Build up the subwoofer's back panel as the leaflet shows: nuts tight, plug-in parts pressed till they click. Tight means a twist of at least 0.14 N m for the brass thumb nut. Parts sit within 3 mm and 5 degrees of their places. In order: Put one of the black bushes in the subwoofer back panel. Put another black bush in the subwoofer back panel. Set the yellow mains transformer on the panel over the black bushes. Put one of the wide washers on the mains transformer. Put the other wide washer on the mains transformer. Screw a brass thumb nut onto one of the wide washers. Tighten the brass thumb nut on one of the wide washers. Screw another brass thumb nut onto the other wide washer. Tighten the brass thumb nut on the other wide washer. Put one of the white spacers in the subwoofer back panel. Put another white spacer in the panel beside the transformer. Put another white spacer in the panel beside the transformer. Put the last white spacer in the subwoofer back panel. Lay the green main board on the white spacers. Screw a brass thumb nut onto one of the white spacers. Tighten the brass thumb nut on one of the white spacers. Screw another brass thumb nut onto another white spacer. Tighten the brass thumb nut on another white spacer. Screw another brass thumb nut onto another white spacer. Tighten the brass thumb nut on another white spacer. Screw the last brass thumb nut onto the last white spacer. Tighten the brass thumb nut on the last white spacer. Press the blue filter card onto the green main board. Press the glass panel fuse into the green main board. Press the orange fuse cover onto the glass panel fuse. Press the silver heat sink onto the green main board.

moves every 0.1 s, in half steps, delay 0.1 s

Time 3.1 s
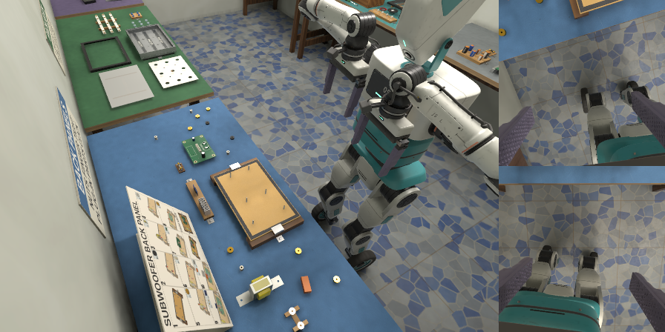C549 R581652453500600500465500594128e560597525 L595658395500600500466500594128e639611339

hold
B501500496
B503500486
B506500472
L497500501 B509500458
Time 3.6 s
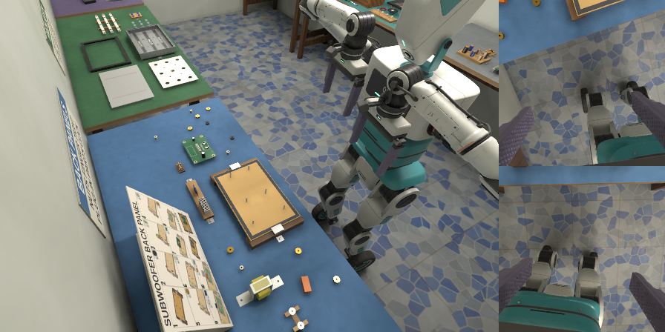C549 R580652455500600500468500595128e561597526 L592658397500600500468500595128e637611339

B512499446
R499500502 B514499437
L499500502 B515499431
R499500502 L499500502 B516499428
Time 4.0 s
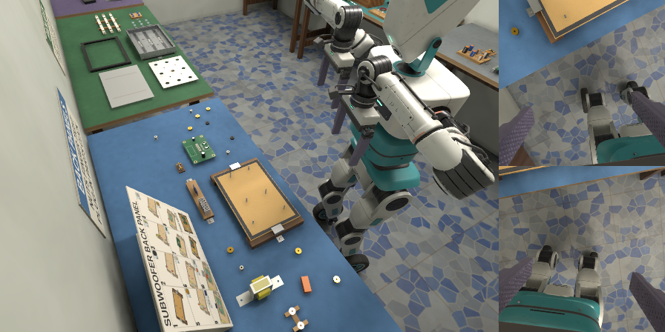C549 R574652467500600500485500599128e566597539 L576658407500600500485500599128e612611342

B516499428
B516499430
B514499435
B512499443
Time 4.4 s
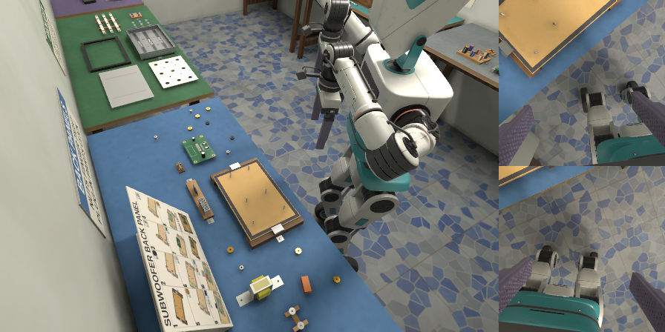C549 R569652483500600500506500600128e578598555 L558658425500600500507500600128e579611353

B510500454
B508500466
B504500480
R501500498 L501500498 B503500493
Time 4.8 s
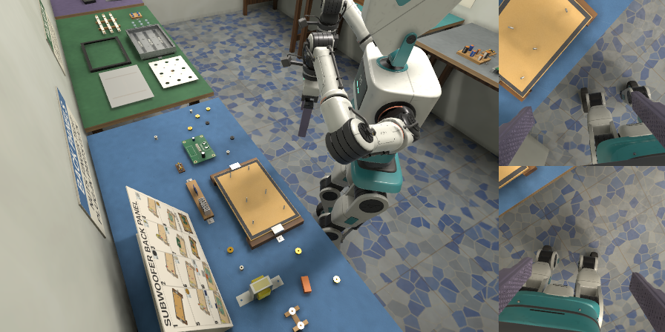C549 R568652493500600500519500598128e587598564 L550658436500600500519500598128e559611364

L503500497 B511500500
R499500497 B526500501
B541500500
B551500500
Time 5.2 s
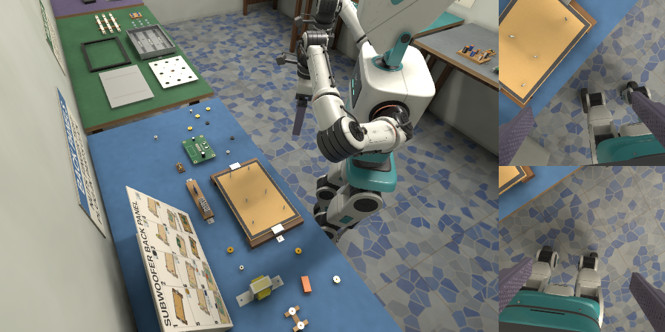C549 R562651494499600500520500598128e583597566 L543658438499600500520500598128e553611366

B554500500
B550500501
B540500501
B525500500
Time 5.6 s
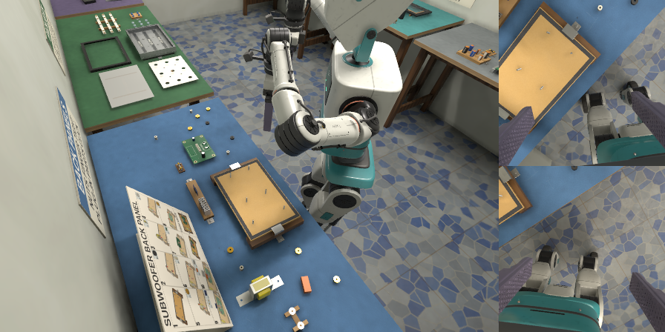C549 R538652499500600500519500598128e561597570 L520658442500600500520500598128e531611370

B509500500
B500500506
B499500516
B501500528
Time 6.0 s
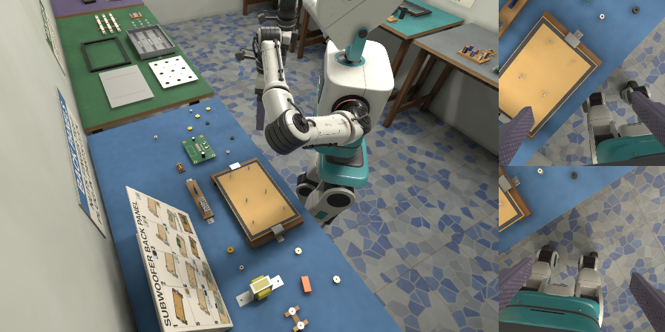C549 R535652499500600500518500598128e554598571 L517658442500600500518500598128e525611371

B503500538
R499500497 L499500497 B505500547
B505500555
B506500563
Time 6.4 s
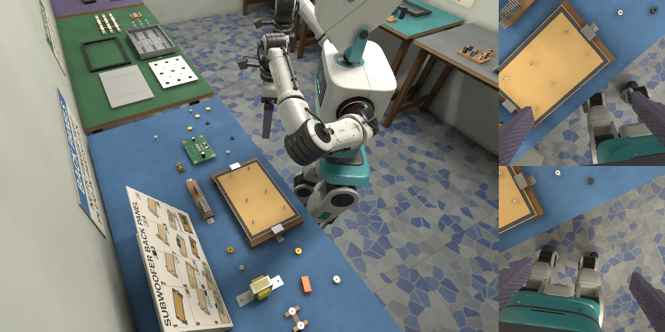C549 R530652490500600500506500600128e542597565 L520658431500600500506500600128e536611363

B506500569
B506501574
B506501577
R501500498 B507500578
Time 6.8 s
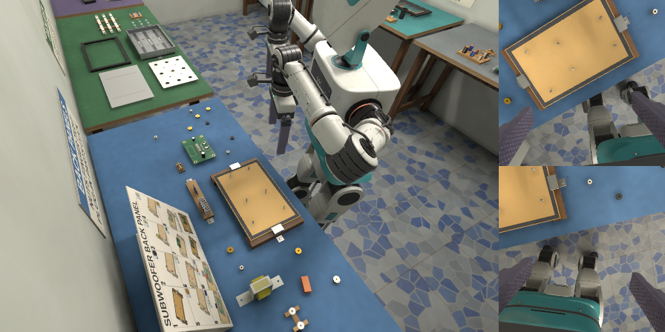C549 R525652474500600500484500599128e522597550 L528658414500600500485500599128e557611351

B507500578
B506501577
B506501574
L503500499 B505500569
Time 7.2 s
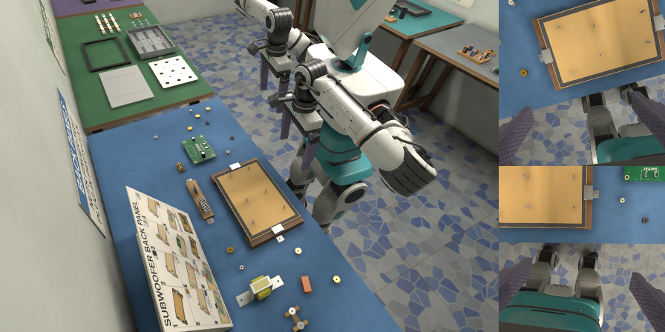C549 R524652454500600500461500592128e502597528 L540658397500600500462500592128e584611343

B505500563
B505500556
B504500548
B503500538
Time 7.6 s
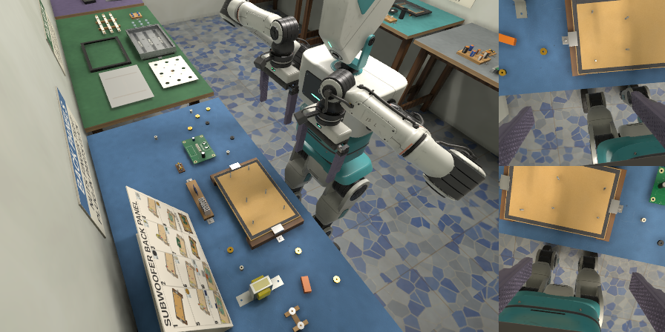C549 R526652440500600500445500583128e491597507 L553658387500600500445500584128e608611341

L499500502 B502500528
R499500504 B501500518
L497500501
hold
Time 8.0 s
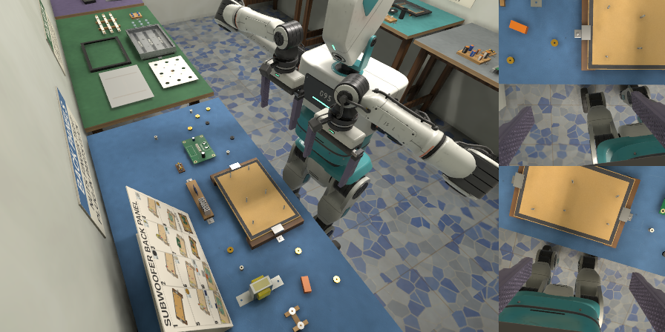C549 R528652434500600500439500579128e487597496 L559658383500600500439500579128e618611342

hold
hold
hold
hold
L494500498500498500500
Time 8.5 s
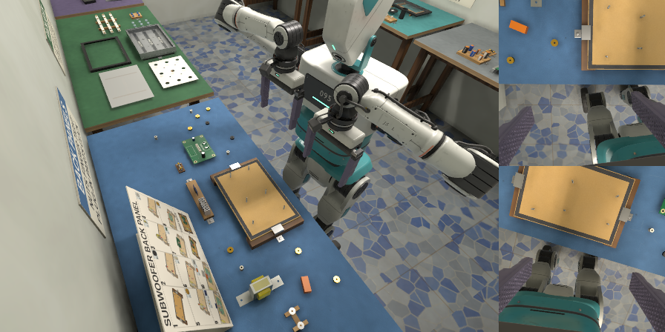C549 R528652435500600500439500579128e487598497 L559658383500600500439500579128e618611343

L484498492501494503500
L468498484505488504500
L450498473506480506500e482514496
L436500464507474509500e476518496
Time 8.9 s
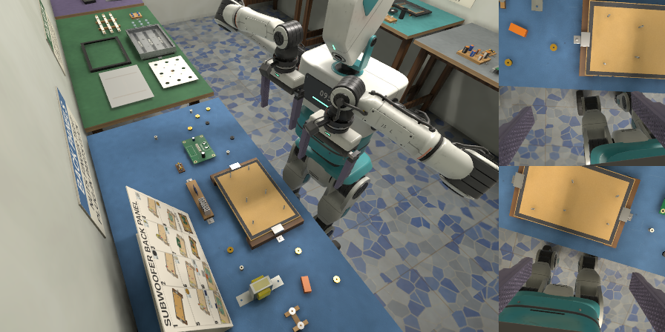C549 R528652435500600500439500579128e487598496 L554658381498600502434497575128e617612342

L424502451507468509500e472522494
L418508438507462509500e468526495
L415518424508456507500e468532495
L416528410508450507500e465536496
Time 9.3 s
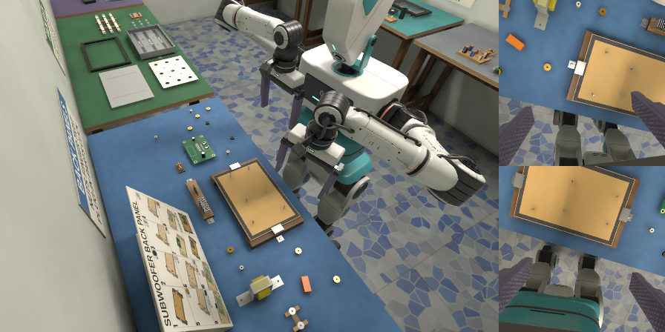C549 R528652435500600500439500579128e487597496 L537659369491599507417489555128e611616341

L422540397507448505500e465540496
L434554389504446501500e465542498
L449568383501444498500e468544499
L465578385499444496500e470546500
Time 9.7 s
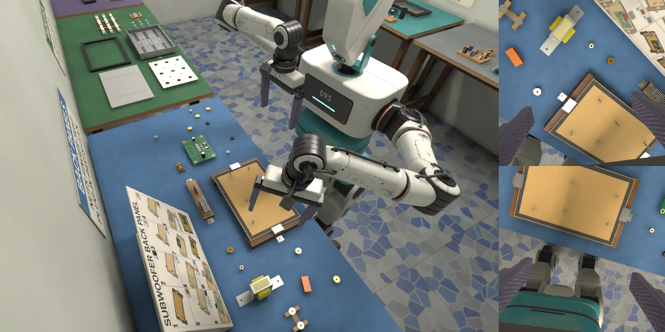C549 R528652435500600500439500579128e487597496 L521669347487599508403486518128e603625341

L483584389500448494500e472546501
L497586397499452491500e480544503
L510584408495456490500e480542503
L520580422493460489500e482540502
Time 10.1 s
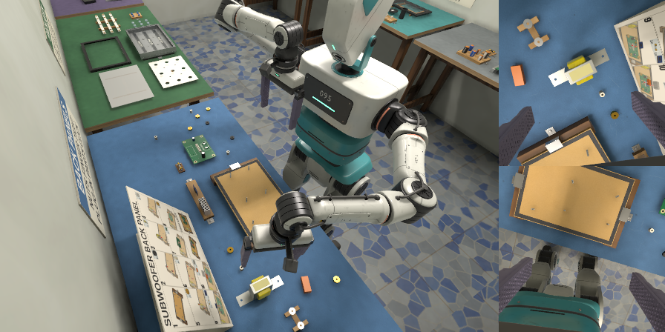C549 R528652435500600500439500579128e487597496 L519687324491600504402492480128e596635341

L524570439495468490500
L524554451497474490500
L519538466496482492500
L511524481497490497500
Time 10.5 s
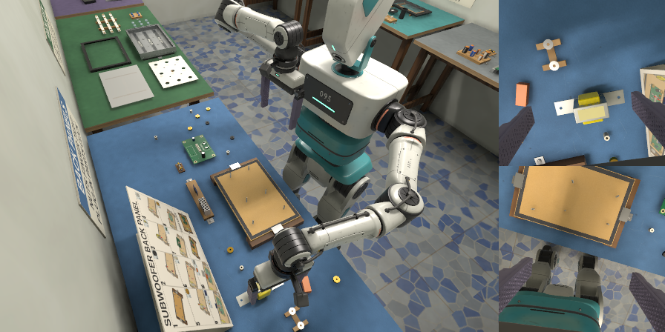C549 R528652435500600500439500579128e487598496 L524701311499600501409500458128e592641342

L505510493498496499500
hold
hold
hold
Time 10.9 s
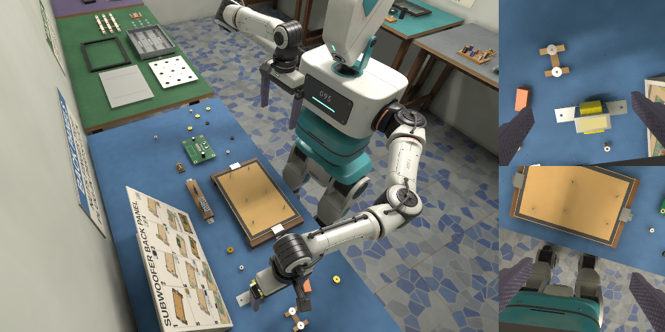C549 R528652435500600500439500579128e487598496 L525703310500600500410500455128e592643342

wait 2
R494500500498500499500
R485502499497500497500
R475504497494498494500
R461506496493498491500
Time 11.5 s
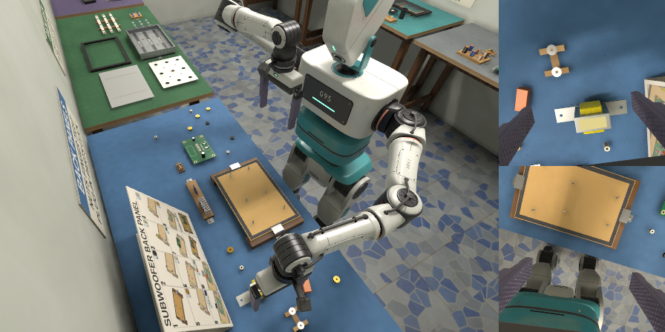C549 R526652435501600499439502579128e486599498 L525703310500600500410500455128e592643342

R449510499491500490500
R437514503488500491500
R426522509486500491500e469558557
R417530517486502491500e470568566
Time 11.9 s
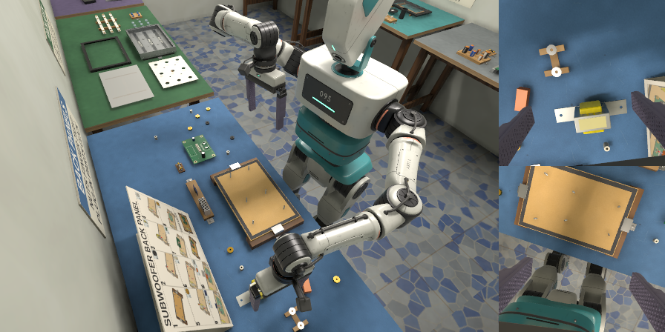C549 R516654434508599492439512578128e480607506 L525703310500600500410500455128e592643342

R408538526486504493500e478572573
R402546537487506495500
R397556550491508497500
R395566566494510500500
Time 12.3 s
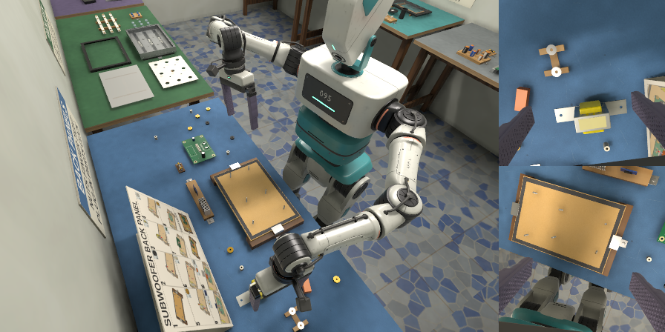C549 R496662440514597481442524578128e475622523 L525703310500600500410500456128e592642342

R398572582497510503500e521564595
R405576597499510504500e532562594
R415578612504512506500
R425576624508512507500
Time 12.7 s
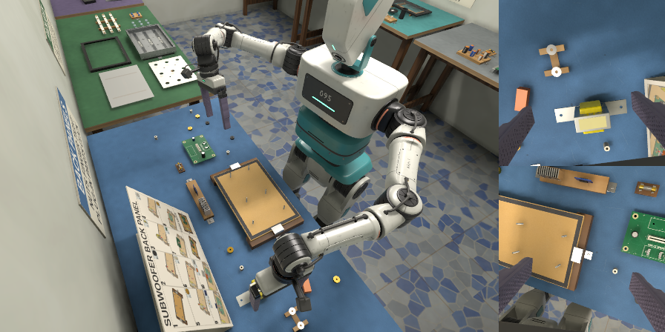C549 R474678457513596476447527581128e480636543 L525703310500600500410500456128e592642342

R440570631512510509500
R451564635514508509500
R464554634516506508500
R475544627519506507500
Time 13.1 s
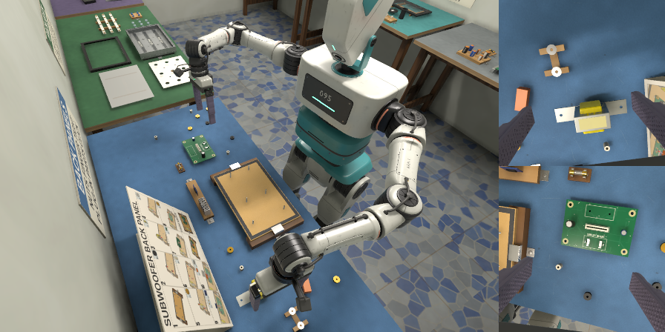C549 R460694485506598482453519586128e492641562 L525703310500600500410500456128e592642342

R484534615519506507500
R491526601517504506500
R495518583514502503500e535486526 Le501500498
R498510563510502502500
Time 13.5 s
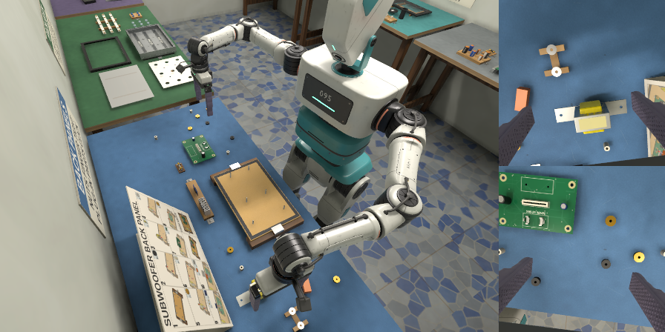C549 R455702511501600494455506589128e504641572 L525703310500600500410500455128e592642342

R498506540508500501500
R500504517
R499500504502500501500
hold
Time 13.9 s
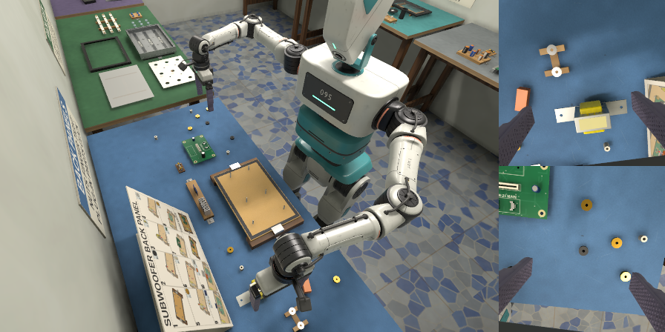C549 R455703521500600500455500590128e507639574 L525703310500600500410500455128e592642342

hold
R501516498500500500460 L500512500500500500460
R501536498500500500460 L500528500
R500558500500500500460 L500542500
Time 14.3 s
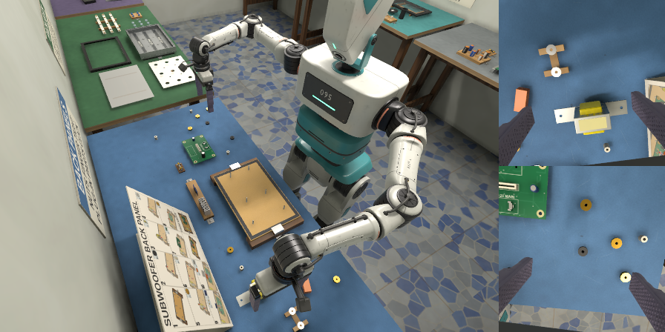C549 R455706521500600500456500590124e508639574 L525705310500600500410500456128e592643342

R500574500500502500460 L500548500
R502582501500502500460 L500542500
R502578501499500502460 L501528498
R500558500499500502460 L501512498
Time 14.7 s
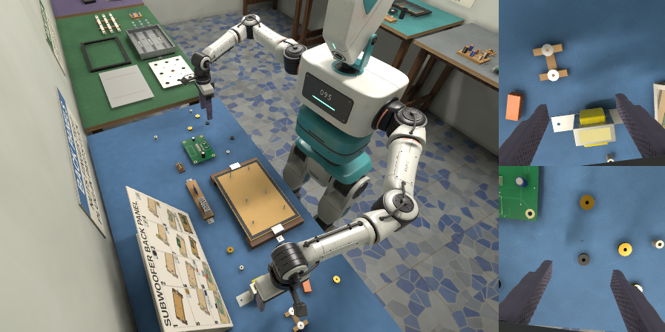C549 R455722521500600500456500590066e506639574 L525714310500600500410500455088e592647342

R500536500500500500480
R500516500
R500506500
hold
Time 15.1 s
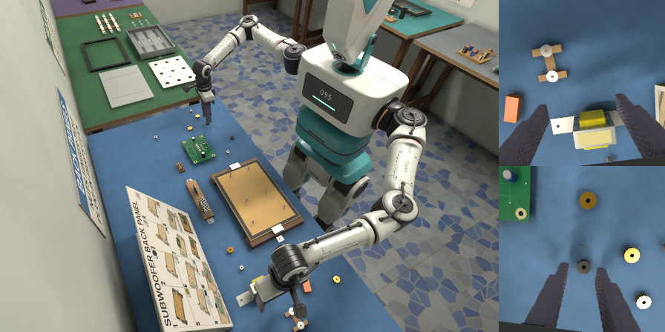C549 R455729521500600500456500590036e505640573 L525715310500600500410500455088e593648342

hold
R497512501
R495526502
R497530503
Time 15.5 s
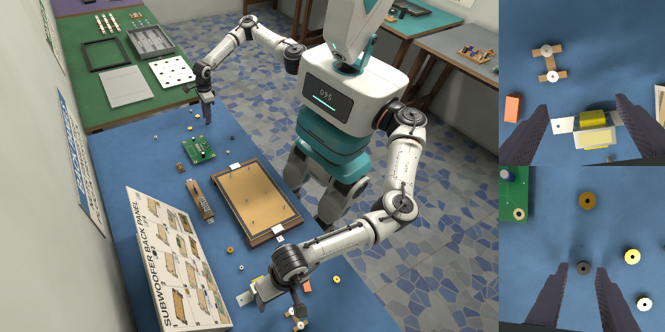C549 R455731521500600500456500590036e505640572 L525715310500600500410500455088e593648342

R499526502
R500516500
hold
hold
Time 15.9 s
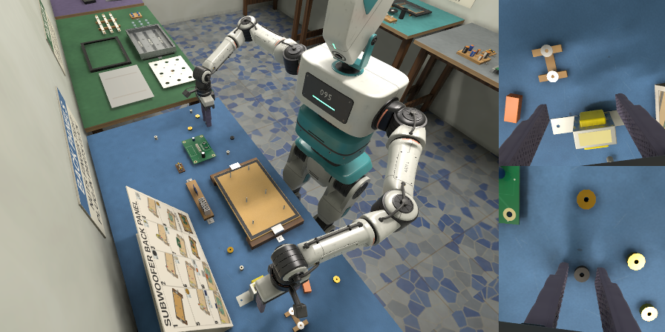C549 R455735521500600500456500590036e503641571 L525715310500600500410500455088e593648342

R500500500499500502480
hold
hold
hold
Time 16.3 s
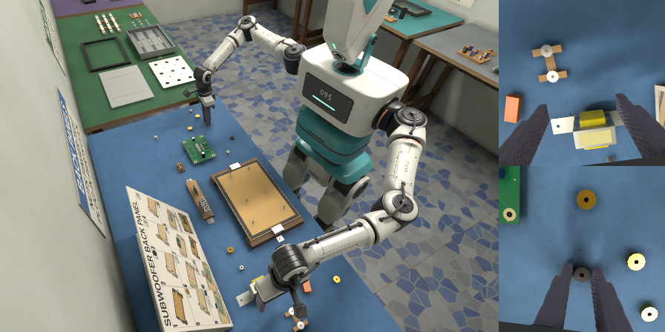C549 R455735521499600500456500590018e503641572 L525715310500600500410500455088e593648342

R500500500498500499496
hold
hold
hold
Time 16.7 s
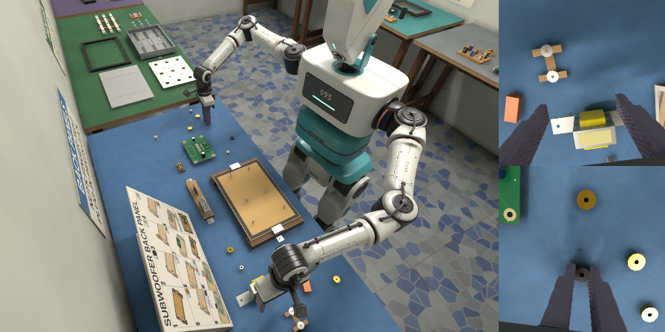C549 R455735521500600499456500590018e504640572 L525715310500600500410500455088e593648342

R501484498
R502464494
R507444481
R513434464501498498500
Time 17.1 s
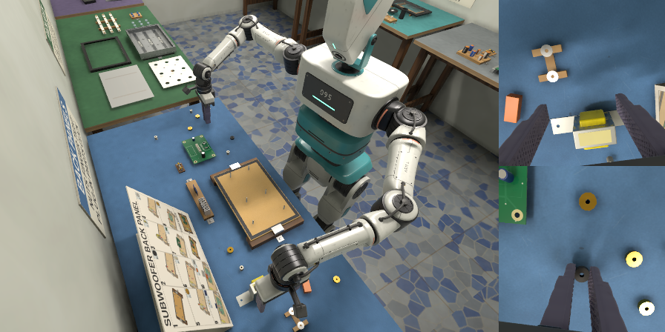C549 R455730520499600499456500590018e505640572 L525715310500600500410500455088e593648342

R523446438 L500502500
R533464414500496500500
R537482403500496500500
R538492401500496500500
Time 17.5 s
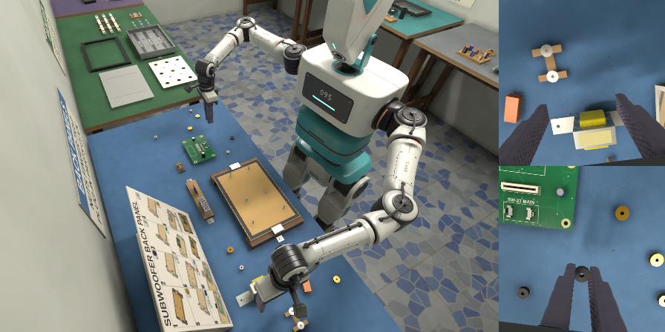C549 R461720505499600500454500589018e501641570 L525715310500600500410500455088e593648342

R537496398500496500500
R537496398500496500500
R539494399499496497500
R538494401498496499500
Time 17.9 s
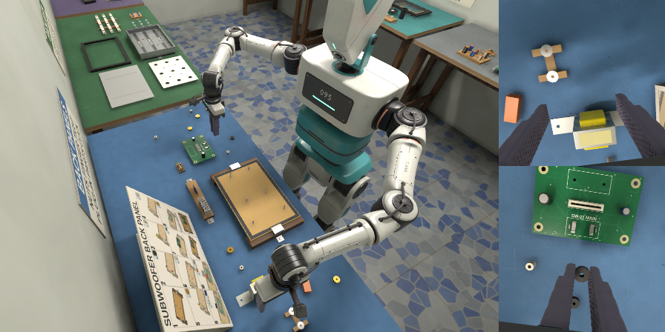C549 R469718483499600500452499588018e489646558 L525715310500600500410500455088e593648342

R536496400500496500500
R537496398500496500500
R539496399498496499500 L500500500
R539496399498494499500
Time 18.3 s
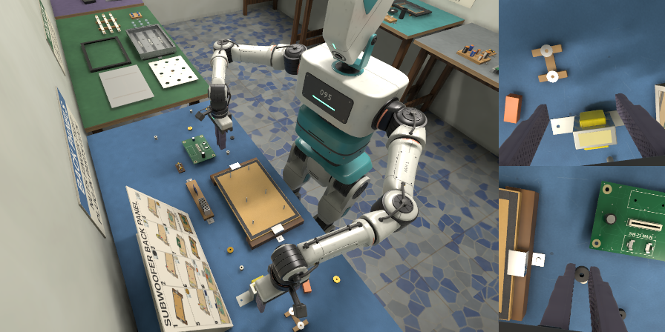C549 R478717461500600501449499586018e478651539 L525715310500600500410500455088e593648342

R536494400
R536494400500496500500
R539496399498496499500
R539496399497496501500
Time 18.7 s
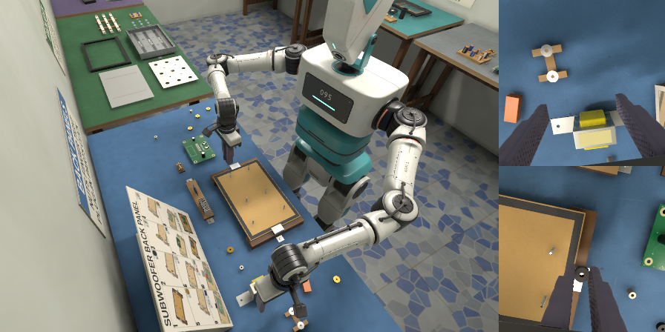C549 R486716439500600501446499584018e473654515 L525715310500600500410500455088e593648342

R538496401497496501500
R538496401500496500500
R539496399500496500500
R537494398497496501500
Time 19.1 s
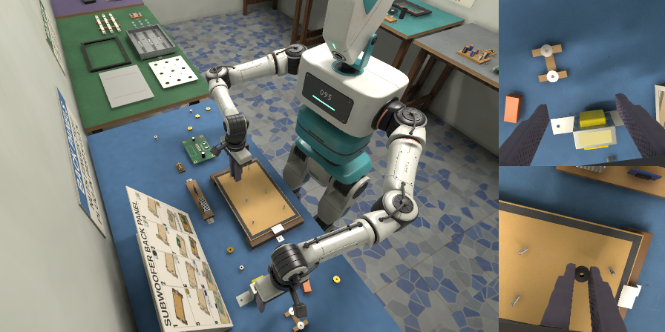C549 R495715417500600501444499583018e475655492 L525715310500600500410500455088e593648342

R536494400497496501500
R536494400498496499500
R537496398498494499500
R536498400
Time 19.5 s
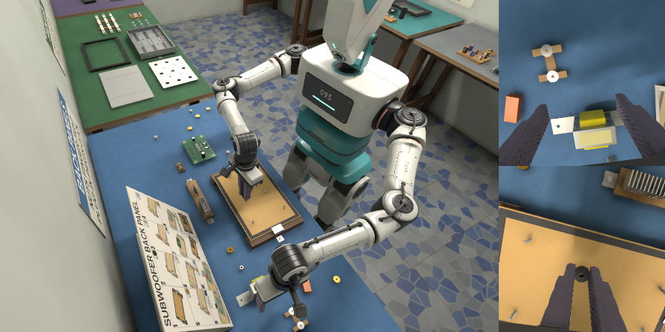C549 R503714395501600501441499581018e483653470 L525715310500600500410500455088e593648342

R532506412497496501500
R526518429
R514526456
R504528482
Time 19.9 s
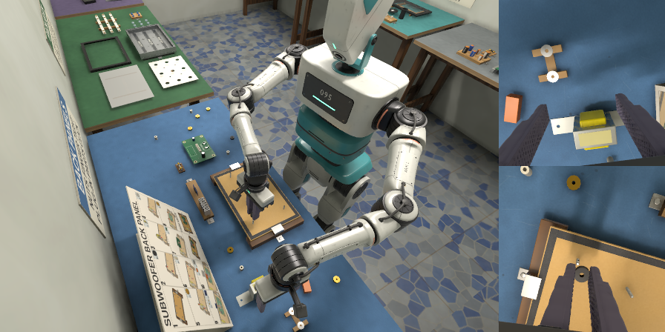C549 R510717378500600501439499580018e497651452 L525715310500600500410500455088e593648342

R499518496
hold
hold
R497500501
R497502503
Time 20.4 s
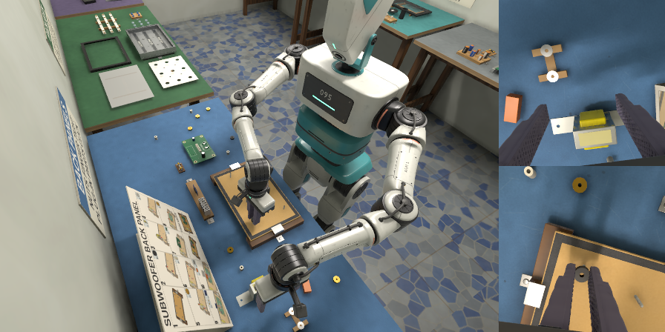C549 R510720376500600500439500579018e499653451 L525715310500600500410500455088e593648342

R496504505
R499506504
R500508500
R500510500
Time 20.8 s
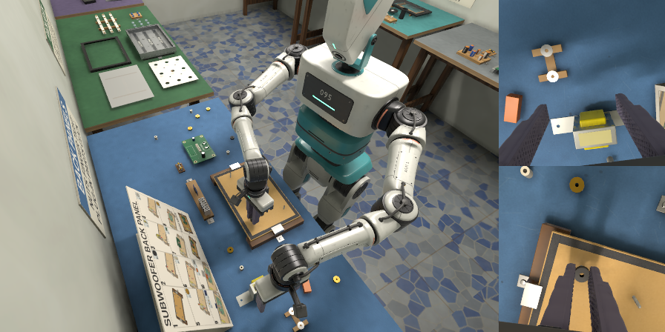C549 R510720377500600500439500580018e499653451 L525715310500600500410500455088e593648342

R500510500
R500510500
R500512500
R500512500
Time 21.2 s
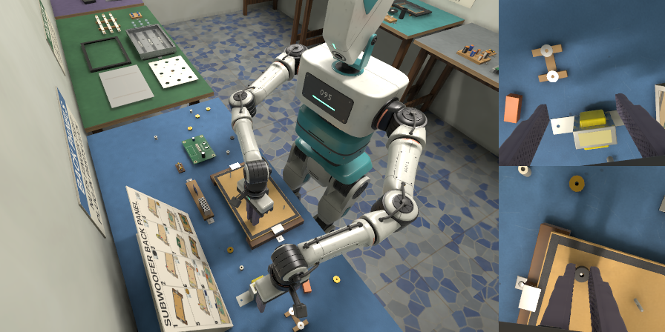C549 R510723377500600500439500580018e499654451 L525715310500600500410500455088e593648342

R500510500
R500510500
R500510500
R500510500
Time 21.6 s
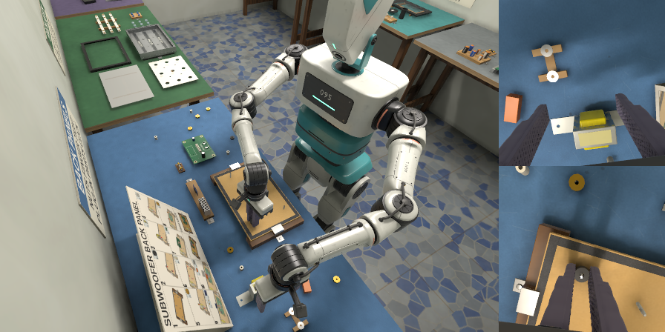C549 R510725377500600500439500580018e499656451 L525715310500600500410500455088e593648342

R500510500
hold
R500502500
hold
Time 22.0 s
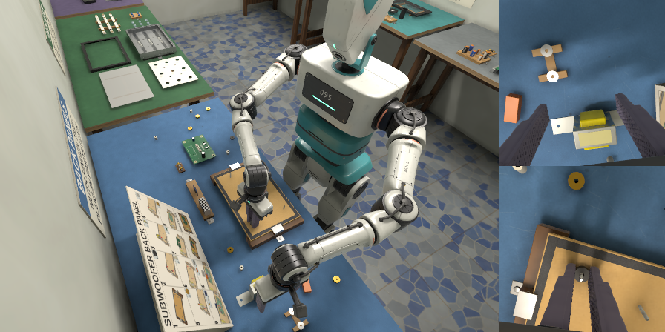C549 R510727377500600500439500580018e499656451 L525715310500600500410500455088e593648342

hold
R500500500500498500512
hold
hold
hold
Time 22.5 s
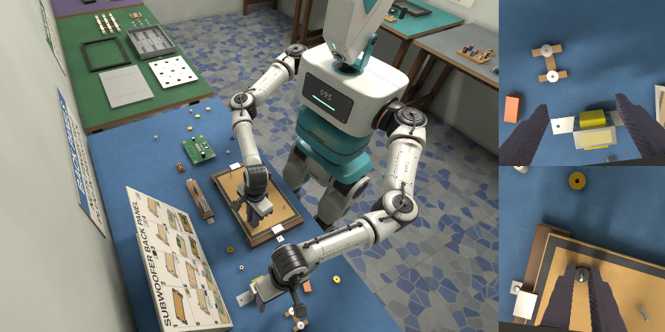C549 R510727377500600500439500579018e499656451 L525715310500600500410500455088e593648342

hold
hold
R500490500
R500474500
R498454510500502500506
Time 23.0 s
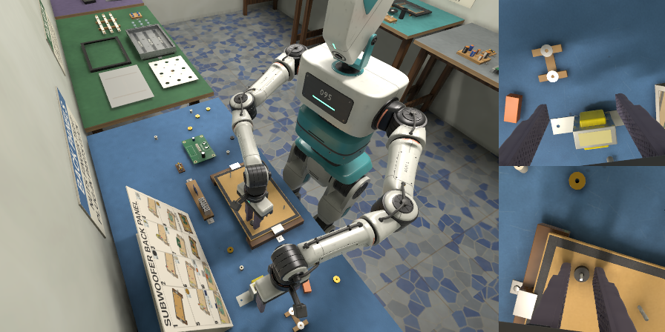C549 R510726377500600500439500579030e499656451 L525715310500600500410500455088e593648342

R496438528
R489444553500500500500
R483468583
R480492603
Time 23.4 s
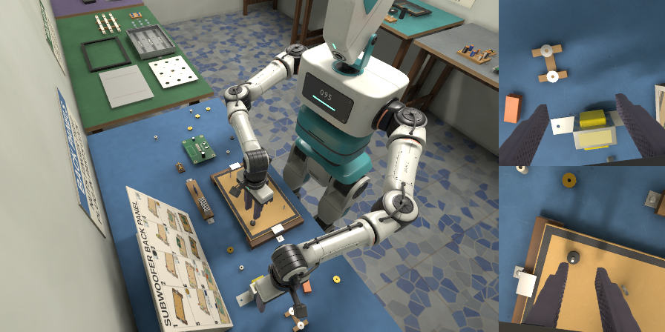C549 R509715383500600500439500579036e493651457 L525715310500600500410500455088e593648342

R479504610
R479506611
R479508611
R479508610
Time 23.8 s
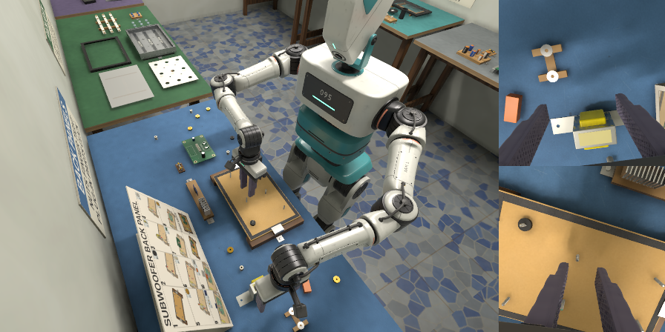C549 R504714406499600499439500579036e479653477 L525715310500600500410500455088e593648342

R479508610
R481508612
R481508612
R479506610
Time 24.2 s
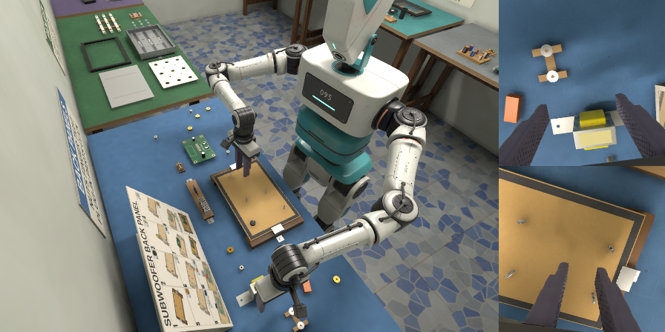C549 R499715430500600499439500579036e473654501 L525715310500600500410500455088e593648342

R479508610
R479508610
R477506609
R477506609
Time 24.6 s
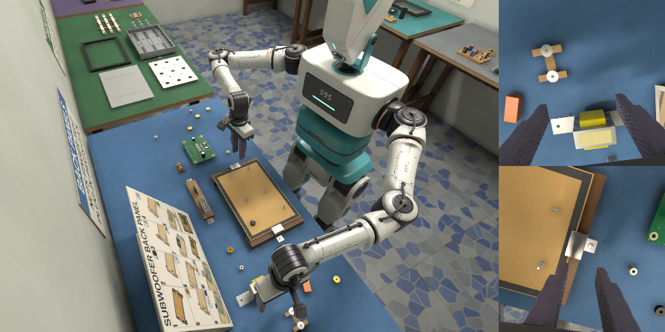C549 R495717454500600499439500579036e475653527 L525715310500600500410500455088e593648342

R480506608
R480508608
R477508609
R482520598
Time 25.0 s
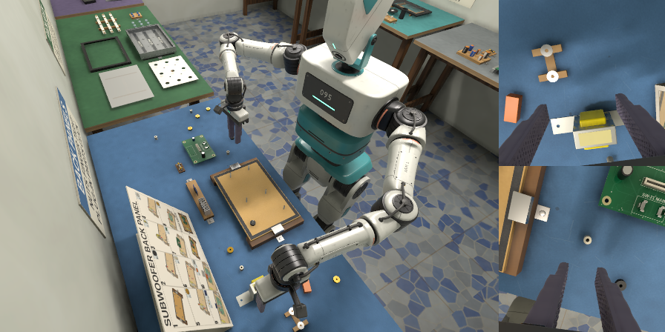C549 R490718478500600500439500579036e486648553 L525715310500600500410500455088e593648342

R485540576
R490548550
R494542523
R498528506
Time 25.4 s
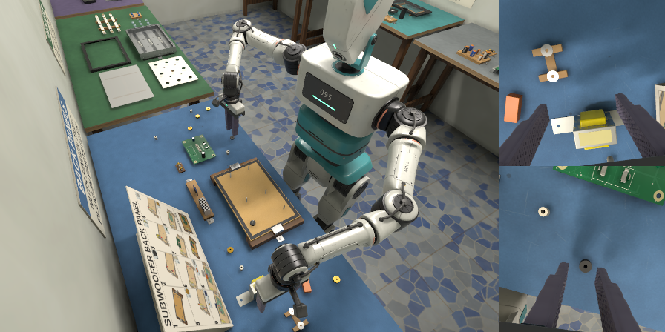C549 R487725495500600500439500579036e498643567 L525715310500600500410500455088e593648342

R500512500
hold
hold
R500512500
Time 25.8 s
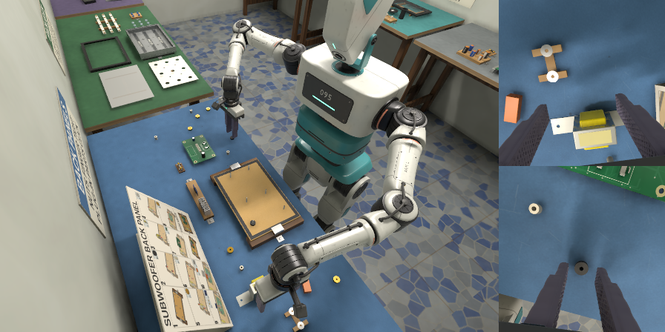C549 R486729495500600500439500579036e498643567 L525715310500600500410500455088e593648342

R500526500
R501532498
R500526500
R502514501
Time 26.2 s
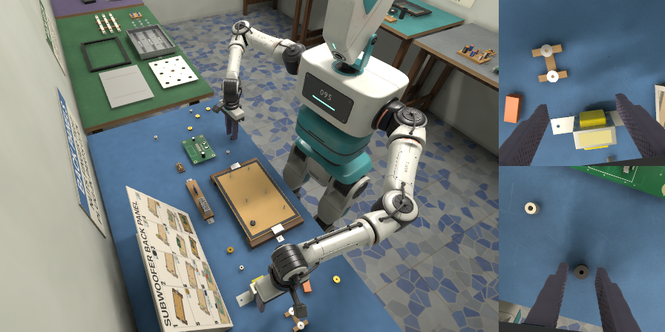C549 R486733495500600500439500579036e497644566 L525715310500600500410500455088e593648342

hold
hold
R500500500500500500480
hold
hold
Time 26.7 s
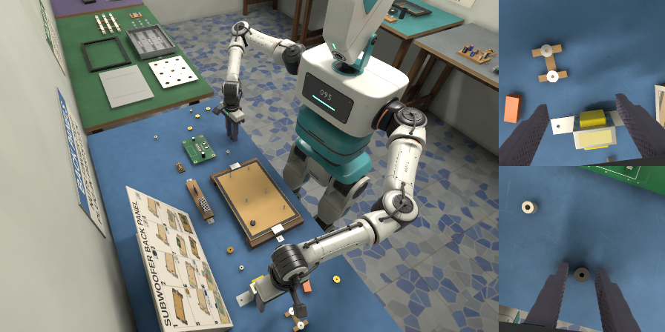C549 R486735495500600500439500579036e497644566 L525715310500600500410500455088e593648342

hold
hold
R500500500500500500494
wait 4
R501484498
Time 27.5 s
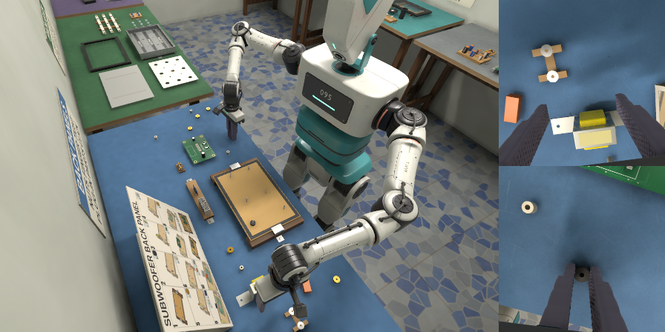C549 R486735496500600500439500579019e497644566 L525715310500600500410500455088e593648342

R503464492
R512448472
R524444451
R537458426
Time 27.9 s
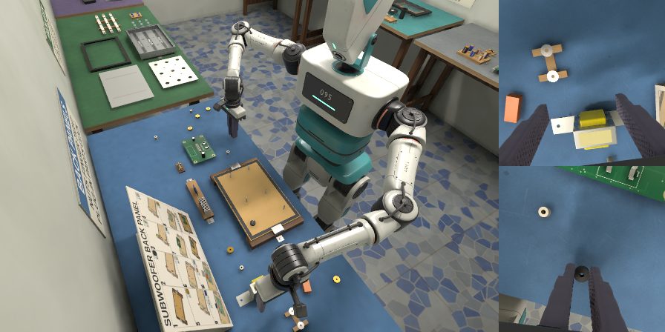C549 R488727491500600500439500579019e496644566 L525715310500600500410500455088e593648342

R546476408
R549488401e428536395
R549490401
R551490401
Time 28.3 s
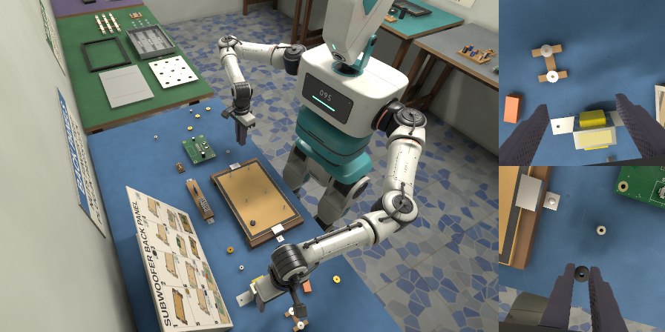C549 R498722472500600501439499579019e483651548 L525715310500600500410500456088e593649342

R551490400
R551490400
R551490401
R551490401
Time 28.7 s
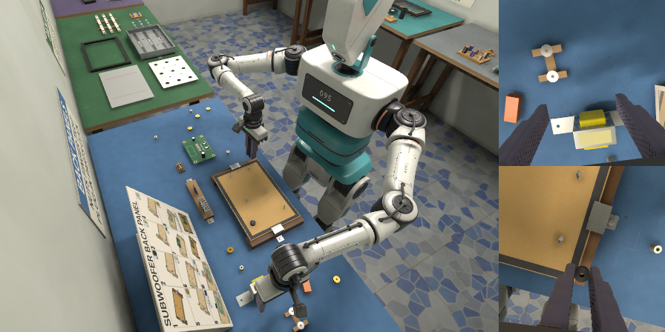C549 R510719450500600501439499579019e474657519 L525715310500600500410500455088e593649342

R551490401
R549490401
R550490399
R551490400
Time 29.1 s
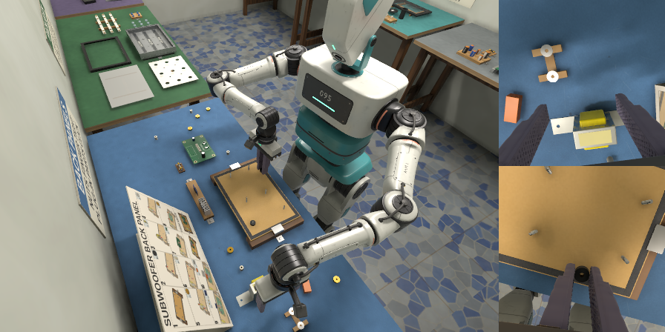C549 R520717428500600501439499579019e476659491 L525715310500600500410500455088e593649342

R551488401
R549488401
R548492403
R545502412
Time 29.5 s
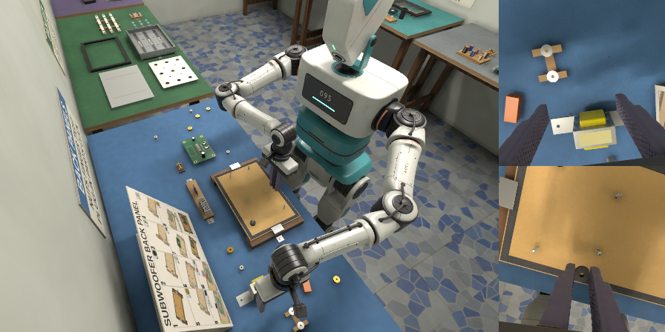C549 R532715407500600501439499579019e485657468 L525715310500600500410500455088e593649342

R536512424
R522522452
R508528479
R501520496
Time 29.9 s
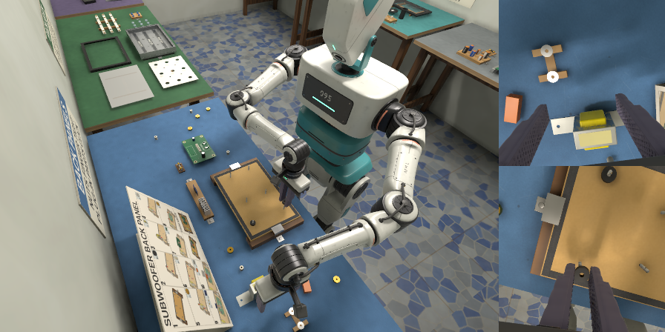C549 R539718393500600501439499579019e496656454 L525715310500600500410500455088e593649342

hold
hold
R498500499
hold
R500502500
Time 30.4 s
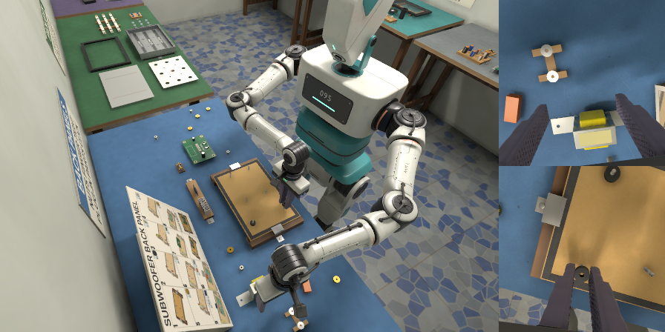C549 R539720393500600500439500579019e496658455 L525715310500600500410500455088e593649342

R502504501
R502506501
R500508500
R500510500
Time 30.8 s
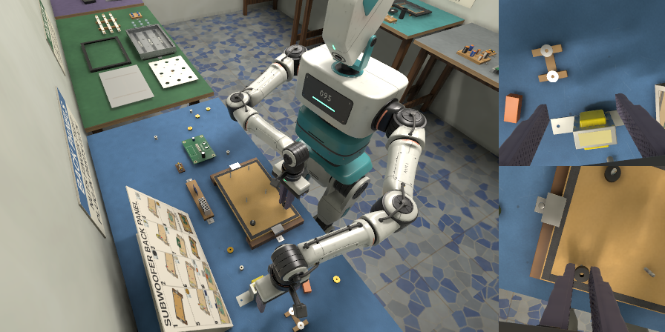C549 R539720393500600500439500579019e496658455 L525715310500600500410500455088e593649342

R500512500
R500512500
R500510500
R498510499
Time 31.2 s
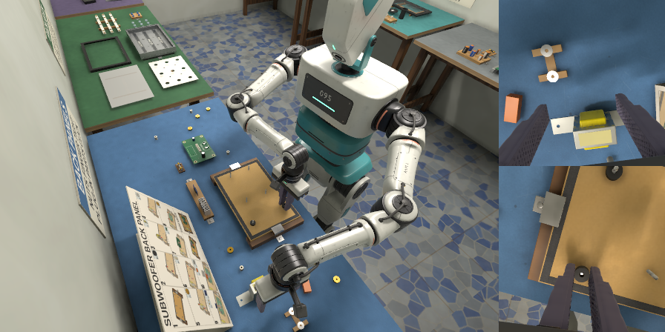C549 R539723393500600500439500579019e496659455 L525715310500600500410500455088e593649342

R498510499
R500510500
R500510500
R500510500
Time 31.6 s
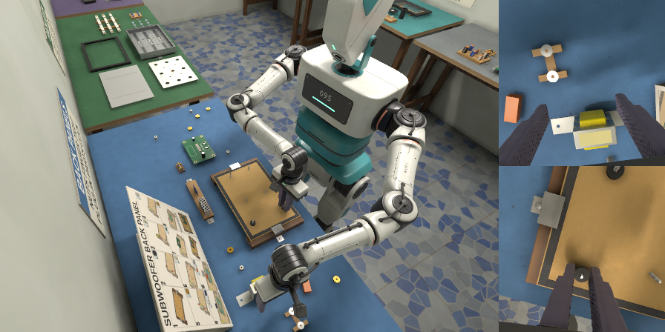C549 R539725393500600500439500579019e496660455 L525715310500600500410500455088e593649342

R500510500
hold
hold
hold
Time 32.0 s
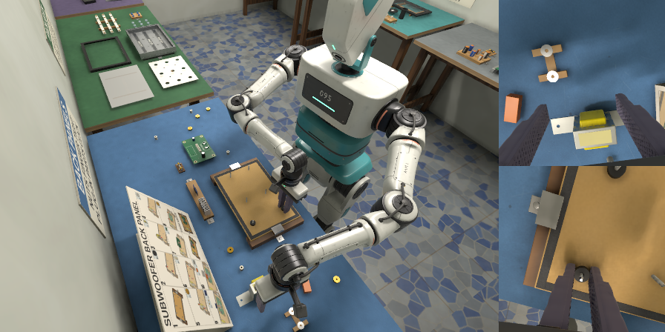C549 R538727393500600500439500579019e496661455 L525715310500600500410500455088e593649342

R502500501500500500511 L497490503
R502498501 L492482510
R500484500 L480488525
R497466501500500500508 L470500540
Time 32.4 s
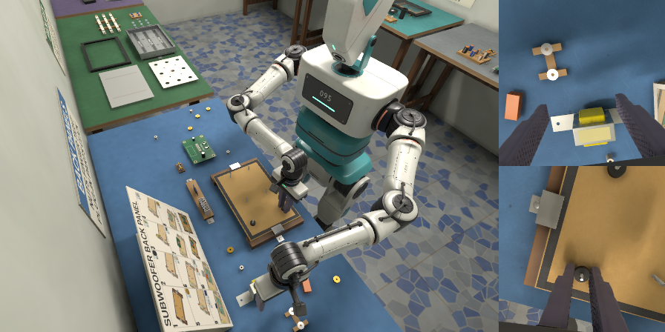C549 R539727393500600500439500579029e496661455 L524713311500600500410500455088e592648342

R490448511 L467510545
R475438527500502500500 L470512542
R456456550500504500500 L476510532
R439482569500506500500 L484506520
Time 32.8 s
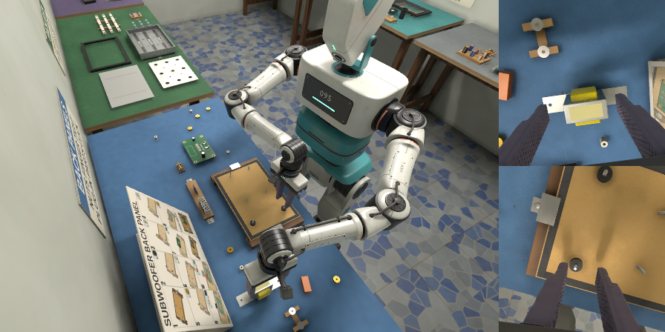C549 R536716396500600500439500580037e493656457 L517714319500600500410500456088e588649344

R429500578500506500500 L491504512
R428508580502506501500
R430510581502506501500e458512593
R431508579502506501500
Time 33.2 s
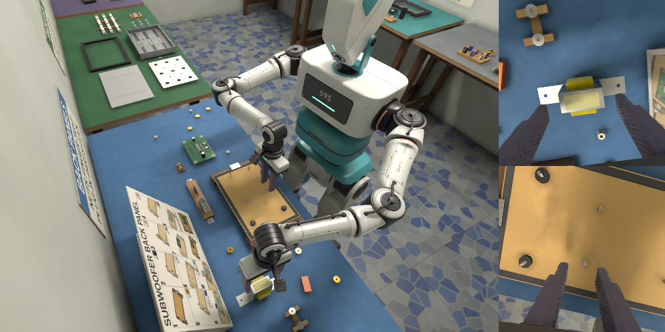C549 R521715412500600499443501582037e481656475 L515715322500600500410500455088e587650345

R431508579502506501500
R430510581503506499500
R430510581503506499500
R429508578502506501500
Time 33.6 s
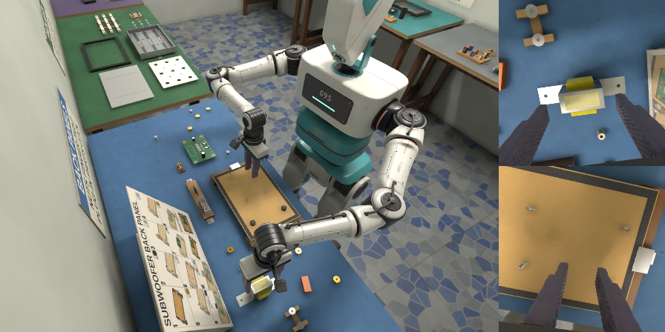C549 R506717430500600499447500585037e474657497 L515715322500600500410500455088e587650345

R429508578500506500500
R431510579500506500500
R431510579502506501500
R429508578502506501500
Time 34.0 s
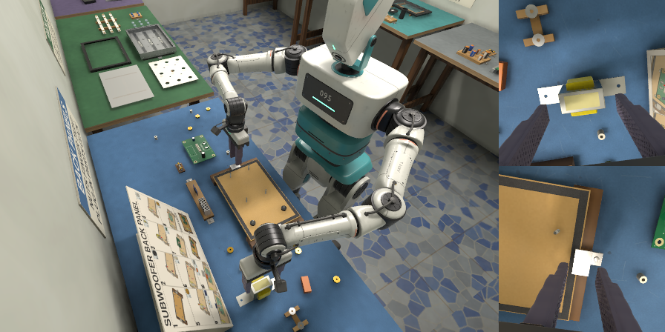C549 R491719447500600499451501587037e474656521 L515715322500600500410500455088e587650345

R428508580502506501500
R430508581502506501500
R431508579500506500500
R429510578500506500500
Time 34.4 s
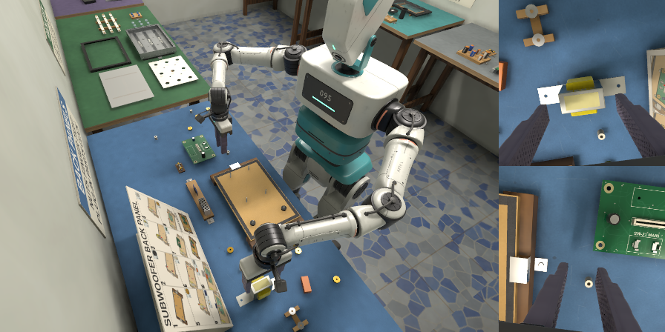C549 R475720465500600500455500589037e479653540 L515715322500600500410500455088e587650345

R429510578501506503500
R429508578501506503500
R431508579500506500500
R431508579500506500500
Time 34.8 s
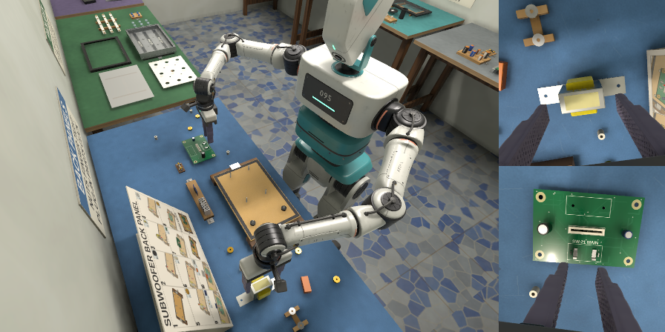C549 R459722482500600500459500591037e485650552 L515715322500600500410500455088e587650345

R428508580502506501500
R431510579502506501500
R438510571499506502500
R446510561499504502500
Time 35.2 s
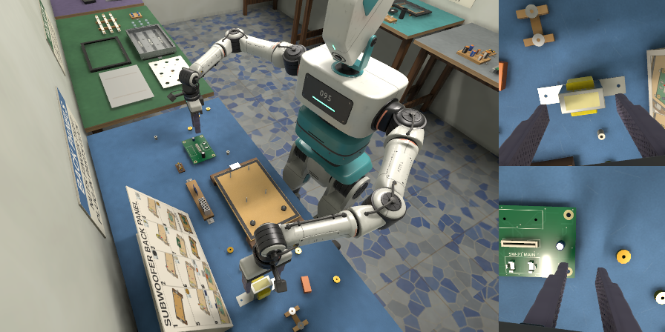C549 R444724499501600500463500593037e489648558 L515715322500600500410500455088e587650345

R462514541
R479518522502502501500
R491512507
R497504501
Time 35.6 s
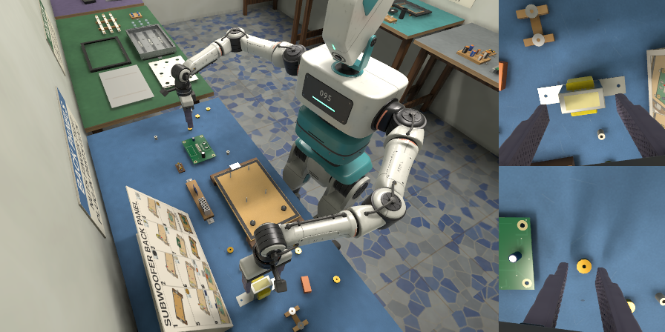C549 R435727509500600500465501594037e490648559 L515715322500600500410500455088e587650345

hold
hold
L500516500
L500534500500502500500
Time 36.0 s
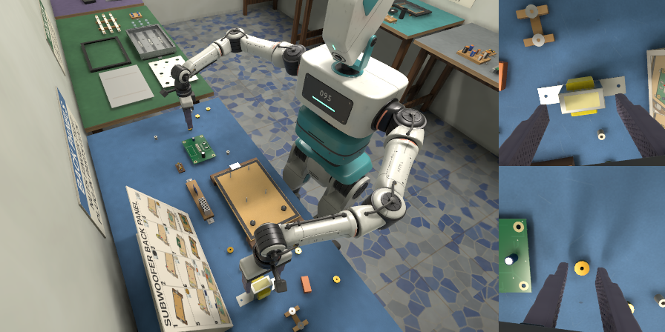C549 R435728509500600500465500594037e490648559 L515715322500600500410500455088e587650345

L501546498
L501550498e497514503
L500544500
L499532502500500500500
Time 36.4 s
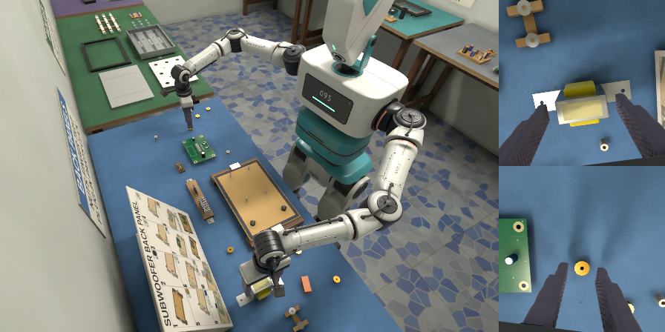C549 R435728509500600500465500594037e490648559 L515724322500600500410500456088e587653346

L499520502
hold
hold
L500498500500500500468
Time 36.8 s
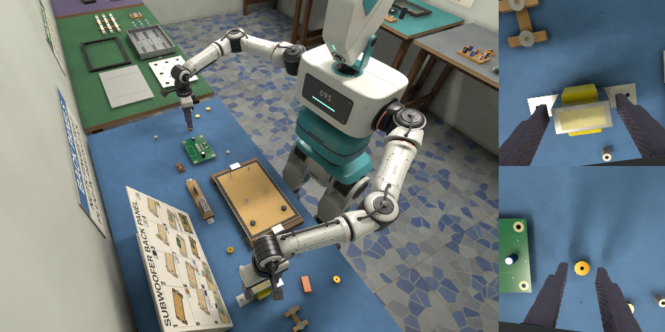C549 R435728509500600500465500594037e490648559 L515729322500600500410500456088e586655346

hold
hold
hold
hold
hold
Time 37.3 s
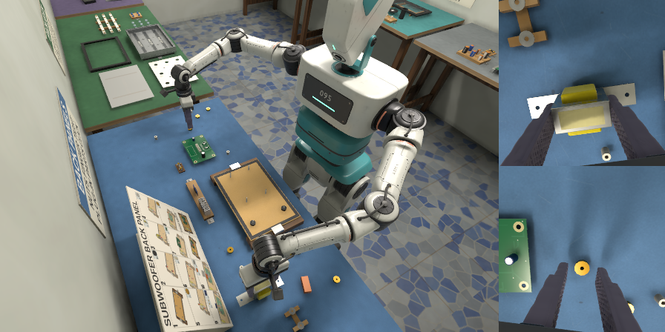C549 R435728509500600500465500594037e490648559 L515729322500600500410500456066e586655346

hold
hold
L501484503
L501466509
L501450532
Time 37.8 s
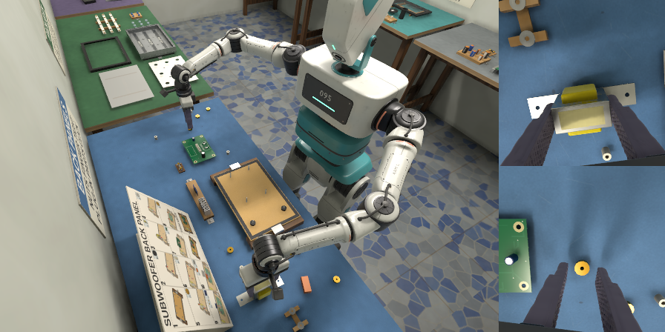C549 R435728509500600500465500594037e490648559 L516729323501600500410501456066e587655346

L508442560500498500500
L512452583
L513462598502498501500
L515470605502498501500
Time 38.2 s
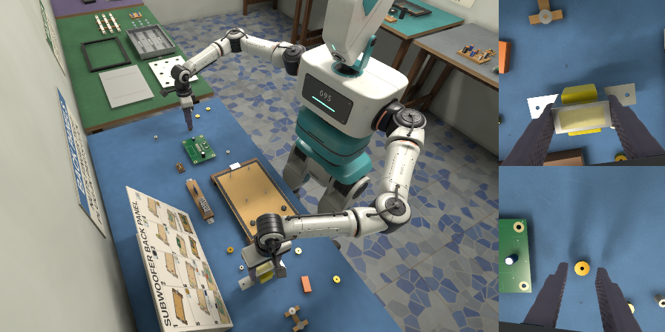C549 R435728509500600500465500594037e490648559 L517719334500600499410500455066e592652343

L515470605e506492496
L515472605501498498500e496490501
L515472605e490490503
L515470605502498501500
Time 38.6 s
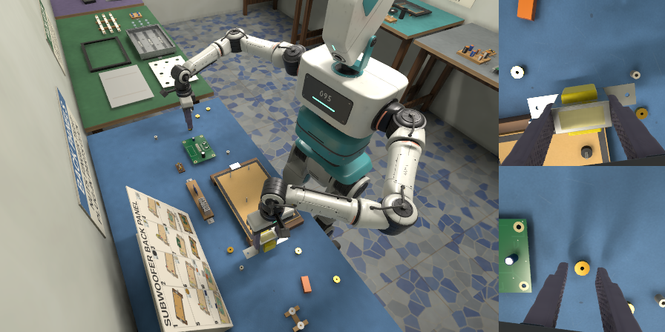C549 R435728509500600500465500594037e490648559 L520713357500600499411500454066e594651342

L514472603502498501500
L513484594
L510498578501498498500
L506512549
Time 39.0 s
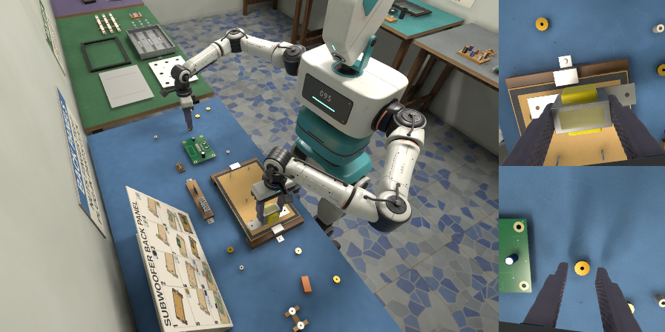C549 R435728509500600500465500594037e490648559 L523709378500600499412500453066e589651344

L503520522
L502514505
L500502500
hold
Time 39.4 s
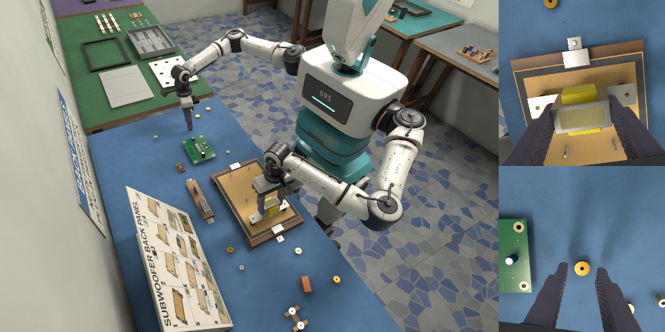C549 R435728509500600500465500594037e490648559 L524713385501600500412501452066e587653346

hold
hold
L502496501
L502498501
L503502499
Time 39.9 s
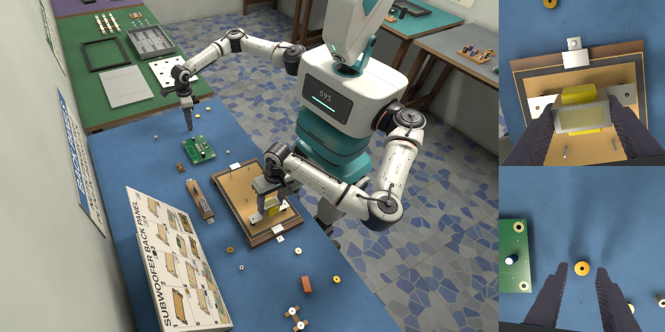C549 R435728509500600500465500594037e490648559 L524713385501600500412500453066e587653346

L501504498
L500506500
L499506502
L499506502
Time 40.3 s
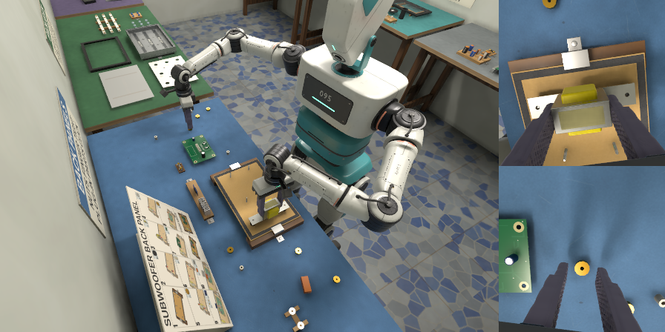C549 R435728509500600500465500594037e490648559 L524715385501600500412501452066e588654345

L500504500
L500504500
L500504500
L500504500
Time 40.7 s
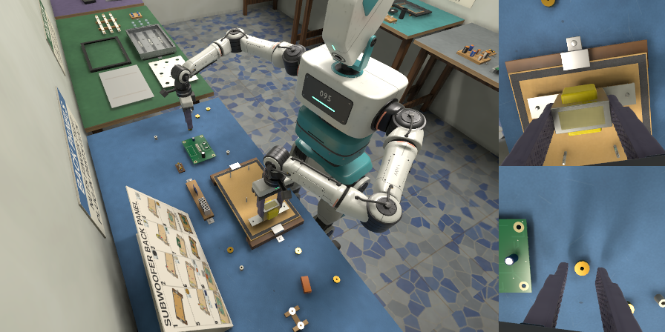C549 R435728509500600500465500594037e490648559 L524717385501600500412501452066e588655346

L502502501
L502500501
hold
hold
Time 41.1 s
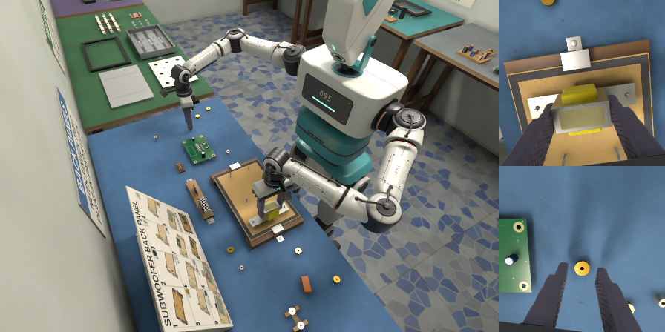C549 R435728509500600500465500594037e490648559 L524718385501600500412500452066e588656346

L500500500500500500518
hold
L500500500500500500500
hold
hold
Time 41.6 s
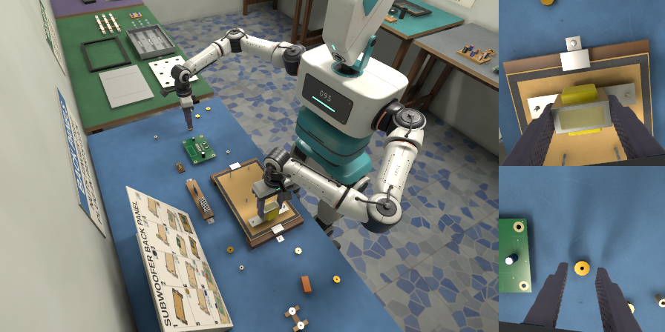C549 R435728509500600500465500594037e490648559 L524719385500600500412500452074e588656346

hold
L502498501
L502484501
L501464498
L500440494500502500500e500464494
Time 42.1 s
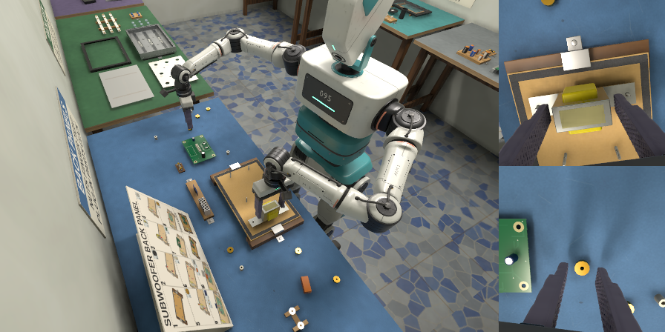C549 R435728509500600500465500594037e490648559 L524717385500600500412500452084e588656346

L504430484500510500460
L509452452500528500460
L514486420500546500460
L518514402500554500500
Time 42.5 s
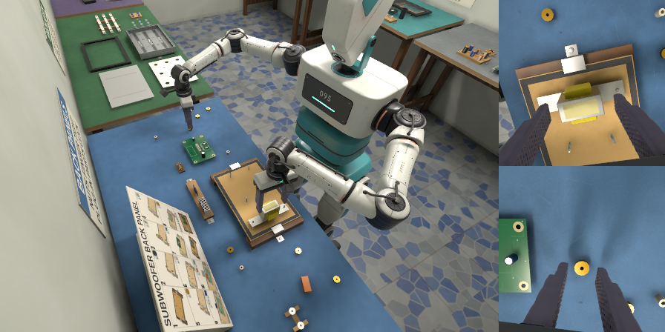C549 R435728509500600500465500594037e490648559 L525705380500600500408500462084e590649343

L518530398500556500500
L518536398498558499469
L517536400498558499500
L519534401500558500500e538500490
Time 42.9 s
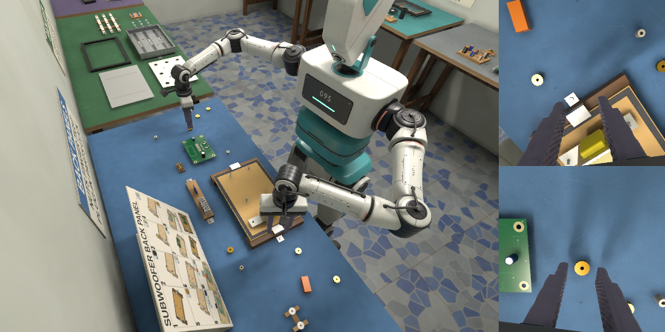C549 R435728509500600500465500594037e490648559 L529710358500600500400500503044e602650339

L519534401499558502500
L519532401497558501500
L519536401498558499500
L518534398498558499500
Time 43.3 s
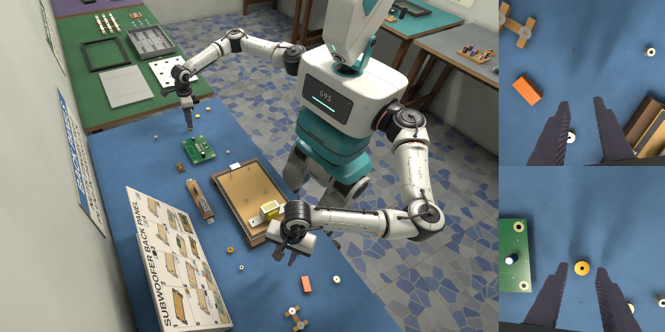C549 R435728509500600500465500594037e490648559 L533717337500600501410500545031e609651338

L517534402499558502500
L516530410499554502500
L513526422497546501500
L509518446497534501500
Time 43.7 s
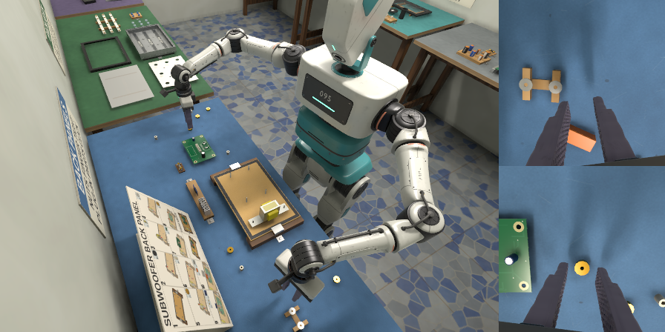C549 R435728509500600500465500594037e490648559 L538725315500600501436499577031e609653338

L506512466498522499500
L502506484498512499500
hold
L498500499
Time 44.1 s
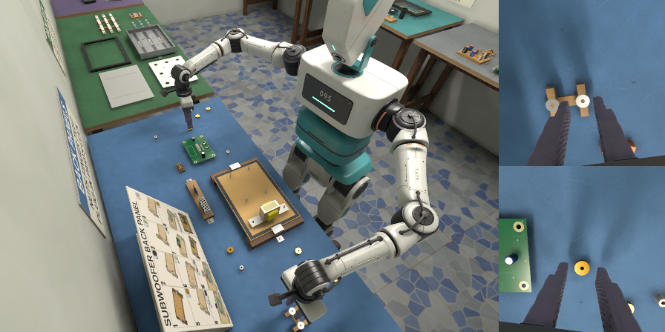C549 R435728509500600500465500594037e490648559 L539728307500600501452499588031e607654339

hold
hold
L499512502
L499524502e497502501
L499528502
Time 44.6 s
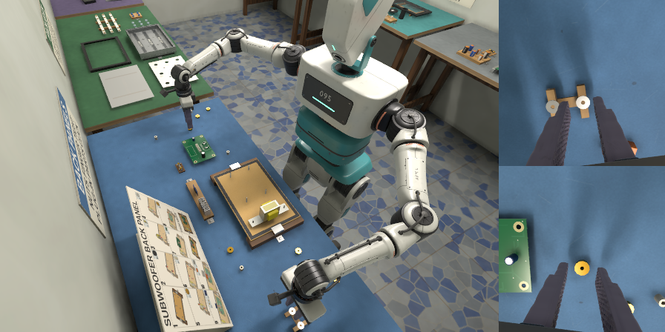C549 R435728509500600500465500594037e490648559 L539729307500600500452500588031e606655339

L497522501
L499516502
L500504500
hold
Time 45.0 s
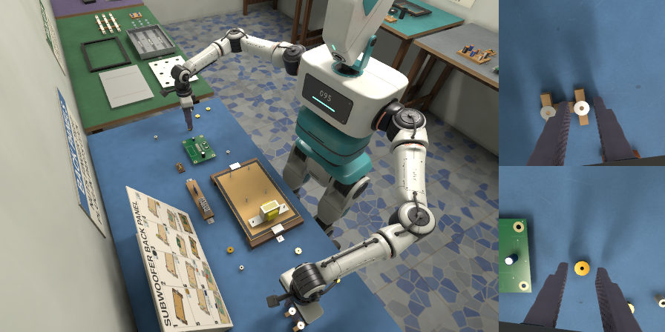C549 R435728509500600500465500594037e490648559 L539734307500600500452500588031e606656339

L500500500500500500484
L500500500
hold
hold
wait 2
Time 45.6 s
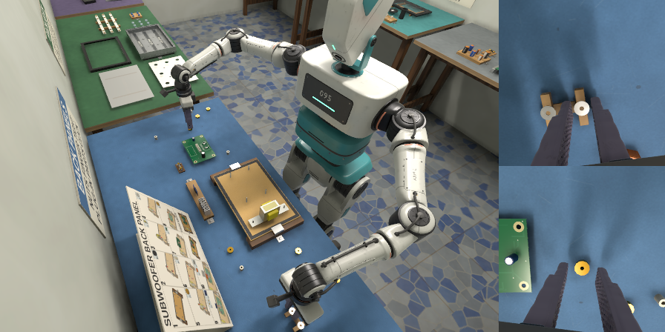C549 R435728509500600500465500594037e490648559 L539734307500600500452500588019e606656339

hold
L500500500500500500494
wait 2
L498486506
L493474514
L484472537500498500500
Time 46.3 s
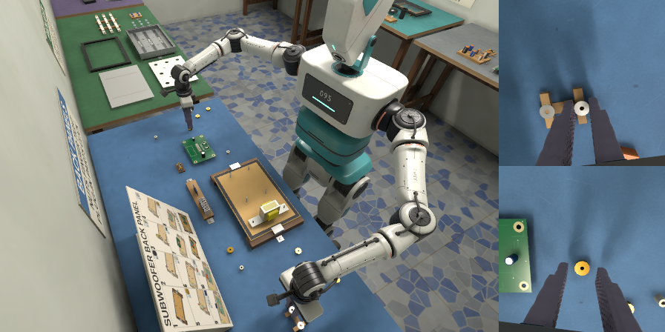C549 R435728509500600500465500594037e490648559 L538732308500600500452500588019e606656339

L475480563
L466484581500498500500
L463484591
L462484593502498501500e482494504
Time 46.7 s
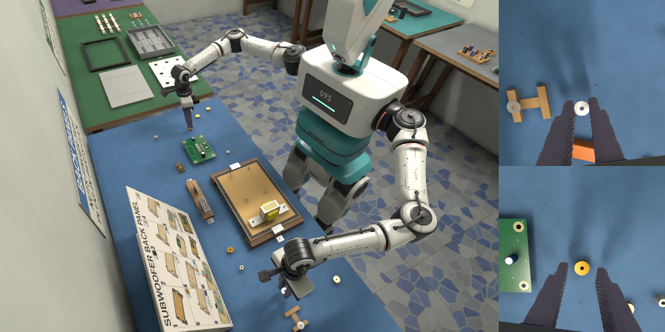C549 R435728509500600500465500594037e490648559 L532727322500600499451501587019e606655339

L461484594502496501500
L461484594
L462484593501498498500
L462484593
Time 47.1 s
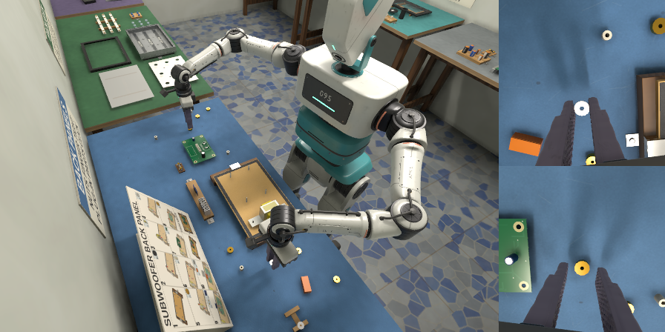C549 R435728509500600500465500594037e490648559 L524724343500600499449500586019e600654340

L461484594502498501500
L462484593502496501500e455494520
L465486591e449492524
L467488584e453498525
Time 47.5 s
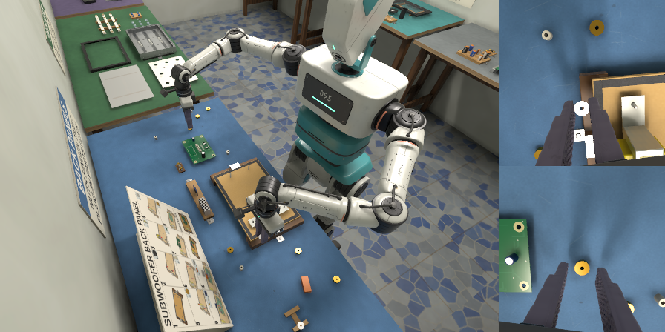C549 R435728509500600500465500594037e490648559 L516720363500600500447500585019e590654344

L472492571500498500500e457500525
L478502548
L488510528
L496510511502500501500
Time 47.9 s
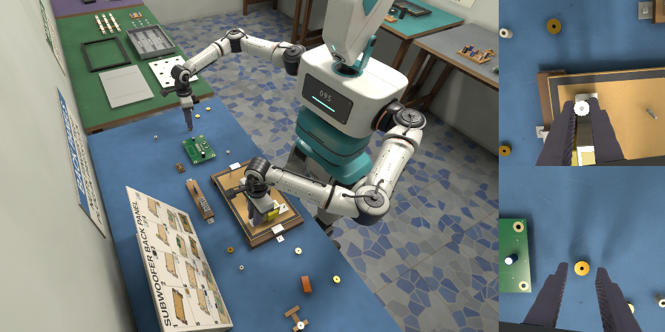C549 R435728509500600500465500594037e490648559 L510720376500600500446501584019e581653349

hold
hold
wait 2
L500502500
hold
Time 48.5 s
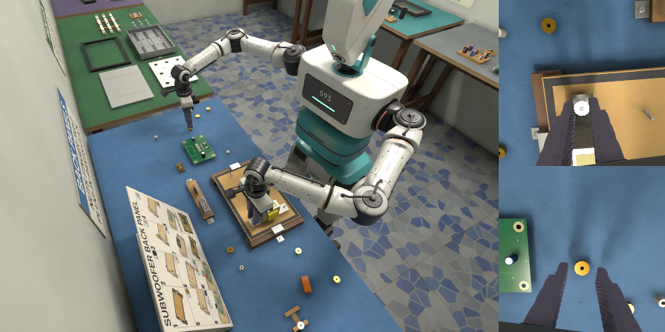C549 R435728509500600500465500594037e490648559 L510720377500600500446500584019e580654350

L499506502
L499510502
L500512500
L501512498
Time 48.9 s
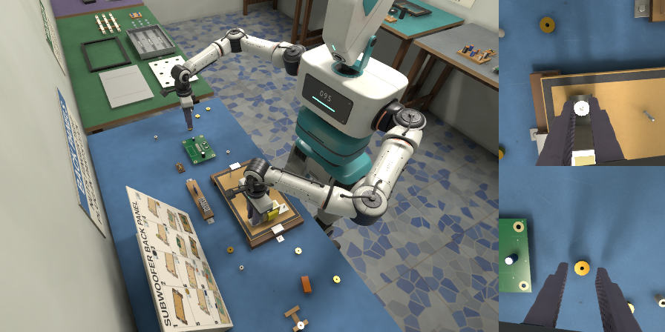C549 R435728509500600500465500594037e490648559 L510722377500600500446500584019e580655350

L501512498
L500512500
hold
hold
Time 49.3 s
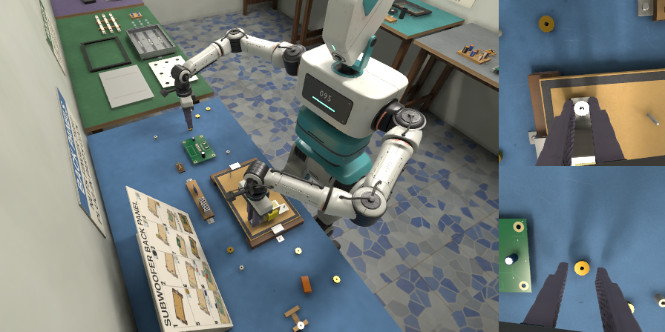C549 R435728509500600500465500594037e490648559 L510724377500600500446500584019e580656350

hold
L500500500500500500511
hold
hold
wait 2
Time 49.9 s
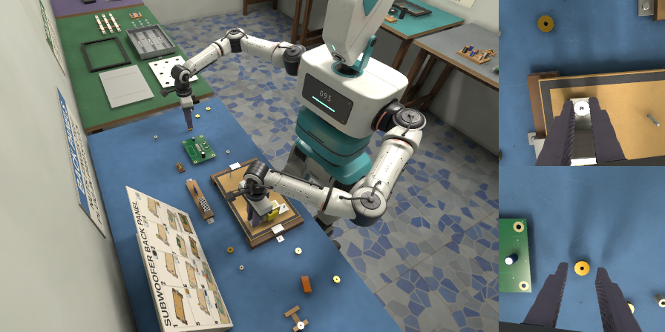C549 R435728509500600500465500594037e490648559 L510725377500600500446500584029e580656350

hold
L500490500
L500476500
L505464485
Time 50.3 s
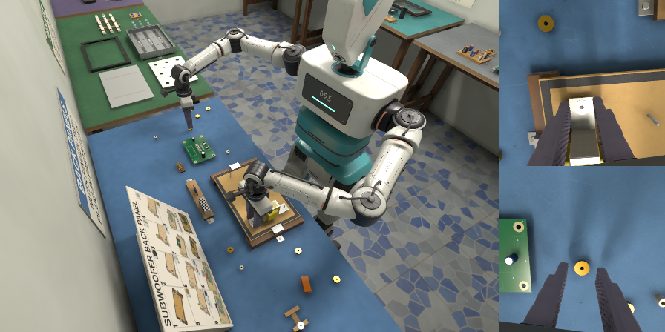C549 R435728509500600500465500594037e490648559 L510724377500600500446500584030e580656350

L516460461
L527474437500502500500
L535496417
L538512407500502500500e555496471
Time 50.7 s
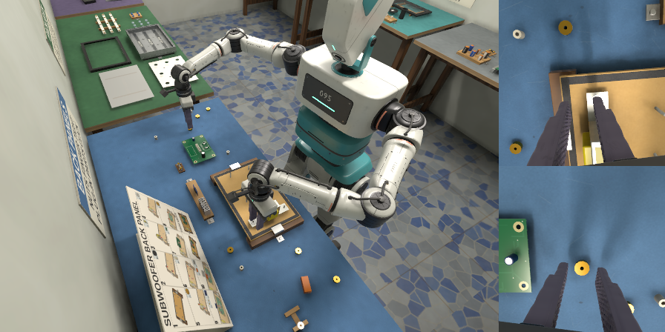C549 R435728509500600500465500594037e490648559 L513717370500600500447500585030e585653347

L541516404500502500500e556496474
L541514404500502500500e552498479
L541516404500502500500
L539516404498502499500
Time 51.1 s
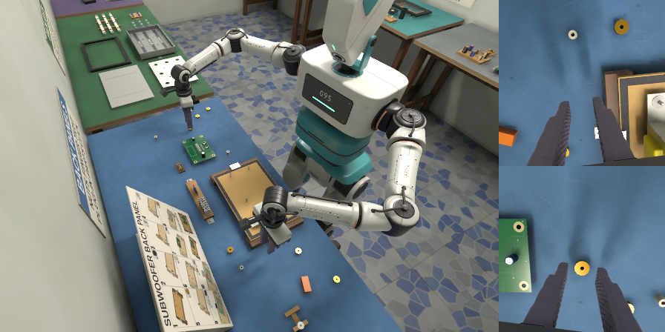C549 R435728509500600500465500594037e490648559 L522719349500600501448499585030e597652341

L541516404498502499500
L541514404
L541514404500502500500
L539516404
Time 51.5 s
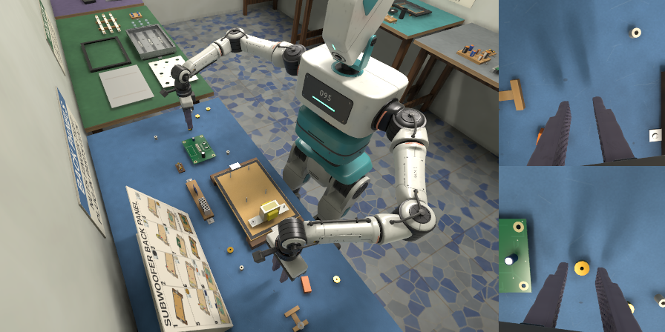C549 R435728509500600500465500594037e490648559 L531723328500600500449500586030e605653339

L539516404498502499500e511498498
L537514409497504501500e503496497
L534512419e501494498
L527510437e494502500
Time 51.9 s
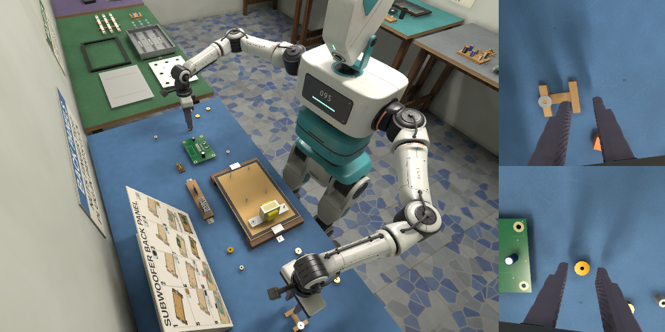C549 R435728509500600500465500594037e490648559 L540726307500600501451499587030e608653338

L518506457e493504502
L511504476
hold
hold
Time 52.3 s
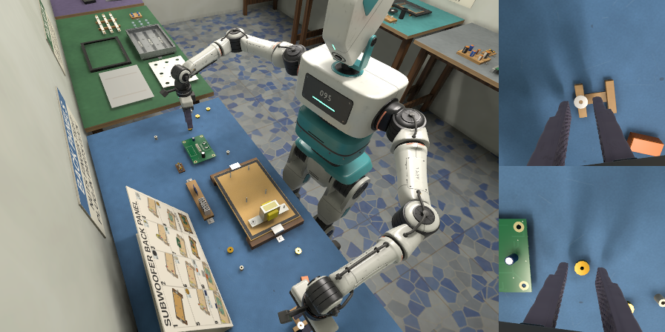C549 R435728509500600500465500594037e490648559 L544728297500600501451499587030e607653338

hold
hold
L498512499
L497524501
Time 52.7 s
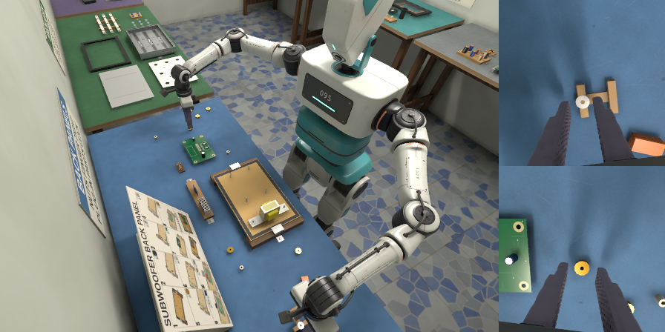C549 R435728509500600500465500594037e490648559 L544728297500600500451500587030e607653338

L499528502
L502524501
L500514500
hold
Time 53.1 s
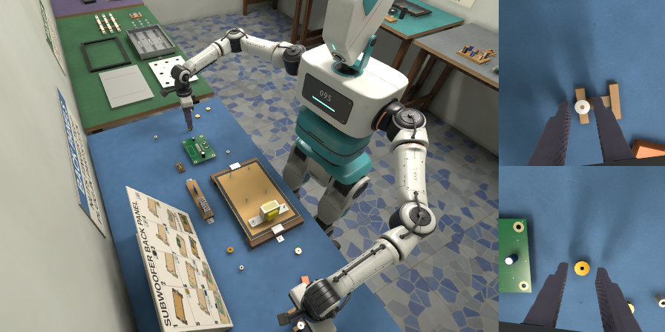C549 R435728509500600500465500594037e490648559 L544733297500600500451500587030e606656339

hold
L500500500500502500486
hold
hold
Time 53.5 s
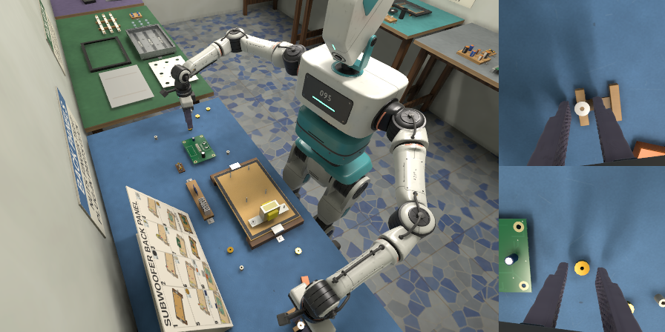C549 R435728509500600500465500594037e490648559 L544734297500600500452500588030e606656339

hold
hold
L500500500501500498494
hold
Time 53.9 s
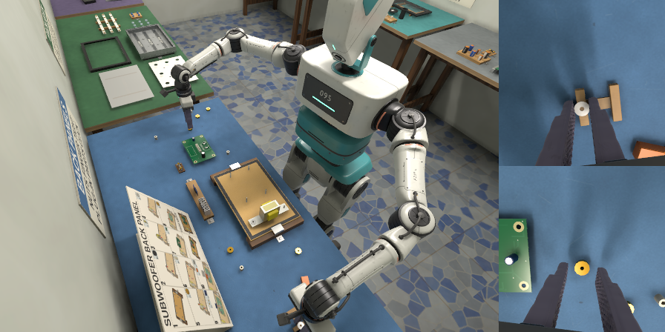C549 R435728509500600500465500594037e490648559 L544734297500600500452500588019e606656339

hold
hold
hold
L499486508
L499470519499498502500
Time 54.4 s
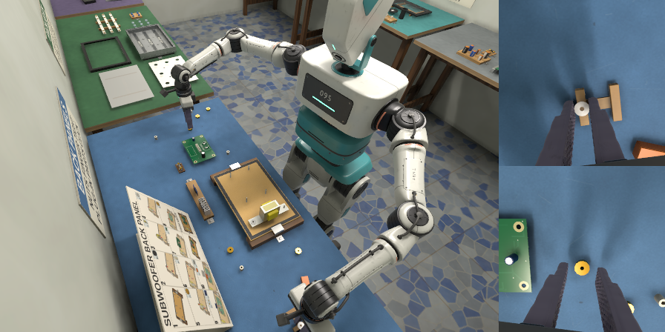C549 R435728509500600500465500594037e490648559 L544733297500600500452500588019e605656339

L498464546
L496468575
L496468594501498498500e532488493
L495468602e525484494
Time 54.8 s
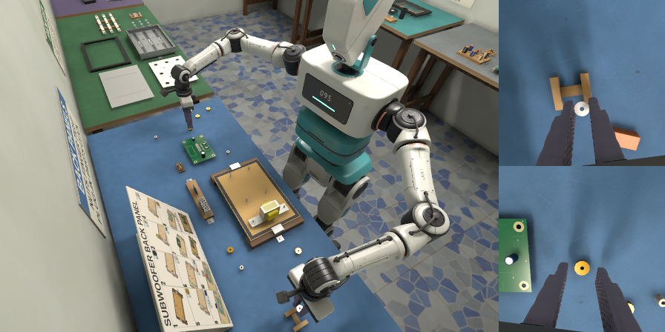C549 R435728509500600500465500594037e490648559 L543726309499600499451501587019e612654338

L495468607503498499500
L495468607
L495468609503498499500
L495468609
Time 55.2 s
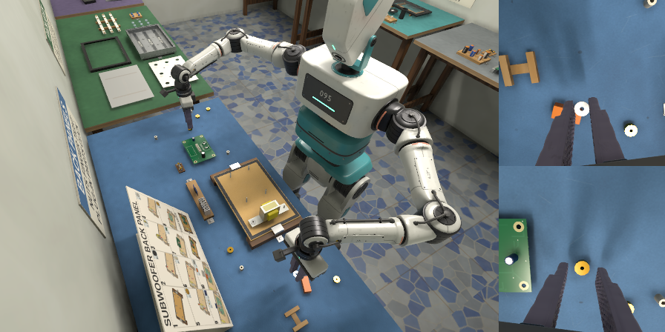C549 R435728509500600500465500594037e490648559 L542719332500600499450501587019e617651337

L493468608502498501500
L493468606e476490502
L493466606503498499500e467488503
L493466606e460490505
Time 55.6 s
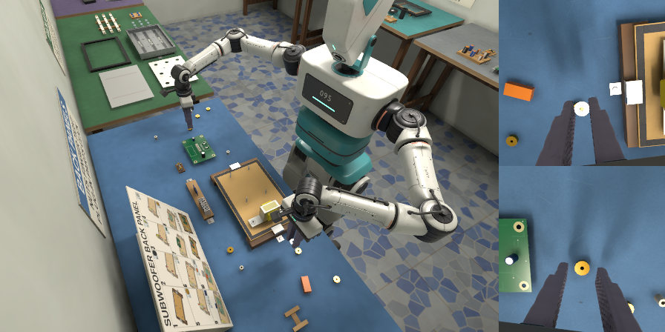C549 R435728509500600500465500594037e490648559 L541712356499600499449501586019e614650337

L495470607503498499500e452492508
L493474606e445492512
L494494604503498499500
L494518598500498500500
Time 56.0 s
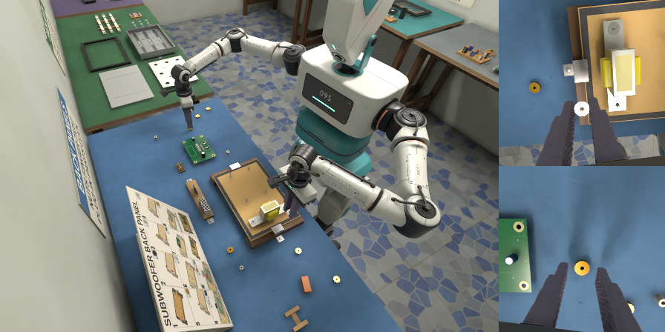C549 R435728509500600500465500594037e490648559 L539706379500600499447500585019e604648338

L497546573500498500500
L499566544
L499560519
L498542506
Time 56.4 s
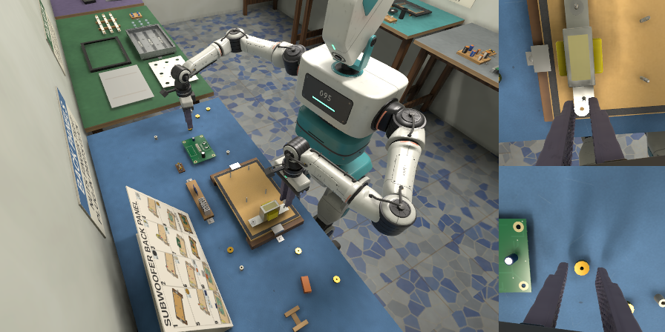C549 R435728509500600500465500594037e490648559 L539717393501600499447501585019e594653342

L500520500
L500506500
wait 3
L500502500
L500504500
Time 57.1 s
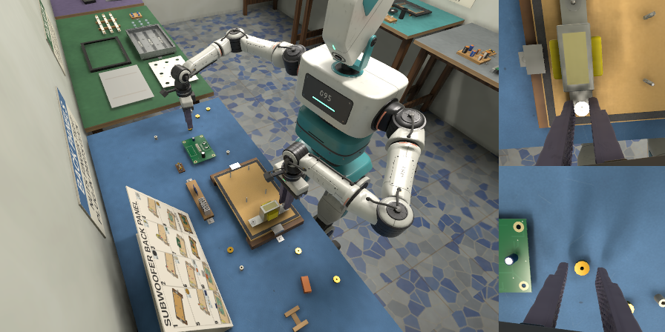C549 R435728509500600500465500594037e490648559 L538720393500600500446500584019e594656343

L500508500
L500508500
L500508500
L500508500
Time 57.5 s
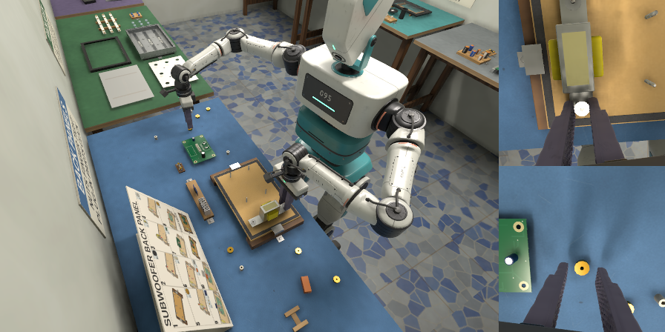C549 R435728509500600500465500594037e490648559 L538722393500600500446500584019e594657343

L500510500
L500510500
L500508500
L500506500
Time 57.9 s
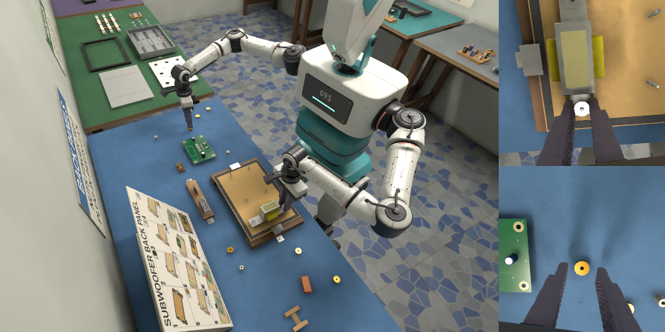C549 R435728509500600500465500594037e490648559 L538724393500600500446500584019e594658343

hold
hold
hold
R500514500 L500500500500500500511
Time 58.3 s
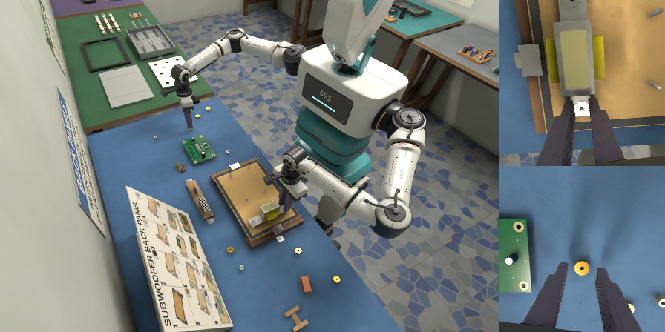C549 R435728509500600500465500594037e490648559 L538725393500600500447500584019e594658343

R500528500
R499534502
R499530502
R500516500
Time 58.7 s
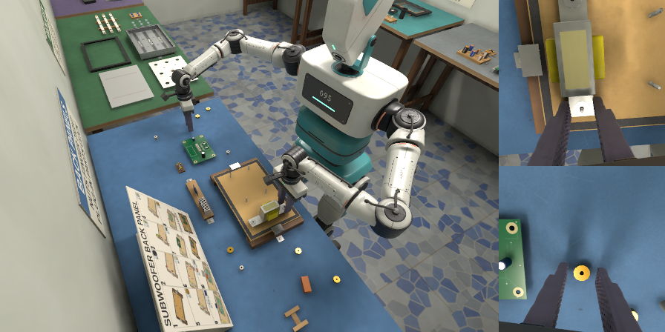C549 R435734509500600500465500594037e490649558 L538725393500600500447500584030e594658343

hold
hold
R500500500500500500477
hold
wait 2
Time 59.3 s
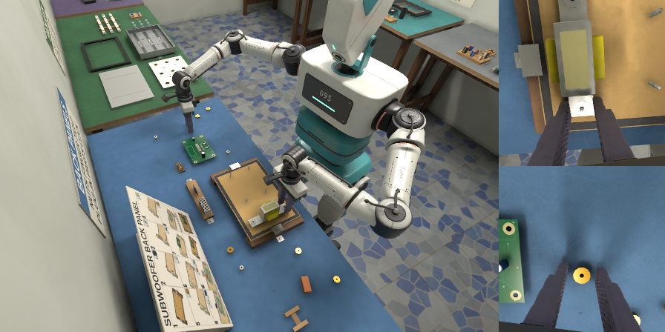C549 R435735509500600500465500594037e489650558 L538725393500600500446500584030e594658343

hold
hold
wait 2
R500484500500500500490 L500484500
R501466496 L503470497500500500507
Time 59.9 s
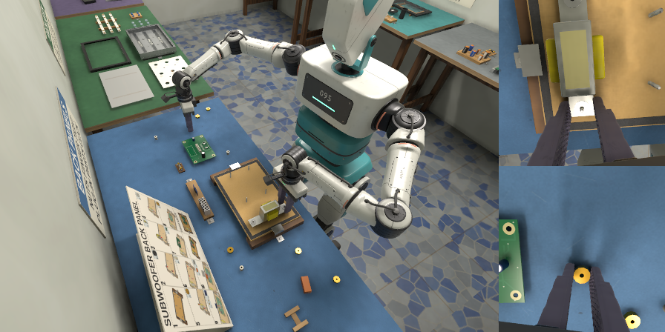C549 R435735509500600500465500594021e489650558 L538725393500600500447500584030e594658343

R510444484500496500500 L515462478500498500500
R520434469500492500500 L526464456e544472480
R531444443500488500500 L539484433502498501500e573480475
R543462422500482500500 L548506420502496501500e591494478
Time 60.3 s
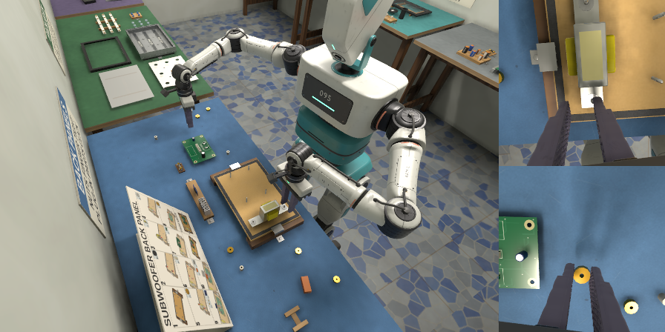C549 R437724506500600500462500593021e490648559 L541717388500600500446500584036e599654340

R549480411500478500500e476500468 L555518414500496500500e598496482
R551490408501478498500 L555518414498496499500
R551494408501478498500 L552518415498496499500
R552498408500478500500 L550518414500496500500
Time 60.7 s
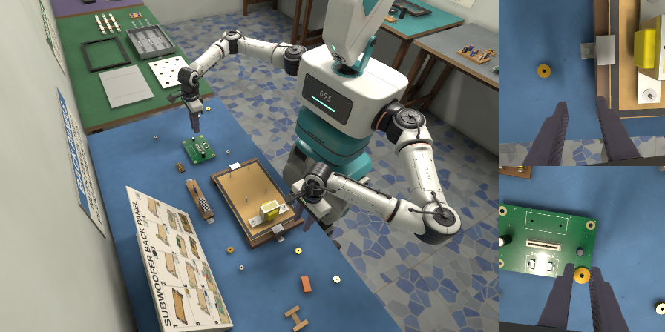C549 R447718487499600500449499586021e485648552 L553720370500600500443500582037e620652337

R552496408498478499500 L553518413500496500500
R552494408498478499500 L555518414500496500500
R551496408498478499500 L555518414498496499500
R551496408500478500500 L552518415498496499500
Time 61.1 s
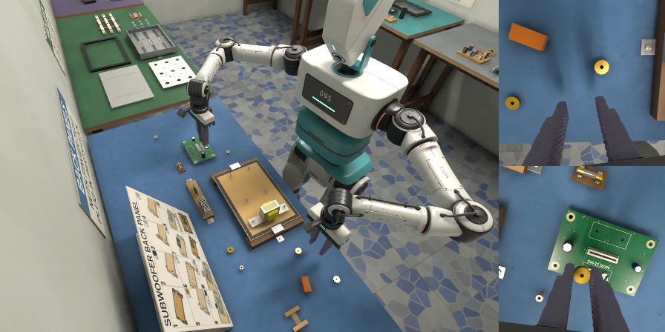C549 R459718467500600500435500576021e479651540 L565724351499600501441499581037e639651338

R551496408500478500500 L547516423498496499500
R553496407498478499500 L538512435498496499500
R552496408498478499500 L528510453
R551494408500478500500 L519506471500498500500
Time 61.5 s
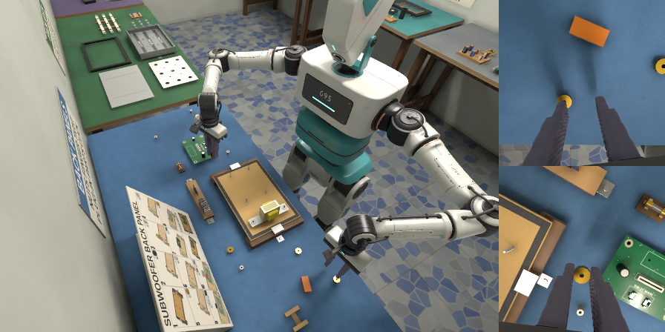C549 R470717447500600500423500564021e474654522 L575727335500600500439500579037e649649341

R551494408500478500500e497496403 L509502486
R551494408498478499500
R551496408498478499500
R550496410498478499500 L500500500
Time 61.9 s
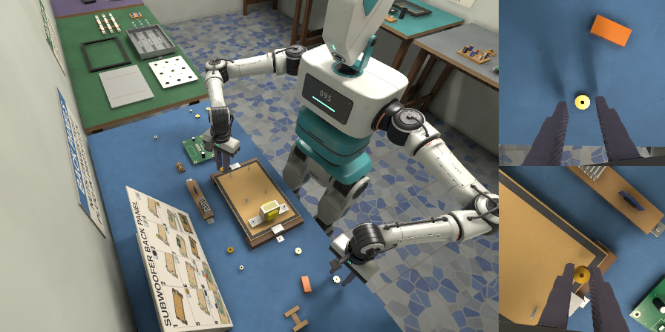C549 R482715427500600500414500550021e473654501 L577728331500600500438500579037e651649341

R552494408498478499500
R552494408497478501500
R551494408499478502500
R551496408500478500500
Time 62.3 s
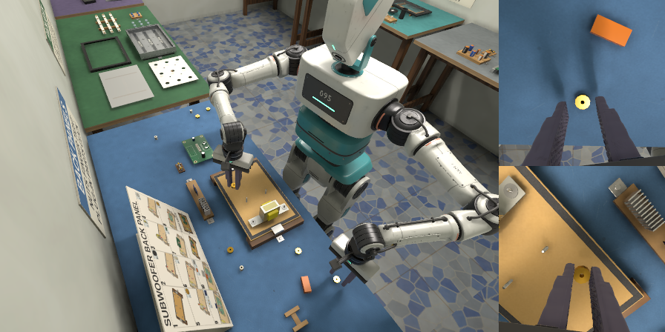C549 R493714407500600500406500535021e478653480 L577728330500600500438500579037e651649341

R552496408498478499500
R550496410497480501500
R544506420497482501500
R537518435497484501500
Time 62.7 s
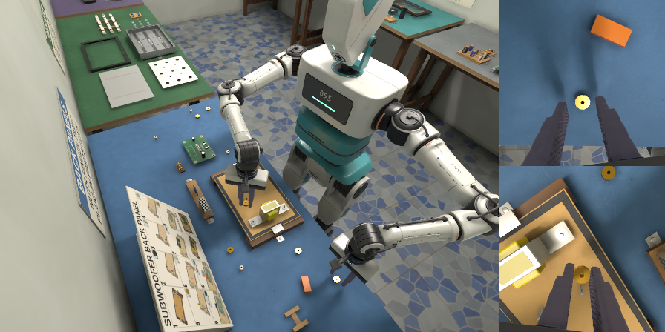C549 R504714387500600501402500519021e490651460 L577728331500600500438500579037e651649341

R521526461
R508528484498496499500
R499518496
hold
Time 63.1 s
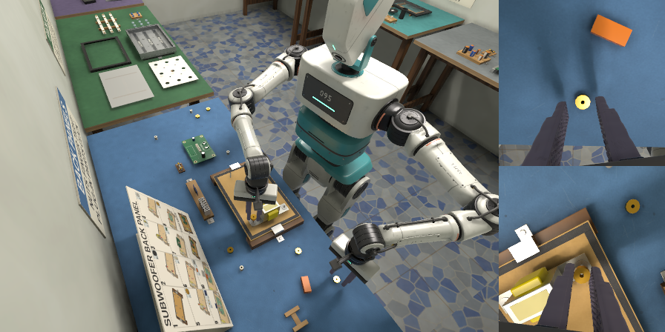C549 R510718377500600500401500511021e498652451 L577728330500600500438500579037e651649341

hold
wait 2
R500502500
R500504500
R500508500
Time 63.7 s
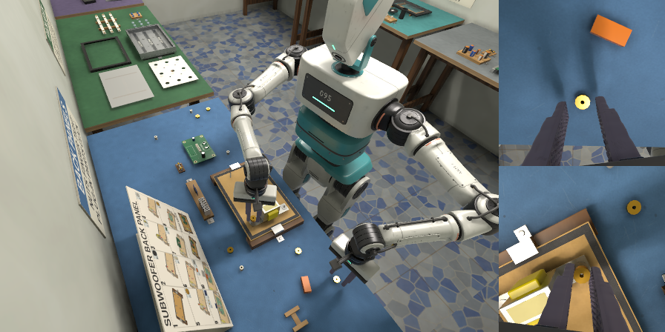C549 R510719377500600500401500511021e498652452 L577728331500600500438500579037e651649341

R500510500
R502510501
R502510501
R500510500
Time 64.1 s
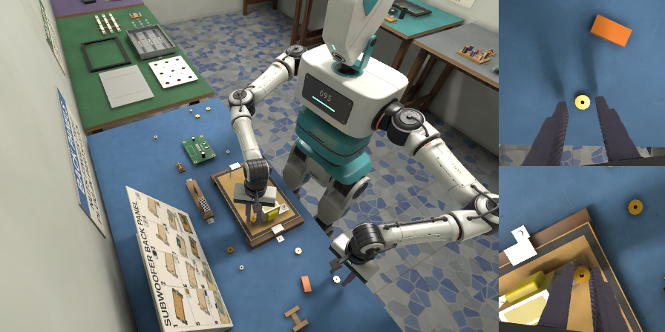C549 R510721377500600500401500511021e498653452 L577728330500600500438500579037e651649341

R500508500
hold
hold
R500500500500550500500
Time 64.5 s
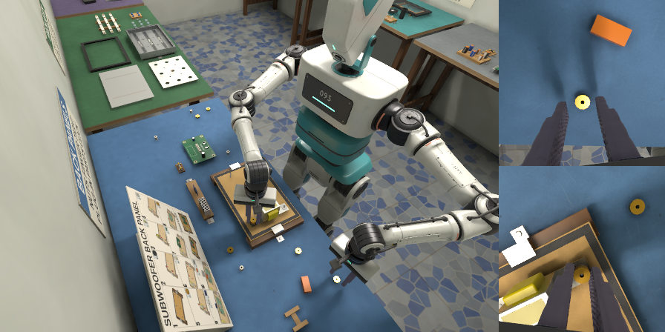C549 R510723377500600500401500511021e498654452 L577728331500600500438500579037e651649341

R500500500500598500500
R500500500500614500500
R500500500500616500500e503510499
R500500500500616500500
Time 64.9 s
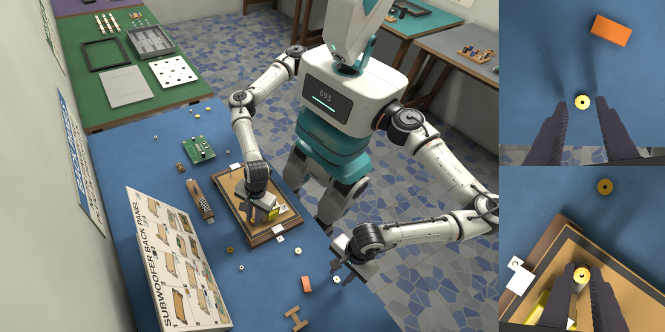C549 R510723377500600500423500564021e498655452 L577728331500600500438500579037e651649341

R500500500500616500500 L500500500
R500500500500616500500
R500500500500616500500e504512499
R501500498500616500500
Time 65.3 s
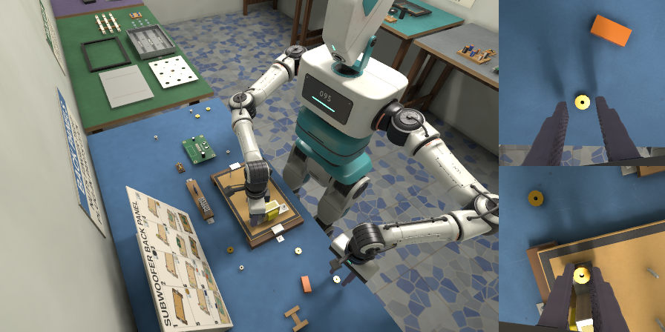C549 R510723377500600500500500600021e499656452 L577728331500600500438500579037e651649341

R501500498500616500500
R501500498500616500500
R501500498500616500500
R501500498498618499500e504516501
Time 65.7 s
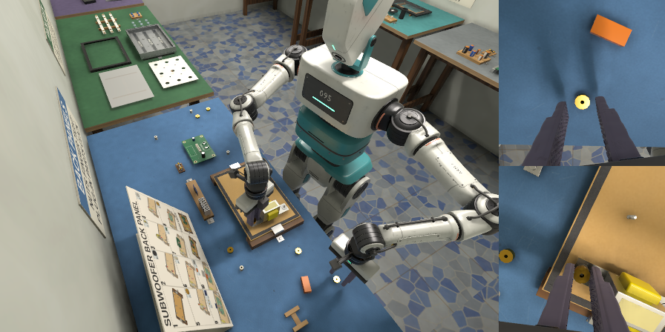C549 R510723377500600500577500564021e500659451 L577728331500600500438500579037e651649341

R501500498498618499500
R501500498500616500500
R499500497500616500500
R499500497499616502500
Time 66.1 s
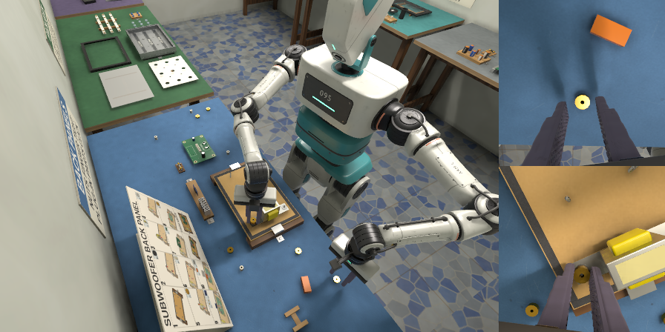C549 R510723377500600501598500482021e501661451 L577728331500600500438500579037e651649341

R499500497499616502500
R499500497499616502500e508518501
R499500497499616502500
R499500497499616502500
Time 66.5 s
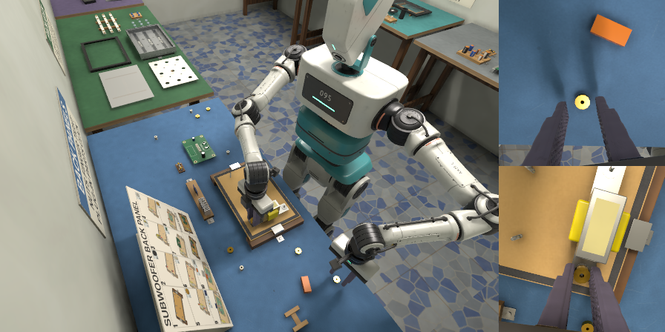C549 R510723377500600500549500413021e502664451 L577728331500600500438500579037e651649341

R498500499499618502500
R498500499499618502500
R498502499500616500510e503504499
R498502499500616500506
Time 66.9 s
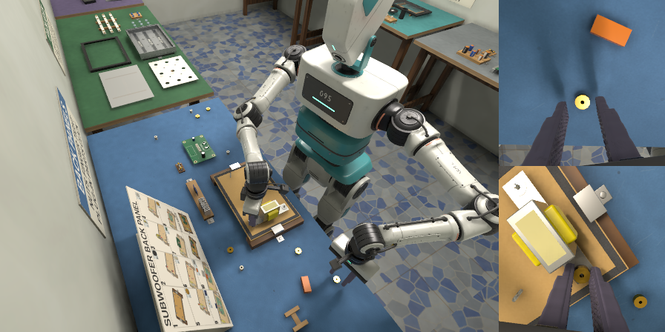C549 R510723377500600500464500407021e504667451 L577728331500600500438500579037e651649341

R498502499499608502500
R498502499499568502500
R500500500500526500500
R502500501
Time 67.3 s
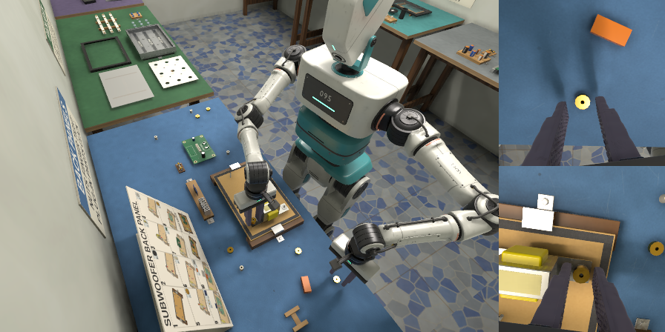C549 R510723377500600500411500454027e505668451 L577728331500600500438500579037e651649341

hold
hold
hold
R500500500500450500500
R500500500500402500500
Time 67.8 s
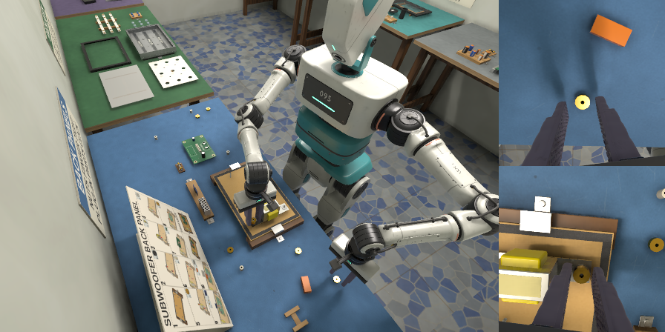C549 R510723377500600500410500456027e505668451 L577728331500600500438500579037e651649341

R500500500500384500500
R500500500500384500500
R500500500500384500500
R500500500500384500500
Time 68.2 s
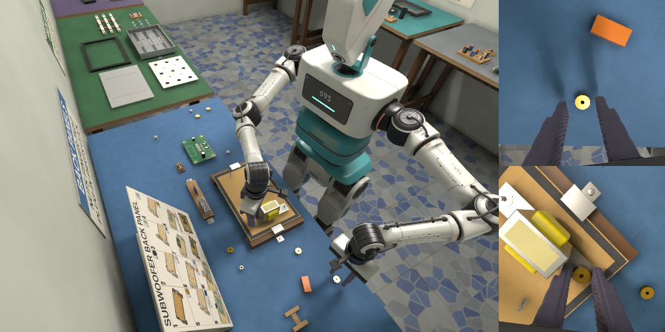C549 R510723377500600500469500405027e503665451 L577728330500600500438500579037e651649341

R500500500500384500500
R500500500500384500500
R498498499500384500500e496490501
R500500500501384498500
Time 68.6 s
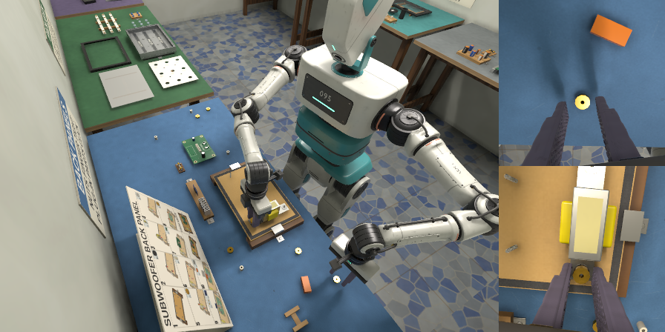C549 R510723377499600500553500415027e501662451 L577728331500600500438500579037e651649341

R500500500500384500500
R498500499500384500500
R500500500500382500500
R500500500500382500500
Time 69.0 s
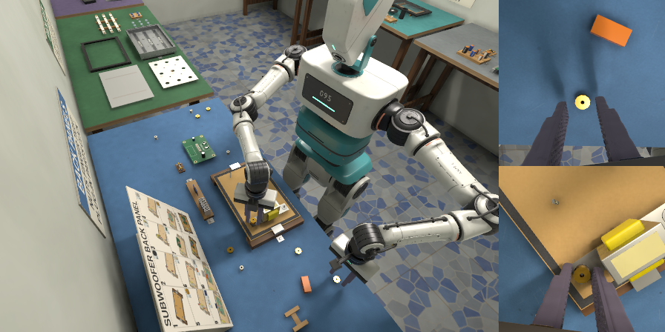C549 R510723377500600500599500487027e500659452 L577728331500600500438500579037e651649341

R500498500500384500500e498496499
R500500500500384500500
R502502501500384500500
R500500500502384501500
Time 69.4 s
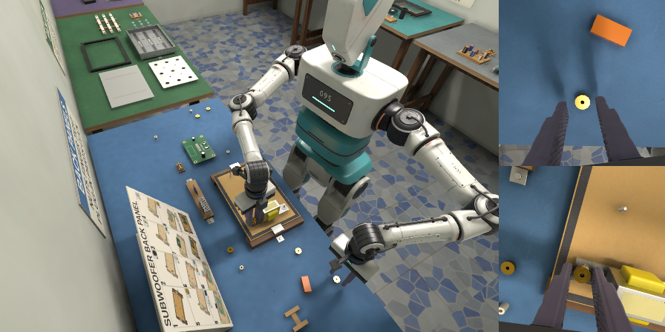C549 R510723377500600500573501568027e499658452 L577728331500600500438500579037e651649341

R500500500502384501500
R501498498500384500500
R500500500501384498500
R500500500501384498500
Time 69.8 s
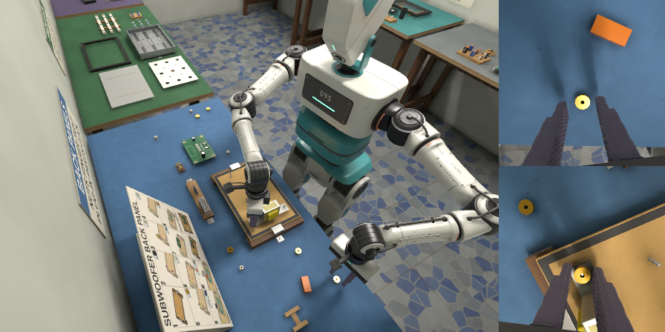C549 R510723377499600500494500600027e499655452 L577728331500600500438500579037e651649341

R500500500500384500500
R500500500499382502488
R500500500500382500500
R500500500502392501500
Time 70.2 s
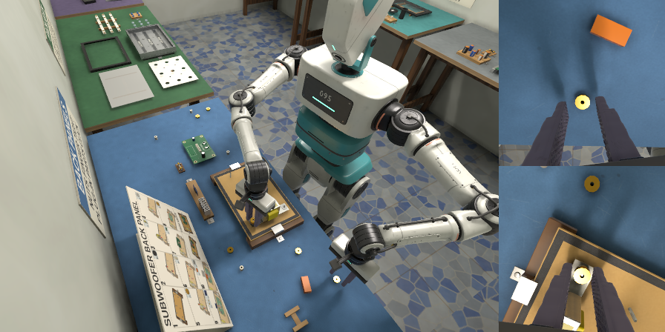C549 R510723377500600500419500559027e498654452 L577728331500600500438500579037e651649341

R500500500500434500500
R500500500500476500500
hold
R500500500500500500490
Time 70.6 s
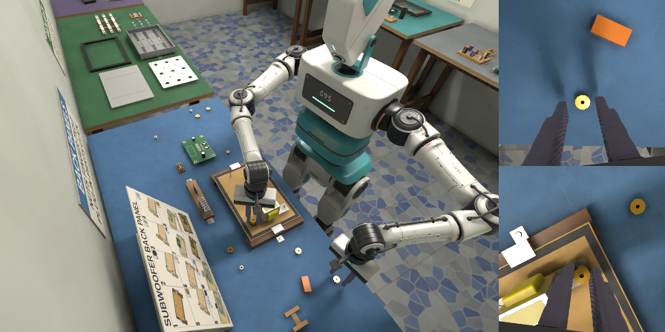C549 R510723377500600500401500511020e498653451 L577728331500600500438500579037e651649341

hold
hold
R500500500500550500500e503510499
R500500500500598500500
R500500500500614500500
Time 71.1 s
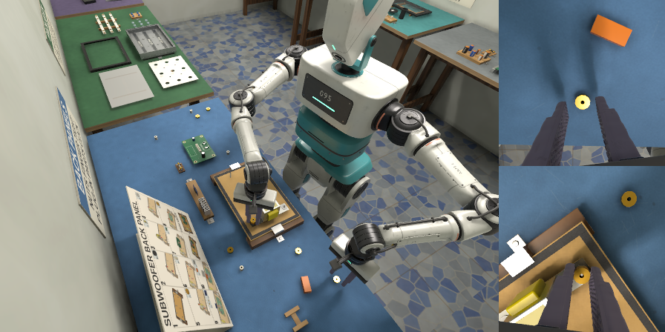C549 R510723377500600500407500536020e498653451 L577728330500600500438500578037e651649341

R500500500500616500500
R500500500500616500500
R500500500500616500500
R500500500500616500500
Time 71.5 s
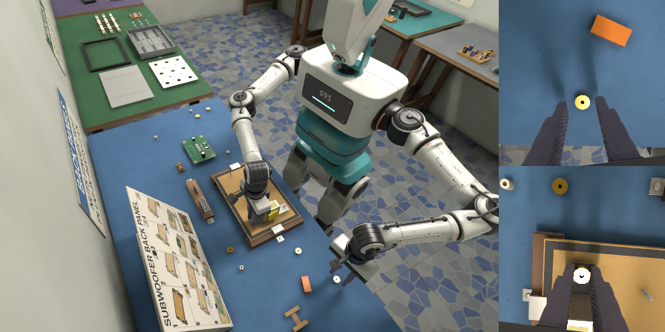C549 R510723377500600500467500594020e499655451 L577728331500600500438500579037e651649341

R501500498500616500500e504512499
R501500498500618500500
R501500498500618500500
R501500498500616500500
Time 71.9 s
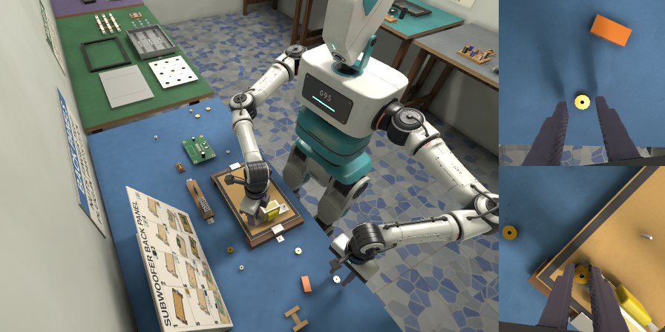C549 R510723377500600500552500585020e499657451 L577728331500600500438500579037e651649341

R501500498499616502500
R501500498497616501500
R501500498498616499500
R500500500500616500500e506516500
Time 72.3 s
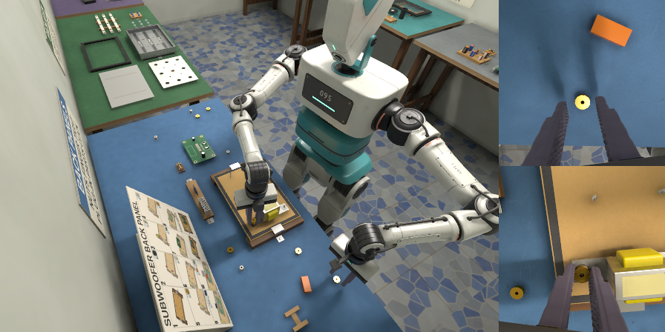C549 R510723377500600500599500515019e500658451 L577728330500600500438500579037e651649341

R500500500500616500500
R500500500500618500500
R500500500500618500500
R500500500500616500500
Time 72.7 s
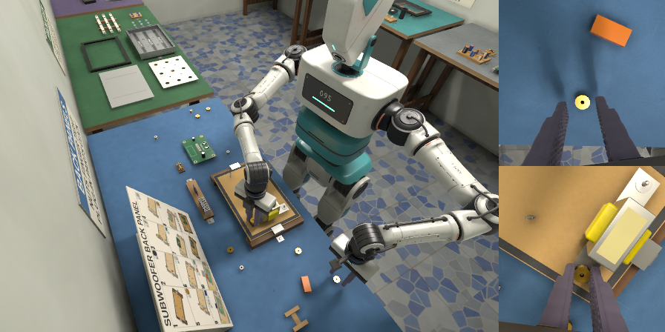C549 R510723377500600500574500433019e501661451 L577728331500600500438500579037e651649341

R500500500500616500500
R500500500500616500500
R501500498500616500500e511520500
R501500498499616502500
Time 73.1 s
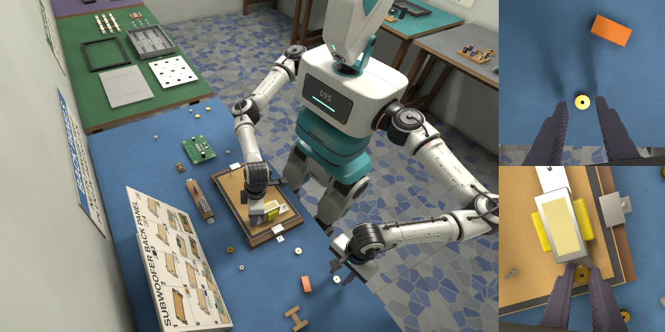C549 R510723377500600500496500400019e502663451 L577728331500600500438500579037e651649341

R501500498499616502510
R501500498498616499507
R501500498498610499500
R501500498500568500500
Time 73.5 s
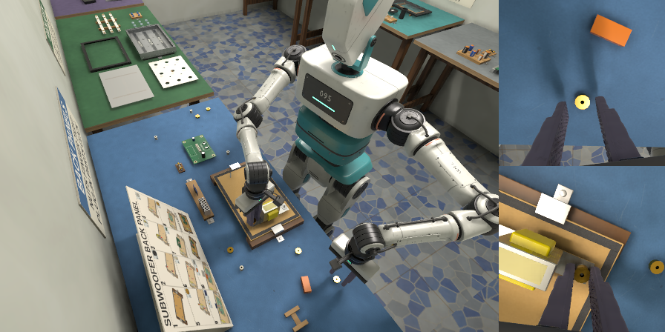C549 R510723377500600500421500439019e504667451 L577728331500600500438500579037e651649341

R500500500500524500500
hold
hold
hold
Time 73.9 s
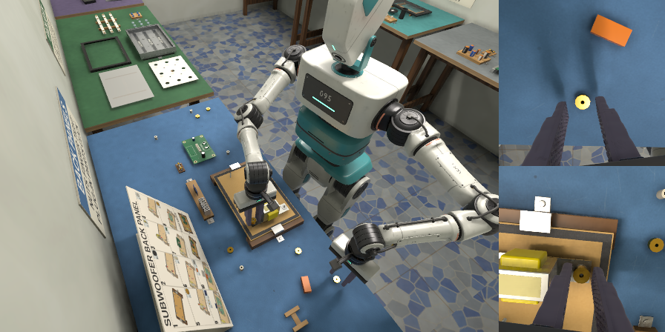C549 R510723377500600500410500456026e504668451 L577728331500600500438500579037e651649341

hold
R500500500500450500500
R500500500500402500500
R500500500500386500500
R500500500500384500500
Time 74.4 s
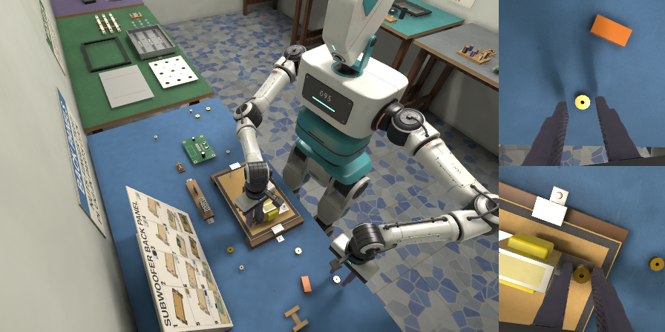C549 R510723377500600500432500427026e503667451 L577728331500600500438500579037e651649341

R500500500500384500500
R500500500500384500500
R500500500500384500500e496490499
R500500500500384500500
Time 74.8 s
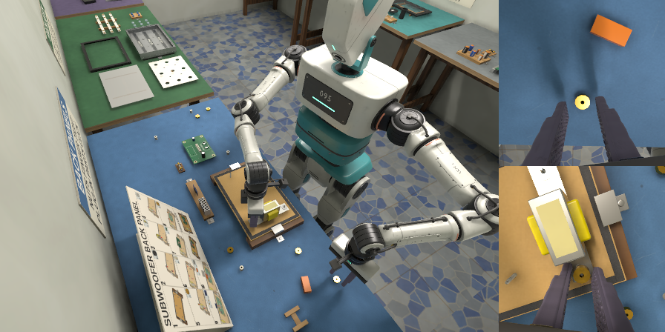C549 R510723377500600500512500401026e501663451 L577728331500600500438500579037e651649341

R500500500500382500500
R498500499500382500500
R500500500500384500500
R500500500500384500500
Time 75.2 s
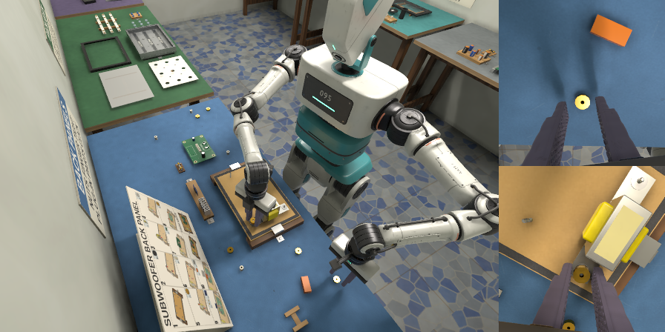C549 R510723377500600500585500447026e500661451 L577728331500600500438500579037e651649341

R500500500500384500500
R500500500500384500500e498496499
R500498500500384500500
R500500500500384500500
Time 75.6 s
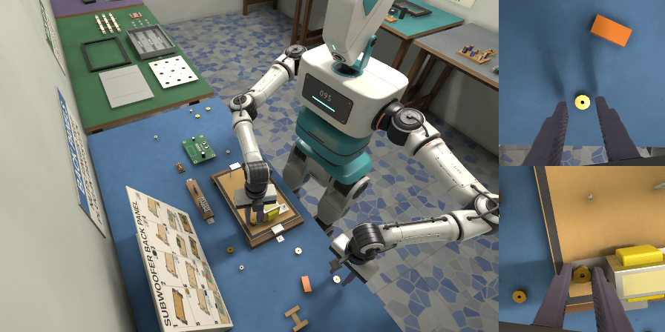C549 R510723377500600500595500531026e499658452 L577728331500600500438500579037e651649341

R500500500500384500500
R500500500502384501500
R500500500502384501500
R501500498500382500500
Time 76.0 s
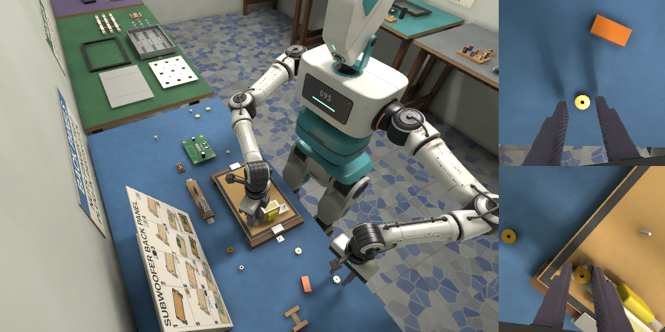C549 R510723377499600500537500593026e499656452 L577728331500600500438500579037e651649341

R500500500500382500500
R500500500500384500500
R500500500502384501500e503500499
R500498500502384501488
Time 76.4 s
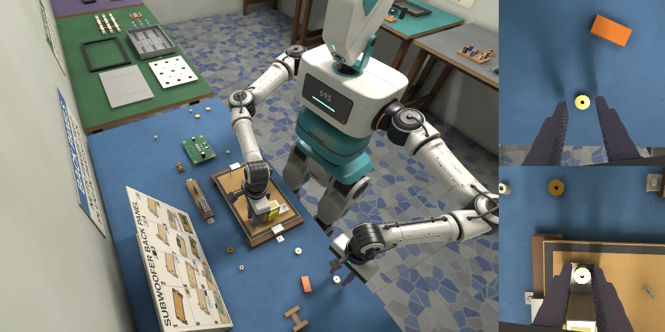C549 R510723377500600499452500588026e498654452 L577728331500600500438500579037e651649341

R500500500500384500500
R500500500500392500500
R500500500500432500500
R500500500500476500500
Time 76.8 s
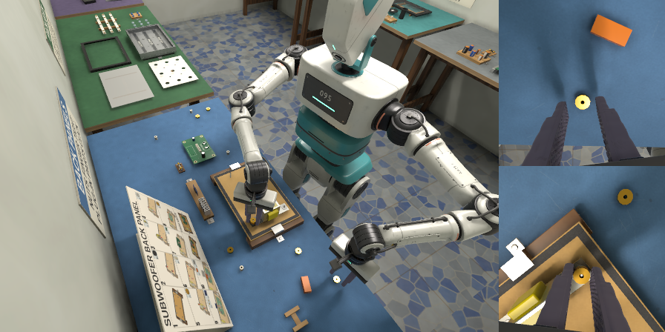C549 R510723377500600500402500522020e498654451 L577728331500600500438500578037e651649341

hold
R500500500500500500492
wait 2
R500500500500550500500
R500500500500598500500
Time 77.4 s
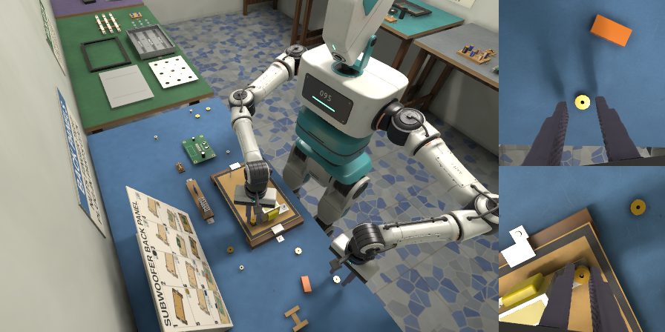C549 R510723377500600500401500511019e498653452 L577728331500600500438500579037e651649341

R500500500500614500500
R500500500500616500500
R500500500500616500500
R500500500500616500500e502510501
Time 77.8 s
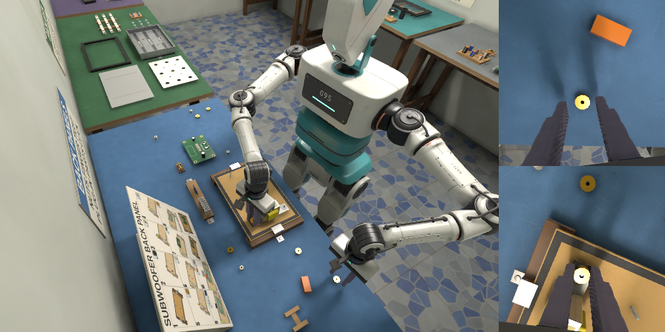C549 R510723377500600500438500579019e499654451 L577728331500600500438500579037e651649341

R500500500500616500500
R501500498500616500500
R501500498498618499500
R501500498498618499500
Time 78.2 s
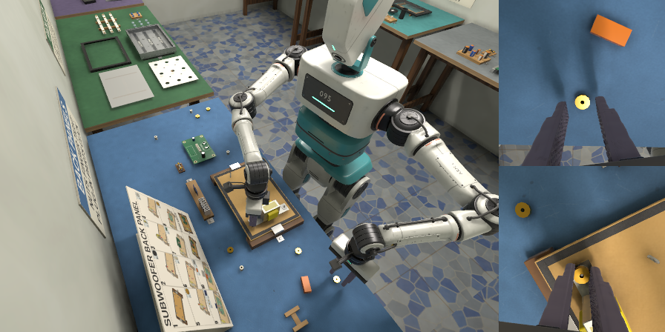C549 R510723377500600500521500598019e499656451 L577728331500600500438500579037e651649341

R501500498500616500500e506516502
R501500498500616500500
R501500498499616502500
R501500498497616501500
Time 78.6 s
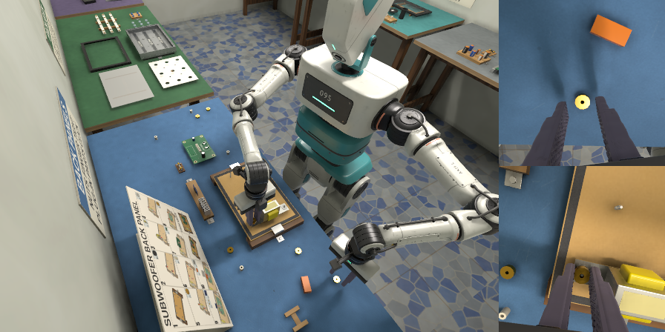C549 R510723377500600501589500546019e500658451 L577728331500600500438500578037e651649341

R501500498497616501500
R499500497498616499500
R499500497500618500500
R499500497500618500500
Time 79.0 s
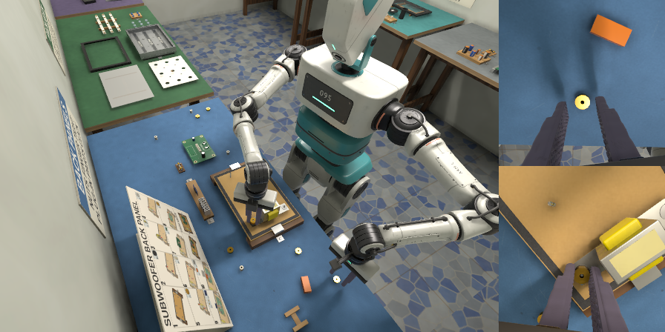C549 R510723377500600500592500461019e500660452 L577728331500600500438500578037e651649341

R499500497499616502500
R499500497499616502500e508518501
R499500497499616502500
R498500499499616502500
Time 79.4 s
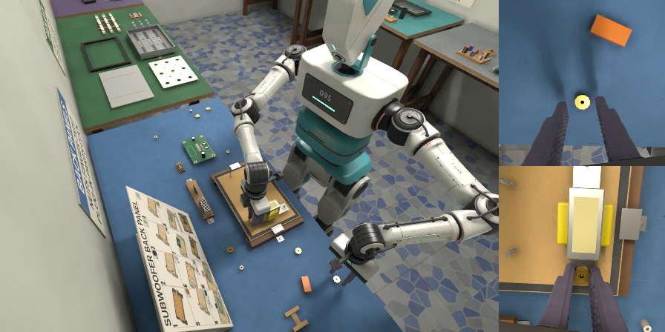C549 R510723377500600500529500404019e502663451 L577728331500600500438500579037e651649341

R498500499497616501500
R498500499497618501510
R498500499500618500507
R498500499500608500500
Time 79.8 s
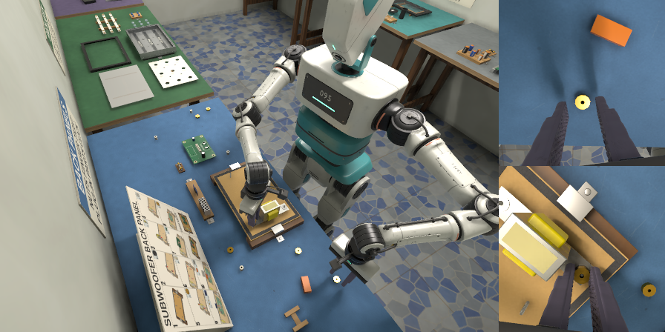C549 R510723377500600500445500417019e503666451 L577728330500600500438500579037e651649341

R500500500500568500500
hold
hold
hold
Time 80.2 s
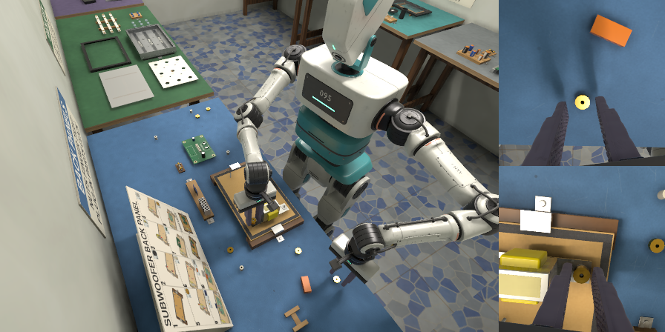C549 R510723377500600500410500456026e504667451 L577728331500600500438500579037e651649341

hold
hold
R500500500500452500500
R498500499500402500500
R498500499500386500500
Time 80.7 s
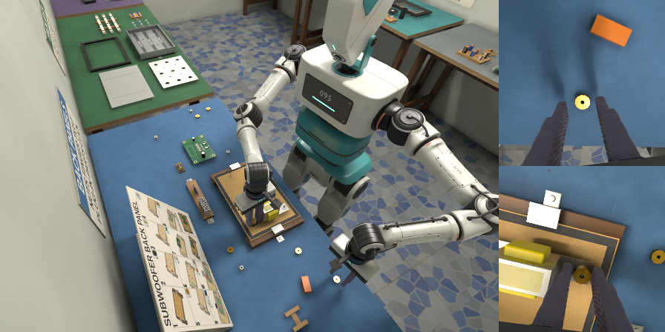C549 R510723377500600500424500435026e504667451 L577728331500600500438500579037e651649341

R500500500500384500500e493490502
R500500500500384500500
R500498500500384500500
R500500500500384500500
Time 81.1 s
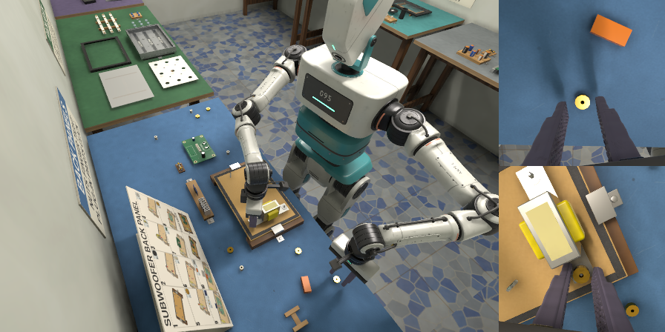C549 R510723377500600500501500400026e502664451 L577728331500600500438500579037e651649341

R500500500500384500500
R500500500500384500500
R500500500500382500500
R500500500500382500500e496492501
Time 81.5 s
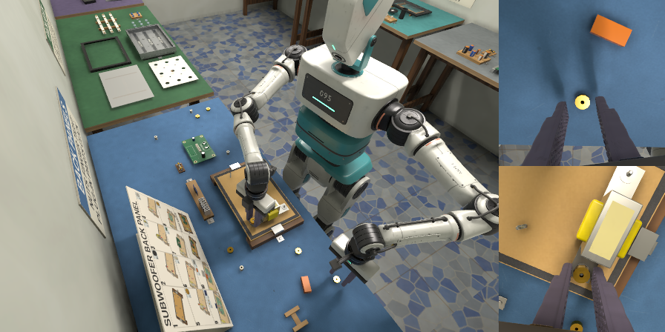C549 R510723377499600500578500437026e501661451 L577728331500600500438500579037e651649341

R500500500501384498500
R500500500501384498500
R498498499500384500500
R500500500500384500500
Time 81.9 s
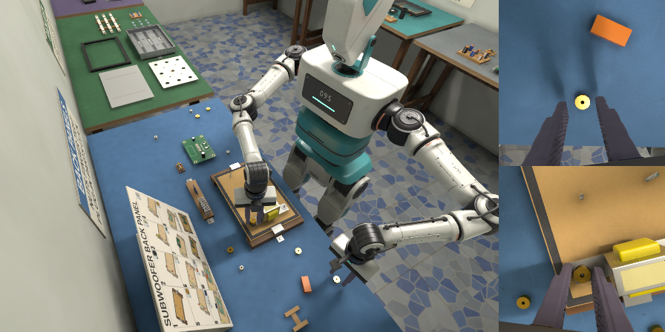C549 R510723377500600500598500520026e500659451 L577728331500600500438500579037e651649341

R502500501500384500500
R500500500500384500500
R500500500500384500500e500500500
R500500500500384500500
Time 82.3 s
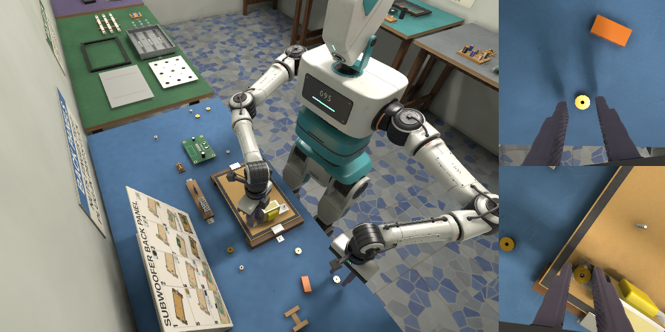C549 R510723377500600500547500588026e499656452 L577728331500600500438500579037e651649341

R500500500500384500500
R500498500500384500500
R500500500502384501500
R500500500502384501500
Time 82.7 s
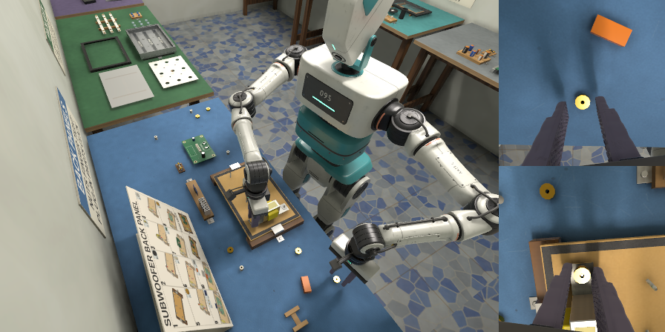C549 R510723377500600500462500593026e498655452 L577728330500600500438500578037e651649341

R500500500500382500488
R500500500500382500500
R500500500500392500500
R500500500500434500500
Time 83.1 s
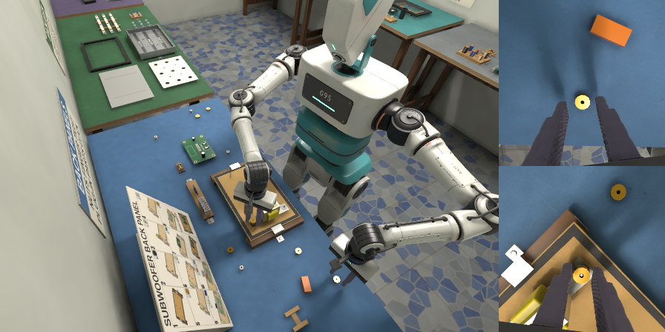C549 R510723377500600500405500530026e498653451 L577728331500600500438500579037e651649341

R500500500500476500500
hold
hold
hold
R500500500500500500490
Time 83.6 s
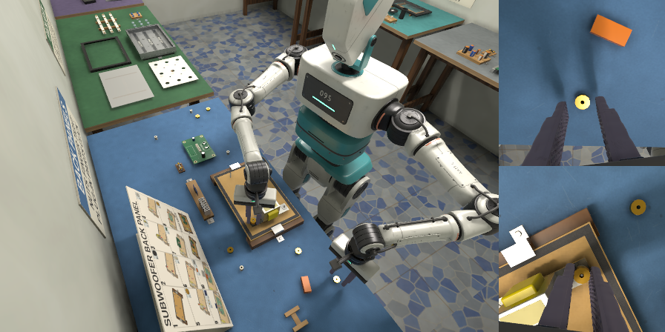C549 R510723377500600500401500511020e498653451 L577728331500600500438500579037e651649341

hold
hold
R500500500500550500500
R500500500500598500500
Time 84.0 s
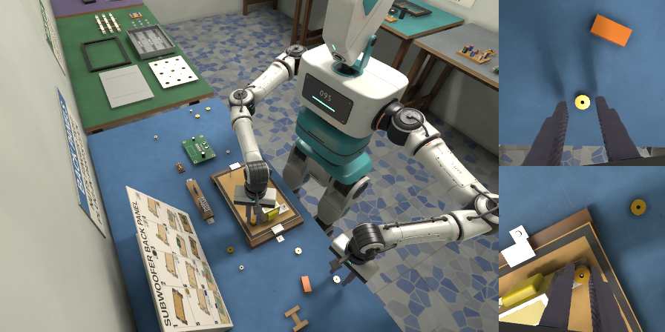C549 R510723377500600500401500511019e498653451 L577728331500600500438500579037e651649341

R500500500500614500500e503512499
R500500500500616500500
R500500500500616500500
R500500500500616500500
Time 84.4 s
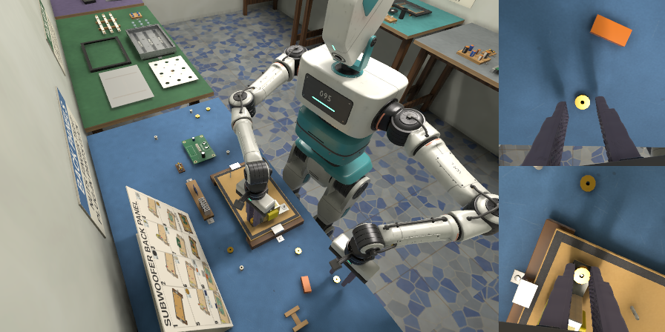C549 R510723377500600500438500579019e498655451 L577728331500600500438500579037e651649341

R500500500500616500500
R501500498500618500500
R501500498500618500500
R501500498498616499500e502514501
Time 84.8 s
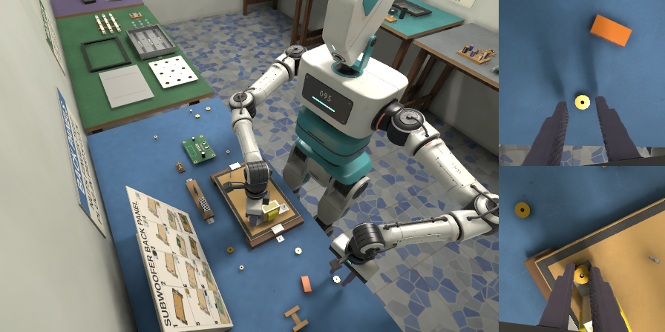C549 R510723377500600500521500598019e499656451 L577728331500600500438500579037e651649341

R501500498498616499500
R501500498500616500500
R501500498500616500500
R501500498497616501500
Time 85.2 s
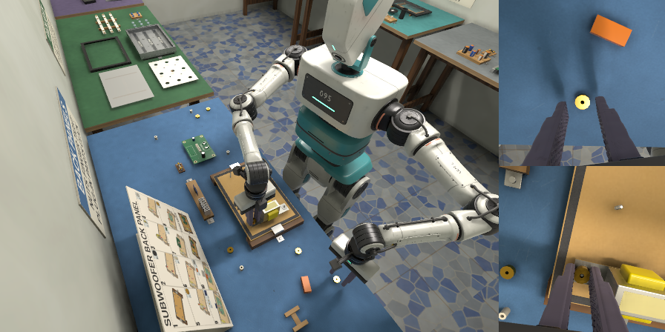C549 R510723377500600501589500546019e500658451 L577728331500600500438500579037e651649341

R501500498497616501500
R499500497500618500500
R499500497500618500500e509518499
R499500497499616502500
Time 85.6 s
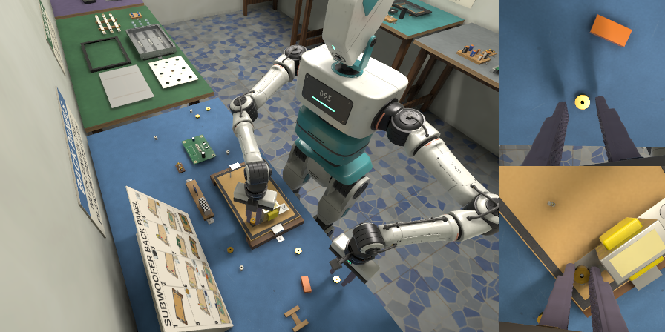C549 R510723377500600500592500461019e500660451 L577728331500600500438500579037e651649341

R499500497499616502500
R499500497499616502500
R499500497499616502500
R498500499499616502500
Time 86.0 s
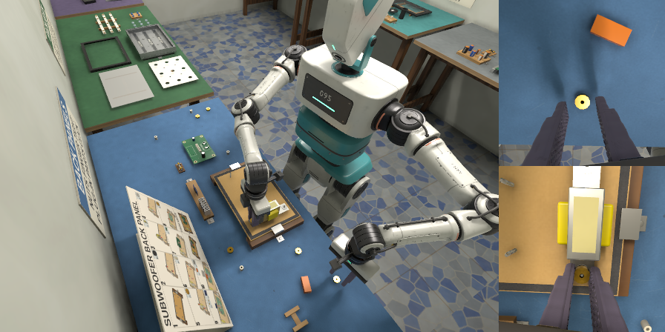C549 R510723377500600500529500404019e502663451 L577728331500600500438500579037e651649341

R498500499499618502500
R498500499499618502510
R498500499499616502507
R498500499500608500500
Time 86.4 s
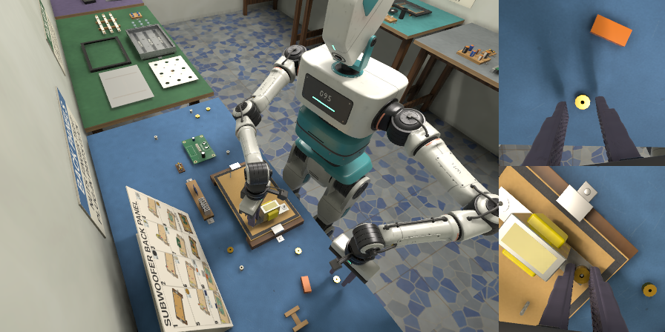C549 R510723377500600500444500417019e503665451 L577728331500600500438500579037e651649341

R498500499498568499500
R500502500499524502500
hold
hold
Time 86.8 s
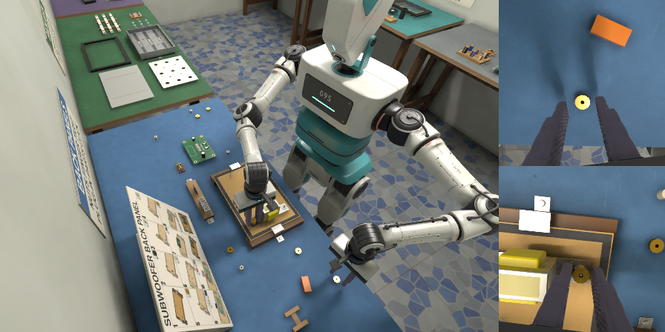C549 R509724377500600500410500456026e504667451 L577728331500600500438500579037e651649341

hold
hold
R500498500501450498500e499498502
R500498500501402498500
R500500500500386500500
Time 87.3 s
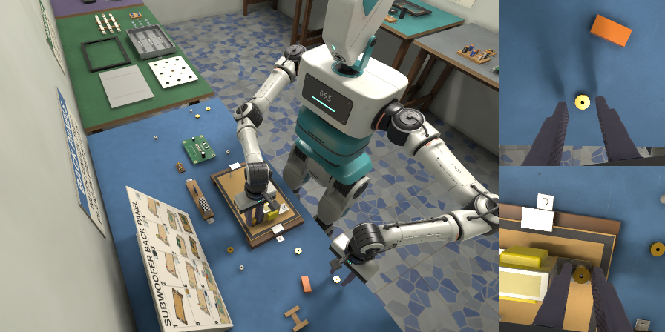C549 R510723377500600500418500443026e504667451 L577728331500600500438500579037e651649341

R500502500499384502500
R500500500500382500500
R500498500500384500500
R500500500500384500500
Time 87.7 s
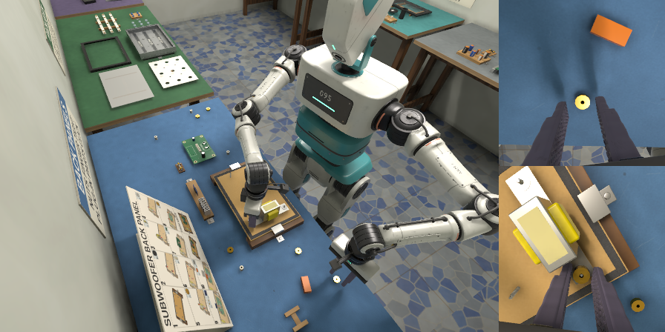C549 R510723377499600500491500400026e502664451 L577728331500600500438500578037e651649341

R500500500500384500500
R500500500500384500500e496492499
R500500500500384500500
R500500500501382498500
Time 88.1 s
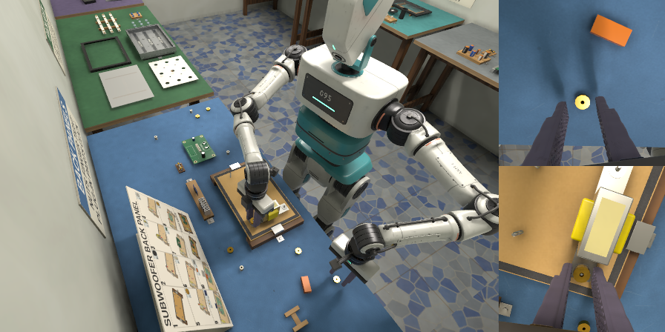C549 R510723377499600500571500429026e500661452 L577728331500600500438500579037e651649341

R500500500500382500500
R500500500500384500500
R500500500500384500500
R500500500500384500500
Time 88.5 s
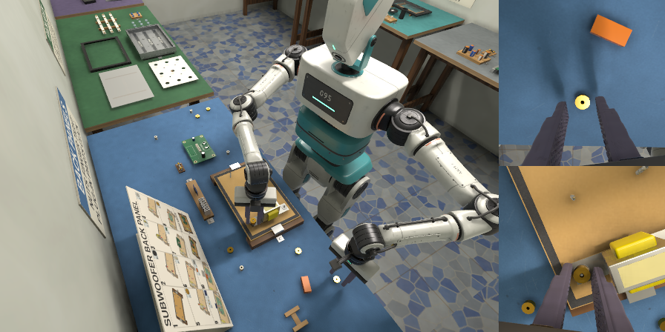C549 R510723377500600500600500510026e499658452 L577728331500600500438500579037e651649341

R500500500500384500500
R500500500502384501500e503500499
R500500500502382501500
R502500501500382500500
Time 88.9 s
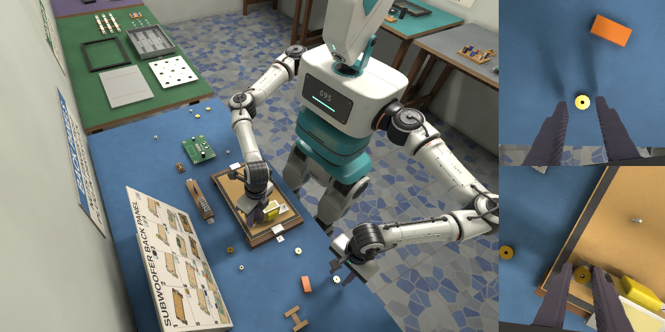C549 R510723377500600500556500583026e499657452 L577728331500600500438500579037e651649341

R500498500500384500500
R500500500500384500500
R501500498500384500500
R500500500502384501500
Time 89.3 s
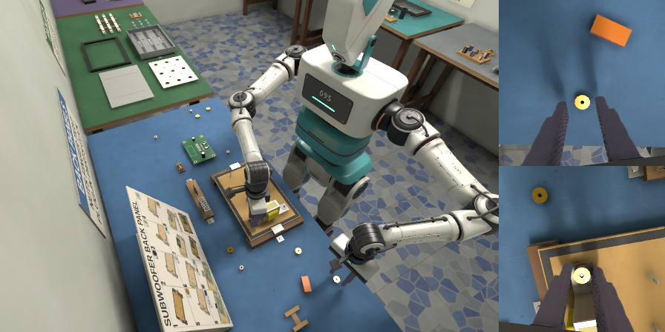C549 R510723377500600499472500596026e498655452 L577728331500600500438500579037e651649341

R498500499502384501488
R500500500500382500500
R500500500500390500500
R500500500500432500500
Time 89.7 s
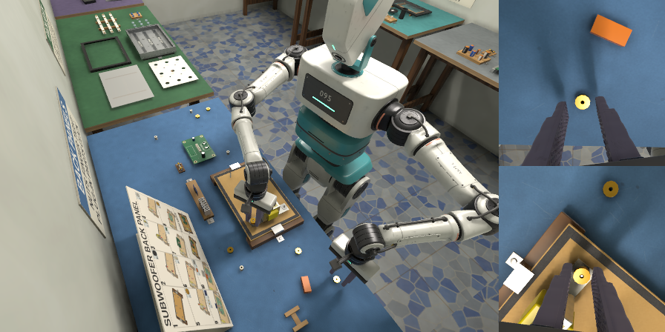C549 R510723377500600500408500539026e498653451 L577728330500600500438500579037e651649341

hold
hold
R500500500500500500500
R500500500500500500492
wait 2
R500500500500548500500
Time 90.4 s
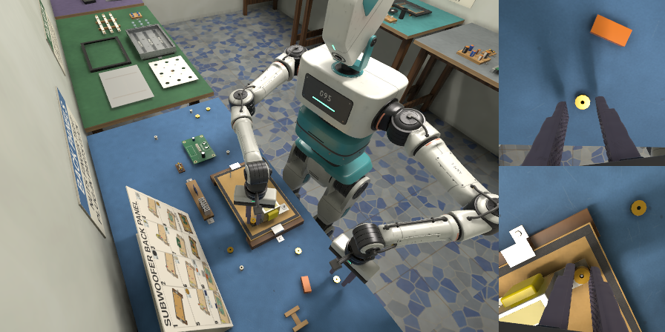C549 R510723377500600500400500510019e498653451 L577728331500600500438500579037e651649341

R500500500500598500500
R500500500500616500500e503510499
R500500500500618500500
R500500500500618500500
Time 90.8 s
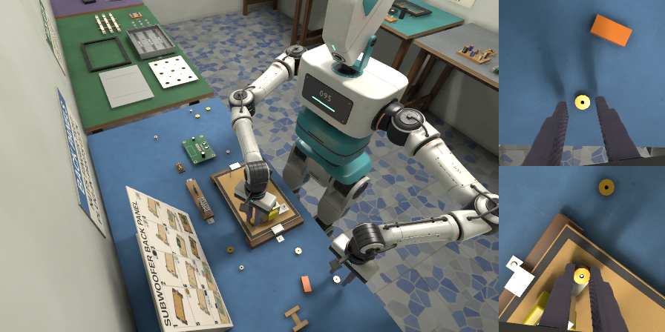C549 R510723377500600500422500563019e498654451 L577728331500600500438500579037e651649341

R500500500500618500500
R500500500500618500500
R501500498500618500500
R501500498498618499500e502512501
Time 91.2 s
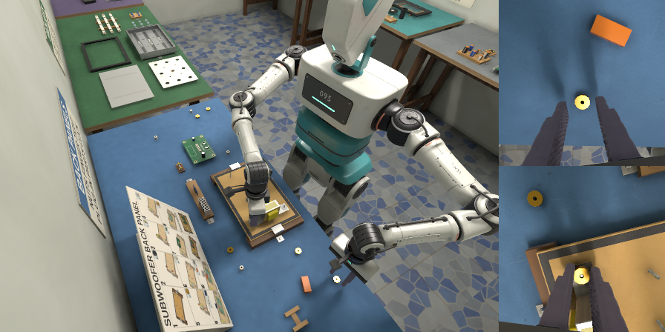C549 R510723377500600500500500600019e499655451 L577728331500600500438500579037e651649341

R501500498498618499500
R501500498498616499500
R501500498498616499500
R501500498498618499500
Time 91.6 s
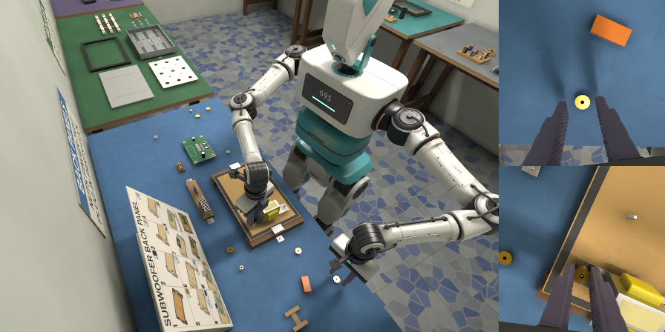C549 R510724377500600500577500563019e499657451 L577728331500600500438500578037e651649341

R501500498499618502500e504512499
R499500497499618502500
R499500497497618501500
R499500497497620501500
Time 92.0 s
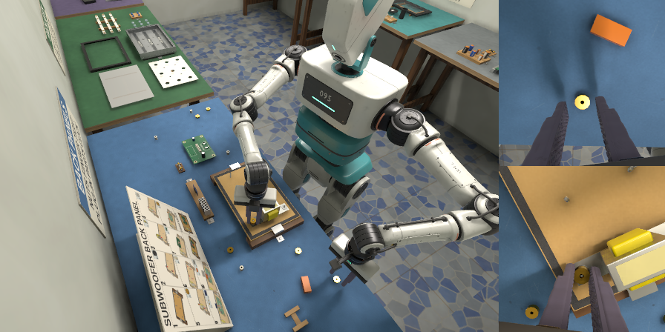C549 R510724377500600501598500481019e500659451 L577728331500600500438500579037e651649341

R499500497500620500500
R499500497500620500500e509516499
R500500500500620500500
R500500500498620499500
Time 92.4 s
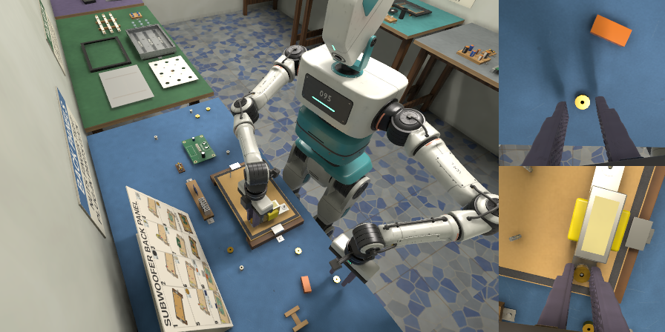C549 R510724377500600500547500412021e501662451 L577728330500600500438500579037e651649341

R501500498500620500500
R501500498500620500500
R501500498499614502500
R501500498499572502500
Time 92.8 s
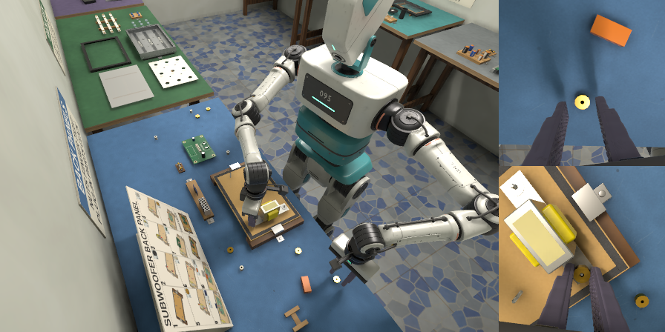C549 R510723377500600500462500408021e502665451 L577728331500600500438500579037e651649341

R501500498500526500500
hold
hold
R498500499500528500500
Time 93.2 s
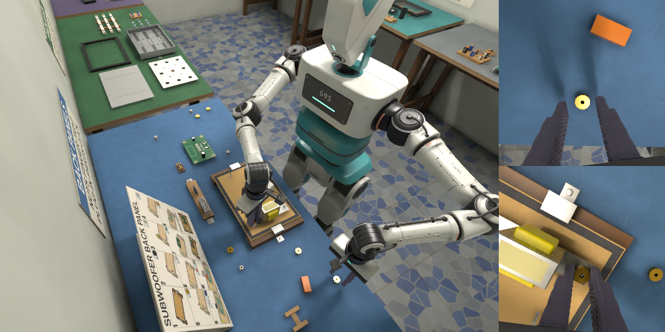C549 R510723377500600500435500424019e503665451 L577728331500600500438500579037e651649341

R498500499500554500500e508514501
R498500499500542500500
hold
hold
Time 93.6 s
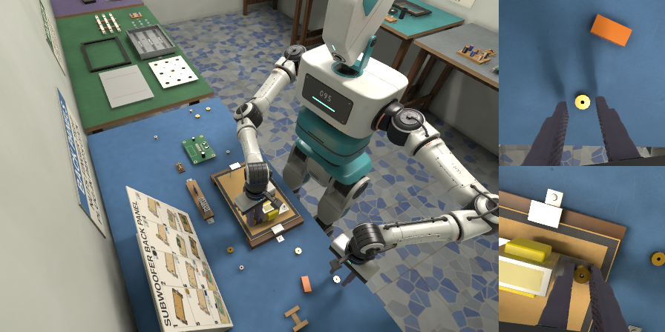C549 R510723377500600500419500442020e504667451 L577728331500600500438500578037e651649341

R500500500500504500510 L500516500
R500500500500504500506 L499530502
L499532502
L500528500e492500497
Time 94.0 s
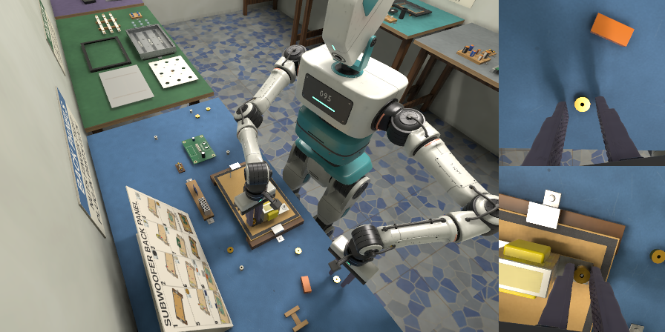C549 R510723377500600500418500443020e504667451 L577731331500600500438500578037e651650341

L500516500
L498504499
R500500500
L500500500500500500477
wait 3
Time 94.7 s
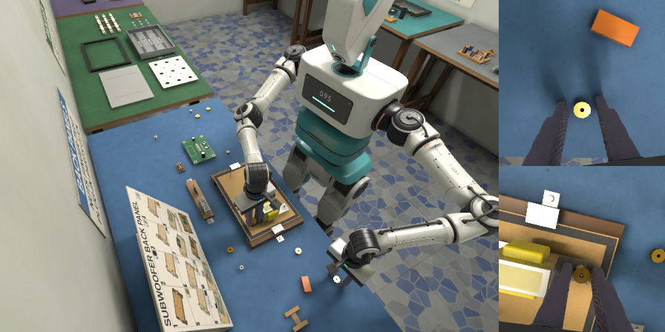C549 R510723377500600500417500444026e504667451 L577735331500600500438500579037e650650341

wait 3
L500500500500500500492
hold
hold
R500484500 L499486504500498500500
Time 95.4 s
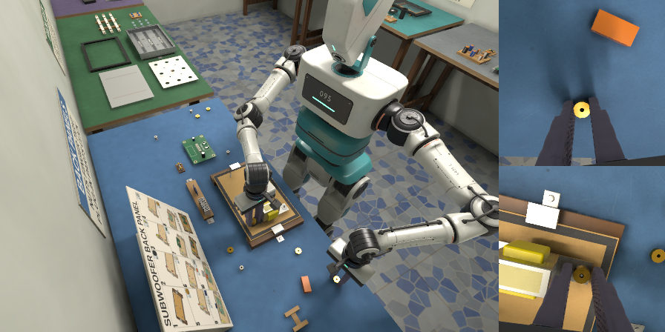C549 R510723377500600500417500444026e504667451 L577735331500600500438500579020e650650341

R499466502 L493474512500494500500
R495442509 L480472533500480500500
R491428520500500500504 L465478555501468498500
R475430544 L454480573500458500500
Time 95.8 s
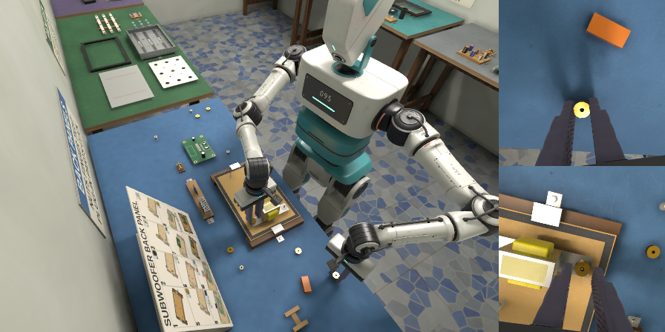C549 R509716378500600500417500444026e503664451 L575731334500600500432500574020e649649341

R465446568e436480558 L449480582500452500500
R457472584500500500500e423476578 L448480583500450500500
R453498594e424478592 L448480583502450501500
R453512596e430472600 L448482583502450501500
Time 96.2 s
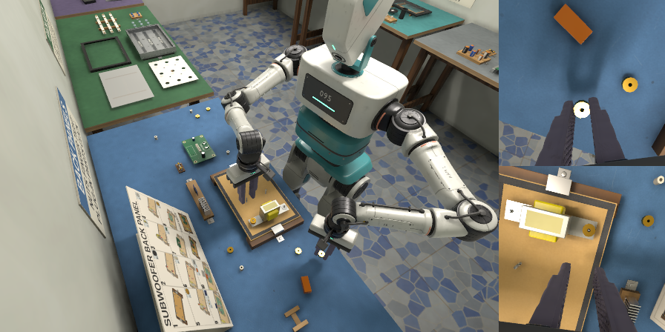C549 R502705391499600499417499444030e490660462 L565726351500600499412500547020e638652338

R453516596e440466602 L448482585502448501500
R453516596e454484603 L448482585500448500500
R453516596e468504601 L448480583500450500500
R453518596e477510598 L448480583502450501500
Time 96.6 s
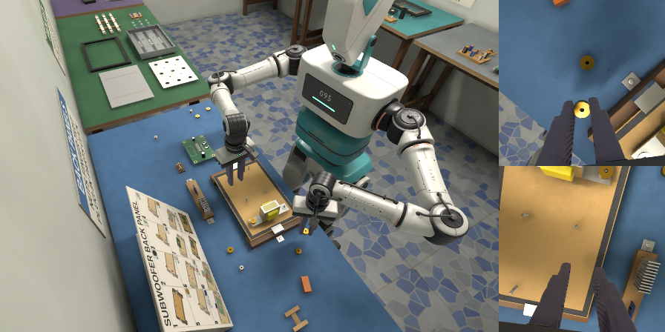C549 R492707411499600499417499444030e477655484 L553722369500600499401500510020e621654337

R453516594e484506596 L449482582502450501500
R453516594e491502595 L456484573500454500500
R453516594 L462488563500462500500
R453516594 L474500542502474501500
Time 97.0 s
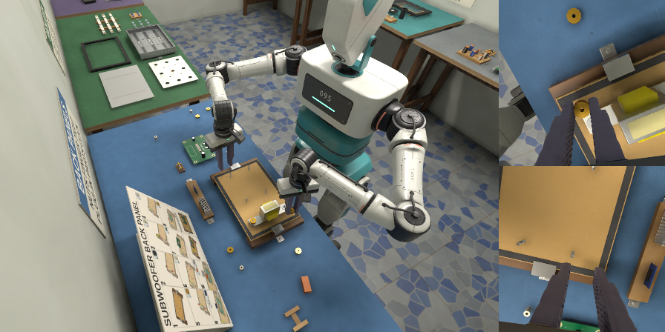C549 R481711432499600499417499444030e473656506 L543718387500600499403500474020e601656340

R454516592 L485510524502484501500
R454514592 L494510511
R453514594
R451516595
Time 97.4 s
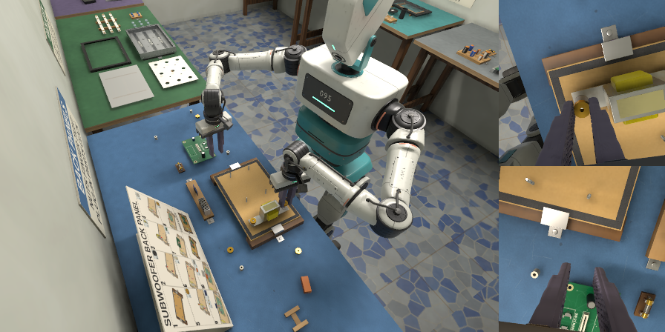C549 R471714453500600500417499444030e475656528 L539719393500600500408500461020e594658343

R451516593
R453516594
R454514592
R454514592
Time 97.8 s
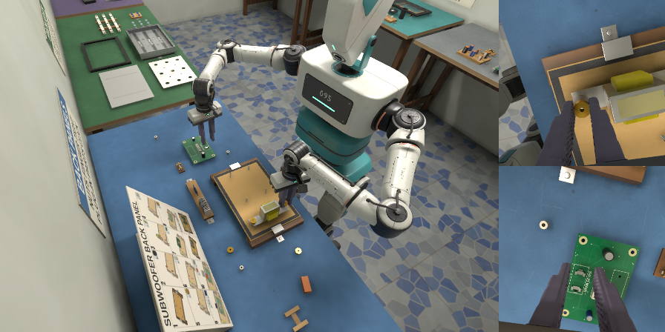C549 R460718473500600500417500444030e482653546 L539719393500600500408500462020e595658343

R451516593
R451516593
R453514594
R453514594
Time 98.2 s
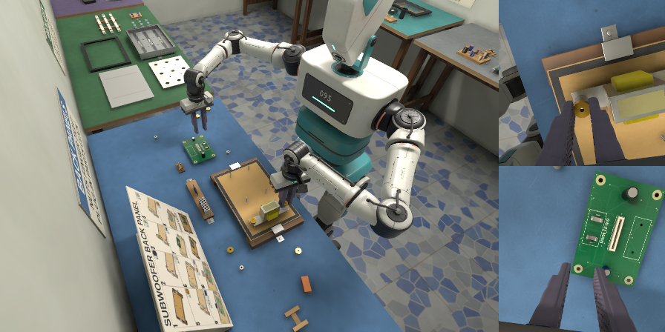C549 R450721494500600500417500444030e489649558 L539719393500600500408500462020e595658343

R454516592
R457514584
R463512572
R473508552
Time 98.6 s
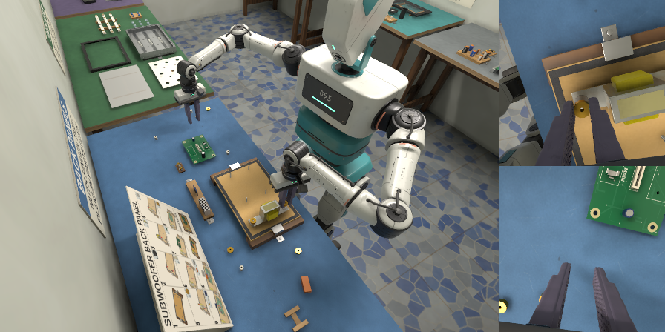C549 R440724513500600500417500444030e495646564 L539719393500600500408500462020e595658343

R483506534
R492502516
hold
R500500500
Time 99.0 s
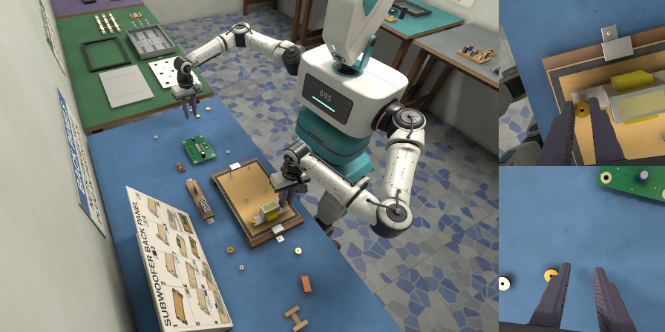C549 R436726522500600500417500444030e496645565 L539719393500600500408500462020e595658343

hold
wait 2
L499504497
L499506497
L500508500
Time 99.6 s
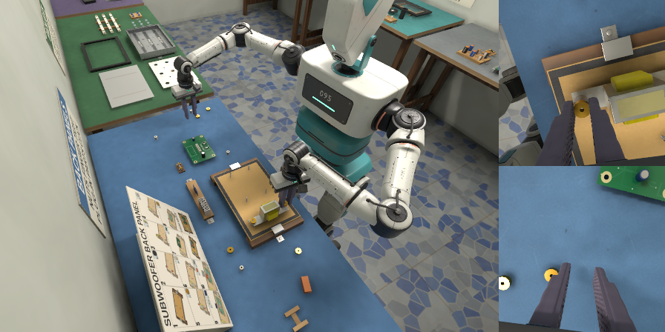C549 R436726522500600500417500444030e496645565 L539719393500600500408500462020e595658343

L502510501
L502510501
L500510500
L500510500
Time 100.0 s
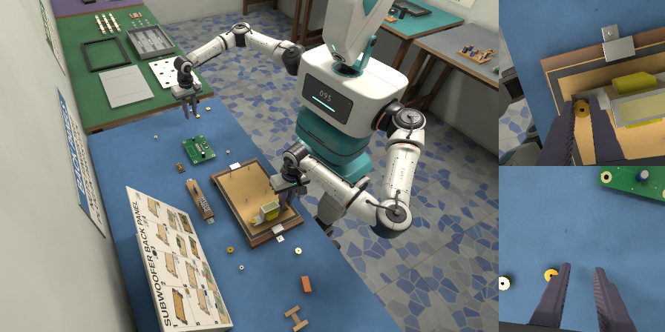C549 R436726522500600500417500444030e496645565 L539722393500600500408500462020e595659343

hold
hold
L500500500500548500500
L500502500500596500500e499484496
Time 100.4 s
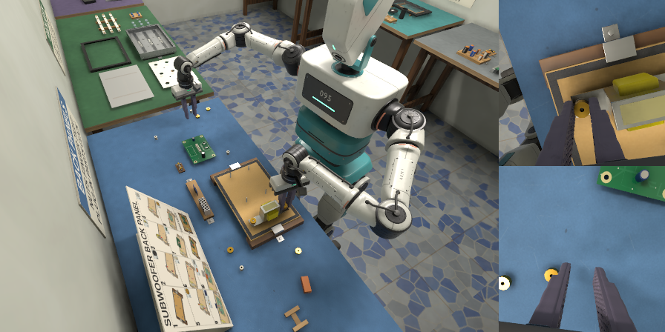C549 R436726522500600500417500444030e496645565 L539723393500600500408500462020e595660343

L500500500500614500500
L500500500500614500500
L500500500500614500500
L500500500500616500500e499486497
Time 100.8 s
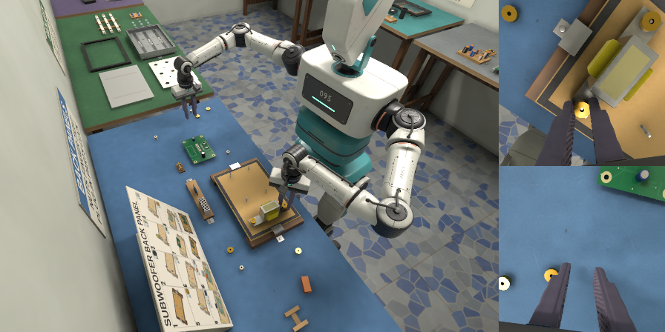C549 R436726522500600500417500444030e496645565 L539723393500600500408500538020e595657343

L500500500500616500500
L500500500500614500500
L500500500500614500500
L500500500500616500500e501486496
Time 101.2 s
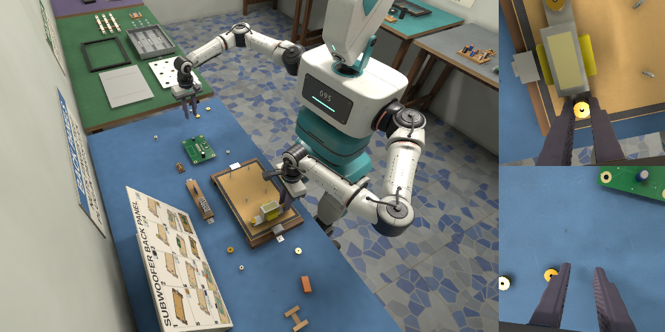C549 R436726522500600500417500444030e496645565 L538723393500600500469500595020e594654342

L500500500500616500500
L501500498500616500500
L501500498500616500500
L501500498500614500500e498486499
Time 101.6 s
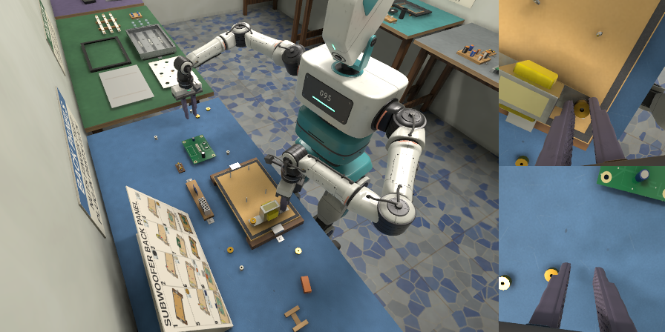C549 R436726522500600500417500444030e496645565 L539723393500600500553500585020e594652342

L501500498500614500500
L501500498500616500500
L501500498500616500500
L501500498500614500500e498488499
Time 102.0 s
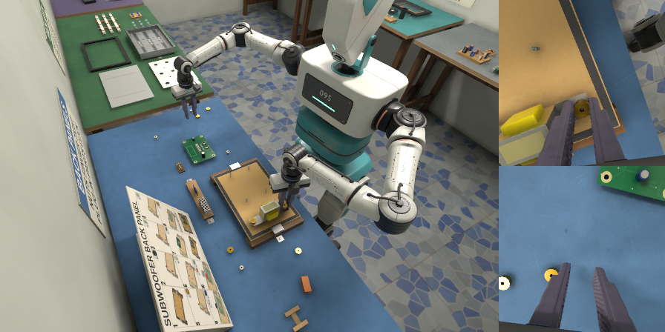C549 R436726522500600500417500444030e496645565 L539723393500600500599500514020e594650342

L499500497500614500500
L499500497500616500500
L499500497499616502500
L499500497499616502500e497488501
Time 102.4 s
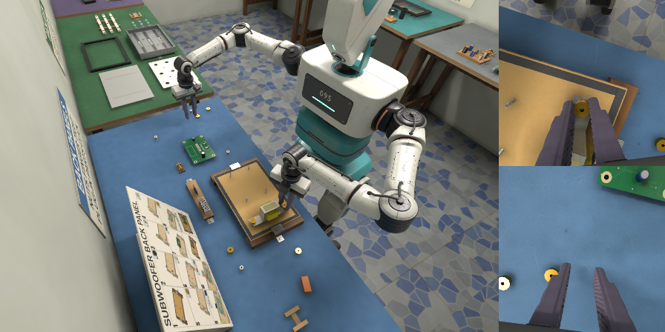C549 R436726522500600500417500444030e496645565 L539723393501600500575500434020e593648342

L498500499500614500500
L498500499500616500510
L498500499502616501507
L498500499502608501500
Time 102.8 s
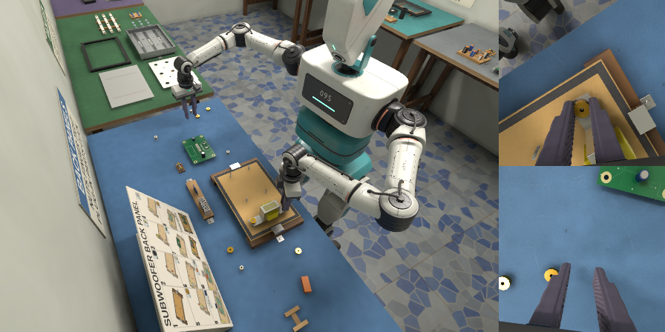C549 R436726522500600500417500444030e496645565 L539723393500600500497500400020e593646342

L498500499500566500500e501492498
L500502500500524500500
hold
hold
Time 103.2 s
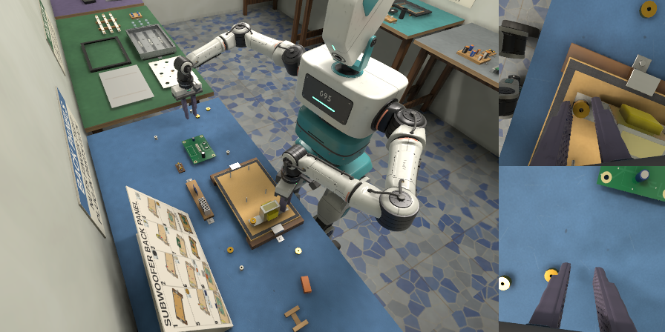C549 R436726522500600500417500444030e496645565 L539723393500600500448500415026e593645342

hold
hold
L500500500500450500500
L500500500500402500500
L500500500500384500500
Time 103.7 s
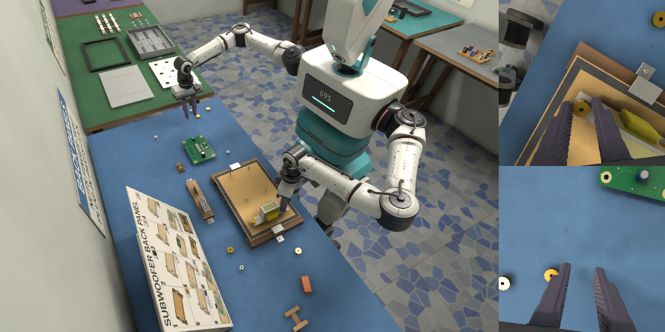C549 R436726522500600500417500444030e496645565 L539723393500600500471500404027e593646342

L500500500500382500500e503502499
L500500500500382500500
L500500500500382500500
L500500500500382500500
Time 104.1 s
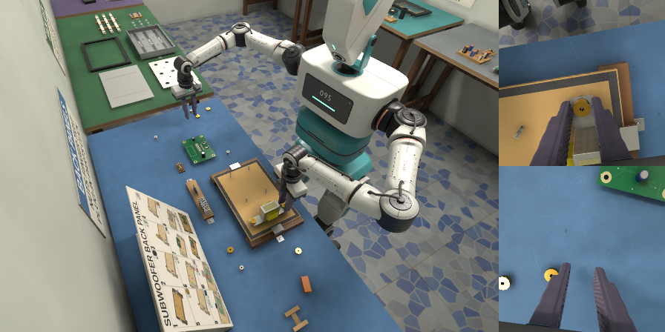C549 R436726522500600500417500444030e496645565 L538723393500600500556500417027e593647342

L500500500501382498500e500504500
L500500500501384498500
L500500500498384499500
L502500501498382499500
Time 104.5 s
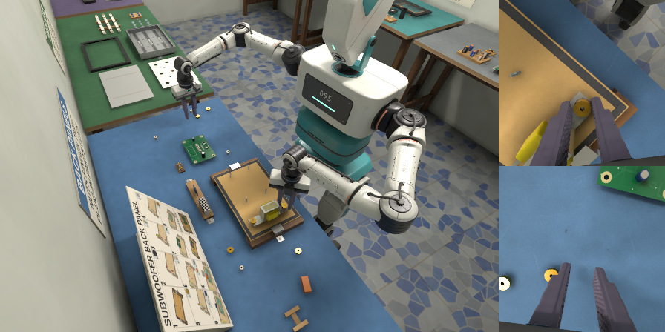C549 R436726522500600500417500444030e496645565 L538723393500600500600500490026e594649342

L501500498500382500500
L500500500500382500500e503504499
L500500500500382500500
L500500500500382500500
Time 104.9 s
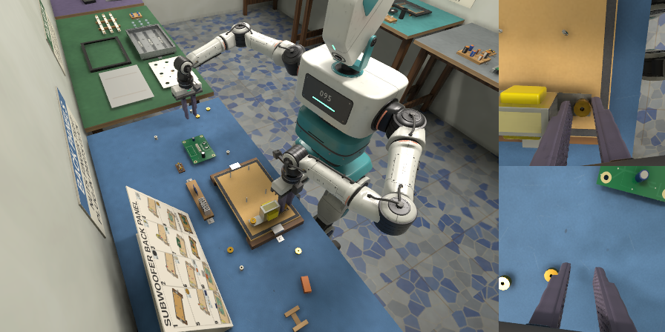C549 R436726522500600500417500444030e496645565 L539723393500600500570500572027e594651342

L500500500501382498500
L500500500501384498500
L500500500500384500500e499506502
L500500500500382500500
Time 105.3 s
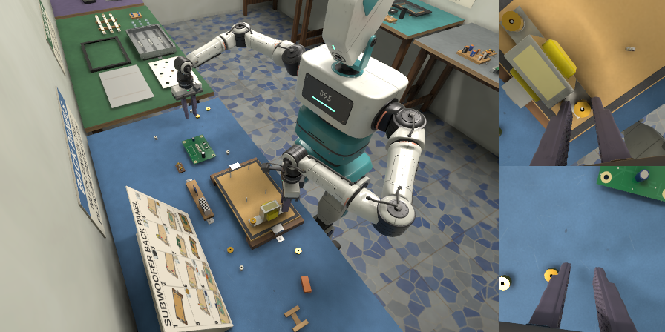C549 R436726522500600500417500444030e496645565 L539723393500600500489500599027e594654342

L500500500500382500500
L500502500500382500500
L500500500500382500500e502508501
L500500500500382500500
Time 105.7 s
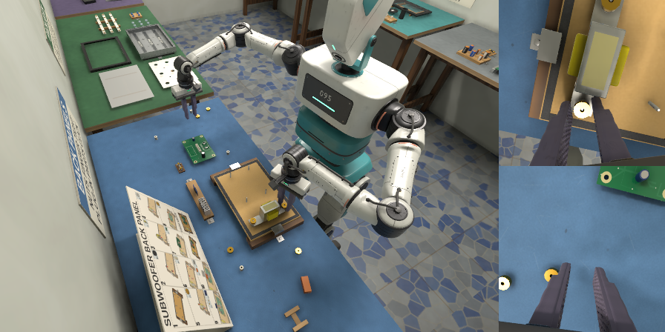C549 R436726522500600500417500444030e496645565 L539723393500600500416500554027e595656343

L500500500500382500488
L500500500500384500500
L500500500500392500500e501512503
L500500500500432500500
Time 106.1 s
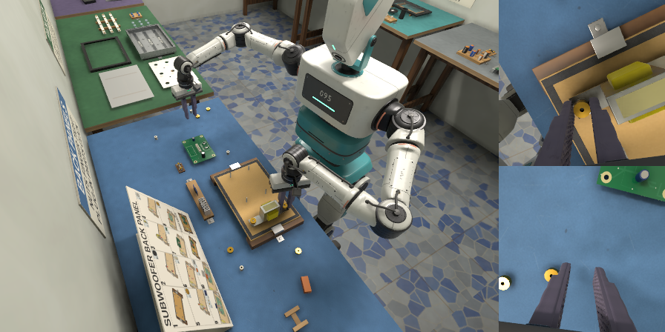C549 R436726522500600500417500444030e496645565 L539723393500600500405500470021e595659343

L500500500500474500500
hold
L500500500500500500490
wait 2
L500500500500550500500
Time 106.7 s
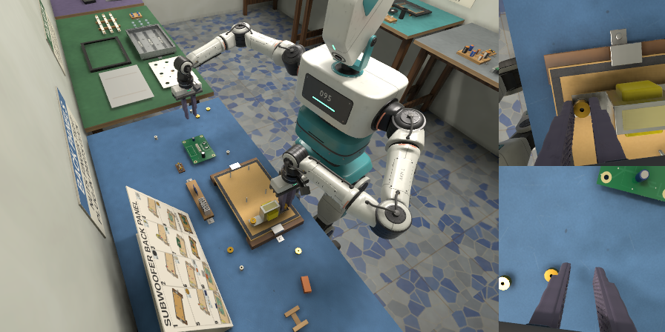C549 R436726522500600500417500444030e496645565 L539723393500600500413500451021e595660343

L500500500500600500500
L500500500500616500500e497482497
L500500500500618500500
L500500500500618500500
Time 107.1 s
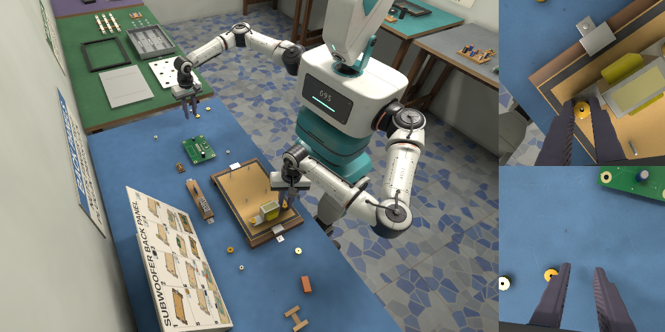C549 R436726522500600500417500444030e496645565 L539723393500600500400500507021e595658343

L500500500500618500500
L500500500500618500500e499484497
L500500500500618500500
L500500500500618500500
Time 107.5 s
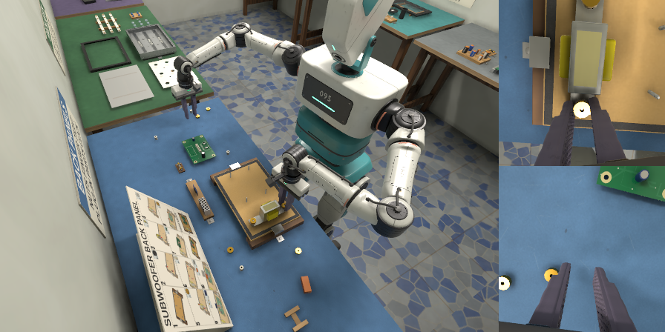C549 R436726522500600500417500444030e496645565 L539723393500600500443500582021e594655343

L500500500500618500500
L500500500500618500500e501486496
L501500498500618500500
L501500498500618500500
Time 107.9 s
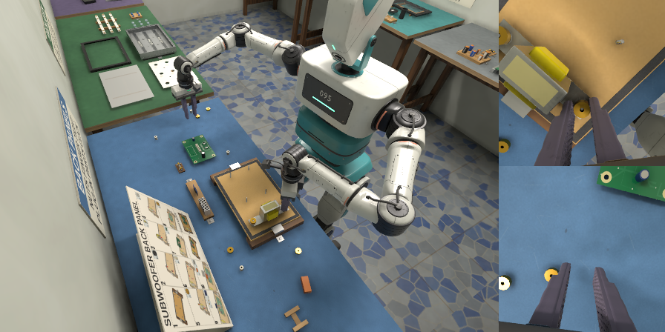C549 R436726522500600500417500444030e496645565 L539723393500600500528500596021e594653342

L501500498500618500500
L501500498500618500500e498486499
L501500498500618500500
L501500498500618500500
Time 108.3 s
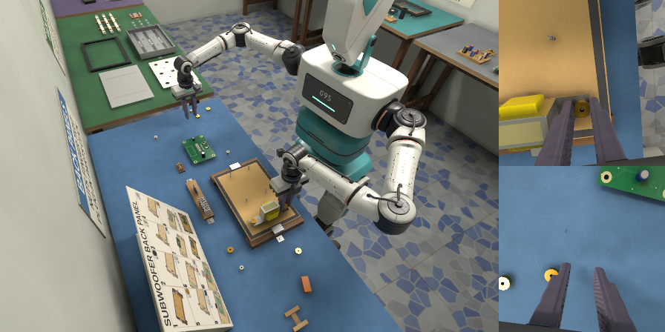C549 R436726522500600500417500444030e496645565 L539723393500600500592500539021e594650342

L501500498500616500500
L499500497500616500500e498486499
L499500497500618500500
L499500497500618500500
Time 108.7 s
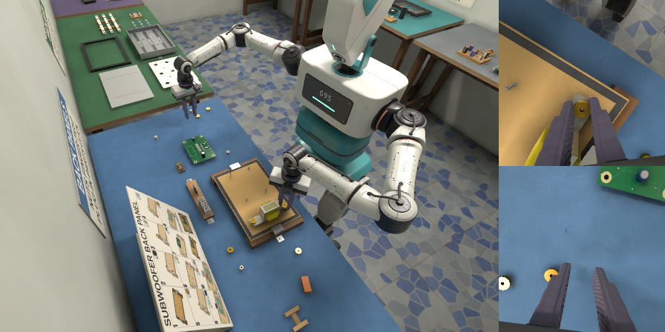C549 R436726522500600500417500444030e496645565 L539723393500600500589500454021e593648342

L499500497500618500500
L498500499500618500500
L498500499500618500510e498486499
L498500499502618501506
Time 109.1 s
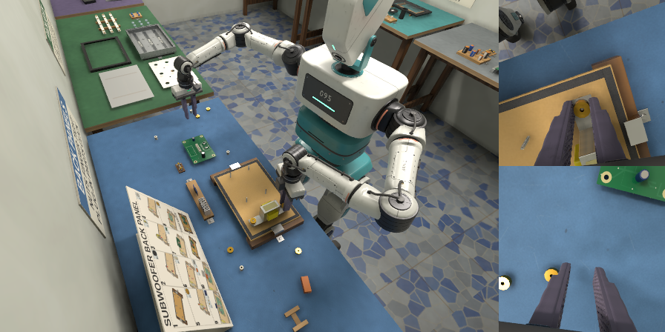C549 R436726522500600500417500444030e496645565 L539723393500600500520500402021e593647342

L498500499502610501500
L498500499500568500500
L500500500500524500500
hold
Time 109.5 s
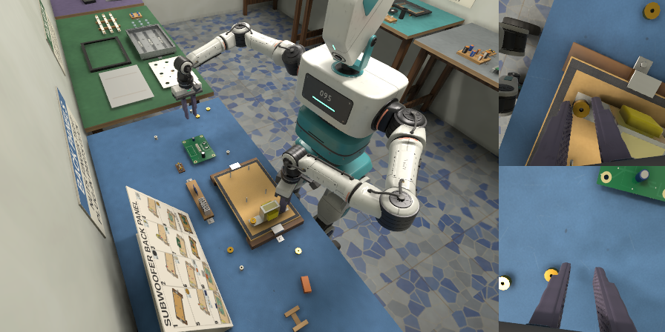C549 R436726522500600500417500444030e496645565 L539723393500600500449500414027e593645342

hold
hold
hold
L500500500500452500500
L500500500500402500500
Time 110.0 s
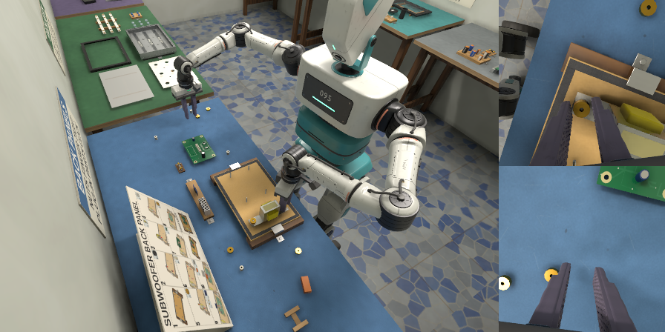C549 R436726522500600500417500444030e496645565 L539723393500600500451500413027e593645342

L500500500500384500500e503504499
L500502500500382500500
L500500500500382500500
L500500500500382500500
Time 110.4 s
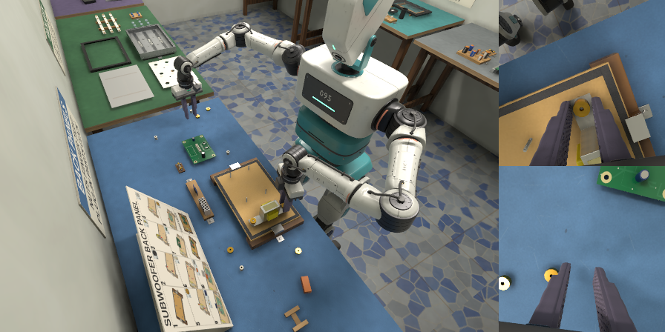C549 R436726522500600500417500444030e496645565 L539723393500600500535500406027e593647342

L500500500500382500500e503504499
L502500501501382498500
L500500500501382498500
L500502500498382499500
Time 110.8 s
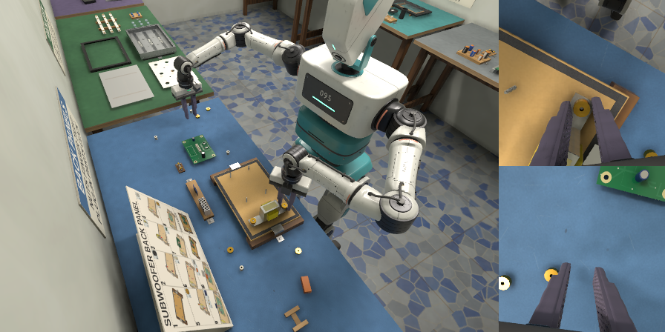C549 R436726522500600500417500444030e496645565 L539723393500600501595500469027e594649342

L500500500498382499500e497504501
L500500500500382500500
L500500500500384500500
L500500500500384500500
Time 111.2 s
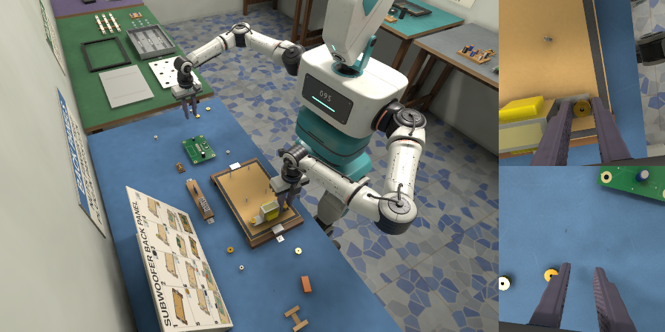C549 R436726522500600500417500444030e496645565 L539723393500600500584500554027e594650342

L500500500500382500500e499508502
L500500500501382498500
L500500500501382498500
L500500500500382500500
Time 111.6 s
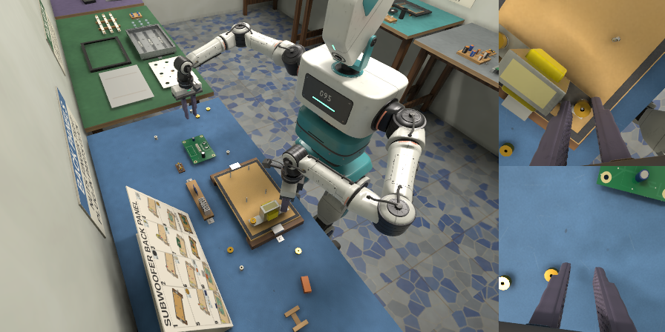C549 R436726522500600500417500444030e496645565 L539723393500600500512500599027e594653342

L500500500500382500500e502506501
L500500500500382500500
L500500500500382500500
L500500500500382500500
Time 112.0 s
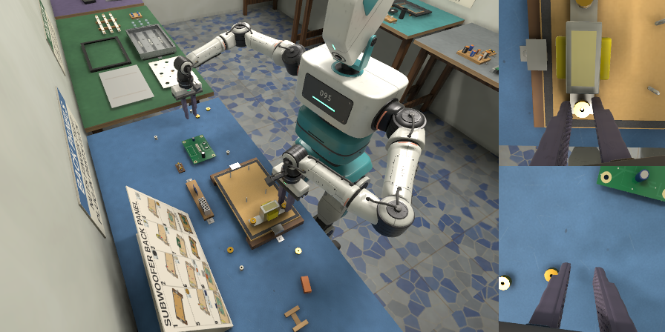C549 R436726522500600500417500444030e496645565 L539723393500600500430500571027e594655343

L500500500500382500500e502510501
L500500500500384500488
L500500500500384500500
L500500500500390500500
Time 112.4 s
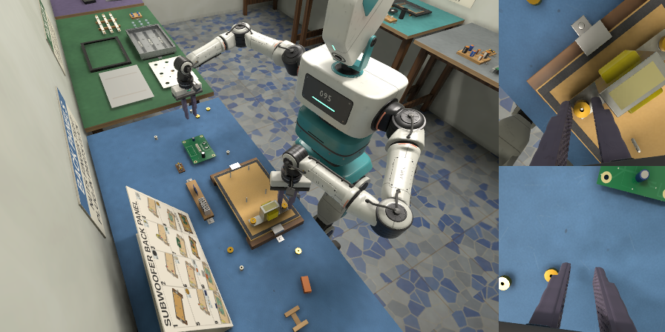C549 R436726522500600500417500444030e496645565 L539723393500600500400500491027e595658343

L500502500500430500500
hold
hold
hold
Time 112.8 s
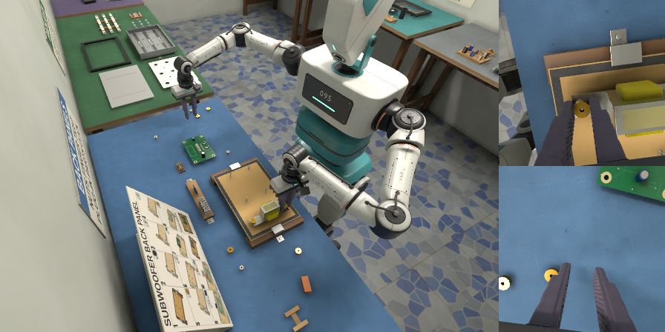C549 R436726522500600500417500444030e496645565 L539723393500600500413500451021e595660343

hold
L500500500500500500490
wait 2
L500500500500550500500e499488497
L500500500500598500500
L500500500500616500500
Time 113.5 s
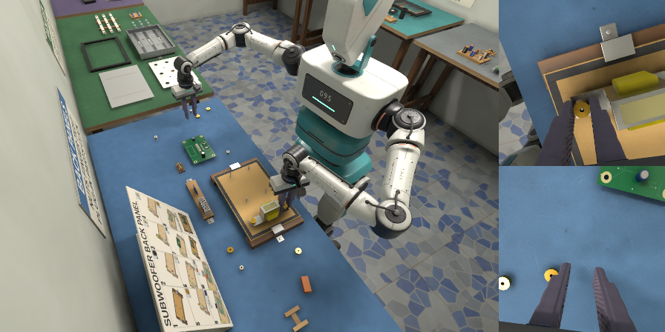C549 R436726522500600500417500444030e496645565 L539723393500600500403500475021e595659343

L500500500500618500500
L500500500500618500500e499480496
L500500500500618500500
L500500500500616500500
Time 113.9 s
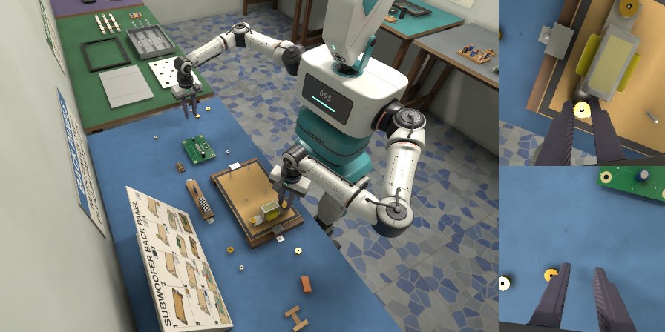C549 R436726522500600500417500444030e496645565 L539723393500600500419500559021e594656343

L500500500502616501500
L500500500502618501500
L500500500500618500500e499486497
L500500500500618500500
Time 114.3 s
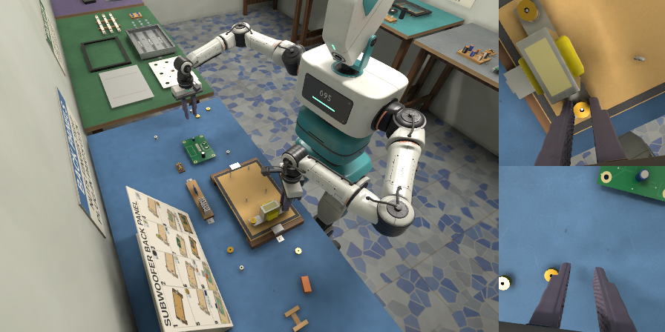C549 R436726522500600500417500444030e496645565 L538723393500600500494500600021e594654342

L501500498500618500500
L501500498500618500500
L501500498500618500500e498486499
L501500498500618500500
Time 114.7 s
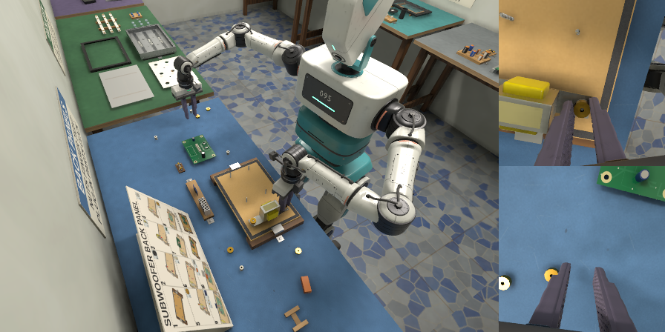C549 R436726522500600500417500444030e496645565 L539723393500600500574500567021e594652342

L501500498500618500500
L501500498500616500500
L501500498500616500500e501488498
L499500497500618500500
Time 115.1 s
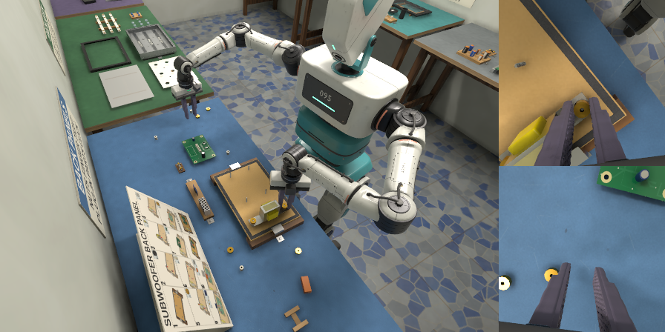C549 R436726522500600500417500444030e496645565 L539723393500600500599500486021e593650342

L499500497500618500500
L499500497500618500500
L499500497500618500500e501490498
L499500497502618501500
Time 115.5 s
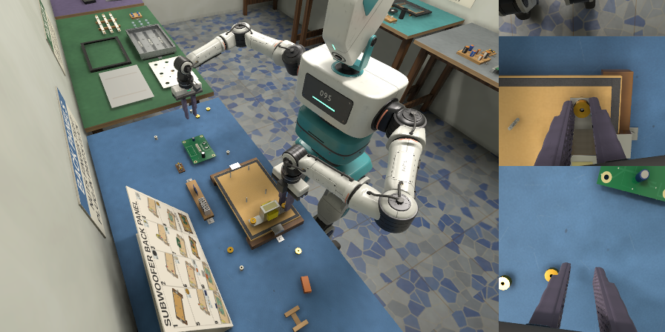C549 R436726522500600500417500444030e496645565 L539723393500600500551500414021e593648342

L498500499502618501510
L498500499501618503506e500488500
L498500499501610503500
L498500499500568500500
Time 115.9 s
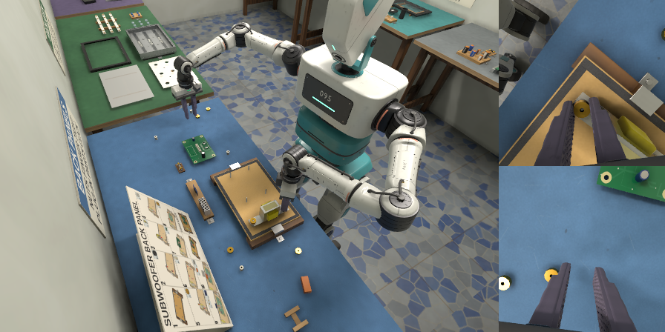C549 R436726522500600500417500444030e496645565 L539723393500600500466500406021e593646342

L500500500500524500500
hold
hold
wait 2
L500500500500450500500
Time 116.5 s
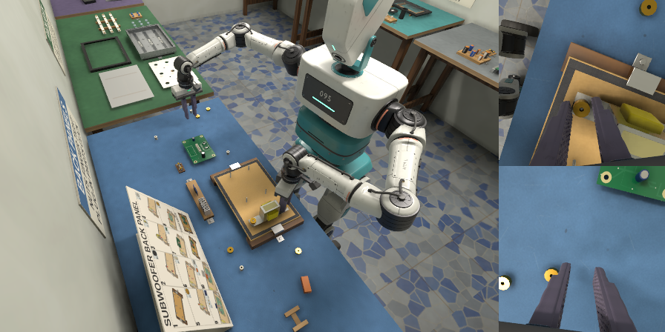C549 R436726522500600500417500444030e496645565 L539723393500600500448500415027e593645342

L500500500500400500500
L500500500500384500500
L500500500500384500500e500502500
L500502500501382498500
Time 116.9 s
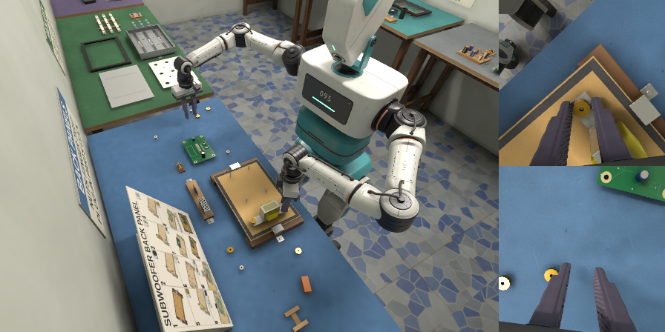C549 R436726522500600500417500444030e496645565 L539723393500600500504500400027e593647342

L500500500501382498500
L500500500500382500500
L500500500498382499500
L500500500500382500500e499506502
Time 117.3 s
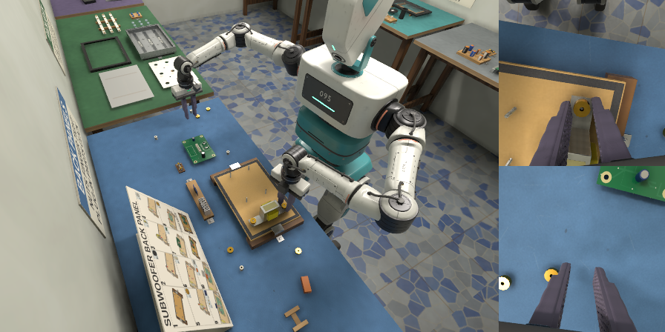C549 R436726522500600500417500444030e496645565 L538723393500600500580500440027e594648342

L500500500500384500500
L500500500500384500500
L501500498500382500500e499506502
L500500500500382500500
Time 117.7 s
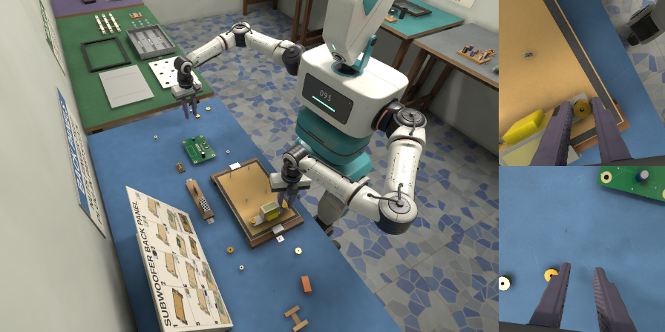C549 R436726522500600500417500444030e496645565 L539723393500600500597500523027e594651342

L500500500501382498500
L500500500501382498500
L500500500500382500500e499506502
L499500502500382500500
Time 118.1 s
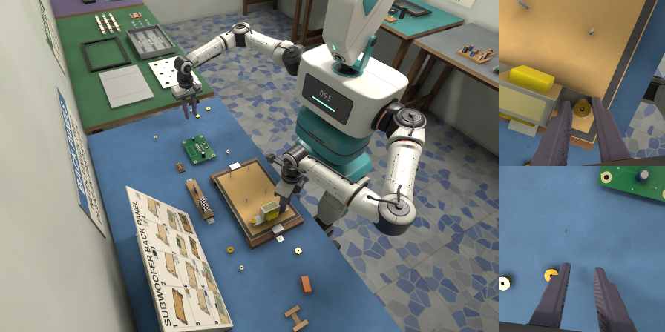C549 R436726522500600500417500444030e496645565 L539723393500600500543500590027e594653342

L500500500500382500500
L500502500500384500500
L501500498500384500500e502508501
L500500500500382500500
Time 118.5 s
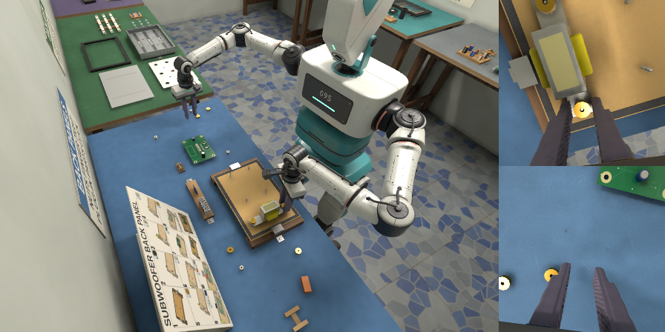C549 R436726522500600500417500444030e496645565 L539723393500600500457500590027e594655342

L500500500500382500500
L500500500501382498500
L500500500500382500488e502510501
L500500500500382500500
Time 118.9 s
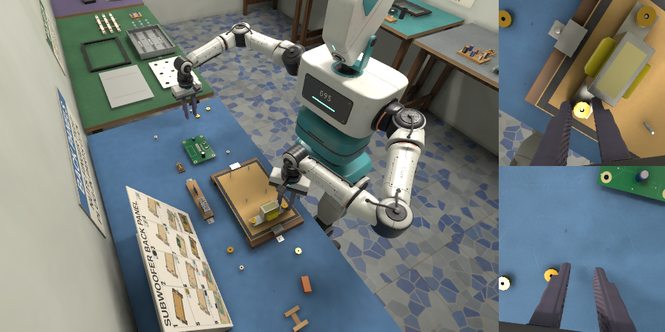C549 R436726522500600500417500444030e496645565 L539723393500600500403500524027e595658343

L500500500500390500500
L500500500500432500500
L500500500500476500500
hold
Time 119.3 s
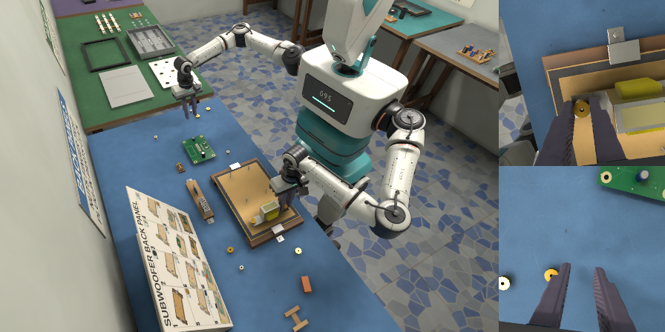C549 R436726522500600500417500444030e496645565 L539723393500600500412500452021e595660343

L500500500500500500490
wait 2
L500500500500550500500
L500500500500600500500e499482496
L500500500500616500500
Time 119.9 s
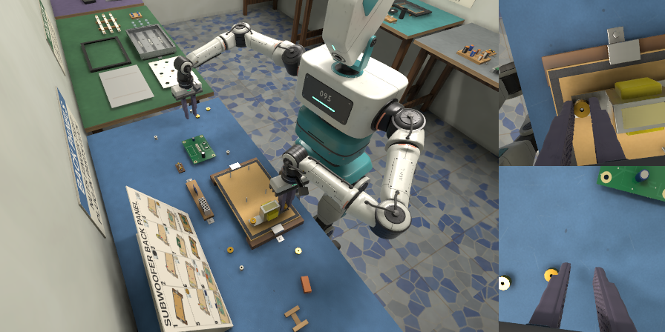C549 R436726522500600500417500444030e496645565 L539723393500600500407500464020e595660343

L500500500500618500500
L500500500500618500500
L500500500500618500500e499486497
L500500500500618500500
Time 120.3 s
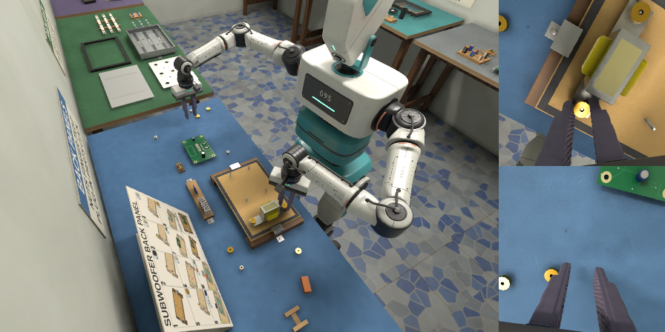C549 R436726522500600500417500444030e496645565 L539723393500600500413500549020e594657343

L500500500500618500500
L500500500502618501500e498486499
L500500500502618501500
L500500500500618500500
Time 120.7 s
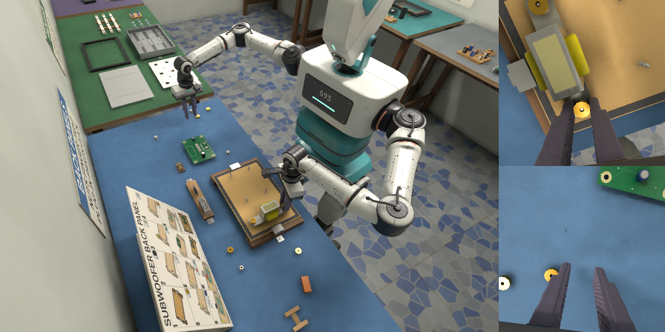C549 R436726522500600500417500444030e496645565 L539723393500600500484500599020e594654342

L501500498500618500500
L501500498500618500500e498488499
L501500498499616502500
L500500500499616502500
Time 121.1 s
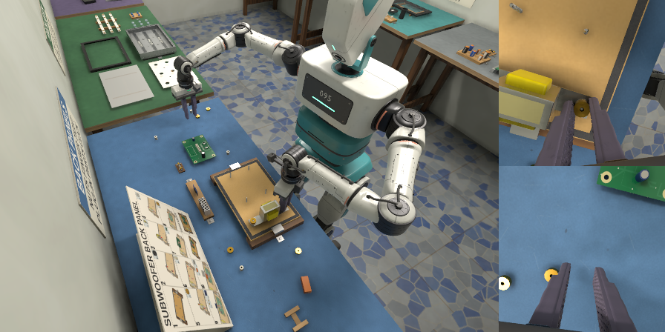C549 R436726522500600500417500444030e496645565 L539723393500600500566500575020e594652342

L500500500500618500500e496486501
L500500500500618500500
L500500500500618500500
L500500500500618500500
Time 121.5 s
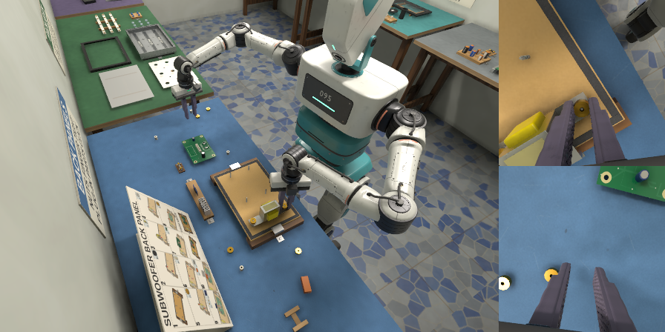C549 R436726522500600500417500444030e496645565 L539723393500600500600500496020e593649342

L500500500500618500500e498488499
L500500500500618500500
L500500500502618501500
L500500500502618501500
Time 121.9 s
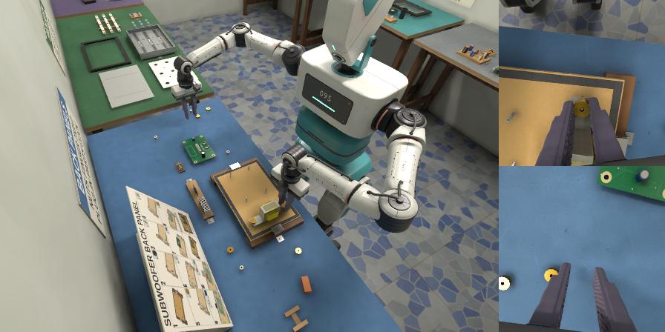C549 R436726522500600500417500444030e496645565 L539723393500600500560500420020e593647342

L500500500499618502510e497488501
L500500500499618502507
L500500500502610501500
L500500500500568500500
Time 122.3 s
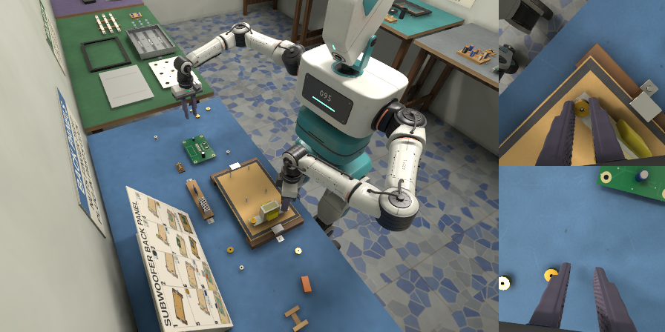C549 R436726522500600500417500444030e496645565 L539723393500600500476499403019e593646342

L499500497500524500500
L500500500
hold
hold
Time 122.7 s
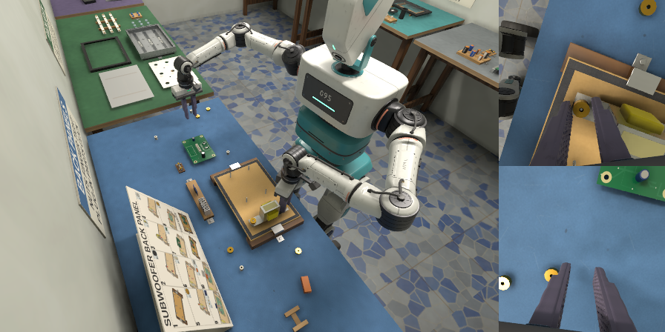C549 R436726522500600500417500444030e496645565 L539723393500600500447500415027e593645342

hold
L500500500500450500500
L500500500500402500500e500500500
L500500500500384500500
L500500500500382500500
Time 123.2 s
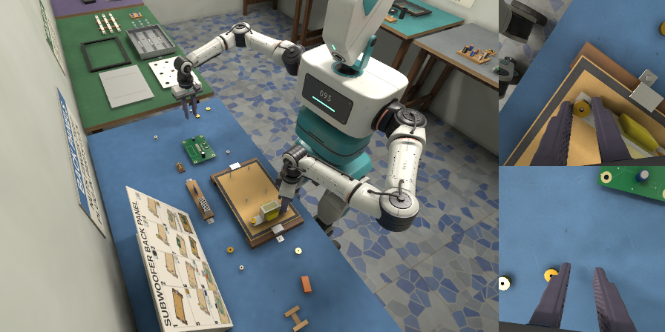C549 R436726522500600500417500444030e496645565 L539724393500600500481500402027e593646342

L500500500500382500500
L500500500500382500500
L500500500500382500500e503506499
L500500500501382498500
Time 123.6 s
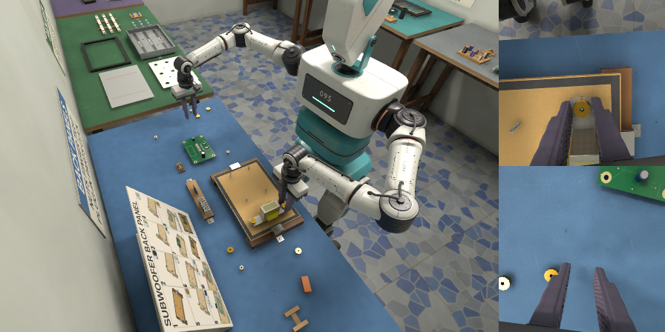C549 R436726522500600500417500444030e496645565 L539723393500600500564500423027e593648342

L500500500501384498500
L500502500500384500500
L500500500500382500500e499504502
L501500498500382500500
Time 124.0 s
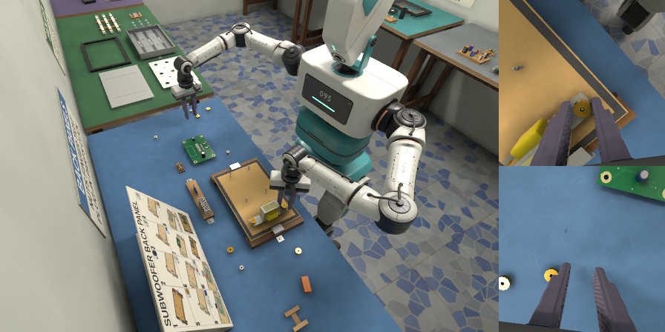C549 R436726522500600500417500444030e496645565 L539724393500600500600500501026e594650342

L500500500500382500500
L502502501501382498500
L500500500501382498500e497508503
L500500500501382498500
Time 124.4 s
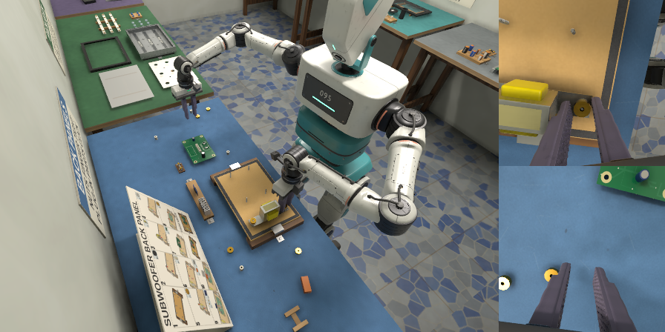C549 R436726522500600500417500444030e496645565 L539724393500600500562500578027e594652342

L500500500500382500500
L500500500500382500500
L500500500500384500500e499506502
L500500500501384498500
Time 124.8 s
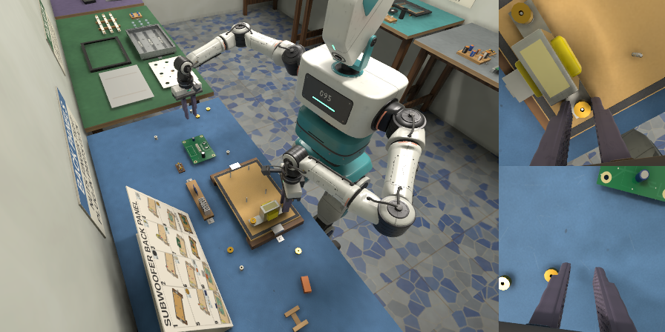C549 R436726522500600500417500444030e496645565 L539723393500600500478500598027e595655342

L500500500500382500500
L500500500500382500500
L500500500500382500500e499512504
L500500500500382500488
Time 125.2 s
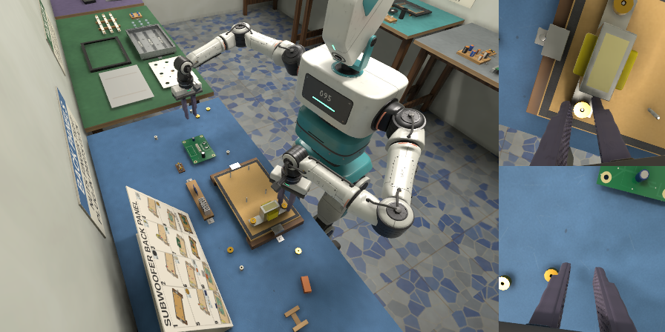C549 R436726522500600500417500444030e496645565 L539723393500600500411500545027e595657343

L500500500500382500500
L500500500500390500500e502508501
L500500500500432500500
L500500500500476500500
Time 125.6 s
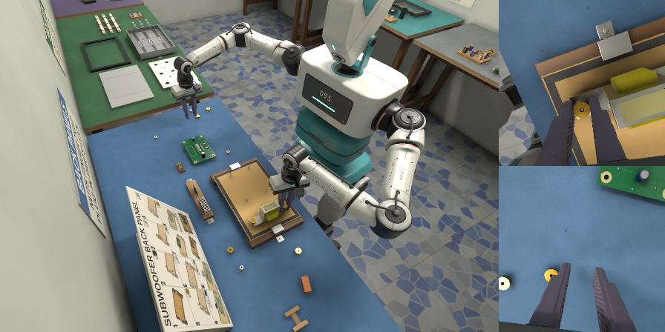C549 R436726522500600500417500444030e496645565 L539723393500600500408500461021e595659343

hold
L500500500500500500490
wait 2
L500500500500548500500
L500500500500598500500
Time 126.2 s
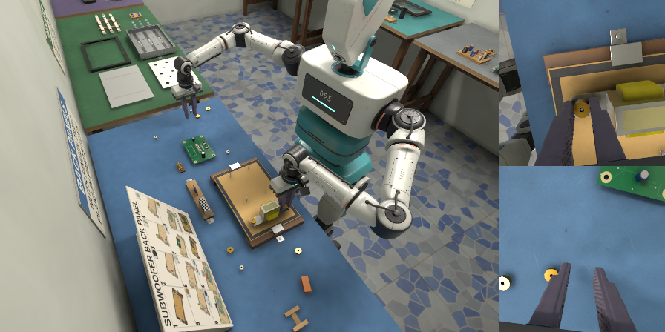C549 R436726522500600500417500444030e496645565 L539723393500600500413500451021e595659343

L500500500500614500500
L500500500500614500500e499486497
L500500500500614500500
L500500500500614500500
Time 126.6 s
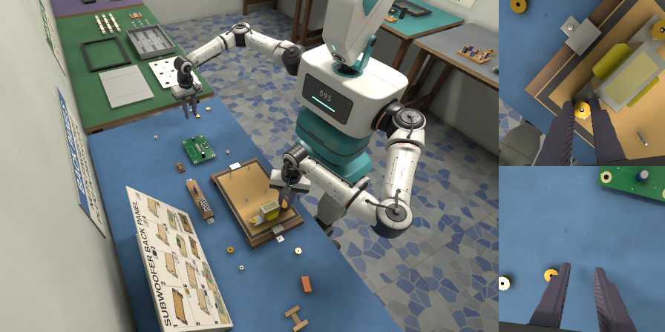C549 R436726522500600500417500444030e496645565 L539723393500600500404500527021e595657343

L500500500500616500500e499486497
L500500500500616500500
L500500500500614500500
L500500500500614500500
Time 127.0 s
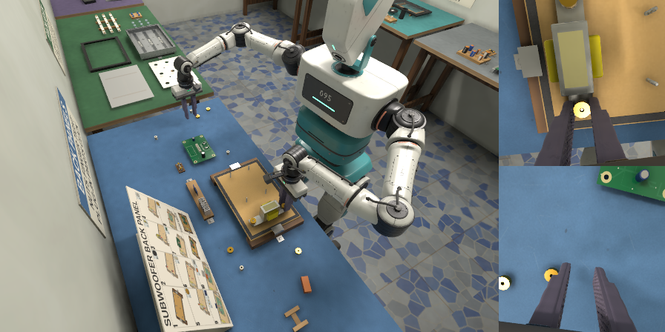C549 R436726522500600500417500444030e496645565 L539723393500600500459500591021e594655342

L500500500500616500500e499484497
L501500498500616500500
L501500498500614500500
L501500498500614500500
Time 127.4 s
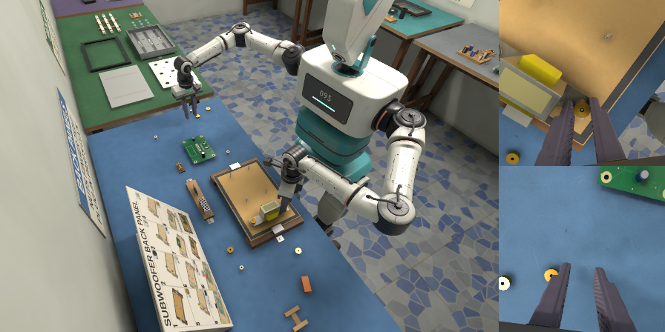C549 R436726522500600500417500444030e496645565 L539724393500600500543500590021e594652342

L501500498500614500500e501490498
L501500498500614500500
L501500498500616500500
L501500498500616500500e498484499
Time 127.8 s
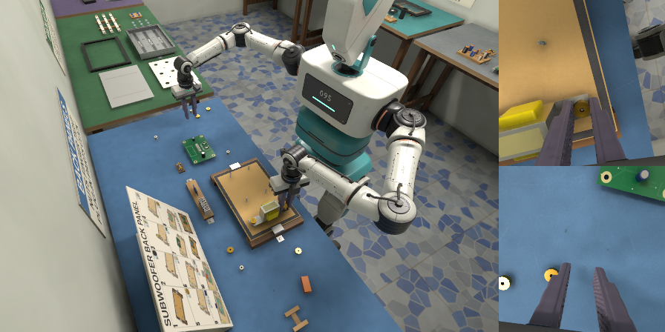C549 R436726522500600500417500444030e496645565 L539724393500600500596500527021e594650342

L501500498500614500500
L499500497500614500500
L499500497500616500500
L500500500500618500500
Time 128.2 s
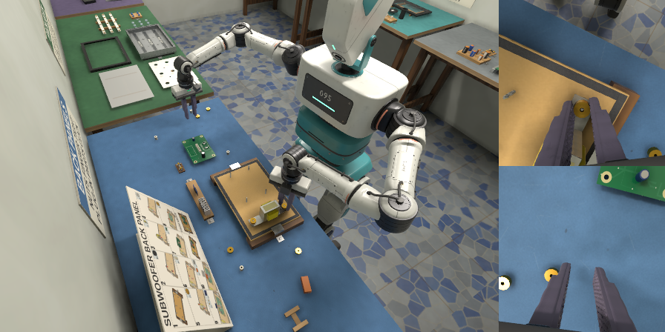C549 R436726522500600500417500444030e496645565 L539724393500600500583500444021e593648342

L502500501500616500500
L502500501500608500490e501488498
L500500500500568500490
L500500500500526500490
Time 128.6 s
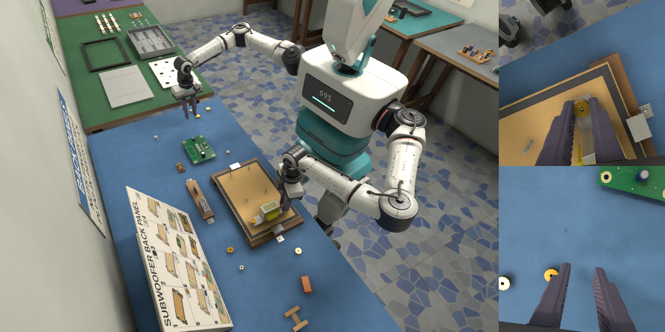C549 R436726522500600500417500444030e496645565 L539724393500600500514500401020e593647342

hold
hold
hold
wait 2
L500500500500532500500
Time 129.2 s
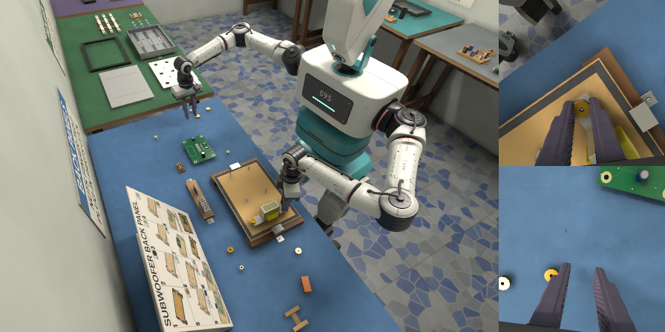C549 R436726522500600500417500444030e496645565 L539724393500600500503500400020e593646342

L500500500500556500500
L500500500500542500500
hold
L500500500500504500500
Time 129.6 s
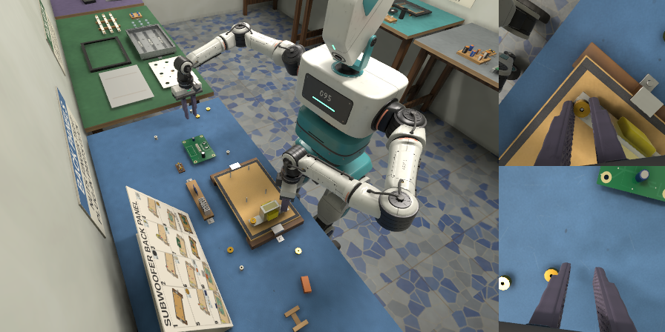C549 R436726522500600500417500444030e496645565 L539724393500600500477500403021e593646342

hold
L500500500500502500510
L500500500500502500506
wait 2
L500498500
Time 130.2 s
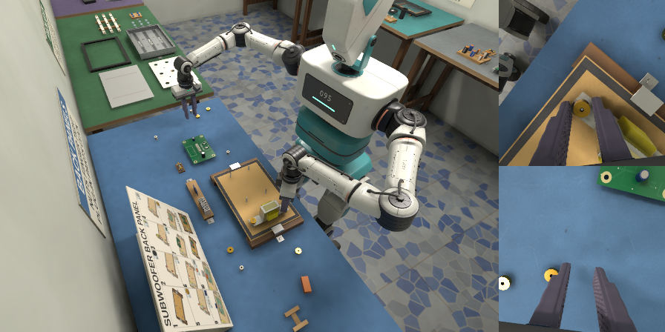C549 R436726522500600500417500444030e496645565 L539724393500600500476500403027e593646342

L500484500
L499468497500498500500
L499446496500494500500
L502432488500488500503
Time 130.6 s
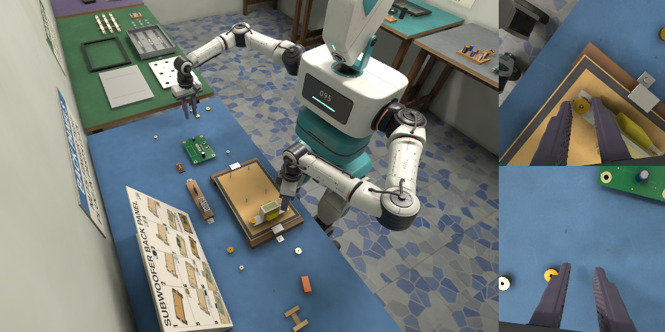C549 R436726522500600500417500444030e496645565 L538720393500600500477500403027e593644342

L503432469500472500500
L504446453500454500500e536470488
L505478440501442498500e538482488
L504508437501438498500
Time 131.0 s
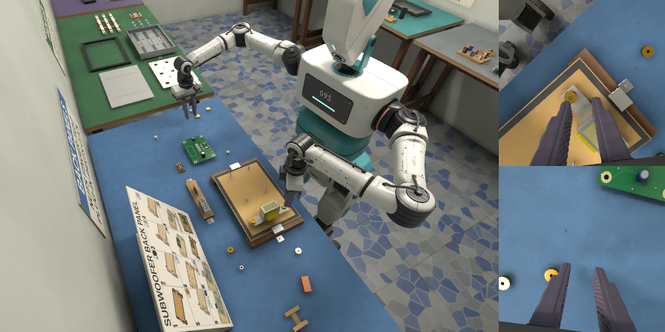C549 R436726522500600500417500444030e496645565 L539706387500600500497500400030e598637340

L504522436500438500500
L506524436500438500500
L506524436500438500500
L506526436498438499500
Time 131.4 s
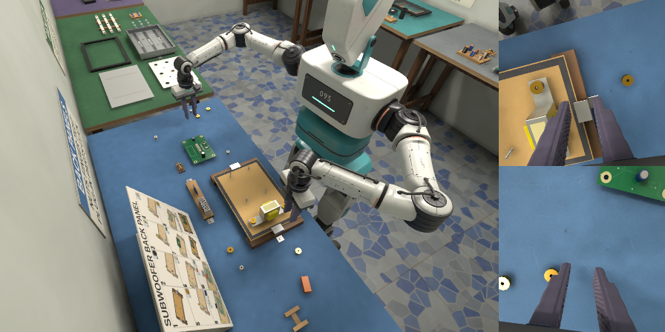C549 R436726522500600500417500444030e496645565 L540709373500600501543501410030e607639338

L504526436498438499500
L504524436500440500500e525506496
L504524436500440500500e522500497
L506524436498438499500
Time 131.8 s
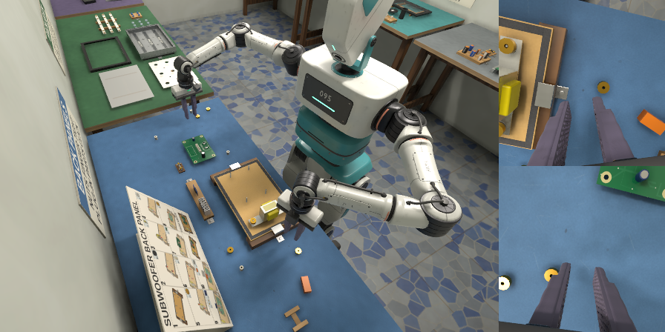C549 R436726522500600500417500444030e496645565 L541715359500600501580500440030e613642337

L504522437497438501500
L505522438497440501500
L506524443500446500500
L504522453500454500500
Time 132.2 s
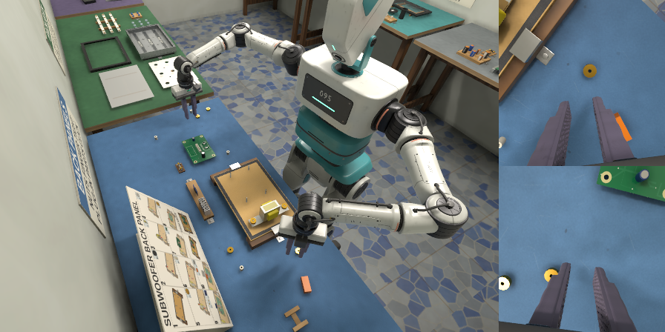C549 R436726522500600500417500444030e496645565 L543720345500600500598500482030e617643336

L501522468500468500500
L500522483498482499500
L501514492
hold
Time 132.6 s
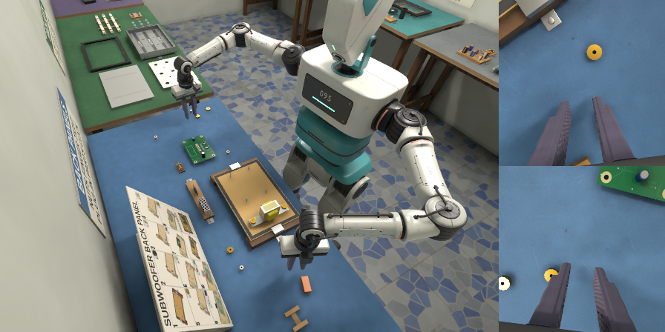C549 R436726522500600500417500444030e496645565 L543725337500600500600500508030e617646336

L500500500500500500500
hold
B501500499
B508500489
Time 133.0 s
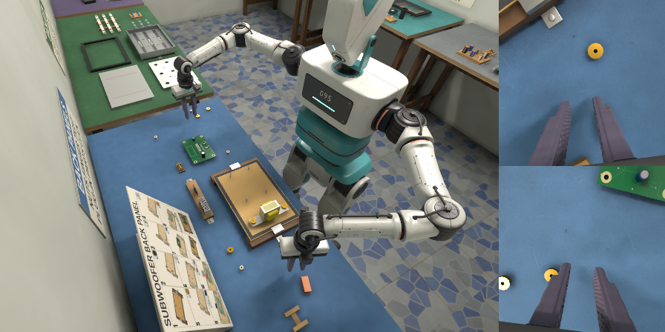C549 R436726522500600500417500444030e496645565 L543726337500600500600500509030e617646336

B520499472
R497502501 B532499455
L494502500 B539498447
R499502502 B539498448
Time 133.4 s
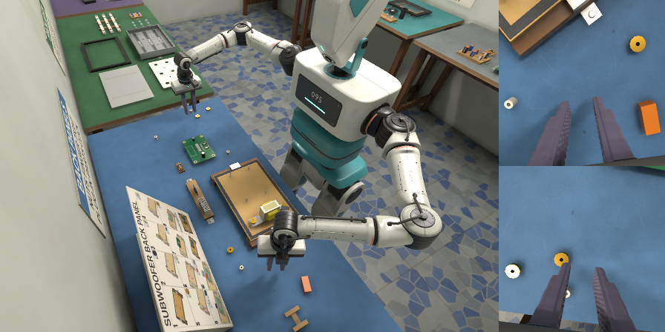C549 R434726532499600500412500452030e497645568 L522726337500600500600500499030e601646330

B531499458
B518500474
R503498499 L504498499
R501496496 L507498498
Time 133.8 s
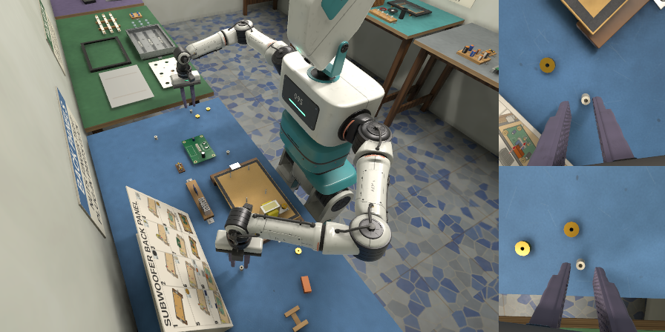C549 R432726543500600500407500462030e500645572 L498726339501600500599499488030e571646323

hold
hold
hold
hold
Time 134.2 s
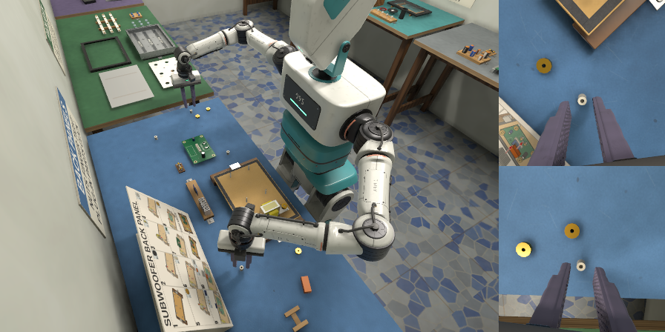C549 R432726542500600500408500462030e500645572 L500726339500600500599500489030e572646323

hold
R500510500
R502522501
R502532501
R502536501
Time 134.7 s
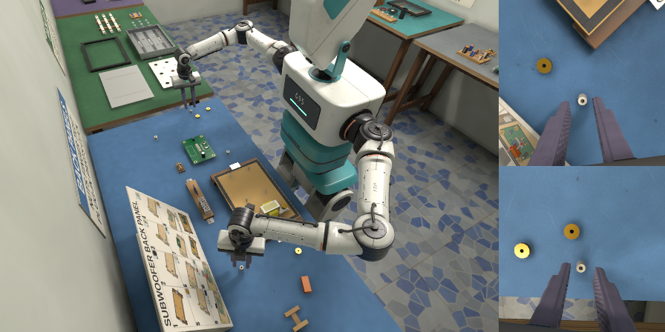C549 R432728542500600500408500462030e499645572 L500726339500600500599500488030e572646323

R502530501
R500522500
hold
R501504498
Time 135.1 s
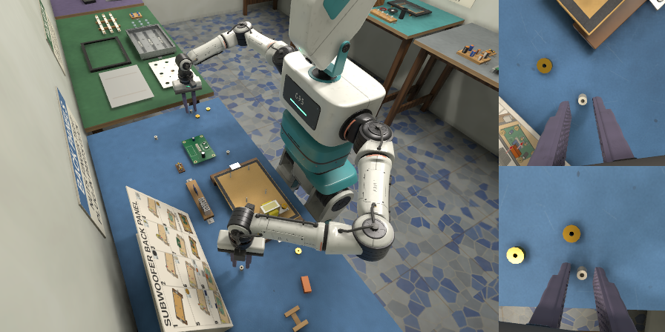C549 R432734542500600500408500462030e498647572 L500726339500600500599500488030e572646323

hold
R500500500500500500479
hold
hold
hold
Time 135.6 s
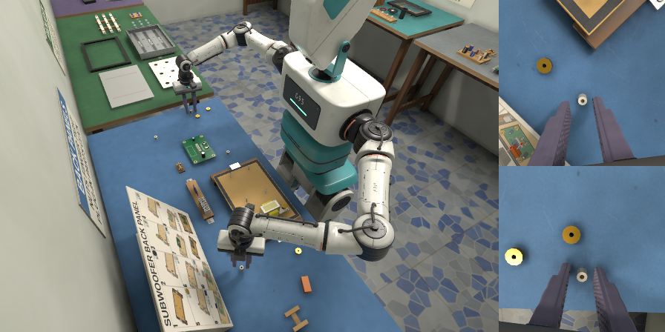C549 R432735542500600500408500462030e498647572 L500726339500600500599500488030e572646323

hold
R500500500500500500497
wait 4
R501484498
R505468491500498500500
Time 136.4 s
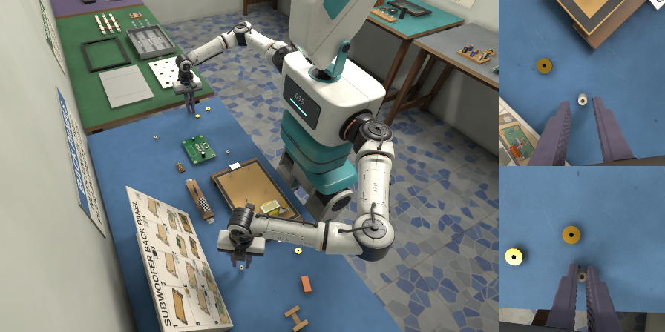C549 R432735542500600500408500462011e498647572 L500726339500600500599500488030e572646323

R521460471500494500500
R537464450500492500500
R551472431500488500500
R560484417500486500500
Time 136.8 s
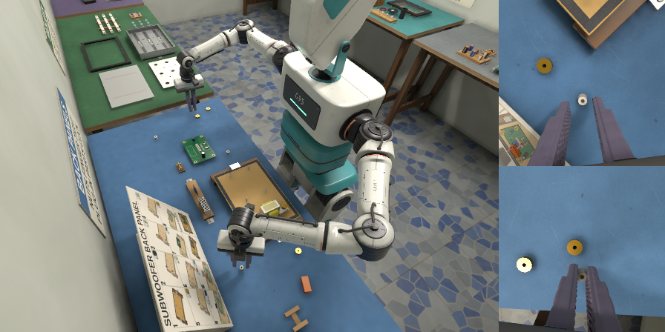C549 R437727536499600500409499459011e501644573 L500726339500600500599500488030e572646323

R563490414501486498500
R563492414499486497500
R561490414498484499500
R562490412498484499500
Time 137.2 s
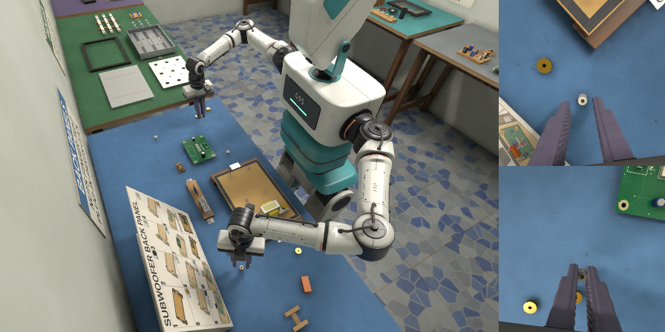C549 R450724518499600500414500449011e500645573 L500726339500600500599500488030e572646323

R561490414501486498500
R563490414501486498500
R561490414498486499500e456522463
R564492413498486499500
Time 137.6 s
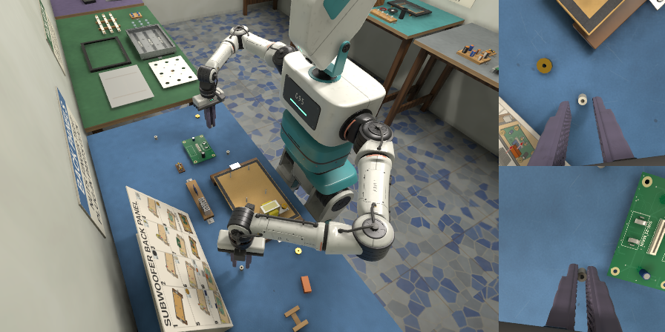C549 R464722499499600501420500439011e493650567 L500726339500600500599500488030e572646323

R563490414501484498500
R561490414501484498500
R561490414498486499500
R563492414498486499500
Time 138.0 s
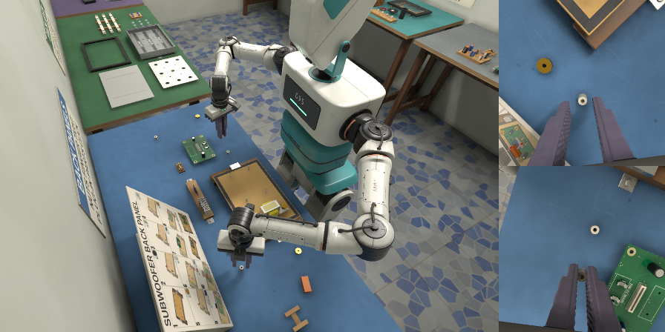C549 R477720480499600501428500431011e481657554 L500726339500600500599500488030e572646323

R563490414501486498500
R562490412501486498500
R562490412498484499500e465514381
R563490414498484499500e468490382
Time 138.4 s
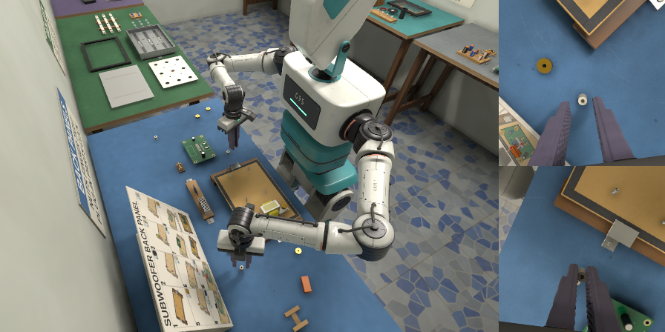C549 R491718461500600501436500423011e470664531 L500726339500600500599500488030e572646323

R558492423498486499500e480486391
R547496434500490500500e492496406
R533506455498492499500
R520512473
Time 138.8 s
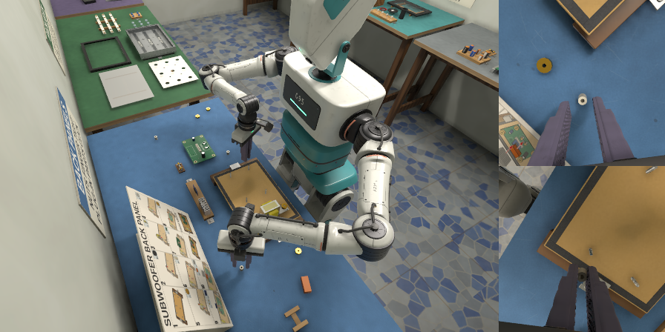C549 R504716444499600501444500417011e466663506 L500725339500600500599500488030e572646323

R509510488
hold
hold
hold
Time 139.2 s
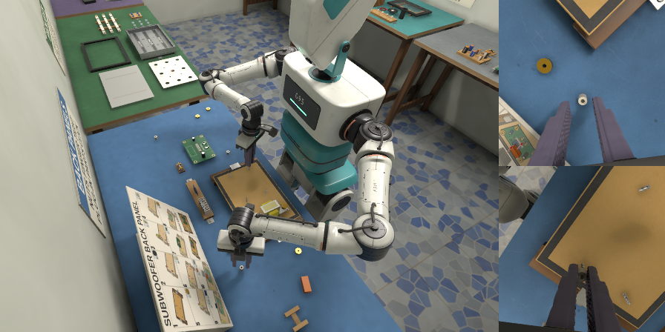C549 R506718440499600500445499416011e466664502 L500726339500600500599500488030e572646323

hold
R498502499
R498504499
R500508500
R500510500
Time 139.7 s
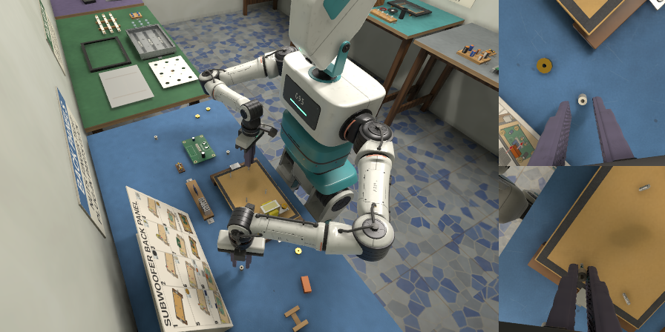C549 R506718440499600500446499416011e466665502 L500726339500600500599500488030e572646323

R500512500
R500512500
R500510500
R500510500
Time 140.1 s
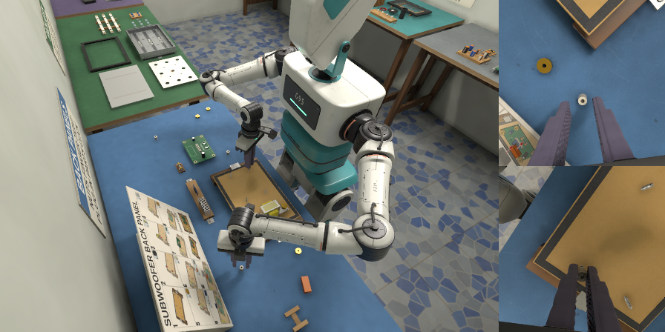C549 R506721440500600499445499416011e467666503 L500726339500600500599500488030e572646323

R500510500
R500510500
R500510500
R500512500
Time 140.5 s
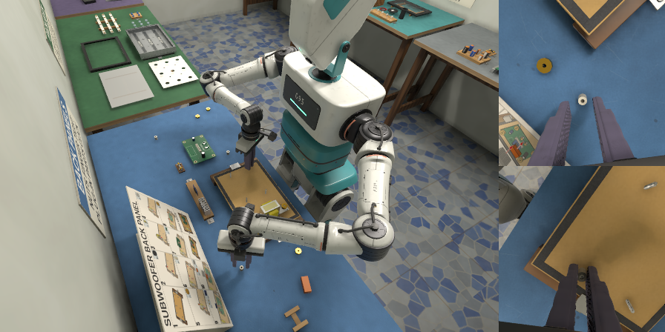C549 R506723440499600500445499416011e467667503 L500726339500600500599500488030e572646323

R500512500
R500510500
R500510500
R500508500
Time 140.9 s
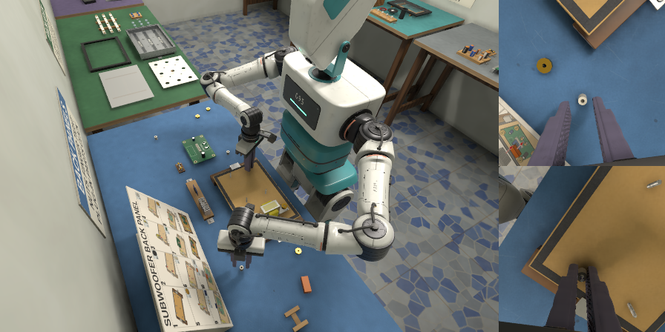C549 R506725440499600499446499416011e467668504 L500726339500600500599500488030e572646323

hold
hold
R500500500501500498512
hold
R500500500500500500500
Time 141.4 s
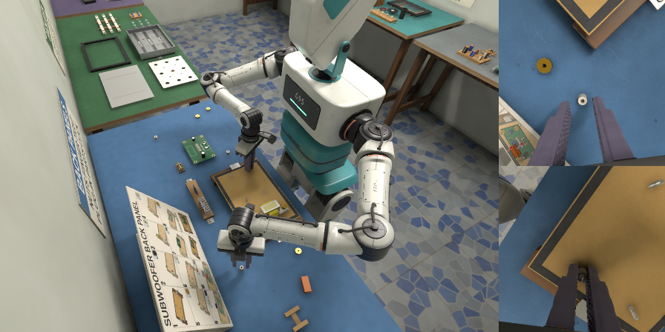C549 R506726440500600500446500416011e467669504 L500726339500600500599500488030e572646323

hold
hold
hold
R500498500
R500484500
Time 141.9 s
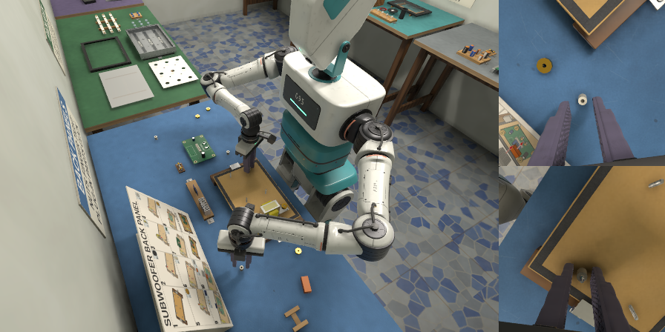C549 R506726440500600500446500416023e467669504 L500726339500600500599500488030e572646323

R497470503500500500507
R488458517
R475458533
R459484555
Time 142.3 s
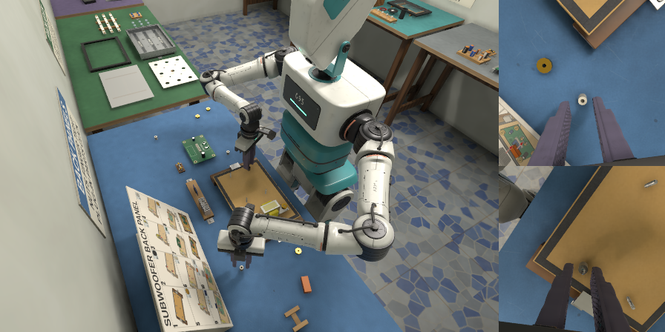C549 R505720442500600500446500416023e466666505 L500726339500600500599500488030e572646323

R447514570
R440528576
R442530577
R447528570
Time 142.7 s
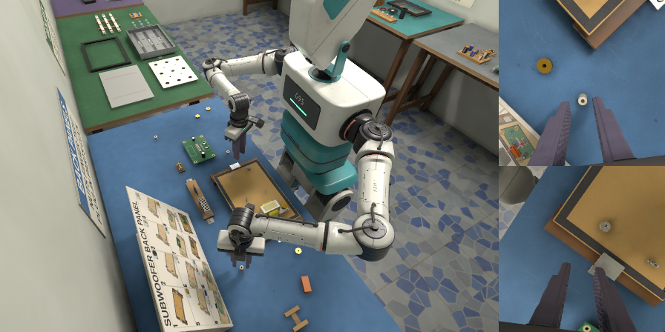C549 R494721456500600499446500416030e468663526 L500726339500600500599500488030e572646323

R455524560
R467518543
R479510529
R489504513
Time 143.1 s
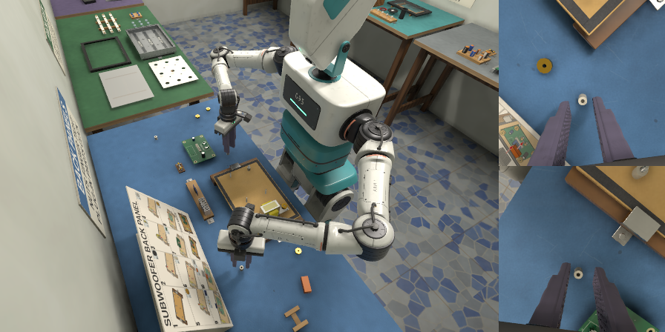C549 R484726469500600499446500416030e475661543 L500725339500600500599500488030e572646323

hold
hold
hold
R500518500
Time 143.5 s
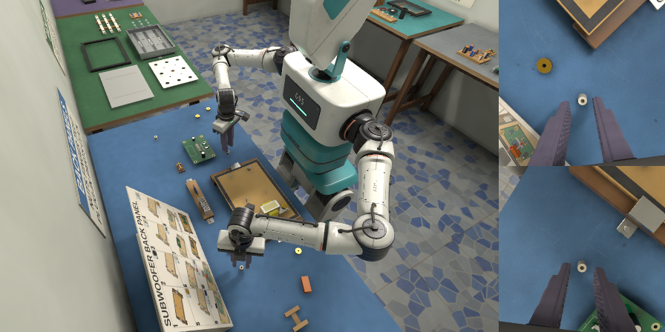C549 R483727470500600500446500416030e476660545 L500726339500600500599500488030e572646323

R501534498
R501536498e501508496
R501532498
R500518500
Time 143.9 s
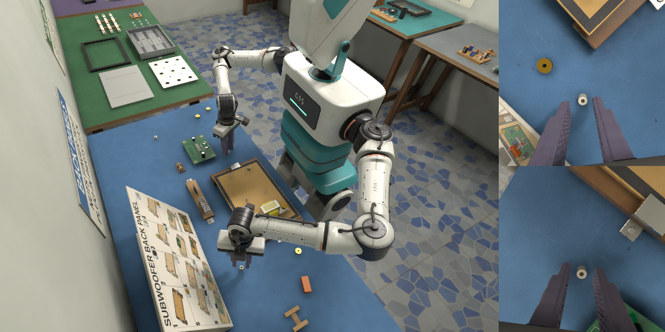C549 R483733470500600500446500416030e476662545 L500725339500600500599500488030e572646323

hold
R500500500
R500500500500500500479
hold
hold
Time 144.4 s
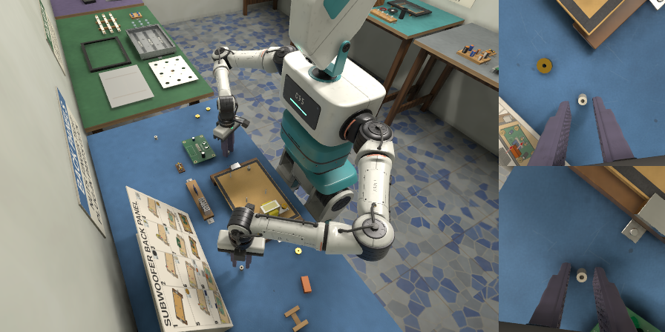C549 R483735470500600500446500416030e476663545 L500726339500600500599500488030e572646323

hold
R500500500500500500496
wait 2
R500484500
R501464496
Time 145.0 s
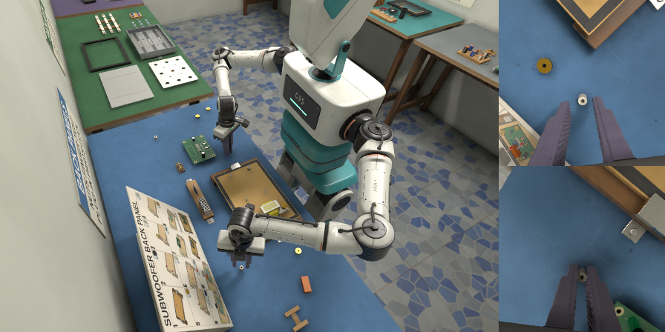C549 R483734470500600500446500416012e476663545 L500726339500600500599500488030e572646323

R507442488
R517428476500498500500
R531430456
R543444435502496501500
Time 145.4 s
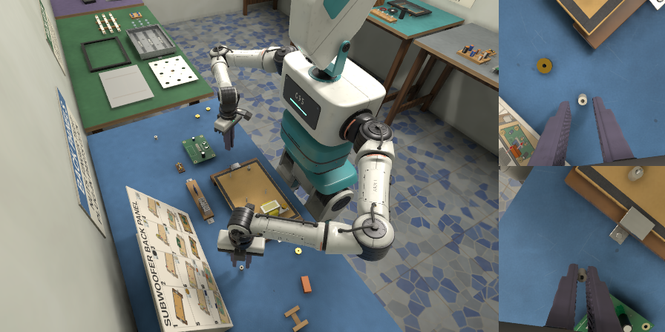C549 R486721466500600499446499416012e474660542 L500725339500600500599500488030e572646323

R551466418e459500385
R557486412501496498500
R560498411499496497500
R560500411498496499500
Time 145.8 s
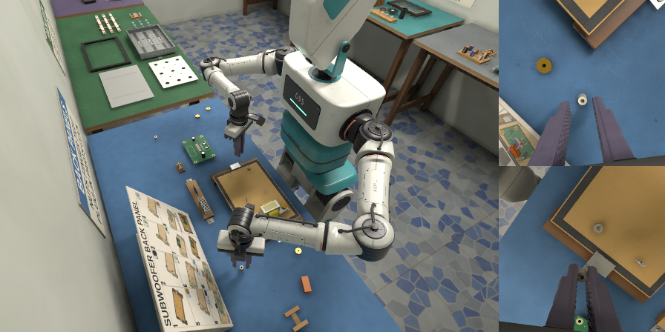C549 R497715449500600501449501414012e466660518 L500726339500600500599500488030e572646323

R559500409498496499500e500490383
R559500409498494499500e507474386
R560500411e518484392
R557500412498496499500
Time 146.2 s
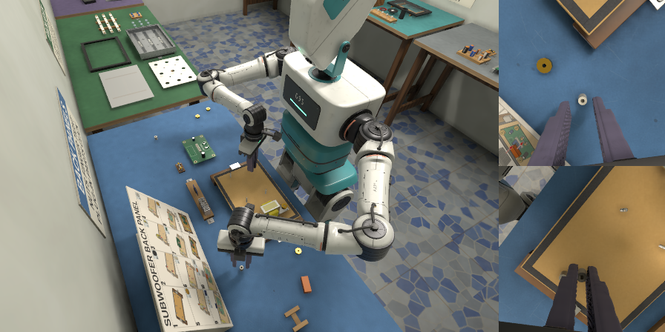C549 R510715429500600501452501412012e466659492 L500725339500600500599500488030e572646323

R553502419498496499500
R545504429497496501500
R532510452
R518516475
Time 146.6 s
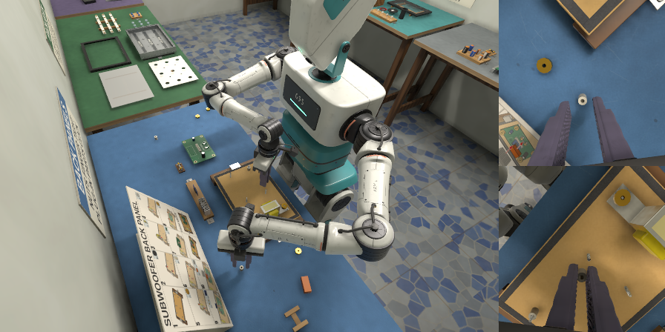C549 R521716412499600501454500411012e473658471 L500726339500600500599500488030e572646323

R506512489
hold
hold
hold
hold
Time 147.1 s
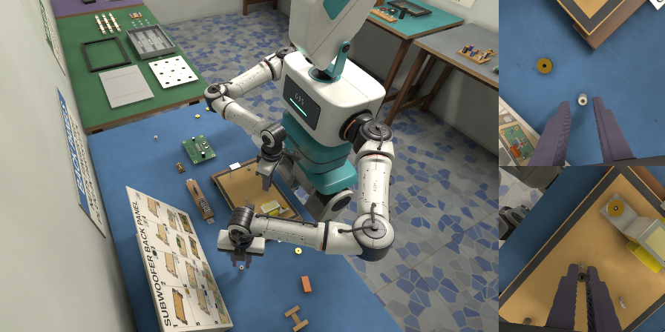C549 R523717410499600500454500411012e475659468 L500726339500600500599500488030e572646323

R500502500
R500506500
R500508500
R500510500
R500512500
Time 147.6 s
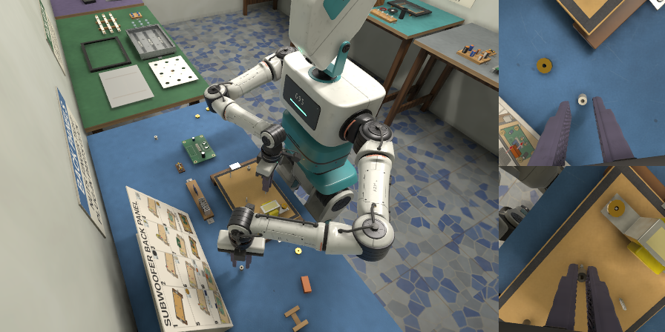C549 R523719410500600500454500411012e475659468 L500726339500600500599500488030e572646323

R499512502
R499510502
R500510500
R500510500
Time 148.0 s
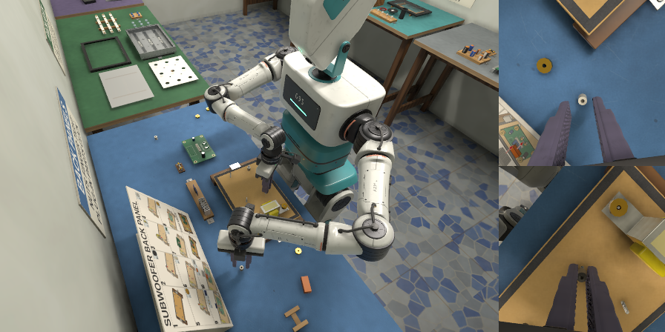C549 R523721410499600500454500411012e475661468 L500726339500600500599500488030e572646323

R500512500
R500512500
R500510500
R500510500
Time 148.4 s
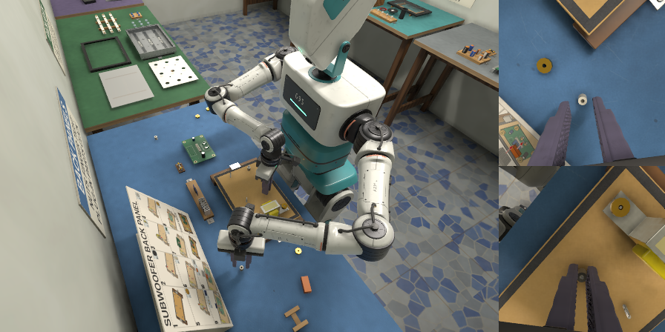C549 R523724410499600500454500411012e476662468 L500726339500600500599500488030e572646323

R500512500
R500510500
R500508500
hold
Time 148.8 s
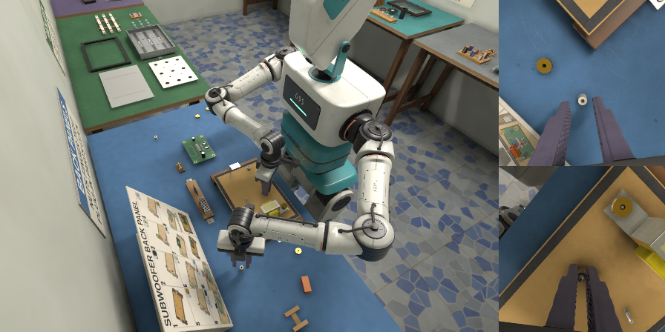C549 R523726410500600500454500411012e476663469 L500726339500600500599500488030e572646323

hold
R500500500501500498511 L500510500
L502522501
L502532501
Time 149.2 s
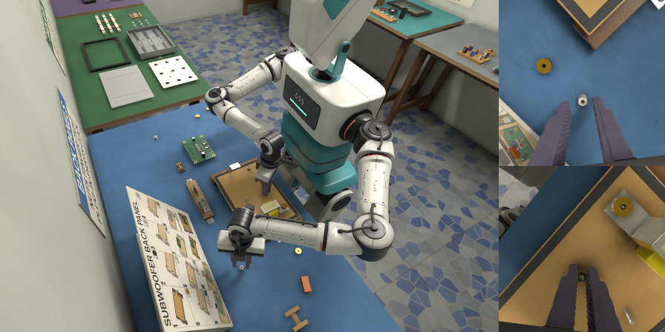C549 R523726410500600500454500411012e476663469 L500727339500600500599500488030e572646323

L500534500
L500530500
L503522499
L500512500
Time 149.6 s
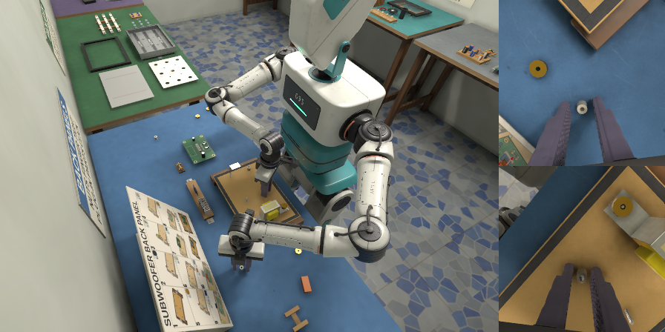C549 R523726410500600500454500411023e476663469 L500734339501600500599499489030e572649324

hold
hold
L500498500500500500480
hold
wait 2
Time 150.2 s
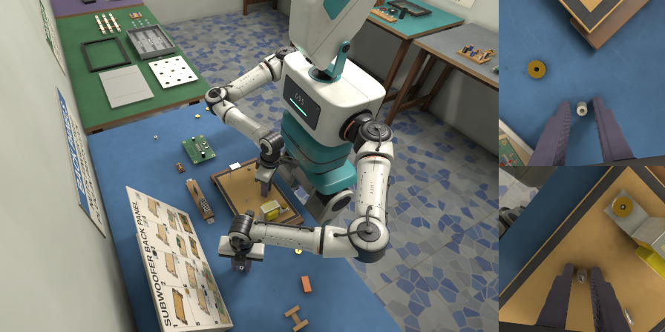C549 R523726410500600500454500411023e476663469 L500735339500600500599500488030e571650324

hold
hold
L500500500500500500496
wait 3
R500484500
R497464501500500500507 L500498500
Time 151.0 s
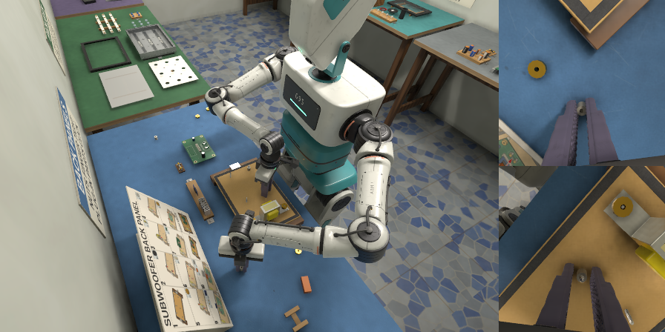C549 R523726410500600500454500411023e476663469 L500734339500600500599500488012e571650324

R487442508 L501484503
R470434519500502500500 L501466504
R444454537500504500500 L500448517
R421484552500506500500 L502436535
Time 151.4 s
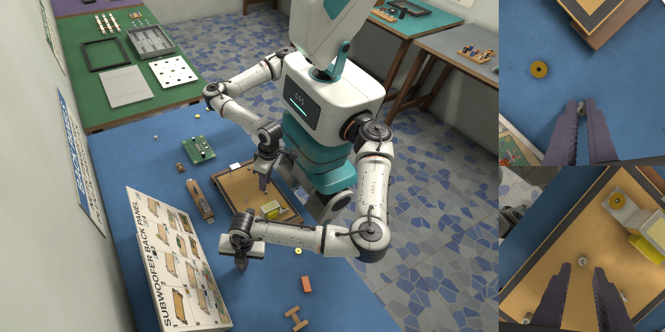C549 R519715412500600500454500411030e473658471 L500731340500600500599500488012e572648324

R410502561500506500500 L504442565e489474502
R407510562502506501500 L507458587e476478506
R408512560502506501500 L506476600e469488510
R410512559500506500500 L507488605e461494514
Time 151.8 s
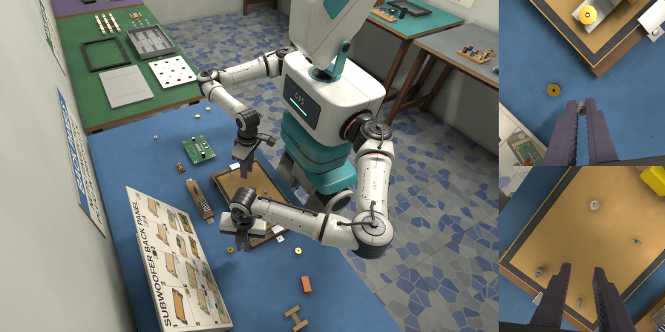C549 R501714425500600500450500414030e466657491 L501719353500600499599500488012e570643324

R410512559500506500500 L507492605
R408512560501506503500 L509492605
R408512560501506503500 L506492606
R410512561500506500500 L507494605
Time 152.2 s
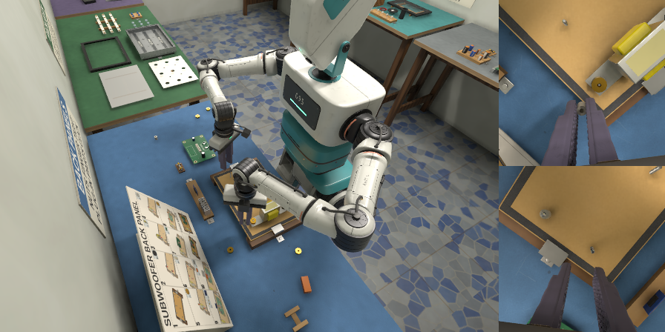C549 R481716438500600500446500416030e464656511 L502717376500600499599500489012e560643328

R410512561500508500500 L506496594
R409510558502508501500 L505498580
R409510558501506503500 L504506555
R410512559499506502500 L502512530
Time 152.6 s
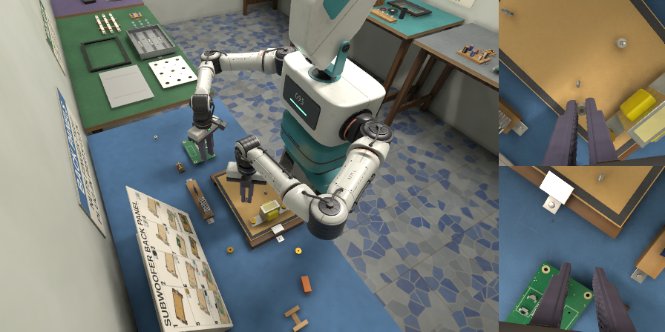C549 R461719451501600500441500419030e466656526 L504716396500600499599500489012e547643336

R410512561500506500500 L502508513
R409512558500506500500
R409512558501506503500 L500502500
R410510561501506503500 Le500494500
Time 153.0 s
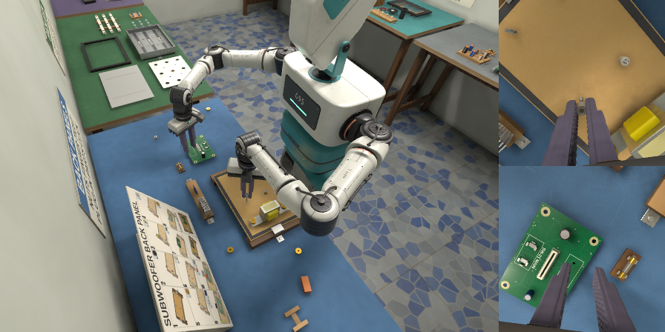C549 R441722464501600500438500422030e469655533 L504717400500600500599500489012e545644337

R410510561499506502500 L500500500
R409510558499508502500
R409512558501508503500
R409510556501506503500
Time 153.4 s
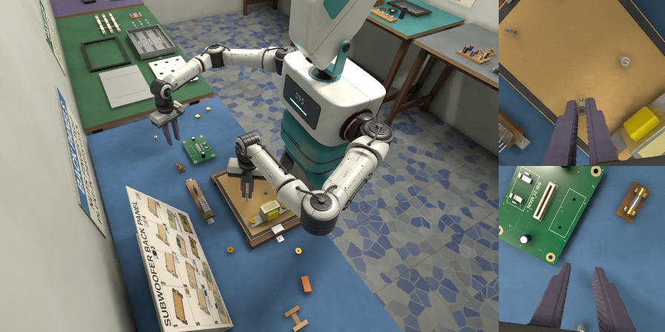C549 R421724477501600500434500425030e469654535 L504717401500600500599500489012e545643338

R417510553501504503500
R428510546501504503500
R448506532501504503500 L500500500500498500500
R465502519
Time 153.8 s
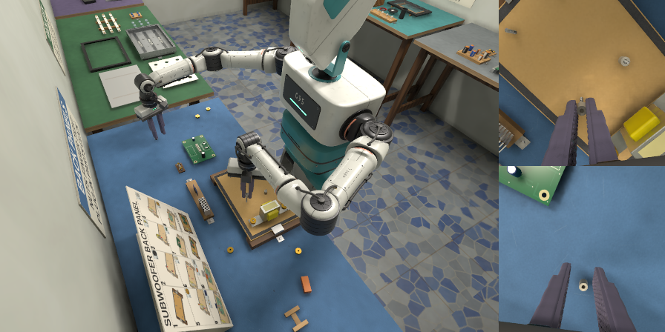C549 R403726489501600500431500428030e467654528 L504717400500600500599500488012e545643338

R482500508
R493500502500500500500
hold
R501500498
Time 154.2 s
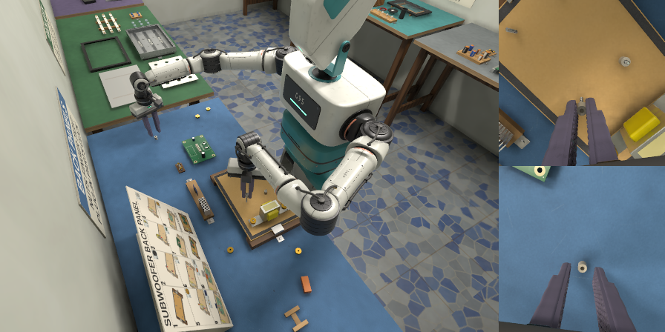C549 R398727492500600500430500428030e466654524 L504717400500600500599500489012e545643338

hold
L498502499
L498504499
L500506500
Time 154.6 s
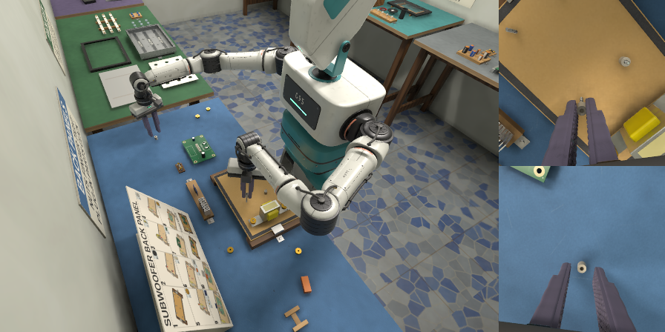C549 R398727492500600500430500428030e466654524 L504717400500600500599500489012e545644338

L500510500
L500512500
L500512500
L500510500
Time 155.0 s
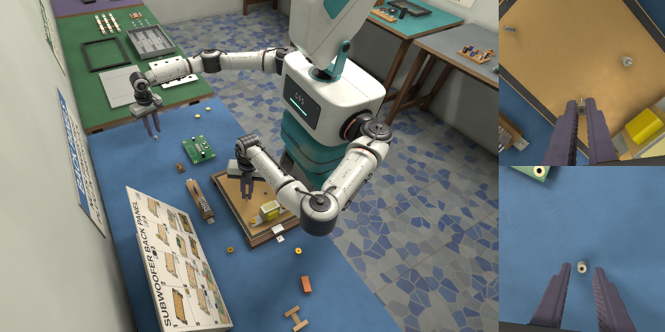C549 R398727492500600500430500428030e466654524 L504719400500600500599500489012e545645338

L500510500
L500510500
L500512500
L500512500
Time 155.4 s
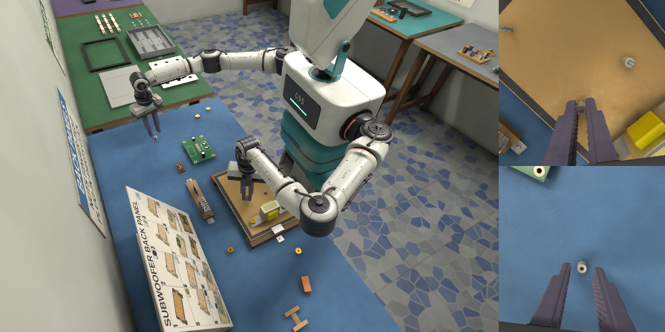C549 R398727492500600500430500428030e466654524 L504722400500600500599500489012e545646338

L500510500
L500510500
L500512500
L500512500
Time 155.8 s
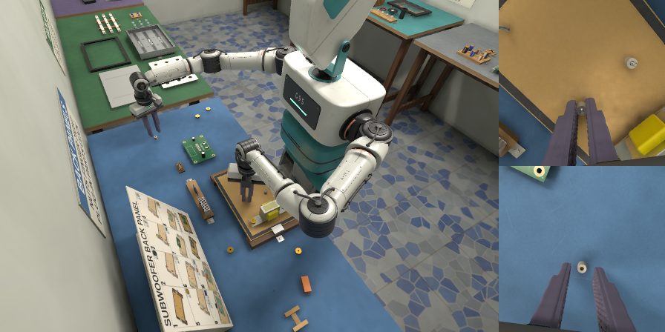C549 R398727492500600500430500428030e466654524 L504724400500600500599500489012e545647338

L500510500
hold
hold
hold
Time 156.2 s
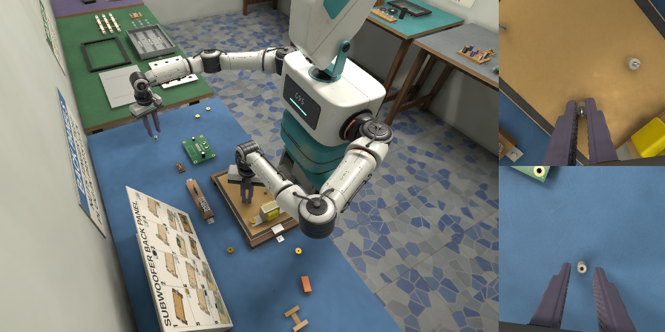C549 R398727492500600500430500428030e466654524 L504726400500600500599500489012e545648338

R500518500 L500500500500502500511
R498534499
R498538499 L500500500500500500500
R498530499
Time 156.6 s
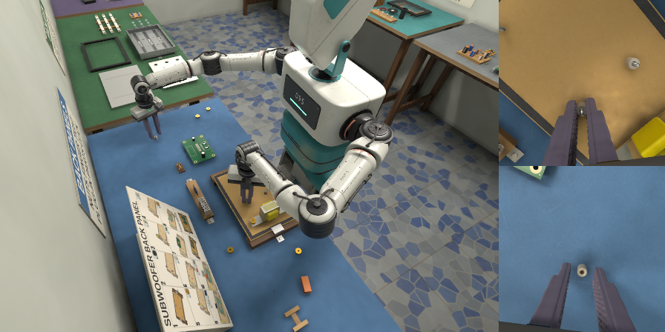C549 R398731492500600500430500428030e466656523 L504726400500600500599500488018e545648338

R502518501
R500506500
hold
R500500500500500500480
hold
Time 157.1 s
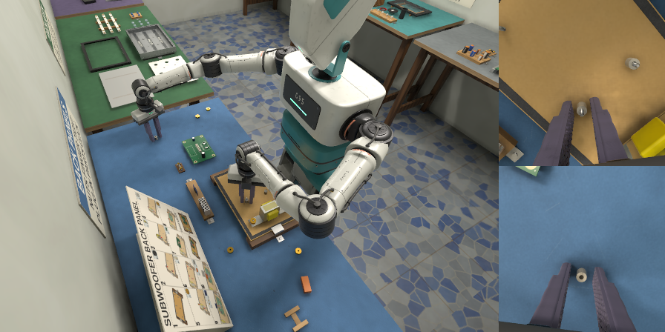C549 R398735492500600500430500428030e466657522 L504726400500600500599500489023e545648338

hold
hold
R500500500500500500496
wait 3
R506486496 L500486500
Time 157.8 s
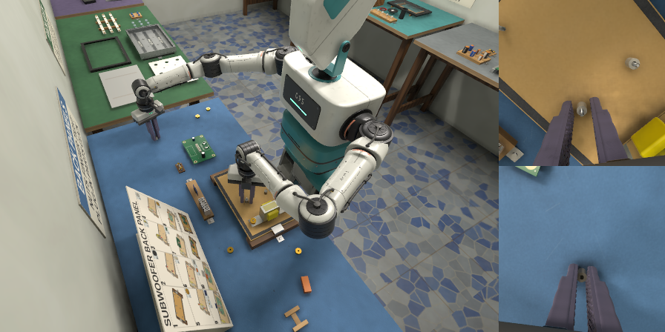C549 R398735492500600500430500428012e466657522 L504726400500600500599500489023e545648338

R517472489 L501466498
R540472472 L503442497500498500500
R566480454 L506424494500492500515
R583484443 L518418481500476500500
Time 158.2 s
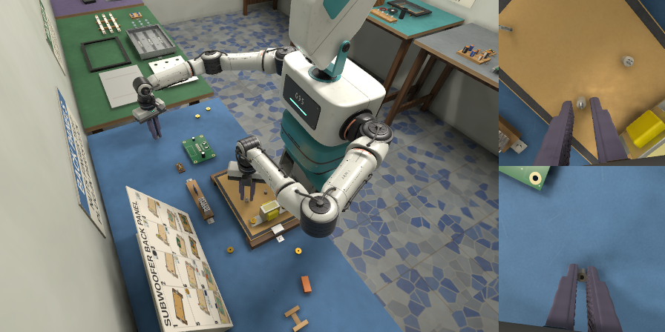C549 R402730489500600500430500428012e467656527 L504719400500600500599500489023e545645337

R590484439e508492531 L531426467500460500500e538458471
R593484438 L544454454501448498500e555468467
R592484435 L551482448501440498500
R592484435 L553500447501436498500
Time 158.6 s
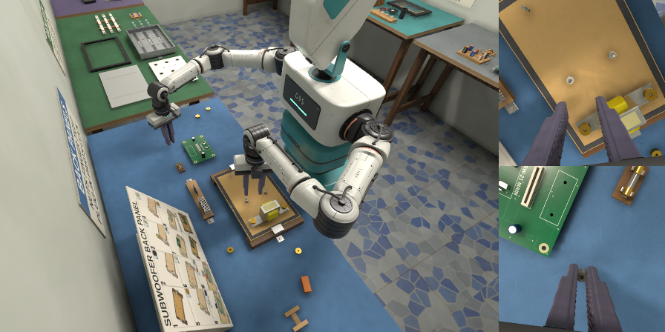C549 R421727476499600500430500428012e469655534 L510704393500600500599500517038e554637332

R592484435 L551506446498436499500
R591484437 L551508446499436497500
R591486437 L553508447501436498500
R591484437 L553508447500436500500
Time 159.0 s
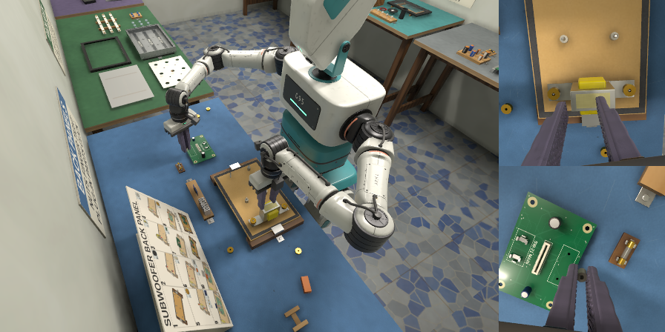C549 R441723462500600500430500428012e468655532 L522705382500600500579500561038e570638324

R591484437 L551506446498436499500
R589484437 L551506446499438497500
R589484437 L551508446501438498500
R589484437 L553510447501436498500
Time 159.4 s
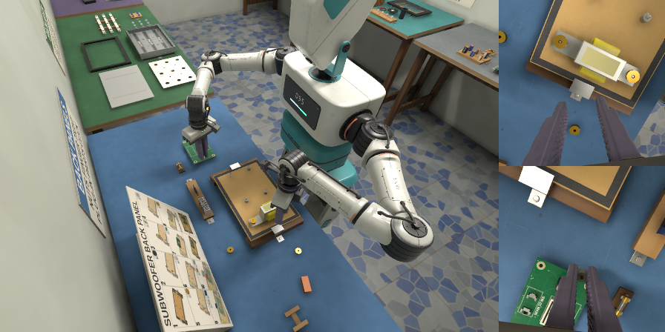C549 R461720448500600500430500428012e466657523 L534706370500600500541500591038e590640320

R588484438e491498431 L553514447498438499500
R582488445 L547538451498442499500
R571492451 L541564457500450500500
R551502465 L528576470501466498500
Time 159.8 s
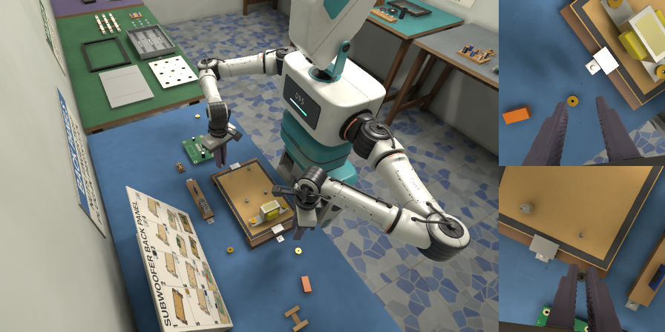C549 R480716435500600500430500428012e464657508 L545711359499600500495500600038e611642322

R529510479 L514572484498482499500
R512510491 L504556495498494499500
R503504497 L502536501
L500518500
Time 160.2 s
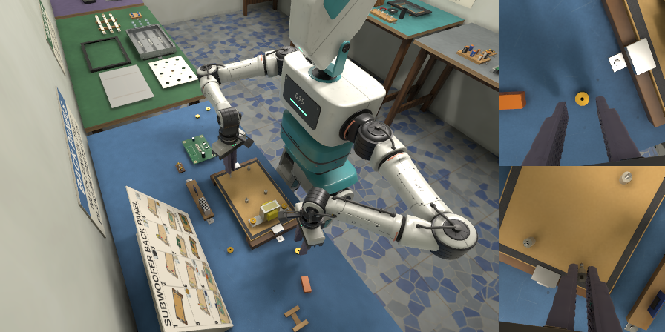C549 R488718430500600500430500428012e465658501 L549726355500600500478500598038e616644324

hold
hold
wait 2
R499502502
R499504502
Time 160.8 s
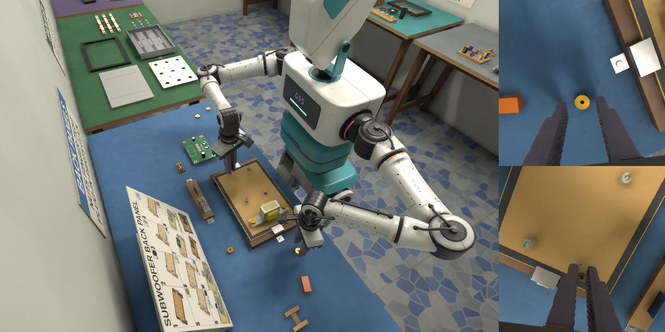C549 R488718430500600500430500428012e465658501 L549728355500600500479500598038e616645324

R500508500
R500510500
R500512500
R500512500
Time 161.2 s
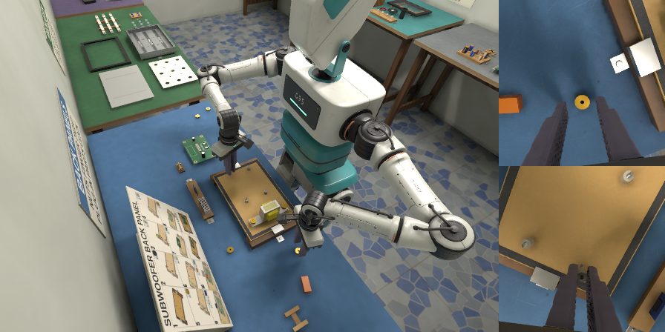C549 R488719430500600500430500428012e465659501 L549728354500600500479500598038e616645324

R500512500
R500510500
R500510500
R500510500
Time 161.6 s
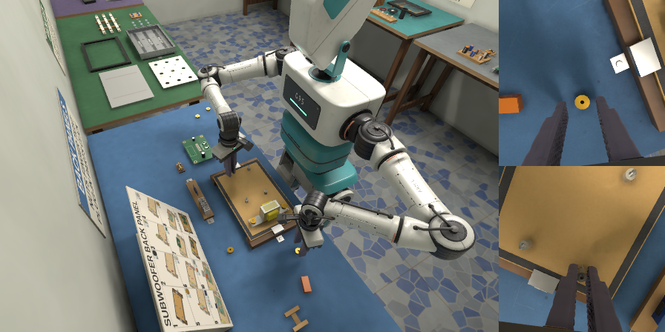C549 R488722430500600500430500428012e465660501 L549728354500600500479500598038e616645324

R500510500
R500512500
R500512500
R500510500
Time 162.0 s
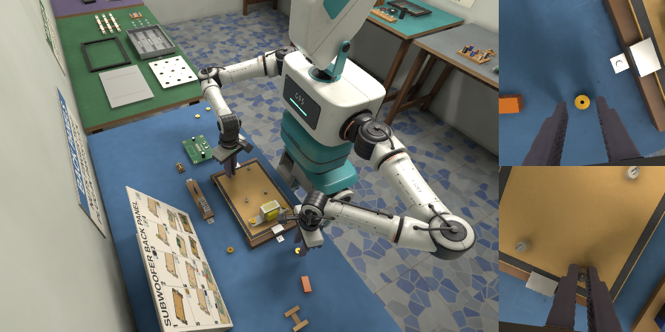C549 R488724430500600500430500428012e465661502 L549728354500600500479500598038e616645324

R500510500
R500508500
R500504500
hold
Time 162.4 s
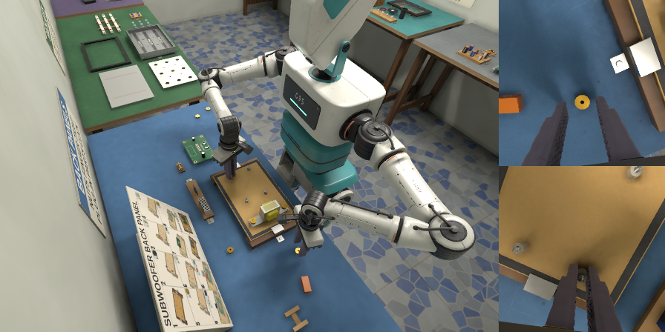C549 R488726430500600500430500428012e466663502 L549728355500600500479500598038e616645324

hold
R500500500500500500511
hold
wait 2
R500492500
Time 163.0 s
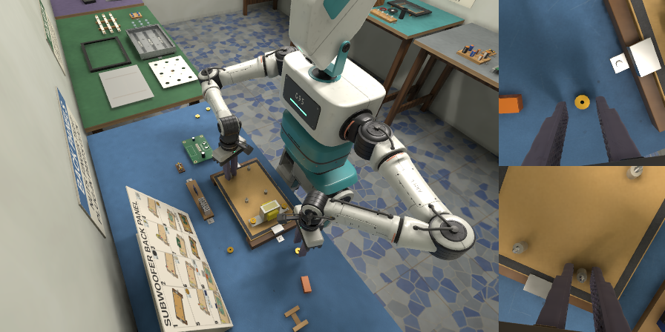C549 R488726430500600500430500428023e466663502 L549728355500600500479500598038e616645324

R500476500
R496458505500490500540
R486446514500472500540
R477456528500450500540
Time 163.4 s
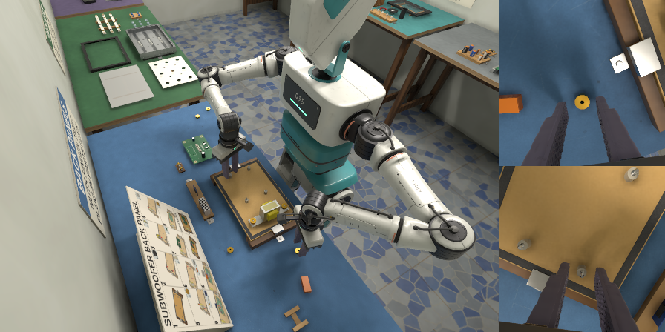C549 R487721430500600500432500426044e465660502 L549728354500600500479500598038e616645324

R467484539500428500540
R461502548500416500540
R460508547500414500523
R460508547502414501500
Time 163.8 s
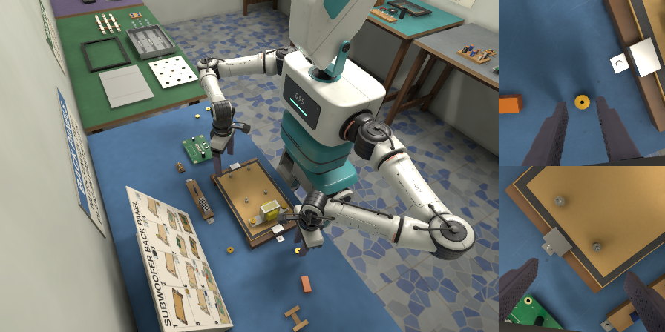C549 R481716438500600500476500403123e464656511 L549728355500600500479500598038e616645324

R460506547502412501500
R460506547500412500500
R460506547500412500500
R460506547500412500500
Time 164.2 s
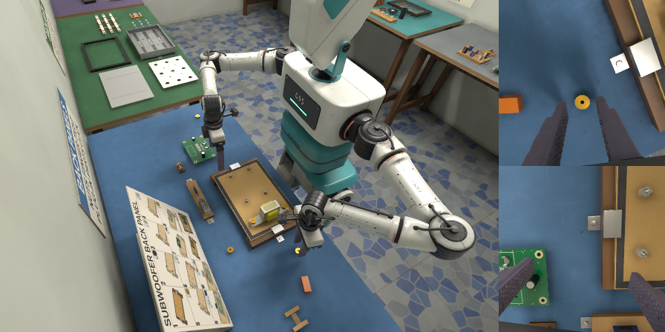C549 R472718448500600500540500408125e466654523 L549728354500600500479500598038e616645324

R460506545500412500500e512484549
R460506545500412500500
R461506548499412502500
R461508548500414500500
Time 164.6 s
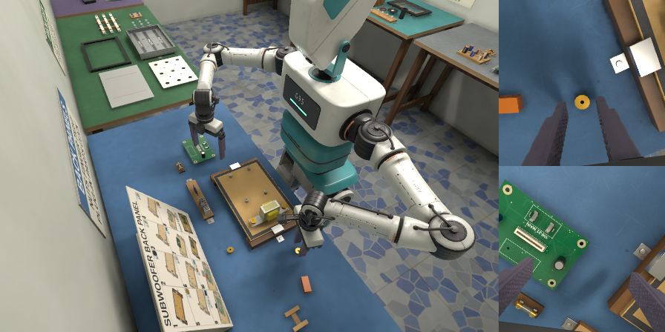C549 R463719459500600500588500453125e468651533 L549728355500600500479500598038e616645324

R461508548500414500500
R463506544500416500500
R464504540500424500500
R471504532502440501500
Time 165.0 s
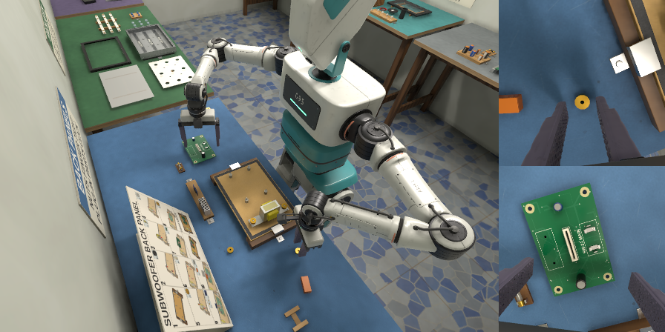C549 R455720469500600500599500515125e472651542 L549728355500600500479500598038e616645324

R482504521501458503500
R489502513499476502500
R496500505500490500500
hold
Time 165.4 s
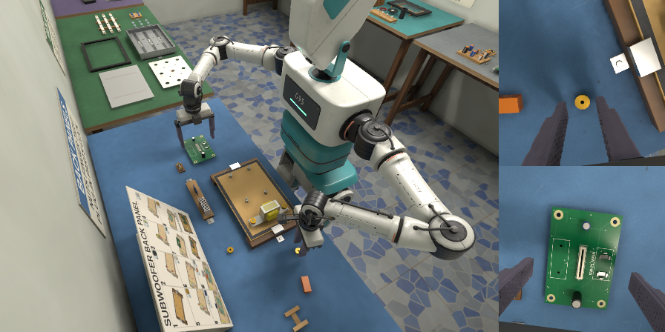C549 R450721474500600500588500547125e474650545 L549728354500600500479500598038e616645324

hold
hold
R500514500
R498530499
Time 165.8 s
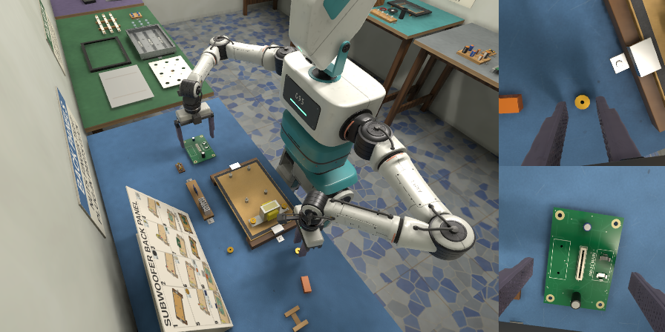C549 R450721474500600500588500548125e474650545 L549728354500600500479500598038e616645324

R498544499
R500548500
R500540500
R499530502
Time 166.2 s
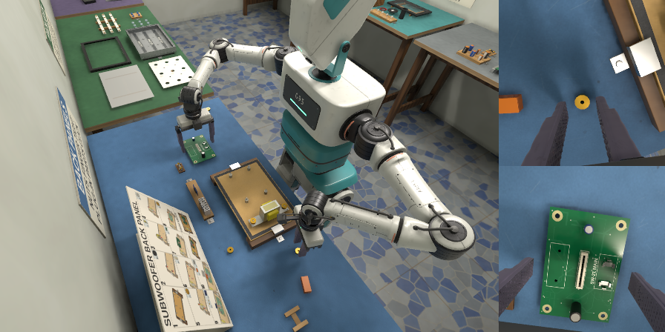C549 R450730474500600500588500548125e474653544 L549728355500600500479500598038e616645324

R500516500
hold
R500500500
R500500500500500500474
hold
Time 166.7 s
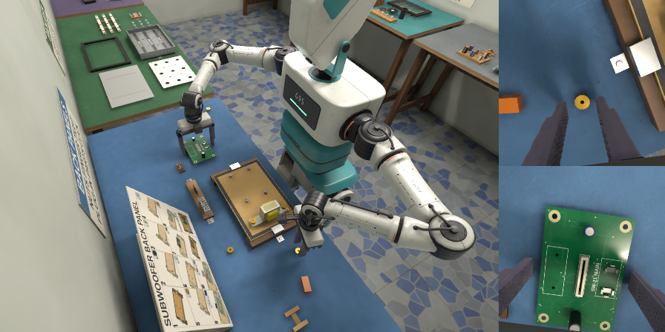C549 R450734474500600500588500548125e474655544 L549728355500600500479500598038e616645324

hold
hold
hold
hold
hold
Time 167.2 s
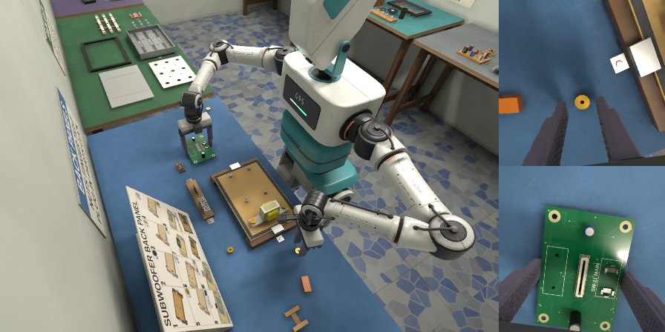C549 R450734474500600500588500548104e474655544 L549728355500600500479500598038e616645324

hold
R500500500500500500492
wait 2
R500484500500500500504
R503468497e497482501
R510448489
R523436478
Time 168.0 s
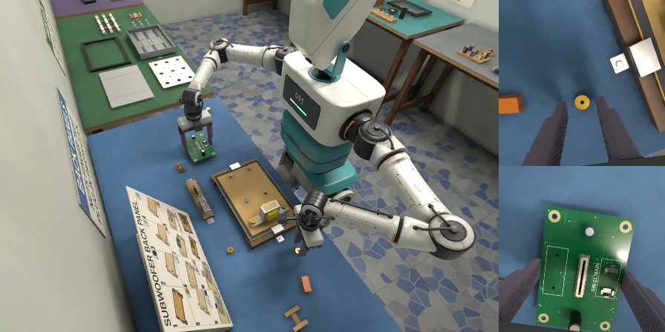C549 R450729474500600500588500548104e474653544 L549728355500600500479500598038e616645324

R542442460
R557458442
R567474433
R570486430
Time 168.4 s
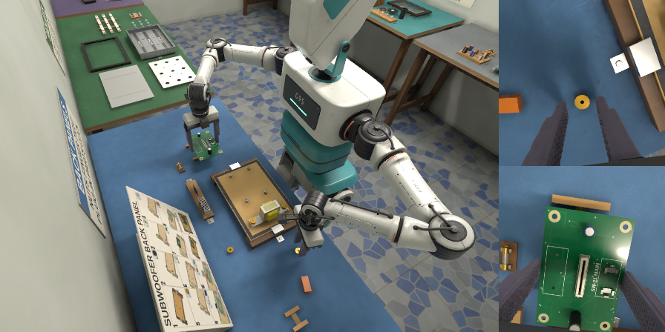C549 R460718464500600500588500548104e471650540 L549728355500600500479500598038e616645324

R573494429
R573494429
R573494429e481502423
R573494429e485500418
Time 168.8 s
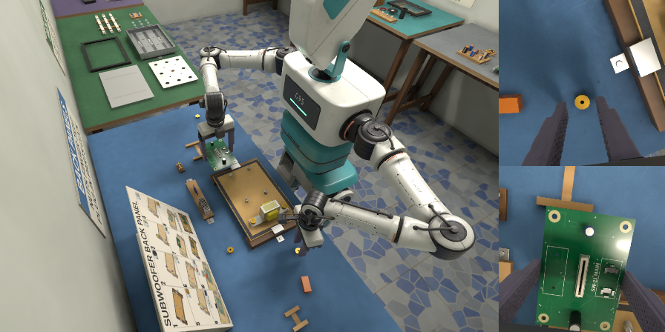C549 R476716448500600500588500548104e465651524 L549728354500600500479500598038e616645324

R572494430e490498409
R572492430 Le501498498
R573492429
R571496432
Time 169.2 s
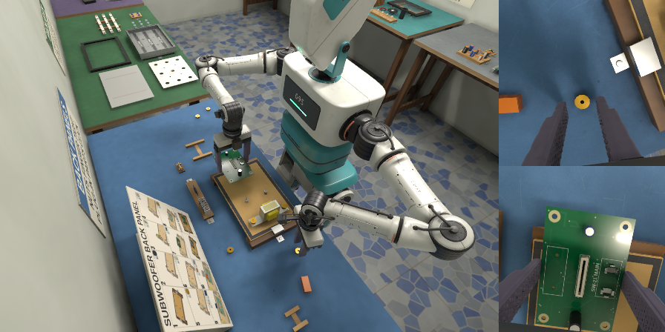C549 R492715433500600501588500548104e463651504 L549728354500600500479500598038e616645324

R562508442
R547518451
R527526472
R510524489
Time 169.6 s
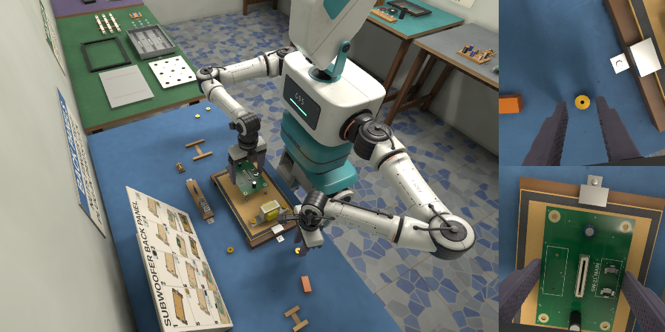C549 R504717421500600501588500548104e466652486 L549728354500600500479500598038e615645324

R503516499
hold
hold
R500498500
hold
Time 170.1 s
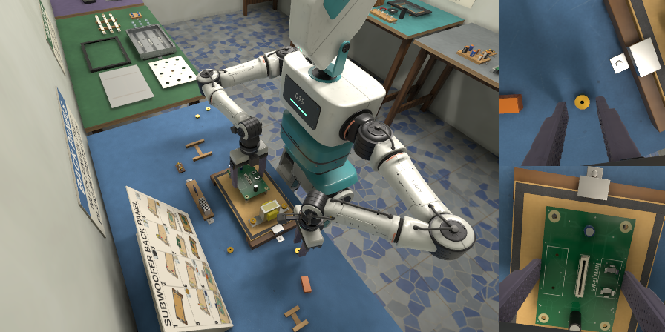C549 R505720420500600500588500548104e467654485 L549728355500600500479500598038e615645324

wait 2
R500502500
R499504502
R499508502
R500510500
R500510500
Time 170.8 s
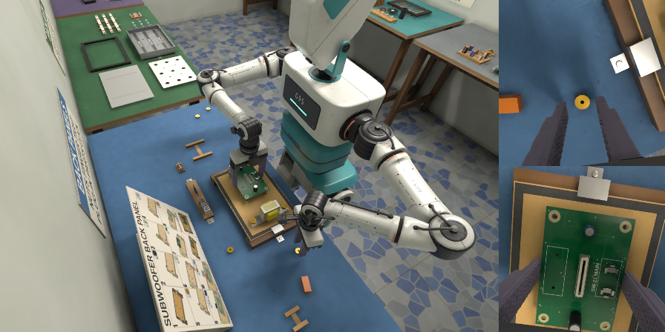C549 R505721420500600500588500548104e467655485 L549728354500600500479500598038e615645324

R500508500
R498508499
R498510499
R500510500
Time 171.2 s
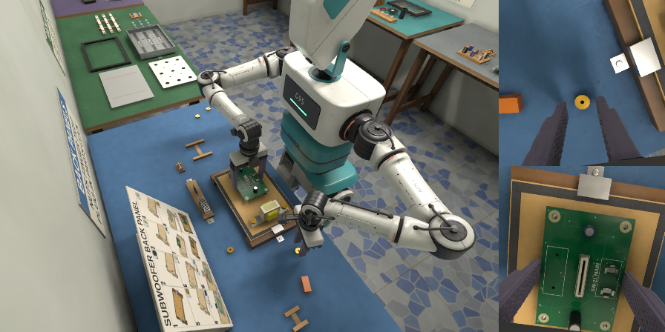C549 R505723420500600500588500548104e467656485 L549728354500600500479500598038e615645324

R502508501
hold
R500500500
hold
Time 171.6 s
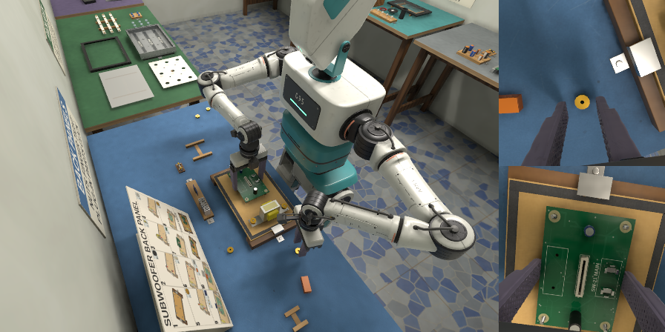C549 R505725420500600500588500548104e467657485 L549728354500600500479500598038e615645324

hold
R500500500500500500517 L500514500
L500528500
L500532500
L500528500
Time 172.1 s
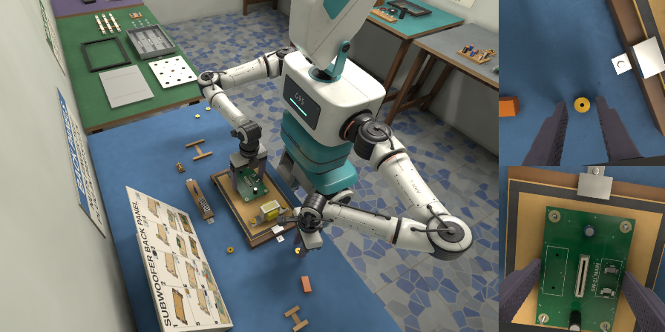C549 R505725420500600500588500548104e467657485 L549732355500600500479500598038e615645323

L499516502
hold
L500500500
L502500501500500500477
hold
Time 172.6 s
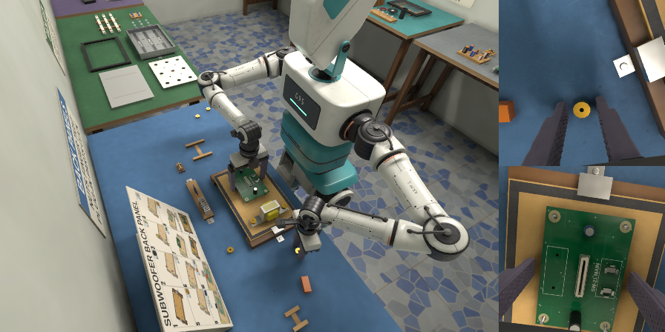C549 R505725420500600500588500548121e467657485 L549735355500600500479500598038e614646323

L500500500
hold
hold
L500500500500500500492
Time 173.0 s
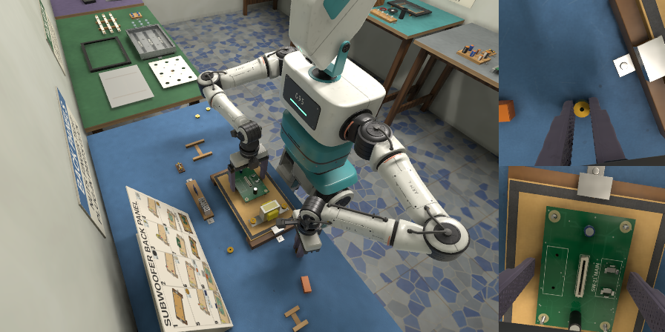C549 R505725420500600500588500548121e467657485 L549735355500600500479500598020e614646323

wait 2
R500484500 L500484500
R497466503500498500460 L500464500
R487456525500492500460 L497438501500498500500
R473460552500484500460 L494420504500496500500
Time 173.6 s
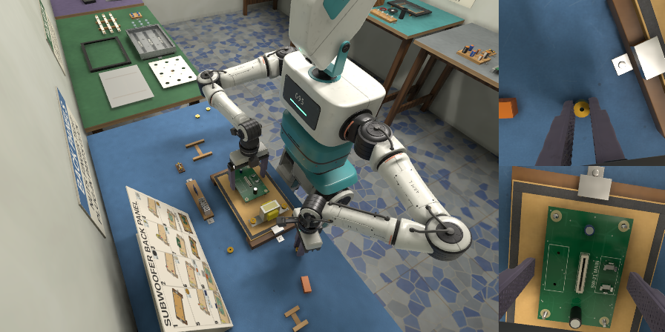C549 R505721420500600500587500549121e467655485 L549731355500600500479500598020e615645323

R457478576500476500500 L483410517500488500500
R448500590500470500460 L468410529500478500500
R446510595500468500460 L449430547501464498500
R447510598503468499460 L436456566501452498500
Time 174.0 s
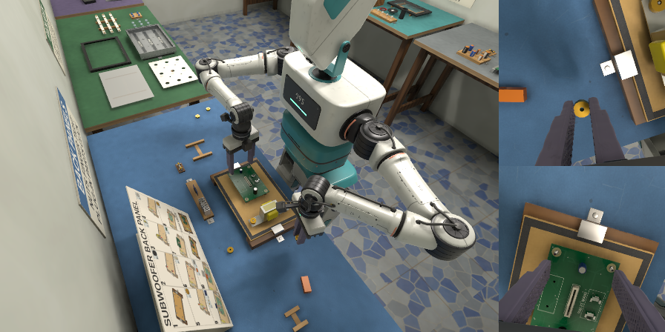C549 R496716436500600499578501563081e463652504 L545712358499600500469500595020e612643323

R446510597503468499467 L436472581501446498500e368470495
R446510597502468501500 L446478589500444500500
R447510598502468501500 L459478596499440502500
R448508596502468501500 L468480601502440501500
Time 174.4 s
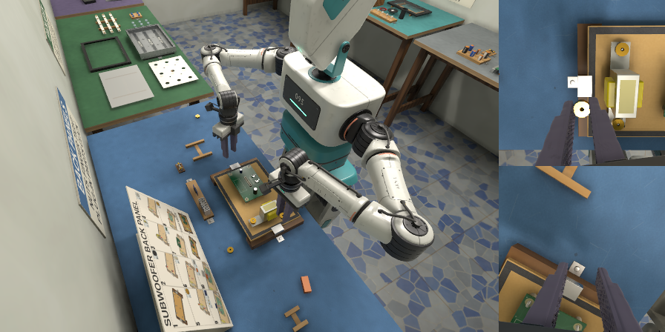C549 R484718457500600499560500580037e467651530 L532705374501600499436501577020e584638321

R446510595502468501500 L471482602502442501500
R446510595500466500500 L473486603502442501500e391472548
R446508597500466500500 L477508598502444501500
R446508597502468501500 L480536584502450501500
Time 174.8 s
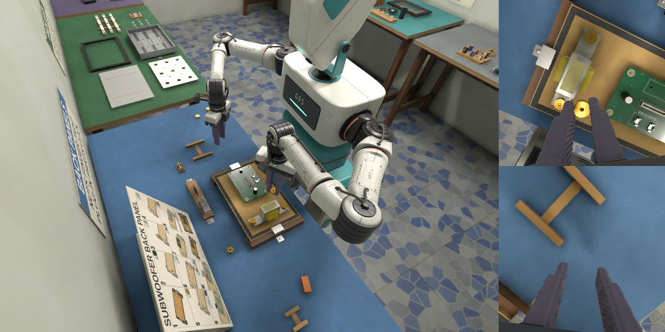C549 R473720478500600499539500592037e479648553 L526701397501600499409501542020e558632330

R446510595502468501500 L486562557502466501500
R446510595502468501500 L493572531502482501500
R446508595502466501500 L498560512501492503500
R446508595500466500500 L499538504
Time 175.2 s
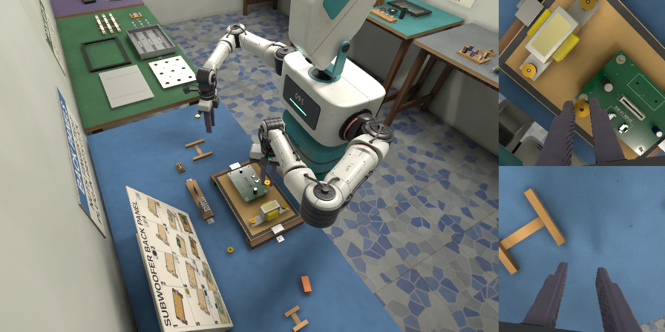C549 R461722499501600500516500599037e492646567 L522712410501600500401501517020e544637339

R446510597500468500500 L500520500
R446510595501468503500 L500506500500500500500
R451510587501470503500
R458510574502474501500
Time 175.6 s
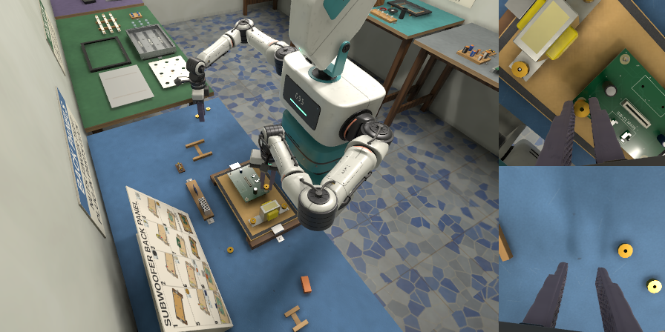C549 R449724520500600499492501600037e501644573 L522718411500600500401500515020e543640339

R470514553502482501500
R483518530501490503500
R493514512
R499504504502498501500
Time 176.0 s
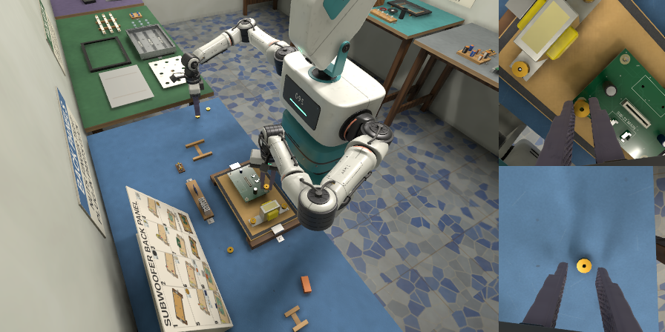C549 R442728532500600500478500598037e502643574 L522718411500600500401500515020e543640339

hold
R499500497500500500500
hold
R500500500 L500502500
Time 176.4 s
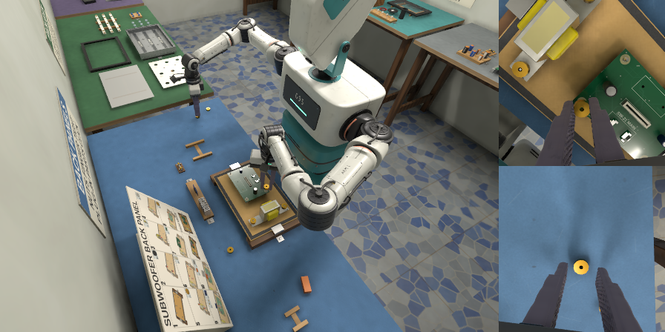C549 R442728533500600500477500597037e502644574 L522718411500600500401500515020e543640339

L499504497
L499506497
L500508500
L500510500
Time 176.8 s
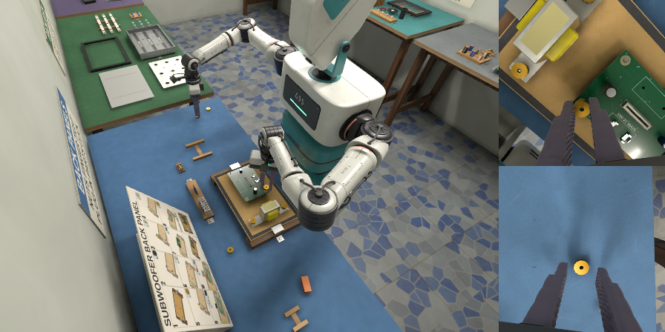C549 R442728533500600500477500597037e502644574 L522718410500600500401500515020e543641339

L500510500
L500508500
L500508500
hold
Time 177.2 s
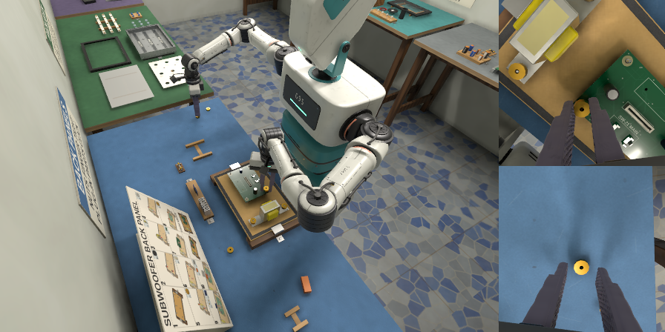C549 R442728533500600500477500597037e502644574 L522720410500600500401500515020e543642339

hold
hold
L500500500500548500500
L500500500500596500500e497490503
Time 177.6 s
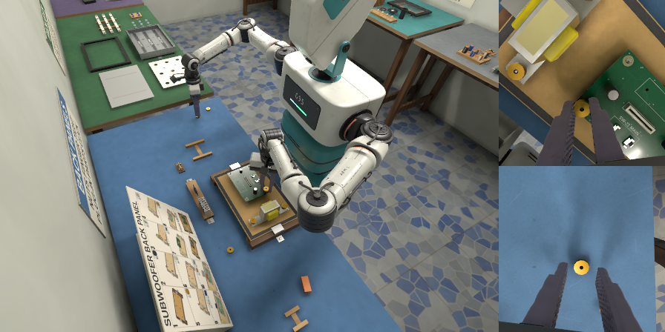C549 R442728533500600500477500597037e502644574 L522721410500600500402500520020e543642339

L500500500500614500500
L498500499500616500500
L498500499500616500500e500490500
Re502508501 L498500499500616500500
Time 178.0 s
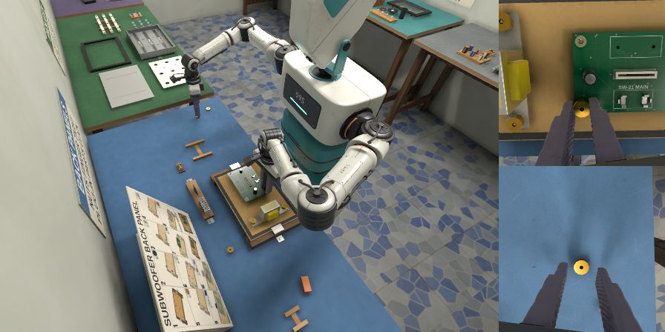C549 R442728533500600500477500597037e502643574 L522721410500600500450500587020e543641339

L498500499500616500500
L500500500500614500500
L498500499500614500500
L498500499502616501500e503490499
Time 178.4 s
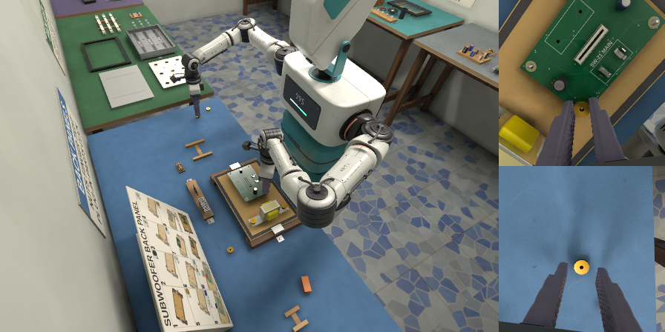C549 R442728533500600500477500597037e502644574 L522721410500600500534500594020e542639340

L498500499502616501500
L498500499500616500500
L498500499500616500500e497492503
L498500499502616501500
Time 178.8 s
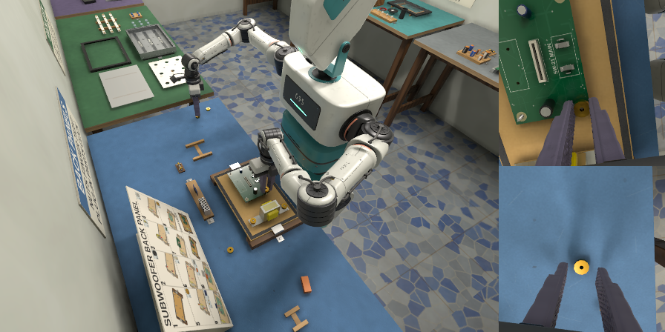C549 R442728533500600500477500597037e502644574 L522721410501600500594500534020e542637340

L498500499502616501500
L498500499500616500500e501492498
L498500499499616502500
L498500499501614503500
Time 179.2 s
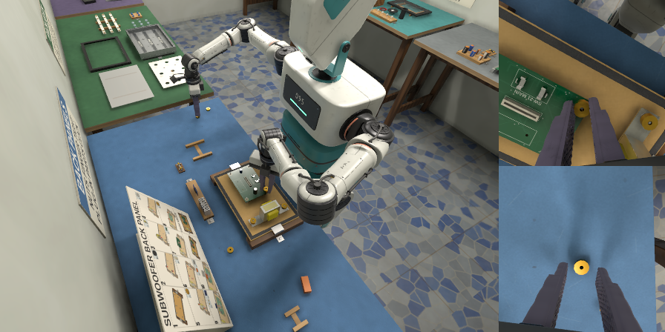C549 R442728533500600500477500597037e502644574 L522721410501600500586499449020e542636340

L498500499502616501500e499490502
L498500499500616500500
L498500499499616502500
L498500499502616501500
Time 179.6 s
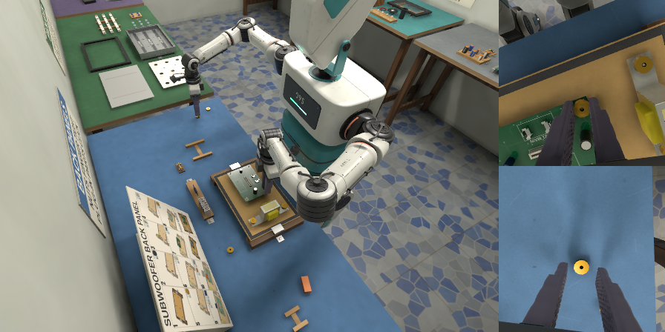C549 R442728533500600500477500597037e502643574 L522721410501600500517499401020e542634341

L498500499502616501500e502492501
L498500499502616501510
L498502499502616501507
L498502499502608501500
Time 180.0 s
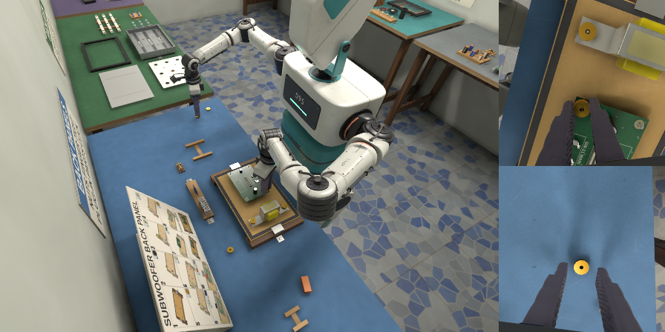C549 R442728533500600500477500597037e502643574 L522721410501600500435500424020e542633341

L498500499499566502500
L498500499500524500500
R500500500 L502502501
hold
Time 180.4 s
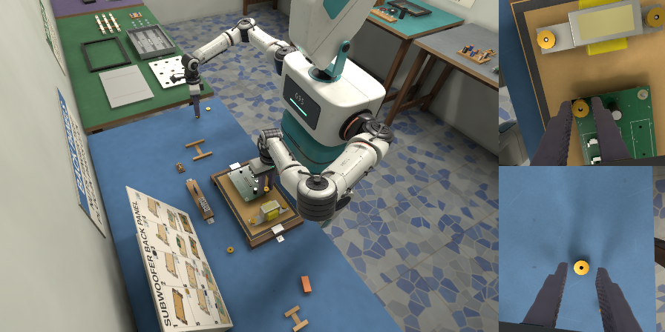C549 R442728533500600500477500597037e502643574 L522721410500600500410500456027e542633341

hold
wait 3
L502500501
hold
hold
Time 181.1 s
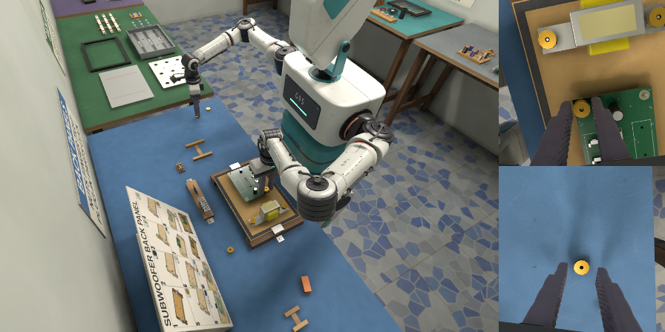C549 R442728533500600500477500597037e502643574 L522722410501600500410501456027e542633341

hold
L500500500500450500500e499494502
L500500500500400500500
L500500500500384500500
L500500500500382500500
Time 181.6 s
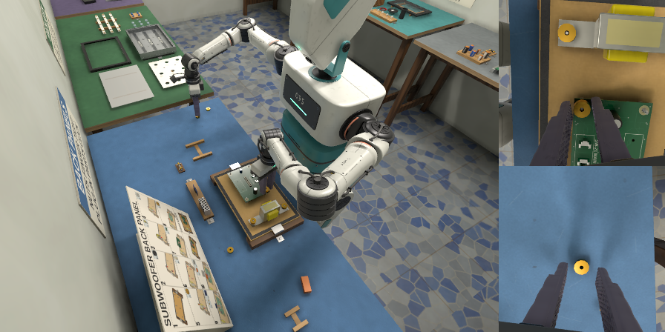C549 R442728533500600500477500597037e502643574 L522722410500600500432500427027e542633341

L500500500498382499500e501502498
L500500500498382499500
L500498500498382499500
L500498500500382500500
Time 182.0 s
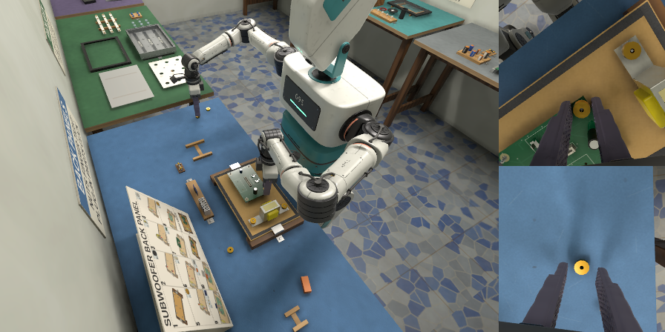C549 R442728533500600500477500597037e502644574 L522722410501600500514500401027e542634341

L500502500500382500500e501504496
L500502500500382500500
L500500500498382499500
L500500500498382499500
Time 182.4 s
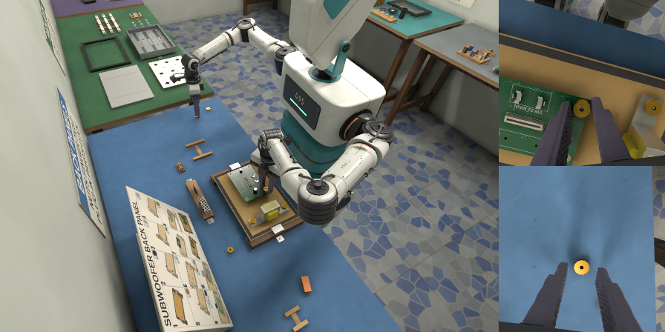C549 R442728533500600500477500597037e502643574 L522721410500600500586500449027e542636340

L500500500500382500500e499500502
L500500500500382500500
L501500498500382500500
L500500500500382500500
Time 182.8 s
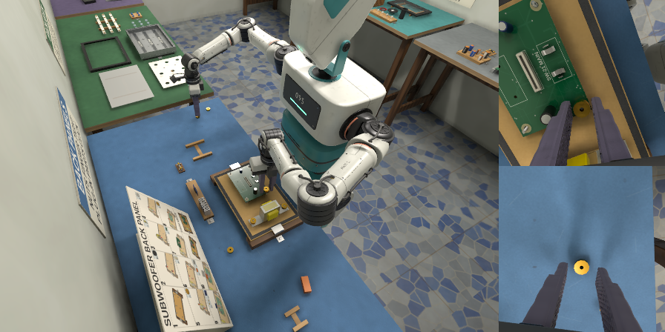C549 R442728533500600500477500597037e502643574 L522721410500600500594500534027e542637340

L500500500500382500500e499504502
L500500500499382497500
L500500500501382498500
L500500500500382500500
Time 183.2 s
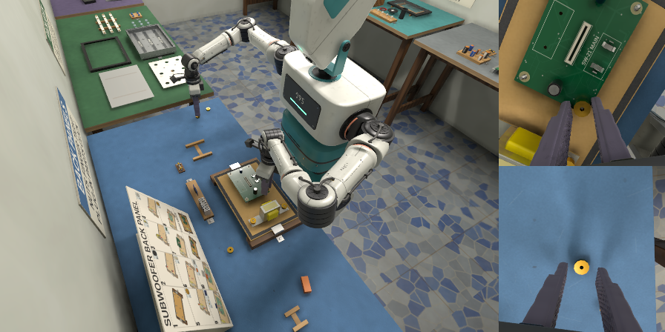C549 R442728533500600500477500597037e502643574 L522721410500600500532500595027e542638340

L500500500500382500500e503506499
Re502504501 L500500500500382500500
L502500501500382500500
L500500500500382500488
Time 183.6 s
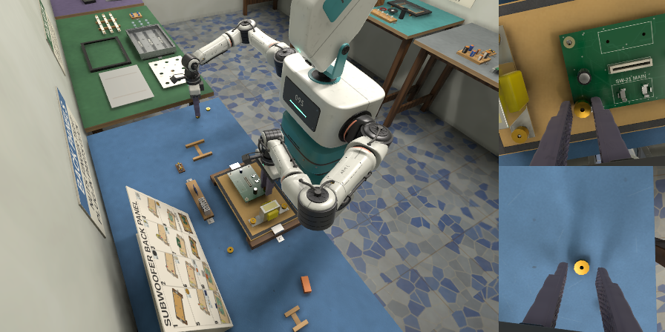C549 R442728533500600500477500597037e502644574 L522721410500600500447500585027e543640339

L500502500501382498500
L498500499500390500500
L500500500500430500500
hold
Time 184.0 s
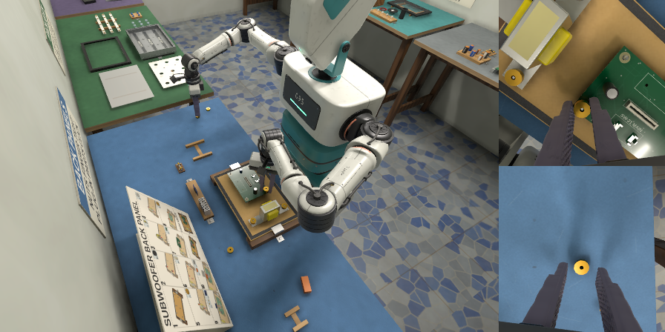C549 R442728533500600500477500597037e502643574 L522721410500600500401500514020e543643339

hold
L500500500500500500492
hold
hold
L500500500500550500500
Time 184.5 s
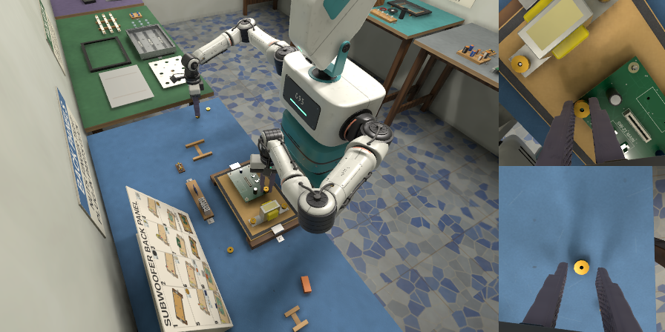C549 R442728533500600500477500597037e502643574 L522721410500600500400500503020e543643339

L500500500500600500500e496486505
L502500501500616500500
L502500501500618500500
L502500501500618500500
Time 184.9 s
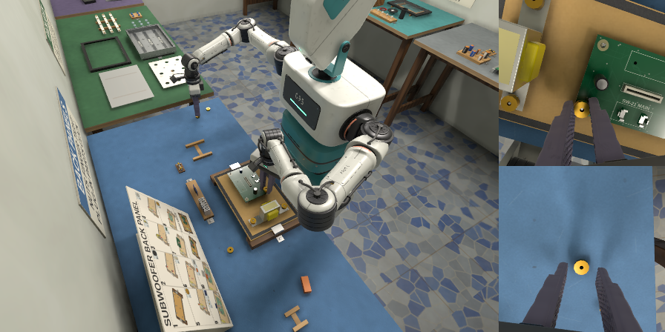C549 R442728533500600500477500597037e502643574 L522722410500600500425500566020e543641339

L502500501500618500500
L502500501500618500500e497488503
L502500501500618500500
L503500499500618500500
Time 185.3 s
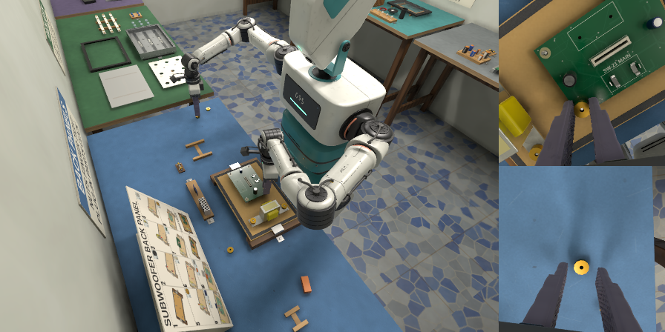C549 R442728533500600500477500597037e502643574 L522722410500600500504500600020e542640339

L503500499500618500500
L503500499500618500500e499486502
L503500499500618500500
L501500498500618500500
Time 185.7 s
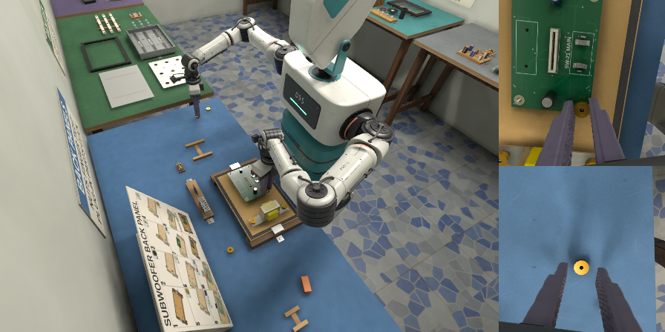C549 R442728533500600500477500597037e502643574 L522722410500600500580500559020e542638340

L501500498500618500500
L501500498500618500500
L501500498500618500500
L501500498500618500500e499488504
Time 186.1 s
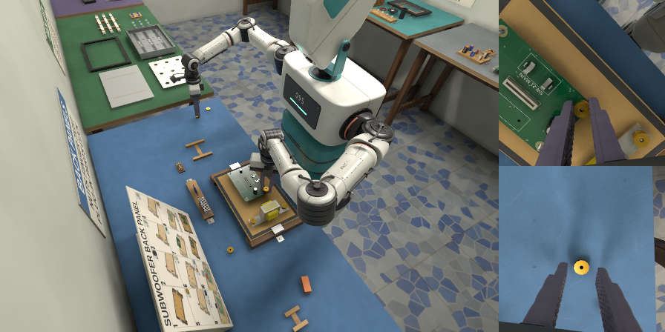C549 R442728533500600500477500597037e502643574 L522722410500600500597500475020e542637340

L501500498500618500500
L501500498500618500500
L501500498500620500500
L500500500500620500500e500490500
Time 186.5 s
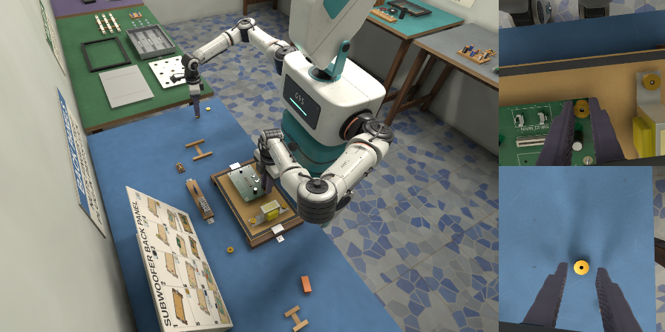C549 R442728533500600500477500597037e502643574 L522722410500600500541500409020e542635340

L500500500500618500500
L500500500500618500500
L500500500502618501510e499492502
L500500500502618501507
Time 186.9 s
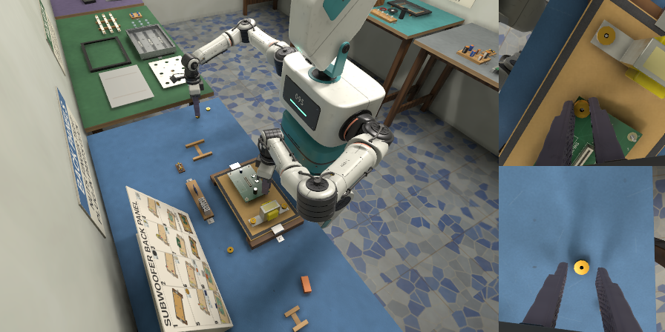C549 R442728533500600500477500597037e502644574 L522722410500600500455500411020e542634341

L500500500500610500500
L500500500500568500500
L500500500500524500500
hold
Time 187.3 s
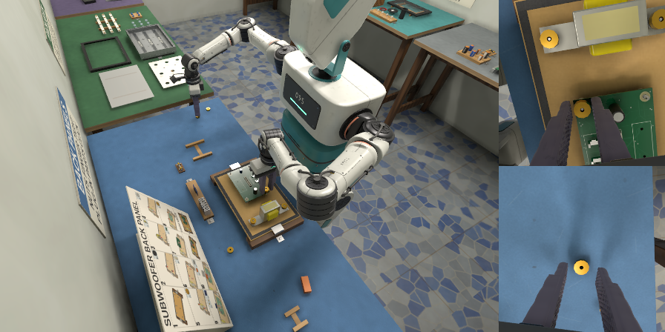C549 R442728533500600500477500597037e502643574 L522722410500600500411500455027e542633341

hold
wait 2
L500500500500452500500
L500500500500402500500
L500500500500384500500e503502497
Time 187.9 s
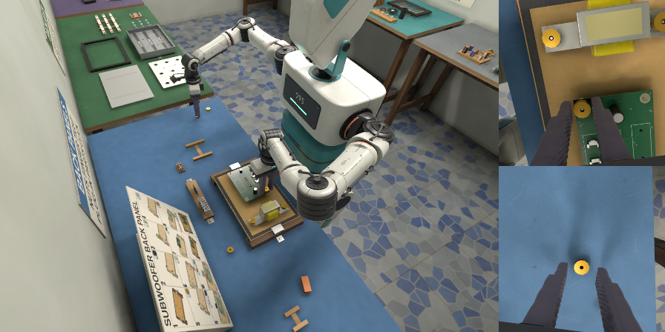C549 R442728533500600500477500597037e502643574 L522722410500600500418500443027e542633341

L500500500500382500500
L500500500500382500500
L500500500500382500500
L500500500500382500500e500502500
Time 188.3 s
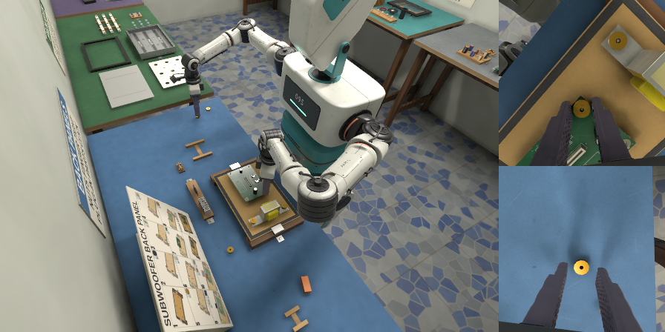C549 R442728533500600500477500597037e502644574 L522722410500600500491500400027e542634340

L500500500498382499500
L500500500498382499500
L500500500500382500500
L500500500500382500500e501504498
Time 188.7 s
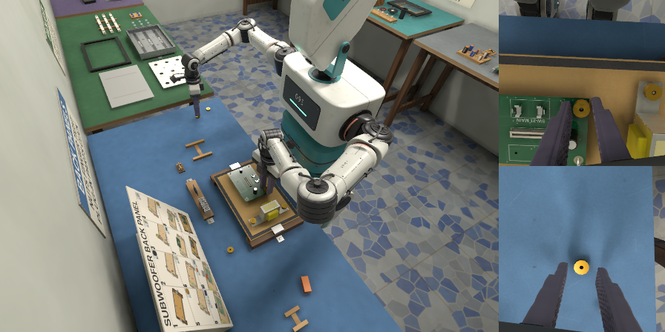C549 R442728533500600500477500597037e502644574 L522722410500600500572500431027e542635340

L500500500500382500500
L500500500500382500500
L500500500500382500500e500504500
L500500500500382500500
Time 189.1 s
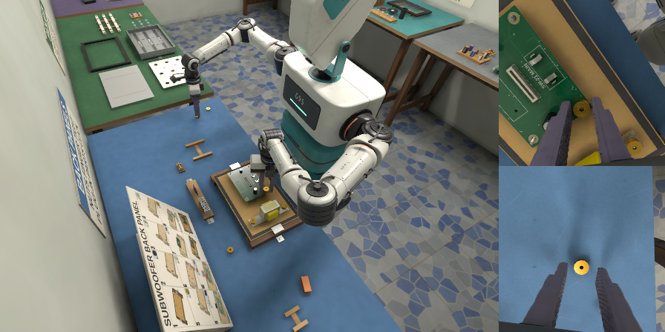C549 R442728533500600500477500597037e502644574 L522722410500600500599500512027e542637340

L500500500500382500500
L500500500501382498500
L500500500501382498500e499502502
L500500500498382499500
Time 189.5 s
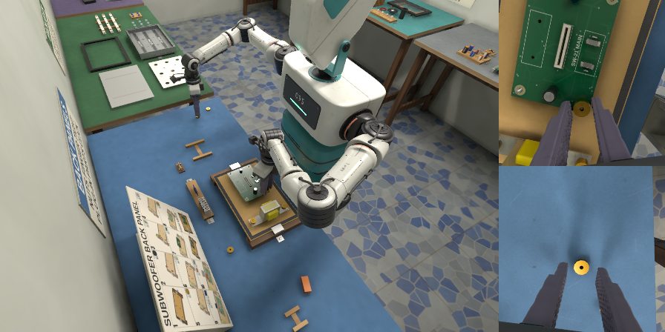C549 R442728533500600500477500597037e502643574 L522722410500600500553500585027e543639339

L500500500498382499500
L500502500500382500500
L500500500500382500500e503508497
L500500500500384500500
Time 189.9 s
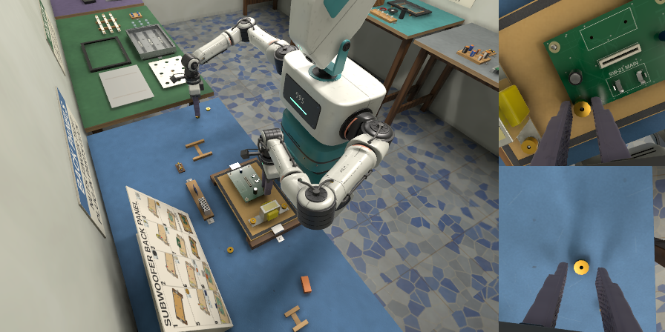C549 R442728533500600500477500597037e502643574 L522722410500600500467500594027e543640339

L500500500500384500488
L500500500500382500500e503506499
L500500500500390500500
L500500500500432500500
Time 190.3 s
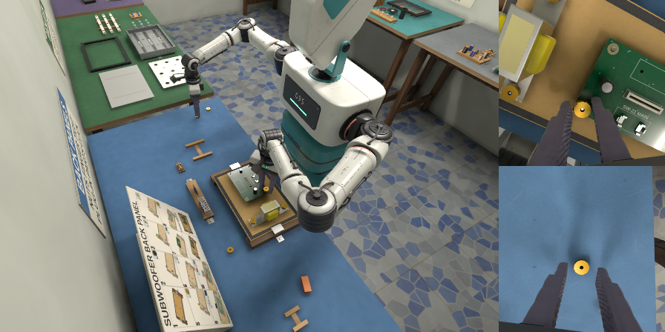C549 R442728533500600500477500597037e502643574 L522722410500600500406500534027e543642339

L500500500500476500500
hold
hold
L500500500500500500492
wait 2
L500500500500550500500
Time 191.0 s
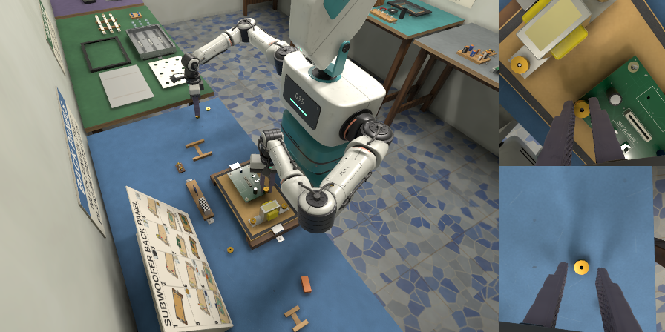C549 R442728533500600500477500597037e502643574 L522722410500600500400500504020e543643339

L500500500500598500500
L502500501500616500500e497486503
L502500501500618500500
L502500501500618500500
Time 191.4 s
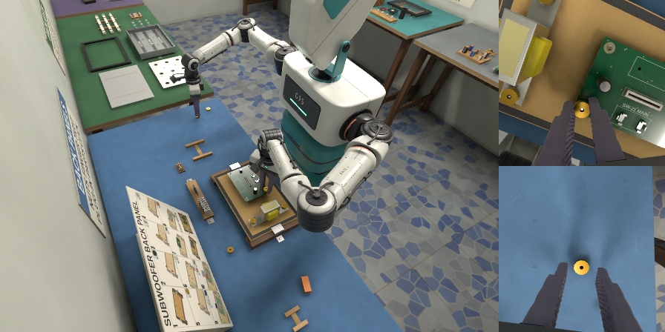C549 R442728533500600500477500597037e502643574 L522722410500600500419500558020e543641339

L502500501502618501500
L502500501502618501500e503488499
Re500500500 L502500501500618500500
L503500499500618500500
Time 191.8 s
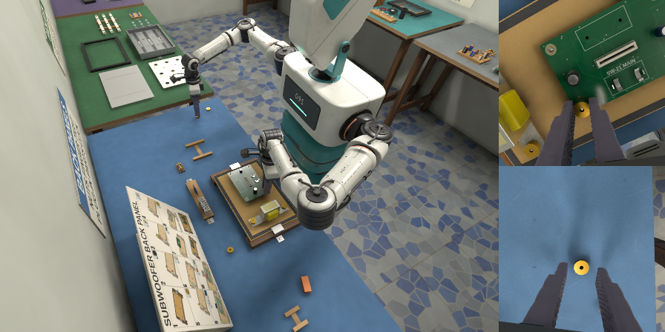C549 R442728533500600500477500597037e502644574 L522722410500600500494500600020e543639339

L503500499500618500500
L503500499500618500500
L503500499500618500500
L501500498500618500500
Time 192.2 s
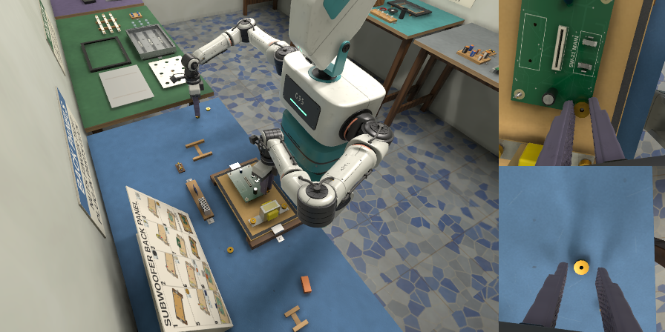C549 R442728533500600500477500597037e502643574 L522722410500600500574500567020e542638340

L501500498500618500500e499488502
L501500498500618500500
L501500498500618500500
L501500498500618500500
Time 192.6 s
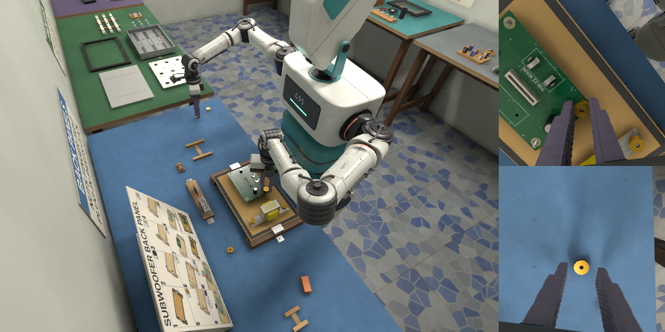C549 R442728533500600500477500597037e502644574 L522722410500600500599500485020e542636340

L501500498500616500500e500490500
L501500498500616500500
L501500498500618500500
L501500498502618501500e502490501
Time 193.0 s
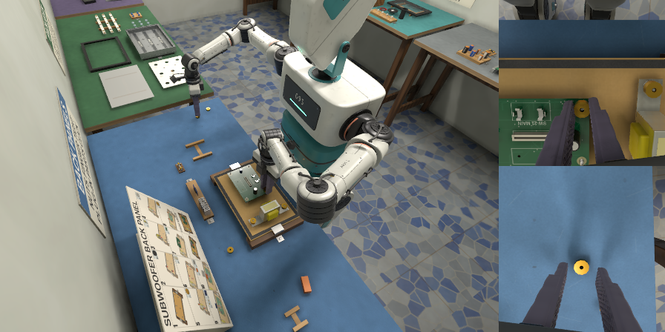C549 R442728533500600500477500597037e502644574 L522722410500600500551500414020e542635340

L500500500502618501500
L500500500500618500500
L500500500500618500510
L500500500500618500507e500492500
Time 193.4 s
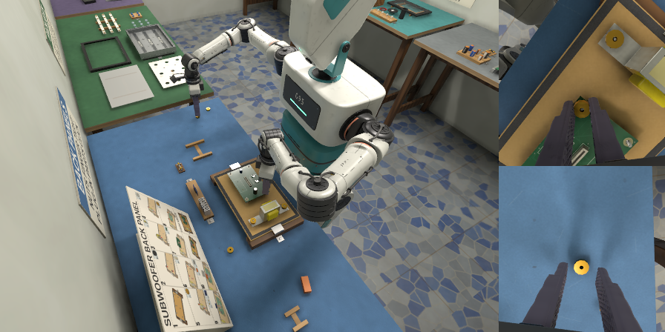C549 R442728533500600500477500597037e502644574 L522722410500600500465500406020e542633341

L500500500500610500500
L500500500502570501500
hold
hold
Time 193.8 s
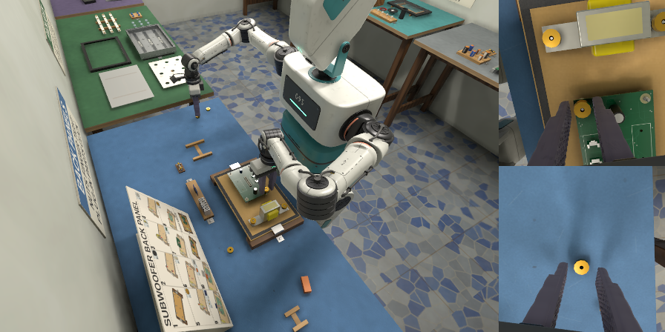C549 R442728533500600500477500597037e502644574 L522722410500600500411500454027e542633341

hold
hold
hold
L500500500498452499500
L500500500498402499500e498500499
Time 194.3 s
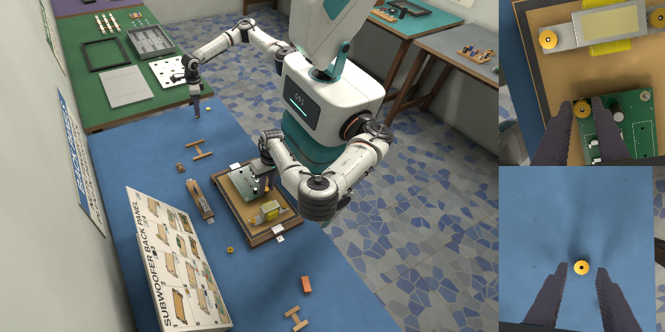C549 R442728533500600500477500597037e502644574 L522722410500600500413500451027e542633341

L500500500500384500500
L500500500500382500500
L500500500500382500500e500504500
L498500499500382500500
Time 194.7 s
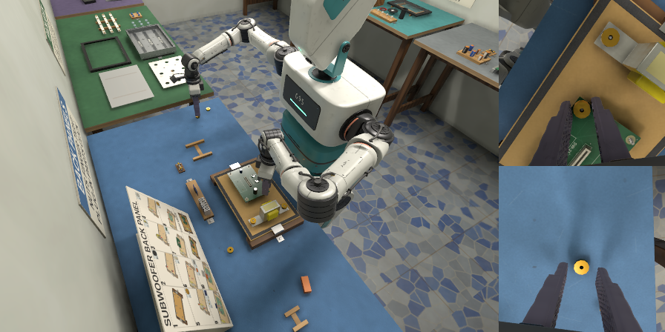C549 R442728533500600500477500597037e502644574 L523722410500600500481500402027e542634340

L500500500500382500500
L500500500498382499500e497504501
L500500500498382499500
L500500500500382500500
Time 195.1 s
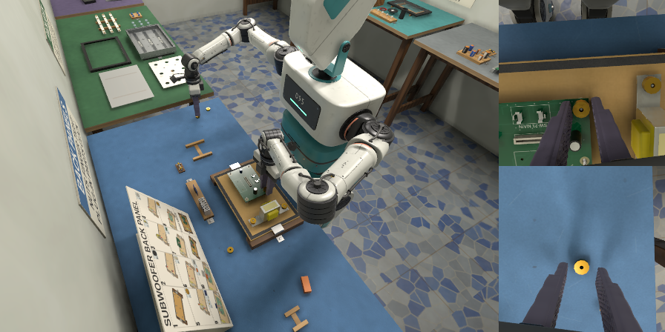C549 R442728533500600500477500597037e502643574 L522722410500600500564500423027e542635340

L500500500500382500500e503506497
L500500500500382500500
L500500500498382499500
L500500500498382499500
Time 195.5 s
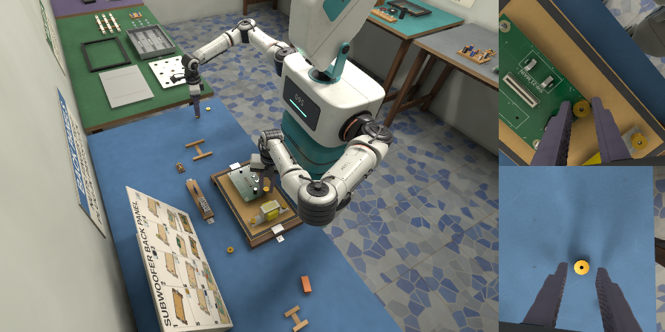C549 R442728533500600500477500597037e502644574 L522722410500600500600500502027e542636340

L500500500500382500500e501504498
L500500500500382500500
L500500500500382500500
L500502500500382500500
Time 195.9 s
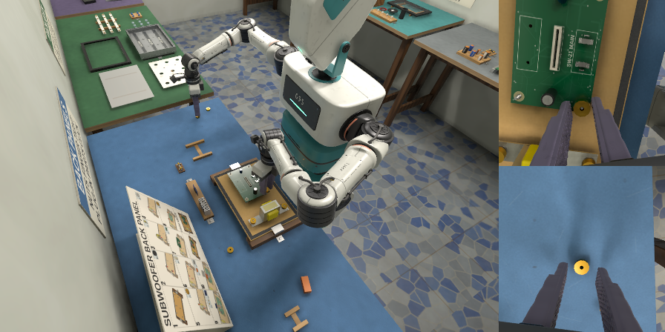C549 R442728533500600500477500597037e502644574 L522722410500600500562500579027e542638340

L500500500500382500500e500502500
L500500500500382500500
L500500500500382500500
L500500500500382500500
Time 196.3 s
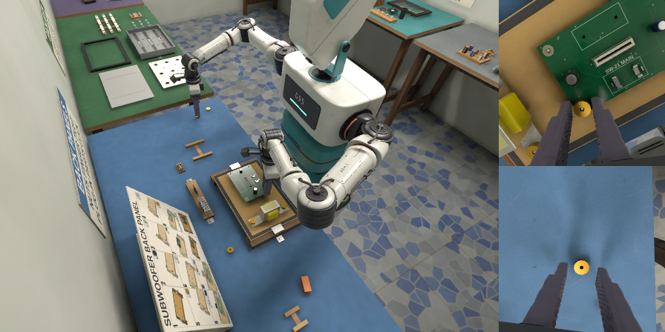C549 R442728533500600500477500597037e502643574 L522722410500600500477500597027e542639339

L500500500500382500500e501510498
L500500500500382500488
L500500500500382500500e501506496
L500500500500390500500
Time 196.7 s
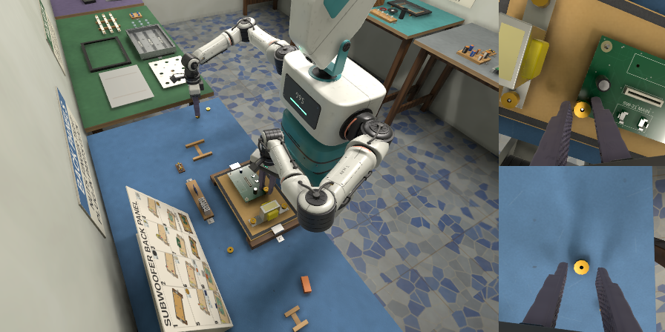C549 R442728533500600500477500597037e502643574 L522722410500600500410500544027e543642339

L500500500500432500500
L502500501500476500500
hold
hold
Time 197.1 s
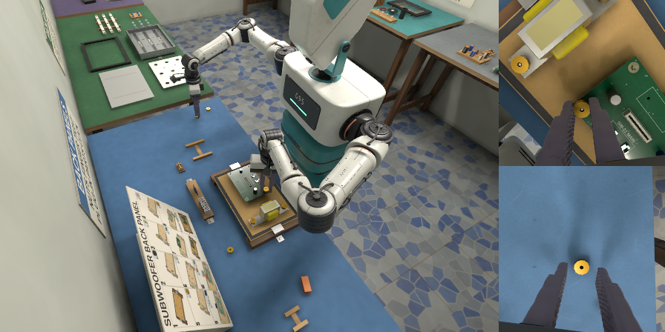C549 R442728533500600500477500597037e502643574 L522722410500600500400500503020e543643339

L500500500500502500492
hold
hold
L500502500500550500500
L502502501500598500500e497492501
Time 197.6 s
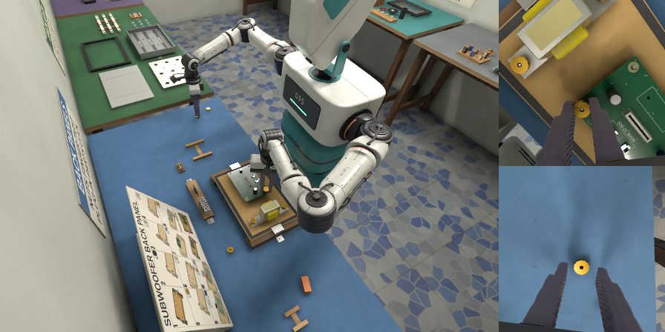C549 R442728533500600500477500597037e502643574 L522722410500600500400500504020e543643339

L502502501500616500500
L502502501501618498500
L502502501501618498500e497488503
L502502501500618500500
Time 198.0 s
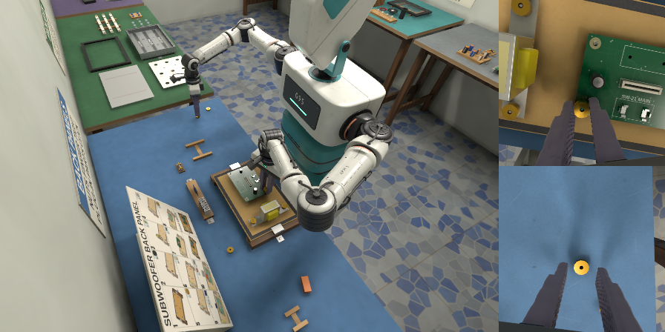C549 R442728533500600500477500597037e502643574 L522722410500600500433500575020e543642339

L502502501500618500500
L502500501500618500500
L503502499500618500500
L503502499500620500500e499488504
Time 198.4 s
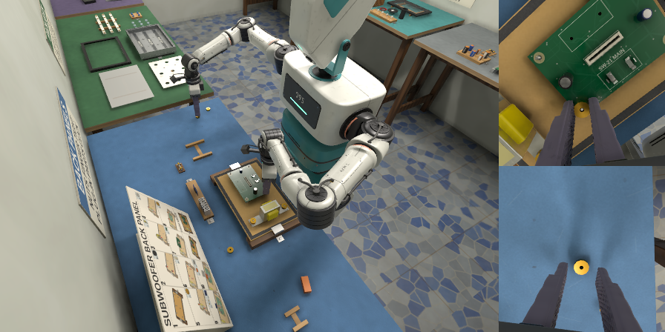C549 R442728533500600500477500597037e502643574 L522722410500600500516500599020e542639339

L503500499500618500500
L503500499500618500500
L501500498500618500500
L501500498500618500500e499488502
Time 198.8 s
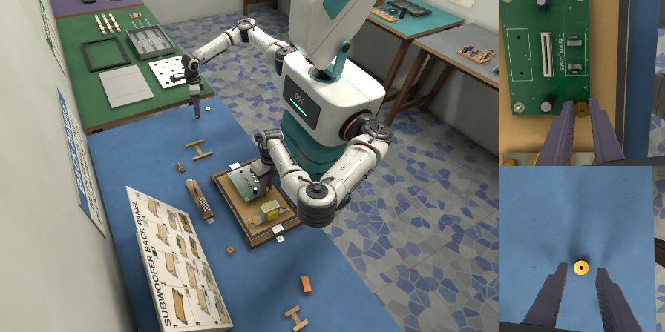C549 R442728533500600500477500597037e502644574 L522722410500600500587500549020e542638340

L501500498500618500500
L501500498500618500500
L501500498500618500500
L501500498500618500500e499488502
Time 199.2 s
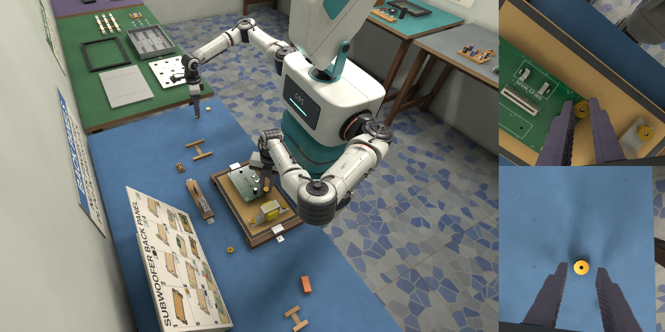C549 R442728533500600500477500597037e502644574 L522722410500600500593500463020e542636340

L501500498500618500500
L501500498500618500500
L501500498502618501500e499492504
L500500500502618501500
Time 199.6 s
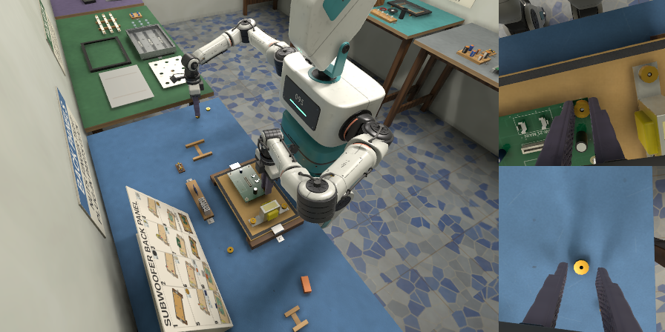C549 R442728533500600500477500597037e502644574 L522722410501600500530500405020e542635341

L500500500502618501500
L500500500502618501510
L500500500502618501507e502492501
L500500500500610500500
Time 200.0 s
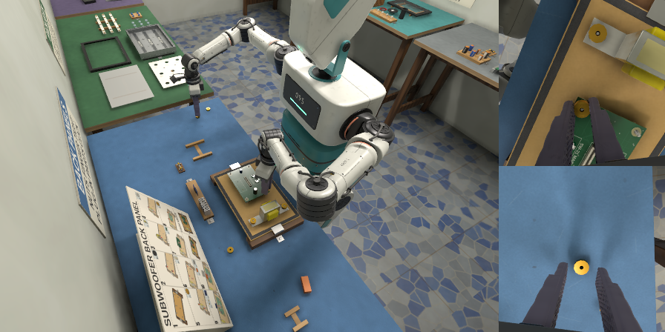C549 R442728533500600500477500597037e502643574 L522722410500600500445500417020e542633341

L500500500500570500500
hold
hold
L500500500500500500500
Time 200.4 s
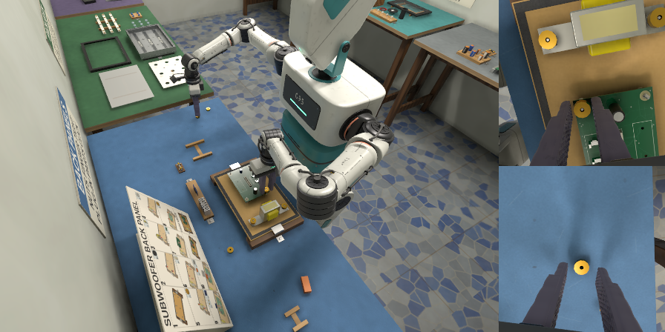C549 R442728533500600500477500597037e502643574 L522722410500600500410500456027e542632341

hold
hold
L500500500500450500500
L500500500500400500500
L500500500500384500500e499502502
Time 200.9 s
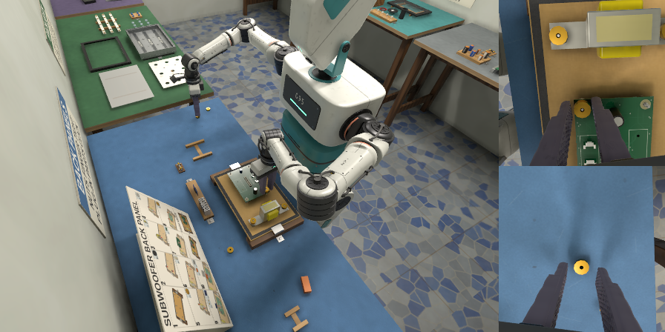C549 R442728533500600500477500597037e502643574 L523722410500600500424500435027e542633341

L500500500500384500500
L500500500500382500500
L500502500500382500500
L500502500498382499500e497504503
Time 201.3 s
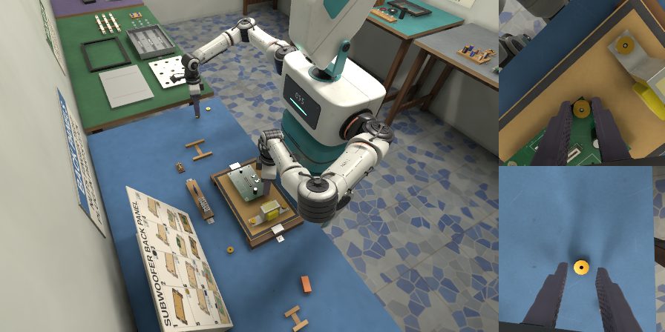C549 R442728533500600500477500597037e502643574 L523722410500600500502500400027e542634340

L498500499498382499500
L498498499500382500500
L500500500500382500500e503504497
L500500500500382500500
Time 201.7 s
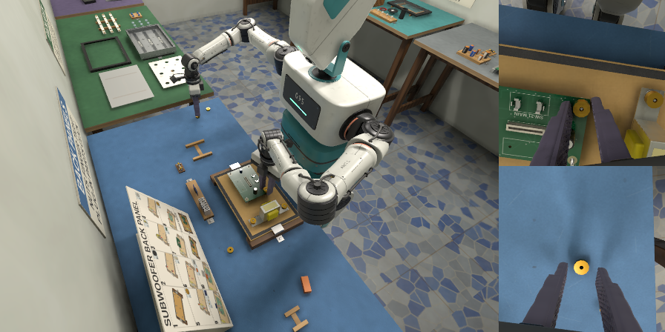C549 R442728533500600500477500597037e502643574 L522722410500600500579500439027e542636340

L500500500498382499500
L500500500498382499500
L500500500500382500500
L500500500500382500500e501504498
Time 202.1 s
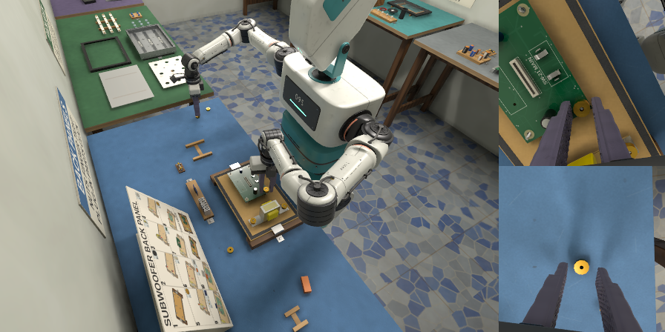C549 R442728533500600500477500597037e502644574 L522722410500600500597500523027e542637340

L500500500500382500500
L500500500500382500500
L502500501501382498500e503508497
Re500500500 L502500501501382498500
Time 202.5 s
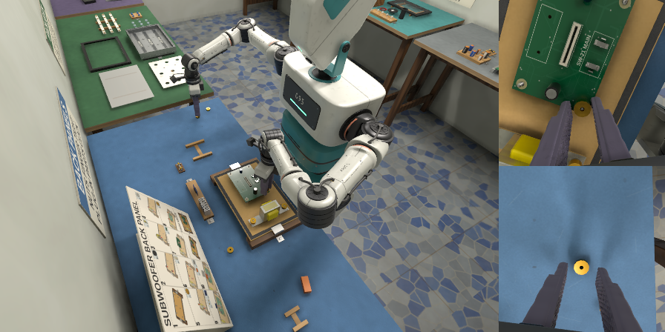C549 R442728533500600500477500597037e502643574 L522722410500600500543500590027e543639339

L500500500498382499500
L498500499498382499500
L500502500500382500500
L500500500500382500500
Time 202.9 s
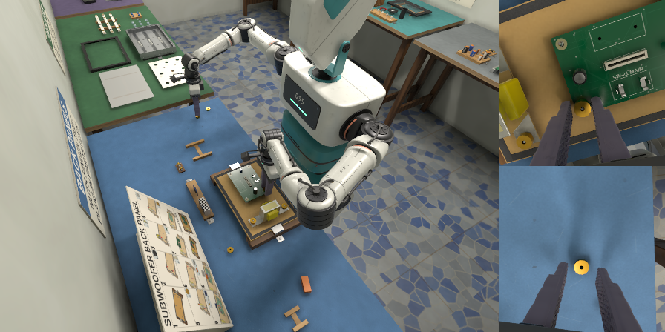C549 R442728533500600500477500597037e502643574 L522722410500600500457500590027e542640340

L502500501500382500488
L500500500500382500500e501506498
L500500500500390500500
L500500500500432500500
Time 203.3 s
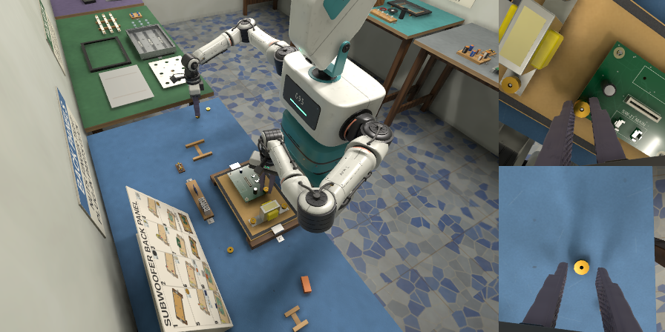C549 R442728533500600500477500597037e502644574 L522722410500600500403500524020e543643339

L500500500500476500500
L500500500500496500492
hold
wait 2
L500500500500548500500
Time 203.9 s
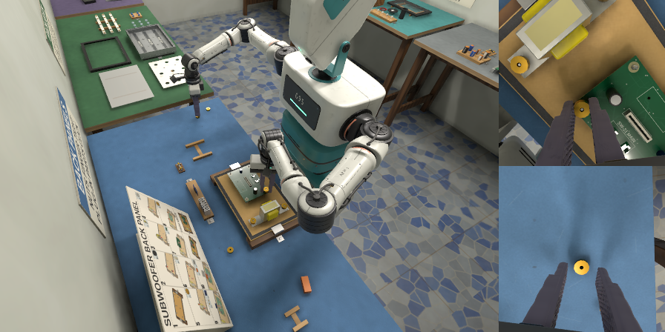C549 R442728533500600500477500597037e502644574 L522722410500600500400500504020e543643339

L500500500500596500500
L500500500500612500500e497484503
L502500501500612500500
L502500501500612500500
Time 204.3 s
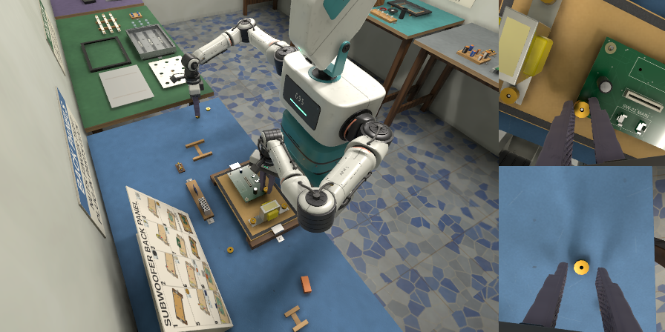C549 R442728533500600500477500597037e502643574 L522722410500600500418500557020e543642339

L502500501500614500500
L502500501500614500500e501492498
Re500500500 L502500501502614501500
L503500499500614500500
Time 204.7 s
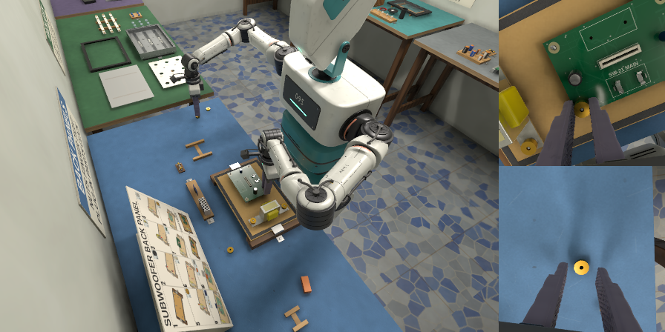C549 R442728533500600500477500597037e502644574 L522722410500600500488500599020e542640340

L503500499500614500500
L503500499500612500500
L501500498500612500500e499488504
L501500498500614500500
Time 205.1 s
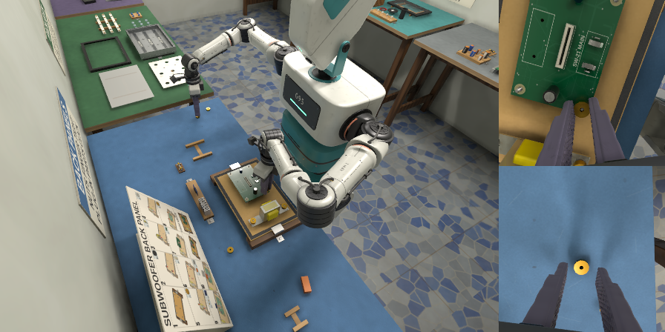C549 R442728533500600500477500597037e502643574 L522722410500600500567500574020e542638340

L501500498500614500500
L501500498500614500500
L501500498500614500500
L501500498500614500500e499490502
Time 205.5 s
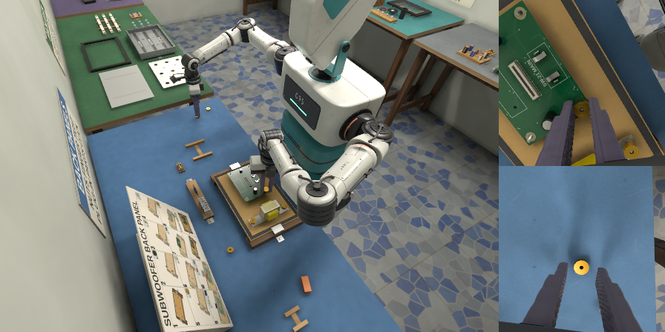C549 R442728533500600500477500597037e502643574 L522722410500600500600500498020e542637340

L501500498500616500500
L500500500500618500500
L502500501500616500500e496490505
L502500501500614500500
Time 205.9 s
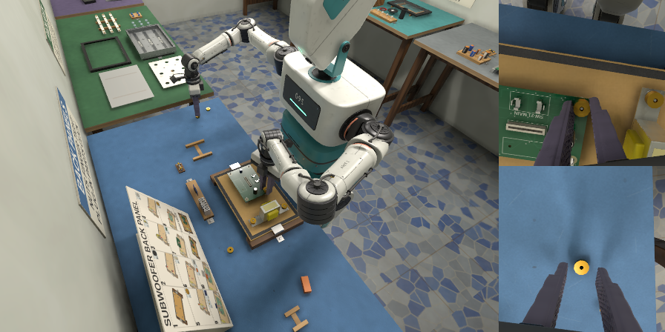C549 R442728533500600500477500597037e502644574 L522722410500600500564500423021e542635340

L500500500500614500500
L500500500500616500500
L500500500502608501500
L500500500502568501500e501492503
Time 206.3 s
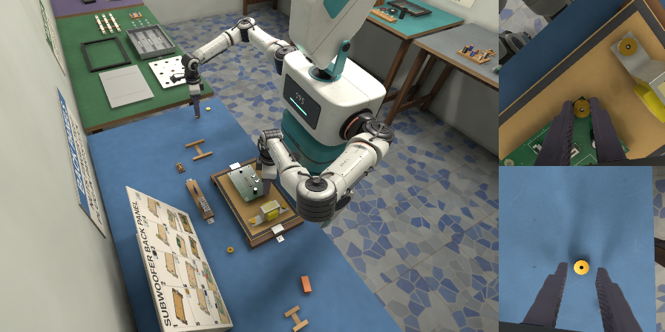C549 R442728533500600500477500597037e502643574 L522722410500600500484500401021e541634341

L500500500500524500500
hold
L500500500500504500500
hold
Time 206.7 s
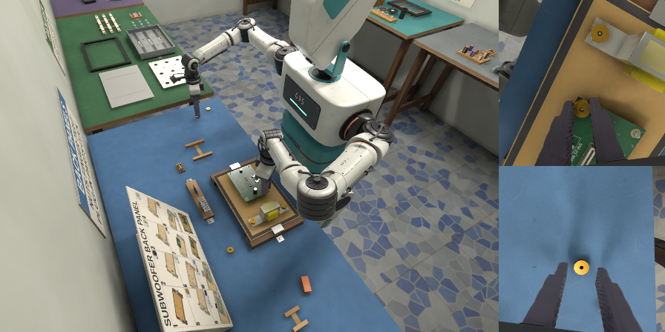C549 R442728533500600500477500597037e502643574 L522722410500600500457500410020e542633341

hold
L500500500500532500500
L500500500500556500500
L500500500500542500500
hold
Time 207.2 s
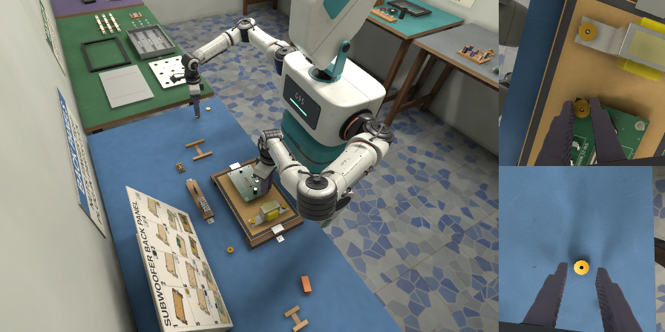C549 R442728533500600500477500597037e502643574 L522722410500600500439500421021e541633341

hold
R498514499 L500500500500502500510
R499528497 L500500500500502500506
R499534497
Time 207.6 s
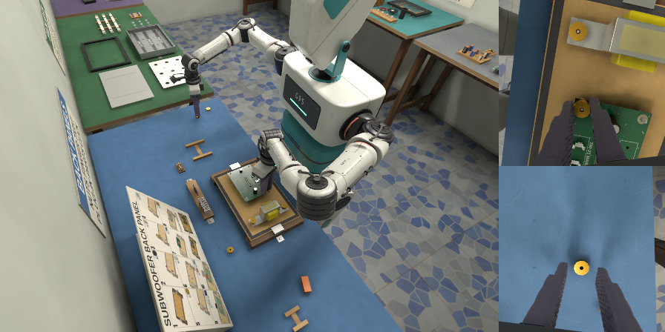C549 R442729533500600500477500597037e502644574 L522722410500600500434500425021e541633341

R500528500
R500516500
hold
hold
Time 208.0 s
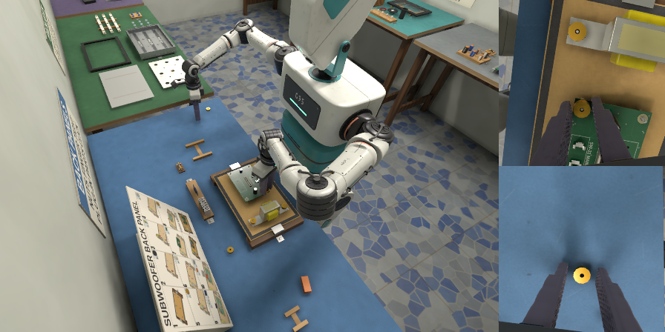C549 R441735532500600500477500597037e500645573 L522722410500600500434500425027e541633341

R500500500500500500477
hold
hold
hold
hold
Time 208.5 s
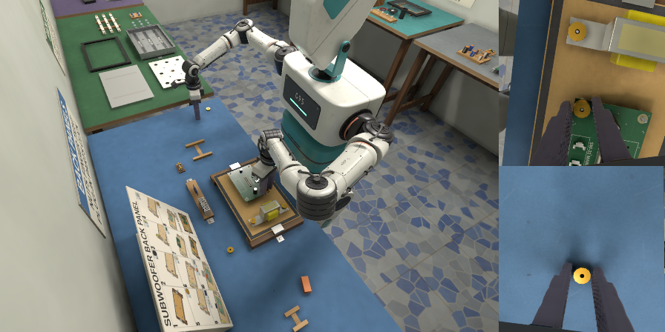C549 R441735532500600500477500597021e500645573 L522722410500600500434500425027e541633341

hold
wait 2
R502486494500498500490 L500484500
R505472485500494500500 L498462499500498500511
R516472461500484500500 L496438492500486500500
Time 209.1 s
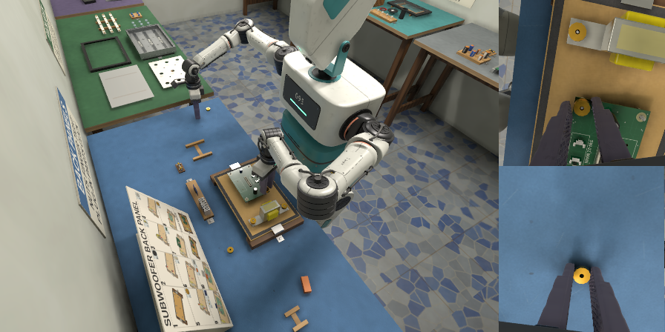C549 R442733531500600500476500597021e501644573 L522720410500600500434500425027e542632341

R528480436500474500500 L491426484500468500500
R536486417500468500500 L482442472500444500500e532466482
R540486408500464500500 L478468462500422500500e532476482
R543484405500464500500 L475490457500412500500e530488481
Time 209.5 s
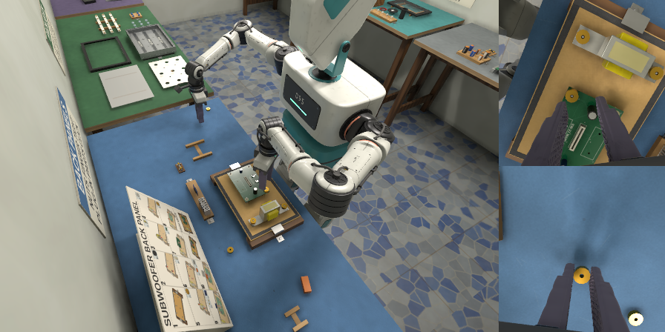C549 R448729517500600500457499590021e498645572 L520707406500600500461500408038e547625338

R543484405499464497500e458504470 L474500454500412500500e528496482
R542486407499462497500 L475502457500412500500e525498484
R540486406500462500500 L475502457500412500500e521496489
R543488405500464500500 L473502456498412499500
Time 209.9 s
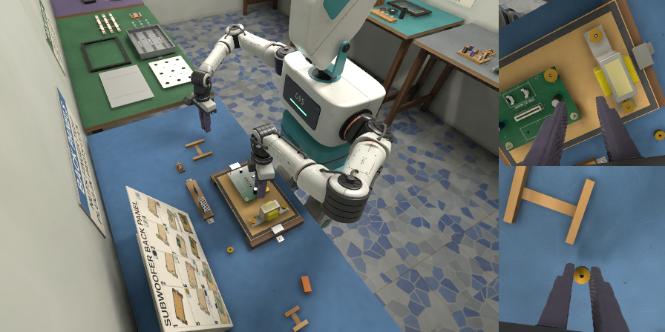C549 R458725496500600500433500574021e490646565 L514706396500600500527500404038e553623334

R542486407498464499500 L473502456498412499500
R542486407498464499500 L475502457500412500500
R543484405501462498500 L475502457500412500500e515498493
R541484404500462500500 L476504455500412500500e512494496
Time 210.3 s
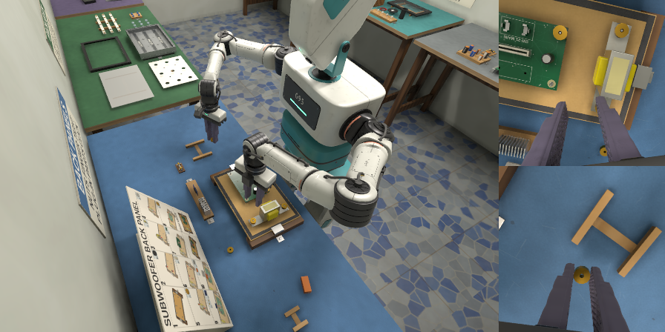C549 R467722476500600500415499553021e478649552 L509706387500600501581500442038e557623332

R540486406498464499500 L473502456498412499500
R542486407498464499500e461498409 L475502457498412499500
R540486406498464499500e467498399 L475502457500412500500
R541484404500464500500e472496394 L475502457499412502500
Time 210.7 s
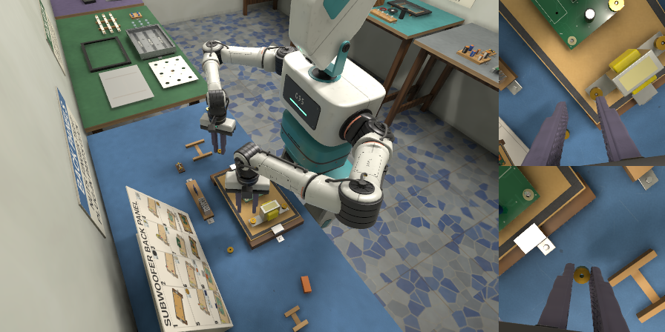C549 R476719455500600500404500527021e467649532 L503707377501600500600499505038e559623331

R542486407498464499500e482496398 L475502457498412499500
R536488417498466499500 L473502456498412499500
R532492431498472499500 L473502456500412500500
R522502451498482499500 L475504457500412500500e499494502
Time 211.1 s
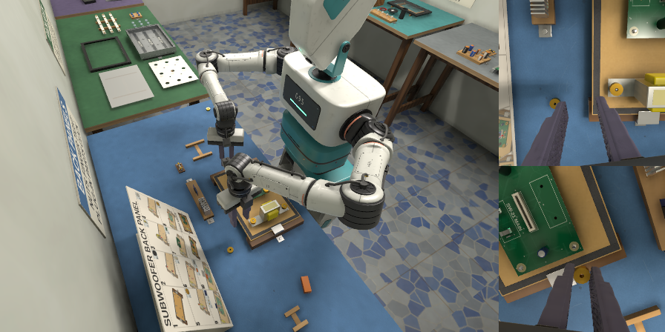C549 R485716436500600500400500501021e463648509 L497707367500600500575500566038e560623331

R513510471500490500500 L477508458500412500500
R504510489500494500500 L475528459497414501500
L478554462498420499500
L482572472500442500500
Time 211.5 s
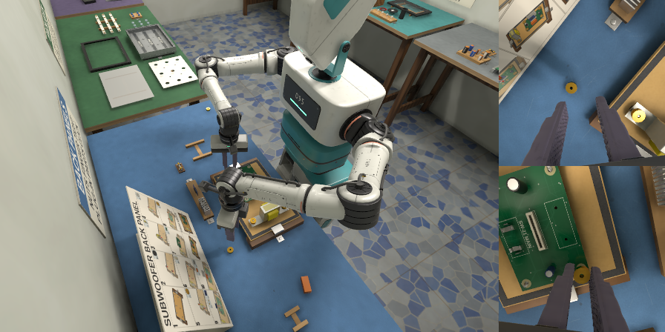C549 R487718430500600500400500493021e463649501 L492712358501600500519500598038e560624331

L491578484499468502500e485532501
L496562492499486502500e486520503
L499540497
L500520500
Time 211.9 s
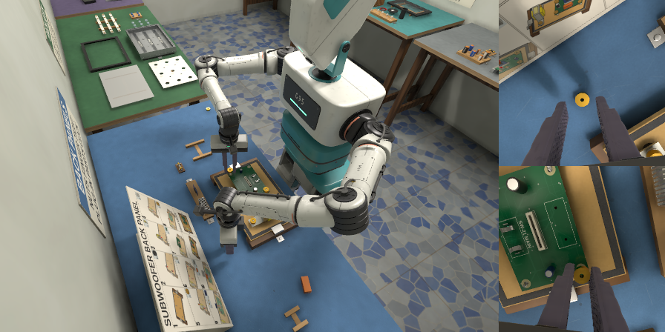C549 R487718430500600500400500493021e463649501 L490726355500600500496500600038e556630331

hold
hold
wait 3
R501502498
R501504496
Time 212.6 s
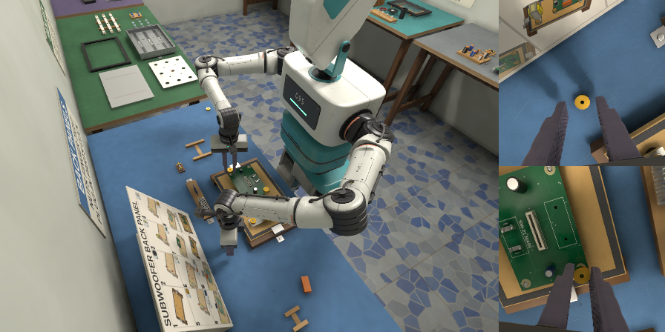C549 R487718430500600500400500494021e463649501 L490728355500600500497500600038e555631331

R503506499
R500508500
R500510500
R500510500
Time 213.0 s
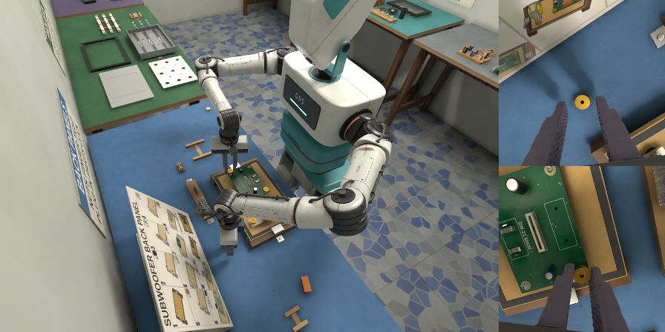C549 R488719430500600500400500493021e463650501 L490728355500600500497500600038e555631331

R500510500
R500508500
hold
hold
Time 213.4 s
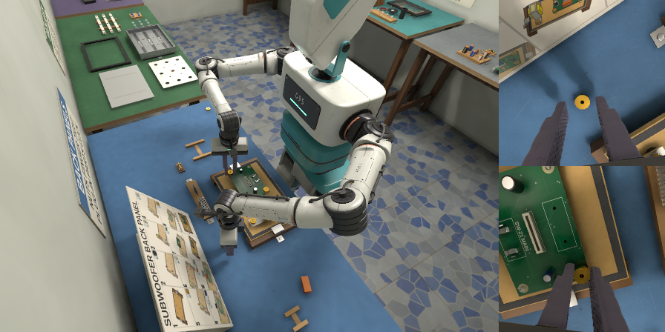C549 R488721430500600500400500494021e464651501 L490728355500600500497500600038e555631331

R500500500500550500500
R500500500500598500500
R500500500500614500500
R500500500500616500500
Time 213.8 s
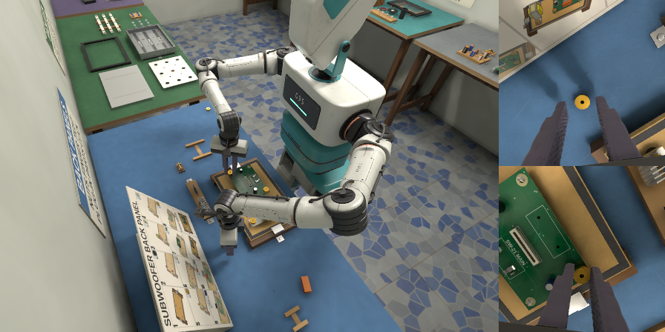C549 R487721430500600500404500529021e464652501 L490728355500600500497500600038e555631331

R500500500500616500500
R500500500500616500500
R500500500500616500500
R501500498500616500500
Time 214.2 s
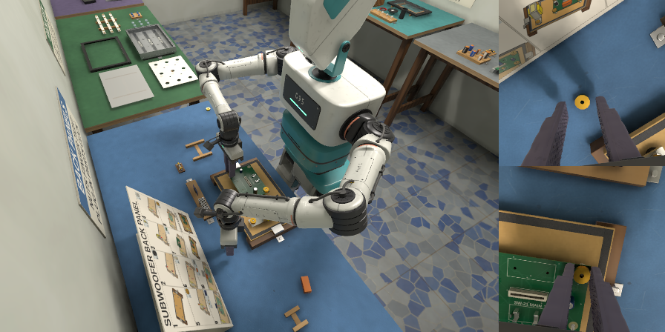C549 R487721430500600500461500592021e464655501 L490728355500600500497500600038e555631331

R501500498500616500500
R501500498500616500500
R501500498500618500500
R501500498500618500500
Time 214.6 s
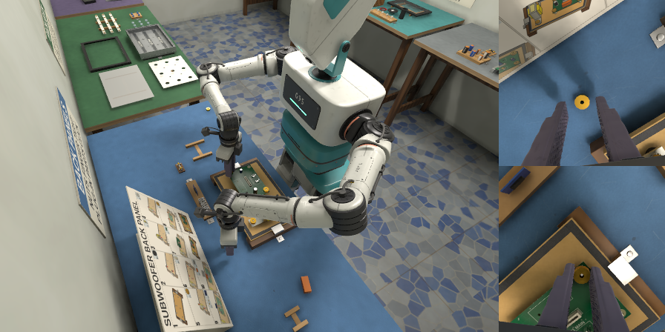C549 R487721430500600500546500589021e464657502 L490728355500600500497500600038e555631331

R501500498500616500500
R501500498500616500500
R501500498500616500500
R501500498500616500500
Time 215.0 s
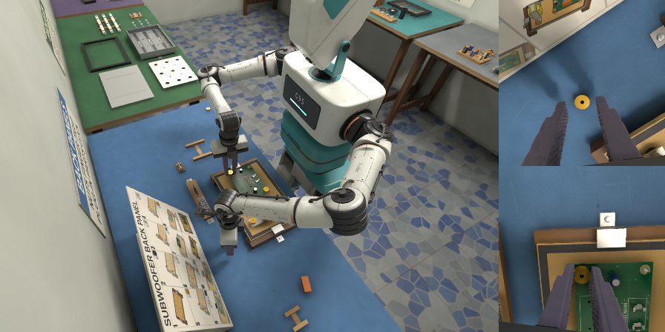C549 R487721430500600500598500521021e465660502 L490728355500600500497500600038e555631331

R501500498500616500500
R501500498500616500500
R499500497500618500500
R499500497500618500500
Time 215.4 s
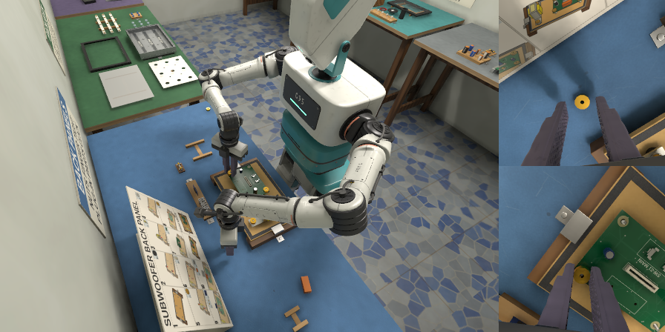C549 R488721430500600500579500438021e466664501 L490728355500600500497500600038e555631331

R499500497500616500500e498496499
R499500497500616500500
R499500497500616500500 L500500500
R498500499500618500510e505512498
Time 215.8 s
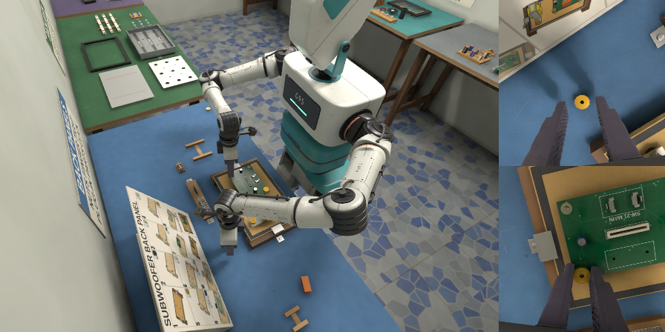C549 R488721430500600500503500400021e466665501 L490728355500600500497500600038e555631331

R498500499500618500506
R498500499500608500500
R500502500500568500500
R500502500502524501500
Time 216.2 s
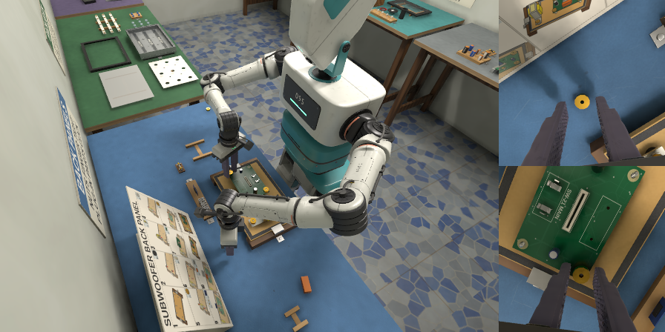C549 R487721430500600499426500433031e468669501 L490728355500600500497500600038e555631331

hold
R500500500500500500500
hold
hold
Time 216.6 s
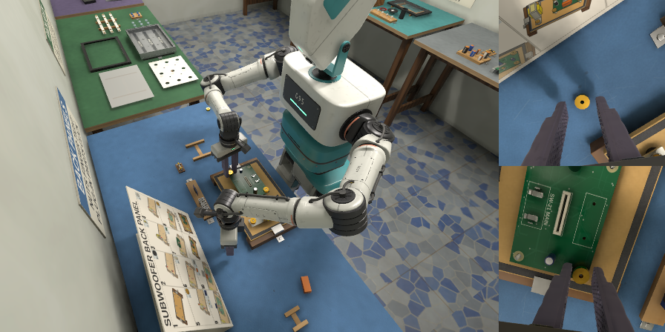C549 R487722430500600500419500441027e468669501 L490728355500600500497500600038e555631331

R502500501500450500500
R502500501500402500500
R500500500500384500500
R498500499500382500500
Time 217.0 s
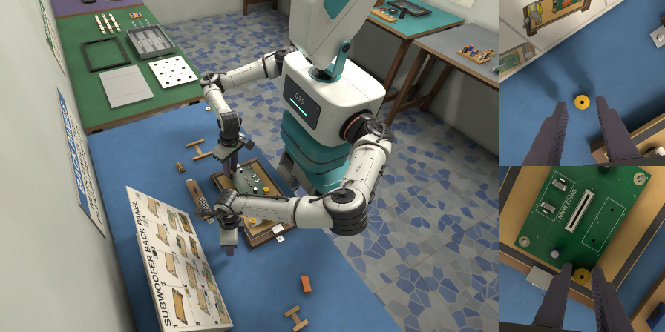C549 R488722430500600500445500416027e467668501 L490728355500600500497500600038e555631331

R498498499500382500500
R500500500500384500500
R500500500500384500500
R500500500500382500500
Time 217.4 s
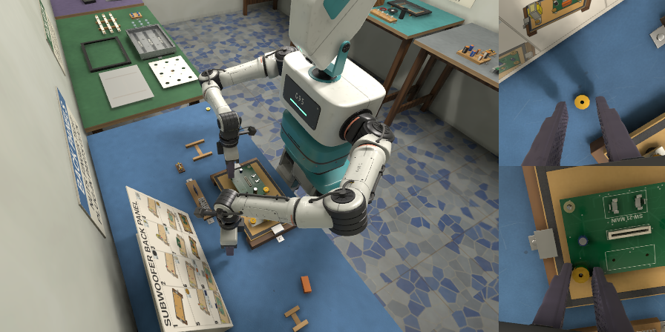C549 R487722430500600500530500405027e466663501 L490728355500600500497500600038e555631331

R500500500500382500500
R499500502500384500500
R500500500500384500500
R500500500500382500500
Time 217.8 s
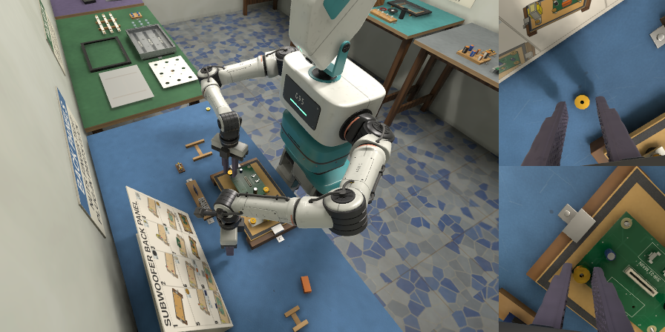C549 R487722430500600500593500462027e465660501 L490728355500600500497500600038e555631331

R500500500501382498500
R500500500501384498500
R500500500500384500500
R500500500500382500500
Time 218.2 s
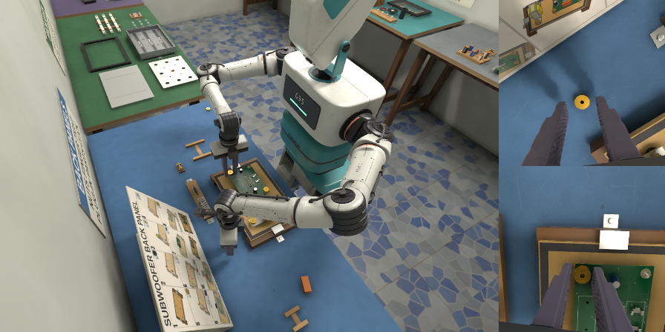C549 R487722430500600500588500548027e464657501 L490728355500600500497500600038e555631331

R500498500500382500500
R500498500500384500500
R500500500500384500500
R500500500500382500500
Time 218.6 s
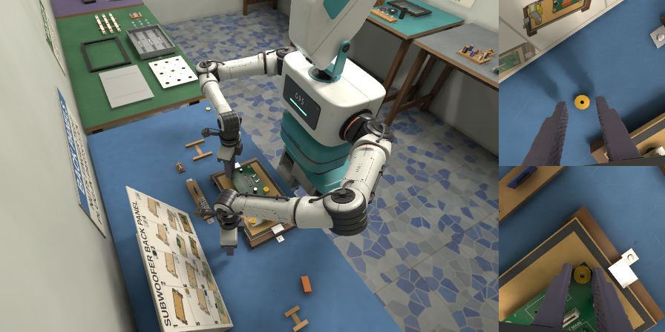C549 R487721430500600500519500598027e464654501 L490728355500600500497500600038e555631331

R500500500500382500500
R500500500500384500500
R500500500502384501500
R500500500502382501488
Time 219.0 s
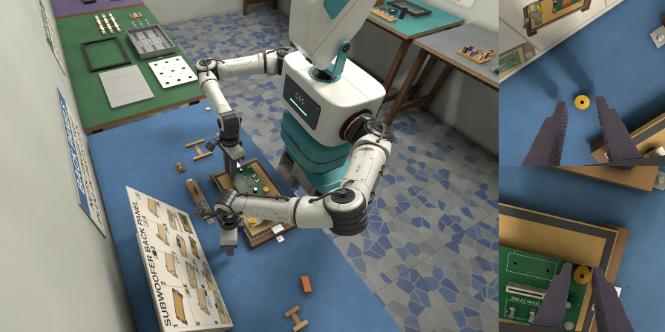C549 R488722430500600499436500577027e464652501 L490728355500600500497500600038e555631331

R500500500500382500500
R500500500500392500500
R500500500500432500500
hold
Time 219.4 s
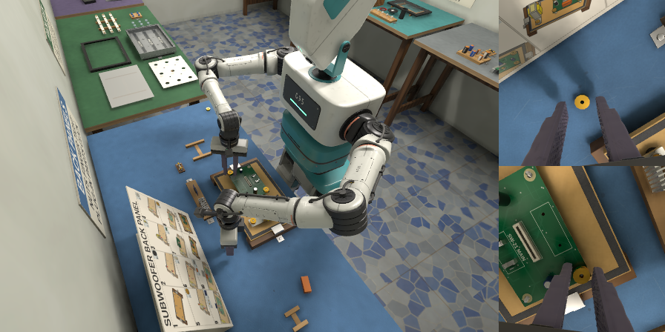C549 R487722430500600500400500501023e463650501 L490728355500600500497500600038e555631331

R500500500500496500500
hold
hold
R500500500500500500490
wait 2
R500500500500550500500
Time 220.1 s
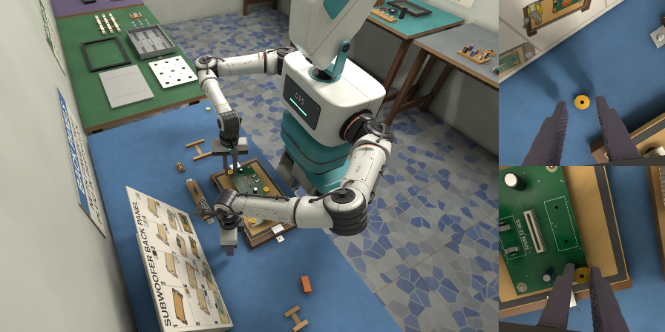C549 R488722430500600500400500490020e463650501 L490728355500600500497500600038e555631331

R500500500500600500500
R500500500500616500500
R500500500500616500500
R500500500500616500500e500502500
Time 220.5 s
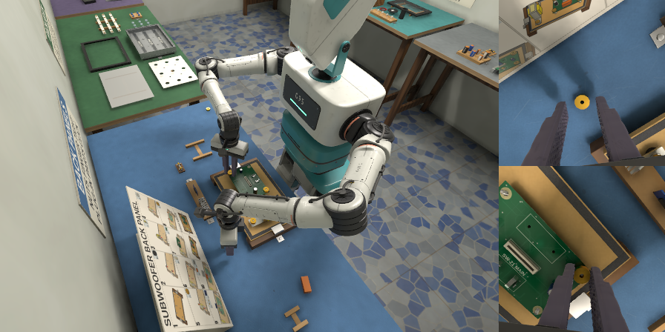C549 R487722430500600500412500547020e464651501 L490728355500600500497500600038e555631331

R500500500500616500500
R501500498500618500500
R501500498500618500500
R501500498500618500500
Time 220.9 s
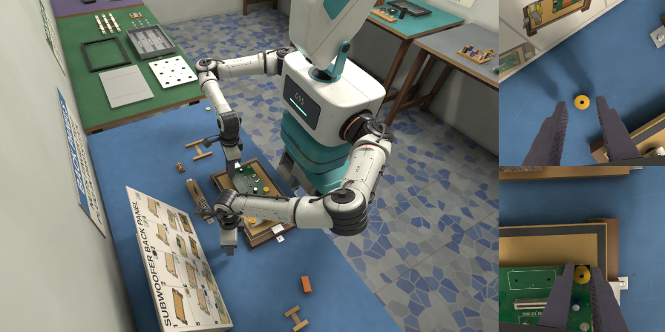C549 R487722430500600500480500598020e464653501 L490728355500600500497500600038e555631331

R501500498500616500500
R501500498500616500500
R501500498500618500500
R501500498498618499500
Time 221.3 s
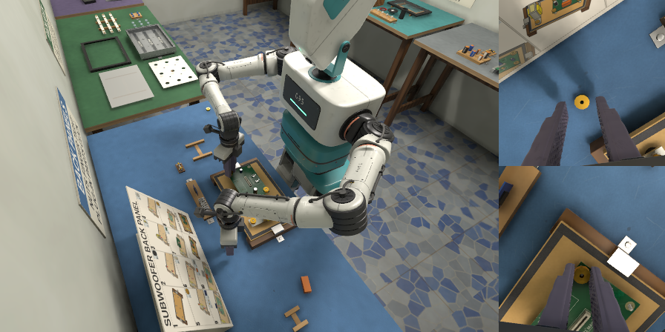C549 R487722430500600501563500578020e464655501 L490728355500600500497500600038e555631331

R501500498497616501500
R500500500500616500500
R500500500500618500500
R500500500500618500500
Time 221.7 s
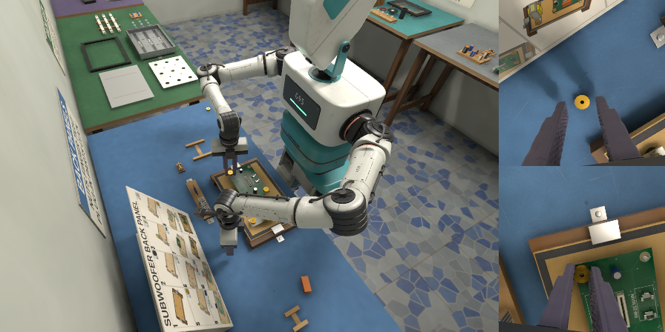C549 R488722430500600500600500501019e465659501 L490728355500600500497500600038e555631331

R500500500500618500500
R500500500500616500500
R500500500500616500500
R500500500500618500500
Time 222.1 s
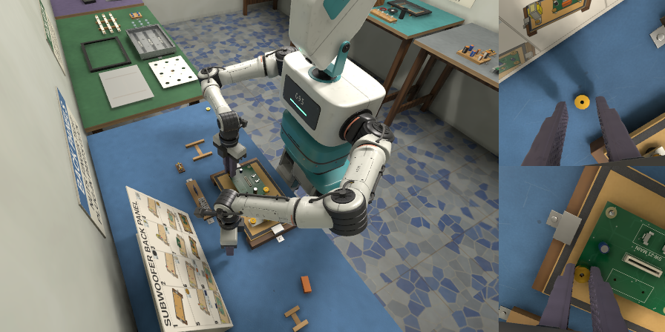C549 R487722430500600500564500423019e466662501 L490728355500600500497500600038e555631331

R501500498500618500500
R501500498500616500500
R501500498500616500510
R501500498500618500507
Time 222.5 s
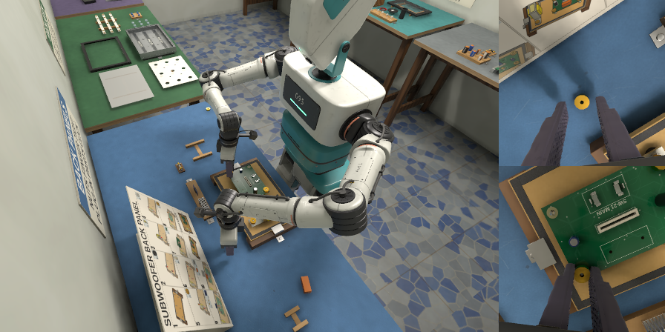C549 R487722430500600500481500402019e467666501 L490728355500600500497500600038e555631331

R501500498500610500500
R500500500500568500500
R500500500500524500500
hold
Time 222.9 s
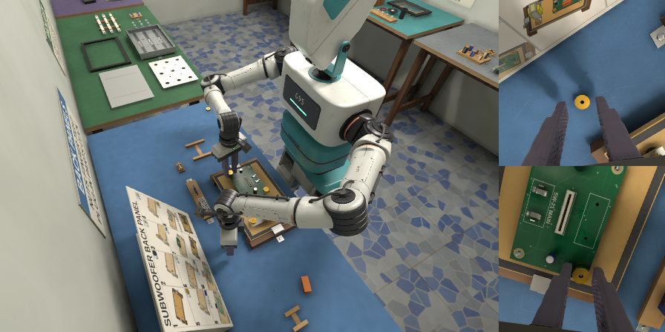C549 R487722430500600500420500440026e468670501 L490728355500600500497500600038e555631331

hold
hold
hold
R500500500500452500500
R500500500500402500500
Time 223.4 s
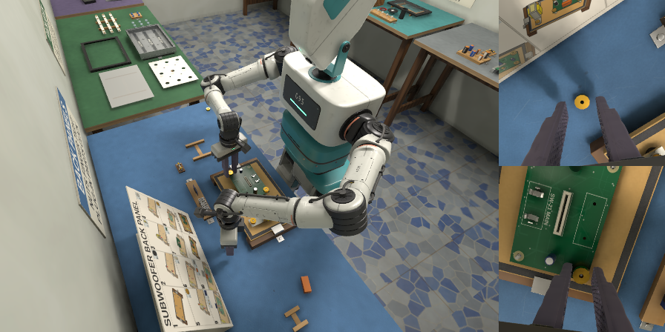C549 R488722430500600500422500437026e468670501 L490728355500600500497500600038e555631331

R499500502500384500500
R499500502500384500500
R500500500500382500500
R500500500500382500500
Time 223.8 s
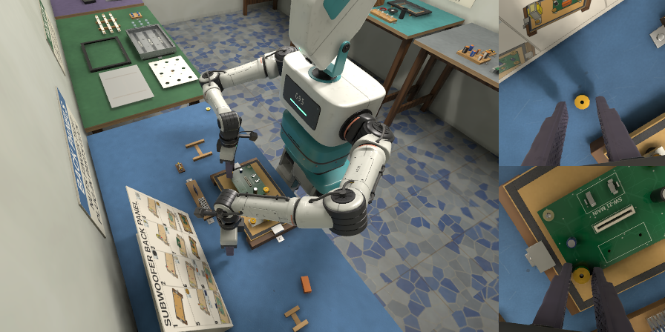C549 R488722430500600500497500400026e467666501 L490728355500600500497500600038e555631331

R500500500500384500500
R500500500500384500500
R500500500500382500500
R500500500500382500500
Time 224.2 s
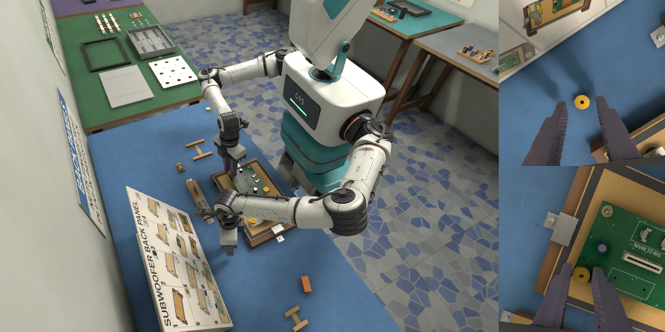C549 R488722430500600500575500434026e466662501 L490728355500600500497500600038e555631331

R500500500500384500500
R500500500500384500500
R500500500501382498500
R500500500501382498500
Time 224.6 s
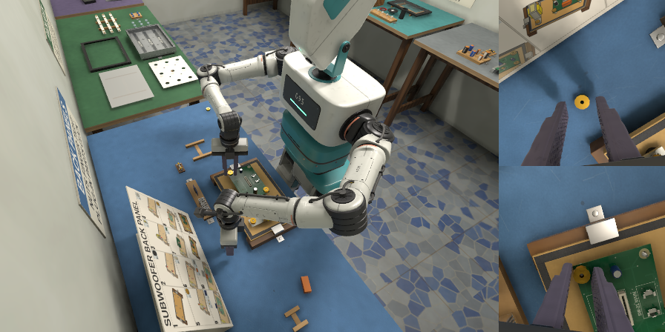C549 R488722430500600500599500517026e465659501 L490728355500600500497500600038e555631331

R500500500500384500500
R500500500500384500500
R500500500500384500500
R500500500500384500500
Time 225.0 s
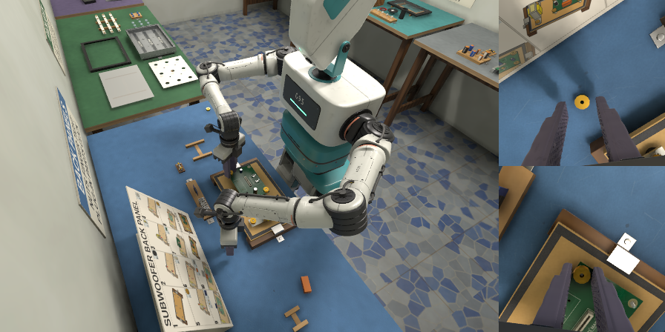C549 R488722430500600500550500587026e464656501 L490728355500600500497500600038e555631331

R500500500500382500500
R500500500500382500500
R500498500500384500500
R500498500500384500500
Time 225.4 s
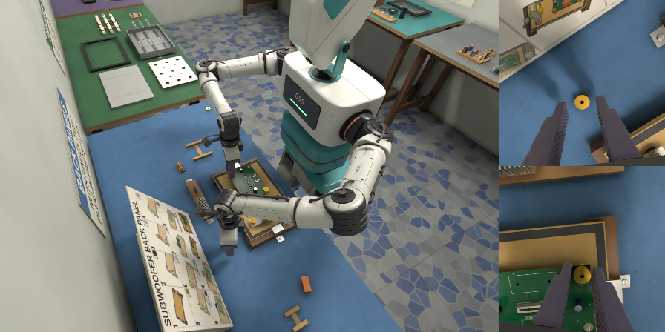C549 R488722430500600500464500593026e464653501 L490728355500600500497500600038e555631331

R500500500500382500500
R500500500500382500488
R498500499502384501500
R500500500502392501500
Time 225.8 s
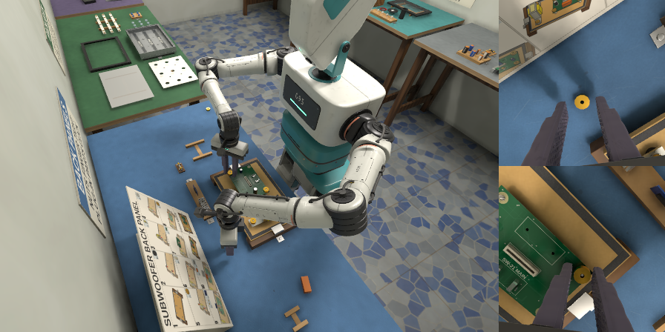C549 R488722430500600500405500532026e464651501 L490728355500600500497500600038e555631331

R500500500500432500500
R500500500500476500500
R500500500500496500500
hold
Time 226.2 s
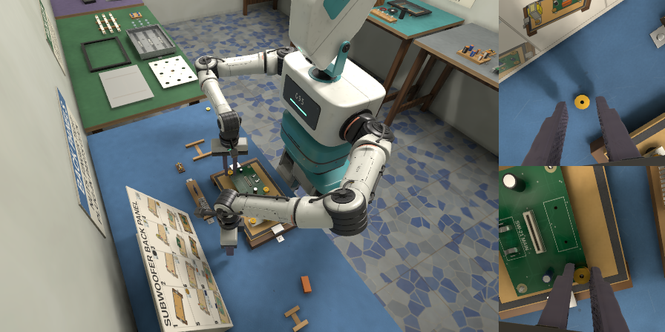C549 R488722430500600500400500491020e463650501 L490728355500600500497500600038e555631331

R500500500500500500490
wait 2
R500500500500550500500e499498502
R500500500500598500500
R500500500500616500500
R500500500500616500500
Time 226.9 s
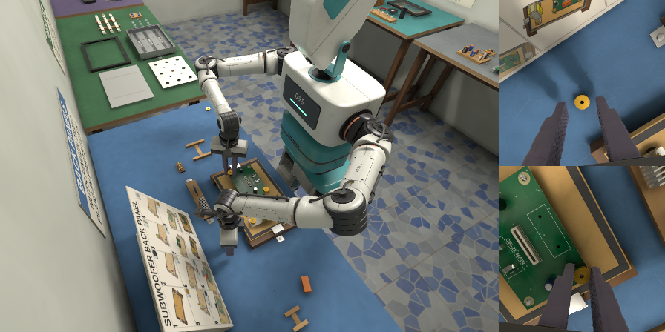C549 R487722430500600500404500527020e463650501 L490728355500600500497500600038e555631331

R500500500500616500500
R500500500500618500500
R500500500500618500500
R502500501500616500500
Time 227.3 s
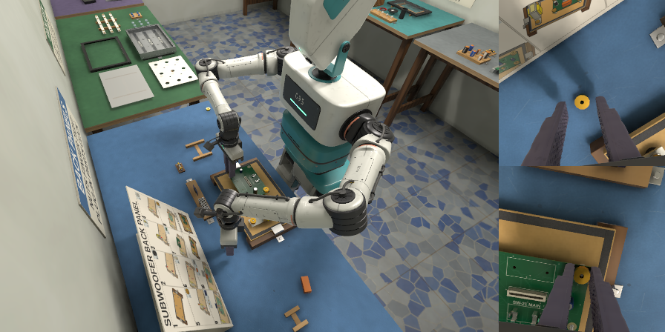C549 R487722430500600500459500591020e464653501 L490728355500600500497500600038e555631331

R503500499500616500500
R501500498500618500500
R501500498500618500500
R501500498500616500500
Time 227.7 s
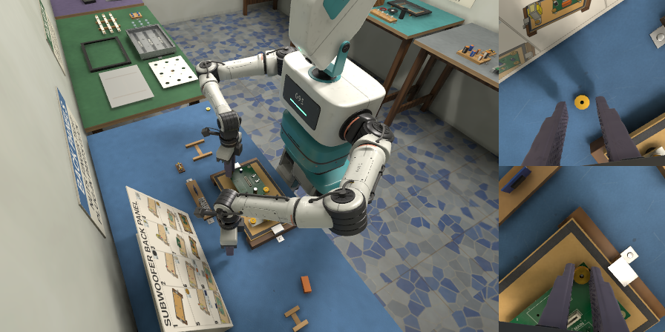C549 R487722430500600500545500589020e464655501 L490728355500600500497500600038e555631331

R501500498500616500500
R501500498500618500500e501508503
R501500498500618500500
R501500498500618500500
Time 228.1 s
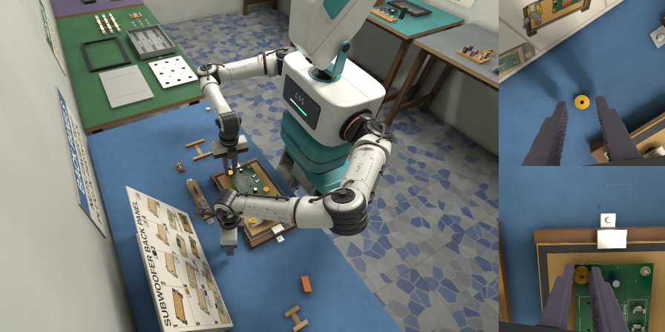C549 R487722430500600500597500522020e465658501 L490728355500600500497500600038e555631331

R501500498499616502500
R499500497499616502500
R499500497499618502500
R499500497499618502500
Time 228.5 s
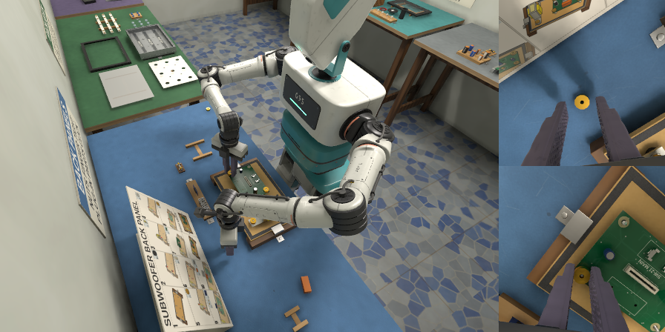C549 R488722430500600500579500439020e465661501 L490728355500600500497500600038e555631331

R499500497499616502500
R499500497500616500500
R499500497500618500500
R498500499500618500510
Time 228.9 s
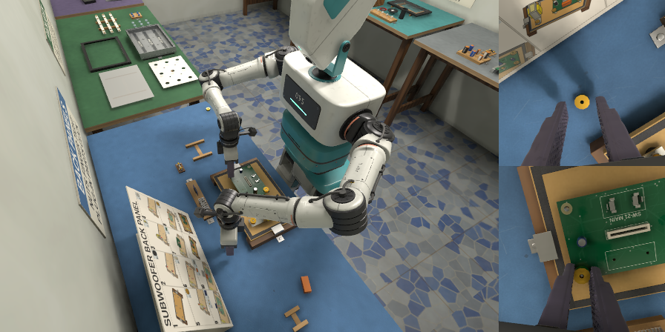C549 R488722430500600500503500400020e466665501 L490728355500600500497500600038e555631331

R498500499500618500506
R498500499500608500500e504510495
R498500499500568500500
hold
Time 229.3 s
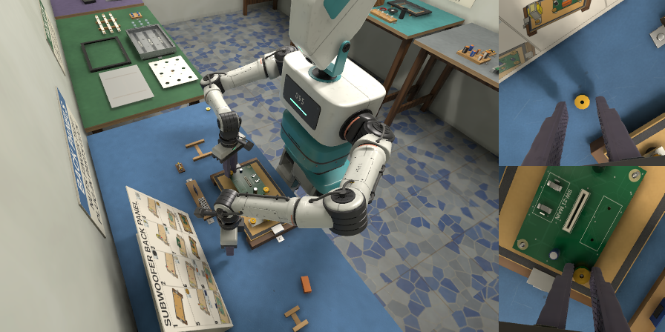C549 R488722430500600500426500432026e468669501 L490728355500600500497500600038e555631331

R500500500502504501500
hold
hold
hold
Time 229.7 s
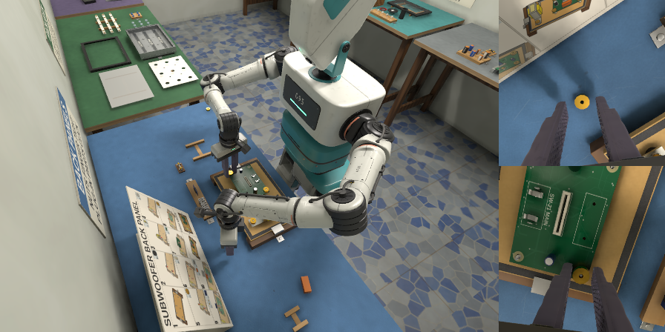C549 R487722430500600500419500441026e468669501 L490728355500600500497500600038e555631331

R502500501500450500500
R502500501498402499500
R500500500500384500500
R500500500500382500500
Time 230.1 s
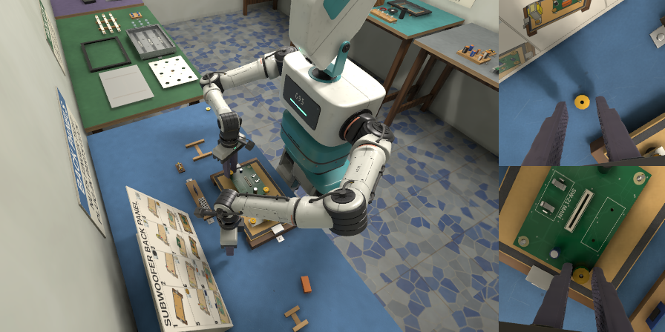C549 R488722430500600500445500416026e467667501 L490728355500600500497500600038e555631331

R500500500500382500500
R499500502500384500500
R499500502500384500500
R500500500500382500500
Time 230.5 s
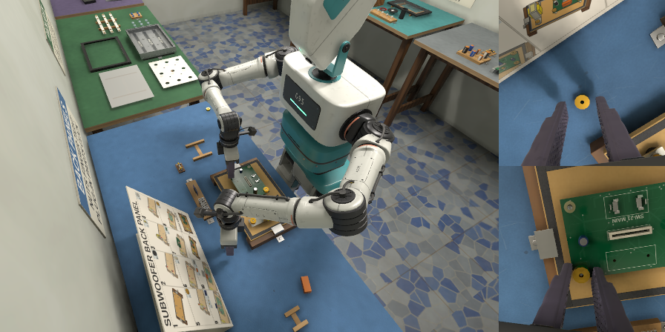C549 R488722430500600500530500405026e466663501 L490728355500600500497500600038e555631331

R500500500500382500500
R501500498501384498500
R500500500501384498500
R500500500500382500500
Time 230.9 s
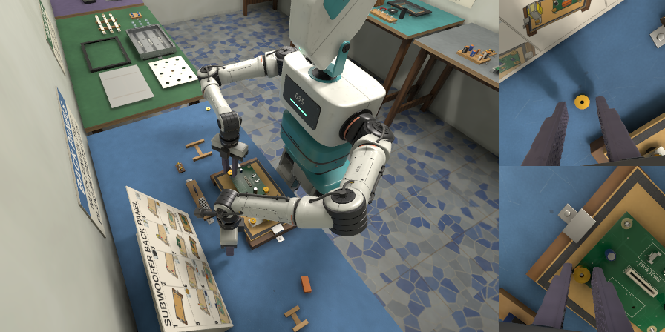C549 R487722430500600500593500463026e465659501 L490728355500600500497500600038e555631331

R500500500500382500500
R500500500500382500500
R500500500500384500500
R500500500500384500500
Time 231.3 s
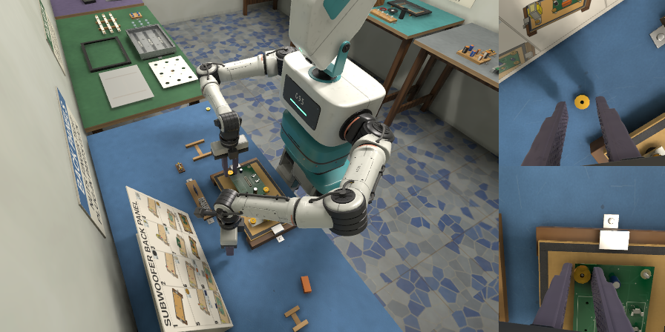C549 R487722430500600500587500549026e464657501 L490728355500600500497500600038e555631331

R500500500501382498500
R500500500501382498500
R500500500500384500500
R500500500500384500500
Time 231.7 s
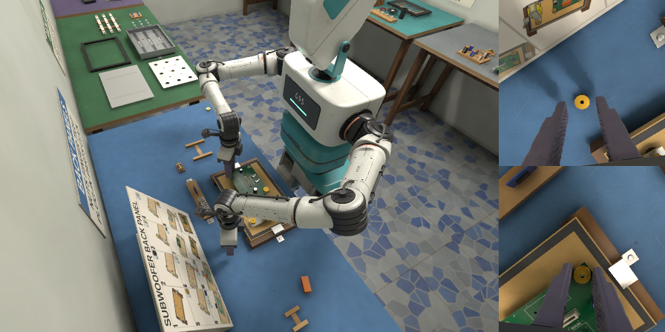C549 R487722430500600500518500598026e464654501 L490728355500600500497500600038e555631331

R500500500500382500500
R500500500500382500500
R500500500500384500500
R500500500500384500488
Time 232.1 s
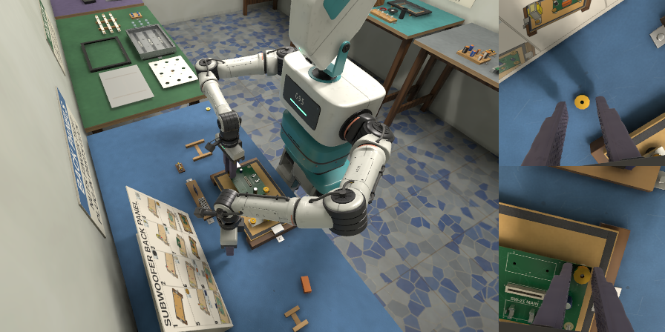C549 R488722430500600500435500576026e464652501 L490728355500600500497500600038e555631331

R500500500500382500500
R500500500500390500500
R500500500500432500500
R500498500500476500500
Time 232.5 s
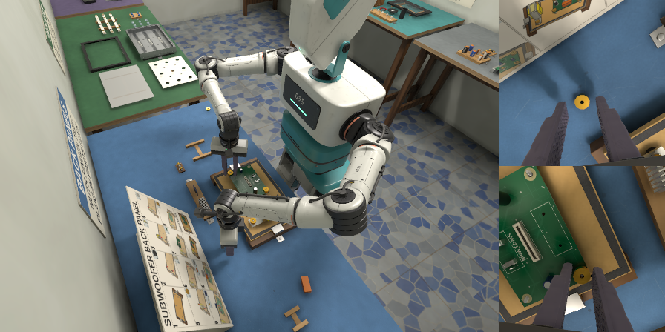C549 R488722430500600500400500501025e463650501 L490728355500600500497500600038e555631331

hold
hold
hold
R500498500500500500490
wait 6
R500498500500550500500
R500498500500598500500
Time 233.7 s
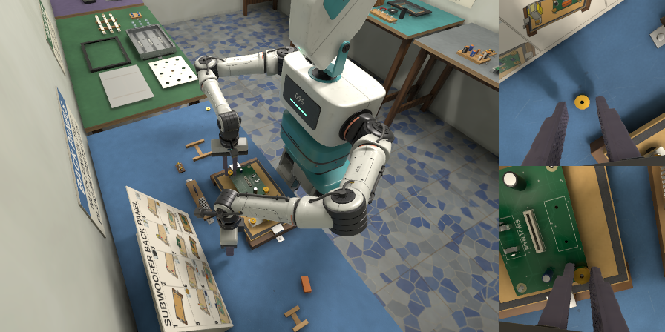C549 R488722430500600500401500490020e463650501 L490728355500600500497500600038e555631331

R500498500500616500500
R500498500500618500500e501500498
R500498500500618500500
R502498501500616500500
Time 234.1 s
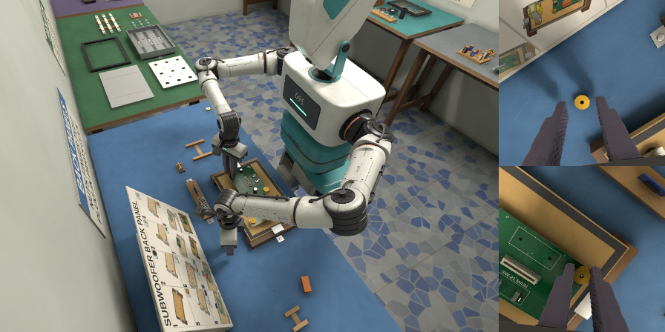C549 R487722430500600500424500565020e464651501 L490728355500600500497500600038e555631331

R502498501500616500500
R503498499500618500500
R503498499500618500500
R503498499500616500500
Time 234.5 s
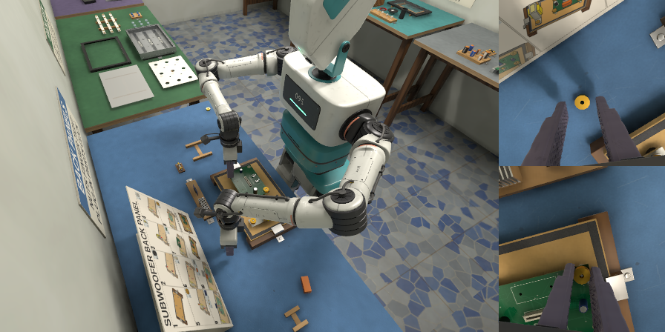C549 R487722430500600500502500600020e464653501 L490728355500600500497500600038e555631331

R503498499500616500500
R501498498500618500500
R501498498498618499500
R501498498498618499500
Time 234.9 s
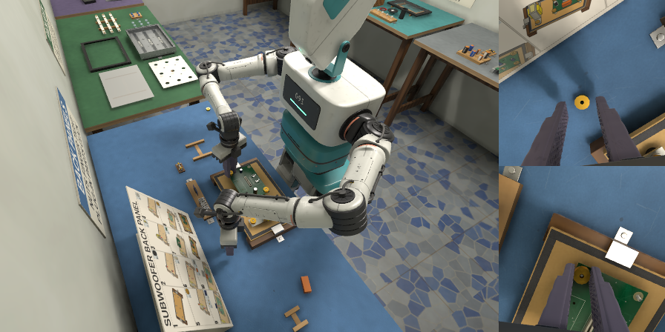C549 R487722430500600500578500562020e464656501 L490728355500600500497500600038e555631331

R501498498500618500500
R501498498500616500500
R501498498500616500500
R501498498499618502500
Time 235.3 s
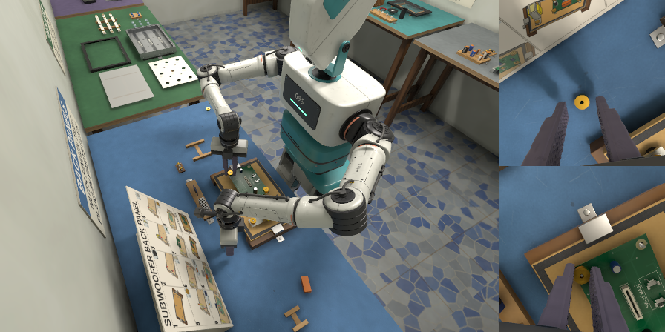C549 R488722430500600501598500479020e465659501 L490728355500600500497500600038e555631331

R501498498499618502500
R501498498500616500500
R501498498500616500500e502508501
R501498498499618502500
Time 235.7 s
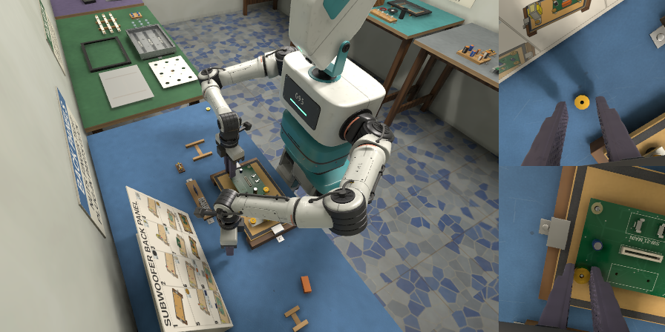C549 R488722430500600500546500411020e466663501 L490728355500600500497500600038e555631331

R501498498499618502500
R501498498500618500510
R501498498498618499506
R500498500500608500500
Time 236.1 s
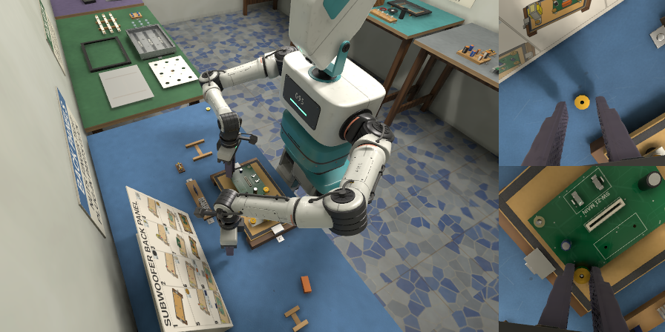C549 R488722430500600500460500408020e467666501 L490728355500600500497500600038e555631331

R500498500500568500500
hold
R500500500500504500500
R500500500
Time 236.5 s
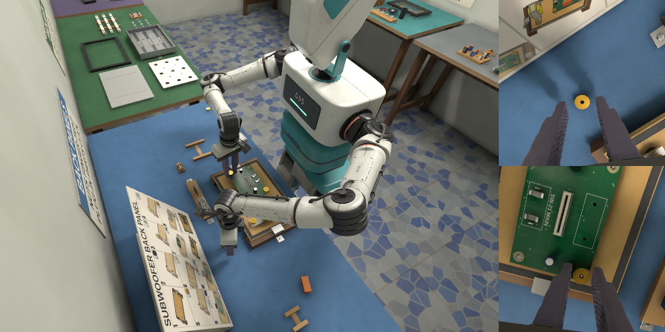C549 R488722430500600500419500441026e468669501 L490728355500600500497500600038e555631331

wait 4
R499502502
hold
hold
hold
R500500500500450500500
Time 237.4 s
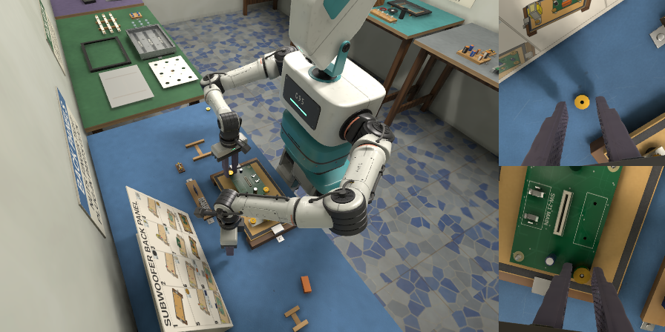C549 R488722430500600500419500441026e468669501 L490728355500600500497500600038e555631331

R500500500500402500500
R500500500500384500500
R500500500500384500500
R500500500500384500500
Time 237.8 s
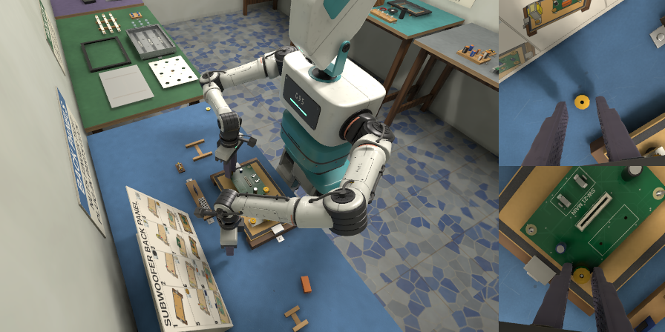C549 R488722430500600500465500406026e467666501 L490728355500600500497500600038e555631331

R500500500500382500500
R500500500500382500500
R500500500500382500500
R500500500500382500500
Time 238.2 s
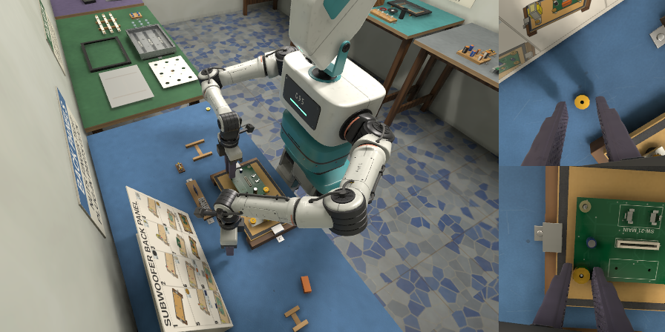C549 R488722430500600500550500413026e466662501 L490728355500600500497500600038e555631331

R501500498500384500500
R500498500500384500500
R500498500501382498500
R500500500501382498500
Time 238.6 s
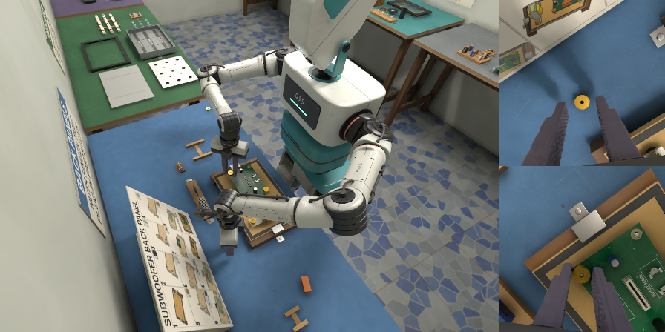C549 R488722430500600500599500484026e465659501 L490728355500600500497500600038e555631331

R500500500500384500500
R500500500500384500500
R500500500500382500500
R500500500500382500500
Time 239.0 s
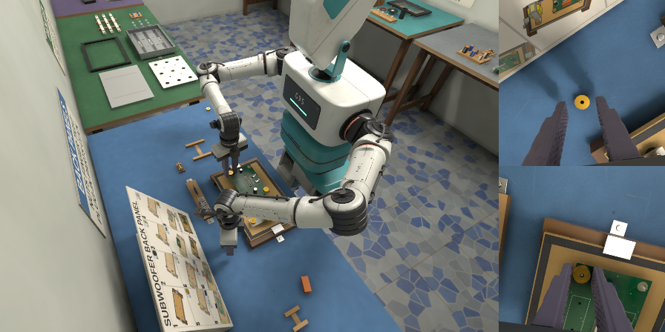C549 R488722430500600500575500566026e464656501 L490728355500600500497500600038e555631331

R500500500500384500500
R500500500500384500500
R500500500500382500500
R500500500500382500500
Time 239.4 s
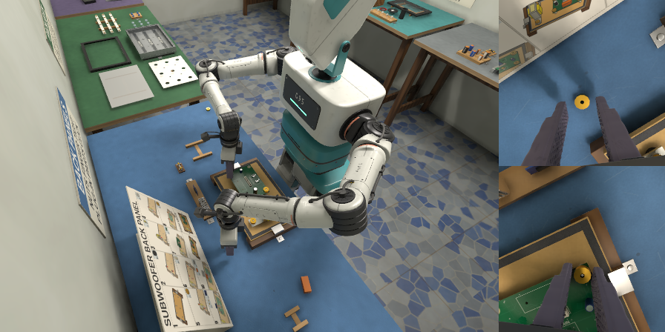C549 R488722430500600500497500600026e464653501 L490728355500600500497500600038e555631331

R500500500500382500500
R500500500500384500500
R500500500502384501488
R500500500502382501500
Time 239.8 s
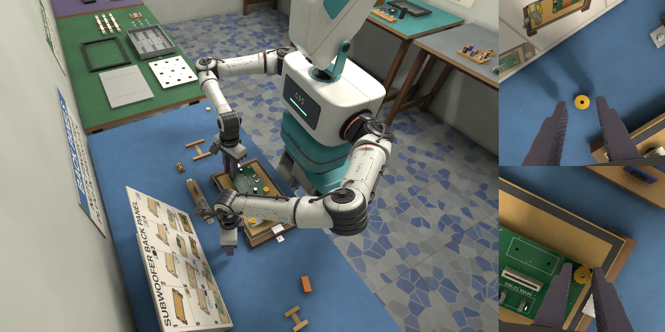C549 R488722430500600499420500560026e464651501 L490728355500600500497500600038e555631331

R500500500500390500500
R500500500500432500500
R500500500500476500500
hold
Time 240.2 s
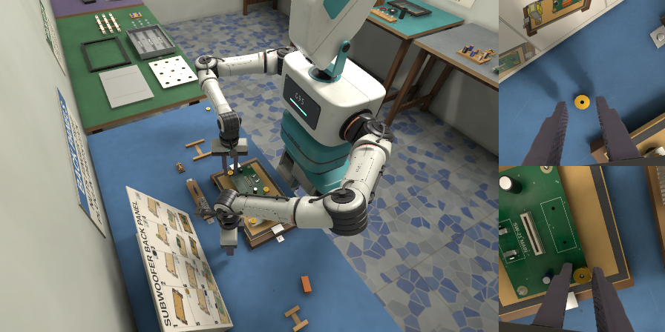C549 R488722430500600500400500492026e463650501 L490728355500600500497500600038e555631331

hold
hold
hold
R500500500500548500500
R500500500500596500490
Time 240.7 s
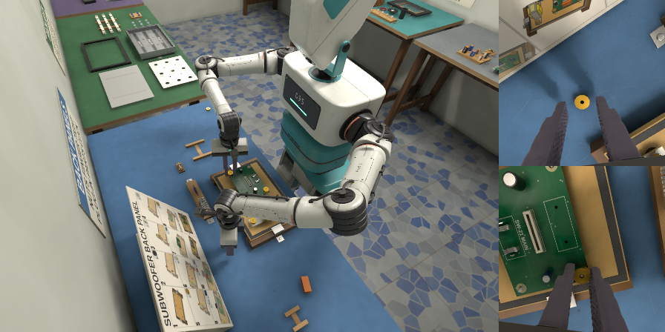C549 R488722430500600500400500490020e463650501 L490728355500600500497500600038e555631331

R500500500500614500500
R500500500500616500500e500502500
R502500501500616500500
R502500501500616500500
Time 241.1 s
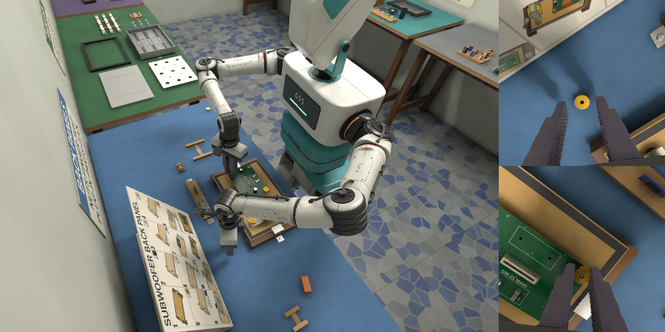C549 R487722430500600500423500564019e464651501 L490728355500600500497500600038e555631331

R502500501500614500500
R502500501500614500500
R503500499500616500500
R503500499500616500500
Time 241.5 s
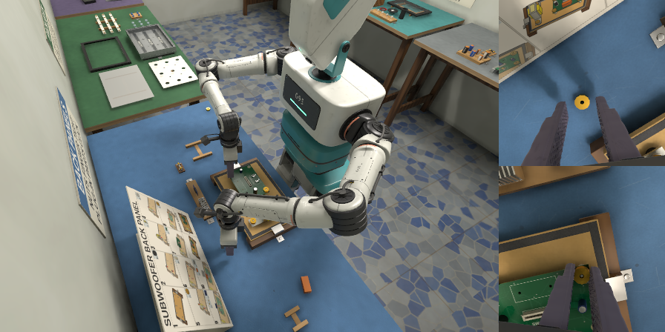C549 R487722430500600500499500600019e464653501 L490728355500600500497500600038e555631331

R503500499500616500500
R503500499500616500500
R501500498500614500500
R501500498500614500500
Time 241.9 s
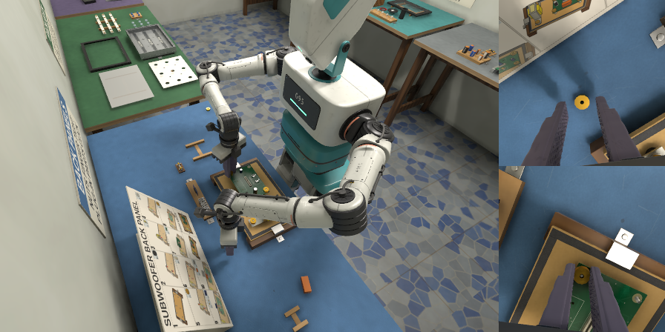C549 R487722430500600500576500565019e464656501 L490728355500600500497500600038e555631331

R501500498499616502500
R501500498499616502500
R501500498499616502500
R501500498499618502500
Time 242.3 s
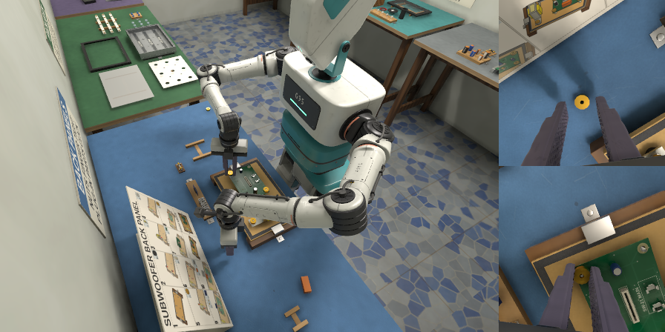C549 R488722430500600501599500485019e465659501 L490728355500600500497500600038e555631331

R501500498500618500500
R501500498498618499500
R501500498500620500500e502510501
R502500501500620500500
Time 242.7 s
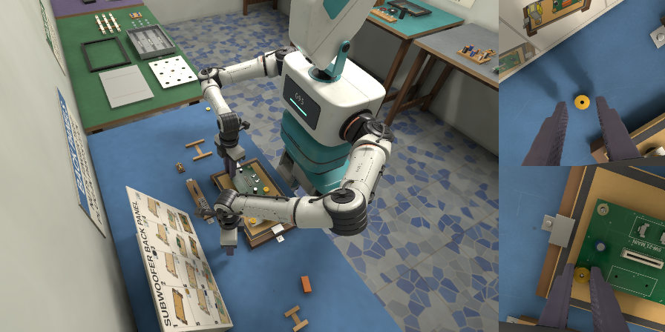C549 R487722430500600500553500415021e466662501 L490728355500600500497500600038e555631331

R501500498500618500500
R500500500500608500500
R500500500500570500500
hold
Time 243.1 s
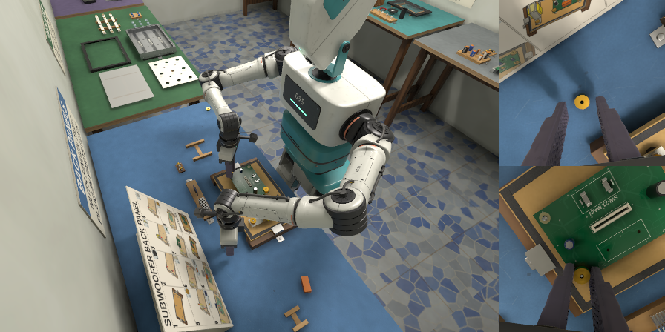C549 R488722430500600500471500404021e466665501 L490728355500600500497500600038e555631331

hold
R500500500500502500500
hold
hold
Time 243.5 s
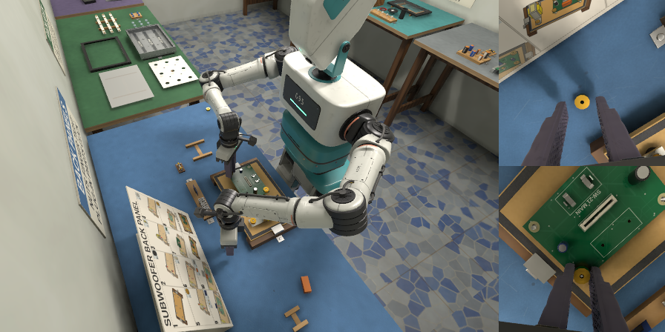C549 R488722430500600500460500408020e467666501 L490728355500600500497500600038e555631331

R500500500500528500500
R500500500500554500500
R500500500500540500500
hold
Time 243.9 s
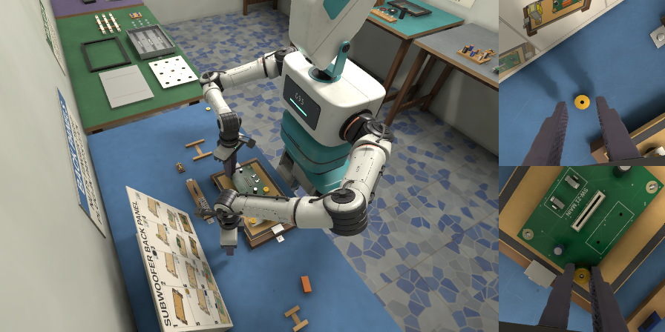C549 R488722430500600500442500418020e467667501 L490728355500600500497500600038e555631331

hold
R500500500500502500510 L500514500
R500500500500502500507 L500528500
L500534500
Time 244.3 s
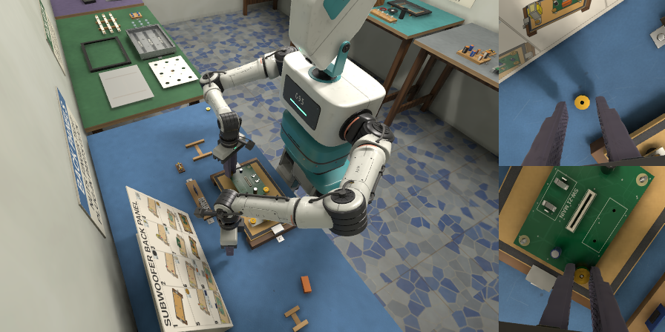C549 R488722430500600500438500421019e467667501 L490729355500600500497500600038e555632331

L499528502
L499516502
L502506501
hold
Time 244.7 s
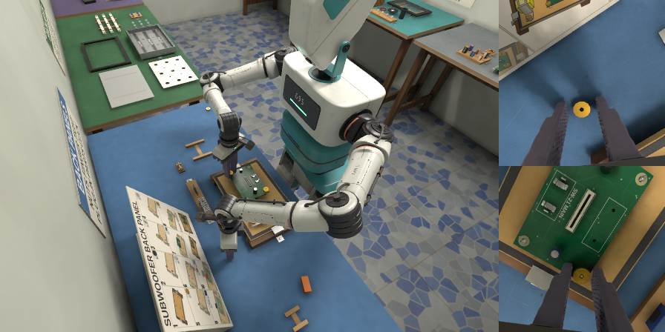C549 R488722430500600500438500422026e467667501 L490735355500600500497500600038e554635332

L500500500500500500477
hold
hold
hold
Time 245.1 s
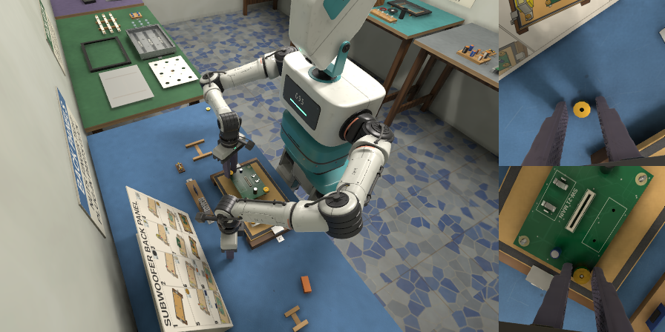C549 R488722430500600500438500422026e467667501 L490735355500600500497500600034e554635332

hold
hold
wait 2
R500484500 L500484500500500500490
R498468506500496500511 L501466504500496500500
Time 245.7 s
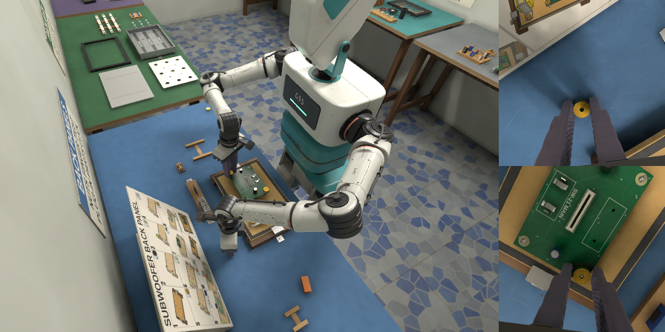C549 R488722430500600500438500422026e467667501 L490735355500600500497500600021e554635332

R493460525500480500500e487456523 L505446515500484500500e508466501
R485466552500462500500e485446552 L509440529500470500500
R478484577500444500500e495466579 L515454546501454498500
R474504595500430500500e508488601 L517474559501442498500
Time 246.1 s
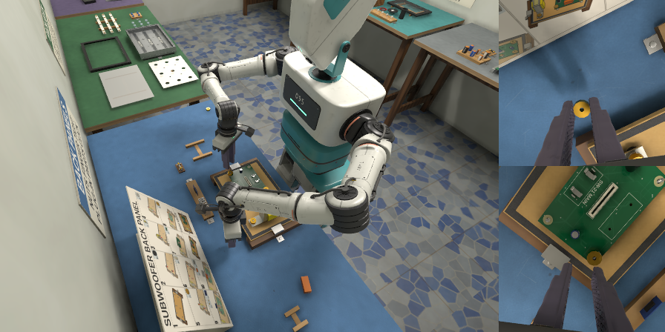C549 R485714438500600500455500411030e465659507 L492724360500600500480500598021e556629332

R470512600500424500500 L517486564500436500500
R470512600502422501500 L519488564500434500500
R472512600502422501500 L520488563500436500500
R472514600503424499500 L520488563501436498500e483478517
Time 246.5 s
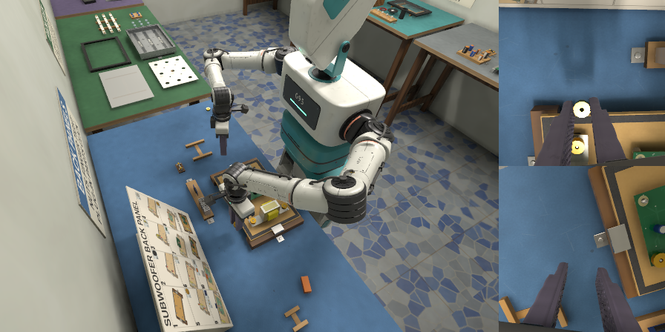C549 R479717459499600500510500401037e468657531 L496720373500600499437500578021e553624334

R472514600501424498500 L520490563503434499500e479476522
R472514600500422500500 L519490564502434501500
R472512600502422501500 L519488564500436500500
R472512600502422501500 L518488562500438500500
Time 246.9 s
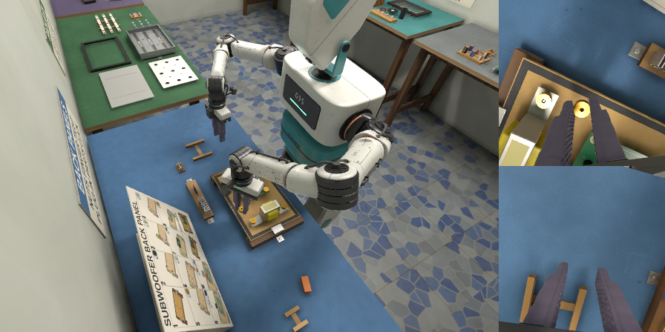C549 R473720482500600500563500422037e480652554 L500718387500600500408500539021e549619339

R469514602500422500500 L516490555501442498500
R469514602500422500500 L515494546503450499500e482482525
R470512600502422501500 L511504534502464501500
R472512600502422501500 L506512519500478500500
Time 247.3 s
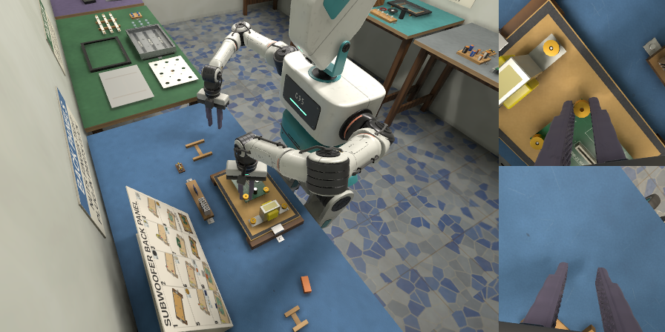C549 R466723504500600499595500470037e496646570 L503716399500600500400500500021e544615345

R472512600500422500500 L501510509
R472512600500422500500 L501504503
R470512600502422501500
R471512598502424501500
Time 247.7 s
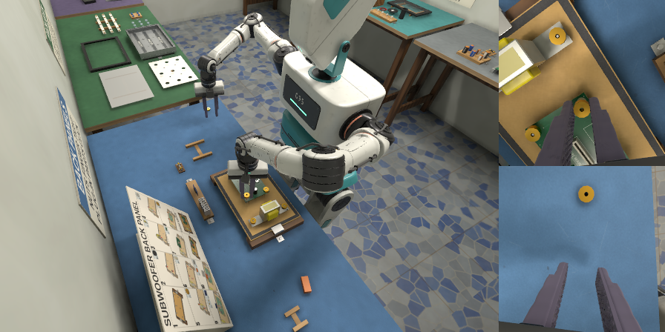C549 R460725526500600499596500527037e510640578 L504718400500600500400500494021e542615347

R474512589500430500500
R478510577500440500500
R484506556502456501500
R491504537502470501500
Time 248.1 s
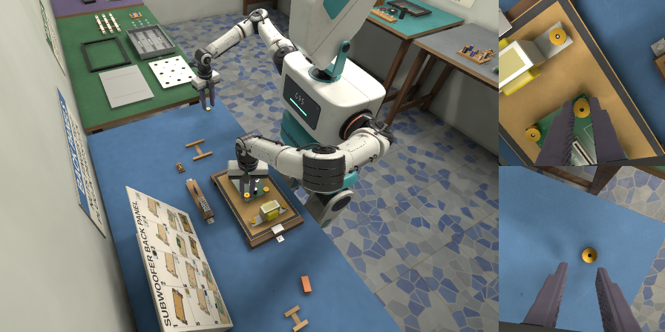C549 R454728544500600499573500569037e516636580 L504718400500600500400500494021e542615346

R496502518
R499502504500496500500
hold
R500500500
hold
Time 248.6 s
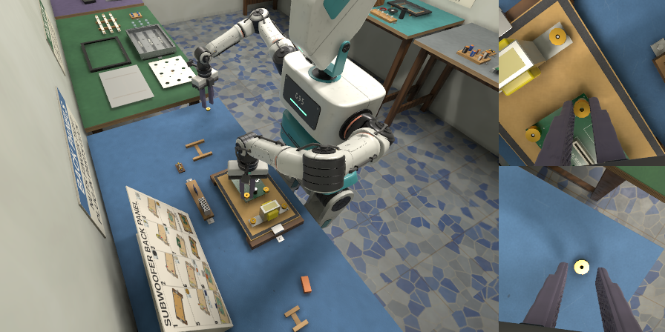C549 R454728547500600500566500575037e516636580 L504718400500600500400500494021e542615346

L500502500
hold
L500506500
L500510500
L500510500
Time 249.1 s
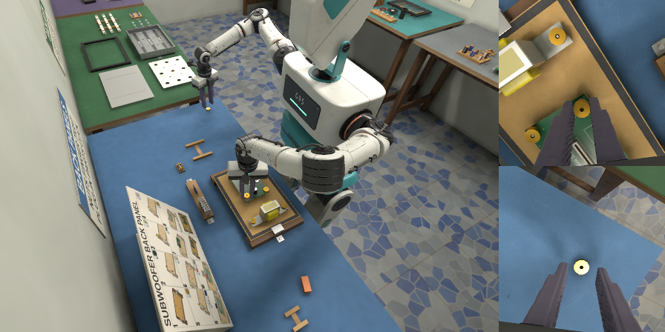C549 R454728547500600500566500575037e516635580 L504719400500600500400500494021e542615346

L500508500
L500510500
L500510500
hold
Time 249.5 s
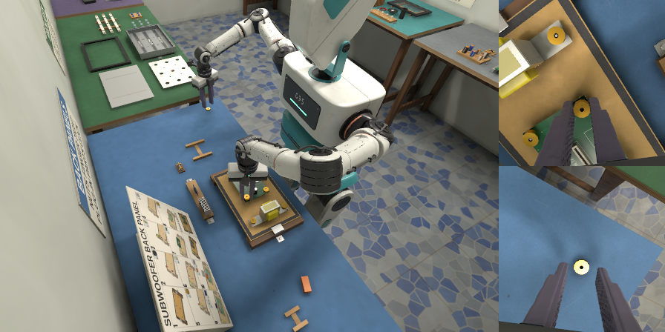C549 R454728547500600500566500575037e516635580 L504721400500600500400500494021e541616347

hold
L500500500500546500500
L500500500502594501500e503510492
L500500500502612501500
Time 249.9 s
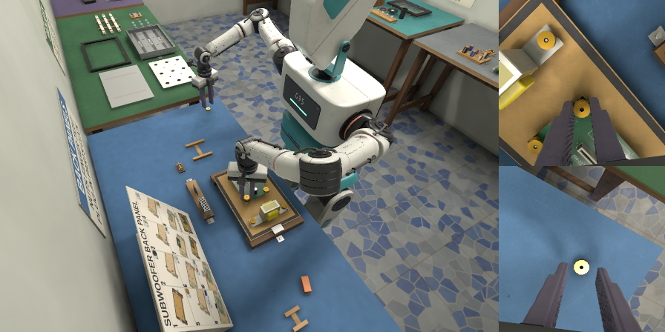C549 R454728547500600500566500575037e516635580 L504721400500600500402500518021e541618346

L500500500499614502500
L500500500499614502500e502512494
L500500500500612500500
L500500500500612500500e502510494
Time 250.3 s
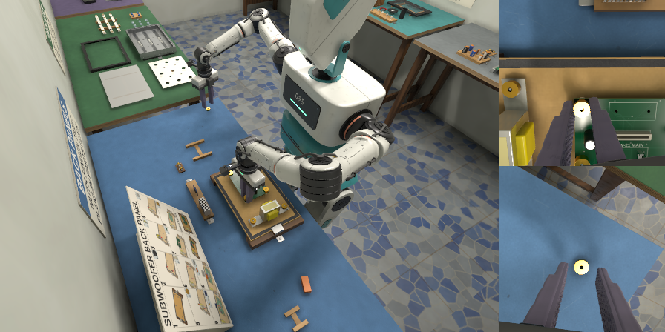C549 R454728547500600500566500575037e516636580 L504721400500600500449500586021e542620345

L500500500502614501500
L500500500500614500500e502506494
L500500500500614500500
L500500500500614500500
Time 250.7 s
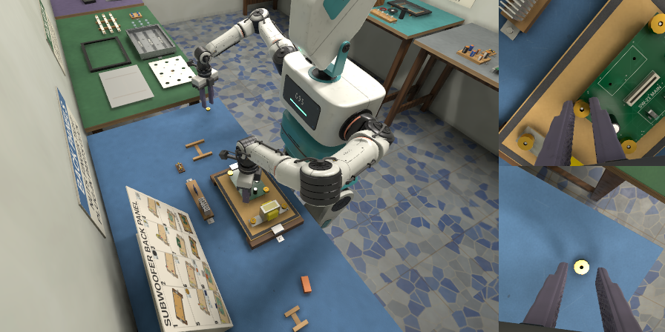C549 R454728547500600500566500575037e517636580 L504721400500600500531500595021e542622343

L500500500500614500500e501508496
L500500500500614500500
L500500500500612500500e501504498
L500500500500612500500
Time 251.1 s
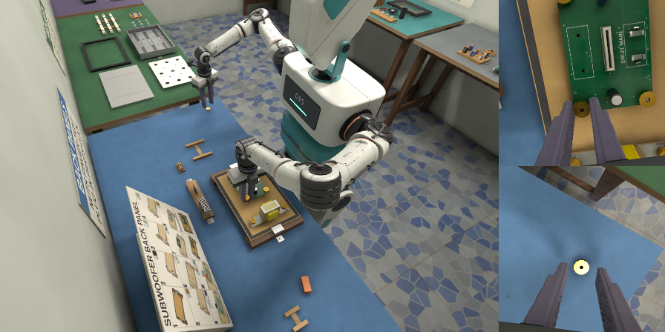C549 R454728547500600500566500575037e517636580 L504721400500600500592500538021e542625343

L500500500500614500500e501506496
L500500500500614500500
L500502500500614500500e501506496
L500502500500614500500
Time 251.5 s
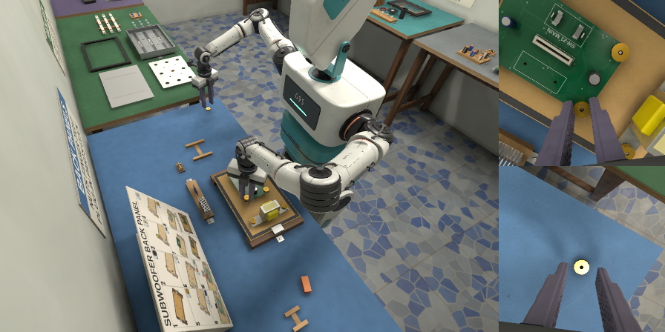C549 R454728547500600500566500575037e517636580 L504721400500600500590500456021e542626342

L500502500500614500500e501504496
L500502500502614501500
L500502500500614500500e501504498
L500502500500612500500
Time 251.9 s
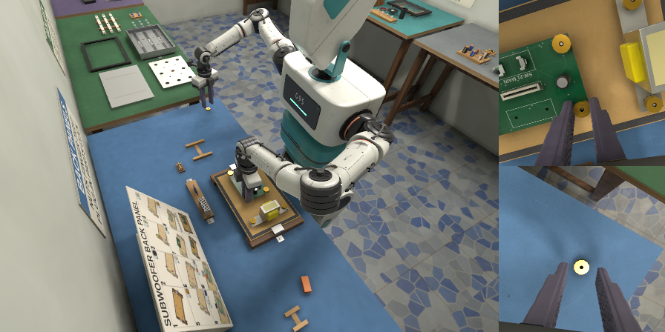C549 R454728547500600500566500575037e516635580 L504721400500600500525500403021e542627341

L500502500500614500510
L500502500500614500506e501504498
L500502500500606500500
L500502500500566500500
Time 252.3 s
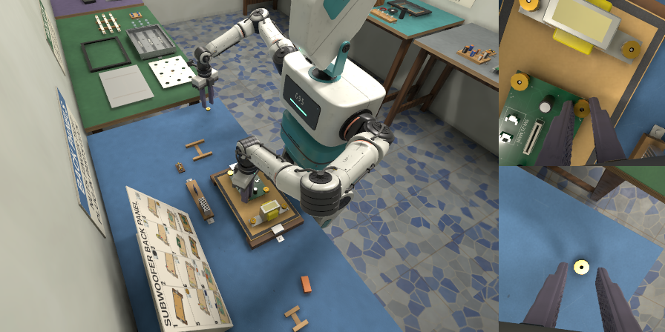C549 R454728547500600500566500575037e517636580 L504722400500600500444500417029e543629341

L500500500500524500500
hold
hold
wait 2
L500500500500450500500e499494502
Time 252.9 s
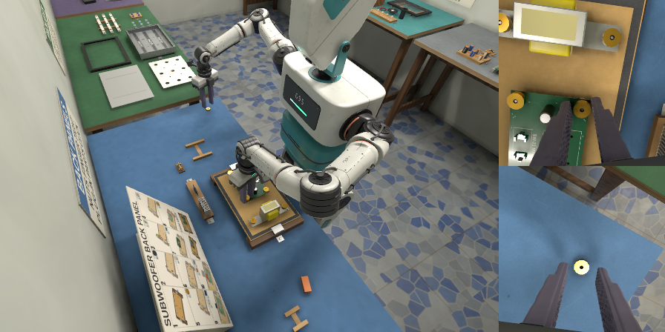C549 R454728547500600500566500575037e517636580 L504722400500600500429500430027e543629341

L500500500500402500500
L500500500500384500500e499494502
L500500500500382500500
L500500500500382500500e499492502
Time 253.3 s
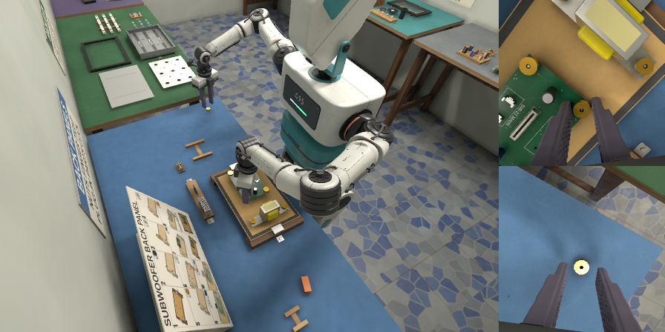C549 R454728547500600500566500575037e517636580 L504722400500600500490500401027e542628341

L500500500500382500500
L500500500500382500500e499492504
L500500500500382500500
L500500500500382500500
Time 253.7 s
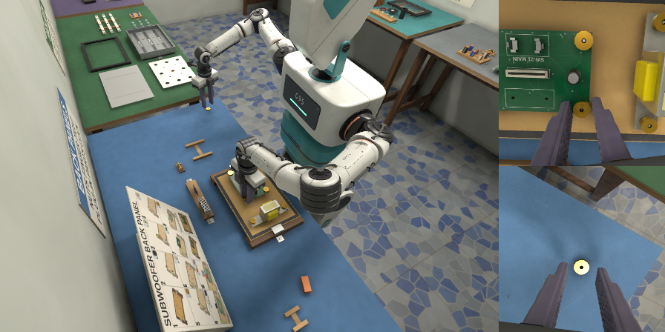C549 R454728547500600500566500575037e516636580 L504722400500600500571500430027e542627342

L500500500500384500500e499492502
L500500500500384500500
L500498500500382500500e498492506
L500500500500382500500
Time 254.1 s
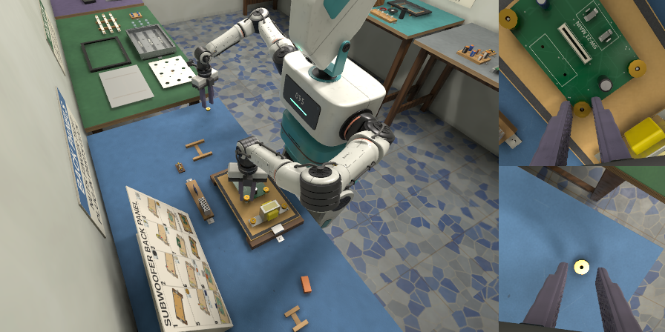C549 R454728547500600500566500575037e516635580 L504722400500600500599500510027e542626342

L500500500500382500500e498490506
L500500500500382500500
L500500500500382500500e499490504
L500500500501382498500
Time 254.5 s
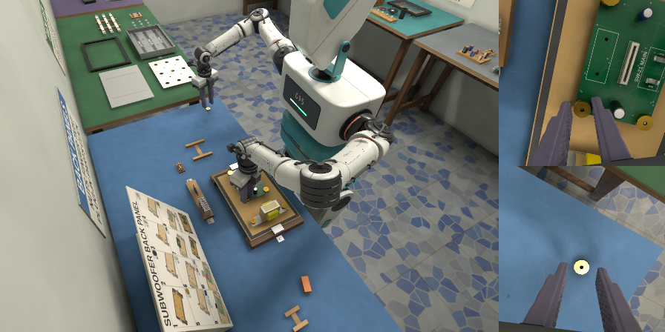C549 R454728547500600500566500575037e516636580 L504722400500600500555501584027e542624343

L500500500501384498500e498490506
L500500500500384500500
L500500500500382500500e501488504
L500500500500382500500
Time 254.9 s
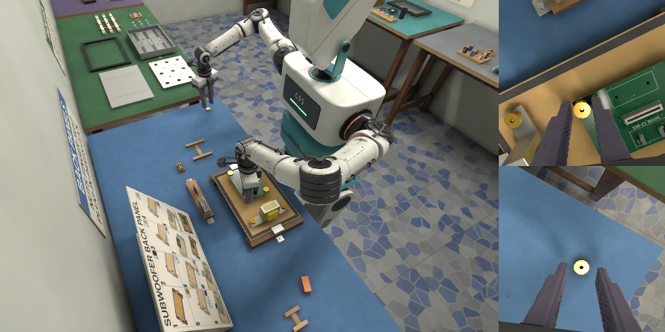C549 R454728547500600500566500575037e516635580 L504722400500600500470500595027e542622344

L500500500500382500500
L500500500500382500500e500486506
L500500500500382500488
L500500500500382500500
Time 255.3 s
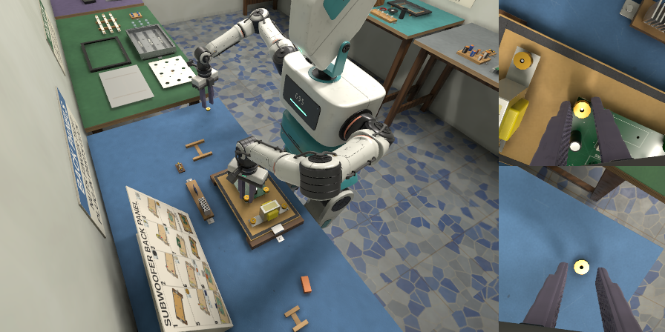C549 R454728547500600500566500575037e517636580 L504722400500600500407500536027e541619345

L500500500500392500500e499484508
L500500500500432500500
hold
hold
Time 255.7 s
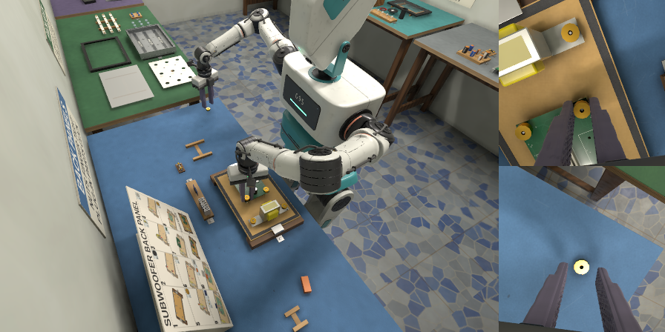C549 R454728547500600500566500575037e517636580 L504722400500600500403500474021e541617347

L499500502500500500500
hold
L499500502500500500490
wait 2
L499500502502550501500
L499500502502598501500
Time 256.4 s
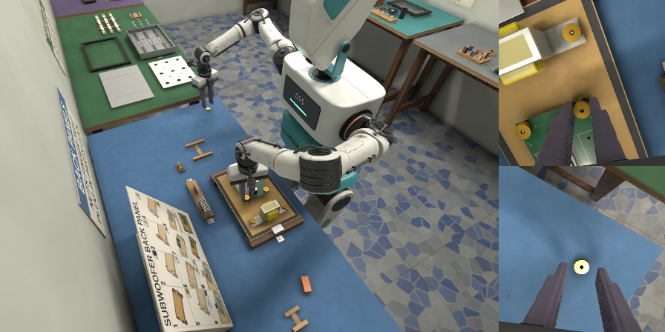C549 R454728547500600500566500575037e517636580 L504722400500600500402500478021e541617347

L499500502500616500500e501512492
L499500502500620500500
L499500502500620500500e503508491
L502500501502618501500
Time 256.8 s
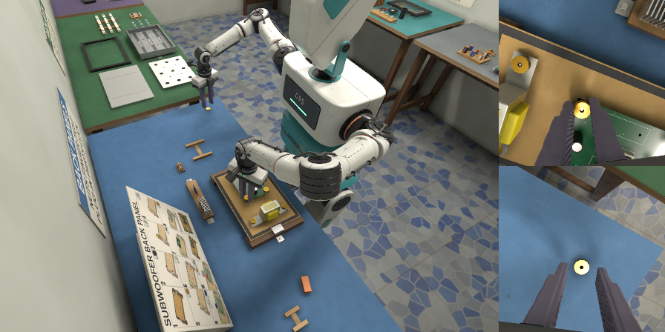C549 R454728547500600500566500575037e517636580 L504722400500600499421500561020e541620345

L502500501502618501500e505510491
L502500501500618500500
L502500501500616500500
L502500501500616500500e502508494
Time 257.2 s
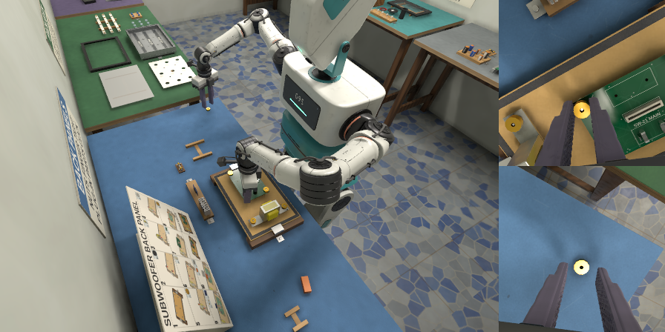C549 R454728547500600500566500575037e516636580 L504722400500600500497500600020e542622344

L503500499500618500500
L503500499500618500500e501506498
L501500498500618500500
L501500498500618500500
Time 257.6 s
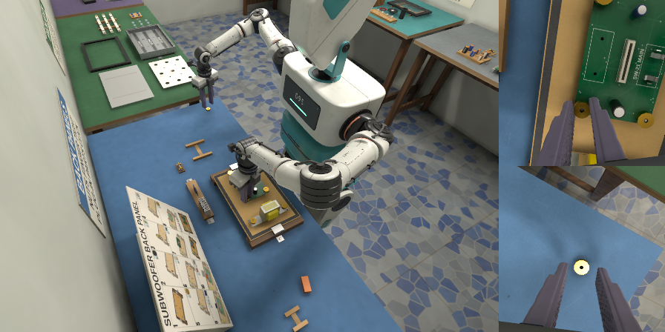C549 R454728547500600500566500575037e517636580 L504722400500600500575500566020e542624343

L501500498500618500500e501506496
L501500498500618500500
L501500498499618502500e500504500
L501500498499618502500
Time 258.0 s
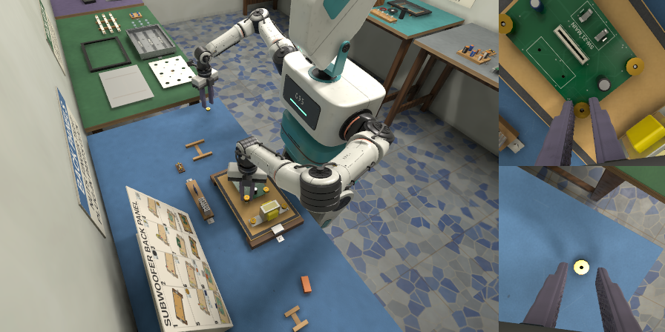C549 R454728547500600500566500575037e517636580 L504722400500600500598500483020e542626342

L501500498500618500500
L501500498500618500500e501504498
L499500497499616502500
L498500499499616502500
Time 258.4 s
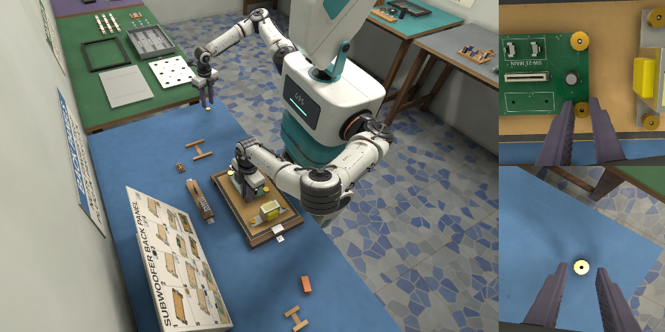C549 R454728547500600500566500575037e517636580 L504722400500600500549500413020e542628341

L500500500500618500500e501502498
L500500500500618500510
L500500500500618500507
L501500498500610500500e500502500
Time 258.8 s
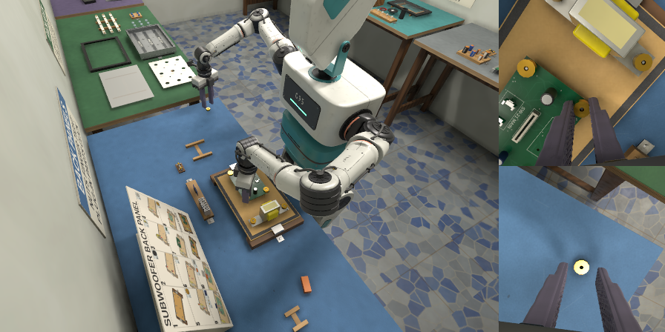C549 R454728547500600500566500575037e516636580 L504722400500600500463500407022e542629341

L500500500500568500500
L499500502500524500500
hold
L500500500
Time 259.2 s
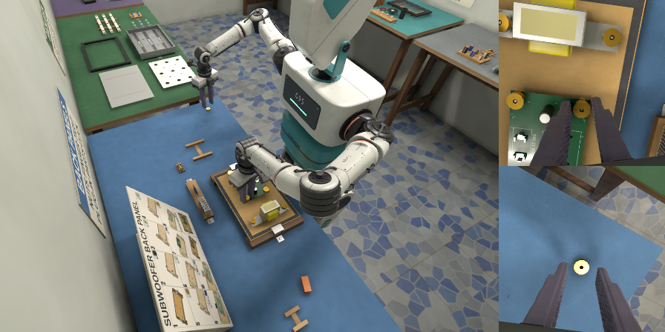C549 R454728547500600500566500575037e516636580 L504722400500600500429500430027e542629341

L500500500500500500500
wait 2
L500500500500450500500
L500500500500402500500e499496502
L500500500500384500500
L500498500500382500500e499494504
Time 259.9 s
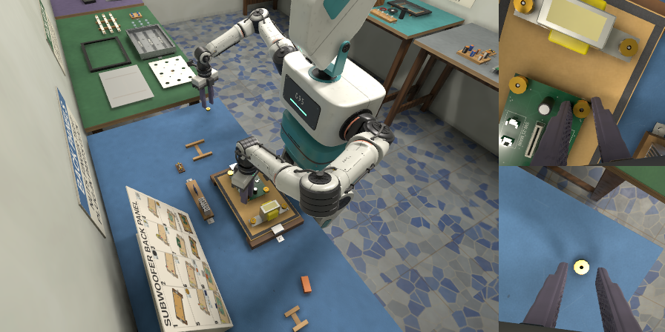C549 R454728547500600500566500575037e516636580 L504722400500600500458500409027e542629341

L502500501500382500500
L502500501500382500500e499494504
L500500500500382500500
L500500500500382500500e499492504
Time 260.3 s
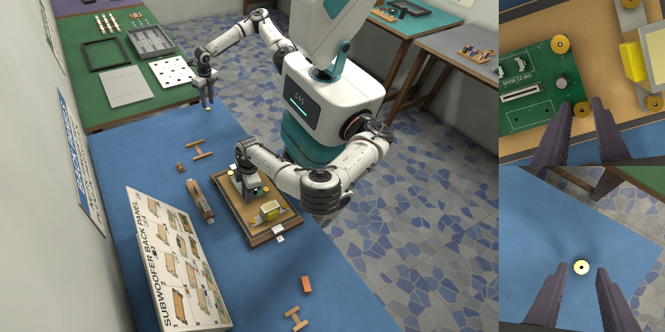C549 R454728547500600500566500575037e516636580 L504722400500600500544500410027e542628341

L500500500500382500500
L500500500500382500500e499492504
L500500500500382500500
L500500500500384500500e499492504
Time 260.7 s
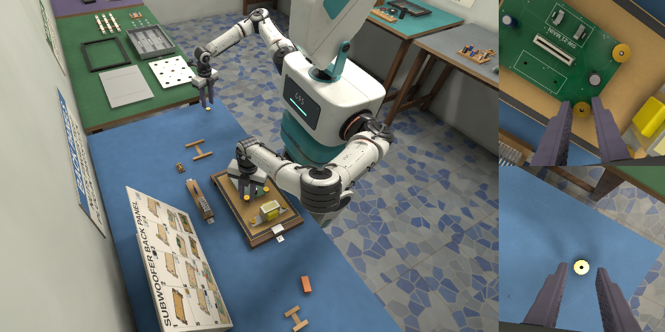C549 R454728547500600500566500575037e517636580 L504722400500600500597500478027e542626342

L500500500501384498500
L500500500501382498500e498490506
L500500500500382500500
L500500500500382500500
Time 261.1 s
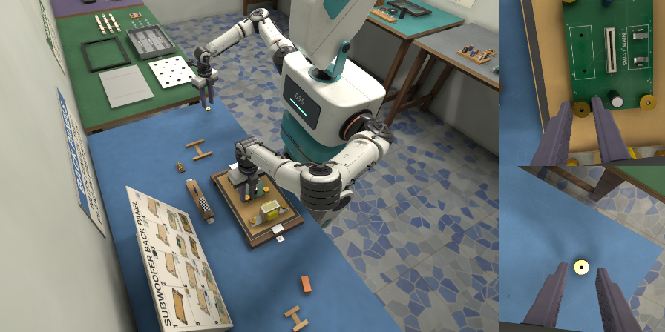C549 R454728547500600500566500575037e517636580 L504722400500600500579500561027e542624343

L500500500500382500500e499490504
L500500500501382498500
L500500500501382498500
L500500500500382500500e497490508
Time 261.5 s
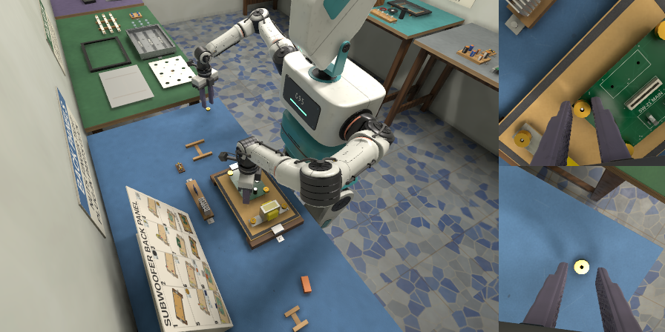C549 R454728547500600500566500575037e517635580 L504722400500600500502500600027e542623343

L500500500500384500500
L500500500500384500500e500484506
L500500500500382500500
L500498500500382500488
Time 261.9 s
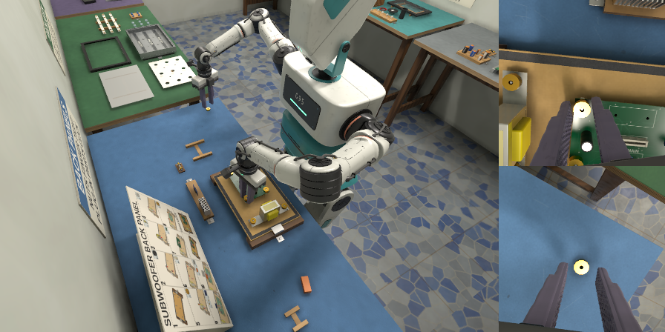C549 R454728547500600500566500575037e517636580 L504722400500600500424500565027e541620345

L500500500500382500500e497488509
L500500500500390500500
L500500500500432500500
L500500500500476500500
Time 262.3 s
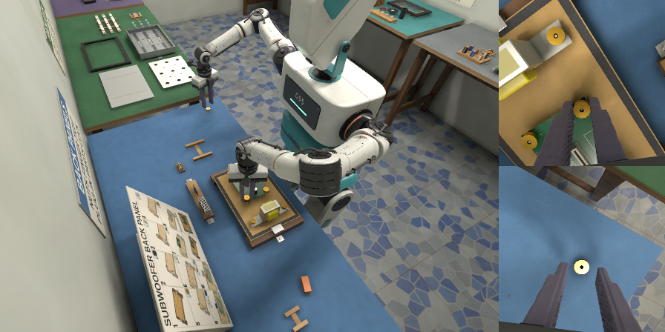C549 R454728547500600500566500575037e517636580 L504722400500600500401500484021e541618346

hold
hold
L500500500500500500490
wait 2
L500500500500550500500e501502498
L500500500500600500500
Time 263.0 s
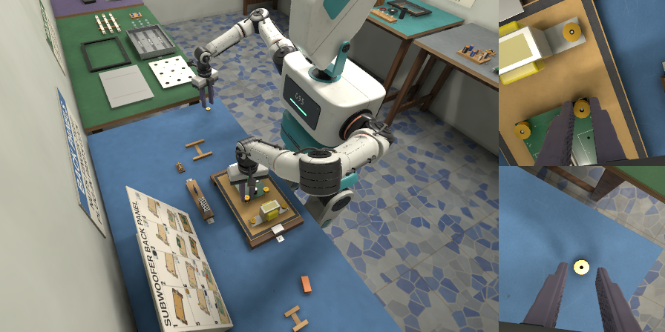C549 R454728547500600500566500575037e517636580 L504722400500600500404500474021e541618346

L500500500500616500500
L500500500500616500500e502510494
L500500500500618500500
L500500500500618500500
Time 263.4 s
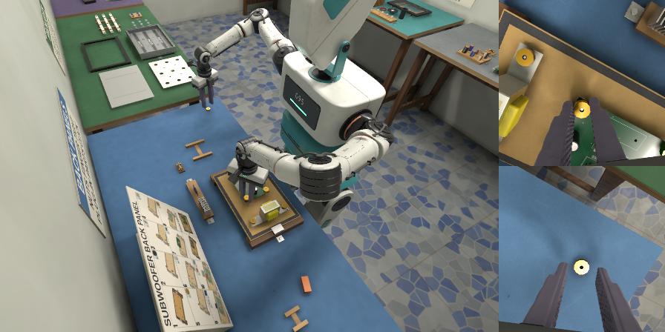C549 R454728547500600500566500575037e517636580 L504722400500600500414500551021e541620345

L500500500500618500500e503508492
L500500500500618500500
L500500500500618500500e502508494
L500500500500618500500
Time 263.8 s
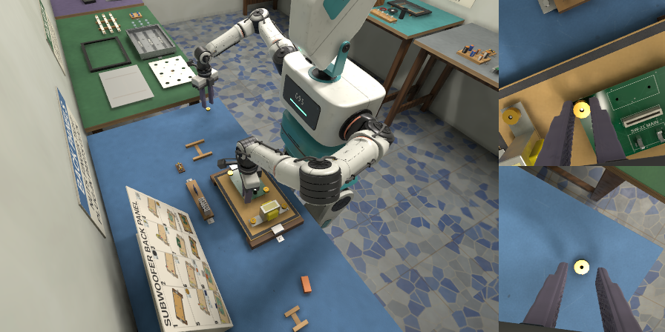C549 R454728547500600500566500575037e517636580 L504722400500600500486500599021e542622344

L500500500500618500500e501506496
L500500500500618500500
L500500500500618500500
L501500498500618500500e501506496
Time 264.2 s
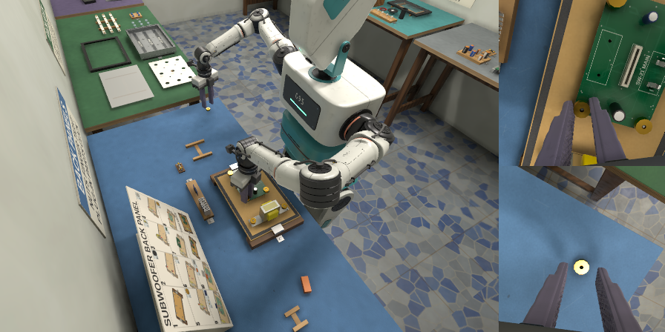C549 R454728547500600500566500575037e517636580 L504722400500600500568500573021e542624343

L501500498500618500500
L501500498500618500500
L501500498500618500500e500504500
L500500500500618500500
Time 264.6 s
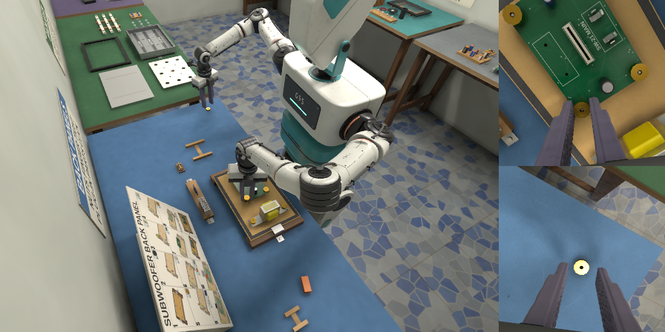C549 R454728547500600500566500575037e516635580 L504722400500600500600500493021e542627342

L500500500500618500500
L500500500500618500500e501504498
L500500500500618500500
L500500500500618500500e501502498
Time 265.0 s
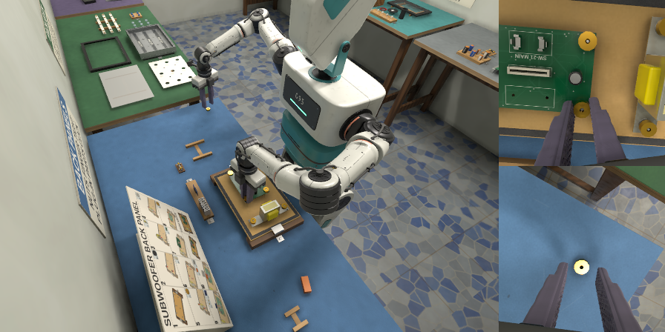C549 R454728547500600500566500575037e516636580 L504722400500600500558500418021e542628342

L500500500500618500500
L500500500500618500510e501502498
L500500500500618500506
L500500500500610500500
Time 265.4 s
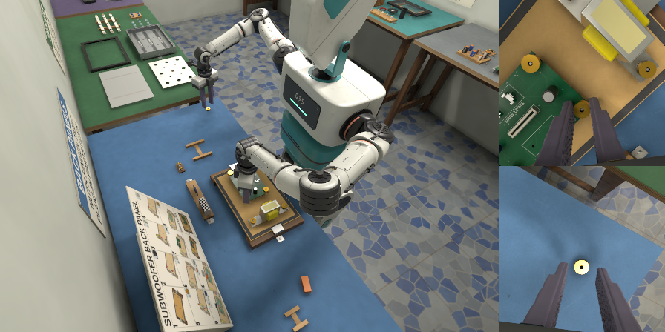C549 R454728547500600500566500575037e516635580 L504722400500600500473500404021e542629341

L500500500502570501500
hold
L500500500500504500500
hold
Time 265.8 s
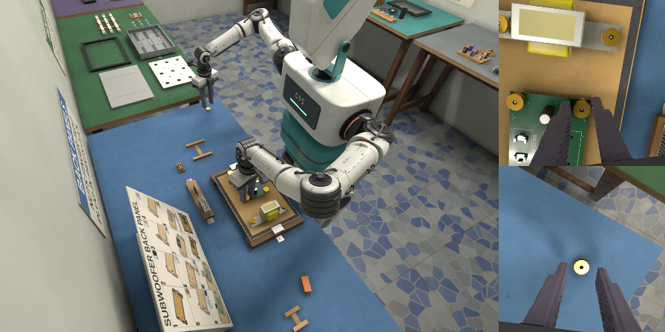C549 R454728547500600500566500575037e516635580 L504722400500600500428500431027e543630340

hold
hold
L500500500500450500500e499490504
L500500500500400500500
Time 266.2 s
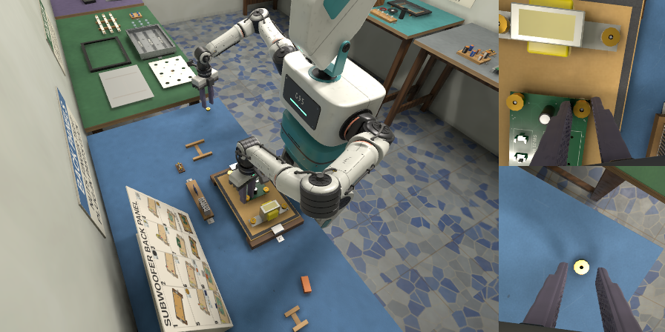C549 R454728547500600500566500575037e516635580 L504722400500600500431500428027e543630341

L500500500500384500500
L500500500500382500500e499494502
L500500500500382500500
L500500500500382500500e499492504
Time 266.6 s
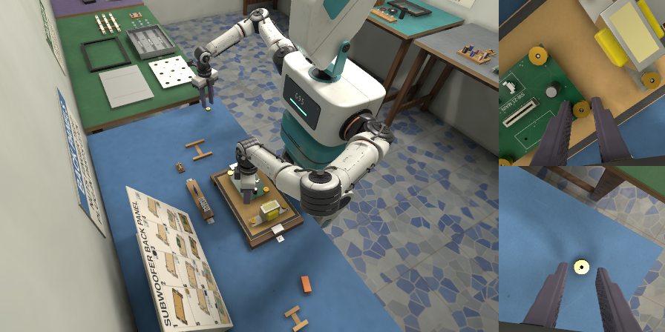C549 R454728547500600500566500575037e516636580 L504722400500600500511500401027e543628341

L500500500500382500500
L500500500500382500500e499492504
L500500500500382500500
L500500500501382498500
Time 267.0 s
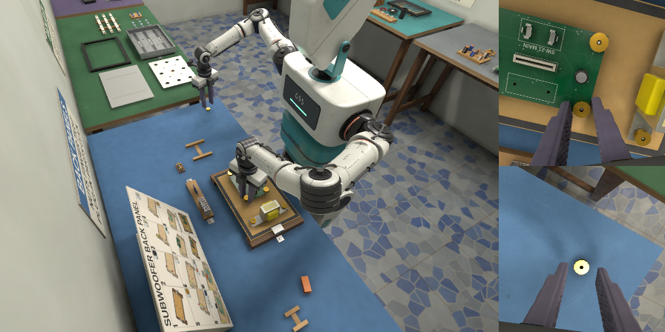C549 R454728547500600500566500575037e517636580 L504722400500600500584500446027e542627342

L500500500501382498500e499492502
L500500500500382500500
L500498500498382499500
L500500500500382500500e498490506
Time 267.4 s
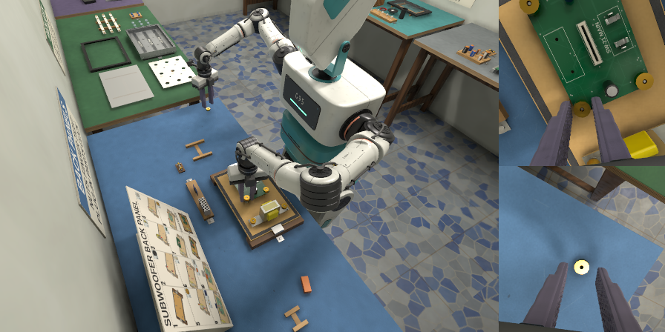C549 R454728547500600500566500575037e517635580 L504722400500600500595500531027e542626342

L500500500500382500500
L500500500500382500500
L500500500500382500500e498490506
L500500500500382500500
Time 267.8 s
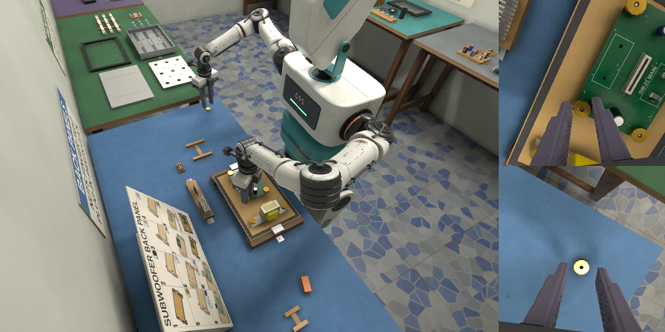C549 R454728547500600500566500575037e516636580 L504722400500600500535500594027e542624343

L502500501501382498500e498490506
L500500500500382500500
L498500499500382500500
L500500500500382500500e501486504
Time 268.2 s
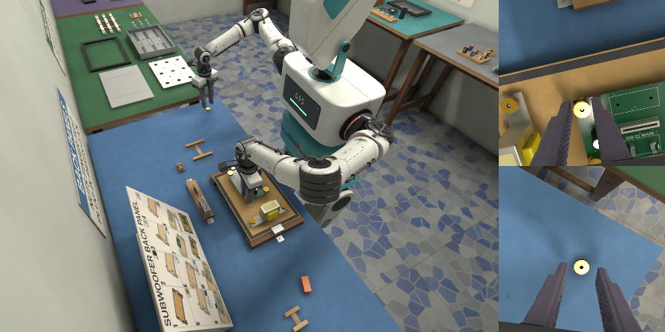C549 R454728547500600500566500575037e516635580 L504722400500600499449500586027e541622344

L500500500500382500500
L499500502500382500488
L500500500500382500500e500486506
L500500500500390500500
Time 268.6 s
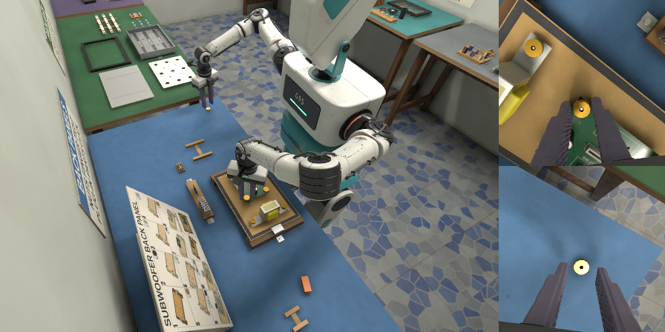C549 R454728547500600500566500575037e516636580 L504722400500600500401500515027e541620345

L500500500500432500500
L500500500500476500500
hold
hold
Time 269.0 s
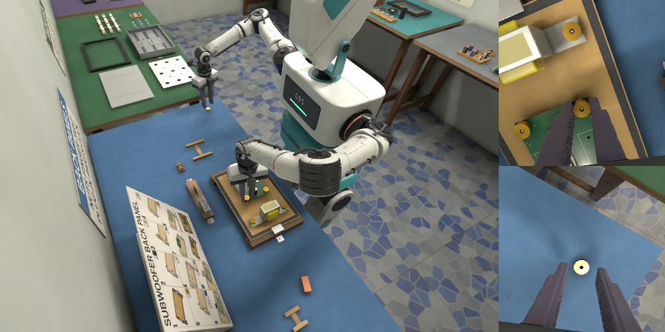C549 R454728547500600500566500575037e517636580 L504722400500600500404500473021e541618346

hold
L501500498500500500490
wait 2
L501500498500550500500
L501500498500598500500e503506492
L501500498500616500500
L501500498500618500500
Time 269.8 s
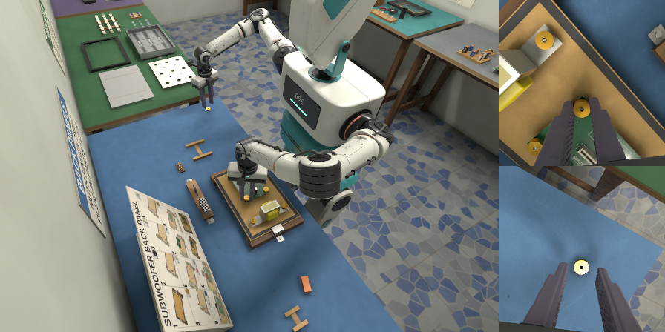C549 R454728547500600500566500575037e517636580 L504722400500600500402500520021e541619346

L500500500500618500500e503510492
L500500500500618500500
L500500500500618500500e502508494
L500500500502618501500
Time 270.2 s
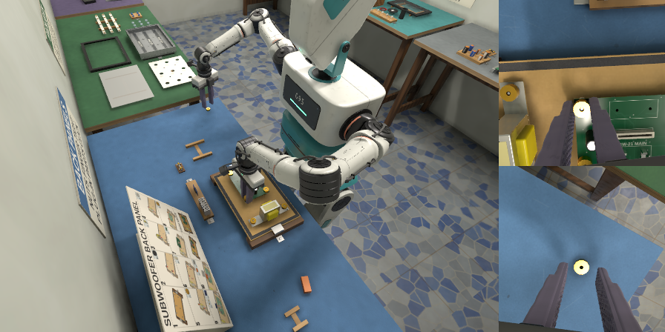C549 R454728547500600500566500575037e516636580 L504722400500600500454501589021e541622344

L500500500502618501500e505506493
L500500500500618500500
L500500500500618500500
L500500500500618500500e502508494
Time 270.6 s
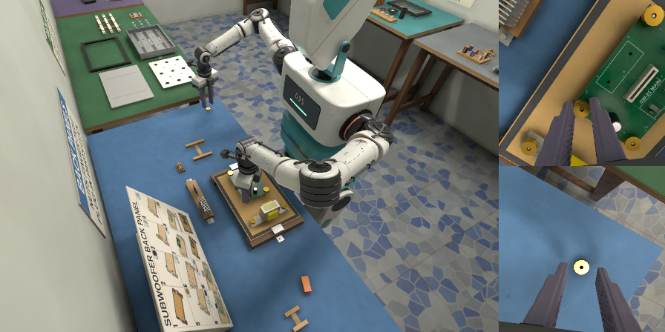C549 R454728547500600500566500575037e517636580 L504722400500600500540500592021e542624343

L500500500500618500500
L500500500500618500500e501504496
L500500500500618500500
L500500500500618500500e501504498
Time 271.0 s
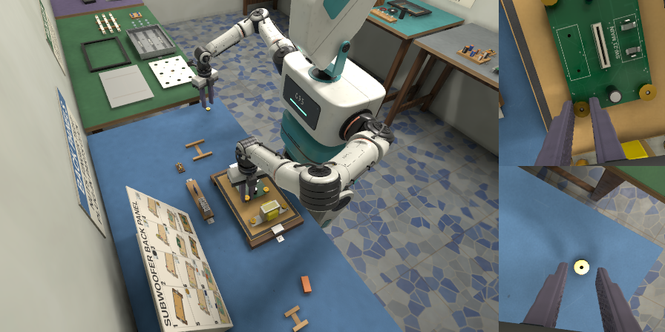C549 R454728547500600500566500575037e517635580 L504722400500600500596500527021e542626342

L500500500500618500500
L500500500500618500500
L500500500500618500500e501504498
L500500500500618500500
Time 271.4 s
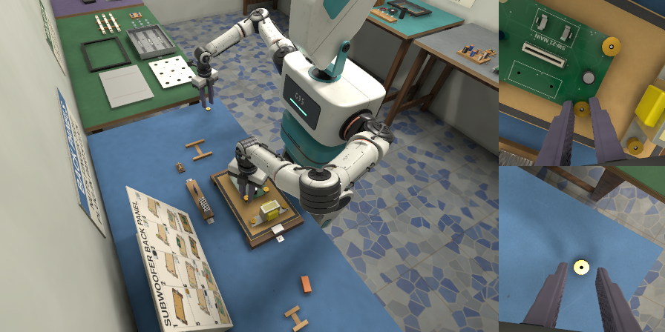C549 R454728547500600500566500575037e516635580 L504722400500600500582500442021e542627342

L500500500500618500500
L500500500500618500500e500504500
L500500500500618500500
L500500500500618500510e500502500
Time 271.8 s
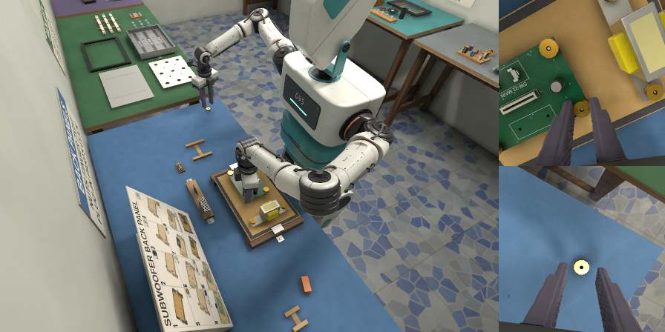C549 R454728547500600500566500575037e516635580 L504722400500600500506500400021e542628341

L500500500500618500506
L501500498500610500500
L501500498500570500500
hold
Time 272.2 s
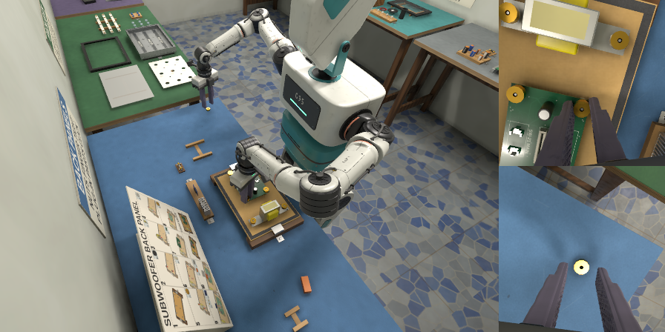C549 R454728547500600500566500575037e516635580 L504722400500600500431500427025e542630341

hold
hold
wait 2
L500500500500452500500e499492504
L500500500500402500500
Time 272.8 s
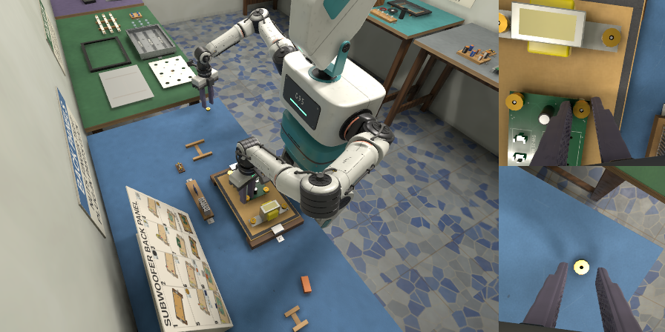C549 R454728547500600500566500575037e516635580 L504722400500600500428500430027e543630341

L499498502500384500500e499492502
L500500500500382500500
L500500500500382500500e499494502
L500500500500382500500
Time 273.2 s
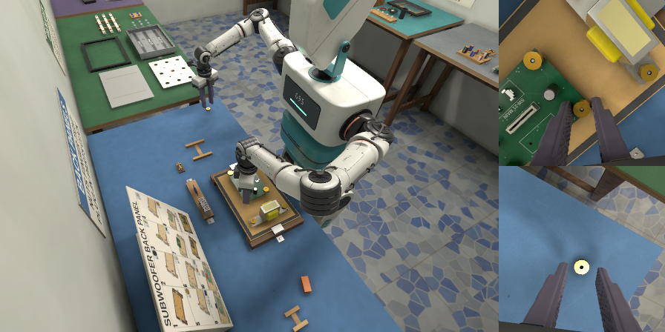C549 R454728547500600500566500575037e517636580 L504722400500600500500500400027e542628341

L500500500500382500500e499492504
L500500500501382498500
L500500500500382500500
L500500500500382500500e499492504
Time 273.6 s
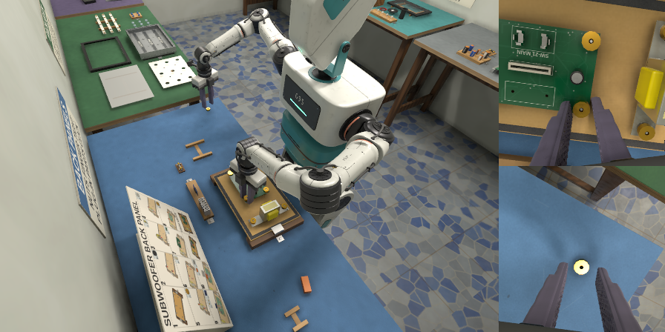C549 R454728547500600500566500575037e517636580 L504722400500600500578500437027e542627342

L500500500500382500500
L500498500500382500500
L500500500500384500500e499492504
L500502500501384498500
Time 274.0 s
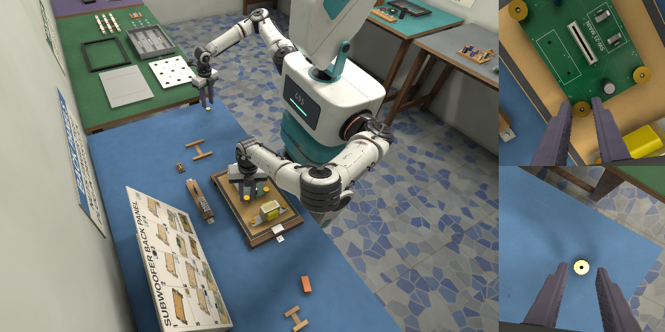C549 R454728547500600500566500575037e517636580 L504722400500600500598500521027e542626342

L500500500501382498500e498490506
L500500500500382500500
L500500500500382500500
L502500501500382500500e498490506
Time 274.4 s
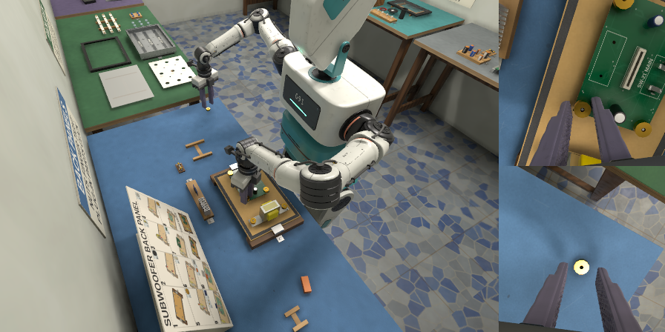C549 R454728547500600500566500575037e517636580 L504722400500600500546500589027e542624343

L500500500500382500500
L500500500500382500500e498488506
L500500500501382498500
L500500500501382498500
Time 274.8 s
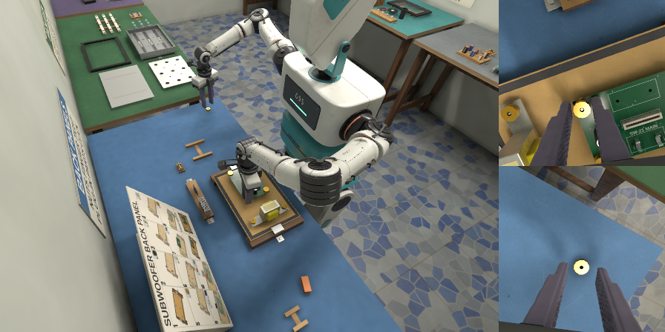C549 R454728547500600500566500575037e517636580 L504722400500600500459500591027e542622344

L500500500500382500500e497490508
L500500500500382500488
L500500500500384500500e499484508
L500500500500392500500
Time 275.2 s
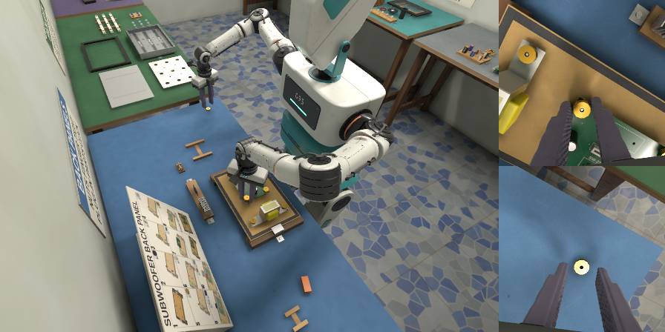C549 R454728547500600500566500575037e516636580 L504722400500600500403500526027e541620345

L499498502500432500500
L500500500500474500500
hold
hold
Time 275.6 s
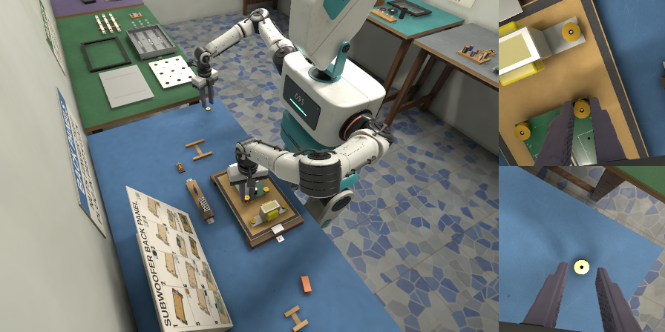C549 R454728547500600500566500575037e517636580 L504722400500600500403500474021e541618346

L500500500500502500490
hold
hold
L500500500500548500500
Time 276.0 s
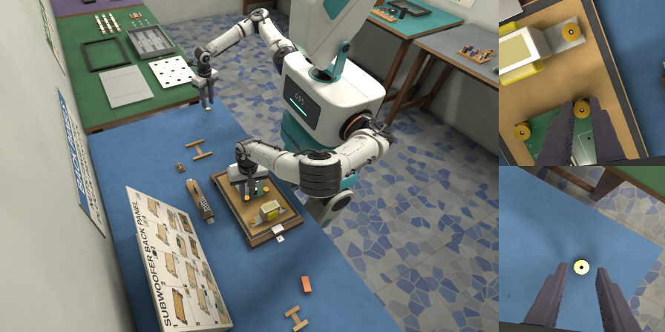C549 R454728547500600500566500575037e517636580 L504722400500600500403500474021e541618346

L500500500500598500500e503506492
L500500500500614500500
L500500500500616500500
L500500500500616500500e503510492
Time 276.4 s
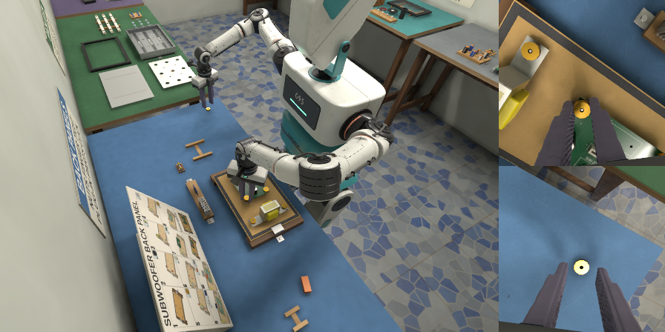C549 R454728547500600500566500575037e517636580 L504722400500600500409500541021e541620345

L500500500500616500500
L500500500502616501500e501508496
L500500500502616501500
L500500500500616500500
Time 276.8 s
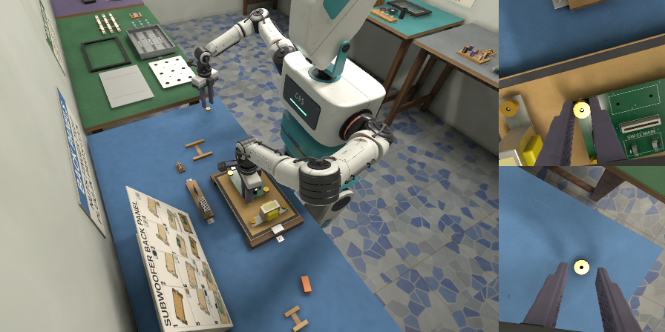C549 R454728547500600500566500575037e517636580 L504722400500600500473500596021e541622344

L500500500500616500500e501508496
L500500500500616500500
L500500500500618500500e501504498
L501500498500618500500
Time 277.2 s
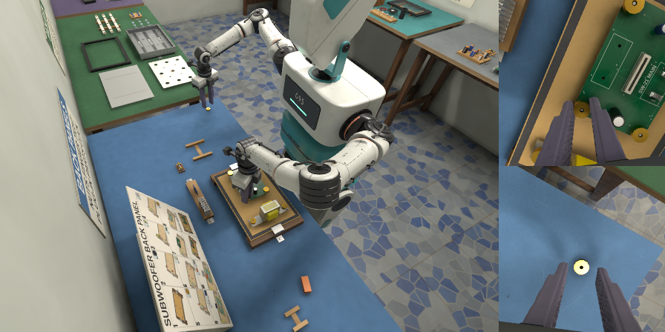C549 R454728547500600500566500575037e516636580 L504722400500600500557500582021e542625343

L501500498500616500500
L501500498500616500500e501506498
L501500498500616500500
L501500498500616500500
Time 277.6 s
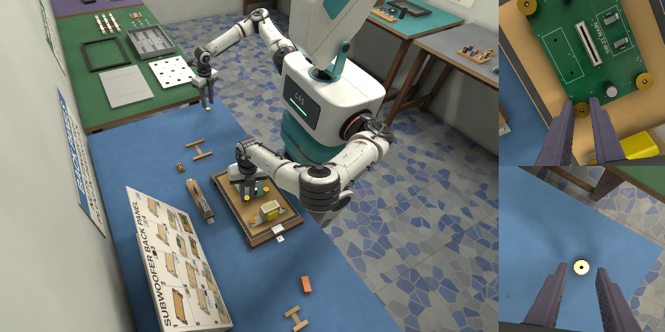C549 R454728547500600500566500575037e516636580 L504722400500600500600500508021e542626342

L501500498500616500500e501506498
L501500498500616500500
L500500500500618500500e501502498
L502500501500618500500
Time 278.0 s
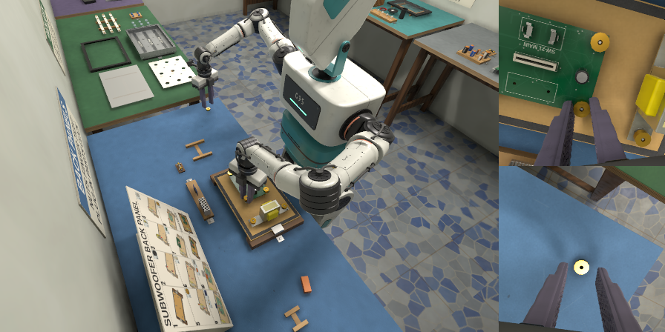C549 R454728547500600500566500575037e516635580 L504722400500600500571500429021e542628341

L502500501500618500500e500502500
L500500500500618500500
L500500500500612500500
L500500500500572500490
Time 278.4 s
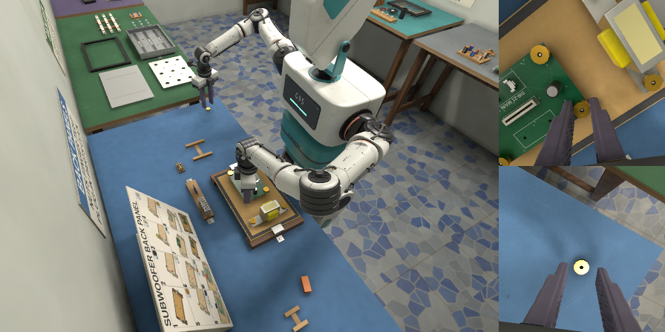C549 R454728547500600500566500575037e516636580 L504722400500600500493500400021e542628341

L500500500500528500490
L500500500500506500490
hold
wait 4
L500500500500528500500e499494502
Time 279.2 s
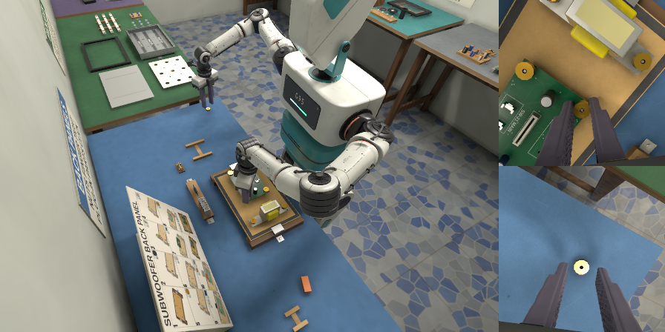C549 R454728547500600500566500575037e516635580 L504722400500600500471500404021e542629341

L500500500500552500500
L500500500500540500500
hold
hold
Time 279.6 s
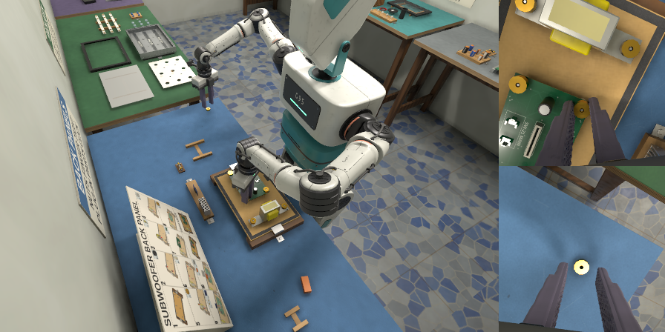C549 R454728547500600500566500575037e516635580 L504722400500600500449500414020e542629341

hold
R498514499 L500500500500502500510
R497528501 L500500500500502500507
R497534501
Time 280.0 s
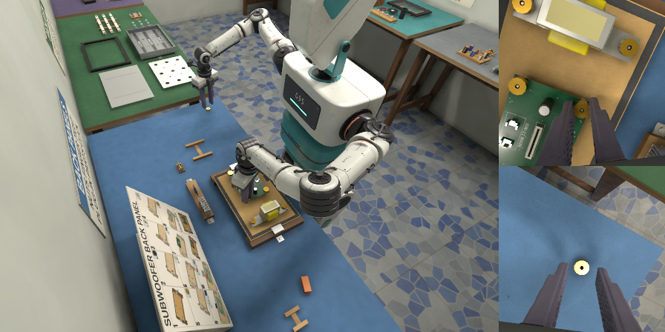C549 R453729547500600500566500575037e516636580 L504722400500600500448500415019e542629341

R500528500
R500516500
hold
hold
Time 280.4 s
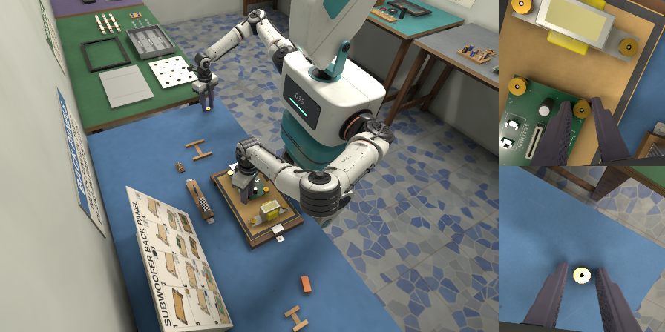C549 R453735548500600500566500575037e514637579 L504722400500600500447500415026e542629341

R500500500502500501477
hold
hold
hold
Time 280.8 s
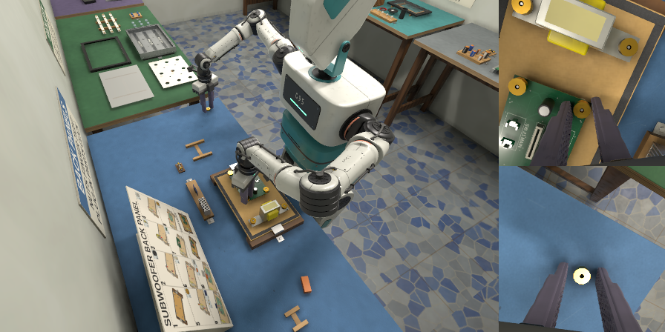C549 R453735548500600501566500575037e514637579 L504722400500600500447500415026e542629341

hold
hold
R500500500500500500492
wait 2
R505484493500496500500 L500482500
R509472482500488500500e511498504 L498466499500494500532
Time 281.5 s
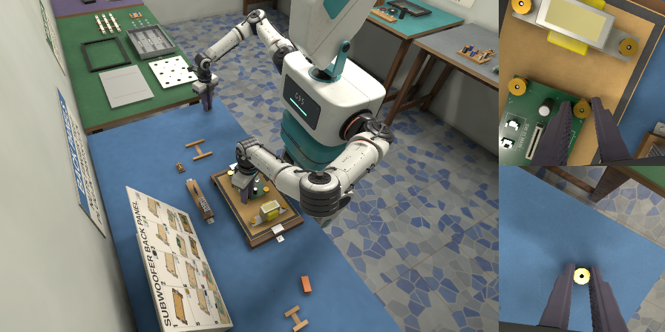C549 R453735547500600501566500576019e514637579 L504722400500600500447500415026e542629341

R520474456500470500500e508502503 L489458500500474500500
R533482431498450499500e498506499 L479462499500450500500
R542484413500438500500 L468478499500430500500
R547484404500434500500 L467496498501420498500e486490516
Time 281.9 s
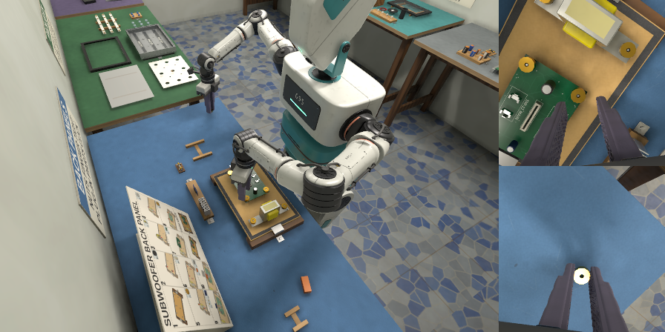C549 R459729536500600500542500591019e515637580 L501714400500600500472500404050e543625341

R549486401501434498500 L465506498500416500500e482494519
R546488402499432497500 L464506500500414500500e483496517
R546486402498432499500 L464504500500412500500e483498517
R549486401498432499500 L464504500500414500500e486498516
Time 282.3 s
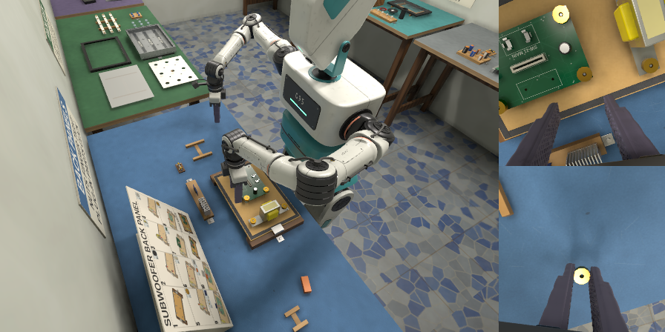C549 R469726515500600501492499600019e509640577 L493714400501600500535500406058e540624345

R549486401501432498500 L465506498499414502500e485500518
R546486402501432498500 L464504500499414502500e484496520
R548486403498434499500 L464504500500414500500e484496520
R548486403498434499500 L464504500500414500500e481500523
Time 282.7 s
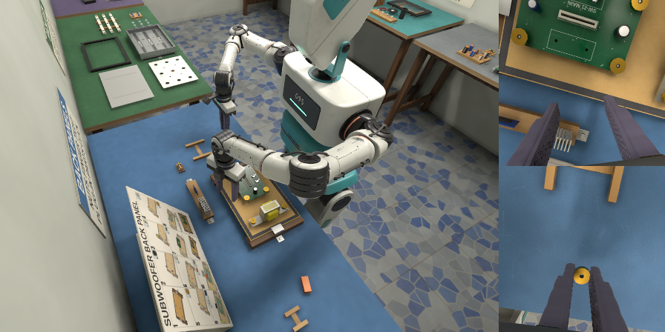C549 R480723493500600501443499582019e494648568 L485715400500600500585500447058e536623349

R546486402498432499500 L465506498500414500500e481502523
R547486400501432498500 L463504497500414500500e484500522
R549486401500432500500 L465504498500414500500e483500524
R548486403498432499500 L465504498499414502500
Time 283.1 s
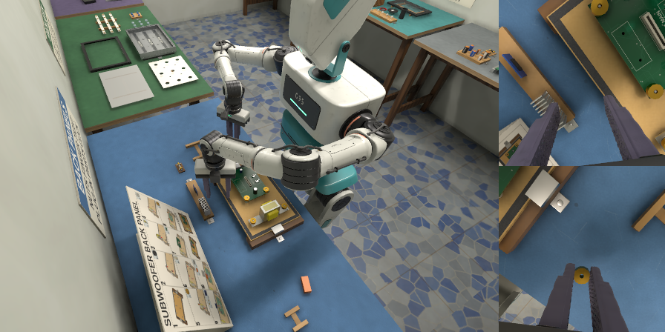C549 R490720471500600501410499543019e476656548 L477716399501600500600499510058e532623354

R548484403498434499500 L464504500499414502500
R548486403500434500500 L464504500500414500500e482504527
R544488409500438500500 L465506498500412500500e483500528
R539492423499446497500e488480400 L464504500500412500500e483502528
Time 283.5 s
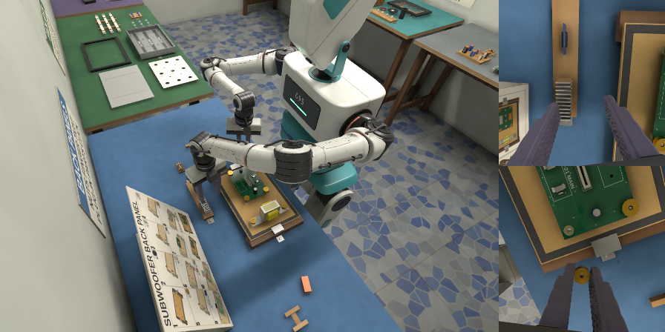C549 R501717450499600501400499494019e466660518 L469717399501600500573500569058e528624359

R528502446499462497500e492470435 L466504500500414500500e483506528
R515510469498480499500e498484465 L464504500500414500500e483510528
R507508486498492499500e500498489 L464504500499414502500e485506531
L464504500499416502500e485508531
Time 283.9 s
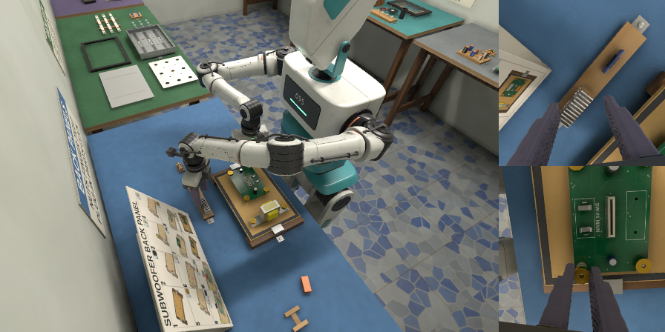C549 R506718440500600501405500470019e464656502 L461718399501600500515500599058e525626366

R500500500 L466504500500422500500e487512529
L473504499500432500500e486512527
L481502499500452500500
L487502500500470500500
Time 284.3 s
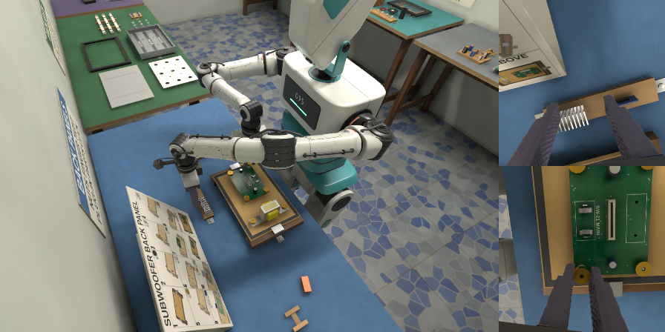C549 R506718440500600500405500469019e464656502 L455719399500600500461500592058e521628372

L494502500499484502500
L498500499
hold
hold
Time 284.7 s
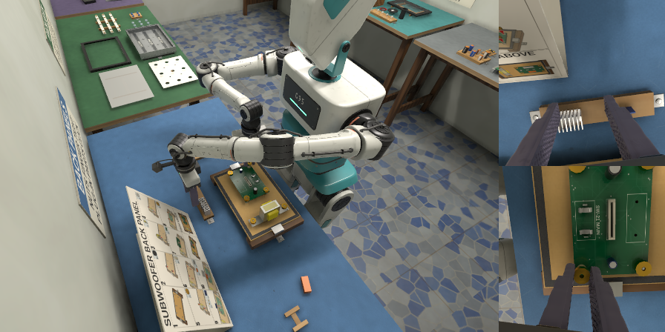C549 R506718440500600500405500469019e464656502 L454719399500600500452500588058e521629374

hold
R500502500
R500504500
R500506500
R500508500
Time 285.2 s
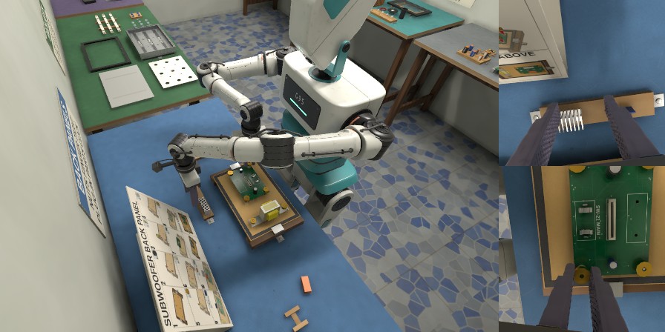C549 R506718440500600500405500469019e464656502 L454719399500600500452500588058e521629374

R500510500
R498510499
R498510499
R500510500
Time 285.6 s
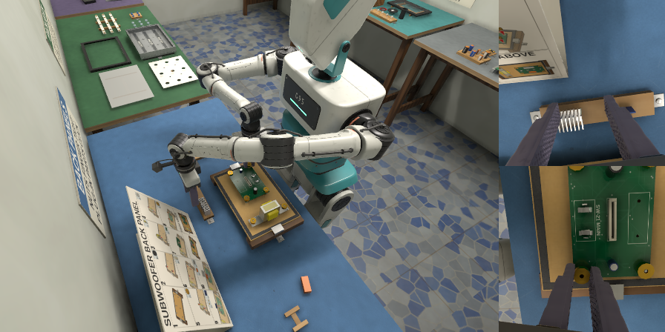C549 R506720440500600500405500469019e464657502 L454719399500600500452500588058e521629374

hold
hold
R500500500500548500500
R500502500500598500500
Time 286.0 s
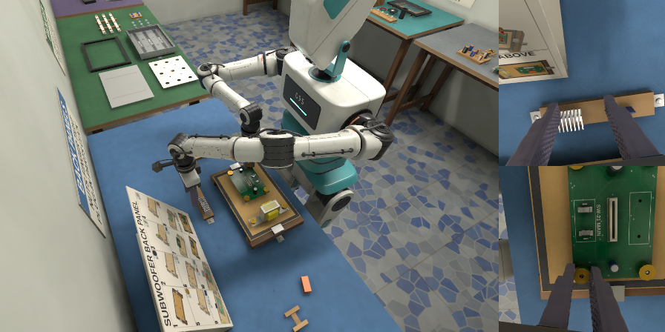C549 R506721440500600500404500474019e465658502 L454719399500600500452500588058e521629374

R500500500500614500500
R501500503500616500500
R502500501500616500500
R502502501500616500500
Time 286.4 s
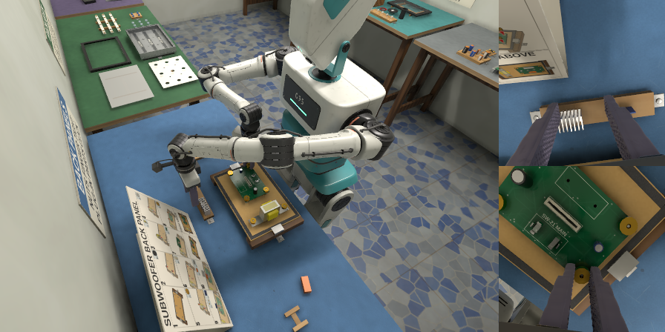C549 R506721440500600500417500556019e465661503 L454719399500600500452500588058e521629374

R502502501500616500500
R502502501500616500500e501502498
R502502501500616500500
R503502499500616500500
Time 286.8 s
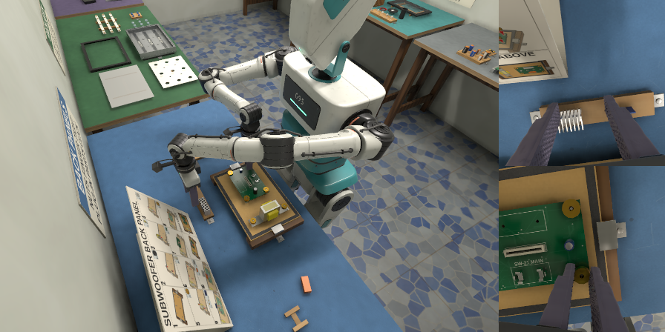C549 R506721440500600500490500599019e466664503 L454719399500600500452500588058e521629374

R503502499500616500500e501502498
R503502499500616500500e496486499
R503502499500616500500
R503502499500616500500
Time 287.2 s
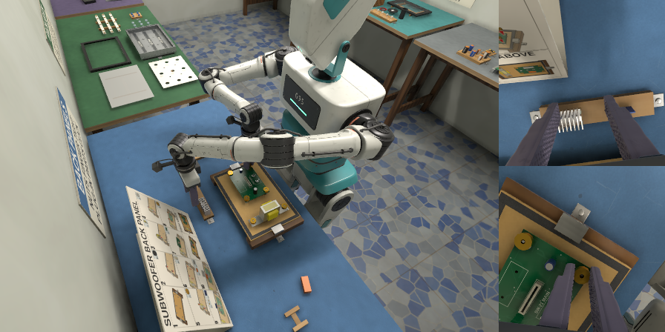C549 R506721440500600500570500571019e466664503 L454719399500600500452500588058e521629374

R503502499498616499500e501496498
R501502498498616499500
R501502498500616500500
R501502498500616500500e501500498
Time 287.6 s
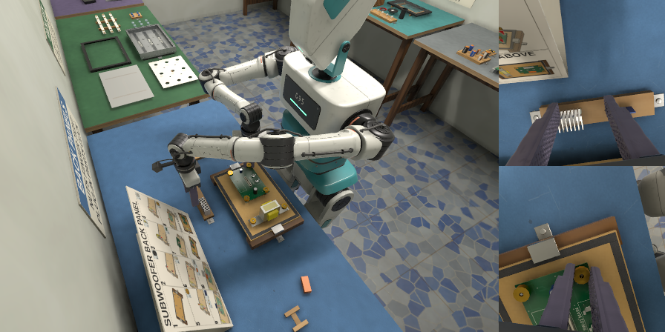C549 R506721440500600500600500492019e466664503 L454719399500600500452500588058e521629374

R501502498499616502500e497488497
R501502498499618502500
R499502497500618500500
R499502497500616500500e497494501
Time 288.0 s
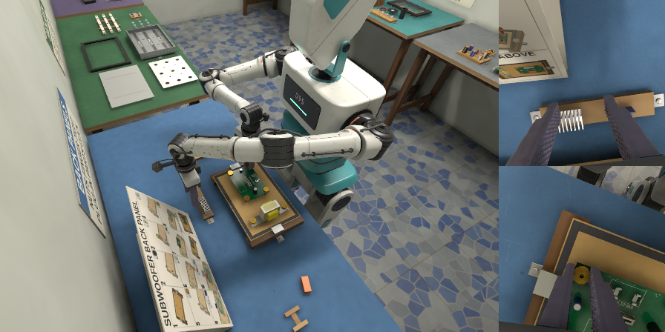C549 R506721440500600500557500418019e466664503 L454719399500600500452500588058e521629374

R499502497499616502500
R498502499499616502510e499502502
R498502499499616502507
R498502499500608500500
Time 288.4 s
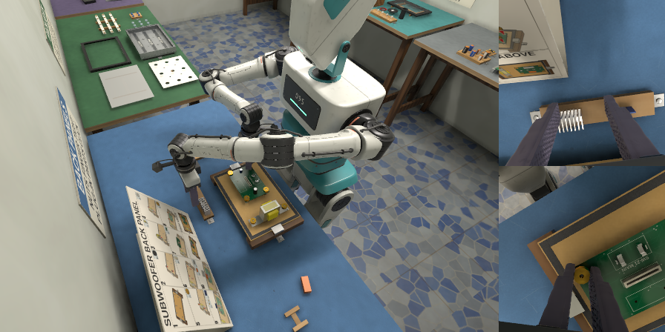C549 R506721440500600500474500403019e466665503 L454719399500600500452500588058e521629374

R498502499500568500500
R500502500499526502500
R500500500
hold
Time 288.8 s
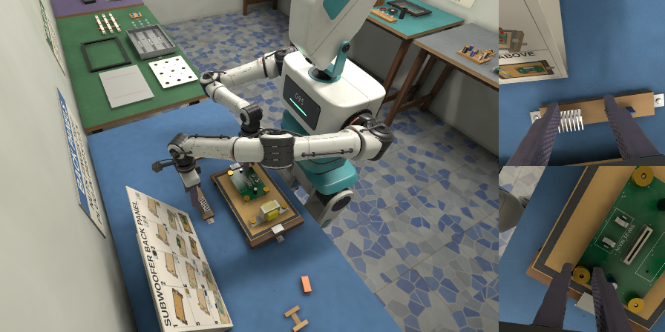C549 R506722440500600500437500423026e467667503 L454719399500600500452500588058e521629374

hold
hold
R500500500501450498500
R500500500501400498500
R500500500500384500500
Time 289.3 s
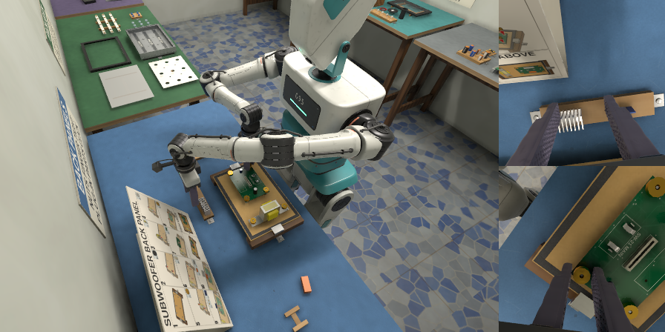C549 R506722440500600500459500409026e467667503 L454719399500600500452500588058e521629374

R500500500500382500500
R500498500500382500500
R500500500500382500500
R500500500500382500500
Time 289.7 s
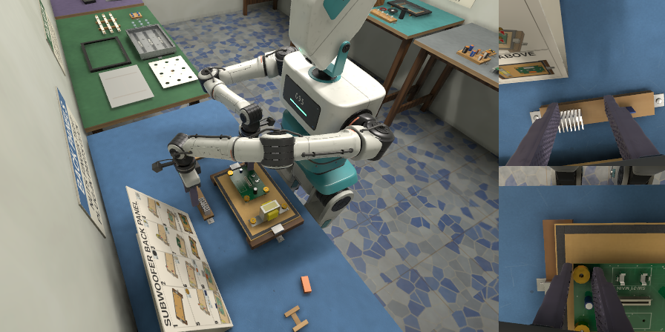C549 R506721440500600500544500410026e466663503 L454719399500600500452500588058e521629374

R500500500500382500500
R500500500500382500500
R500500500500382500500e496478501
R500500500501384498500
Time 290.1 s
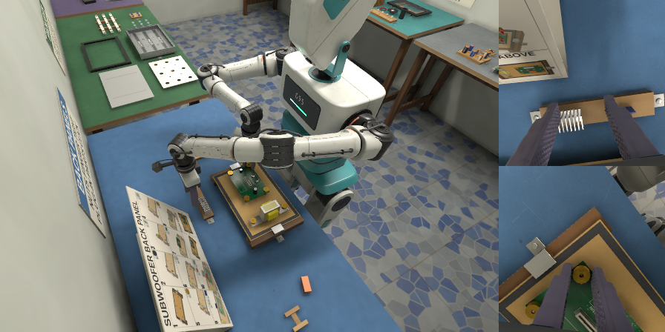C549 R506722440499600500598501478026e465659502 L454719399500600500452500588058e521629374

R500500500501384498500
R500500500500382500500
R500500500500382500500
R500500500500382500500
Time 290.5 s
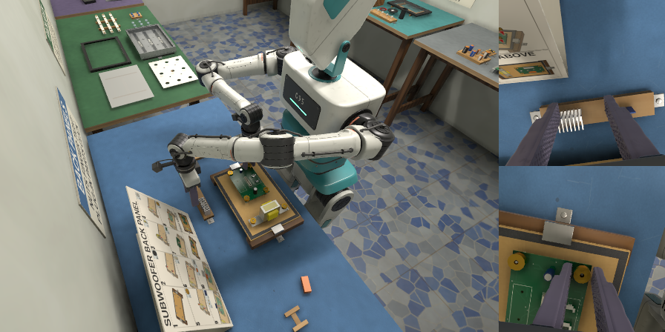C549 R506722440499600500579500562026e464655502 L454719399500600500452500588058e521629374

R500500500500382500500
R500500500501382498500
R500500500501382498500
R500500500500382500500
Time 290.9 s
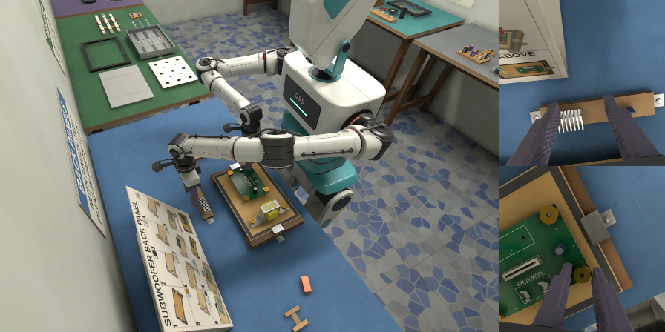C549 R506722440500600500501500600026e464652502 L454719399500600500452500588058e521629374

R500500500500382500500e499482497
R500500500500382500500
R500500500500382500500
R502500501500382500500
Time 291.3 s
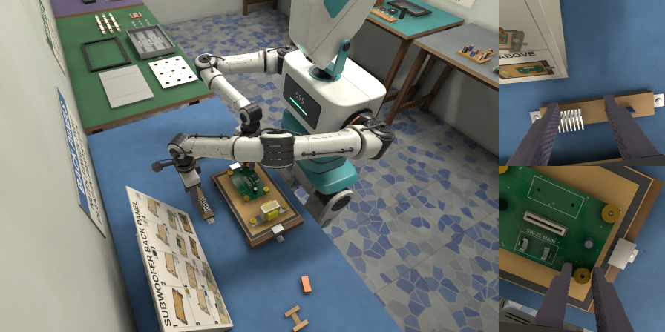C549 R506722440500600500423500564026e463649502 L454719399500600500452500588058e521628374

R500498500500382500488
R500500500500382500500
R500500500500392500500
R500500500500432500500
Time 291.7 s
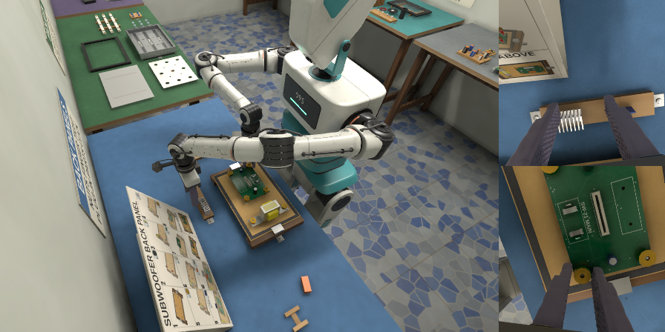C549 R506722440500600500402500481023e463646501 L454719399500600500452500588058e521628374

hold
R500500500500496500500
R500500500500500500492
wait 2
R500500500500550500500
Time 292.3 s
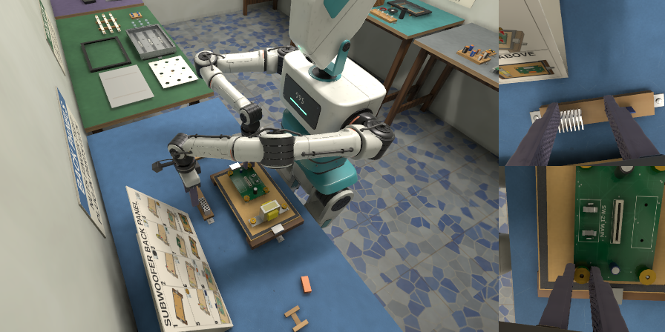C549 R506722440500600500407500462019e463645501 L454719399500600500452500588058e521628374

R500500500500598500500
R500500500500616500500e499504502
R500500500500616500500
R500500500500616500500
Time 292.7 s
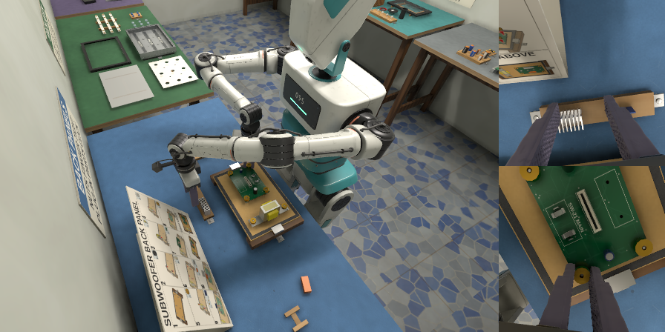C549 R506722440500600500402500519019e463647502 L454719399500600500452500588058e521629374

R500500500500618500500
R500500500500618500500
R500500500500618500500
R500500500500618500500
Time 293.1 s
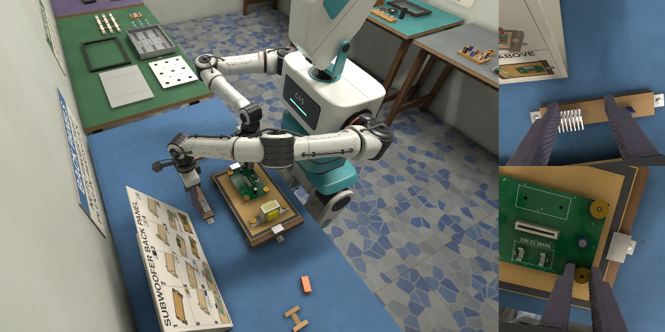C549 R506722440500600500453500588019e463649502 L454719399500600500452500588058e521629374

R502500501500618500500
R500500500500616500500
R501500498500616500500
R501500498500618500500e501506498
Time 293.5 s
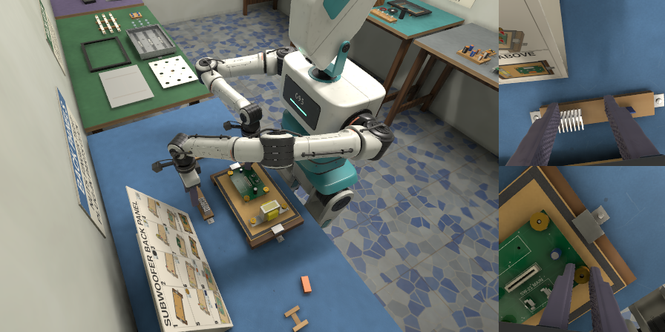C549 R506722440500600500538500592019e464653502 L454719399500600500452500588058e521629374

R501500498500618500500
R501500498500618500500
R501500498500618500500
R501500498500616500500
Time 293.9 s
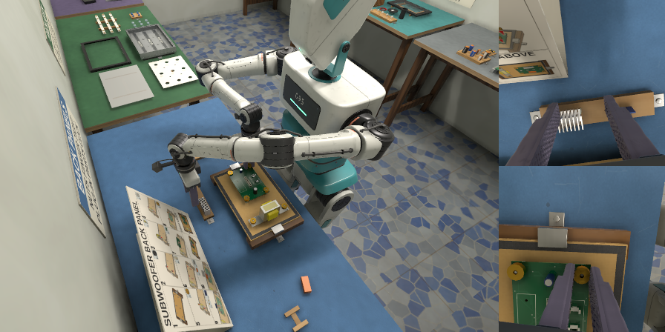C549 R506722440500600500596500529019e464655502 L454719399500600500452500588058e521629374

R501500498500616500500
R501500498500618500500
R501500498500618500500
R501500498499618502500
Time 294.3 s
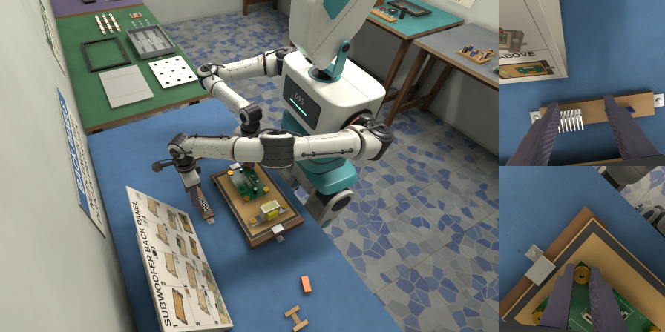C549 R506722440500600500583500444019e465659503 L454719399500600500452500588058e521629374

R501500498499618502500
R500500500500618500500
R500500500500616500510
R500500500500616500507e504514499
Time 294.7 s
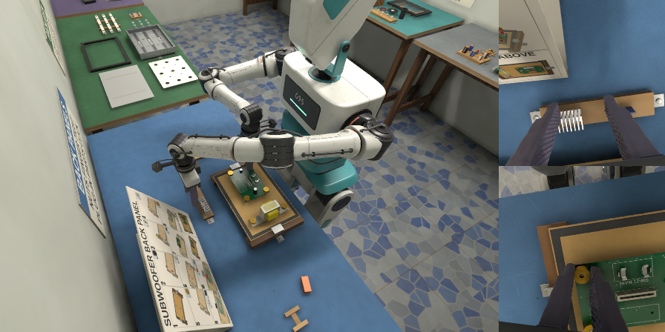C549 R506722440500600500509500400019e466664503 L454719399500600500452500588058e521629374

R500500500500610500500
R500500500500570500500
hold
hold
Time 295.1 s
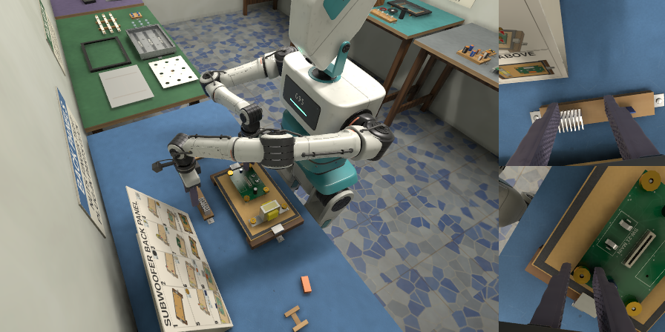C549 R506722440500600500440500420029e467667503 L454719399500600500452500588058e521629374

hold
hold
hold
R500500500500452500500
R500500500500402500500
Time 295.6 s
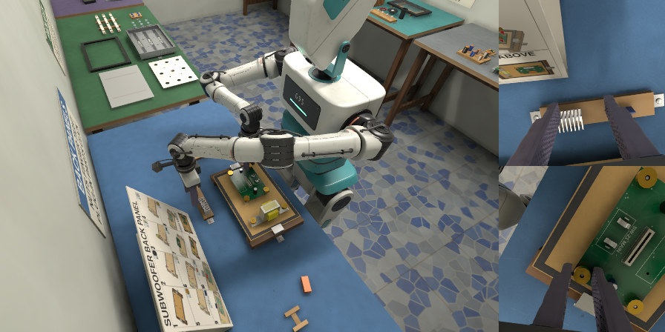C549 R506722440500600500443500418026e467667503 L454719399500600500452500588058e521629374

R500498500500384500500
R500500500500384500500
R500500500500382500500
R500500500500382500500
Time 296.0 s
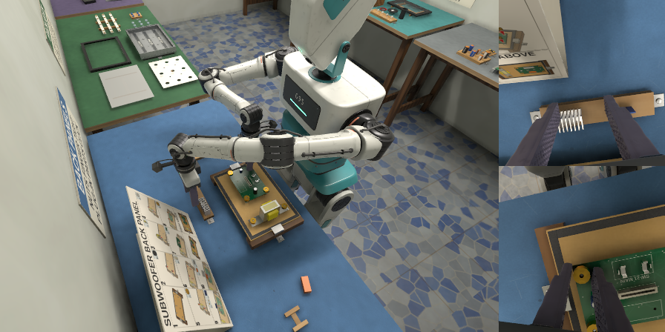C549 R506722440500600500525500403026e466663503 L454719399500600500452500588058e521629374

R500500500500384500500
R500500500501384498500
R500500500501382498500
R500500500500382500500e496478499
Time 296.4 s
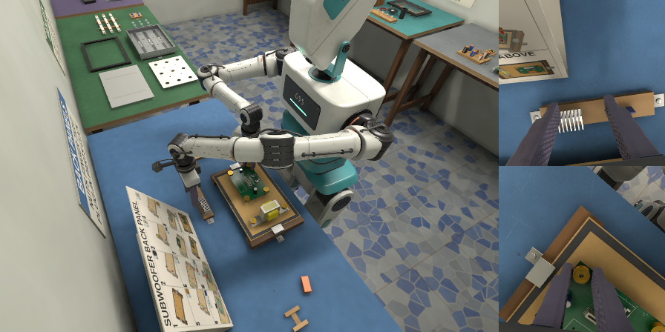C549 R506722440500600500591500458026e465660502 L454719399500600500452500588058e521629374

R500500500498384499500
R500500500500384500500
R500500500500382500500
R500498500500382500500
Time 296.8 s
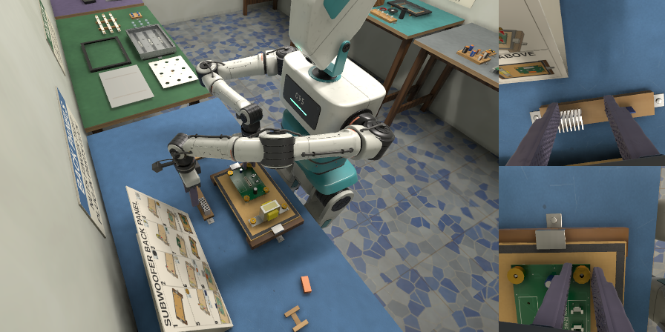C549 R506722440499600500590500544026e464655502 L454719399500600500452500588058e521629374

R500500500500384500500
R500500500500384500500
R500500500501382498500
R500500500500382500500
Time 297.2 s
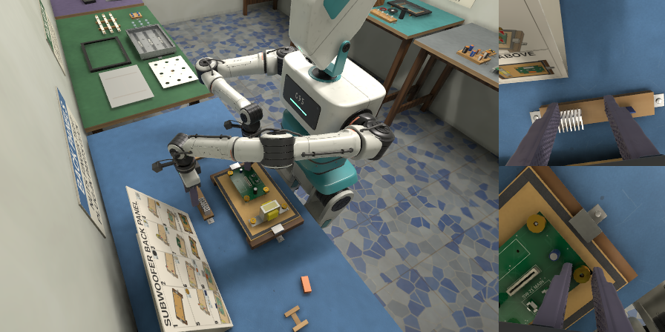C549 R506722440500600500523500597026e464652502 L454719399500600500452500588058e521629374

R500500500500384500500
R500500500502384501500
R500500500500382500500e499482496
R500500500500382500500
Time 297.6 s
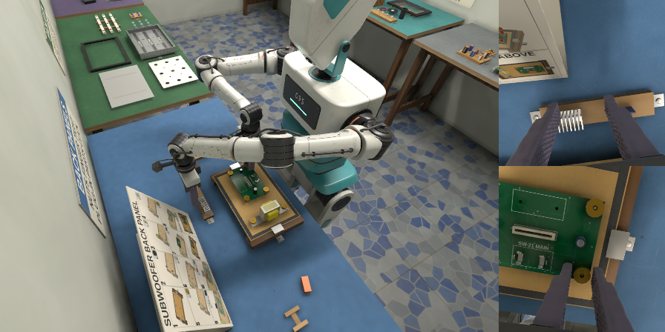C549 R506722440500600500440500580026e463650502 L454719399500600500452500588058e521629374

R500500500500384500500
R500500500500384500488
R500500500500382500500
R500500500500390500500
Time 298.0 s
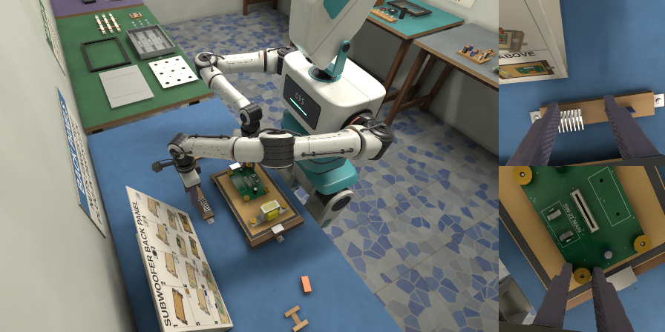C549 R506722440500600500400500504026e463647501 L454719399500600500452500588058e521629374

R500500500500432500500
hold
hold
R500500500500500500492
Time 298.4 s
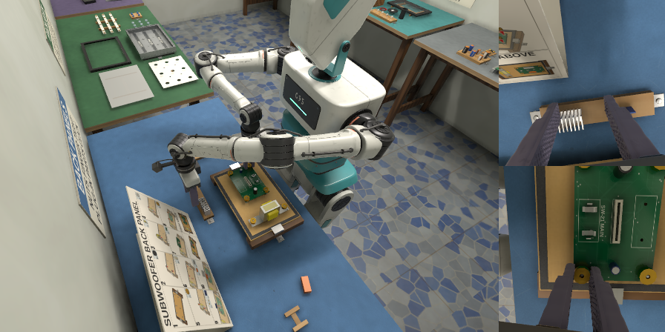C549 R506722440500600500407500463019e463646501 L454719399500600500452500588058e521629374

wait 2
R500500500500550500500
R500500500500598500500
R500500500500614500500e500502500
R500500500500616500500
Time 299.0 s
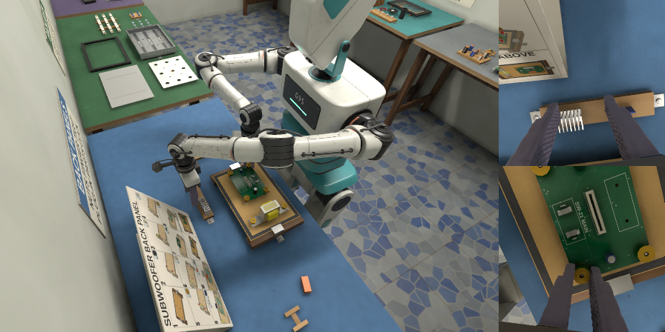C549 R506722440500600500400500509019e463647502 L454719399500600500452500588058e521629374

R500500500500618500500
R500500500500618500500
R500500500500618500500
R500500500500618500500
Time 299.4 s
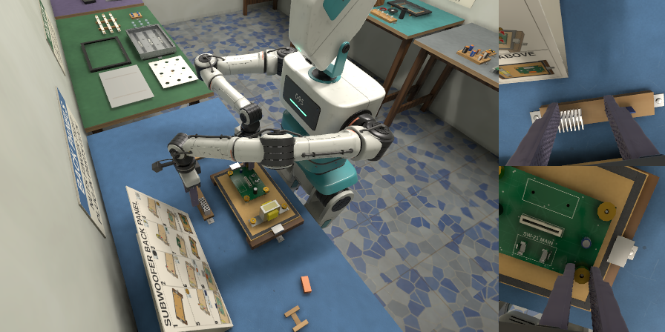C549 R506722440500600500444500583019e463648502 L454719399500600500452500588058e521629374

R502500501500616500500
R502500501500616500500
R503500499500618500500
R501500498500618500500 L500500500
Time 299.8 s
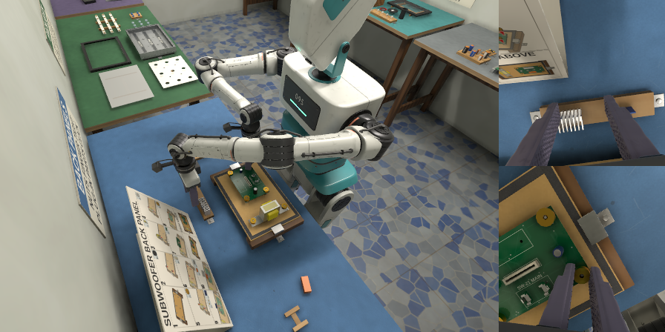C549 R506722440500600500528500596019e463652502 L454719399500600500452500588058e521629374

R501500498500616500500
R501500498500616500500
R501500498500618500500
R501500498500618500500
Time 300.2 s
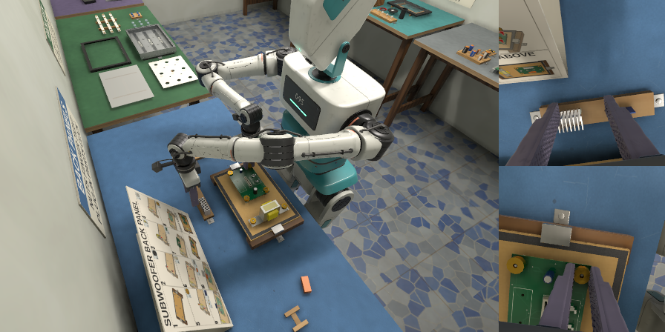C549 R506722440500600500592500539019e464655502 L454719399500600500452500588058e521629374

R501500498498618499500e503510503
R501500498498616499500
R501500498500616500500
R501500498500618500500
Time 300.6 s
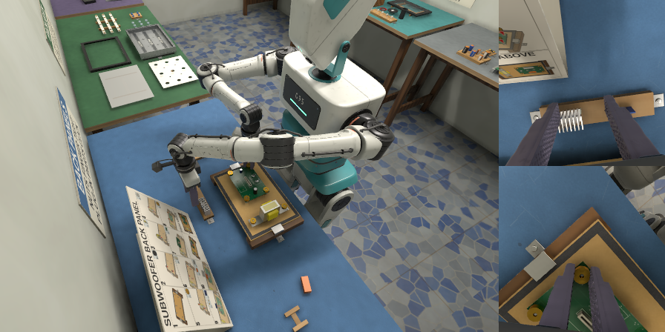C549 R506722440500600500589500454019e465658503 L454719399500600500452500588058e521629374

R501500498500618500500
R501500498499616502500
R500500500499616502500
R500500500500618500510
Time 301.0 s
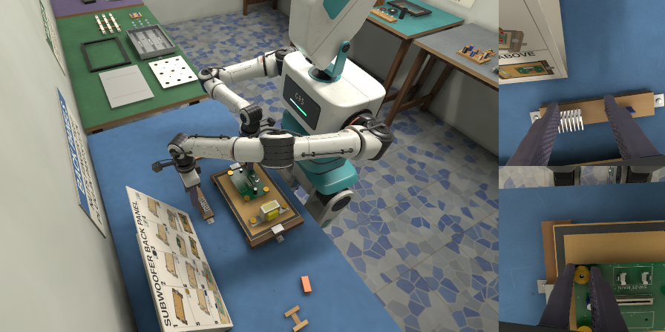C549 R506722440500600500521500402019e466663503 L454719399500600500452500588058e521629374

R500500500500618500507
R500500500500610500500e504514499
R500500500500568500500
R500500500500524500500
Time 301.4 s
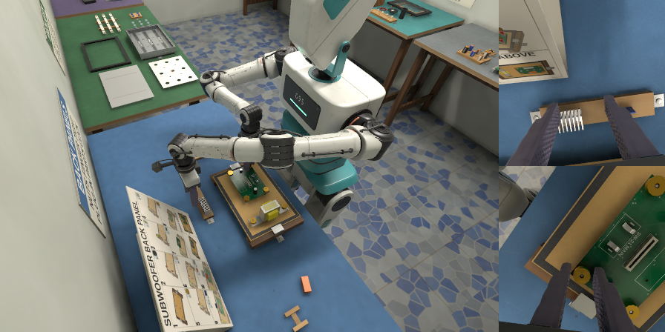C549 R506722440500600500442500418026e467667503 L454719399500600500452500588058e521629374

hold
hold
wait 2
R500500500500450500500
R500500500500402500500
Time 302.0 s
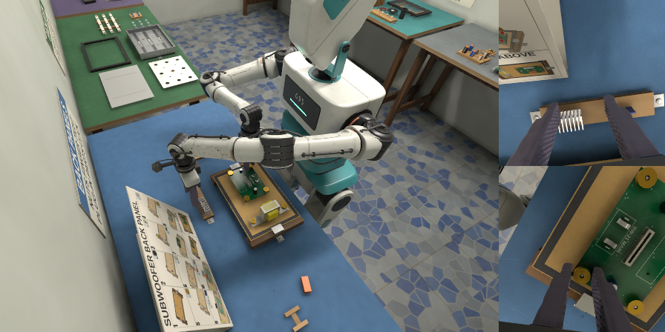C549 R506722440500600500443500418026e467667503 L454719399500600500452500588058e521629374

R500500500500384500500
R500500500500384500500
R500498500500384500500
R500500500500382500500
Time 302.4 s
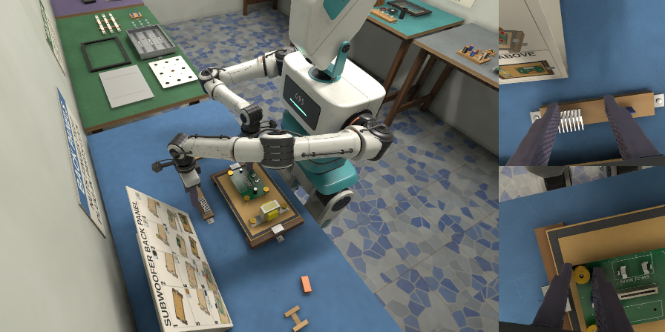C549 R506722440500600500525500403026e466663503 L454719399500600500452500588058e521629374

R500500500500382500500
R500500500500384500500
R500500500500384500500
R500500500501382498500e496478501
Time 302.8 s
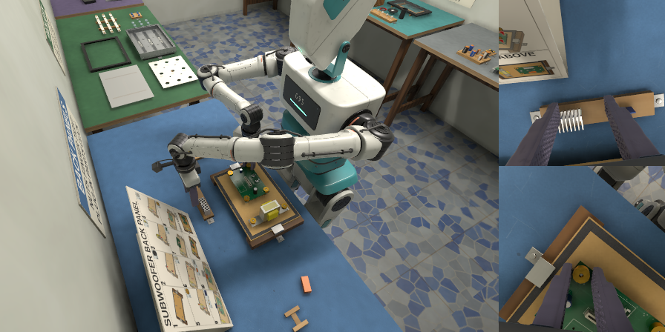C549 R506722440499600500591501458026e465660502 L454719399500600500452500588058e521629374

R500500500501382498500
R500500500500384500500
R500500500500384500500
R500500500500382500500
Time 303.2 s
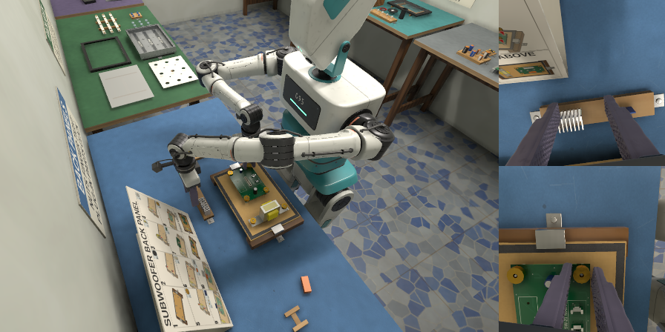C549 R506722440500600500590500544026e464655502 L454719399500600500452500588058e521629374

R500500500500382500500
R500500500501382498500
R500498500501384498500
R498498499500384500500
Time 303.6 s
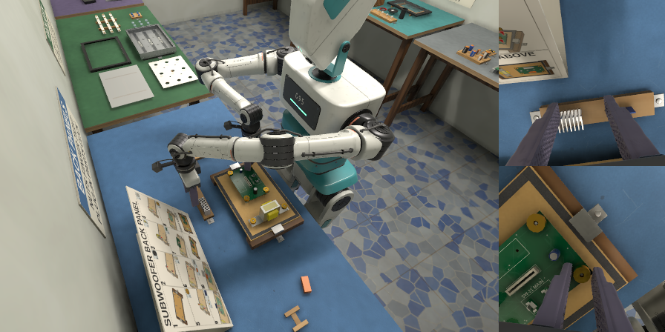C549 R506722440500600500523500597026e464653502 L454719399500600500452500588058e521629374

R500500500500382500500e499482496
R502502501500382500500
R500500500500384500500
R500500500500384500500
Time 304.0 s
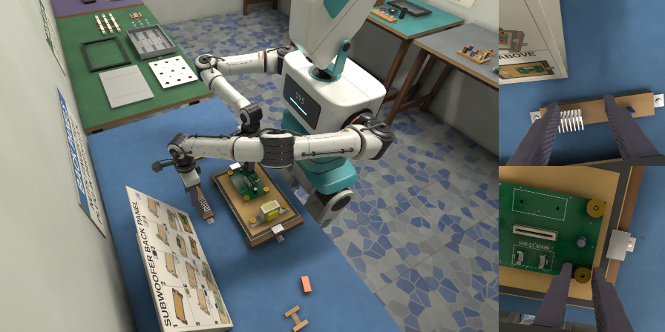C549 R506722440500600500439500579026e463649502 L454719399500600500452500588058e521628374

R500500500500382500500
R500500500500382500488
R500500500500384500500
R500500500500392500500
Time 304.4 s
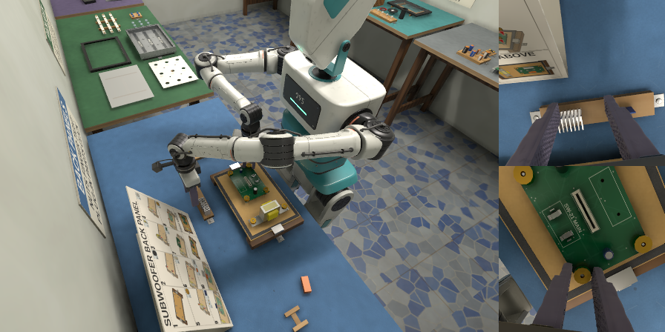C549 R506722440500600500400500503026e463647501 L454719399500600500452500588058e521629374

R500500500500432500500
R500500500500474500500
hold
hold
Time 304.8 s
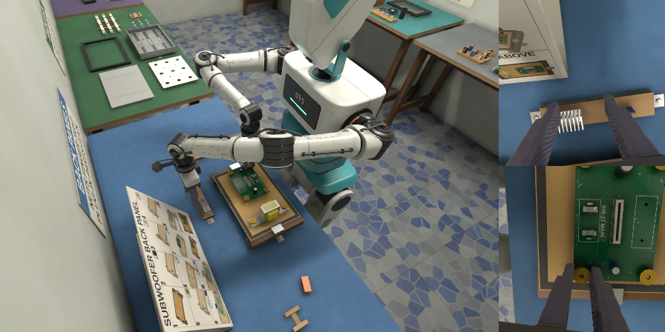C549 R506722440500600500407500462021e463645501 L454719399500600500452500588058e521629374

R500500500500502500490
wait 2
R500500500500550500500
R500500500500598500500e500502500
R500500500500614500500
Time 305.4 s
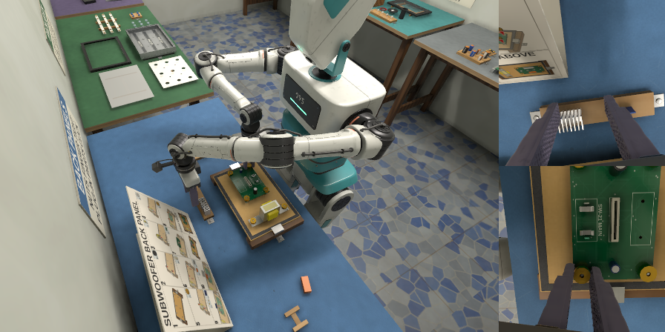C549 R506722440500600500403500477020e463646501 L454719399500600500452500588058e521629374

R500500500500616500500
R500500500500618500500
R500500500500618500500
R500500500500618500500
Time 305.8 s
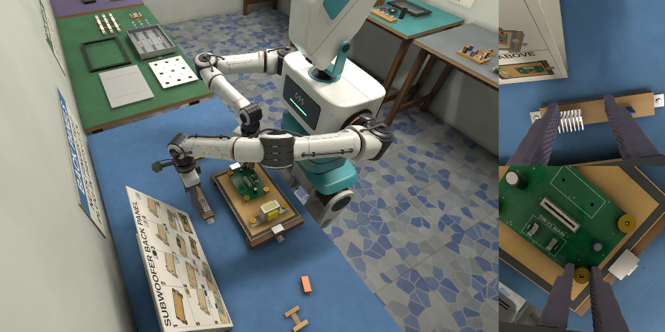C549 R506722440500600500420500560020e463648502 L454719399500600500452500588058e521629374

R500500500500616500500
R500500500500616500500
R500500500500618500500
R500500500500618500500e503510499
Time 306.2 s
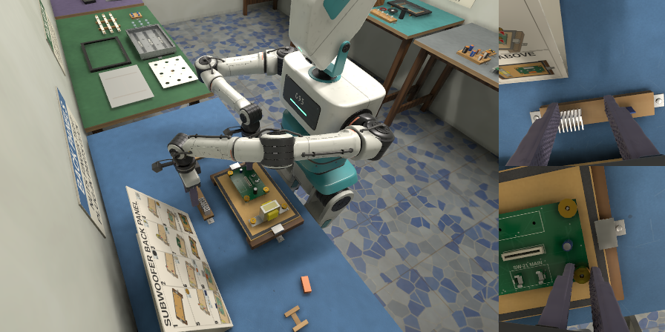C549 R506722440500600500495500600020e463651502 L454719399500600500452500588058e521629374

R500500500500618500500
R501500498500618500500
R501500498500616500500
R501500498500616500500
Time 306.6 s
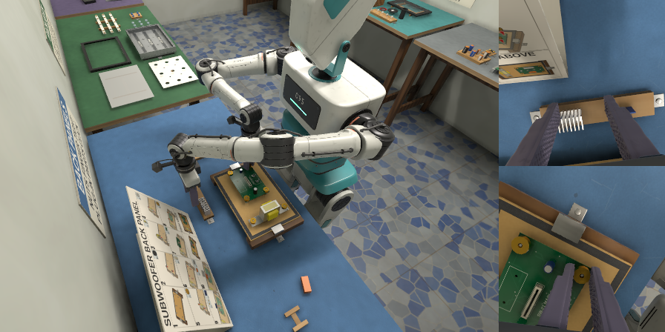C549 R506722440500600500575500567020e464654502 L454719399500600500452500588058e521629374

R501500498500618500500
R501500498500618500500e503512499
R501500498500616500500
R501500498500616500500
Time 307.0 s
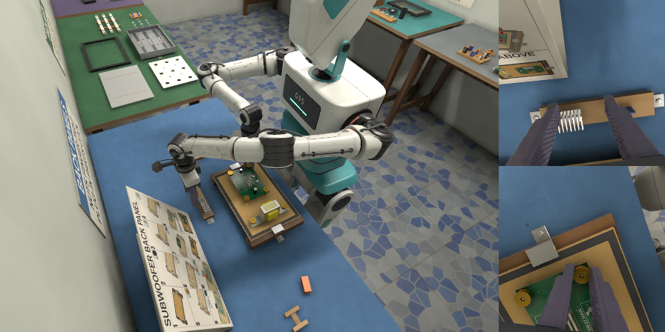C549 R506722440500600500599500485020e464658503 L454719399500600500452500588058e521629374

R501500498500618500500
R500500500499618502500
R500500500499618502500
R500500500500616500500
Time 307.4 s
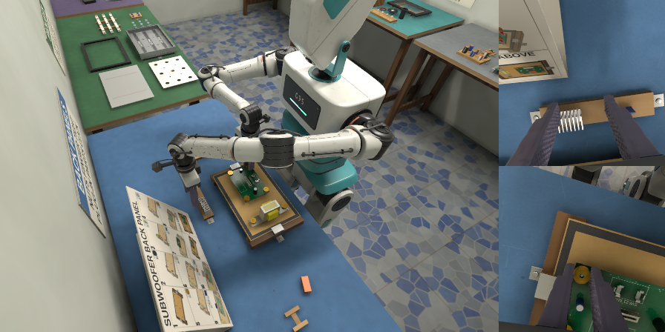C549 R506722440500600500551500414020e465662503 L454719399500600500452500588058e521629374

R500500500500616500510e504514499
R500500500500618500506
R500500500500610500500
R500500500500568500500
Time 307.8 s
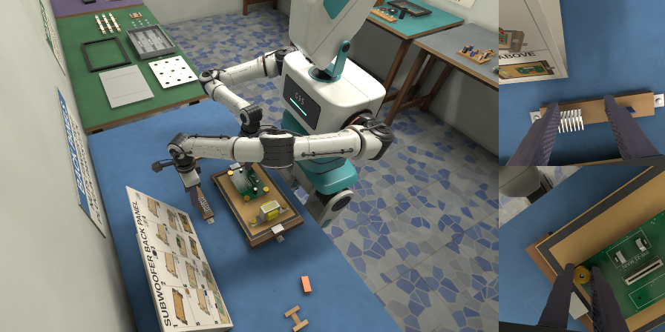C549 R506722440500600500466500406020e467666503 L454719399500600500452500588058e521629374

R500500500500524500500
hold
hold
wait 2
R500500500500450500500
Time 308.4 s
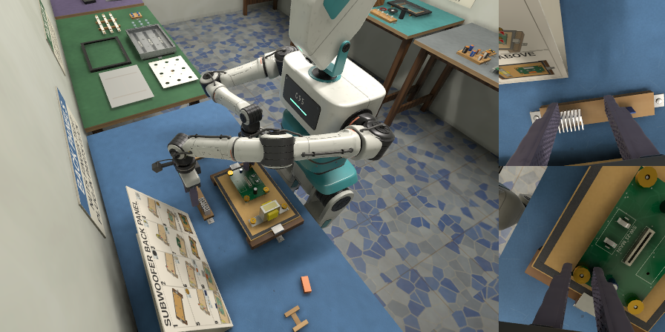C549 R506722440500600500439500421026e467667503 L454719399500600500452500588058e521629374

R500500500500402500500
R500498500500386500500
R500498500500384500500
R500500500500382500500
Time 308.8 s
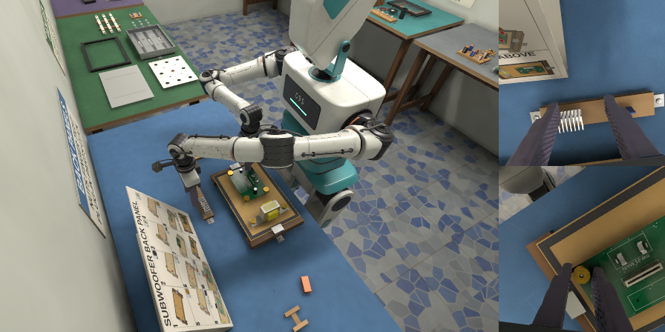C549 R506722440500600500492500400026e466665503 L454719399500600500452500588058e521629374

R500500500500382500500
R500500500500384500500
R500500500500384500500
R500500500500382500500e494476500
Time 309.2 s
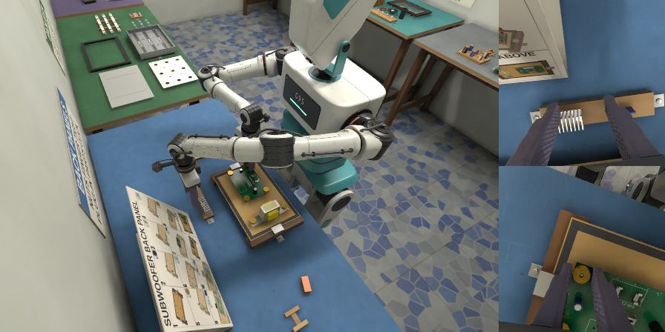C549 R506722440500600500572500431026e465660503 L454719399500600500452500588058e521629374

R500500500501382498500
R500500500501384498500
R500500500500384500500
R500500500500382500500
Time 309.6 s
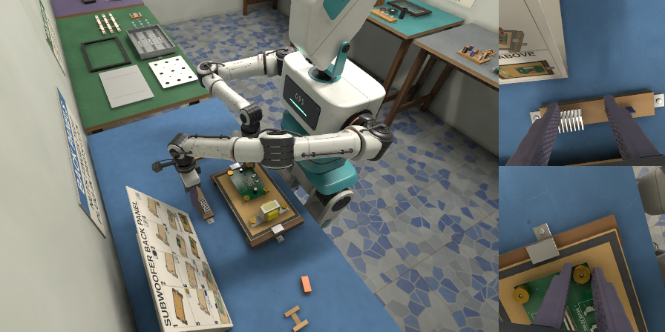C549 R506722440500600500599500512026e464656502 L454719399500600500452500588058e521629374

R500500500500382500500
R500500500500384500500
R500500500500384500500
R500500500500382500500
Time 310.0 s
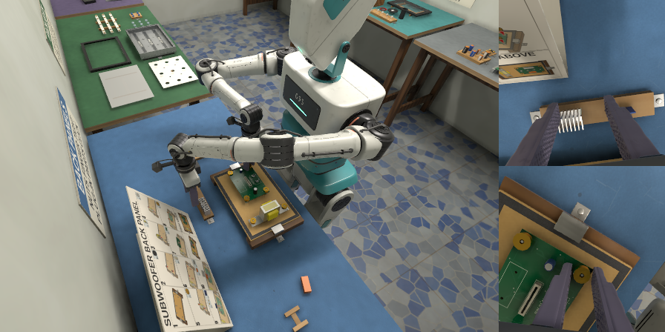C549 R506722440500600500554500584026e464653502 L454719399500600500452500588058e521629374

R500500500500382500500e499480497
R500500500500384500500
R500500500500384500500
R500500500502382501500
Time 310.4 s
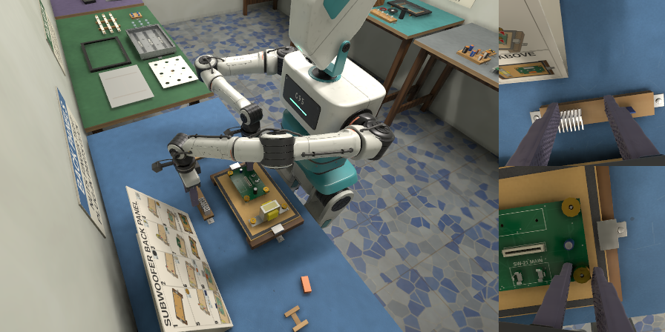C549 R506722440500600499469500595026e463649502 L454719399500600500452500588058e521629374

R500500500502382501500
R500500500500384500500
R500500500500384500488
R500500500500382500500
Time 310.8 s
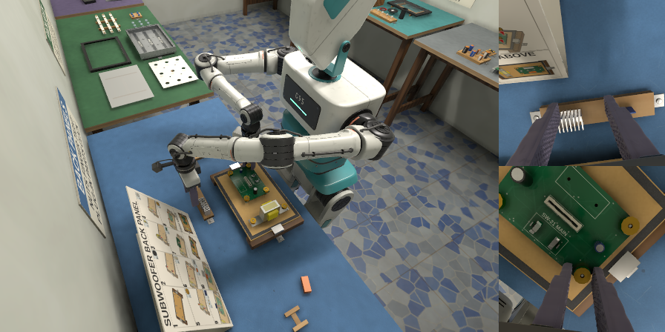C549 R506722440500600500407500536026e463647501 L454719399500600500452500588058e521629374

R500498500500390500500
R500498500500432500500
hold
R500500500
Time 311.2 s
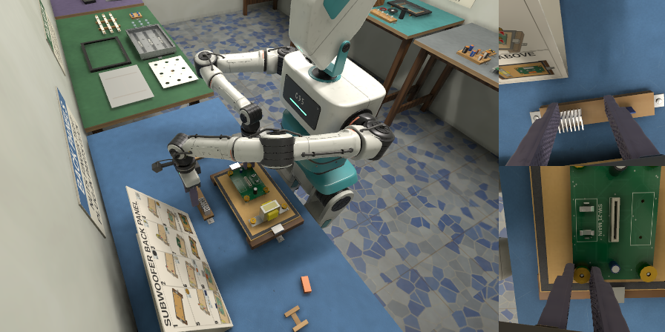C549 R506722440500600500406500465021e463645501 L454719399500600500452500588058e521629374

R500500500500500500500
R500500500500500500490
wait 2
R500500500500548500500
R500500500500596500500e500504500
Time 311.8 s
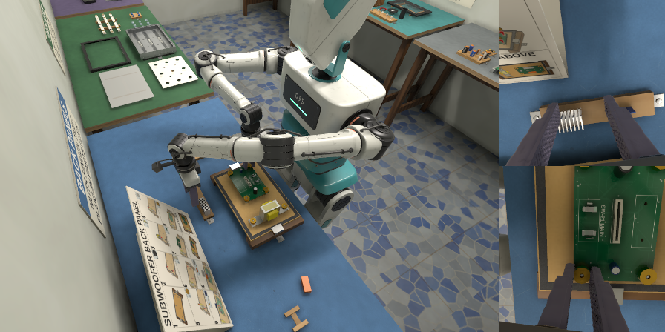C549 R506722440500600500405500467020e463645501 L454719399500600500452500588058e521629374

R500500500500614500500
R500500500500616500500
R500500500500616500500
R500500500500616500500
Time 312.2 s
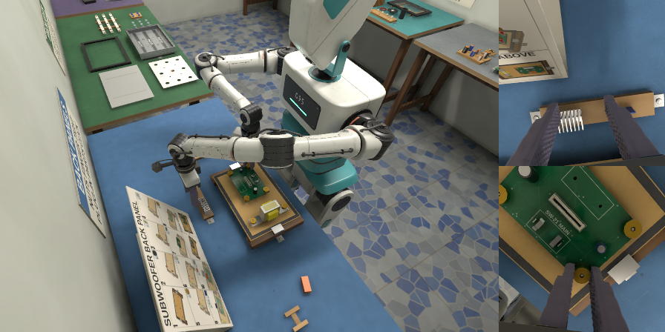C549 R506722440500600500413500550020e463647501 L454719399500600500452500588058e521629374

R500500500500616500500
R500500500500614500500
R500500500500614500500e499506502
R500500500500616500500
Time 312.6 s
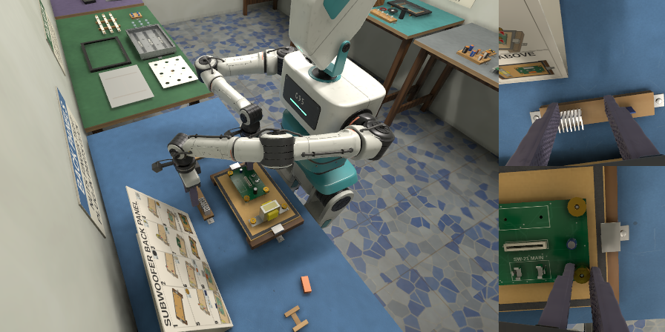C549 R506722440500600500482500598020e463650502 L454719399500600500452500588058e521629374

R500500500500616500500
R500500500500616500500
R500500500500616500500
R500500500500614500500
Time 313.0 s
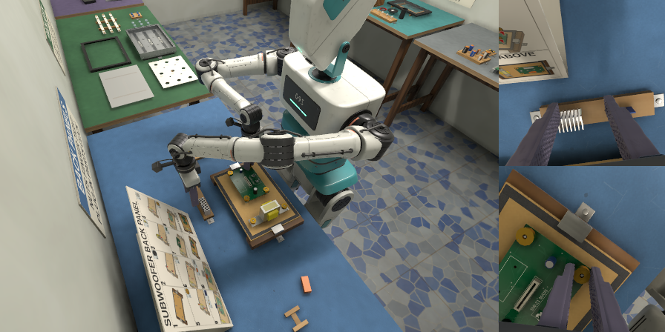C549 R506722440500600500564500577020e464653502 L454719399500600500452500588058e521629374

R501500498500614500500
R501500498500616500500
R501500498500616500500
R500500500500616500500
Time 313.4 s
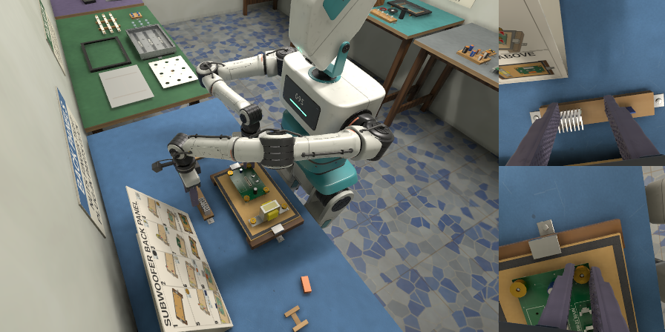C549 R506722440500600500600500502020e464656502 L454719399500600500452500588058e521629374

R500500500500618500500
R502500501499618502500
R500500500499616502490e504514499
R502500501500616500490
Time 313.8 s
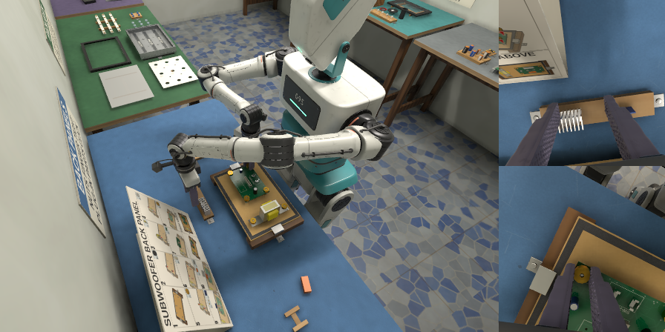C549 R506722440499600500566500425020e465661503 L454719399500600500452500588058e521629374

R500500500500618500490
R501500498500610500500
R500500500500568500500
R500500500500526500500
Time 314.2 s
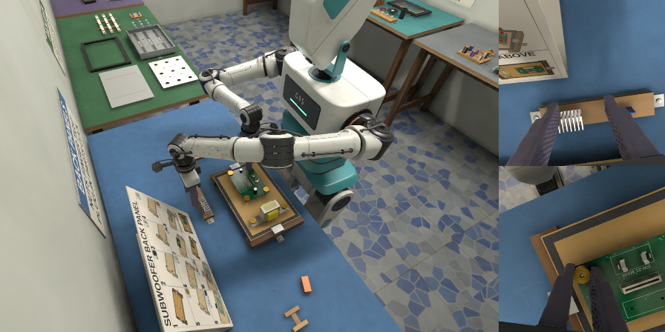C549 R506722440500600500492500400020e466664503 L454719399500600500452500588058e521629374

hold
hold
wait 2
R500500500500532500500
R500500500500556500500e503506499
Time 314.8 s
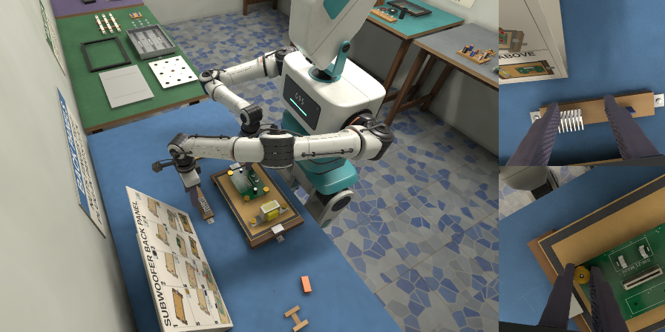C549 R506722440500600500488500401020e466665503 L454719399500600500452500588058e521629374

R500500500500542500500
hold
hold
R500500500500502500510
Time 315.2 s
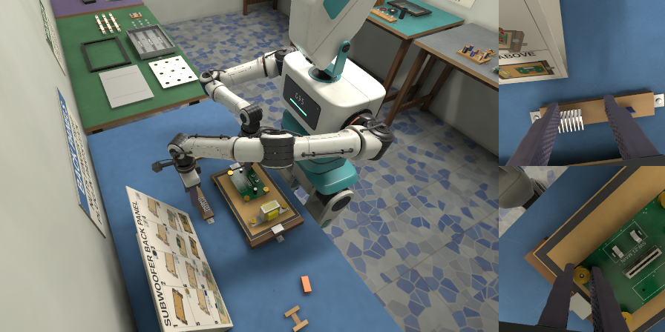C549 R506722440500600500462500407021e467666503 L454719399500600500452500588058e521629374

R500500500500502500506
hold
hold
R500498500
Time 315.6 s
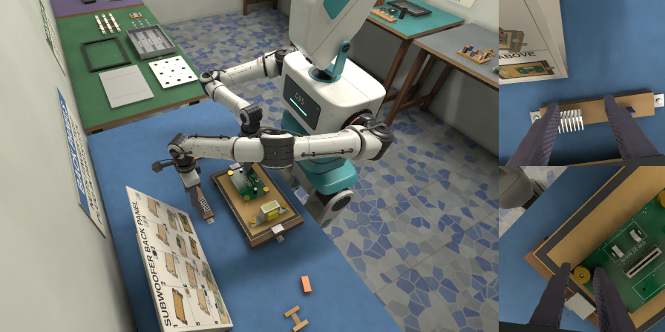C549 R506722440500600500462500408031e467666503 L454719399500600500452500588058e521629374

R500486500
R498470499500496500523
R482462502500476500500e489462507
R464462506500456500500e485442522
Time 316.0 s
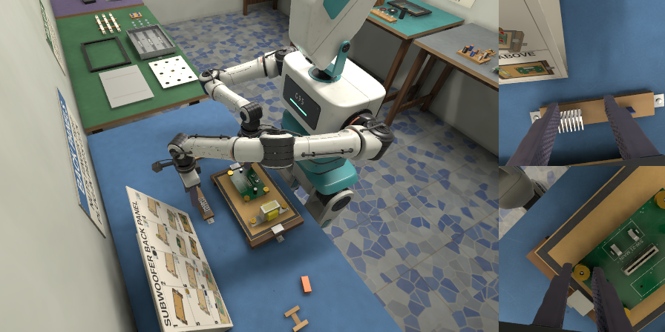C549 R506719440500600500462500407027e466664503 L454719399500600500452500588058e521629374

R448480509500436500500e489452536
R439500510500422500500
R434508512500418500500
R432508511500416500500
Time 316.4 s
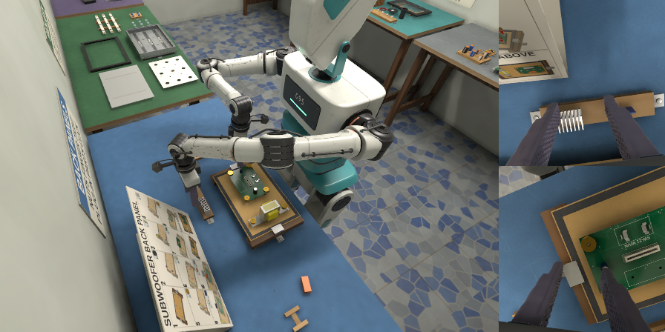C549 R495715442500600500507500400050e464655509 L454719399500600500452500588058e521629374

R433510510500414500500
R433510510500414500500
R434510512499416502500
R434510512499416502500
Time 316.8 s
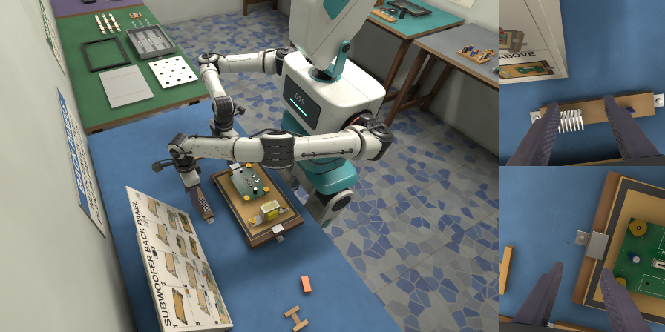C549 R481716444501600500565500424050e464654517 L454719399500600500452500588058e521629374

R433508510500416500500
R433508510500416500500
R435510510499414502500
R435510510499414502500
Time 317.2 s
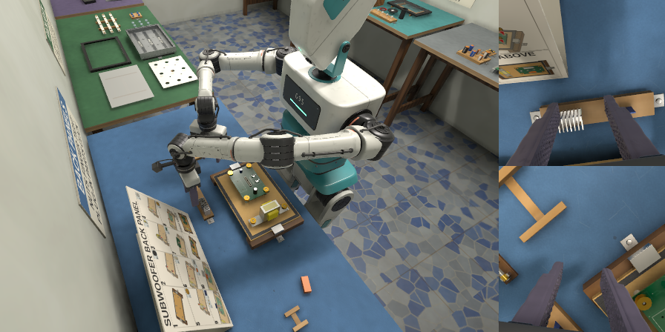C549 R466718446501600500597499476050e465653521 L454719399500600500452500588058e521629374

R433508510500416500500e500488506
R433508510500416500500
R432508511499414502500
R435510510499414502500
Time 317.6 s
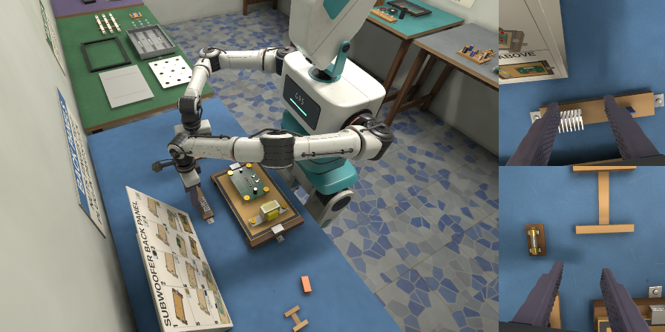C549 R451720449501600500592499539050e465651522 L454719399500600500452500588058e521629374

R435510510499416502500
R435510510499416502500
R432508511502414501500
R432508511502414501500
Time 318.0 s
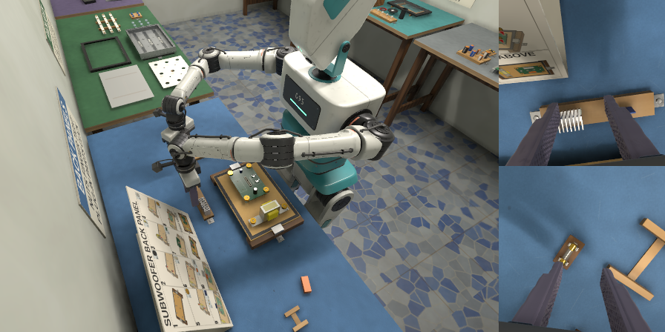C549 R437723451500600500551500586050e465651521 L454719399500600500452500588058e521629374

R433508510499416502500
R435508508499418502500
R442508509499424502500
R450508508499434502500
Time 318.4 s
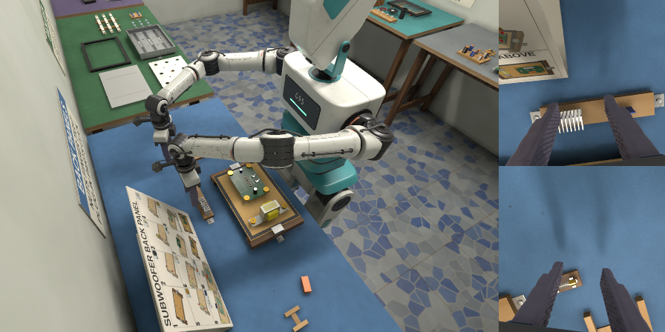C549 R422725453500600500490500600050e464651515 L454719399500600500452500588058e521629374

R461506507499452502500
R475502504499468502500 L500498500
R489500502502484501500 L501490504
L500482513
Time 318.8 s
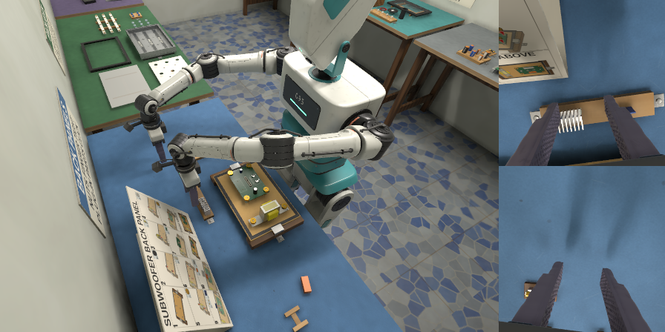C549 R413726455500600499454501589050e463651510 L454719399500600500452500588058e521629374

L500494534
L502510554
L501520562
L499520555
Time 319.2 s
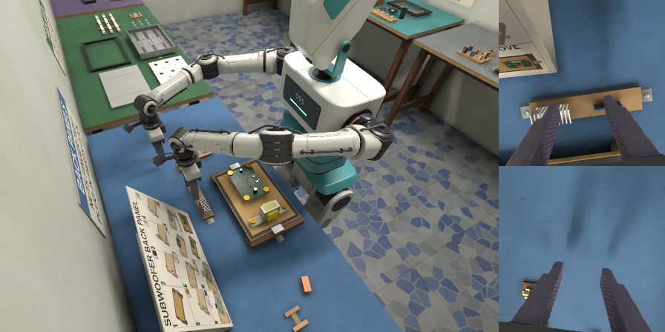C549 R413726455500600500452500588050e463651510 L454718405500600500452500588058e520628377

L499516542
L501510528
L502506513
hold
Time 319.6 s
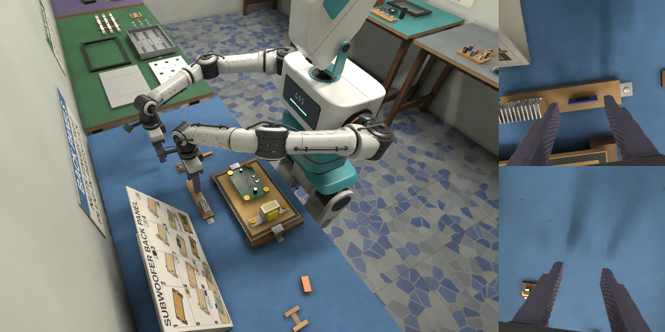C549 R413726455500600500452500588050e463651510 L454722415500600500452500588058e518631383

L500500500
hold
hold
hold
L499510497e497516497
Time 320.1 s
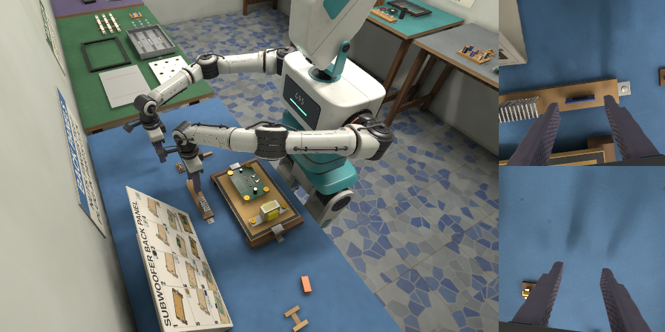C549 R413726455500600500452500588050e463651510 L454722416500600500452500588058e518631383

L499522496e496528492
L499532496e498530493
L499534497e499528497
L500530500e497524501
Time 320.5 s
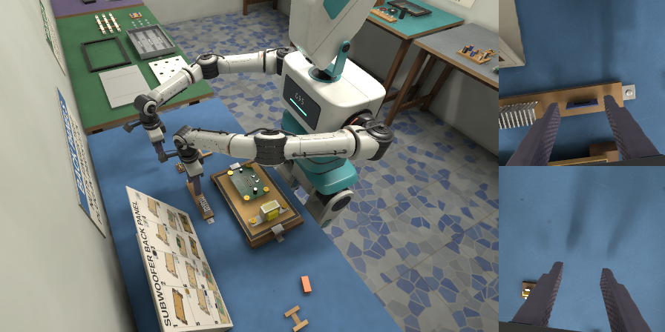C549 R413726455500600500452500588050e463651510 L454727415500600500452500588058e518636382

L500524500e499512504
Le499506502
hold
L500500500500500500476
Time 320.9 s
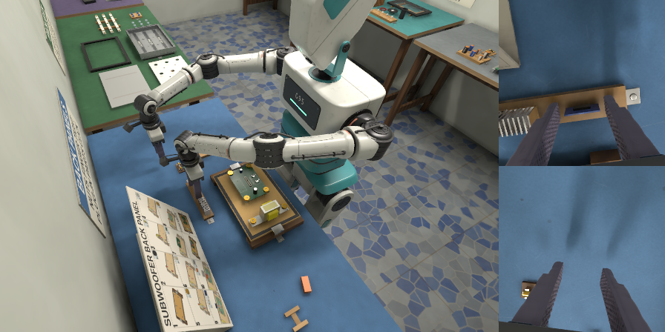C549 R413726455500600500452500588050e463651510 L454731415500600500452500588058e517640383

hold
hold
hold
hold
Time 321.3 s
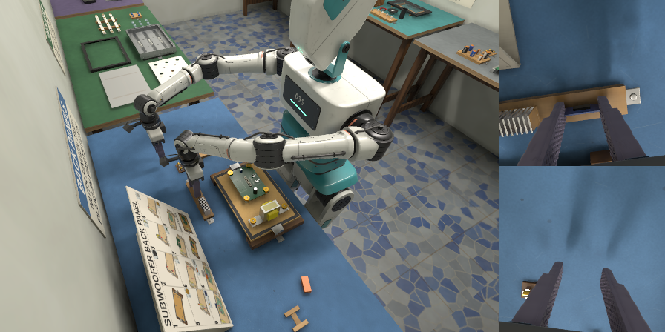C549 R413726455500600500452500588050e463651510 L453731415500600500452500588043e517640382

hold
L502488501
L502472501
R500500500 L504458501
L512450502
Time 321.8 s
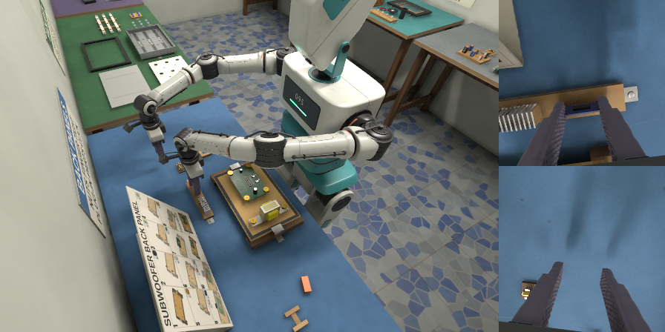C549 R413726455500600500452500588050e463652510 L454727415500600500452500588043e518638382

L539450504501500498500
L568456506e523436453
L588466509e530430451
L598474510
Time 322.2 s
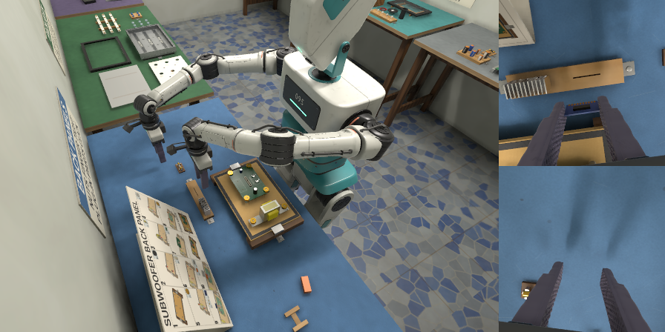C549 R413726455500600500452500588050e463651510 L464717416499600500452500588043e521627375

L600478511
L600478511
L603478510
L598480510e533456478
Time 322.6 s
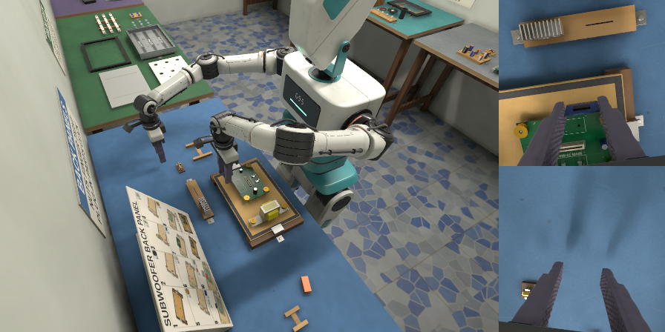C549 R413726455500600500452500588050e463651510 L486712418499600500452500588043e528615365

L588492509e526464488
L574508508
L545520506
L516524502
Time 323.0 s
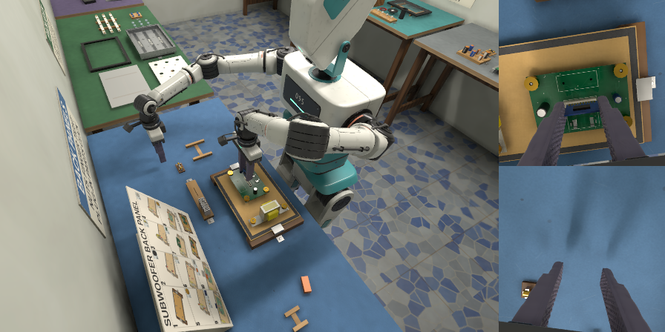C549 R413726455500600500452500588050e463651510 L504711420500600500452500588043e534608362

L504518501
hold
hold
hold
hold
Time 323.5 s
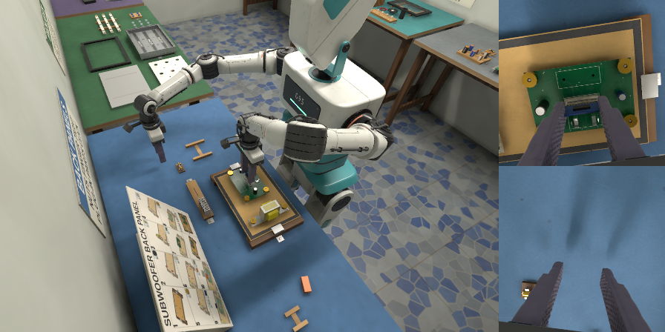C549 R413726455500600500452500588050e463651510 L505714420500600500452500588043e533609362

L500502500
L501504498499500502500
L501508498
L500508500
L497510501
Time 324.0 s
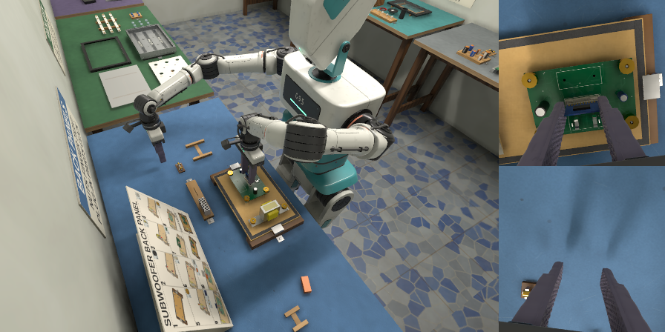C549 R413726455500600500452500588050e463651510 L505715420499600500452500588043e533609362

L498510499
L500510500
L500510500
L500512500
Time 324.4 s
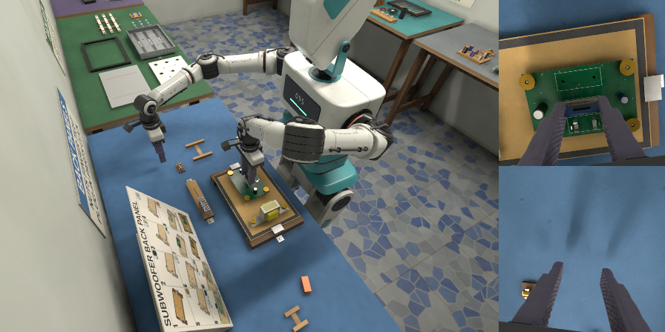C549 R413726455500600500452500588050e463651510 L505717420499600500452500588043e533610362

L500514500
L500514500
L500512500
hold
hold
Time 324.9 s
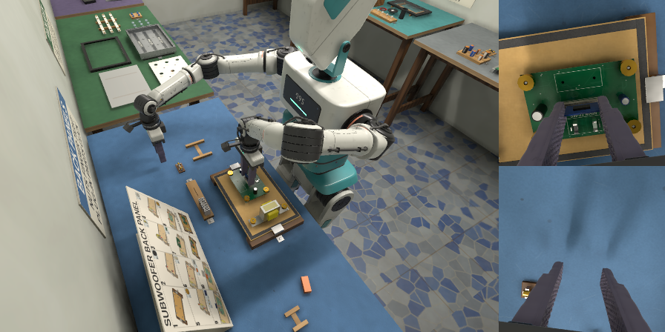C549 R413726455500600500452500588050e463651510 L505718420499600500452500588043e532611363

hold
L500506500
L500502500
L500500500
L500498500
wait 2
R505488498 L500498500500500500511
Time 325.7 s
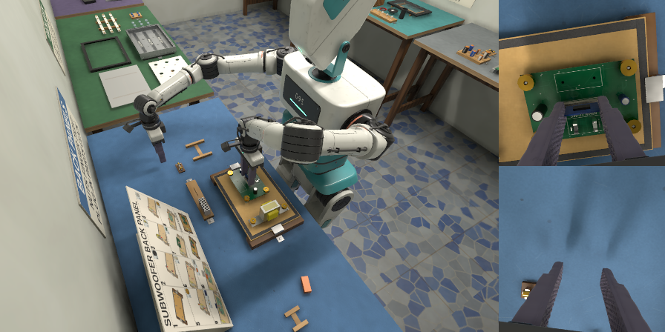C549 R413726455500600500452500588050e463651510 L505718420499600500452500588043e532611362

R517480494 L500496500
R542488485 L500480500
R563504478 L501462496500502500521
R570512477 L512446479500504500500e535466474
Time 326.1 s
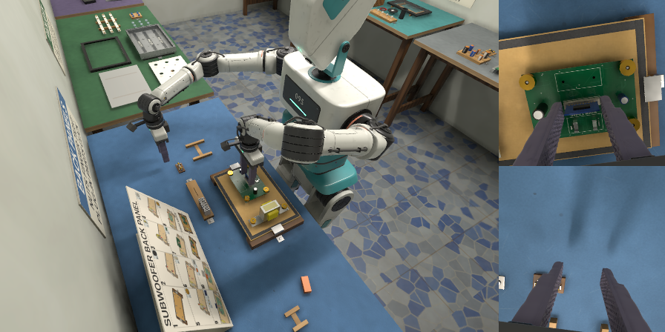C549 R419723452500600500452500588050e463650512 L505715420499600500452500588060e532610362

R566512477 L523446455500504500500e550466456
R551510482 L535466428500508500500e564480436
R532508488 L546490408501510498500e575498423
R515504495 L549500401501512498500e584508420
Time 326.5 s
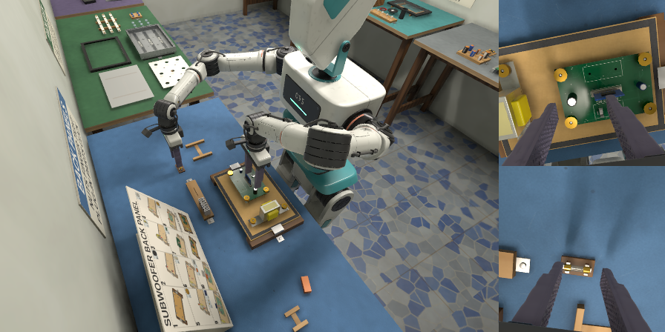C549 R432726448500600500452499588050e464651515 L511706408499600500457499590064e543604353

L550500399498512499500e591512425
R502500501498500499500 L550500399498510499500e597516431
L550500399498512499500e606536432
L549502401498512499500e613566430
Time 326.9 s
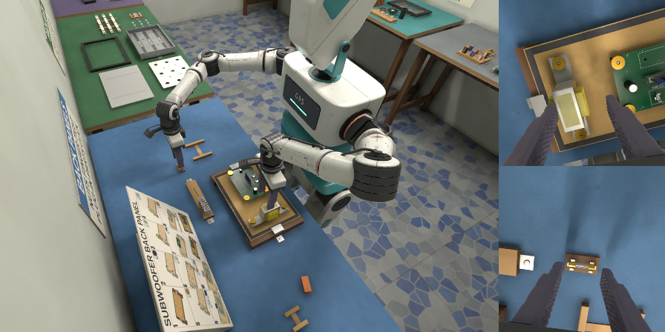C549 R433726448500600500452500588050e464652516 L522706386499600501465499594064e564607336

L550502399498510499500e619576443
L548502396498510499500e621574461
R500500500 L550500397497512497500e617572477
L550500397497512497500e612564492
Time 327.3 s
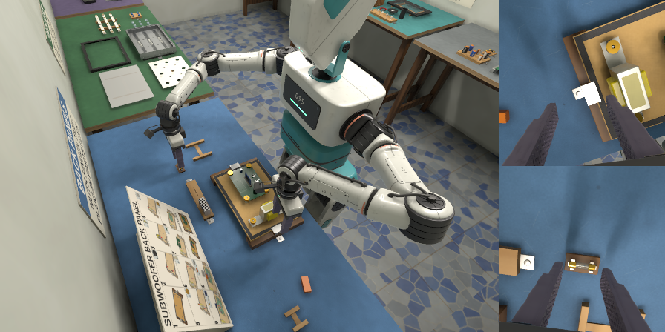C549 R433726448500600500452500588050e464652516 L532706365499600501473499596064e591622323

L548502396498512499500
L548504396498512499500
L550508399496510499500
L546528404496510499500
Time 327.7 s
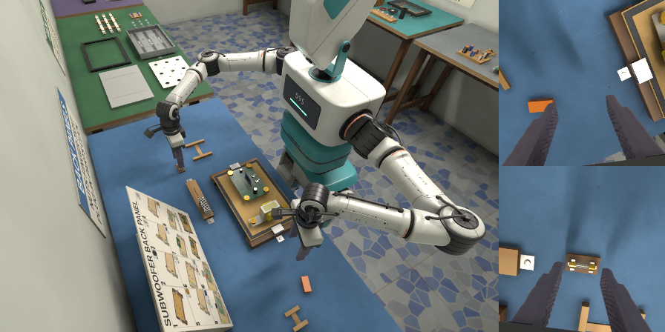C549 R433726448500600500452500588050e464652516 L543707343499600501482499598064e615636324

L540550414497508497500
L529568438497506497500
L518576462498504499500
L509562482
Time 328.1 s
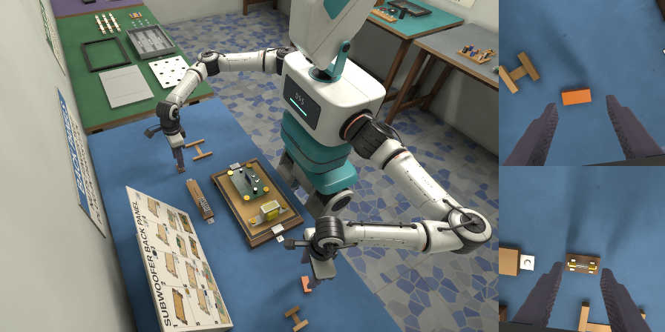C549 R433726448500600500452500588050e464652516 L551719328500600501488499599064e625644327

L503542492
L499520497
hold
L500500500
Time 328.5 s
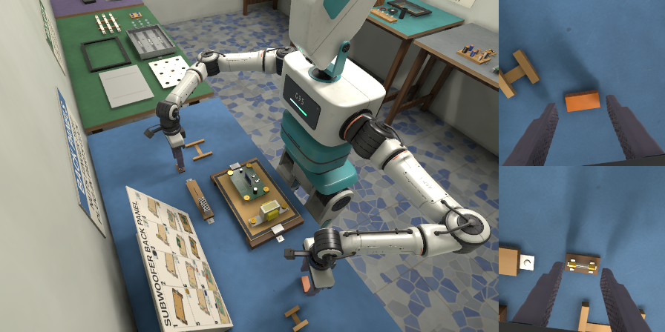C549 R433726448500600500452500588050e464652516 L552726326500600500488500599064e625644327

hold
R500502500
R498512499505500493500
R496522499507500486500
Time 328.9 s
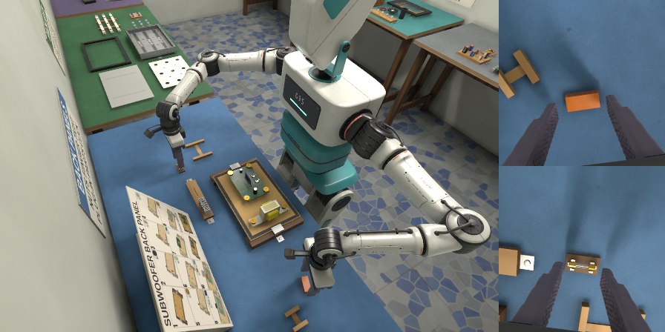C549 R433726448501600500452500588050e464652516 L552726326500600500488500599064e625645327

R499528497506498489500
R500528500504498495500
R500516500
hold
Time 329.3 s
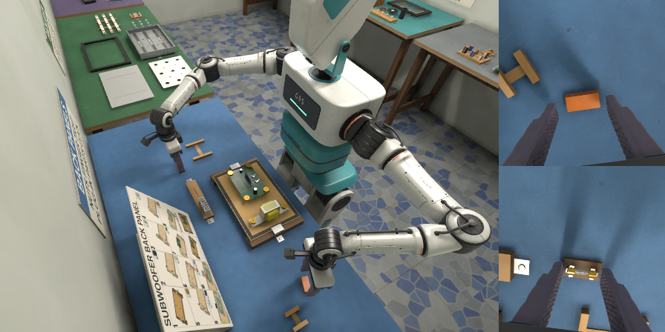C549 R433732447508600504451500587050e464654510 L552726326500600500488500599064e625645327

hold
R499500502499502502478
hold
R500500500500500500500
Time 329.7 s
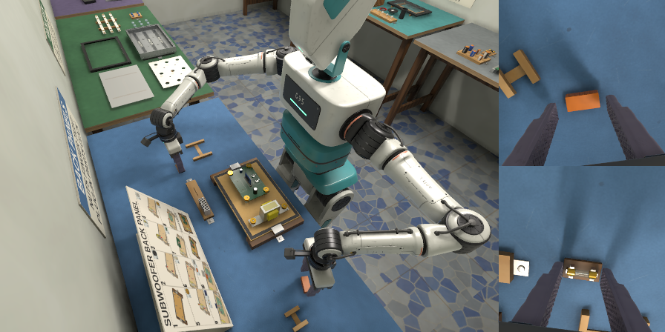C549 R433732447507600504452500588048e464655510 L552726326500600500488500599064e625645327

hold
hold
hold
R502484501
R507468498
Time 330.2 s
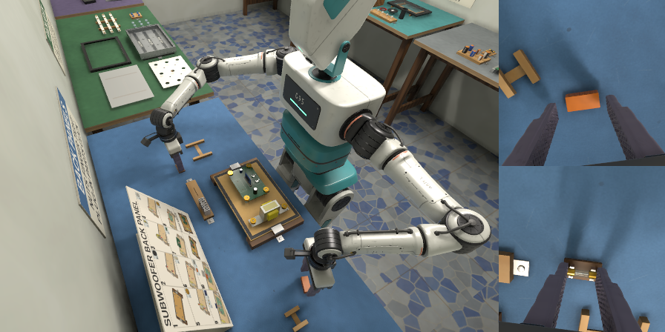C549 R433732447507600504452500588037e464655510 L552726326500600500488500599064e625645327

R534460489
R564464481499500502500
R588466475
R597468473497500501500
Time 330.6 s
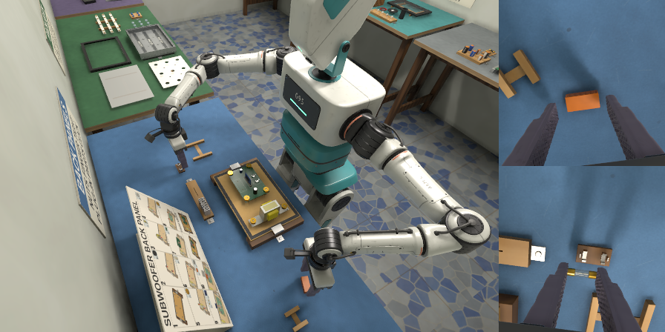C549 R440725445506600504452500588037e464652512 L552726326500600500488500599064e625645327

R600470470
R600470470500500500500e497486484
R600470470500500500500e497484480
R600470470497500501500
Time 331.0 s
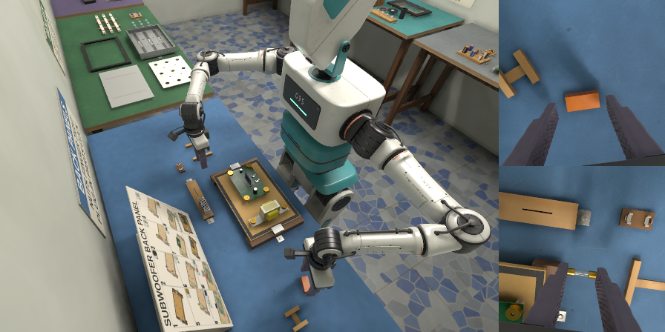C549 R461718439504600503452500588037e463649512 L552726326500600500488500599064e625645327

R600470470
R602470471499500502500
R600470470
R600472470497500501500
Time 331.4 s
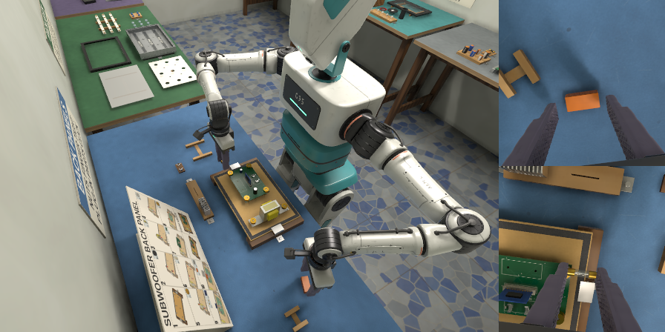C549 R484711433502600501452500588037e463647504 L552726326500600500488500599064e625645327

R600480470
R598492472499500502500
R577524477
R550552484498500499500
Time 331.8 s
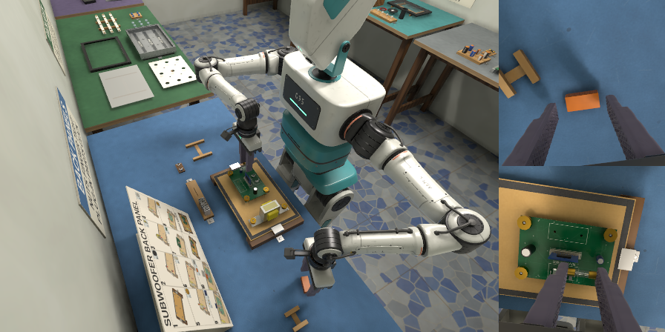C549 R505707427500600501452499588037e465645489 L552726326500600500488500599064e625645327

R524552492
R507538498
R503520499
R500506500
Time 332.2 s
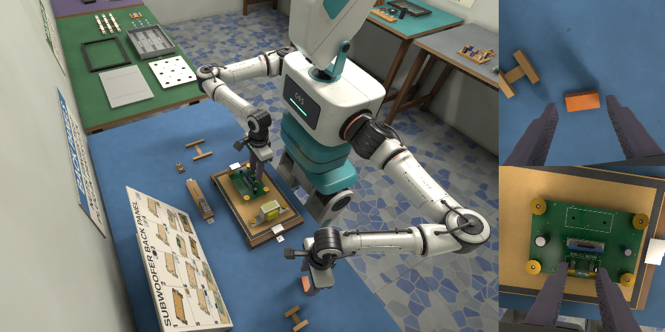C549 R512717424500600500452500588037e467650484 L552726326500600500488500599064e625645327

hold
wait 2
R498502499
R498506499
R500508500
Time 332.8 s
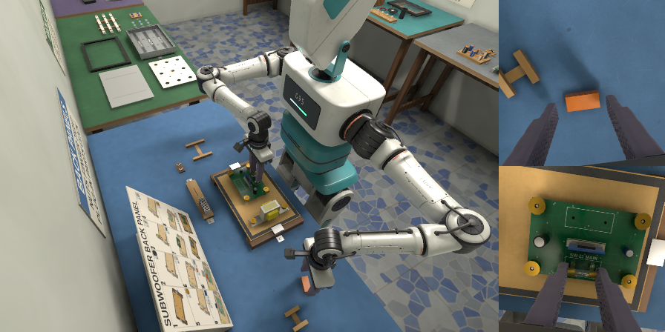C549 R512718424500600500452500588037e467651484 L552726326500600500488500599064e625645327

R500510500
R500510500
R500510500
R500512500
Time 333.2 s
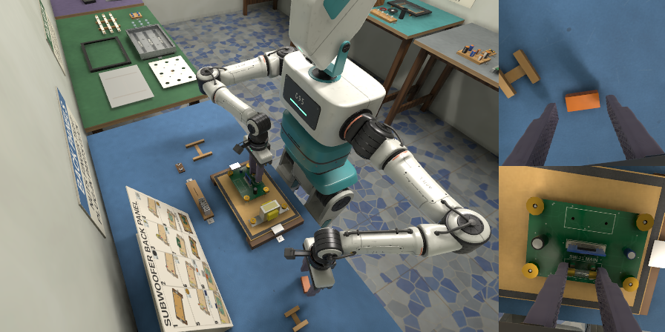C549 R512719424500600500452500588037e467652484 L552726326500600500488500599064e625645327

R499516502
R499518502
R499520502502500501500
hold
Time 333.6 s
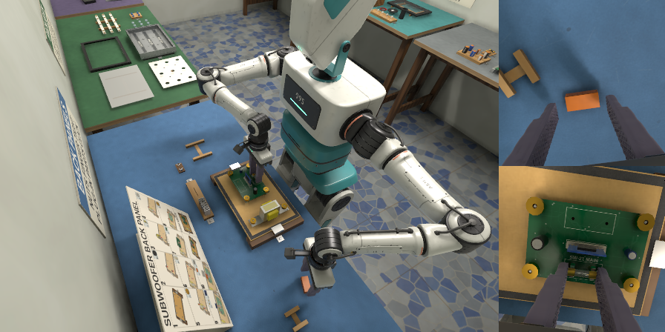C549 R512720424500600499452501588037e467652484 L552726326500600500488500599064e625644327

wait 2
R499508502
R499504502
R499500502
hold
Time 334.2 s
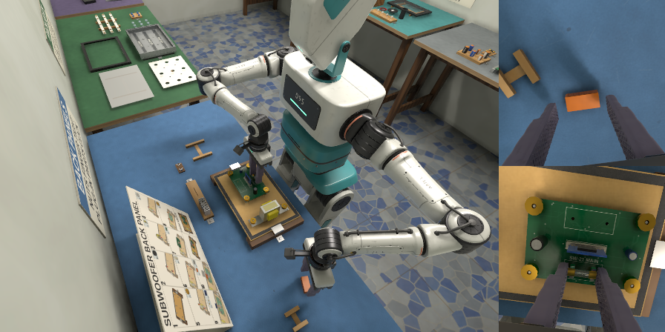C549 R512721424500600500452500588037e467652484 L552726326500600500488500599064e625645327

R499498502
hold
hold
R500500500500500500500
L500500500
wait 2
R500500500500500500511 L502510501
L501520503
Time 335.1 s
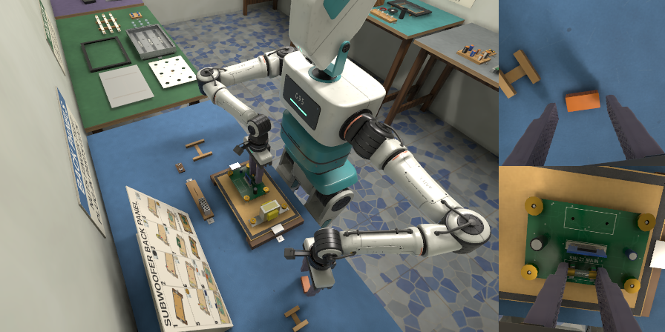C549 R512721424500600500452500588037e467652484 L552726326500600500488500599064e625645327

L501530503
L500534500
L502528501
L500520500
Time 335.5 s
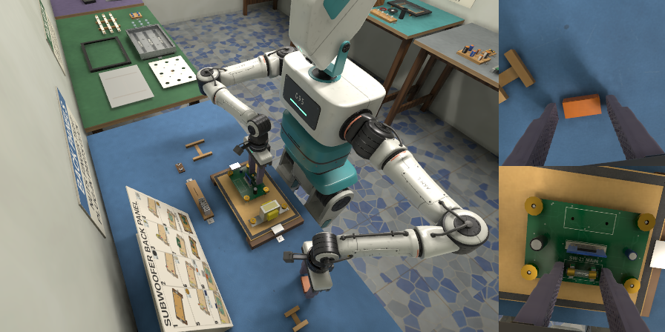C549 R512721424500600500452500588048e467652484 L552733326500600500488500599064e624644327

L500510500
hold
L500500500
L500500500500500500474
hold
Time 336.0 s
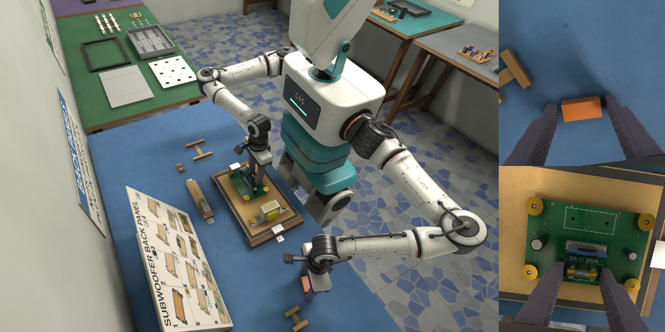C549 R512721424500600500452500588048e467652484 L552735326500600500488500599064e623644326

hold
hold
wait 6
L498500499
hold
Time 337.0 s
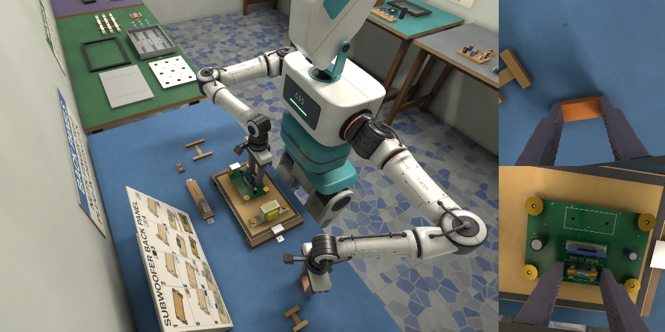C549 R512721424500600500452500588048e467652484 L552735326500600500488500599047e623644326

hold
hold
R499482502 L500484500
R496464501500500500528 L499464502
R476450496 L498440506
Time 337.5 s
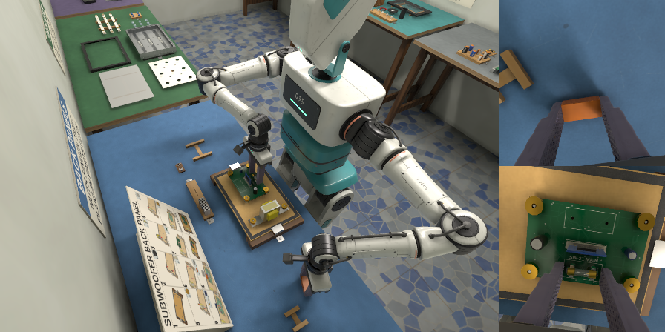C549 R512719424500600500452500588048e467652484 L552734326500600500488500599047e624644327

R452446491 L496422511500498500500
R424468487 L487414529500496500500
R402496483 L479418552501494498500
R392510482 L471440575501492498500
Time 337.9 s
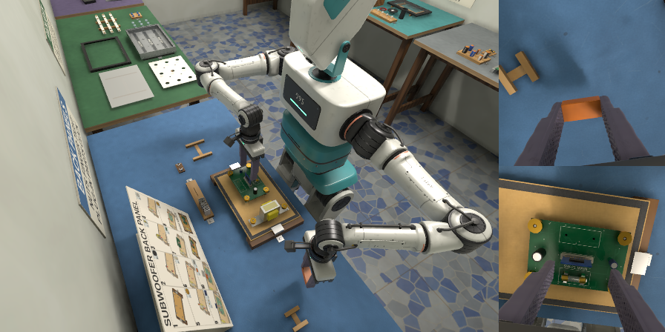C549 R503710422500600500452500588076e465646488 L550718330499600500486500599047e626644327

R392514480 L463462589501492498500
R394516481 L463478597501490498500
R392516480 L461488601502488501500
R392516480 L459492602502490501500
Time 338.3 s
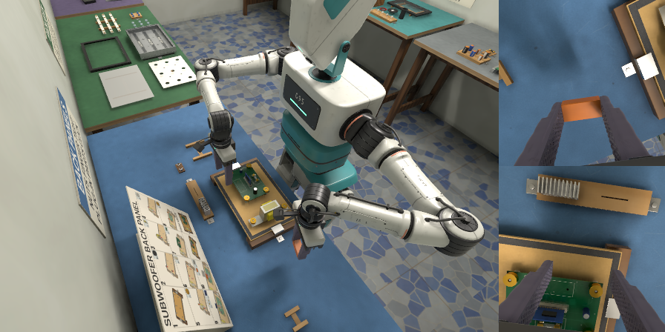C549 R479712418501600500452500588076e464647492 L543708348501600499480501598047e613638323

R394514481 L459492600502490501500
R404516482 L459492600504488501500e392458503
R419516483 L459492602504488501500e386454514
R443518488 L459492602502490501500e380458525
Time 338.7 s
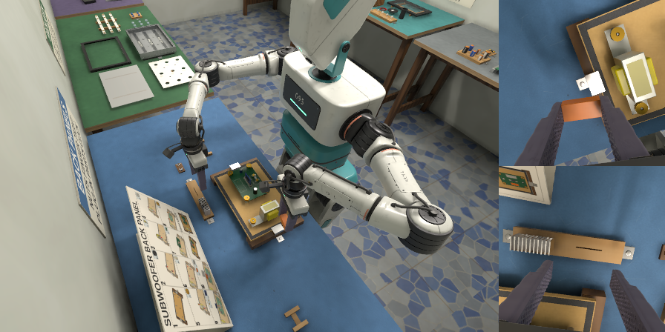C549 R456716414501600500452500588076e465648489 L534706369500600499471501596047e591629322

R467518492 L459492602502490501500e381466535
R487512495 L457492601502490501500e386470544
L459492602502488501500e390474556
L459492602502488501500e398478565
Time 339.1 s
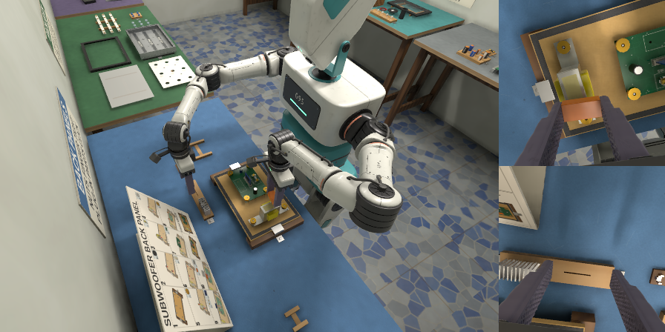C549 R448719413501600500452500588076e466649485 L526704391501600499464501593047e564620330

L459494600502490501500e406484570
R500500500 L460504598504490501500e415492576
L462518593504490501500
L471542568501492503500
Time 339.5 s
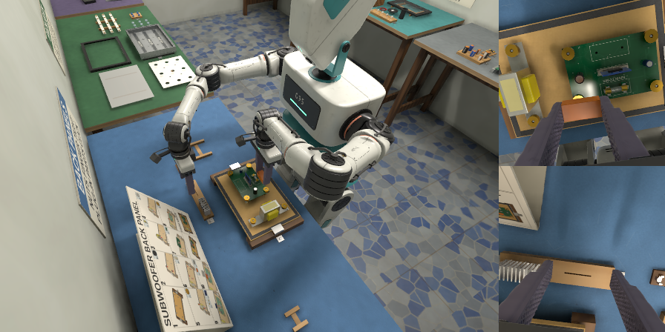C549 R448719413500600500452500588076e466649485 L517703413501600499456501590047e542617346

L480560544
L491556520502498501500
L495538507
L498518499
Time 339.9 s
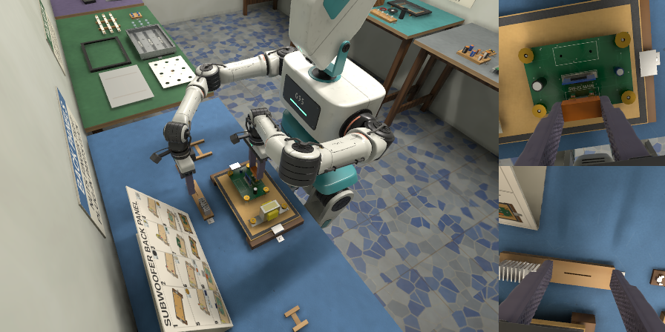C549 R448719413500600500452500588076e466649485 L512714424501600500453500588047e531622356

hold
hold
hold
L502502501
L502504501499498502500
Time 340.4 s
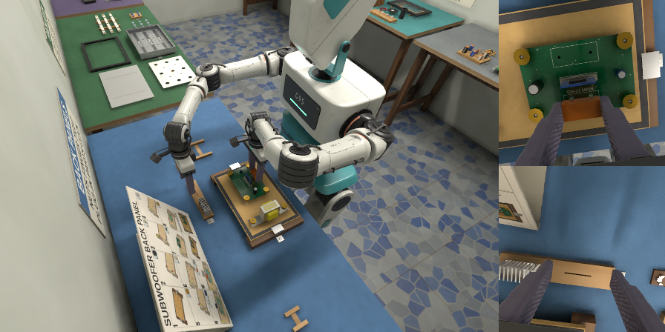C549 R448719413500600500452500588076e466649485 L512716424500600500453500588047e531624356

L502508501
L500510500500500500500
L500510500
L500510500
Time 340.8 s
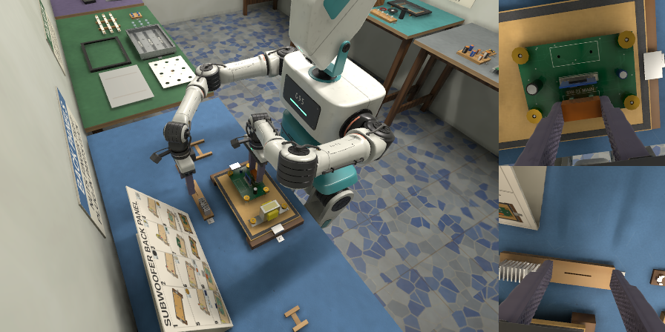C549 R448719413500600500452500588076e466649485 L513718424500600500452500588047e531624356

L500510500
L500510500
L500510500
L500510500
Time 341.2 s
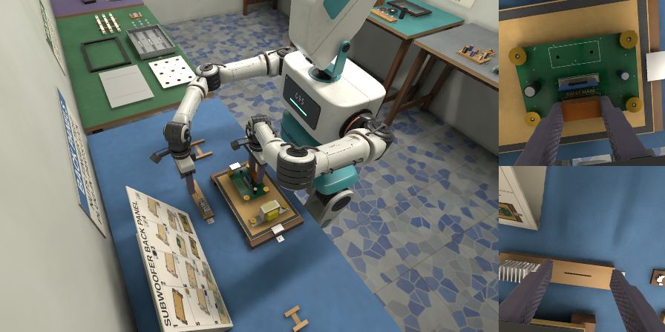C549 R448719413500600500452500588076e466649485 L513720424500600500452500588047e530626356

L500510500
L500510500
L500510500
L500514500
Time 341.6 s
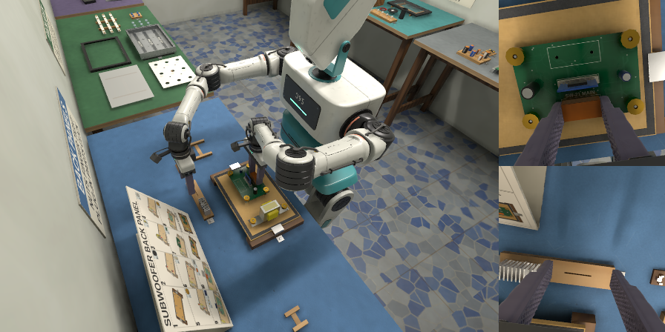C549 R448719413500600500452500588076e466649485 L513722424500600500452500588047e530627356

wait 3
L501516498
L501518498
L501522498
L501524498
L501526498
L501526498
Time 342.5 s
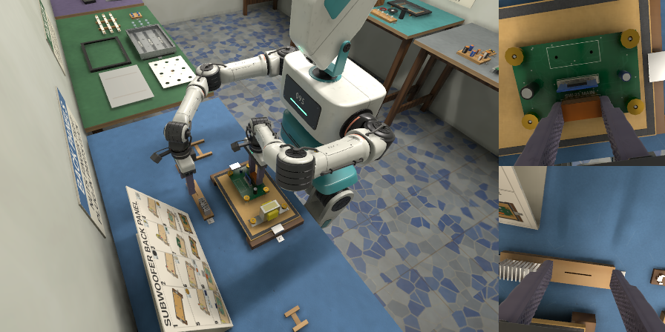C549 R448719413500600500452500588076e466649485 L513722424500600500452500588047e530627356

hold
hold
L501516498e499500504
L501508498
L501502498
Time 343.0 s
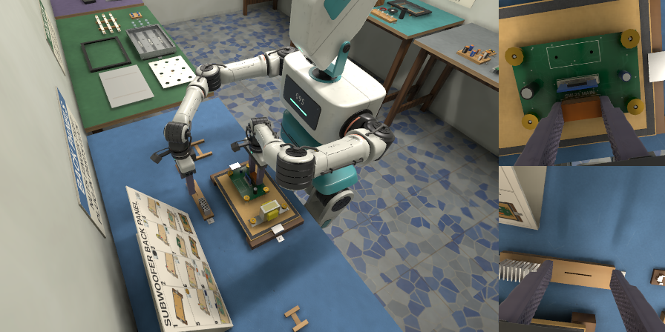C549 R448719413500600500452500588076e466649485 L513722424500600500452500588047e530626357

L501500498
hold
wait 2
R506488494 L500498500500500500511
R514480484 L500496500
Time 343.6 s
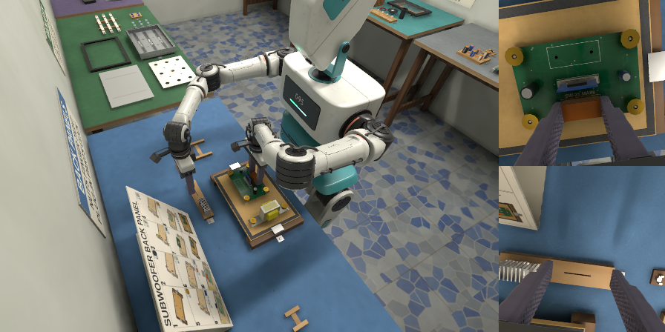C549 R448719413500600500452500588076e466649486 L513722424500600500452500588047e530626357

R534488465 L501484498
R551504448 L501466498500500500490
R558512440 L504446489500500500482
R555512443 L508436473
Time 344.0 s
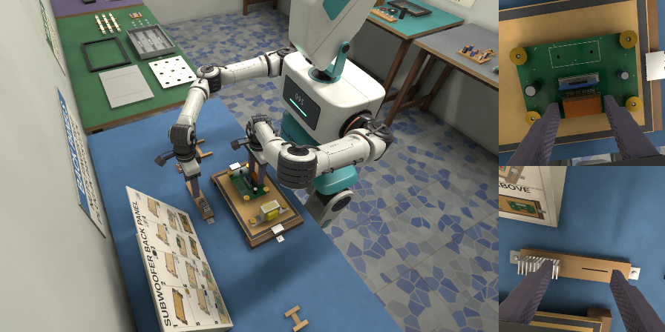C549 R455717406500600500452500588076e468648480 L513718424500600500452500588058e531624356

R543510458 L516446444
R527508474 L523464419500502500500
R512504485 L526480405e580494427
L529490402e587498430
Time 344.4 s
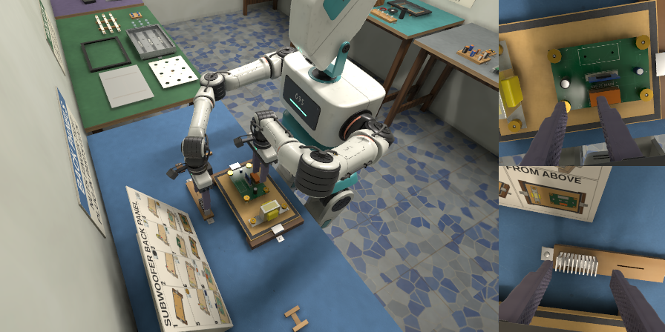C549 R464719396500600500452500588076e472649471 L516707413499600501453499588040e542619345

L530494400499502497500e593506436
L528494400e600514441
L528494400498502499500e603518450
L529494402e604520459
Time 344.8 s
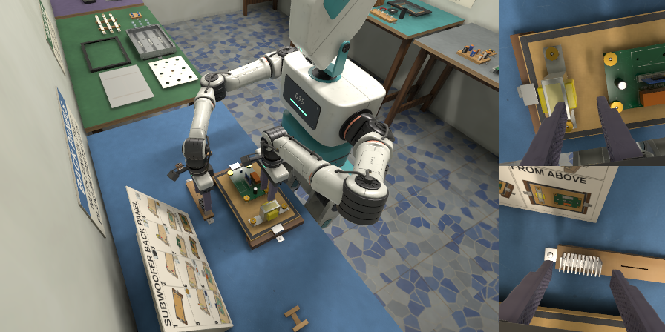C549 R464719396500600500452500588076e472649470 L522705391500600501454499589040e564620330

L530494400e603524469
L528494400498502499500e599528479
L528494400e597530486
L527494401e589526494
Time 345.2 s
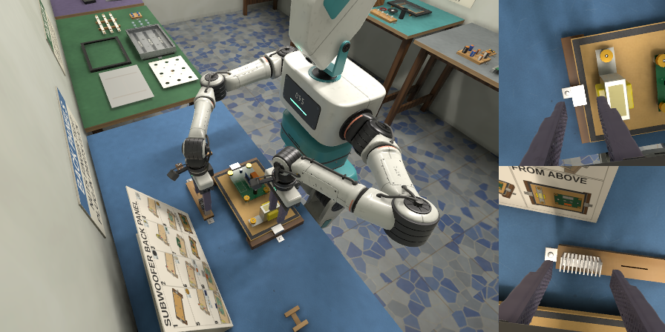C549 R464719396500600500452500588076e472649470 L529703369499600501455499589040e587626322

L524494411e570526500
L521494425498502499500e554524503
L514496443
L509498463
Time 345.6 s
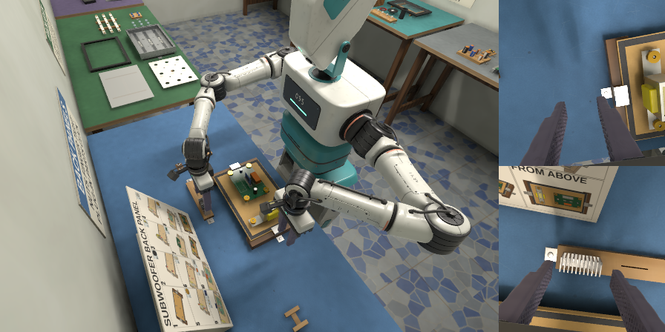C549 R464719396500600500452500588076e472649470 L534702350500600501456499590040e605632322

L504498482
hold
L500500500498500499500
L500500500
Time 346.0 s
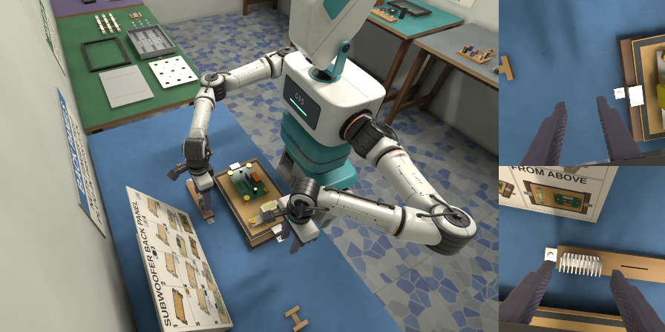C549 R464719396500600500452500588076e472649470 L536702345500600501456499590040e608634322

R502502501
R501512498500498500500
R499526497
R499538497
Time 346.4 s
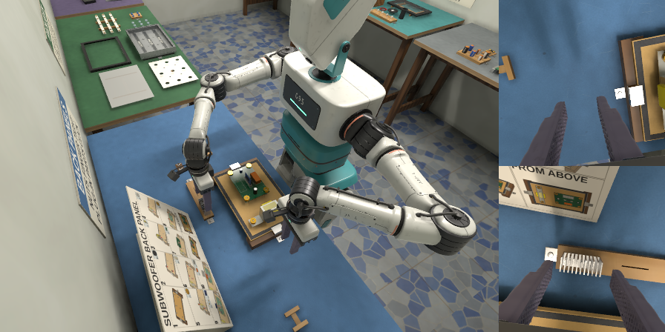C549 R465720395500600500452500588076e472650470 L536702345500600500456500590040e607633322

R501542498
R500536500
R500526500
R500514500
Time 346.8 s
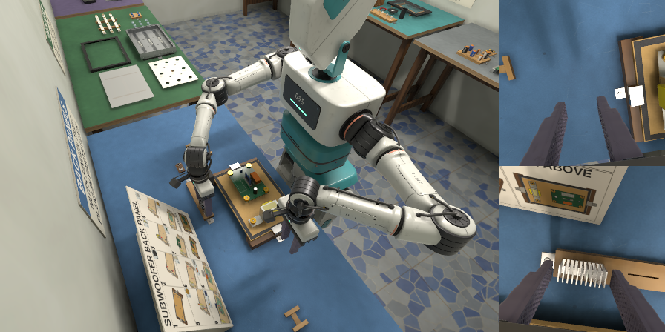C549 R465728395500600500452500588076e473654469 L536702345500600500456500590040e607633322

hold
hold
R500500500500500500474
hold
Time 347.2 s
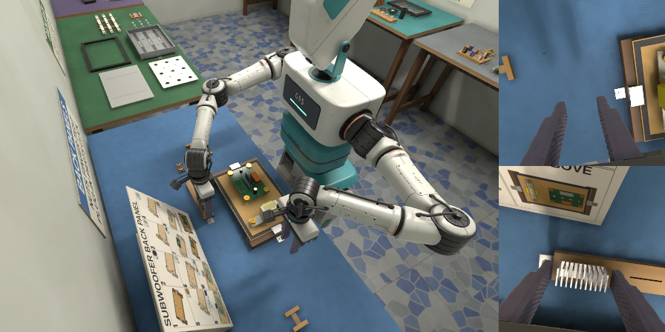C549 R465730395500600500452500588076e473655469 L536702345500600500456500590040e607633322

hold
hold
hold
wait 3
R500484500
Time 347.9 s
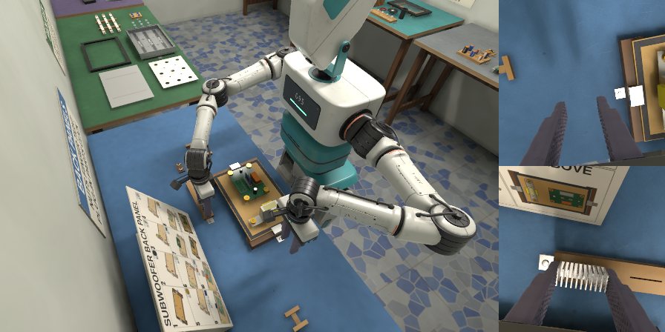C549 R465730395500600500452500588059e473655469 L536702345500600500456500590040e607633322

R502468501
R514452509
R531446520
R557456538
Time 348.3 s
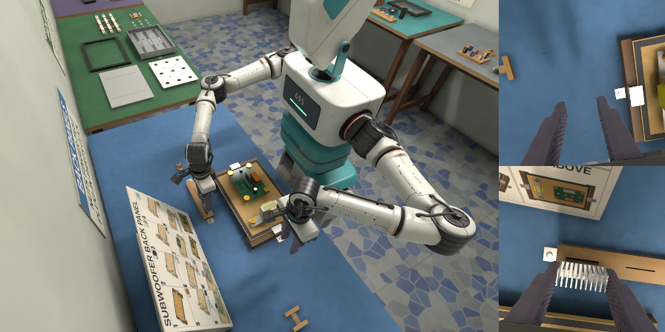C549 R467722396500600500452500588059e472652471 L536702345500600500456500590040e607633322

R579474552
R588484557
R588484556
R583488552
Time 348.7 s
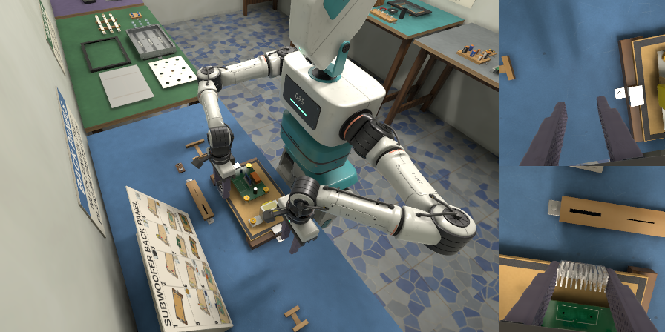C549 R483716407499600499452500587059e468649480 L536702345500600500456500590040e607633322

R573492546
R550502531
R528510517
R512510509
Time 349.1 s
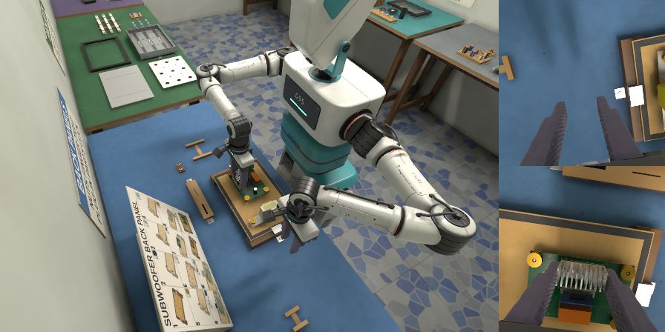C549 R497715416500600500452500587059e466649485 L536702345500600500456500590040e607633322

hold
hold
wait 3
R501502498
R501504498
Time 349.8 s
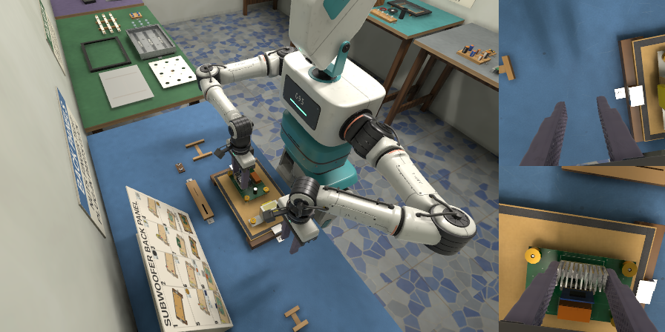C549 R498716416500600500452500588059e466649485 L536702345500600500456500590040e607633322

R500506500
R500508500
R500510500
R500510500
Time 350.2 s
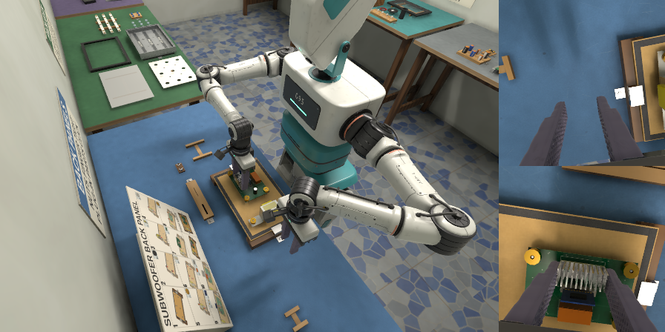C549 R498718416500600500452500588059e466650485 L536702345500600500456500590040e607633322

R500508500
R500508500
R500510500
R500510500
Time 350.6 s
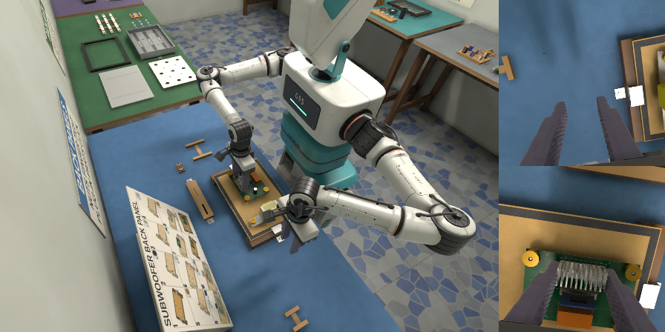C549 R498720416500600500452500588059e466651485 L536702345500600500456500590040e607633322

R500510500
R500514500
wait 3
R499516502
R499520502
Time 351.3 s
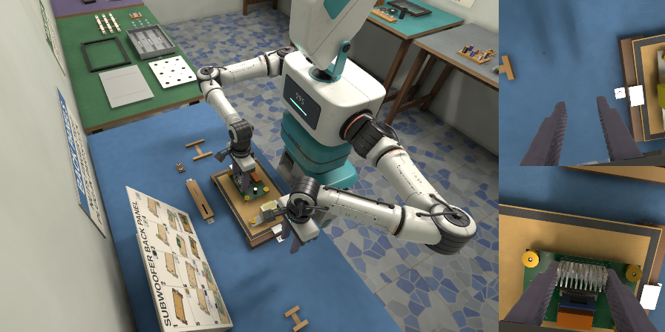C549 R498720416500600500452500588059e467651485 L536702345500600500456500590040e607633322

R499524502
R500526500
R500528500
hold
hold
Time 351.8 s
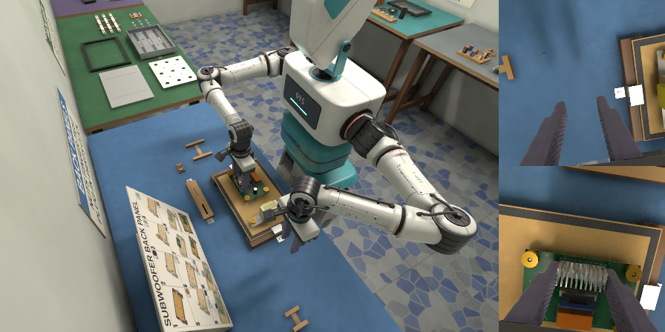C549 R498720416500600500452500587059e467652485 L536701346500600500456500590040e607633322

hold
R500518500
R500508500
R500502500
R500500500
R500498500
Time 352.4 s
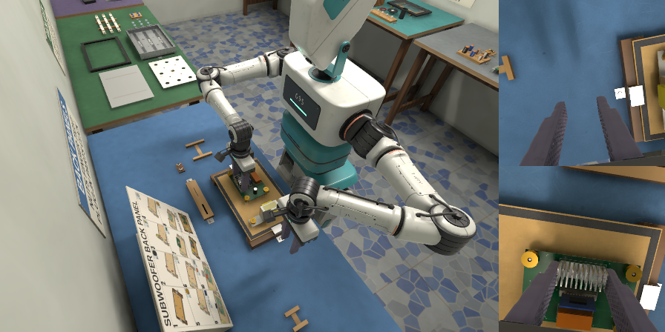C549 R498720416500600500452500587059e466651485 L536702345500600500456500590040e607634322

hold
hold
R500498500500500500511
hold
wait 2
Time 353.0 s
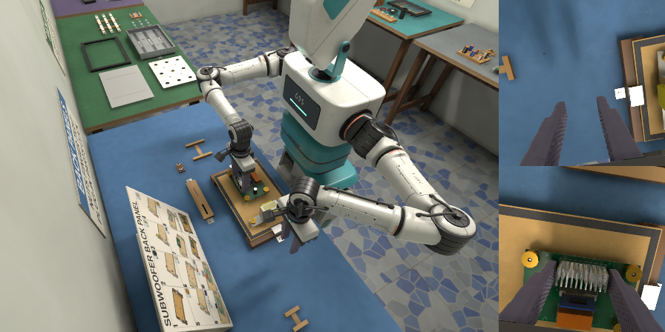C549 R498720416500600500452500587070e466651485 L536701345500600500456500590040e607633322

R500492500
R500476500
R499450504
R497426508
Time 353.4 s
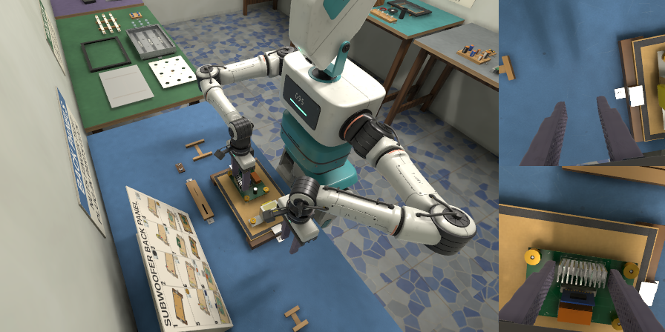C549 R498716416500600500452500587070e466650485 L536702345500600500456500590040e607633322

R491416524500500500480
R480420548
R467440573501502498500
R458470591
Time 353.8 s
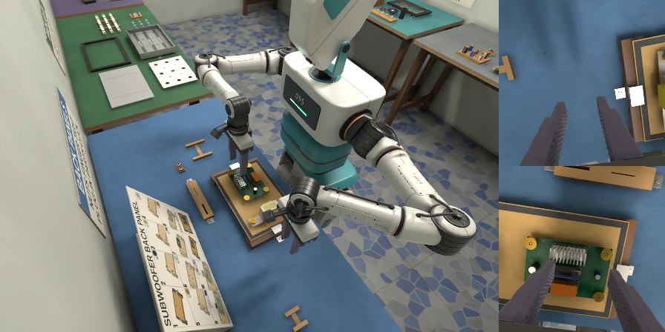C549 R494699424500600499452501588059e464641490 L536702345500600500456500590040e607633322

R457494601502502501500
R457506601502502501500
R457510601
R455510601503502499500
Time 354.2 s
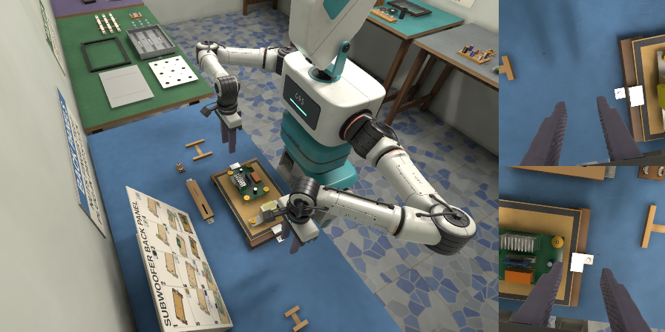C549 R485697446500600499453501588050e463641514 L536702345500600500456500590040e607633322

R454510603
R456510603502502501500
R457510601
R455510601502502501500
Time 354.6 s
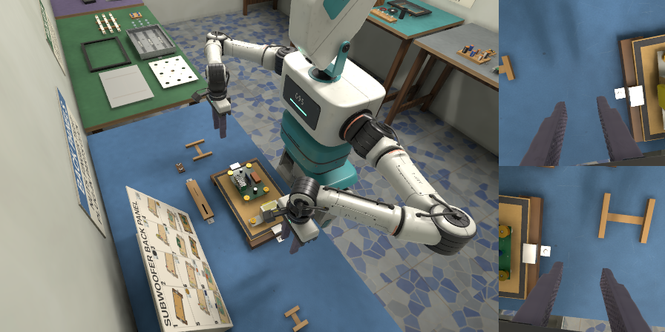C549 R475700468500600499454501589050e470643540 L536702345500600500456500590040e607633322

R456510597502504501500
R462508588
R468506571
R478506549
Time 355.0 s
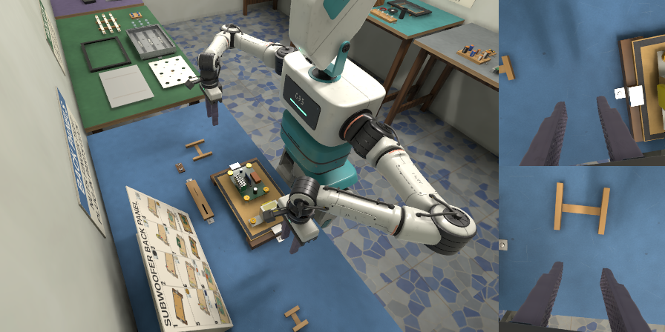C549 R466701488500600499456500590050e483644559 L536702345500600500456500590040e607633322

R488504528
hold
R499500502
hold
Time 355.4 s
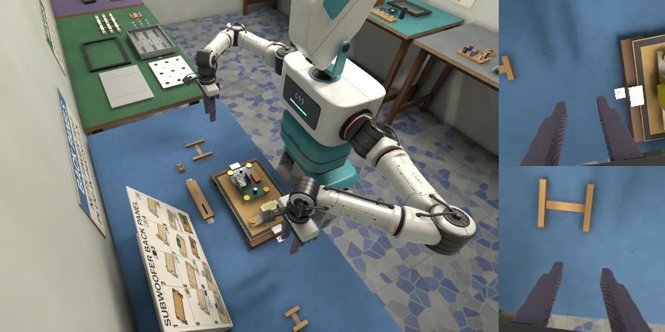C549 R464702493500600500456500590050e488644564 L536702345500600500456500590040e607633322

hold
hold
hold
hold
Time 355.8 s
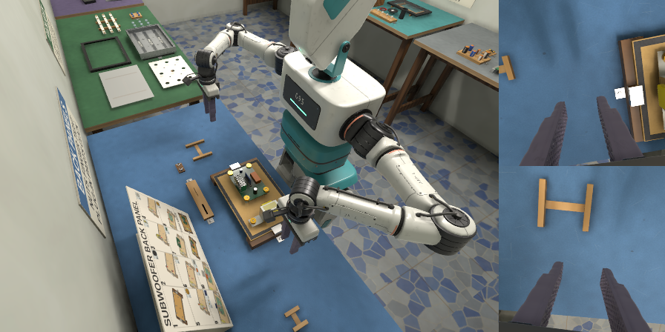C549 R464702494500600500456500590050e488644564 L536702345500600500456500590040e607633322

hold
hold
hold
hold
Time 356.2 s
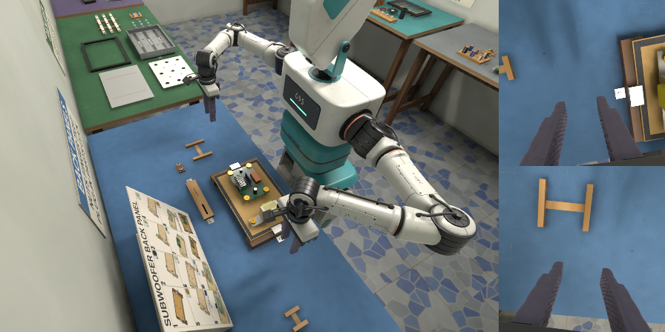C549 R464702494500600500456500590050e488644564 L536702345500600500456500590040e607633322

done
